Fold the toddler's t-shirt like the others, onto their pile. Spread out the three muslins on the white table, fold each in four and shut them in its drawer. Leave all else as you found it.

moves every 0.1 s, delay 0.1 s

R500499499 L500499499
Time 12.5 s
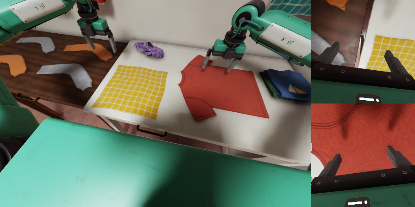C558 R576590360500600500598500482110e639547291 L433578381500600500598500481110e367536316 E511558

E491498
E467493
E433485
E399477
E374471
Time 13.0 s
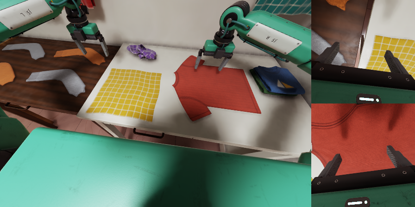C557 R562590367501600500600499492110e632548305 L418578373500600500600500492110e359536301 E505557

E362468
E364469
E383474
E414481
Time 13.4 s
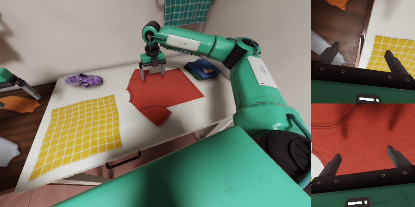C549 R485592377501600500589499545110e576550361 L358580308500600500590500544110e345538216 E474550

hold
hold
hold
hold
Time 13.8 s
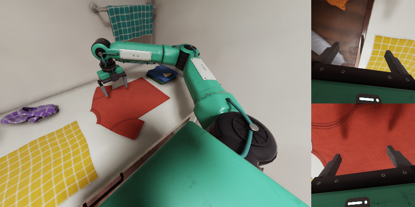C546 R444594365501600500573499569110e536551376 L342581263500600500573500568110e356539171 E457546

hold
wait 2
E504499
E519496
E545491
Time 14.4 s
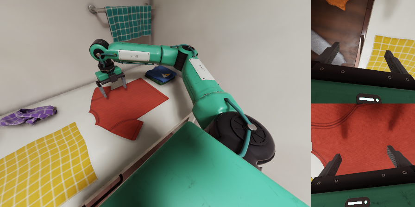C545 R444594365501600500573499569110e536551376 L342582263500600500573500568110e356539171 E457546

E576486
E607480
E633475
E652471
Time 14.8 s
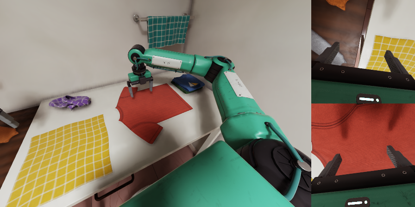C542 R489595376501600500591499542110e580552357 L360583310500600500591500542110e345540219 E476542

E664469
E667469
E661470
E646473
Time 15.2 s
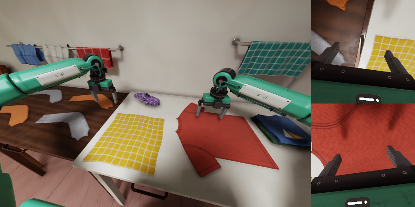C535 R583597350500600500597499476110e642555278 L442585380500600500597500475110e373543319 E515535

E624477
E596482
E563488
hold
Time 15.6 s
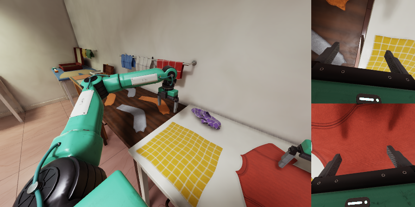C529 R632600293500600499572499431110e648557201 L524587389500600500572500431110e433545370 E544529

hold
hold
hold
hold
hold
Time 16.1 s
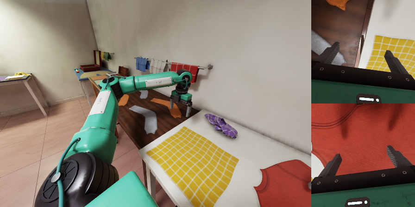C528 R637600282500600499567499425110e645557189 L537588386500600500566500425110e445545374 E549529

hold
Re499491501
Re498477498
R500499498e496467498
Re495465499
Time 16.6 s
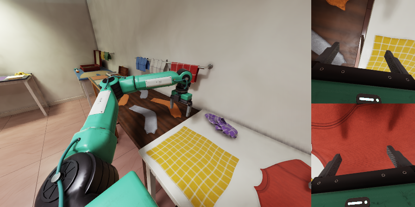C528 R637600282500600499567499426110e645553189 L537587386500600500566500425110e445546374 E549529

Re494467499
R499499499e492465502
Re490465504
R500499499500501501500e489465505
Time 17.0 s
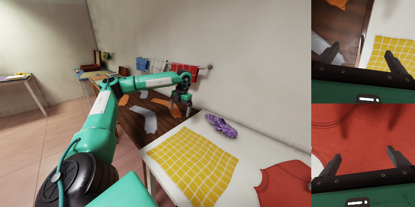C528 R637600282501600499567499426110e642538188 L537588386500600500566500425110e445545374 E549529

Re487464507
Re486465508
Re484467510
Re487475508
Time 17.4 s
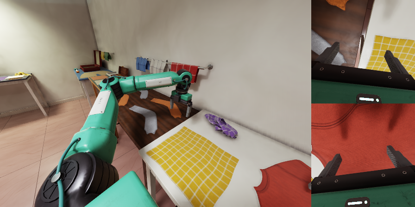C528 R637600282500600499567500425110e637523190 L537588386500600500566500425110e445546374 E549529

R500499498
hold
hold
hold
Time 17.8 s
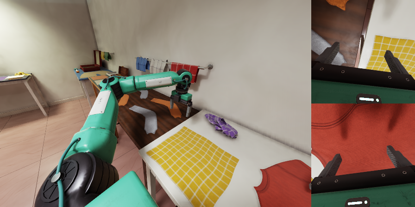C528 R637600282500600499567499426110e633516192 L537588386500600500566500425110e445545374 E549529

hold
R499496499e500497502 L500496499e502497500
R500489499e500490502 L500489499e502490500
R500481499e500483502 L500480498e502482500
R499475499e500479501 L499474498e503478500
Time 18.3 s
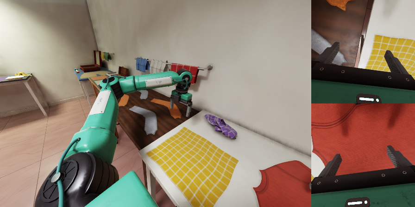C528 R637599282500600499567499426110e633517192 L537587386500600500566500425110e445546374 E549529

R499474499e500479501 L499473498e503478500
R500476499e500480501 L500475499e503479501
R500478499e501481502 L500478499e503480501
R500479499e501480502 L500479499e502479501
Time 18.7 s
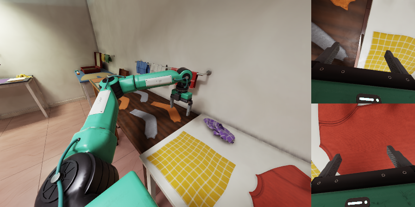C528 R637598282500600499567499426110e633517191 L537586386500600500566500425110e445546374 E549529

R499480499e501480503 L500480499e502478501
R499485498e501482503 L500484499e502481501
hold
hold
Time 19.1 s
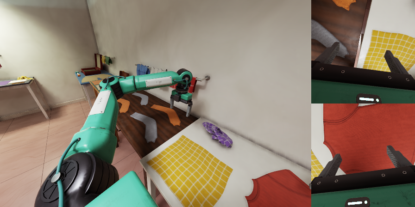C528 R637600282500600499567499426110e633517192 L537587386500600500566500425110e445546374 E549529

hold
R500498500
hold
E497501
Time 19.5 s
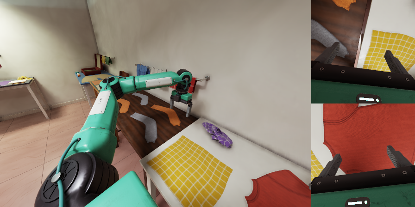C528 R637600282500600499567499426110e633516192 L537588386500600500566500425110e445545374 E549529

E481507
E452517
E418529
E387540
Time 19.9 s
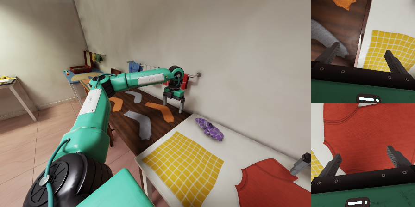C530 R630599296500600499574499433110e636515206 L520587389500600500574500433110e430545368 E543531

E366547
E358549
E366547
E387540
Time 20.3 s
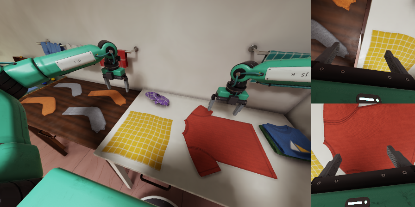C541 R576595356500600499598499482110e628511282 L434583377500600500598500481110e368541312 E511542

E420528
hold
hold
hold
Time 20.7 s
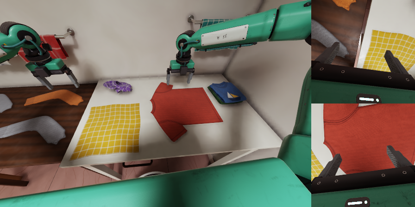C548 R530593375501600500599499515110e604509323 L388581348500600500599500515110e348538265 E492548

hold
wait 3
B500500497
B500500485
B500500468
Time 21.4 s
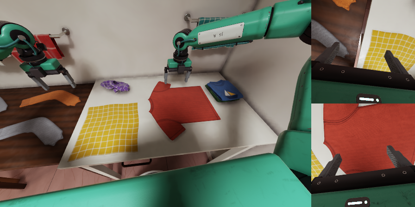C548 R528593375501600500599499517110e603509324 L387581347500600500599500516110e348538263 E491549

B500500452
B500500440
B500500432
B500500432
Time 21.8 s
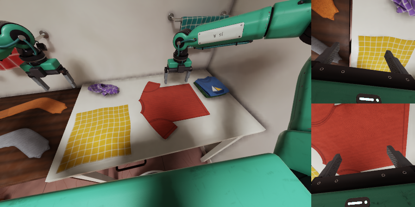C548 R528593375501600500599499516110e603509324 L387581347500600500599500516110e348538263 E491549

B500500435
B500500445
B500500459
B500500477
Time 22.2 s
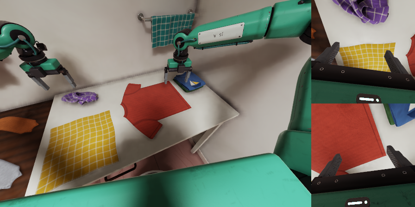C548 R528593375500600500599500517110e602509324 L387580347500600500599500516110e347538263 E491549

hold
hold
hold
hold
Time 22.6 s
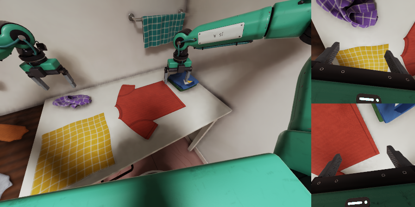C548 R528593375501600500599500517110e603509324 L387580347500600500599500516110e348538263 E491549

hold
B499504500
B495514500
B491524499
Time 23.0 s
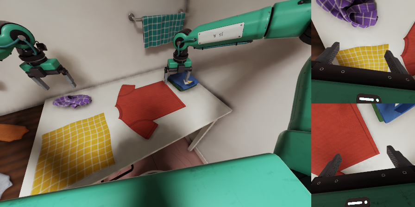C548 R528593375500600500599500517110e602509324 L387580347500600500599500516110e347538262 E491549

B490525499
B493516500
hold
hold
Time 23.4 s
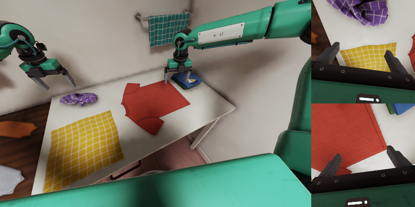C548 R529592375501600500599499517110e604509325 L387581347501600501599499516110e349538264 E491549

hold
hold
hold
hold
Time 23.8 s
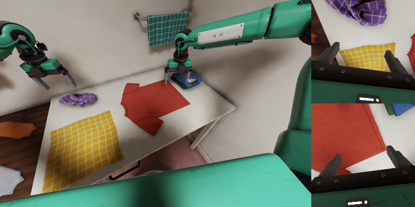C548 R528593375500600499599500517110e602509324 L387580347500600500599500516110e347538262 E491549

hold
hold
R502500499 L510499496
R503500498500499500493e505509503 L519500492500499500493
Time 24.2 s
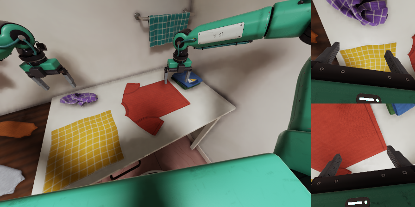C548 R528593375501600500599499517110e602509324 L387580347500600500599500516110e348538263 E491549

R504501498501498500500e508513503 L530500489500498500500
R506503498501498501494e509512502 L539500487500497500495
R506504498501498501500e507508501 L543501486500497500500
R506504498501497500495 L543502485500497500495
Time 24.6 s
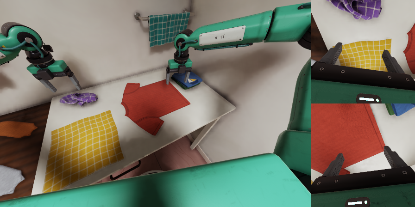C548 R530594375500600500598500518097e606512324 L398581343500600500598500519098e349538265 E491549

R506504497501497500500 L543503485500497500500
R506503497501498501495 L543503485500497500494
R506503498500498501500 L543503485500497500500
R506504497500497500494 L542503486500497499494e513492519
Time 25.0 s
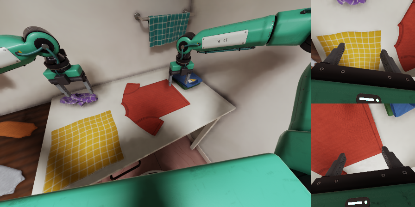C548 R532596374500600502598500522087e609514324 L416583337499600500597501523087e352536270 E491549

R506504497501497500500 L542504486500497499500
R506504497501497501493e509510499 L542505486500497500494
R507504497501497501500e508511500 L543505485500497500500
R507505497501497501493 L543506486500496499493
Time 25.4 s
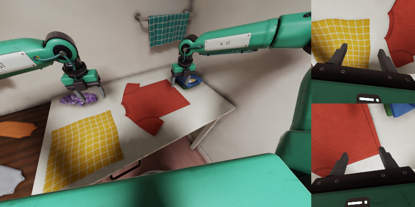C548 R534597374499600502597500526074e611516323 L433585332499600501596500527075e357533279 E491549

R506505496501497500500 L541506487500496499500
R506505496501497500492 L541507486500496500492e524493526
R506505496501497501500 L542508487500496500500e527493527
R508506495501496501496 L542509487500496500497e528495527
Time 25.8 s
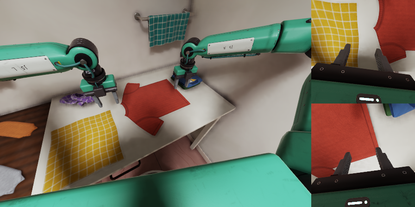C548 R537600373498600503595501530059e615518322 L451588327499600500594500533060e366530289 E491549

R508507495501496500500 L541510488501496500500e531496527
R507507495501497500494e509511499 L540511488503497501496
R507508494501497500500 L539514488504498501500
R508509493501496501495 L539515488504498501496
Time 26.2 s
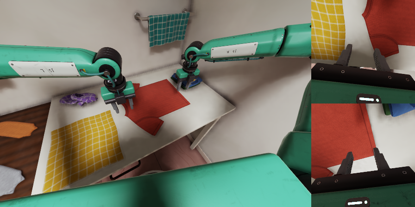C548 R540603371497600505594501535049e618521320 L468592322498600502592501538053e379527300 E491549

R508508494501496500500 L538517489504497502500
R508508493501497500494 L537518490504497502496
R508509493501496500500e510513497 L536521490504497501500
R508510493501496501496e512519497 L533523491505497501497
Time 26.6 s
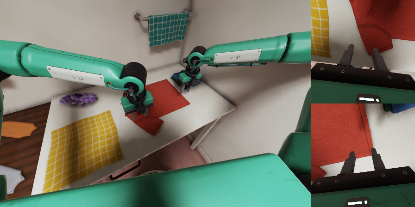C548 R543607369497600506592501540038e622524318 L484600318495600508591502542045e396527311 E491549

R507509492501496500500e512516496 L528522492505498502500
R506507493501497500500e508511497 L522519494504498501500
R504505494501498500500e504505498 L514515496503498501500
R502504495 L508511498
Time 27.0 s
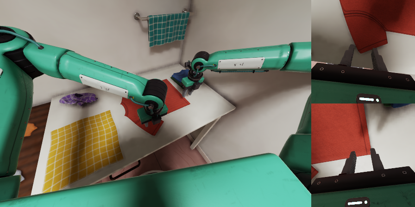C548 R547611366496600507589501545034e627530316 L496609315492599513589501545042e412529318 E491549

R501502497501499500500 L504505499
R500500499500499500497 L501501499
hold
hold
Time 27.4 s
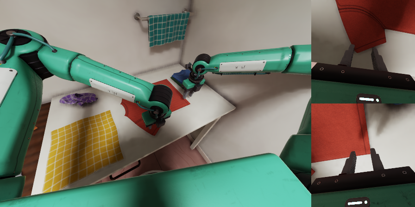C548 R548613366495600508589501546033e628531316 L499612315491598515589501546042e416530320 E491549

hold
R500499499
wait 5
R498498498 L499499498
hold
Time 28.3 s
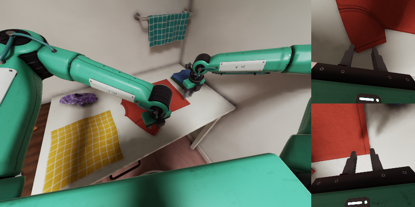C548 R548612366495600507589501546031e628531316 L499612315491598515589501546042e416530320 E491549

hold
L499499499
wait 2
R500499500 L500499500 B500502500
R502499501 L502499501 B499505498
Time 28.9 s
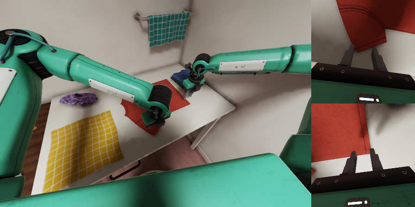C548 R547612365495600507589501546031e628531316 L499612315491598515589501546042e416530320 E491549

R503499503 L504499502500499500500 B498508496
R504498504501499500500 L506499502e508498501 B497510495
R505498505 L507499503501499500500 B497512495
R506499506500499500500 L508499504501499500500 B497514495
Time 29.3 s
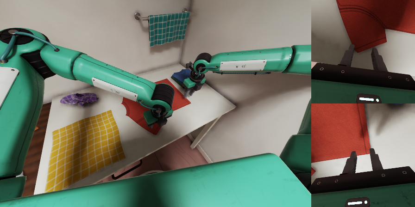C548 R549612367495600508588501547031e629531316 L501612316491598515588501547042e418530320 E491549

R506499507500499500500 L508500504500499500500 B497515494
R505499507 L507500505500499499500 B497514494
R505499505500499500500 L507499504500499499500 B497512495
R504499503 L506499502500499500500 B497509496
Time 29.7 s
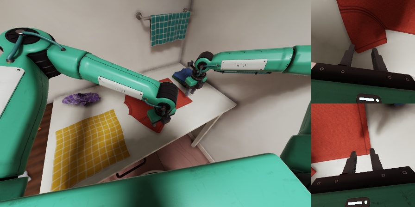C548 R552612370495600507588501548031e630532315 L504612318491598515588501548042e422530321 E491549

R502499502500499500500 L504499501 B498506497
R501499501
hold
hold
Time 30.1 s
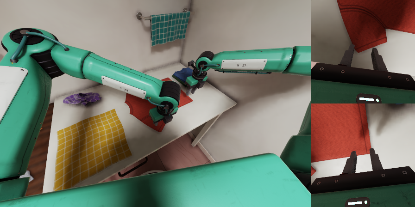C548 R553612372495600507587501549031e630533315 L506612319490598515587501549042e423530321 E491549

hold
hold
R500501497 L499502498
R501504496501500500500 L499505498
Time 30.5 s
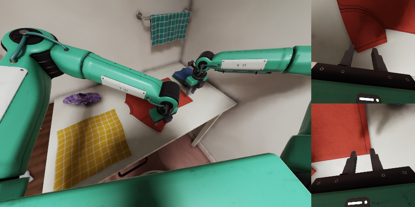C548 R553612371495600507587501549031e630533315 L506612319490598515587501549042e423530321 E491549

R501508495502500501500 L499509498499500499500
R501510493502500501503 L499511498
R502512492502500501500 L499512498499500499500
R502511492 L499512497499500499500
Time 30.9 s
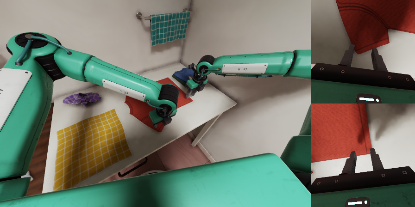C548 R554616369494599509587501549034e631534314 L505616319491599514587501549042e422533321 E491549

R502510493502500501500 L499511498499500499500
R501507494 L498509498
R501505496 L499506498
R500503497 L499503498500500499500
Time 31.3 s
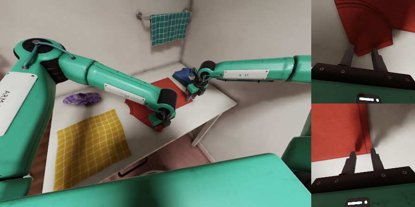C548 R555620367493599511587501549034e634537312 L505620318492599512587501549042e422536322 E491549

L499501499
L499500499
R499499499501500500500
hold
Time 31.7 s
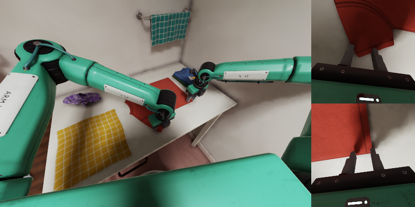C548 R555621367493599511587501549034e634537312 L505621318493599512587500549042e422537322 E491549

hold
hold
R500500499 L499500499
R500501499 L499502500
R499502499
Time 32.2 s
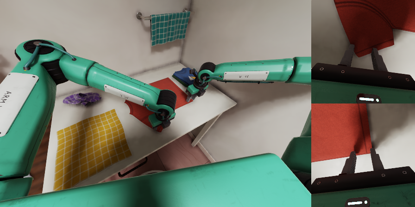C548 R555621367493599512587500549034e634537312 L505621318493599512587500549042e422537322 E491549

R499502499 L499502499
R499502499 L499502499
R499502500 L499502499
R499502500 L499502499
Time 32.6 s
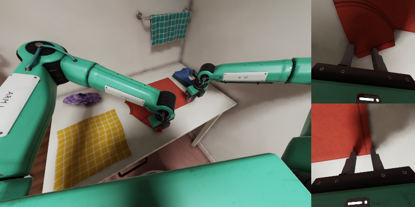C548 R555623367493599512587500549034e634538312 L505623318493599512587500549042e422538323 E491549

R499501499 L499502499
R499501499 L499502499500500500497
R499502499 L499502500
R499502499 L499502500
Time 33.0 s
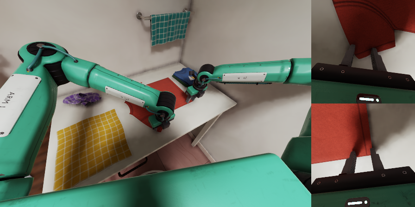C548 R555624367493599512587500549034e634538312 L505624319493599512587500549039e422538323 E491549

R499502499 L499502499
R499502500
R499502500500500500497
R499502499500500500490
hold
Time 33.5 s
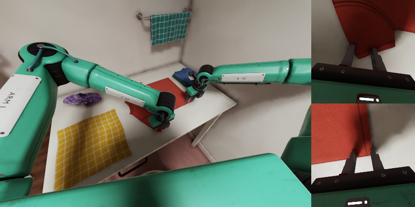C548 R555625368493599512587500549031e633539313 L505624319493599512587500549039e422539323 E491549

R500502499499500500509
hold
hold
hold
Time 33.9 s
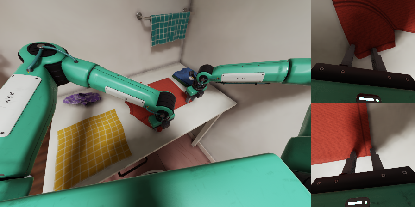C548 R555625368493599512587500549033e633539313 L505624319493599512587500549039e422539323 E491549

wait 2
R499502498500500501495 L499502499499500501495
hold
R498502498500500500495 L499502499500500500492
hold
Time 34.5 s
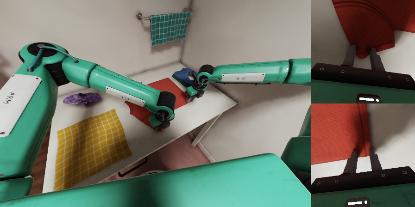C548 R554625368493599512587500549024e633539313 L505624319493599512587500549029e422539323 E491549

R497502497499500500494 L498502499500500501494
R497502497
R497502497500500501495 L499502499500500501494
hold
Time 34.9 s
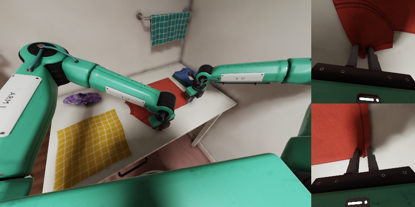C548 R554625367493599512587500549014e633538314 L505624319493599512587500549017e422539323 E491549

R497502497500500500495 L498502499500500500494
hold
R497502498499500500497 L498502499499500500497
R497502498
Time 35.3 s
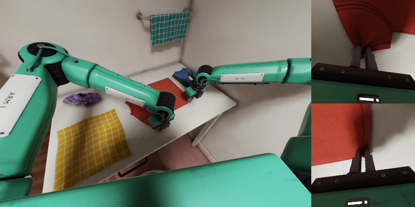C548 R553625367493599512587500549005e633538314 L505624319493599512587500549007e422539323 E491549

R497502498 L499502499500500501495
R497502497
hold
hold
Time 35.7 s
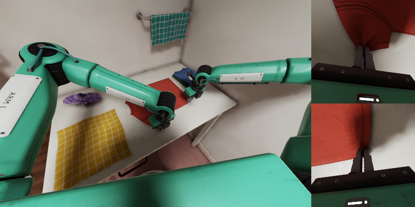C548 R552625366493599512587500549005e632538314 L505624319493599512587500549004e422539323 E491549

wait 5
L498501499
R499500499499501499500 L498497500498500499500
R498498499497501499500 L497491501496500498500
R498494501496501498500 L496484504495500497500
R498491502495502496500 L495478506494500496500
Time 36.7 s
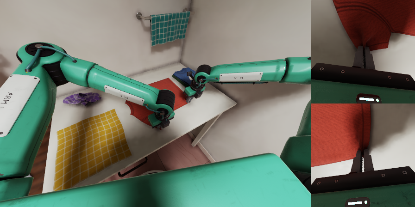C548 R552624366494599510587500549005e631538315 L505622319494599509587501549004e420539322 E491549

R498490503494502496500 L494477508493500495500
R497490503494502496500 L493478510492500495500
R497491504494502496500 L493479511492500495500
R497491505494502496500 L493480512492500496500
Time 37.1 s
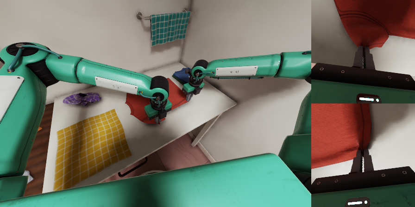C548 R551621368499600502589500546005e627536318 L503613323500600500587500549004e412538320 E491549

R497492505494502496500 L491482514493500496500
R496492506495501496500 L491483515493500496500
R496492506495501496500 L490485516493500496500
R495493506494502496500 L489486517493500496500
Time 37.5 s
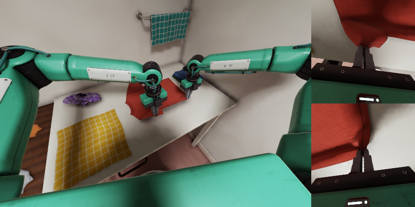C548 R550618370505600494590499544005e621534322 L500606329507599489587500549004e405539318 E491549

R496494507494502496500 L489488518493499496500
R495494507495502496500 L489490518493500496500
R495495507495502496500 L489492518494500496500
R496495507495501496500 L488492519494500496500
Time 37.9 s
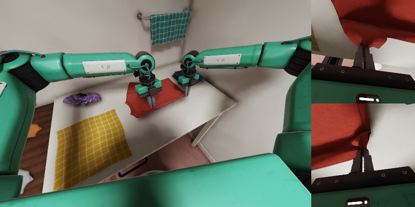C548 R548615373510598485591497542005e615533327 L495601336513597478587500549004e401542317 E491549

R496496507494501496500e479499512 L488494520493500496500e496507499
R495497508494502496500e478499512 L488497520493500496500
R495499508495502496500 L488500520494500496500
R495499508495501496500 L487502519493500496500
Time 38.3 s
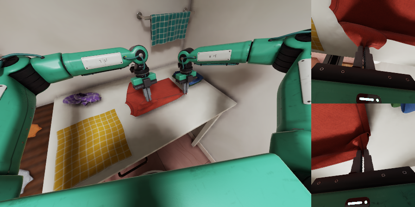C548 R547614376515596476591496540005e607532331 L491598345518593469587499549004e399545317 E491549

R495499507495501497500 L488503519493500495500
R495499507495502497500 L488504519493500495500
R496500507495502496500 L488505519493500496500
R495500507494502496500 L489507518493500496500
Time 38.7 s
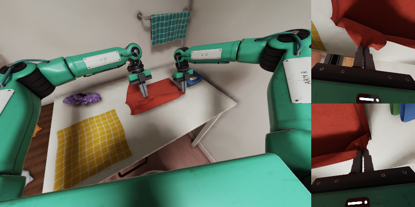C548 R545614380519593469592494538005e600534335 L486600353525588460587498549004e399551317 E491549

R496502507494502496500 L490509518493500496500
R496503507495502496500 L490512517493500496500
R496503506495501496500 L491513515494499496500
R497504505494501496500 L491515513494499496500
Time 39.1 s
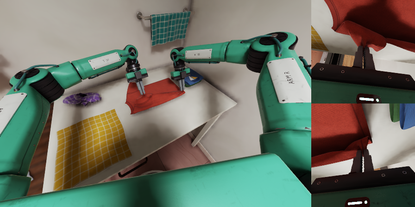C548 R543615383523589460593492536005e592537338 L481604361530582450587498549004e403557319 E491549

R497505505494502496500 L492517512493500496500
R497506504494502496500 L493519511492500496500
R498506504494501496500 L494519510492500496500
R498506503495501496500 L494519508493500496500
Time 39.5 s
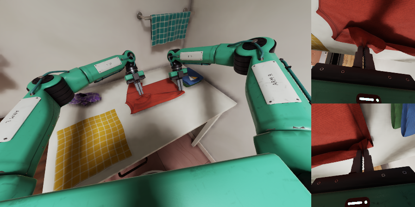C548 R542618385527584452593490535005e584541342 L478611367535574442587498550004e408564320 E491549

R498505502496502496500 L496518506494500496500
R499504501496501497500 L497515504495500497500
R500503500497501498500 L498511502497500498500
R500502499498501498500 L499507500498500499500
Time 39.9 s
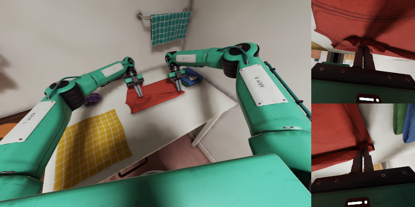C548 R541620386530578445593488534005e577546343 L476618370539566436586498550004e415571321 E491549

L499504498
hold
L499501499
hold
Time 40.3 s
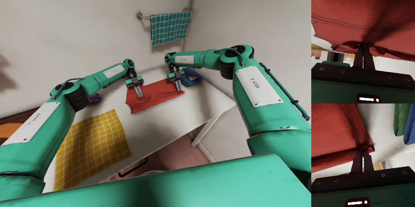C548 R541621386531577444593487533005e575547344 L476620371540564434586498550004e417572322 E491549

hold
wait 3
R500500499
hold
hold
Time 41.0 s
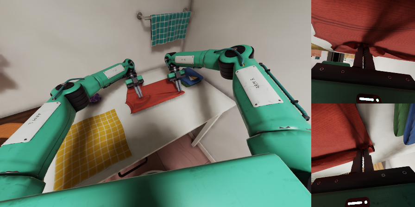C548 R541621387530577444593487533005e575547344 L476620371540564434587498550004e417572322 E491549

hold
R500497499 L500495497
R501494499 L500489496502500501500
R501491498 L501482494503500501500
R501489496 L503477492503500501500
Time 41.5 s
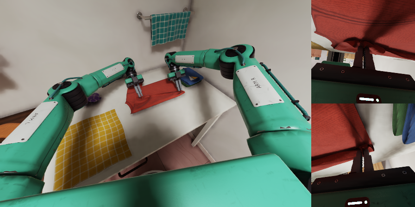C548 R541620387530577444593487533005e575547344 L476618370539565435587498550004e416571321 E491549

R501489495 L505474490503500502500e490483499
R501489496e498495500 L505475489504500502500
R502489496e498494500 L506476487504500502500
R502489495 L506478486503500501500
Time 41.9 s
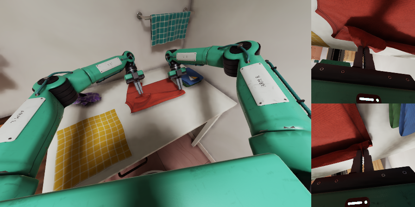C548 R542616386531577444593487533005e577544343 L478608367537570439587497550004e409564321 E491549

R502490494 L508479484
R502491493 L509481482
R503491493 L510482480
R503491493 L510483479
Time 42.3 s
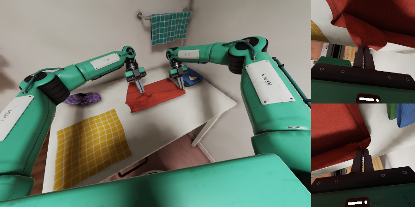C548 R543612384531577444593487533005e580541342 L482600360537571440587497550004e405560319 E491549

R503492492 L511485478
R503493491 L512488478
R505496491499500500500 L512493477
R505498490 L511498477e495499498
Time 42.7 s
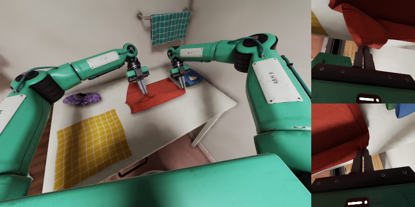C548 R544609381531577444593487533005e583538341 L487595351537571440587497550004e401558318 E491549

R504500491 L509504483
R502500494 L505510491
R500502500 L498515502
R497505503 L493518510
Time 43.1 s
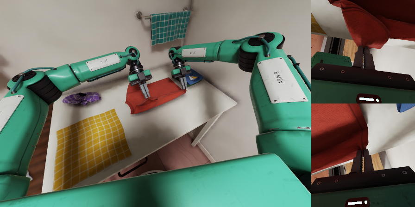C548 R546609378531577443593487533005e586537340 L490597346537571440587497550004e399558318 E491549

R496506505 L490518514498500499500
R496506505 L490517515496500498500
R497506504 L491517514494500496500
R497506505 L492517514492500495500
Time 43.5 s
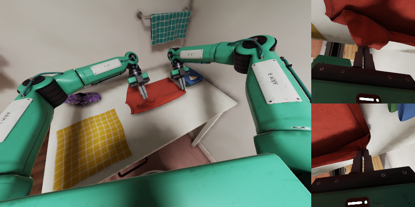C548 R544612381531576443593487533005e584539341 L486604352538567437587497550004e401563318 E491549

R497507505501500500500e488506504 L492517513492500495500
R497508504 L492517512494500496500
R497507503 L493517510497500498500
R498506503 L495515507
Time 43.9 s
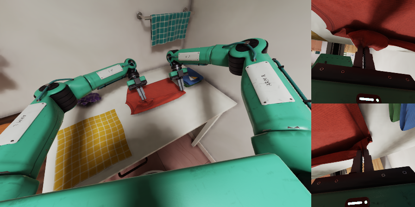C548 R543616383531577444593487533005e581542342 L483612358543558430586497550004e407571319 E491549

R498504502 L497511505
R499503501 L498507503
R499501500 L499503500
hold
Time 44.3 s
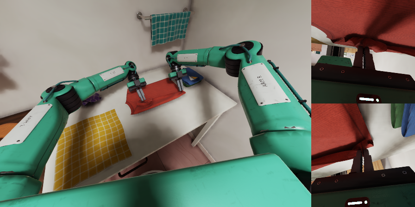C548 R543618384531577444593487533005e579544343 L482617360542558430587497550004e410573319 E491549

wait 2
L500499499
hold
R500499498500500500525 L500499499500500500526
hold
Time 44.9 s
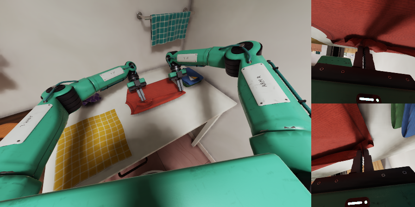C548 R542618384531577444593487533005e579544343 L482617360542558430587497550004e410573319 E491549

hold
hold
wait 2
R499499500 L499499499
R497499503 L496499503
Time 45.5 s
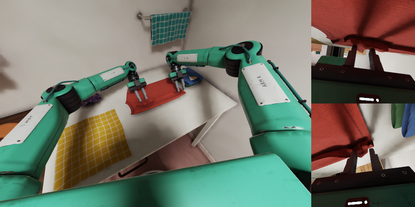C548 R543618384531577444593487533030e579544343 L482617360542558430587497550030e410573320 E491549

R494499508500500500503 L493498509500500500503
R492498513502500501500 L491496515502500501500
R490497516504499501500 L488495518504500502500
R490494517507499502500 L487492520507500504500
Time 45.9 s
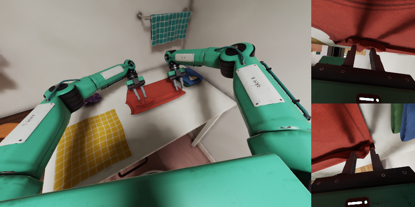C548 R540618388530578445594488533033e575546343 L479616365542559431586497550033e412573320 E491549

R489491516509499503500 L488490520509500506504
R491489515510499504500 L489490519511500507500
R492490513509499504500 L491491516511500507500
R493492512508498504500 L492492514511501506500
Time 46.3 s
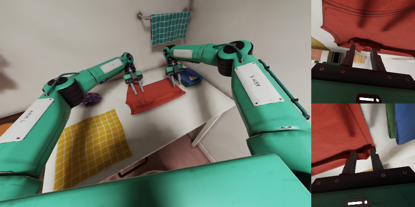C548 R536615395527585455594488533033e571544344 L474613374537571440587498550037e415567322 E491549

R493493511508498505500 L493493513512501506500
R493493511508498506500 L493494512512501506500
R494492511509499506500e501492499 L493493513512501506503
R493491512509499505500 L493492514512501506500
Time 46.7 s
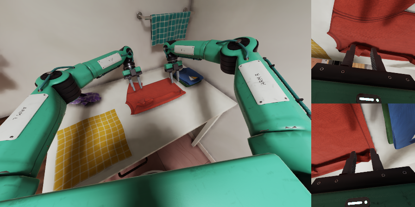C548 R533613401521591465594491534033e573541343 L471610380529582451588497548037e414560322 E491549

R492490513508498505500 L492492515512501506500
R491491514508498506500 L492492516512501506500e504485501
R491491515508498506500 L492492516512501506500e504485501
R492491513507499505500 L493492514511501506500
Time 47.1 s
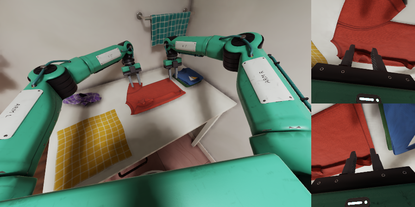C548 R530610407514596477593495536033e574538342 L468608387521592466589497546040e414555322 E491549

R493492510506499504500 L494494511509501505500
R495493508505499503500 L495494509506501503500
R497496505 L497496506504500502500
R498498502502500501500 L498498502
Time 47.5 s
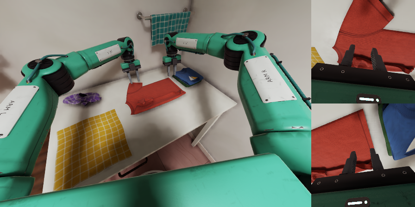C548 R527607412509598484593497537033e574536342 L466605392515596476589498545040e414550322 E491549

hold
R500498498
hold
hold
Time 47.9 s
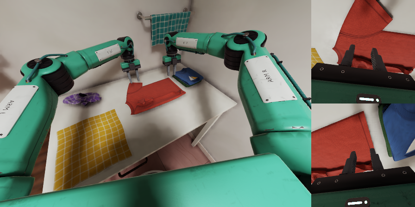C548 R527606412509599485593497537033e574536342 L466605392514596477589498545040e414549322 E491549

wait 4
R499499500501503500500 L503498495501500501500
R499499502502507500500 L506498490502500501503
R498499503503512500500 L508497484503500502500
R497499504503515501500 L509496481504500502500
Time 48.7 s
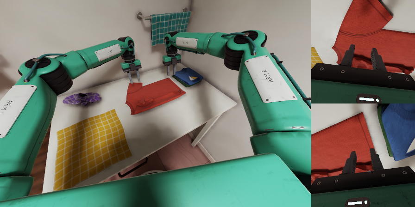C548 R527606413508599486595497532033e574536342 L467605391513597479589498545040e412548321 E491549

R497499505504517501500 L511496480504499502500
R497500505504517501500 L511497480503499502500
R497500505504517501500 L511498481503499502500
R498500505504517501497 L510498481504499502500
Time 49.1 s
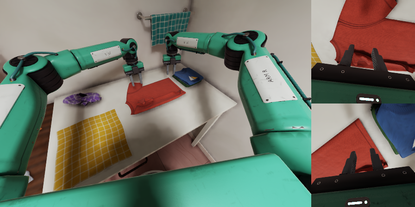C548 R525607415504599490599497509033e574536342 L471604383510598484589499546043e407546319 E491549

R498500505505517501500 L511498481504500502503
R498500504505517500500 L510498481503500502500
R498500503504517501500 L510499482503499503500
R498501504504517501500 L510499482503499503500e500491498
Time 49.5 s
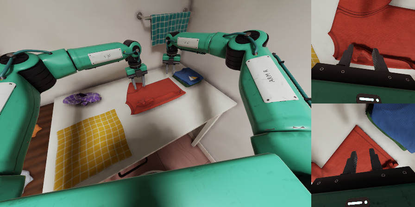C548 R524607418502600496599498484030e575536342 L476604376507599489589499546046e404543318 E491549

R499501504503517500500 L510499482503500502500
R498501503502517500500 L510499483503500501500
R498501502501517500500e489502503 L508501483
R498502503500517500500 L509502484502499501503
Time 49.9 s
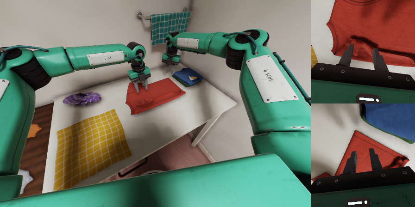C548 R524608420500600500592500461030e575536342 L480604369504600494588500547046e403539317 E491549

R498502503500517500500 L509503484
R498503502500517500500 L509504483502500501500
R499503502500517500500 L508505484502500501500
R499504502500517500500 L508505485
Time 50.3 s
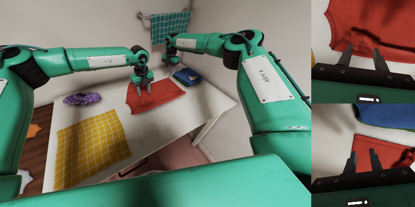C548 R523609421500600499579499439030e572536342 L484605363502600496588500548049e403539317 E491549

R499505502500517500500 L509506485501499501500
R498505502500517500497 L508507485502499501500
R498504501500515500500 L507506487502500501500
R499503500501512500500 L505504489
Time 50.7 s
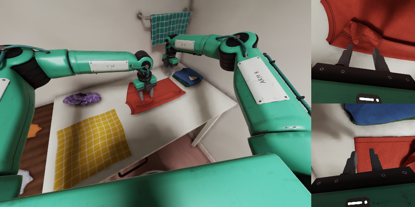C548 R522612423500600499562499421026e570538343 L487608357500600499587500549049e404538317 E491549

R500501500501509500500 L504503492
R500500500500506500500 L502502495
R499500499500503500500 L501501497501500500500
hold
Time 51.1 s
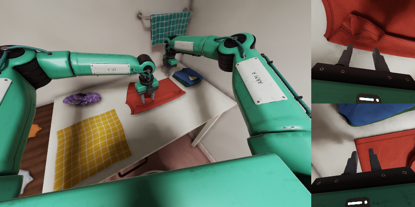C548 R522613423500600499550500413027e569539343 L489610354500600500587500548049e405539318 E491549

hold
hold
hold
R503497492 L499500499
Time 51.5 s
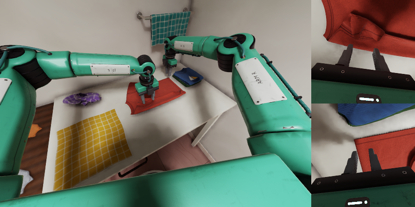C548 R522613423500600500549500413027e569539343 L489610354500600501587500548049e405539318 E491549

R506494485500500500494 L499501499500500500497
R510492476 L500501498
R512492469500501500494 L500501498500499501500
R513492466 L499502498
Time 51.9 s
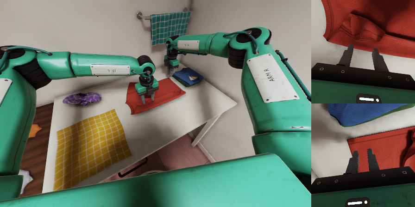C548 R525611417500600500549500413015e576534342 L489611353500600500587500549046e405539318 E491549

R513493466499500500495e533493490 L499503499500500500496
R514495467499500500500e532495489 L499503499
R514498467e530494488 L499502499499500500500
R514499466e526492488 L500502498
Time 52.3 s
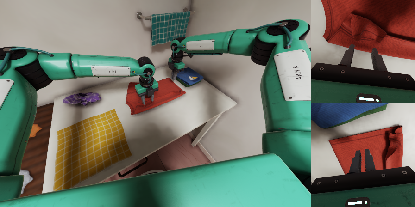C548 R531609404500600500549500413010e591529337 L489612353500600500587500549042e405540318 E491549

R514501466500500500497e526494487 L500502498
R514503467e524496488 L500502499
R514505468499500500495e525503489 L499502499501500500497
R512506472e522507491 L499502499
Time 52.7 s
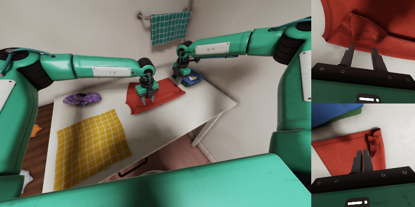C548 R537610391500600501549501413000e603525331 L489614353499600499587501549041e405541318 E491549

R510506477e516506493 L500502499
R507505484e510503495 L500501499
R504503489e505501497
R502501493
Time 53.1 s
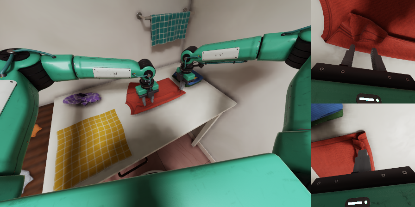C548 R541613383500600500549500413000e611527327 L489615353499600500587501549039e405541319 E491549

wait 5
L499499499
hold
hold
R501501498 L499503499
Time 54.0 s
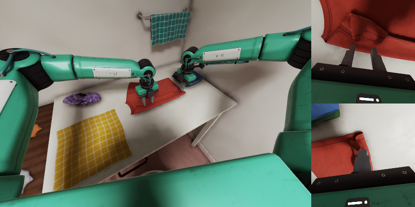C548 R542613382500600500549500413000e612526326 L489614353499600500587501549039e405541318 E491549

R502505496 L499507499
R503509495e505512501 L499512499500499499500
R503512496e507518502 L499514500
R500512500e501517505 L496512504
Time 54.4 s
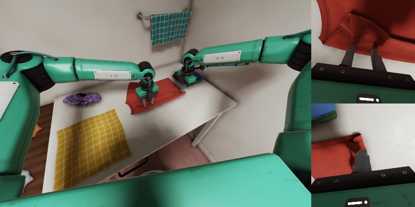C548 R543616381500600500549500413000e613528326 L489618353500600500587500550039e405542319 E491549

R497510505e495509506 L494506509
R494507508 L491503512
R494505509 L490500514
R494503508 L491500515
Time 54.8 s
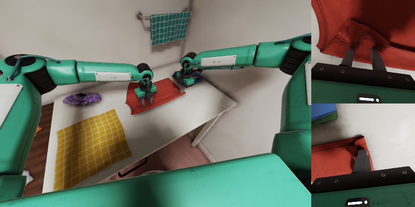C548 R542620383500600500549500413000e613533328 L486621357500600500587500550039e404545319 E491549

R494502508 L491499515
R495502508 L491499514
R495501508 L490499514
R495500507 L490499515
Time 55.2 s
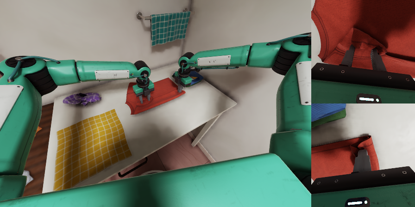C548 R540622387500600499549500413000e609534330 L483621364500600500587500550039e404546319 E491549

R495500508 L490499515
R495499508 L491499514
R494499508 L491499514
R494499507 L491499514
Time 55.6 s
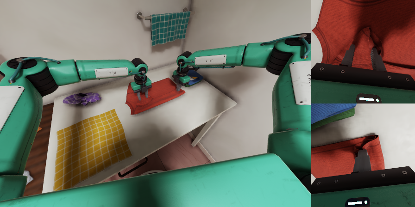C548 R538622390500600499549500413000e606535332 L479621371500600500587500550039e404547319 E491549

R495499508501500500500 L491499515e505501502
R495499508 L491500515
R494499509500500500510 L491499515
R493496510500499500507 L491496514500499500500
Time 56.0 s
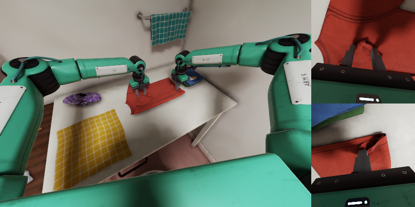C548 R536622394500600500549500413000e603536334 L475621377500600500587500550039e404547319 E491549

R494492511501500500508 L491492512500497500500
R495488510501500500500 L493489510500496500500
R495485509500500500506 L494486508500497500500
R496486508 L495487506501498500500
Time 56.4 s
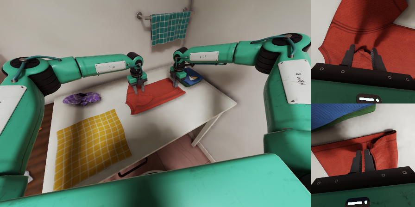C548 R534619398500600500549500413010e600536335 L472618382500600499585500553039e405547319 E491549

R497488505 L496489504501498500500
R497491503 L498491502
R498493502 L499493501500499500500
hold
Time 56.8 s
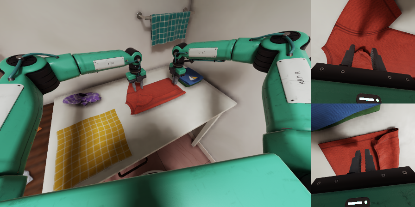C548 R532615401500600500549500413010e597535336 L471614384500600500584500555039e405545319 E491549

hold
hold
R498498502 L498498501500496500500
R497496505501500500503 L495496505500492500500
R496495508e488500505 L493494509500487500500
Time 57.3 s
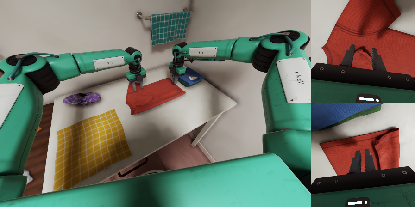C548 R532614402500600500549500413010e597535336 L471614385500600500582500557039e405545319 E491549

R496495510500500500503e486500505 L491494511500484500497
R495495512 L491494511500482500500
R495496512 L490495512501482500500
R495496512 L491496512501482500500
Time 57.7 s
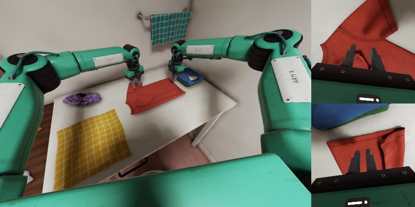C548 R531613406500600500549500413014e593535338 L468612389500600499568500573036e407544319 E491549

R495497511501500499504 L491496511500482500500
R495497510 L491497510500482500500
R495498510 L492497510500482500500
R496498510 L492498509500482501500
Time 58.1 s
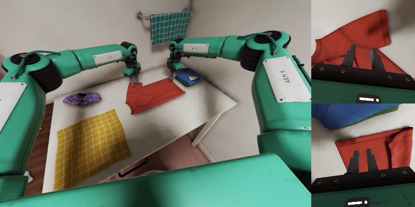C548 R529612411500600500549500413018e587536339 L464610394501600500547500588036e408544320 E491549

R496498510501500500503 L493499509501482501497
R496498509 L493499509501483500500
R497499508 L492499508500482500500
R497500508 L492501508500482500500
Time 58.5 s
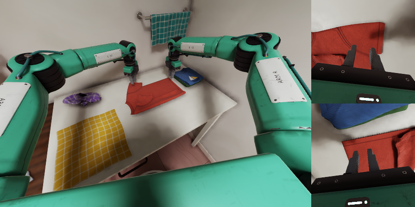C548 R527612416500600501549500413021e583537341 L461610399500600500523500597033e410545320 E491549

R496501509 L493502508500482500500
R496501509 L493502508501482500500
R496501508500500500503 L493503507501483500500
R497502507 L494504506500483500500
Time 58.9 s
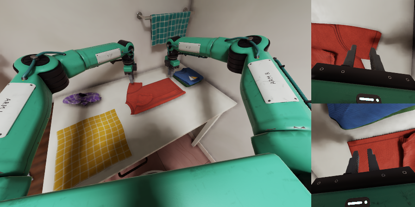C548 R526613419500600500549500413021e578540342 L458611403500600500496500600033e412546321 E491549

R497503507 L494505506500482500497
R497503507 L494505506500482501500
R498503507501500500500 L494506506500482501500
R498503505 L495506504500485500500
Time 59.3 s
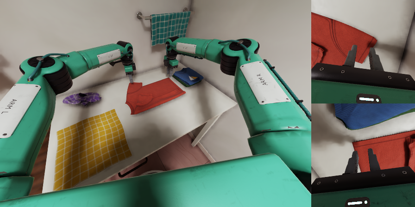C548 R524614423500600500549500413024e573543343 L456613406500600500471500596030e415548322 E491549

R499503504501500500503 L496505503501488500500
R499502502 L497503502501491500500
R499501501 L498502501500493500500
hold
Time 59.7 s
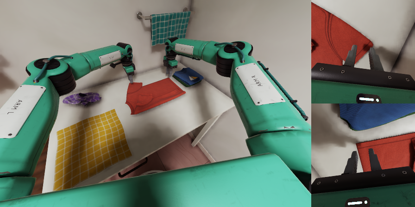C548 R524616425500600501549501413027e571545344 L454616408500600500453500589030e416550322 E491549

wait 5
L500499498
hold
hold
hold
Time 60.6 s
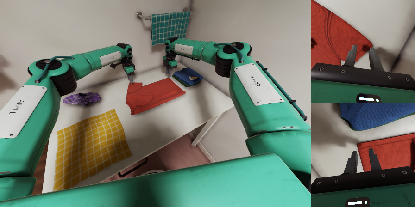C548 R524616426500600501549501413027e570545344 L454616408500600500451500587030e417550323 E491549

R500501498 L500501498
R500504498 L500504499
R500508498499500500500 L500507499
R500511499 L500509499501500500500
R499511499 L499509499e506504502
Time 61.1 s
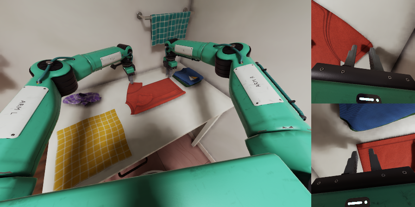C548 R524618426500600500549500413027e570546344 L454618408500600500451500587030e417551323 E491549

R500508498500499499500 L499507500e508504502
R500504498 L500503500
R500502498500500500500 L501503499
R500502498
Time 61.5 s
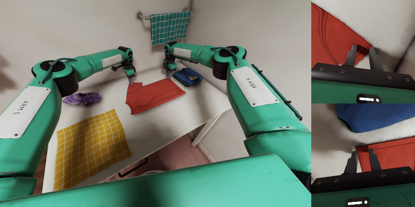C548 R523622425501600500550499413027e569548344 L454621409500600500451500587030e418552323 E491549

hold
hold
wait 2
L499499498
hold
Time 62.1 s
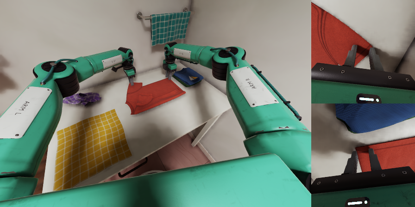C548 R523623425500600499549499413027e569549344 L454622409500600500451500587030e418552323 E491549

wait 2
R500499498
R500501498 L500501498
R500502498 L500502498
R500502498 L500503499
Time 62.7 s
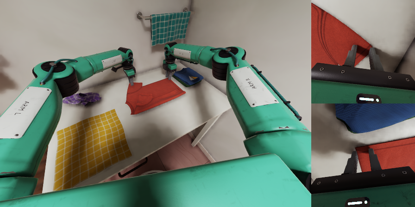C548 R523623425500600499549499413027e569549344 L454622409500600501451500587030e418552323 E491549

R500502498 L500503499
R500503498 L500503498
R500503499 L499504498
R500502499
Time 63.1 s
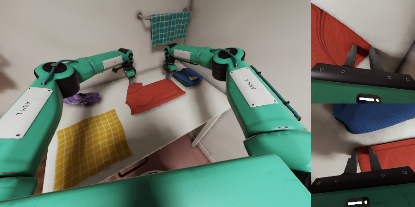C548 R524625425500600499549499413027e569550345 L454623409500600501451499587030e418553323 E491549

R500502499 L500503498
R500503499
R500504499
hold
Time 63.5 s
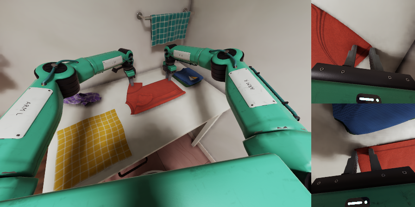C548 R524625426500600499549499413027e568551345 L454623409500600501451499587030e418553323 E491549

R500503499
hold
R500503499500500500496 L500503498499500500496
R500503498 L500503497
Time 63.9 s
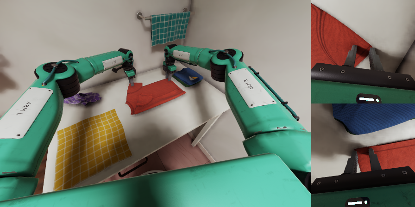C548 R524625426501600499549499413027e568551345 L454623409500600501451499587030e418553324 E491549

R501502497501500500494 L501503496500500500494
R501503497 L501503495
R501503497500500500496 L501503495500500500496
R501502496 L501503495
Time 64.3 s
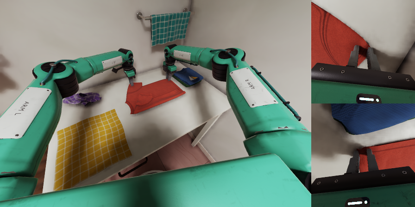C548 R524625425501600500549500413015e569550345 L454623408500600501451499587017e417553323 E491549

R501502496500500500496 L501503496499500500495
R501503496 L501503496
R501503496500500501494 L502503496499500500494
R502502495500500500494 L502503495500500500494
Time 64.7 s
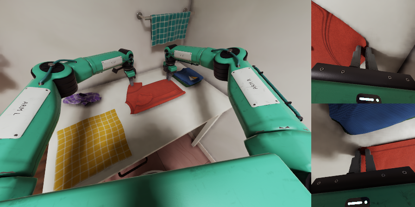C548 R524625424501600500549500413004e570550345 L455623407500600501451499587004e417553323 E491549

R502503496 L502503495
hold
hold
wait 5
R501501498500500501500 L501498497500501501500
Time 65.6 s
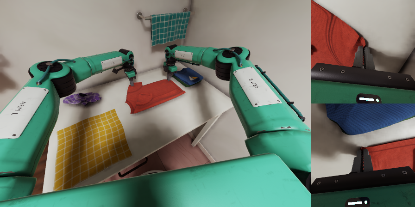C548 R524625424501600500549500413003e572549345 L455623407500600501450499587004e416552323 E491549

R501500497501500502500 L501493495501501501500
R502498496503500502500 L503485492503500502500
R502495495504500502500 L504479490504499503500
R502493494505500503500 L505477488505500503500
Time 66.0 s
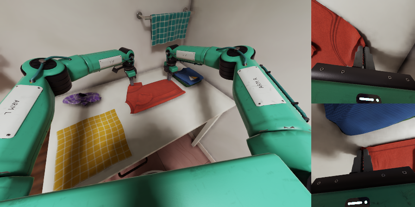C548 R525625423498600503549503413003e575548344 L457619404498600504451496587004e413549322 E491549

R502492494505500503500 L506479487505500503500
R503493494505500503500 L507481485504500502500
R502493494504500503500 L507482485504500502500
R502494494504500503500 L508484483504500502500
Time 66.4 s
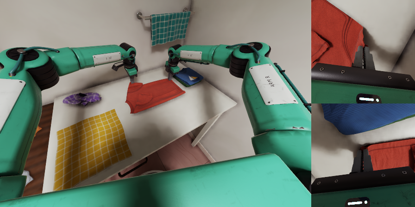C548 R526622421494599510549512414003e583544342 L459611399494599510451488586004e408541319 E491549

R502494493504500503500 L509485482504500503500
R503495492504500503500 L509487481504500503500
R503494492504500502500 L510488480504500502500
R503495493504500502500 L510490480504500502500
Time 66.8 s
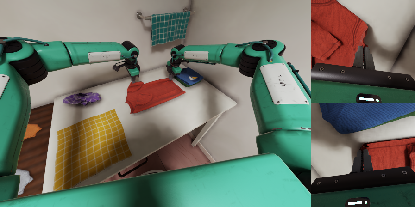C548 R527620419490598516548519414003e591542340 L463606392490598517452480585004e405534317 E491549

R502496493504500503500 L510492479503500502500
R504497492504500503500 L510495479504500503500
R504497492504500503500 L510498479504500503500
R503497492504500503500 L510499479504500503500e504490498
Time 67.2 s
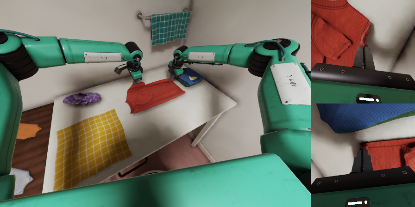C548 R529619416486597522547526416003e597540337 L467603384486596522453474584004e404529315 E491549

R503499492504500502500 L511500478504500502500e504490498
R503499492505500502500 L511501478504500502500
R503499493505500503500 L510503478504500503500
R502499493504500503500 L509506480504500503500
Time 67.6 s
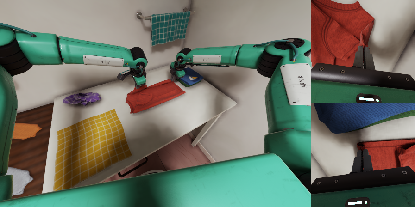C548 R530618414483594528546533418002e603539335 L472604376483594528454467582004e405524314 E491549

R502500493504500503500 L510508480504500503500
R502501493505500503500 L509511482504500502500
R502502493505500503500 L508513483505500503500
R502503494505500503500 L506516485505500503500
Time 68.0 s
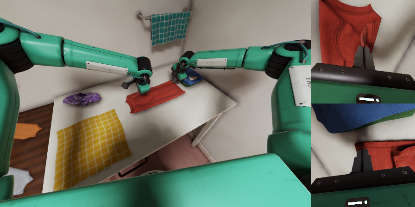C548 R531619411479592534545540420002e609539332 L476608368479592534455460580004e408522314 E491549

R501503495505500503500 L506517486505501503500
R501503496504500503500 L504516489504500502500
R500503496504500502500 L503513492503500502500
R500502497503500501500e502501499 L502510495502500502500
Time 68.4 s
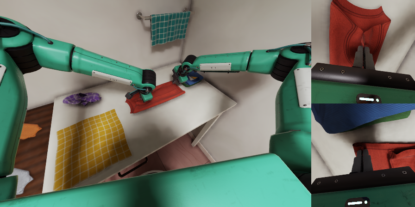C548 R532621410475588540543547423002e613540330 L478615363475588540457453577004e412524316 E491549

R500501498502500501500e500500500 L500508497502500501500
L499504498
hold
hold
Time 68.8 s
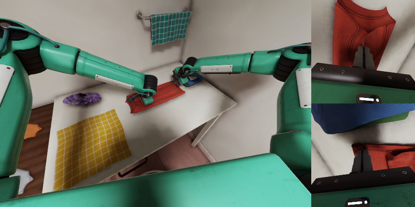C548 R532621410474587542542550424002e614540329 L479618363474587542458451576003e415525317 E491549

R499499499
hold
hold
R499499500
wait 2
R499499499
hold
R499499499500500500514 L499499499500500500519
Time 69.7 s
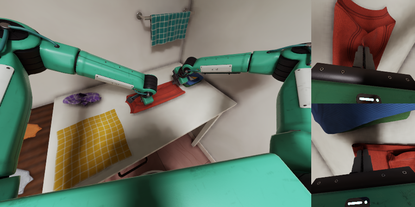C548 R532622410474587542542549424002e614540329 L479618363474587542458451576003e414525317 E491549

hold
hold
hold
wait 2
R500499498499500499500 L500499498499500499500
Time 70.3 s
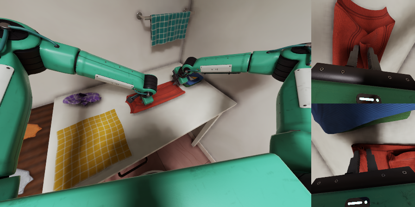C548 R532622410474587542542549424016e614540329 L479618363474587542458451576022e414525317 E491549

R500499497497500498500 L501499497497500498500
R500498496494500496500 L502499496494500496500
R501498495490500493500 L502500494491500494500e491505499
R502499494488500492500 L502500493489500493500
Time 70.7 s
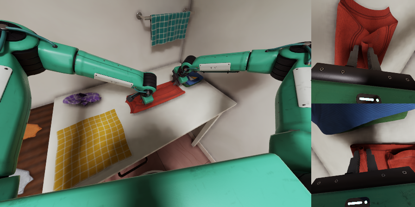C548 R532622409477590536544543421016e612540330 L480618362478591536456458579022e413526317 E491549

R502499494488500492500 L503500492488500492500
R502499494488500492500 L504500491488500492500
R502499494488500492500 L504500491488500492500
R503500494488500493500 L505500490488500493500
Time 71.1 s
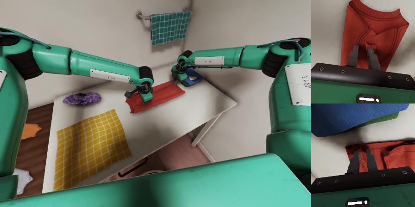C548 R533622407488597520548523415016e606538333 L482618358488597520453477585022e408529317 E491549

R504500494488500493500 L505501489487500493500
R503500493488500492500 L506501487487500493500
R503499492488500492500 L506499487488499492500
R503498491488500493500 L506497486489500493500
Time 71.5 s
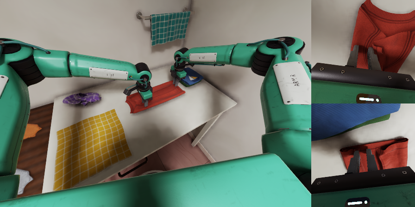C548 R535622404499600502549502413016e598539336 L484619354498600502451497587022e404534317 E491549

R504497490489500493500e480500507 L507495484489500493500
R504493491492500495503 L507491486492500495500
R504487492 L506485490
R503483493500502500504 L506481495500498500504
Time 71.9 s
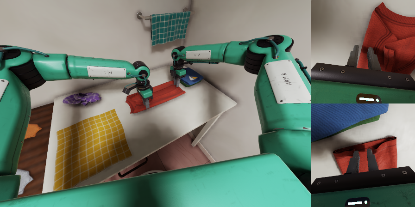C548 R537621401507599488549487414019e592538338 L487616349507599489451513586022e402538316 E491549

R503481494503506501500 L505480501501495501500
R502482495505509502503 L503481508502492502500
R501483496505509502500 L502484513502492503500
R501484496505508502500 L503485516503493503503
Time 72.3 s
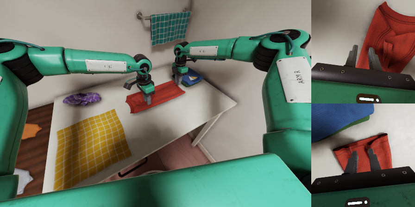C548 R538613399504600493541492409026e597534336 L489608351506599491444510582026e403534316 E491549

R501484496504508502500 L503486518503493502500
R501485496503507502504 L502487516502494502500
R500487497503505501500 L501489514501495501500
R500490497503504501500 L501492511501496501500
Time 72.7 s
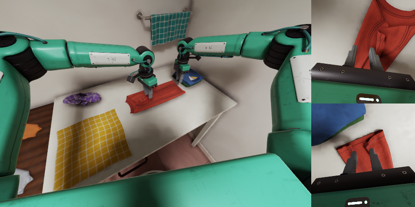C548 R538607398501600498531498405030e602530333 L490603358503600494437506577029e407531317 E491549

R500493497 L500494508501497501500
R500494498 L500496504e506497501
R499496499500501500500
R499498499 L499499499501500500500
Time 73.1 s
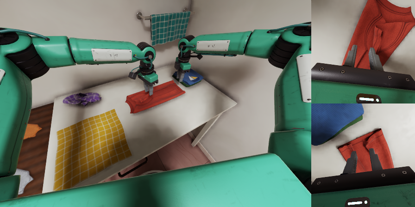C548 R539605398500600500529500404030e604529332 L490601361502600495434505575029e410529317 E491549

hold
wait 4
L499500499
hold
hold
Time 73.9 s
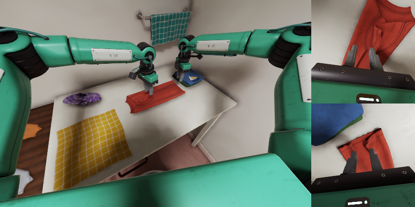C548 R539605398500600500528500404030e604529332 L490601361502600496434504575029e410529317 E491549

hold
R498499499 L498499499
R496499499500499500500 L496499498500499500500 B500500498
R492499500 L494499498 B500500495
R489498500500498500500 L492499498500498500500 B501500492
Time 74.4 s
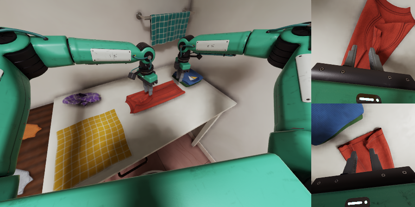C548 R538605398500600500529500404030e603529332 L489601361502600496433504574029e409529317 E491549

R486499501501498500500 L489499497500498500500 B501500489
R483499501501497500500 L486499496500498500500 B501499487
R480499501500497500500e481500508 L483499495500497500500 B501499485
R478498501500497500500e479499508 L482498495500496500500 B502499483
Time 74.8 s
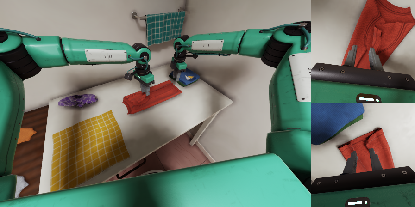C548 R532605399500600500532500405030e599529334 L485601360502600496431504573029e405529315 E491549

R475499501500496499500 L480499495500496500500 B502499481
R473499501500496500500 L478499494500496500500 B502499480
R472499500500496500500 L477499493500496500500 B501499478
R471498500501495500500 L476499492500495500500 B502499477
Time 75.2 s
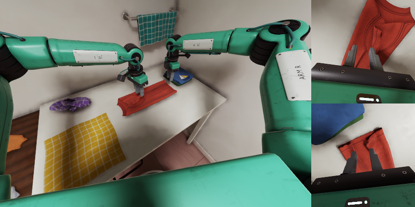C548 R521605399500600500537500407030e590529337 L476601358502600496427505568029e398528311 E491549

R469498499501495500500 L476499491500495500500 B502499476
R468499499500495500500 L476499492500495500500 B502499476
R469500498500495500500 L476500492500495500500 B502499476
R469499498500495500500 L476499490500495500500e482498488 B502499476
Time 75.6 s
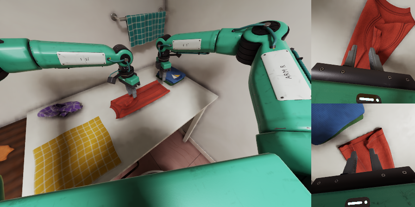C548 R508605399500600500544500410030e580530340 L467601355503600496422505563029e389528307 E491549

R470498498500495500500 L477499490500496500500 B502499476
R471499497500496500500e471502504 L479499490500496500500 B502499477
R473499496501496500500 L480499490500496500500 B502499478
R474499496501496500500 L481499491500496500500 B501499479
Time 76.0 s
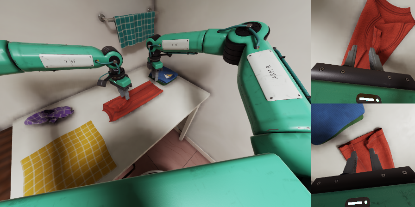C548 R496605398500600500549500413030e569531342 L457601351503600497419505558029e381527301 E491549

R477499496500496500500 L482499491500496500500 B501499481
R479499496500497500500 L485499492500496500500 B501500483
R482499497500497501500 L487499493500497500500 B501500485
R484499497501497501500 L488499494500498501500 B501500487
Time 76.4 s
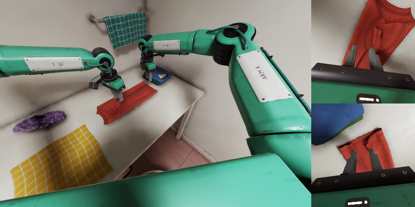C548 R486605397501600500554500416030e561531342 L450601348504600497415505553029e374527296 E491549

R488499497501498500500 L491499494500498501500 B501499490
R492499498500499500500 L494499495 B501499493
R495499498 B501500495
L499499499
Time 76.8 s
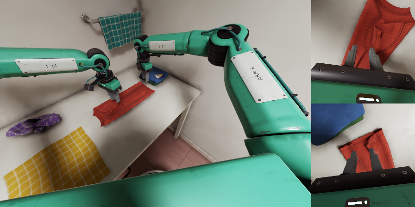C548 R482605396500600500556500417030e558532342 L447601346503600497414504551029e371527293 E491549

hold
hold
hold
hold
hold
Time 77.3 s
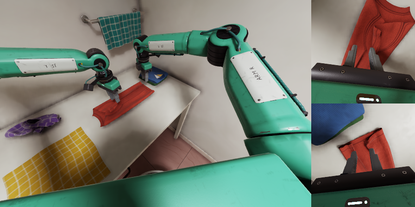C548 R481605396500600500556500417030e557532342 L446601346503600497414504551029e371527293 E491549

E506500
E525500
E547500
E559500
E549500
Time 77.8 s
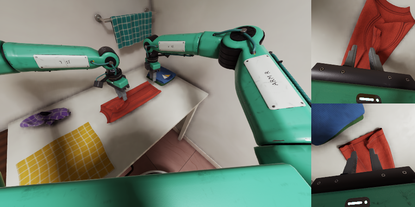C548 R499605397500600500546500411030e569532335 L459601352503600497420504560029e379527307 E498549

hold
hold
hold
hold
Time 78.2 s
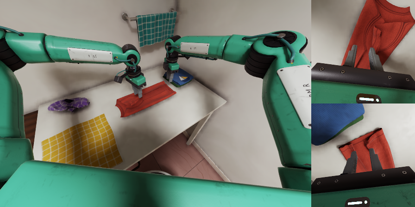C548 R522605396500600500534500406030e583532325 L476601356502600496429504571029e390527323 E506549

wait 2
R501499497501503501500 L500499503500497500500
R502500495502507502500 L500499507500493500503
R504500494502512504500 L500499512501488501500
R505500493503515505503 L501499516501485501500
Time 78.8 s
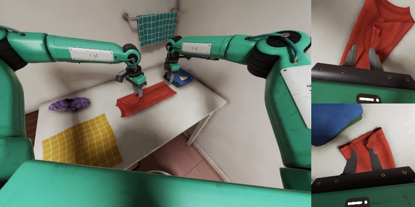C548 R522605395499600501530502404030e585532324 L476601358503600496426505567032e391527324 E506549

R506500493503516505500 L502499518501483501500
R505501492503516505500 L502499518501483501500
R504502493503517505500 L502499518501483501500
R504502493504517505500 L503499518501483501503
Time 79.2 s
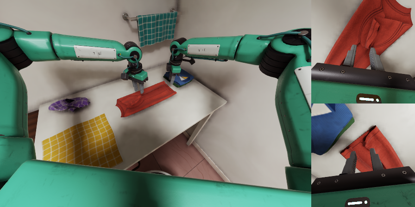C548 R524606393493600506507507401033e592530322 L476601365502600498413503549032e394527325 E506549

R504501493504516505500 L504499517501483501500
R504501493503516505503 L505499516501484501500
R503501494503517505500 L506499515501484501500e517498507
R503502495503517505500 L507499516501483501500e518497507
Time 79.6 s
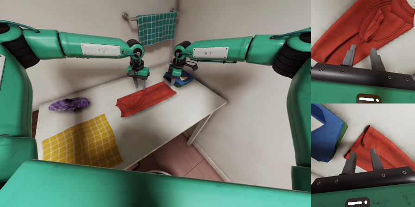C548 R526607391488598514483512402036e598528319 L478601373501600499403501526035e398527327 E506549

R503502495503516505500 L508499516500483501500
R503502495502516506500 L509500516500483500500
R502503494501516507500 L511502517499483500500
R502503494500516507500e507498496 L512502518499484500503
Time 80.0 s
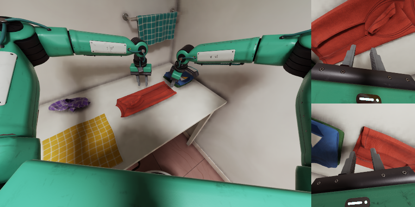C548 R527608389485597521459513410036e602526317 L481602380500600499400500502035e405526330 E506549

R502504494500516507500 L513504518498484500500
R501504495501516507500 L514504518499483499500
R501504495501516507500 L514505517499483499500
R502503495501516507503 L515505516499483500500
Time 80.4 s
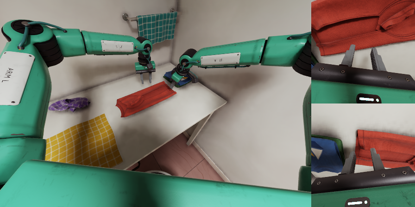C548 R527610387480595526438508422036e606525315 L486603388502600496403501477038e413529333 E506549

R501503496501516507500 L516506515498483500500
R500504496501515507500 L517506515498484499500
R500504497500511505500 L521508516499488499500
R500504497500506503500 L525509517500492500500
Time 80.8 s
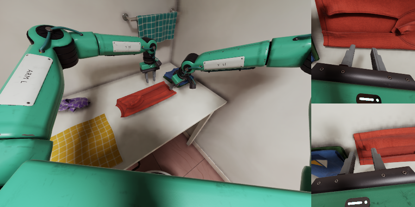C548 R528612386477592532421502438039e608524313 L493606395503600494411500455038e423533337 E506549

R500504498500504502500 L529511518500496500500
R500505498 L530512518501497500500
R499504498500501500500 L527512515501498500500
R499502498499501500500 L522510511501498500500
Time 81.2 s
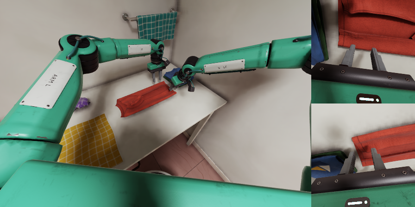C548 R528614385476591534417499444039e608524313 L504611403504600494415500447038e438539339 E506549

R499501498 L515507508
L510505504
L505502502
hold
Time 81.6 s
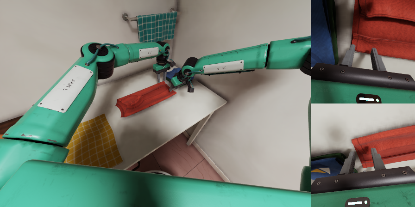C548 R528615385477591533417499445039e608524313 L511615407504600494416500446038e449545340 E506549

hold
L499499498500499500500
hold
L499499499
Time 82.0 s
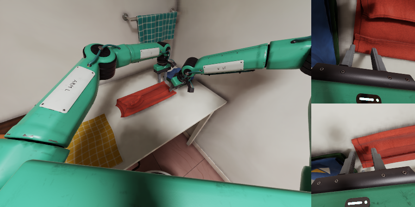C548 R528615385477591533417499445039e608524313 L512615407504600494416500445038e450545340 E506549

hold
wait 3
R500499498
hold
hold
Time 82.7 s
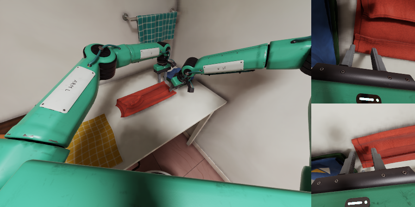C548 R528615385477591533417499445039e608524313 L512615408504600494416500445038e450545340 E506549

hold
R499502499 L499501498
R498505500 L500504498
R498508500 L500508498
R498509500 L500510498
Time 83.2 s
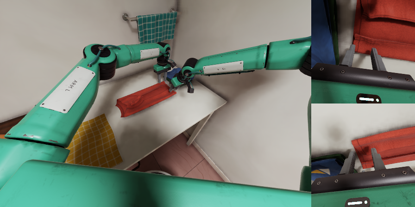C548 R528616385477591533417499445039e608525314 L512616407504600494416500445038e450546340 E506549

R498509500501501500500 L500509498
R498508500 L500507498
R498505499e495503503 L500505499
R499503499e495502503 L499504499
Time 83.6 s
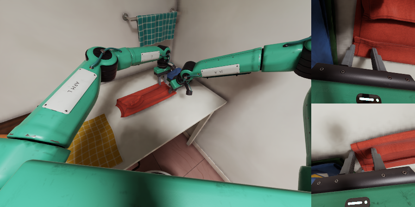C548 R527620385477591534416499445039e606527315 L512620407504600494416500445038e451548340 E506549

R499501499500500500497 L499502498500501500500
R499500499500500500496
hold
R500499499500500500503
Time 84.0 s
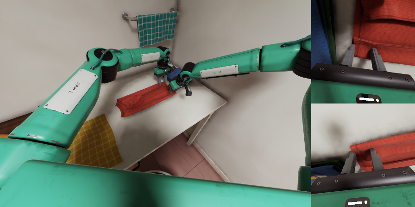C548 R527622385477591534416499445035e605526315 L512621407504600494416500446039e451549340 E506549

hold
hold
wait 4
L500498498
hold
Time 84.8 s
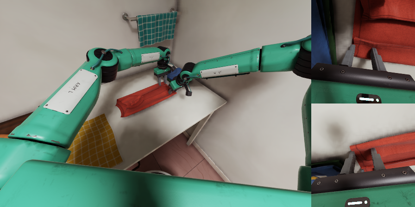C548 R527622385477591534416499445038e605527315 L512621407504600494416500446039e451549340 E506549

hold
hold
R499499500 L499500499
R499500500 L499502499
R498502500 L499503498
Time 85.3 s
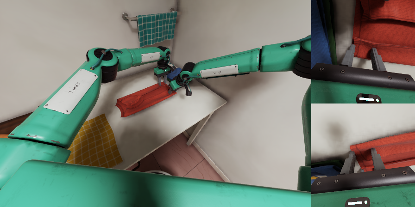C548 R527622386477591534416499445038e605527315 L512621407504600494416500446038e451549340 E506549

R499503500 L500503498
R499502500 L499503499
R499502500 L499503499
R498502500 L499503498
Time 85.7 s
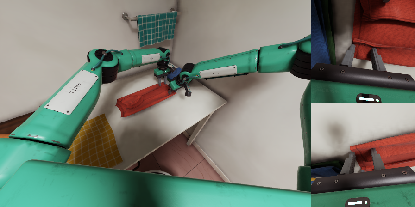C548 R526623386477591534416499445038e605527316 L513623407504600494416500446038e451550340 E506549

R498503500 L499503498
L499503499
R499502500
hold
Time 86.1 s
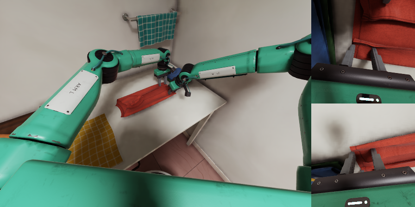C548 R526623386477591534416499446038e604528317 L513623407504600494416500446038e451550340 E506549

R499502500
R499503500
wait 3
R499502500500500500495 L499504498500500500494
R498502499 L498503498
R497503499500500500490 L497503497500500501490
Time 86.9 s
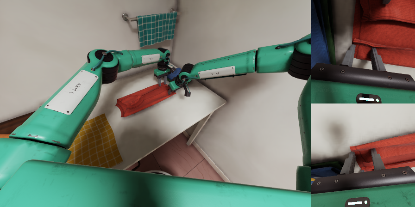C548 R526623387477591534416499446033e604528317 L513623407504600495416501446033e451550341 E506549

R497503498 L497503497
R497502497499500501493 L496503497499500500494
R496502497 L496503497499500500500
R497503498499500500495 L496503496500500500494
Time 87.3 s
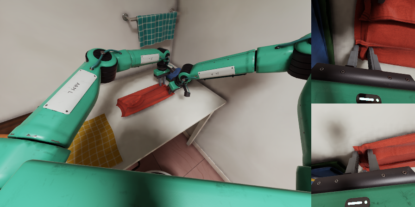C548 R525623386477591534416499446021e604528317 L512623407504600495416501446022e450549340 E506549

R497503498 L496503496
R497503497500500500494 L496503496499500500494
R496503497 L497503497
R497503497500500500494 L497504497499500500494
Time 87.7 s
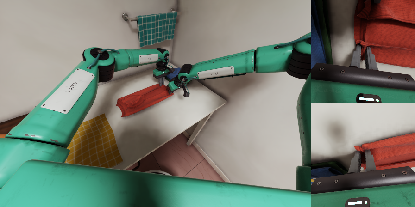C548 R524623386477591534416499446012e603528317 L511623406504600495416501446012e448549341 E506549

R497503497499500500494 L496503496500500501494
R497503497 L496503497
hold
L498504498499500500500
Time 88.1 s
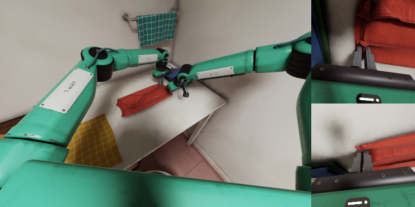C548 R523624385477591534416499446003e603528317 L510623406504600495416500446008e446548341 E506549

hold
R499504499
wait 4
R497498498500500500500 L497498497500500500500
R496491497500500499500 L496491496500500499500
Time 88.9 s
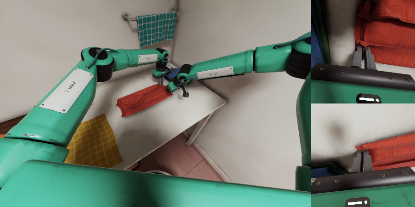C548 R523624386477591534416499446003e603528318 L510623406504600495416501446008e446548341 E506549

R494482495501500498500 L493482495501500498500
R492474494502500498495 L492473494502500497500
R490471492502500498500 L490470492502500497500
R489473492501500498500 L489471492502500497500
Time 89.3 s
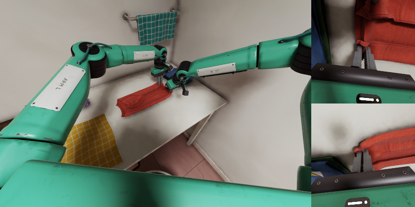C548 R521617384479591535416501446002e602523315 L508617404506600496416503446008e440543340 E506549

R488475492501500497500 L487475492502500497500
R486476491501499497500 L486476491501500497500
R484477489501500498500e487483497 L485476490501500497500
R484478489502500498500 L484477489502500497500
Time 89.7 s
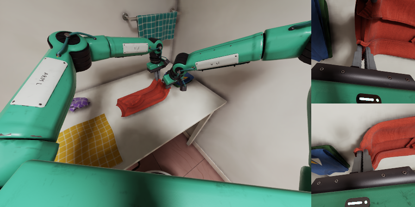C548 R516607381482591537416505445002e599516314 L503606401511599499416508446008e429535338 E506549

R483479488502500498500 L482478488
R482481488501500497500 L481480487501500498500
R481482487501500498500 L481482487501500497500
R480484487501500498500 L479484487502500497500
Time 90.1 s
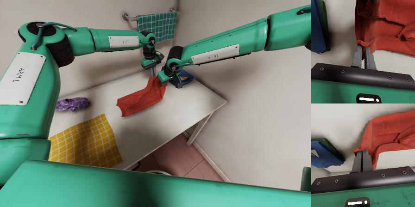C548 R509598376484591539417509446002e593508312 L496597396514599502417513446008e418529335 E506549

R479486486502500498500 L478485486502500497500
R478488485502500497500 L478487485502500497500
R478489485 L478489485501500498500
R478491485501500498500 L477491484501500498500e473495487
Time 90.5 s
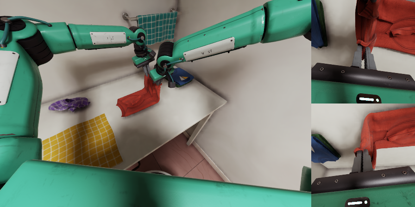C548 R501592371487590541417513446002e586503311 L487591391518598505417518447008e405526330 E506549

R478495485502500498500 L477493484502500497500
R478497485502500497500 L478496485502500497500
R486498490 L486498490
R495499496
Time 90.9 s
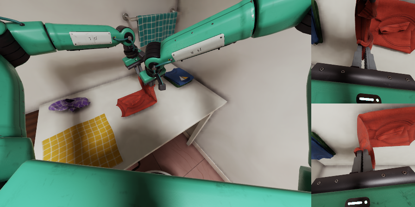C548 R491590364490590543417517446002e577499311 L477589385522597507418523447008e392524323 E506549

hold
hold
hold
hold
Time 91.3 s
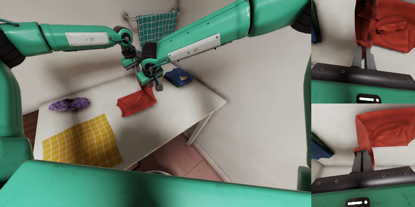C548 R490590364491590543417517446002e575499311 L476589384522597507418523447008e391525323 E506549

R496499496 L495498496501500499500
R492499492501500499500 L491498492
R485498488502500498500e481495498 L484498488501500498500
R480499485502500498500e475494497 L479498485502500497500
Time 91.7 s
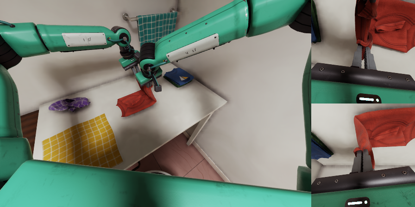C548 R488590362491590543417517446002e573499311 L474589382523597508418524447008e388525321 E506549

R478501485502500498500 L477500484502500497500
R478504485502500497500 L478503485502500497500
R480508486 L480508486502500497500
R481512487502500498500 L480512486502500497500
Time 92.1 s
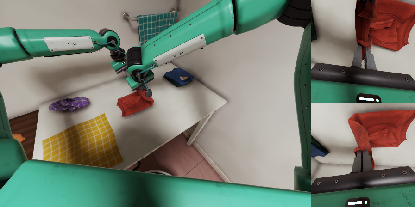C548 R479590357494589546418522447002e563496310 L465589377527596510420529448008e378527314 E506549

R482514487502500498500 L482514487502500497500
R483516487502500498500 L482515487502500498500e481510485
R484517489502500498500 L483517488501500498500e482510485
R486519490501499498500 L485518489502500497500e484512486
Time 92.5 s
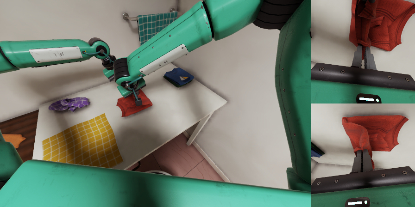C548 R471597351497588548419525447002e552497310 L457595372531594513421534449008e368532307 E506549

R487521490501499497500e480518508 L487520490502500497500
R488522490502500497500e484525513 L488522490502500497500
R489523491502500498500e487530515 L490523492502500497500
R490523492502500498500e490531515 L491523493
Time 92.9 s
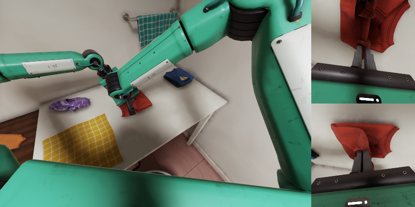C548 R465606347500587549420529447002e543504313 L451604368535592516422538450008e362537301 E506549

R492520493e493530514 L494520494501500498500
R494517494501500499500e496529513 L496517495
R496513496501500499500e498525511 L497512496501500499500
R498509497e498519508 L498508498501499499500
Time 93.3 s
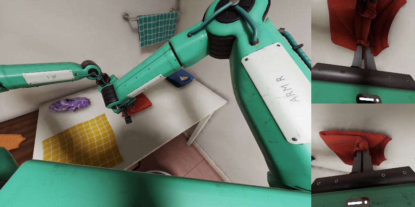C548 R461614345501586551421532448002e540516318 L448613366538591517424541451008e358542297 E506549

Re499510504
L501501498
R501499498
L501499499
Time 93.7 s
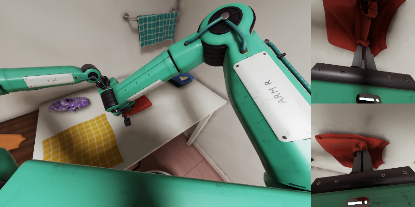C548 R461617344502586551421533448002e540520320 L447615365539590518424543450008e358543297 E506549

hold
hold
R502499500
L502499500
hold
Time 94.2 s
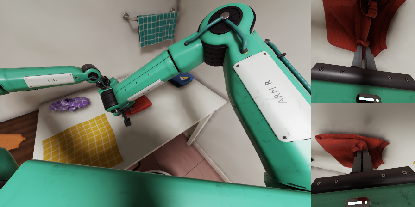C548 R461617344502586551421533448002e540520320 L447616365539590518424543450008e358543297 E506549

hold
hold
R501499499500500500518 L501499499500500500515
hold
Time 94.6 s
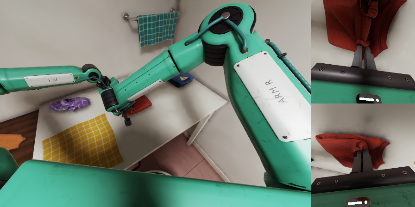C548 R461617344502586551421533448002e540520320 L448616366539590518424542450008e358543297 E506549

hold
hold
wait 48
R501499499500500500504 L500498498500500501504
R501498499499500502500 L501497498499500503500
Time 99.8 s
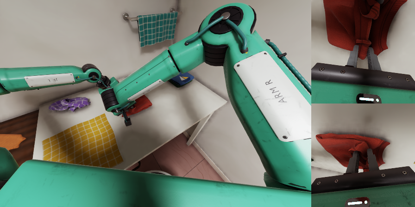C548 R461617344502586551421533448020e540520320 L448616366539590518424542450023e358543297 E506549

R501496499497500504507 L501496499497501505507
R502495499495500507500 L502496500495501508500
R502495500494500509509 L502495500493500511509
R502495500494500510500 L502495499492500513500
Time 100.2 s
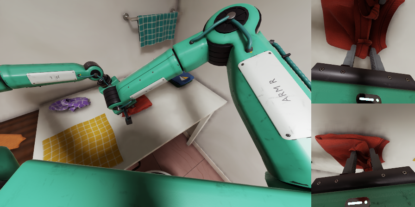C548 R461616344497588548419526447031e545520321 L448615366533593514421535449034e361540300 E506549

R501496500493500510508 L502496499492500513507
R502498500493500510500 L502498499492500512500
R502499501493500510509 L502500500492500512508
R504500502493500511500 L503501500491500512500
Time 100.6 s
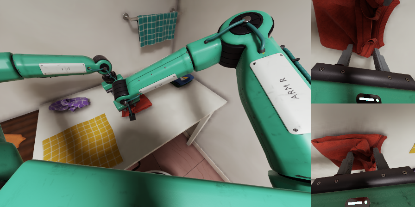C548 R461615345485591539417509446048e555524324 L448614366516599503417515446050e369535309 E506549

R504502502493500511505 L504503500491500513505
R501506499493500510500 L501506498492500512500
R495508495494500509500 L496508495493501510500
R487506490496500506500 L486506490496500506500e504497502
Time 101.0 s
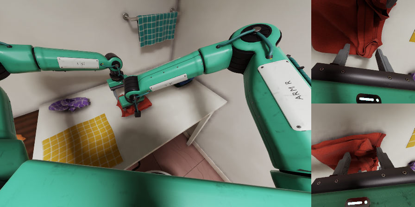C548 R462616346472591529417491446062e565530326 L449615366498599490416493446063e379532317 E506549

R480503487 L480503486e490499492
R477501484 L477500484
R476500484 L477500484
R478500485 L479500486
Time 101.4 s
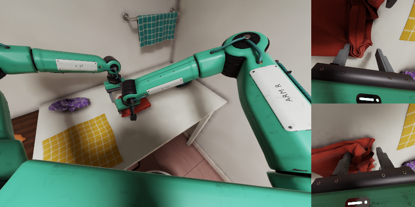C548 R455618341467591526417485446062e561534327 L442618361493599487417487446063e376532314 E506549

R480499486501500500497 L481499486500500500496e482508485
R488492491502500499500 L482493489501500499500e480507482
R496485496502500498500 L482486491502500498495
R501479499502500497500 L484479495502500497500
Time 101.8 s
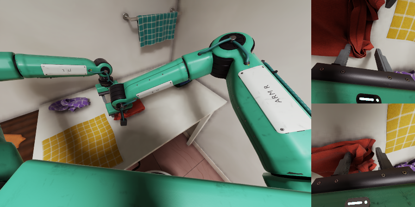C548 R447617336468591527417486446059e553533326 L433617356494599487417488446059e368534307 E506549

R503477501501499496500e497484495 L486477498502500497500
R508478506499499494500 L487477501502500497500
R514483511497500493497 L487480501502500497497
R518487514496500493500 L489482502502500498500
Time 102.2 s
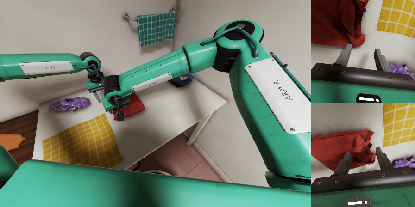C548 R448609337473592528417492445059e552526325 L426608355498600490416493446055e361534298 E506549

R520488516496500494500 L490484502502500498500
R521489517497500495500 L491485503
R521490517498500496500 L491486502501500498500
R518492515498500496500 L493488502
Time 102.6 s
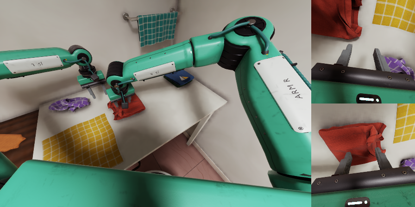C548 R456604344481596523416497445056e557525325 L422602356502600493416497446052e357534293 E506549

R515494512499500497500 L494491501501500499500
R511496508499500498500 L496493501
R508496506 L497494500501500499500
R504497502500500499500 L499496500
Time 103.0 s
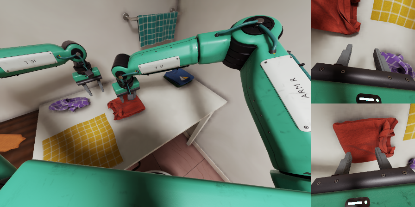C548 R462602350486597520416499445056e561525325 L419598357504600494416500446052e356535291 E506549

hold
hold
hold
R502499501499500500500 L503499498500497500497
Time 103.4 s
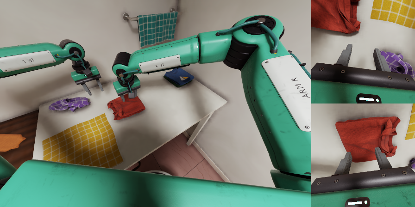C548 R463601351487597520416500445056e561525325 L418598358504600495416501446052e355535290 E506549

R503500503497500500497 L504499498501493499500
R505501505496500499500 L506499498502488498500
R505501506495500499500 L508500497502485497500e498498496
R505501506495500498500 L509500496502483497500
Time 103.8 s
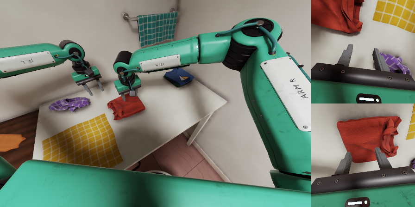C548 R464602352487598517416499445056e561526325 L419598357506600496422503438049e355535289 E506549

R505501506494500498500 L509500497502482497500
R504501506495499498500 L509501497502483496500
R505502506495499499500 L510501497502483496497
R505502506495500499500 L510501496502483497500
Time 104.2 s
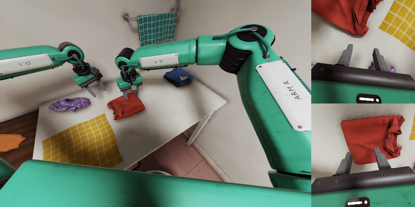C548 R465603355490599509417497445053e561530326 L423598356512599501440508421049e353535287 E506549

R505502506494500498497 L511501496502483497500
R504502505494500498500 L511502496502483497500
R503503505495500498500 L511502496502483496500
R503503504496500499500 L512502496501483495500
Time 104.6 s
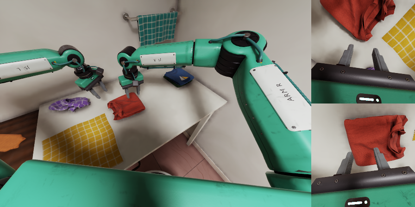C548 R467604358493600500417494445050e559533327 L427599355515599507462513409046e353536286 E506549

R503503504497500500500 L512502496501484495497
R503503504498500501500 L513503496500484494500e499500499
R503504505499500501497 L514504495499485493500e499500499
R503504504499500501500 L514504495499485492500
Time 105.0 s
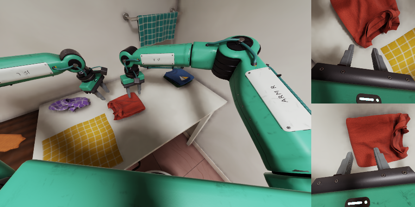C548 R468606360493600495417492446050e559536328 L432601354520597513486516402043e352537285 E506549

R503505504499500502500 L514505495499485492500
R503505504 L515505495499484492500
R503505504500500502500 L516505495499484492497
R502505503 L516506495499485492500
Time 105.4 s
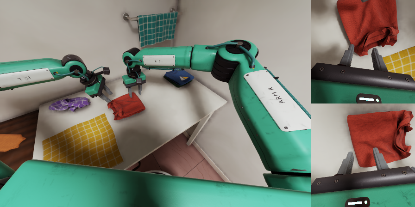C548 R469608362491599494417489446047e559539328 L438603353528595517510515402043e351539284 E506549

R502506503499500501500 L516506495499485492500
R501505502499500501500 L514506494499486493500
R501504502 L513505495499489494500e502497503
R501502500500500501500 L512503496500493496500e508479506
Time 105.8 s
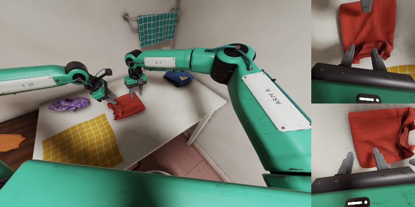C548 R469611364490599492417487446047e560541329 L444606351534591522532511406040e351541285 E506549

R502502500 L508501498500495498500e512463506
R502501499500500501500 L502500498500497499500e509472502
L500499499
hold
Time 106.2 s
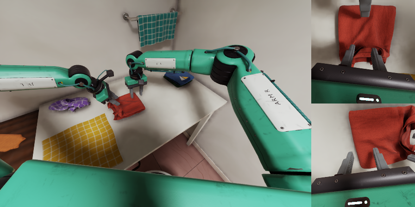C548 R469612365489599492417486446047e560542329 L446608350536590525541509409040e354530286 E506549

hold
R501502499
R502505499
R502510499
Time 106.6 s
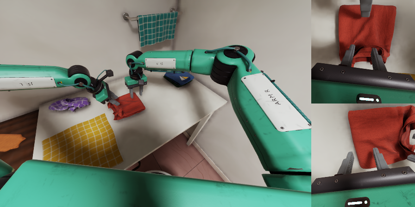C548 R469612364488599492417486446047e560542329 L446608350536590525541509409040e354530286 E506549

R502513499
R502513499
R502510499500500500500
R502507499
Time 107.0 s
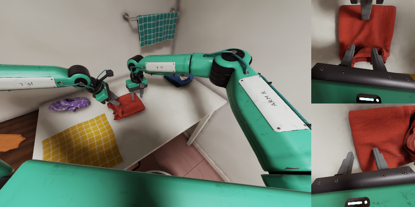C548 R470618364489599492417486446047e560545329 L446608350536590525540509409040e354530286 E506549

R502505499
R501502499
hold
hold
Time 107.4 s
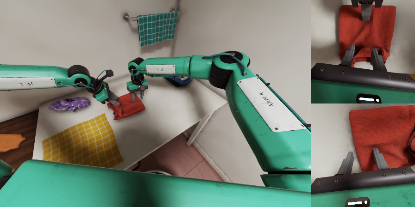C548 R470620364489599492417486446047e560547329 L446608350536590525540509409040e354530286 E506549

R501499499
R501500499
R501502499
R500503499
R500503498
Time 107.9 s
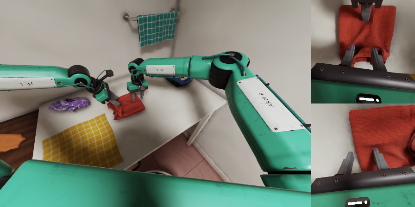C548 R470621365489599492417486446047e560547329 L446608350536590525540509409040e354530286 E506549

R500503498
R501503498
R501503499
R500503499
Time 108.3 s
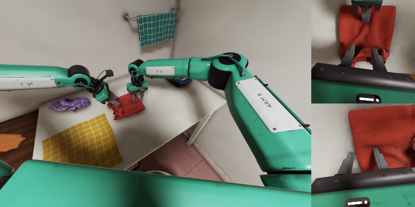C548 R470623364489599492417486446047e560548329 L446608350536590525540509409040e354530286 E506549

R500503499
R500503498
R501503498
R501503498
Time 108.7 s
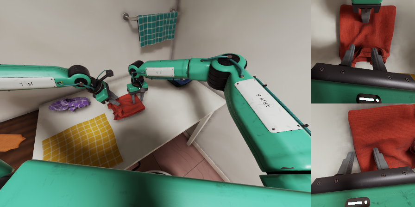C548 R470624364488599492417486446047e560549330 L446608350536590525540509409040e354530286 E506549

R500503499
hold
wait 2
R500503498500500499494
hold
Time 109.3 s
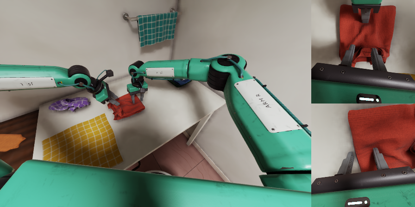C548 R470624364488599492417486446047e560549330 L446608351536590525540509409040e354530286 E506549

R499502497500500499488
R499503498
R500503498500500499493 L501499499
R499503498
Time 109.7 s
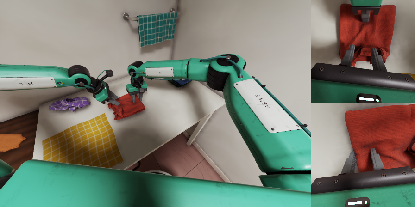C548 R469624364488599492417486446030e559549330 L446608351536590525540509409040e354530286 E506549

R500503498500500499493
R499503497
R500503498501500499492
R500503498
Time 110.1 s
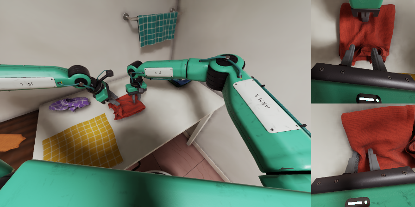C548 R468624363488599491417485446017e558549330 L446608350536590525540509409040e354530286 E506549

R500504498500500499491
R499503497500500500491
R499503497500500500495
R500503498500500499495
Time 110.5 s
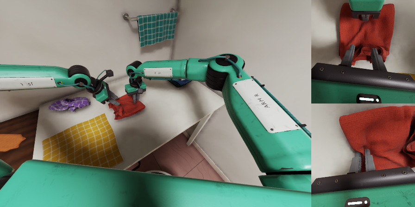C548 R467623363488599492417485446008e558549330 L446608350536590525540509409040e354530286 E506549

hold
hold
R500503498
hold
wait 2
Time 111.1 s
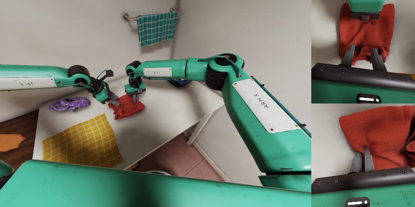C548 R467623363489599492417486446007e557548330 L446608350536590525540509409040e354530286 E506549

L504502500499501500503
L507506500498503499510e503505509
L511510500496505498500e503512513
L512513500495506497500e504516515
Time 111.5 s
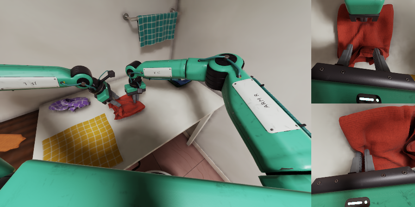C548 R467623363489599492417486446007e557548330 L448609351537590522538506408050e355530288 E506549

L509516500496506498500e504517514
L505517499498504498500e500520508
L498514496499502499500e494521499
L492510493499500500503e492518493
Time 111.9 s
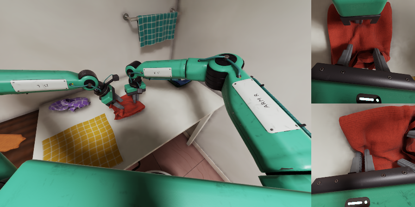C548 R467624363489599492417486446007e557549330 L451616351542590514531500405050e356538292 E506549

L487505490500500500500e491514487
L485502489
L484500488500500500497
L484501488e487512479
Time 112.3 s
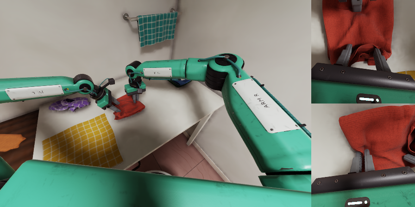C548 R467624363489599492417486446007e557548330 L445619347542590514531500405053e351544287 E506549

L484501488e489515479
L483501488
L483501489
L484501489
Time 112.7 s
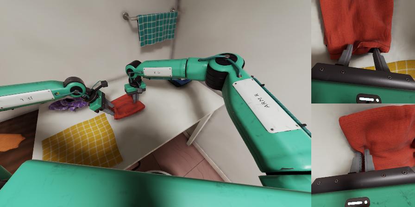C548 R467623363489599492417486446007e558548330 L438619342542590514531500405050e347548277 E506549

L484502489500500500503
L483500489
L484494491
L487488493
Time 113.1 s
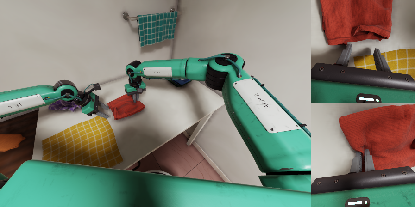C548 R467623363489599492417486446007e558548330 L431619338542590514531500405053e343552268 E506549

L489484495
L491483497
L493481498
L494481499
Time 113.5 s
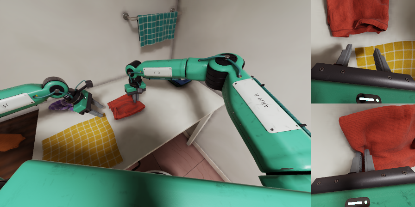C548 R467623363489599492417486446007e558548330 L426613336542590514531500405053e341555260 E506549

L495479500
L496480501
L497482501
L498486501
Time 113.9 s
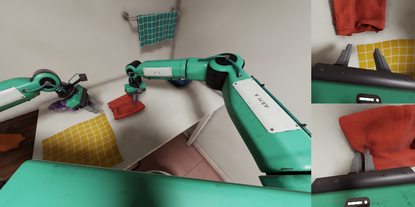C548 R467623363489599492417486446007e558548330 L424605337542590514531500405053e341555258 E506549

L499489501
L500492500
hold
L501498500
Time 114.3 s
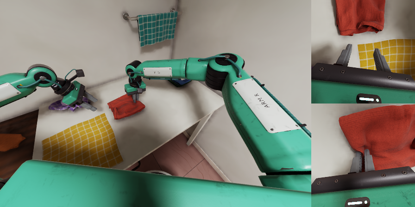C548 R467623363489599492417486446007e558548330 L423601337542590514531500405053e341555258 E506549

hold
hold
R500494498501500498500
R499488497503500496500
R496479496505500494500
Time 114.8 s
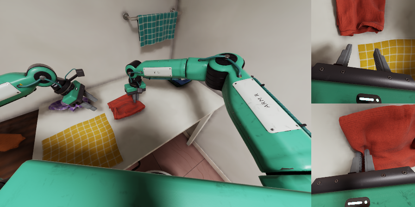C548 R467622363490599492417487446007e557547330 L424601337542590514531500405053e341555258 E506549

R495470495505500493500
R493465494504500494500
R492465494503500496500
R490466493
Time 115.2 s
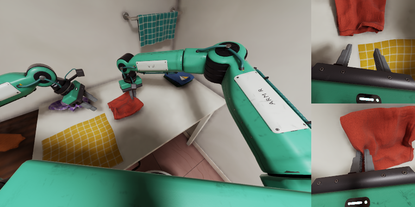C548 R465611361498600499416498446007e552538328 L424601337542590514531500405053e341555258 E506549

R489466492
R489467491
R490466493
R494465496500499500500
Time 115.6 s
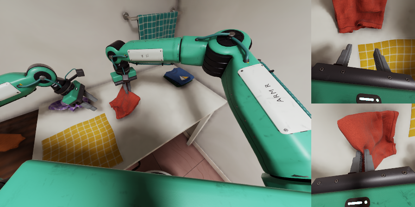C548 R460598358500600500416500446007e548531325 L424601337542590514531500405053e341555258 E506549

R499464499500498500500
R503464502500497500500
R506464504500496500500
R508466507500496500500
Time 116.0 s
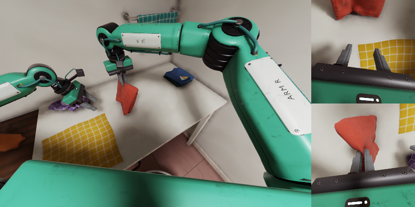C548 R459583358500600500418500443007e547525323 L424601337542590514531500405053e341555258 E506549

R510469509500495500500
R511477509501491501500
R511485508502488502500
R512490509502486503500
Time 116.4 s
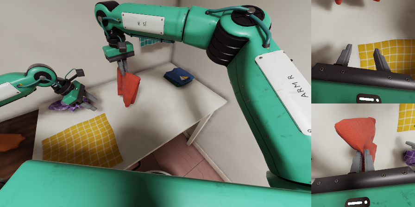C548 R462571362499600500423499436007e548520322 L424601337542590514531500405053e341555258 E506549

R514490512502485503500
R518490515502485503500
R520491516502485503500
R521491517501485503500
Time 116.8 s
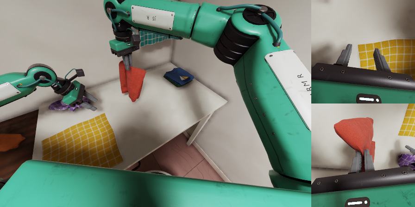C548 R468567367495600502438498422007e554520323 L424601337542590514531500405053e341555258 E506549

R522492518501485502500
R524492520502486502500
R524493520502486503500
R524495519502485503500
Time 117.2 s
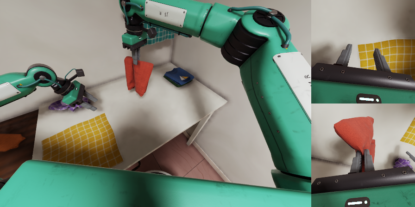C548 R477564375491600502456498410007e561522324 L424601337542590514531500405053e341555258 E506549

R524497518502485503500
R523498517503486502500
R522498516505486501500
R522498516506486500500
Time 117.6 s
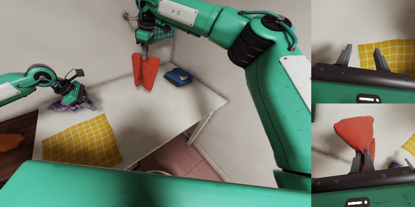C548 R486563384486599503475499403007e567524325 L424601337542590514531500405053e341555258 E506549

R522498515507486500500
R523499516507487500500
R524499517507487500500
R524499517506487500500
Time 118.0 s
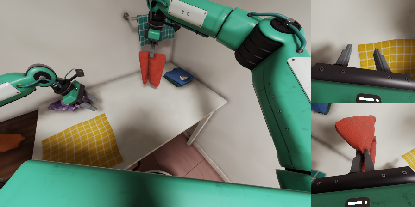C548 R495563391485598509495508400007e573525325 L424601337542590514531500405053e341555258 E506549

R524499517506486500500
R524499517507486500500
R525499517507486500500
R526499517507486500500e512503499
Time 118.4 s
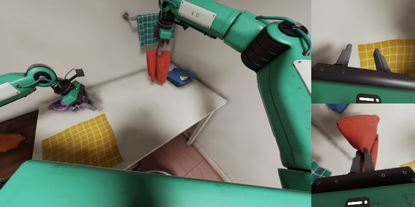C548 R505563399482597514515517403007e579527325 L424601337542590514531500405053e341555258 E506549

R526499517506487500500
R523499516506489500500
R519499513505491500500
R514499509504493500500
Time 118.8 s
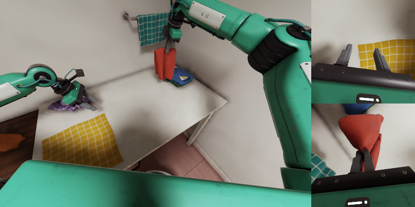C548 R515563407479596519532525409007e584529324 L423601337542590514531500405053e341555258 E506549

R511499505502495500500
R506499502501497500500
hold
hold
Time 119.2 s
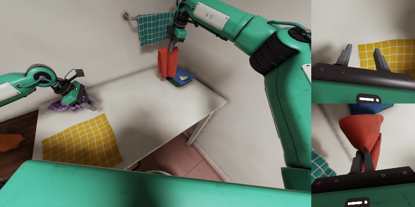C548 R519564410478595521539528412007e586530324 L423601337542590514531500405053e341555258 E506549

hold
hold
hold
R501499498
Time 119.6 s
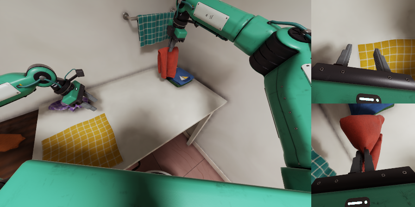C548 R519564410478595521539528413007e586530324 L423601337542590514531500405053e341555258 E506549

hold
R501498498
hold
hold
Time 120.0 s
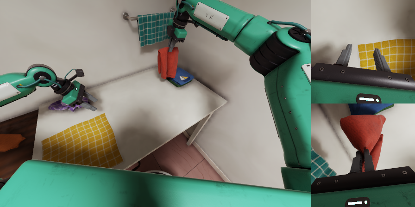C548 R519564410478595521539528412007e586530324 L423601337542590514531500405053e341555258 E506549

hold
hold
hold
hold
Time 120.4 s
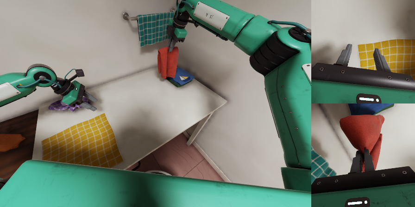C548 R519563410478595521539528412007e586530324 L423601337542590514531500405053e341555258 E506549

hold
hold
hold
hold
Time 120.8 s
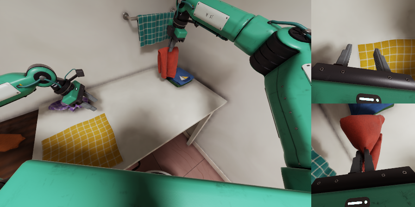C548 R519563410478595521539528412007e586530324 L423601337542590514531500405053e341555258 E506549

hold
hold
hold
hold
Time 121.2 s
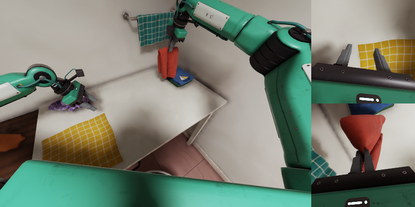C548 R519563410478595521539528412007e586530324 L423601337542590514531500405053e341555258 E506549

hold
hold
hold
hold
hold
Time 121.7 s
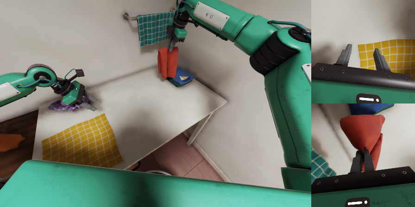C548 R519563410478595521539528412007e586530324 L423601337542590514531500405053e341555258 E506549

R502499498
R504499498 L503499500 B500500502
R509499497500501500500 L506499502500501500500 B500500505
R514499497500502500500 L509499503500502500500 B500501508
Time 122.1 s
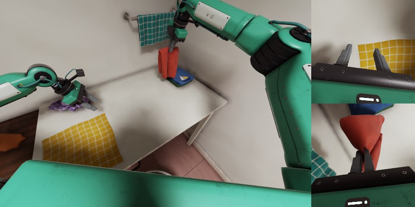C548 R520563410478595521539528412007e587530324 L424601337542590514531500405053e341555258 E506549

R519499496500503500500 L512499505500503500500 B500501512
R522499495500503500500 L515499506500503500500 B500502515
R525499494500503500500 L517499507501503500500 B500502518
R530499494500504500500 L520498508501504500500 B501502520
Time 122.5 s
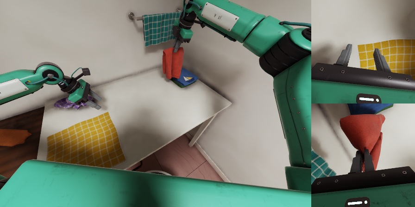C548 R527564409479595522535528411007e593530322 L429601340542590512527500404053e343552265 E506549

R532499493500504500500 L521498508500505500500 B501502521
R533499492500504500500 L523499509500505500500 B500502522
R533500491500504500500 L523499508500504500500 B500502523
R532498489500504500500 L523499507500504500500 B500502524
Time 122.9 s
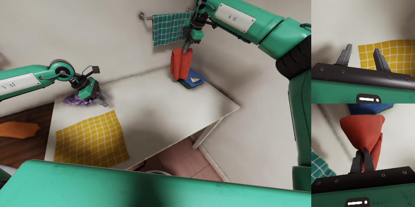C548 R540564406480595523530528409007e604530317 L438601344543590509521500402053e346547275 E506549

R532499490500504500500 L522499507500504500500 B501502523
R529500491500504500500 L521500507500504500500e513488524 B500502521
R527500491500504500500 L520499506501504500500 B500502519
R523499491500503500500e515499490 L517498504501503500500 B500502516
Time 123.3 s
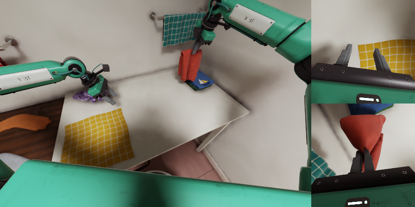C548 R553563403482595525524528407007e614531312 L446601347543590506515500401053e351543285 E506549

R519498492500503500500 L514498502500503500500 B501501514
R514499494 L511499502 B500501511
R510500497500501500500 L507500502500501500500 B500500507
R506499497 L504499500 B500500503
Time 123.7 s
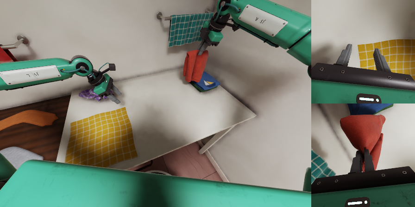C548 R560564401483595525521528406007e619531309 L452601349543590505512500401053e354540290 E506549

hold
hold
hold
hold
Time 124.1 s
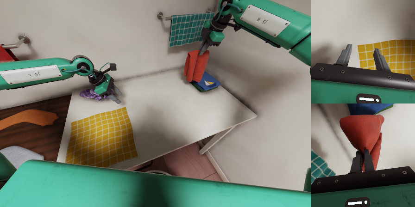C548 R561563400483595525520529406007e620531309 L452601349543590505511500401053e354540291 E506549

hold
hold
hold
R505499504501500500500
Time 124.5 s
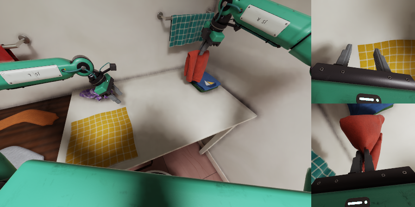C548 R561563400483595525521529406007e620531309 L452601349543590505511500401053e354540291 E506549

R509498510503499500500
R513498517504499500500
R516498522505499500500
R518498526506498500500
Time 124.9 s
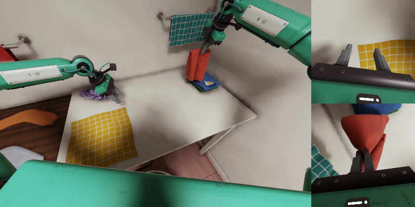C548 R564563406483594529521532408007e619532309 L452601349543590505511500401053e354540291 E506549

R518498526507498499500
R517497526507498499500
R516497526508498499500
R516498527508498499500
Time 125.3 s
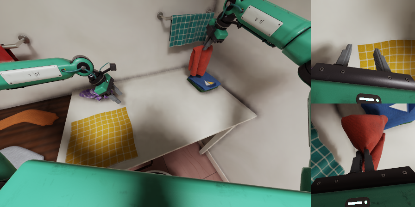C548 R571563417482592536524540411007e616533312 L452601349543590505511500401053e354540291 E506549

R514499528508499499500
R513500529508499498500
R512501529508499497500
R509502525507500497500
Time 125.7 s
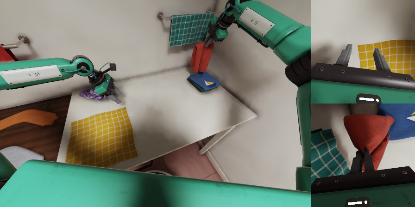C548 R577564429483588545527548417007e611535315 L452601349543590505511500401053e354540291 E506549

R506503520506500498500
R504502514505500498500
R502501509504500498500
R501500504503500499500
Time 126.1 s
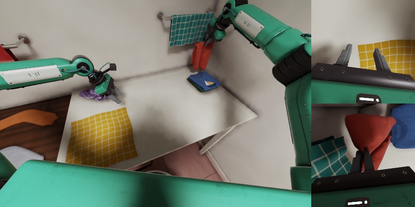C548 R579565438486585551529553420007e605537319 L452601349543590505511500401053e354540291 E506549

hold
hold
hold
hold
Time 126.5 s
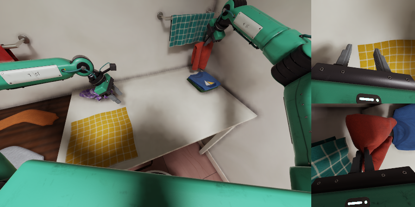C548 R579566439486584553529554421007e605537319 L452601349543590505511500401053e354540291 E506549

hold
R500499498
hold
hold
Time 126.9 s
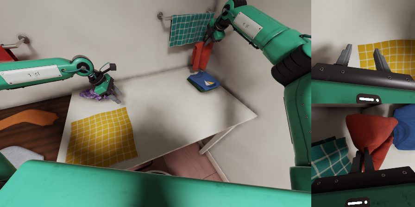C548 R579566439486584553529554421007e605537319 L452601349543590505511500401053e354540291 E506549

hold
hold
hold
E489496
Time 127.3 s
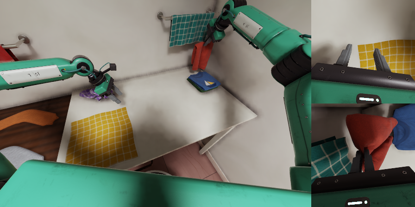C548 R579566439486584553529554421007e605537319 L452601349543590505511500401053e354540291 E506549

E465489
E441481
E431477
E445482
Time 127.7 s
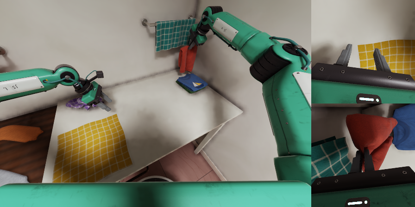C546 R548566447479584550540554426007e591538332 L436602340542590511526500403053e347541268 E497546

hold
hold
hold
hold
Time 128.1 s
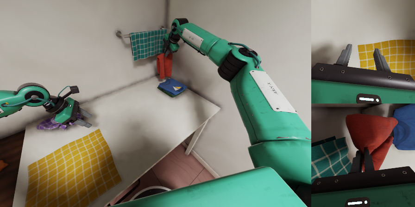C543 R515567451471584546551554433007e575539344 L420603329540590517540500408053e343542244 E489543

hold
hold
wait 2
R502503497500499501500
R504507495500498502500
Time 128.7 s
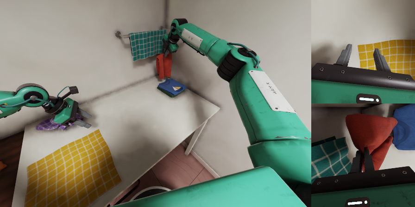C543 R515567451471584546551554433007e575539344 L420603328540590517540500408053e343542244 E489543

R507513492500497503500
R509516490500497503500
R511518488500498503500
R511516486501499502500
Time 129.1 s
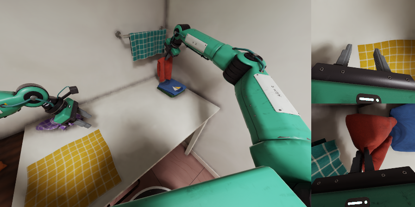C543 R518573448467583545551556435007e582542344 L420603328540590517540500408053e343542244 E489543

R512516485502499502500
R512515485
R513515486
R512515486500500501500
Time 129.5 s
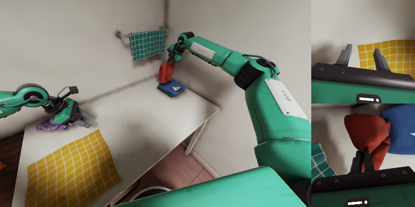C543 R522580443465581546551558436007e594547341 L420603328540590517540500408053e343542244 E489543

R512515485e519506493
R513515485e518505493
R513514485
R513515485
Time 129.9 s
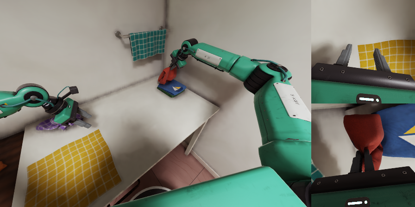C543 R527587438464581547550559437007e603550338 L420603328540590517540500408053e343542244 E489543

R513515485499499499500
R513515485
R512514485498500499500
R513515484497500498500
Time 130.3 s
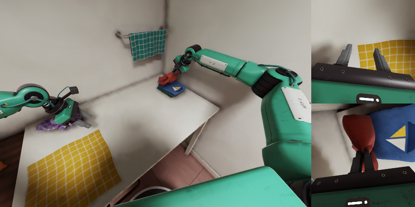C543 R533593432465582546551558436007e611552334 L420603328540590517540500408053e343542244 E489543

R512515484497500498500
R513515485497500498500
R513515485496500497500
R513515484496500497500
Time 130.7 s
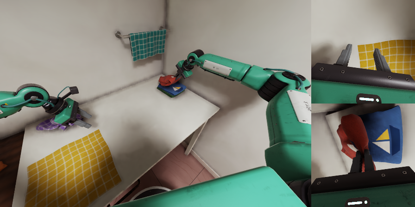C543 R538600426467585542553553434007e616554331 L420603328540590517540500408053e343542244 E489543

R513515484495500496500
R513515485494500496500
R511513487495500496500
R509511489495500496500
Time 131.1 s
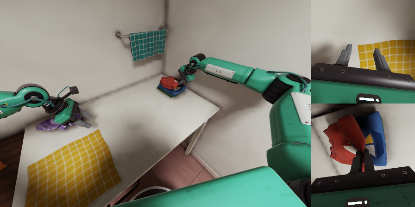C543 R543607420472589536555545430007e620555329 L420603329540590517540500408053e343542244 E489543

R507508491496499497500
R505505494497499498500
R503502496498500498500
hold
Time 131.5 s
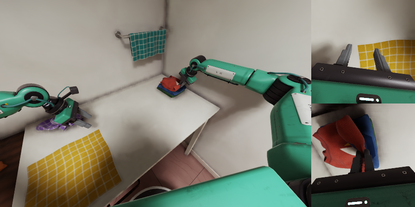C543 R546610417475592531557540428007e620556328 L420603329540590517540500408053e343542244 E489543

hold
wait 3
R500499500
hold
hold
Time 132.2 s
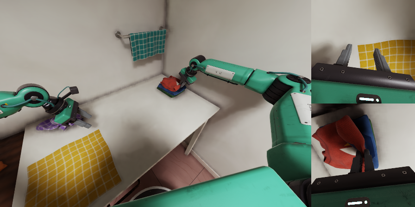C543 R546610417476592531557539428007e620556328 L420603329540590517540500408053e343542244 E489543

hold
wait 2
R501498497
R502498496499500499500
R503498494497500498500
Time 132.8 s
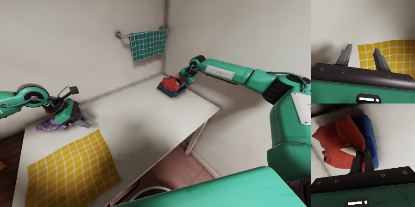C543 R546610417476592531557539428007e620556328 L420603328540590517540500408053e343542244 E489543

R504499492496500497500
R504500492496500497500
R503502494497500498500
R502502496
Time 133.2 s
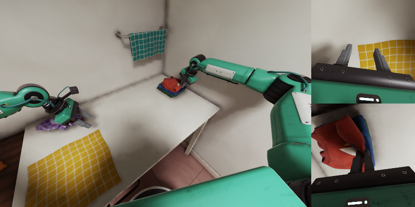C543 R547610415480594527558534426007e620555328 L420603329540590517540500408053e343542244 E489543

R502502497499500499500
hold
hold
hold
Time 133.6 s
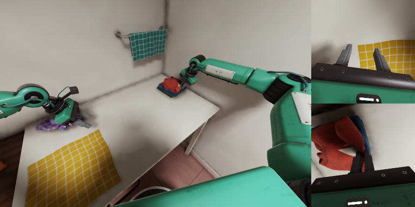C543 R548611414481595525559531425007e620555328 L420603329540590517540500408053e343542244 E489543

R500499499500500500527
hold
hold
hold
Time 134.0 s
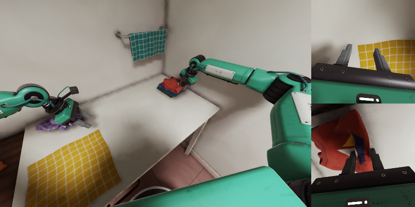C543 R548611414481595525559531425034e620555328 L420603329540590517540500408053e343542244 E489543

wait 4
R501496498499500499505
R502492496497500497500
R502485497495499496509e491488505
R501479498494499496500
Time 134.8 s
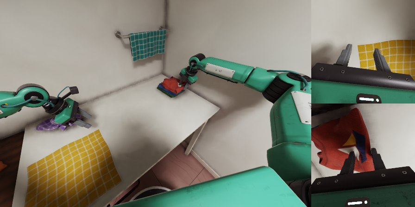C543 R548609413483596522560528425046e619554329 L420603329540590517540500408053e343542244 E489543

R499473500495500496504
R498473501495501496500
R497477502496505497504
R497484502497511499500
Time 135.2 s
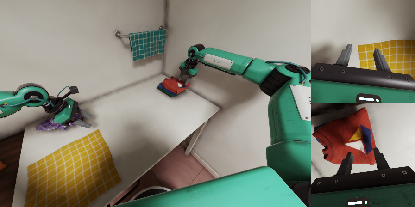C543 R548599414489598515560518422054e614548332 L420603329540590517540500408053e343542244 E489543

R497489502497515501503
R496490503497516502500
R494489504498517502503
R494489505498517502500
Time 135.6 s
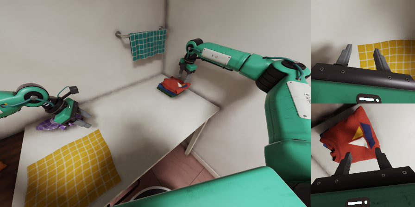C543 R546594415490599513542516411060e610545334 L420603328540590517540500408053e343542244 E489543

R493489505498517502504
R493490505498517502500
R493491505498516501503
R493492504498516501500
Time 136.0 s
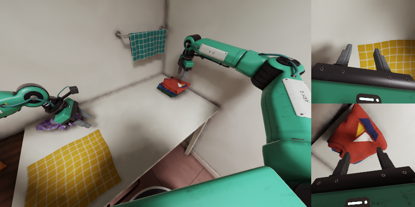C543 R543590417491599512518513403067e606543336 L420603328540590517540500408053e343542244 E489543

R494493504498517502503
R495494503498517502500
R496495503498516502504
R496496502499516503500
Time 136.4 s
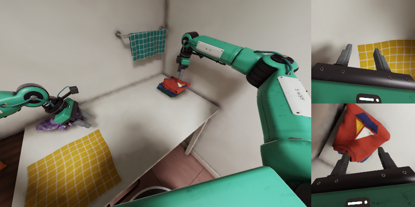C543 R540588419491599511494510401074e602542337 L420603328540590517540500408053e343542244 E489543

R496497502500517504504
R497497502500517504500
R497498502499517504505
R497498501499516503500
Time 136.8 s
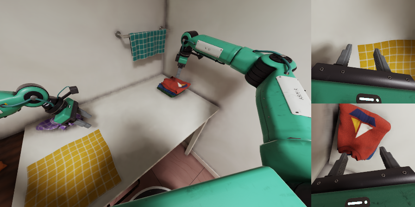C543 R539587421489599512470508405083e600542338 L420603328540590517540500408053e343542244 E489543

R497498501500516503503e497497501
R497497500500516503500
R498498500500515504503
R499500499499513503500
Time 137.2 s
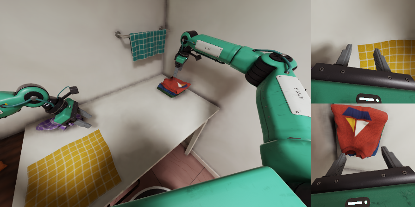C543 R537586421488598514448506415088e600541338 L420603328540590517540500408053e343542244 E489543

R500500499500510502500
R500499499500507502500
R500498499500505501500
hold
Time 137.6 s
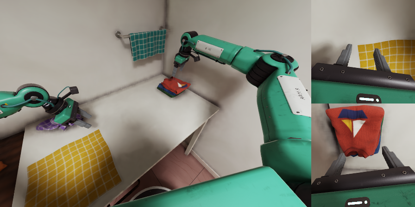C543 R537586421486598516437504423088e601541337 L420603328540590517540500408053e343542244 E489543

R500499499
hold
hold
R499500504500501500496
R498500509499503500484
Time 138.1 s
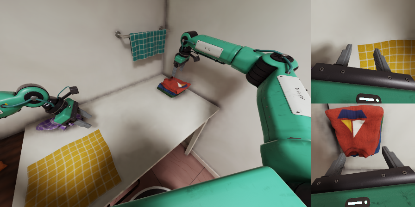C543 R537586422487598516436504423088e601541338 L420603328540590517540500408053e343542244 E489543

R496501514498506501500
R494502518498509501484
R494504519498510500500
R494506518498509500492
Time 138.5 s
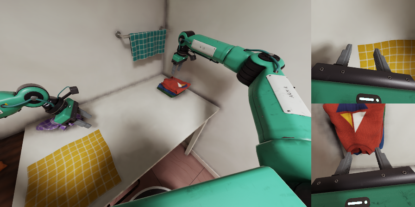C543 R534588428487598514429501430056e593541340 L420603328540590517540500408053e343542244 E489543

R495508514
R496509509500502500496
R498507505
R500506503
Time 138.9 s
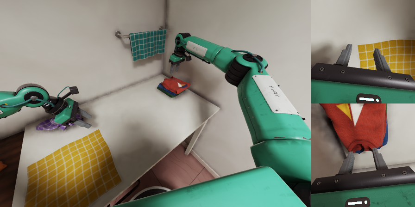C543 R532592434488599513424499435044e584543343 L420603328540590517540500408053e343542244 E489543

hold
hold
hold
R501503498
R501507497500500500497
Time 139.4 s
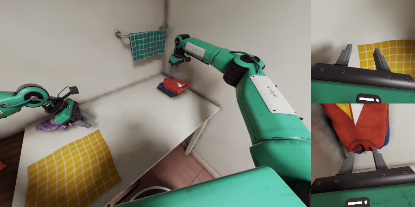C543 R532593434489598513424500435044e583544344 L420603328540590517540500408053e343542244 E489543

R502513496
R503516495
R503518494
R503518494500500500496
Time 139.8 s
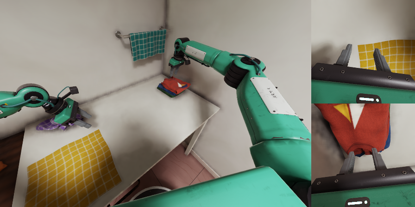C543 R533598433489599513424500435041e585547344 L420603328540590517540500408053e343542244 E489543

R503518495
R503517495
R503515496
R502513496
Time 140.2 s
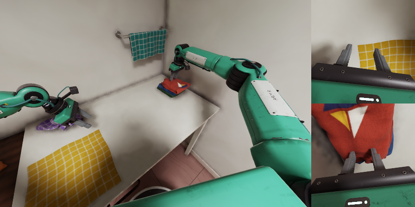C543 R534606432489599513424500435037e588550343 L420603328540590517540500408053e343542244 E489543

R501509496
R501505497501501500497
R501502498
R501500499500500500490
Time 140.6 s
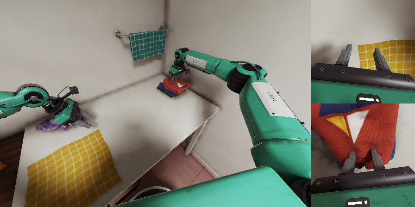C543 R534610431489598513424500435036e590552343 L420603328540590517540500408053e343542244 E489543

hold
R501499499500500500509
hold
hold
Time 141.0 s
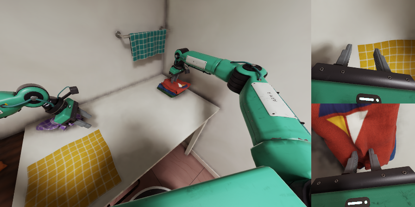C543 R534610431489598513424500435027e590552343 L420603328540590517540500408053e343542244 E489543

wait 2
R500499499
R500500499
hold
R500501499
R500501499
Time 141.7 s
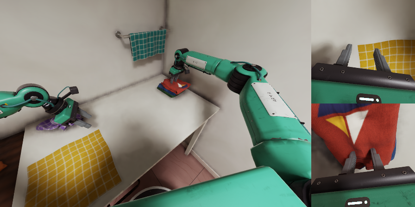C543 R534611431489598514424500435035e590552343 L420603328540590517540500408053e343542244 E489543

R501502499
R501501499
R501501499
R500501499
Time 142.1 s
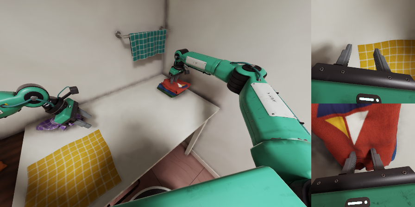C543 R534612431489598514424500435035e590553343 L420603328540590517540500408053e343542244 E489543

R500502499
hold
R500501500
R500501500500500501508
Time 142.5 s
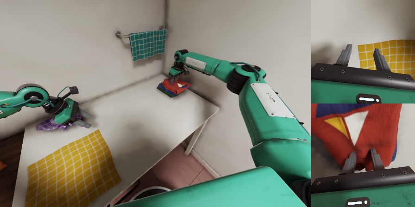C543 R534612431489598514424500435035e590553343 L420603328540590517540500408053e343542244 E489543

R500502500
R500501500500500500507
R499500500
R499500501500500500507
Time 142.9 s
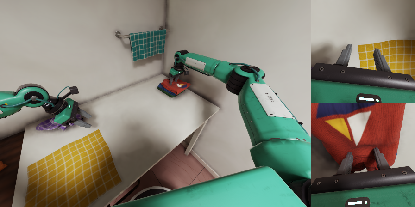C543 R534613431489598513424500435050e589554343 L420603328540590517540500408053e343542244 E489543

R499500501
R499500500500500500507
R499499500
R499500501501500500508
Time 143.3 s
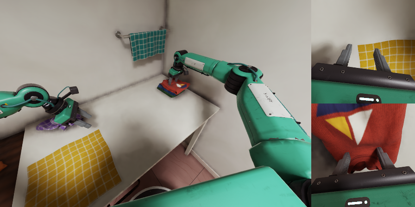C543 R533614432489598513424500435064e588554344 L420603328540590517540500408053e343542244 E489543

R499500501
R499501501500500500507
hold
R499501500500500500508
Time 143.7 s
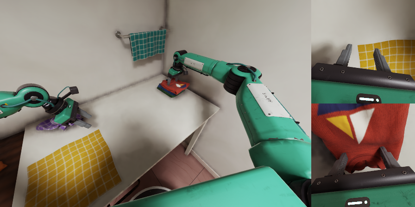C543 R533614433489598513424500435078e587554344 L420603328540590517540500408053e343542244 E489543

R499500501
R499500501500500500507
R499500501
R499500500501500500508
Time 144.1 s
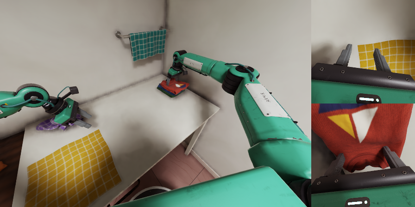C543 R532614433489598513424500435093e585554344 L420603328540590517540500408053e343542244 E489543

R499500500
R499500500500500500507
R499500501
R499500501
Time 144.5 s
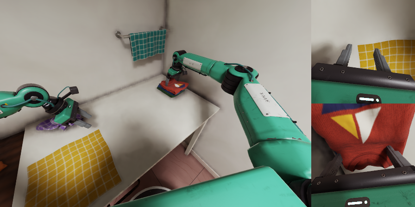C543 R532614434489598513424500435107e584555345 L420603328540590517540500408053e343542244 E489543

R499500500
hold
R500501499
hold
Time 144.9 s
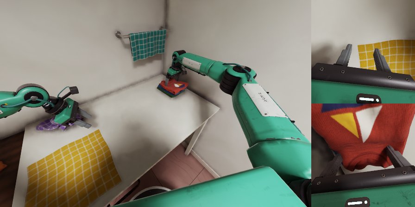C543 R531614434489599513424500435107e583555345 L420603328540590517540500408053e343542244 E489543

hold
R500494499
R500488499
R500479499
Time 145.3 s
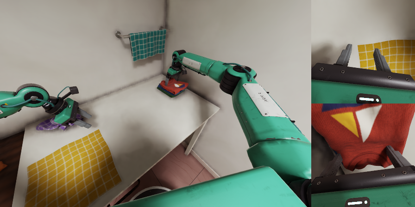C543 R531613434489599513424500435107e583555345 L420603328540590517540500408053e343542244 E489543

R501474499501500500497
R501471499
R501471498
R500471497
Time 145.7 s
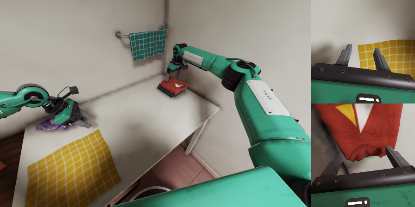C543 R531603434489598514424500435104e584550344 L420603328540590517540500408053e343542244 E489543

R499472497500500500496
R499475497
R500480496
R500485497
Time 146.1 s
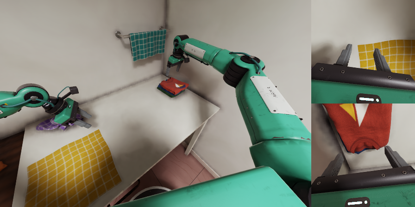C543 R530592434489598514424500435100e583545344 L420603328540590517540500408053e343542244 E489543

R500490498
R500495498
hold
hold
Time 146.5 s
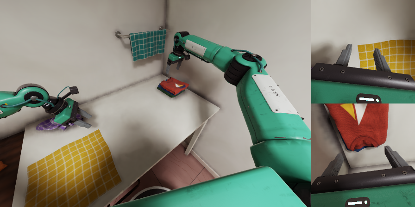C543 R530589433489598514424500435100e583543344 L420603328540590517540500408053e343542244 E489543

hold
hold
hold
R502499499
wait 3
R499498499502498501500 L504498503503502499500
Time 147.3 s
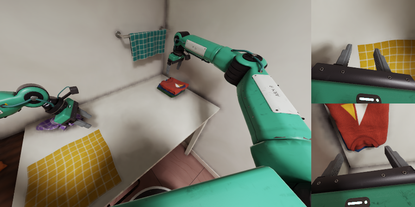C543 R531589433489598514424500435100e583543344 L420603328540590517540500408053e343542244 E489543

R498498500505495502497 L507496508507504498500
R498497502508492503500 L510494513511507497500
R498496503510490504500 L512492516513509497500
R496496504511489504500 L513492518515509497500
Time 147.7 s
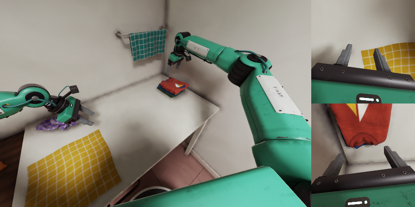C543 R529588434484597521430504429097e587543343 L423601333544586524533509406053e343543245 E489543

R496497504511489504497 L514492519515509496497
R496496504511489503500 L514492518515510496500
R497495504511490503500 L513493518516510497500
R496495503511490504500 L513492518517509498500
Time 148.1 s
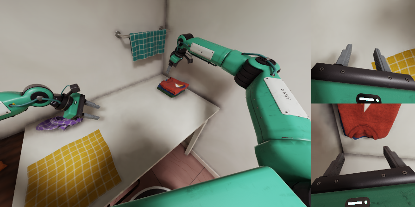C543 R528587436476591532441513420094e593545341 L428598341553578535521528406053e343545247 E489543

R496496503511490504497 L512492518516508498500
R497495504511491503500 L512492518516508498500
R497495504511491503500 L512492518517508499500
R496495503511491503500 L512492517517507499500
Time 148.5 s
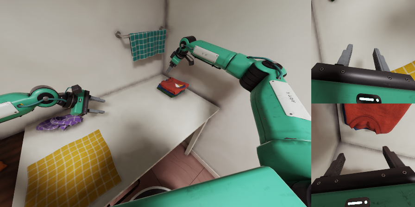C543 R526585438466584542452523415091e599548339 L433596349559567545510549413050e344548250 E489543

R497495503512491503496 L512492517517507499500
R496495504512492503500 L512492518517506500500e503505511
R497495504512493503500 L511493518517506500500e503505511
R496495503512493503500 L512492518518505501500e504508513
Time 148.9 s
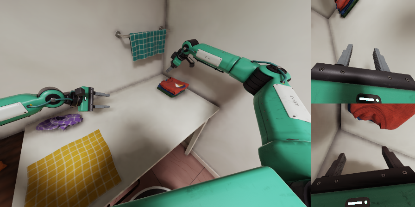C543 R524584441457575551461535415087e604551337 L438592357564555554502569427050e345550254 E489543

R497494503512493503497 L511492517518505501500e505510514
R497494503512493502500 L511492517518504501500
R496494503513493502500 L511493517518503501500
R496494503513494502500 L511492517518503502500
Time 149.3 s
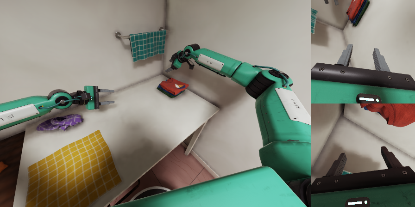C543 R523583442449564558468549419084e608555336 L442591364567541561497585447050e346554258 E489543

R497495503513495502496 L510492517518502502497
R497494503513495502500 L510492517518501503500
R497494503513495502500e501507500 L510493516518501503500e508506516
R498493503512496502500 L511491515518501503500
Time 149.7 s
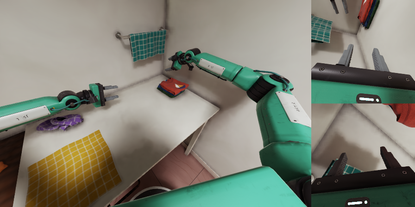C543 R521581444443551565473563427080e610559334 L446588372568527568491595471047e349556264 E489543

R498493502512496502497 L509493515518500504500
R497493502513496502500e501513499 L510491515518498504500e509564507
R497495503513497501500 L507495515517496504500
R496490503513498502500 L508490516518496504500
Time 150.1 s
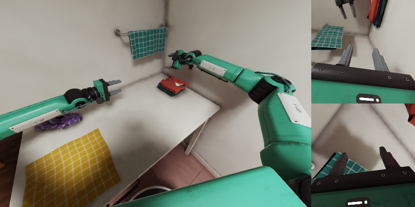C543 R520577446438537569475574438077e612561333 L450582379567513573486599495047e351570268 E489543

R498495502513498501496 L507496516518496505500
R498494502513498501500 L507493516518496505500
R498493502513499501500 L507493516517496505500
R497492502513500501500 L508492515517495505500
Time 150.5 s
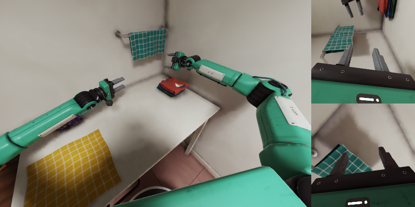C543 R519575447435523573476584452073e612564333 L453580386563499578478596519047e358591271 E489543

R497492502514500501497 L507493515517494506497e532545507
R498493502513500501500 L507494514516493506500
R498493502513500501500 L506493514516492506500
R497493501513501501500e493517503 L506493514516492506500
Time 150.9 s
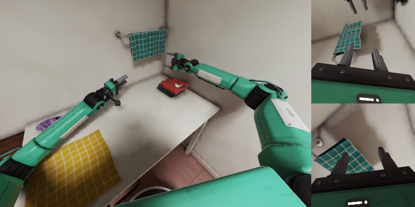C543 R518573449435508576475591468070e612568333 L455578393557486581467586538044e370608274 E489543

R497502497497500500500e499499501 L497501500500500501500
R499503495e501490501
Re501490501
hold
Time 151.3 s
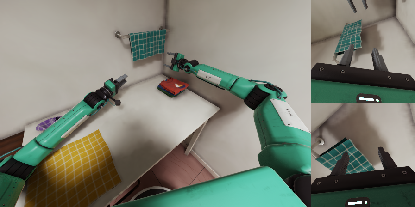C543 R518573449435508576474591468070e612568333 L455578393557486581467586538044e371609274 E489543

hold
E502499
E515495
E531489
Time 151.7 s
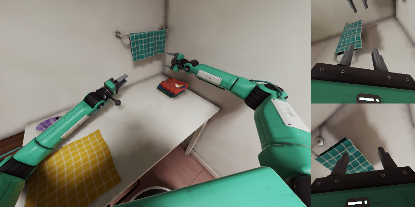C543 R519573449435508576474591468070e612568332 L456578393557486581467586538044e371608275 E489543

E538487
E529490
hold
hold
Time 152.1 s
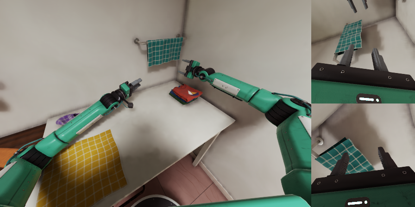C540 R548574444446508584470591472070e625569316 L478579397567486573472586542044e378609291 E496540

hold
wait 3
R498498498 L500498499
R498493498e497496502 L500493499e502496501
R499485498e498488502 L500485499e502488501
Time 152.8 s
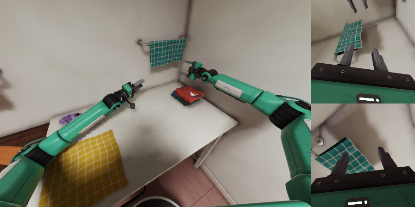C540 R551574444447508584470591472070e626569315 L480579397568486572473586542044e379609293 E497540

R499476497e498480501 L500477498e501480501
R499472496e498477502 L500473498e500475502
R498473497e498477502 L499474498e500475502
R498478498e498479502 L499477499e500477502
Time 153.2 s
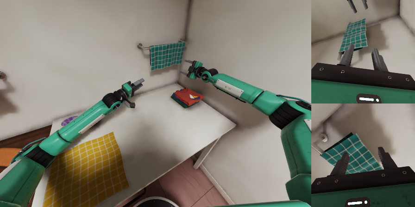C540 R551573444447508584470591472070e626569315 L480578397568486572473586543044e379610293 E497540

R498483498e497482502 L499483499e501480500
Re498488501 Le501487500
L500498499
hold
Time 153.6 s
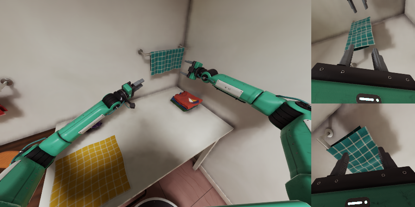C540 R550574444447508584470591472070e626569315 L480579397568486572473586543044e379610292 E497540

hold
hold
L500498498
L503498497
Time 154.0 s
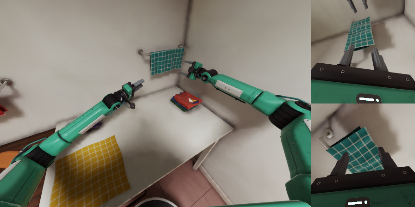C540 R551574444447508584470591472070e626569315 L480579397568486572473586542044e379610292 E497540

L509497495502503500500
L518496491504506500500
L526495488505508500500
L535494483506510499500
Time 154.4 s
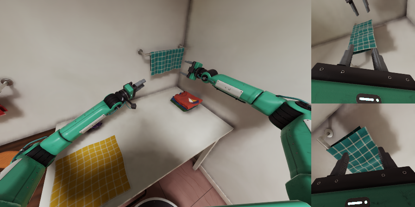C540 R551574444447508584470591472070e626569315 L483578396571484569474585546044e379609294 E497540

L539492481508512499500
L539491480510512498500e508476523
L537490481510510497500e508472524
L533491483510506497500e508467524
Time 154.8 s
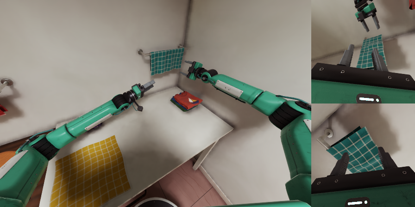C540 R551574444447508584470591472070e626569315 L499576389581476554484580558044e383603301 E497540

L526493489510502497500e509464524
L519496496510498497500e510462523
L511499504510494498500e512461522
L502501512509489500500e512460520
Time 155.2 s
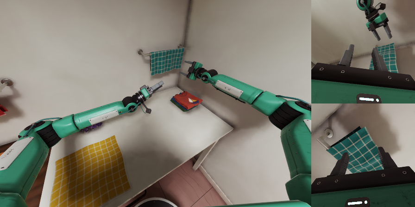C540 R551574444447508584470591472070e625569315 L510573385581465547490571570044e386590310 E497540

L494504519508484502500e513461518
R498498497 L486506524508480504500e512463515
L479507527508478506500e511466512
Re499499502 L473507528507478508500e510468509
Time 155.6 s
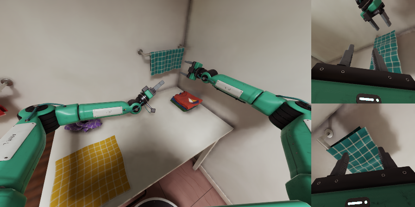C540 R551574444447508584470591472070e625569315 L509575392571460558473561575044e390574317 E497540

Re498500503 L470506526506478509500e509471507
Re498501503 L469505524505479509500e508475505
Re498501502 L472503519504482508500e507480504
Re498500502 L478501514504486507500e506485503
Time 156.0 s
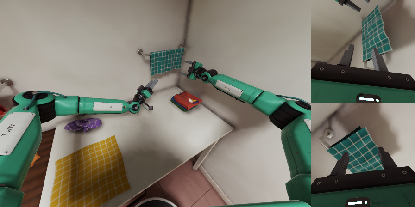C540 R551574444447508584470591472070e626569315 L497578403555462574444549567044e393561319 E497540

L485500508502491504500e506491501
L492500503501496502500
hold
hold
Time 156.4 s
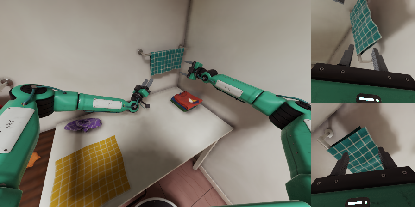C540 R551574444447508584470591472070e626569315 L490579408547463580432542560044e395556320 E497540

hold
L500499499
hold
L500501502501499500500
L499503506503498499500
L500505511505496499500
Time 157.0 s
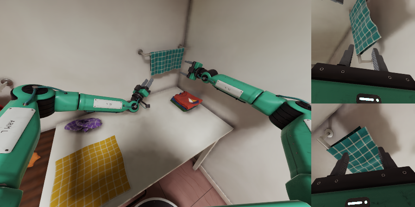C540 R551574444447508584470591472070e626569315 L490580409546462580431542559044e395557320 E497540

L500507515507495499500
L500508516508495499500
L499509517507495499500
L500508516507495499500e526518508
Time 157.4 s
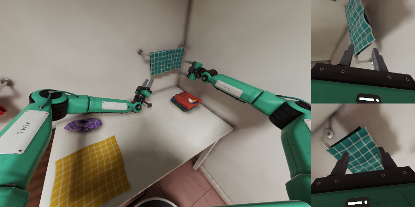C540 R551574444447508584470591472070e625569314 L490583416540453579428537559044e401563323 E497540

L500508515507495499500
L500506514507495499500
L499506511505496499500
L499504508504497499500
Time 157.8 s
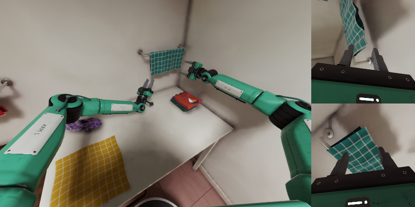C540 R551574444447508584470591472070e625569314 L491586423534445576424532557044e410570325 E497540

L499502504
L499500502501499500500
hold
hold
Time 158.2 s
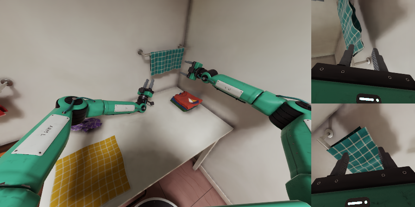C540 R551574444447508584470591472070e625569314 L491588425533443575423531556044e414573326 E497540

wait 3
L497498498
hold
L497499498
hold
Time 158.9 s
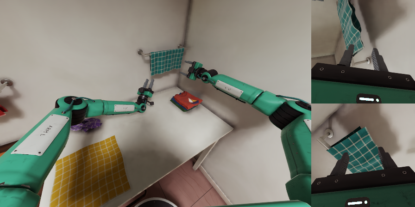C540 R551574444447508584470591472070e625569314 L490587425533443575423531556044e414573326 E497540

hold
R496500498502500501490
R495500498504500503500
R493502499506500506500
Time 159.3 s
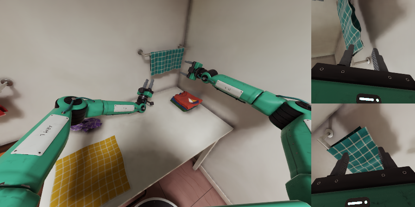C540 R550574444447507584469591473063e625569315 L490588424533443575423531556044e414573326 E497540

R493503499508500507500e494498505
R493504497509500508500e494498505
R495502496509500508500e493505505 L499498499
R495504495509500508500e492514504
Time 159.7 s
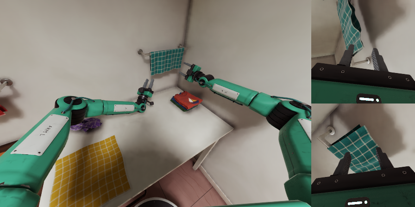C540 R548576444447493584461590483060e624570315 L490587424533443575423531556044e414573326 E497540

R496504495509500508500e491516504
R496504495509501508500e491516503
R497503494509501508500
R498503493508501507500
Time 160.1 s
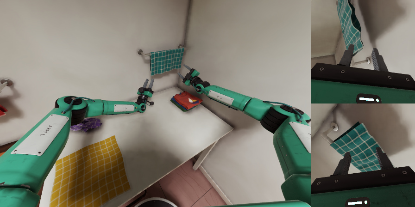C540 R547578443449477583450587494060e622576316 L490587425533443575423531556044e414573326 E497540

R499502493507500506500
R499502495505500504500
R499502496503500503500
R499500497
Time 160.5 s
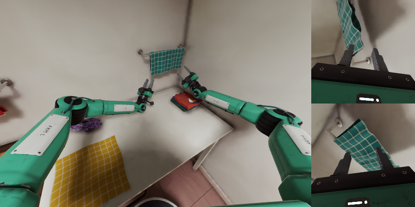C540 R547580441452464580443582502060e620581316 L490587425533443575423531556044e414573326 E497540

hold
hold
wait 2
R497498499
hold
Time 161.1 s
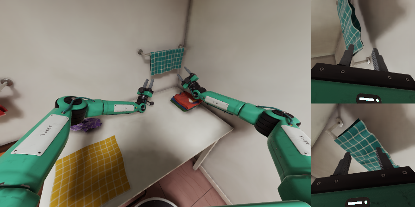C540 R547580440452463580442581503060e620582316 L490587425533443575423531556044e414573326 E497540

hold
hold
R500499500502502498500
R500499502503503496500
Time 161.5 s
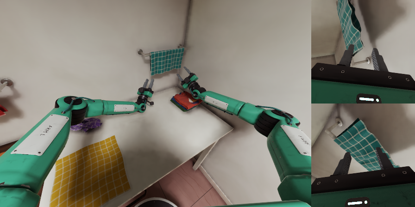C540 R546580440452463580442581503060e619582316 L490587425533443575423531556044e414573326 E497540

R501499505504504494500
R502499507505505493500
R502500507506506492500
R501500507506507492500
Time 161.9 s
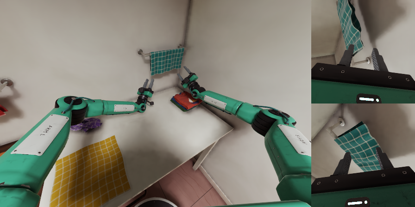C540 R547580443454462580450586512060e617583318 L490587425533443575423531556044e414573326 E497540

R502499508506507492500
R502499508506506492500
R502500507506506492500
R502500507506506492500
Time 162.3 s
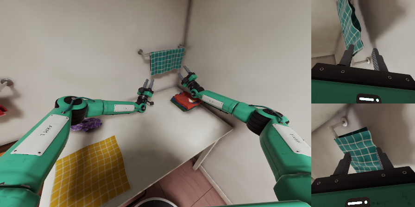C540 R548581447457460581462589524060e614584319 L490587425533443575423531556044e414573326 E497540

R502500508505506492500
R502499508505506492500
R502499506505506493500
R501499504504505494500
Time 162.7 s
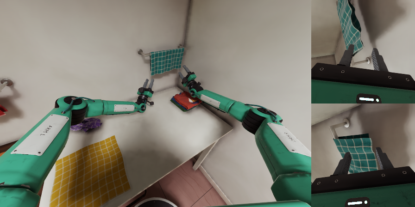C540 R550582451459458581475591534060e610584321 L490587425533443575423531556044e414573326 E497540

R500500503503504496500
R501499502502502497500
R500499500501501499500
hold
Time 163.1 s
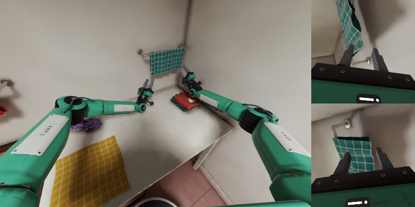C540 R550582453460457581482591538060e608585323 L490587425533443575423531556044e414573326 E497540

hold
hold
R498499500 L499497501
R497498503 L500495503
R495497506 L501492505
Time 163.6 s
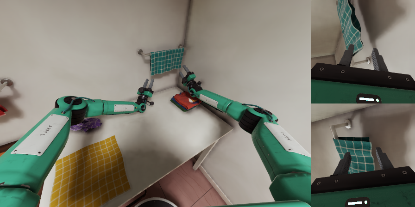C540 R550582453461457581481590539060e607585323 L490587425533443575423531556044e414573326 E497540

R494496507 L502490507
R494496509 L503489508500499499500
R494495510 L503490508
R494494510 L502491507
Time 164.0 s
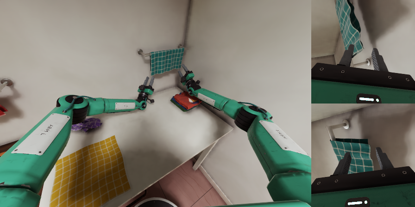C540 R548581456461457581481590538060e603584325 L491584428532443576423531556044e416572326 E497540

R494493510 L501492507
R494492508 L502494505
R495492505 L502496503
R497494503 L501497501
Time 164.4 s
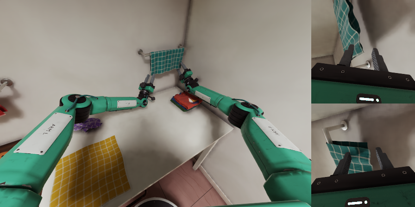C540 R546579461461457581481590539060e596582329 L492581431531443576423531556044e419572327 E497540

R498496501 L500497500
R498497500
hold
hold
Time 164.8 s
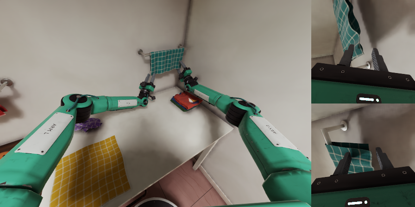C540 R545578463461457582481590538060e594581330 L493581432531443576423531556044e420571327 E497540

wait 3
R500499497
hold
R500498497
hold
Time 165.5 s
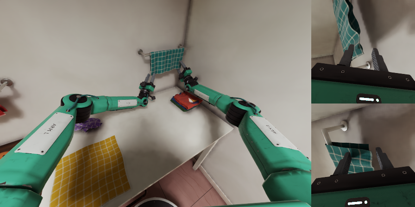C540 R546578463461457582481590538060e594581329 L493581432531443576423531556044e419571327 E497540

hold
R499498500500500499497 L500499498501500501500
R499498502500500499495
R499498502
R499498502 L499498499500501500500
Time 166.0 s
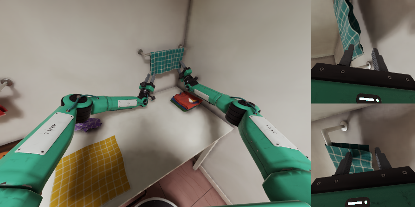C540 R546578463460458582482591538055e593580330 L493581432532442575423530556044e420572327 E497540

hold
hold
hold
hold
R500498498
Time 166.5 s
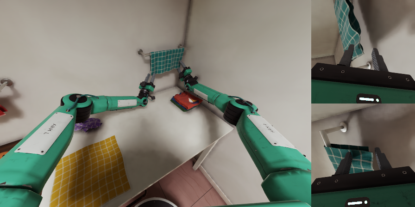C540 R546578464460458582482591538055e591580331 L493580432533442575423530557044e419571327 E497540

R500498498500500500487 L499499499500500500489
hold
hold
hold
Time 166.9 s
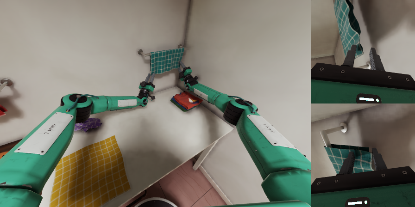C540 R546578465460458582482591538042e591580331 L493580432533443575423530557033e419571327 E497540

R499499497500500500490 L499499498500500500491
R499499497500500500490
R499498498500500500497
R499498498
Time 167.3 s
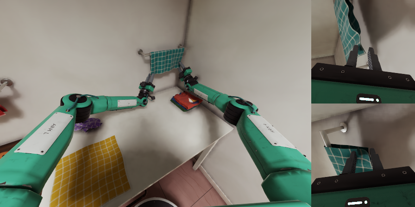C540 R546578464460458582482591538032e592580330 L493581432533443575423530557024e419571327 E497540

R499498497500500500486 L500499499501500500490
Le506501500
L500499498500500500500
hold
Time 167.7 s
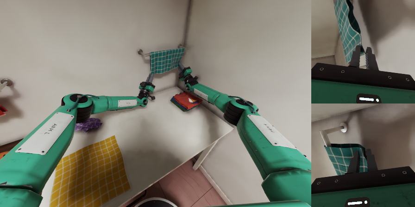C540 R546578464460458582482591538016e592580330 L493581432533442575423530557014e420571327 E497540

hold
R499499498500500500484 L499498499500500500493
L499498499500500500493
L499499499500500500495
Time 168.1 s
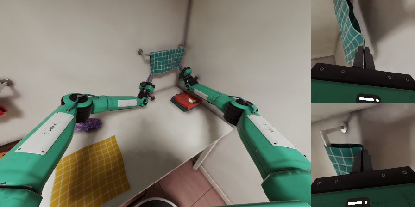C540 R546578465460458582482591538002e592580330 L493581432533443575423530557004e420571327 E497540

L499499498
hold
hold
hold
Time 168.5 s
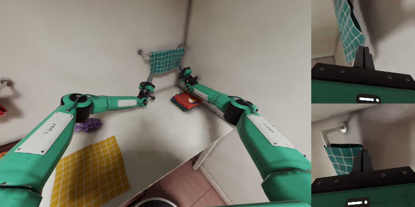C540 R546578465460458582482591538002e592580330 L493581432533443575423530557002e420571327 E497540

hold
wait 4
R502497494498499499500 L501497495498500498500
R504496489496498498500 L504494491495500496500
R508493483494496497500 L507490486492500495500
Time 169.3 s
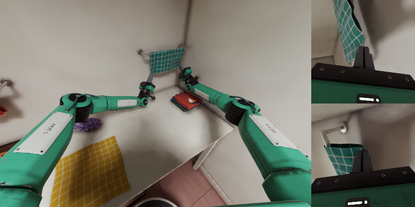C540 R547577464460460582482592536002e593580330 L493580431532444576424533556002e419571327 E497540

R509491480492495497500 L509487483489500494500
R510489479492495495500 L509485483488500493500e490487499
R509488480492497494500 L509483483488500492500e492487499
R509487481492498494500 L508483483488500492500e493488499
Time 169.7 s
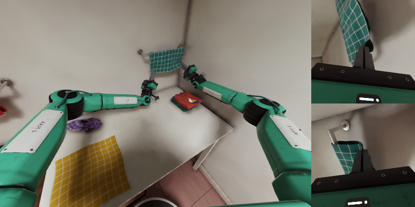C540 R551573457453471583486596525002e609574325 L497575425527453584427548550002e414566326 E497540

R508485481492498493500 L507481484488500492500
R508484481493498492500 L507480484488500493500
R508482482493499492500 L507479484488500493500
R507481483493500492500 L507478485488500492500
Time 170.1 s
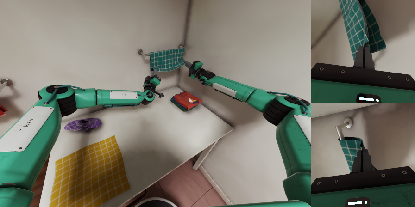C540 R555568450449485585495599515002e621567318 L500568419523466591433563540002e410560326 E497540

R505479484494501492500 L506477485489500492500
R504478485495501492500 L505476486489500493500e499482499
R503477485495501492500 L504476487489500494500e500481499
R502475486496502491500 L504474488490500494500e499480498
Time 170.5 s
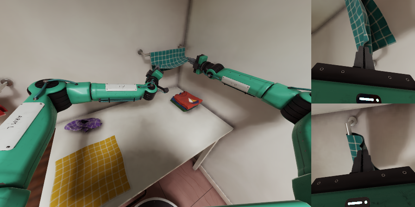C540 R558559445449498586507600507002e628559313 L503559413520480596441576528002e408554325 E497540

R502475486496502491500 L503474487490500494500
R501475486496502492500 L503474488490500493500
R501475486496502492500 L503476489490499494500
R500485490 L502485492494500496500
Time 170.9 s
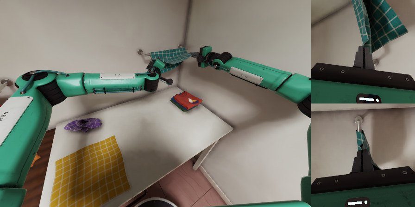C540 R560549440452509587519598501002e631549309 L505549409519492598448584517002e407546324 E497540

R499493495499501498500 L500494496
hold
hold
hold
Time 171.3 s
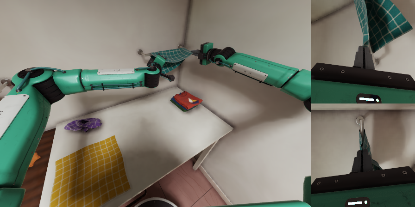C540 R560546439453512588522598498002e632545308 L506546407519495598450586514002e407543323 E497540

hold
L499498498
L499498498
R497499499
hold
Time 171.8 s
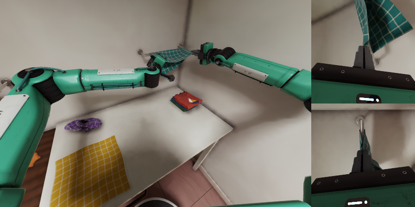C540 R560546439453512588522598499002e632545308 L506546407519495598450585514002e407543324 E497540

hold
hold
hold
hold
R500489492499501496500 L501489494495499497500
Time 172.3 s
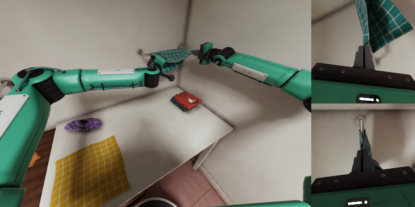C540 R560546439453512588522598499002e632545308 L506546407519495598450585514002e407543324 E497540

R501480487497502493500 L502479489491499494500
R503473484497504492500 L504473485489500493500e504480497
R503473483497504492500 L503474484489500494500
R506470478497504492500 L505472483489500493500
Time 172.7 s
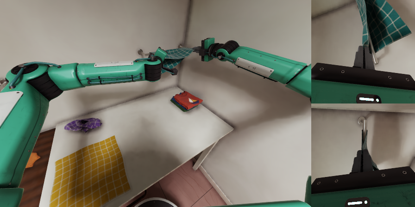C540 R561541436457518588529596495002e633541306 L507540404518504598456590504002e408538322 E497540

R508467473498504492500 L506472481489500493500
R510464470498504492500 L506472480489500493500
R506475481496505492500 L505474483489500493500
R501482491496505492500 L502481490488500493500
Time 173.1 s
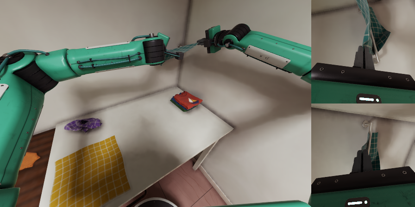C540 R563529429465526590539591489002e634534303 L509529398519518597465593490002e409530322 E497540

R500483491496505491500 L501482491487500492500
R502482486496505492500 L502481485487500492500
R503481481497505493500 L504481480488500492500e505488497
R503483480497505493500 L504483479488500493500
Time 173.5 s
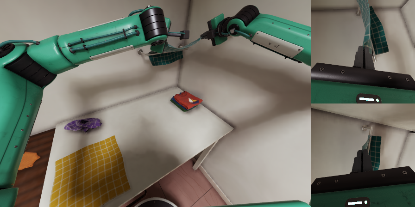C540 R565522424475534590548585481002e633527300 L511522393522533592475593473002e411526320 E497540

R502486481496505493500 L502486482488500493500
R501489483496504493500 L500487483488500492500
R500490482497504493500 L500489483488500492500
R500489480497504493500 L500490481488500493500
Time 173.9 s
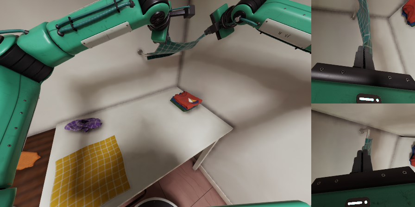C540 R566516417485541590555579474002e633522298 L512516386526545585485589457002e412522319 E497540

R500490480497504494500 L500491480488500493500
R499492482497503495500e497489496 L499492481489500493500
R499495485498502496500e497490496 L499495485491500494500
R498497489498501497500 L499497489494500496500
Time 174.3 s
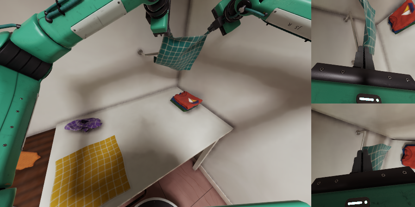C540 R567512410493545589560573468002e632517296 L513512378532556577494582443002e413521319 E497540

R499498492498501497500 L499498492496500498500
L499498495497500499500
hold
hold
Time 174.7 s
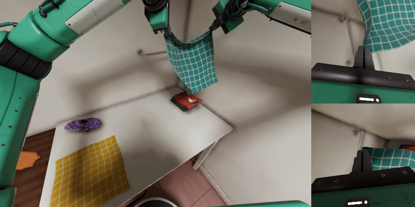C540 R567511406496547588562570465002e632515294 L513511375534560572497578437002e413520319 E497540

hold
hold
hold
L498500499
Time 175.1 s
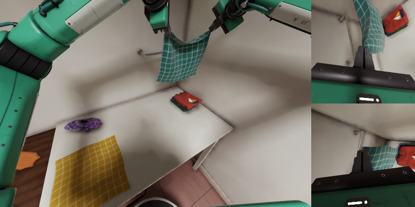C540 R567511406496547588562570465002e632515294 L513511375534560572497577437002e413520319 E497540

hold
hold
hold
hold
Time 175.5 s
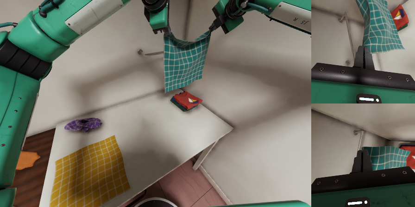C540 R567511406496547588562570465002e632515294 L513511375534560572497578437002e413520319 E497540

hold
hold
hold
hold
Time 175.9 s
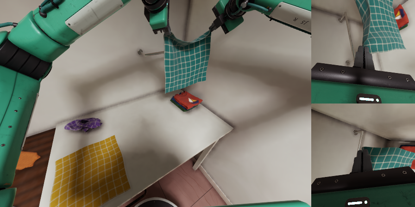C540 R567511406496547588562570465002e632515294 L513511375534560572497577437002e413520319 E497540

hold
hold
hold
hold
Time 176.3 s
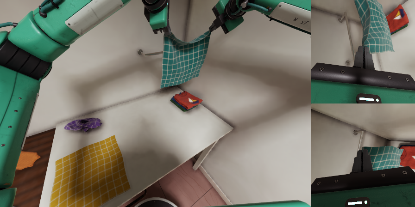C540 R567511406496547588562570465002e632515294 L513511375534560572497577437002e413520319 E497540

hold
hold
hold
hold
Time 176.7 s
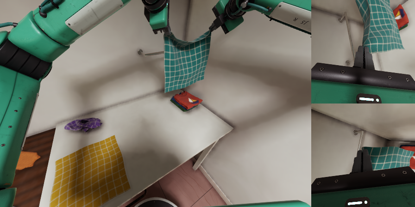C540 R567511406496547588562570465002e632515294 L513511375534560572497578437002e413520319 E497540

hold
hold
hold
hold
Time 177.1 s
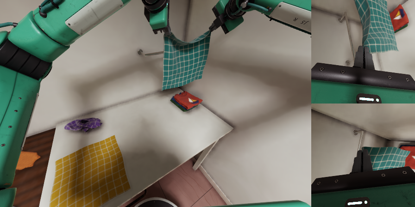C540 R567511406496547588562570465002e632515294 L513511375534560572497578437002e413520319 E497540

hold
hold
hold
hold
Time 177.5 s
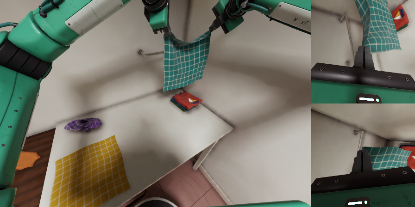C540 R567511406496547588562570465002e632515294 L513511375534560572497578437002e413520319 E497540

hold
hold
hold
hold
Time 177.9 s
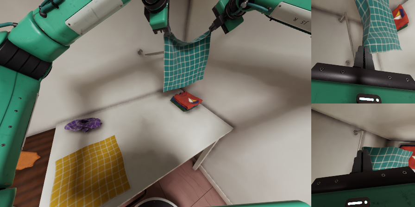C540 R567511406496547588562570465002e632515294 L513511375534560572497578437002e413520319 E497540

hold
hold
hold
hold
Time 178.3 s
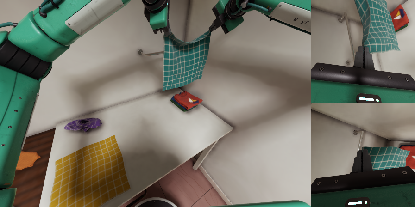C540 R567511406496547588562570465002e632515294 L513511375534560572497578437002e413520319 E497540

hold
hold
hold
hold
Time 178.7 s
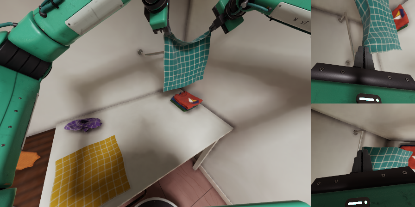C540 R567511406496547588562570465002e632515294 L513511375534560572497577437002e413520319 E497540

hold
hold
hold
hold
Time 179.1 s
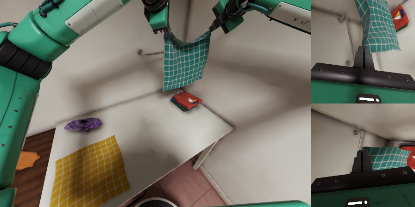C540 R567511406496547588562570465002e632515294 L513511375534560572497578437002e413520319 E497540

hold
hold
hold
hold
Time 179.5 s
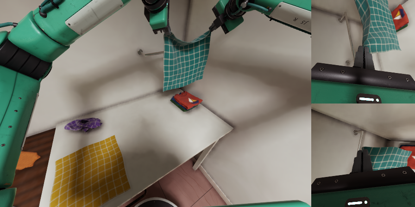C540 R567511406496547588562570465002e632515294 L513511375534560572497578437002e413520319 E497540

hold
B498501503
B491503514
R498498498 B480506531
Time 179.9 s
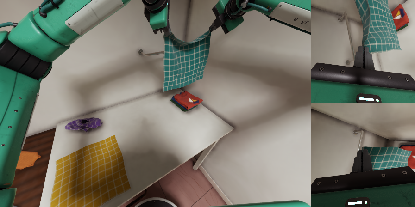C540 R567512406496547588562570465002e632515294 L513512375534560572497577437002e413520319 E497540

B472508544
L495496494501500499500 B471508547
B477506536
B488504518
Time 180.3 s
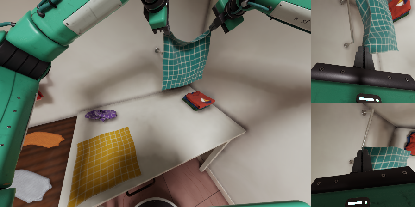C540 R566510406496547588562570465002e635515295 L512511375535559573497578438002e415520322 E497540

hold
hold
hold
R497496494501500500500
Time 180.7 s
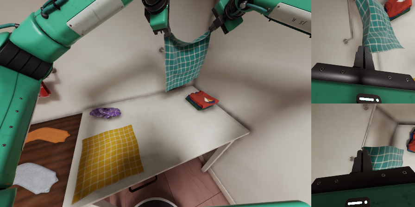C540 R567512407496548588562570465002e631515294 L513512376534560572497577437002e412521318 E497540

hold
hold
hold
hold
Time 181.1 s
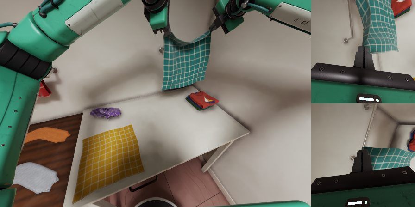C540 R567511406496547588562571465002e633515295 L513511375534560573497578437002e413521319 E497540

hold
hold
hold
hold
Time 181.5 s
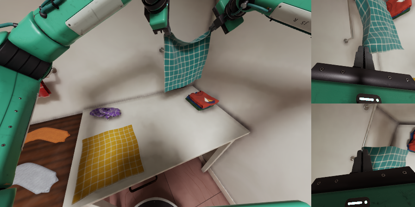C540 R567511406496547588562571465002e632515294 L513511375534560572497578437002e412521319 E497540

hold
hold
hold
hold
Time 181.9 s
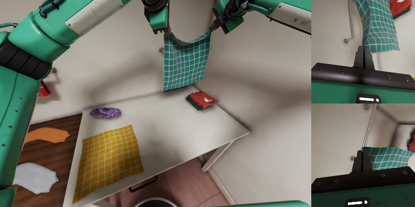C540 R567511406496547588562571465002e632515294 L513511375534560572497578437002e412521319 E497540

R498499498 L498500499
R495504499499500501500 L494504500
R491510501497500502500 L490510501499501501500
R486516503496501503500 L484516503499501502500
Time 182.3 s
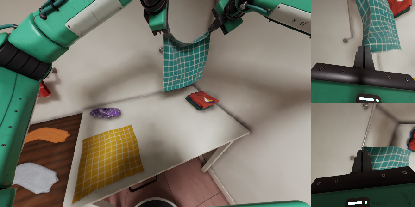C540 R566513407495548588561571465002e632516295 L512513376534560572497578437002e412521319 E497540

R482521503495501504500 L479521505499501503500
R480523503494501505500 L476524505499501503500
R480523503493500506500 L477524505498501503500
R481523503493500506500 L478523504498501503500
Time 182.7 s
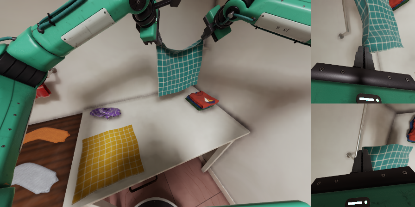C540 R559522408493554584556572458002e629517299 L504522378533562571493576436002e405527319 E497540

R481523502494501505500 L478524505498501504500
R481523502494501505500 L478524505499501504500
R481523503494501505500e489503512 L478524505499502503500
R481523503494500505500 L477523505498501503500
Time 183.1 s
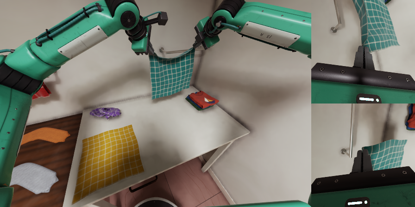C540 R552532410489561578550572451002e626519304 L495532381531566569488575435002e398533318 E497540

R481523503494500505500 L477524505498501503500e482512494
R481523503494501505500 L478524505498501503500e483512494
R481524503494501506500 L478524505499502503500
R481523503494501506500 L478524505499502504500
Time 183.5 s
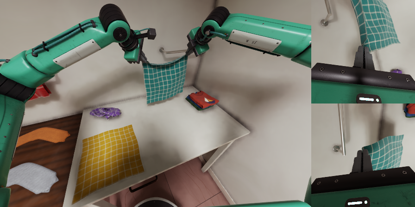C540 R544542412485567573544570444002e622520308 L486543383529569567483572433002e390538315 E497540

R482523503494501505500 L478524505499501504500
R482523503494501505500 L478523505498501503500
R481523503494500505500 L478523504498501503500
R481523503494500505500 L478524505498501503500
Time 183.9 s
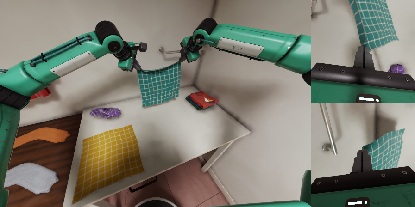C540 R536553414481572567538568438002e617524313 L477553386527571565478570432002e384545312 E497540

R482523503494501506500 L479524505499501503500
R484520503495501505500 L482521504499501503500
R488516502496501504500 L484516503499501503500
R491510500497500503500 L489511502
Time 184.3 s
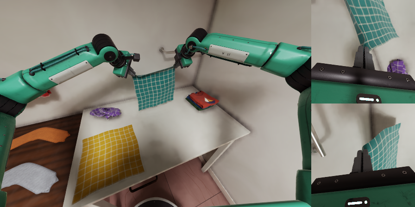C540 R529562415476575561532565432002e613528318 L469562388525574563474568431002e378550309 E497540

R494507500498500502500 L492507501
R497503500 L496503499500500501500
hold
L501499499
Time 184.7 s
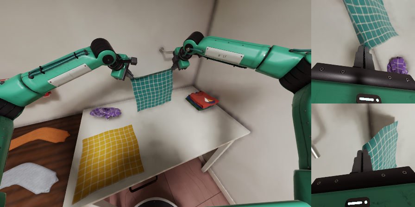C540 R527565416474576559531565430002e611530320 L466565389524574562473567431002e376552308 E497540

hold
L500499499
hold
R501499499
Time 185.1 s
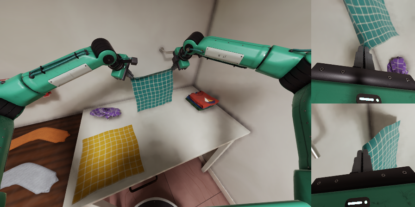C540 R527565416474576559531565430002e611530320 L466565389524574562473567431002e377552308 E497540

R502499499 L501499499
hold
hold
hold
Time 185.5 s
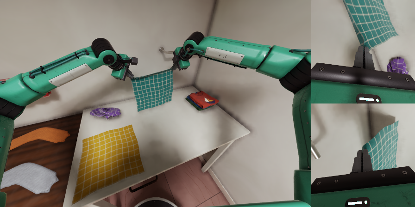C540 R527565416474576559531565430002e611530320 L466565389524574562473567431002e377552308 E497540

hold
hold
hold
hold
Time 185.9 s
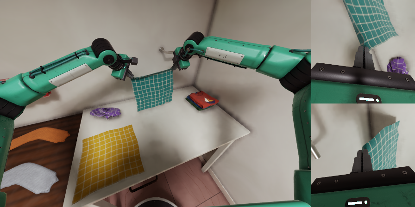C540 R527565416474576559531565430002e611530320 L466565389524574562473567431002e377552308 E497540

hold
hold
R502502494e501498499 L502501494
R504505490 L503504489499500500500
R506509485 L505509485498500501500
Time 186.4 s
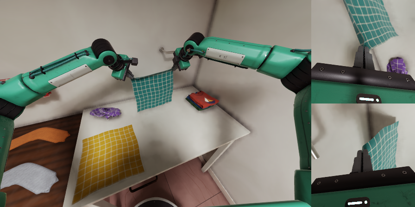C540 R528566415474576559531565430002e612530319 L467566388524574562473567431002e377552308 E497540

R508514482499500500500 L507513482
R508517481 L508515481498500501500e498503499
R508516480 L508516481
R508516480 L508515481
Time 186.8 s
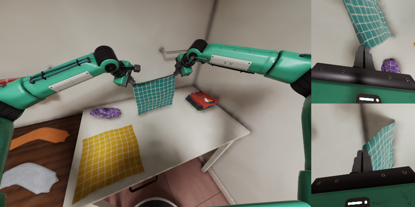C540 R531572408474577559531564430002e618531316 L469572381523576561472565429002e376553308 E497540

R507516481 L508516480499500500500
R507517482 L507516481
R507517482499501500500 L507517482
R507518481 L507517482
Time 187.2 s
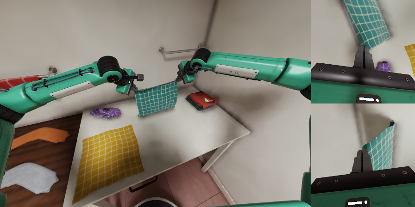C540 R534579401474576559531564430002e624534313 L473579374524577560472564429002e375556307 E497540

R507517482 L507517482
R507518482 L507517482
R507517482 L507517482
R507518482e511507492 L507517482
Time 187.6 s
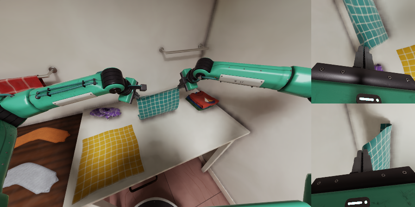C540 R537587394475577559530564430002e629538310 L476586367524576560472564429002e375559307 E497540

R507518482e510506492 L506517482
R506517482e509507493 L506517483
R506517482e510510493 L507517483
R506518483e510510493 L507518482
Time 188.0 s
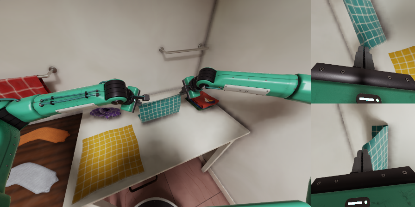C540 R540595387475577559530564430002e633540306 L479594360523577560473564429002e375563308 E497540

R507518483e510508492 L507518482
R506518482 L507517482
R506517482 L507517482
R506517483 L507518483
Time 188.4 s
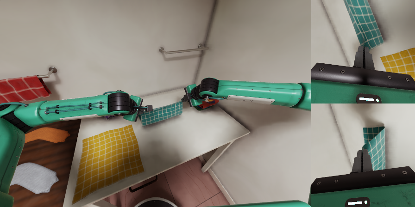C540 R543603380475577559530564430002e637544303 L482602353524577560472564429002e377567309 E497540

R507518483499500501500 L506518483
R506519483 L506518483
R506518483 L506518483
R506518483 L507518484e505510503
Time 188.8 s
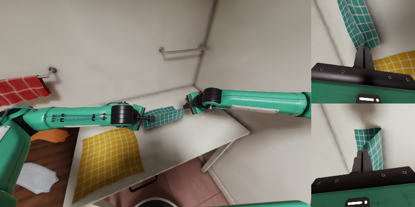C540 R546611374474577558530564429002e641549299 L485610347523577560472564429002e379572310 E497540

R506518484 L506519484
R506519484e506508493 L506519483
R506518483e505508493 L506518483
R506518483e505508493 L506518483
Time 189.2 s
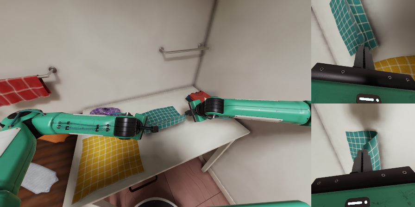C540 R549618367474577559530564429002e644552295 L487617340523577560472564429002e381577311 E497540

R506518482 L506518483
R506517482 L507517482
R507517482 L507517482
R507516482 L507516481
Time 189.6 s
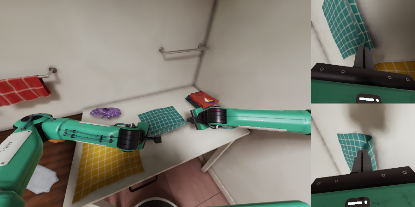C540 R552626360474577559530564429002e647556291 L490625334523577560472564429002e385583311 E497540

R507515481 L507515481
R507514479 L508514480
R507513480 L508513480
R507513479 L508513479
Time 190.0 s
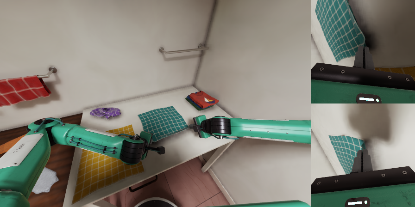C540 R555633353474577559530564429002e651560286 L494632326523577560472564429002e389590312 E497540

R507513480 L507512479
R506510482 L506510481
R506507484 L506507484
R504503487e504499492 L504504488
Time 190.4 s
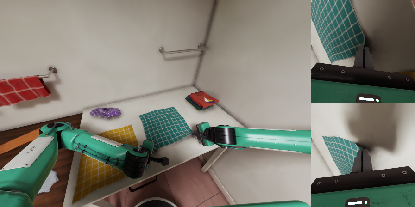C540 R558638345474577559530564429002e653563280 L497637318523577560472564429002e395597313 E497540

R503501491e501498496 L503501491
L501500495
R500500498
hold
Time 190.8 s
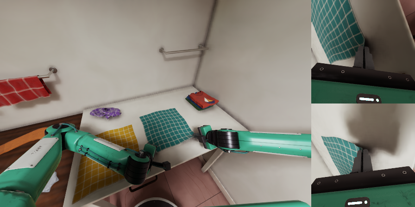C540 R560639343474577559530564429002e655563277 L498638316523577560472564429002e398599313 E497540

hold
R499499499500500500510 L499499499500500500510
hold
hold
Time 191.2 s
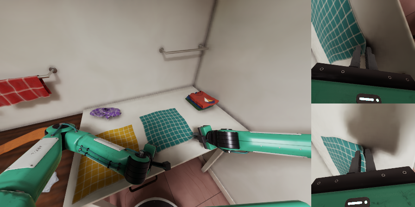C540 R560639342474577559530564429012e655563277 L498638316523577560472564428012e398599313 E497540

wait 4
R500498498 L499499498
R500497496500500500503 L498498496501500499504
R501497494 L497498494
R502497492 L497498492500500500500
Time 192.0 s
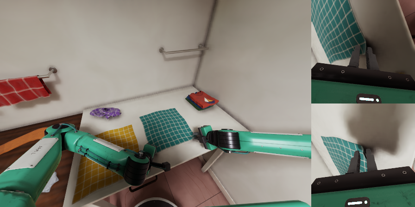C540 R560639342474577558530564429015e655563276 L498638315524576560473565429016e398600313 E497540

R502497492 L497497492
R502497492 L497497491
R502497492 L496497492
R502497491501500500503 L496497492
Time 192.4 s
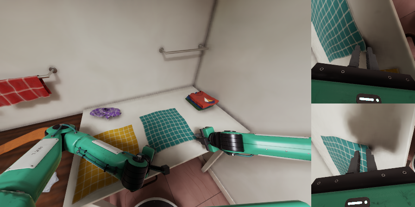C540 R561638339474577558530564429015e656563273 L497637312524577560472564429016e398600312 E497540

R502496491 L496496492
R502496492500500500500 L496496491
R502496492 L496496492e500497502
R502496493 L497497493
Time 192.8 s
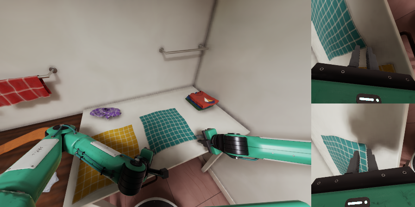C540 R562637336474577559530564430018e658563269 L495635309524577560473564429016e398601312 E497540

R501497495 L498497495
hold
hold
hold
hold
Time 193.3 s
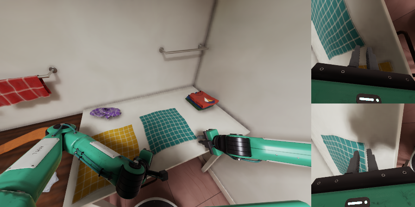C540 R563636334474577559530564430018e658563267 L495635307524577560472564429016e398600313 E497540

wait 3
R498492499498501500500 L499492500498498499503
R498484500496502500504 L499484501495495498506
R497476503493504499500 L498476503491492497500
R497473506491505499505 L496472506489490497500
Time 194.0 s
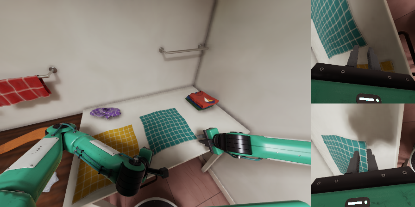C540 R563633334475578557529562427019e658562267 L495632308523578558476562426022e398599313 E497540

R495475510490505499500e493484521 L494474509488488496500e499494501
R494480512490505499500 L493481512489487496503e495492501
R494486513490506499500 L494489513490486496500e494487502
R494492513491507500500 L495494515491486497500e494482504
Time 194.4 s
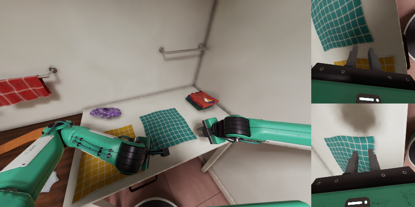C540 R561623338480586547524551418024e656556275 L493622311518586548492550414025e398596314 E497540

R493495518493508500500 L494497519492485497500e493488501
R491496523493508499503 L493497524492485498500
R488496528493508499500 L491498529492485497500
R487496531493508499503 L490498533492485497503
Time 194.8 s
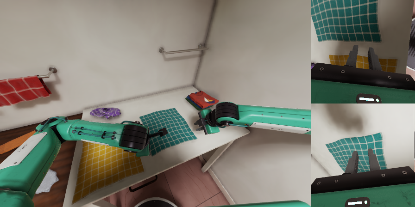C540 R558621346485591539515541410024e650552286 L491620320513591540513538409025e395592315 E497540

R486496533492508500500 L490498536492485497500
R487496534492507500500 L491498537492485498500
R487496535493507500500 L490498538492484498500
R487497534493508499500e472494531 L490498537492485497500
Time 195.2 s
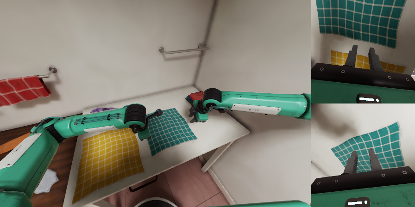C540 R553620360489595529504530405027e640550300 L487619334508595531534526410028e393591314 E497540

R486497533493508499500e472494529 L490498535492485497500
R487497531494508499503e471495527 L490499533492485498500
R489498528494508500500 L492499530493484498503
R490498527494508500500 L493500529494484498500
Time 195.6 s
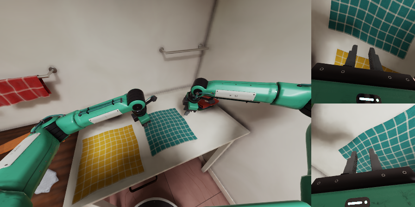C540 R547619373492598520493519402030e629547312 L483619349506598520554513417028e394591314 E497540

R490501527494508499500 L492502529494484499500
R489505528495508498500 L491505530495484500500
R490509527495508498500 L491508530495483501500
R490511526495508498500 L492511529495483501500
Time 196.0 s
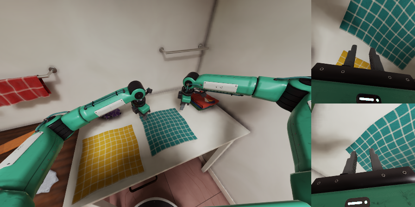C540 R543620385495599511482510402030e618548320 L480620362504599512572505431031e397590316 E497540

R491513524496508498500 L493513527495484501500
R492516522496508498500 L493515524496484501500
R494515517496507499500 L494515519496486501500
R495513512497506499500 L495513514497488501500
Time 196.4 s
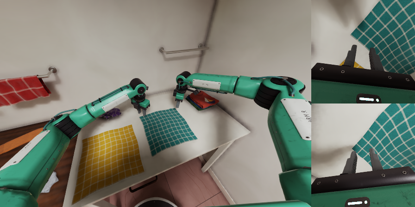C540 R539626395499600504471503404030e605552327 L477626374501600505587501450031e403591318 E497540

R497509508498504499500 L497509509498491500500
R498507505499503499500 L498506505499494500500
hold
hold
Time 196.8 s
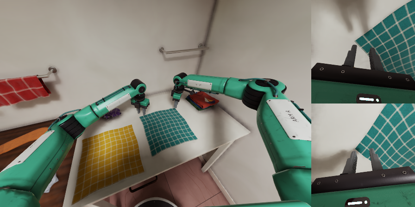C540 R538631399500600500464500407030e599555330 L476630379500600500593500463031e406592318 E497540

L500499499500500500500
hold
hold
R498502500 L499502499
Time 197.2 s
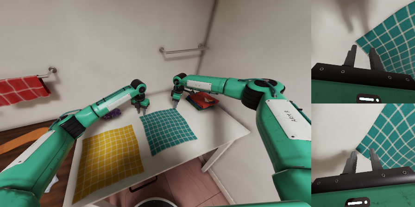C540 R538632400500600500464500407030e599555330 L476631379500600500593500463031e406593318 E497540

R497506500500500500497 L499506498500500500497
R495511501 L499511498
R495514502 L499513499e500503499
R496514501 L499513499
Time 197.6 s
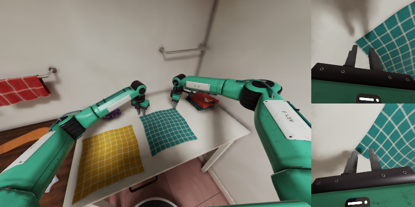C540 R536634400500600500464500407027e597557331 L475633379500600500593500463028e406594318 E497540

R498512500500501501500 L499510499
R499508499 L499508498
R499505499 L499505498
R499502499 L500503499
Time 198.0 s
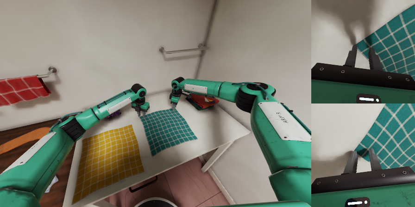C540 R535640401499600500463499407027e596560331 L475638379500600500593500463028e405595317 E497540

L500500499
hold
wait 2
R500500499 L500501499
R500502499 L500502499
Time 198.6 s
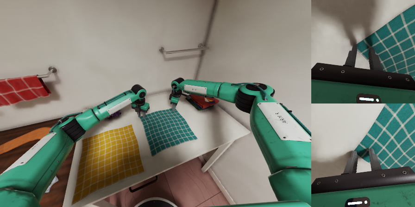C540 R535640401499600500463500407027e596561332 L475639379500600500593500463028e405595317 E497540

R500503499 L500503499
R500502499 L499502499
R500502499 L499503499
R499502499 L500502499
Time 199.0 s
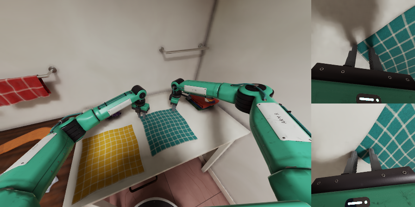C540 R535642401499600500463499407027e595561332 L475640379500600500593500463028e405596317 E497540

R499502499 L500502499
R500502499 L500503499
R501503499
R500504499
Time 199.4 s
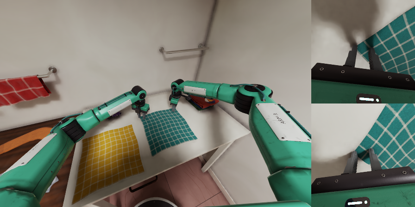C540 R535643401499600500463500407027e595562332 L475641379500600500593500463028e406597317 E497540

hold
R500503499
hold
R500503498500500500494 L500502499499500500494
L501502498
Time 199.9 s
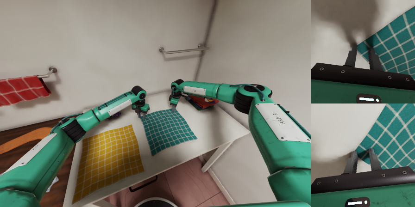C540 R535643401500600500463500407027e595562332 L475641379500600500593500463028e406597317 E497540

R500502496500500500490 L502503498500500500494
R499502495 L503502498
R499502495499499500493 L504502498500500500495
R499503495 L504502497
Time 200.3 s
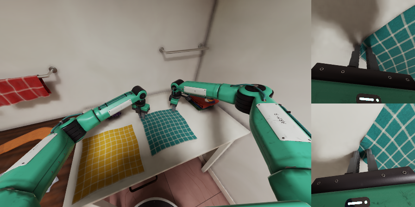C540 R535643400500600501463501407017e596562332 L476641379500600500593500463016e406597317 E497540

R499503495500500500495 L504502497500500500494
R499503494500500500495 L504503497500500500494
R499503494499500500495 L504502497
hold
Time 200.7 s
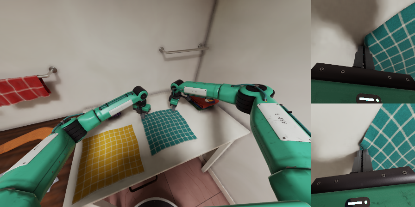C540 R534643399500600501464501407002e596562332 L477641378500600501593500464003e407597317 E497540

hold
R500502498 L501503499
hold
R500503498
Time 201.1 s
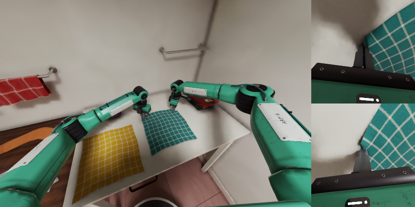C540 R534643398500600500464500407000e596562332 L478641378500600500593500464003e407597317 E497540

L500502499
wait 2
R500499499500500500500
R500497498500500500510
R500493498500500500508
R500489498500500500521
R500486499
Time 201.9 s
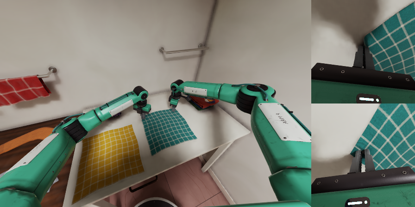C540 R534642398500600500464500407006e597561331 L478641378500600500593500464003e407597317 E497540

R500487499500500500521
R500488499
R500490499500500500504
R500493500
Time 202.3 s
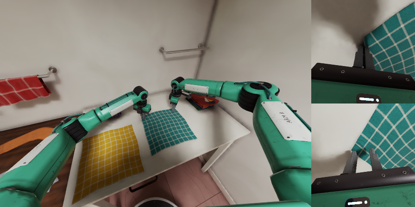C540 R534637398500600500464500407030e598558331 L478641378500600500593500464003e407597317 E497540

R500495500
R499497499
hold
hold
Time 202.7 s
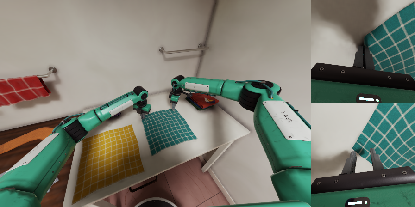C540 R534635398500600500464500407033e598558331 L478641378500600500593500464003e407597317 E497540

hold
R500505500
R500510501
R500514501
R500512500500500499500
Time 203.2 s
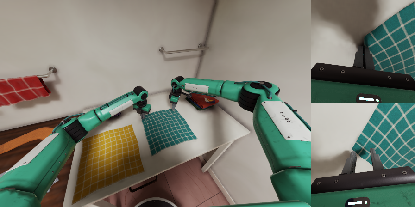C540 R534637398499600500464500407033e597559331 L478641378500600500593500464003e407597317 E497540

R501508500
hold
R500499499
hold
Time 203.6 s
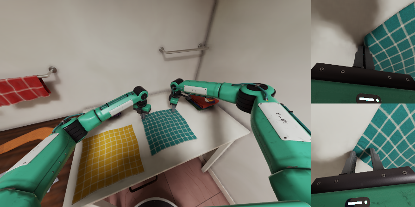C540 R534641399500600500464500407033e596561332 L478641378500600500593500464003e407597317 E497540

hold
R500501499
R500503499
R500503499
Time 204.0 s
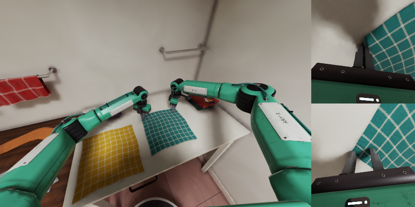C540 R534641399500600500464500407033e596561332 L478641378500600500593500464003e407597317 E497540

R499503499
R499503499
R500503499
R500502500
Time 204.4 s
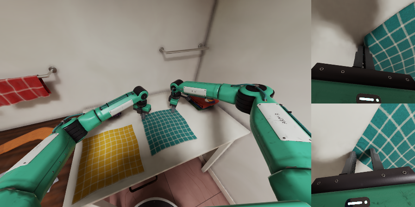C540 R534643398500600500464500407033e596562332 L478641378500600500593500464003e407597317 E497540

R500502500
R500503499
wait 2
R500503499
hold
R500503499499500500497
R500503498
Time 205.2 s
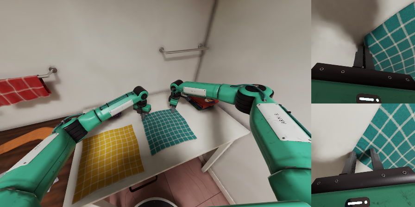C540 R534643399500600500464500407033e596562332 L478641378500600500593500464003e407597318 E497540

R499503497500500500491
R499503496
R498502495500500500490
R499503495499500500496
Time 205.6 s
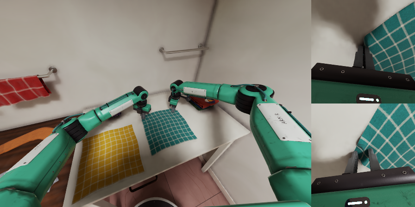C540 R534643398500600501464501407024e596562332 L478641378500600500593500464003e407597317 E497540

R499503495499500500490
R499503495
R499503495500500500496
R499503495
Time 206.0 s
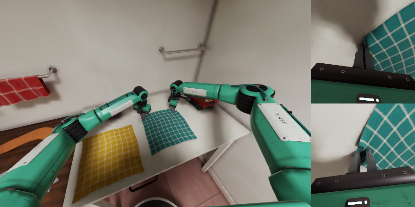C540 R533643397500600500463501407011e597562332 L478641378500600500593500464003e407597317 E497540

R499503495499500500494
R499503495499500500495
R499503495499500500495
hold
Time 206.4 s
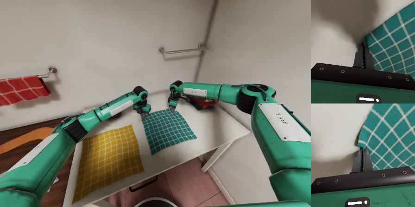C540 R533643396500600500463500407003e597562332 L478641378500600500593500464003e407597317 E497540

hold
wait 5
R500498498500500500500
R500497498
R501493498
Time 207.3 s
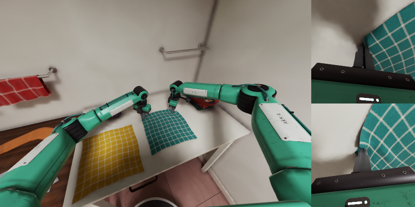C540 R533642395500600500463500407000e597561331 L478641378500600500593500464003e407597317 E497540

R501488498
R500487499
R499489499
R499492499
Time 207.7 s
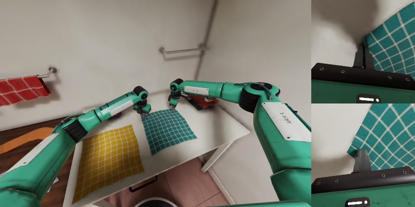C540 R533639395500600500463500407000e598559331 L478641378500600500593500464003e407597317 E497540

R500494499
hold
hold
hold
R500500500500497500510
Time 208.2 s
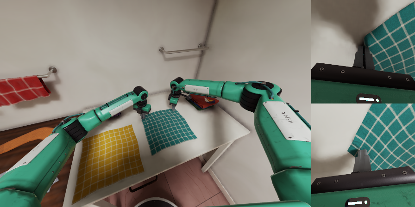C540 R533637395500600500463500407000e599558331 L478641378500600500593500464003e407597317 E497540

R500500501500493500513
R501501501500488500500
R501502501500484500508
R501503501500483500500
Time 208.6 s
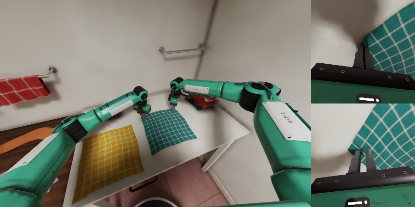C540 R533637395500600500472500404013e598559331 L478641378500600500593500464003e407597317 E497540

R501503502500483500509
R502503502500483500500
R502503501500483500508
R501502501500483500500
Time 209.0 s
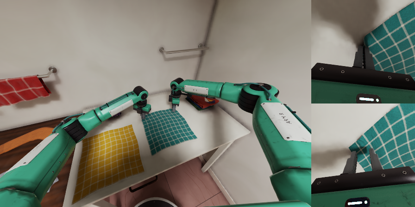C540 R534639396500600500497500400030e598560331 L478641378500600500593500464003e407597317 E497540

R501502502500483500506
R501502502501485500500
R501502501501488500500
R501500500500491500500
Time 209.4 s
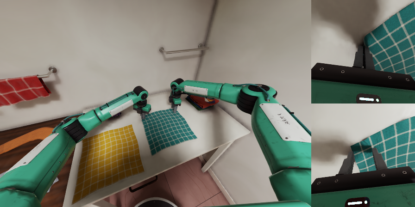C540 R534640397500600500521500402044e598562331 L478641378500600500593500464003e407597317 E497540

R501500500500494500500
hold
R500500499500499500503
hold
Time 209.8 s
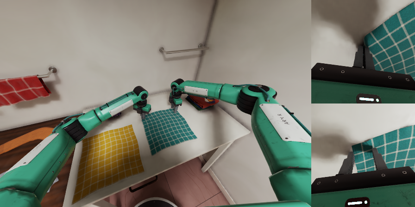C540 R535640398500600500530500405044e598562331 L478641378500600500593500464003e407597317 E497540

hold
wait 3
R500501500
R500502500
R500503499
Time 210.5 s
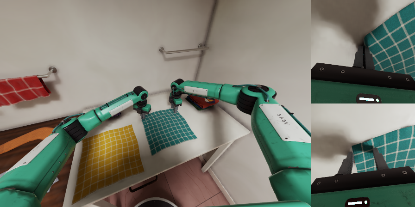C540 R534641398500600500530500405047e597562331 L478641378500600500593500464003e407597317 E497540

R500503499
R500503499
R500503499
R500503499
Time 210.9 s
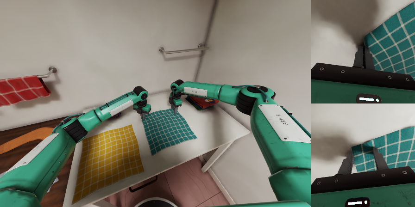C540 R534642398500600500530500405047e597563331 L478641378500600500593500464003e407597317 E497540

R500503499500500500497
R500504499500500500496
R500503499
R500503499500500500503
hold
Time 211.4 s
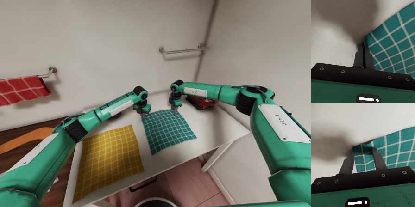C540 R534643398500600500530500405043e597563332 L478641378500600500593500464003e407597318 E497540

hold
R500502498500500500494
R501502496
R501503495500500500494
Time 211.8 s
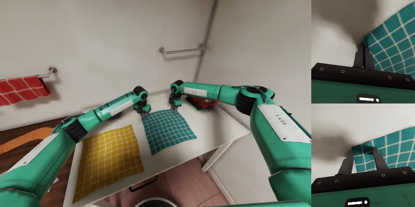C540 R534643398500600500530500405040e597563331 L478641378500600500593500464003e407597317 E497540

R501503495
R501502495499500500494
R501503495
R501503495500500500494
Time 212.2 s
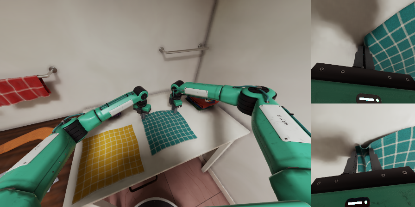C540 R535643397500600500530500405028e598563331 L478641378500600500593500464003e407597317 E497540

R501503494
R501503494500500500494
R501503495
R502503495499500500494
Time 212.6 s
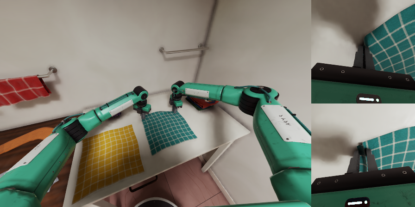C540 R535643395500600501530500405017e600563330 L478641378500600500593500464003e407597317 E497540

R502503495
R502503495499500500494
R502503494500500500494
R501503494
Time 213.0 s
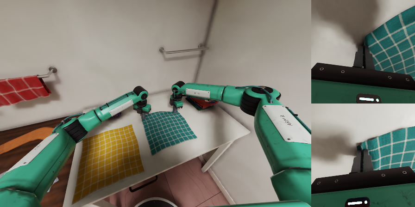C540 R536643394500600500530500405003e601563330 L478641378500600500593500464003e407597317 E497540

hold
hold
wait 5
R501499497 L501497497500503500500
R501494496501500500500 L501491496501506501500
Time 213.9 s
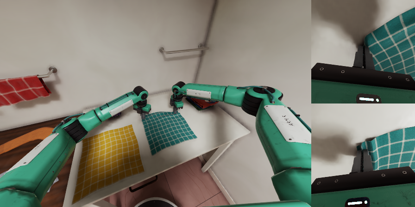C540 R536643393500600501530501405003e602563330 L478641378500600500593500464003e407597317 E497540

R502486494502500501500 L502482493503509501500
R502479491504499501500 L503476490504511502500
R503477489504499502500 L504474488505513502500
R503479488504499502500 L504476487504514502500
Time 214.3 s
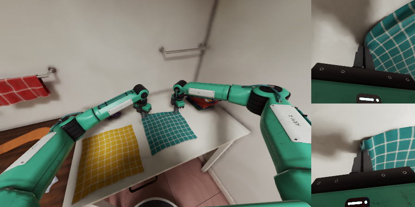C540 R537638391499600503531504405003e606560327 L479635375498600504588503453003e406594317 E497540

R504480489503500502500 L504477486504513502500
R504481487503500501500 L504479485504513501500
R504483485503499501500 L505480483504513501500
R505484484504499501500 L506481481503512502500
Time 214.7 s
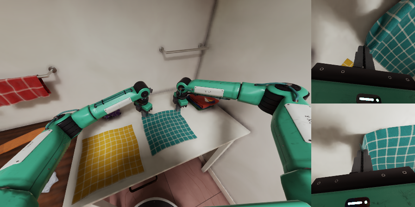C540 R538630386496600509531509405003e613556324 L481626370497599511577509437003e403590318 E497540

R506485483503500501500 L507483480503512502500e494483503
R506487482503500502500 L507485479504512502500e493477504
R506488482503499502500 L507486478504512502500e495482503
R507490481504499501500 L508488476504512501500e497492501
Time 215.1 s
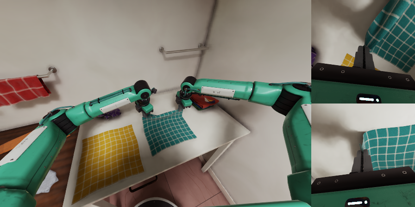C540 R541624380494599514531515406003e620553319 L483619362497598517565515425003e400584319 E497540

R506491481504499501500 L508489476504512501500
R506493480503499501500 L507491476503512501500
R507494480503500501500 L507493475503512502500
R507496479503500502500 L508496475504512502500
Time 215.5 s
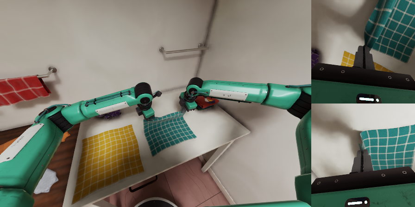C540 R544620373492598519533521408003e628551313 L487614353498597523550521416003e399581320 E497540

R507498479503500502500e516499485 L508499475504513502500
R507501478503499501500 L508501475503513502500
R506502479504499501500 L508502474503512501500
R506503480503499501500 L508504474504512501500
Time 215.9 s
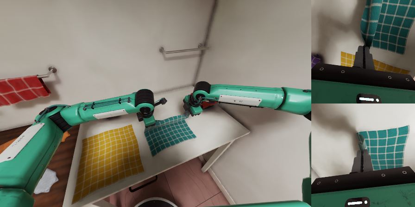C540 R547619364490597524532526409003e634551307 L490614343500596529533527410003e400581320 E497540

R506504480503500502500 L508506475504513502500
R506506480504500502500 L508507476504513502500
R506508480504499501500 L507509476504513502500
R506510481503499501500 L507512477504513501500
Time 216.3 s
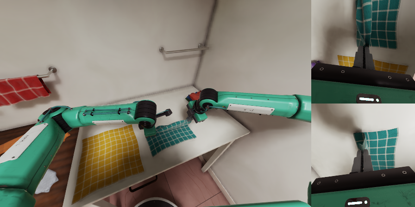C540 R550621357487595529532532411003e641553300 L494616333503594534516533407003e401582320 E497540

R505512483503500501500 L506515479504513501500
R505514484504500502500 L506516481504513502500
R504515485504499502500 L505518482504513502500
R504516487504499502500 L505520483504514502500
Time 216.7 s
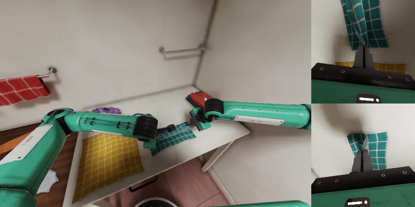C540 R553627350486593534532537413003e645557294 L497622324508592538497539408003e403585320 E497540

R503518489504499501500e506507491 L504522485504514502500e499505498
R503519489504500501500e504507493 L503522487504514501500e497505497
R502516492504500501500 L502519490504512501500
R501513494503500501500 L501516493503509501500
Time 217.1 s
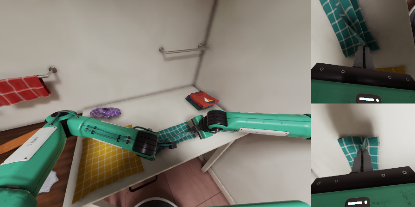C540 R555635345483590539532543416003e648561290 L499632318513590542478544413003e403587320 E497540

R500510496502500501500 L501512495502507501500
R500507497 L500509496501505501500
R500503498 L499504498
hold
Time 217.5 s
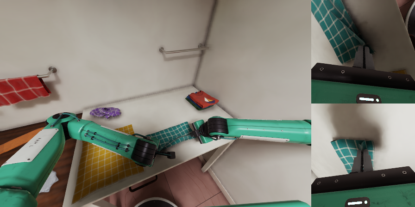C540 R555639344482589542532546417003e649563288 L500637316516589543468546417003e402589319 E497540

hold
hold
L499499499501500500500
hold
R499497500 L499497500500499500500
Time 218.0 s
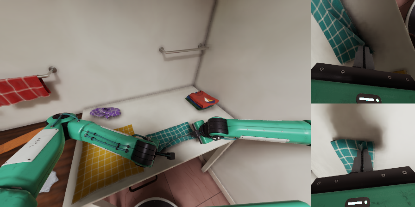C540 R555640344482589542532546417003e649563288 L500638316516589544467547418003e402589319 E497540

R498492501 L498492502499496500500
R497486504499499499500 L497485505498493500500
R496481506498499499500 L496479508497490500500
R496479509497500498500 L495476512497488500500
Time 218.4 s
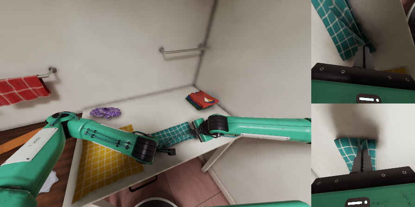C540 R555636345482589541533545417003e649562289 L499634318513589543473545415003e402588319 E497540

R495478511497500498500 L495477514497487500500
R494480512497500498500 L494478516497487500500
R493482514497500499500 L493479517496487500500
R493484515497499499500e489488515 L492481519497489500500
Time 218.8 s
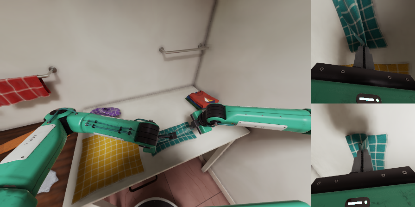C540 R553628350484592537533540415003e646558292 L497624324506591540490540409003e404584321 E497540

R493486517 L491484521499493500500
R492488519 L491487522500497500500
R492491519 L491489523500499500500
R491492520 L490489524
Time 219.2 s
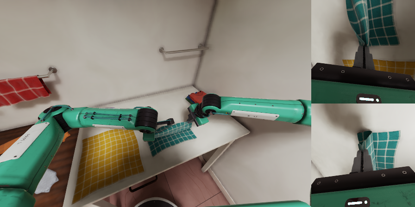C540 R550623358484593535534538414003e642555298 L494619333502592538498538408003e401580321 E497540

R492492520 L490490524
R491492520 L490491524
R491492520 L490491524
R493495516502500500500 L493493518502503500500
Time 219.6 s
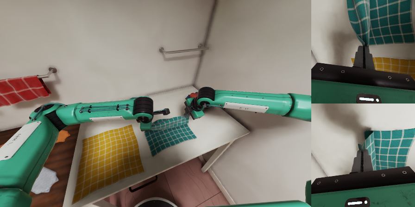C540 R547620366484593534535538414003e638554303 L490615344502592538498538408003e397577320 E497540

R497498507505500501500 L496497508505507499500
R501502496507501502500 L500502495507510499500
R504505487507501503500 L505506483508512499500
R505508483507500503500 L508509477508513499500
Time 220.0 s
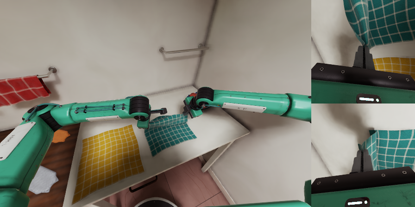C540 R546620368483590541533544417003e637554304 L489615346507590544489544411003e394576318 E497540

R505509482507499503500e513508484 L507512476507512499500
R505510483506500503500e512507485 L507513477506511498500
R505511483506500503500 L507514478507512498500
R505512484505500503500 L506515479506510499500
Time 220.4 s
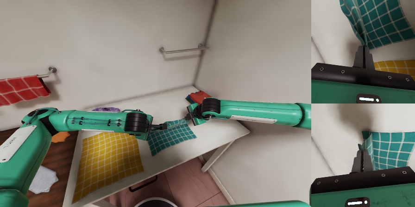C540 R549624362479585549531553421003e643557297 L493620337517585551475553419003e391580316 E497540

R504514485 L505518479
R504516487 L505520481
R504518488 L505522483e507514500
R503516489 L504521485
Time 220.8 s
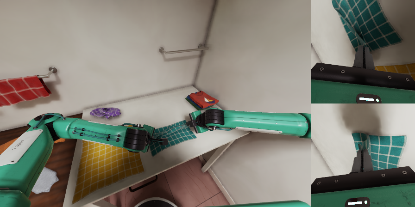C540 R551631356477582552530557423003e647562292 L495628329521582553470557423003e392586315 E497540

R502514491 L503518488
R501511493 L501514491
R501508495 L500510494
R500504497 L500506496
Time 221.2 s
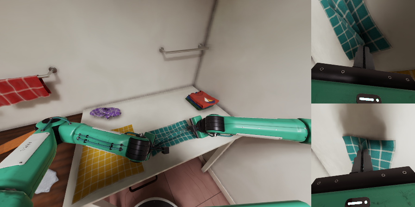C540 R552637353477583552530556423003e648565290 L496635325521582553470557423003e394591314 E497540

hold
hold
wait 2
R499499500500500500508 L499499499500500500508
hold
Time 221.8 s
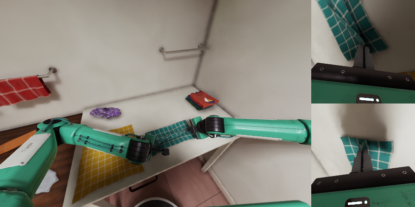C540 R552638353477583552530556423003e648565290 L497636324521582553470557423003e394592314 E497540

hold
hold
hold
R500499498500500499500 L500500499
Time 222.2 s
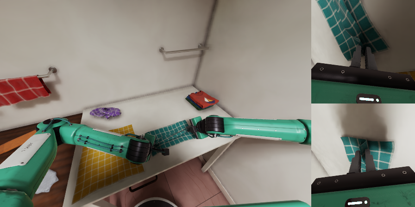C540 R552638353477583551530556423011e648565290 L497636324521583553470556423011e394592314 E497540

R500501497499500499500 L500501498499500500500
R501502495495500497500 L500502495494500502500
R502502492489500495503e493489512 L501503492488500505503
R504501489485500493500 L501503489485500506500
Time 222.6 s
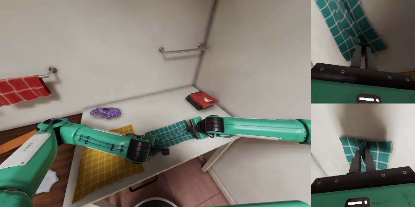C540 R552639352479585549531553421011e647565291 L497637324520584550469554421011e395592314 E497540

R505501486483500493500 L501502486484500506500
R505501483487500494500 L501501484487500505497
R505499482493500497500 L502499483493500503500
R506499481 L501499483
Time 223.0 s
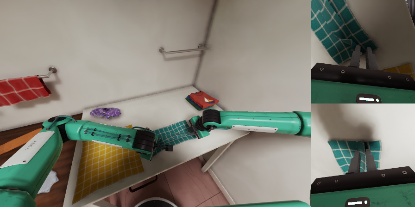C540 R554640347487594530535533412014e645561295 L498638318512594531466533412012e400591317 E497540

R506499481 L501499482
R506500481 L501499483
R505499482 L501499484500500500504
R505496483 L502497485
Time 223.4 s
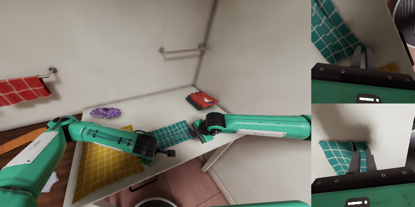C540 R557640339488595528535531412014e648561291 L498638312511595529465531412011e402593317 E497540

R504492485 L502492486
R503489489 L502489489
R502488493 L500488493
R501489496 L500489497
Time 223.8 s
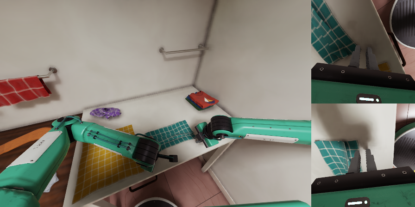C540 R559637334488595529535531412014e651561285 L499636306511595529465531412015e405594319 E497540

R500491498 L500491498
R499494499
L499498499
hold
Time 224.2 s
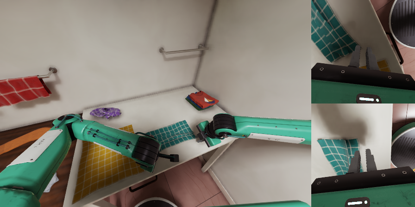C540 R560634333488595528535531412014e651560284 L500632306511595529465531411015e407592319 E497540

hold
L499499500
R497498502499500499500 L499498504498497500500
R495497505497500498500e493494513 L499498509496494500500e498501499
R493497510496499498500e489493520 L498498516494490499500e495498499
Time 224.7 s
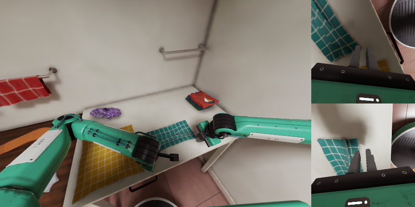C540 R560634333488595528535530411014e651560285 L500632306511595528467530411015e406592320 E497540

R492498513494499497500 L497498521493488499500
R491498514493500497500 L497497523493487499500
R490498515494500497497 L498498523493486500497
R490498515494499497497 L498499522492486500500
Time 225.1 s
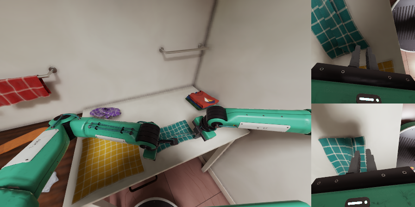C540 R557633338492598520537522410014e646557293 L499631315508598520482522404015e404591319 E497540

R490498516494499497500 L497500522492486500500
R489499517494500497500 L496500524493487500500
R488500519494500497500 L497501526494487501500
R488502520494500497500 L497502527495487501500
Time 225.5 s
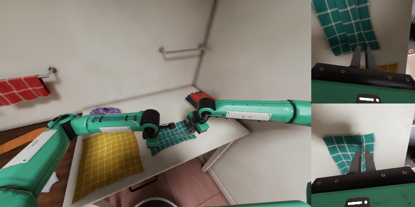C540 R552632345495599511538512408011e639556303 L498631324505599510501510401012e404592318 E497540

R489503520495500498500 L497503525494487501500
R490503517494500498500e479498520 L497504522494487501500
R491504514494500497500 L498505517494487501500
R494508510 L498509511496491501500
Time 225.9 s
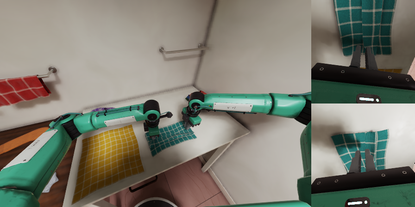C540 R548634353499600502538502408011e630555311 L497632335502600502520501402012e405592319 E497540

R497512505499500499500 L498512506
R499512501 L499511502500499500500
R499509500 L500508500
L499505499
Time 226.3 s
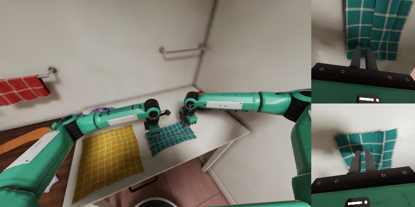C540 R546639356501600498538498408011e626557315 L497637339501600498528498404012e406594318 E497540

hold
R499499499 L499499499
hold
hold
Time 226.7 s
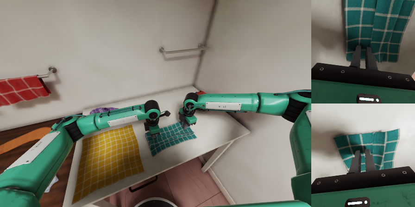C540 R546640356501600498538498408011e626557315 L497638339501600498528498404012e406595318 E497540

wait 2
R499500499 L500500499
R500501499 L500501499
R500501499 L499502499
R500501499
R499501499 L499501499
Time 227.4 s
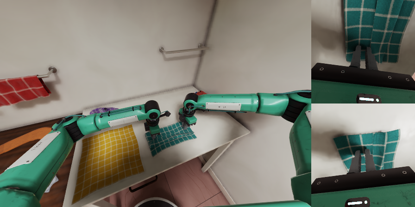C540 R546640356501600498538498408011e626558315 L497639339501600498528498404012e406595318 E497540

R499501499 L500501499
L500502499
R500501499
L499501499
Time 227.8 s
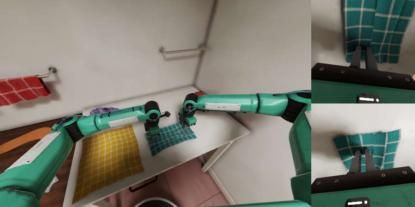C540 R546641356501600498538498408011e625558315 L497640339501600498528498404012e406595318 E497540

R499501499 L499501499
R499501499 L499501499
R500501498500500500508 L500501498500500500508
R501500496 L500501497
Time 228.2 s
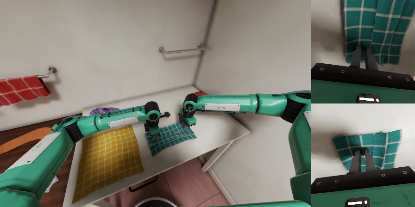C540 R546642356501600498538498408011e625559315 L497640339501600498528498404012e406596318 E497540

R501500495500500500507 L501501495500500500510
R501501495 L501501494
R501501495500500500507 L501502494500500500508
R501500494 L500502494
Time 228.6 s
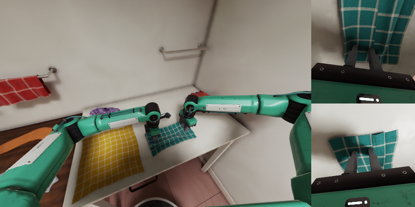C540 R547642355501600499538498408026e626559315 L497641338501600498529498404027e407596317 E497540

R501501495499500500507 L500502495500500500507
R501501495 L500501494
R501501495500500499507 L501501495499500500507
R501501494 L501501494
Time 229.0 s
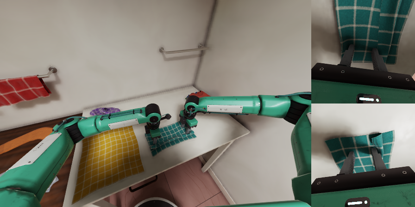C540 R547642354500600498538498408040e627559314 L498641336501600499529498404043e407597317 E497540

R501500495499500500507 L501501494500500500508
R502500495 L500501494
R502501495499500500507 L500501495499500500507
R501501494 L500501495
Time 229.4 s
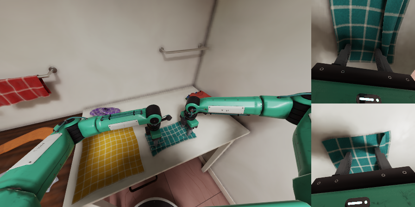C540 R548642352501600498538498408055e628559313 L498641334501600499529499404058e407597317 E497540

R501501495500500500508 L501501495499500500507
R501501495 L501501494
R501501495499500499507 L500501494500500500508
R502500494499500499500 L500501494
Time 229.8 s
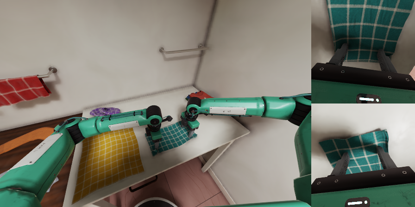C540 R548642351500600499538499408069e629559312 L499641332501600498529498404072e408598317 E497540

R501501494499500500507 L500501495499500499507
R502501494 L500501494
R501501495499500500507 L500501495499500500507
R501501495 L500501494
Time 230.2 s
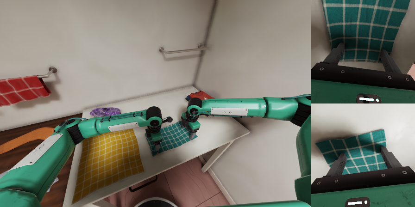C540 R549642349500600499538499408083e630559311 L499641331501600499529498404088e407598317 E497540

R501501495500500499507 L500501495499500500508
R501500494 L500501494
R501500494499500500506 L500501495499500500507
R501500495 L500501494
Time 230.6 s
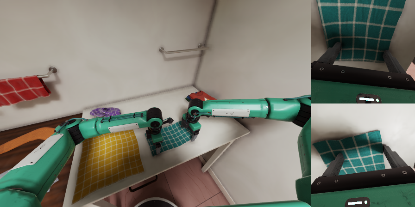C540 R550642347501600499538499408097e631559311 L500641329501600498529498404103e408598317 E497540

R501501496 L500501495
hold
hold
hold
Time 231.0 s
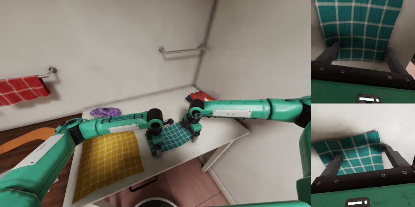C540 R550642346500600499538499408104e632559310 L500641327501600498529498404110e408599317 E497540

R499492497499500499496 L499493499500500500495
R499484497499499499489 L499484500500501500490
R497480497500495500500 L498480501499504500492
R495482497500491500496 L497483502499507499492
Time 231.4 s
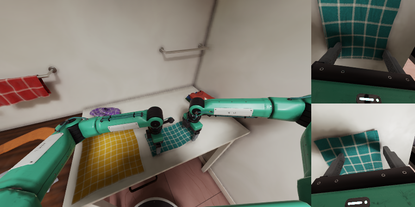C540 R550638345501600498539498408093e632558309 L500637327501600499527498404097e408597318 E497540

R494487496501487500500 L497489504500511499500
R494492495501484500495 L496494505500514500494
R495495494501483500500 L495496506500515500500
R494496494501482500495 L495497506500515500495
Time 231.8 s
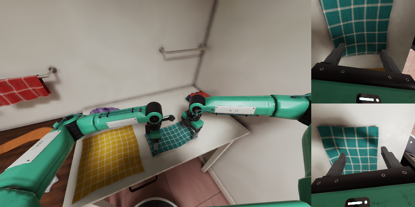C540 R548634344501600500557499418084e632556309 L499633329501600498511498401086e408594319 E497540

R493496493501482500500e495497504 L494497507500515499500
R492496492501483500496e495496504 L494497508500515499495
R491495491501483500500e496495504 L493497509500514499500
R491496490501483500495 L493497509500514500495
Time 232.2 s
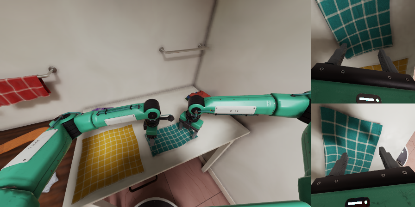C540 R545632341501600501575500434075e631554310 L497632333501600497489497401076e406591319 E497540

R490496490501482500500 L493497509501515500500
R489498490501483500495 L494499508500515500495
R489497490501483500500 L494498508500515499500
R489498490501483500495 L495498508500515499494
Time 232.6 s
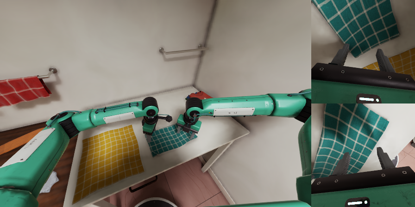C540 R541632338500600503590501456065e629554312 L494632337501600497468497405066e404589319 E497540

R488498491501483500500 L496498506501515499500
R487498491501483500497 L497498504500515500497
R484499489501482500500 L497499504500515500500
R481500487501482500500e484496512 L497499504500516499497
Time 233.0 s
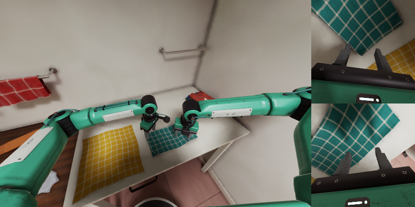C540 R536631334500600504598501479057e627554314 L493632340501600497448497415057e403587319 E497540

R476500486500483499500e480496516 L497500504501517499500
R473499485500483499495 L497500503501518499497
R470500484500483499500 L498500503500517500500
R468501483500483499497 L499500503500517500500
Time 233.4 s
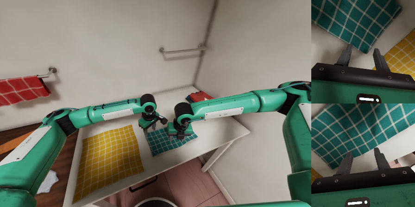C540 R526631328499600504600500505052e619552320 L492631342501600497428499430051e402586319 E497540

R465502482500483499500 L500501502500517499500
R464502482501483500500 L500501501500517499496
R468502484501485500500 L500501501500515500500
R474502487500488500497e471499512 L501501501501512500500
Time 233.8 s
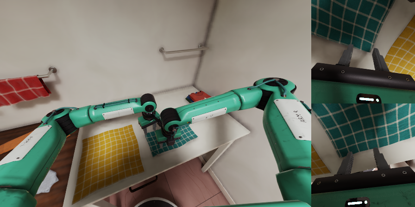C540 R512632321499600505596499529049e604553328 L492632343501600497414499450047e402585320 E497540

R481501490500491500500e476499508 L501501500501508499500
R486500493500494500500 L500500499500505499500
R493500496 L500500499500503500500
hold
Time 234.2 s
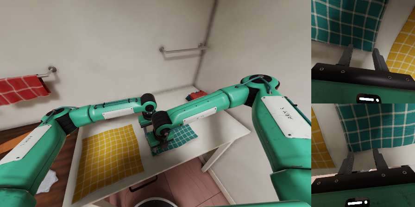C540 R504632317499600505592499540046e594552332 L492632343501600497408500460047e402584320 E497540

hold
R500499499
hold
hold
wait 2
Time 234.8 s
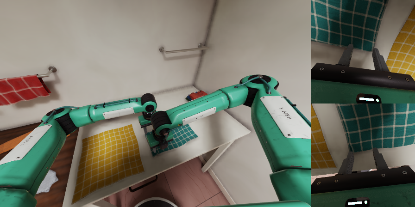C540 R504632317499600505592499540046e593553333 L492632343501600497408499460047e403584320 E497540

hold
R499502500 L500501499
R498506500 L499504499
R497510501 L498507499
R496511502 L497509498e498502498
R497511501 L498509498
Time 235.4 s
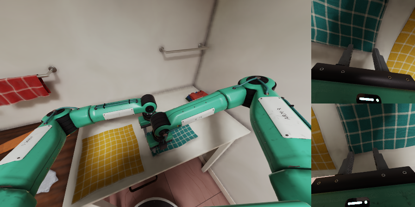C540 R503634318499600505592499540046e592554333 L492634343501600497408499460047e402585320 E497540

R498510499500500501500 L499508499
R499507499 L500506499
R500504499 L500504499
hold
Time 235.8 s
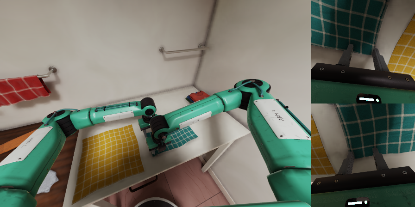C540 R502639318498600504592500540046e591558333 L492638343501600497408499460047e402586319 E497540

L499500499500500500497
L500499499500500500509
hold
hold
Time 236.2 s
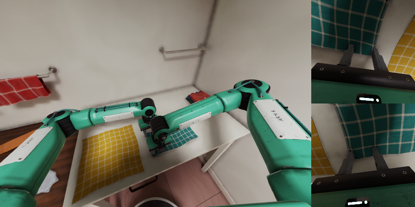C540 R502640318498600504592500540046e591558333 L492639343501600497408500460047e402587319 E497540

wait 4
R501500500
hold
hold
hold
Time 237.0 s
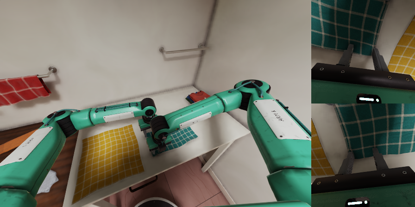C540 R503640318498600505592500540046e592558333 L492639343501600497408499460046e402587319 E497540

L499500499
R500501499 L499502499
R500502499 L500503499
R500502499 L500503499
R500502499 L500502499
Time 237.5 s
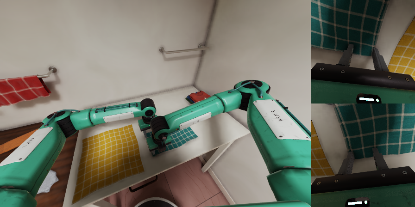C540 R503641318498600504592500540046e592558333 L491639343501600497408499460046e402587319 E497540

R500502499 L500502499
R500502499 L500502499
R500502499 L500503499
R500503499 L500503499
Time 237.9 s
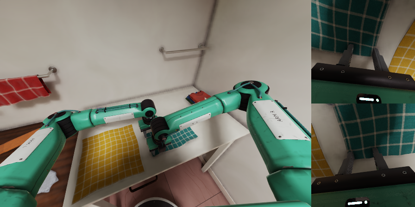C540 R503642318498600505592500540046e591559333 L491641343501600497408499460046e402588319 E497540

R500503500 L500503499
hold
R500502499
hold
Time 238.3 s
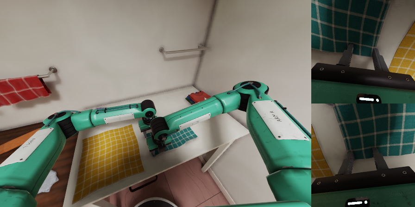C540 R502642319498600505592500540046e591559334 L491641343501600497408500460046e402588319 E497540

hold
R501502500500500500494 L501502499500500500494
R502502500 L502502500
R503502501500500500494 L503502500500500499490
R504502501 L504502501
R504502501500500500494 L504502501500500500494
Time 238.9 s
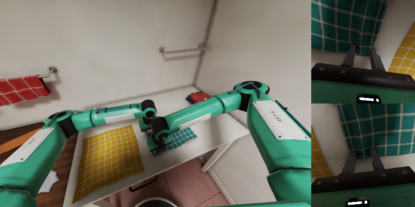C540 R503642319498600505592500540034e592559334 L492641343501600498408500460035e402588319 E497540

R504502501 L504502501
R504502501500500500494 L504502501500500500494
R504502500 L504502501
R504502500500500500494 L504502501500500499493
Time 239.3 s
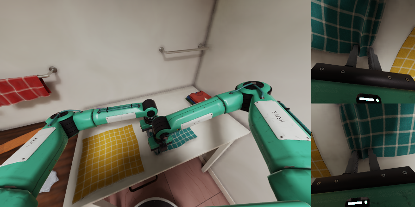C540 R504642320498600505592500540023e594559333 L493641344500600497408499460024e404588320 E497540

R505502500 L504502501
R505502501500500499493 L504502501500499500493
R504502501 L504502501
R504502501499500500494 L504503501500500500494
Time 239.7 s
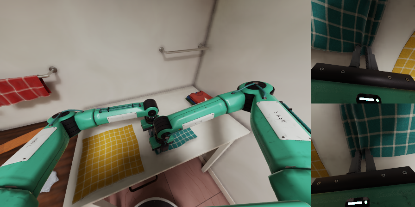C540 R506642320498600505592500540011e595559333 L495641345501600497408500460013e405588320 E497540

R504502500499500500494 L504502501500500500494
R504503500 L503503501
hold
L501502500
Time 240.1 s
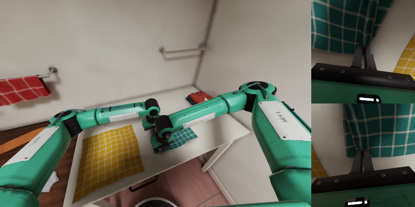C540 R507642321498600504592500540005e596559332 L496641345500600497409499460008e407588321 E497540

R501502499500500500490
hold
hold
R501503499
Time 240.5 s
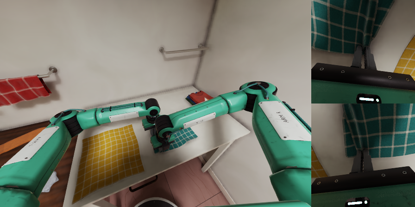C540 R507642321498600504592500540003e597559332 L496641345500600497409499460008e407588321 E497540

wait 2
R500499499500500500510
R500498499500500500514
R499497498501501499500
R498494498501502498513
R495494498501502498500
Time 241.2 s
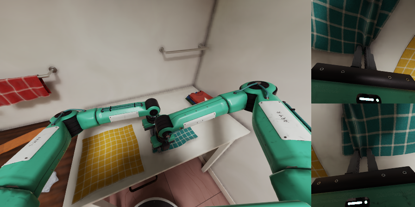C540 R507641321499600504592499540017e596558332 L496641345500600497409499460008e407588321 E497540

R493496498501502497507
R493497498501502497500
R494498498501502498500
R495499498501502499500
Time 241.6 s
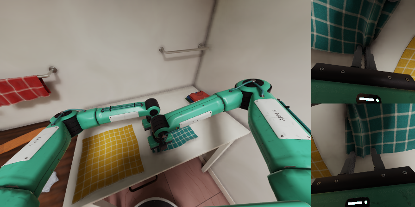C540 R505639320503600506593495537037e591557334 L496641345500600497409499460008e407588321 E497540

hold
R498499499
R500499499500500500503
hold
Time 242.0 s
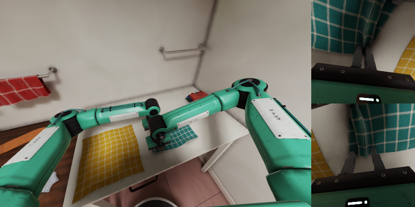C540 R503639320504600506593494535037e589557334 L496641345501600497409499460008e407588321 E497540

hold
hold
hold
R496501502501500501512
R493502504502500502500
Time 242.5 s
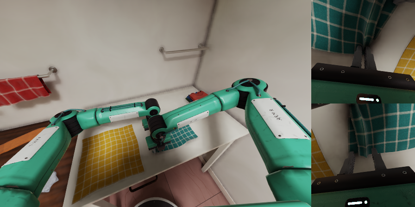C540 R503639320504600507593494535050e589557334 L496641345500600497409499460008e407588321 E497540

R494502503
hold
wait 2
R500500500
R500501500
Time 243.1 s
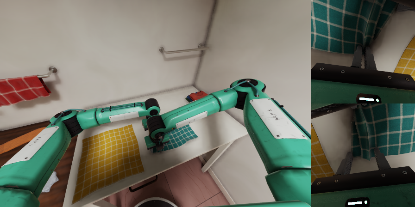C540 R501640321502600508593495535052e588558334 L496641345501600497409499460008e407588321 E497540

R500502500
R500502499
R500502499
R500502499
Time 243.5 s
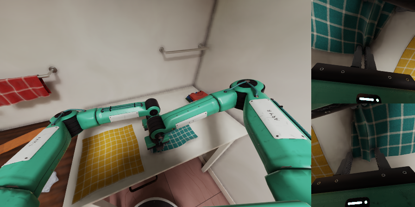C540 R501641321502600508594495535052e588558334 L496641345501600497409499460008e407588321 E497540

R500502500
R500503500
R500503500
R500503500
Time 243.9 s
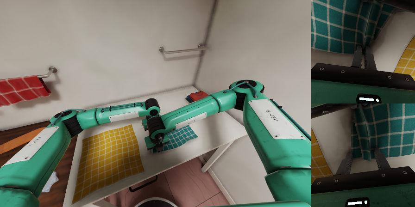C540 R501642321502600508593496535052e588559335 L496641345500600497409499460008e407588321 E497540

hold
hold
R501502500501500499494
R503502500
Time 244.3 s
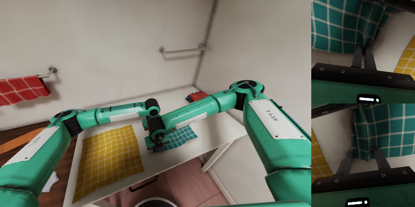C540 R501642321501600508593496535049e588559335 L496641345500600497409499460008e407588321 E497540

R504502501501500498494
R505502501
R504502501501500498494
R505502501
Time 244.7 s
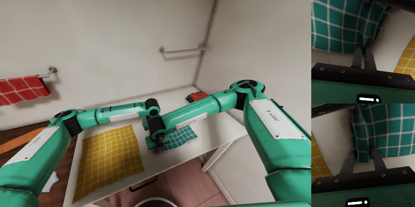C540 R502642322502600508593495536035e588559335 L496641345501600497409499460008e407588321 E497540

R505502502501500499493
R505502502501500499500
R504501501501501498494
R504502501
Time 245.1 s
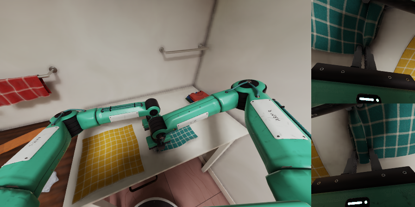C540 R503642322503600509593494535022e589558334 L496641345501600497409499460008e407588321 E497540

R504502501501500498494
R505502501
R504502501501500499494
R504502501
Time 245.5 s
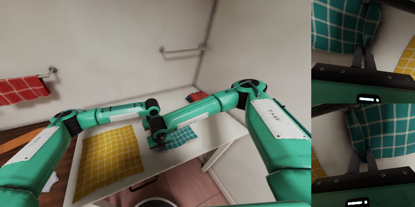C540 R505642323505599510593492535012e589558334 L496641345501600497409499460008e407588321 E497540

R505501501500500499494
R505502501500500498494
R504502501501500498495
R502502500501500499495
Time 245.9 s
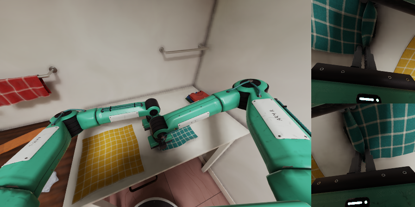C540 R506642323506599510593490535010e590557334 L496641345501600497409499460008e407588321 E497540

R502502500500500500495
hold
hold
hold
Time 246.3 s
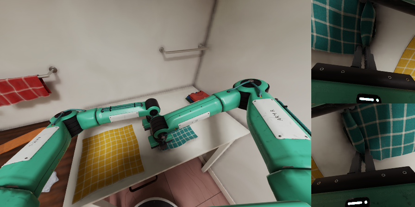C540 R506642324506599510593491535009e591557334 L496641345501600497409499460008e407588321 E497540

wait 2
R502497500 L501498500
R503492500500500501500 L502492500
R505484501500500502500 L505485501500500501500
R507479501499499503500 L507479501499500503500
R508477501498499503500 L510476503499500503500
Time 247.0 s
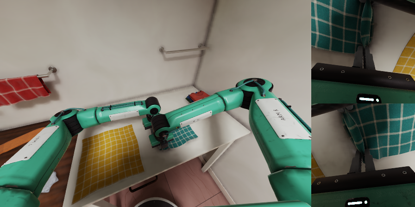C540 R508639324505599510593492535009e593555333 L497638345500600497409499460004e408586321 E497540

R510478503498500504500 L511477504499500503500
R512480504499500504500 L512480505499500502500
R513481504499500503500 L513481506499501502500
R514483504499499503500 L514483506499500503500
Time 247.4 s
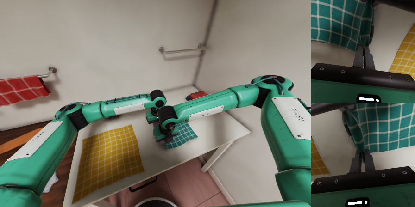C540 R512630326499600508593498536009e603551329 L502629347496600495409495460004e414581325 E497540

R515484505498499503500 L516484507
R517486506498500504500 L518486507499500502500
R518488506499500504500 L519487508499501503500e526480507
R519491507499500503500 L519490508e526475507
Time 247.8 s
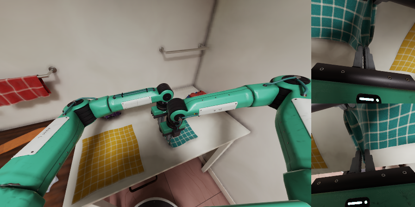C540 R518623328495600505593503537009e613549323 L508622350493600493409491460004e423577327 E497540

R520493507499499503500 L520493509500500502500e528481505
R520497507498499504500 L520497509499500502500
R520500507498500504500 L520500509499500503500
R520503508499500503500 L520503509499500503500
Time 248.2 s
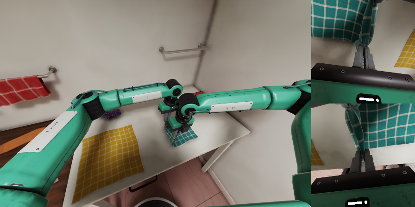C540 R527621332489599503592509538009e624550316 L517620354489599492409486461004e435570329 E497540

R520504507499500503500e519505483 L520505509500500503500
R518507506499499504500e518506483 L518508508500500502500
R517510506499499504500e517507484 L517510507500500502495
R515514506498500504500e515510486 L515514506499500503500
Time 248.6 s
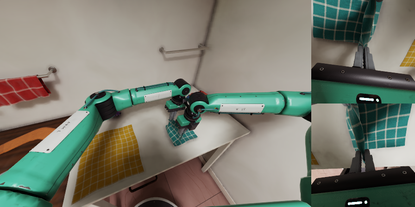C540 R535623335484599501591514538009e633552308 L525622358485598490410482461003e447569329 E497540

R514516505498500504500 L514516506499500503500
R511518504499500503500 L512519504499500502500
R509519504499500503500 L509519503500500502500
R506517502499500503500 L506517503500500502500
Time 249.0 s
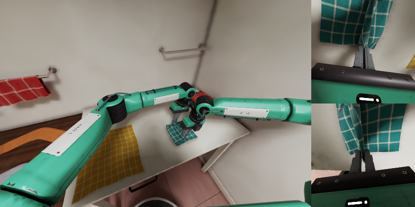C540 R542630338478598498590520538009e638557303 L531629361481597488411477461003e458572327 E497540

R505514501499499503500 L505515502500500502500
R503510500 L503511500
R501507500500500501500 L501507499
R499503499 L499503500500500500500
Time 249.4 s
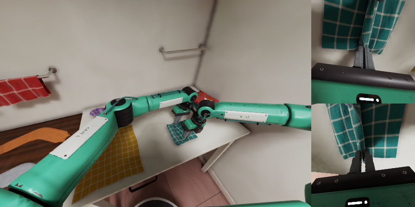C540 R544637339475597496589525539009e640560301 L534636362478597488411475461003e464575325 E497540

R499501499
hold
hold
R500499499500500500510 L499499499500500500512
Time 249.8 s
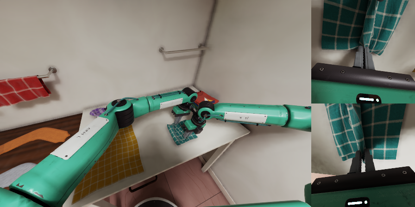C540 R544638339474597497589525539009e640561301 L534637363478597487411475461003e464576325 E497540

R499499499500500500509
hold
hold
hold
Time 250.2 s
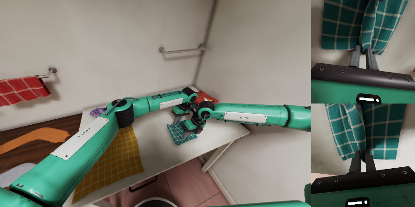C540 R544638339474597497589525539019e640561301 L534637363478597487411475461015e464576325 E497540

hold
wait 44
R500499499500500500496 L499499498500500500497
R502499500 L501499499500500500497
R505499501 L505499501501500500504
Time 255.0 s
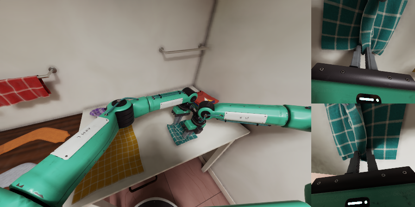C540 R545638339474597497589525539014e640561300 L534637363478597487411474461012e464576325 E497540

R511498504501500497504 L512498504502500498500
R517498506501500495500 L517498506502500495500
R519497506501500494500 L518496507503500493500
R517494505501499493497 L516493506503500494500
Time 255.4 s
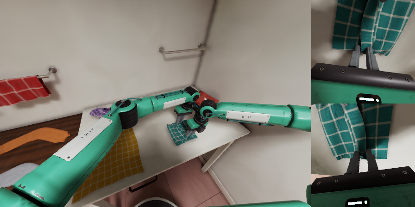C540 R550638341478598497590521539018e641560299 L540637365482598489410479461016e468575324 E497540

R510487502 L510486503502500496500
R502482499501500498500 L503481499
R496483495501500497500e496490504 L495483496502500496500e484491507
R490488493502500494500 L489488494503500494500
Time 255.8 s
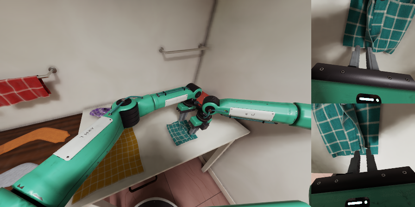C540 R554632342484599499591516539015e642558297 L543631366487599492410485460016e470573323 E497540

R484493492502500493500 L482494493503500494500
R481497491502500494497 L481496491502500495497
R482499491502500495497 L481498490501500495497
R482499490502500496500 L481498490501500496500
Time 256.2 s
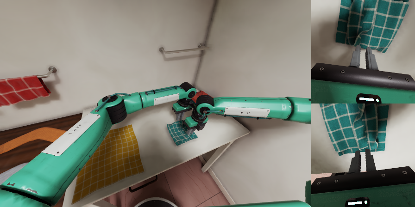C540 R548630339492600502592506540012e638554303 L537628363495600496408494460013e456572327 E497540

R481498490501500496500 L480499490501500496500
R481498490501500496500 L480499490501500496500
R483499492501500497500 L482499491501500497500
R486499493501500497500 L485499493501500498500
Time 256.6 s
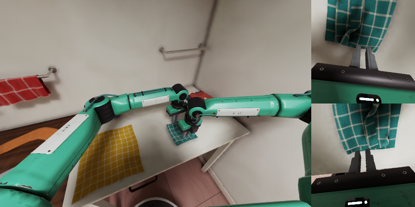C540 R540629335498600504592501540012e631553310 L530628360501600498408500460013e443575329 E497540

R490499494 L490499494
R493499496 L493499496500500499500
L496499497
hold
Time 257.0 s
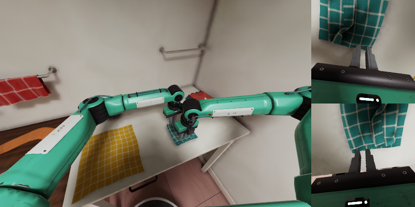C540 R537629334500600504592499540012e627553314 L526628358503600499408502460013e436576329 E497540

R499499499
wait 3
R498499499
hold
hold
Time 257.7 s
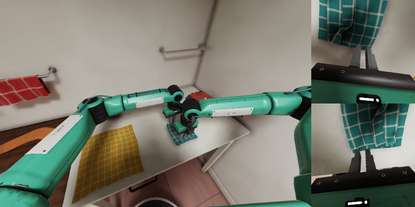C540 R536629334500600504592499540012e626553314 L526628358503600498408502460013e436576329 E497540

hold
R499503499501500499500 L500502499
R499507501 L500506500
R499512502e497504503 L500511500
R499514504e497505503 L501514500500500499500
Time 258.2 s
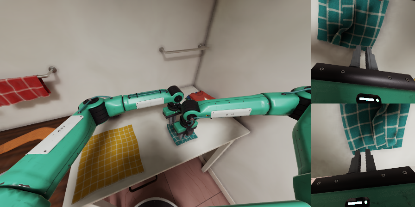C540 R536632334500600505592498540012e626554315 L526630358503600498408502460013e436576329 E497540

R499513504501499500500e496507503 L501514500
R500511503e498505502 L500511500
R499508501e498503502 L500508499
R499505501e497503502 L500505499
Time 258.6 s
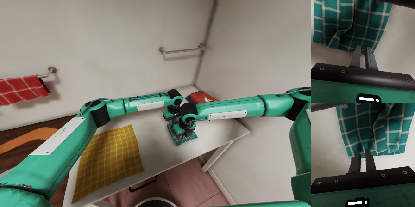C540 R536637336500600506591497541012e624556316 L526636358503600498408502460013e436579328 E497540

Re499502501 L500502499
hold
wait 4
L498498499
hold
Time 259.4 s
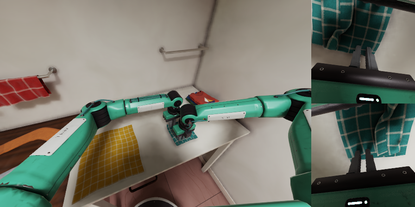C540 R536639336500600506591497541012e624557316 L527637358503600498408502460013e437580328 E497540

hold
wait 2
R499500499
L499500499
R499501499 L499501499
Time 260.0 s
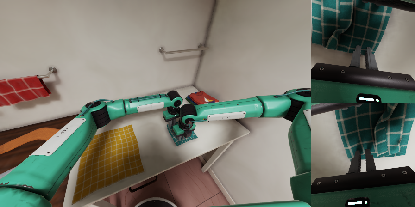C540 R536639336500600506591497541012e624557316 L526637358503600498408502460013e437580328 E497540

L499502499
R499501499
R499501499 L500501499
R500501499 L500501499
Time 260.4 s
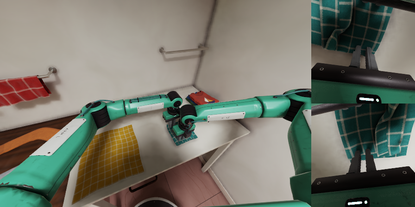C540 R536640336500600506591497541012e624557316 L526638358503600498408502460013e437581328 E497540

R500501499 L499501499
R499501499 L499501499
R499501499 L499501499
R499501500 L499501499
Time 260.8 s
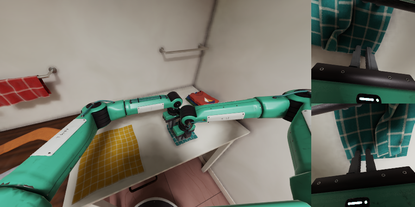C540 R536640336500600506591497541012e624558316 L527639358503600498408502460013e437581328 E497540

L499501499
R500501499500500500508 L500501499499500500507
R502501500 L502500500
R503501500500500500507 L503499501500500500508
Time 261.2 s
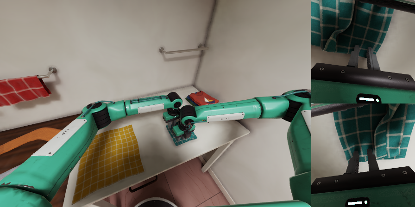C540 R536641336500600506591497541020e624558316 L527640358503600497408502460020e437582327 E497540

R503501501 L503499501
R503501501500500500507 L503499501501500500508
R503500501 L503499501
R503500500500500499508 L503499501500500500507
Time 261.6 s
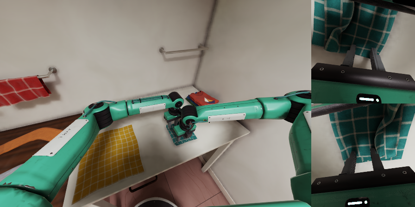C540 R538642337500600505591498540034e625558315 L529640359503600498408502460035e439582327 E497540

R504500501 L504499501
R504500501501500500507 L504499501500500500508
R504500501 L504499501
R503500501500500500508 L503499501500500499508
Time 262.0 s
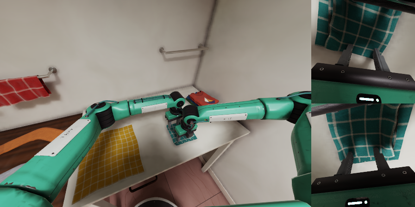C540 R540642338500600506591497540049e627558314 L530640360503600498408502460050e441582327 E497540

R503500501 L503499501
R503500501500500500508 L503499501500500500507
R504500501 L504499501
R504500501500500499507 L504499500501500500508
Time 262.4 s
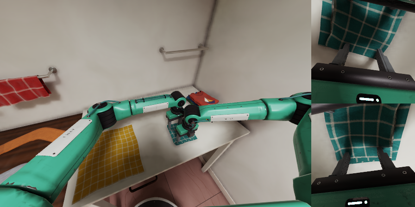C540 R542642339500600506591498540065e628558313 L532640361503600497408502460065e443582327 E497540

R504501501 L503499500
R503500501501500500508 L503499501500500500508
R503500501501500500500 L503499502
R504500501500500499507 L504499501500500500507
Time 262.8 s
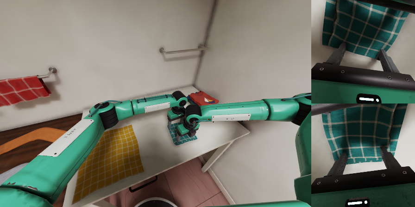C540 R543642339500600506591498540080e629558312 L534640361503600498408502460081e445581327 E497540

R504500502500500499500 L503499501
R503501502500500500508 L503499501500500499508
R504500501 L503499501
R504500501501500499507 L504500500500500500507
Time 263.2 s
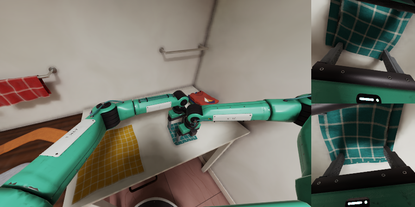C540 R545642340500600505591498540095e630558311 L535640362504600497408502460096e447581327 E497540

R504500501501500499500 L504500501
R503500501500500499508 L503499501501500500508
R504500502 L503499501
R503500501 L502498500
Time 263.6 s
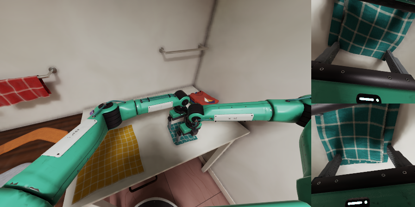C540 R546642341500600505591498540110e631558310 L537640363503600498408502460110e449581327 E497540

L501495500
L500494500
hold
hold
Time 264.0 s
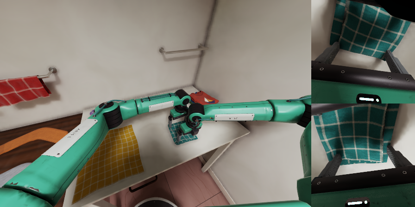C540 R547642341500600505591498540110e632558310 L538639363503600498408502460110e450581327 E497540

hold
R500496500501500499497 L499494499500500500497
R500490499501500499489 L499488499500500500490
R499482499500501500500 L498481499500499500492
R499476499499503500483 L497478499500498501482
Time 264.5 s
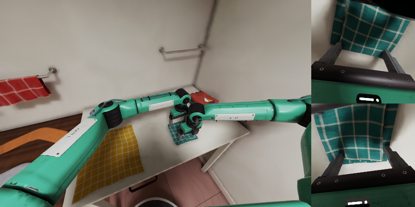C540 R547640341500600506591497540099e632557309 L538636363503600498408502460100e450580327 E497540

R500474498498506500500 L494477499501497501500
R501475497498508500492 L491478500501495502492
R501478497497507500500 L489481501501495502500
R501482497498506500496 L490485501500496501496
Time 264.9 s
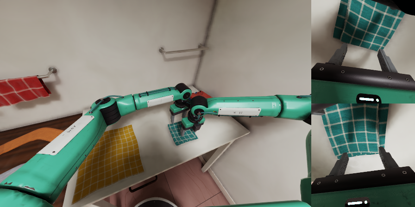C540 R548630341500600503594499533073e633554308 L536628363502600499410501456074e448575328 E497540

R501487498499504499500 L492489500500498501500
R500491498499503499500 L493492500
R499495498499501500500 L496495499500499500500
R500497499
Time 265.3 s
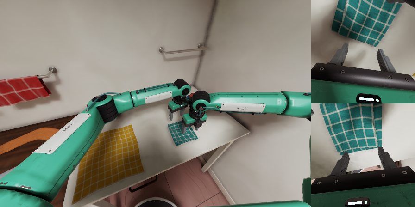C540 R548625340501600501596499527069e634551307 L533623364500600499412500453070e446573329 E497540

hold
hold
hold
hold
B499500504
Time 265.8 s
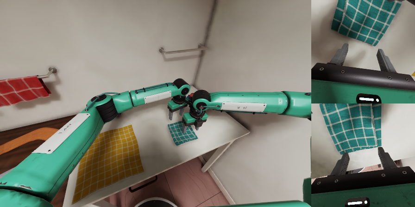C540 R549624340500600501596499527069e634551307 L532623364500600499412500452070e446573329 E497540

B496502516
L499499499 B492504533
B488505549
R496498498 B485506560
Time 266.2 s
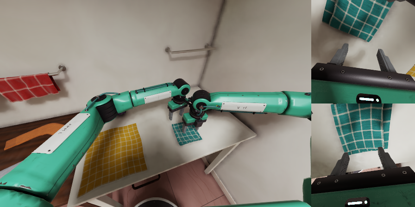C540 R548624340500600501596500527069e635551304 L532623364500600499412500452070e447573330 E497540

B484507567
B483508569
B484507565
B486506556
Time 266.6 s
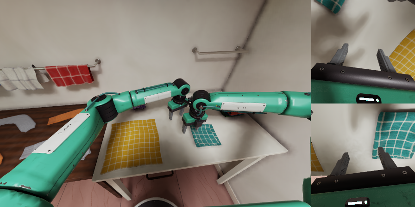C540 R548624340501600501596499527069e637551304 L532623364500600499412500452070e449573331 E497540

B490504544
B494503527
hold
hold
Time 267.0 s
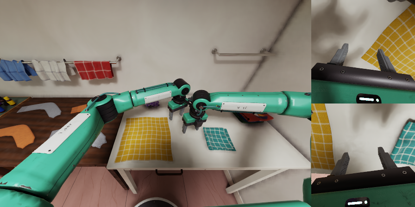C540 R549624340501600501596499527069e635551307 L533623364501600499412500452070e447573329 E497540

hold
hold
hold
hold
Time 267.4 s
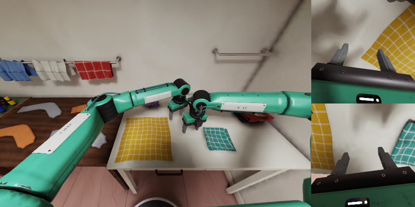C540 R548624340500600501596499527069e634551307 L532623364500600499412500452070e446573329 E497540

hold
R497499502500504500500 L492499500500498500500
R495499505500508500497 L484499501500495500497
R491499508500513500500 L474499503500491500500
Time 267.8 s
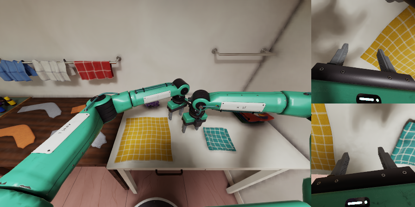C540 R548624341500600501597500523069e633551307 L530623364500600499413500450070e445573329 E497540

R489499511500516500495 L468499504500489500500
R488500512500518500500 L465500504500488500497
R489500512500518500500 L465500504500488500495
R490500511500518500500 L467500504500488500500
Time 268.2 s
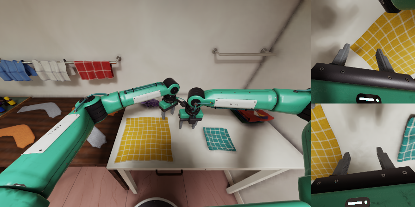C540 R544625346500600500600500500064e630552311 L518623366501600500422500437062e434574329 E497540

R490499511500519500495 L467499504500487501500
R489500511500519500500 L468500503500487501500e475499497
R489500511500518500500e488498510 L469500503500488500495
R489500511500518500500 L469500503500488500500
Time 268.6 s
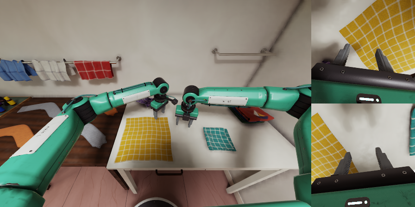C540 R540625351500600500596500473059e626552315 L505623368500600500435500424057e422575327 E497540

R489499511501518500496 L470500503500488500500
R490501510500518500500 L471501502500488500500
R490500511500518500497 L472500502500488500495
R490500510500518500500 L472501501500488501500
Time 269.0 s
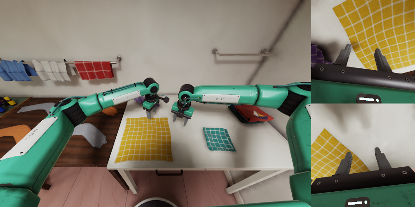C540 R536626355500600500586500449051e621552318 L493624369501600500449500414052e412576325 E497540

R489500510500518500500 L473501501500488501500
R489501511500518500500 L472501501500488500500
R488502512500518499500 L471501501500489500500
R488503513501519499500 L470503501500490500500
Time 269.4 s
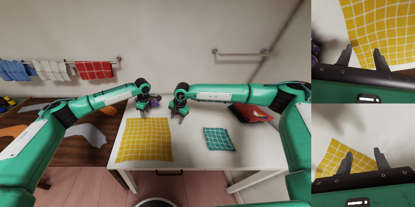C540 R531627360500600499570500428052e616553322 L481625370500600500465500406052e403577322 E497540

R488503512501518500497 L470504501500490500497
R488503512500518500500 L470505501500490500500
R488504512500518500500e483501509 L472505500500490500497
R488506512500518500500 L473506500500490500500e483502491
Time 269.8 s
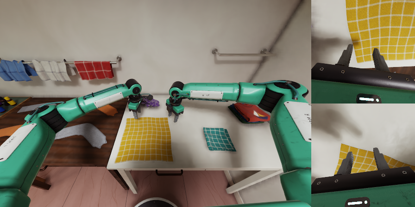C540 R526628366500600499548499412049e610554325 L469627371500600500479500402048e394578318 E497540

R489506512501518500500 L474507500500490500500e483499491
R489506511501518500500 L475507500500490501500e485501491
R490506511501518500497 L477507500500490500500
R491506509500516500500 L481506499500491500500
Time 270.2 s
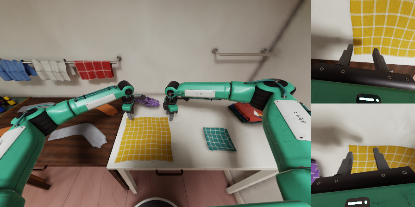C540 R522631371500600500524500403049e604554328 L459630371500600500494500400048e386578313 E497540

R492505507500513500500 L484505499500493500500
R494503505500509500500 L489504499500495501500
R497501503501507500500 L493503499500496500500
R499500501 L497501499500498500500
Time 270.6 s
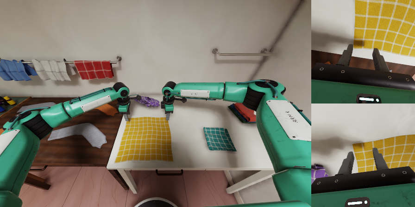C540 R519633374500600499507499400046e600556330 L453632371500600500503500400048e382580310 E497540

hold
hold
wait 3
R501499499 L501499498
hold
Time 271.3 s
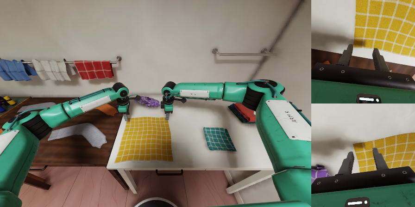C540 R518633374500600500505500400046e599556330 L452632371500600500504500400048e382580310 E497540

R501499499
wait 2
R499502499 L500502499
R499506499 L501505499
R498510499 L501509499
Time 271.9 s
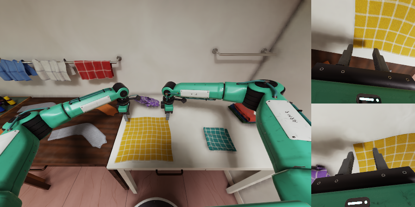C540 R518633374500600500505500400046e599556330 L452633371500600500504500400048e382580310 E497540

R497512499 L501511498
R497512499 L500511498
R498509500 L500509498
R500506500 L500506499
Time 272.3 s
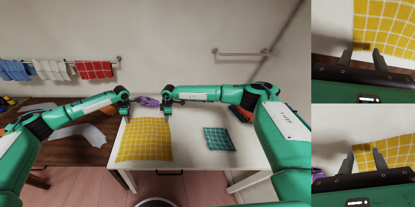C540 R517638374500600500505500400046e598559331 L453637371500600500504500400048e382582309 E497540

R501504499 L500504499
R501502498
L500500499
hold
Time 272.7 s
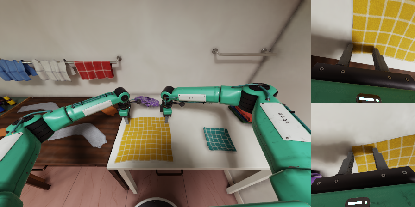C540 R517641374500600500505500400046e598560331 L452639371500600500504500400048e382583309 E497540

hold
R500500499 L501500499
R500502499 L501501499
R500503499 L501502499
R500503500 L500503499
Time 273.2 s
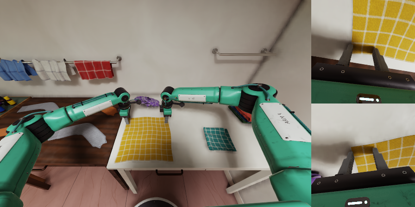C540 R517641374500600500505500400046e597561331 L452640371500600500504500400048e382584309 E497540

R500502500 L500503499
R500502499 L500503499
R500502499 L500502499
R501502499 L500503499500500500497
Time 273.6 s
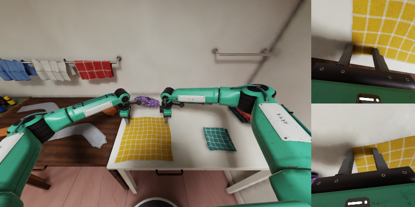C540 R517643374500600500505500400046e597562331 L453641371500600500504500400048e382584309 E497540

R501503499
hold
hold
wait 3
R501502498500500500494 L500503498500500501495
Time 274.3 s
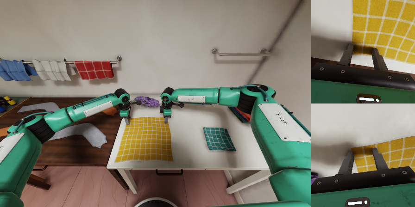C540 R517643375500600500505500400046e597562332 L452641372500600500504500400045e383585309 E497540

R501502497 L500503497
R501502496499500500490 L500503496500500500494
R501502495 L500503495
R500502495500500500495 L500502494500500500494
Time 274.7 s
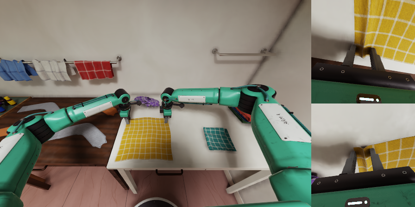C540 R517643374500600500505500400033e597562332 L452641371500600501504501400035e382585309 E497540

R500502494 L500503494
R501502495500500500494 L500503495499500500494
R501503495 L500503495
R501503495500500500494 L500502495500499500495
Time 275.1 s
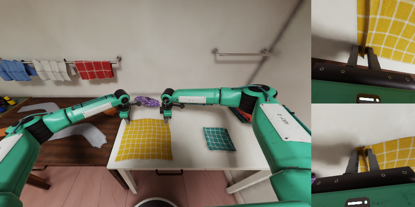C540 R517643372500600500505500400022e598562331 L453641369500600500504500400023e381585308 E497540

R501502494 L500503494
R501502495499500500495 L500503495500500500494
R501503495 L500503495
R501503495500500500494 L500502495499500501494
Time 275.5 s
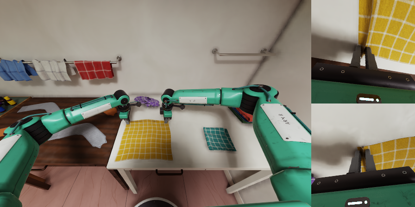C540 R517643371500600500505500400011e599562331 L453641368500600501505501400012e381585308 E497540

R501503494500500500494 L500503494499500501494
R501502496 L500503495
L500502497500500500500
hold
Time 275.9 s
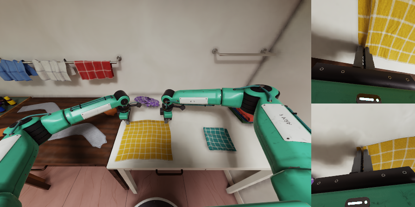C540 R517643370500600500505500400003e600562331 L453641366500600500505500400003e380585307 E497540

R500503498 L500503498
hold
R500502498
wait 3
R501497497500500500500 L500497497500500500500
R500490495501500500500 L499491495501500500500
R500481492503500500500 L499481493503500500500
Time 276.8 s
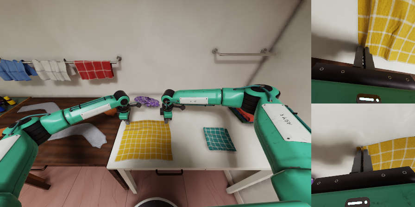C540 R517642369500600500505500400003e600561330 L453641365500600501505501400003e380585307 E497540

R500475489504500500500 L499475490504500500500
R500474486504500500500 L500473487504500500500
R499476485504500500500 L499475486504500501500
R499478484504500500500 L499476485504500501500
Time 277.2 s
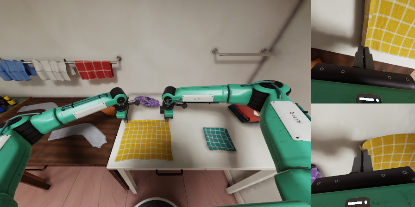C540 R517632365500600506505506400003e603556329 L452631361500600506505506400003e376582305 E497540

R500478482504500500500 L499478482504500500500
R499480479504500500500 L499481479504500500500
R499482477504500500500 L499483478504500500500
R499486475504500500500 L499485477504500500500
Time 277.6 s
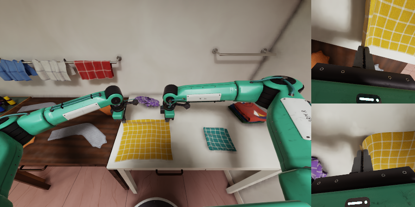C540 R517624357499599512505512401003e606551327 L452623354499599512505512401003e372578302 E497540

R499488475503500500500e504489497 L499487476503500500500
R499491473503500500500 L498490474503500500500e490494491
R499493473504500500500 L498493473504500500500
R499497472504500500500 L498497472504500501500
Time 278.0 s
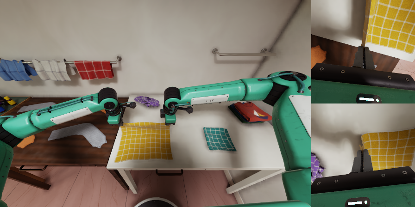C540 R516619347499598518504518402003e608547326 L451618344500598518505518402003e367576298 E497540

R499501472504500500500 L499501472504500501500
R499504472504500500500 L499503473504500500500
R499506473504500500500 L499505474504500500500
R499509474504500499500 L498508474504500500500
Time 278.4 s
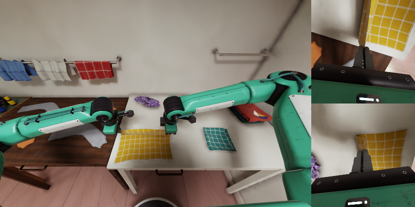C540 R515620336498597524504524403003e608546326 L451619333499597524505524403003e363577294 E497540

R499513476504500499500 L499512476504500500500
R499516478504500500500 L498516478504500500500
R499518480504500500500 L499519480504500501500
R500521482504500500500 L500521483504500501500
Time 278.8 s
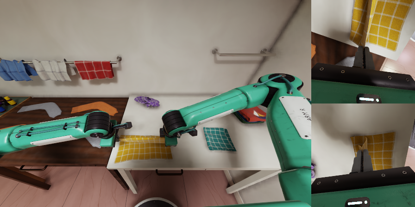C540 R515626326499595530504530405003e605549328 L450625324499595530505530405003e360580289 E497540

R500522486504500500500e491513506 L500522486504500500500
R501521489504500500500 L499521489504500500500
R500517492503500500500 L499517492503500500500
R500513495502500500500 L500513495502500500500
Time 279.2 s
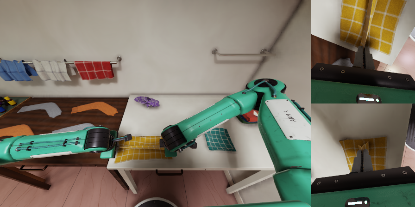C540 R514635321499594535504535407003e600555331 L450634319499594535505535407003e359585285 E497540

R501509497 L501509496
R501505498501500500500 L500504498501500501500
hold
L500499499
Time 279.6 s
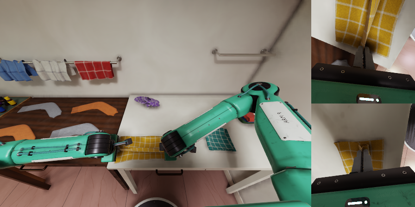C540 R514639320498593537504537407003e599559331 L450637318498593537504537407003e359588284 E497540

hold
R501498499
R501494501 L501497499
R500489504 L501495500
R499484509 L501493501
R498480512 L501491503
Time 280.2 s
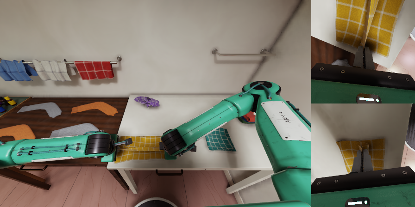C540 R514637321498593537504537407003e599558331 L450637318498593537504537407003e359588284 E497540

R498479515501500500500 L501490504
R497480517 L500490504
R497483520 L500491505
R497486522e503487497 L500491507
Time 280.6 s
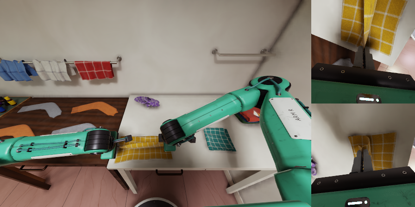C540 R513628327499593537504538407003e601552330 L450633319498593537504537407003e359586285 E497540

R497488523 L500491508e499492504
R497489524 L500492508
R496490524 L500492508
R497492521 L501494507
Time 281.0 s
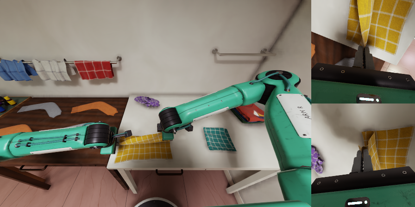C540 R512623337499593537504537407003e602547329 L450630323498593537504537407003e359583287 E497540

R499498506 L500498503
R502505490 L501502497
R504510479 L501504492
R505512477 L501505491
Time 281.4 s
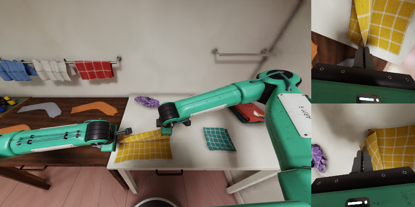C540 R511623341499593537504537407003e602547329 L450629324498593537504537407003e360582287 E497540

R504514477 L500506491
R504516479 L501507490
R503518481 L501509490
R503519483 L501510490
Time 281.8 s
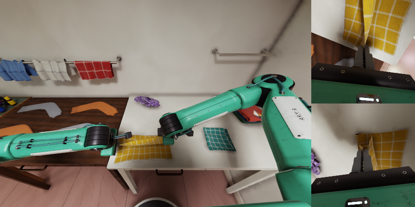C540 R513629332499593538504538407003e601551330 L450632321498593537504537407003e359584286 E497540

R503518486e495512502 L501510492
R503515490e496510501 L501508493
R502512493e497507501 L501506495
R501508495e500505501 L500504496
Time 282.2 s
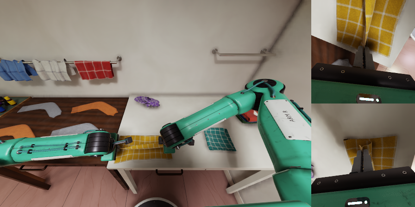C540 R513636326499593538504538407003e600556331 L450636318498593537504537407003e359587285 E497540

R500503497
hold
L501499499
hold
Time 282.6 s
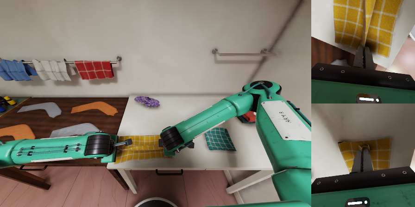C540 R514638325499593538504538407003e599558331 L450637317498593537504537407003e359587284 E497540

hold
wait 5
R501499500500500500509 L500499499500500500509
hold
hold
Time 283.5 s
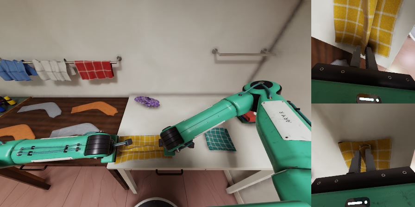C540 R514638325499593537504538407012e599558331 L450637317498593537504537407012e359587284 E497540

L501499499
R500500497500500500497 L501500497
R501501493 L501500494
R501502488497500500503 L501501490497500500500
R501502483491500500500 L502502485491501499500
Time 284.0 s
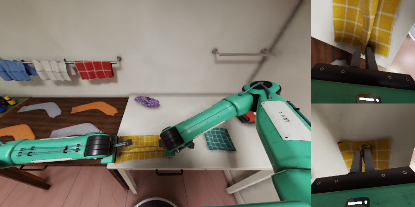C540 R514639324499593537504537407007e599558331 L450637316498593537504537407012e359588284 E497540

R500501480486500500500 L502502483486501499500
R500501478484500500500 L502502482485500499500
R500498481486500500500 L503499485486500500500
R500493488489500500500 L503493490490500500500
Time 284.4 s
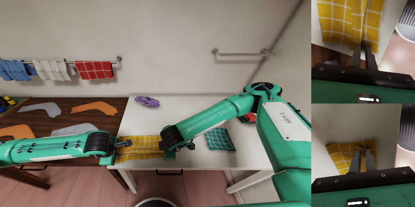C540 R514640317499598521505521402012e601559330 L451638310500598521504521402012e359587284 E497540

R499488496493500500500 L504488497493500500500
R497486501495500500500 L504486502495500500500
R496488507496500500500 L505488508496500500500
R497493513496500500500 L504493515496500500500
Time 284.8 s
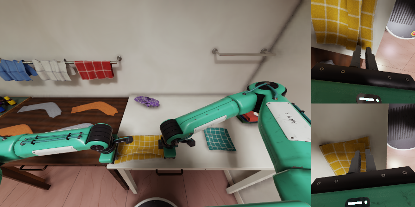C540 R513636314499600509505509401012e602557330 L452635308500600509504509401012e361586287 E497540

R497497517497500500500 L504498518496500500500e506495510
R497499518497500500500 L503499520497500500500
R497499518497500500500 L503498520498500500500
R497499517498500500500e497496501 L503499520498500500500
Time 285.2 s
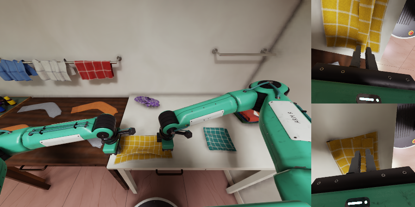C540 R511634321500600504505504400012e602557330 L453633315500600504504504400012e363584291 E497540

R497499518498500500500e498498501 L503499520498500500500
R497499518498500500500e498501501 L503499520498500500500
R498500517498500500500e497503501 L503499518498500500500
R498498514499500500500 L502499516
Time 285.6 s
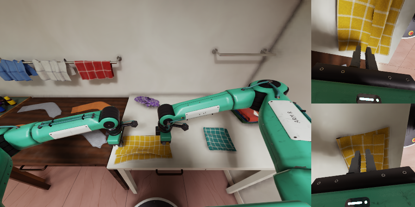C540 R510634329500600500505500400012e602556330 L454633324500600500504500400012e366583295 E497540

R499499510499500500500 L502500512499500500500
R499499507 L501499508
R500500505 L501499504
R500499501
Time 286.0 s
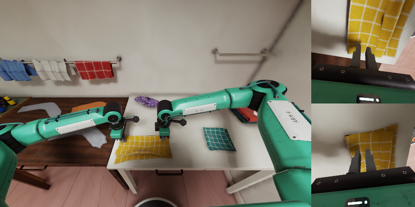C540 R509634334500600498505498400012e601556330 L455633330500600498504498400012e368583297 E497540

R500499499
L500499499
hold
R501501498 L500500499
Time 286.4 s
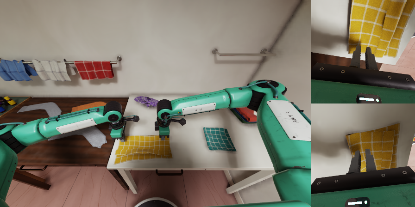C540 R509634334500600498505498400012e600556330 L455633330500600498504498400012e368583297 E497540

R501503497 L500503498
R500506495 L500507496500499500500
R500510493 L500509495
R500511492 L500510495
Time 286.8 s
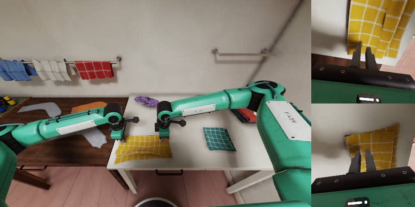C540 R509636333500600498505498400012e600557330 L455635329500600498505498400012e368584297 E497540

R500509493 L500509496
R500507495 L500507496499500500500
R500505496 L500505497
R501503497
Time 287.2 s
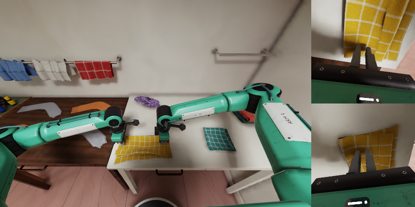C540 R509640331500600498505498400012e600560331 L455639328500600497505497400012e368586296 E497540

hold
L501499499
R500499499
hold
L500500499
R500500499
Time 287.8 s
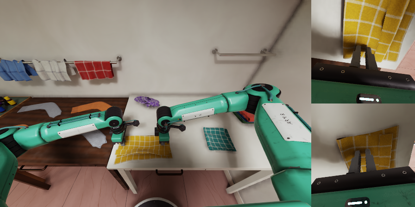C540 R509641330500600498505498400012e600560331 L455639328500600497505497400012e368586296 E497540

R501501499 L500501499
R501501499
R501501499 L501501499
R500501499 L501501499
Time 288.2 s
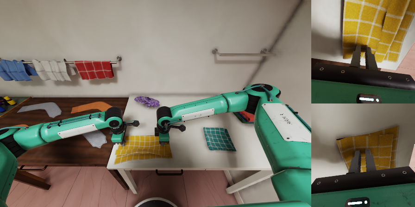C540 R509641330500600498505498400012e600561331 L455640328500600497505497400012e368587295 E497540

R500501499
R500501499 L500501499
R500501499 L500501499
R500501499 L500501499
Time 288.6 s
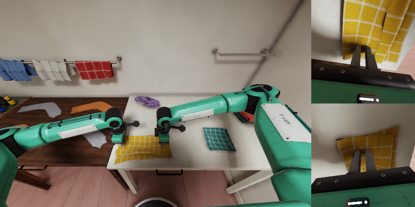C540 R509642330500600498505498400012e600561331 L455641328500600497505497400012e368587295 E497540

R501501499 L501501499
R501501499 L501501499
R500501498499500500508 L501501498500500500508
R500502496 L500501496
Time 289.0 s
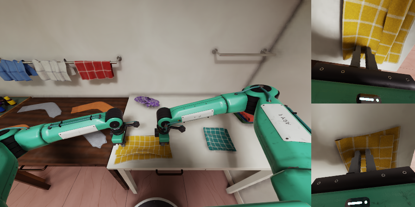C540 R509643330500600498505498400012e600562331 L455641328500600497505497400012e368587295 E497540

R501501495500500500511 L500501495500500500511
R501501494 L501502495
R501501495500500500508 L501502495500500500508
R501501494 L501501493
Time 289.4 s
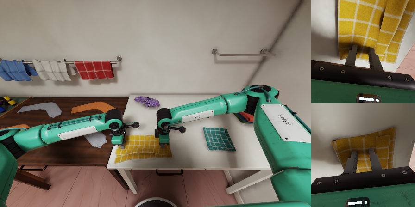C540 R509643329500600498505498400028e600562331 L455642327500600498505498400029e368588295 E497540

R501501494499500500508 L500501494500500500508
R501501493 L500501493
R501501494500500500507 L501501494499500500508
R501501494 L501501494
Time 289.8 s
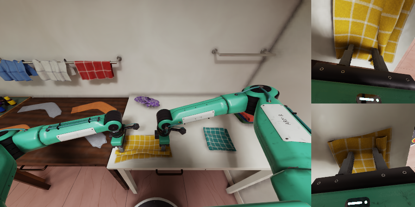C540 R509643327500600498505498400044e600562331 L455642325500600499505499400045e367588294 E497540

R501501494499500500508 L501501494499500500507
R501501493 L501501493
R501501494499500500508 L501501493500500500508
R501501494 L500501493
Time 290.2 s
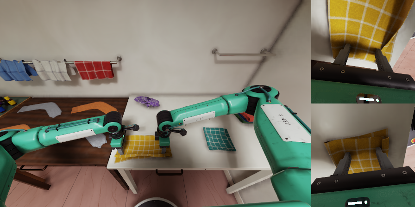C540 R509642325500600498505498400060e600562331 L455642323500600498505498400060e367588294 E497540

R501501494500500500508 L500501494499500500508
R501501493 L500501494
R501501494499500500508 L501501494499500500508
R501501493 L501501493
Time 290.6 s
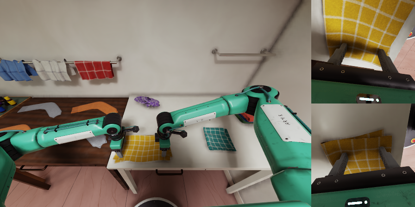C540 R509642323500600499505499400076e600562331 L455642321500600498505498400077e366588293 E497540

R501501494499500500507 L500501494499500500507
R501501493 L500501494
R501501494499500500508 L500501494499500500508
R501501493 L500501493
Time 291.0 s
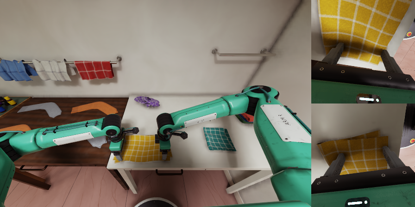C540 R510642321500600499505499400092e600562331 L455642319500600499505499400092e366588293 E497540

R501501494499500499508 L500501493499500500508
R501501493 L501501493
L500501495
R501501496
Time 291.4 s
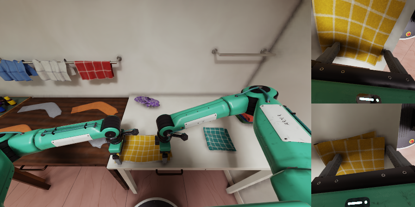C540 R510642319500600499505499400108e599563331 L455642317500600499505499400109e366589292 E497540

hold
hold
hold
R500493499499497500495 L501493499499500500496
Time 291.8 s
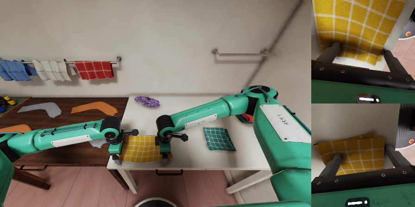C540 R510642319500600499505499400108e599563331 L455641316500600499505499400108e365589292 E497540

R500485498499493500488 L502485500499500500490
R501481499499488501500 L504481502500503500500
R501483498499485501494 L506482504500506500484
R501489498500484500500 L508488506500511500500
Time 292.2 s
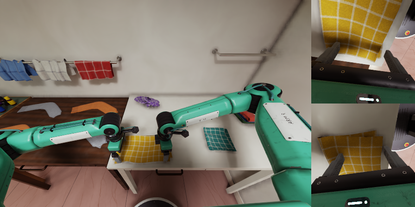C540 R510637318500600498517498402090e600560331 L456636317501600498502498400108e366587293 E497540

R501495498500484500495 L509494508500515500482
R501498497500483500500 L511497510500518500500
R502498496500483501495 L514497512500518500494
R502498495500484501500 L518497515501518500500
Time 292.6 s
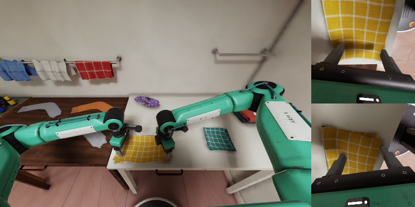C540 R510635317501600498540498408080e600558330 L460633321500600498480498402081e370585298 E497540

R503498495501484500495e500496500 L520497516501517500495
R502498495501484500500e499495500 L522497516500517500500
R502498495500484500494e500496500 L523497516500517500494e522497519
R502499495500484500500e501499500 L524497516501518500500
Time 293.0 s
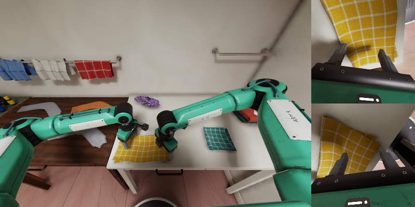C540 R511632316501600499560499420069e600554330 L468631328499600498456498410070e378583306 E497540

R502498496500483501495e500498499 L524497515501518499494
R502501495500483500500e499500500 L523500512501517499500
R501498497500484500496e499499500 L522498511501517500496
R500498497501484501500 L523498508501517500500
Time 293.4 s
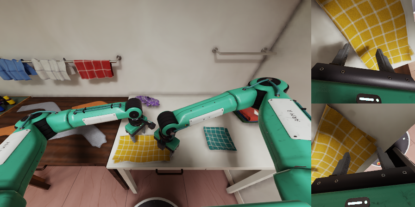C540 R511633314501600499578499437060e600555330 L478631334499600499435499424060e387583312 E497540

R501501496501485501500 L523501504500517500497
R501500498501485501500 L524499504500517499500
R500499499501485501496 L525499503500518499500
R500499498502485501500 L526499503499518499500
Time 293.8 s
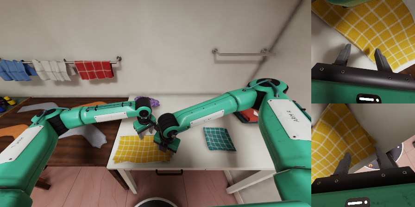C540 R511634314500600500590500456056e600555330 L488632337500600499418499443058e396583318 E497540

R501500498502485501500e500497499 L526500502499517500495
R501501498501485501500 L526500502500517500500
R500501498501484501496 L527501502500517499497
R500500499501485501500 L527500502500517499500
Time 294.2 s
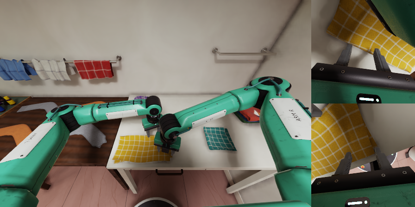C540 R512633313498600502597502477052e601553330 L499631338499600498406498465049e406582322 E497540

R500500499502485501500 L526501501500517499500
R500501499502487501500 L523501501500515500500
R499501499501489500500 L519501501500512500497
R499500499500492500500 L514500500500509499500
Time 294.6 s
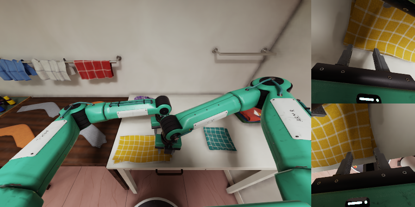C540 R512634313496600504600504497052e602553329 L509632339499600497401498487046e417581325 E497540

R499500499500495500497 L510500499500507499500
L505500499
R500499499501499500500
R500499499
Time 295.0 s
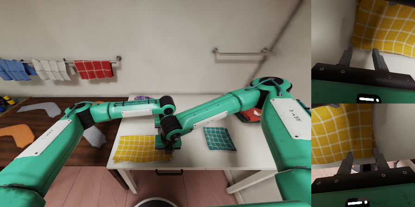C540 R512634313496600503600503504049e601553329 L513632339499600497400499496047e421581326 E497540

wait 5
L499499499
hold
hold
L499499500
Le500497500
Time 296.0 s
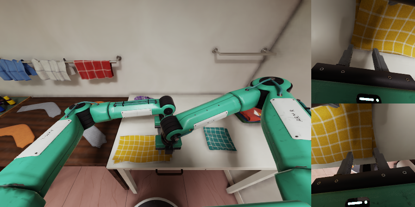C540 R512634313496600504600504504049e602553329 L513632339499600497400499495047e421581326 E497540

hold
hold
R500504497500500501500 L501506497
R501509496 L502511496
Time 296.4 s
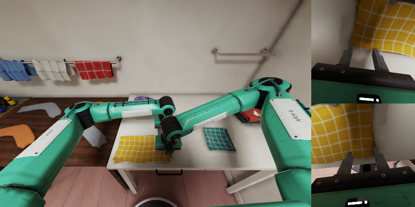C540 R512635313496600504600503504049e602554330 L513633339499600497400499495047e421581326 E497540

R501513496 L502514496
R500513497 L501512498500500499500
R499508499 L500508498
hold
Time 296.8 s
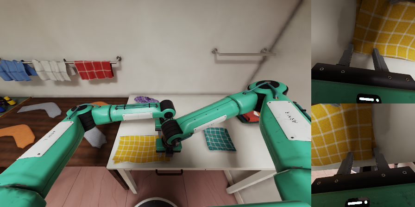C540 R512640312495600504600504504049e602557330 L513638338500600497400500495047e422584325 E497540

hold
hold
R500500499 L500500500
R500501499 L500501500
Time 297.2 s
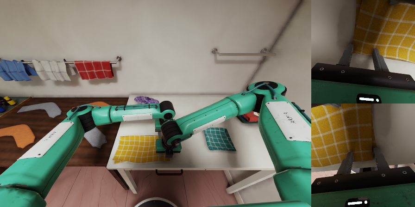C540 R512641312495600504600504504049e602558330 L513639338500600497400500495047e421585325 E497540

R500502499 L500502499
R499502499 L499502499
R499502499 L499502499
R499502499 L499502499
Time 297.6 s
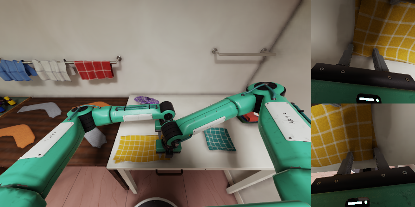C540 R512642312495600504600504504049e602558330 L513640338500600497400500495047e422585325 E497540

R500502499 L500502499
R500502499 L500502499
R500502499 L500502499
L500503499
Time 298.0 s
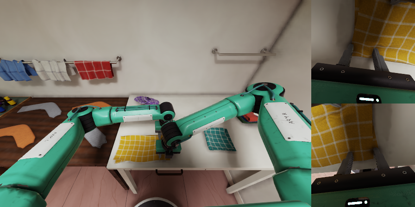C540 R512642312495600504600504504049e601559330 L514641338500600497400500495047e422586325 E497540

L500503499
hold
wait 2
R499502500499500501494 L499502499500500500494
R497502499 L497502499
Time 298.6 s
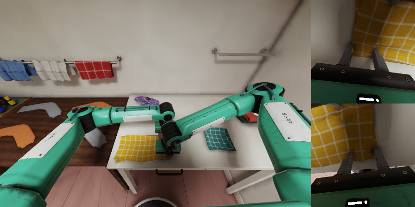C540 R512642312496600504600504504049e601559330 L514641339500600498400500495046e422586325 E497540

R496502499500500502493 L496502499500500501490
R495502499 L495502499
R495502499500500502493 L495502499499500500491
R494501499 L495502499
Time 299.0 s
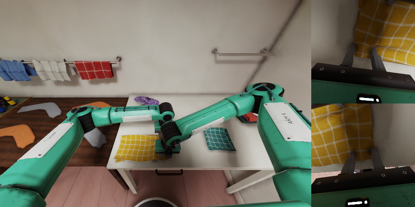C540 R511642312495600504600505505036e601559330 L513641339500600498400500495037e421586325 E497540

R495501499500500502494 L495502499500500500494
R495501499 L494502499500500501500
R495501499500500502493 L495503499500500501494
R495502499 L495502499
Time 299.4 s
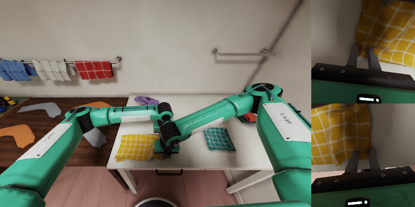C540 R509642312493600504600507505024e600560330 L511641338500600498400500496023e419586325 E497540

R495501499500500501493 L495502499500500500493
R495501499500500501500 L494503499
R495501499500500502494 L494502499499500500494
R495501499500500502494 L494502499499500501494
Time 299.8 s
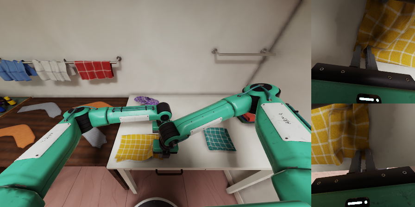C540 R508642312491600504600508505011e599560331 L510641338501600498400500496012e418586325 E497540

R496501499
L497503499
L497502499500499500500
R499502498
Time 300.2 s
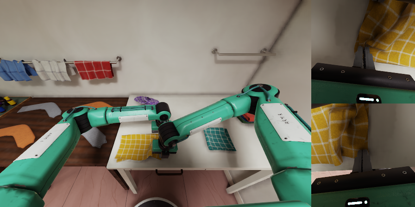C540 R506642312490599504599510504001e599561331 L509641338500600497400500496004e417586324 E497540

L498503499
hold
R499502499499500500500
hold
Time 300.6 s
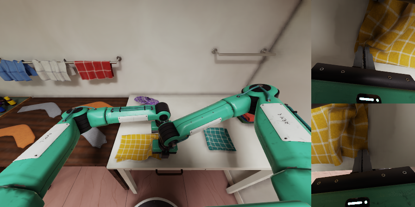C540 R506642312490599504599510504001e599561331 L508641338500600498400500495004e416586324 E497540

hold
hold
R501502499
R504502499
R508502499
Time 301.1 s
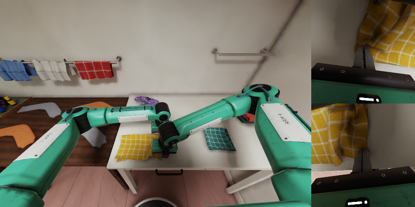C540 R507642312490599504599510504000e600561331 L509641338500600498400500495004e417586324 E497540

R511502499
R513502499
R514502499
R514502499
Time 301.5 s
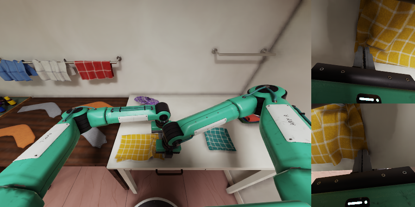C540 R511642313490599504599510504000e604561329 L509641338500600498400500495004e417586324 E497540

R514502499
R512503499
R510503498
R508502498
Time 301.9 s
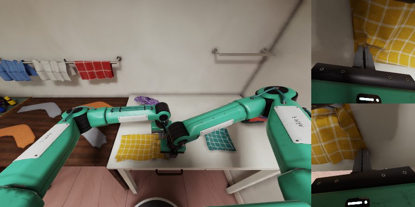C540 R516642313489599504599510505000e610560326 L509641338500600498400500495004e417586324 E497540

hold
R503502498
hold
hold
hold
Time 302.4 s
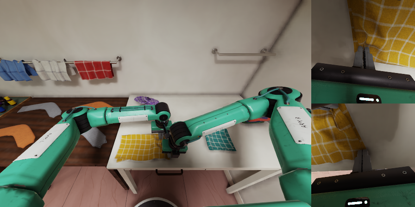C540 R518642313489599504599510505000e612560325 L509641338500600498400500495004e417586324 E497540

hold
R500498499500500500506
R500495498500500499519
R499492498
R496490498500500498524
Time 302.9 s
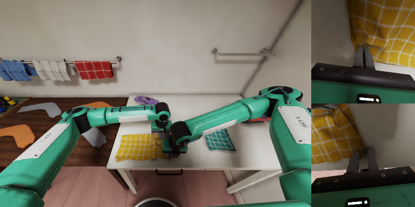C540 R518641313490599504599510505019e612560325 L508641338500600498400500495004e416586324 E497540

R492491499500500496500
R488494499500500495517
R487497499500500496500
R489498499500500497505
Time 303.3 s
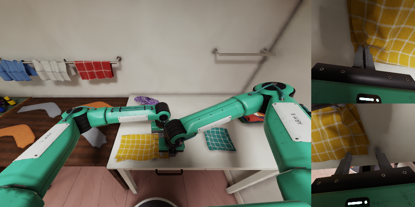C540 R514638312495600504600505505056e606557328 L508641338500600498400500495004e417586324 E497540

R492498499500500498500
R495499499
hold
hold
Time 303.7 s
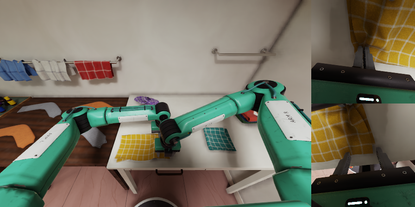C540 R511638312497600504600502504062e600557330 L509641338500600498400500495004e417586324 E497540

hold
R499500501
R498501504501500500500
R497503506502500500500
R497504507503500500503
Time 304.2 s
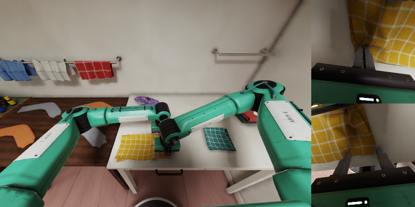C540 R511638313497600505600503504062e600557330 L508641338500600498400500495004e417586324 E497540

R497504507503500500500
R498503506502500500500
R498502504
R498501503501500500500
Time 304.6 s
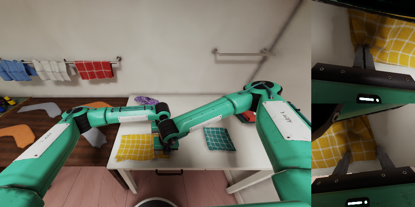C540 R510640316497600508600502504065e599558331 L509641338500600498400500495004e417586324 E497540

hold
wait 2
R500500499
R500502500
R500503500
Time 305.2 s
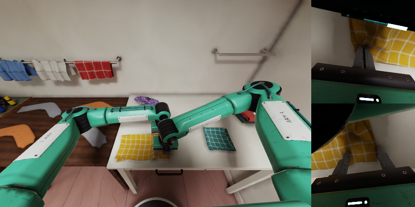C540 R510640317497600508600502505065e599558331 L509641338500600498400500495004e417586324 E497540

R499502500
R499502499
R499502499
R500502499
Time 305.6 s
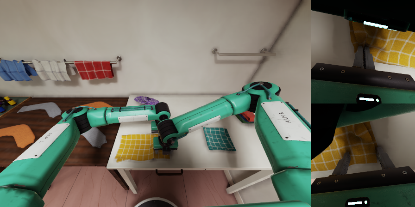C540 R510642317497600508600502504065e598559331 L508641338500600498400500495004e417586324 E497540

R500502500501500500497
R500503500
R499503500500500500500
hold
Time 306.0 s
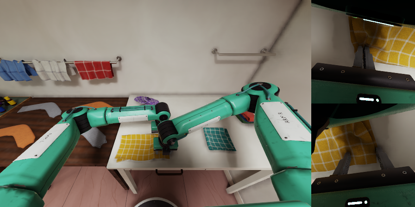C540 R510642317497600509600502504062e598559331 L508641339500600498400500495004e417586324 E497540

hold
R498502500500500501495
R497502500
R496502499500500501493
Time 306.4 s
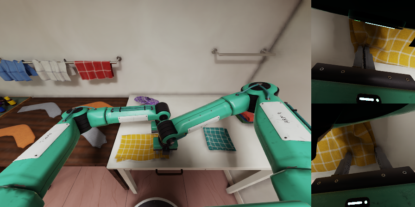C540 R510642317498600508600502504057e598559331 L508641339500600498400500495004e417586324 E497540

R495502499
R495502499500500501493
R495502500
R495502500501500502493
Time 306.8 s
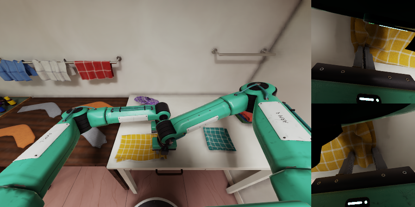C540 R508642317497600508600502505044e597560332 L508641339500600498400500495004e417586324 E497540

R495502499
R495502499500500501493
R495503499
R495503500500500501493
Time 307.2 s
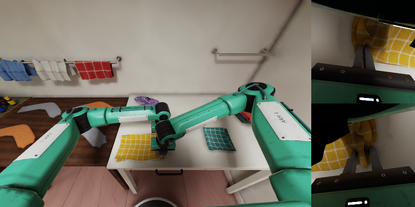C540 R506642317496600509600504504030e596560332 L508641339500600498400500495004e416586324 E497540

R495502499
R495502499500500501494
R495503499500500501500
R496503499500500501493
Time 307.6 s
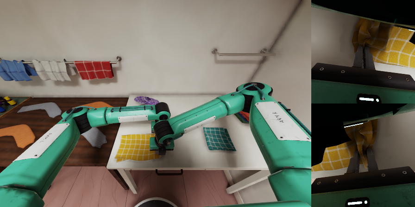C540 R505642317495600509600504505018e594560333 L508641339500600498400500495004e417586324 E497540

R496502499
R495502499500500501494
R495503499500500501494
R496503499500500501500
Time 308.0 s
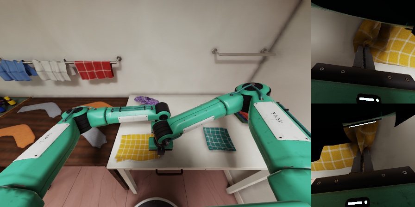C540 R503642317495599509600505505004e593561333 L508641338500600498400500495004e417586324 E497540

R497502499
hold
hold
R499503499500500501490
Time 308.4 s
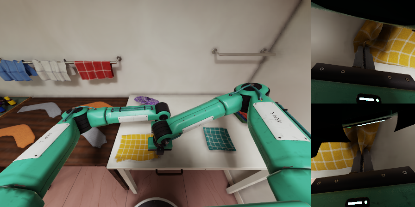C540 R502642317494599509600506505004e593561333 L508641338500600498400500495004e417586324 E497540

hold
hold
hold
R497500499500500499500 L496499499
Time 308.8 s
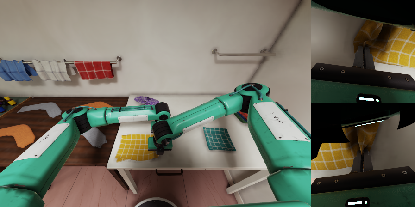C540 R502642317493599509600506505003e593561333 L508641339500600498400500495004e416586324 E497540

R495496499500500498500 L493494499500500499500
R491491498500500497500 L488488499
R489486497500500496500 L486483499500500498500
R488484497500500496500 L484481498500500498500
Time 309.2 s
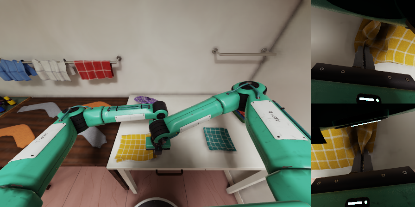C540 R500640316496600508600503504003e590560333 L505638338501600497400501495004e414585323 E497540

R488485498500500496500 L484481498500500498500
R487486498500500495500 L484482499500500497500
R487486498501500494500 L484483499500500496500
R487486498501500494500 L483484499500500496500
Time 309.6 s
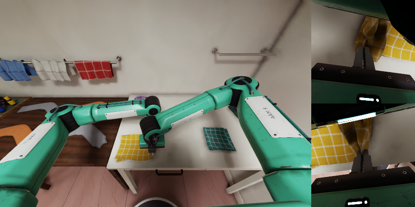C540 R495634316503600508600497504003e581556336 L499631338506600498400506496004e406582322 E497540

R486486497500500495500 L482484498500500497500
R486487497500500495500 L482485498500500497500
R485488498500500496500 L481487498500500497500
R484490498501500497500 L480489498
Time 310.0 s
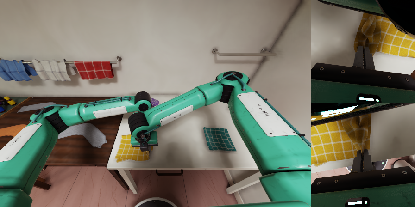C540 R489628315510599509599489504003e571551337 L491625337511599498401511496004e396580318 E497540

R483492497 L479490499
R485494497 L482492499
R488495498 L485494499
R492497498 L489496499
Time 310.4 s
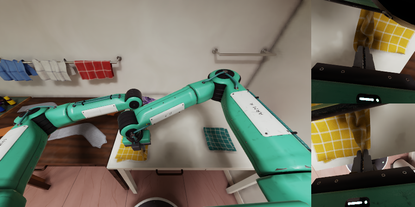C540 R482625314512599509599487504003e563549337 L483621337512599498401512496004e389578315 E497540

R494498498 L492498499
L497499498
hold
R501499500 L501499499
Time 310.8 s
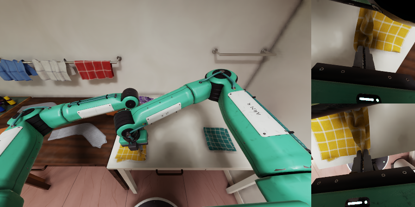C540 R480625313512599509599487504003e560549337 L480620337512599498401512496004e385577313 E497540

hold
hold
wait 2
R502500499 L502500499
hold
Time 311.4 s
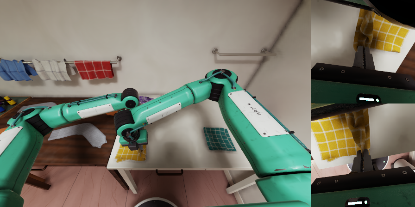C540 R480625314512599509599488504003e560549337 L480620337512599498401512496004e385577313 E497540

hold
hold
hold
R497500499500500499500 L496499499500500498500
R493500499500500497500 L491500499500500497500
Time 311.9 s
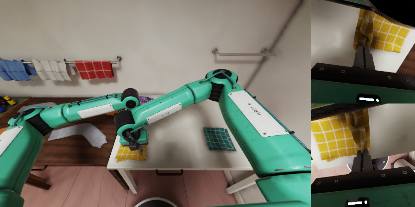C540 R480625314512599509599487504003e560549337 L481621337512599498401512496004e386578313 E497540

R488502498500500495500 L485503499500500495500
R484504498500500494500 L482506498501500494500
R484507498500499493500 L480508498501500493500
R485508498501499493500 L481509498501500493500
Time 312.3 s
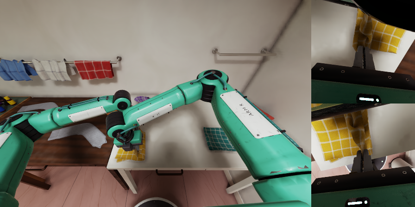C540 R475626313519598509598480504003e552550336 L474622337519598498402519496004e378579307 E497540

R486510498501500495500 L483512499500500494500
R487512498 L485515498
R489514498 L487517498500500499500
R491514499 L489518499e490503489
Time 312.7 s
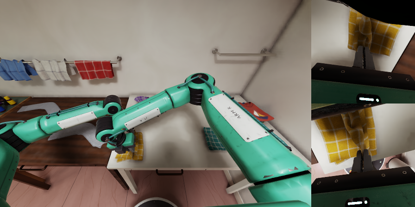C540 R469631313525596510597474504003e542552335 L467628336526597498404526496004e370583298 E497540

R493513499 L491517499
R495511499 L493514499
R497508499 L496511499
R498506499 L498507499
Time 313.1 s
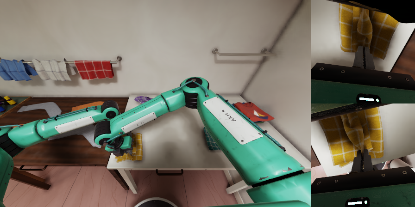C540 R466637313525596510597474504003e538556334 L463635336526596499404526496004e366584294 E497540

L500503499
hold
hold
R501499499500500500510 L501499499500500500511
hold
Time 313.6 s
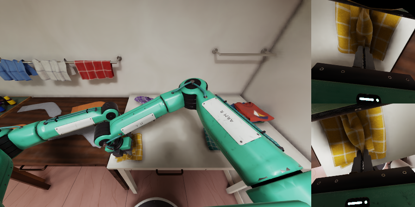C540 R465638312525596510597475504003e537557334 L462637336526596499404526496004e366585294 E497540

hold
hold
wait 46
L500499499500500500497
R498499499 L497499499500500500509
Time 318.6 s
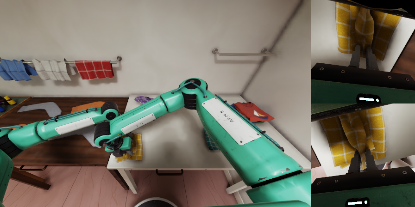C540 R465638312525596510597474504013e537557334 L462637336526596499404526496015e366585294 E497540

R493499499 L493499499500500501503
R485500498499500503500 L487500498500500504500
R480501498499500507500 L482501498500500508500
R479501498499500510500 L481500499500500510500
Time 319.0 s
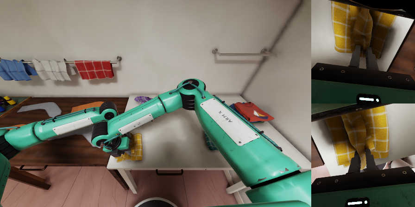C540 R462638312524597509597476505013e535558333 L459637336524597498403524496015e365584292 E497540

R481498498499500510500 L483498499499500510500
R488490498 L489490499
R496482499500500503500 L497482500500500503500
R504482500500500503500 L505482500500500503500
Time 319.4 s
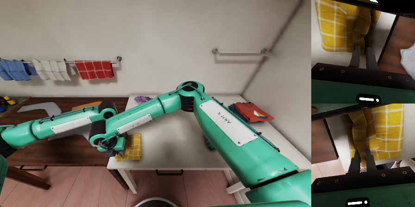C540 R454637312513599507599487505013e535559333 L452636336513599497401513495015e364582292 E497540

R511486501499500505500 L512486500500500505500
R518492501499500505500 L518492501500500505500
R521496500499500505497 L521496501500500505500
R522498500499500504496 L522498501499500504500
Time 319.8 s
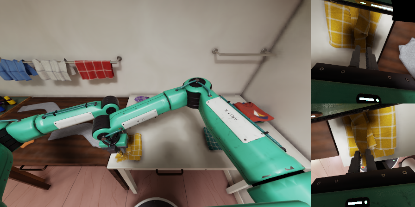C540 R457631312507600507600493505013e542557335 L456630337507600498400507495015e368580298 E497540

R522499500499500503500 L522499500499500504500
R521499500499500503504 L523499500500500503500
R521499500499501503503e525498502 L522499500500500503497
R519499500500501503500 L520498501500500503497e521498516
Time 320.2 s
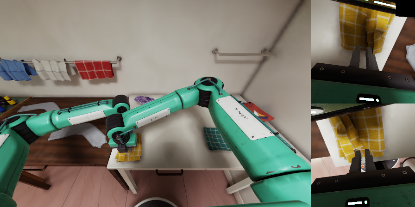C540 R466631313502600505600498505013e553557337 L465630337502600497400502495015e377580306 E497540

R516499499500500502500 L516498500e517497512
R512498499 L512498500500500502500e513497509
R508500499500500501500 L508501499
R504499500
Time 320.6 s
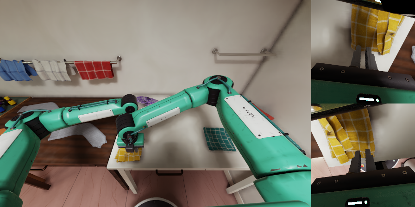C540 R472631313499600505600501505012e560556337 L471630337498600496400498495012e384580311 E497540

L502499499
R501499499
hold
R501500499
R499503500 L499502499
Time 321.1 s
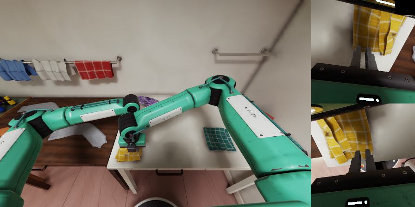C540 R473631313498600505600502504012e562556337 L472630338498600496400498495012e385580312 E497540

R497506501 L497506499
R495511502 L495511498
R495514503501500500500 L495514498499500500500
R495514502 L495513498
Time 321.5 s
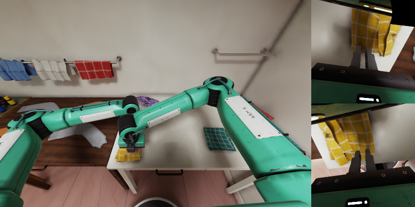C540 R472634314498600505600502504012e561557337 L471632337498600496400498495012e384581311 E497540

R496510502501500500500 L496510499
R497507501 L497508498
R498505500 L498505498
L499502499
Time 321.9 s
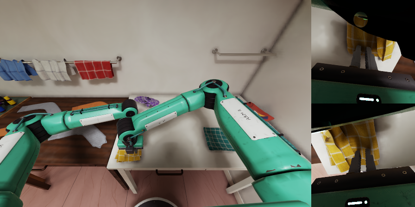C540 R470639315498600506600501505012e558560337 L469637337498600495400498495012e382583309 E497540

hold
R501499500
hold
hold
R501500499 L501500499
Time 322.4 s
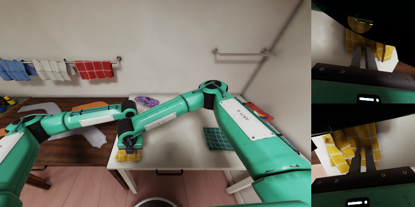C540 R470639315498600506600502505012e558561337 L469638337498600495400498495012e382583309 E497540

R501501499
R501501499 L501501499
R501501499 L501501499
R501501499
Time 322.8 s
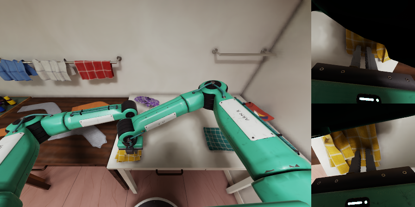C540 R470640315498600506600502505012e558561337 L469638337498600495400498495012e382584309 E497540

R500501499
R500501500
L500501499
R501501500
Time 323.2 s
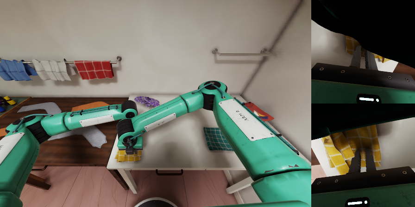C540 R470641315498600506600502505012e558561337 L469639337498600495400498495012e382584309 E497540

R501501499
R501501499
R501501499
L501500500
R501500500500500500508 L501501500500500500508
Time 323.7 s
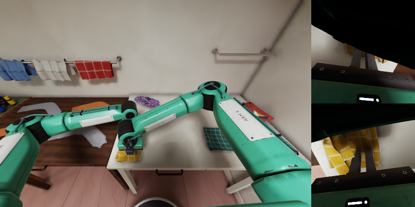C540 R470641315498600506600502505012e558562337 L469639337498600495400498495012e382584309 E497540

R499500500 L499501499
R497501499501500500514 L497500499500500500509
R496501499 L496499499
R497500499500500500508 L496500499500500500507
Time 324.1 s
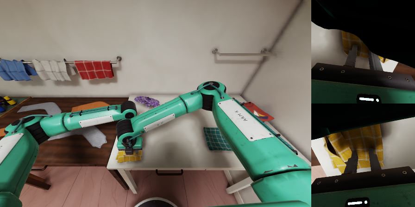C540 R469641315498600507600501505026e557562337 L468639337498600495400498495028e381584308 E497540

R496500499 L496501499
R496501499500500501508 L496501499500500500508
R496500499 L496501499
R496500499500500500507 L497501499500500500507
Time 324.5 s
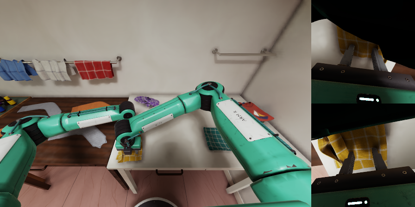C540 R467641316498600506600502504042e555562337 L466640337498600495400498495043e380584307 E497540

R495501499 L497501499
R496501499500500500508 L496501498500500500508
R496500498 L496501499
R496501498500500501508 L496501499500500501507
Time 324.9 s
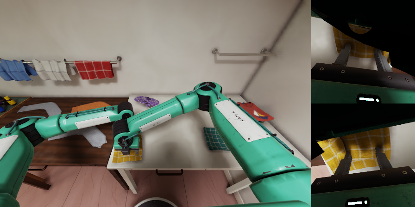C540 R465641316499600506600501504057e553562337 L464640337499600495400499495058e378584306 E497540

R496501499 L496500499
R496501499500500501507 L496501499500500501508
R495501499 L495501499
R496500499500499500508 L495500499500500500507
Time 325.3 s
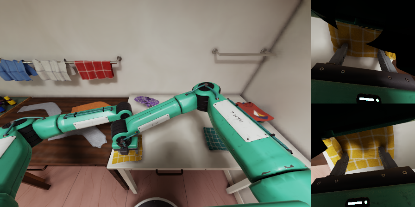C540 R463641315498600506600502504072e552563337 L462641337498600495400498495073e377584305 E497540

R496501499 L496500499
R496501499501500501507 L496501499500500501508
R496500499 L496500499
R496501499500500501508 L496500499500500501507
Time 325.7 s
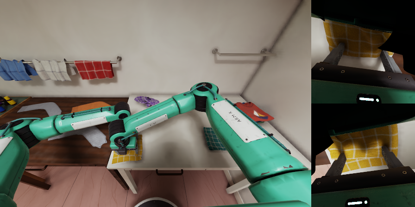C540 R461641315498600507600502505087e550563337 L460641337499600495400498495088e375584304 E497540

R496501499 L496501499
R496501498500500500507 L496501499500500500508
R495501498 L496500499
R496501499500500501508 L496500499500500501507
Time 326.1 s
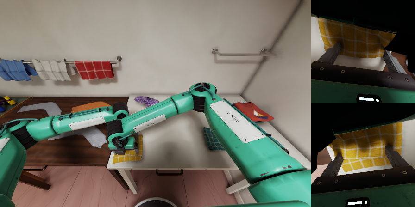C540 R459641315499600507600501505102e548563336 L458641337499600495400499495103e374584302 E497540

R496500499 L496500499
R497501499 L496500499
R497501499
L499501499
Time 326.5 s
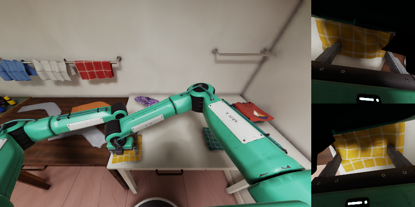C540 R458641315499600506600501504110e546563336 L456641337499600495400499495110e372583301 E497540

L500501499
hold
hold
R501492499500500501495 L500494500500500501495
R501483499500500501490 L500487501500500501490
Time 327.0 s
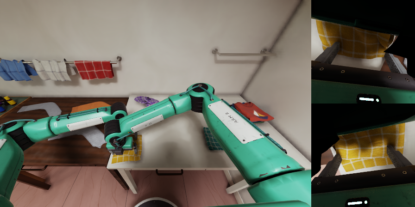C540 R457641315499600506600501504108e546563336 L456641337499600495400499495108e372583301 E497540

R500479499500501501492 L500479503500497501490
R500481499500502500489 L501475506500493501490
R501487500499504500500 L502478512501488501494
R500493501499506500492 L502484517502484500491
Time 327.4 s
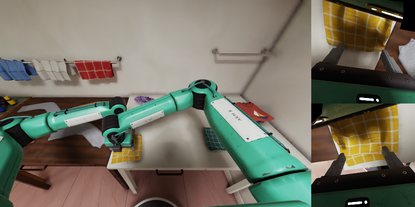C540 R457634315498600506600501503089e547559336 L456632339499600495401498489089e373580302 E497540

R500496503498507500500 L502487523502482500500
R499496503498507500493 L502486528501482501493
R499496504499507500500 L503486532501482501500
R499497504499507500492 L504486535502482500492
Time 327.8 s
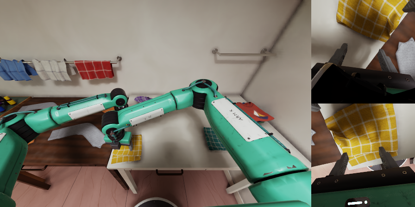C540 R457632316499600504600501493074e547559336 L457627349499600496407498464074e376578305 E497540

R499497505498507500500 L504486536502482500500
R498497505498507500493 L503486535502482501494
R498498506499507500500 L504487533502482501500e516490513
R498499505499507500496 L504487529502482500497
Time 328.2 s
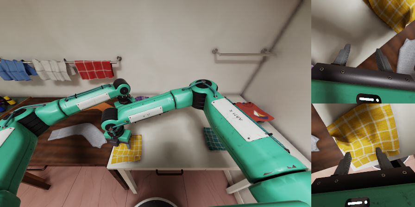C540 R456631319500600501598501482059e547559336 L458622364499600498419498441060e382576310 E497540

R499499504499510500500 L504488524502482499500
R499499504500513501495 L504491519502482499500
R499499505501514501500 L504492517502482498500
R499499506501514500496 L506491517502483498495
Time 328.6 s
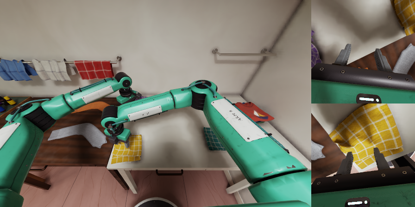C540 R455631321499600500594501467050e547560336 L459617374501600500438501422057e387573314 E497540

R498499506500514500500 L506492517502483498500
R498499506500514500496 L506492517502482498500
R498500506500514500500 L507492516502482498500
R498500507500514500495 L507491516502482498495
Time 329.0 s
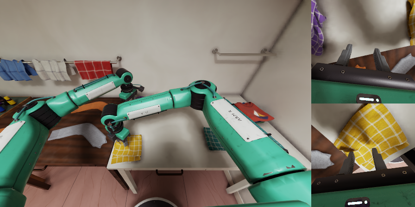C540 R454631324500600501586501449042e546560336 L461614381504600503460505409052e390573316 E497540

R498499507500514500500 L507492516502482498500
R498499507501514500496 L507492516502482498500
R499499506501514500500 L507492515501482499500
R499500506500514500496 L508492515501483499495
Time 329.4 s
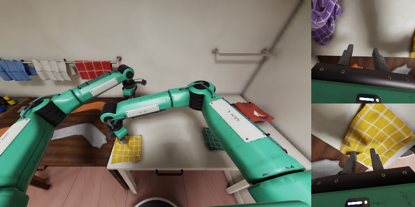C540 R453631327500600501573501432033e545560336 L463611389506600507485508401047e395572319 E497540

R499499506500514500500 L508493514502483498500e512495506
R499500505500514500496 L507494514502482498500
R499499504501513500500 L506494513502482498500
R499500503501513500500 L506494513502482498496
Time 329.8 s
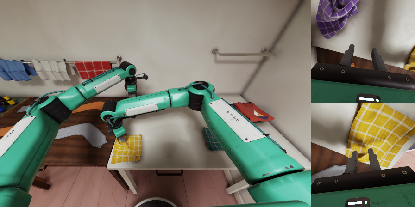C540 R452632330500600500558500419025e544561335 L466609395506599510511509401042e400570321 E497540

R499499503500512500500 L507494513501482497500
R499500503500510501496 L507495513501483496500
R499500503500509501500 L507495513501483496500
R500500502500509500500 L506495513501482497500
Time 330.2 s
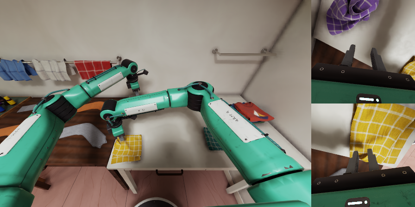C540 R451632331500600501544501410021e544561335 L468607401508599513536509407038e404569323 E497540

R500500502500510500500 L506494512501482496500
R500500502500510500496 L507495512501483496496
R499500502499509500500 L506496512501483496500
R499500502499509500500 L506496511501482496500
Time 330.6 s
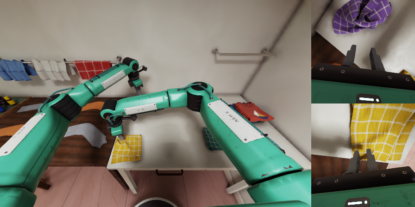C540 R451632333500600500531500405017e544561335 L471605407510598516559507420034e409569325 E497540

R500501502500509500500 L506495510501482496500e511495504
R500501501500510500497 L507496510501483496497e512496504
R500501501500510500500 L507495510501483496500
R500501500500509500500 L506497509501483496500
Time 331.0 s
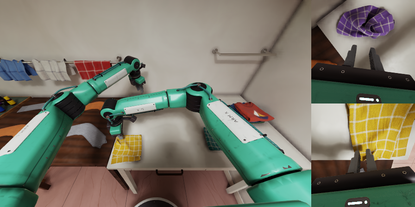C540 R450633334500600499518499402014e543562335 L473604411511597520578504437031e412568326 E497540

R500500500500508500500 L505496508501485497500
R500500499500506500500 L504497506500488497500
R501500499500505500500 L504498504500491498500
R501500499500503500497 L503499502501494499500
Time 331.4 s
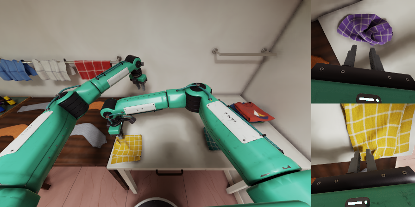C540 R450633334500600499507499400014e542563335 L475603415512597522589499454031e416568327 E497540

L502499500501497499500
hold
hold
L501499499500500501500
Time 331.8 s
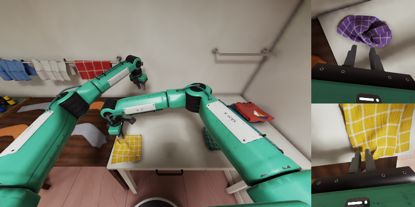C540 R450634334500600499505499400011e542563335 L475603416512596523591499458031e416568327 E497540

hold
hold
hold
R500505500500501500500 L500498498
R500510500499501500500
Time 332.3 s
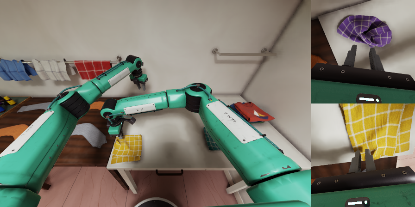C540 R450634334500600499505499400011e542563335 L475603416511597523591499458031e417568327 E497540

R500513500
R500511500
R500507499
R500502499
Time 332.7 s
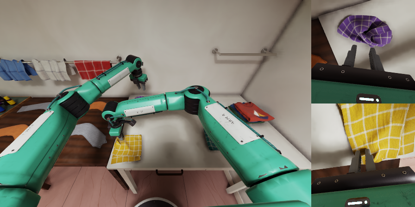C540 R449639334501600498504498400011e542566334 L475603415511597523591499458031e417568327 E497540

hold
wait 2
R501500499
R501501499
R501501499
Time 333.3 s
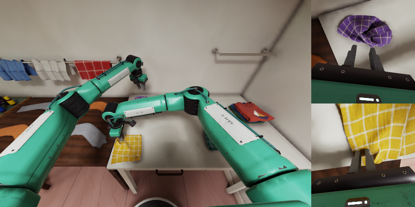C540 R449640334501600498505498400011e541566334 L475603416511597523591499458031e417568327 E497540

R501501499
R501501499
R501501499
R501501499
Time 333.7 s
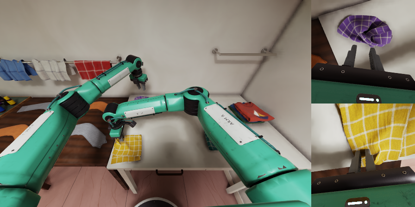C540 R449640334501600498505498400011e541567334 L475603415511597523591499458031e417568327 E497540

R501501499
R501501499
hold
R500501499
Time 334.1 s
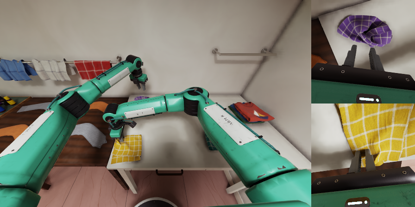C540 R449641334501600498505498400011e541567334 L475603415511597523591499458031e417568327 E497540

hold
R501501499
R501501498500501500508
R501501497
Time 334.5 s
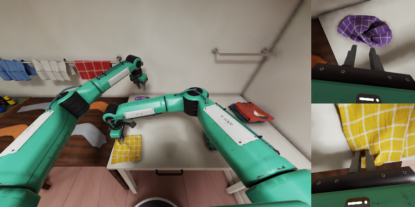C540 R449642334501600498504498400011e541567334 L475603416511597523591499458031e417568327 E497540

R501501495500500500511
R501501494
R501500494500500500508
R501501494
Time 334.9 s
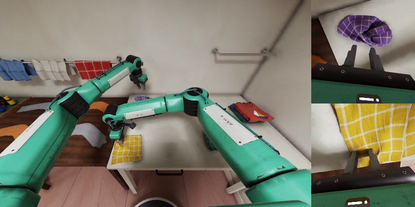C540 R449642333501600498504498400033e541567334 L475603416511597523591499458031e417568327 E497540

R501501495499500501508
R501500494
R502501494500500500507
R501501494
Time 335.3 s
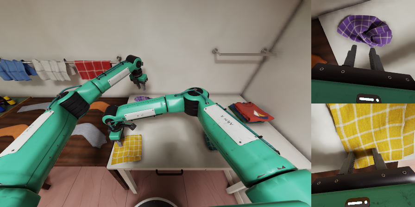C540 R449642331500600497504497400049e542568334 L475603416511597523591499458031e417568327 E497540

R501501494500500500508
R501501494
R502501494499500500507
R501501494
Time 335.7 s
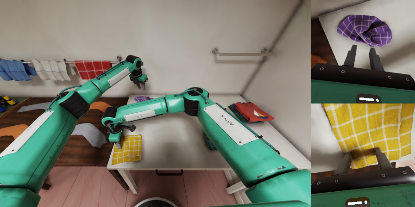C540 R449642329500600498504498400064e542567334 L475603416511597523591499458031e417568327 E497540

R501501494500500500508
R501501494
R501501494499500500507
R501500494499500500500
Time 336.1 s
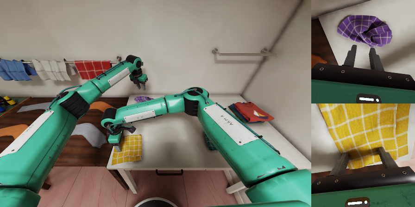C540 R450642327500600498504498400079e541567334 L475603416511597523591499458031e417568327 E497540

R501501494499500500507
R501501494
R501501494500500500508
R501501494
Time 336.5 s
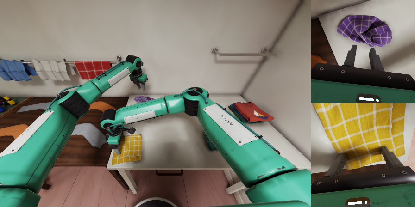C540 R450641325500600498504498400094e541567334 L475603416511597523591499458031e417568327 E497540

R501501494499500500507
R501500493
R502501494499500500508
R501501494
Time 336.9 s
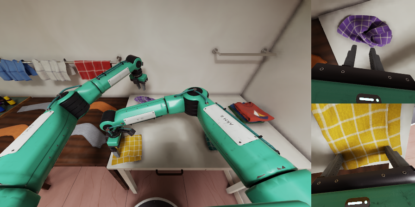C540 R450641323500600498504498400109e541567334 L475603416511597523591499458031e417568327 E497540

R501500495
R501501496
hold
hold
R502491499499500500494
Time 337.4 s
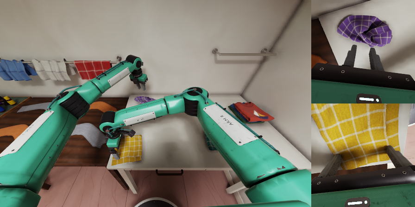C540 R450641322500600498504498400110e541567334 L475603416511597523591499458031e417568327 E497540

R503483499499499500490
R505477502500496501488
R509477504500493503485
R516478510501489505500 L501499499
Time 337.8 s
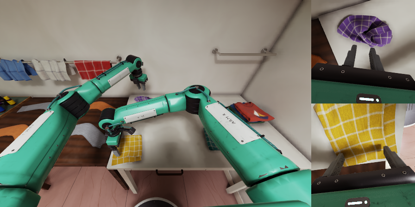C540 R451636322500600498506498400095e543564335 L475603416511597523591499458031e417568327 E497540

R523483516501486505492
R528486521502485505500
R531488523502486505494
R532489523501487504500
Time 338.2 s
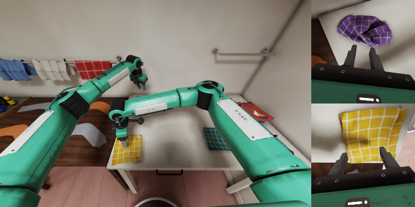C540 R459629329493600499524501403077e556561337 L475603416511597523591499458031e417568327 E497540

R532489523501488504493
R532490524501489504500
R532491525501489504494
R532493526501489504500
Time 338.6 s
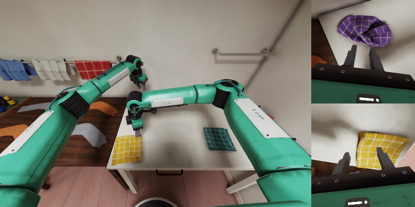C540 R472624340487599500541505409064e573559337 L475603416511597523591499458031e416568327 E497540

R531494526501489504492
R531495526502489504500
R531495526502488504497
R531497526504489504500
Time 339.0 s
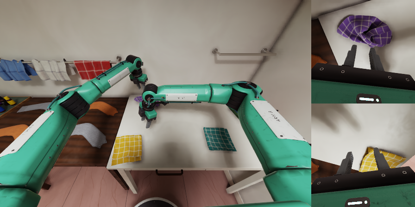C540 R485622351482598499555509417050e588560334 L475603416511597523591499458031e416568327 E497540

R531499527507490505497
R531499527509490505500
R532499527509491505497e528504488
R531500527508491505500e528503487
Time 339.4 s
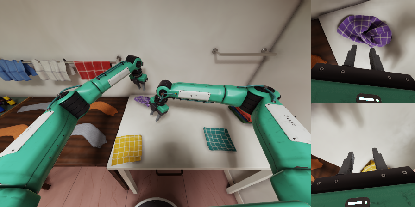C540 R499622363475597504566520428044e601562330 L475603416511597523591499458031e416568327 E497540

R531500527508491505500
R530500528508491505500
R530499528508492505494
R530500528508491505500
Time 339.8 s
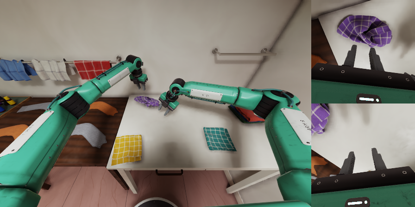C540 R512622375467594511573533440041e612564324 L475603416511597523591499458031e416568327 E497540

R529500529509490505497
R526500530510490505500
R523500531510489506497
R519500532509489507500
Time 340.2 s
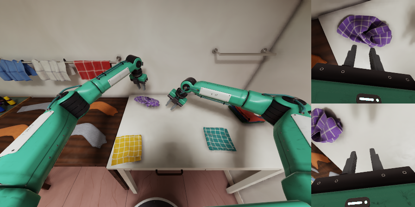C540 R524623388458589516578544455032e620568319 L475603416511597523591499458031e416568327 E497540

R514501533508490507500
R511503535506491507500
R509505536504491508496
R507505533503492508500
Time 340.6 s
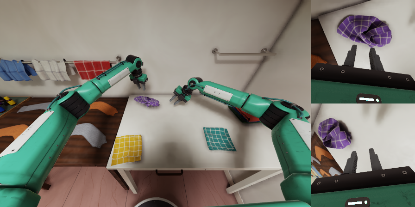C540 R531624402447583518578556472029e619573318 L475603416511597523591499458031e416568327 E497540

R504505527503493507500
R502504518503495505500
R501503510502496504500
R500501504
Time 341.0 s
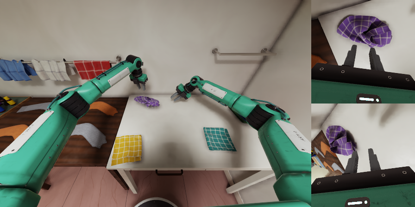C540 R533627413437576514574565482025e612579322 L475603415511597523591499458031e416568327 E497540

hold
hold
hold
hold
hold
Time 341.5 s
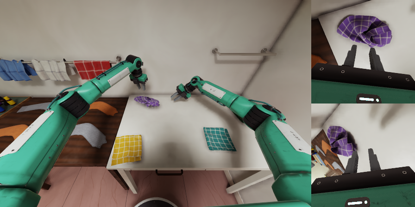C540 R533627415435575514573566484025e611580322 L475603415511597523591499458031e416568327 E497540

R498498499
hold
hold
hold
R497499495501503500500
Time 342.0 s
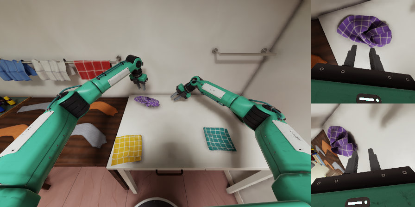C540 R533627415435575514573566484025e610580322 L475603415511597523591499458031e416568327 E497540

R494499491501507501500e510498494
R492499487501511502500
R490499485501515503500
R488500484502516504500
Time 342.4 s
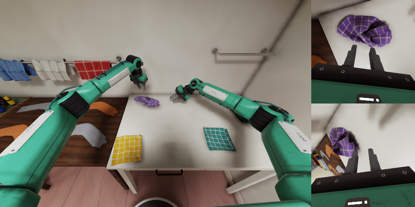C540 R530627411436573523570568477025e615579320 L475603415511597523591499458031e416568327 E497540

R487500484502516504500
R487500485502516504500
R487499486501516504500
R486500487501516503500
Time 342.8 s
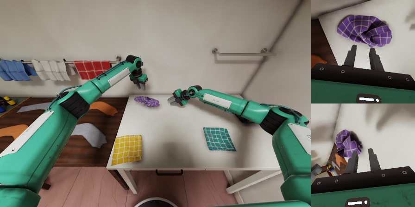C540 R525628406440569540559572463025e622578316 L475603416511597523591499458031e416568327 E497540

R484500487502516503500
R482501488502516503500
R482503488502515503500
R481503490502516502500
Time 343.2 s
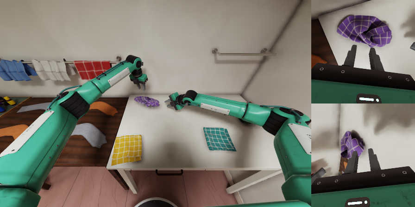C540 R519628401448565555546576453025e623577315 L475603416511597523591499458031e416568327 E497540

R481504491503516502500
R482503493503514502500
R486503494502512502500
R490501496502509501500
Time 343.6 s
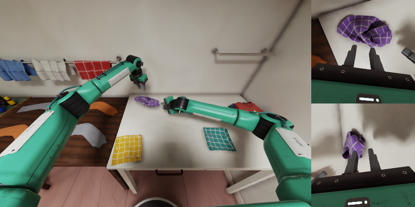C540 R512630398459562567533579448025e618587316 L475603416511597523591499458031e416568327 E497540

R493501497502506500500
R496499498501503500500
hold
hold
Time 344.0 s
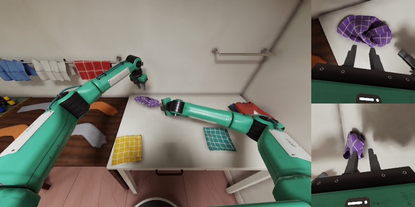C540 R510630397463560571528580447025e614591317 L475603416511597523591499458031e416568327 E497540

hold
hold
hold
R500501499
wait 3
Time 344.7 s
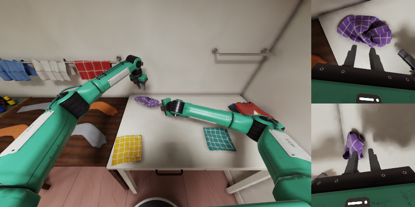C540 R510631397463560571528580447025e614591317 L475603416511597523591499458031e416568327 E497540

L501500498501503501500
L502502498502507502497
L504504498503511504500
L506505498503514506500
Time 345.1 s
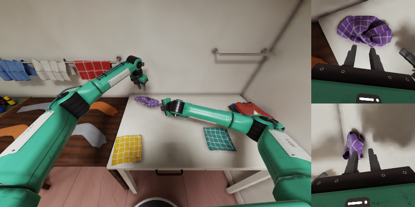C540 R510631397463560571528580447025e614591317 L475604415511596524588502452028e416568327 E497540

L507506498503516506500
L507506498504517506500
L506507498504516506500
L506507497504516506497
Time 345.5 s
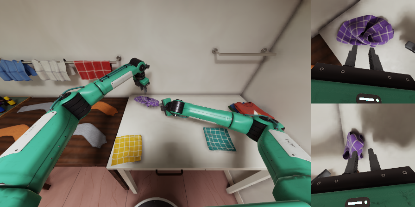C540 R510631397463560571528580447025e614591317 L478607415508596527574513434028e417569327 E497540

L506507497504516506500
L506507498504516506500
L506507499503516506500
L507508499503516507500
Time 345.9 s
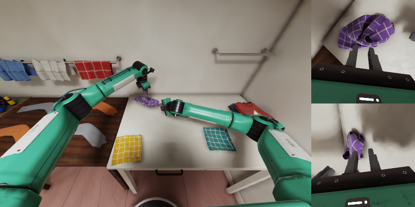C540 R510631397463560571528580447025e614591317 L481610415506595530555522420025e418570327 E497540

L508508499503516507500
L508509498503516508497
L508510499502516508500e509498501
L508511499502516508500
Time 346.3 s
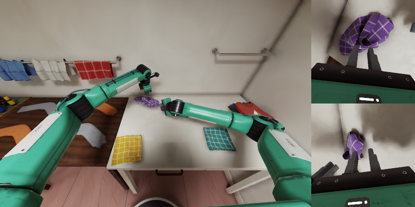C540 R510631397463560571528580447025e614591317 L484614415503594533532531410022e420571327 E497540

L508510499502515508500
L508511498502515507500
L506509499502513506500
L505508499502511505500
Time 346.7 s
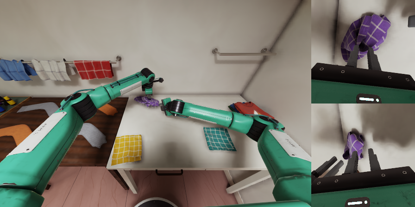C540 R510630397463560571528580447025e614591317 L488619415500594535508535407022e423570328 E497540

L504505499502508504500
L503504499501506503500
hold
hold
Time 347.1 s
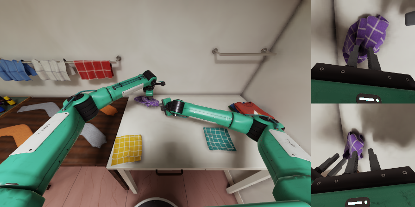C540 R510630397463560571528580447025e614591317 L490622415498593537496537407022e424571328 E497540

hold
hold
hold
L498498499
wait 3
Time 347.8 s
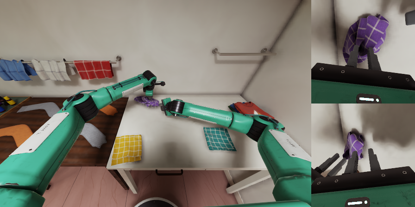C540 R510630397463560571528580447025e614591317 L489621415499593537496537407022e424571328 E497540

R503496496 L500500499502500500500
R507492493e508493497 L500502499504500500500
R513487489 L500505500506499500500
R515484486 L500506501508498500500
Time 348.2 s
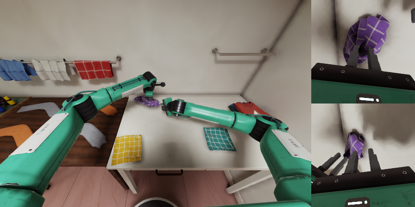C540 R512629396463560571528580447025e616590316 L490623415498592540496540408022e424572328 E497540

R517482485 L501507501509498499500
R517482485 L501508502509498499497
R516482484499499500500 L501509503509499499500
R515482483499498500500 L500509504509499500500
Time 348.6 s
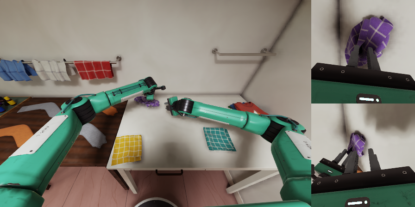C540 R519622390463560571528580447025e624586312 L490626417498586551499551414019e421575327 E497540

R514482483497495498500 L499510506507499500500
R513482483494492496500 L499512507
R510484485493491496500 L499511507
R507487487494492497500 L499509507
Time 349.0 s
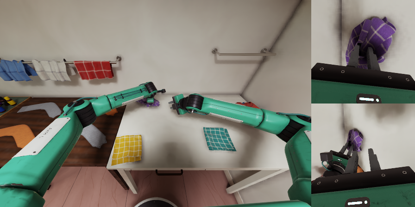C540 R525615384460565564535576445025e631579308 L490631420497582558500558418019e421578327 E497540

R505490490496493497500 L499507506
R502493493497495498500 L499505504
R500496496
R499498498499499499500
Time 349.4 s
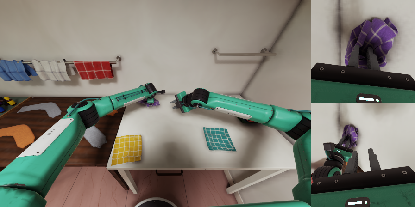C540 R527612380457570557542571444025e634573306 L490634422497582558500558418019e423580327 E497540

hold
hold
L499500498500500500492
L499500497500500500490
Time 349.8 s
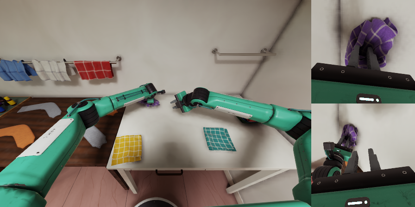C540 R527611380457571556543571444025e634573306 L490634422497582558500558418019e424580327 E497540

L499500497500500500492
L499500497
L499500498500500500495
hold
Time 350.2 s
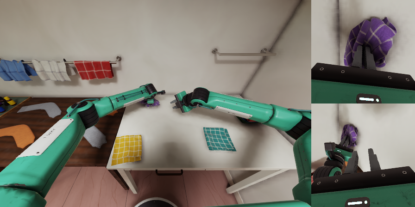C540 R527611380457571556543571444025e634573306 L490635422497582557500557418000e423580327 E497540

hold
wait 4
L499494494500500500507
L500488489500499499509
L499482487500498499500
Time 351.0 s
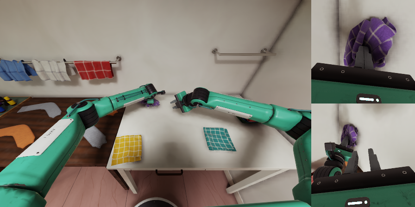C540 R527611380457571556543571444025e634573306 L490634421497582557500557418005e423580326 E497540

L499481489499496498503e495489501
L499484493497492495500e501492502
L498488496495488493500
L498492497494486492500
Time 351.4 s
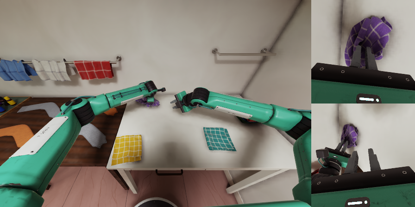C540 R527611380457571556543571444025e634573306 L490627417497583556507556417011e420576327 E497540

L497492498495486492504
L496492498495485492500
L496491498495486492500
L496492498495486492500
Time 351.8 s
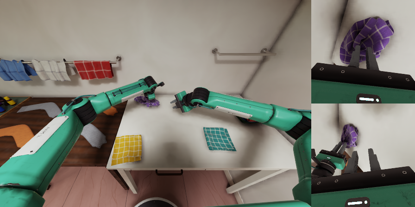C540 R527611380457571556543571444025e634573306 L489624416496587548530547417015e422576327 E497540

L496493498495486492504
L496494499495486492500
L497494499495486492500
L497495499496485493500
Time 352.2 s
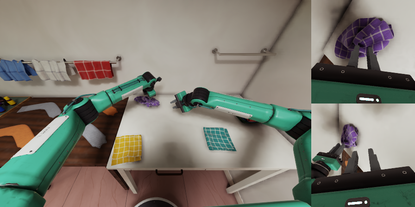C540 R527611380457571556543571444025e634573306 L488621416497591541552536422019e423576327 E497540

L498496498496484494500
L498496498497484494500
L498496499497484495503
L497497500497484495500e510496502
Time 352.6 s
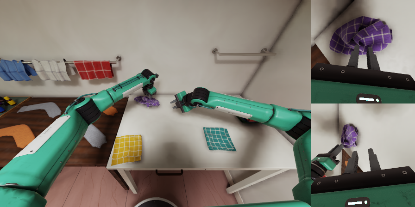C540 R527611380457571556543571444025e634573306 L487620416498594535571526434019e425576328 E497540

L498496500497484495500
L498496499497484495500
L499497499497485495500
L499498499498485495500
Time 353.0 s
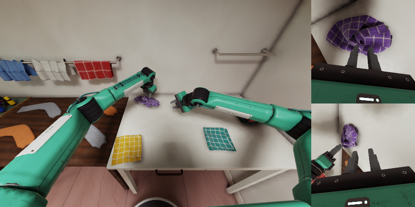C540 R527611380457571556543571444025e634573306 L487619416497595530586518452022e428575328 E497540

L498498499498484495500
L498498500498486495500
L499499500498489496503
L500499499498492497500
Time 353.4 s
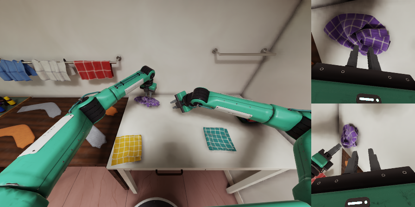C540 R527611380457571556543571444025e634573306 L486618417498597526595510471022e430575328 E497540

L499499499499495498500
L498498499500497499500
hold
hold
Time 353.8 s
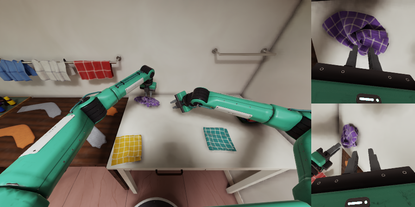C540 R527611380457571556543571444025e634573306 L486619417499597524598506479025e432575328 E497540

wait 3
L499502500500498499500
L499506502501495498497
L498510505502491498500
L498513507502488497500
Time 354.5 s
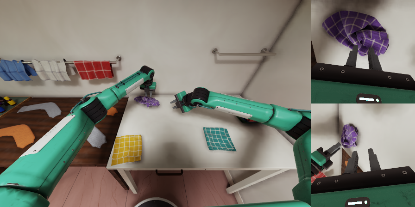C540 R527611380457571556543571444025e634573306 L486620418499597525598505483022e432576328 E497540

L498514507502486496500
L498514506502487496500
L498515504502492498500
L499515504
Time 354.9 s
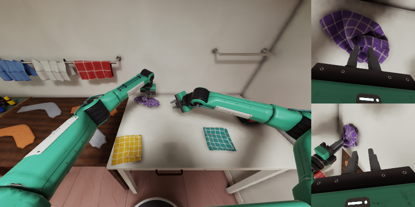C540 R527611380457571556543571444025e634573306 L486626421499596527600501501022e435579328 E497540

L499513503
L499510502500500500500
L499508500
L499505500
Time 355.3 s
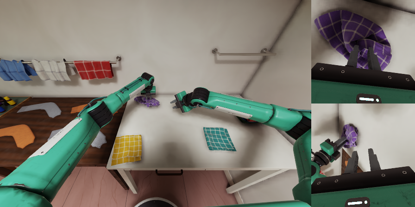C540 R527611380457571556543571444025e634573306 L486632423499596527600500504022e438581327 E497540

hold
hold
hold
L499499498
L499499498500500500494
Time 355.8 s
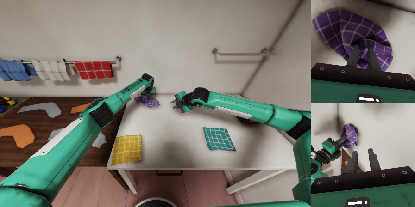C540 R527611380457571556543571444025e634573306 L486633423499596527600500504022e438581327 E497540

L499500499
L499501499500500500490
hold
L499501498500500500494
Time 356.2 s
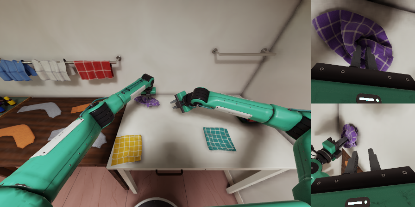C540 R527611380457571556543571444025e634573306 L486634423498596527600500504011e439581327 E497540

L499501499500500500494
hold
hold
hold
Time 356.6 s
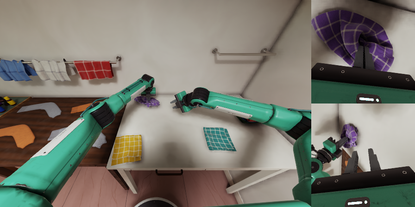C540 R527611380457571556543571444025e634573306 L486635424498596527600501504002e439582327 E497540

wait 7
L499499498
hold
hold
R501498499 L499493497
R504497498 L499485495e496493501
R506496497 L499475493e491488502
R506494496 L499470492
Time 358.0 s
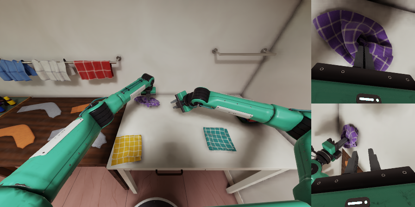C540 R528611380457571556543571444025e635573305 L486632423498596527600501504002e438581327 E497540

R506494497499501501500 L500468491500499499500
R506494497497502503500e506494495 L499470490500497498500
R506494497494503508500 L499472490499495497500
R505493496491504511500 L500474490498493495500
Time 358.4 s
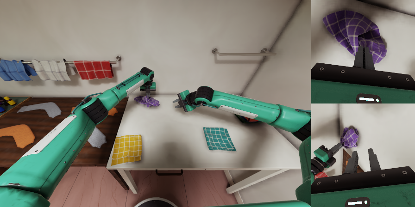C540 R531609379456571555541570442025e637571303 L486620420499596528600499506002e432576328 E497540

R506492496489505513500 L501473489498491494500
R506492496489506513500 L502471488498491495500
R506491496489506513500 L502470486498492495500
R506491495489505512500 L501469485498492495500
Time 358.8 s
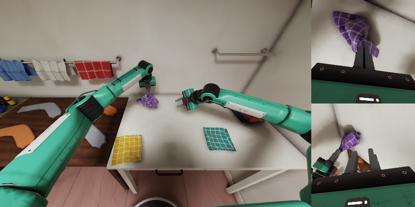C540 R534606378447570548524567430025e641571299 L486609416503597525598493517002e429573328 E497540

R505491495490504512500 L501469485498492495500
R504492496490505512500 L502469485498492495500
R503493496490505511500 L503470485499492495500
R503492496490505511500 L502469485498492495500e497489501
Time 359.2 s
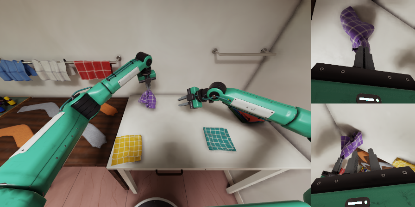C540 R537603376439567542508558419025e644571295 L488597410507597523595486529002e426570328 E497540

R502493496490504511500 L501469485497491496500e499486501
R501493497490504512500 L502469484495490496500e502485501
R500493497491505511500 L503470484494489496500
R501494497491505511500 L502470484494489496500
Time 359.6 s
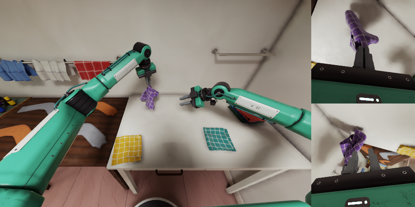C540 R538601375430562537494545411025e645572292 L489584404510597521589482542002e424566329 E497540

R501494497491504510500 L502470484494490496500e505483502
R500494497491504510500e500502499 L502469483494490497500e501476500
R499494497491504510500e501504497 L502470483493490497500e498469498
R500494497492504510500e501505496 L502470483494490496500e495468497
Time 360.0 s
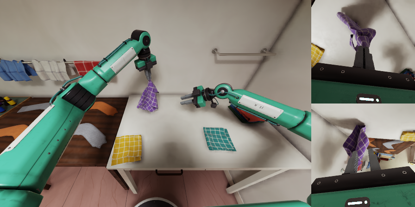C540 R538599375424556533482531407025e647573290 L490572398513598514581482556002e424558329 E497540

R500495497492504510500 L502469483494490496500e496468497
R500495497492504510500 L502470482494490497500e496469495
R500495497492504509500 L502470482494491497500e496468494
R500495498492504509500 L502471483495491497500e497473494
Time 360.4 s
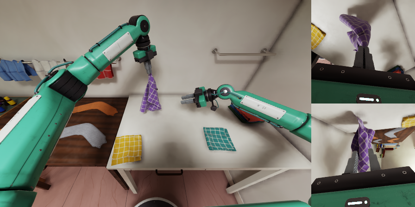C540 R539597374418548532473516405025e648575288 L492560391516598507570483569002e422545328 E497540

R499495498493503508500 L502473485495492497500e499478494
R499496498495502506500 L502478487496494497500e501481496
R499497499497502505500 L501484490497495498500e501487497
R499498499497502503500 L500489493498497499500
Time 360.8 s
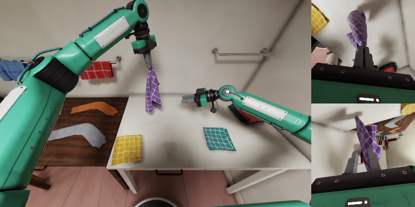C540 R539595373415542531467503406025e648576286 L493549385520598503562486577002e420534325 E497540

L499494496
hold
hold
hold
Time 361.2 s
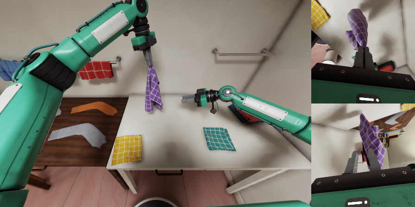C540 R539595373414540531466500406025e649576286 L493546383520598501559487579002e420533325 E497540

hold
hold
R498499498
hold
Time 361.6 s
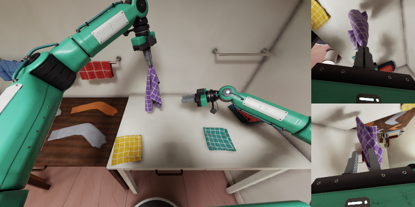C540 R539595373414540531466500406025e649576286 L493547383520598501559487579002e420533325 E497540

hold
hold
hold
hold
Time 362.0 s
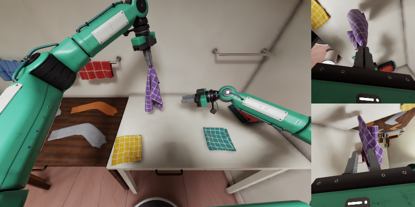C540 R539595373414540531466500406025e649576286 L493547383520598501559487579002e420533325 E497540

hold
hold
hold
hold
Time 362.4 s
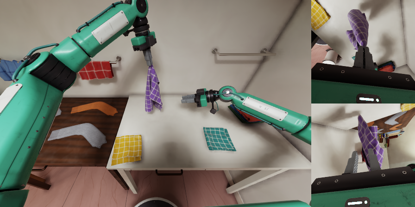C540 R539595373414540531466500406025e649576286 L493547383520598501559487579002e420533325 E497540

hold
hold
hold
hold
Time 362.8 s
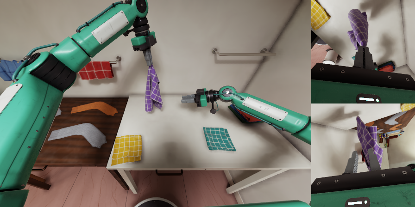C540 R539595373414540531466500406025e649576286 L493547383520598501559487579002e420533325 E497540

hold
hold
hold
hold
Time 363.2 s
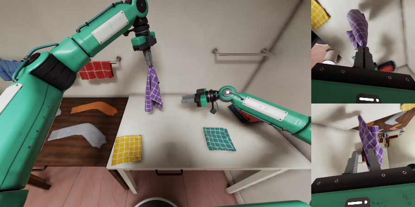C540 R539595373414540531466500406025e649576286 L493547383520598501559487579002e420533325 E497540

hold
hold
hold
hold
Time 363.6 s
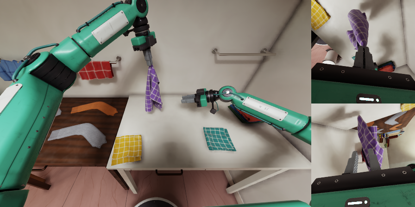C540 R539595373414540531466500406025e649576286 L493547383520598501559487579002e420533325 E497540

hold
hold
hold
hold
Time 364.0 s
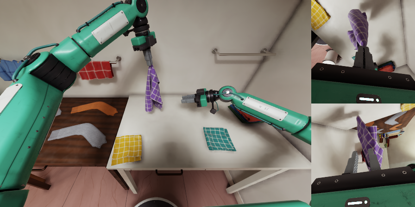C540 R539595373414540531466500406025e649576286 L493547383520598501559487579002e420533325 E497540

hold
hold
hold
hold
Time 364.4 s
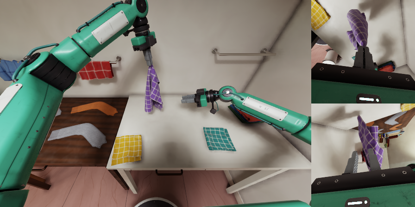C540 R539595373414540531466500406025e649576286 L493547383520598501559487579002e420533325 E497540

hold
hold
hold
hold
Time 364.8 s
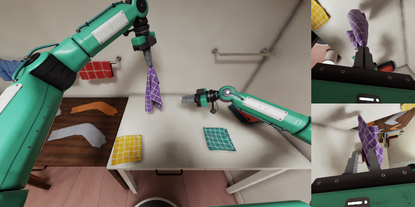C540 R539595373414540531466500406025e649576286 L493547383520598501559487579002e420533325 E497540

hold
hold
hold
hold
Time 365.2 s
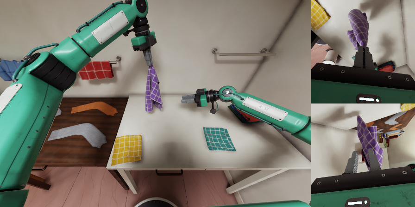C540 R539595373414540531466500406025e649576286 L493547383520598501559487579002e420533325 E497540

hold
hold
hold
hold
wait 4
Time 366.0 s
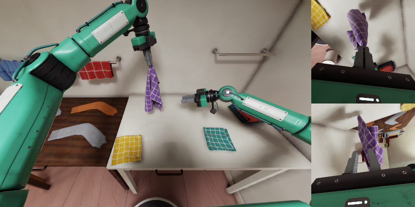C540 R539595373414540531466500406025e649576286 L493547383520598501559487579002e420533325 E497540

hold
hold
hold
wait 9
R498497497499503499500
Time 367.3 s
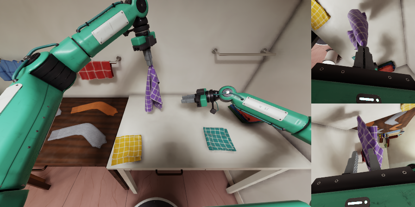C540 R539595373414540531466500406025e649576286 L493547383520598501559487579002e420533325 E497540

R496495495498507498500
R493491491498511496500
R491490489497513494500
R489488488496515494500
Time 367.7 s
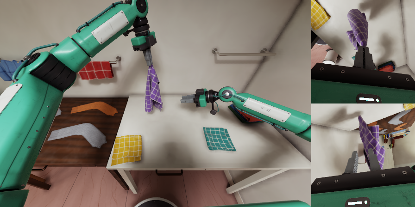C540 R537594372418544538457499410025e650572285 L493547383520598501559487579002e420533325 E497540

R488488489495516494497
R487488489495516494500
R486488490496516494500
R486487491497516495500
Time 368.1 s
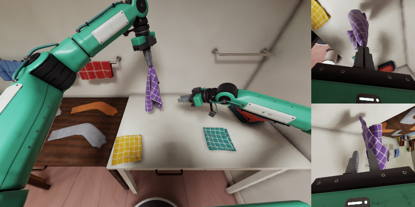C540 R533589368433553552438499421022e649565288 L493547384520598501559487579002e420533325 E497540

R485487491499516496500
R484487491501516498500
R483487491503517500500e481498527
R482486491504517502500
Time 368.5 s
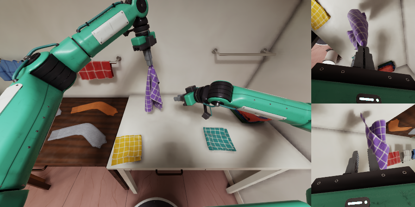C540 R527584364449557565422501438022e643564297 L493547384520598501559487579002e420533325 E497540

R480485491504517502500
R480486491504516502500
R480486492505516501497
R480486493505517501497
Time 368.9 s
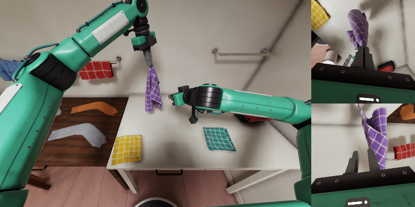C540 R520578361465551578409501458022e631563310 L493546383520598501559487579002e420533325 E497540

R481485495505517501500e451492535
R483487496505516500500e453487530
R484488498506515498500e456481526
R485488499507513494500e456470521
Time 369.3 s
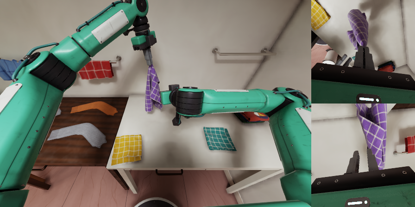C540 R512572359483545588402501481019e613559324 L493546383520598501559487579002e421532325 E497540

R486489501508512491500e456462516
R487490502509511489500e458462512
R488488505509511489500e458462508
R488490506508511489500e459464505
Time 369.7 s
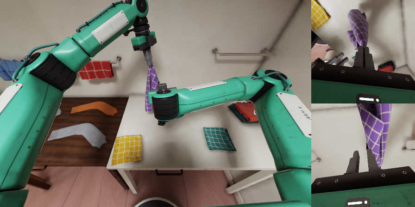C540 R506568359504535594401513499019e594546331 L493546383520598501559487579002e421532325 E497540

R489491507508510489500e459457499
R492492507507509490500e463455494
R495493506506508492500e469461492
R497495504504506495500e477473493
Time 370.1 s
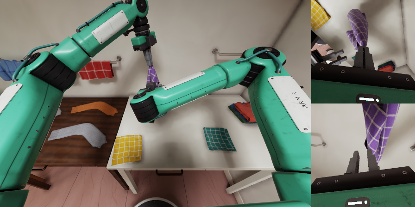C540 R502564362522522595405527516019e578528331 L493546383520598501559487579002e421532325 E497540

R498497503502504496500e484482495
R499498501501502498500
hold
hold
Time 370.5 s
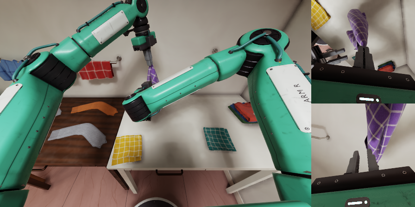C540 R500563364529516594408532523019e570519329 L493547383520598501559487579002e421533325 E497540

hold
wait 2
R501500499
hold
R501499499
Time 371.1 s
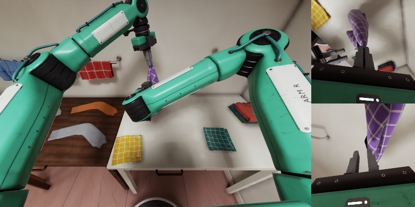C540 R500563364529516594408532523019e570520329 L493547383520598501559487579002e421533325 E497540

hold
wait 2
R500500501e499496498
R500500503e498492496
R500500505e498491496
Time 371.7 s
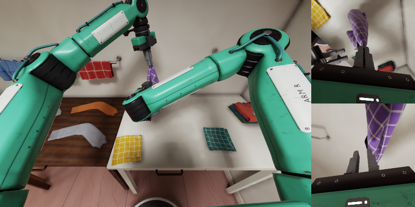C540 R500563364529516594408532523019e570519328 L493547383520598501559487579002e421533325 E497540

R500500507e498492497
R501500509e499493497
R500501509e499493497
R500501509e497493496
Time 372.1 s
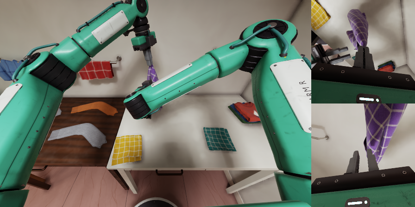C540 R500564367529516594408532523019e569515327 L493546383520598501559487579002e421533325 E497540

R500500508e497492496
R502500508e498493496
R503499508e499493496
R506499506e501492496
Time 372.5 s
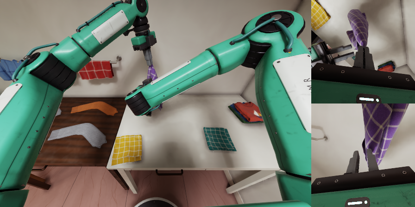C540 R501564371529516594408532523019e568511325 L493546383520598501559487579002e421532325 E497540

R508498504e503492496
R509498503e505495497
R509498503e507499498
R507499503
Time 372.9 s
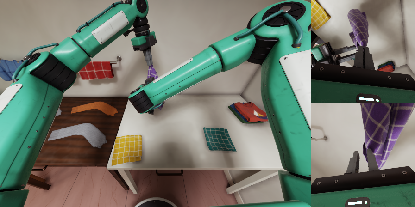C540 R503564374529515595408532523019e569508323 L493547383520598501559487579002e421533325 E497540

R505499503
R504499502
R503499501
hold
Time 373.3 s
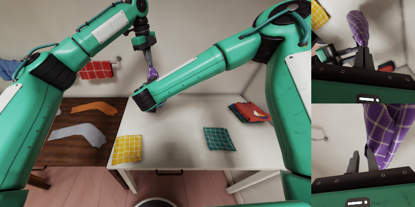C540 R505564376529516595408532523019e571507322 L493546383520598501559487579002e421532325 E497540

hold
hold
hold
hold
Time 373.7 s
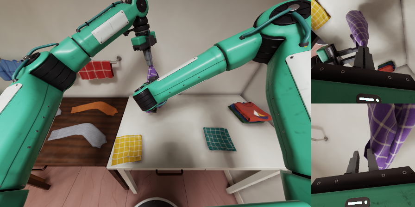C540 R506564376529516595408532523019e572507322 L493546383520598501559487579002e421532325 E497540

R500499499
hold
hold
hold
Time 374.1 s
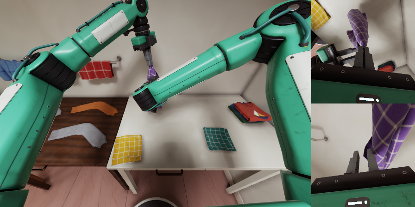C540 R506564376529516595408532523019e571507322 L493546383520598501559487579002e421532325 E497540

hold
hold
hold
hold
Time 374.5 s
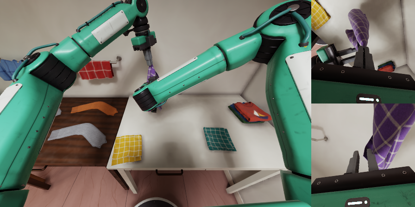C540 R506564376529516595408532523019e571507322 L493546383520598501559487579002e421532325 E497540

hold
hold
hold
hold
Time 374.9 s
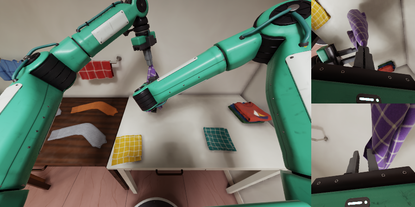C540 R506564376529516595408532523019e571507322 L493546383520598501559487579002e421532325 E497540

hold
hold
hold
hold
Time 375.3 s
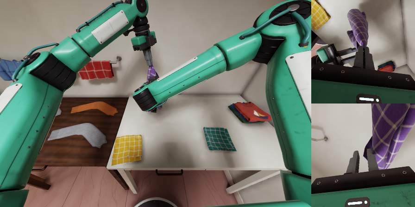C540 R506564376529516595408532523019e571507322 L493546383520598501559487579002e421532325 E497540

hold
hold
hold
hold
R499500499500500500496
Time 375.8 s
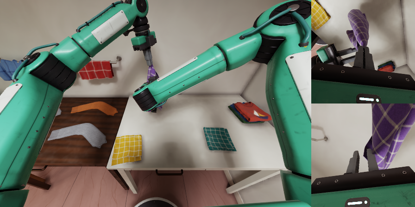C540 R506564376529516595408532523019e571507322 L493546383520598501559487579002e421532325 E497540

R498500500500500500492
R497500501
R497500501500500500494
R497501501500500500494
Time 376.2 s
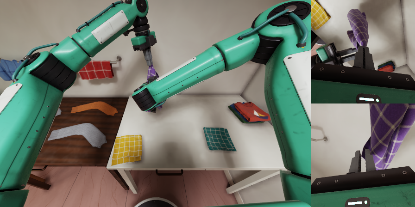C540 R505564377529516595408532522003e571508323 L493546383520598501559487579002e421532325 E497540

R496501501
hold
hold
hold
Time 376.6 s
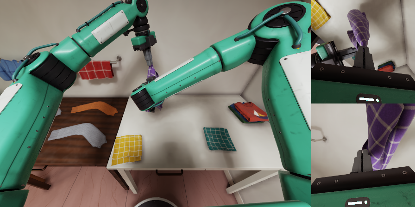C540 R504565377529516594408532523002e570509323 L493546383520598501559487579002e421532325 E497540

hold
R500499499
hold
hold
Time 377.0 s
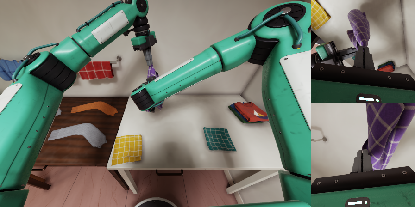C540 R504565377529516595408532522002e569508323 L493546383520598501559487579002e421532325 E497540

hold
hold
hold
hold
R502496498499498500500
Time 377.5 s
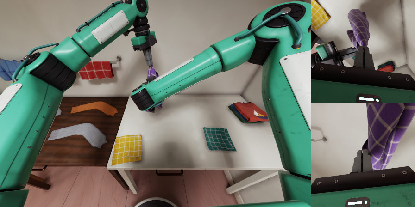C540 R504565377529516595408532522002e569508323 L493546383520598501559487579002e421532325 E497540

R504493498497494499500 L499499498
R507489497495490498500 L498499498
R508487496494488498500 L498499498
R509485495494486498500 L498499499500499500500
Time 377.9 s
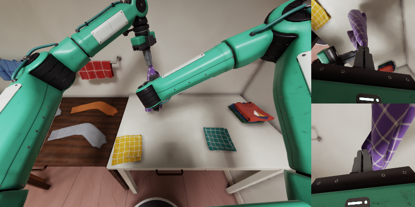C540 R506562377520520596407535512002e576506321 L493546383520598501559487579002e420533324 E497540

R508486495493486497500e538490483 L497499499
R507487496494488497500e533492484
R505489496495490498500e527495487 L498499498
R503492497497492499500e520499491 L498499498
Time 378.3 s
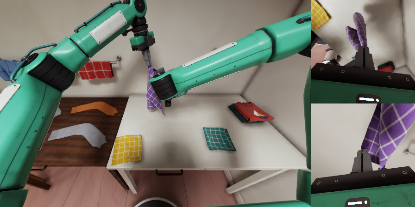C540 R509556376503528596408539492002e591502314 L492546383520598501559487580002e419533325 E497540

R502494498498495499500 L498499499500500500520
R501497498499497500500
hold
R500499499500500500500
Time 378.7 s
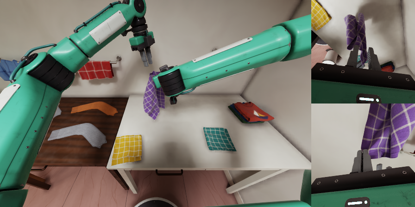C540 R510555376497530595409539484002e597501311 L491547383520598501559487580022e419533324 E497540

hold
hold
hold
hold
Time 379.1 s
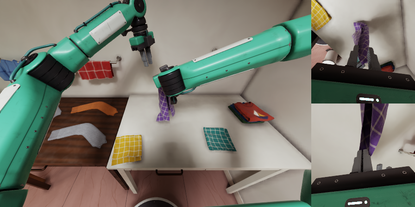C540 R510555376497531595410540484002e597501311 L491546383520598501559487580022e419533324 E497540

hold
hold
hold
hold
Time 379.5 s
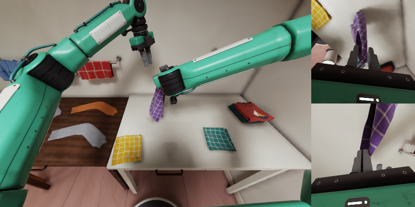C540 R510555376497531595410540484002e597501311 L491546383520598501559487580022e419533324 E497540

hold
hold
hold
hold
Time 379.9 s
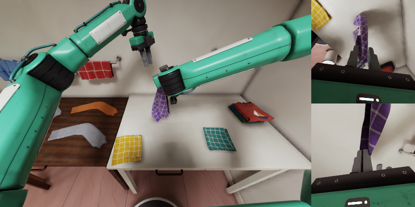C540 R510555376497531595410540484002e597501311 L491546383520598501559487580022e419533324 E497540

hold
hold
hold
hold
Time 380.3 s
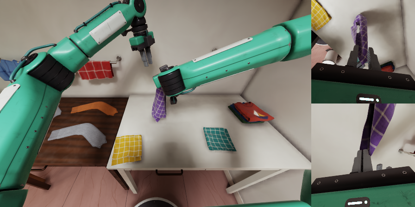C540 R510555376497531595410540484002e597501311 L491546383520598501559487580022e419533324 E497540

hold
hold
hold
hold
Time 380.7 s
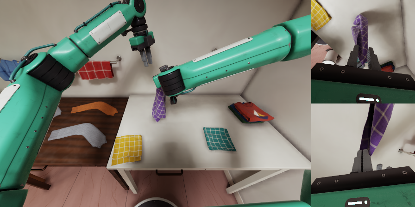C540 R510555376497531595410540484002e597501311 L491546383520598501559487580022e419533324 E497540

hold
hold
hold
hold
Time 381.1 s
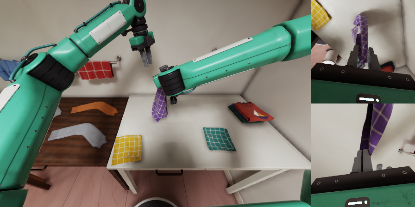C540 R510555376497531595410540484002e597501311 L491546383520598501559487580022e419533324 E497540

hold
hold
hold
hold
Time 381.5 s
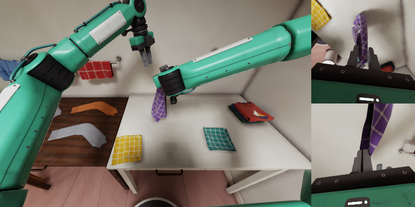C540 R510555376497531595410540484002e597501311 L491546383520598501559487580022e419533324 E497540

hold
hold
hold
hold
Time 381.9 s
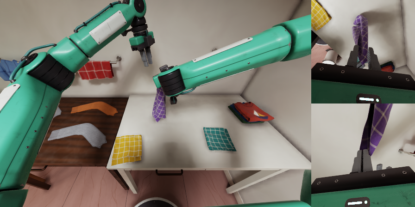C540 R510555376497531595410540484002e597501311 L491546383520598501559487580022e419533324 E497540

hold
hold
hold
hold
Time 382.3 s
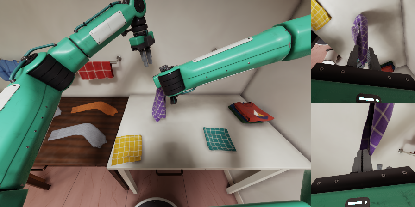C540 R510555376497531595410540484002e597501311 L491546383520598501559487580022e419533324 E497540

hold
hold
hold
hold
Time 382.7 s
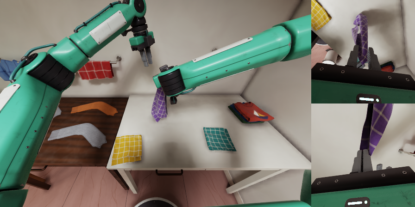C540 R510555376497531595410540484002e597501311 L491546383520598501559487580022e419533324 E497540

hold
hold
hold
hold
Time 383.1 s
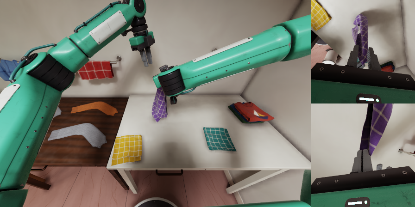C540 R510555376497531595410540484002e597501311 L491546383520598501559487580022e419533324 E497540

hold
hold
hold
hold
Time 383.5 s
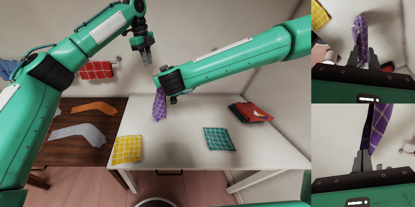C540 R510555376497531595410540484002e597501311 L491546383520598501559487580022e419533324 E497540

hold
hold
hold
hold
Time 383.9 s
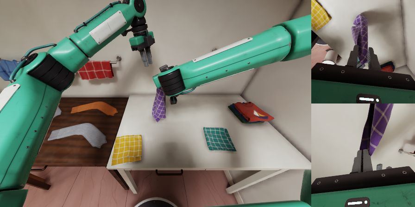C540 R510555376497531595410540484002e597501311 L491546383520598501559487580022e419533324 E497540

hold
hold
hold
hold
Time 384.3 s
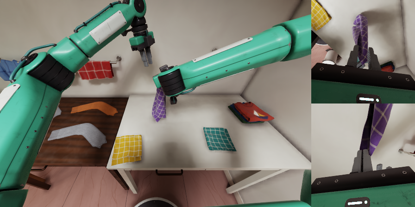C540 R510555376497531595410540484002e597501311 L491546383520598501559487580022e419533324 E497540

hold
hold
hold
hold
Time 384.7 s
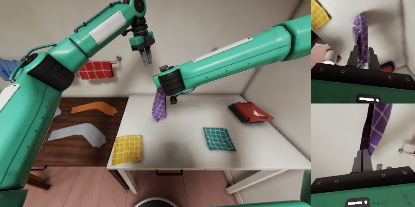C540 R510555376497531595410540484002e597501311 L491546383520598501559487580022e419533324 E497540

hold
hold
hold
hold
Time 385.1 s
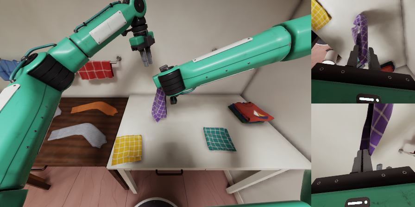C540 R510555376497531595410540484002e597501311 L491546383520598501559487580022e419533324 E497540

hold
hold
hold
R501496499498497499500 L498498498500499499500
R503493500496493498500 L496496498500498498500
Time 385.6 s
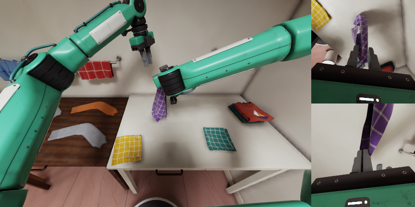C540 R510555376497531595410540484002e597501311 L491546383520598501559487580022e419533324 E497540

R507488501495489498500 L493495498499496497500
R509486501494485498500 L491495498499495496500
R510484501493484497500e535502478 L489496498498494496500
R509483501492484497500e530500477 L488497498498494496500
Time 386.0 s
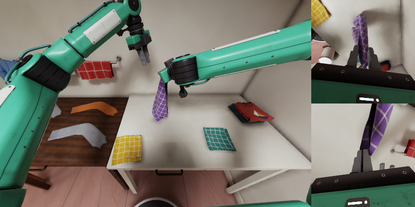C540 R513550377482539590415541466002e608502306 L488545383525597502553485583022e416534324 E497540

R508482501492483497500e527501478 L487498498498494496500
R508481502493483497500e523502480 L486499498499494495500
R509481502493484497500 L487500498498493492500
R510481503493485497500 L485502497496492489500
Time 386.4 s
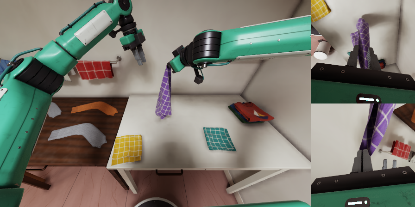C540 R517543378465550579428540443002e620501296 L483544383531595502544484588022e409535323 E497540

R509480503494485497500 L483505496495492487500
R509478503494485497500 L481509495495491486500
R509479503494486497500 L481512495496491485500
R509479503494486497500e505512506 L482515494496491485500e467529488
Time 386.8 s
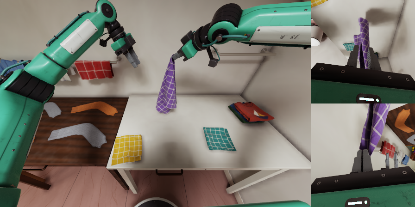C540 R522535380452559565444537426002e626504291 L476547382549587501530483594022e398544320 E497540

R509481502494485497500e502512510 L484517495495491485500e469529486
R508481501494485497500 L487517495495491485500
R508483501493485497500 L492519496495493484500
R507484502493486497500 L497520497494494484500
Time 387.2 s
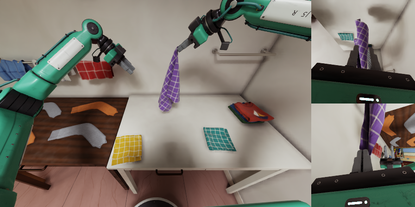C540 R526528381443567548462531413002e628509294 L471555380566575503514484598022e385556314 E497540

R506486502494486497500 L499523499494496484500
R504487501495487497500 L500524499494497484500
R504488500495487497500 L501526498494497485500
R504489499495488497500 L502526498495497486500
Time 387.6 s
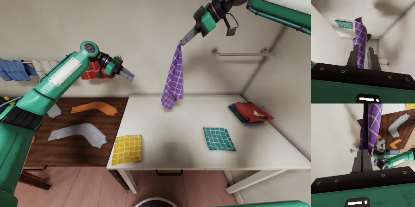C540 R528522382438573530482524405002e625511300 L470565380581558502505491599022e378571309 E497540

R503491499495489497500 L504526498496498486500
R503492500495490498500 L504526499496498487500
R502494500496492498500 L503523499496498489500
R502495499497493498500 L503519499497499492500
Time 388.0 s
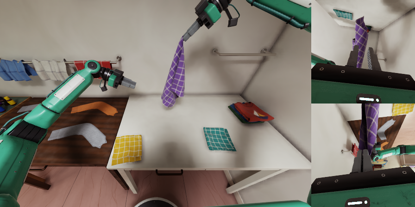C540 R530519383437577514498517401002e619511305 L472576380591542501500496600022e377585304 E497540

R501496498498495499500 L503513499498499494500
R501497498499497499500 L503508499499499496500
L502504498
L501500498500500499500
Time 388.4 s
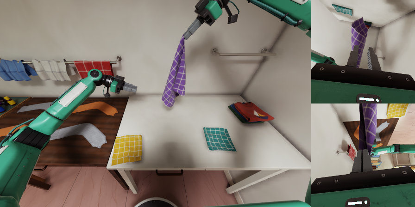C540 R530518383438578508505514401002e616511307 L473581380594534502498499600022e377592302 E497540

R500499499
L500499499
hold
hold
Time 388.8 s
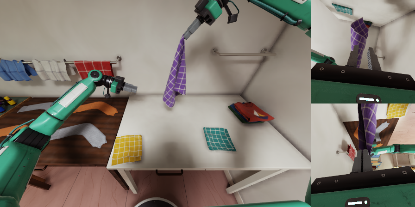C540 R530518383438578508504514401002e616511307 L473582380594534502498499600022e377593302 E497540

hold
L501499500
hold
hold
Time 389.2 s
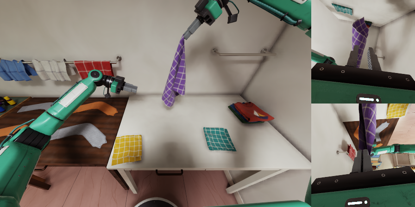C540 R530518383438578508504514401002e616511307 L473581380594534502499499600022e377593302 E497540

hold
hold
hold
hold
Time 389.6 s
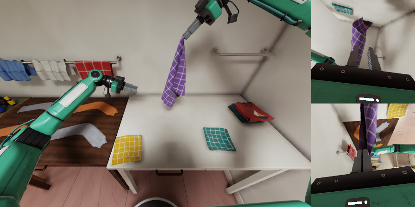C540 R530518383438578508504514401002e616511307 L473582380594534502499499600022e377593302 E497540

hold
hold
hold
hold
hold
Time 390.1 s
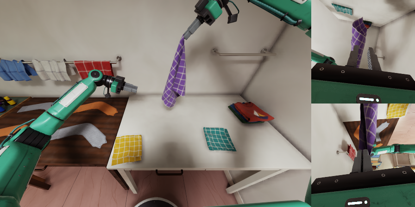C540 R530518383438578508504514401002e616511307 L473582380594534502499499600022e377593302 E497540

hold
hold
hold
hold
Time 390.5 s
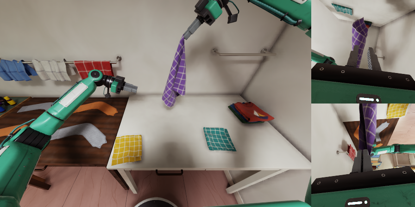C540 R530518383438578508504514401002e616511307 L473582380594534502499499600022e377593302 E497540

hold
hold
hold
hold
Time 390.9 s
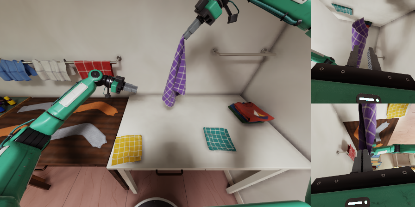C540 R530518383438578508504514401002e616511307 L473582380594534502499499600022e377593302 E497540

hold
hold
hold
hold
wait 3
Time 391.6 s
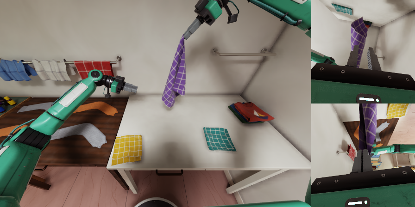C540 R530518383438578508504514401002e616511307 L473582380594534502499499600022e377593302 E497540

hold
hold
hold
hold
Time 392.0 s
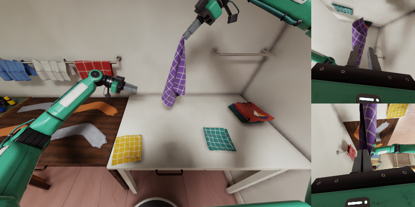C540 R530518383438578508504514401002e616511307 L473582380594534502499499600022e377593302 E497540

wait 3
R500499499498503500500
R500500499495506501500e497496499
R500500498492510501500
R500499498490513501500
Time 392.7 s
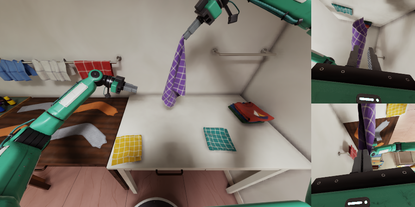C540 R530518383438578508499509400002e615510307 L473582380594534502499499600022e377593302 E497540

R500499498489515501500
R500500499489515501500
R500500499489515500500
R500499499489515500500
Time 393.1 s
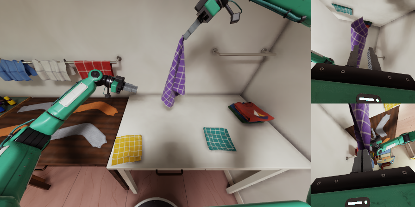C540 R530518383439579509478494403002e615508306 L473581380594534502499499600022e377593302 E497540

R500499498489515501500
R500500498489514501500
R501500499489514501500
R500499499490515501500
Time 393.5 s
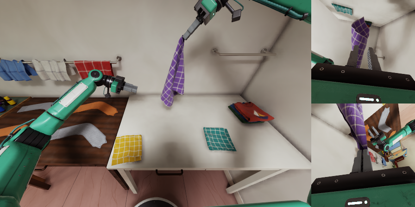C540 R530519383441580509458478412002e614506305 L473581380594534502499499600022e377593302 E497540

R500499498490515501500
R500500498489514500500
R500500499489514501500
R499500499489515501500e493493499
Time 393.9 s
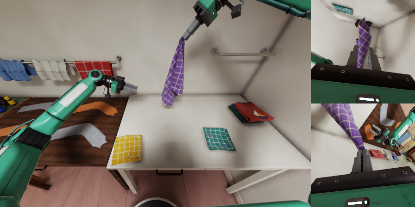C540 R530519383442581509441465427002e614504304 L473581380594534502499499600022e377593302 E497540

R500500498489515501500
R500498498490515501500
R501499499490515501500
R501500499490515500500
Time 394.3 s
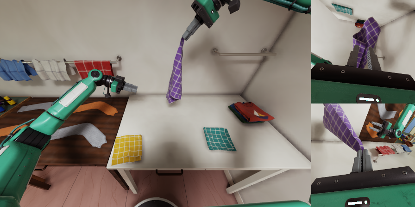C540 R530519383443581509428455448002e612501302 L473581380594534502499499600022e378593302 E497540

R500500499490515500500
R499500498490516501500
R500499498490515501500
R501499498490515501500
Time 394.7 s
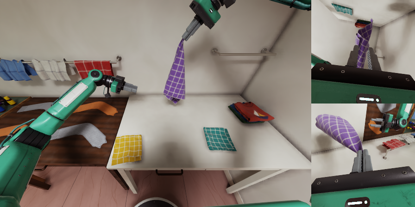C540 R530519383444582510419448473002e611499301 L473581380594534502499499600022e378593302 E497540

R500499499490515501500
R500500499490515501500
R500500499490516501500e493493499
R500500498490516501500
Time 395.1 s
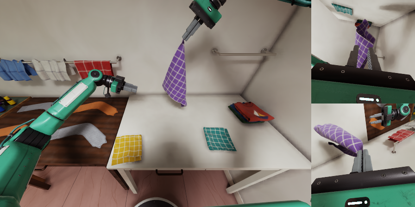C540 R530519383445583510416445499002e610497300 L473581380594534502499499600022e378593302 E497540

R500499498490515500500
R501500499490515501500
R500500499490515501500
R501500499490515501500
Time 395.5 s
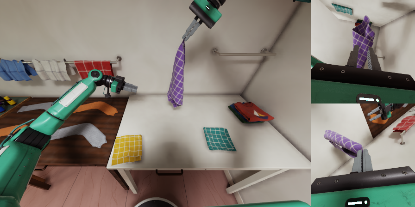C540 R530520383446584510420446526002e608494299 L473581380594534502499499600022e378593302 E497540

R500499498490515501500
R500499498491516501500
R500500498491516500500e497501504
R500500498491516501500
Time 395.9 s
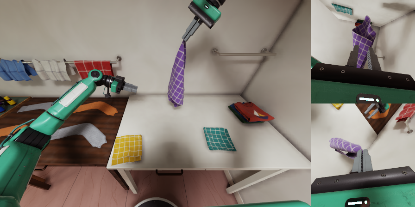C540 R530520383448585510429450550002e607492297 L473581380594534502499499600022e378593302 E497540

R501500499491516501500
R501499499491516501500e497501503
R500499498491515501500
R500500499490515501500e496502505
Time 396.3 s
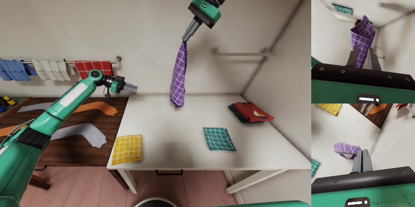C540 R530520383449585511444458571002e607492297 L473581380594534502499499600022e378593302 E497540

R500500499490516501500
R500499499491516501500e497502504
R500499498491516501500e499504505
R500499498491516501500
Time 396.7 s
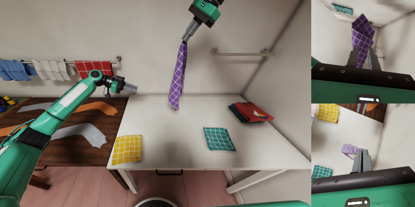C540 R530520383451586511463468587002e606492298 L473581380594534502499499600022e378593302 E497540

R500500499491516501500
R500500498491515501500
R500500498492513501500e497503505
R500499499494511501500e500507507
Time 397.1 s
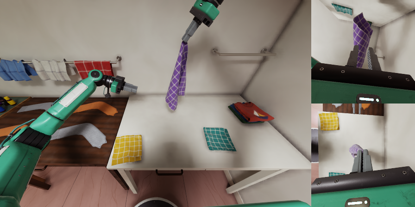C540 R530521383452587510484480597002e605491298 L473581380594534502499499600022e378593302 E497540

R501499499495508500500
R501499499497505500500
R500499498498503500500
hold
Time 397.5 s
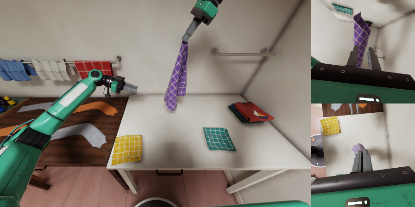C540 R530520383453587510495486599002e605492299 L473581380594534502499499600022e377593302 E497540

R500499498500500500500
hold
hold
hold
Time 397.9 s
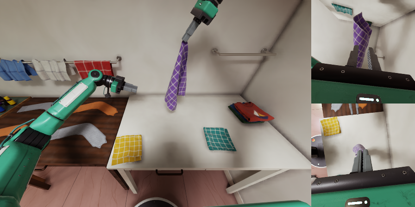C540 R530520383453588510495486599002e605492298 L473581380594534502499499600022e378593302 E497540

hold
hold
hold
hold
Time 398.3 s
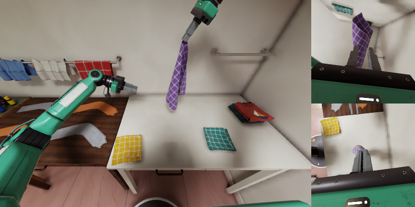C540 R530520383453588510495486599002e605492299 L473581380594534502499499600022e378593302 E497540

hold
hold
hold
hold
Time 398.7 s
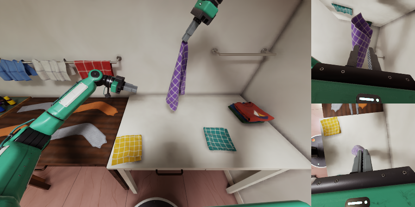C540 R530520383453588510495486599002e605492299 L473581380594534502499499600022e378593302 E497540

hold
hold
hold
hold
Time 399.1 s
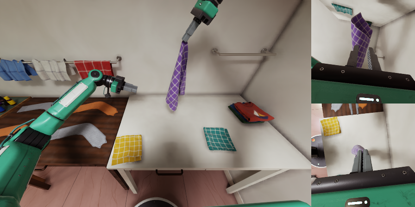C540 R530520383453588510495486599002e605492299 L473581380594534502499499600022e378593302 E497540

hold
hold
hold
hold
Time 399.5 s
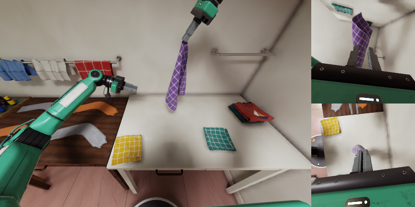C540 R530520383453588510495486599002e605492299 L473581380594534502499499600022e378593302 E497540

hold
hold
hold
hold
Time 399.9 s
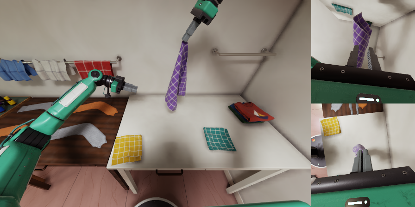C540 R530520383453588510495486599002e605492299 L473581380594534502499499600022e378593302 E497540

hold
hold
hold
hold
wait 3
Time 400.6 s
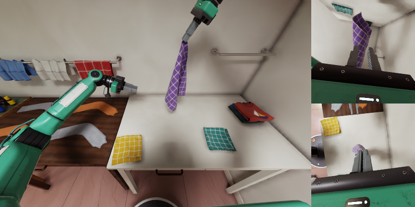C540 R530520383453588510495486599002e605492299 L473581380594534502499499600022e378593302 E497540

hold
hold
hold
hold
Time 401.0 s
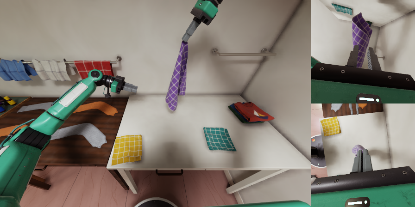C540 R530520383453588510495486599002e605492299 L473581380594534502499499600022e378593302 E497540

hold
L504496502500502499500
L508493507499504497500
L512489513499505495500
L515487517499506494500
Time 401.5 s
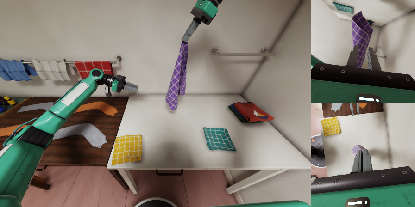C540 R530520383453588510495486599002e606492299 L474580382595532499501500600022e380592304 E497540

L516485518500508494500
L517485518500508494500e534489523
L515487515500506494500
L512490511499505495500
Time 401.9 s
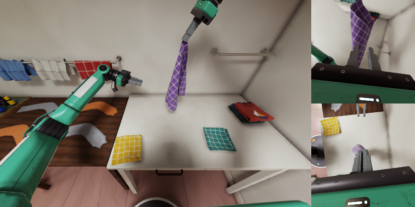C540 R530520383453588510495486599002e605492298 L480575390597523488512500599022e393590313 E497540

R500499498 L508492508499504496500
L505493506500503498500
L503497502
hold
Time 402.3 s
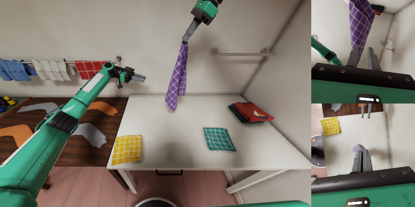C540 R530520383453588510495486599002e605492298 L484571394597518482518500598022e401587318 E497540

hold
L499498499
hold
hold
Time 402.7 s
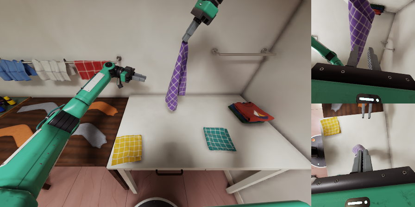C540 R530520383453588510495486599002e605492298 L485571394597518482518500598022e402587319 E497540

hold
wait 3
L500499496503500500500
L500499494508499502500
L500500491512499504500
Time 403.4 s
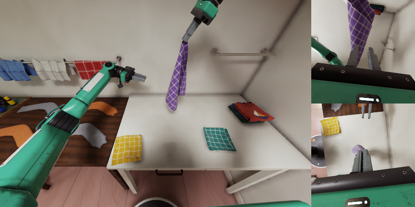C540 R530521383453588510495486599002e605492298 L485571394597519483518497598022e401587318 E497540

L500500490515499505500
L501500489517499505500
L501500489518499505500
L501500488517499506500
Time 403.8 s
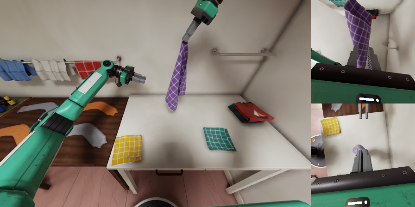C540 R530520383453588510495486599002e605492298 L485572390595529490517477596022e396587316 E497540

L501500488517499506500
L502500488517499506500e487497494
L502501488518499505500e486498493
L502500488517499505500
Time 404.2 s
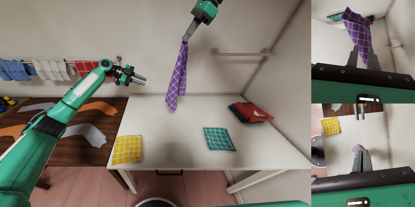C540 R530520383453588510495486599002e605492298 L486572386592538500519456588022e390587313 E497540

L502501488517499505500
L502501488517499506500
L503501488517499506500
L503501488517499506500
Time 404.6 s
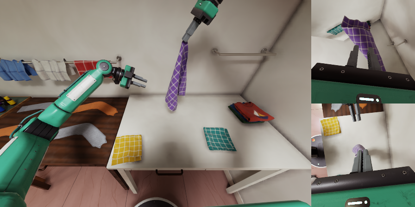C540 R530520383453588510495486599002e605492298 L487573381589544512522437575022e384587309 E497540

L503501488517500507500
L503502487516500508500
L505502487515499509500
L507502486514499510500
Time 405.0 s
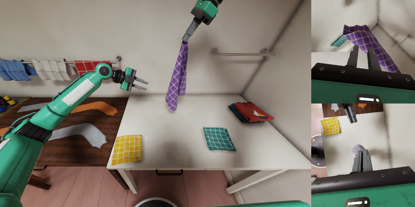C540 R530520383453588510495486599002e605492299 L488574376584549524529424558022e380586307 E497540

L508501486514499510500
L509502486515500511500
L510503486515500511500
L512503486515499510500
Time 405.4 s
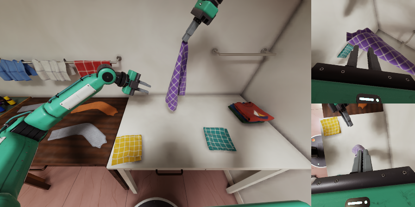C540 R530520383453588510495486599002e605492299 L492575371575555536540418541022e378583306 E497540

L513504485514499510500e502493504
L513504486514499510500e505492506
L513503487515499511500
L514504489515499511500
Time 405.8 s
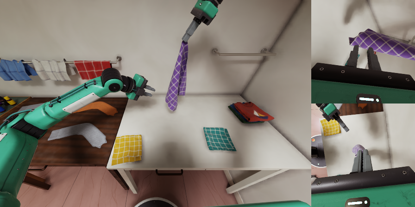C540 R530520383453588510495486599002e605492299 L497577366566557549552418525022e379580308 E497540

L514504490515500510497
L514504491515500510497
L513503492515499511500
L514503494513498512500
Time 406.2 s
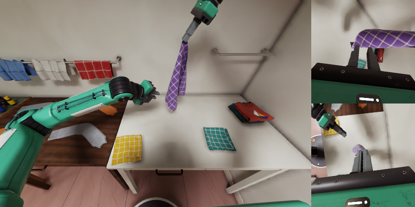C540 R530520383453588510495486599002e605492299 L503579363557554561564424508019e384579312 E497540

L514503495512498512500
L514503496512498513500e522490514
L515503496512498514500e525488515
L516502495512497514500e528487516
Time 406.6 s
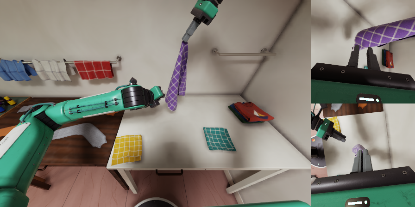C540 R530521383453588510495486599002e605492299 L509581361545552573577436497019e392576317 E497540

L516502495512497513500
L516502496512497513500
L517503497511497513500
L518503497511497514500
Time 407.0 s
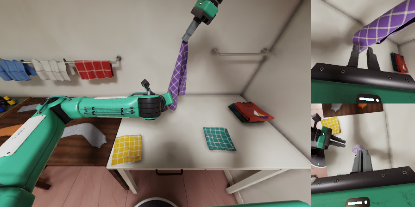C540 R530520383453588510495486599002e605492299 L516582360533546583588454491019e405571323 E497540

L518503497512498514500
L518502497512498514500
L519503498512497513500e537488507
L520503498512497513500e538487506
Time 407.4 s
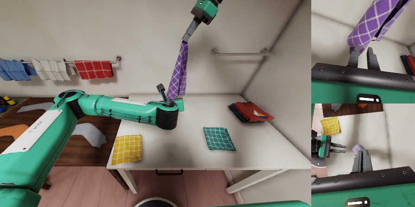C540 R530520383453588510495486599002e605492299 L523584359521537590596474488019e419567328 E497540

L520502498511498513500e537486504
L517503499509498512500e532492502
Re498502503 L514501499508498509500e526494501
L509501498506499507500
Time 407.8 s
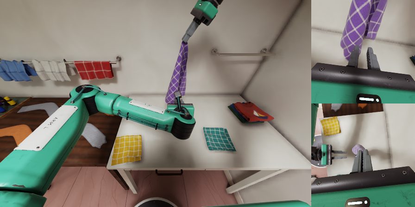C540 R530521383453587510495486599002e605493299 L531586359512526596599493489019e434563330 E497540

L506501498504499505500
L503498500
L501499499501500501500
hold
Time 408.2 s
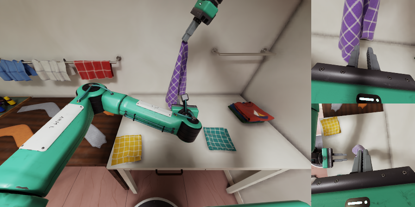C540 R530520383453588510495486599002e605492299 L534586359509522597600500491019e440560330 E497540

hold
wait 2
L498500499
hold
hold
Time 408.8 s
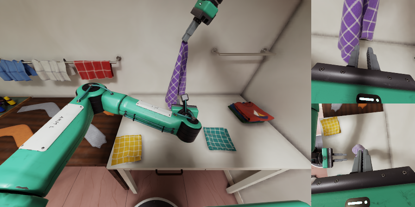C540 R530520383453587510495486599002e605492299 L534586359509521597600500490019e440560330 E497540

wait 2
L498499500500503500500
L497498503500507499500
L496498506500512499500
L495497508500515500500e466493499
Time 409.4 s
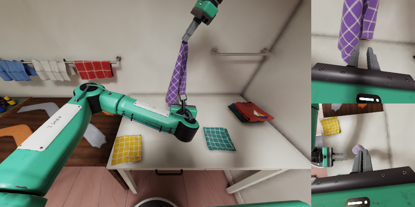C540 R530520383453587510495486599002e605492299 L533586360514522597599500486019e437560330 E497540

L495497508501517500500e462490497
L495497508501517500500
L496498507500517500500
L496497508500517499500
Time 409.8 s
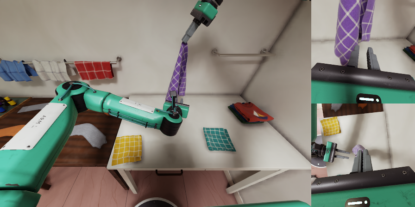C540 R530521383453588510495486599002e605493299 L532586364535521591593500464019e423558329 E497540

L495497508500517499500
L495498508500516500500e467495491
Re497503503 L495497507500514500500e474494492
L496498505500512500500e479498493
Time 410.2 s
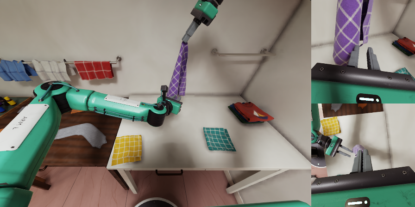C540 R530520383453587510495486599002e605492299 L531584368556521580582500443019e409555326 E497540

L497497503500509499500e485498495
L498501501500506500500
L499498501500503500500
hold
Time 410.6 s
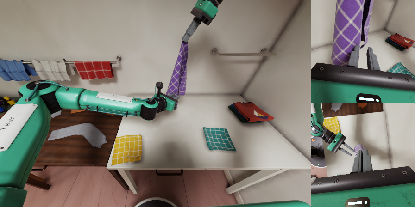C540 R530520383453587510495486599002e605493299 L530584370566521572574500432019e402554323 E497540

hold
hold
hold
hold
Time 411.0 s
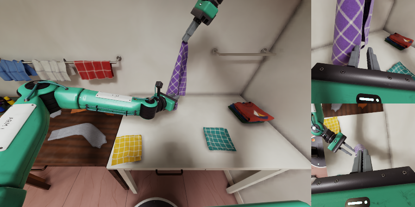C540 R530521383453588510495486599002e605493299 L530584370567521571573500432019e402554323 E497540

hold
L502499499
L504500500
L506500501
L508501502
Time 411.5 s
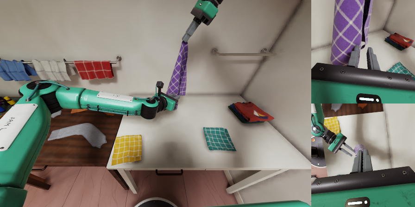C540 R530521383453588510495486599002e605493299 L531585370567521571573500432019e403554323 E497540

L508501502
L508501503
L507500505
L506501506
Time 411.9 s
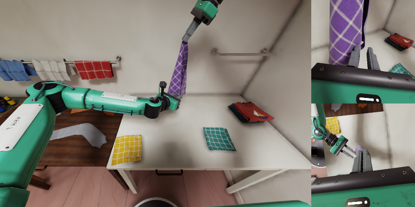C540 R530521383453588510495486599002e605493299 L534586372567521571573499432019e406555325 E497540

L505501506
L504501507
L504500506
L503500504
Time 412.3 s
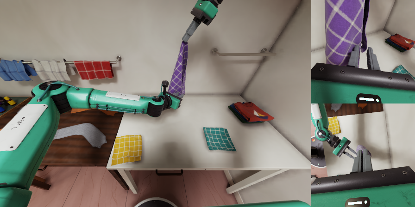C540 R530521383453588510495486599002e605493299 L537586375567521571573500432019e409556326 E497540

L502500502e504498501
L501500501
L500499501
hold
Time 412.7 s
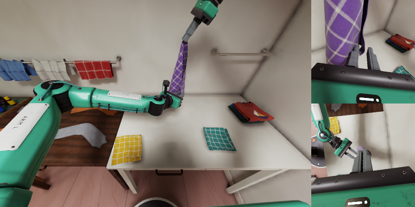C540 R530520383453588510495486599002e605492299 L538587376567521571573500432019e411556326 E497540

hold
hold
hold
hold
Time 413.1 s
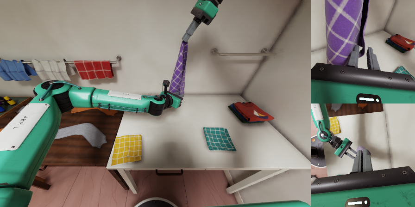C540 R530520383453587510495486599002e605492299 L538587377567521571573500432019e411556326 E497540

hold
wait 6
L500500500
L501500501500500500496
L501500501
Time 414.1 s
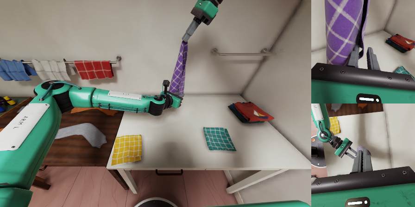C540 R530520383453588510495486599002e605492299 L538587377567521571573500432019e411556326 E497540

L500499500501501500494
L499499499
L498499500500500500489
L498499500
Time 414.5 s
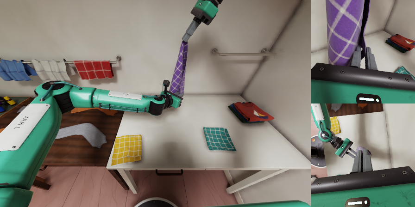C540 R530520383453588510495486599002e605492299 L538587378567521571572500431003e411556326 E497540

L498499500
hold
hold
hold
hold
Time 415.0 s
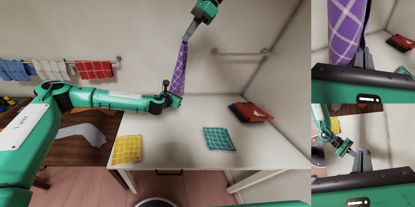C540 R530520383453588510495486599002e605492299 L538587378567521571573500431002e411556326 E497540

hold
hold
hold
hold
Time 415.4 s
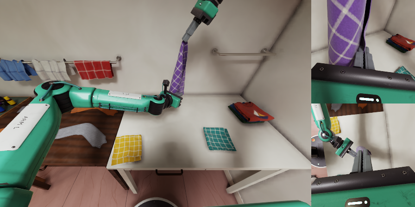C540 R530520383453587510495486599002e605492299 L538587378567521571573500431002e411556326 E497540

hold
hold
R500499499499502501500 L497498495500497500500
R502500500497504501500 L495497490500493501500
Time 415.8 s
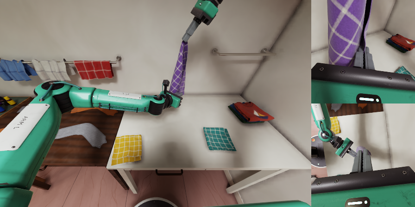C540 R530520383453587510496486599002e605492299 L538587378567521571573500432002e411556326 E497540

R505501500495506502500 L493495484500488502500
R507501501493507503500 L491494481500485502500e513492503
R508502502492508503500 L489494481499483502500e517491503
R508503503492508503500e499505506 L487493484499482503500
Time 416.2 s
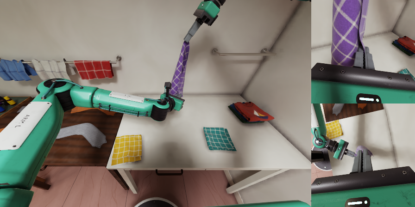C540 R533521384450586507505494600002e606493299 L535585372553523582584501445002e414554327 E497540

R508504502492508503500e502503506 L485493487499481503500
R509503502492509503500e506506508 L484491490500481503500
R510507502492509503500e507515510 L482493493499483505500
R510506504492509503500e505514509 L479491498498485508500
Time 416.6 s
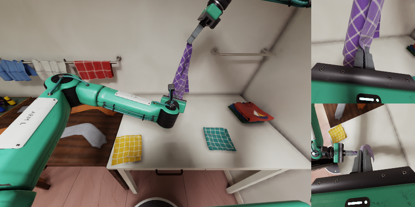C540 R536523385447585504517507598002e607496301 L529583367530525592595505468002e421550328 E497540

R511507504491509503500 L476490502497487509500
R511507503491509503500 L475489505496489510500
R511509503492508503500 L475489507496491510500
R511510503493508503500 L475489508496492510500
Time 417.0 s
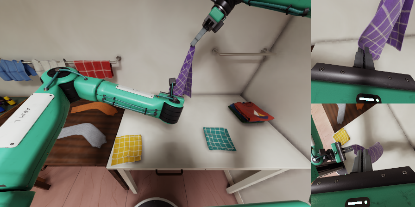C540 R542527387444583500529520594002e610500302 L519579368510533594597516484002e423544328 E497540

R511511504493508503500 L475490509496491510500
R510511504492508503500 L476489510496492510500
R509512504492508503500 L479490510495496512500
R508512503493508502500 L480491510494500513500e491484495
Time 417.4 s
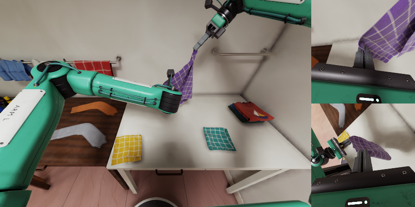C540 R546532390440580498539531587002e613503303 L509575372495539592595530493002e421539326 E497540

R507512503493508502500 L482492510493503514500e489483494
R506513503493508503500 L482492510492505514500e487484493
R506515504493508503500 L483494511492506514500
R506516504493507503500 L483493513492506514500
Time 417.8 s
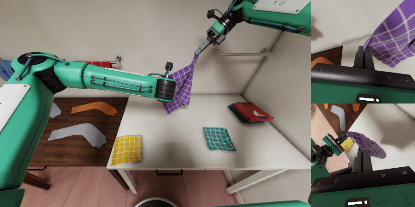C540 R550538392437577497547541578002e615506304 L502572377490547588587547484002e417532324 E497540

R505516504493507503500 L484493513492506515500
R505516504493508503500 L485493513492506515500
R504516503492508502500 L488494512492506514500
R504515503493508502500 L489493512492507514500
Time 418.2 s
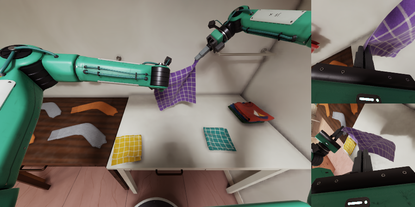C540 R552545394433574496553551567002e617510306 L496570383487555583573562471002e413527321 E497540

R503514503494507502500 L491494512493508514500
R502513503494506502500 L492495511493509513500e500492497
R501512503495505502500 L494495510493511512500e499492497
R501511503496505502500 L494495510493512511500
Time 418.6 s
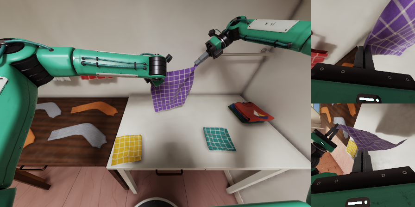C540 R554552396431572495557559557002e618514307 L493568388485561578555571456002e412524320 E497540

R501512502496505502500 L494495510494512511500
R501512502496505502500 L495495510494512511500
R501511502496504501500 L495495510494512511500
R501510502495504501500 L495496509494512511500
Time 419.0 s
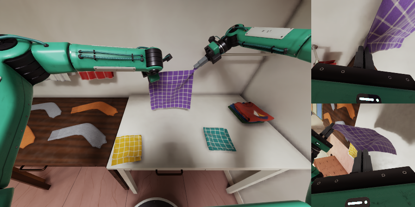C540 R555557397428570496559564549002e620517308 L491567393488566574534573441002e411521318 E497540

R500510503495505502500 L495497509494512511500
R500510503496505502500 L496497510493511511500
R500509502497504501500 L498497508494510510500
R500507501497503501500 L498497506496508508500
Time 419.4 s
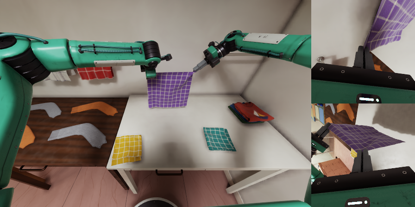C540 R555562399427568496561568541002e620519309 L490566398489571569512570430002e412521318 E497540

R499504500498502501500 L498497504497506506500
R498502499499502500500 L498498503498504504500
R499500499499501500500 L499499500499503502500
hold
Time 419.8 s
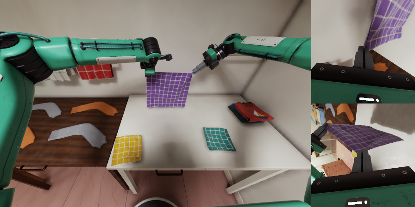C540 R555564400426567497562570537002e620520309 L490565400489573567501568426002e413520318 E497540

L499499499500500500500
L499499499
hold
hold
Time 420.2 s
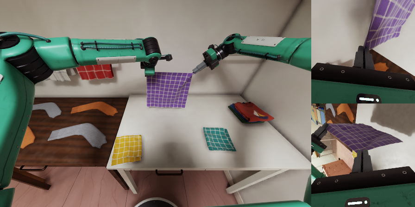C540 R555564400426567496561570537002e620521310 L490565400489573567500568426002e413520319 E497540

R498498498
hold
R498498498
hold
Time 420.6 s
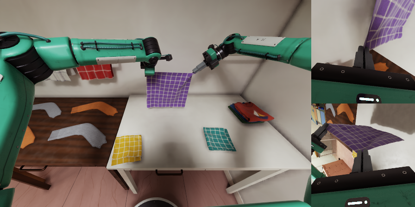C540 R555564400426567496561570537002e620520310 L490565400489573567500568426002e413520319 E497540

hold
hold
hold
hold
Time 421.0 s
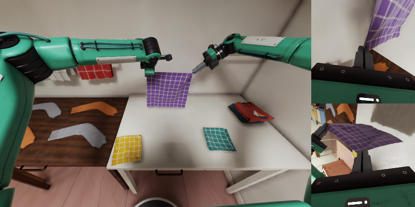C540 R555564400426567496561570537002e620520310 L490565400489573567500568426002e413520319 E497540

hold
hold
hold
hold
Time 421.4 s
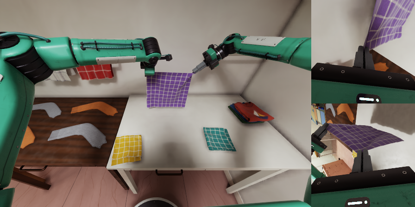C540 R555564400426567496561570537002e620520310 L490565400489573567500568426002e413520319 E497540

hold
R499502494 L499501494
R499506489 L499504489e499499499
R500510484 L499509484
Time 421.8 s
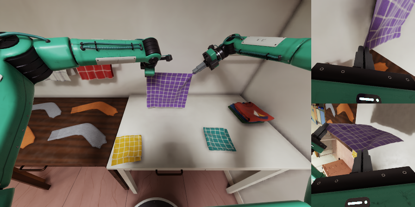C540 R555565398426567496561570537002e620520309 L490566398489573567501568426002e413520318 E497540

R500513481 L500513481
R500516479 L500515480
R500517479e511502490 L499516480499500501500
R500516480 L499516480
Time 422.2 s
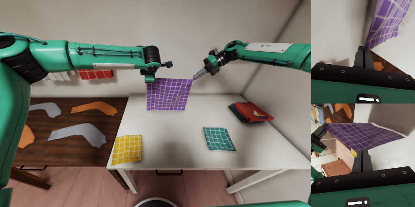C540 R555571391426567497561570537002e626521305 L490571391489573567500568427002e411520318 E497540

R499515480 L500516479
R500516480 L500516479e498503501
R499517479 L500517480e498503501
R500517480 L500516481e499504502
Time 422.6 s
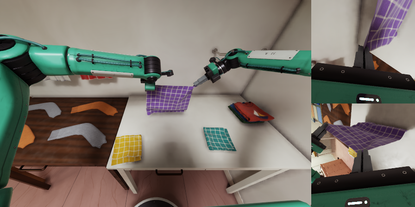C540 R556578383426567497561570537002e632522300 L490579383489573567500567426002e409522318 E497540

R500517480 L500517481e499506502
R499516481 L499517481
R499517480 L499518480
R500517481 L500517480
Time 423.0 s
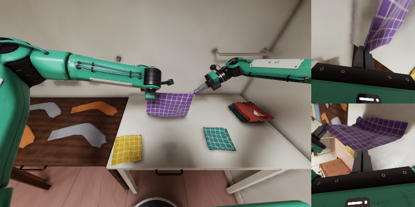C540 R556585376426567497561570537002e636524295 L490586376489573567500567426002e409523318 E497540

R500517480 L500517480
R499517481 L500517481
R499517481 L499517481
R500517481 L499517481
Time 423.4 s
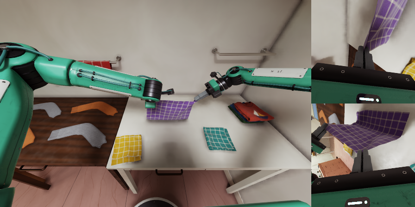C540 R556593368426567497561570537002e640527291 L491594368489573567500567426002e408526320 E497540

R500517480 L499518481
R500516480 L500518481e504507504
R499516481501499500500e509512493 L500518481500500499500e504507504
R499517481e510517493 L500518481
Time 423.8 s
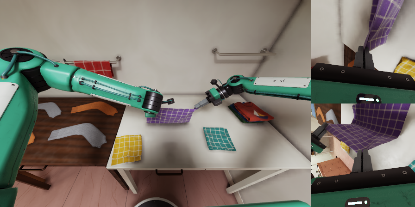C540 R557601361426567497561570537002e644530288 L491601361489573567500567426002e409529321 E497540

R500518481501499500500 L499518482499500499500
R500517482 L500518482
R499517482501499500500e508514492 L499518481499501499500
R499517482e508518493 L499519481499501499500
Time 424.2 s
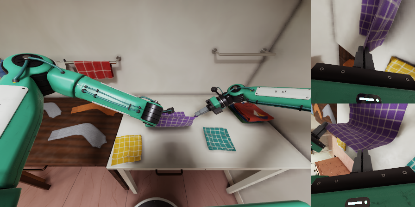C540 R557609354426567497561569539002e648536284 L491610354490574566501567426002e411533323 E497540

R500518482501499500500e508517492 L499519482
R500517482e507515492 L500519482499500499500
R500517481501499500500e507516491 L500519481
R499517482501499500500 L500518481499500499500
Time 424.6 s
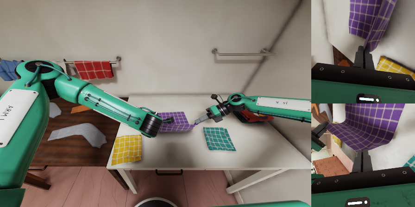C540 R557617346426567497560569541002e652543280 L491618346491575565501566425002e412538324 E497540

R499517481501499500500 L500518481499500499500
R500517481501499500500e505512492 L499517481499501499500
R500516480501499500500e506515490 L499517481499501499500
R500515479501499500500e505514490 L500516480499500499500
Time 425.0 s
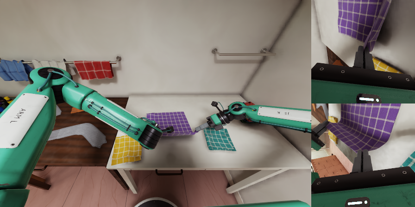C540 R558624339426567497560568543002e654549276 L491625339493576565502565424002e414544326 E497540

R500514479502499500500e505512489 L501515479499500499500
R500514479e505513488 L500514478
R500513479501499500500e505512488 L500513478
R499513477501498500500e504510489 L500513477
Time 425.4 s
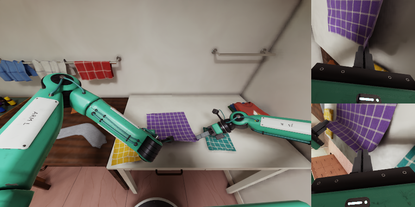C540 R558631331426567497559567545002e657554270 L492632331494577564502564423002e417550328 E497540

R500512478e505510488 L500512478
R500510480502499500500 L499510480
R500507483 L500507483
R499504487501499500500 L500504487
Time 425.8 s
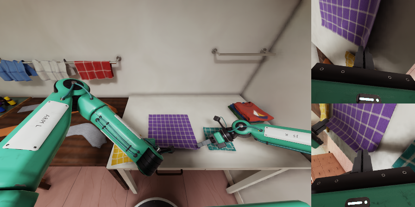C540 R558636322426567497558567547002e659558265 L492637322494577564502564423002e422556329 E497540

R499501491 L500501490
R499500495 L499500495
R500499497
hold
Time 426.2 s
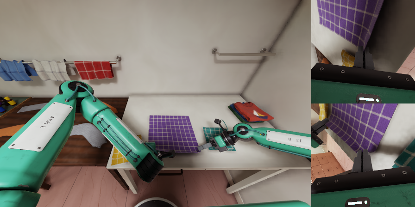C540 R558637319426567497557566548002e660559262 L492638319494577564502564423002e425558330 E497540

hold
hold
hold
R499499500
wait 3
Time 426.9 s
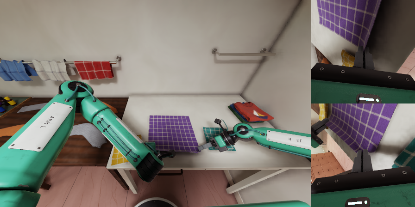C540 R559637319426567497557566548002e660559262 L492638319494577564502564423002e424558329 E497540

R499499497 L499500498
R499499495 L499500497
R500499491 L500500495e503498501
R500499489e501504491 L500500495
R500499488e501505490 L500500495
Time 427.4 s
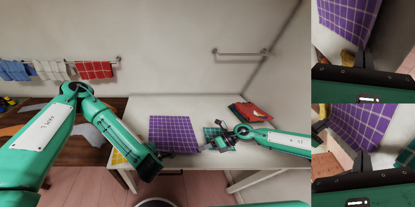C540 R559637318426567497558566548002e660560260 L492638319494577564502564423002e425558329 E497540

R499499489501500500511e501504490 L499500494500500500513
R501499490e501501490 L499499493
R504499490e502501490 L499500491
R506499491e502501489 L499500490
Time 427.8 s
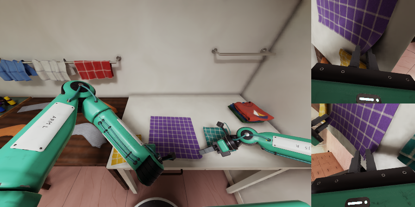C540 R559637314426567497558566548013e661561256 L493638317494577564502564423015e427558330 E497540

R506498492e501502489 L499499489
R506498493 L499499489
R506498493 L499499489
R506497493 L499498488
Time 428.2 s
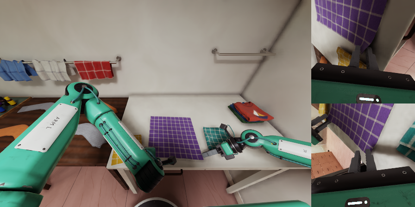C540 R562637311426567497558566548013e662561250 L492638313494577564502564423015e429560330 E497540

R506496493 L499497489
R505496495 L499497490
R504496495 L499497492
R502497496 L499497494
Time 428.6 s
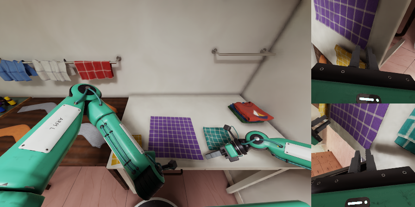C540 R565636308426567497558566548013e662562245 L492637309494577564502564423015e431562330 E497540

R501497497 L500497496
hold
R500499499
L499500499
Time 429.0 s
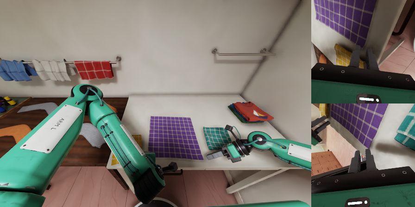C540 R566635307426567497558566548013e662562242 L493637307494577564502564423015e432562330 E497540

hold
R499498499500499500503 L499499499
R500493499503497499500 L499495499
R501487500506494498500 L499491500500500500503
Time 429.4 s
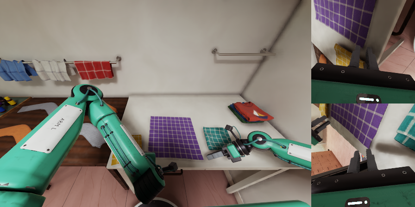C540 R566635307426567497557566549016e662562242 L492637307494577564502564423015e432562330 E497540

R501480503509491497500 L499486501
R501476506512488496503 L499483503
R501476509513487495500 L499481506
R500477511513486495500 L498482507500500499503e491481498
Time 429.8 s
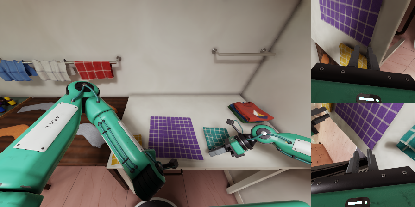C540 R567627310429571496552555565019e662562241 L492631308493577564502564423018e430559330 E497540

R499481511513486495500 L499484507e491484498
R499485510512486496504 L499487507498500500500
R499489508511485496500 L499490506497500500500
R498492508511484495500 L499492506496501500504
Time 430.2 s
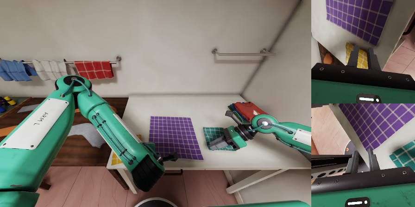C540 R567619315435576495540539583023e662561246 L492625311494578562502562422021e426552330 E497540

R498493508511484495500 L499493507496501500500
R498493509510485495503 L500493508496501499500
R498493510510485495500 L500493510496500499500
R498493511510485495500 L500493511495500500503
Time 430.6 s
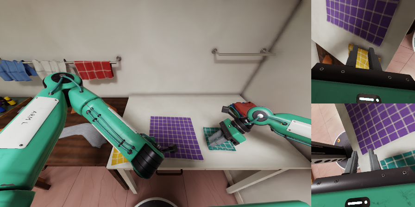C540 R567617319442581493521524595026e661559253 L492622315495582557502558418025e420549328 E497540

R498493511510484495500 L500492512495500500500
R498493512510484496504 L500493512496501499500
R497493512510485496500 L499493512496501499500
R497494513511485495500 L499494513496501500504
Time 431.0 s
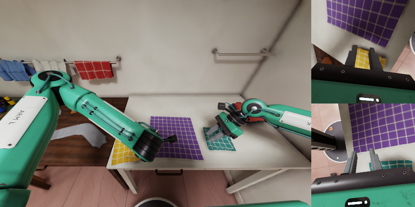C540 R566614324449585492500509600030e660556261 L493619320496585552501552415028e414547327 E497540

R497495513511485495500 L500494514496500500500
R497495513510484495503 L501495513496500499500
R498496512510484495500 L500495513495501499500
R498496512510485495500 L499496513495501500503
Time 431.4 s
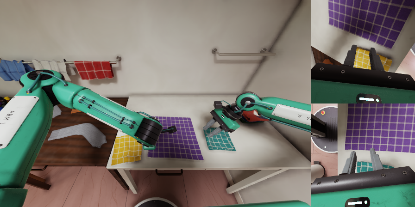C540 R565612330456590494477495597033e658554268 L493617326496589546501546411032e409545325 E497540

R498497512510485495500 L499497513496501500500
R498498512510484496503 L500498513496500499500e493499498
R498499511509483496500 L499499513496500499500e493500498
R498500510507482496500 L499499513496500500503e496499498
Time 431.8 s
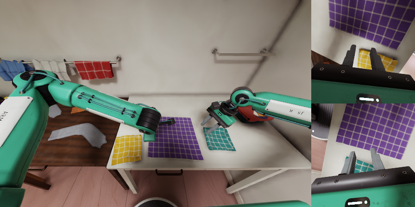C540 R564612335463593498455484588036e656552274 L493617332497592540501540408035e406546324 E497540

R498500511505482496500e492495518 L499500513495501500500
R498500511505482497503e491494518 L500500513495501500500
R498500511506482497500e492494516 L499500514496501499500
R498501510506482497500e491496516 L499500513496500500500
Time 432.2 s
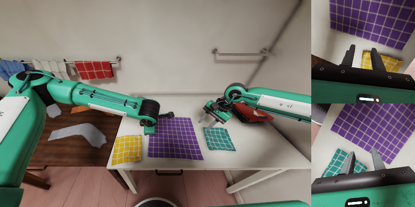C540 R564612340469595496433481572039e653550281 L493617337497594534500534406038e404545323 E497540

R498500511505482496500 L499499514496500500500
R498500511505484497500 L500500513496501500503
R499501506503490498500 L499500508497500499500
R499500501
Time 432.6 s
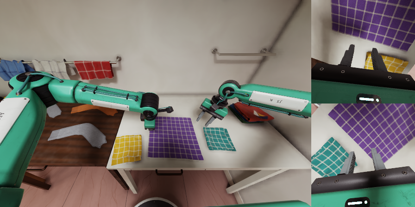C540 R563612345474596495417480552039e649548286 L493617343498596528499528404041e403546323 E497540

L499498499
R499498498501500500500
hold
hold
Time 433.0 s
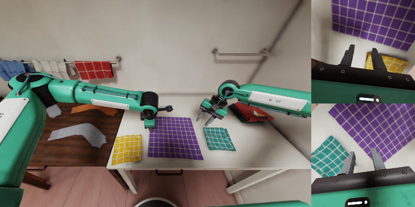C540 R563613345474597496416480550039e649548287 L493617344498596527500527404041e403546323 E497540

hold
R499500504502493498503 L499500505499501500500
R498501509504485497504 L499500511497501500503
R498502511505482497500 L499500514495501500500
R498502511505482497500 L499501515495500500500
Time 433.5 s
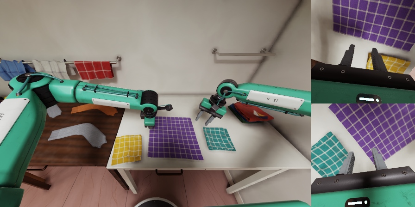C540 R563613347477597496411480541043e648548289 L493617346498597525499525403045e403547323 E497540

R499502510506482496500 L500501513496500500500
R498502510506482496503 L500500512496500499500
R498502509505482497500e492496511 L499500513496501499500
R498502510505481497500 L499500513495501499503
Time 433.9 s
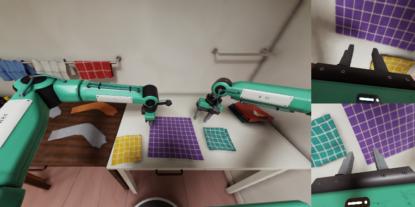C540 R563614351482598498403483515046e645548294 L493617352499598519499519402044e404549324 E497540

R498502510505481497500 L499501513496501500500
R498504511503482497500 L500502513497500500500
R498505511502482497500 L500503513497500500500
R498506512502481497500 L500504514
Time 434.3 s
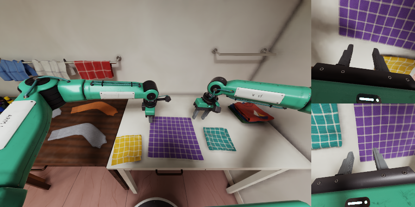C540 R562616356487599499402487487046e642547298 L493618358499599513498513401047e405551324 E497540

R497506512502481498500 L500505514498500500500
R497507512502481498500 L500506514498500500500
R497508511502481498500 L500507514497500499500
R498508511502481497500e488499513 L500507514497500499500
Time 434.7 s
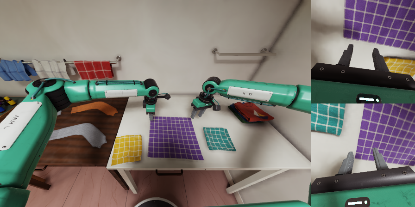C540 R561619361491600498409491460046e638548303 L494620364499600509498509400047e408553325 E497540

R497508511502482497500 L500507513498501500500
R498507510502482498500 L500507511498501500500e510505503
R498507509502481498500 L500507510498500500500e508504502
R498507508502481497500 L500506509498500500500
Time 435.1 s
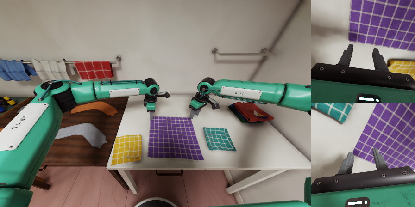C540 R560623366495600498422495437046e634548307 L494624370500600504497504400047e411556326 E497540

R498507506502481497500 L500506507498500500500
R499506506502481498500 L499505505497500499500
R499506505502481499500 L499504504
R499507505501481499500 L499504504
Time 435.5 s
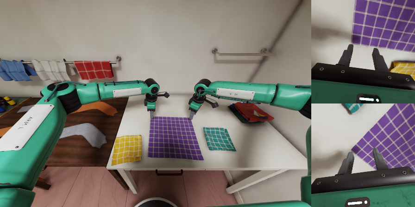C540 R560626369499600499443499418046e631549310 L494627374500600501497501400047e414558327 E497540

R499507505501481500500 L499505503
R499507506501481500500 L499506503
R499506505500481500500 L499505503
R499505503500482500500 L499503502
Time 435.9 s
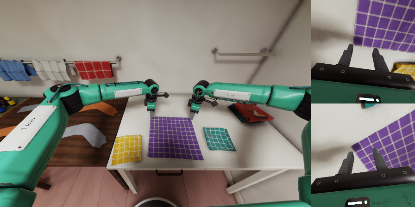C540 R560630372499600500468500405046e629551311 L494629376500600500497500400047e415560327 E497540

R499504502500484500500 L499502501
R499502500501487500500e495500504
R499501500501490500500 L499500499
R499499499500493500500
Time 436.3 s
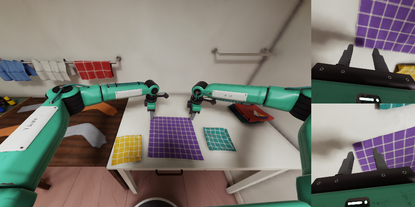C540 R560632373499600500491500400046e628552312 L494630376500600500497500400047e416561327 E497540

R499499499
R499499499500499500500
hold
hold
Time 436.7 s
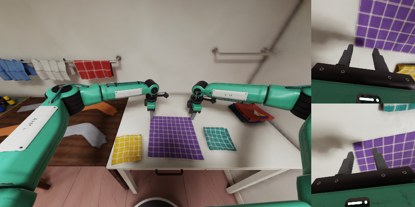C540 R560631373499600500497500400046e628551313 L494630377500600500497500400047e415560327 E497540

R499503499 L499503498
R498506500 L499507497e503503501
R496511501 L499511496e503504500
R496513501500500499500 L499513496500501500500
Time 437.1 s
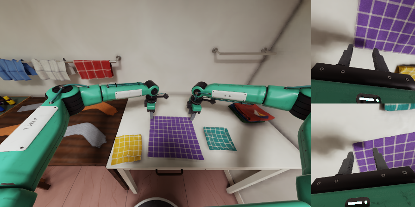C540 R559633374499600500497500400046e628552313 L494632376500600500497500400047e415560327 E497540

R497513500 L499513496
R498512499 L499513497
R499507500 L500507498500500501500
R499504499 L499505498
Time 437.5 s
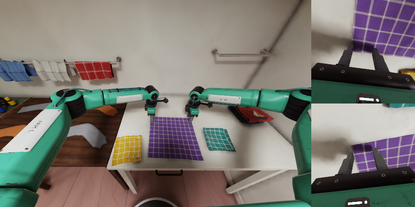C540 R559641374500600500497500400046e626555315 L494639375500600500496500400047e416565327 E497540

L499502499
hold
R499499499
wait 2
R499500499 L499501499
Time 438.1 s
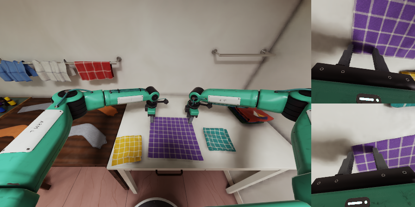C540 R558642374500600500497500400046e626556315 L494640375499600500496500400047e416566327 E497540

R499502499 L499502499
R499502499 L499503499
R499502499 L499502499
R499502499 L499503499500500499497
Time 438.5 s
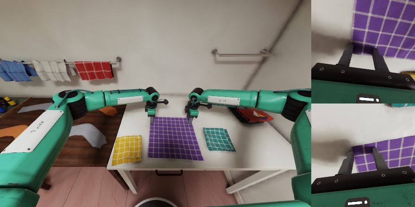C540 R558643374500600500497500400046e625556315 L494642375499600500496500400047e417567327 E497540

R500503499 L499503499500500499496
R500502499 L499503499500500500490
R500503499 L499503498500500500503
hold
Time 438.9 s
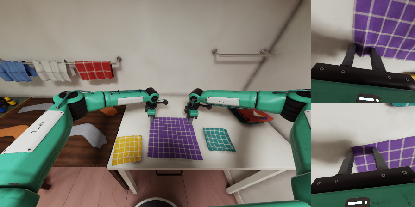C540 R558644374500600500497500400046e625557316 L494643375500600500496500400037e417568327 E497540

L499503499
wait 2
R500502499
R500502499500501500494 L499503499500500500494
R500502498 L499503498
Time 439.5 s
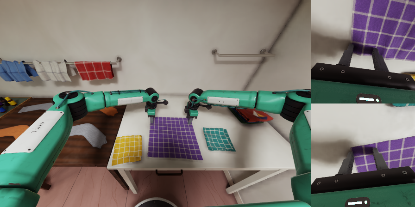C540 R558644375500600500497500400046e625557316 L494643376500600500496500400046e416568328 E497540

R500502496500500500494 L499502496500500500490
R499502495 L499502495
R499502494500500499494 L499502495499500500495
R500502494 L499503494
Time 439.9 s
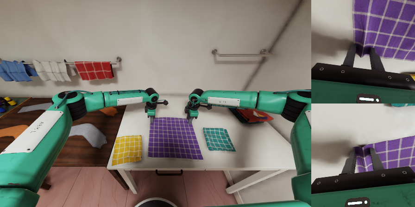C540 R558644374500600500497500400034e626557315 L494642375500600501496501400034e416567327 E497540

R500502495500500500494 L499502494500500500494
R500502494 L500502494
R500502494499500500495 L500503495500500500494
R500502494 L500503495
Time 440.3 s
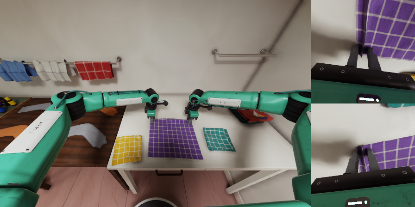C540 R558644372500600501497501400022e627557315 L494642373500600501496501400023e415567327 E497540

R500503495500500500494 L499502495499500500494
R500502495 L499503494
R500502494500500500494 L499503494500500500495
R499503494499500500494 L499502494500500500494
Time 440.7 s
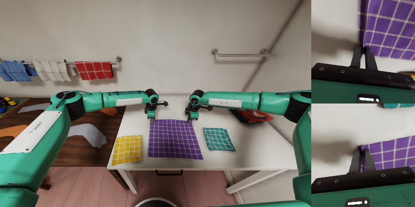C540 R558644371500600501497501400011e627557314 L494642372500600500496500400011e414568327 E497540

R499503494 L499502494
R500502495
L499503497
hold
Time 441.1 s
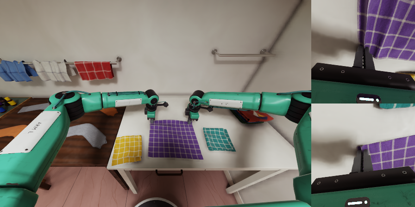C540 R558644370500600500497500400003e628557314 L494642370500600500496500400003e414567327 E497540

R500503498
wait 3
R500499495501500499500 L499499495
R500496491 L499496491501500500500
R499490487502500500500 L499490488503500500500
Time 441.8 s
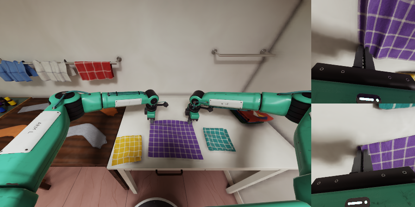C540 R558644369500600501497501400003e628557313 L494642370500600500496500400003e413567327 E497540

R498485484503500500500 L499484485504500500500
R498483482504500500500 L499482483504500500500
R498483483504500500500 L498484484503500500500
R499483484504500500500 L498484485503500500500
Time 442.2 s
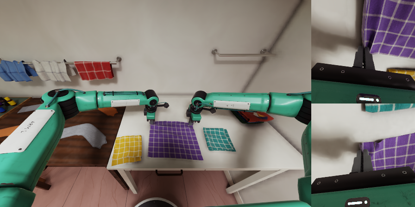C540 R558639363500600505497505400003e632555310 L494637364500600505496505400003e409564326 E497540

R499484484503500500500 L499483485503500500500
R498484484503500500500 L499483484504500500500
R498484483503500499500 L498484484504500500500e493488497
R498485482504500499500e506494493 L498485483504500500500e495488497
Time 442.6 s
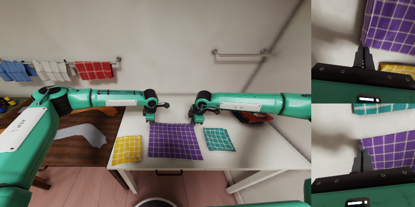C540 R558632357500599510497510401003e636552305 L493631358500599510496510401003e406560325 E497540

R498486482504500500500e506493492 L498486483504500500500
R498486481504500500500 L499486482504500499500
R498488480504500500500 L498488481504500499500
R498490480504500499500 L498490480504500500500
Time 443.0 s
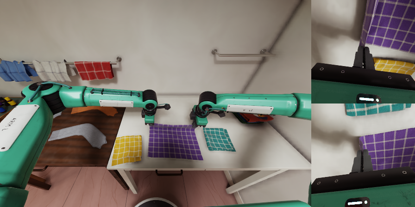C540 R557626350501599516497516401003e639549301 L493625351500599516497516401003e403555324 E497540

R498494479504500499500 L498494480504500500500
R498498478505500500500 L499498479504500500500
R498502478505500500500 L498501479505500500500
R498504478505500500500 L498504479505500500500
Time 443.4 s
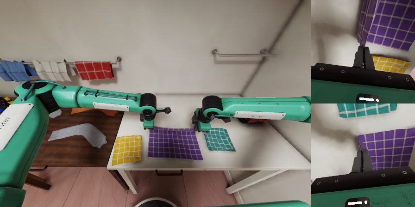C540 R557624342501597523497523403003e642549297 L493622343500598522497522403003e401553323 E497540

R498506479504500500500 L498506479505500500500e499500500
R498509480504500499500e502504498 L498509480504500500500e502502502
R499512481504500499500e501503500 L499512482504500500500e502506502
R498513483504500500500 L499515484503500500500e502510502
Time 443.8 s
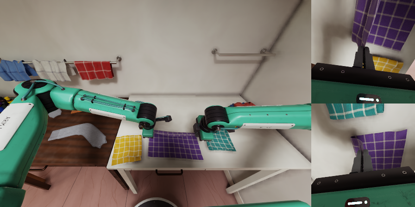C540 R557626334501596529497529404003e644551295 L492625335500596529497529404003e401553323 E497540

R498516485503500500500 L499517485503500500500e503512502
R499517486503500500500e500508502 L498516486503500500500e503511501
R499516486e499510502 L498516487503500499500e503512502
R498514489502500500500 L499514489503500499500
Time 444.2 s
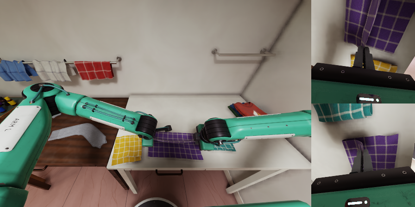C540 R556633327501594534497534406003e644555295 L492632329500594534497534406003e403557324 E497540

R498512491502500499500 L499513491
R499509494502500499500 L499509494501500500500
R500506496 L499507495501500500500
R500503498501500500500
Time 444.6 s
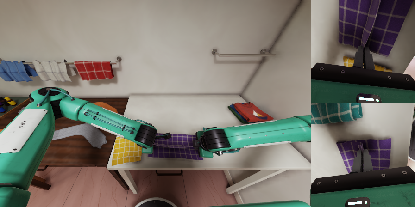C540 R556639324502593537497537407003e644559296 L492638326501593536497536407003e404562324 E497540

hold
hold
R499499499
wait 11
R499500496498500500500 L499501497499500500500
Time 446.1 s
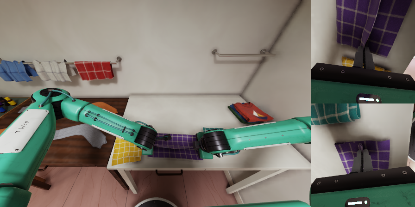C540 R556640323502593537497537407003e644560296 L492638326501593537497537407003e404562324 E497540

R499501492496500501509 L499502494497500500509
R499502488494500501500 L499503489494500500500
R499502485492500500500 L499502486492500500500
R498501483491500500500 L499501483491500500500
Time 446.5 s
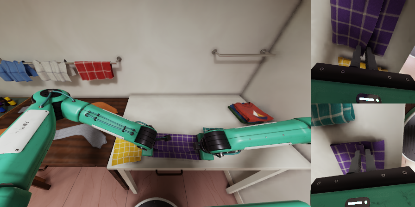C540 R556641320501595531497531405012e644560296 L492640323501595531497531405012e404563324 E497540

R498500482491500500500 L498500482491500500500
R498499481491500501500 L498500481492500500500
R499498482491500501500 L499499482492500501500
R499495485491500500500 L499496485491500501500
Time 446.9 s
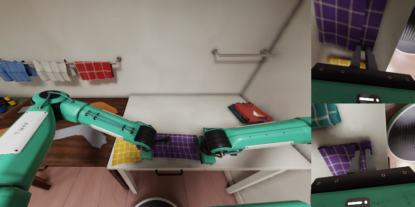C540 R556641313500598518496518402012e644559295 L492640315501598519497519402012e403565324 E497540

R499492488491500500500e498491501 L499492489491500500500
R498489494493500500500 L499488494493500500500
R499487499495500500500 L499486499495500500500
R500488505497499500500 L499488505496500500500
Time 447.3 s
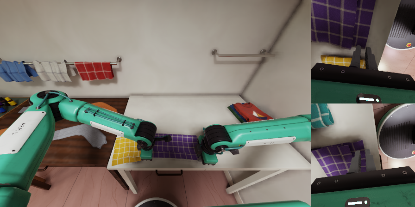C540 R556638309500600507496507400012e645557295 L492637312500600508497508400012e402564323 E497540

R500490509497500500500 L499490510497500500500
R499492512 L500493512498500500500
R499493513498500500500 L500494512498500500500
R500494511 L500494511e499494500
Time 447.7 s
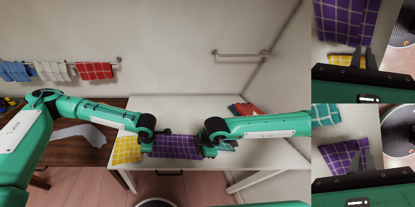C540 R556635314500600503497503400012e645555295 L492633316500600504497504400012e401562323 E497540

R500495509499500500500 L500495509499500500500
R500496506 L500496506
R499497504 L499497504
R499498502
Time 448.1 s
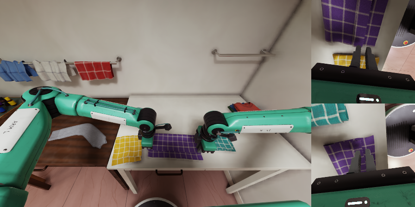C540 R556633317500600502497502400012e644553295 L492631320500600502497502400012e400560323 E497540

hold
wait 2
R499499503 L500500503499500500500
R499500509499500500500 L501500509
R498501515e494495508 L502501515499500500500
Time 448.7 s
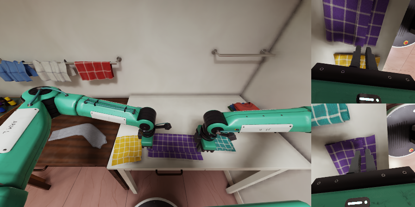C540 R556632318500600502497502400012e644553296 L492631321500600502497502400012e400560323 E497540

R497501519499500500500e492497510 L503501519499500500500
R497502521499500500500e491499511 L503502520499500500500
R497504521498500500500 L502504520498500500500
R498507519 L502508518
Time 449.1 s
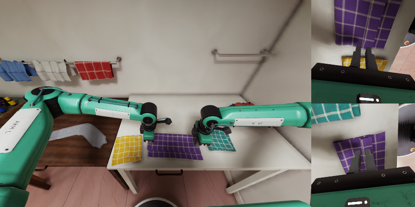C540 R555633326500600500497500400012e641552299 L493632328500600500497500400012e402560323 E497540

R499511515499500500500 L501511515499500500500
R499512510 L500513509
R499512505 L500513504
R500510502 L500510501
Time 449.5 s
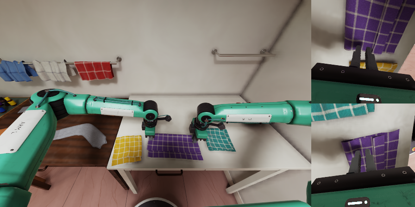C540 R555638333500600497497497400012e639554302 L494636335499600497497497400012e404563324 E497540

R500507500 L499506500
L499503499
L499501499
hold
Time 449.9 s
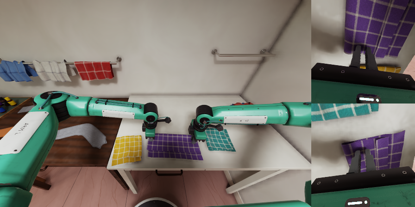C540 R555641333500600498497498400012e638556303 L494640335499600498497498400012e404566324 E497540

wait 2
R499500499 L499500499
R499501499 L499501499
L499502499
R500501499
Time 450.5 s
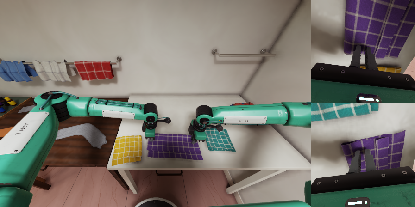C540 R555642333500600498497498400012e638556303 L494640335500600498497498400012e404566324 E497540

L499501499
R499501499 L499501499
R499501499 L499502499
R499501499
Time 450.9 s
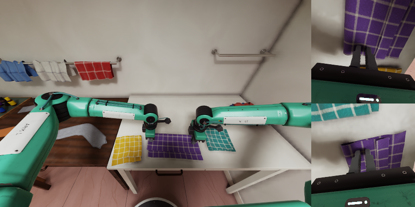C540 R555643333500600498497498400012e638556303 L494641335500600498497498400012e404566324 E497540

L500501499
R499501499 L500501499
L499501499
R499501498500500500508 L499501498500500499508
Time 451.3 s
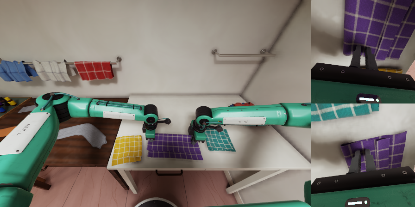C540 R555643333500600498497498400012e638557303 L494642335499600498497498400012e404567324 E497540

R499501497 L499501496
R499501495500500500508 L499501495500500500513
R499501494 L499501494
R500502494500500500508 L499501494500500500508
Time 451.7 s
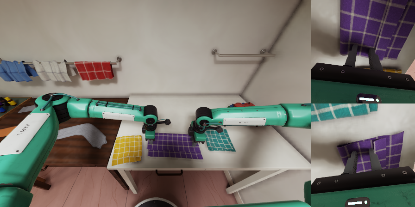C540 R555644332500600498497498400028e638557303 L494643334500600498497498400028e404567324 E497540

R500501493 L499501494
R499501493499500500508 L499501494500500500508
R499501493 L499501493
R499501494500500500508 L499501494499500500508
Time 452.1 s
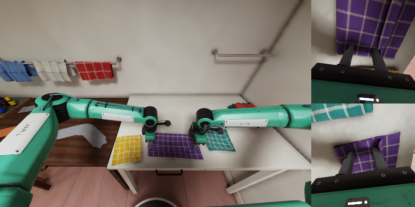C540 R555644330500600498497498400044e639557303 L494643332500600499497499400044e404567324 E497540

R499501493 L499501494
R499501494499500500508 L499501494499500500508
R499500493 L499501493
R500501494499500500508 L499501494500500500508
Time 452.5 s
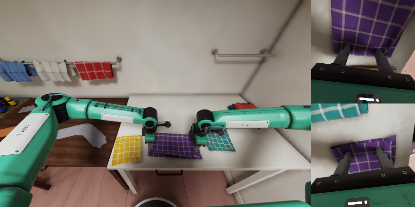C540 R555644329500600498497498400059e639557302 L494642331500600498497498400061e403568324 E497540

R500501494 L499501493
R499501494500500500508 L499501494499500500508
R499501493 L500501494
R499501493499500500508 L500501494499500500508
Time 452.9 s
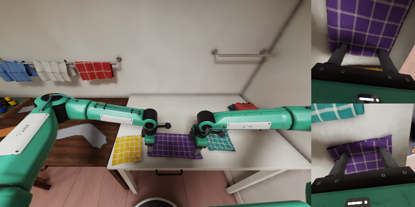C540 R555644327500600499497499400076e640558302 L494642329500600498497498400077e403568324 E497540

R500500493 L499501493
R500501494499500500508 L499501493499500500507
R499501493 L499501493
R499501493499500499508 L499501493499500500508
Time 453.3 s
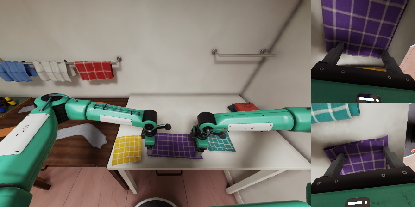C540 R555644325500600499497499400092e640558301 L494642327500600498497498400092e403568324 E497540

R499501493 L499501493
R499501494499500500507 L499501494499500500508
R500500493 L499501493
R500501495
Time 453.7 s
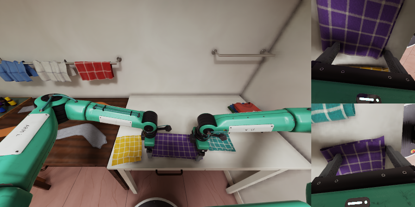C540 R554643323500600499497499400108e640558301 L494642325500600498497498400109e403568324 E497540

L499501496
hold
hold
hold
R499492497499500500496 L500492498499500500496
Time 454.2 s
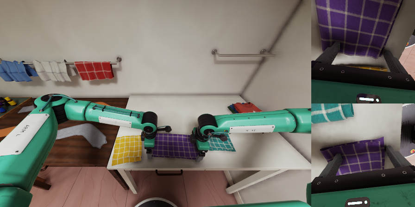C540 R555644322500600499497499400108e641558301 L493642324500600498497498400109e403568323 E497540

R499483497499500500490 L500483498499500500489
R499477498499496500500 L501477499500503500500
R499477499499492500495 L502477500500508500494
R499483499500487500500 L504482501500512500500
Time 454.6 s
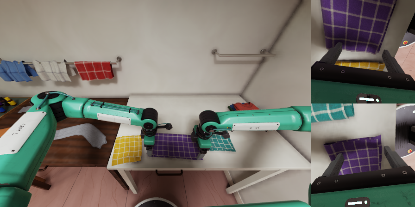C540 R555637321500600498501498400092e641556299 L494636324500600498494498400092e402565323 E497540

R499489498500484500495 L506488503500515499495
R500492497500482500500 L508491504500516499500
R499493497500482500496e499494501 L509491506500516500495
R499493496501482500500e498494501 L511491507501516500500
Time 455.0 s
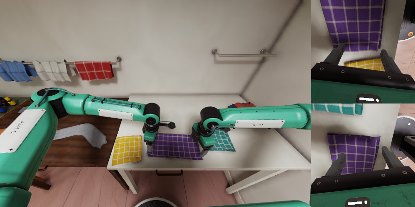C540 R555632321500600498524498403083e642554298 L497631325500600498472498404081e404562324 E497540

R499493496501482500495e500494500 L513492507501517500494
R499493496500482500500 L514492508500516500500
R499494496500481500496 L514493508500516499495
R498494496500482500500 L515494509501516499500
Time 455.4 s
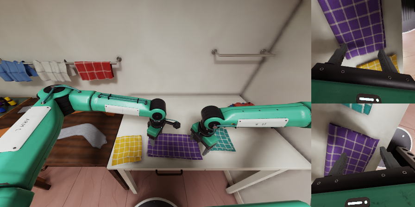C540 R554630320501600498548498412074e642551298 L503627329499600498451498413071e410560326 E497540

R498495496501482500495 L515495508501517499495
R499496496501482500500 L516495507501517500500e517497505
R499498496500482501500 L515497506500516500496e517498504
R499499496501483500500 L516498505500517500500e516500503
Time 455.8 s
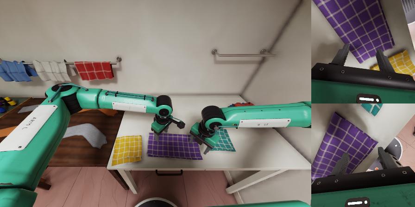C540 R554628318501600500570499428070e642551298 L509626332499600499431499428062e416559328 E497540

R498500496502483500500 L517500505500518499497e518501503
R498499496502484500500 L519500506500518499500
R498500496502484500496 L521500506500518499497
R499501496502484500500 L523500506500518499500
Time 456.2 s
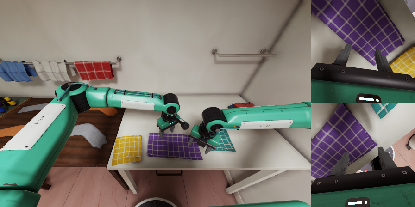C540 R554628317501600502585500447070e642551298 L517626335499600499415499448056e424559329 E497540

R498501496502484500500 L523500506500518500497
R498501496502484500500 L523500506499518500500
R498502496502484500497e498497501 L523500505499518499497
R498502497502484500500e500498500 L522500504500518499500
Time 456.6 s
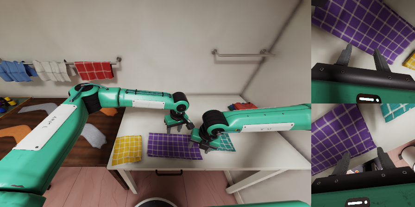C540 R553629316500600504595501469062e642551297 L527626338499600497404498472050e434560330 E497540

R498502497502484500500 L522500503500518499497
R498502497501485500500 L521501503500517499500
R498502498501486500500 L522502502500516499500
R498504498501491500500 L529505501500510500500e531503496
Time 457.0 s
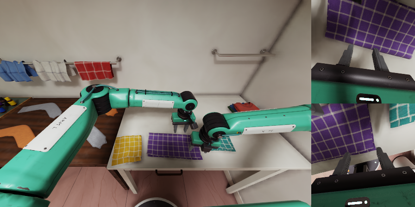C540 R553630315499600506600501491063e642551297 L536627340499600497400499497047e443562330 E497540

R498506498 L537508500
R498507498 L536510499
R499507498 L528512499
R498505499 L519509499
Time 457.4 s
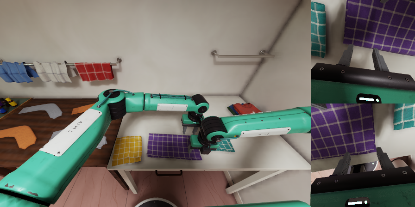C540 R552635315499600507600502496063e641553298 L550632341498600497400499503047e458566328 E497540

R498503499 L512507498501500499500
R499501499 L505503498
L501501499
hold
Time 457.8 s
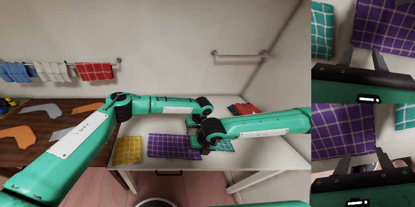C540 R552636315499600507600502496063e641554299 L555635340499600497400499503047e464568326 E497540

hold
R499502498e502506498 L499501499
R499505496 L499503499
R499508494500500501500 L499507499
R499509494 L500507499
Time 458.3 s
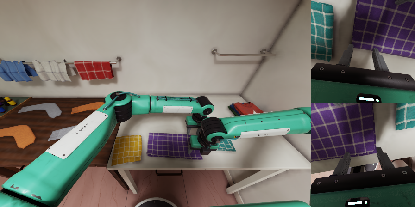C540 R552635314499600507600502496063e642554299 L555634340499600497400499503047e464567326 E497540

R500511495500499501500 L500510498500500499500
R500509497 L500508499
R499507499 L499506500
R499504499 L499504499
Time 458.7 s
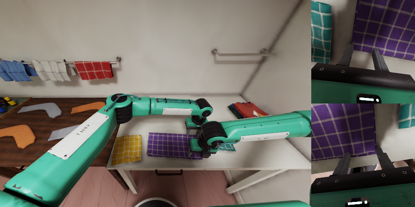C540 R552640313497600507600503497063e642556298 L555638340500600497400500503047e464570326 E497540

R499501499
hold
L499499499
hold
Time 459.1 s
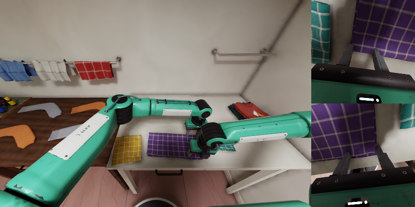C540 R552641313497600507600503497063e642557298 L555639340500600497400500503047e464571326 E497540

R499500499
R499501499 L499500499
R499501499 L499502499
R499502499 L499503499
R499502499 L499503499
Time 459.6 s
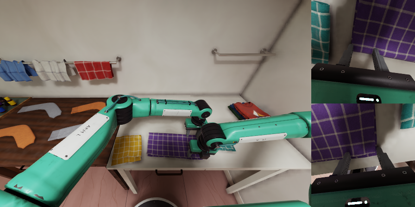C540 R552641313497600507600503497063e642557298 L555639340500600497400500503047e464571326 E497540

R499502499 L499502499
R499502500 L499502499
R499502500 L499503499
R499502499500500500497 L499503499
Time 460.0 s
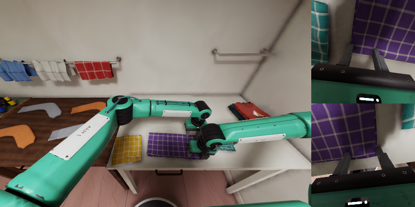C540 R552643313497600507600503497063e642558299 L555641340500600497400500503047e464572326 E497540

R499503499500500500509 L499503499
L499503499
R499502499 L499503499
R500502499500500501494
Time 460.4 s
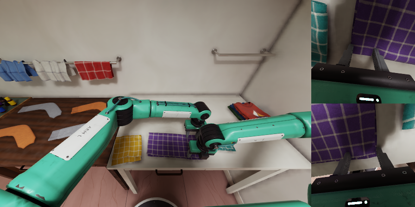C540 R552643313498600507600502497062e641558300 L555642341500600497400500503047e465573326 E497540

R498502499
R496502500500501501490
R495502500
R495502500501500501490 L499502499500500501494
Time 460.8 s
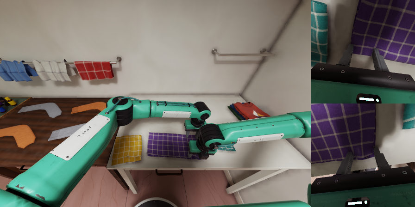C540 R552643313498600507600503497051e641558300 L555642341500600497400501503047e464573326 E497540

R495502499 L498502499
R495501499500500502495 L496502499500500500492
R494502500 L495502499
R494502500500500501493 L494503499500500501494
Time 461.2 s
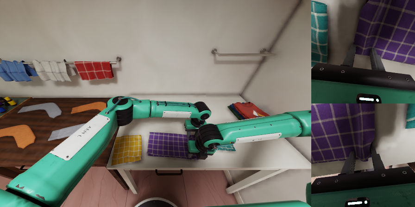C540 R550643313497600507600503497037e640558301 L555642341500600498400501503035e464573326 E497540

R495502499 L494502499500500501500
R496501499500500501493 L494502500500500501494
R495501499 L494503500
R495502500501500501494 L494503500500500500493
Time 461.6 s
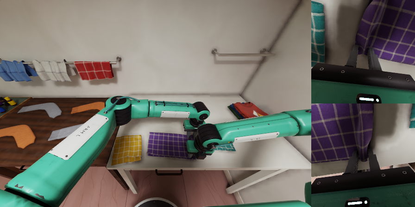C540 R549643313496600507600504497023e639559302 L554642340500600498400500504024e463573326 E497540

R495502500501500501500 L494502500
R495502500500500501493 L494502500500499501494
R495502500500500501500 L495503499
R495502499500500501493 L495503499500500500494
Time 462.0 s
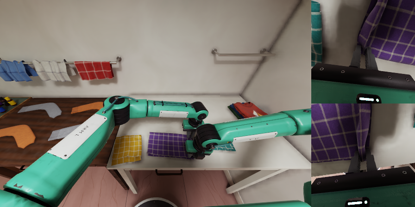C540 R547643313495600507600505497014e638559303 L552642341500600498400500503012e461573327 E497540

R495502499500500501493 L494502499500500500494
R495502499500500501495 L494503500
R496502499500500501495 L495503500
R497502499500500501495 L496502500
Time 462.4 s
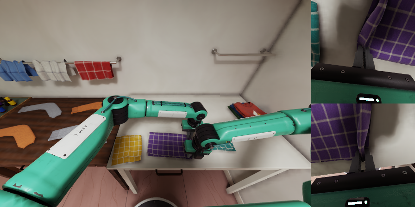C540 R545643313494600507600506497010e637559304 L551642341501600498400501503004e460573327 E497540

R498502499500500500500
hold
L498503500
hold
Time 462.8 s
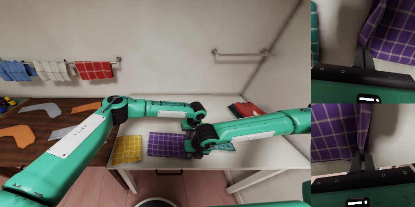C540 R545643313494600507600507497009e637559305 L550642341500600498400501503004e459573327 E497540

hold
hold
hold
R497500499 L495500500500500500500
R495497499500500499490 L492496500
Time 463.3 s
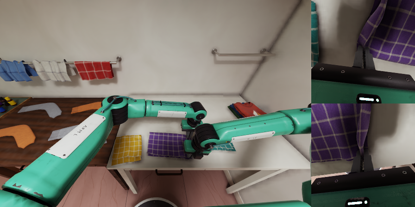C540 R545643313494600507600507497004e637559305 L550642341500600498400501503004e459573327 E497540

R491492499500500497500 L488491500500500499500
R489488499500500497500 L486487500500500498500
R487486499500500497500 L484485500500500497500
R488487499500500497500 L485485500500500497500
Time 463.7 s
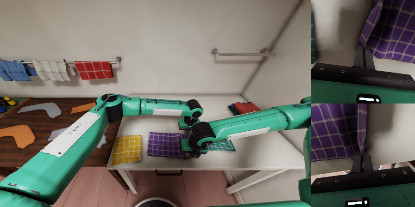C540 R541640313497600507600504497004e633558308 L546638341502600497400502503004e454571328 E497540

R488487499500500497500 L485485500500500498500
R488487500500500497500 L485485500500500498500
R488487500500500496500 L485485499500500498500
R488488500499499496500 L484485499500500498500
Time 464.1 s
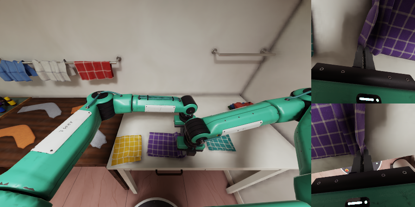C540 R536634313501600507600500496004e627555314 L540632341506600497400506503004e446569329 E497540

R487488499499500497500 L483486500500500498500e480494501
R487489500500500497500 L484487500500500497500e481492501
R487489500501500496500 L484488500500500497500e479496500
R486490500500500496500 L482489500499500497500e480497500
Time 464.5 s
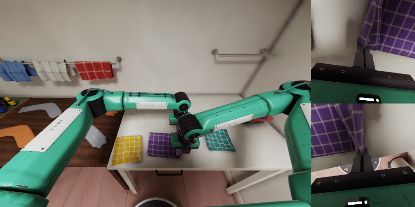C540 R531630313505600507600495497004e619552320 L533627341509600498401510503004e437566330 E497540

R485490500500500496500 L481490500499500498500e478498499
R485492500500500496500 L481491499500500498500
R485494500500500496500 L481494499500500497500
R484498500500500496500 L480498500500500497500
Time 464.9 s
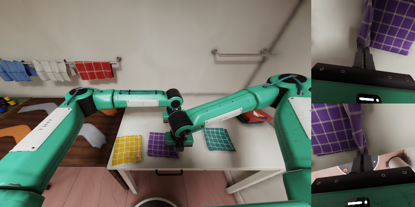C540 R525626314511599507599490497004e610548325 L526623341513599497401513503004e428565329 E497540

R484500500500500496500 L480501500500500497500
R484502500500500496500e474498511 L480503499500500497500
R484504500500500496500e473499510 L480504499500500497500
R484505500500500496500 L481505500500500497500
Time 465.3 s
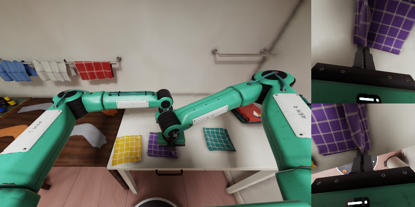C540 R519627314516598506599484497004e599547330 L518624341518598497402518503004e418566328 E497540

R486506500500500497500 L482508500500500497500
R487508500500500497500 L483510500
R488511500500500497500 L485513499499500498500
R489512500500500497500 L486514500500500498500e484507494
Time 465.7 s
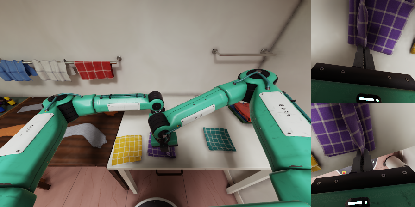C540 R513629314521598506598479497004e589548333 L511627342521598497402521503004e409569325 E497540

R490513500500500498500 L487515500500500498500
R490513500500500498500 L488514499500500498500
R492512499500500498500 L490513499500500498500
R494510499500500498500 L492511499
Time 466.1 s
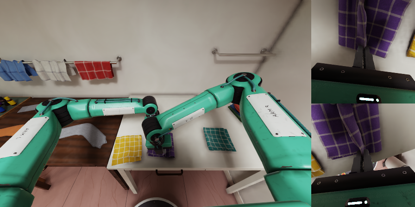C540 R509635314524597506597476497004e582552335 L506634342524597497403524503004e403573323 E497540

R496508499 L495509499500500499500
R498505499 L497506499
hold
R500500499
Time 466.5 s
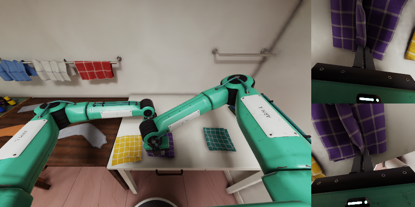C540 R507639314525597506597475497004e578554336 L504638342525597496403526503004e400576321 E497540

R500500499500500499500
hold
hold
hold
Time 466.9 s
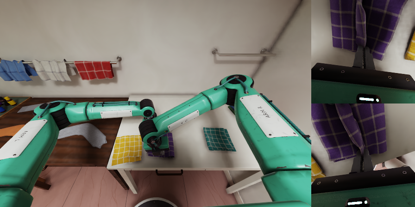C540 R507639314526596506596474497004e577554336 L504638342525597497403525503004e400576321 E497540

hold
R501500499 L501499499
R502500499 L502499499
hold
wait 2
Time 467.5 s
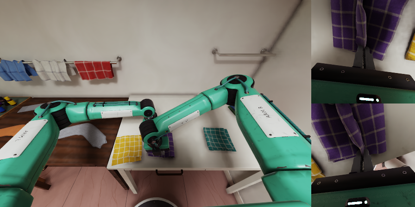C540 R507639314526596506597474497004e578554336 L504637342525597497403525503004e400576321 E497540

R500500501501500500510 L500500501500500500504
R499501502 L499501502500500500511
R495502502500500501500 L495501502
R490501500 L490501500
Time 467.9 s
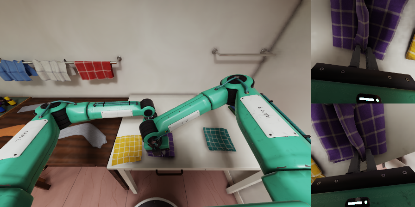C540 R507639315526596506597474497014e578554336 L504638343525597496403525503015e400576321 E497540

R487500499500500502500 L487500499500500502500
R486499499501500503500 L486499499500500503500
R488497500501500504500 L487497500500500504500
R489495500500500505500 L489495500501500505500
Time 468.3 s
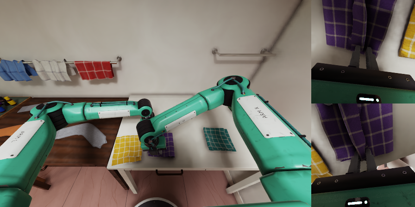C540 R503639315523597506597477497014e575556337 L499638343523597496403523503015e398575320 E497540

R492492500500500506500 L493491500501500506500
R496489499501500506500 L497488499500500506500
R501487499501500506500 L501487499500500506500
R504488499500500506500 L503488499500500506500
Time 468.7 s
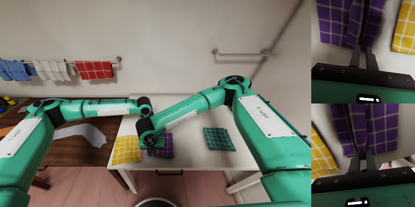C540 R499637315516598507599484497014e576555336 L496635343516599497401516503015e398572320 E497540

R506490498500500506500 L506490499500500506500
R509492498500500505500 L509492499500500505500
R510493498500500505500 L511493499501500504500e517490507
R510494498500500504500 L511493498501500504500
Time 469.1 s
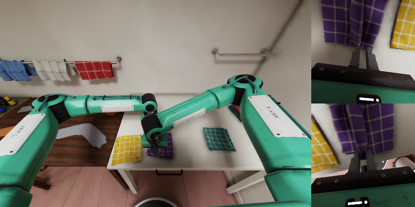C540 R501632315508599507600492497014e584554335 L498631343508600497400508503015e403568323 E497540

R509495498500500503500 L509494498500500504500
R507496499500500502500 L508496499
R505496499500500502500 L505497500500500502500
R504497499 L504497499
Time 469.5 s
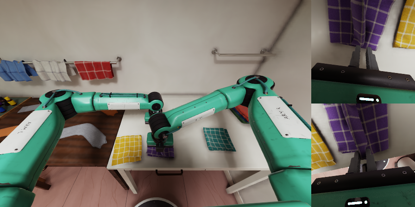C540 R505631315503600507600497497014e591553333 L502629343503600497400503503015e409565326 E497540

hold
hold
hold
hold
hold
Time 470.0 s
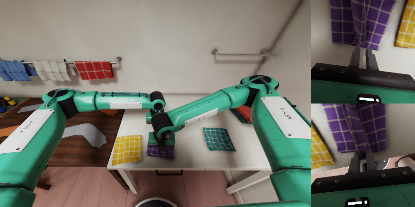C540 R506630315502600507600498497014e593553332 L503629343502600497400502503015e411564326 E497540

R497500500501500499500
R494502500500500497500
R491505500500500494500 L500499499
R490507500500500493500
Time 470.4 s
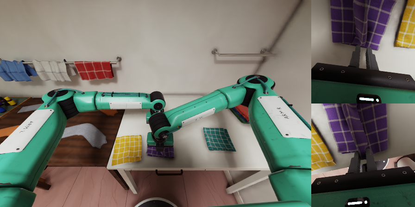C540 R505631315505600507600495497014e591553333 L503629343502600497400502503015e411564326 E497540

R490509500500499494500e476500506
R491511500500500495500 L501499499
R491511500500500495500
R490511499500500495520 L502500498
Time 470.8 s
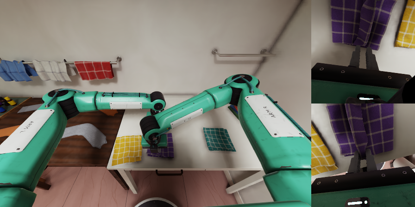C540 R501636315514599507599487497014e581554336 L503629343502600497400502503015e411564326 E497540

R489508500 L502500498
R487505500 L503500498
R488497500500500502500 L505499499500500501500
R491490499500500503500 L506499498
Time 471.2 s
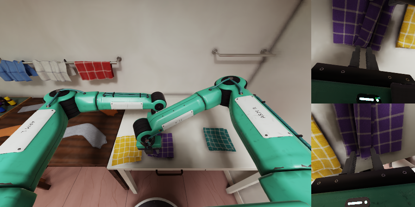C540 R496639315517598506599483497034e573556337 L504629342502600497400502503015e412565326 E497540

R497485499501500504500 L506500498
R501485499501500505495 L506500498
R505487499500500505500 L506500498501500501500
R509489499500500505500 L506500498
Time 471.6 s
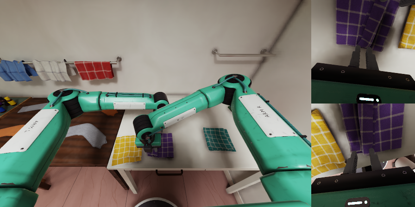C540 R495633315511599507599489497029e575554337 L507629342501600497400501503015e415565327 E497540

R512490499500500505500 L506500498
R512491498500500504496 L505499498
R513492498500500504500 L505499498
R513494499501500504496 L505499498500500501500
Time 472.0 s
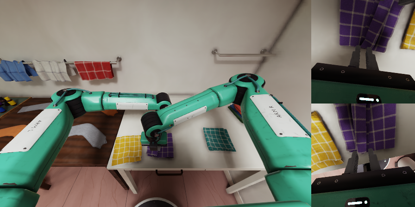C540 R499629315504600507600496497025e584552335 L509630342500600498400500503015e417565328 E497540

R514496499500500504500 L506500498
R515498498500500503497 L507500498
R515500498 L507500498
R515502498500500501496 L507500498
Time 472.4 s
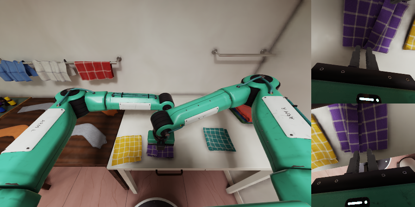C540 R505628315499600507600501497018e593552332 L511630341499600498400499503015e420565328 E497540

R514504498 L506500498500500501500
R514504498 L506500498500500501497
R512504498 L505499498
R509504499500500501500 L504499498
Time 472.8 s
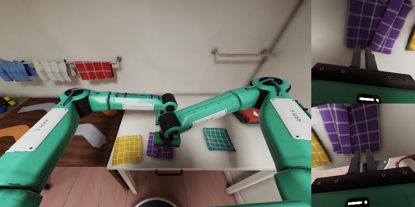C540 R512630315499600507600502497014e601554330 L514630341498600497400498503012e424565329 E497540

R506504499 L503499498
R504502499500500500497
R502501499
hold
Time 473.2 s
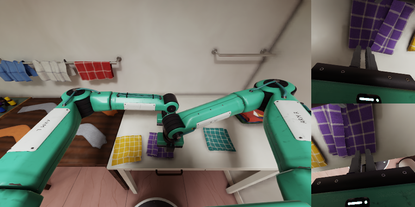C540 R514631315498600507600503497011e605555328 L515630341498600498400498503012e425565329 E497540

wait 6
R498499499
hold
hold
hold
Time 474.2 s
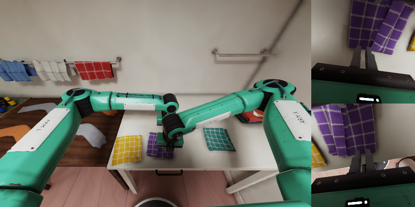C540 R514632315498600507600502497011e604555328 L515630341498600498400498503012e425565329 E497540

R499502499 L499503499
R499506499 L500507498
R498511499e497504502 L500512498
R498514499 L501514498
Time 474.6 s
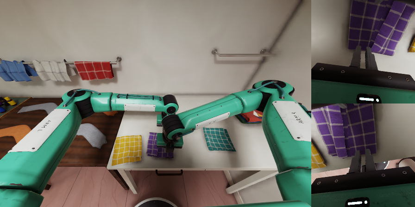C540 R514634315498600507600502497011e604556328 L516632340498600497400498503012e425566329 E497540

R498514499 L501513499
R499512499 L500512498
R499507500 L500507499
R499505499 L500505499
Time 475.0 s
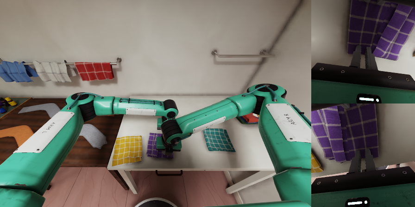C540 R513640315498600507600502497011e603560329 L516639340498600497400498503012e426570329 E497540

L500502499
R499500499
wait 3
R499500499 L499500499
R499501499 L499501499
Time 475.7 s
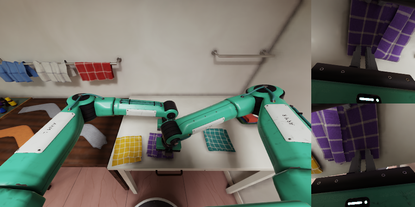C540 R513642315498600507600502497011e602561329 L516640340498600498400498503012e426571329 E497540

R500501499 L500501499
R500501500 L500501499
R500501499 L500501499
R499501499 L499501499
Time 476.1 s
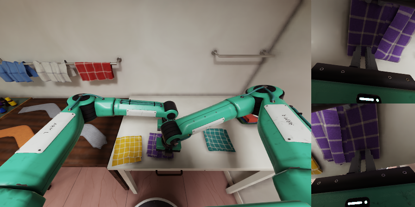C540 R513642315498600507600502497011e602561329 L516641340498600498400498503012e426572329 E497540

R499501499 L499501499
L499501499
R500501499 L499501499
L499501499
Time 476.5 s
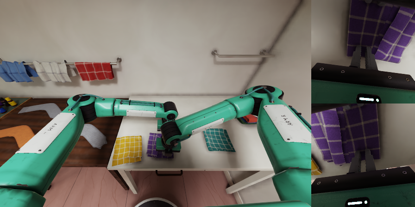C540 R513643315498600507600502497011e602562329 L516642340498600498400498503012e426572328 E497540

R499501499 L499502499
R498501499500500500509 L498502499500500501509
R496501499 L497501499
R495501500500500500508 L496500499500500500516
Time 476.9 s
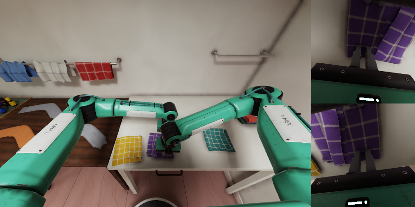C540 R513644315498600507600502497020e602562329 L516643340498600497400498503013e426573328 E497540

R495501500 L494501499
R495501500500500500508 L494501499500500500508
R494500499 L494501499
R495501499500500500508 L495502499500500500508
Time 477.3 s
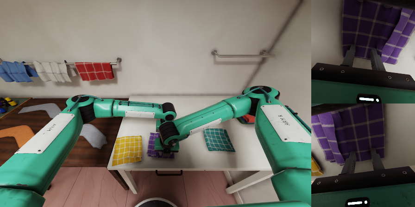C540 R511644316498600507600502497036e600563330 L514643340498600497400498503037e425573328 E497540

R495501500 L494501500
R495501500501500500508 L494501500500500500508
R494501500 L494501499
R494500499500500500508 L494501499500500501507
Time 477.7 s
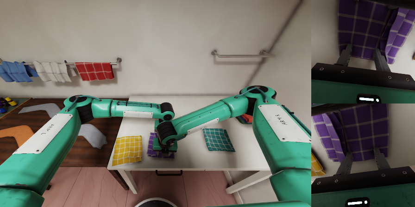C540 R509644316498600507600502497052e598563331 L512643341498600498400498503053e422573328 E497540

R494500499 L494501499
R495501500500500501508 L494501499500500501508
R495501500 L494500499
R495500500500500500508 L495501499500500501508
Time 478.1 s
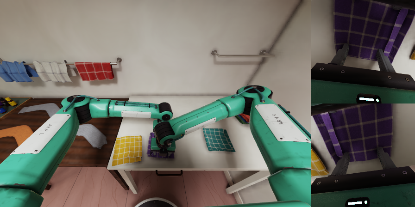C540 R507644316498600507600502497068e596563332 L510643340498600498400498503068e421573328 E497540

R494500500 L494501500
R494501499501500501508 L494501500500500500508
R495501499 L494501499
R495500499500500500508 L495501499500500501508
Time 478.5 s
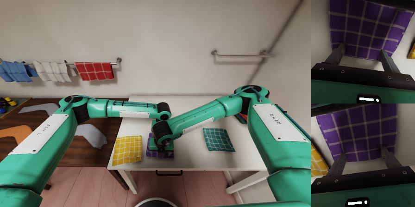C540 R505644316498600507600502497084e594563333 L508643341498600498400498503084e419573327 E497540

R494501500 L494501499
R494501500500500501508 L494501499500500501508
R495500499 L494501499
R495501499500500501508 L494501499500500501509
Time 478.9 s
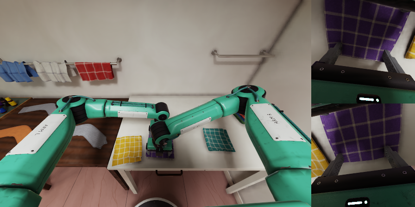C540 R503644316499600507600502497100e592564333 L506643341498600498400498504100e417572327 E497540

R495501500 L494501500
R496501500500500500497 L495501500
hold
hold
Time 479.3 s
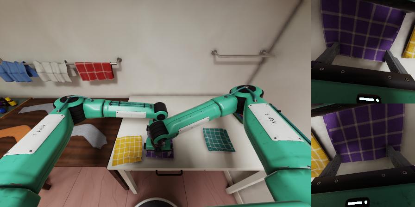C540 R501644316499600507600501497105e590564334 L504643341498600498400498504109e415572327 E497540

R499500499
hold
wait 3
R500492499 L499492499
R500481499500500501493 L498482499500500500492
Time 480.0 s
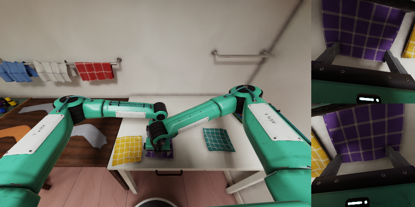C540 R501644316499600507600501497105e589564334 L504643341498600498400498504109e415572327 E497540

R502470499500502501500 L495470501
R506465499499505500493 L490463503501500500493
R513466500498507500500 L480463507501499500500
R519470501497507500494 L473468509501499499492
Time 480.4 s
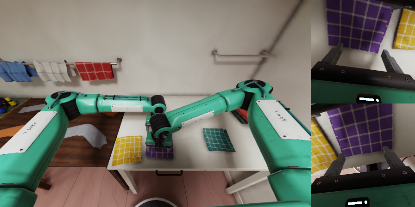C540 R503631316498600506600502492091e592558333 L501631342498600498400498504094e412567326 E497540

R523473503497507500500 L467472511
R524476503497507500491 L466475512501500500493e471484490
R526478503498508500500 L465478512501500500500
R527480504498511500491 L465481511501500500494
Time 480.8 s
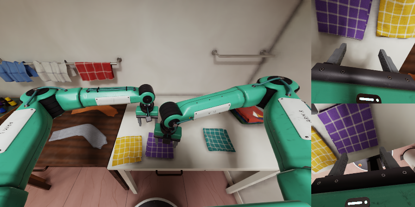C540 R513621318498600502598502482076e604552328 L488619346499600500400499503079e400560322 E497540

R528483506499514499500 L465484510
R528485509499517499491e530490481 L467486509500500500493
R530487511500518500500 L467488509e478493487
R531489513500518500494 L467490508500500500496
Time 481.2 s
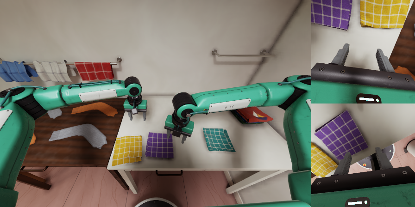C540 R525613321499600501592501461058e617547321 L474613351500600500400500503066e388556317 E497540

R528491512500515500500 L472492507
R523494512500512499497 L477495506
R517496509500509499500 L482498504
R512498506500507500500 L487499502
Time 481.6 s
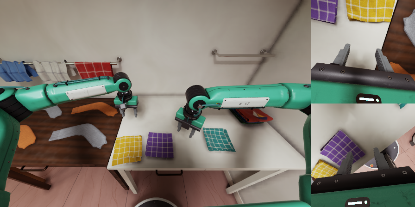C540 R536610327499600501582501443049e628546312 L462610354500600500400500503062e380554311 E497540

R507499502
L498499499
R500499499
hold
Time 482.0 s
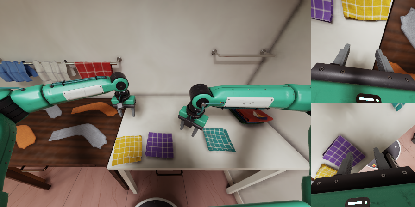C540 R539610328499600501580501439049e631547310 L460610355500600500400500503062e378555310 E497540

B499500500
B492498499
B480495496
B465491494
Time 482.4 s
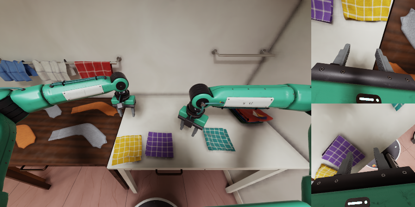C540 R539610328499600500580501440049e631547309 L460610354500600500400500503062e378554309 E497540

L502496495 B453489492
B444487490
B441486489
B442486490
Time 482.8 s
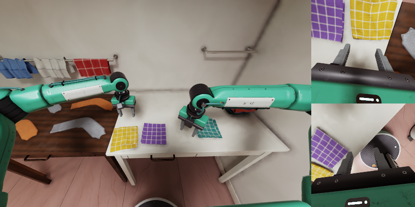C540 R539609328499600501580501440049e630546313 L460609354500600500400500503062e376554312 E497540

B448488491
B456490492
B469492495
B484496497
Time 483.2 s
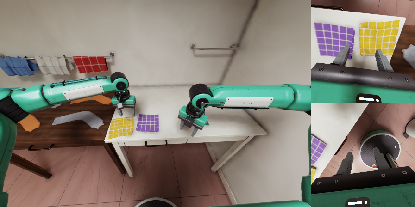C540 R539610329499600501580502440049e630547313 L460610355499600500400499503062e377555312 E497540

hold
hold
hold
hold
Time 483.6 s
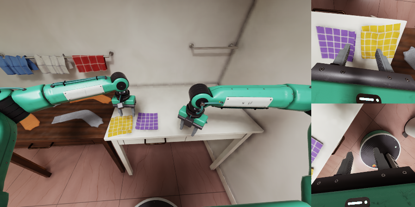C540 R539610329499600500580501440049e631547309 L460610355500600500400500503062e379555309 E497540

hold
hold
hold
R502500504500499500500 L503500494501497499497
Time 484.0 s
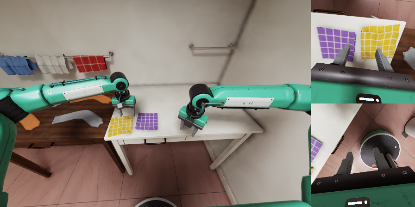C540 R539610328499600501580501440049e631547310 L460610355500600500400500503062e378555310 E497540

R505499507500497500503 L507500487503493499495
R508499512500495500500 L512501480505488498500
R510499516500494500500 L516503477506485498500
R510500518500493500500 L517504475507483497500
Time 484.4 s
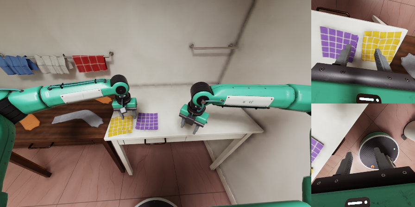C540 R541610332499600500583501444052e632547309 L463610349501600505400502490057e377555309 E497540

R510501518500493500500 L517505476507483497495
R510501518501493500500 L516507476507483497500
R509501518501494500503 L516508477507484497500
R509501518500494500500 L515508479507484497500
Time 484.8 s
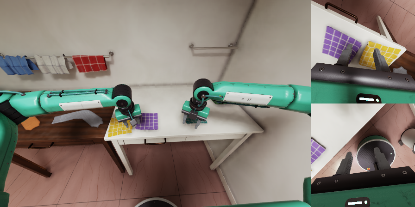C540 R546610340499600500588501452054e634549307 L471613339503599516406508467052e378556310 E497540

R509502518500493499500 L515508481507483497495
R508502518500493499500 L515509483506483498500
R507503518501493500503 L515510485506483498500e518506512
R507502518501493500500e499503501 L514511488507483497500e518507512
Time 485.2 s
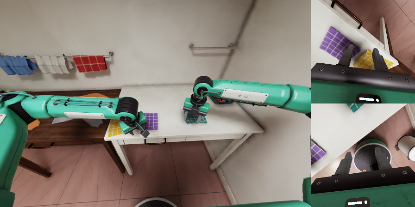C540 R549611348500600500592500461059e634550307 L477617332501597526417515447047e383559313 E497540

R507502517500494500500 L513511491507483497496
R505501517500494500500 L513511493507484497500
R505504517500493500500 L512513496507484496500
R505503518501493499500 L512513498509486494500
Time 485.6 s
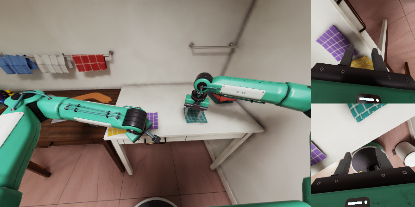C540 R552611356499600500595500470058e633549308 L483621329498593536433525430043e391561318 E497540

R505503518501494499500 L512514500510488493497
R504504517501494500500 L511516500511489492500
R504505517500495500500 L511518500512489491500
R504505518500495500500 L511519500512488491500
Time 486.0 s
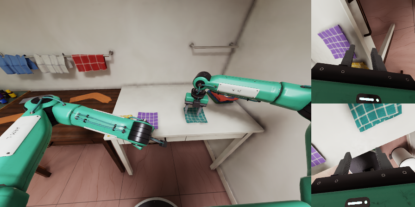C540 R554613364500600500598500479058e632551310 L488627330500587549449542425040e397569321 E497540

R503505518500494500500 L512521500512488491500
R503506518501494500500 L511522501511489491500
R503506517501494500500 L511523500511489491497
R503507517501495500500e491501508 L510524500512489491500
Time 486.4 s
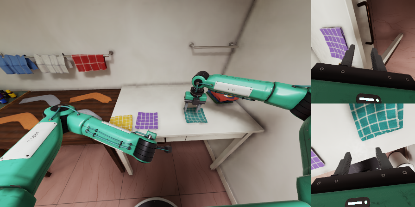C540 R556616371500600500599500487058e629552312 L493636330501578562469560426040e403580321 E497540

R502508517500494500500 L511526500512489491497
R501508517500494500500 L510526501512489491500e518529496
R501508517501495500500 L509527501511489492500
R501506515501495500500 L508524501510490493500
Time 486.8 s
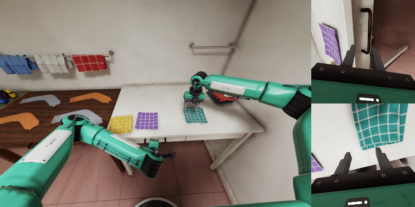C540 R557620379500600499600500495058e626553315 L497647331499566575489574434036e411594320 E497540

R500505511501496500500 L507520501508492494500
R500503508501497500500 L504514501506495495500
R500502505 L503509500504496496500
R499501502500499499500 L501505499
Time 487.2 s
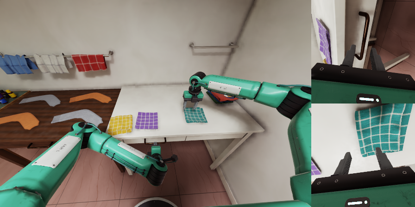C540 R557622384499600500600501501058e623555317 L500655332496558581502581442036e417603317 E497540

R499500500
hold
hold
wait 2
L499500501500500500497
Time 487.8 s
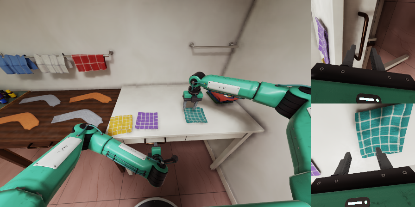C540 R557623384500600500600500501058e623555317 L500656332495558582503582442036e417605317 E497540

L499501503
L499502504501500500496
L499503504
L499503503500500500500
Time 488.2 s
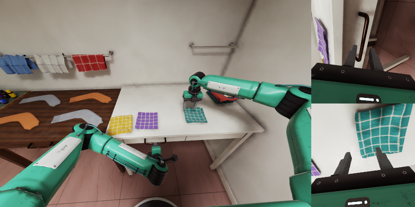C540 R557623384500600500600500501058e623555317 L500657333495557582503582443030e417605316 E497540

L499503504
L499502504
L498503504
L498502504500500500497
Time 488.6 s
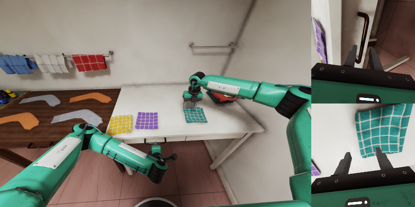C540 R557623384500600500600500501058e623555317 L500659335495557582503582443030e417605316 E497540

L499503504
L500502504
L499503503
L499502504e500497501
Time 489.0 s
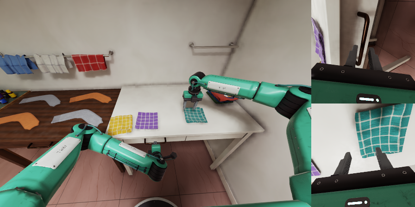C540 R557623384500600500600500501058e623555317 L500660337495558582503582443027e416605316 E497540

L499503504e500496502
L500502504
L499503504
L499502504
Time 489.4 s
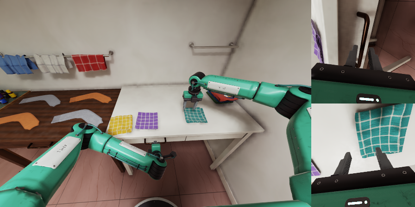C540 R557623384500600500600500501058e623555317 L500662339495557582503582443027e416604317 E497540

L498503504
L499503504
L499503504
L500502503
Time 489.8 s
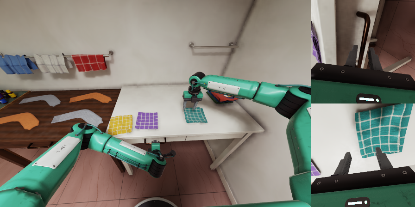C540 R557623384500600500600500501058e623555317 L500663341495557582503582443027e416604316 E497540

L499501503
L499501502
hold
hold
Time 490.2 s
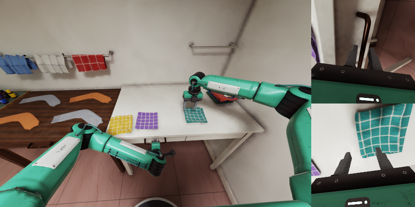C540 R557623384500600500600500501058e623555317 L499664343495557582503582443027e416605316 E497540

hold
L500499499500500500474
hold
hold
hold
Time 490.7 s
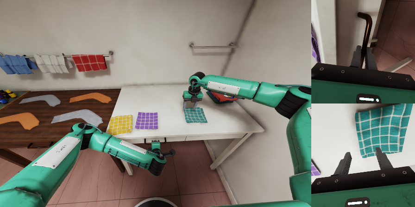C540 R557623384500600500600500501058e623555317 L500664343495557582504582443011e416604317 E497540

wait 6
L499501497
L499501496
L499500494
L500500491
L500500488
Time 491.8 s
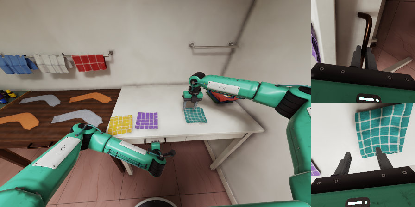C540 R557623384500600500600500501058e623555317 L500664342495557582504582443011e416605316 E497540

L500500485
L500500483
L500500482
L500500481
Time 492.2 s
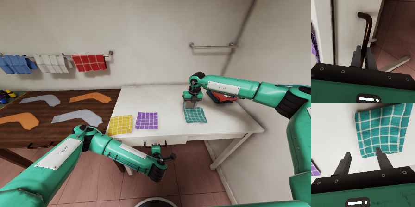C540 R557623384500600500600500501058e623555317 L500664337495557582504582443011e417607315 E497540

L500500480
L500500479
L500500480
L500500481
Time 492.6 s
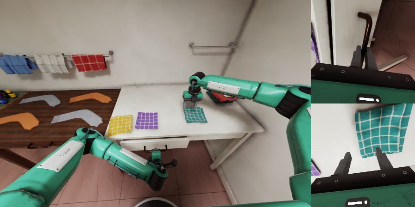C540 R557623384500600500600500501058e623555317 L500664329495557582504582443011e418610314 E497540

L500500480
L500500480
L500500480
L500500480
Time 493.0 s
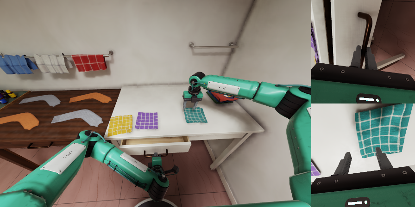C540 R557623384500600500600500501058e623555317 L501664322495557582504582443011e420613312 E497540

L500500480
L500500481
L500500483
L500500486
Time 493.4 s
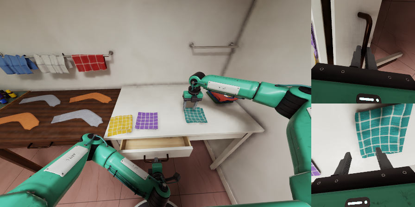C540 R557623384500600500600500501058e623555317 L501664314495557582504582443011e422617310 E497540

L499500489
L499500491
hold
hold
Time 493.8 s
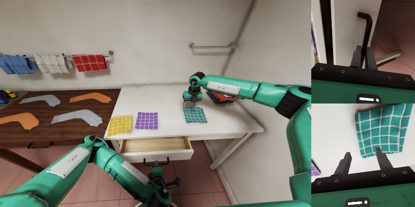C540 R557623384500600500600500501058e622555317 L501664311495557582504582443011e424619309 E497540

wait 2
L499500497498501500500
L499500496496501500500
L499500495494500500500
L499500494493500500500
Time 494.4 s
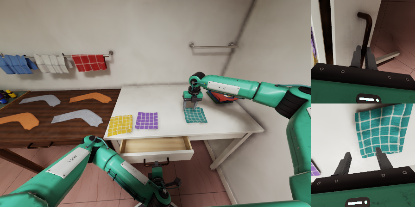C540 R557623384500600500600500501058e623555317 L502664310496559581504581441011e423619309 E497540

L499500492492500500500
L499500492492500500500
L499501492492500500500
L499501491492500500500
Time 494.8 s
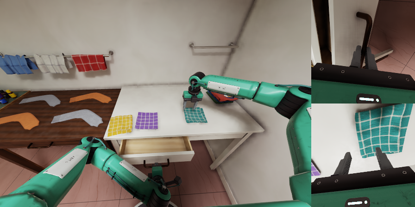C540 R557623384500600500600500501058e623555317 L502664308496567574505574433011e421620308 E497540

L499501491492500500500
L499501491492500500500
L499501492492500500500
L499501491492501500500
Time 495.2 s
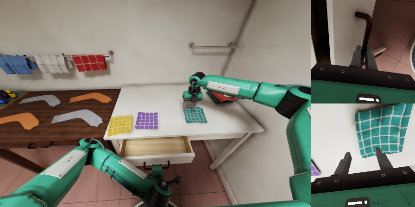C540 R557623384500600500600500501058e623555318 L502664305497574567505567426011e420621307 E497540

L499501491493501500500e497499500
L499501491493500501500
L499501492493500501500
L499502491493500501500
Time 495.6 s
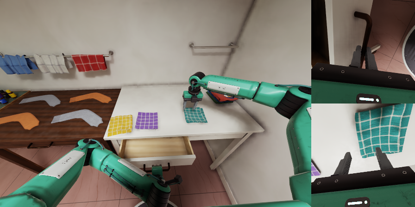C540 R557623384500600500600500501058e623555318 L502664302497580560506560420011e419621306 E497540

L499502491493501500500
L499502491493501500500
L499502492494500500500
L499502491494500501500
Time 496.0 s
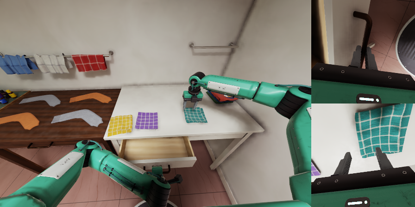C540 R557623384500600500600500501058e623555318 L502664299498585552506552415011e418622305 E497540

L499501491494500501500
L499501491494501500500
L499501492495501500500
L499501492495500500500
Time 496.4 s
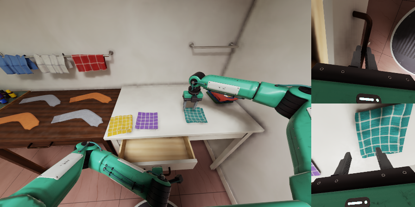C540 R557623384500600500600500501058e623555318 L502664296498589546506546411011e418624304 E497540

L499501492494500501500
L499501491494501501500
L500501491495501500500
L500501491495501500500
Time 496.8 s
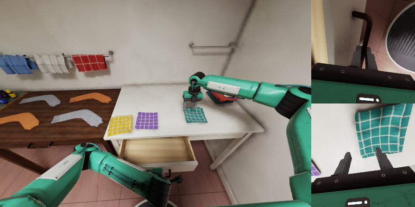C540 R557623384500600500600500501058e623555317 L503664293498592540506540409011e417625303 E497540

L500501491494500500500
L500501491494501500500
L500501492495501500500
L499501492496501500500
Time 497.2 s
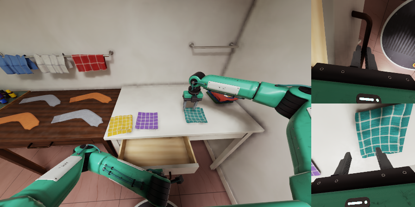C540 R557623384500600500600500501058e623555317 L503665290499594533507533406011e417626302 E497540

L500501491496500500500
L500501491496500501500
L500501491496501501500e501500500
L500501492496501500500e499497502
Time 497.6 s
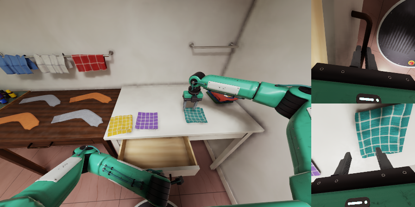C540 R557623384500600500600500501058e623555318 L503665287499596529507529405011e417627300 E497540

L500501492496501500500e499496503
L500501492496501500500e499496504
L500501491496501500500e500497504
L500501491496501500500e500497504
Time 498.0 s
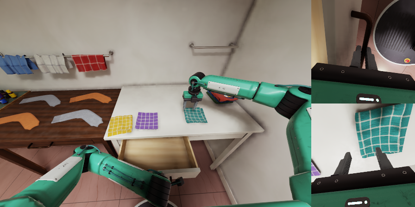C540 R557623384500600500600500501058e623555318 L503665284499597524507524403011e418627301 E497540

L500501491496501500500e500497503
L500501492496501500500e500496503
L500501492496501500500e500496503
L500501492496501500500e500496504
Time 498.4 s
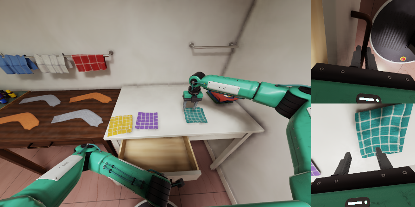C540 R557623384500600500600500501058e623555318 L503665281500598520507520402011e418625302 E497540

L500501492496501500500e501496504
L500501492497501500500e501496503
L500501491497501500500e501496503
L500500491496501500500e501496503
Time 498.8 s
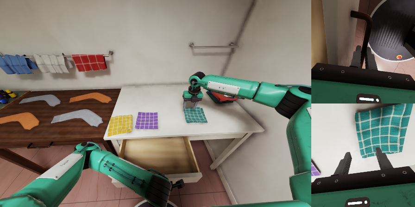C540 R557623384500600500600500501058e623555317 L504665279500599516507516401011e418624304 E497540

L500500492496501501500e500498502
L500500492496501501500
L500500492497501500500
L500500492497501500500
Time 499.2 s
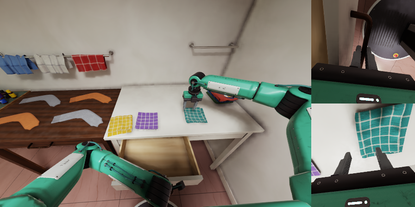C540 R557623384500600500600500501058e623555317 L504665276500599511507511401011e419624304 E497540

L500500492497501500500
L500500491497501500500
L500500492497501500500
L500500494
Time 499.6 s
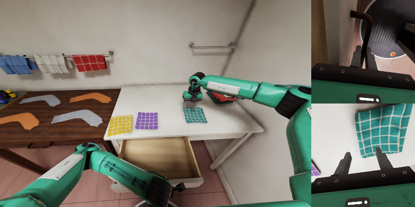C540 R557623384500600500600500501058e623555317 L504665273500600508507508401011e419625303 E497540

L499500497498501500500
hold
hold
L499500498500500500510
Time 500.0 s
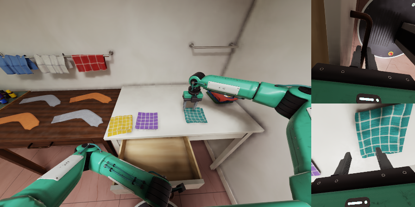C540 R557623384500600500600500501058e623555318 L504665272501600506507505400011e419625303 E497540

L499497498e502496504
L500486497e507484516
R500500499 L500472499500500500503e513469528
R501501499500501500500 L499463500499499500500e514459533
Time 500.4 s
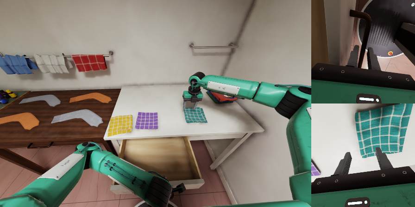C540 R557623384500600500600500501058e623555318 L504663271501600505507505400021e420623305 E497540

R501501499 L498459501498497501503e512454533
R500500499 L496457503497495501500e508449530
R500501499 L493457505497494500503e501447526
R501502499 L491459507497494500500e493451520
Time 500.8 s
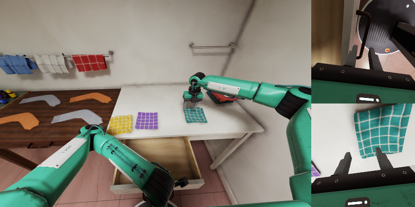C540 R558624384500600500600500500058e623555317 L503647272500600503511503401027e426605318 E497540

R501502500500501500497 L489460509497494500504e488452515
R501501500 L488467512498490500500e483463508
R500501499 L486475516499485500504e475477502
R500501499 L483479522500484500500
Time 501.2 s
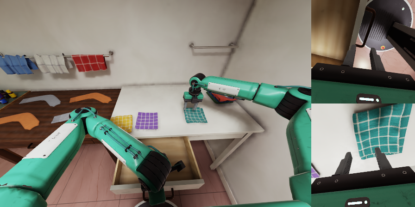C540 R558625384500600499600500500055e623556317 L499631276500600500521500402034e422586325 E497540

R500501499 L479480528500484500500
R500501500501501500500 L478481531500485500500
R500501500 L478483532500487500505
R501502499 L478485532500488501500
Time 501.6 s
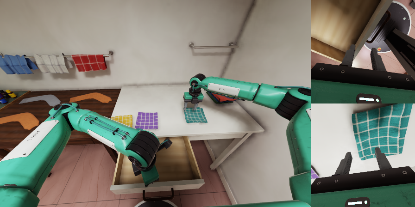C540 R559626385500600500600500499055e623556317 L492622287500600499543499410038e407579323 E497540

R501502499 L477486533500488501503
R501502499 L478487533501488500500
R500502499 L477487534501488500503
R500502499500501500500 L477489534500488500500
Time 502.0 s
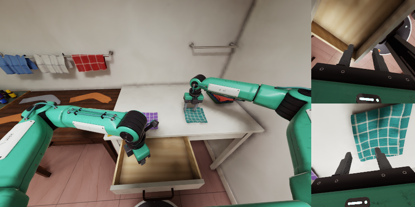C540 R559627385500600500600500499055e624557317 L482616301500600499558499419046e392574318 E497540

R501502499 L478491536500487500503
R501502499 L479494536500486501500
R501503499 L479495535501485501500
R501503499 L480498535501484500500
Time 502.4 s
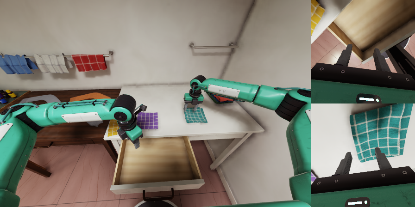C540 R560628385500600500600500498055e624558317 L473612316500600499572499431052e382571312 E497540

R501503499500501500497 L481501535501483500500
R501503499 L481504535500482500500
R501504500 L481506535500482501500
R501504500 L481508536501483501500
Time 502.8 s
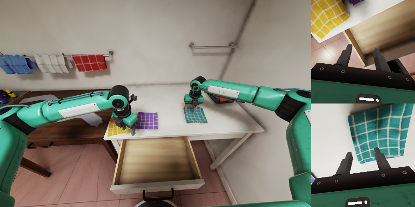C540 R560630385500600500600500497052e624558317 L465613331500600499587499451052e376571308 E497540

R501504499 L482509535501483500500
R501504499 L483509534501482500500e498501498
R501504499 L484509532501482500500
R500504499500501500500 L486509528501483500500
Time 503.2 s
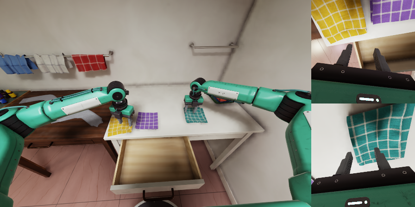C540 R561632385500600500600500497052e624559316 L458617346500600499597500474052e374572306 E497540

R500505499 L489510524500483500500
R500504499 L492508520500483500500
R501503499 L494508516501483500500
R501505499 L496511514501487500500
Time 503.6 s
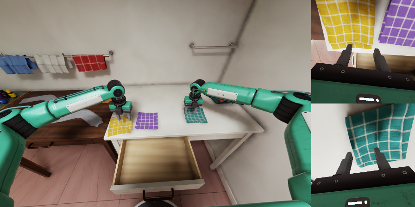C540 R561635385500600500600500496052e624561317 L453621357500600499600500499052e375574306 E497540

R500507499 L498515514501493500500
R499507499 L499515511500496500500
R499504499 L500512506500497500500
R500502499 L500506502
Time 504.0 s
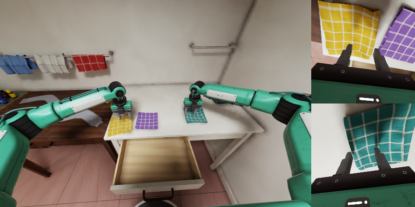C540 R561638385500600500600500496052e624562317 L452627363501600499599499512052e377576307 E497540

hold
hold
hold
R500500499 L499499499
R501501499
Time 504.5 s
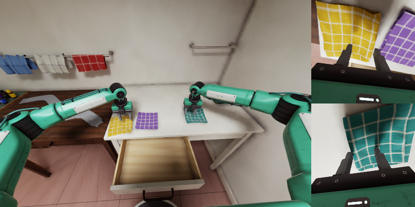C540 R561639385500600500600500496052e624562317 L452628364501600499599499514052e377577307 E497540

R501502499
R501503499
R500503499
R500503499
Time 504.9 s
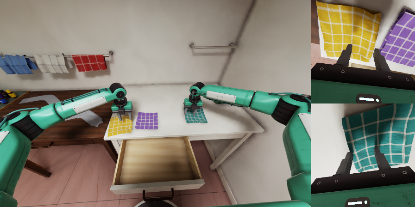C540 R562640385500600500600500496052e624563317 L452628364501600499599499514052e377577307 E497540

R500503499
R500503499
hold
hold
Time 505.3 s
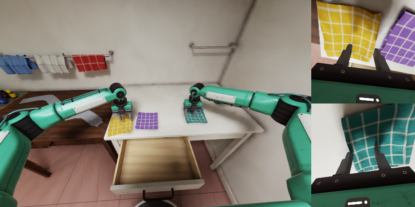C540 R562641385499600500600501496053e624563317 L452628364501600500599499514052e377577307 E497540

hold
R501503498
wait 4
R501503499500500499494
R502503498
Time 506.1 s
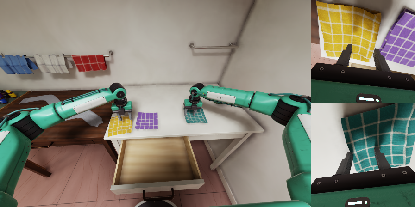C540 R562641385499600500600501496053e624563317 L452628364501600499599499514052e377577307 E497540

R503503498500500499491
R503502498
R503500499500500500495
R503500499
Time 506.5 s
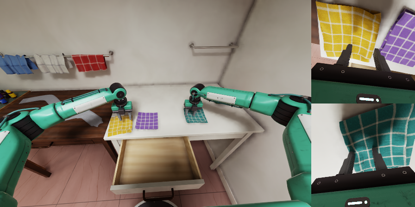C540 R563642385500600500600500496037e624564316 L452628364501600499599500514052e377577307 E497540

R503501499500500500495
R503502499
R502502499500500500495
R502503499
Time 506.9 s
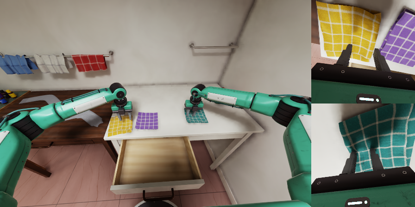C540 R564643385500600500600500496028e625564316 L452628364501600499599499514052e377577307 E497540

R503503499500500500495
R504503499
R503503499500500500495
R503503498
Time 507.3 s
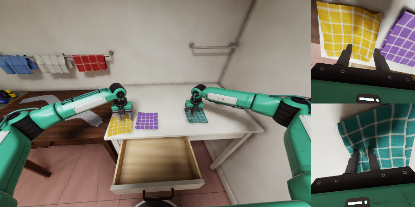C540 R565643385499600500600501496019e625564316 L452628364501600500599499514052e377577307 E497540

R503503498500500499495
R504504498
R504503498500500500493
R506503498500500500493
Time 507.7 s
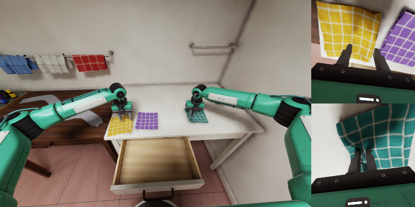C540 R566643385500600501600500496006e626564315 L452628364501600499599499514052e377577307 E497540

R505503498500500500495
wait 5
R501504499
hold
hold
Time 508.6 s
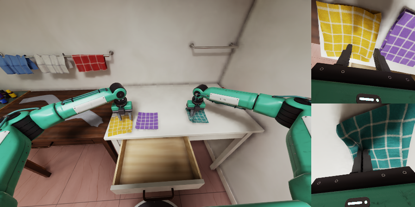C540 R567643385499600501600501496002e627564315 L452628364501600500599499514052e377577307 E497540

hold
R501502498
hold
R501501499
R501501499499500499510
R499501499499500500507
R497501498500500500509
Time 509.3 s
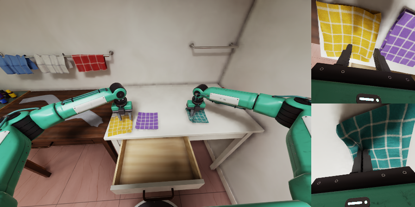C540 R567643385500600500600500496005e626564315 L452628364501600499599499514052e377577307 E497540

R496501498
R496501498500500500507
R495501499
R495501499500500500507
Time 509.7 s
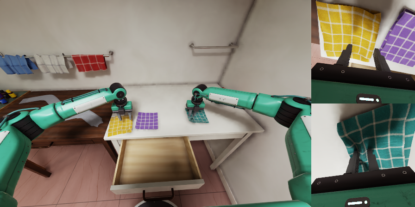C540 R566643385500600500600500496020e626564315 L452628364501600499599499514052e377577307 E497540

R495501499
R495501499500499500507
R495501499
R495501498500500500507
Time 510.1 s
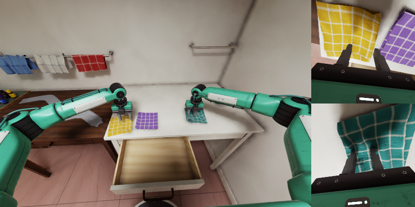C540 R565643385500600500600500496033e625564316 L452628364501600499599499514052e377577307 E497540

R495500498
R495501499500500500508
R495501499
R495500499500500500507
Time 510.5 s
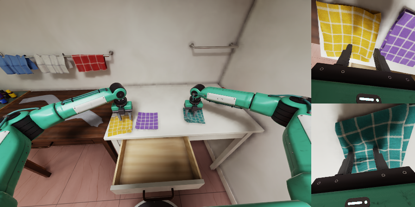C540 R563643385500600500600500496046e624564316 L452628364501600499599500514052e377577307 E497540

R495500499
R495501499500500500507
R495501498
R495501498500500500507
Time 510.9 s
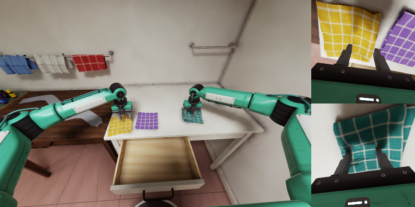C540 R561643385500600500600500496059e623565317 L452628364501600499599499514052e377577307 E497540

R495500499
R495501499
hold
hold
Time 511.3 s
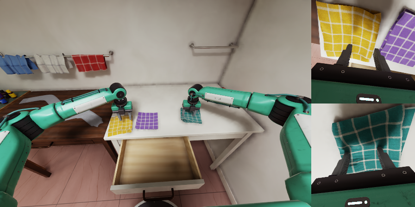C540 R560643385500600500600500496065e622565318 L452628364501600499599499514052e377577307 E497540

hold
R500496499
R499493498
R499488499
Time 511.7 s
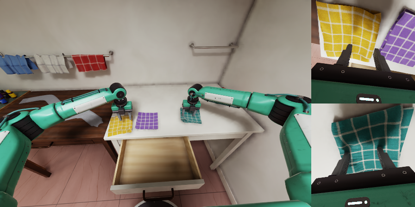C540 R560642385500600500600500496066e622564318 L452628364501600499599499514052e377577307 E497540

R498485499500500499497
R494485499500501498500
R488489500499502498500
R484494501499502498500
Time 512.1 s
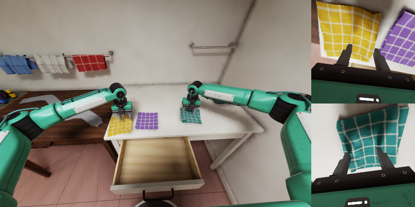C540 R558637385501600500600499495063e622562318 L452628364501600499599500514052e377577307 E497540

R484498501
R486501500500501499500
R489503499
R492503499
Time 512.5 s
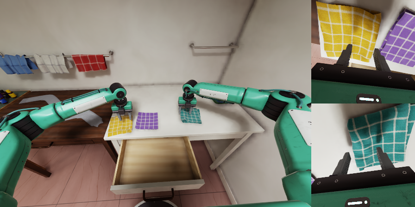C540 R552636385503600499600497493063e617562321 L452628364501600499599499514052e377577307 E497540

R495502500
hold
R499500499
hold
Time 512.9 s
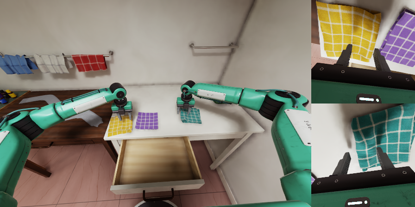C540 R550638386503600499600497493063e615563322 L452628364501600499599499514052e377577307 E497540

hold
R501502499500500500496
R502505500500500500493
R503507500
R502506500501500500500
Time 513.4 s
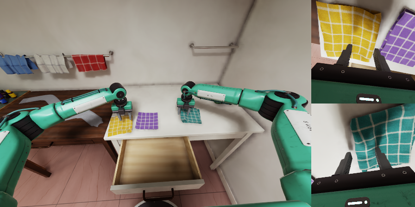C540 R550639386503600499600497493056e615563322 L452628364501600499599499514052e377577307 E497540

hold
R501500499
hold
R500499499
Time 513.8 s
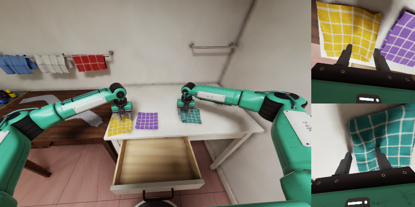C540 R551641386503600500600497493056e616564322 L452628364501600499599499514052e377577307 E497540

hold
R500501499
R500503499
R500504499
R500503499
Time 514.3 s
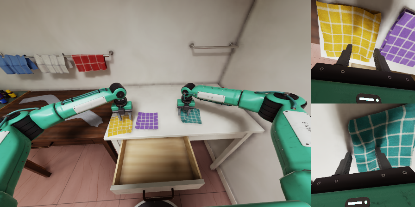C540 R551642386503600500600497493056e616564322 L452628364501600499599499514052e377577307 E497540

R500503499
R500504499
R500504499
R500505499
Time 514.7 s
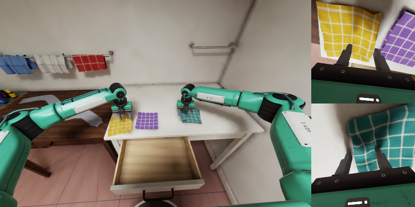C540 R551643386503600500600497493056e616565322 L452628364501600499599499514052e377577307 E497540

hold
R501504499
hold
R501503499500500500495
hold
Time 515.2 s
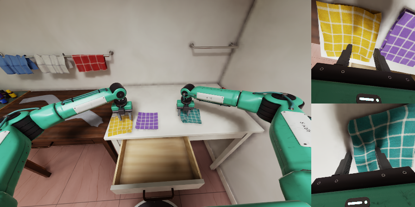C540 R551643386504600500600496493056e615565323 L452628364501600499599499514052e377577307 E497540

R502503499500500500493
R503503498
R503504498500500500494
R504503498
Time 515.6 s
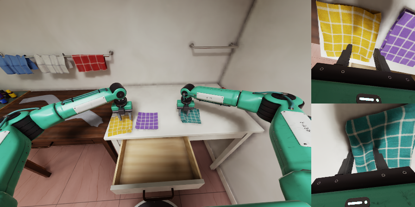C540 R552643386505600500600495492046e615565323 L452628364501600499599499514052e377577307 E497540

R503503498500500500495
R504504498
R504504498500500500495
R504503498
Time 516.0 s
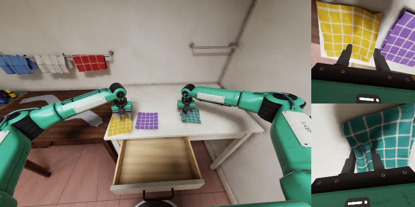C540 R553643386505600500600495492035e616565322 L452628364501600499599499514052e377577307 E497540

R504503498499500499495
R504504498
R504504498500500499494
R505503498
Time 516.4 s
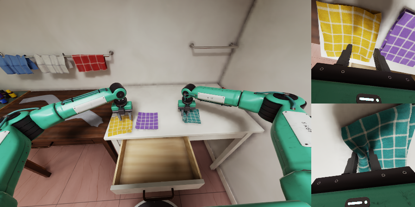C540 R554643386507600500599493492026e616565322 L452628364501600499599499514052e377577307 E497540

R504503498500500500494
R504504498
R504504498499500499494
R505503498
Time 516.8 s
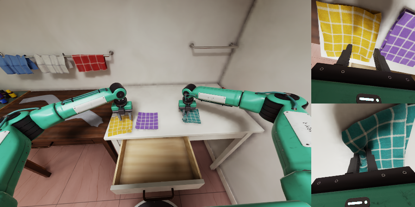C540 R555643386507600500599493492016e617565322 L452628364501600499599499514052e377577307 E497540

R505503498500500499493
R506503498500500499493
R506504498
hold
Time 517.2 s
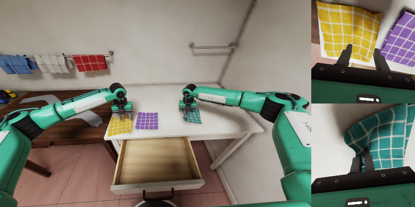C540 R556643386509600500599491493008e617564322 L452628364501600499599499514052e377577307 E497540

R503503499
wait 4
R502504498
hold
hold
R503495499500500499500
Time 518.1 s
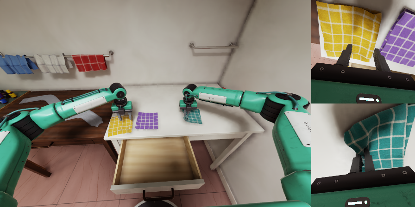C540 R557643386509600500599491493007e617564322 L452628364501600499599499514052e377577307 E497540

R506490499499500497500
R506482499499500496500
R505474499500500496500
R503468498500500495500
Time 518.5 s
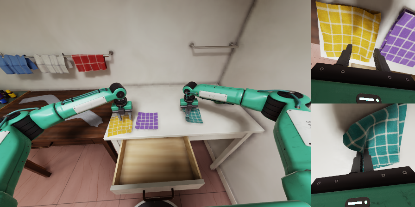C540 R558638386513599499599487493004e617562321 L452628364501600499599500514052e377577307 E497540

R501467497499499495500
R500469495499499495500
R500469494500499496500
R501470491500499496500
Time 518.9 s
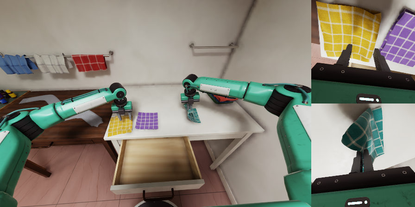C540 R559625385520598498598480494004e617556322 L452628364501600499599499514052e377577307 E497540

R500472486499498495500
R497478480499497496500
R494485475500496498500
R492490472500497499500
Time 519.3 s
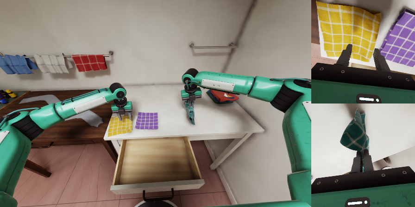C540 R558615379525597499597475497004e618550321 L452628364501600499599499514052e377577307 E497540

R491492471500497499500e503493497
R490493471500497499500
R490494471499497499500
R490496471499497499500
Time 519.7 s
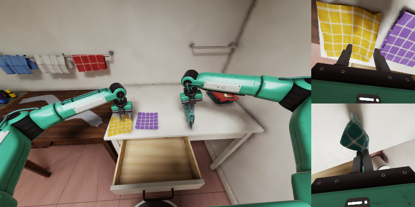C540 R555612367526597501597474501004e621547318 L452628364501600499599499514052e377577307 E497540

R490496471
R490497470500498499500
R490498470500497499500
R490499470
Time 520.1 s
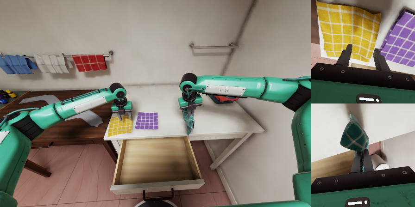C540 R551611355527596502596473505004e622547317 L452628364501600499599499514052e377577307 E497540

R491500470499499499500
R491501470499500499500
R490501470
R490502471500500499500e494498504
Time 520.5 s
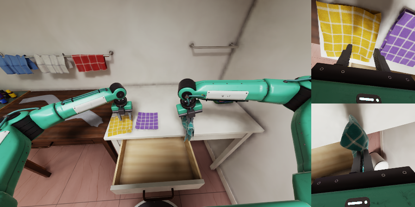C540 R547611343528596502596472506004e621547318 L452628364501600499599499514052e377577307 E497540

R490503471e492498505
R490503471500500499500e491501506
R491504470e493502505
R491506471499500499500
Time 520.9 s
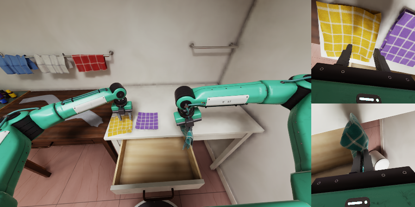C540 R542612332529596502595470506004e619546319 L452628364501600499599499514052e377577307 E497540

R491507472
R492511475500500498500
R493517477
R494522481500500498500
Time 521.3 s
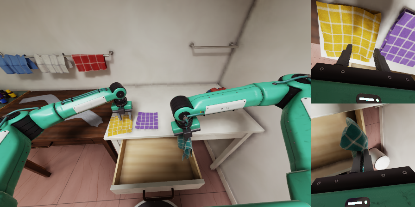C540 R539616321531595503595469507004e615547322 L452628364501600499599499514052e377577307 E497540

R496525485
R497527489
R498527492500500499500
R499524495
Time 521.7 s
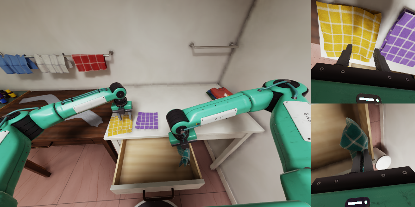C540 R537627315533594502594467507004e610554326 L452628364501600499599499514052e377577307 E497540

R499520497e496510503
R500514498
R500510498500500500500
hold
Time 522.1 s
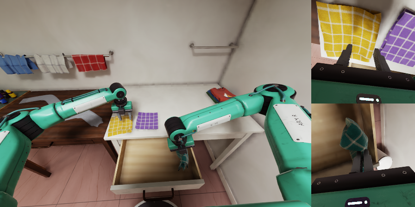C540 R537636314534594502594466506004e608559327 L452628364501600499599499514052e377577307 E497540

hold
hold
hold
hold
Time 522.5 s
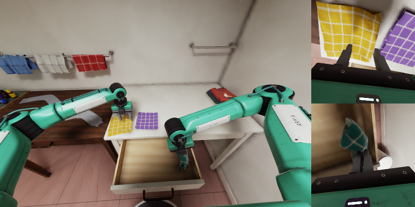C540 R537636314534594502594466506004e607560327 L452628364501600499599499514052e377577307 E497540

R501499499
hold
hold
hold
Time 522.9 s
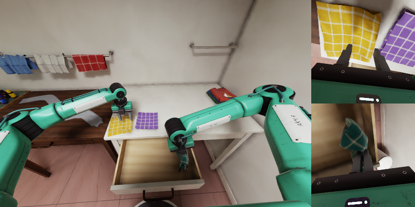C540 R537636314534594502594466506004e608560327 L452628364501600499599499514052e377577307 E497540

hold
hold
hold
hold
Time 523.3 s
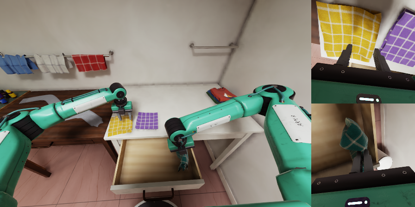C540 R537636314534594502594466506004e608559327 L452628364501600499599499514052e377577307 E497540

hold
R504500500500500499500
R508501501
R512503501500500498500
R514505501501501498500
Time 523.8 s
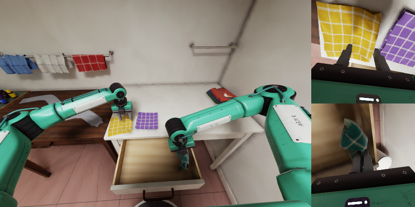C540 R538637314535594502594465506004e609559326 L452628364501600499599499514052e377577307 E497540

R511509500501501497500
R505513500500500496500
R498515499
R495515499500500497500
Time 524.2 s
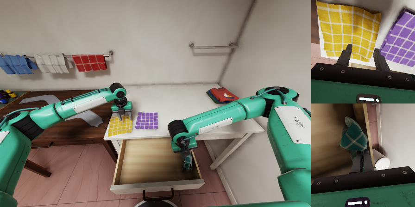C540 R542640315539592502592461506004e610561326 L452628364501600499599499514052e377577307 E497540

R493514499501500498500
R491514499501500498500
R490513498500500498500
R489512498500500498500
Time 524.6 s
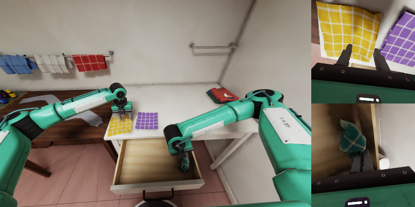C540 R540647315542591503591458505004e604566328 L452628364501600499599499514052e377577307 E497540

R489512498
R488511499501500499500
R488511499501500498500
R488511499
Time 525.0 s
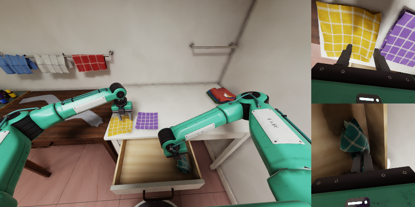C540 R535652314544590503590456505004e597570331 L452628364501600499599499514052e377577307 E497540

R488511499500500499500
R488511498500500499500
R488511498500500498500
R488511499
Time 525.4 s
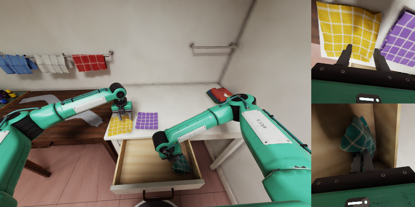C540 R530657314546589503589454505004e590574333 L452628364501600499599499514052e377577307 E497540

R488511499500499498500
R488511499
R488510498501500498500
R488510498501500498500
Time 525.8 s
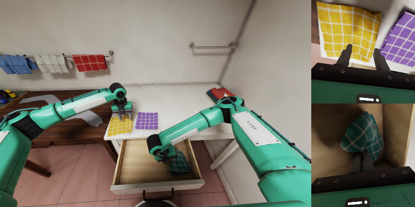C540 R524662314548587503587452506004e582578334 L452628364501600499599499514052e377577307 E497540

R487510499500500498500
R487509499500500498500
R489508499
R491507499501500499500
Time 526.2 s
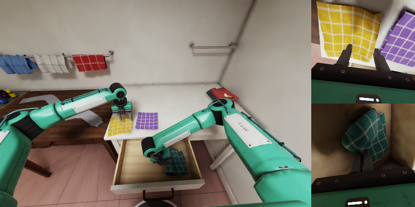C540 R519666313551586503586449505004e574582334 L452628364501600499599499514052e377577307 E497540

R493504499501500499500
R495502499500500499500
R498500499500500499500
hold
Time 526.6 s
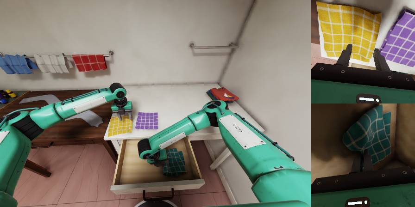C540 R516669313553585504585447505004e570584334 L452628364501600499599499514052e378577307 E497540

hold
R499498500
R496497500
R492497499
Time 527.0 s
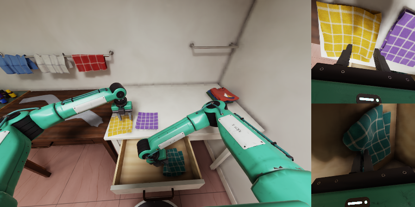C540 R515668313553585504584447505004e569584334 L452628364501600499599499514052e377577307 E497540

R489496498
R488497498
R488498499
R489500499
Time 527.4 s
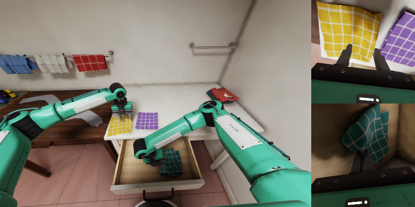C540 R510667313553585504584447505004e566584334 L452628364501600499599499514052e378577307 E497540

R489501499
R490502498
R492503498
R495502499
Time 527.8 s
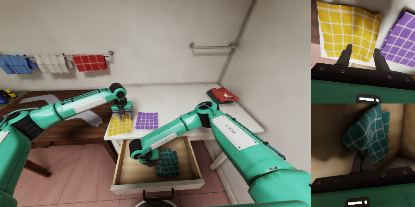C540 R506668312553585504584447505004e561586334 L452628364501600499599499514052e378577307 E497540

R497501499
hold
R500500499
hold
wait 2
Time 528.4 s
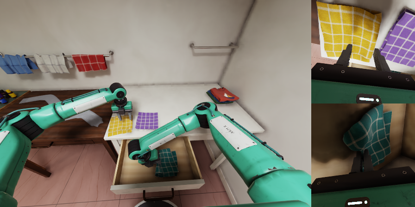C540 R504669312553585504584447505004e559586334 L452628364501600499599499514052e378577307 E497540

hold
R500499501
R499499503
R497499504
R497500504
R497500504
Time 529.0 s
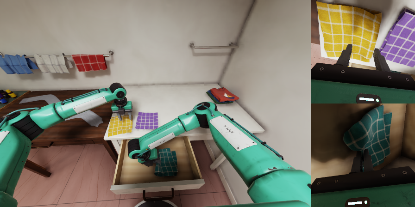C540 R503669313553585503584447505004e559586334 L452628364501600499599499514052e378577307 E497540

R498500504
R497500504
R497500504
R497500504
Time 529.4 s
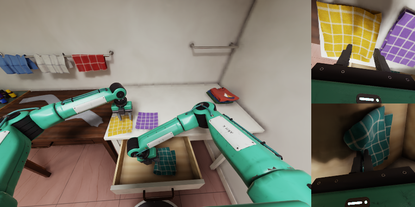C540 R502669315553585503584447505004e557586334 L452628364501600499599499514052e378577307 E497540

R498501504
R498501504
R497502504
R497503503
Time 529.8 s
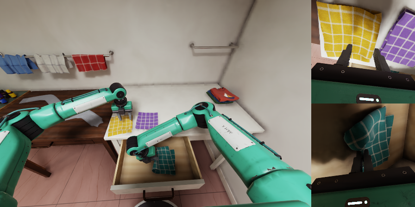C540 R501670317553585503584447505004e556586333 L452628364501600499599499514052e378577307 E497540

R498503503
R499502502
R500501501
R500501500
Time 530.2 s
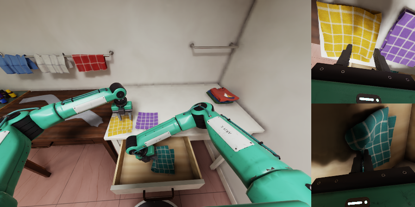C540 R500671319553585503584447505004e555587333 L452628364501600499599499514052e378577307 E497540

hold
hold
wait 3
R502499499
hold
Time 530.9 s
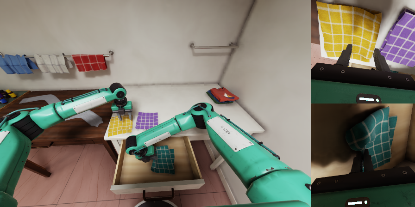C540 R499671319553585503584447505004e555587333 L452628364501600499599499514052e378577307 E497540

hold
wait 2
R501500497
R501499494500500502504
R501499491500499504500
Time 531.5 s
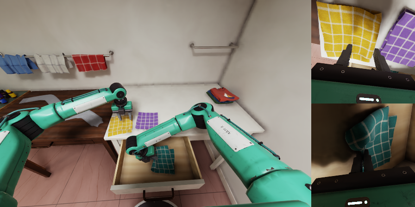C540 R500671318553585503585447505004e555587333 L452628364501600499599499514052e378577307 E497540

R500498490500499507520
R495498492499500510500
R489498496499500513504
R486499498499500513500
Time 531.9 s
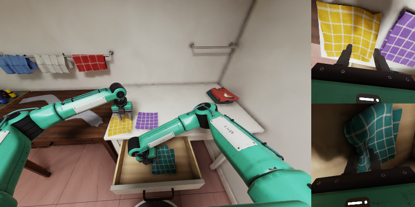C540 R498671315543590503590457506030e559587333 L452628364501600499599499514052e378577307 E497540

R485499498499500511500
R486499499499500509500
R486499499500500507500
R488496498500500507500
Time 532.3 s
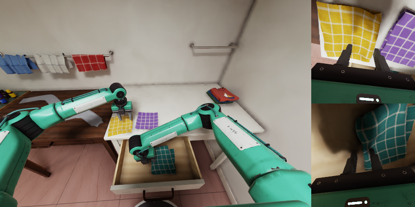C540 R492671315529596502595471507030e563588333 L452628364501600499599499514052e378577307 E497540

R490492498500500507500
R495489499500500506500
R498488499500500505500
R499487499500500504500
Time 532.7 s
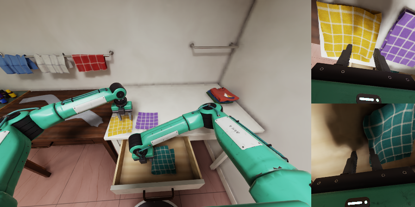C540 R488667315521598502598479507030e564587333 L452628364501600499599499514052e378577307 E497540

R500486499499500504497
R503487498499500504497
R506488498500500505500
R508489498500500505500
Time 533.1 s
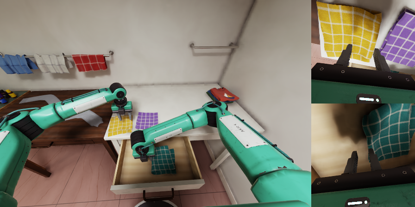C540 R489662315515599501599485507027e569585334 L452628364501600499599499514052e378577307 E497540

R510490498500500504500
R510492497500500503500
R510492497500500503497
R510492497499500503500
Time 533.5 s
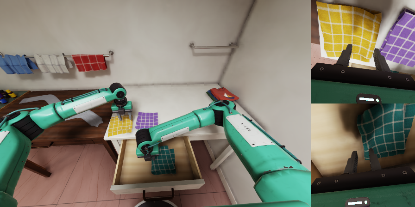C540 R492659314509600501599491507024e576583334 L452628364501600499599499514052e377577307 E497540

R511492498499500503500
R510493498500500503500
R508494498500500502500
R506496498
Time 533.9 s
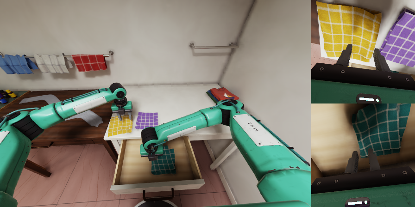C540 R496656314505600501600495507024e583581333 L452628364501600499599499514052e377577307 E497540

R504497498500500501500
hold
hold
hold
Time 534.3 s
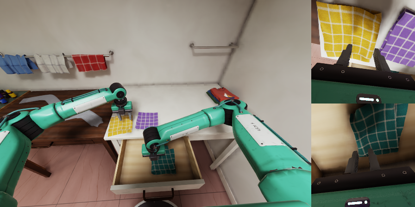C540 R497655313504600501600496507024e585581333 L452628364501600499599499514052e377577307 E497540

R504500503501500500500
R507501507503500501496
R511502512506500501500
R513502515508500501497
R514502517509500502500
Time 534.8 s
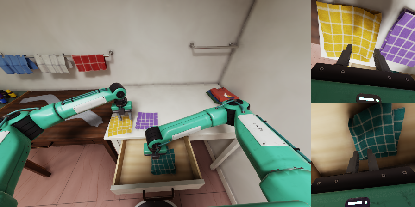C540 R500656316503600505600497507020e588580332 L452628364501600499599499514052e377577307 E497540

R515503517509500502497
R515504517510500502500
R514505517511500502496
R514506516512500502500
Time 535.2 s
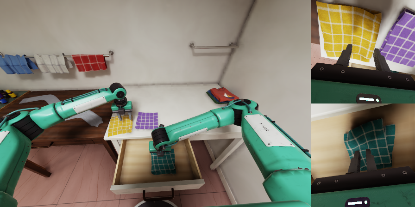C540 R506657324500598518600498506014e595579330 L452628364501600499599499514052e377577307 E497540

R514507516513500502500
R514509516512500501500
R512511514511500501497
R510513513510500501500
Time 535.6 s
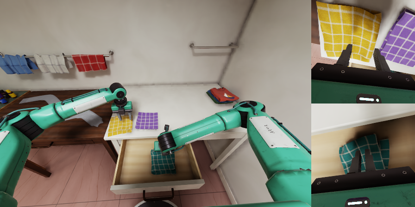C540 R511660331498594535600500506010e600580328 L452628364501600499599499514052e377577307 E497540

R509514511508500501500
R507513508506500501500
R505512505506500500500
R503510503505500500500
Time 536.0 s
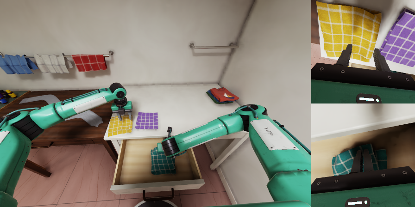C540 R515666336497589545600500506004e603583326 L452628364501600499599499514052e377577307 E497540

R502507501
hold
R500500499501500500497
hold
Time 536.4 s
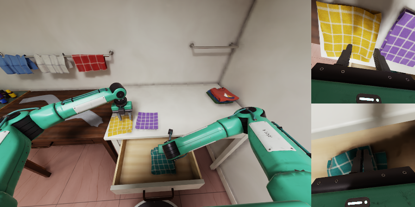C540 R516670337497587549600500506004e603586325 L452628364501600499599499514052e377577307 E497540

R500499499500500500505
hold
hold
hold
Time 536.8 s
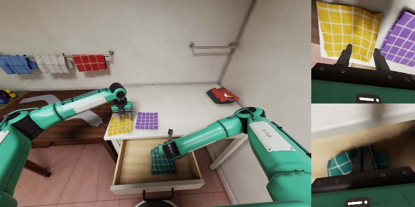C540 R516669337497587550600500506003e603586325 L452628364501600499599499514052e377577307 E497540

R500501497
R501503494
R501504491
R501504491
R500503494
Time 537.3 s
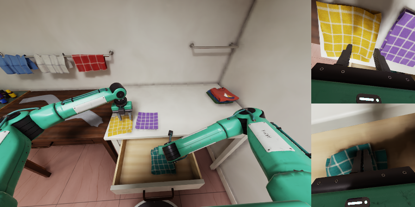C540 R516671335497587549600500506003e603587325 L452628364501600499599499514052e377577307 E497540

hold
R500501499
hold
hold
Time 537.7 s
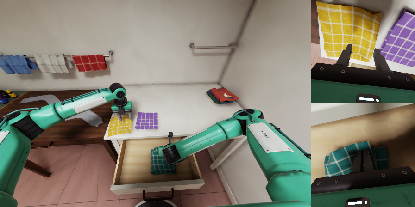C540 R516672334497587550600500506003e603588325 L452628364501600499599499514052e377577307 E497540

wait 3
R502500499
R504500498
R506501497
R507501497
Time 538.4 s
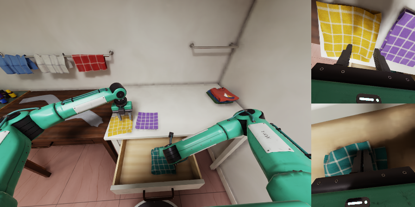C540 R517672334497587550600500507003e604588324 L452628364501600499599499514052e377577307 E497540

R508501497
R507501498
R507501498
R507501497
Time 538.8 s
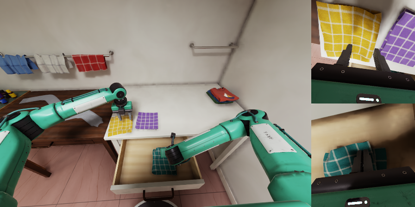C540 R519672333496587550600500507003e606588323 L452628364501600499599499514052e377577307 E497540

R508501497
R508501497
R507502497
R507502497
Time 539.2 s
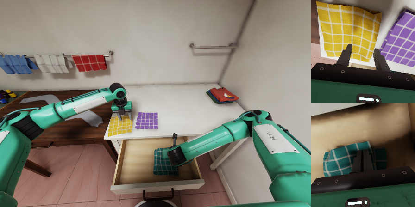C540 R522672332496587550600500507003e609587322 L452628364501600499599499514052e377577307 E497540

R506501497
hold
hold
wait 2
R501495498500500500506
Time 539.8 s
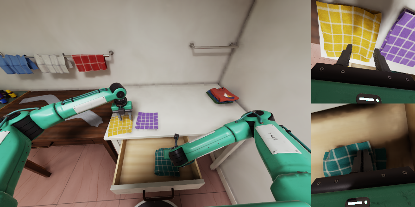C540 R524672332496587550600500507003e610587321 L452628364501600499599499514052e377577307 E497540

R502490495499500500514
R501484493496500500500
R500480491493500499513
R499477489489500499500
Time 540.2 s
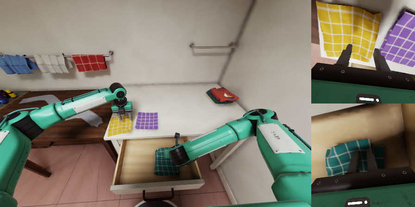C540 R524667329496589546600500507026e611585321 L452628364501600499599499514052e377577307 E497540

R498476488485501499511
R497475486484501499500
R496474485485500499506
R497477486488500499500
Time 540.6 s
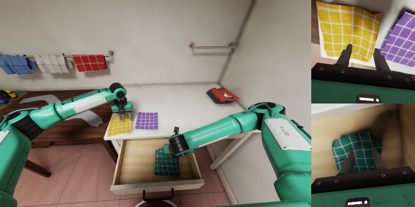C540 R523658324498596528600500506047e612577323 L452628364501600499599499514052e377577307 E497540

R497481489491500499503
R498486492493500499500
R499490494495500500500
R500495496
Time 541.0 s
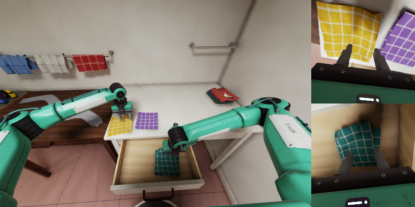C540 R522650321500599515600500506050e612572324 L452628364501600499599499514052e377577307 E497540

hold
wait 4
R499500499
hold
hold
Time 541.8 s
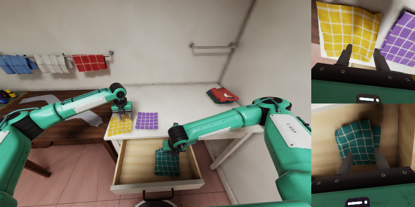C540 R522650320499599514600500506050e612571324 L452628364501600499599499514052e377577307 E497540

hold
R501491498498500500500 L502500499
R503481497496501500500 L504502500500500501500
R507469497494502500500 L505504501
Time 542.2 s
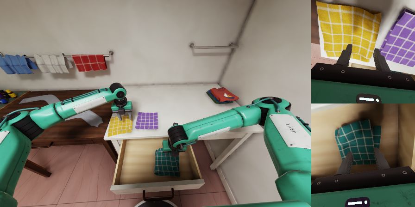C540 R522649320499599513600500506050e612571324 L452628364501600499599499514052e377577307 E497540

R512463498493503500500 L506505502500500502497
R517460499493503499500 L506506502500500502497
R521462501493504499503 L506506501
R526467504496505500500e527479480 L504506501e504503502
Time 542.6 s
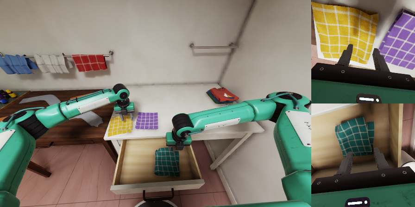C540 R527635319500600504600500502050e619562321 L454631365498600499599502514049e380578309 E497540

R531472507498506500503 L503505501501500501500
R534476509500506500500 L502504500
R535479511500506500500 L502503500
R536481512500505500500 L501504500
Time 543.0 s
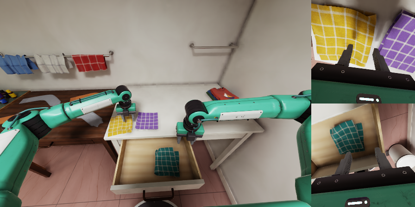C540 R539623322500600500600500494056e631555311 L455633366497600500599503514049e382579310 E497540

R536483514500505500504 L501504500
R537485515500506500500 L500504500500499501500
R537486516500506499500 L500503500
R536488519500506499500e517496476 L500504499
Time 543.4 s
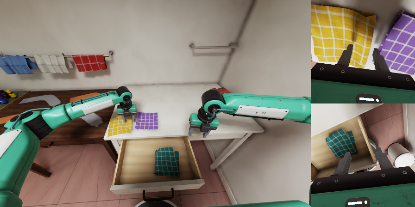C540 R554616329499600500599500486060e643553297 L456635366497600500599503514049e383580311 E497540

R534490520500505500500e513495479 L499504499
R529492520501505500500e510500484 L499503499
R523494517501504499500e505500491 L499502499
R516496514500503499500e502500497
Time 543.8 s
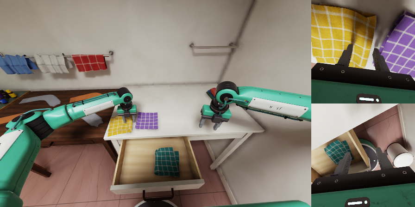C540 R569611337499600500598500479060e649552288 L456637366496600500599504515049e383581311 E497540

R510498510500502500500
R505499505
L500500499
hold
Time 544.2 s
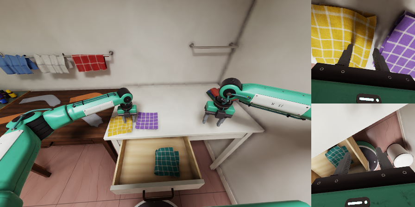C540 R574611342500600500597500476060e650553286 L456637366496600500599504515049e383581310 E497540

hold
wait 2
R498498499
hold
hold
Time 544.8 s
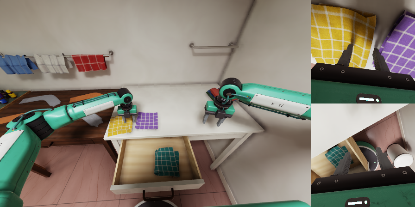C540 R574610342500600500597500476060e650552286 L456637366496600500599504515049e383581311 E497540

hold
L499503499
L498506499500501499500
L498505498
hold
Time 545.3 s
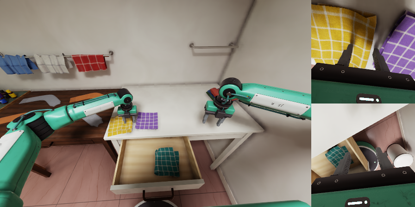C540 R574610342500600500597500476060e650552286 L456639366496600500599504514049e383582310 E497540

hold
hold
L499501499
L499502499
L499504499
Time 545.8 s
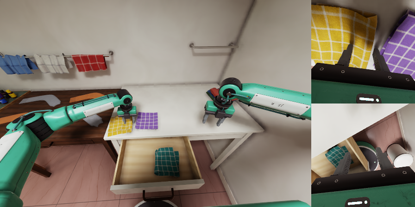C540 R574610342500600500597500476060e650552286 L455640366497600500599503514049e382582310 E497540

L499504499
L500504499
L500503499
L499504499
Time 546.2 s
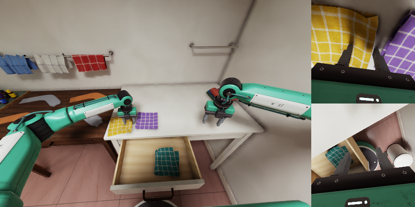C540 R574610342500600500597500476060e650552286 L455641366497600500599503514049e382583310 E497540

L499505499
R499499499 L499504499
hold
hold
L499503499
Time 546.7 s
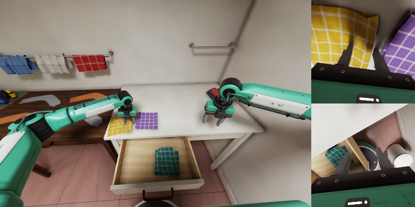C540 R574610342500600500597500476060e650552287 L455642366496600500599504514049e383583310 E497540

L499503499500500499494
L498503499500500500500
L497503499500500500494
L496503499
L496503498500500500494
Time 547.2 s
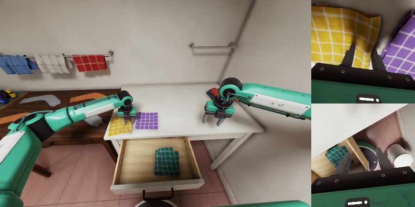C540 R574610342500600500597500476060e650552287 L455642366495600500599505514038e383583310 E497540

L496503498
L496503498499500501495
L495503498
L496503498500500500494
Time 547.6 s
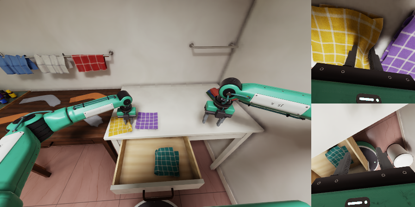C540 R574610342500600500597500476060e650552287 L454641366495600499599506514028e382583310 E497540

L495503498500500500500
L496504498500500501493
L495503499
L496504499499500501494
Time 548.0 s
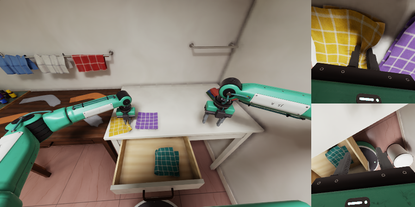C540 R574610342500600500597500476060e650552287 L452641366493600499599507514017e382583310 E497540

L495503498
L495503498500500501493
L494504498500500501493
L495503498500500501495
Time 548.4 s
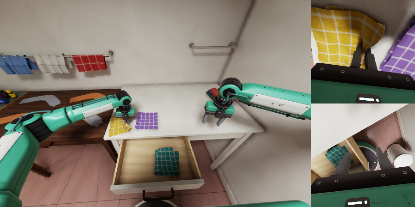C540 R574610342500600500597500476060e650552286 L451641366492600499599508514010e381582309 E497540

L497503498500500500495
hold
L498504498
L498504499499500500500
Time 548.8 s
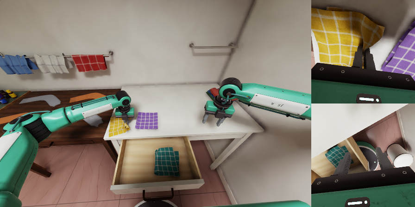C540 R574610342500600500597500476060e650552286 L450641366492600500599508514005e381582309 E497540

L499504499499500500490
hold
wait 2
L498496499500500501500
L496491498500500502500
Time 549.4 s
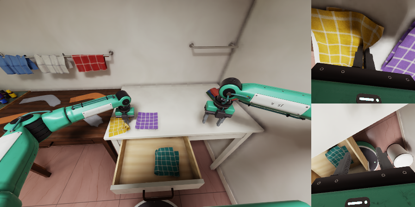C540 R574610342500600500597500476060e650552287 L450641366492600499599508514005e381582309 E497540

L495483498500500503500
L495476498500500503500
L494471499500499503500
L494471499500499503500
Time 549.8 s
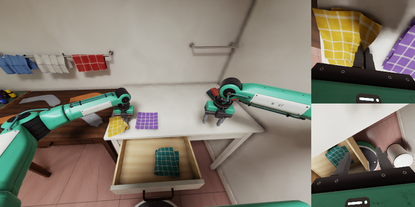C540 R574610342500600500597500476060e650552286 L449635365488599499598512514004e381579309 E497540

L494472498500500502500
L494473497500501502500
L494472497
L494472496500500502500e498484501
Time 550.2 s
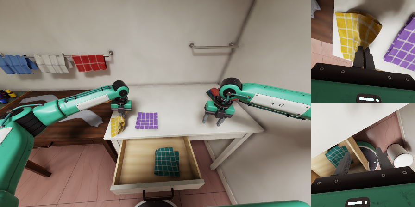C540 R574610342500600500597500476060e650552286 L447624365485599499598515514004e379574310 E497540

L491474494e496477500
L490476491500501502500e491474496
L489482484e489481493
Re499501502 L490488478499501501500e487483491
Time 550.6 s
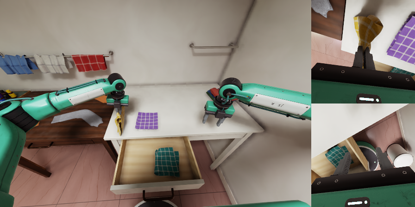C540 R574610342500600500597500476060e650552286 L443613362483598499598517513004e377565309 E497540

L491493474499501501500e487484490
L492494473499501501500e488489490
L493495472499501501500e489495489
L493496472e490498490
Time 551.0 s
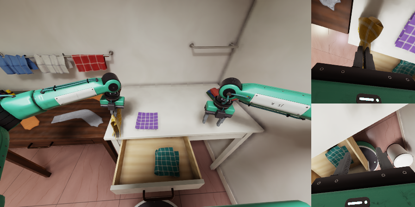C540 R574610342500600500597500476060e650553286 L440610353481598499597519512004e371559304 E497540

L493497472500501501500
L494497472500501501500
L496498472499501501500
L497500472499501501500
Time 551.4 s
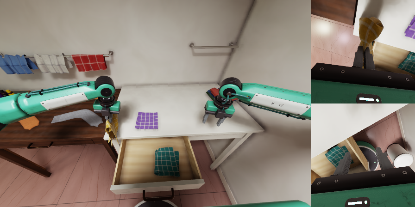C540 R574610342500600500597500476060e650552286 L437608342480598499597520510004e366558299 E497540

L497503472499501501500
L497505472499501501500
L497506472
L498507473500501501500
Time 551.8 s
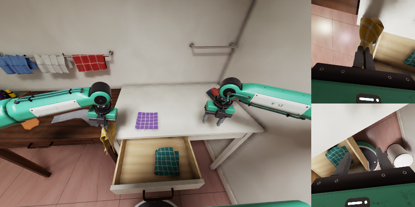C540 R574610342500600500597500476060e650552286 L436610330478598498597522509004e362559295 E497540

L498508473500501501500
L499510474500501502500e496501496
L500512475
L501515477499501501500
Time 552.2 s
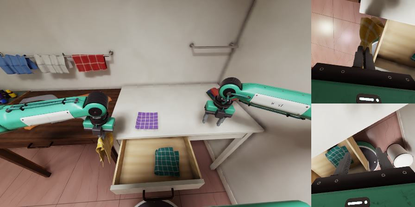C540 R574610342500600500597500476060e650552286 L436613319477597499597523508004e360560292 E497540

L501518480499501501500
L502521483499500502500
L504523487
L505524490500500501500
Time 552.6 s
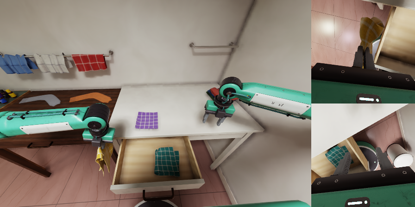C540 R574609342500600500597500476060e650552287 L436620311474597498596526507004e360563292 E497540

L505522493500500501500
L504518495
L503512498500500501500
L502508499
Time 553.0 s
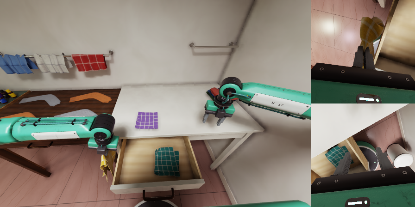C540 R574609342500600500597500476060e650552286 L438630308473596497596527507004e362569294 E497540

L501504499
hold
hold
hold
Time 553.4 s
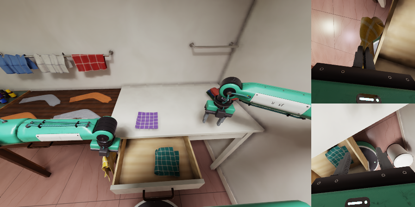C540 R574609342500600500597500476060e650552286 L439632308472596498596528507004e363570295 E497540

hold
hold
hold
hold
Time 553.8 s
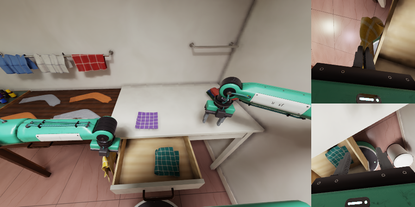C540 R574609342500600500597500476060e650552286 L439632308472596498596528507004e363570295 E497540

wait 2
L503500500
L506501501
L511503502501501501500
L514505502501501502500
L515506502500500502500
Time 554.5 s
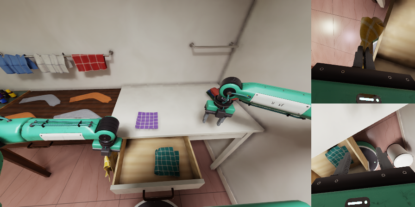C540 R574609342500600500597500476060e650552286 L441633309472596498596528506004e365571298 E497540

L514506502
L514506502500500501500e517502514
L515507501e519496516
L515507501500501502500e520492518
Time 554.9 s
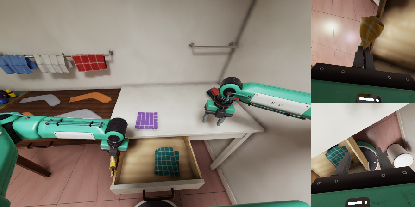C540 R574610342500600500597500476060e650552286 L448636310470595498595530506004e372574304 E497540

L514507501500500502500e519495516
L514507501
L513508500500500501500
L512509501500500502500
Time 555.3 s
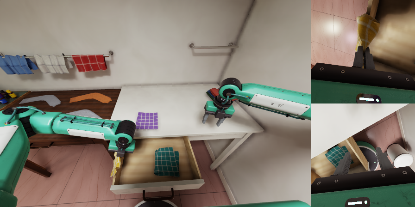C540 R574611342500600500597500476060e650553286 L454640311467594498594533506004e380573311 E497540

L513510501
L513510501501500502500
L511510500
L510511500500500501500
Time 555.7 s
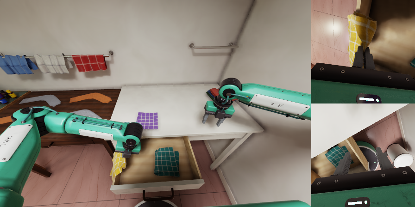C540 R574610342500600500597500476060e650553286 L459644312465594498593535506004e387576315 E497540

L510512499500500501500
L510513500
L509513500500501501500
L509513500500500501500
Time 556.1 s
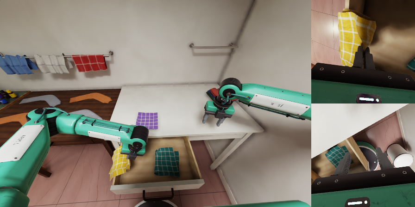C540 R574610342500600500597500476060e650553286 L464649312463593498593537506004e393580317 E497540

L509513500500500501500
L509513500500500501500
L509513500500500501500
L510512500500500502500e516507505
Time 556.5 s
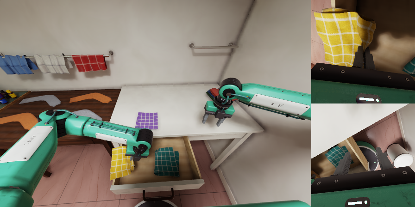C540 R574610342500600500597500476060e650553286 L468655313461592498592539506004e398584319 E497540

L510512500e516506505
L510512499500500501500e516506504
L510512499500500501500e515507503
L511511500e516509502
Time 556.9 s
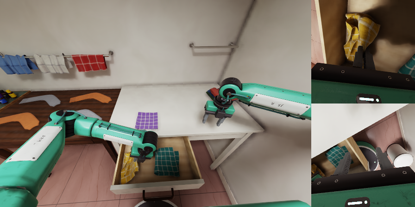C540 R574610342500600500597500476060e650552286 L472660313459591497591541506004e405587320 E497540

L512510500500500501500
L512509500
L512509499500501501500
L511507499
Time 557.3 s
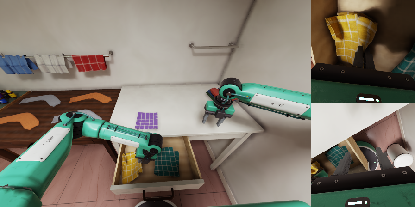C540 R574610342500600500597500476060e650552286 L477665313458591497590542506004e411591321 E497540

L510505500501500501500
L507503500
L505502500
hold
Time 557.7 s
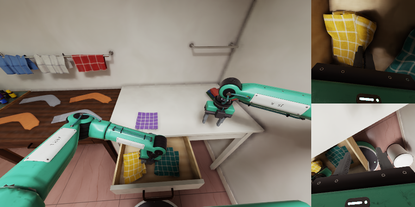C540 R574610342500600500597500476060e650552286 L481668314456590498590544506004e416593322 E497540

hold
hold
hold
L502501499498503500500
L505502499497505498518
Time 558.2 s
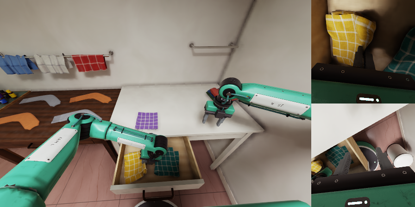C540 R574610342500600500597500476060e650552286 L482668314457590498590543506004e417593322 E497540

L507502499497506495500
L508501500498504492515
L510501500499502490500
L513500500500501489500
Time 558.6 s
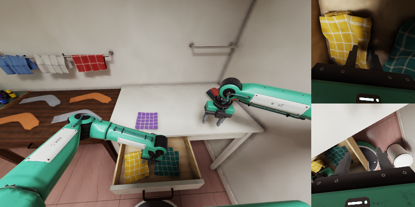C540 R574610342500600500597500476060e650552286 L485669314462593497593538498027e416594322 E497540

L513497500501500489500
L511493500501499491500
L506489500501499493500
L502487500501499495503
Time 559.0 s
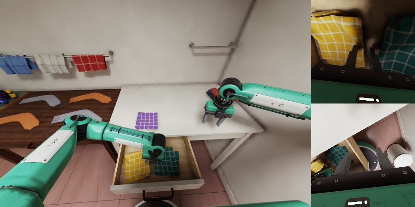C540 R574610342500600500597500476060e650552286 L490668314476597498597524498027e413595320 E497540

L500486500501499496500e493491501
L500486499500499497503
L498486499500499497500
L496487498500499496500
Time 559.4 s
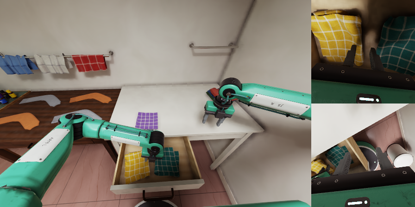C540 R574610342500600500597500476060e650553286 L491663314482598499598518499033e410592321 E497540

L494487498501499495500
L492489498501498496503
L491490498500498496500
L490490497500499497500
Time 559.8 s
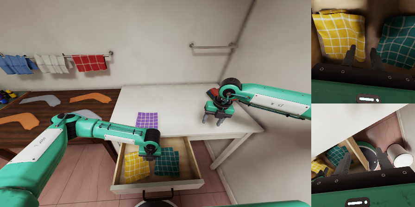C540 R574610342500600500597500476060e650553286 L489658314488599499599512501036e404590319 E497540

L490490497500499497500
L489491498501499497503
L489491498500499497500
L490491497500499497500
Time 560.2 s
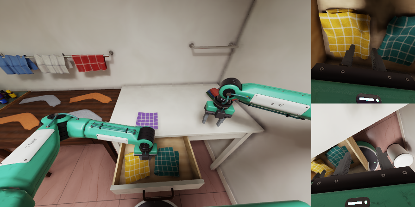C540 R574610342500600500597500476060e650553286 L485654313492600499600508503039e397588317 E497540

L491492497
L492494498500499499500
L494495499500499499500
L496496499
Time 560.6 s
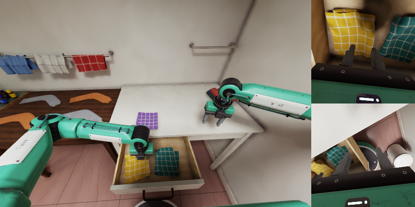C540 R574610342500600500597500476060e650553286 L482651312495600499600505504039e392587315 E497540

hold
hold
L499500499
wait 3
L499492500501500499503
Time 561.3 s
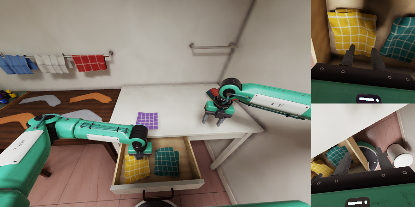C540 R574610342500600500597500476060e650553286 L481650312496600499600504505039e391586314 E497540

L500483501501500499504
L501473505500500498500e498485503
L503468508500500498500e500480505
L505467514
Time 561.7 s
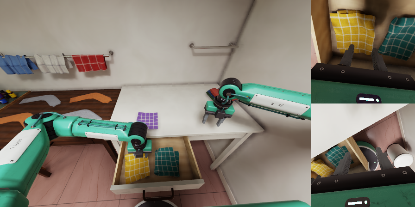C540 R574610342500600500597500476060e650553286 L481644313497600500600503505043e390583315 E497540

L507470518500500498504
L509475524
L510480528
L511486531501501499500
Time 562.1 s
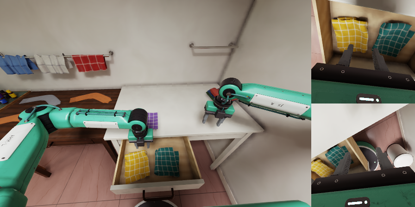C540 R574610342500600500597500476060e650553286 L484632321500600500600500505047e391576317 E497540

L511490533
L511493533
L511494533500501500503
L510495534e516493508
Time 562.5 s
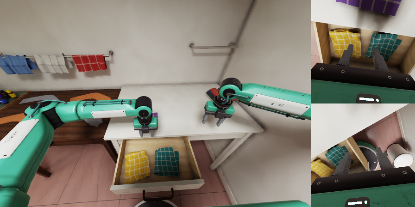C540 R574610342500600500597500476060e650553286 L489627335501600500600499504047e396573320 E497540

L510495534
L509497535
L508499535501501500500
L506503535501501501500
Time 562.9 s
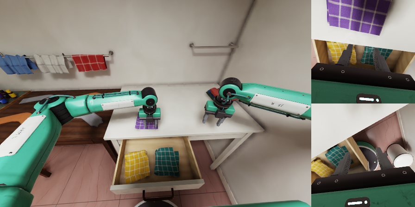C540 R574610342500600500597500476060e650552286 L493625350500600500600500503050e403571323 E497540

L505506535
L505509534500500502500
L504511532501501502500
L503513525
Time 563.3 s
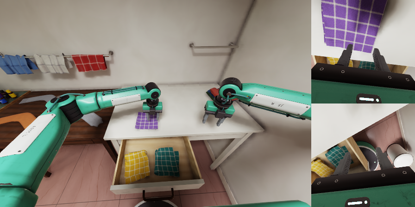C540 R574610342500600500597500476060e650552286 L496628365499600500600502502050e412571326 E497540

L502515518e515505503
L501513510e510503502
L499510504500500500500
L499505500
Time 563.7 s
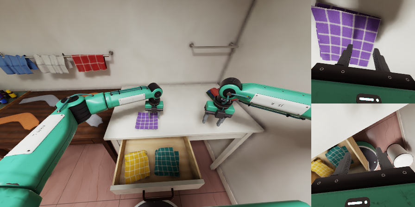C540 R574610342500600500597500476060e650552286 L497634373497600500600503501050e417573327 E497540

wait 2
L499499499
hold
L501500499
L504501499
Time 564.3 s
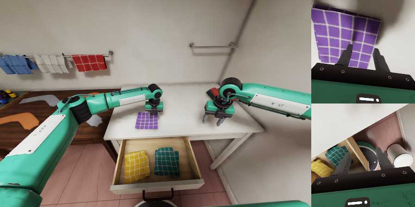C540 R574610342500600500597500476060e650552286 L497635374497600500600503501050e418573327 E497540

L506503499501500501500
L505505499
L502506499
L500506499
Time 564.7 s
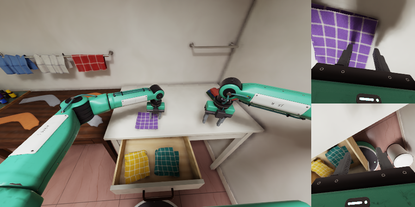C540 R574610342500600500597500476060e650552286 L499637374496600501600504501050e420574327 E497540

L499505499
L499503499
L499501499
hold
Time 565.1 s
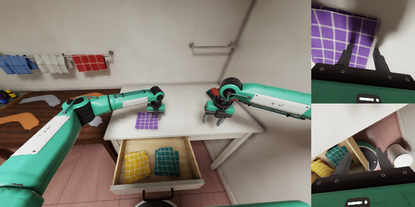C540 R574610342500600500597500476060e650552286 L499639374496600501600504501050e421576327 E497540

hold
hold
L500500499
L500501499
L499503499
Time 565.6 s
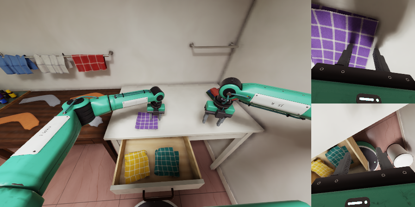C540 R574610342500600500597500476060e650552286 L500640374496600501600504501050e421576327 E497540

L499504499
L499504499
L499503499
L499504499
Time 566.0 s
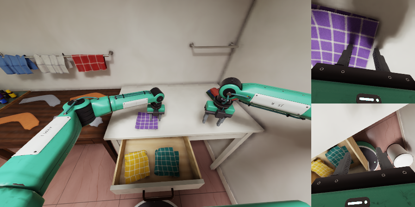C540 R574610342500600500597500476060e650552286 L500641374496600501600504501050e421577327 E497540

L499505499
L499504499500500500497
hold
hold
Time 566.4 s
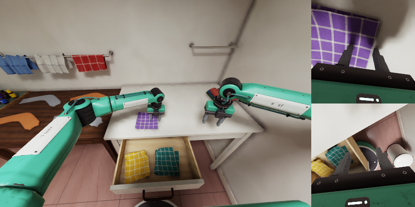C540 R574610342500600500597500476060e650552287 L499641374495600501600505501048e421577327 E497540

hold
L499503499500500499496
L498503499
L497503498500500500494
L496503498
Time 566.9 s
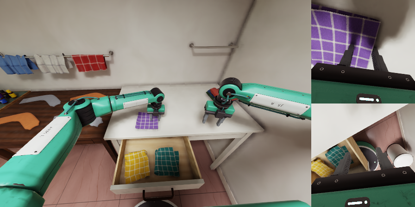C540 R574610342500600500597500476060e650552287 L499641374495600501600505502044e421577327 E497540

L496504498499501500494
L495503498
L496503499500500500495
L495503499
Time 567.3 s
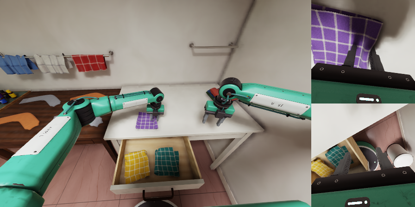C540 R574610342500600500597500476060e650552287 L498641374494600500600506501032e420577327 E497540

L496504499500500501494
L495504499
L495503498500500501494
L494503498
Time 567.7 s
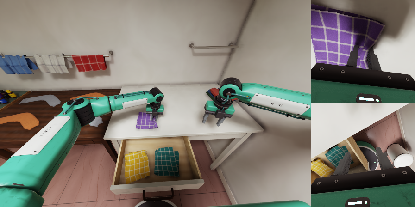C540 R574610342500600500597500476060e650552287 L497641374493600501600507501023e420576327 E497540

L495504498499500501493
L494503499
L494503499500499501493
L494503499500499501493
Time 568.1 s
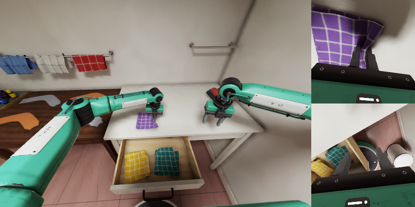C540 R574610342500600500597500476060e650552287 L496641374492600500600508501014e420576327 E497540

L495504499500500501494
L496503499500500500494
L496503499500500500494
hold
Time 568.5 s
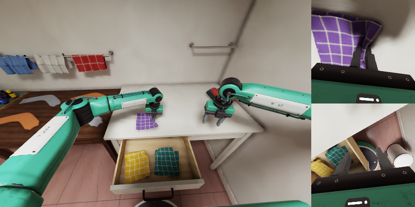C540 R574610342500600500597500476060e650552287 L495641374491600501600509501012e419576327 E497540

hold
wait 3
L498496499500500501500
L496491499499500502500
L494483498499499503495
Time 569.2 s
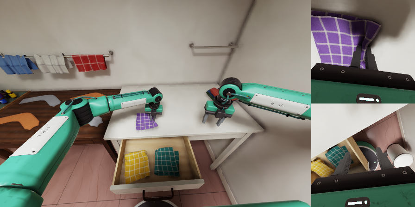C540 R574610342500600500597500476060e650552286 L494641374491600501600509501010e419576327 E497540

L493476498499499503495
L492471498499500503500
L491471498
L490472497499500502500
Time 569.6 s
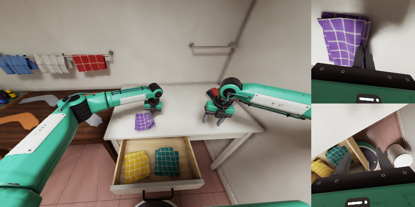C540 R574610342500600500597500476060e650552286 L492632373487599499599513501004e418571327 E497540

L489473497e494485500
L488473496500500502490e494484500
L487474495e491484499
L486476494500500501500
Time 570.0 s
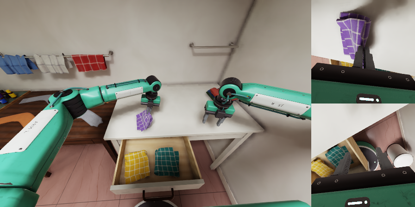C540 R574610342500600500597500476060e650552286 L488621372484599498599516501004e415565327 E497540

L483477493500499501500
L480481490500499502500
L477487487
L477491484
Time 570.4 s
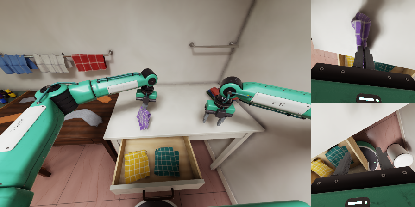C540 R574609342500600500597500476060e650552286 L481611370483598499598517502004e409559326 E497540

L477493482500500501500
L478494481
L479495480e479490491
L479495480499499501500e479483490
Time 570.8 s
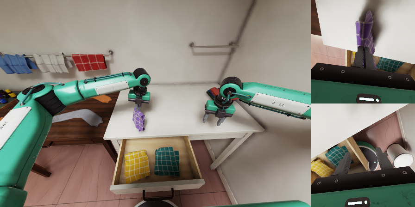C540 R574609342500600500597500476060e650552286 L472608363481598499598519502004e399558322 E497540

L479495479e481484490
L480497479
L480496479500500501500
L479497478
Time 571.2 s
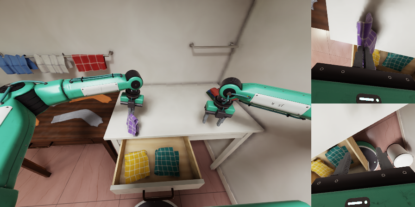C540 R574610342500600500597500476060e650552286 L464607355481598499598519502004e389553317 E497540

L480498478500499501500
L481498478
L482499477
L482500477500500501500
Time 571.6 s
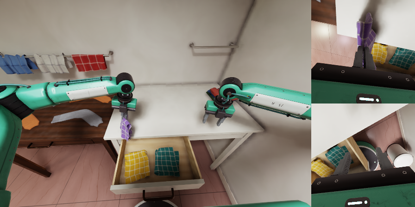C540 R574610342500600500597500476060e650552286 L456607346479598499598521503004e381553312 E497540

L482502477
L482502477499499501500
L483503476499499501500
L484504476
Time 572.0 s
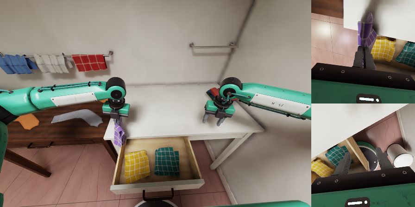C540 R574610342500600500597500476060e650552286 L449607337479598499598521503004e373553306 E497540

L484505476500500501500
L484506476e485500485
L485507476500499501500
L487507476
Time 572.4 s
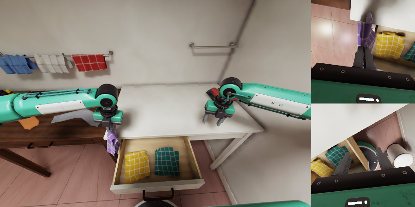C540 R574610342500600500597500476060e650552286 L443610327477597498597523504004e366554300 E497540

L488509475500500501500
L492512476500500502500
L496516478
L499519481500499501500
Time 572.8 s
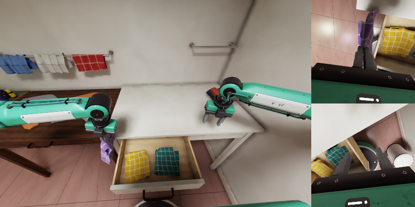C540 R574609342500600500597500476060e650552286 L438614317476597499597524504004e362556294 E497540

L500521483500499501500
L501523486500499502500
L502524489
L501522492500499501500
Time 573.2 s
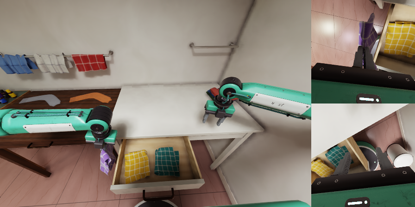C540 R574610342500600500597500476060e650552287 L438623311474597498596526506004e361561295 E497540

L501519495
L501514497500500501500
L501509498
L500504499
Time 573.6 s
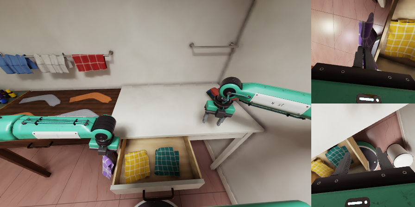C540 R574610342500600500597500476060e650552286 L439631309473596498596527506004e363566296 E497540

hold
hold
hold
hold
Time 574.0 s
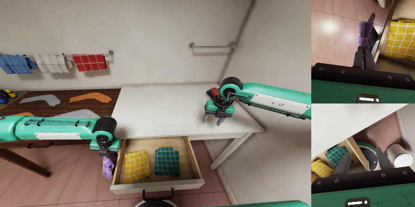C540 R574610342500600500597500476060e650552286 L439632308472596498596528506004e363566296 E497540

hold
hold
hold
hold
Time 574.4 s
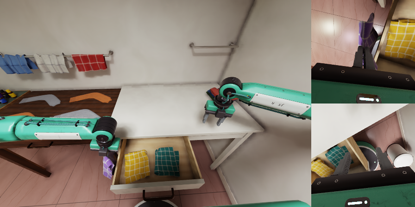C540 R574610342500600500597500476060e650552286 L439632308472596498596528506004e363566296 E497540

hold
hold
hold
hold
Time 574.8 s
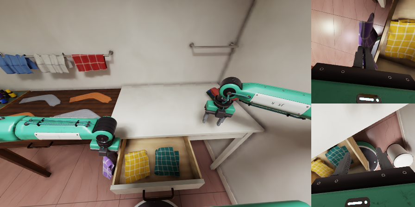C540 R574610342500600500597500476060e650552286 L439632308472596498596528506004e363566296 E497540

hold
hold
L503500499
L507500500500500501500e507499509
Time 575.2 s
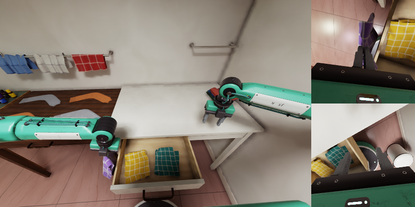C540 R574610342500600500597500476060e650552286 L439632308472596498596528506004e363566296 E497540

L511501501e514498514
L514502501500499501500e515502515
L515504500500499501500e516506515
L515504500501500501500e517505515
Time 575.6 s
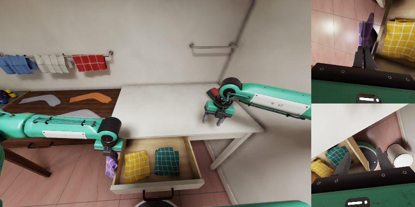C540 R574610342500600500597500476060e650552286 L443634309471596497596529506004e367567301 E497540

L515504501501501502500
L515504501
L514505501500500501500
L514505500500500501500
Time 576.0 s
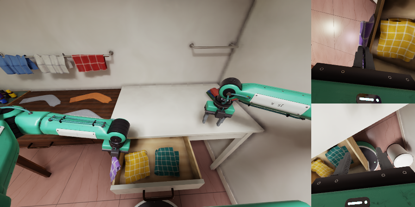C540 R574610342500600500597500476060e650553286 L449636310469595498595531506004e375569307 E497540

L514506500500500502500
L514506500
L514507501500500502500
L513507501
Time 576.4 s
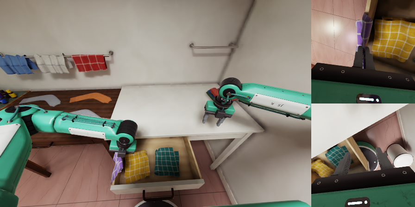C540 R574610342500600500597500476060e650553286 L455638310467594498594533506004e382572312 E497540

L513508500500500501500e519496512
L512508500500500501500e521489513
L512509500500500502500e520494512
L512510500
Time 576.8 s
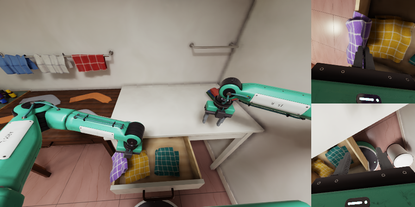C540 R574610342500600500597500476060e650552286 L461642311465593498593535506004e390571317 E497540

L510511500500500501500
L509511500
L509511500500500501500
L510511500
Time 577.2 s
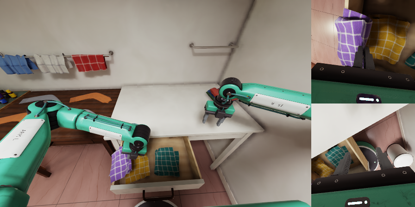C540 R574610342500600500597500476060e650552286 L466647311463593497593537506004e396573320 E497540

L510512500501500501500
L510512500501500501500
L510511500500500501500
L509511500500500501500
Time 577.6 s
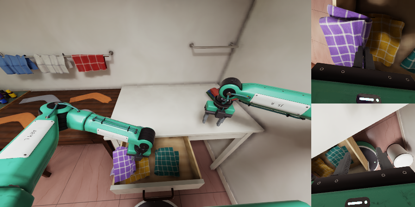C540 R574610342500600500597500476060e650552286 L470652312461592498592539506004e402577322 E497540

L509512500500500501500
L510511500500500502500
L511511500
L511511500500500501500
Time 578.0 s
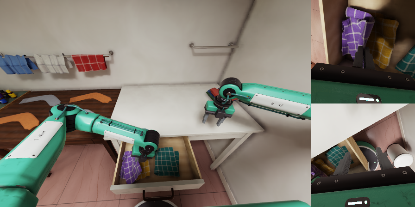C540 R574610342500600500597500476060e650552286 L474657312459591497591541506004e408581323 E497540

L511510500500500501500
L511509500500500502500e518503504
L512508500e519504503
L512508501500500502500
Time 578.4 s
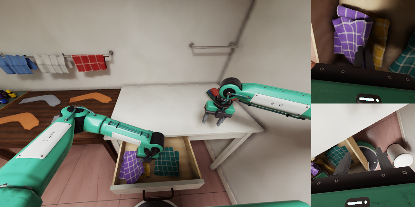C540 R574610342500600500597500476060e650552286 L479661312457590497590543506004e415584324 E497540

L510506500
L509505500
L507503500501500501500
L504502500
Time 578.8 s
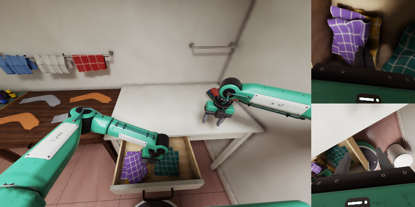C540 R574610342500600500597500476060e650552286 L484664313455589497589545506004e420587325 E497540

L502500499
hold
hold
hold
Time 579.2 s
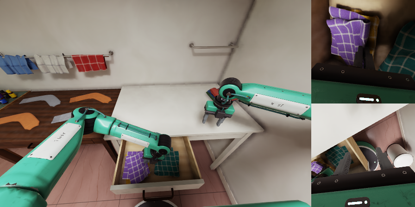C540 R574610342500600500597500476060e650552286 L485665313455589497589545506004e422587325 E497540

hold
L500500501498503500500
L502501502496507499500
L504502503494511499500
L504502503494513498512
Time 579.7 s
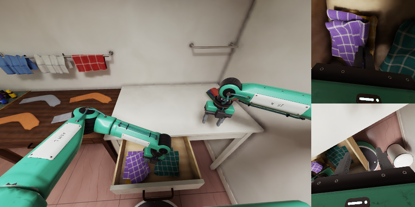C540 R574610342500600500597500476060e650552286 L486665314455589497589545499004e423587325 E497540

L504501502495512495500
L505501501497509492511
L509502500499504490500
L512502500501499489503
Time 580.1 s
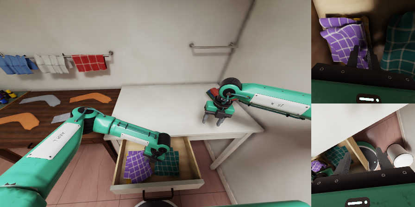C540 R574610342500600500597500476060e650552286 L488666315462592497591537482022e422587325 E497540

L512498500502497489500
L509493500502496489500
L505489499501496492500
L501487499501496494505e490495499
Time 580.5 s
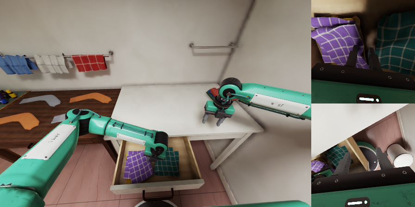C540 R574610342500600500597500476060e650552286 L493665315477597498596523487025e417588324 E497540

L500486499501497496500e492491501
L500486499501497496504
L498487499501497496500
L496487498501496496503
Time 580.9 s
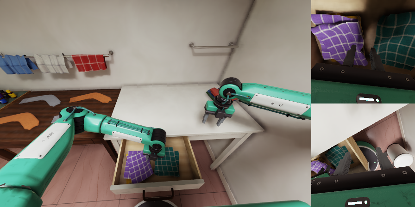C540 R574610342500600500597500476060e650552286 L493659315483598499598517492034e413585324 E497540

L494488496500497497500
L493489495500497497503
L491491495500497497500
L490491495501498497500
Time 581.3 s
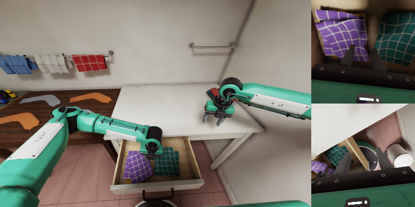C540 R574610342500600500597500476060e650552286 L491655314488599499599512497040e408583323 E497540

L490491495501498498500
L490491495500498498504
L490492495500498498500
L490492494500498498500
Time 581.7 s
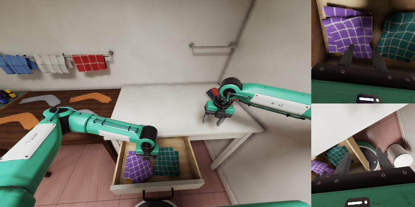C540 R574610342500600500597500476060e650552286 L487651312491600499600509500044e402582321 E497540

L490492494500498498500
L490492494500498498504
L490492494501498498500
L490492495501499498500
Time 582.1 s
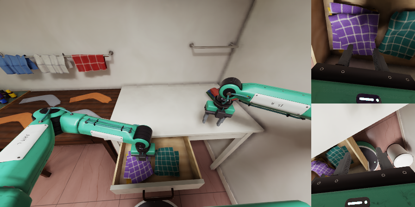C540 R574610342500600500597500476060e650552286 L483648310494600499600506503048e396581318 E497540

L491493495500499498500
L492494496
L494496496500499499500
L496497497500499499503
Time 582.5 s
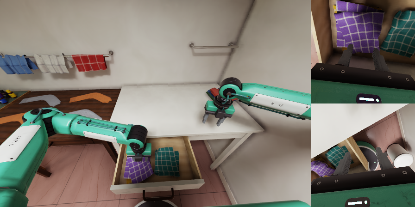C540 R574610342500600500597500476060e650552286 L480646308496600499600504504048e391579316 E497540

L497498498
L498499499
hold
hold
hold
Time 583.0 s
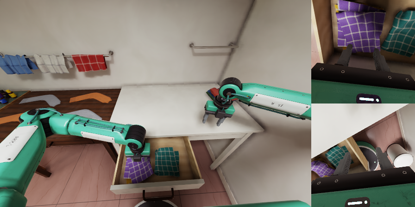C540 R574610342500600500597500476060e650552286 L479645308497600499600503505051e389579315 E497540

hold
L496501497500498501500
L491503495500494501497
L486507492500490502500
L482510490500488502500e488505491
L483513489500487502500e488506491
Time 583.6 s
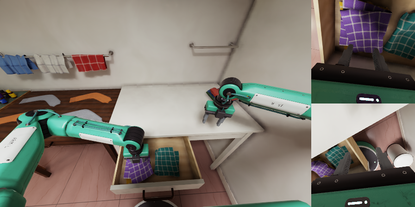C540 R574610342500600500597500476060e650552286 L476647306495600499599505513048e387580314 E497540

L485515489500486502500
L488517490500488502500
L490518491500491502497
L494517492500494501497
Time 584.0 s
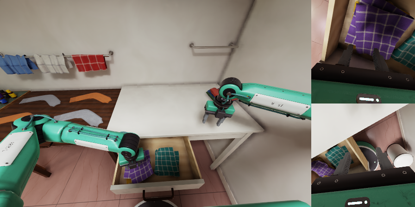C540 R574610342500600500597500476060e650552286 L470653302493600497595508531048e383584310 E497540

L496515494500496501500
L497511496500497500500
L498508497501498500500
L499504498
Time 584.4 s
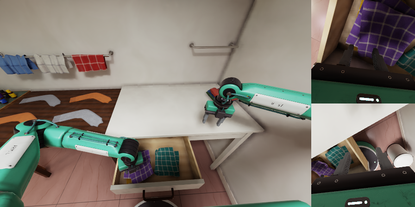C540 R574610342500600500597500476060e650552286 L468660300492600497592509537045e382588308 E497540

L500501499500500500500
hold
hold
L503500501500503499500
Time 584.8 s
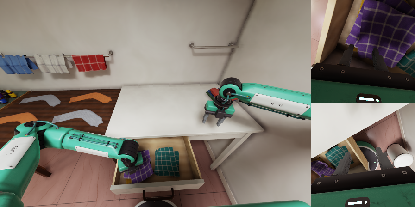C540 R574610342500600500597500476060e650552286 L468661300492600497592509538045e382589307 E497540

L506501502501506498503
L510502504501510496500
L512503506501514495500e505496505
L511505506501515495500
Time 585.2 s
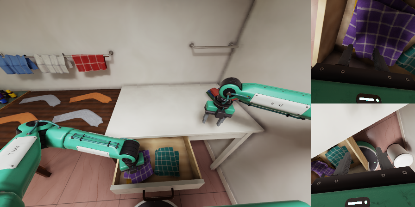C540 R574610342500600500597500476060e650552286 L471662301494600498595506530048e383589308 E497540

L508506504501514496500
L505508502501511497500
L502509501501507499500
L501508500500504500500
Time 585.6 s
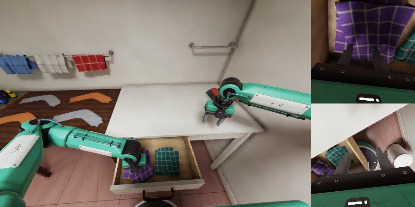C540 R574610342500600500597500476060e650552286 L475664303499600500599501511048e385589309 E497540

L500505499500503500500
L499503499
L499501499
hold
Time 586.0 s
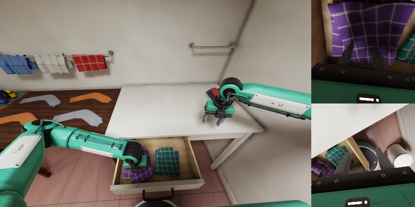C540 R574610342500600500597500476060e650552286 L475667304500600500600500506048e385590309 E497540

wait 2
L499500499
L499501499
L500502499
L500502499
L499502499
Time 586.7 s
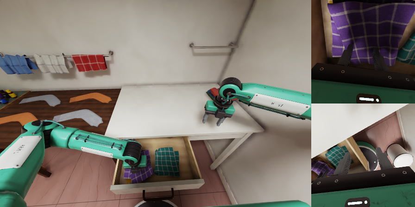C540 R574610342500600500597500476060e650552286 L475668304500600500600500507048e385590309 E497540

L499502500
L500502500
L500502499
hold
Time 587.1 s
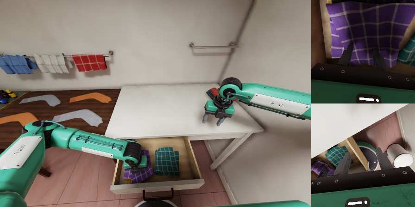C540 R574610342500600500597500476060e650552286 L475669304500600500600500507048e385591309 E497540

L499501499
L499502499
L499502500
L499502502
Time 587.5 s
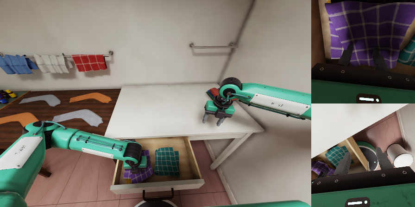C540 R574610342500600500597500476060e650552286 L475670304500600500600500507048e385592309 E497540

L499502504
L499502506
L499502508
L499502510
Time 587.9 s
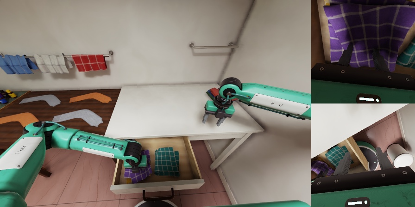C540 R574610342500600500597500476060e650552286 L475671305500600500600500507048e385592309 E497540

L499501511
L498501511
L498502511
L498501510
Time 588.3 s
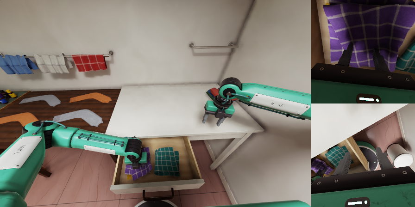C540 R574610342500600500597500476060e650552287 L475671310500600500600500507048e385591309 E497540

L499501511
L498502511
L499502511
L498502511
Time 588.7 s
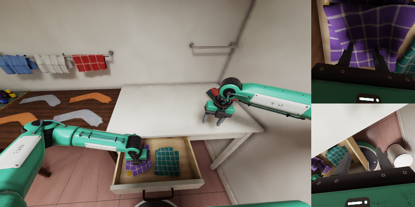C540 R574610342500600500597500476060e650552287 L474671314500600500600500507048e385590310 E497540

L498501511
L498502510
L499502509
L499501507
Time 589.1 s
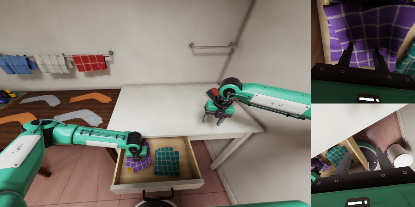C540 R574610342500600500597500476060e650552287 L474671319500600500600500507048e385589310 E497540

L499502505
L498502504
L498502503
hold
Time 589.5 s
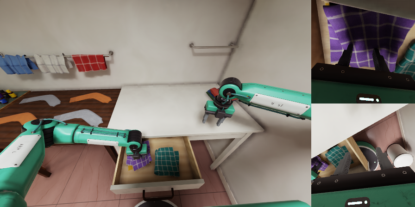C540 R574610342500600500597500476060e650552287 L474671321500600500600500507048e386589310 E497540

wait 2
L499502499
L500502497
L500502494
L500502491
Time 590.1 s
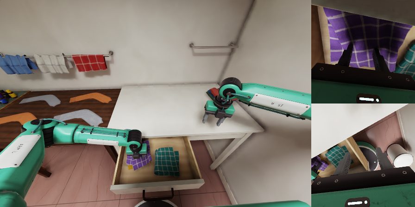C540 R574610342500600500597500476060e650552287 L474671321500600500600500507048e386589310 E497540

L500502489
L501502487
L501502487
L501502487
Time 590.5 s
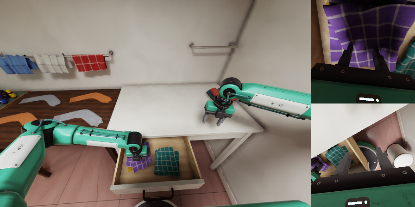C540 R574610342500600500597500476060e650552286 L474671318500600500600500507048e386590310 E497540

L501502487
L501502486
L501502486
L501502487
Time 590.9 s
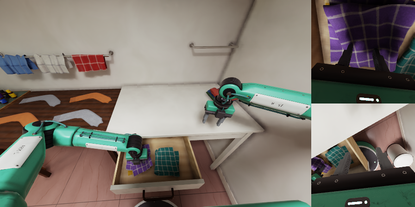C540 R574610342500600500597500476060e650552286 L475671314500600500600500507048e386591309 E497540

L501502487
L501502487
L501502486
L501502487
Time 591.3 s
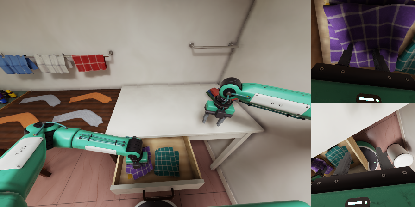C540 R574610342500600500597500476060e650552286 L476671309500600501600500507048e386593309 E497540

L501502488
L501502490
L500502492
L500502493
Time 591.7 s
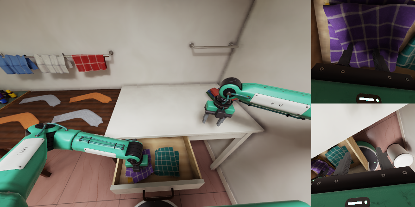C540 R574610342500600500597500476060e650552286 L476671306500600501600500507048e386594309 E497540

hold
L500502496
hold
hold
hold
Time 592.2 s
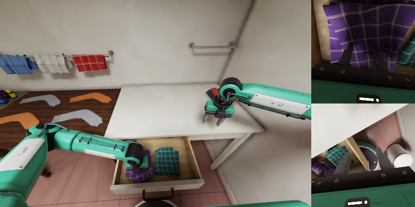C540 R574610342500600500597500476060e650552286 L477671304500600500600500507048e387595309 E497540

L499496499
L499491499
L498486501500499499500
L497481503501497499500
L492482508502495499500
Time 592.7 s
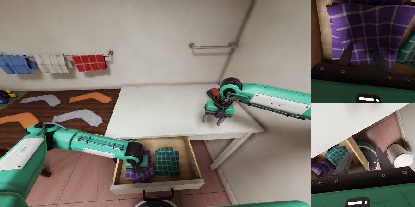C540 R574610342500600500597500476060e650552286 L476668304500600500600500507048e386593308 E497540

L487486512503493500500
L483490514503492500500
L482492514503492500500
L483495515503493500500
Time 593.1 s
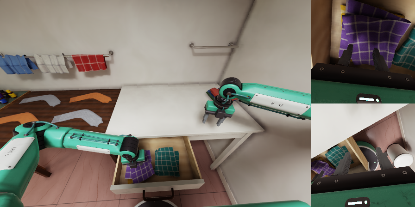C540 R574610342500600500597500476060e650552286 L472662309500600504599499516048e380589306 E497540

L484497516503493500500e487491493
L486499515503494500500
L489500512503495500500
L492502509502496500500
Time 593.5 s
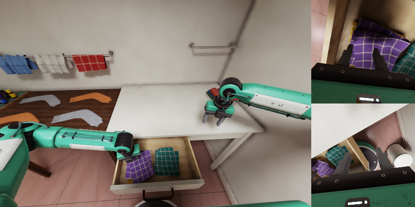C540 R574610342500600500597500476060e650553286 L465661316500600508597498526048e375586303 E497540

L495502506501497500500
L498501503501498500500
hold
hold
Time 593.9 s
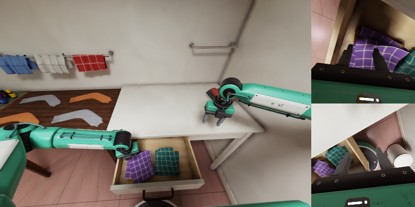C540 R574610342500600500597500476060e650553286 L463661319500600510595497530048e373586302 E497540

L501501500499501500500
L502502502498502500500
L504504504497503500500
L505505505496504500500
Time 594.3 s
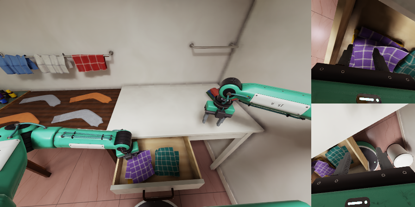C540 R574610342500600500597500476060e650553286 L464662319500600508596498529048e374586302 E497540

L504507504494505500500
L503507504494505500500
L502508502497504500500
L500507500
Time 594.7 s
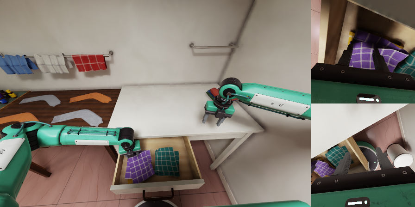C540 R574610342500600500597500476060e650552286 L466665321500600501597500523048e377587304 E497540

L499506499
L499504499500500500497
L499502499500500500496
hold
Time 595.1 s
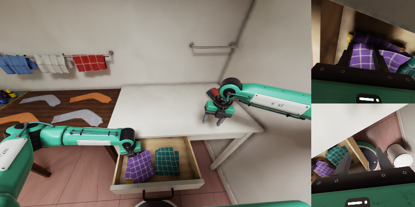C540 R574610342500600500597500476060e650553286 L466668322500600500598500521045e378588305 E497540

hold
hold
L500499499
L500499499500500500503
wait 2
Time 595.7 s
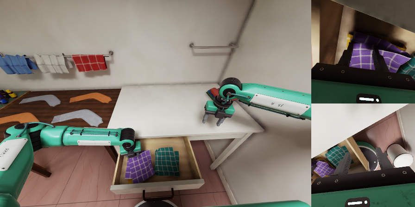C540 R574610342500600500597500476060e650552286 L466668322500600500598500521047e378588304 E497540

L499499499500500499497
L499500499
L499502499
L500502499
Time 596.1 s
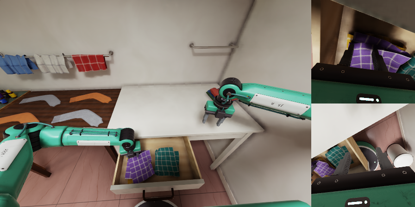C540 R574610342500600500597500476060e650553286 L466668322500600500598500521044e377588304 E497540

L500502499
L500502499
L500502499500500500503
L500502500
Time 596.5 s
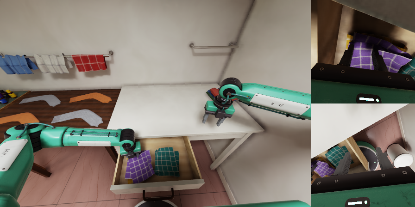C540 R574610342500600500597500476060e650552286 L466669321500600500598500521044e377589304 E497540

L499502500
L499502499500500500497
L499502499
L500502499
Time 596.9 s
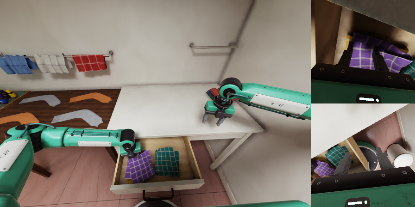C540 R574610342500600500597500476060e650552286 L466670322500600500598500521044e378590304 E497540

L500502499
L500502499
L500502499500500500496
L501502500
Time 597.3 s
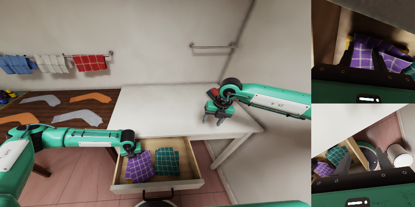C540 R574610342500600500597500476060e650552286 L466671322500600500598500521041e378590304 E497540

L502501500500500500494
L503501500
L503501500500500500493
L504501500
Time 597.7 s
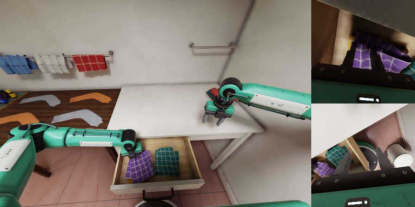C540 R574610342500600500597500476060e650553287 L467671322500600500598500521029e379590305 E497540

L504502500501500499494
L504502500
L503501499500500500493
L503501500
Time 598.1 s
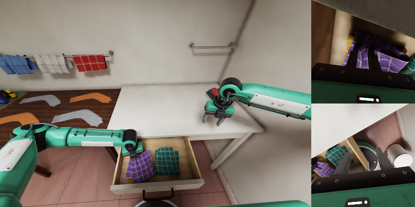C540 R574610342500600500597500476060e650553287 L468671322500600500598500521018e380591305 E497540

L504501500500500499493
L504502500
L503502499500500500494
L504501500500500500494
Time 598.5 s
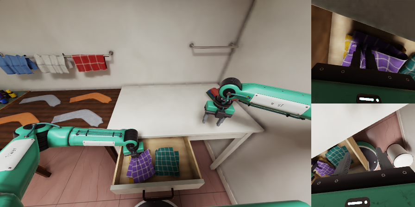C540 R574610342500600500597500476060e650553287 L470671323500600500598500521008e381591306 E497540

L503502500
L502502500
hold
hold
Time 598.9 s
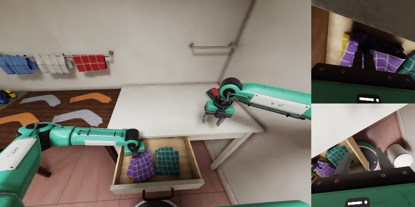C540 R574610342500600500597500476060e650553287 L471671323500600500598500521006e382592307 E497540

L499502499500500500490
hold
hold
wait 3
L499498499
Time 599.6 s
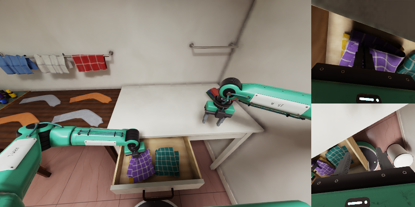C540 R574610342500600500597500476060e650553287 L471671323500600500598500521003e383592307 E497540

L499496500
L499494501
L500491501
L500489501
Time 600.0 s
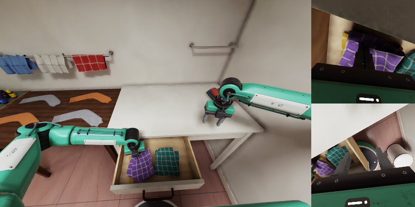C540 R574610342500600500597500476060e650552286 L471669323500600500598500521003e382591307 E497540

L501489501
L501489502500501500500
L501489503500503500500
L501490503500504500500
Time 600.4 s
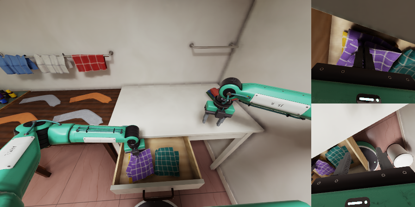C540 R574610342500600500597500476060e650552286 L471665324500600500598500520003e382589308 E497540

L502491503500504499500
L503491503500504499500
L503490503500504500500
L502491503500503500500
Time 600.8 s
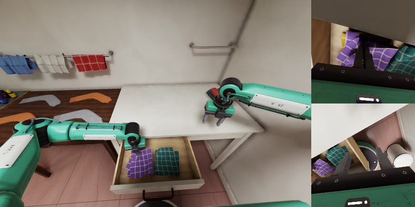C540 R574610342500600500597500476060e650552286 L472661326500600500599500514003e383587309 E497540

L502493503500503500500
L501495502
L501496501
L500498500500501500500
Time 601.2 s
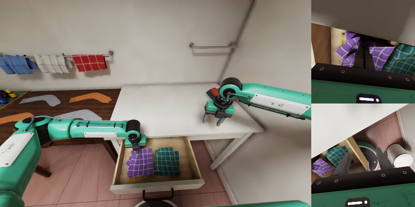C540 R574610342500600500597500476060e650552286 L473659327500600500599500511003e383585310 E497540

hold
hold
hold
L499501501504501500500
L499504503508501500500
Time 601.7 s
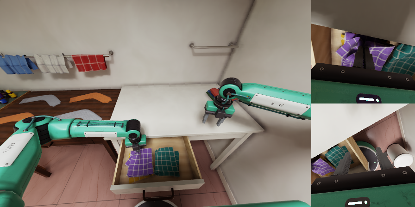C540 R574610342500600500597500476060e650552286 L473658327500600499599500510003e384585310 E497540

L498507504513502501500e501501500
L497509504516503501500e500502499
L497511504514503501500
L497512503511502501500
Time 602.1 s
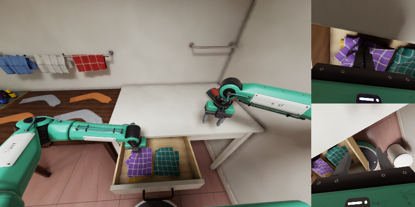C540 R574610342500600500597500476060e650552286 L473661329499599516600500507003e383586310 E497540

L496512502509502501500
L495511500508501500520
L492507499505501500500
L489503498502500500521
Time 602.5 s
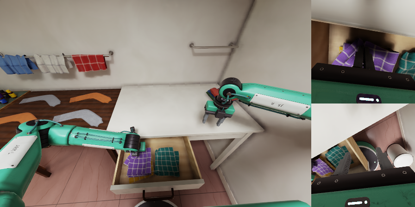C540 R574610342500600500597500476060e650552286 L471666330498596529600500505005e383589308 E497540

L487500499
L486499498
L486499497
L487497497e490492495
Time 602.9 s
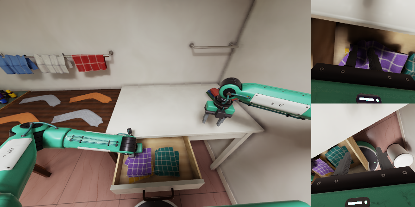C540 R574610342500600500597500476060e650552286 L467667330498595531600500505026e379589305 E497540

L490494497498500500500
L494490496495500500500
L497488495494500500500
L499487495495500500500
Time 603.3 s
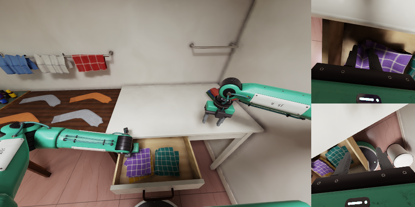C540 R574610342500600500597500476060e650553286 L463665329498596528600500505026e375586303 E497540

L500487493494500499500
L500487492493500499497
L501488490493500500500
L504490489492500500500
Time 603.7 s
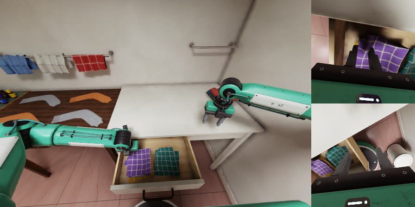C540 R574610342500600500597500476060e650553286 L463660326499598519600500505023e374582303 E497540

L505492488492500500500
L505493487493500499500
L505493487494500499500
L505493487495500500497
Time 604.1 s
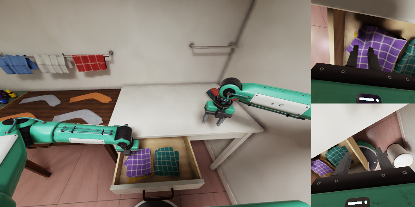C540 R574610342500600500597500476060e650552286 L464657322500600509600500505023e375581304 E497540

L505495488496500500500
L505496490496500500500e504496505
L503497493e503496504
L502497495498500500500e502499502
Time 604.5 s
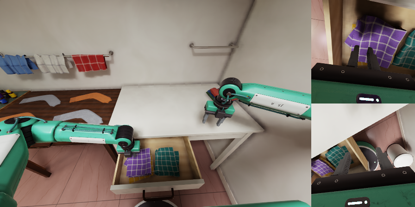C540 R574610342500600500597500476060e650553286 L467655317500600502600500505020e376581306 E497540

hold
hold
hold
L496501498500500501500
L492503497500500503494
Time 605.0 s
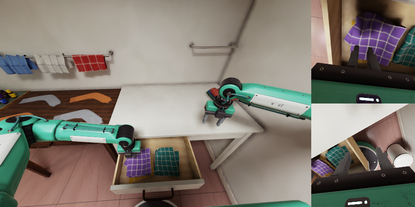C540 R574610342500600500597500476060e650552286 L467654316500600500600500505020e377580306 E497540

L488505496500500505500
L486506496500500507490
L485508495499499508500
L484509495499499509490
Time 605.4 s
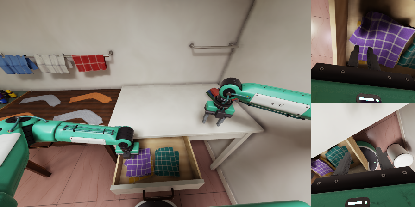C540 R574610342500600500597500476060e650553286 L463656315493600500600507505017e377581306 E497540

L486510495499499509500
L488511495500500508500
L490513496500500505500
L492513497
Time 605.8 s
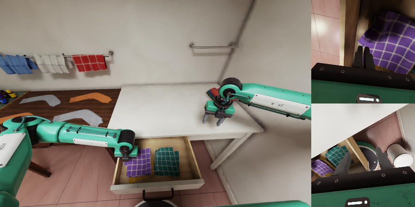C540 R574610342500600500597500476060e650553286 L457661313481598498598519506004e378582307 E497540

L494512497
L496510497500500500495e499502499
L498508498
L499505499
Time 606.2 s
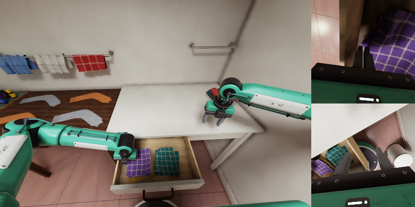C540 R574610342500600500597500476060e650553286 L455666312479598498598521506000e378584306 E497540

hold
hold
hold
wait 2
L499502500
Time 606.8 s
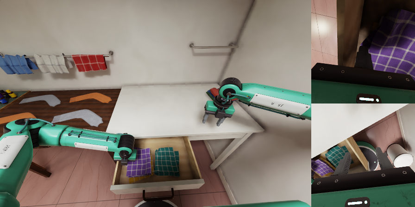C540 R574610342500600500597500476060e650552286 L455667312479598498598521506000e378585306 E497540

L500506500
L500508499
L501507499
L501505499
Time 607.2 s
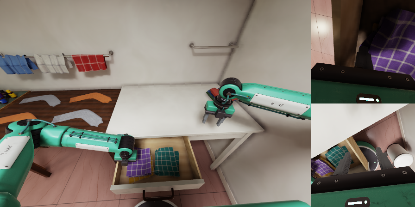C540 R574610342500600500597500476060e650552286 L455670312479598498598521506000e379586306 E497540

L500503499
hold
L499501499
hold
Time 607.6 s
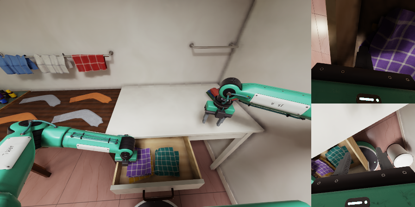C540 R574610342500600500597500476060e650552286 L455671312479598498598521506000e379587306 E497540

L499501499
hold
hold
L499500499
L499501499
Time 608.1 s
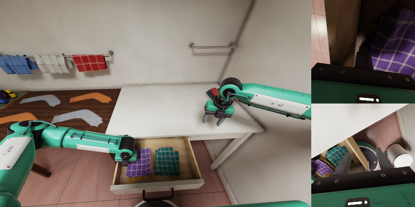C540 R574610342500600500597500476060e650552286 L455672312479598498598521506000e379587306 E497540

L499501498
L500501497
L500501494
L500501492
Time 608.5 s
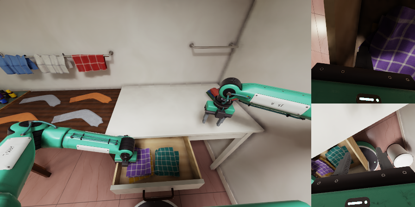C540 R574610342500600500597500476060e650552286 L455672312479598498598521506000e379587306 E497540

L499500491
L500500490
L500501490
L500500490
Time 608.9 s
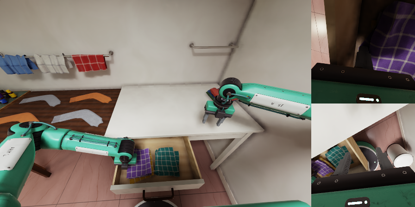C540 R574610342500600500597500476060e650553286 L455672308479598499598521506000e379588305 E497540

L500500490
L500501491
L500501492
L500500493
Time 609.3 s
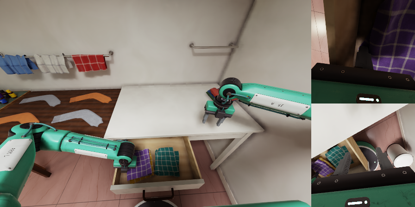C540 R574610342500600500597500476060e650553286 L455672305479598499598521506000e378589305 E497540

L500500495
hold
L499500498
hold
hold
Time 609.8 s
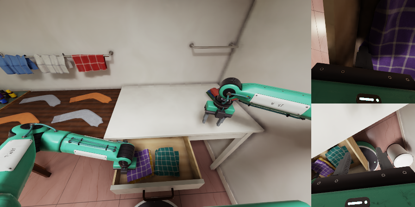C540 R574610342500600500597500476060e650552286 L455672303479598498598521506000e378590305 E497540

L500495499500500500510
L500490500500500500516
L501483501500500498500
L502479503501500496518
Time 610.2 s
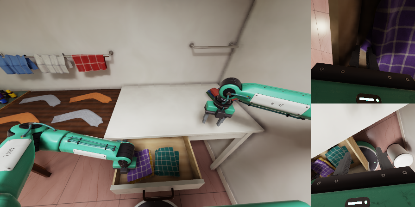C540 R574610342500600500597500476060e650553286 L456670303480598498598521506016e378589305 E497540

L503478508501500495500
L501479513500500496517
L503480517500500495500
L499480518501500496512
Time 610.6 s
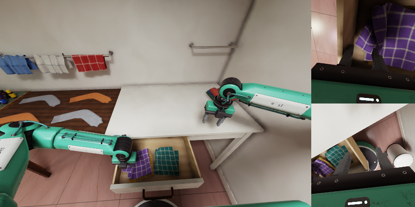C540 R574610342500600500597500476060e649552286 L458662307487599499599513506046e375585304 E497540

L499483516501500497500
L498486514500500498506
L499488510500500499500e499490502
L497490508e500490503
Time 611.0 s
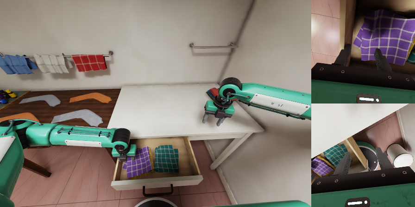C540 R574610342500600500597500476060e650552286 L459656313494600499600506507059e373582303 E497540

L497493504
hold
hold
L497498500501500501500
hold
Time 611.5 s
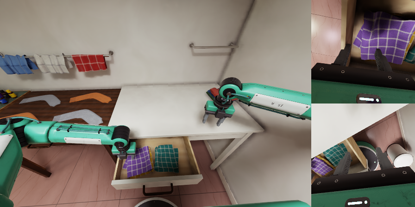C540 R574610342500600500597500476060e650552286 L459654314494600499600506507059e373579303 E497540

L498498500501500501487
L501498501
L506498501500501501476
L511499500500503501500
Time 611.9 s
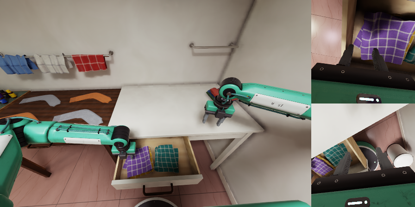C540 R574610342500600500597500476060e650552286 L460654315494600500600506507046e373579303 E497540

L513499499500507500495
L510499497500511499500
L507499494500515498495
L505499490500517498500
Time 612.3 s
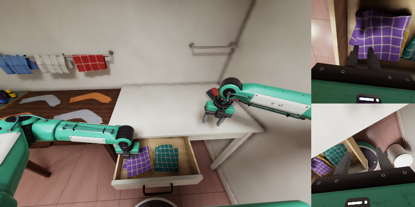C540 R574610342500600500597500476060e650552286 L464654314494600500600506497023e377580307 E497540

L505499488500518498495
L506500487500517498500
L506500486500517498496e504498503
L506500485500517498500e502497503
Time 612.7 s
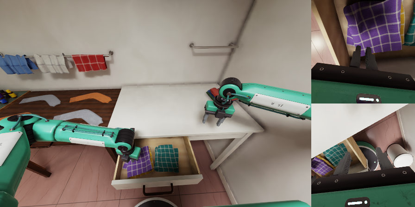C540 R574610342500600500597500476060e650552286 L467654310497600501596503473013e378580307 E497540

L505499486500517498500e503497503
L504500487499517499500
L504500488499518499500
L503500489500518500500
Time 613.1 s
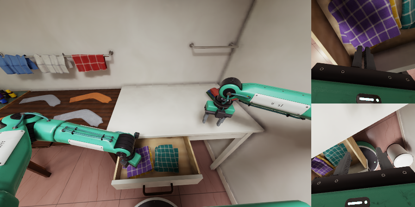C540 R574610342500600500597500476060e650552286 L469654305499600501586501450007e379578309 E497540

L502500489500517500500
L503499488500517500500
L503500488500517500500
L503500488500517500500
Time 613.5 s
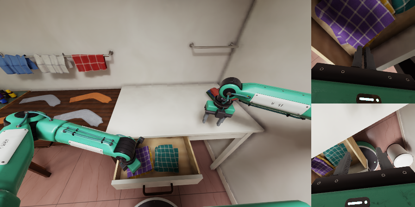C540 R574610342500600500597500476060e650552286 L471654300500600501571501430007e381578310 E497540

L502500489500517500504
L502499490500515499504
L501500491500512499504e504495503
L500500493500509500497
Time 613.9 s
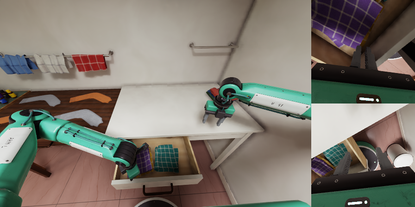C540 R574610342500600500597500476060e650552286 L472654296500600501552501415011e383578312 E497540

L500499495500507500500
hold
hold
hold
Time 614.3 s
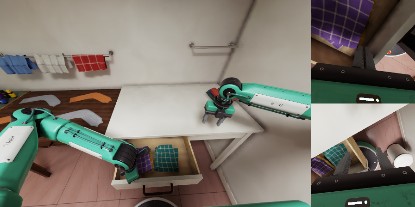C540 R574610342500600500597500476060e650552286 L472654294500600501543501410005e384576313 E497540

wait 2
L500500498
L500500496
L500500494
L500499493
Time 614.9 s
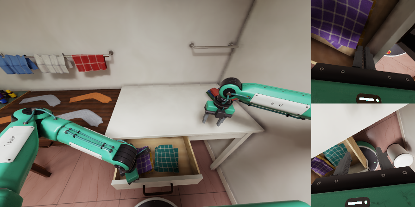C540 R574610342500600500597500476060e650552286 L472655294500600501543501410005e385577313 E497540

L500499493
L500500493
L500500493
L500500492
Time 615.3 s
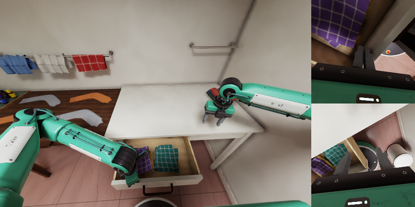C540 R574610342500600500597500476060e650552286 L473655291500600501543501410004e385578313 E497540

L500500492
L500500492
L500500492
L500500492
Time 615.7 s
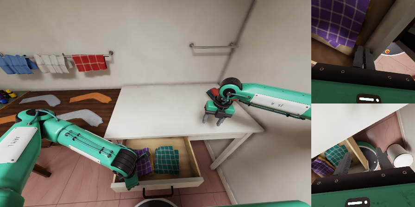C540 R574610342500600500597500476060e650552286 L473655289500600501543501410004e386579313 E497540

L500500492
L501500492
L501500492
L501500492499500500500
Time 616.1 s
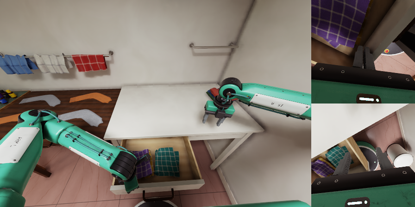C540 R574610342500600500597500476060e650552286 L473655286500600501543501410004e387580314 E497540

L501500492
L501500492
L501500492
L501500492
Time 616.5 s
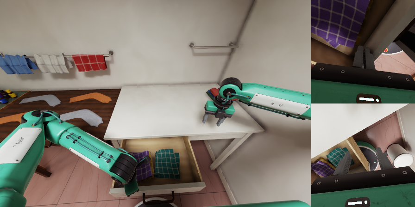C540 R574610342500600500597500476060e650552286 L473655284500600500543500410004e388581314 E497540

L501500493
L500500494
L500500495
hold
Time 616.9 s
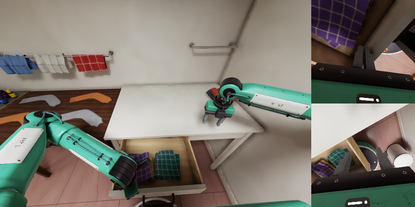C540 R574610342500600500597500476060e650552286 L473655282500600500543500410005e389582314 E497540

hold
hold
L499501503500500500504
L497501509500500500508
L495502516
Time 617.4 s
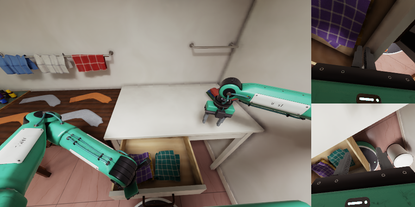C540 R574610342500600500597500476060e650552286 L473655283500600500543500410013e388582314 E497540

L494504520500500500509
L493505523
L493506523499500499510e487490494
L493507522e489491495
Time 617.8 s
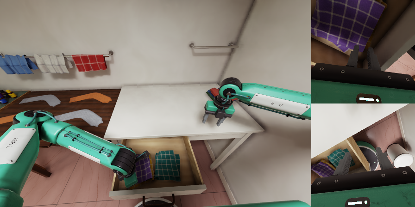C540 R574610342500600500597500476060e650552286 L471657291500600500543500410030e384579312 E497540

L494508522499500499513
L494510520
L494512518499500499500
L495514512
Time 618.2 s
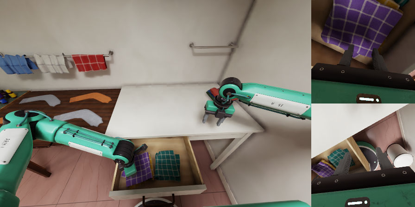C540 R574610342500600500597500476060e650552286 L468661300501600498543498410044e380577310 E497540

L497514508
L499511504
L500508501500500500503
hold
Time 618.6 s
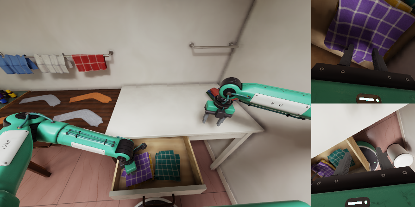C540 R574610342500600500597500476060e650552286 L468666304501600497543497410044e380579309 E497540

L499501499
hold
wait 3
L500501500
L500503500
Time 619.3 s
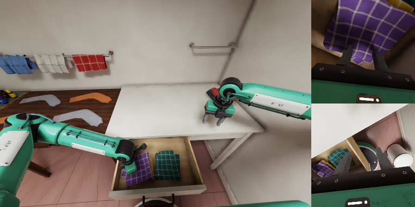C540 R574610342500600500597500476060e650552286 L467667304501600497543497410047e380580309 E497540

L500505499
L499505499
L499505500
L499505500
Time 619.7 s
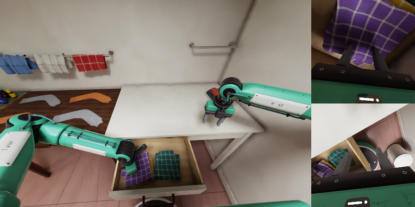C540 R574610342500600500597500476060e650552286 L467669304501600497543497410047e380581309 E497540

L500506500
L500506500500500500497
L499504499
L499499499
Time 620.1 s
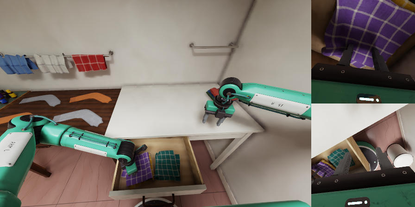C540 R574610342500600500597500476060e650552287 L467671305501600497543497410045e380582309 E497540

hold
hold
hold
hold
hold
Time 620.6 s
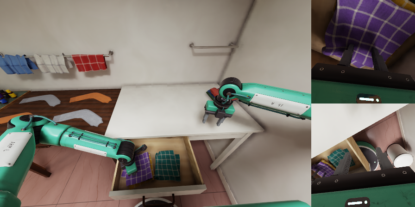C540 R574610342500600500597500476060e650552287 L467671304501600497543497410045e380582309 E497540

hold
hold
L500501499
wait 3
L499501499500500500496
L499501500
L498501502500500500494
L498501503
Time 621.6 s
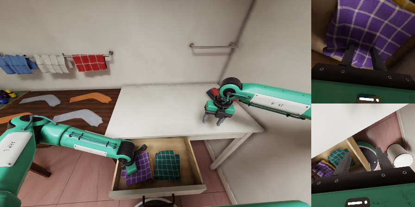C540 R574610342500600500597500476060e650552286 L467671305501600497543497410035e380582309 E497540

L498501502500500500494
L498501502
L498501502500500500493
L497501503
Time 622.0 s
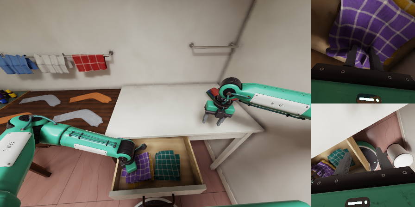C540 R574610342500600500597500476060e650552287 L467671306501600497543497410023e380582309 E497540

L497501503500500500494
L497501503
L498501503500500500494
L498501503
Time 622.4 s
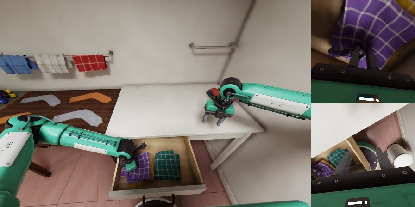C540 R574610342500600500597500476060e650552287 L466671307501600497543497410012e379581308 E497540

L497501503500500499494
L497501504501500499494
L497501503
L498501501500500500500
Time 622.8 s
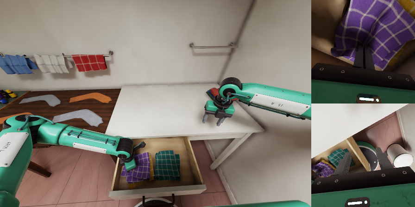C540 R574610342500600500597500476060e650552287 L465671309501600498543497410003e379581308 E497540

L499501500
hold
hold
L499501500
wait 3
L499501500502500501500
hold
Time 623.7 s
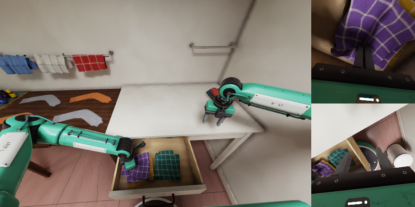C540 R574610342500600500597500476060e650552287 L465671309501600497543497410003e378581308 E497540

L499500500502500501500
L499500500502500501500
L499501500
L499501501501500500507
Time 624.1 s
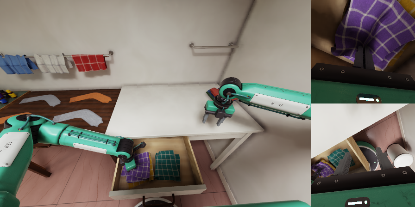C540 R574610342500600500597500476060e650552287 L465671309500600500543500410003e379581308 E497540

L498500502
L497500503501500500506
L497501503
L497501503500499500507
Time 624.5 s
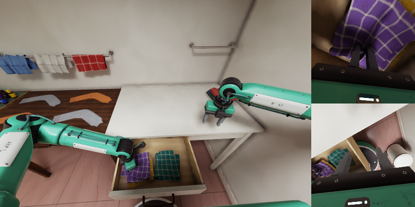C540 R574610342500600500597500476060e650552287 L465671310500600501543501410015e379581308 E497540

L497500503
L497501503500500500506
L498501503
L498500503500500500506
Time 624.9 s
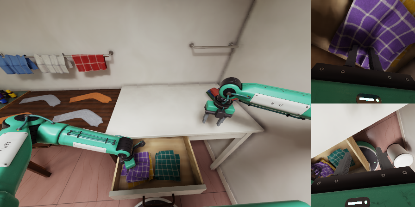C540 R574610342500600500597500476060e650552287 L464671311500600500544500410027e378580308 E497540

L497500504
L497501504501500500507
L498501503
L498501503500500500506
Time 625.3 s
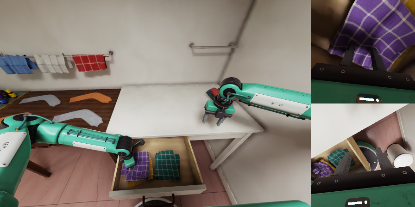C540 R574610342500600500597500476060e650552286 L463671313500600501543501410040e378580307 E497540

L497500503
L497500503
hold
L499501500
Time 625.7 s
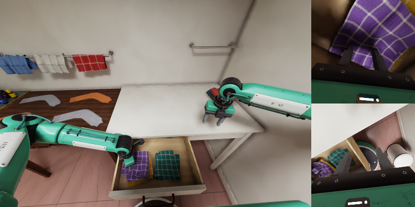C540 R574610342500600500597500476060e650552287 L463671314500600500543500410046e377580307 E497540

hold
hold
L499495500
L500489499500500500495
L502482497
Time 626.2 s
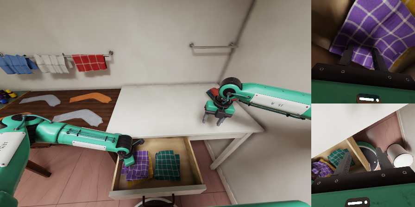C540 R574610342500600500597500476060e650552286 L463670314500600500543500410046e377579307 E497540

L504478493500500500492
L508479488
L511482484500500500497
L512487483
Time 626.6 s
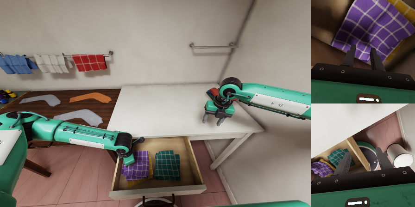C540 R574610342500600500597500476060e650552286 L465662312500600500543500410035e377576308 E497540

L510490486
L507493489
L505495492
L502497495
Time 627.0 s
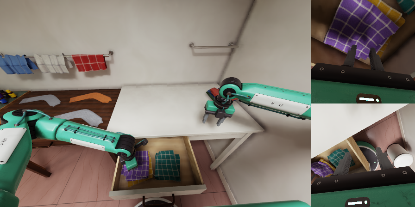C540 R574610342500600500597500476060e650552286 L469658306500600500543500410032e380576310 E497540

hold
hold
hold
L495500499500503501494
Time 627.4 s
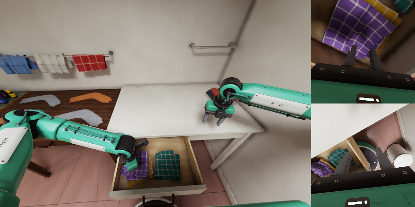C540 R574610342500600500597500476060e650552286 L469657305500600500543500410032e381576311 E497540

L490500498500506503486
L485501496499509505500e500492501
L482502495498512506493e501489502
L482503495498514507500e502490503
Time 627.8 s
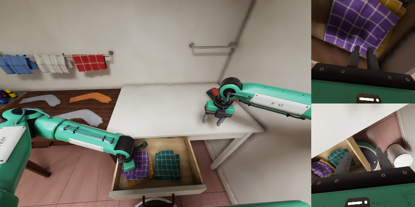C540 R574610342500600500597500476060e650552286 L465658304495600499534501406011e380574311 E497540

L483504496498514507496e503493503
L485505496498513507500e504498503
L485508495498511506495e503502501
L487512495499509505500e501503501
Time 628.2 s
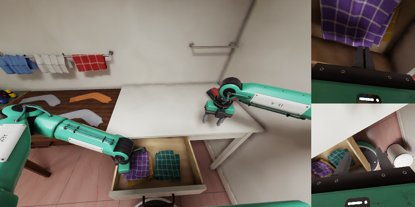C540 R574610342500600500597500476060e650552286 L459660303485599498515501401000e381571312 E497540

L487516495500507504500e502506500
L491516496500504503500e501508500
L494514498e500508499
L497510499e502505500
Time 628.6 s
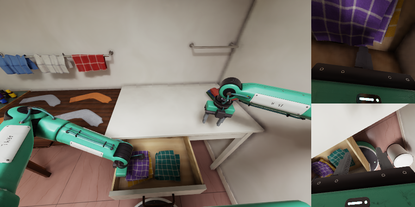C540 R574610342500600500597500476060e650552286 L454666301479598499507500400000e382574312 E497540

L498507499
L499503499
hold
hold
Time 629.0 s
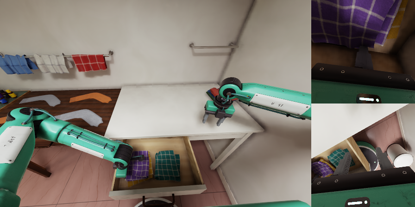C540 R574610342500600500597500476060e650552286 L454669301479598499507500400000e382575311 E497540

L500500499
L500502499
L500503499
L500504500
L499504500
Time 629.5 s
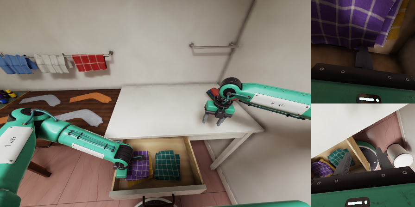C540 R574610342500600500597500476060e650552286 L454670301479598499507500400000e382576311 E497540

L499504499
L500504499
L500505499
L500499499
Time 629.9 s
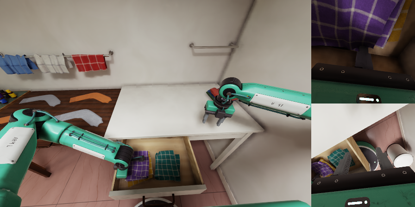C540 R574610342500600500597500476060e650552286 L454672301479598499507501400000e382577312 E497540

L499499499
hold
hold
hold
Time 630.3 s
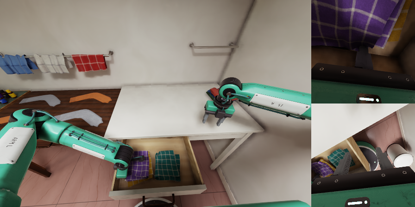C540 R574610342500600500597500476060e650552286 L454672301479598499507500400000e382577311 E497540

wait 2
L500500499
hold
L500501499
hold
L500500498
L500500496
L500501494
L501501494
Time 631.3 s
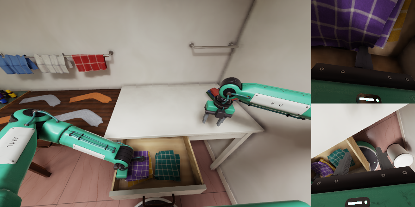C540 R574610342500600500597500476060e650552286 L454672301479598499507501400000e382577311 E497540

L501500494
L501500494
L500501494
L500501495
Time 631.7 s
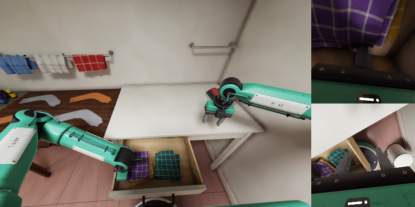C540 R574610342500600500597500476060e650552286 L454672299479598499507501400000e383578312 E497540

L500500494
L501500494
L501501494
L500500495
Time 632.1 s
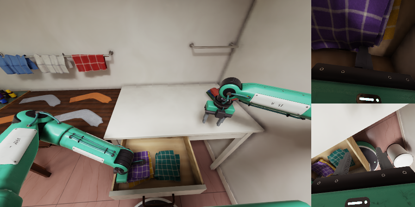C540 R574610342500600500597500476060e650552286 L455672297479598499507501400000e383579312 E497540

L500500494
L500501494
hold
L500500497
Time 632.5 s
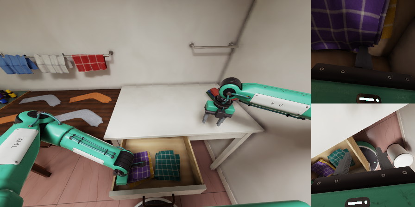C540 R574610342500600500597500476060e650552286 L455672295479598499507501400000e384580312 E497540

hold
hold
L499499499
L499494499
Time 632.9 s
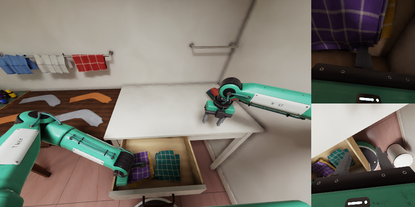C540 R574610342500600500597500476060e650552286 L455672294479598499507501400000e384580312 E497540

L500489500499501500500
L501482501499500498500
L503476502500499497510
L508476504501497495508
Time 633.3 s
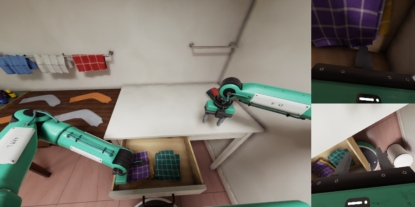C540 R574610342500600500597500476060e650552286 L456666295481598498507499400000e383578312 E497540

L514479506501496492511
L519482508501495491500
L522483507501495492510
L524486506501496493500
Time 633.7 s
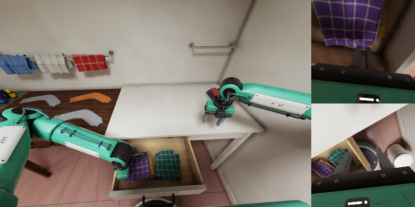C540 R574610342500600500597500476060e650552286 L462658297491600499513500401019e380574310 E497540

L524488506501497495505e511496509
L521492504500498496500
L518494503500498497500
L513497501
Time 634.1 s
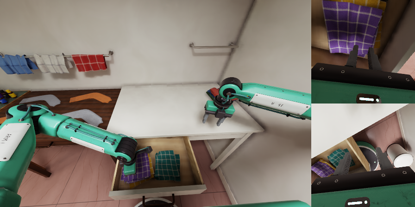C540 R574610342500600500597500476060e650552286 L472653300498600499517499401024e384572313 E497540

L509498501501499498500
hold
L501499500500500499503
hold
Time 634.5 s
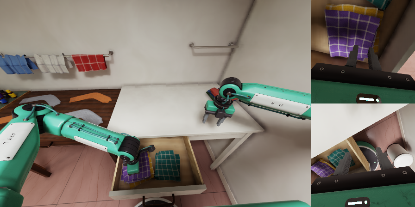C540 R574610342500600500597500476060e650552286 L475653300500600500518500402025e387573315 E497540

hold
hold
hold
L499492497499502500497
L500485495498504500490
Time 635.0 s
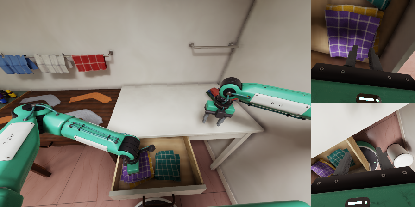C540 R574610342500600500597500476060e650552286 L475653300500600499518499402026e387573315 E497540

L501479489496506499500
L502478481494508499495
L503483472492507499500
L503492466492504500497
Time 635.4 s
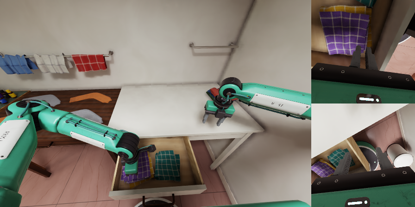C540 R574610342500600500597500476060e650552286 L476644295501600492508492401012e386569315 E497540

L503497464493501500500e508506504
L504498464493500500500e508507505
L504499464494500499500e509509504
L503501464495500499492
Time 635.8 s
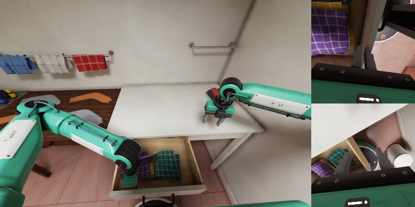C540 R574610342500600500597500476060e650552286 L478643280501598482507482402008e390571317 E497540

L502507467
L501513473500500500500
L500518484504500500500
L499519494506500500500
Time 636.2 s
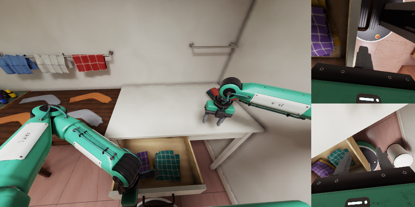C540 R574610342500600500597500476060e650552286 L479647269501598480506480402000e395578319 E497540

L499517499505500500500
L499512500503500500500
L499506500502500500500
hold
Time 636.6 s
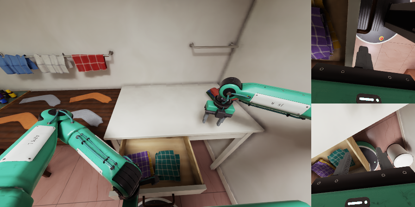C540 R574610342500600500597500476060e650552286 L479653268501599486506486401000e397583318 E497540

hold
hold
L500500504502500500500
L499502510504500501500
L499503517507500501500
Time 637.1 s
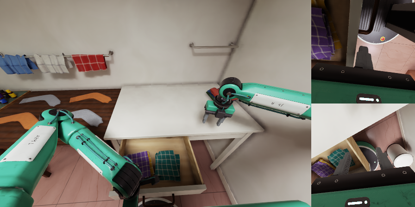C540 R574610342500600500597500476060e650552287 L479654270501599488506488401000e398584319 E497540

L498503521510500501500
L498503526513499500500
L498504528513499501500
L497504527513500501500
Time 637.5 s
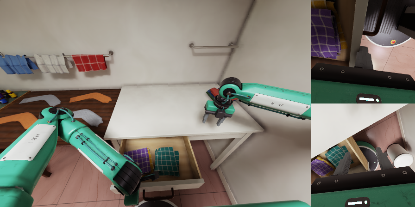C540 R574610342500600500597500476060e650552287 L478655279500600503507503400000e398582319 E497540

L498504524513500501500
L498503523514500501500e507495504
L498503523514500501500
L498502525515500501500
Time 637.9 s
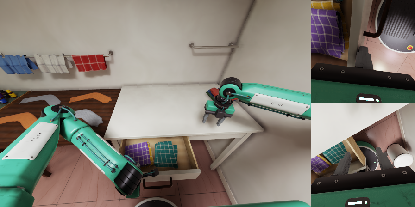C540 R574610342500600500597500476060e650553287 L477657289498598522507522403000e400580321 E497540

L497503526515500501500
L497503526515500501500
L497503525514500501500
L498503524515500501500
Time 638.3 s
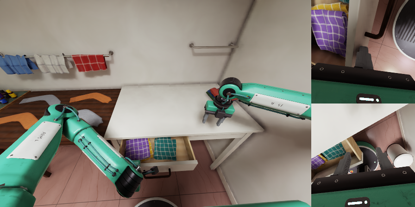C540 R574610342500600500597500476060e650552287 L477658300497591542506542409000e402580321 E497540

L498503524515500501500
L498503524515500500500e508500503
L498503524514500500500
L498503524514500501500
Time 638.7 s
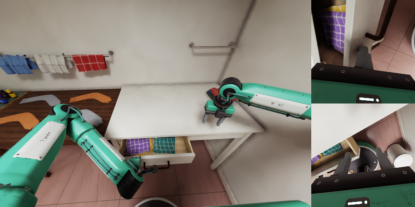C540 R574610342500600500597500476060e650552287 L476659310496580560506560420000e405581322 E497540

L498503522514500501500
L498503521515500501500
L498503520515500501500
L498503520513500501500e502508499
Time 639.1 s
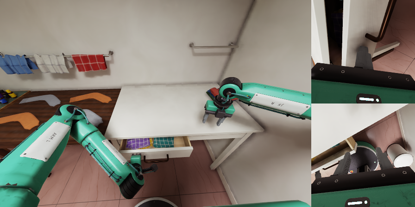C540 R574610342500600500597500476060e650552287 L475660319495566575504576435000e408583323 E497540

L498503521510499501500e493513494
L497503524509499501500e487515491
L497503524509500501500e486515491
L497502522506500500500e484512490
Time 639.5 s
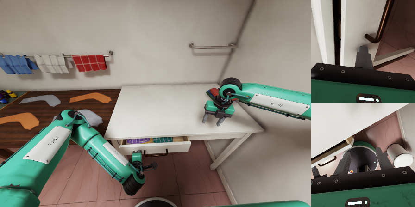C540 R574610342500600500597500476060e650552287 L475661329494553585504585447000e407588321 E497540

L498501518e483510490
L498500513e485507491
L499500508e488505494
L499500504e495504496
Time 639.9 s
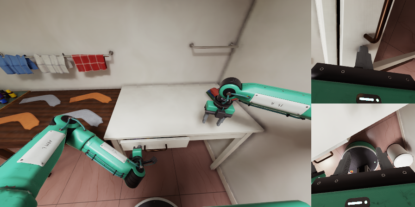C540 R574610342500600500597500476060e650553287 L474662335494550586504586450000e401592317 E497540

hold
hold
L499500500
L499500502
L499500505
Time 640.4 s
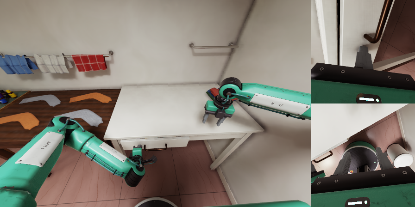C540 R574610342500600500597500476060e650552287 L474662336494550586504587450000e399593316 E497540

L499500506
L499500506
L499500506
L499500506
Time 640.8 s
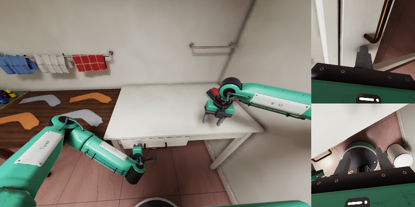C540 R574610342500600500597500476060e650552287 L474662339494550586504587450000e399592316 E497540

L499500506500500500500
L499500506
L499500506
L499500505
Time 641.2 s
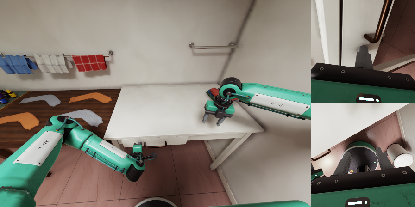C540 R574610342500600500597500476060e650552287 L474662341494550586504587450000e398592316 E497540

L499500505
L498500505
L498500505
L499500504
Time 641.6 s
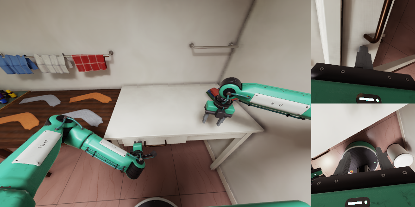C540 R574610342500600500597500476060e650552287 L474662343494550586504587450000e398591316 E497540

L499500503
L499500503
L499500503
L499500503
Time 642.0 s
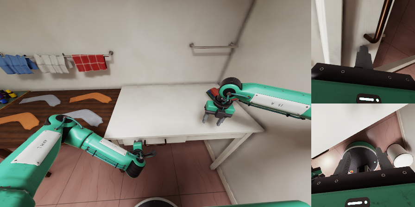C540 R574610342500600500597500476060e650552287 L474662345494550586504587450000e398591316 E497540

L499500502e502496502
L499500502
L499500503
L499500503
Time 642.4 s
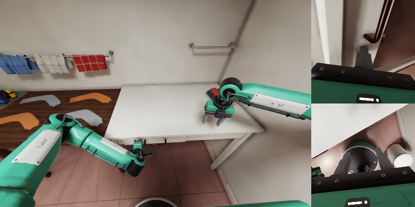C540 R574610342500600500597500476060e650553287 L474662346494550586504587450000e398590317 E497540

L499500503
L499500502
L499500502
L499500502
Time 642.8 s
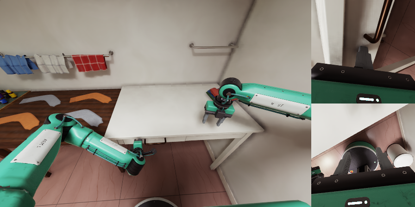C540 R574610342500600500597500476060e650553287 L474662347494550586504587450000e398589317 E497540

L499500502
L499500502
hold
L499500501
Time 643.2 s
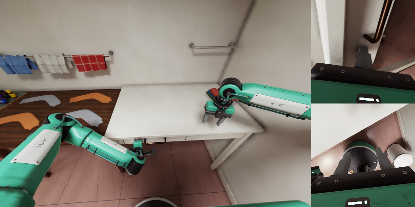C540 R574610342500600500597500476060e650553287 L474662348494550586504587450000e398589317 E497540

hold
hold
hold
L499500502
L499500503
hold
L499500504
L498500505
L499500500
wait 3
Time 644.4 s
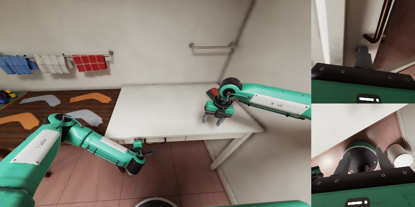C540 R574610342500600500597500476060e650553287 L474662347494550586504587450000e398589317 E497540

hold
hold
R499499496500500500503 L500499494
R498500492500500500508 L500498486500500500510
R497501486 L501496476500500500507
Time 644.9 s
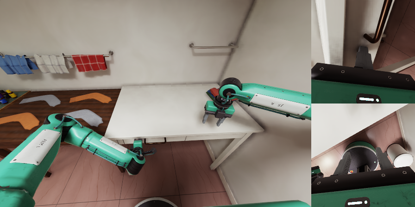C540 R574610341500600500597500476063e650553286 L474662347494550586504587450000e398590317 E497540

R496502481500500500506 L500494471500500500513e503506499
R496503478 L500493469497501500500e501503499
R496504478500500500507 L499491471493500500531e497499499
R495505478 L495489472490500499500e491495497
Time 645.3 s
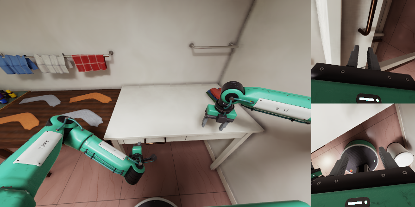C540 R573611335500600500597500476074e652553283 L474660336494551586503586449021e398592316 E497540

R495506477500500500505 L492487472489500499519
R495507477 L490485473489500499500
R495507477500500500505 L489484474489500500515
R495507477 L488484475490500500500
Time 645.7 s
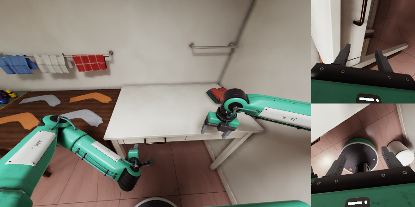C540 R571614326500600500597500476086e653555280 L472655325495564577504577436061e393589315 E497540

R495507477500500500503 L488484476491500499510e485488495
R496507480 L489485479493499499500
R497505484 L491488482494500500504
R498504488 L493491487496500500500
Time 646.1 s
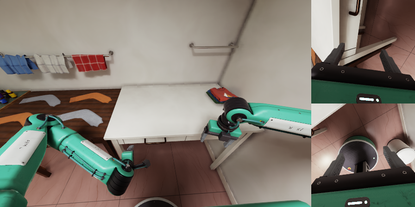C540 R570617317500600500597500476094e655556278 L467648315496573568505568427086e387585313 E497540

R498502491 L495494491497500500500
R498501495 L497497495
hold
L499499499
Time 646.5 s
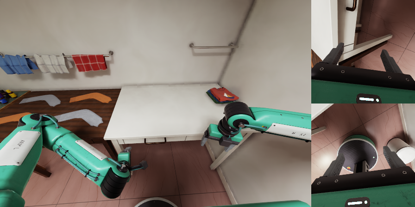C540 R569619314500600500597500476094e655557277 L465646311496577564505564423090e385583311 E497540

hold
hold
hold
hold
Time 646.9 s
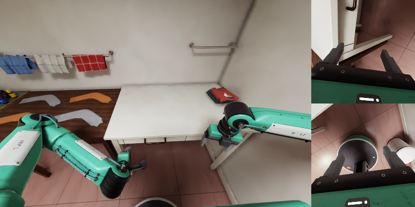C540 R569619314500600500597500476094e655557277 L465646311496577564505564423090e385583311 E497540

hold
hold
hold
hold
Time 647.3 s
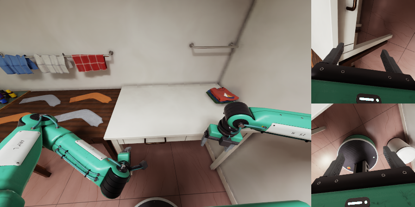C540 R569619314500600500597500476094e655557277 L465646311496577564505564423090e385583311 E497540

done
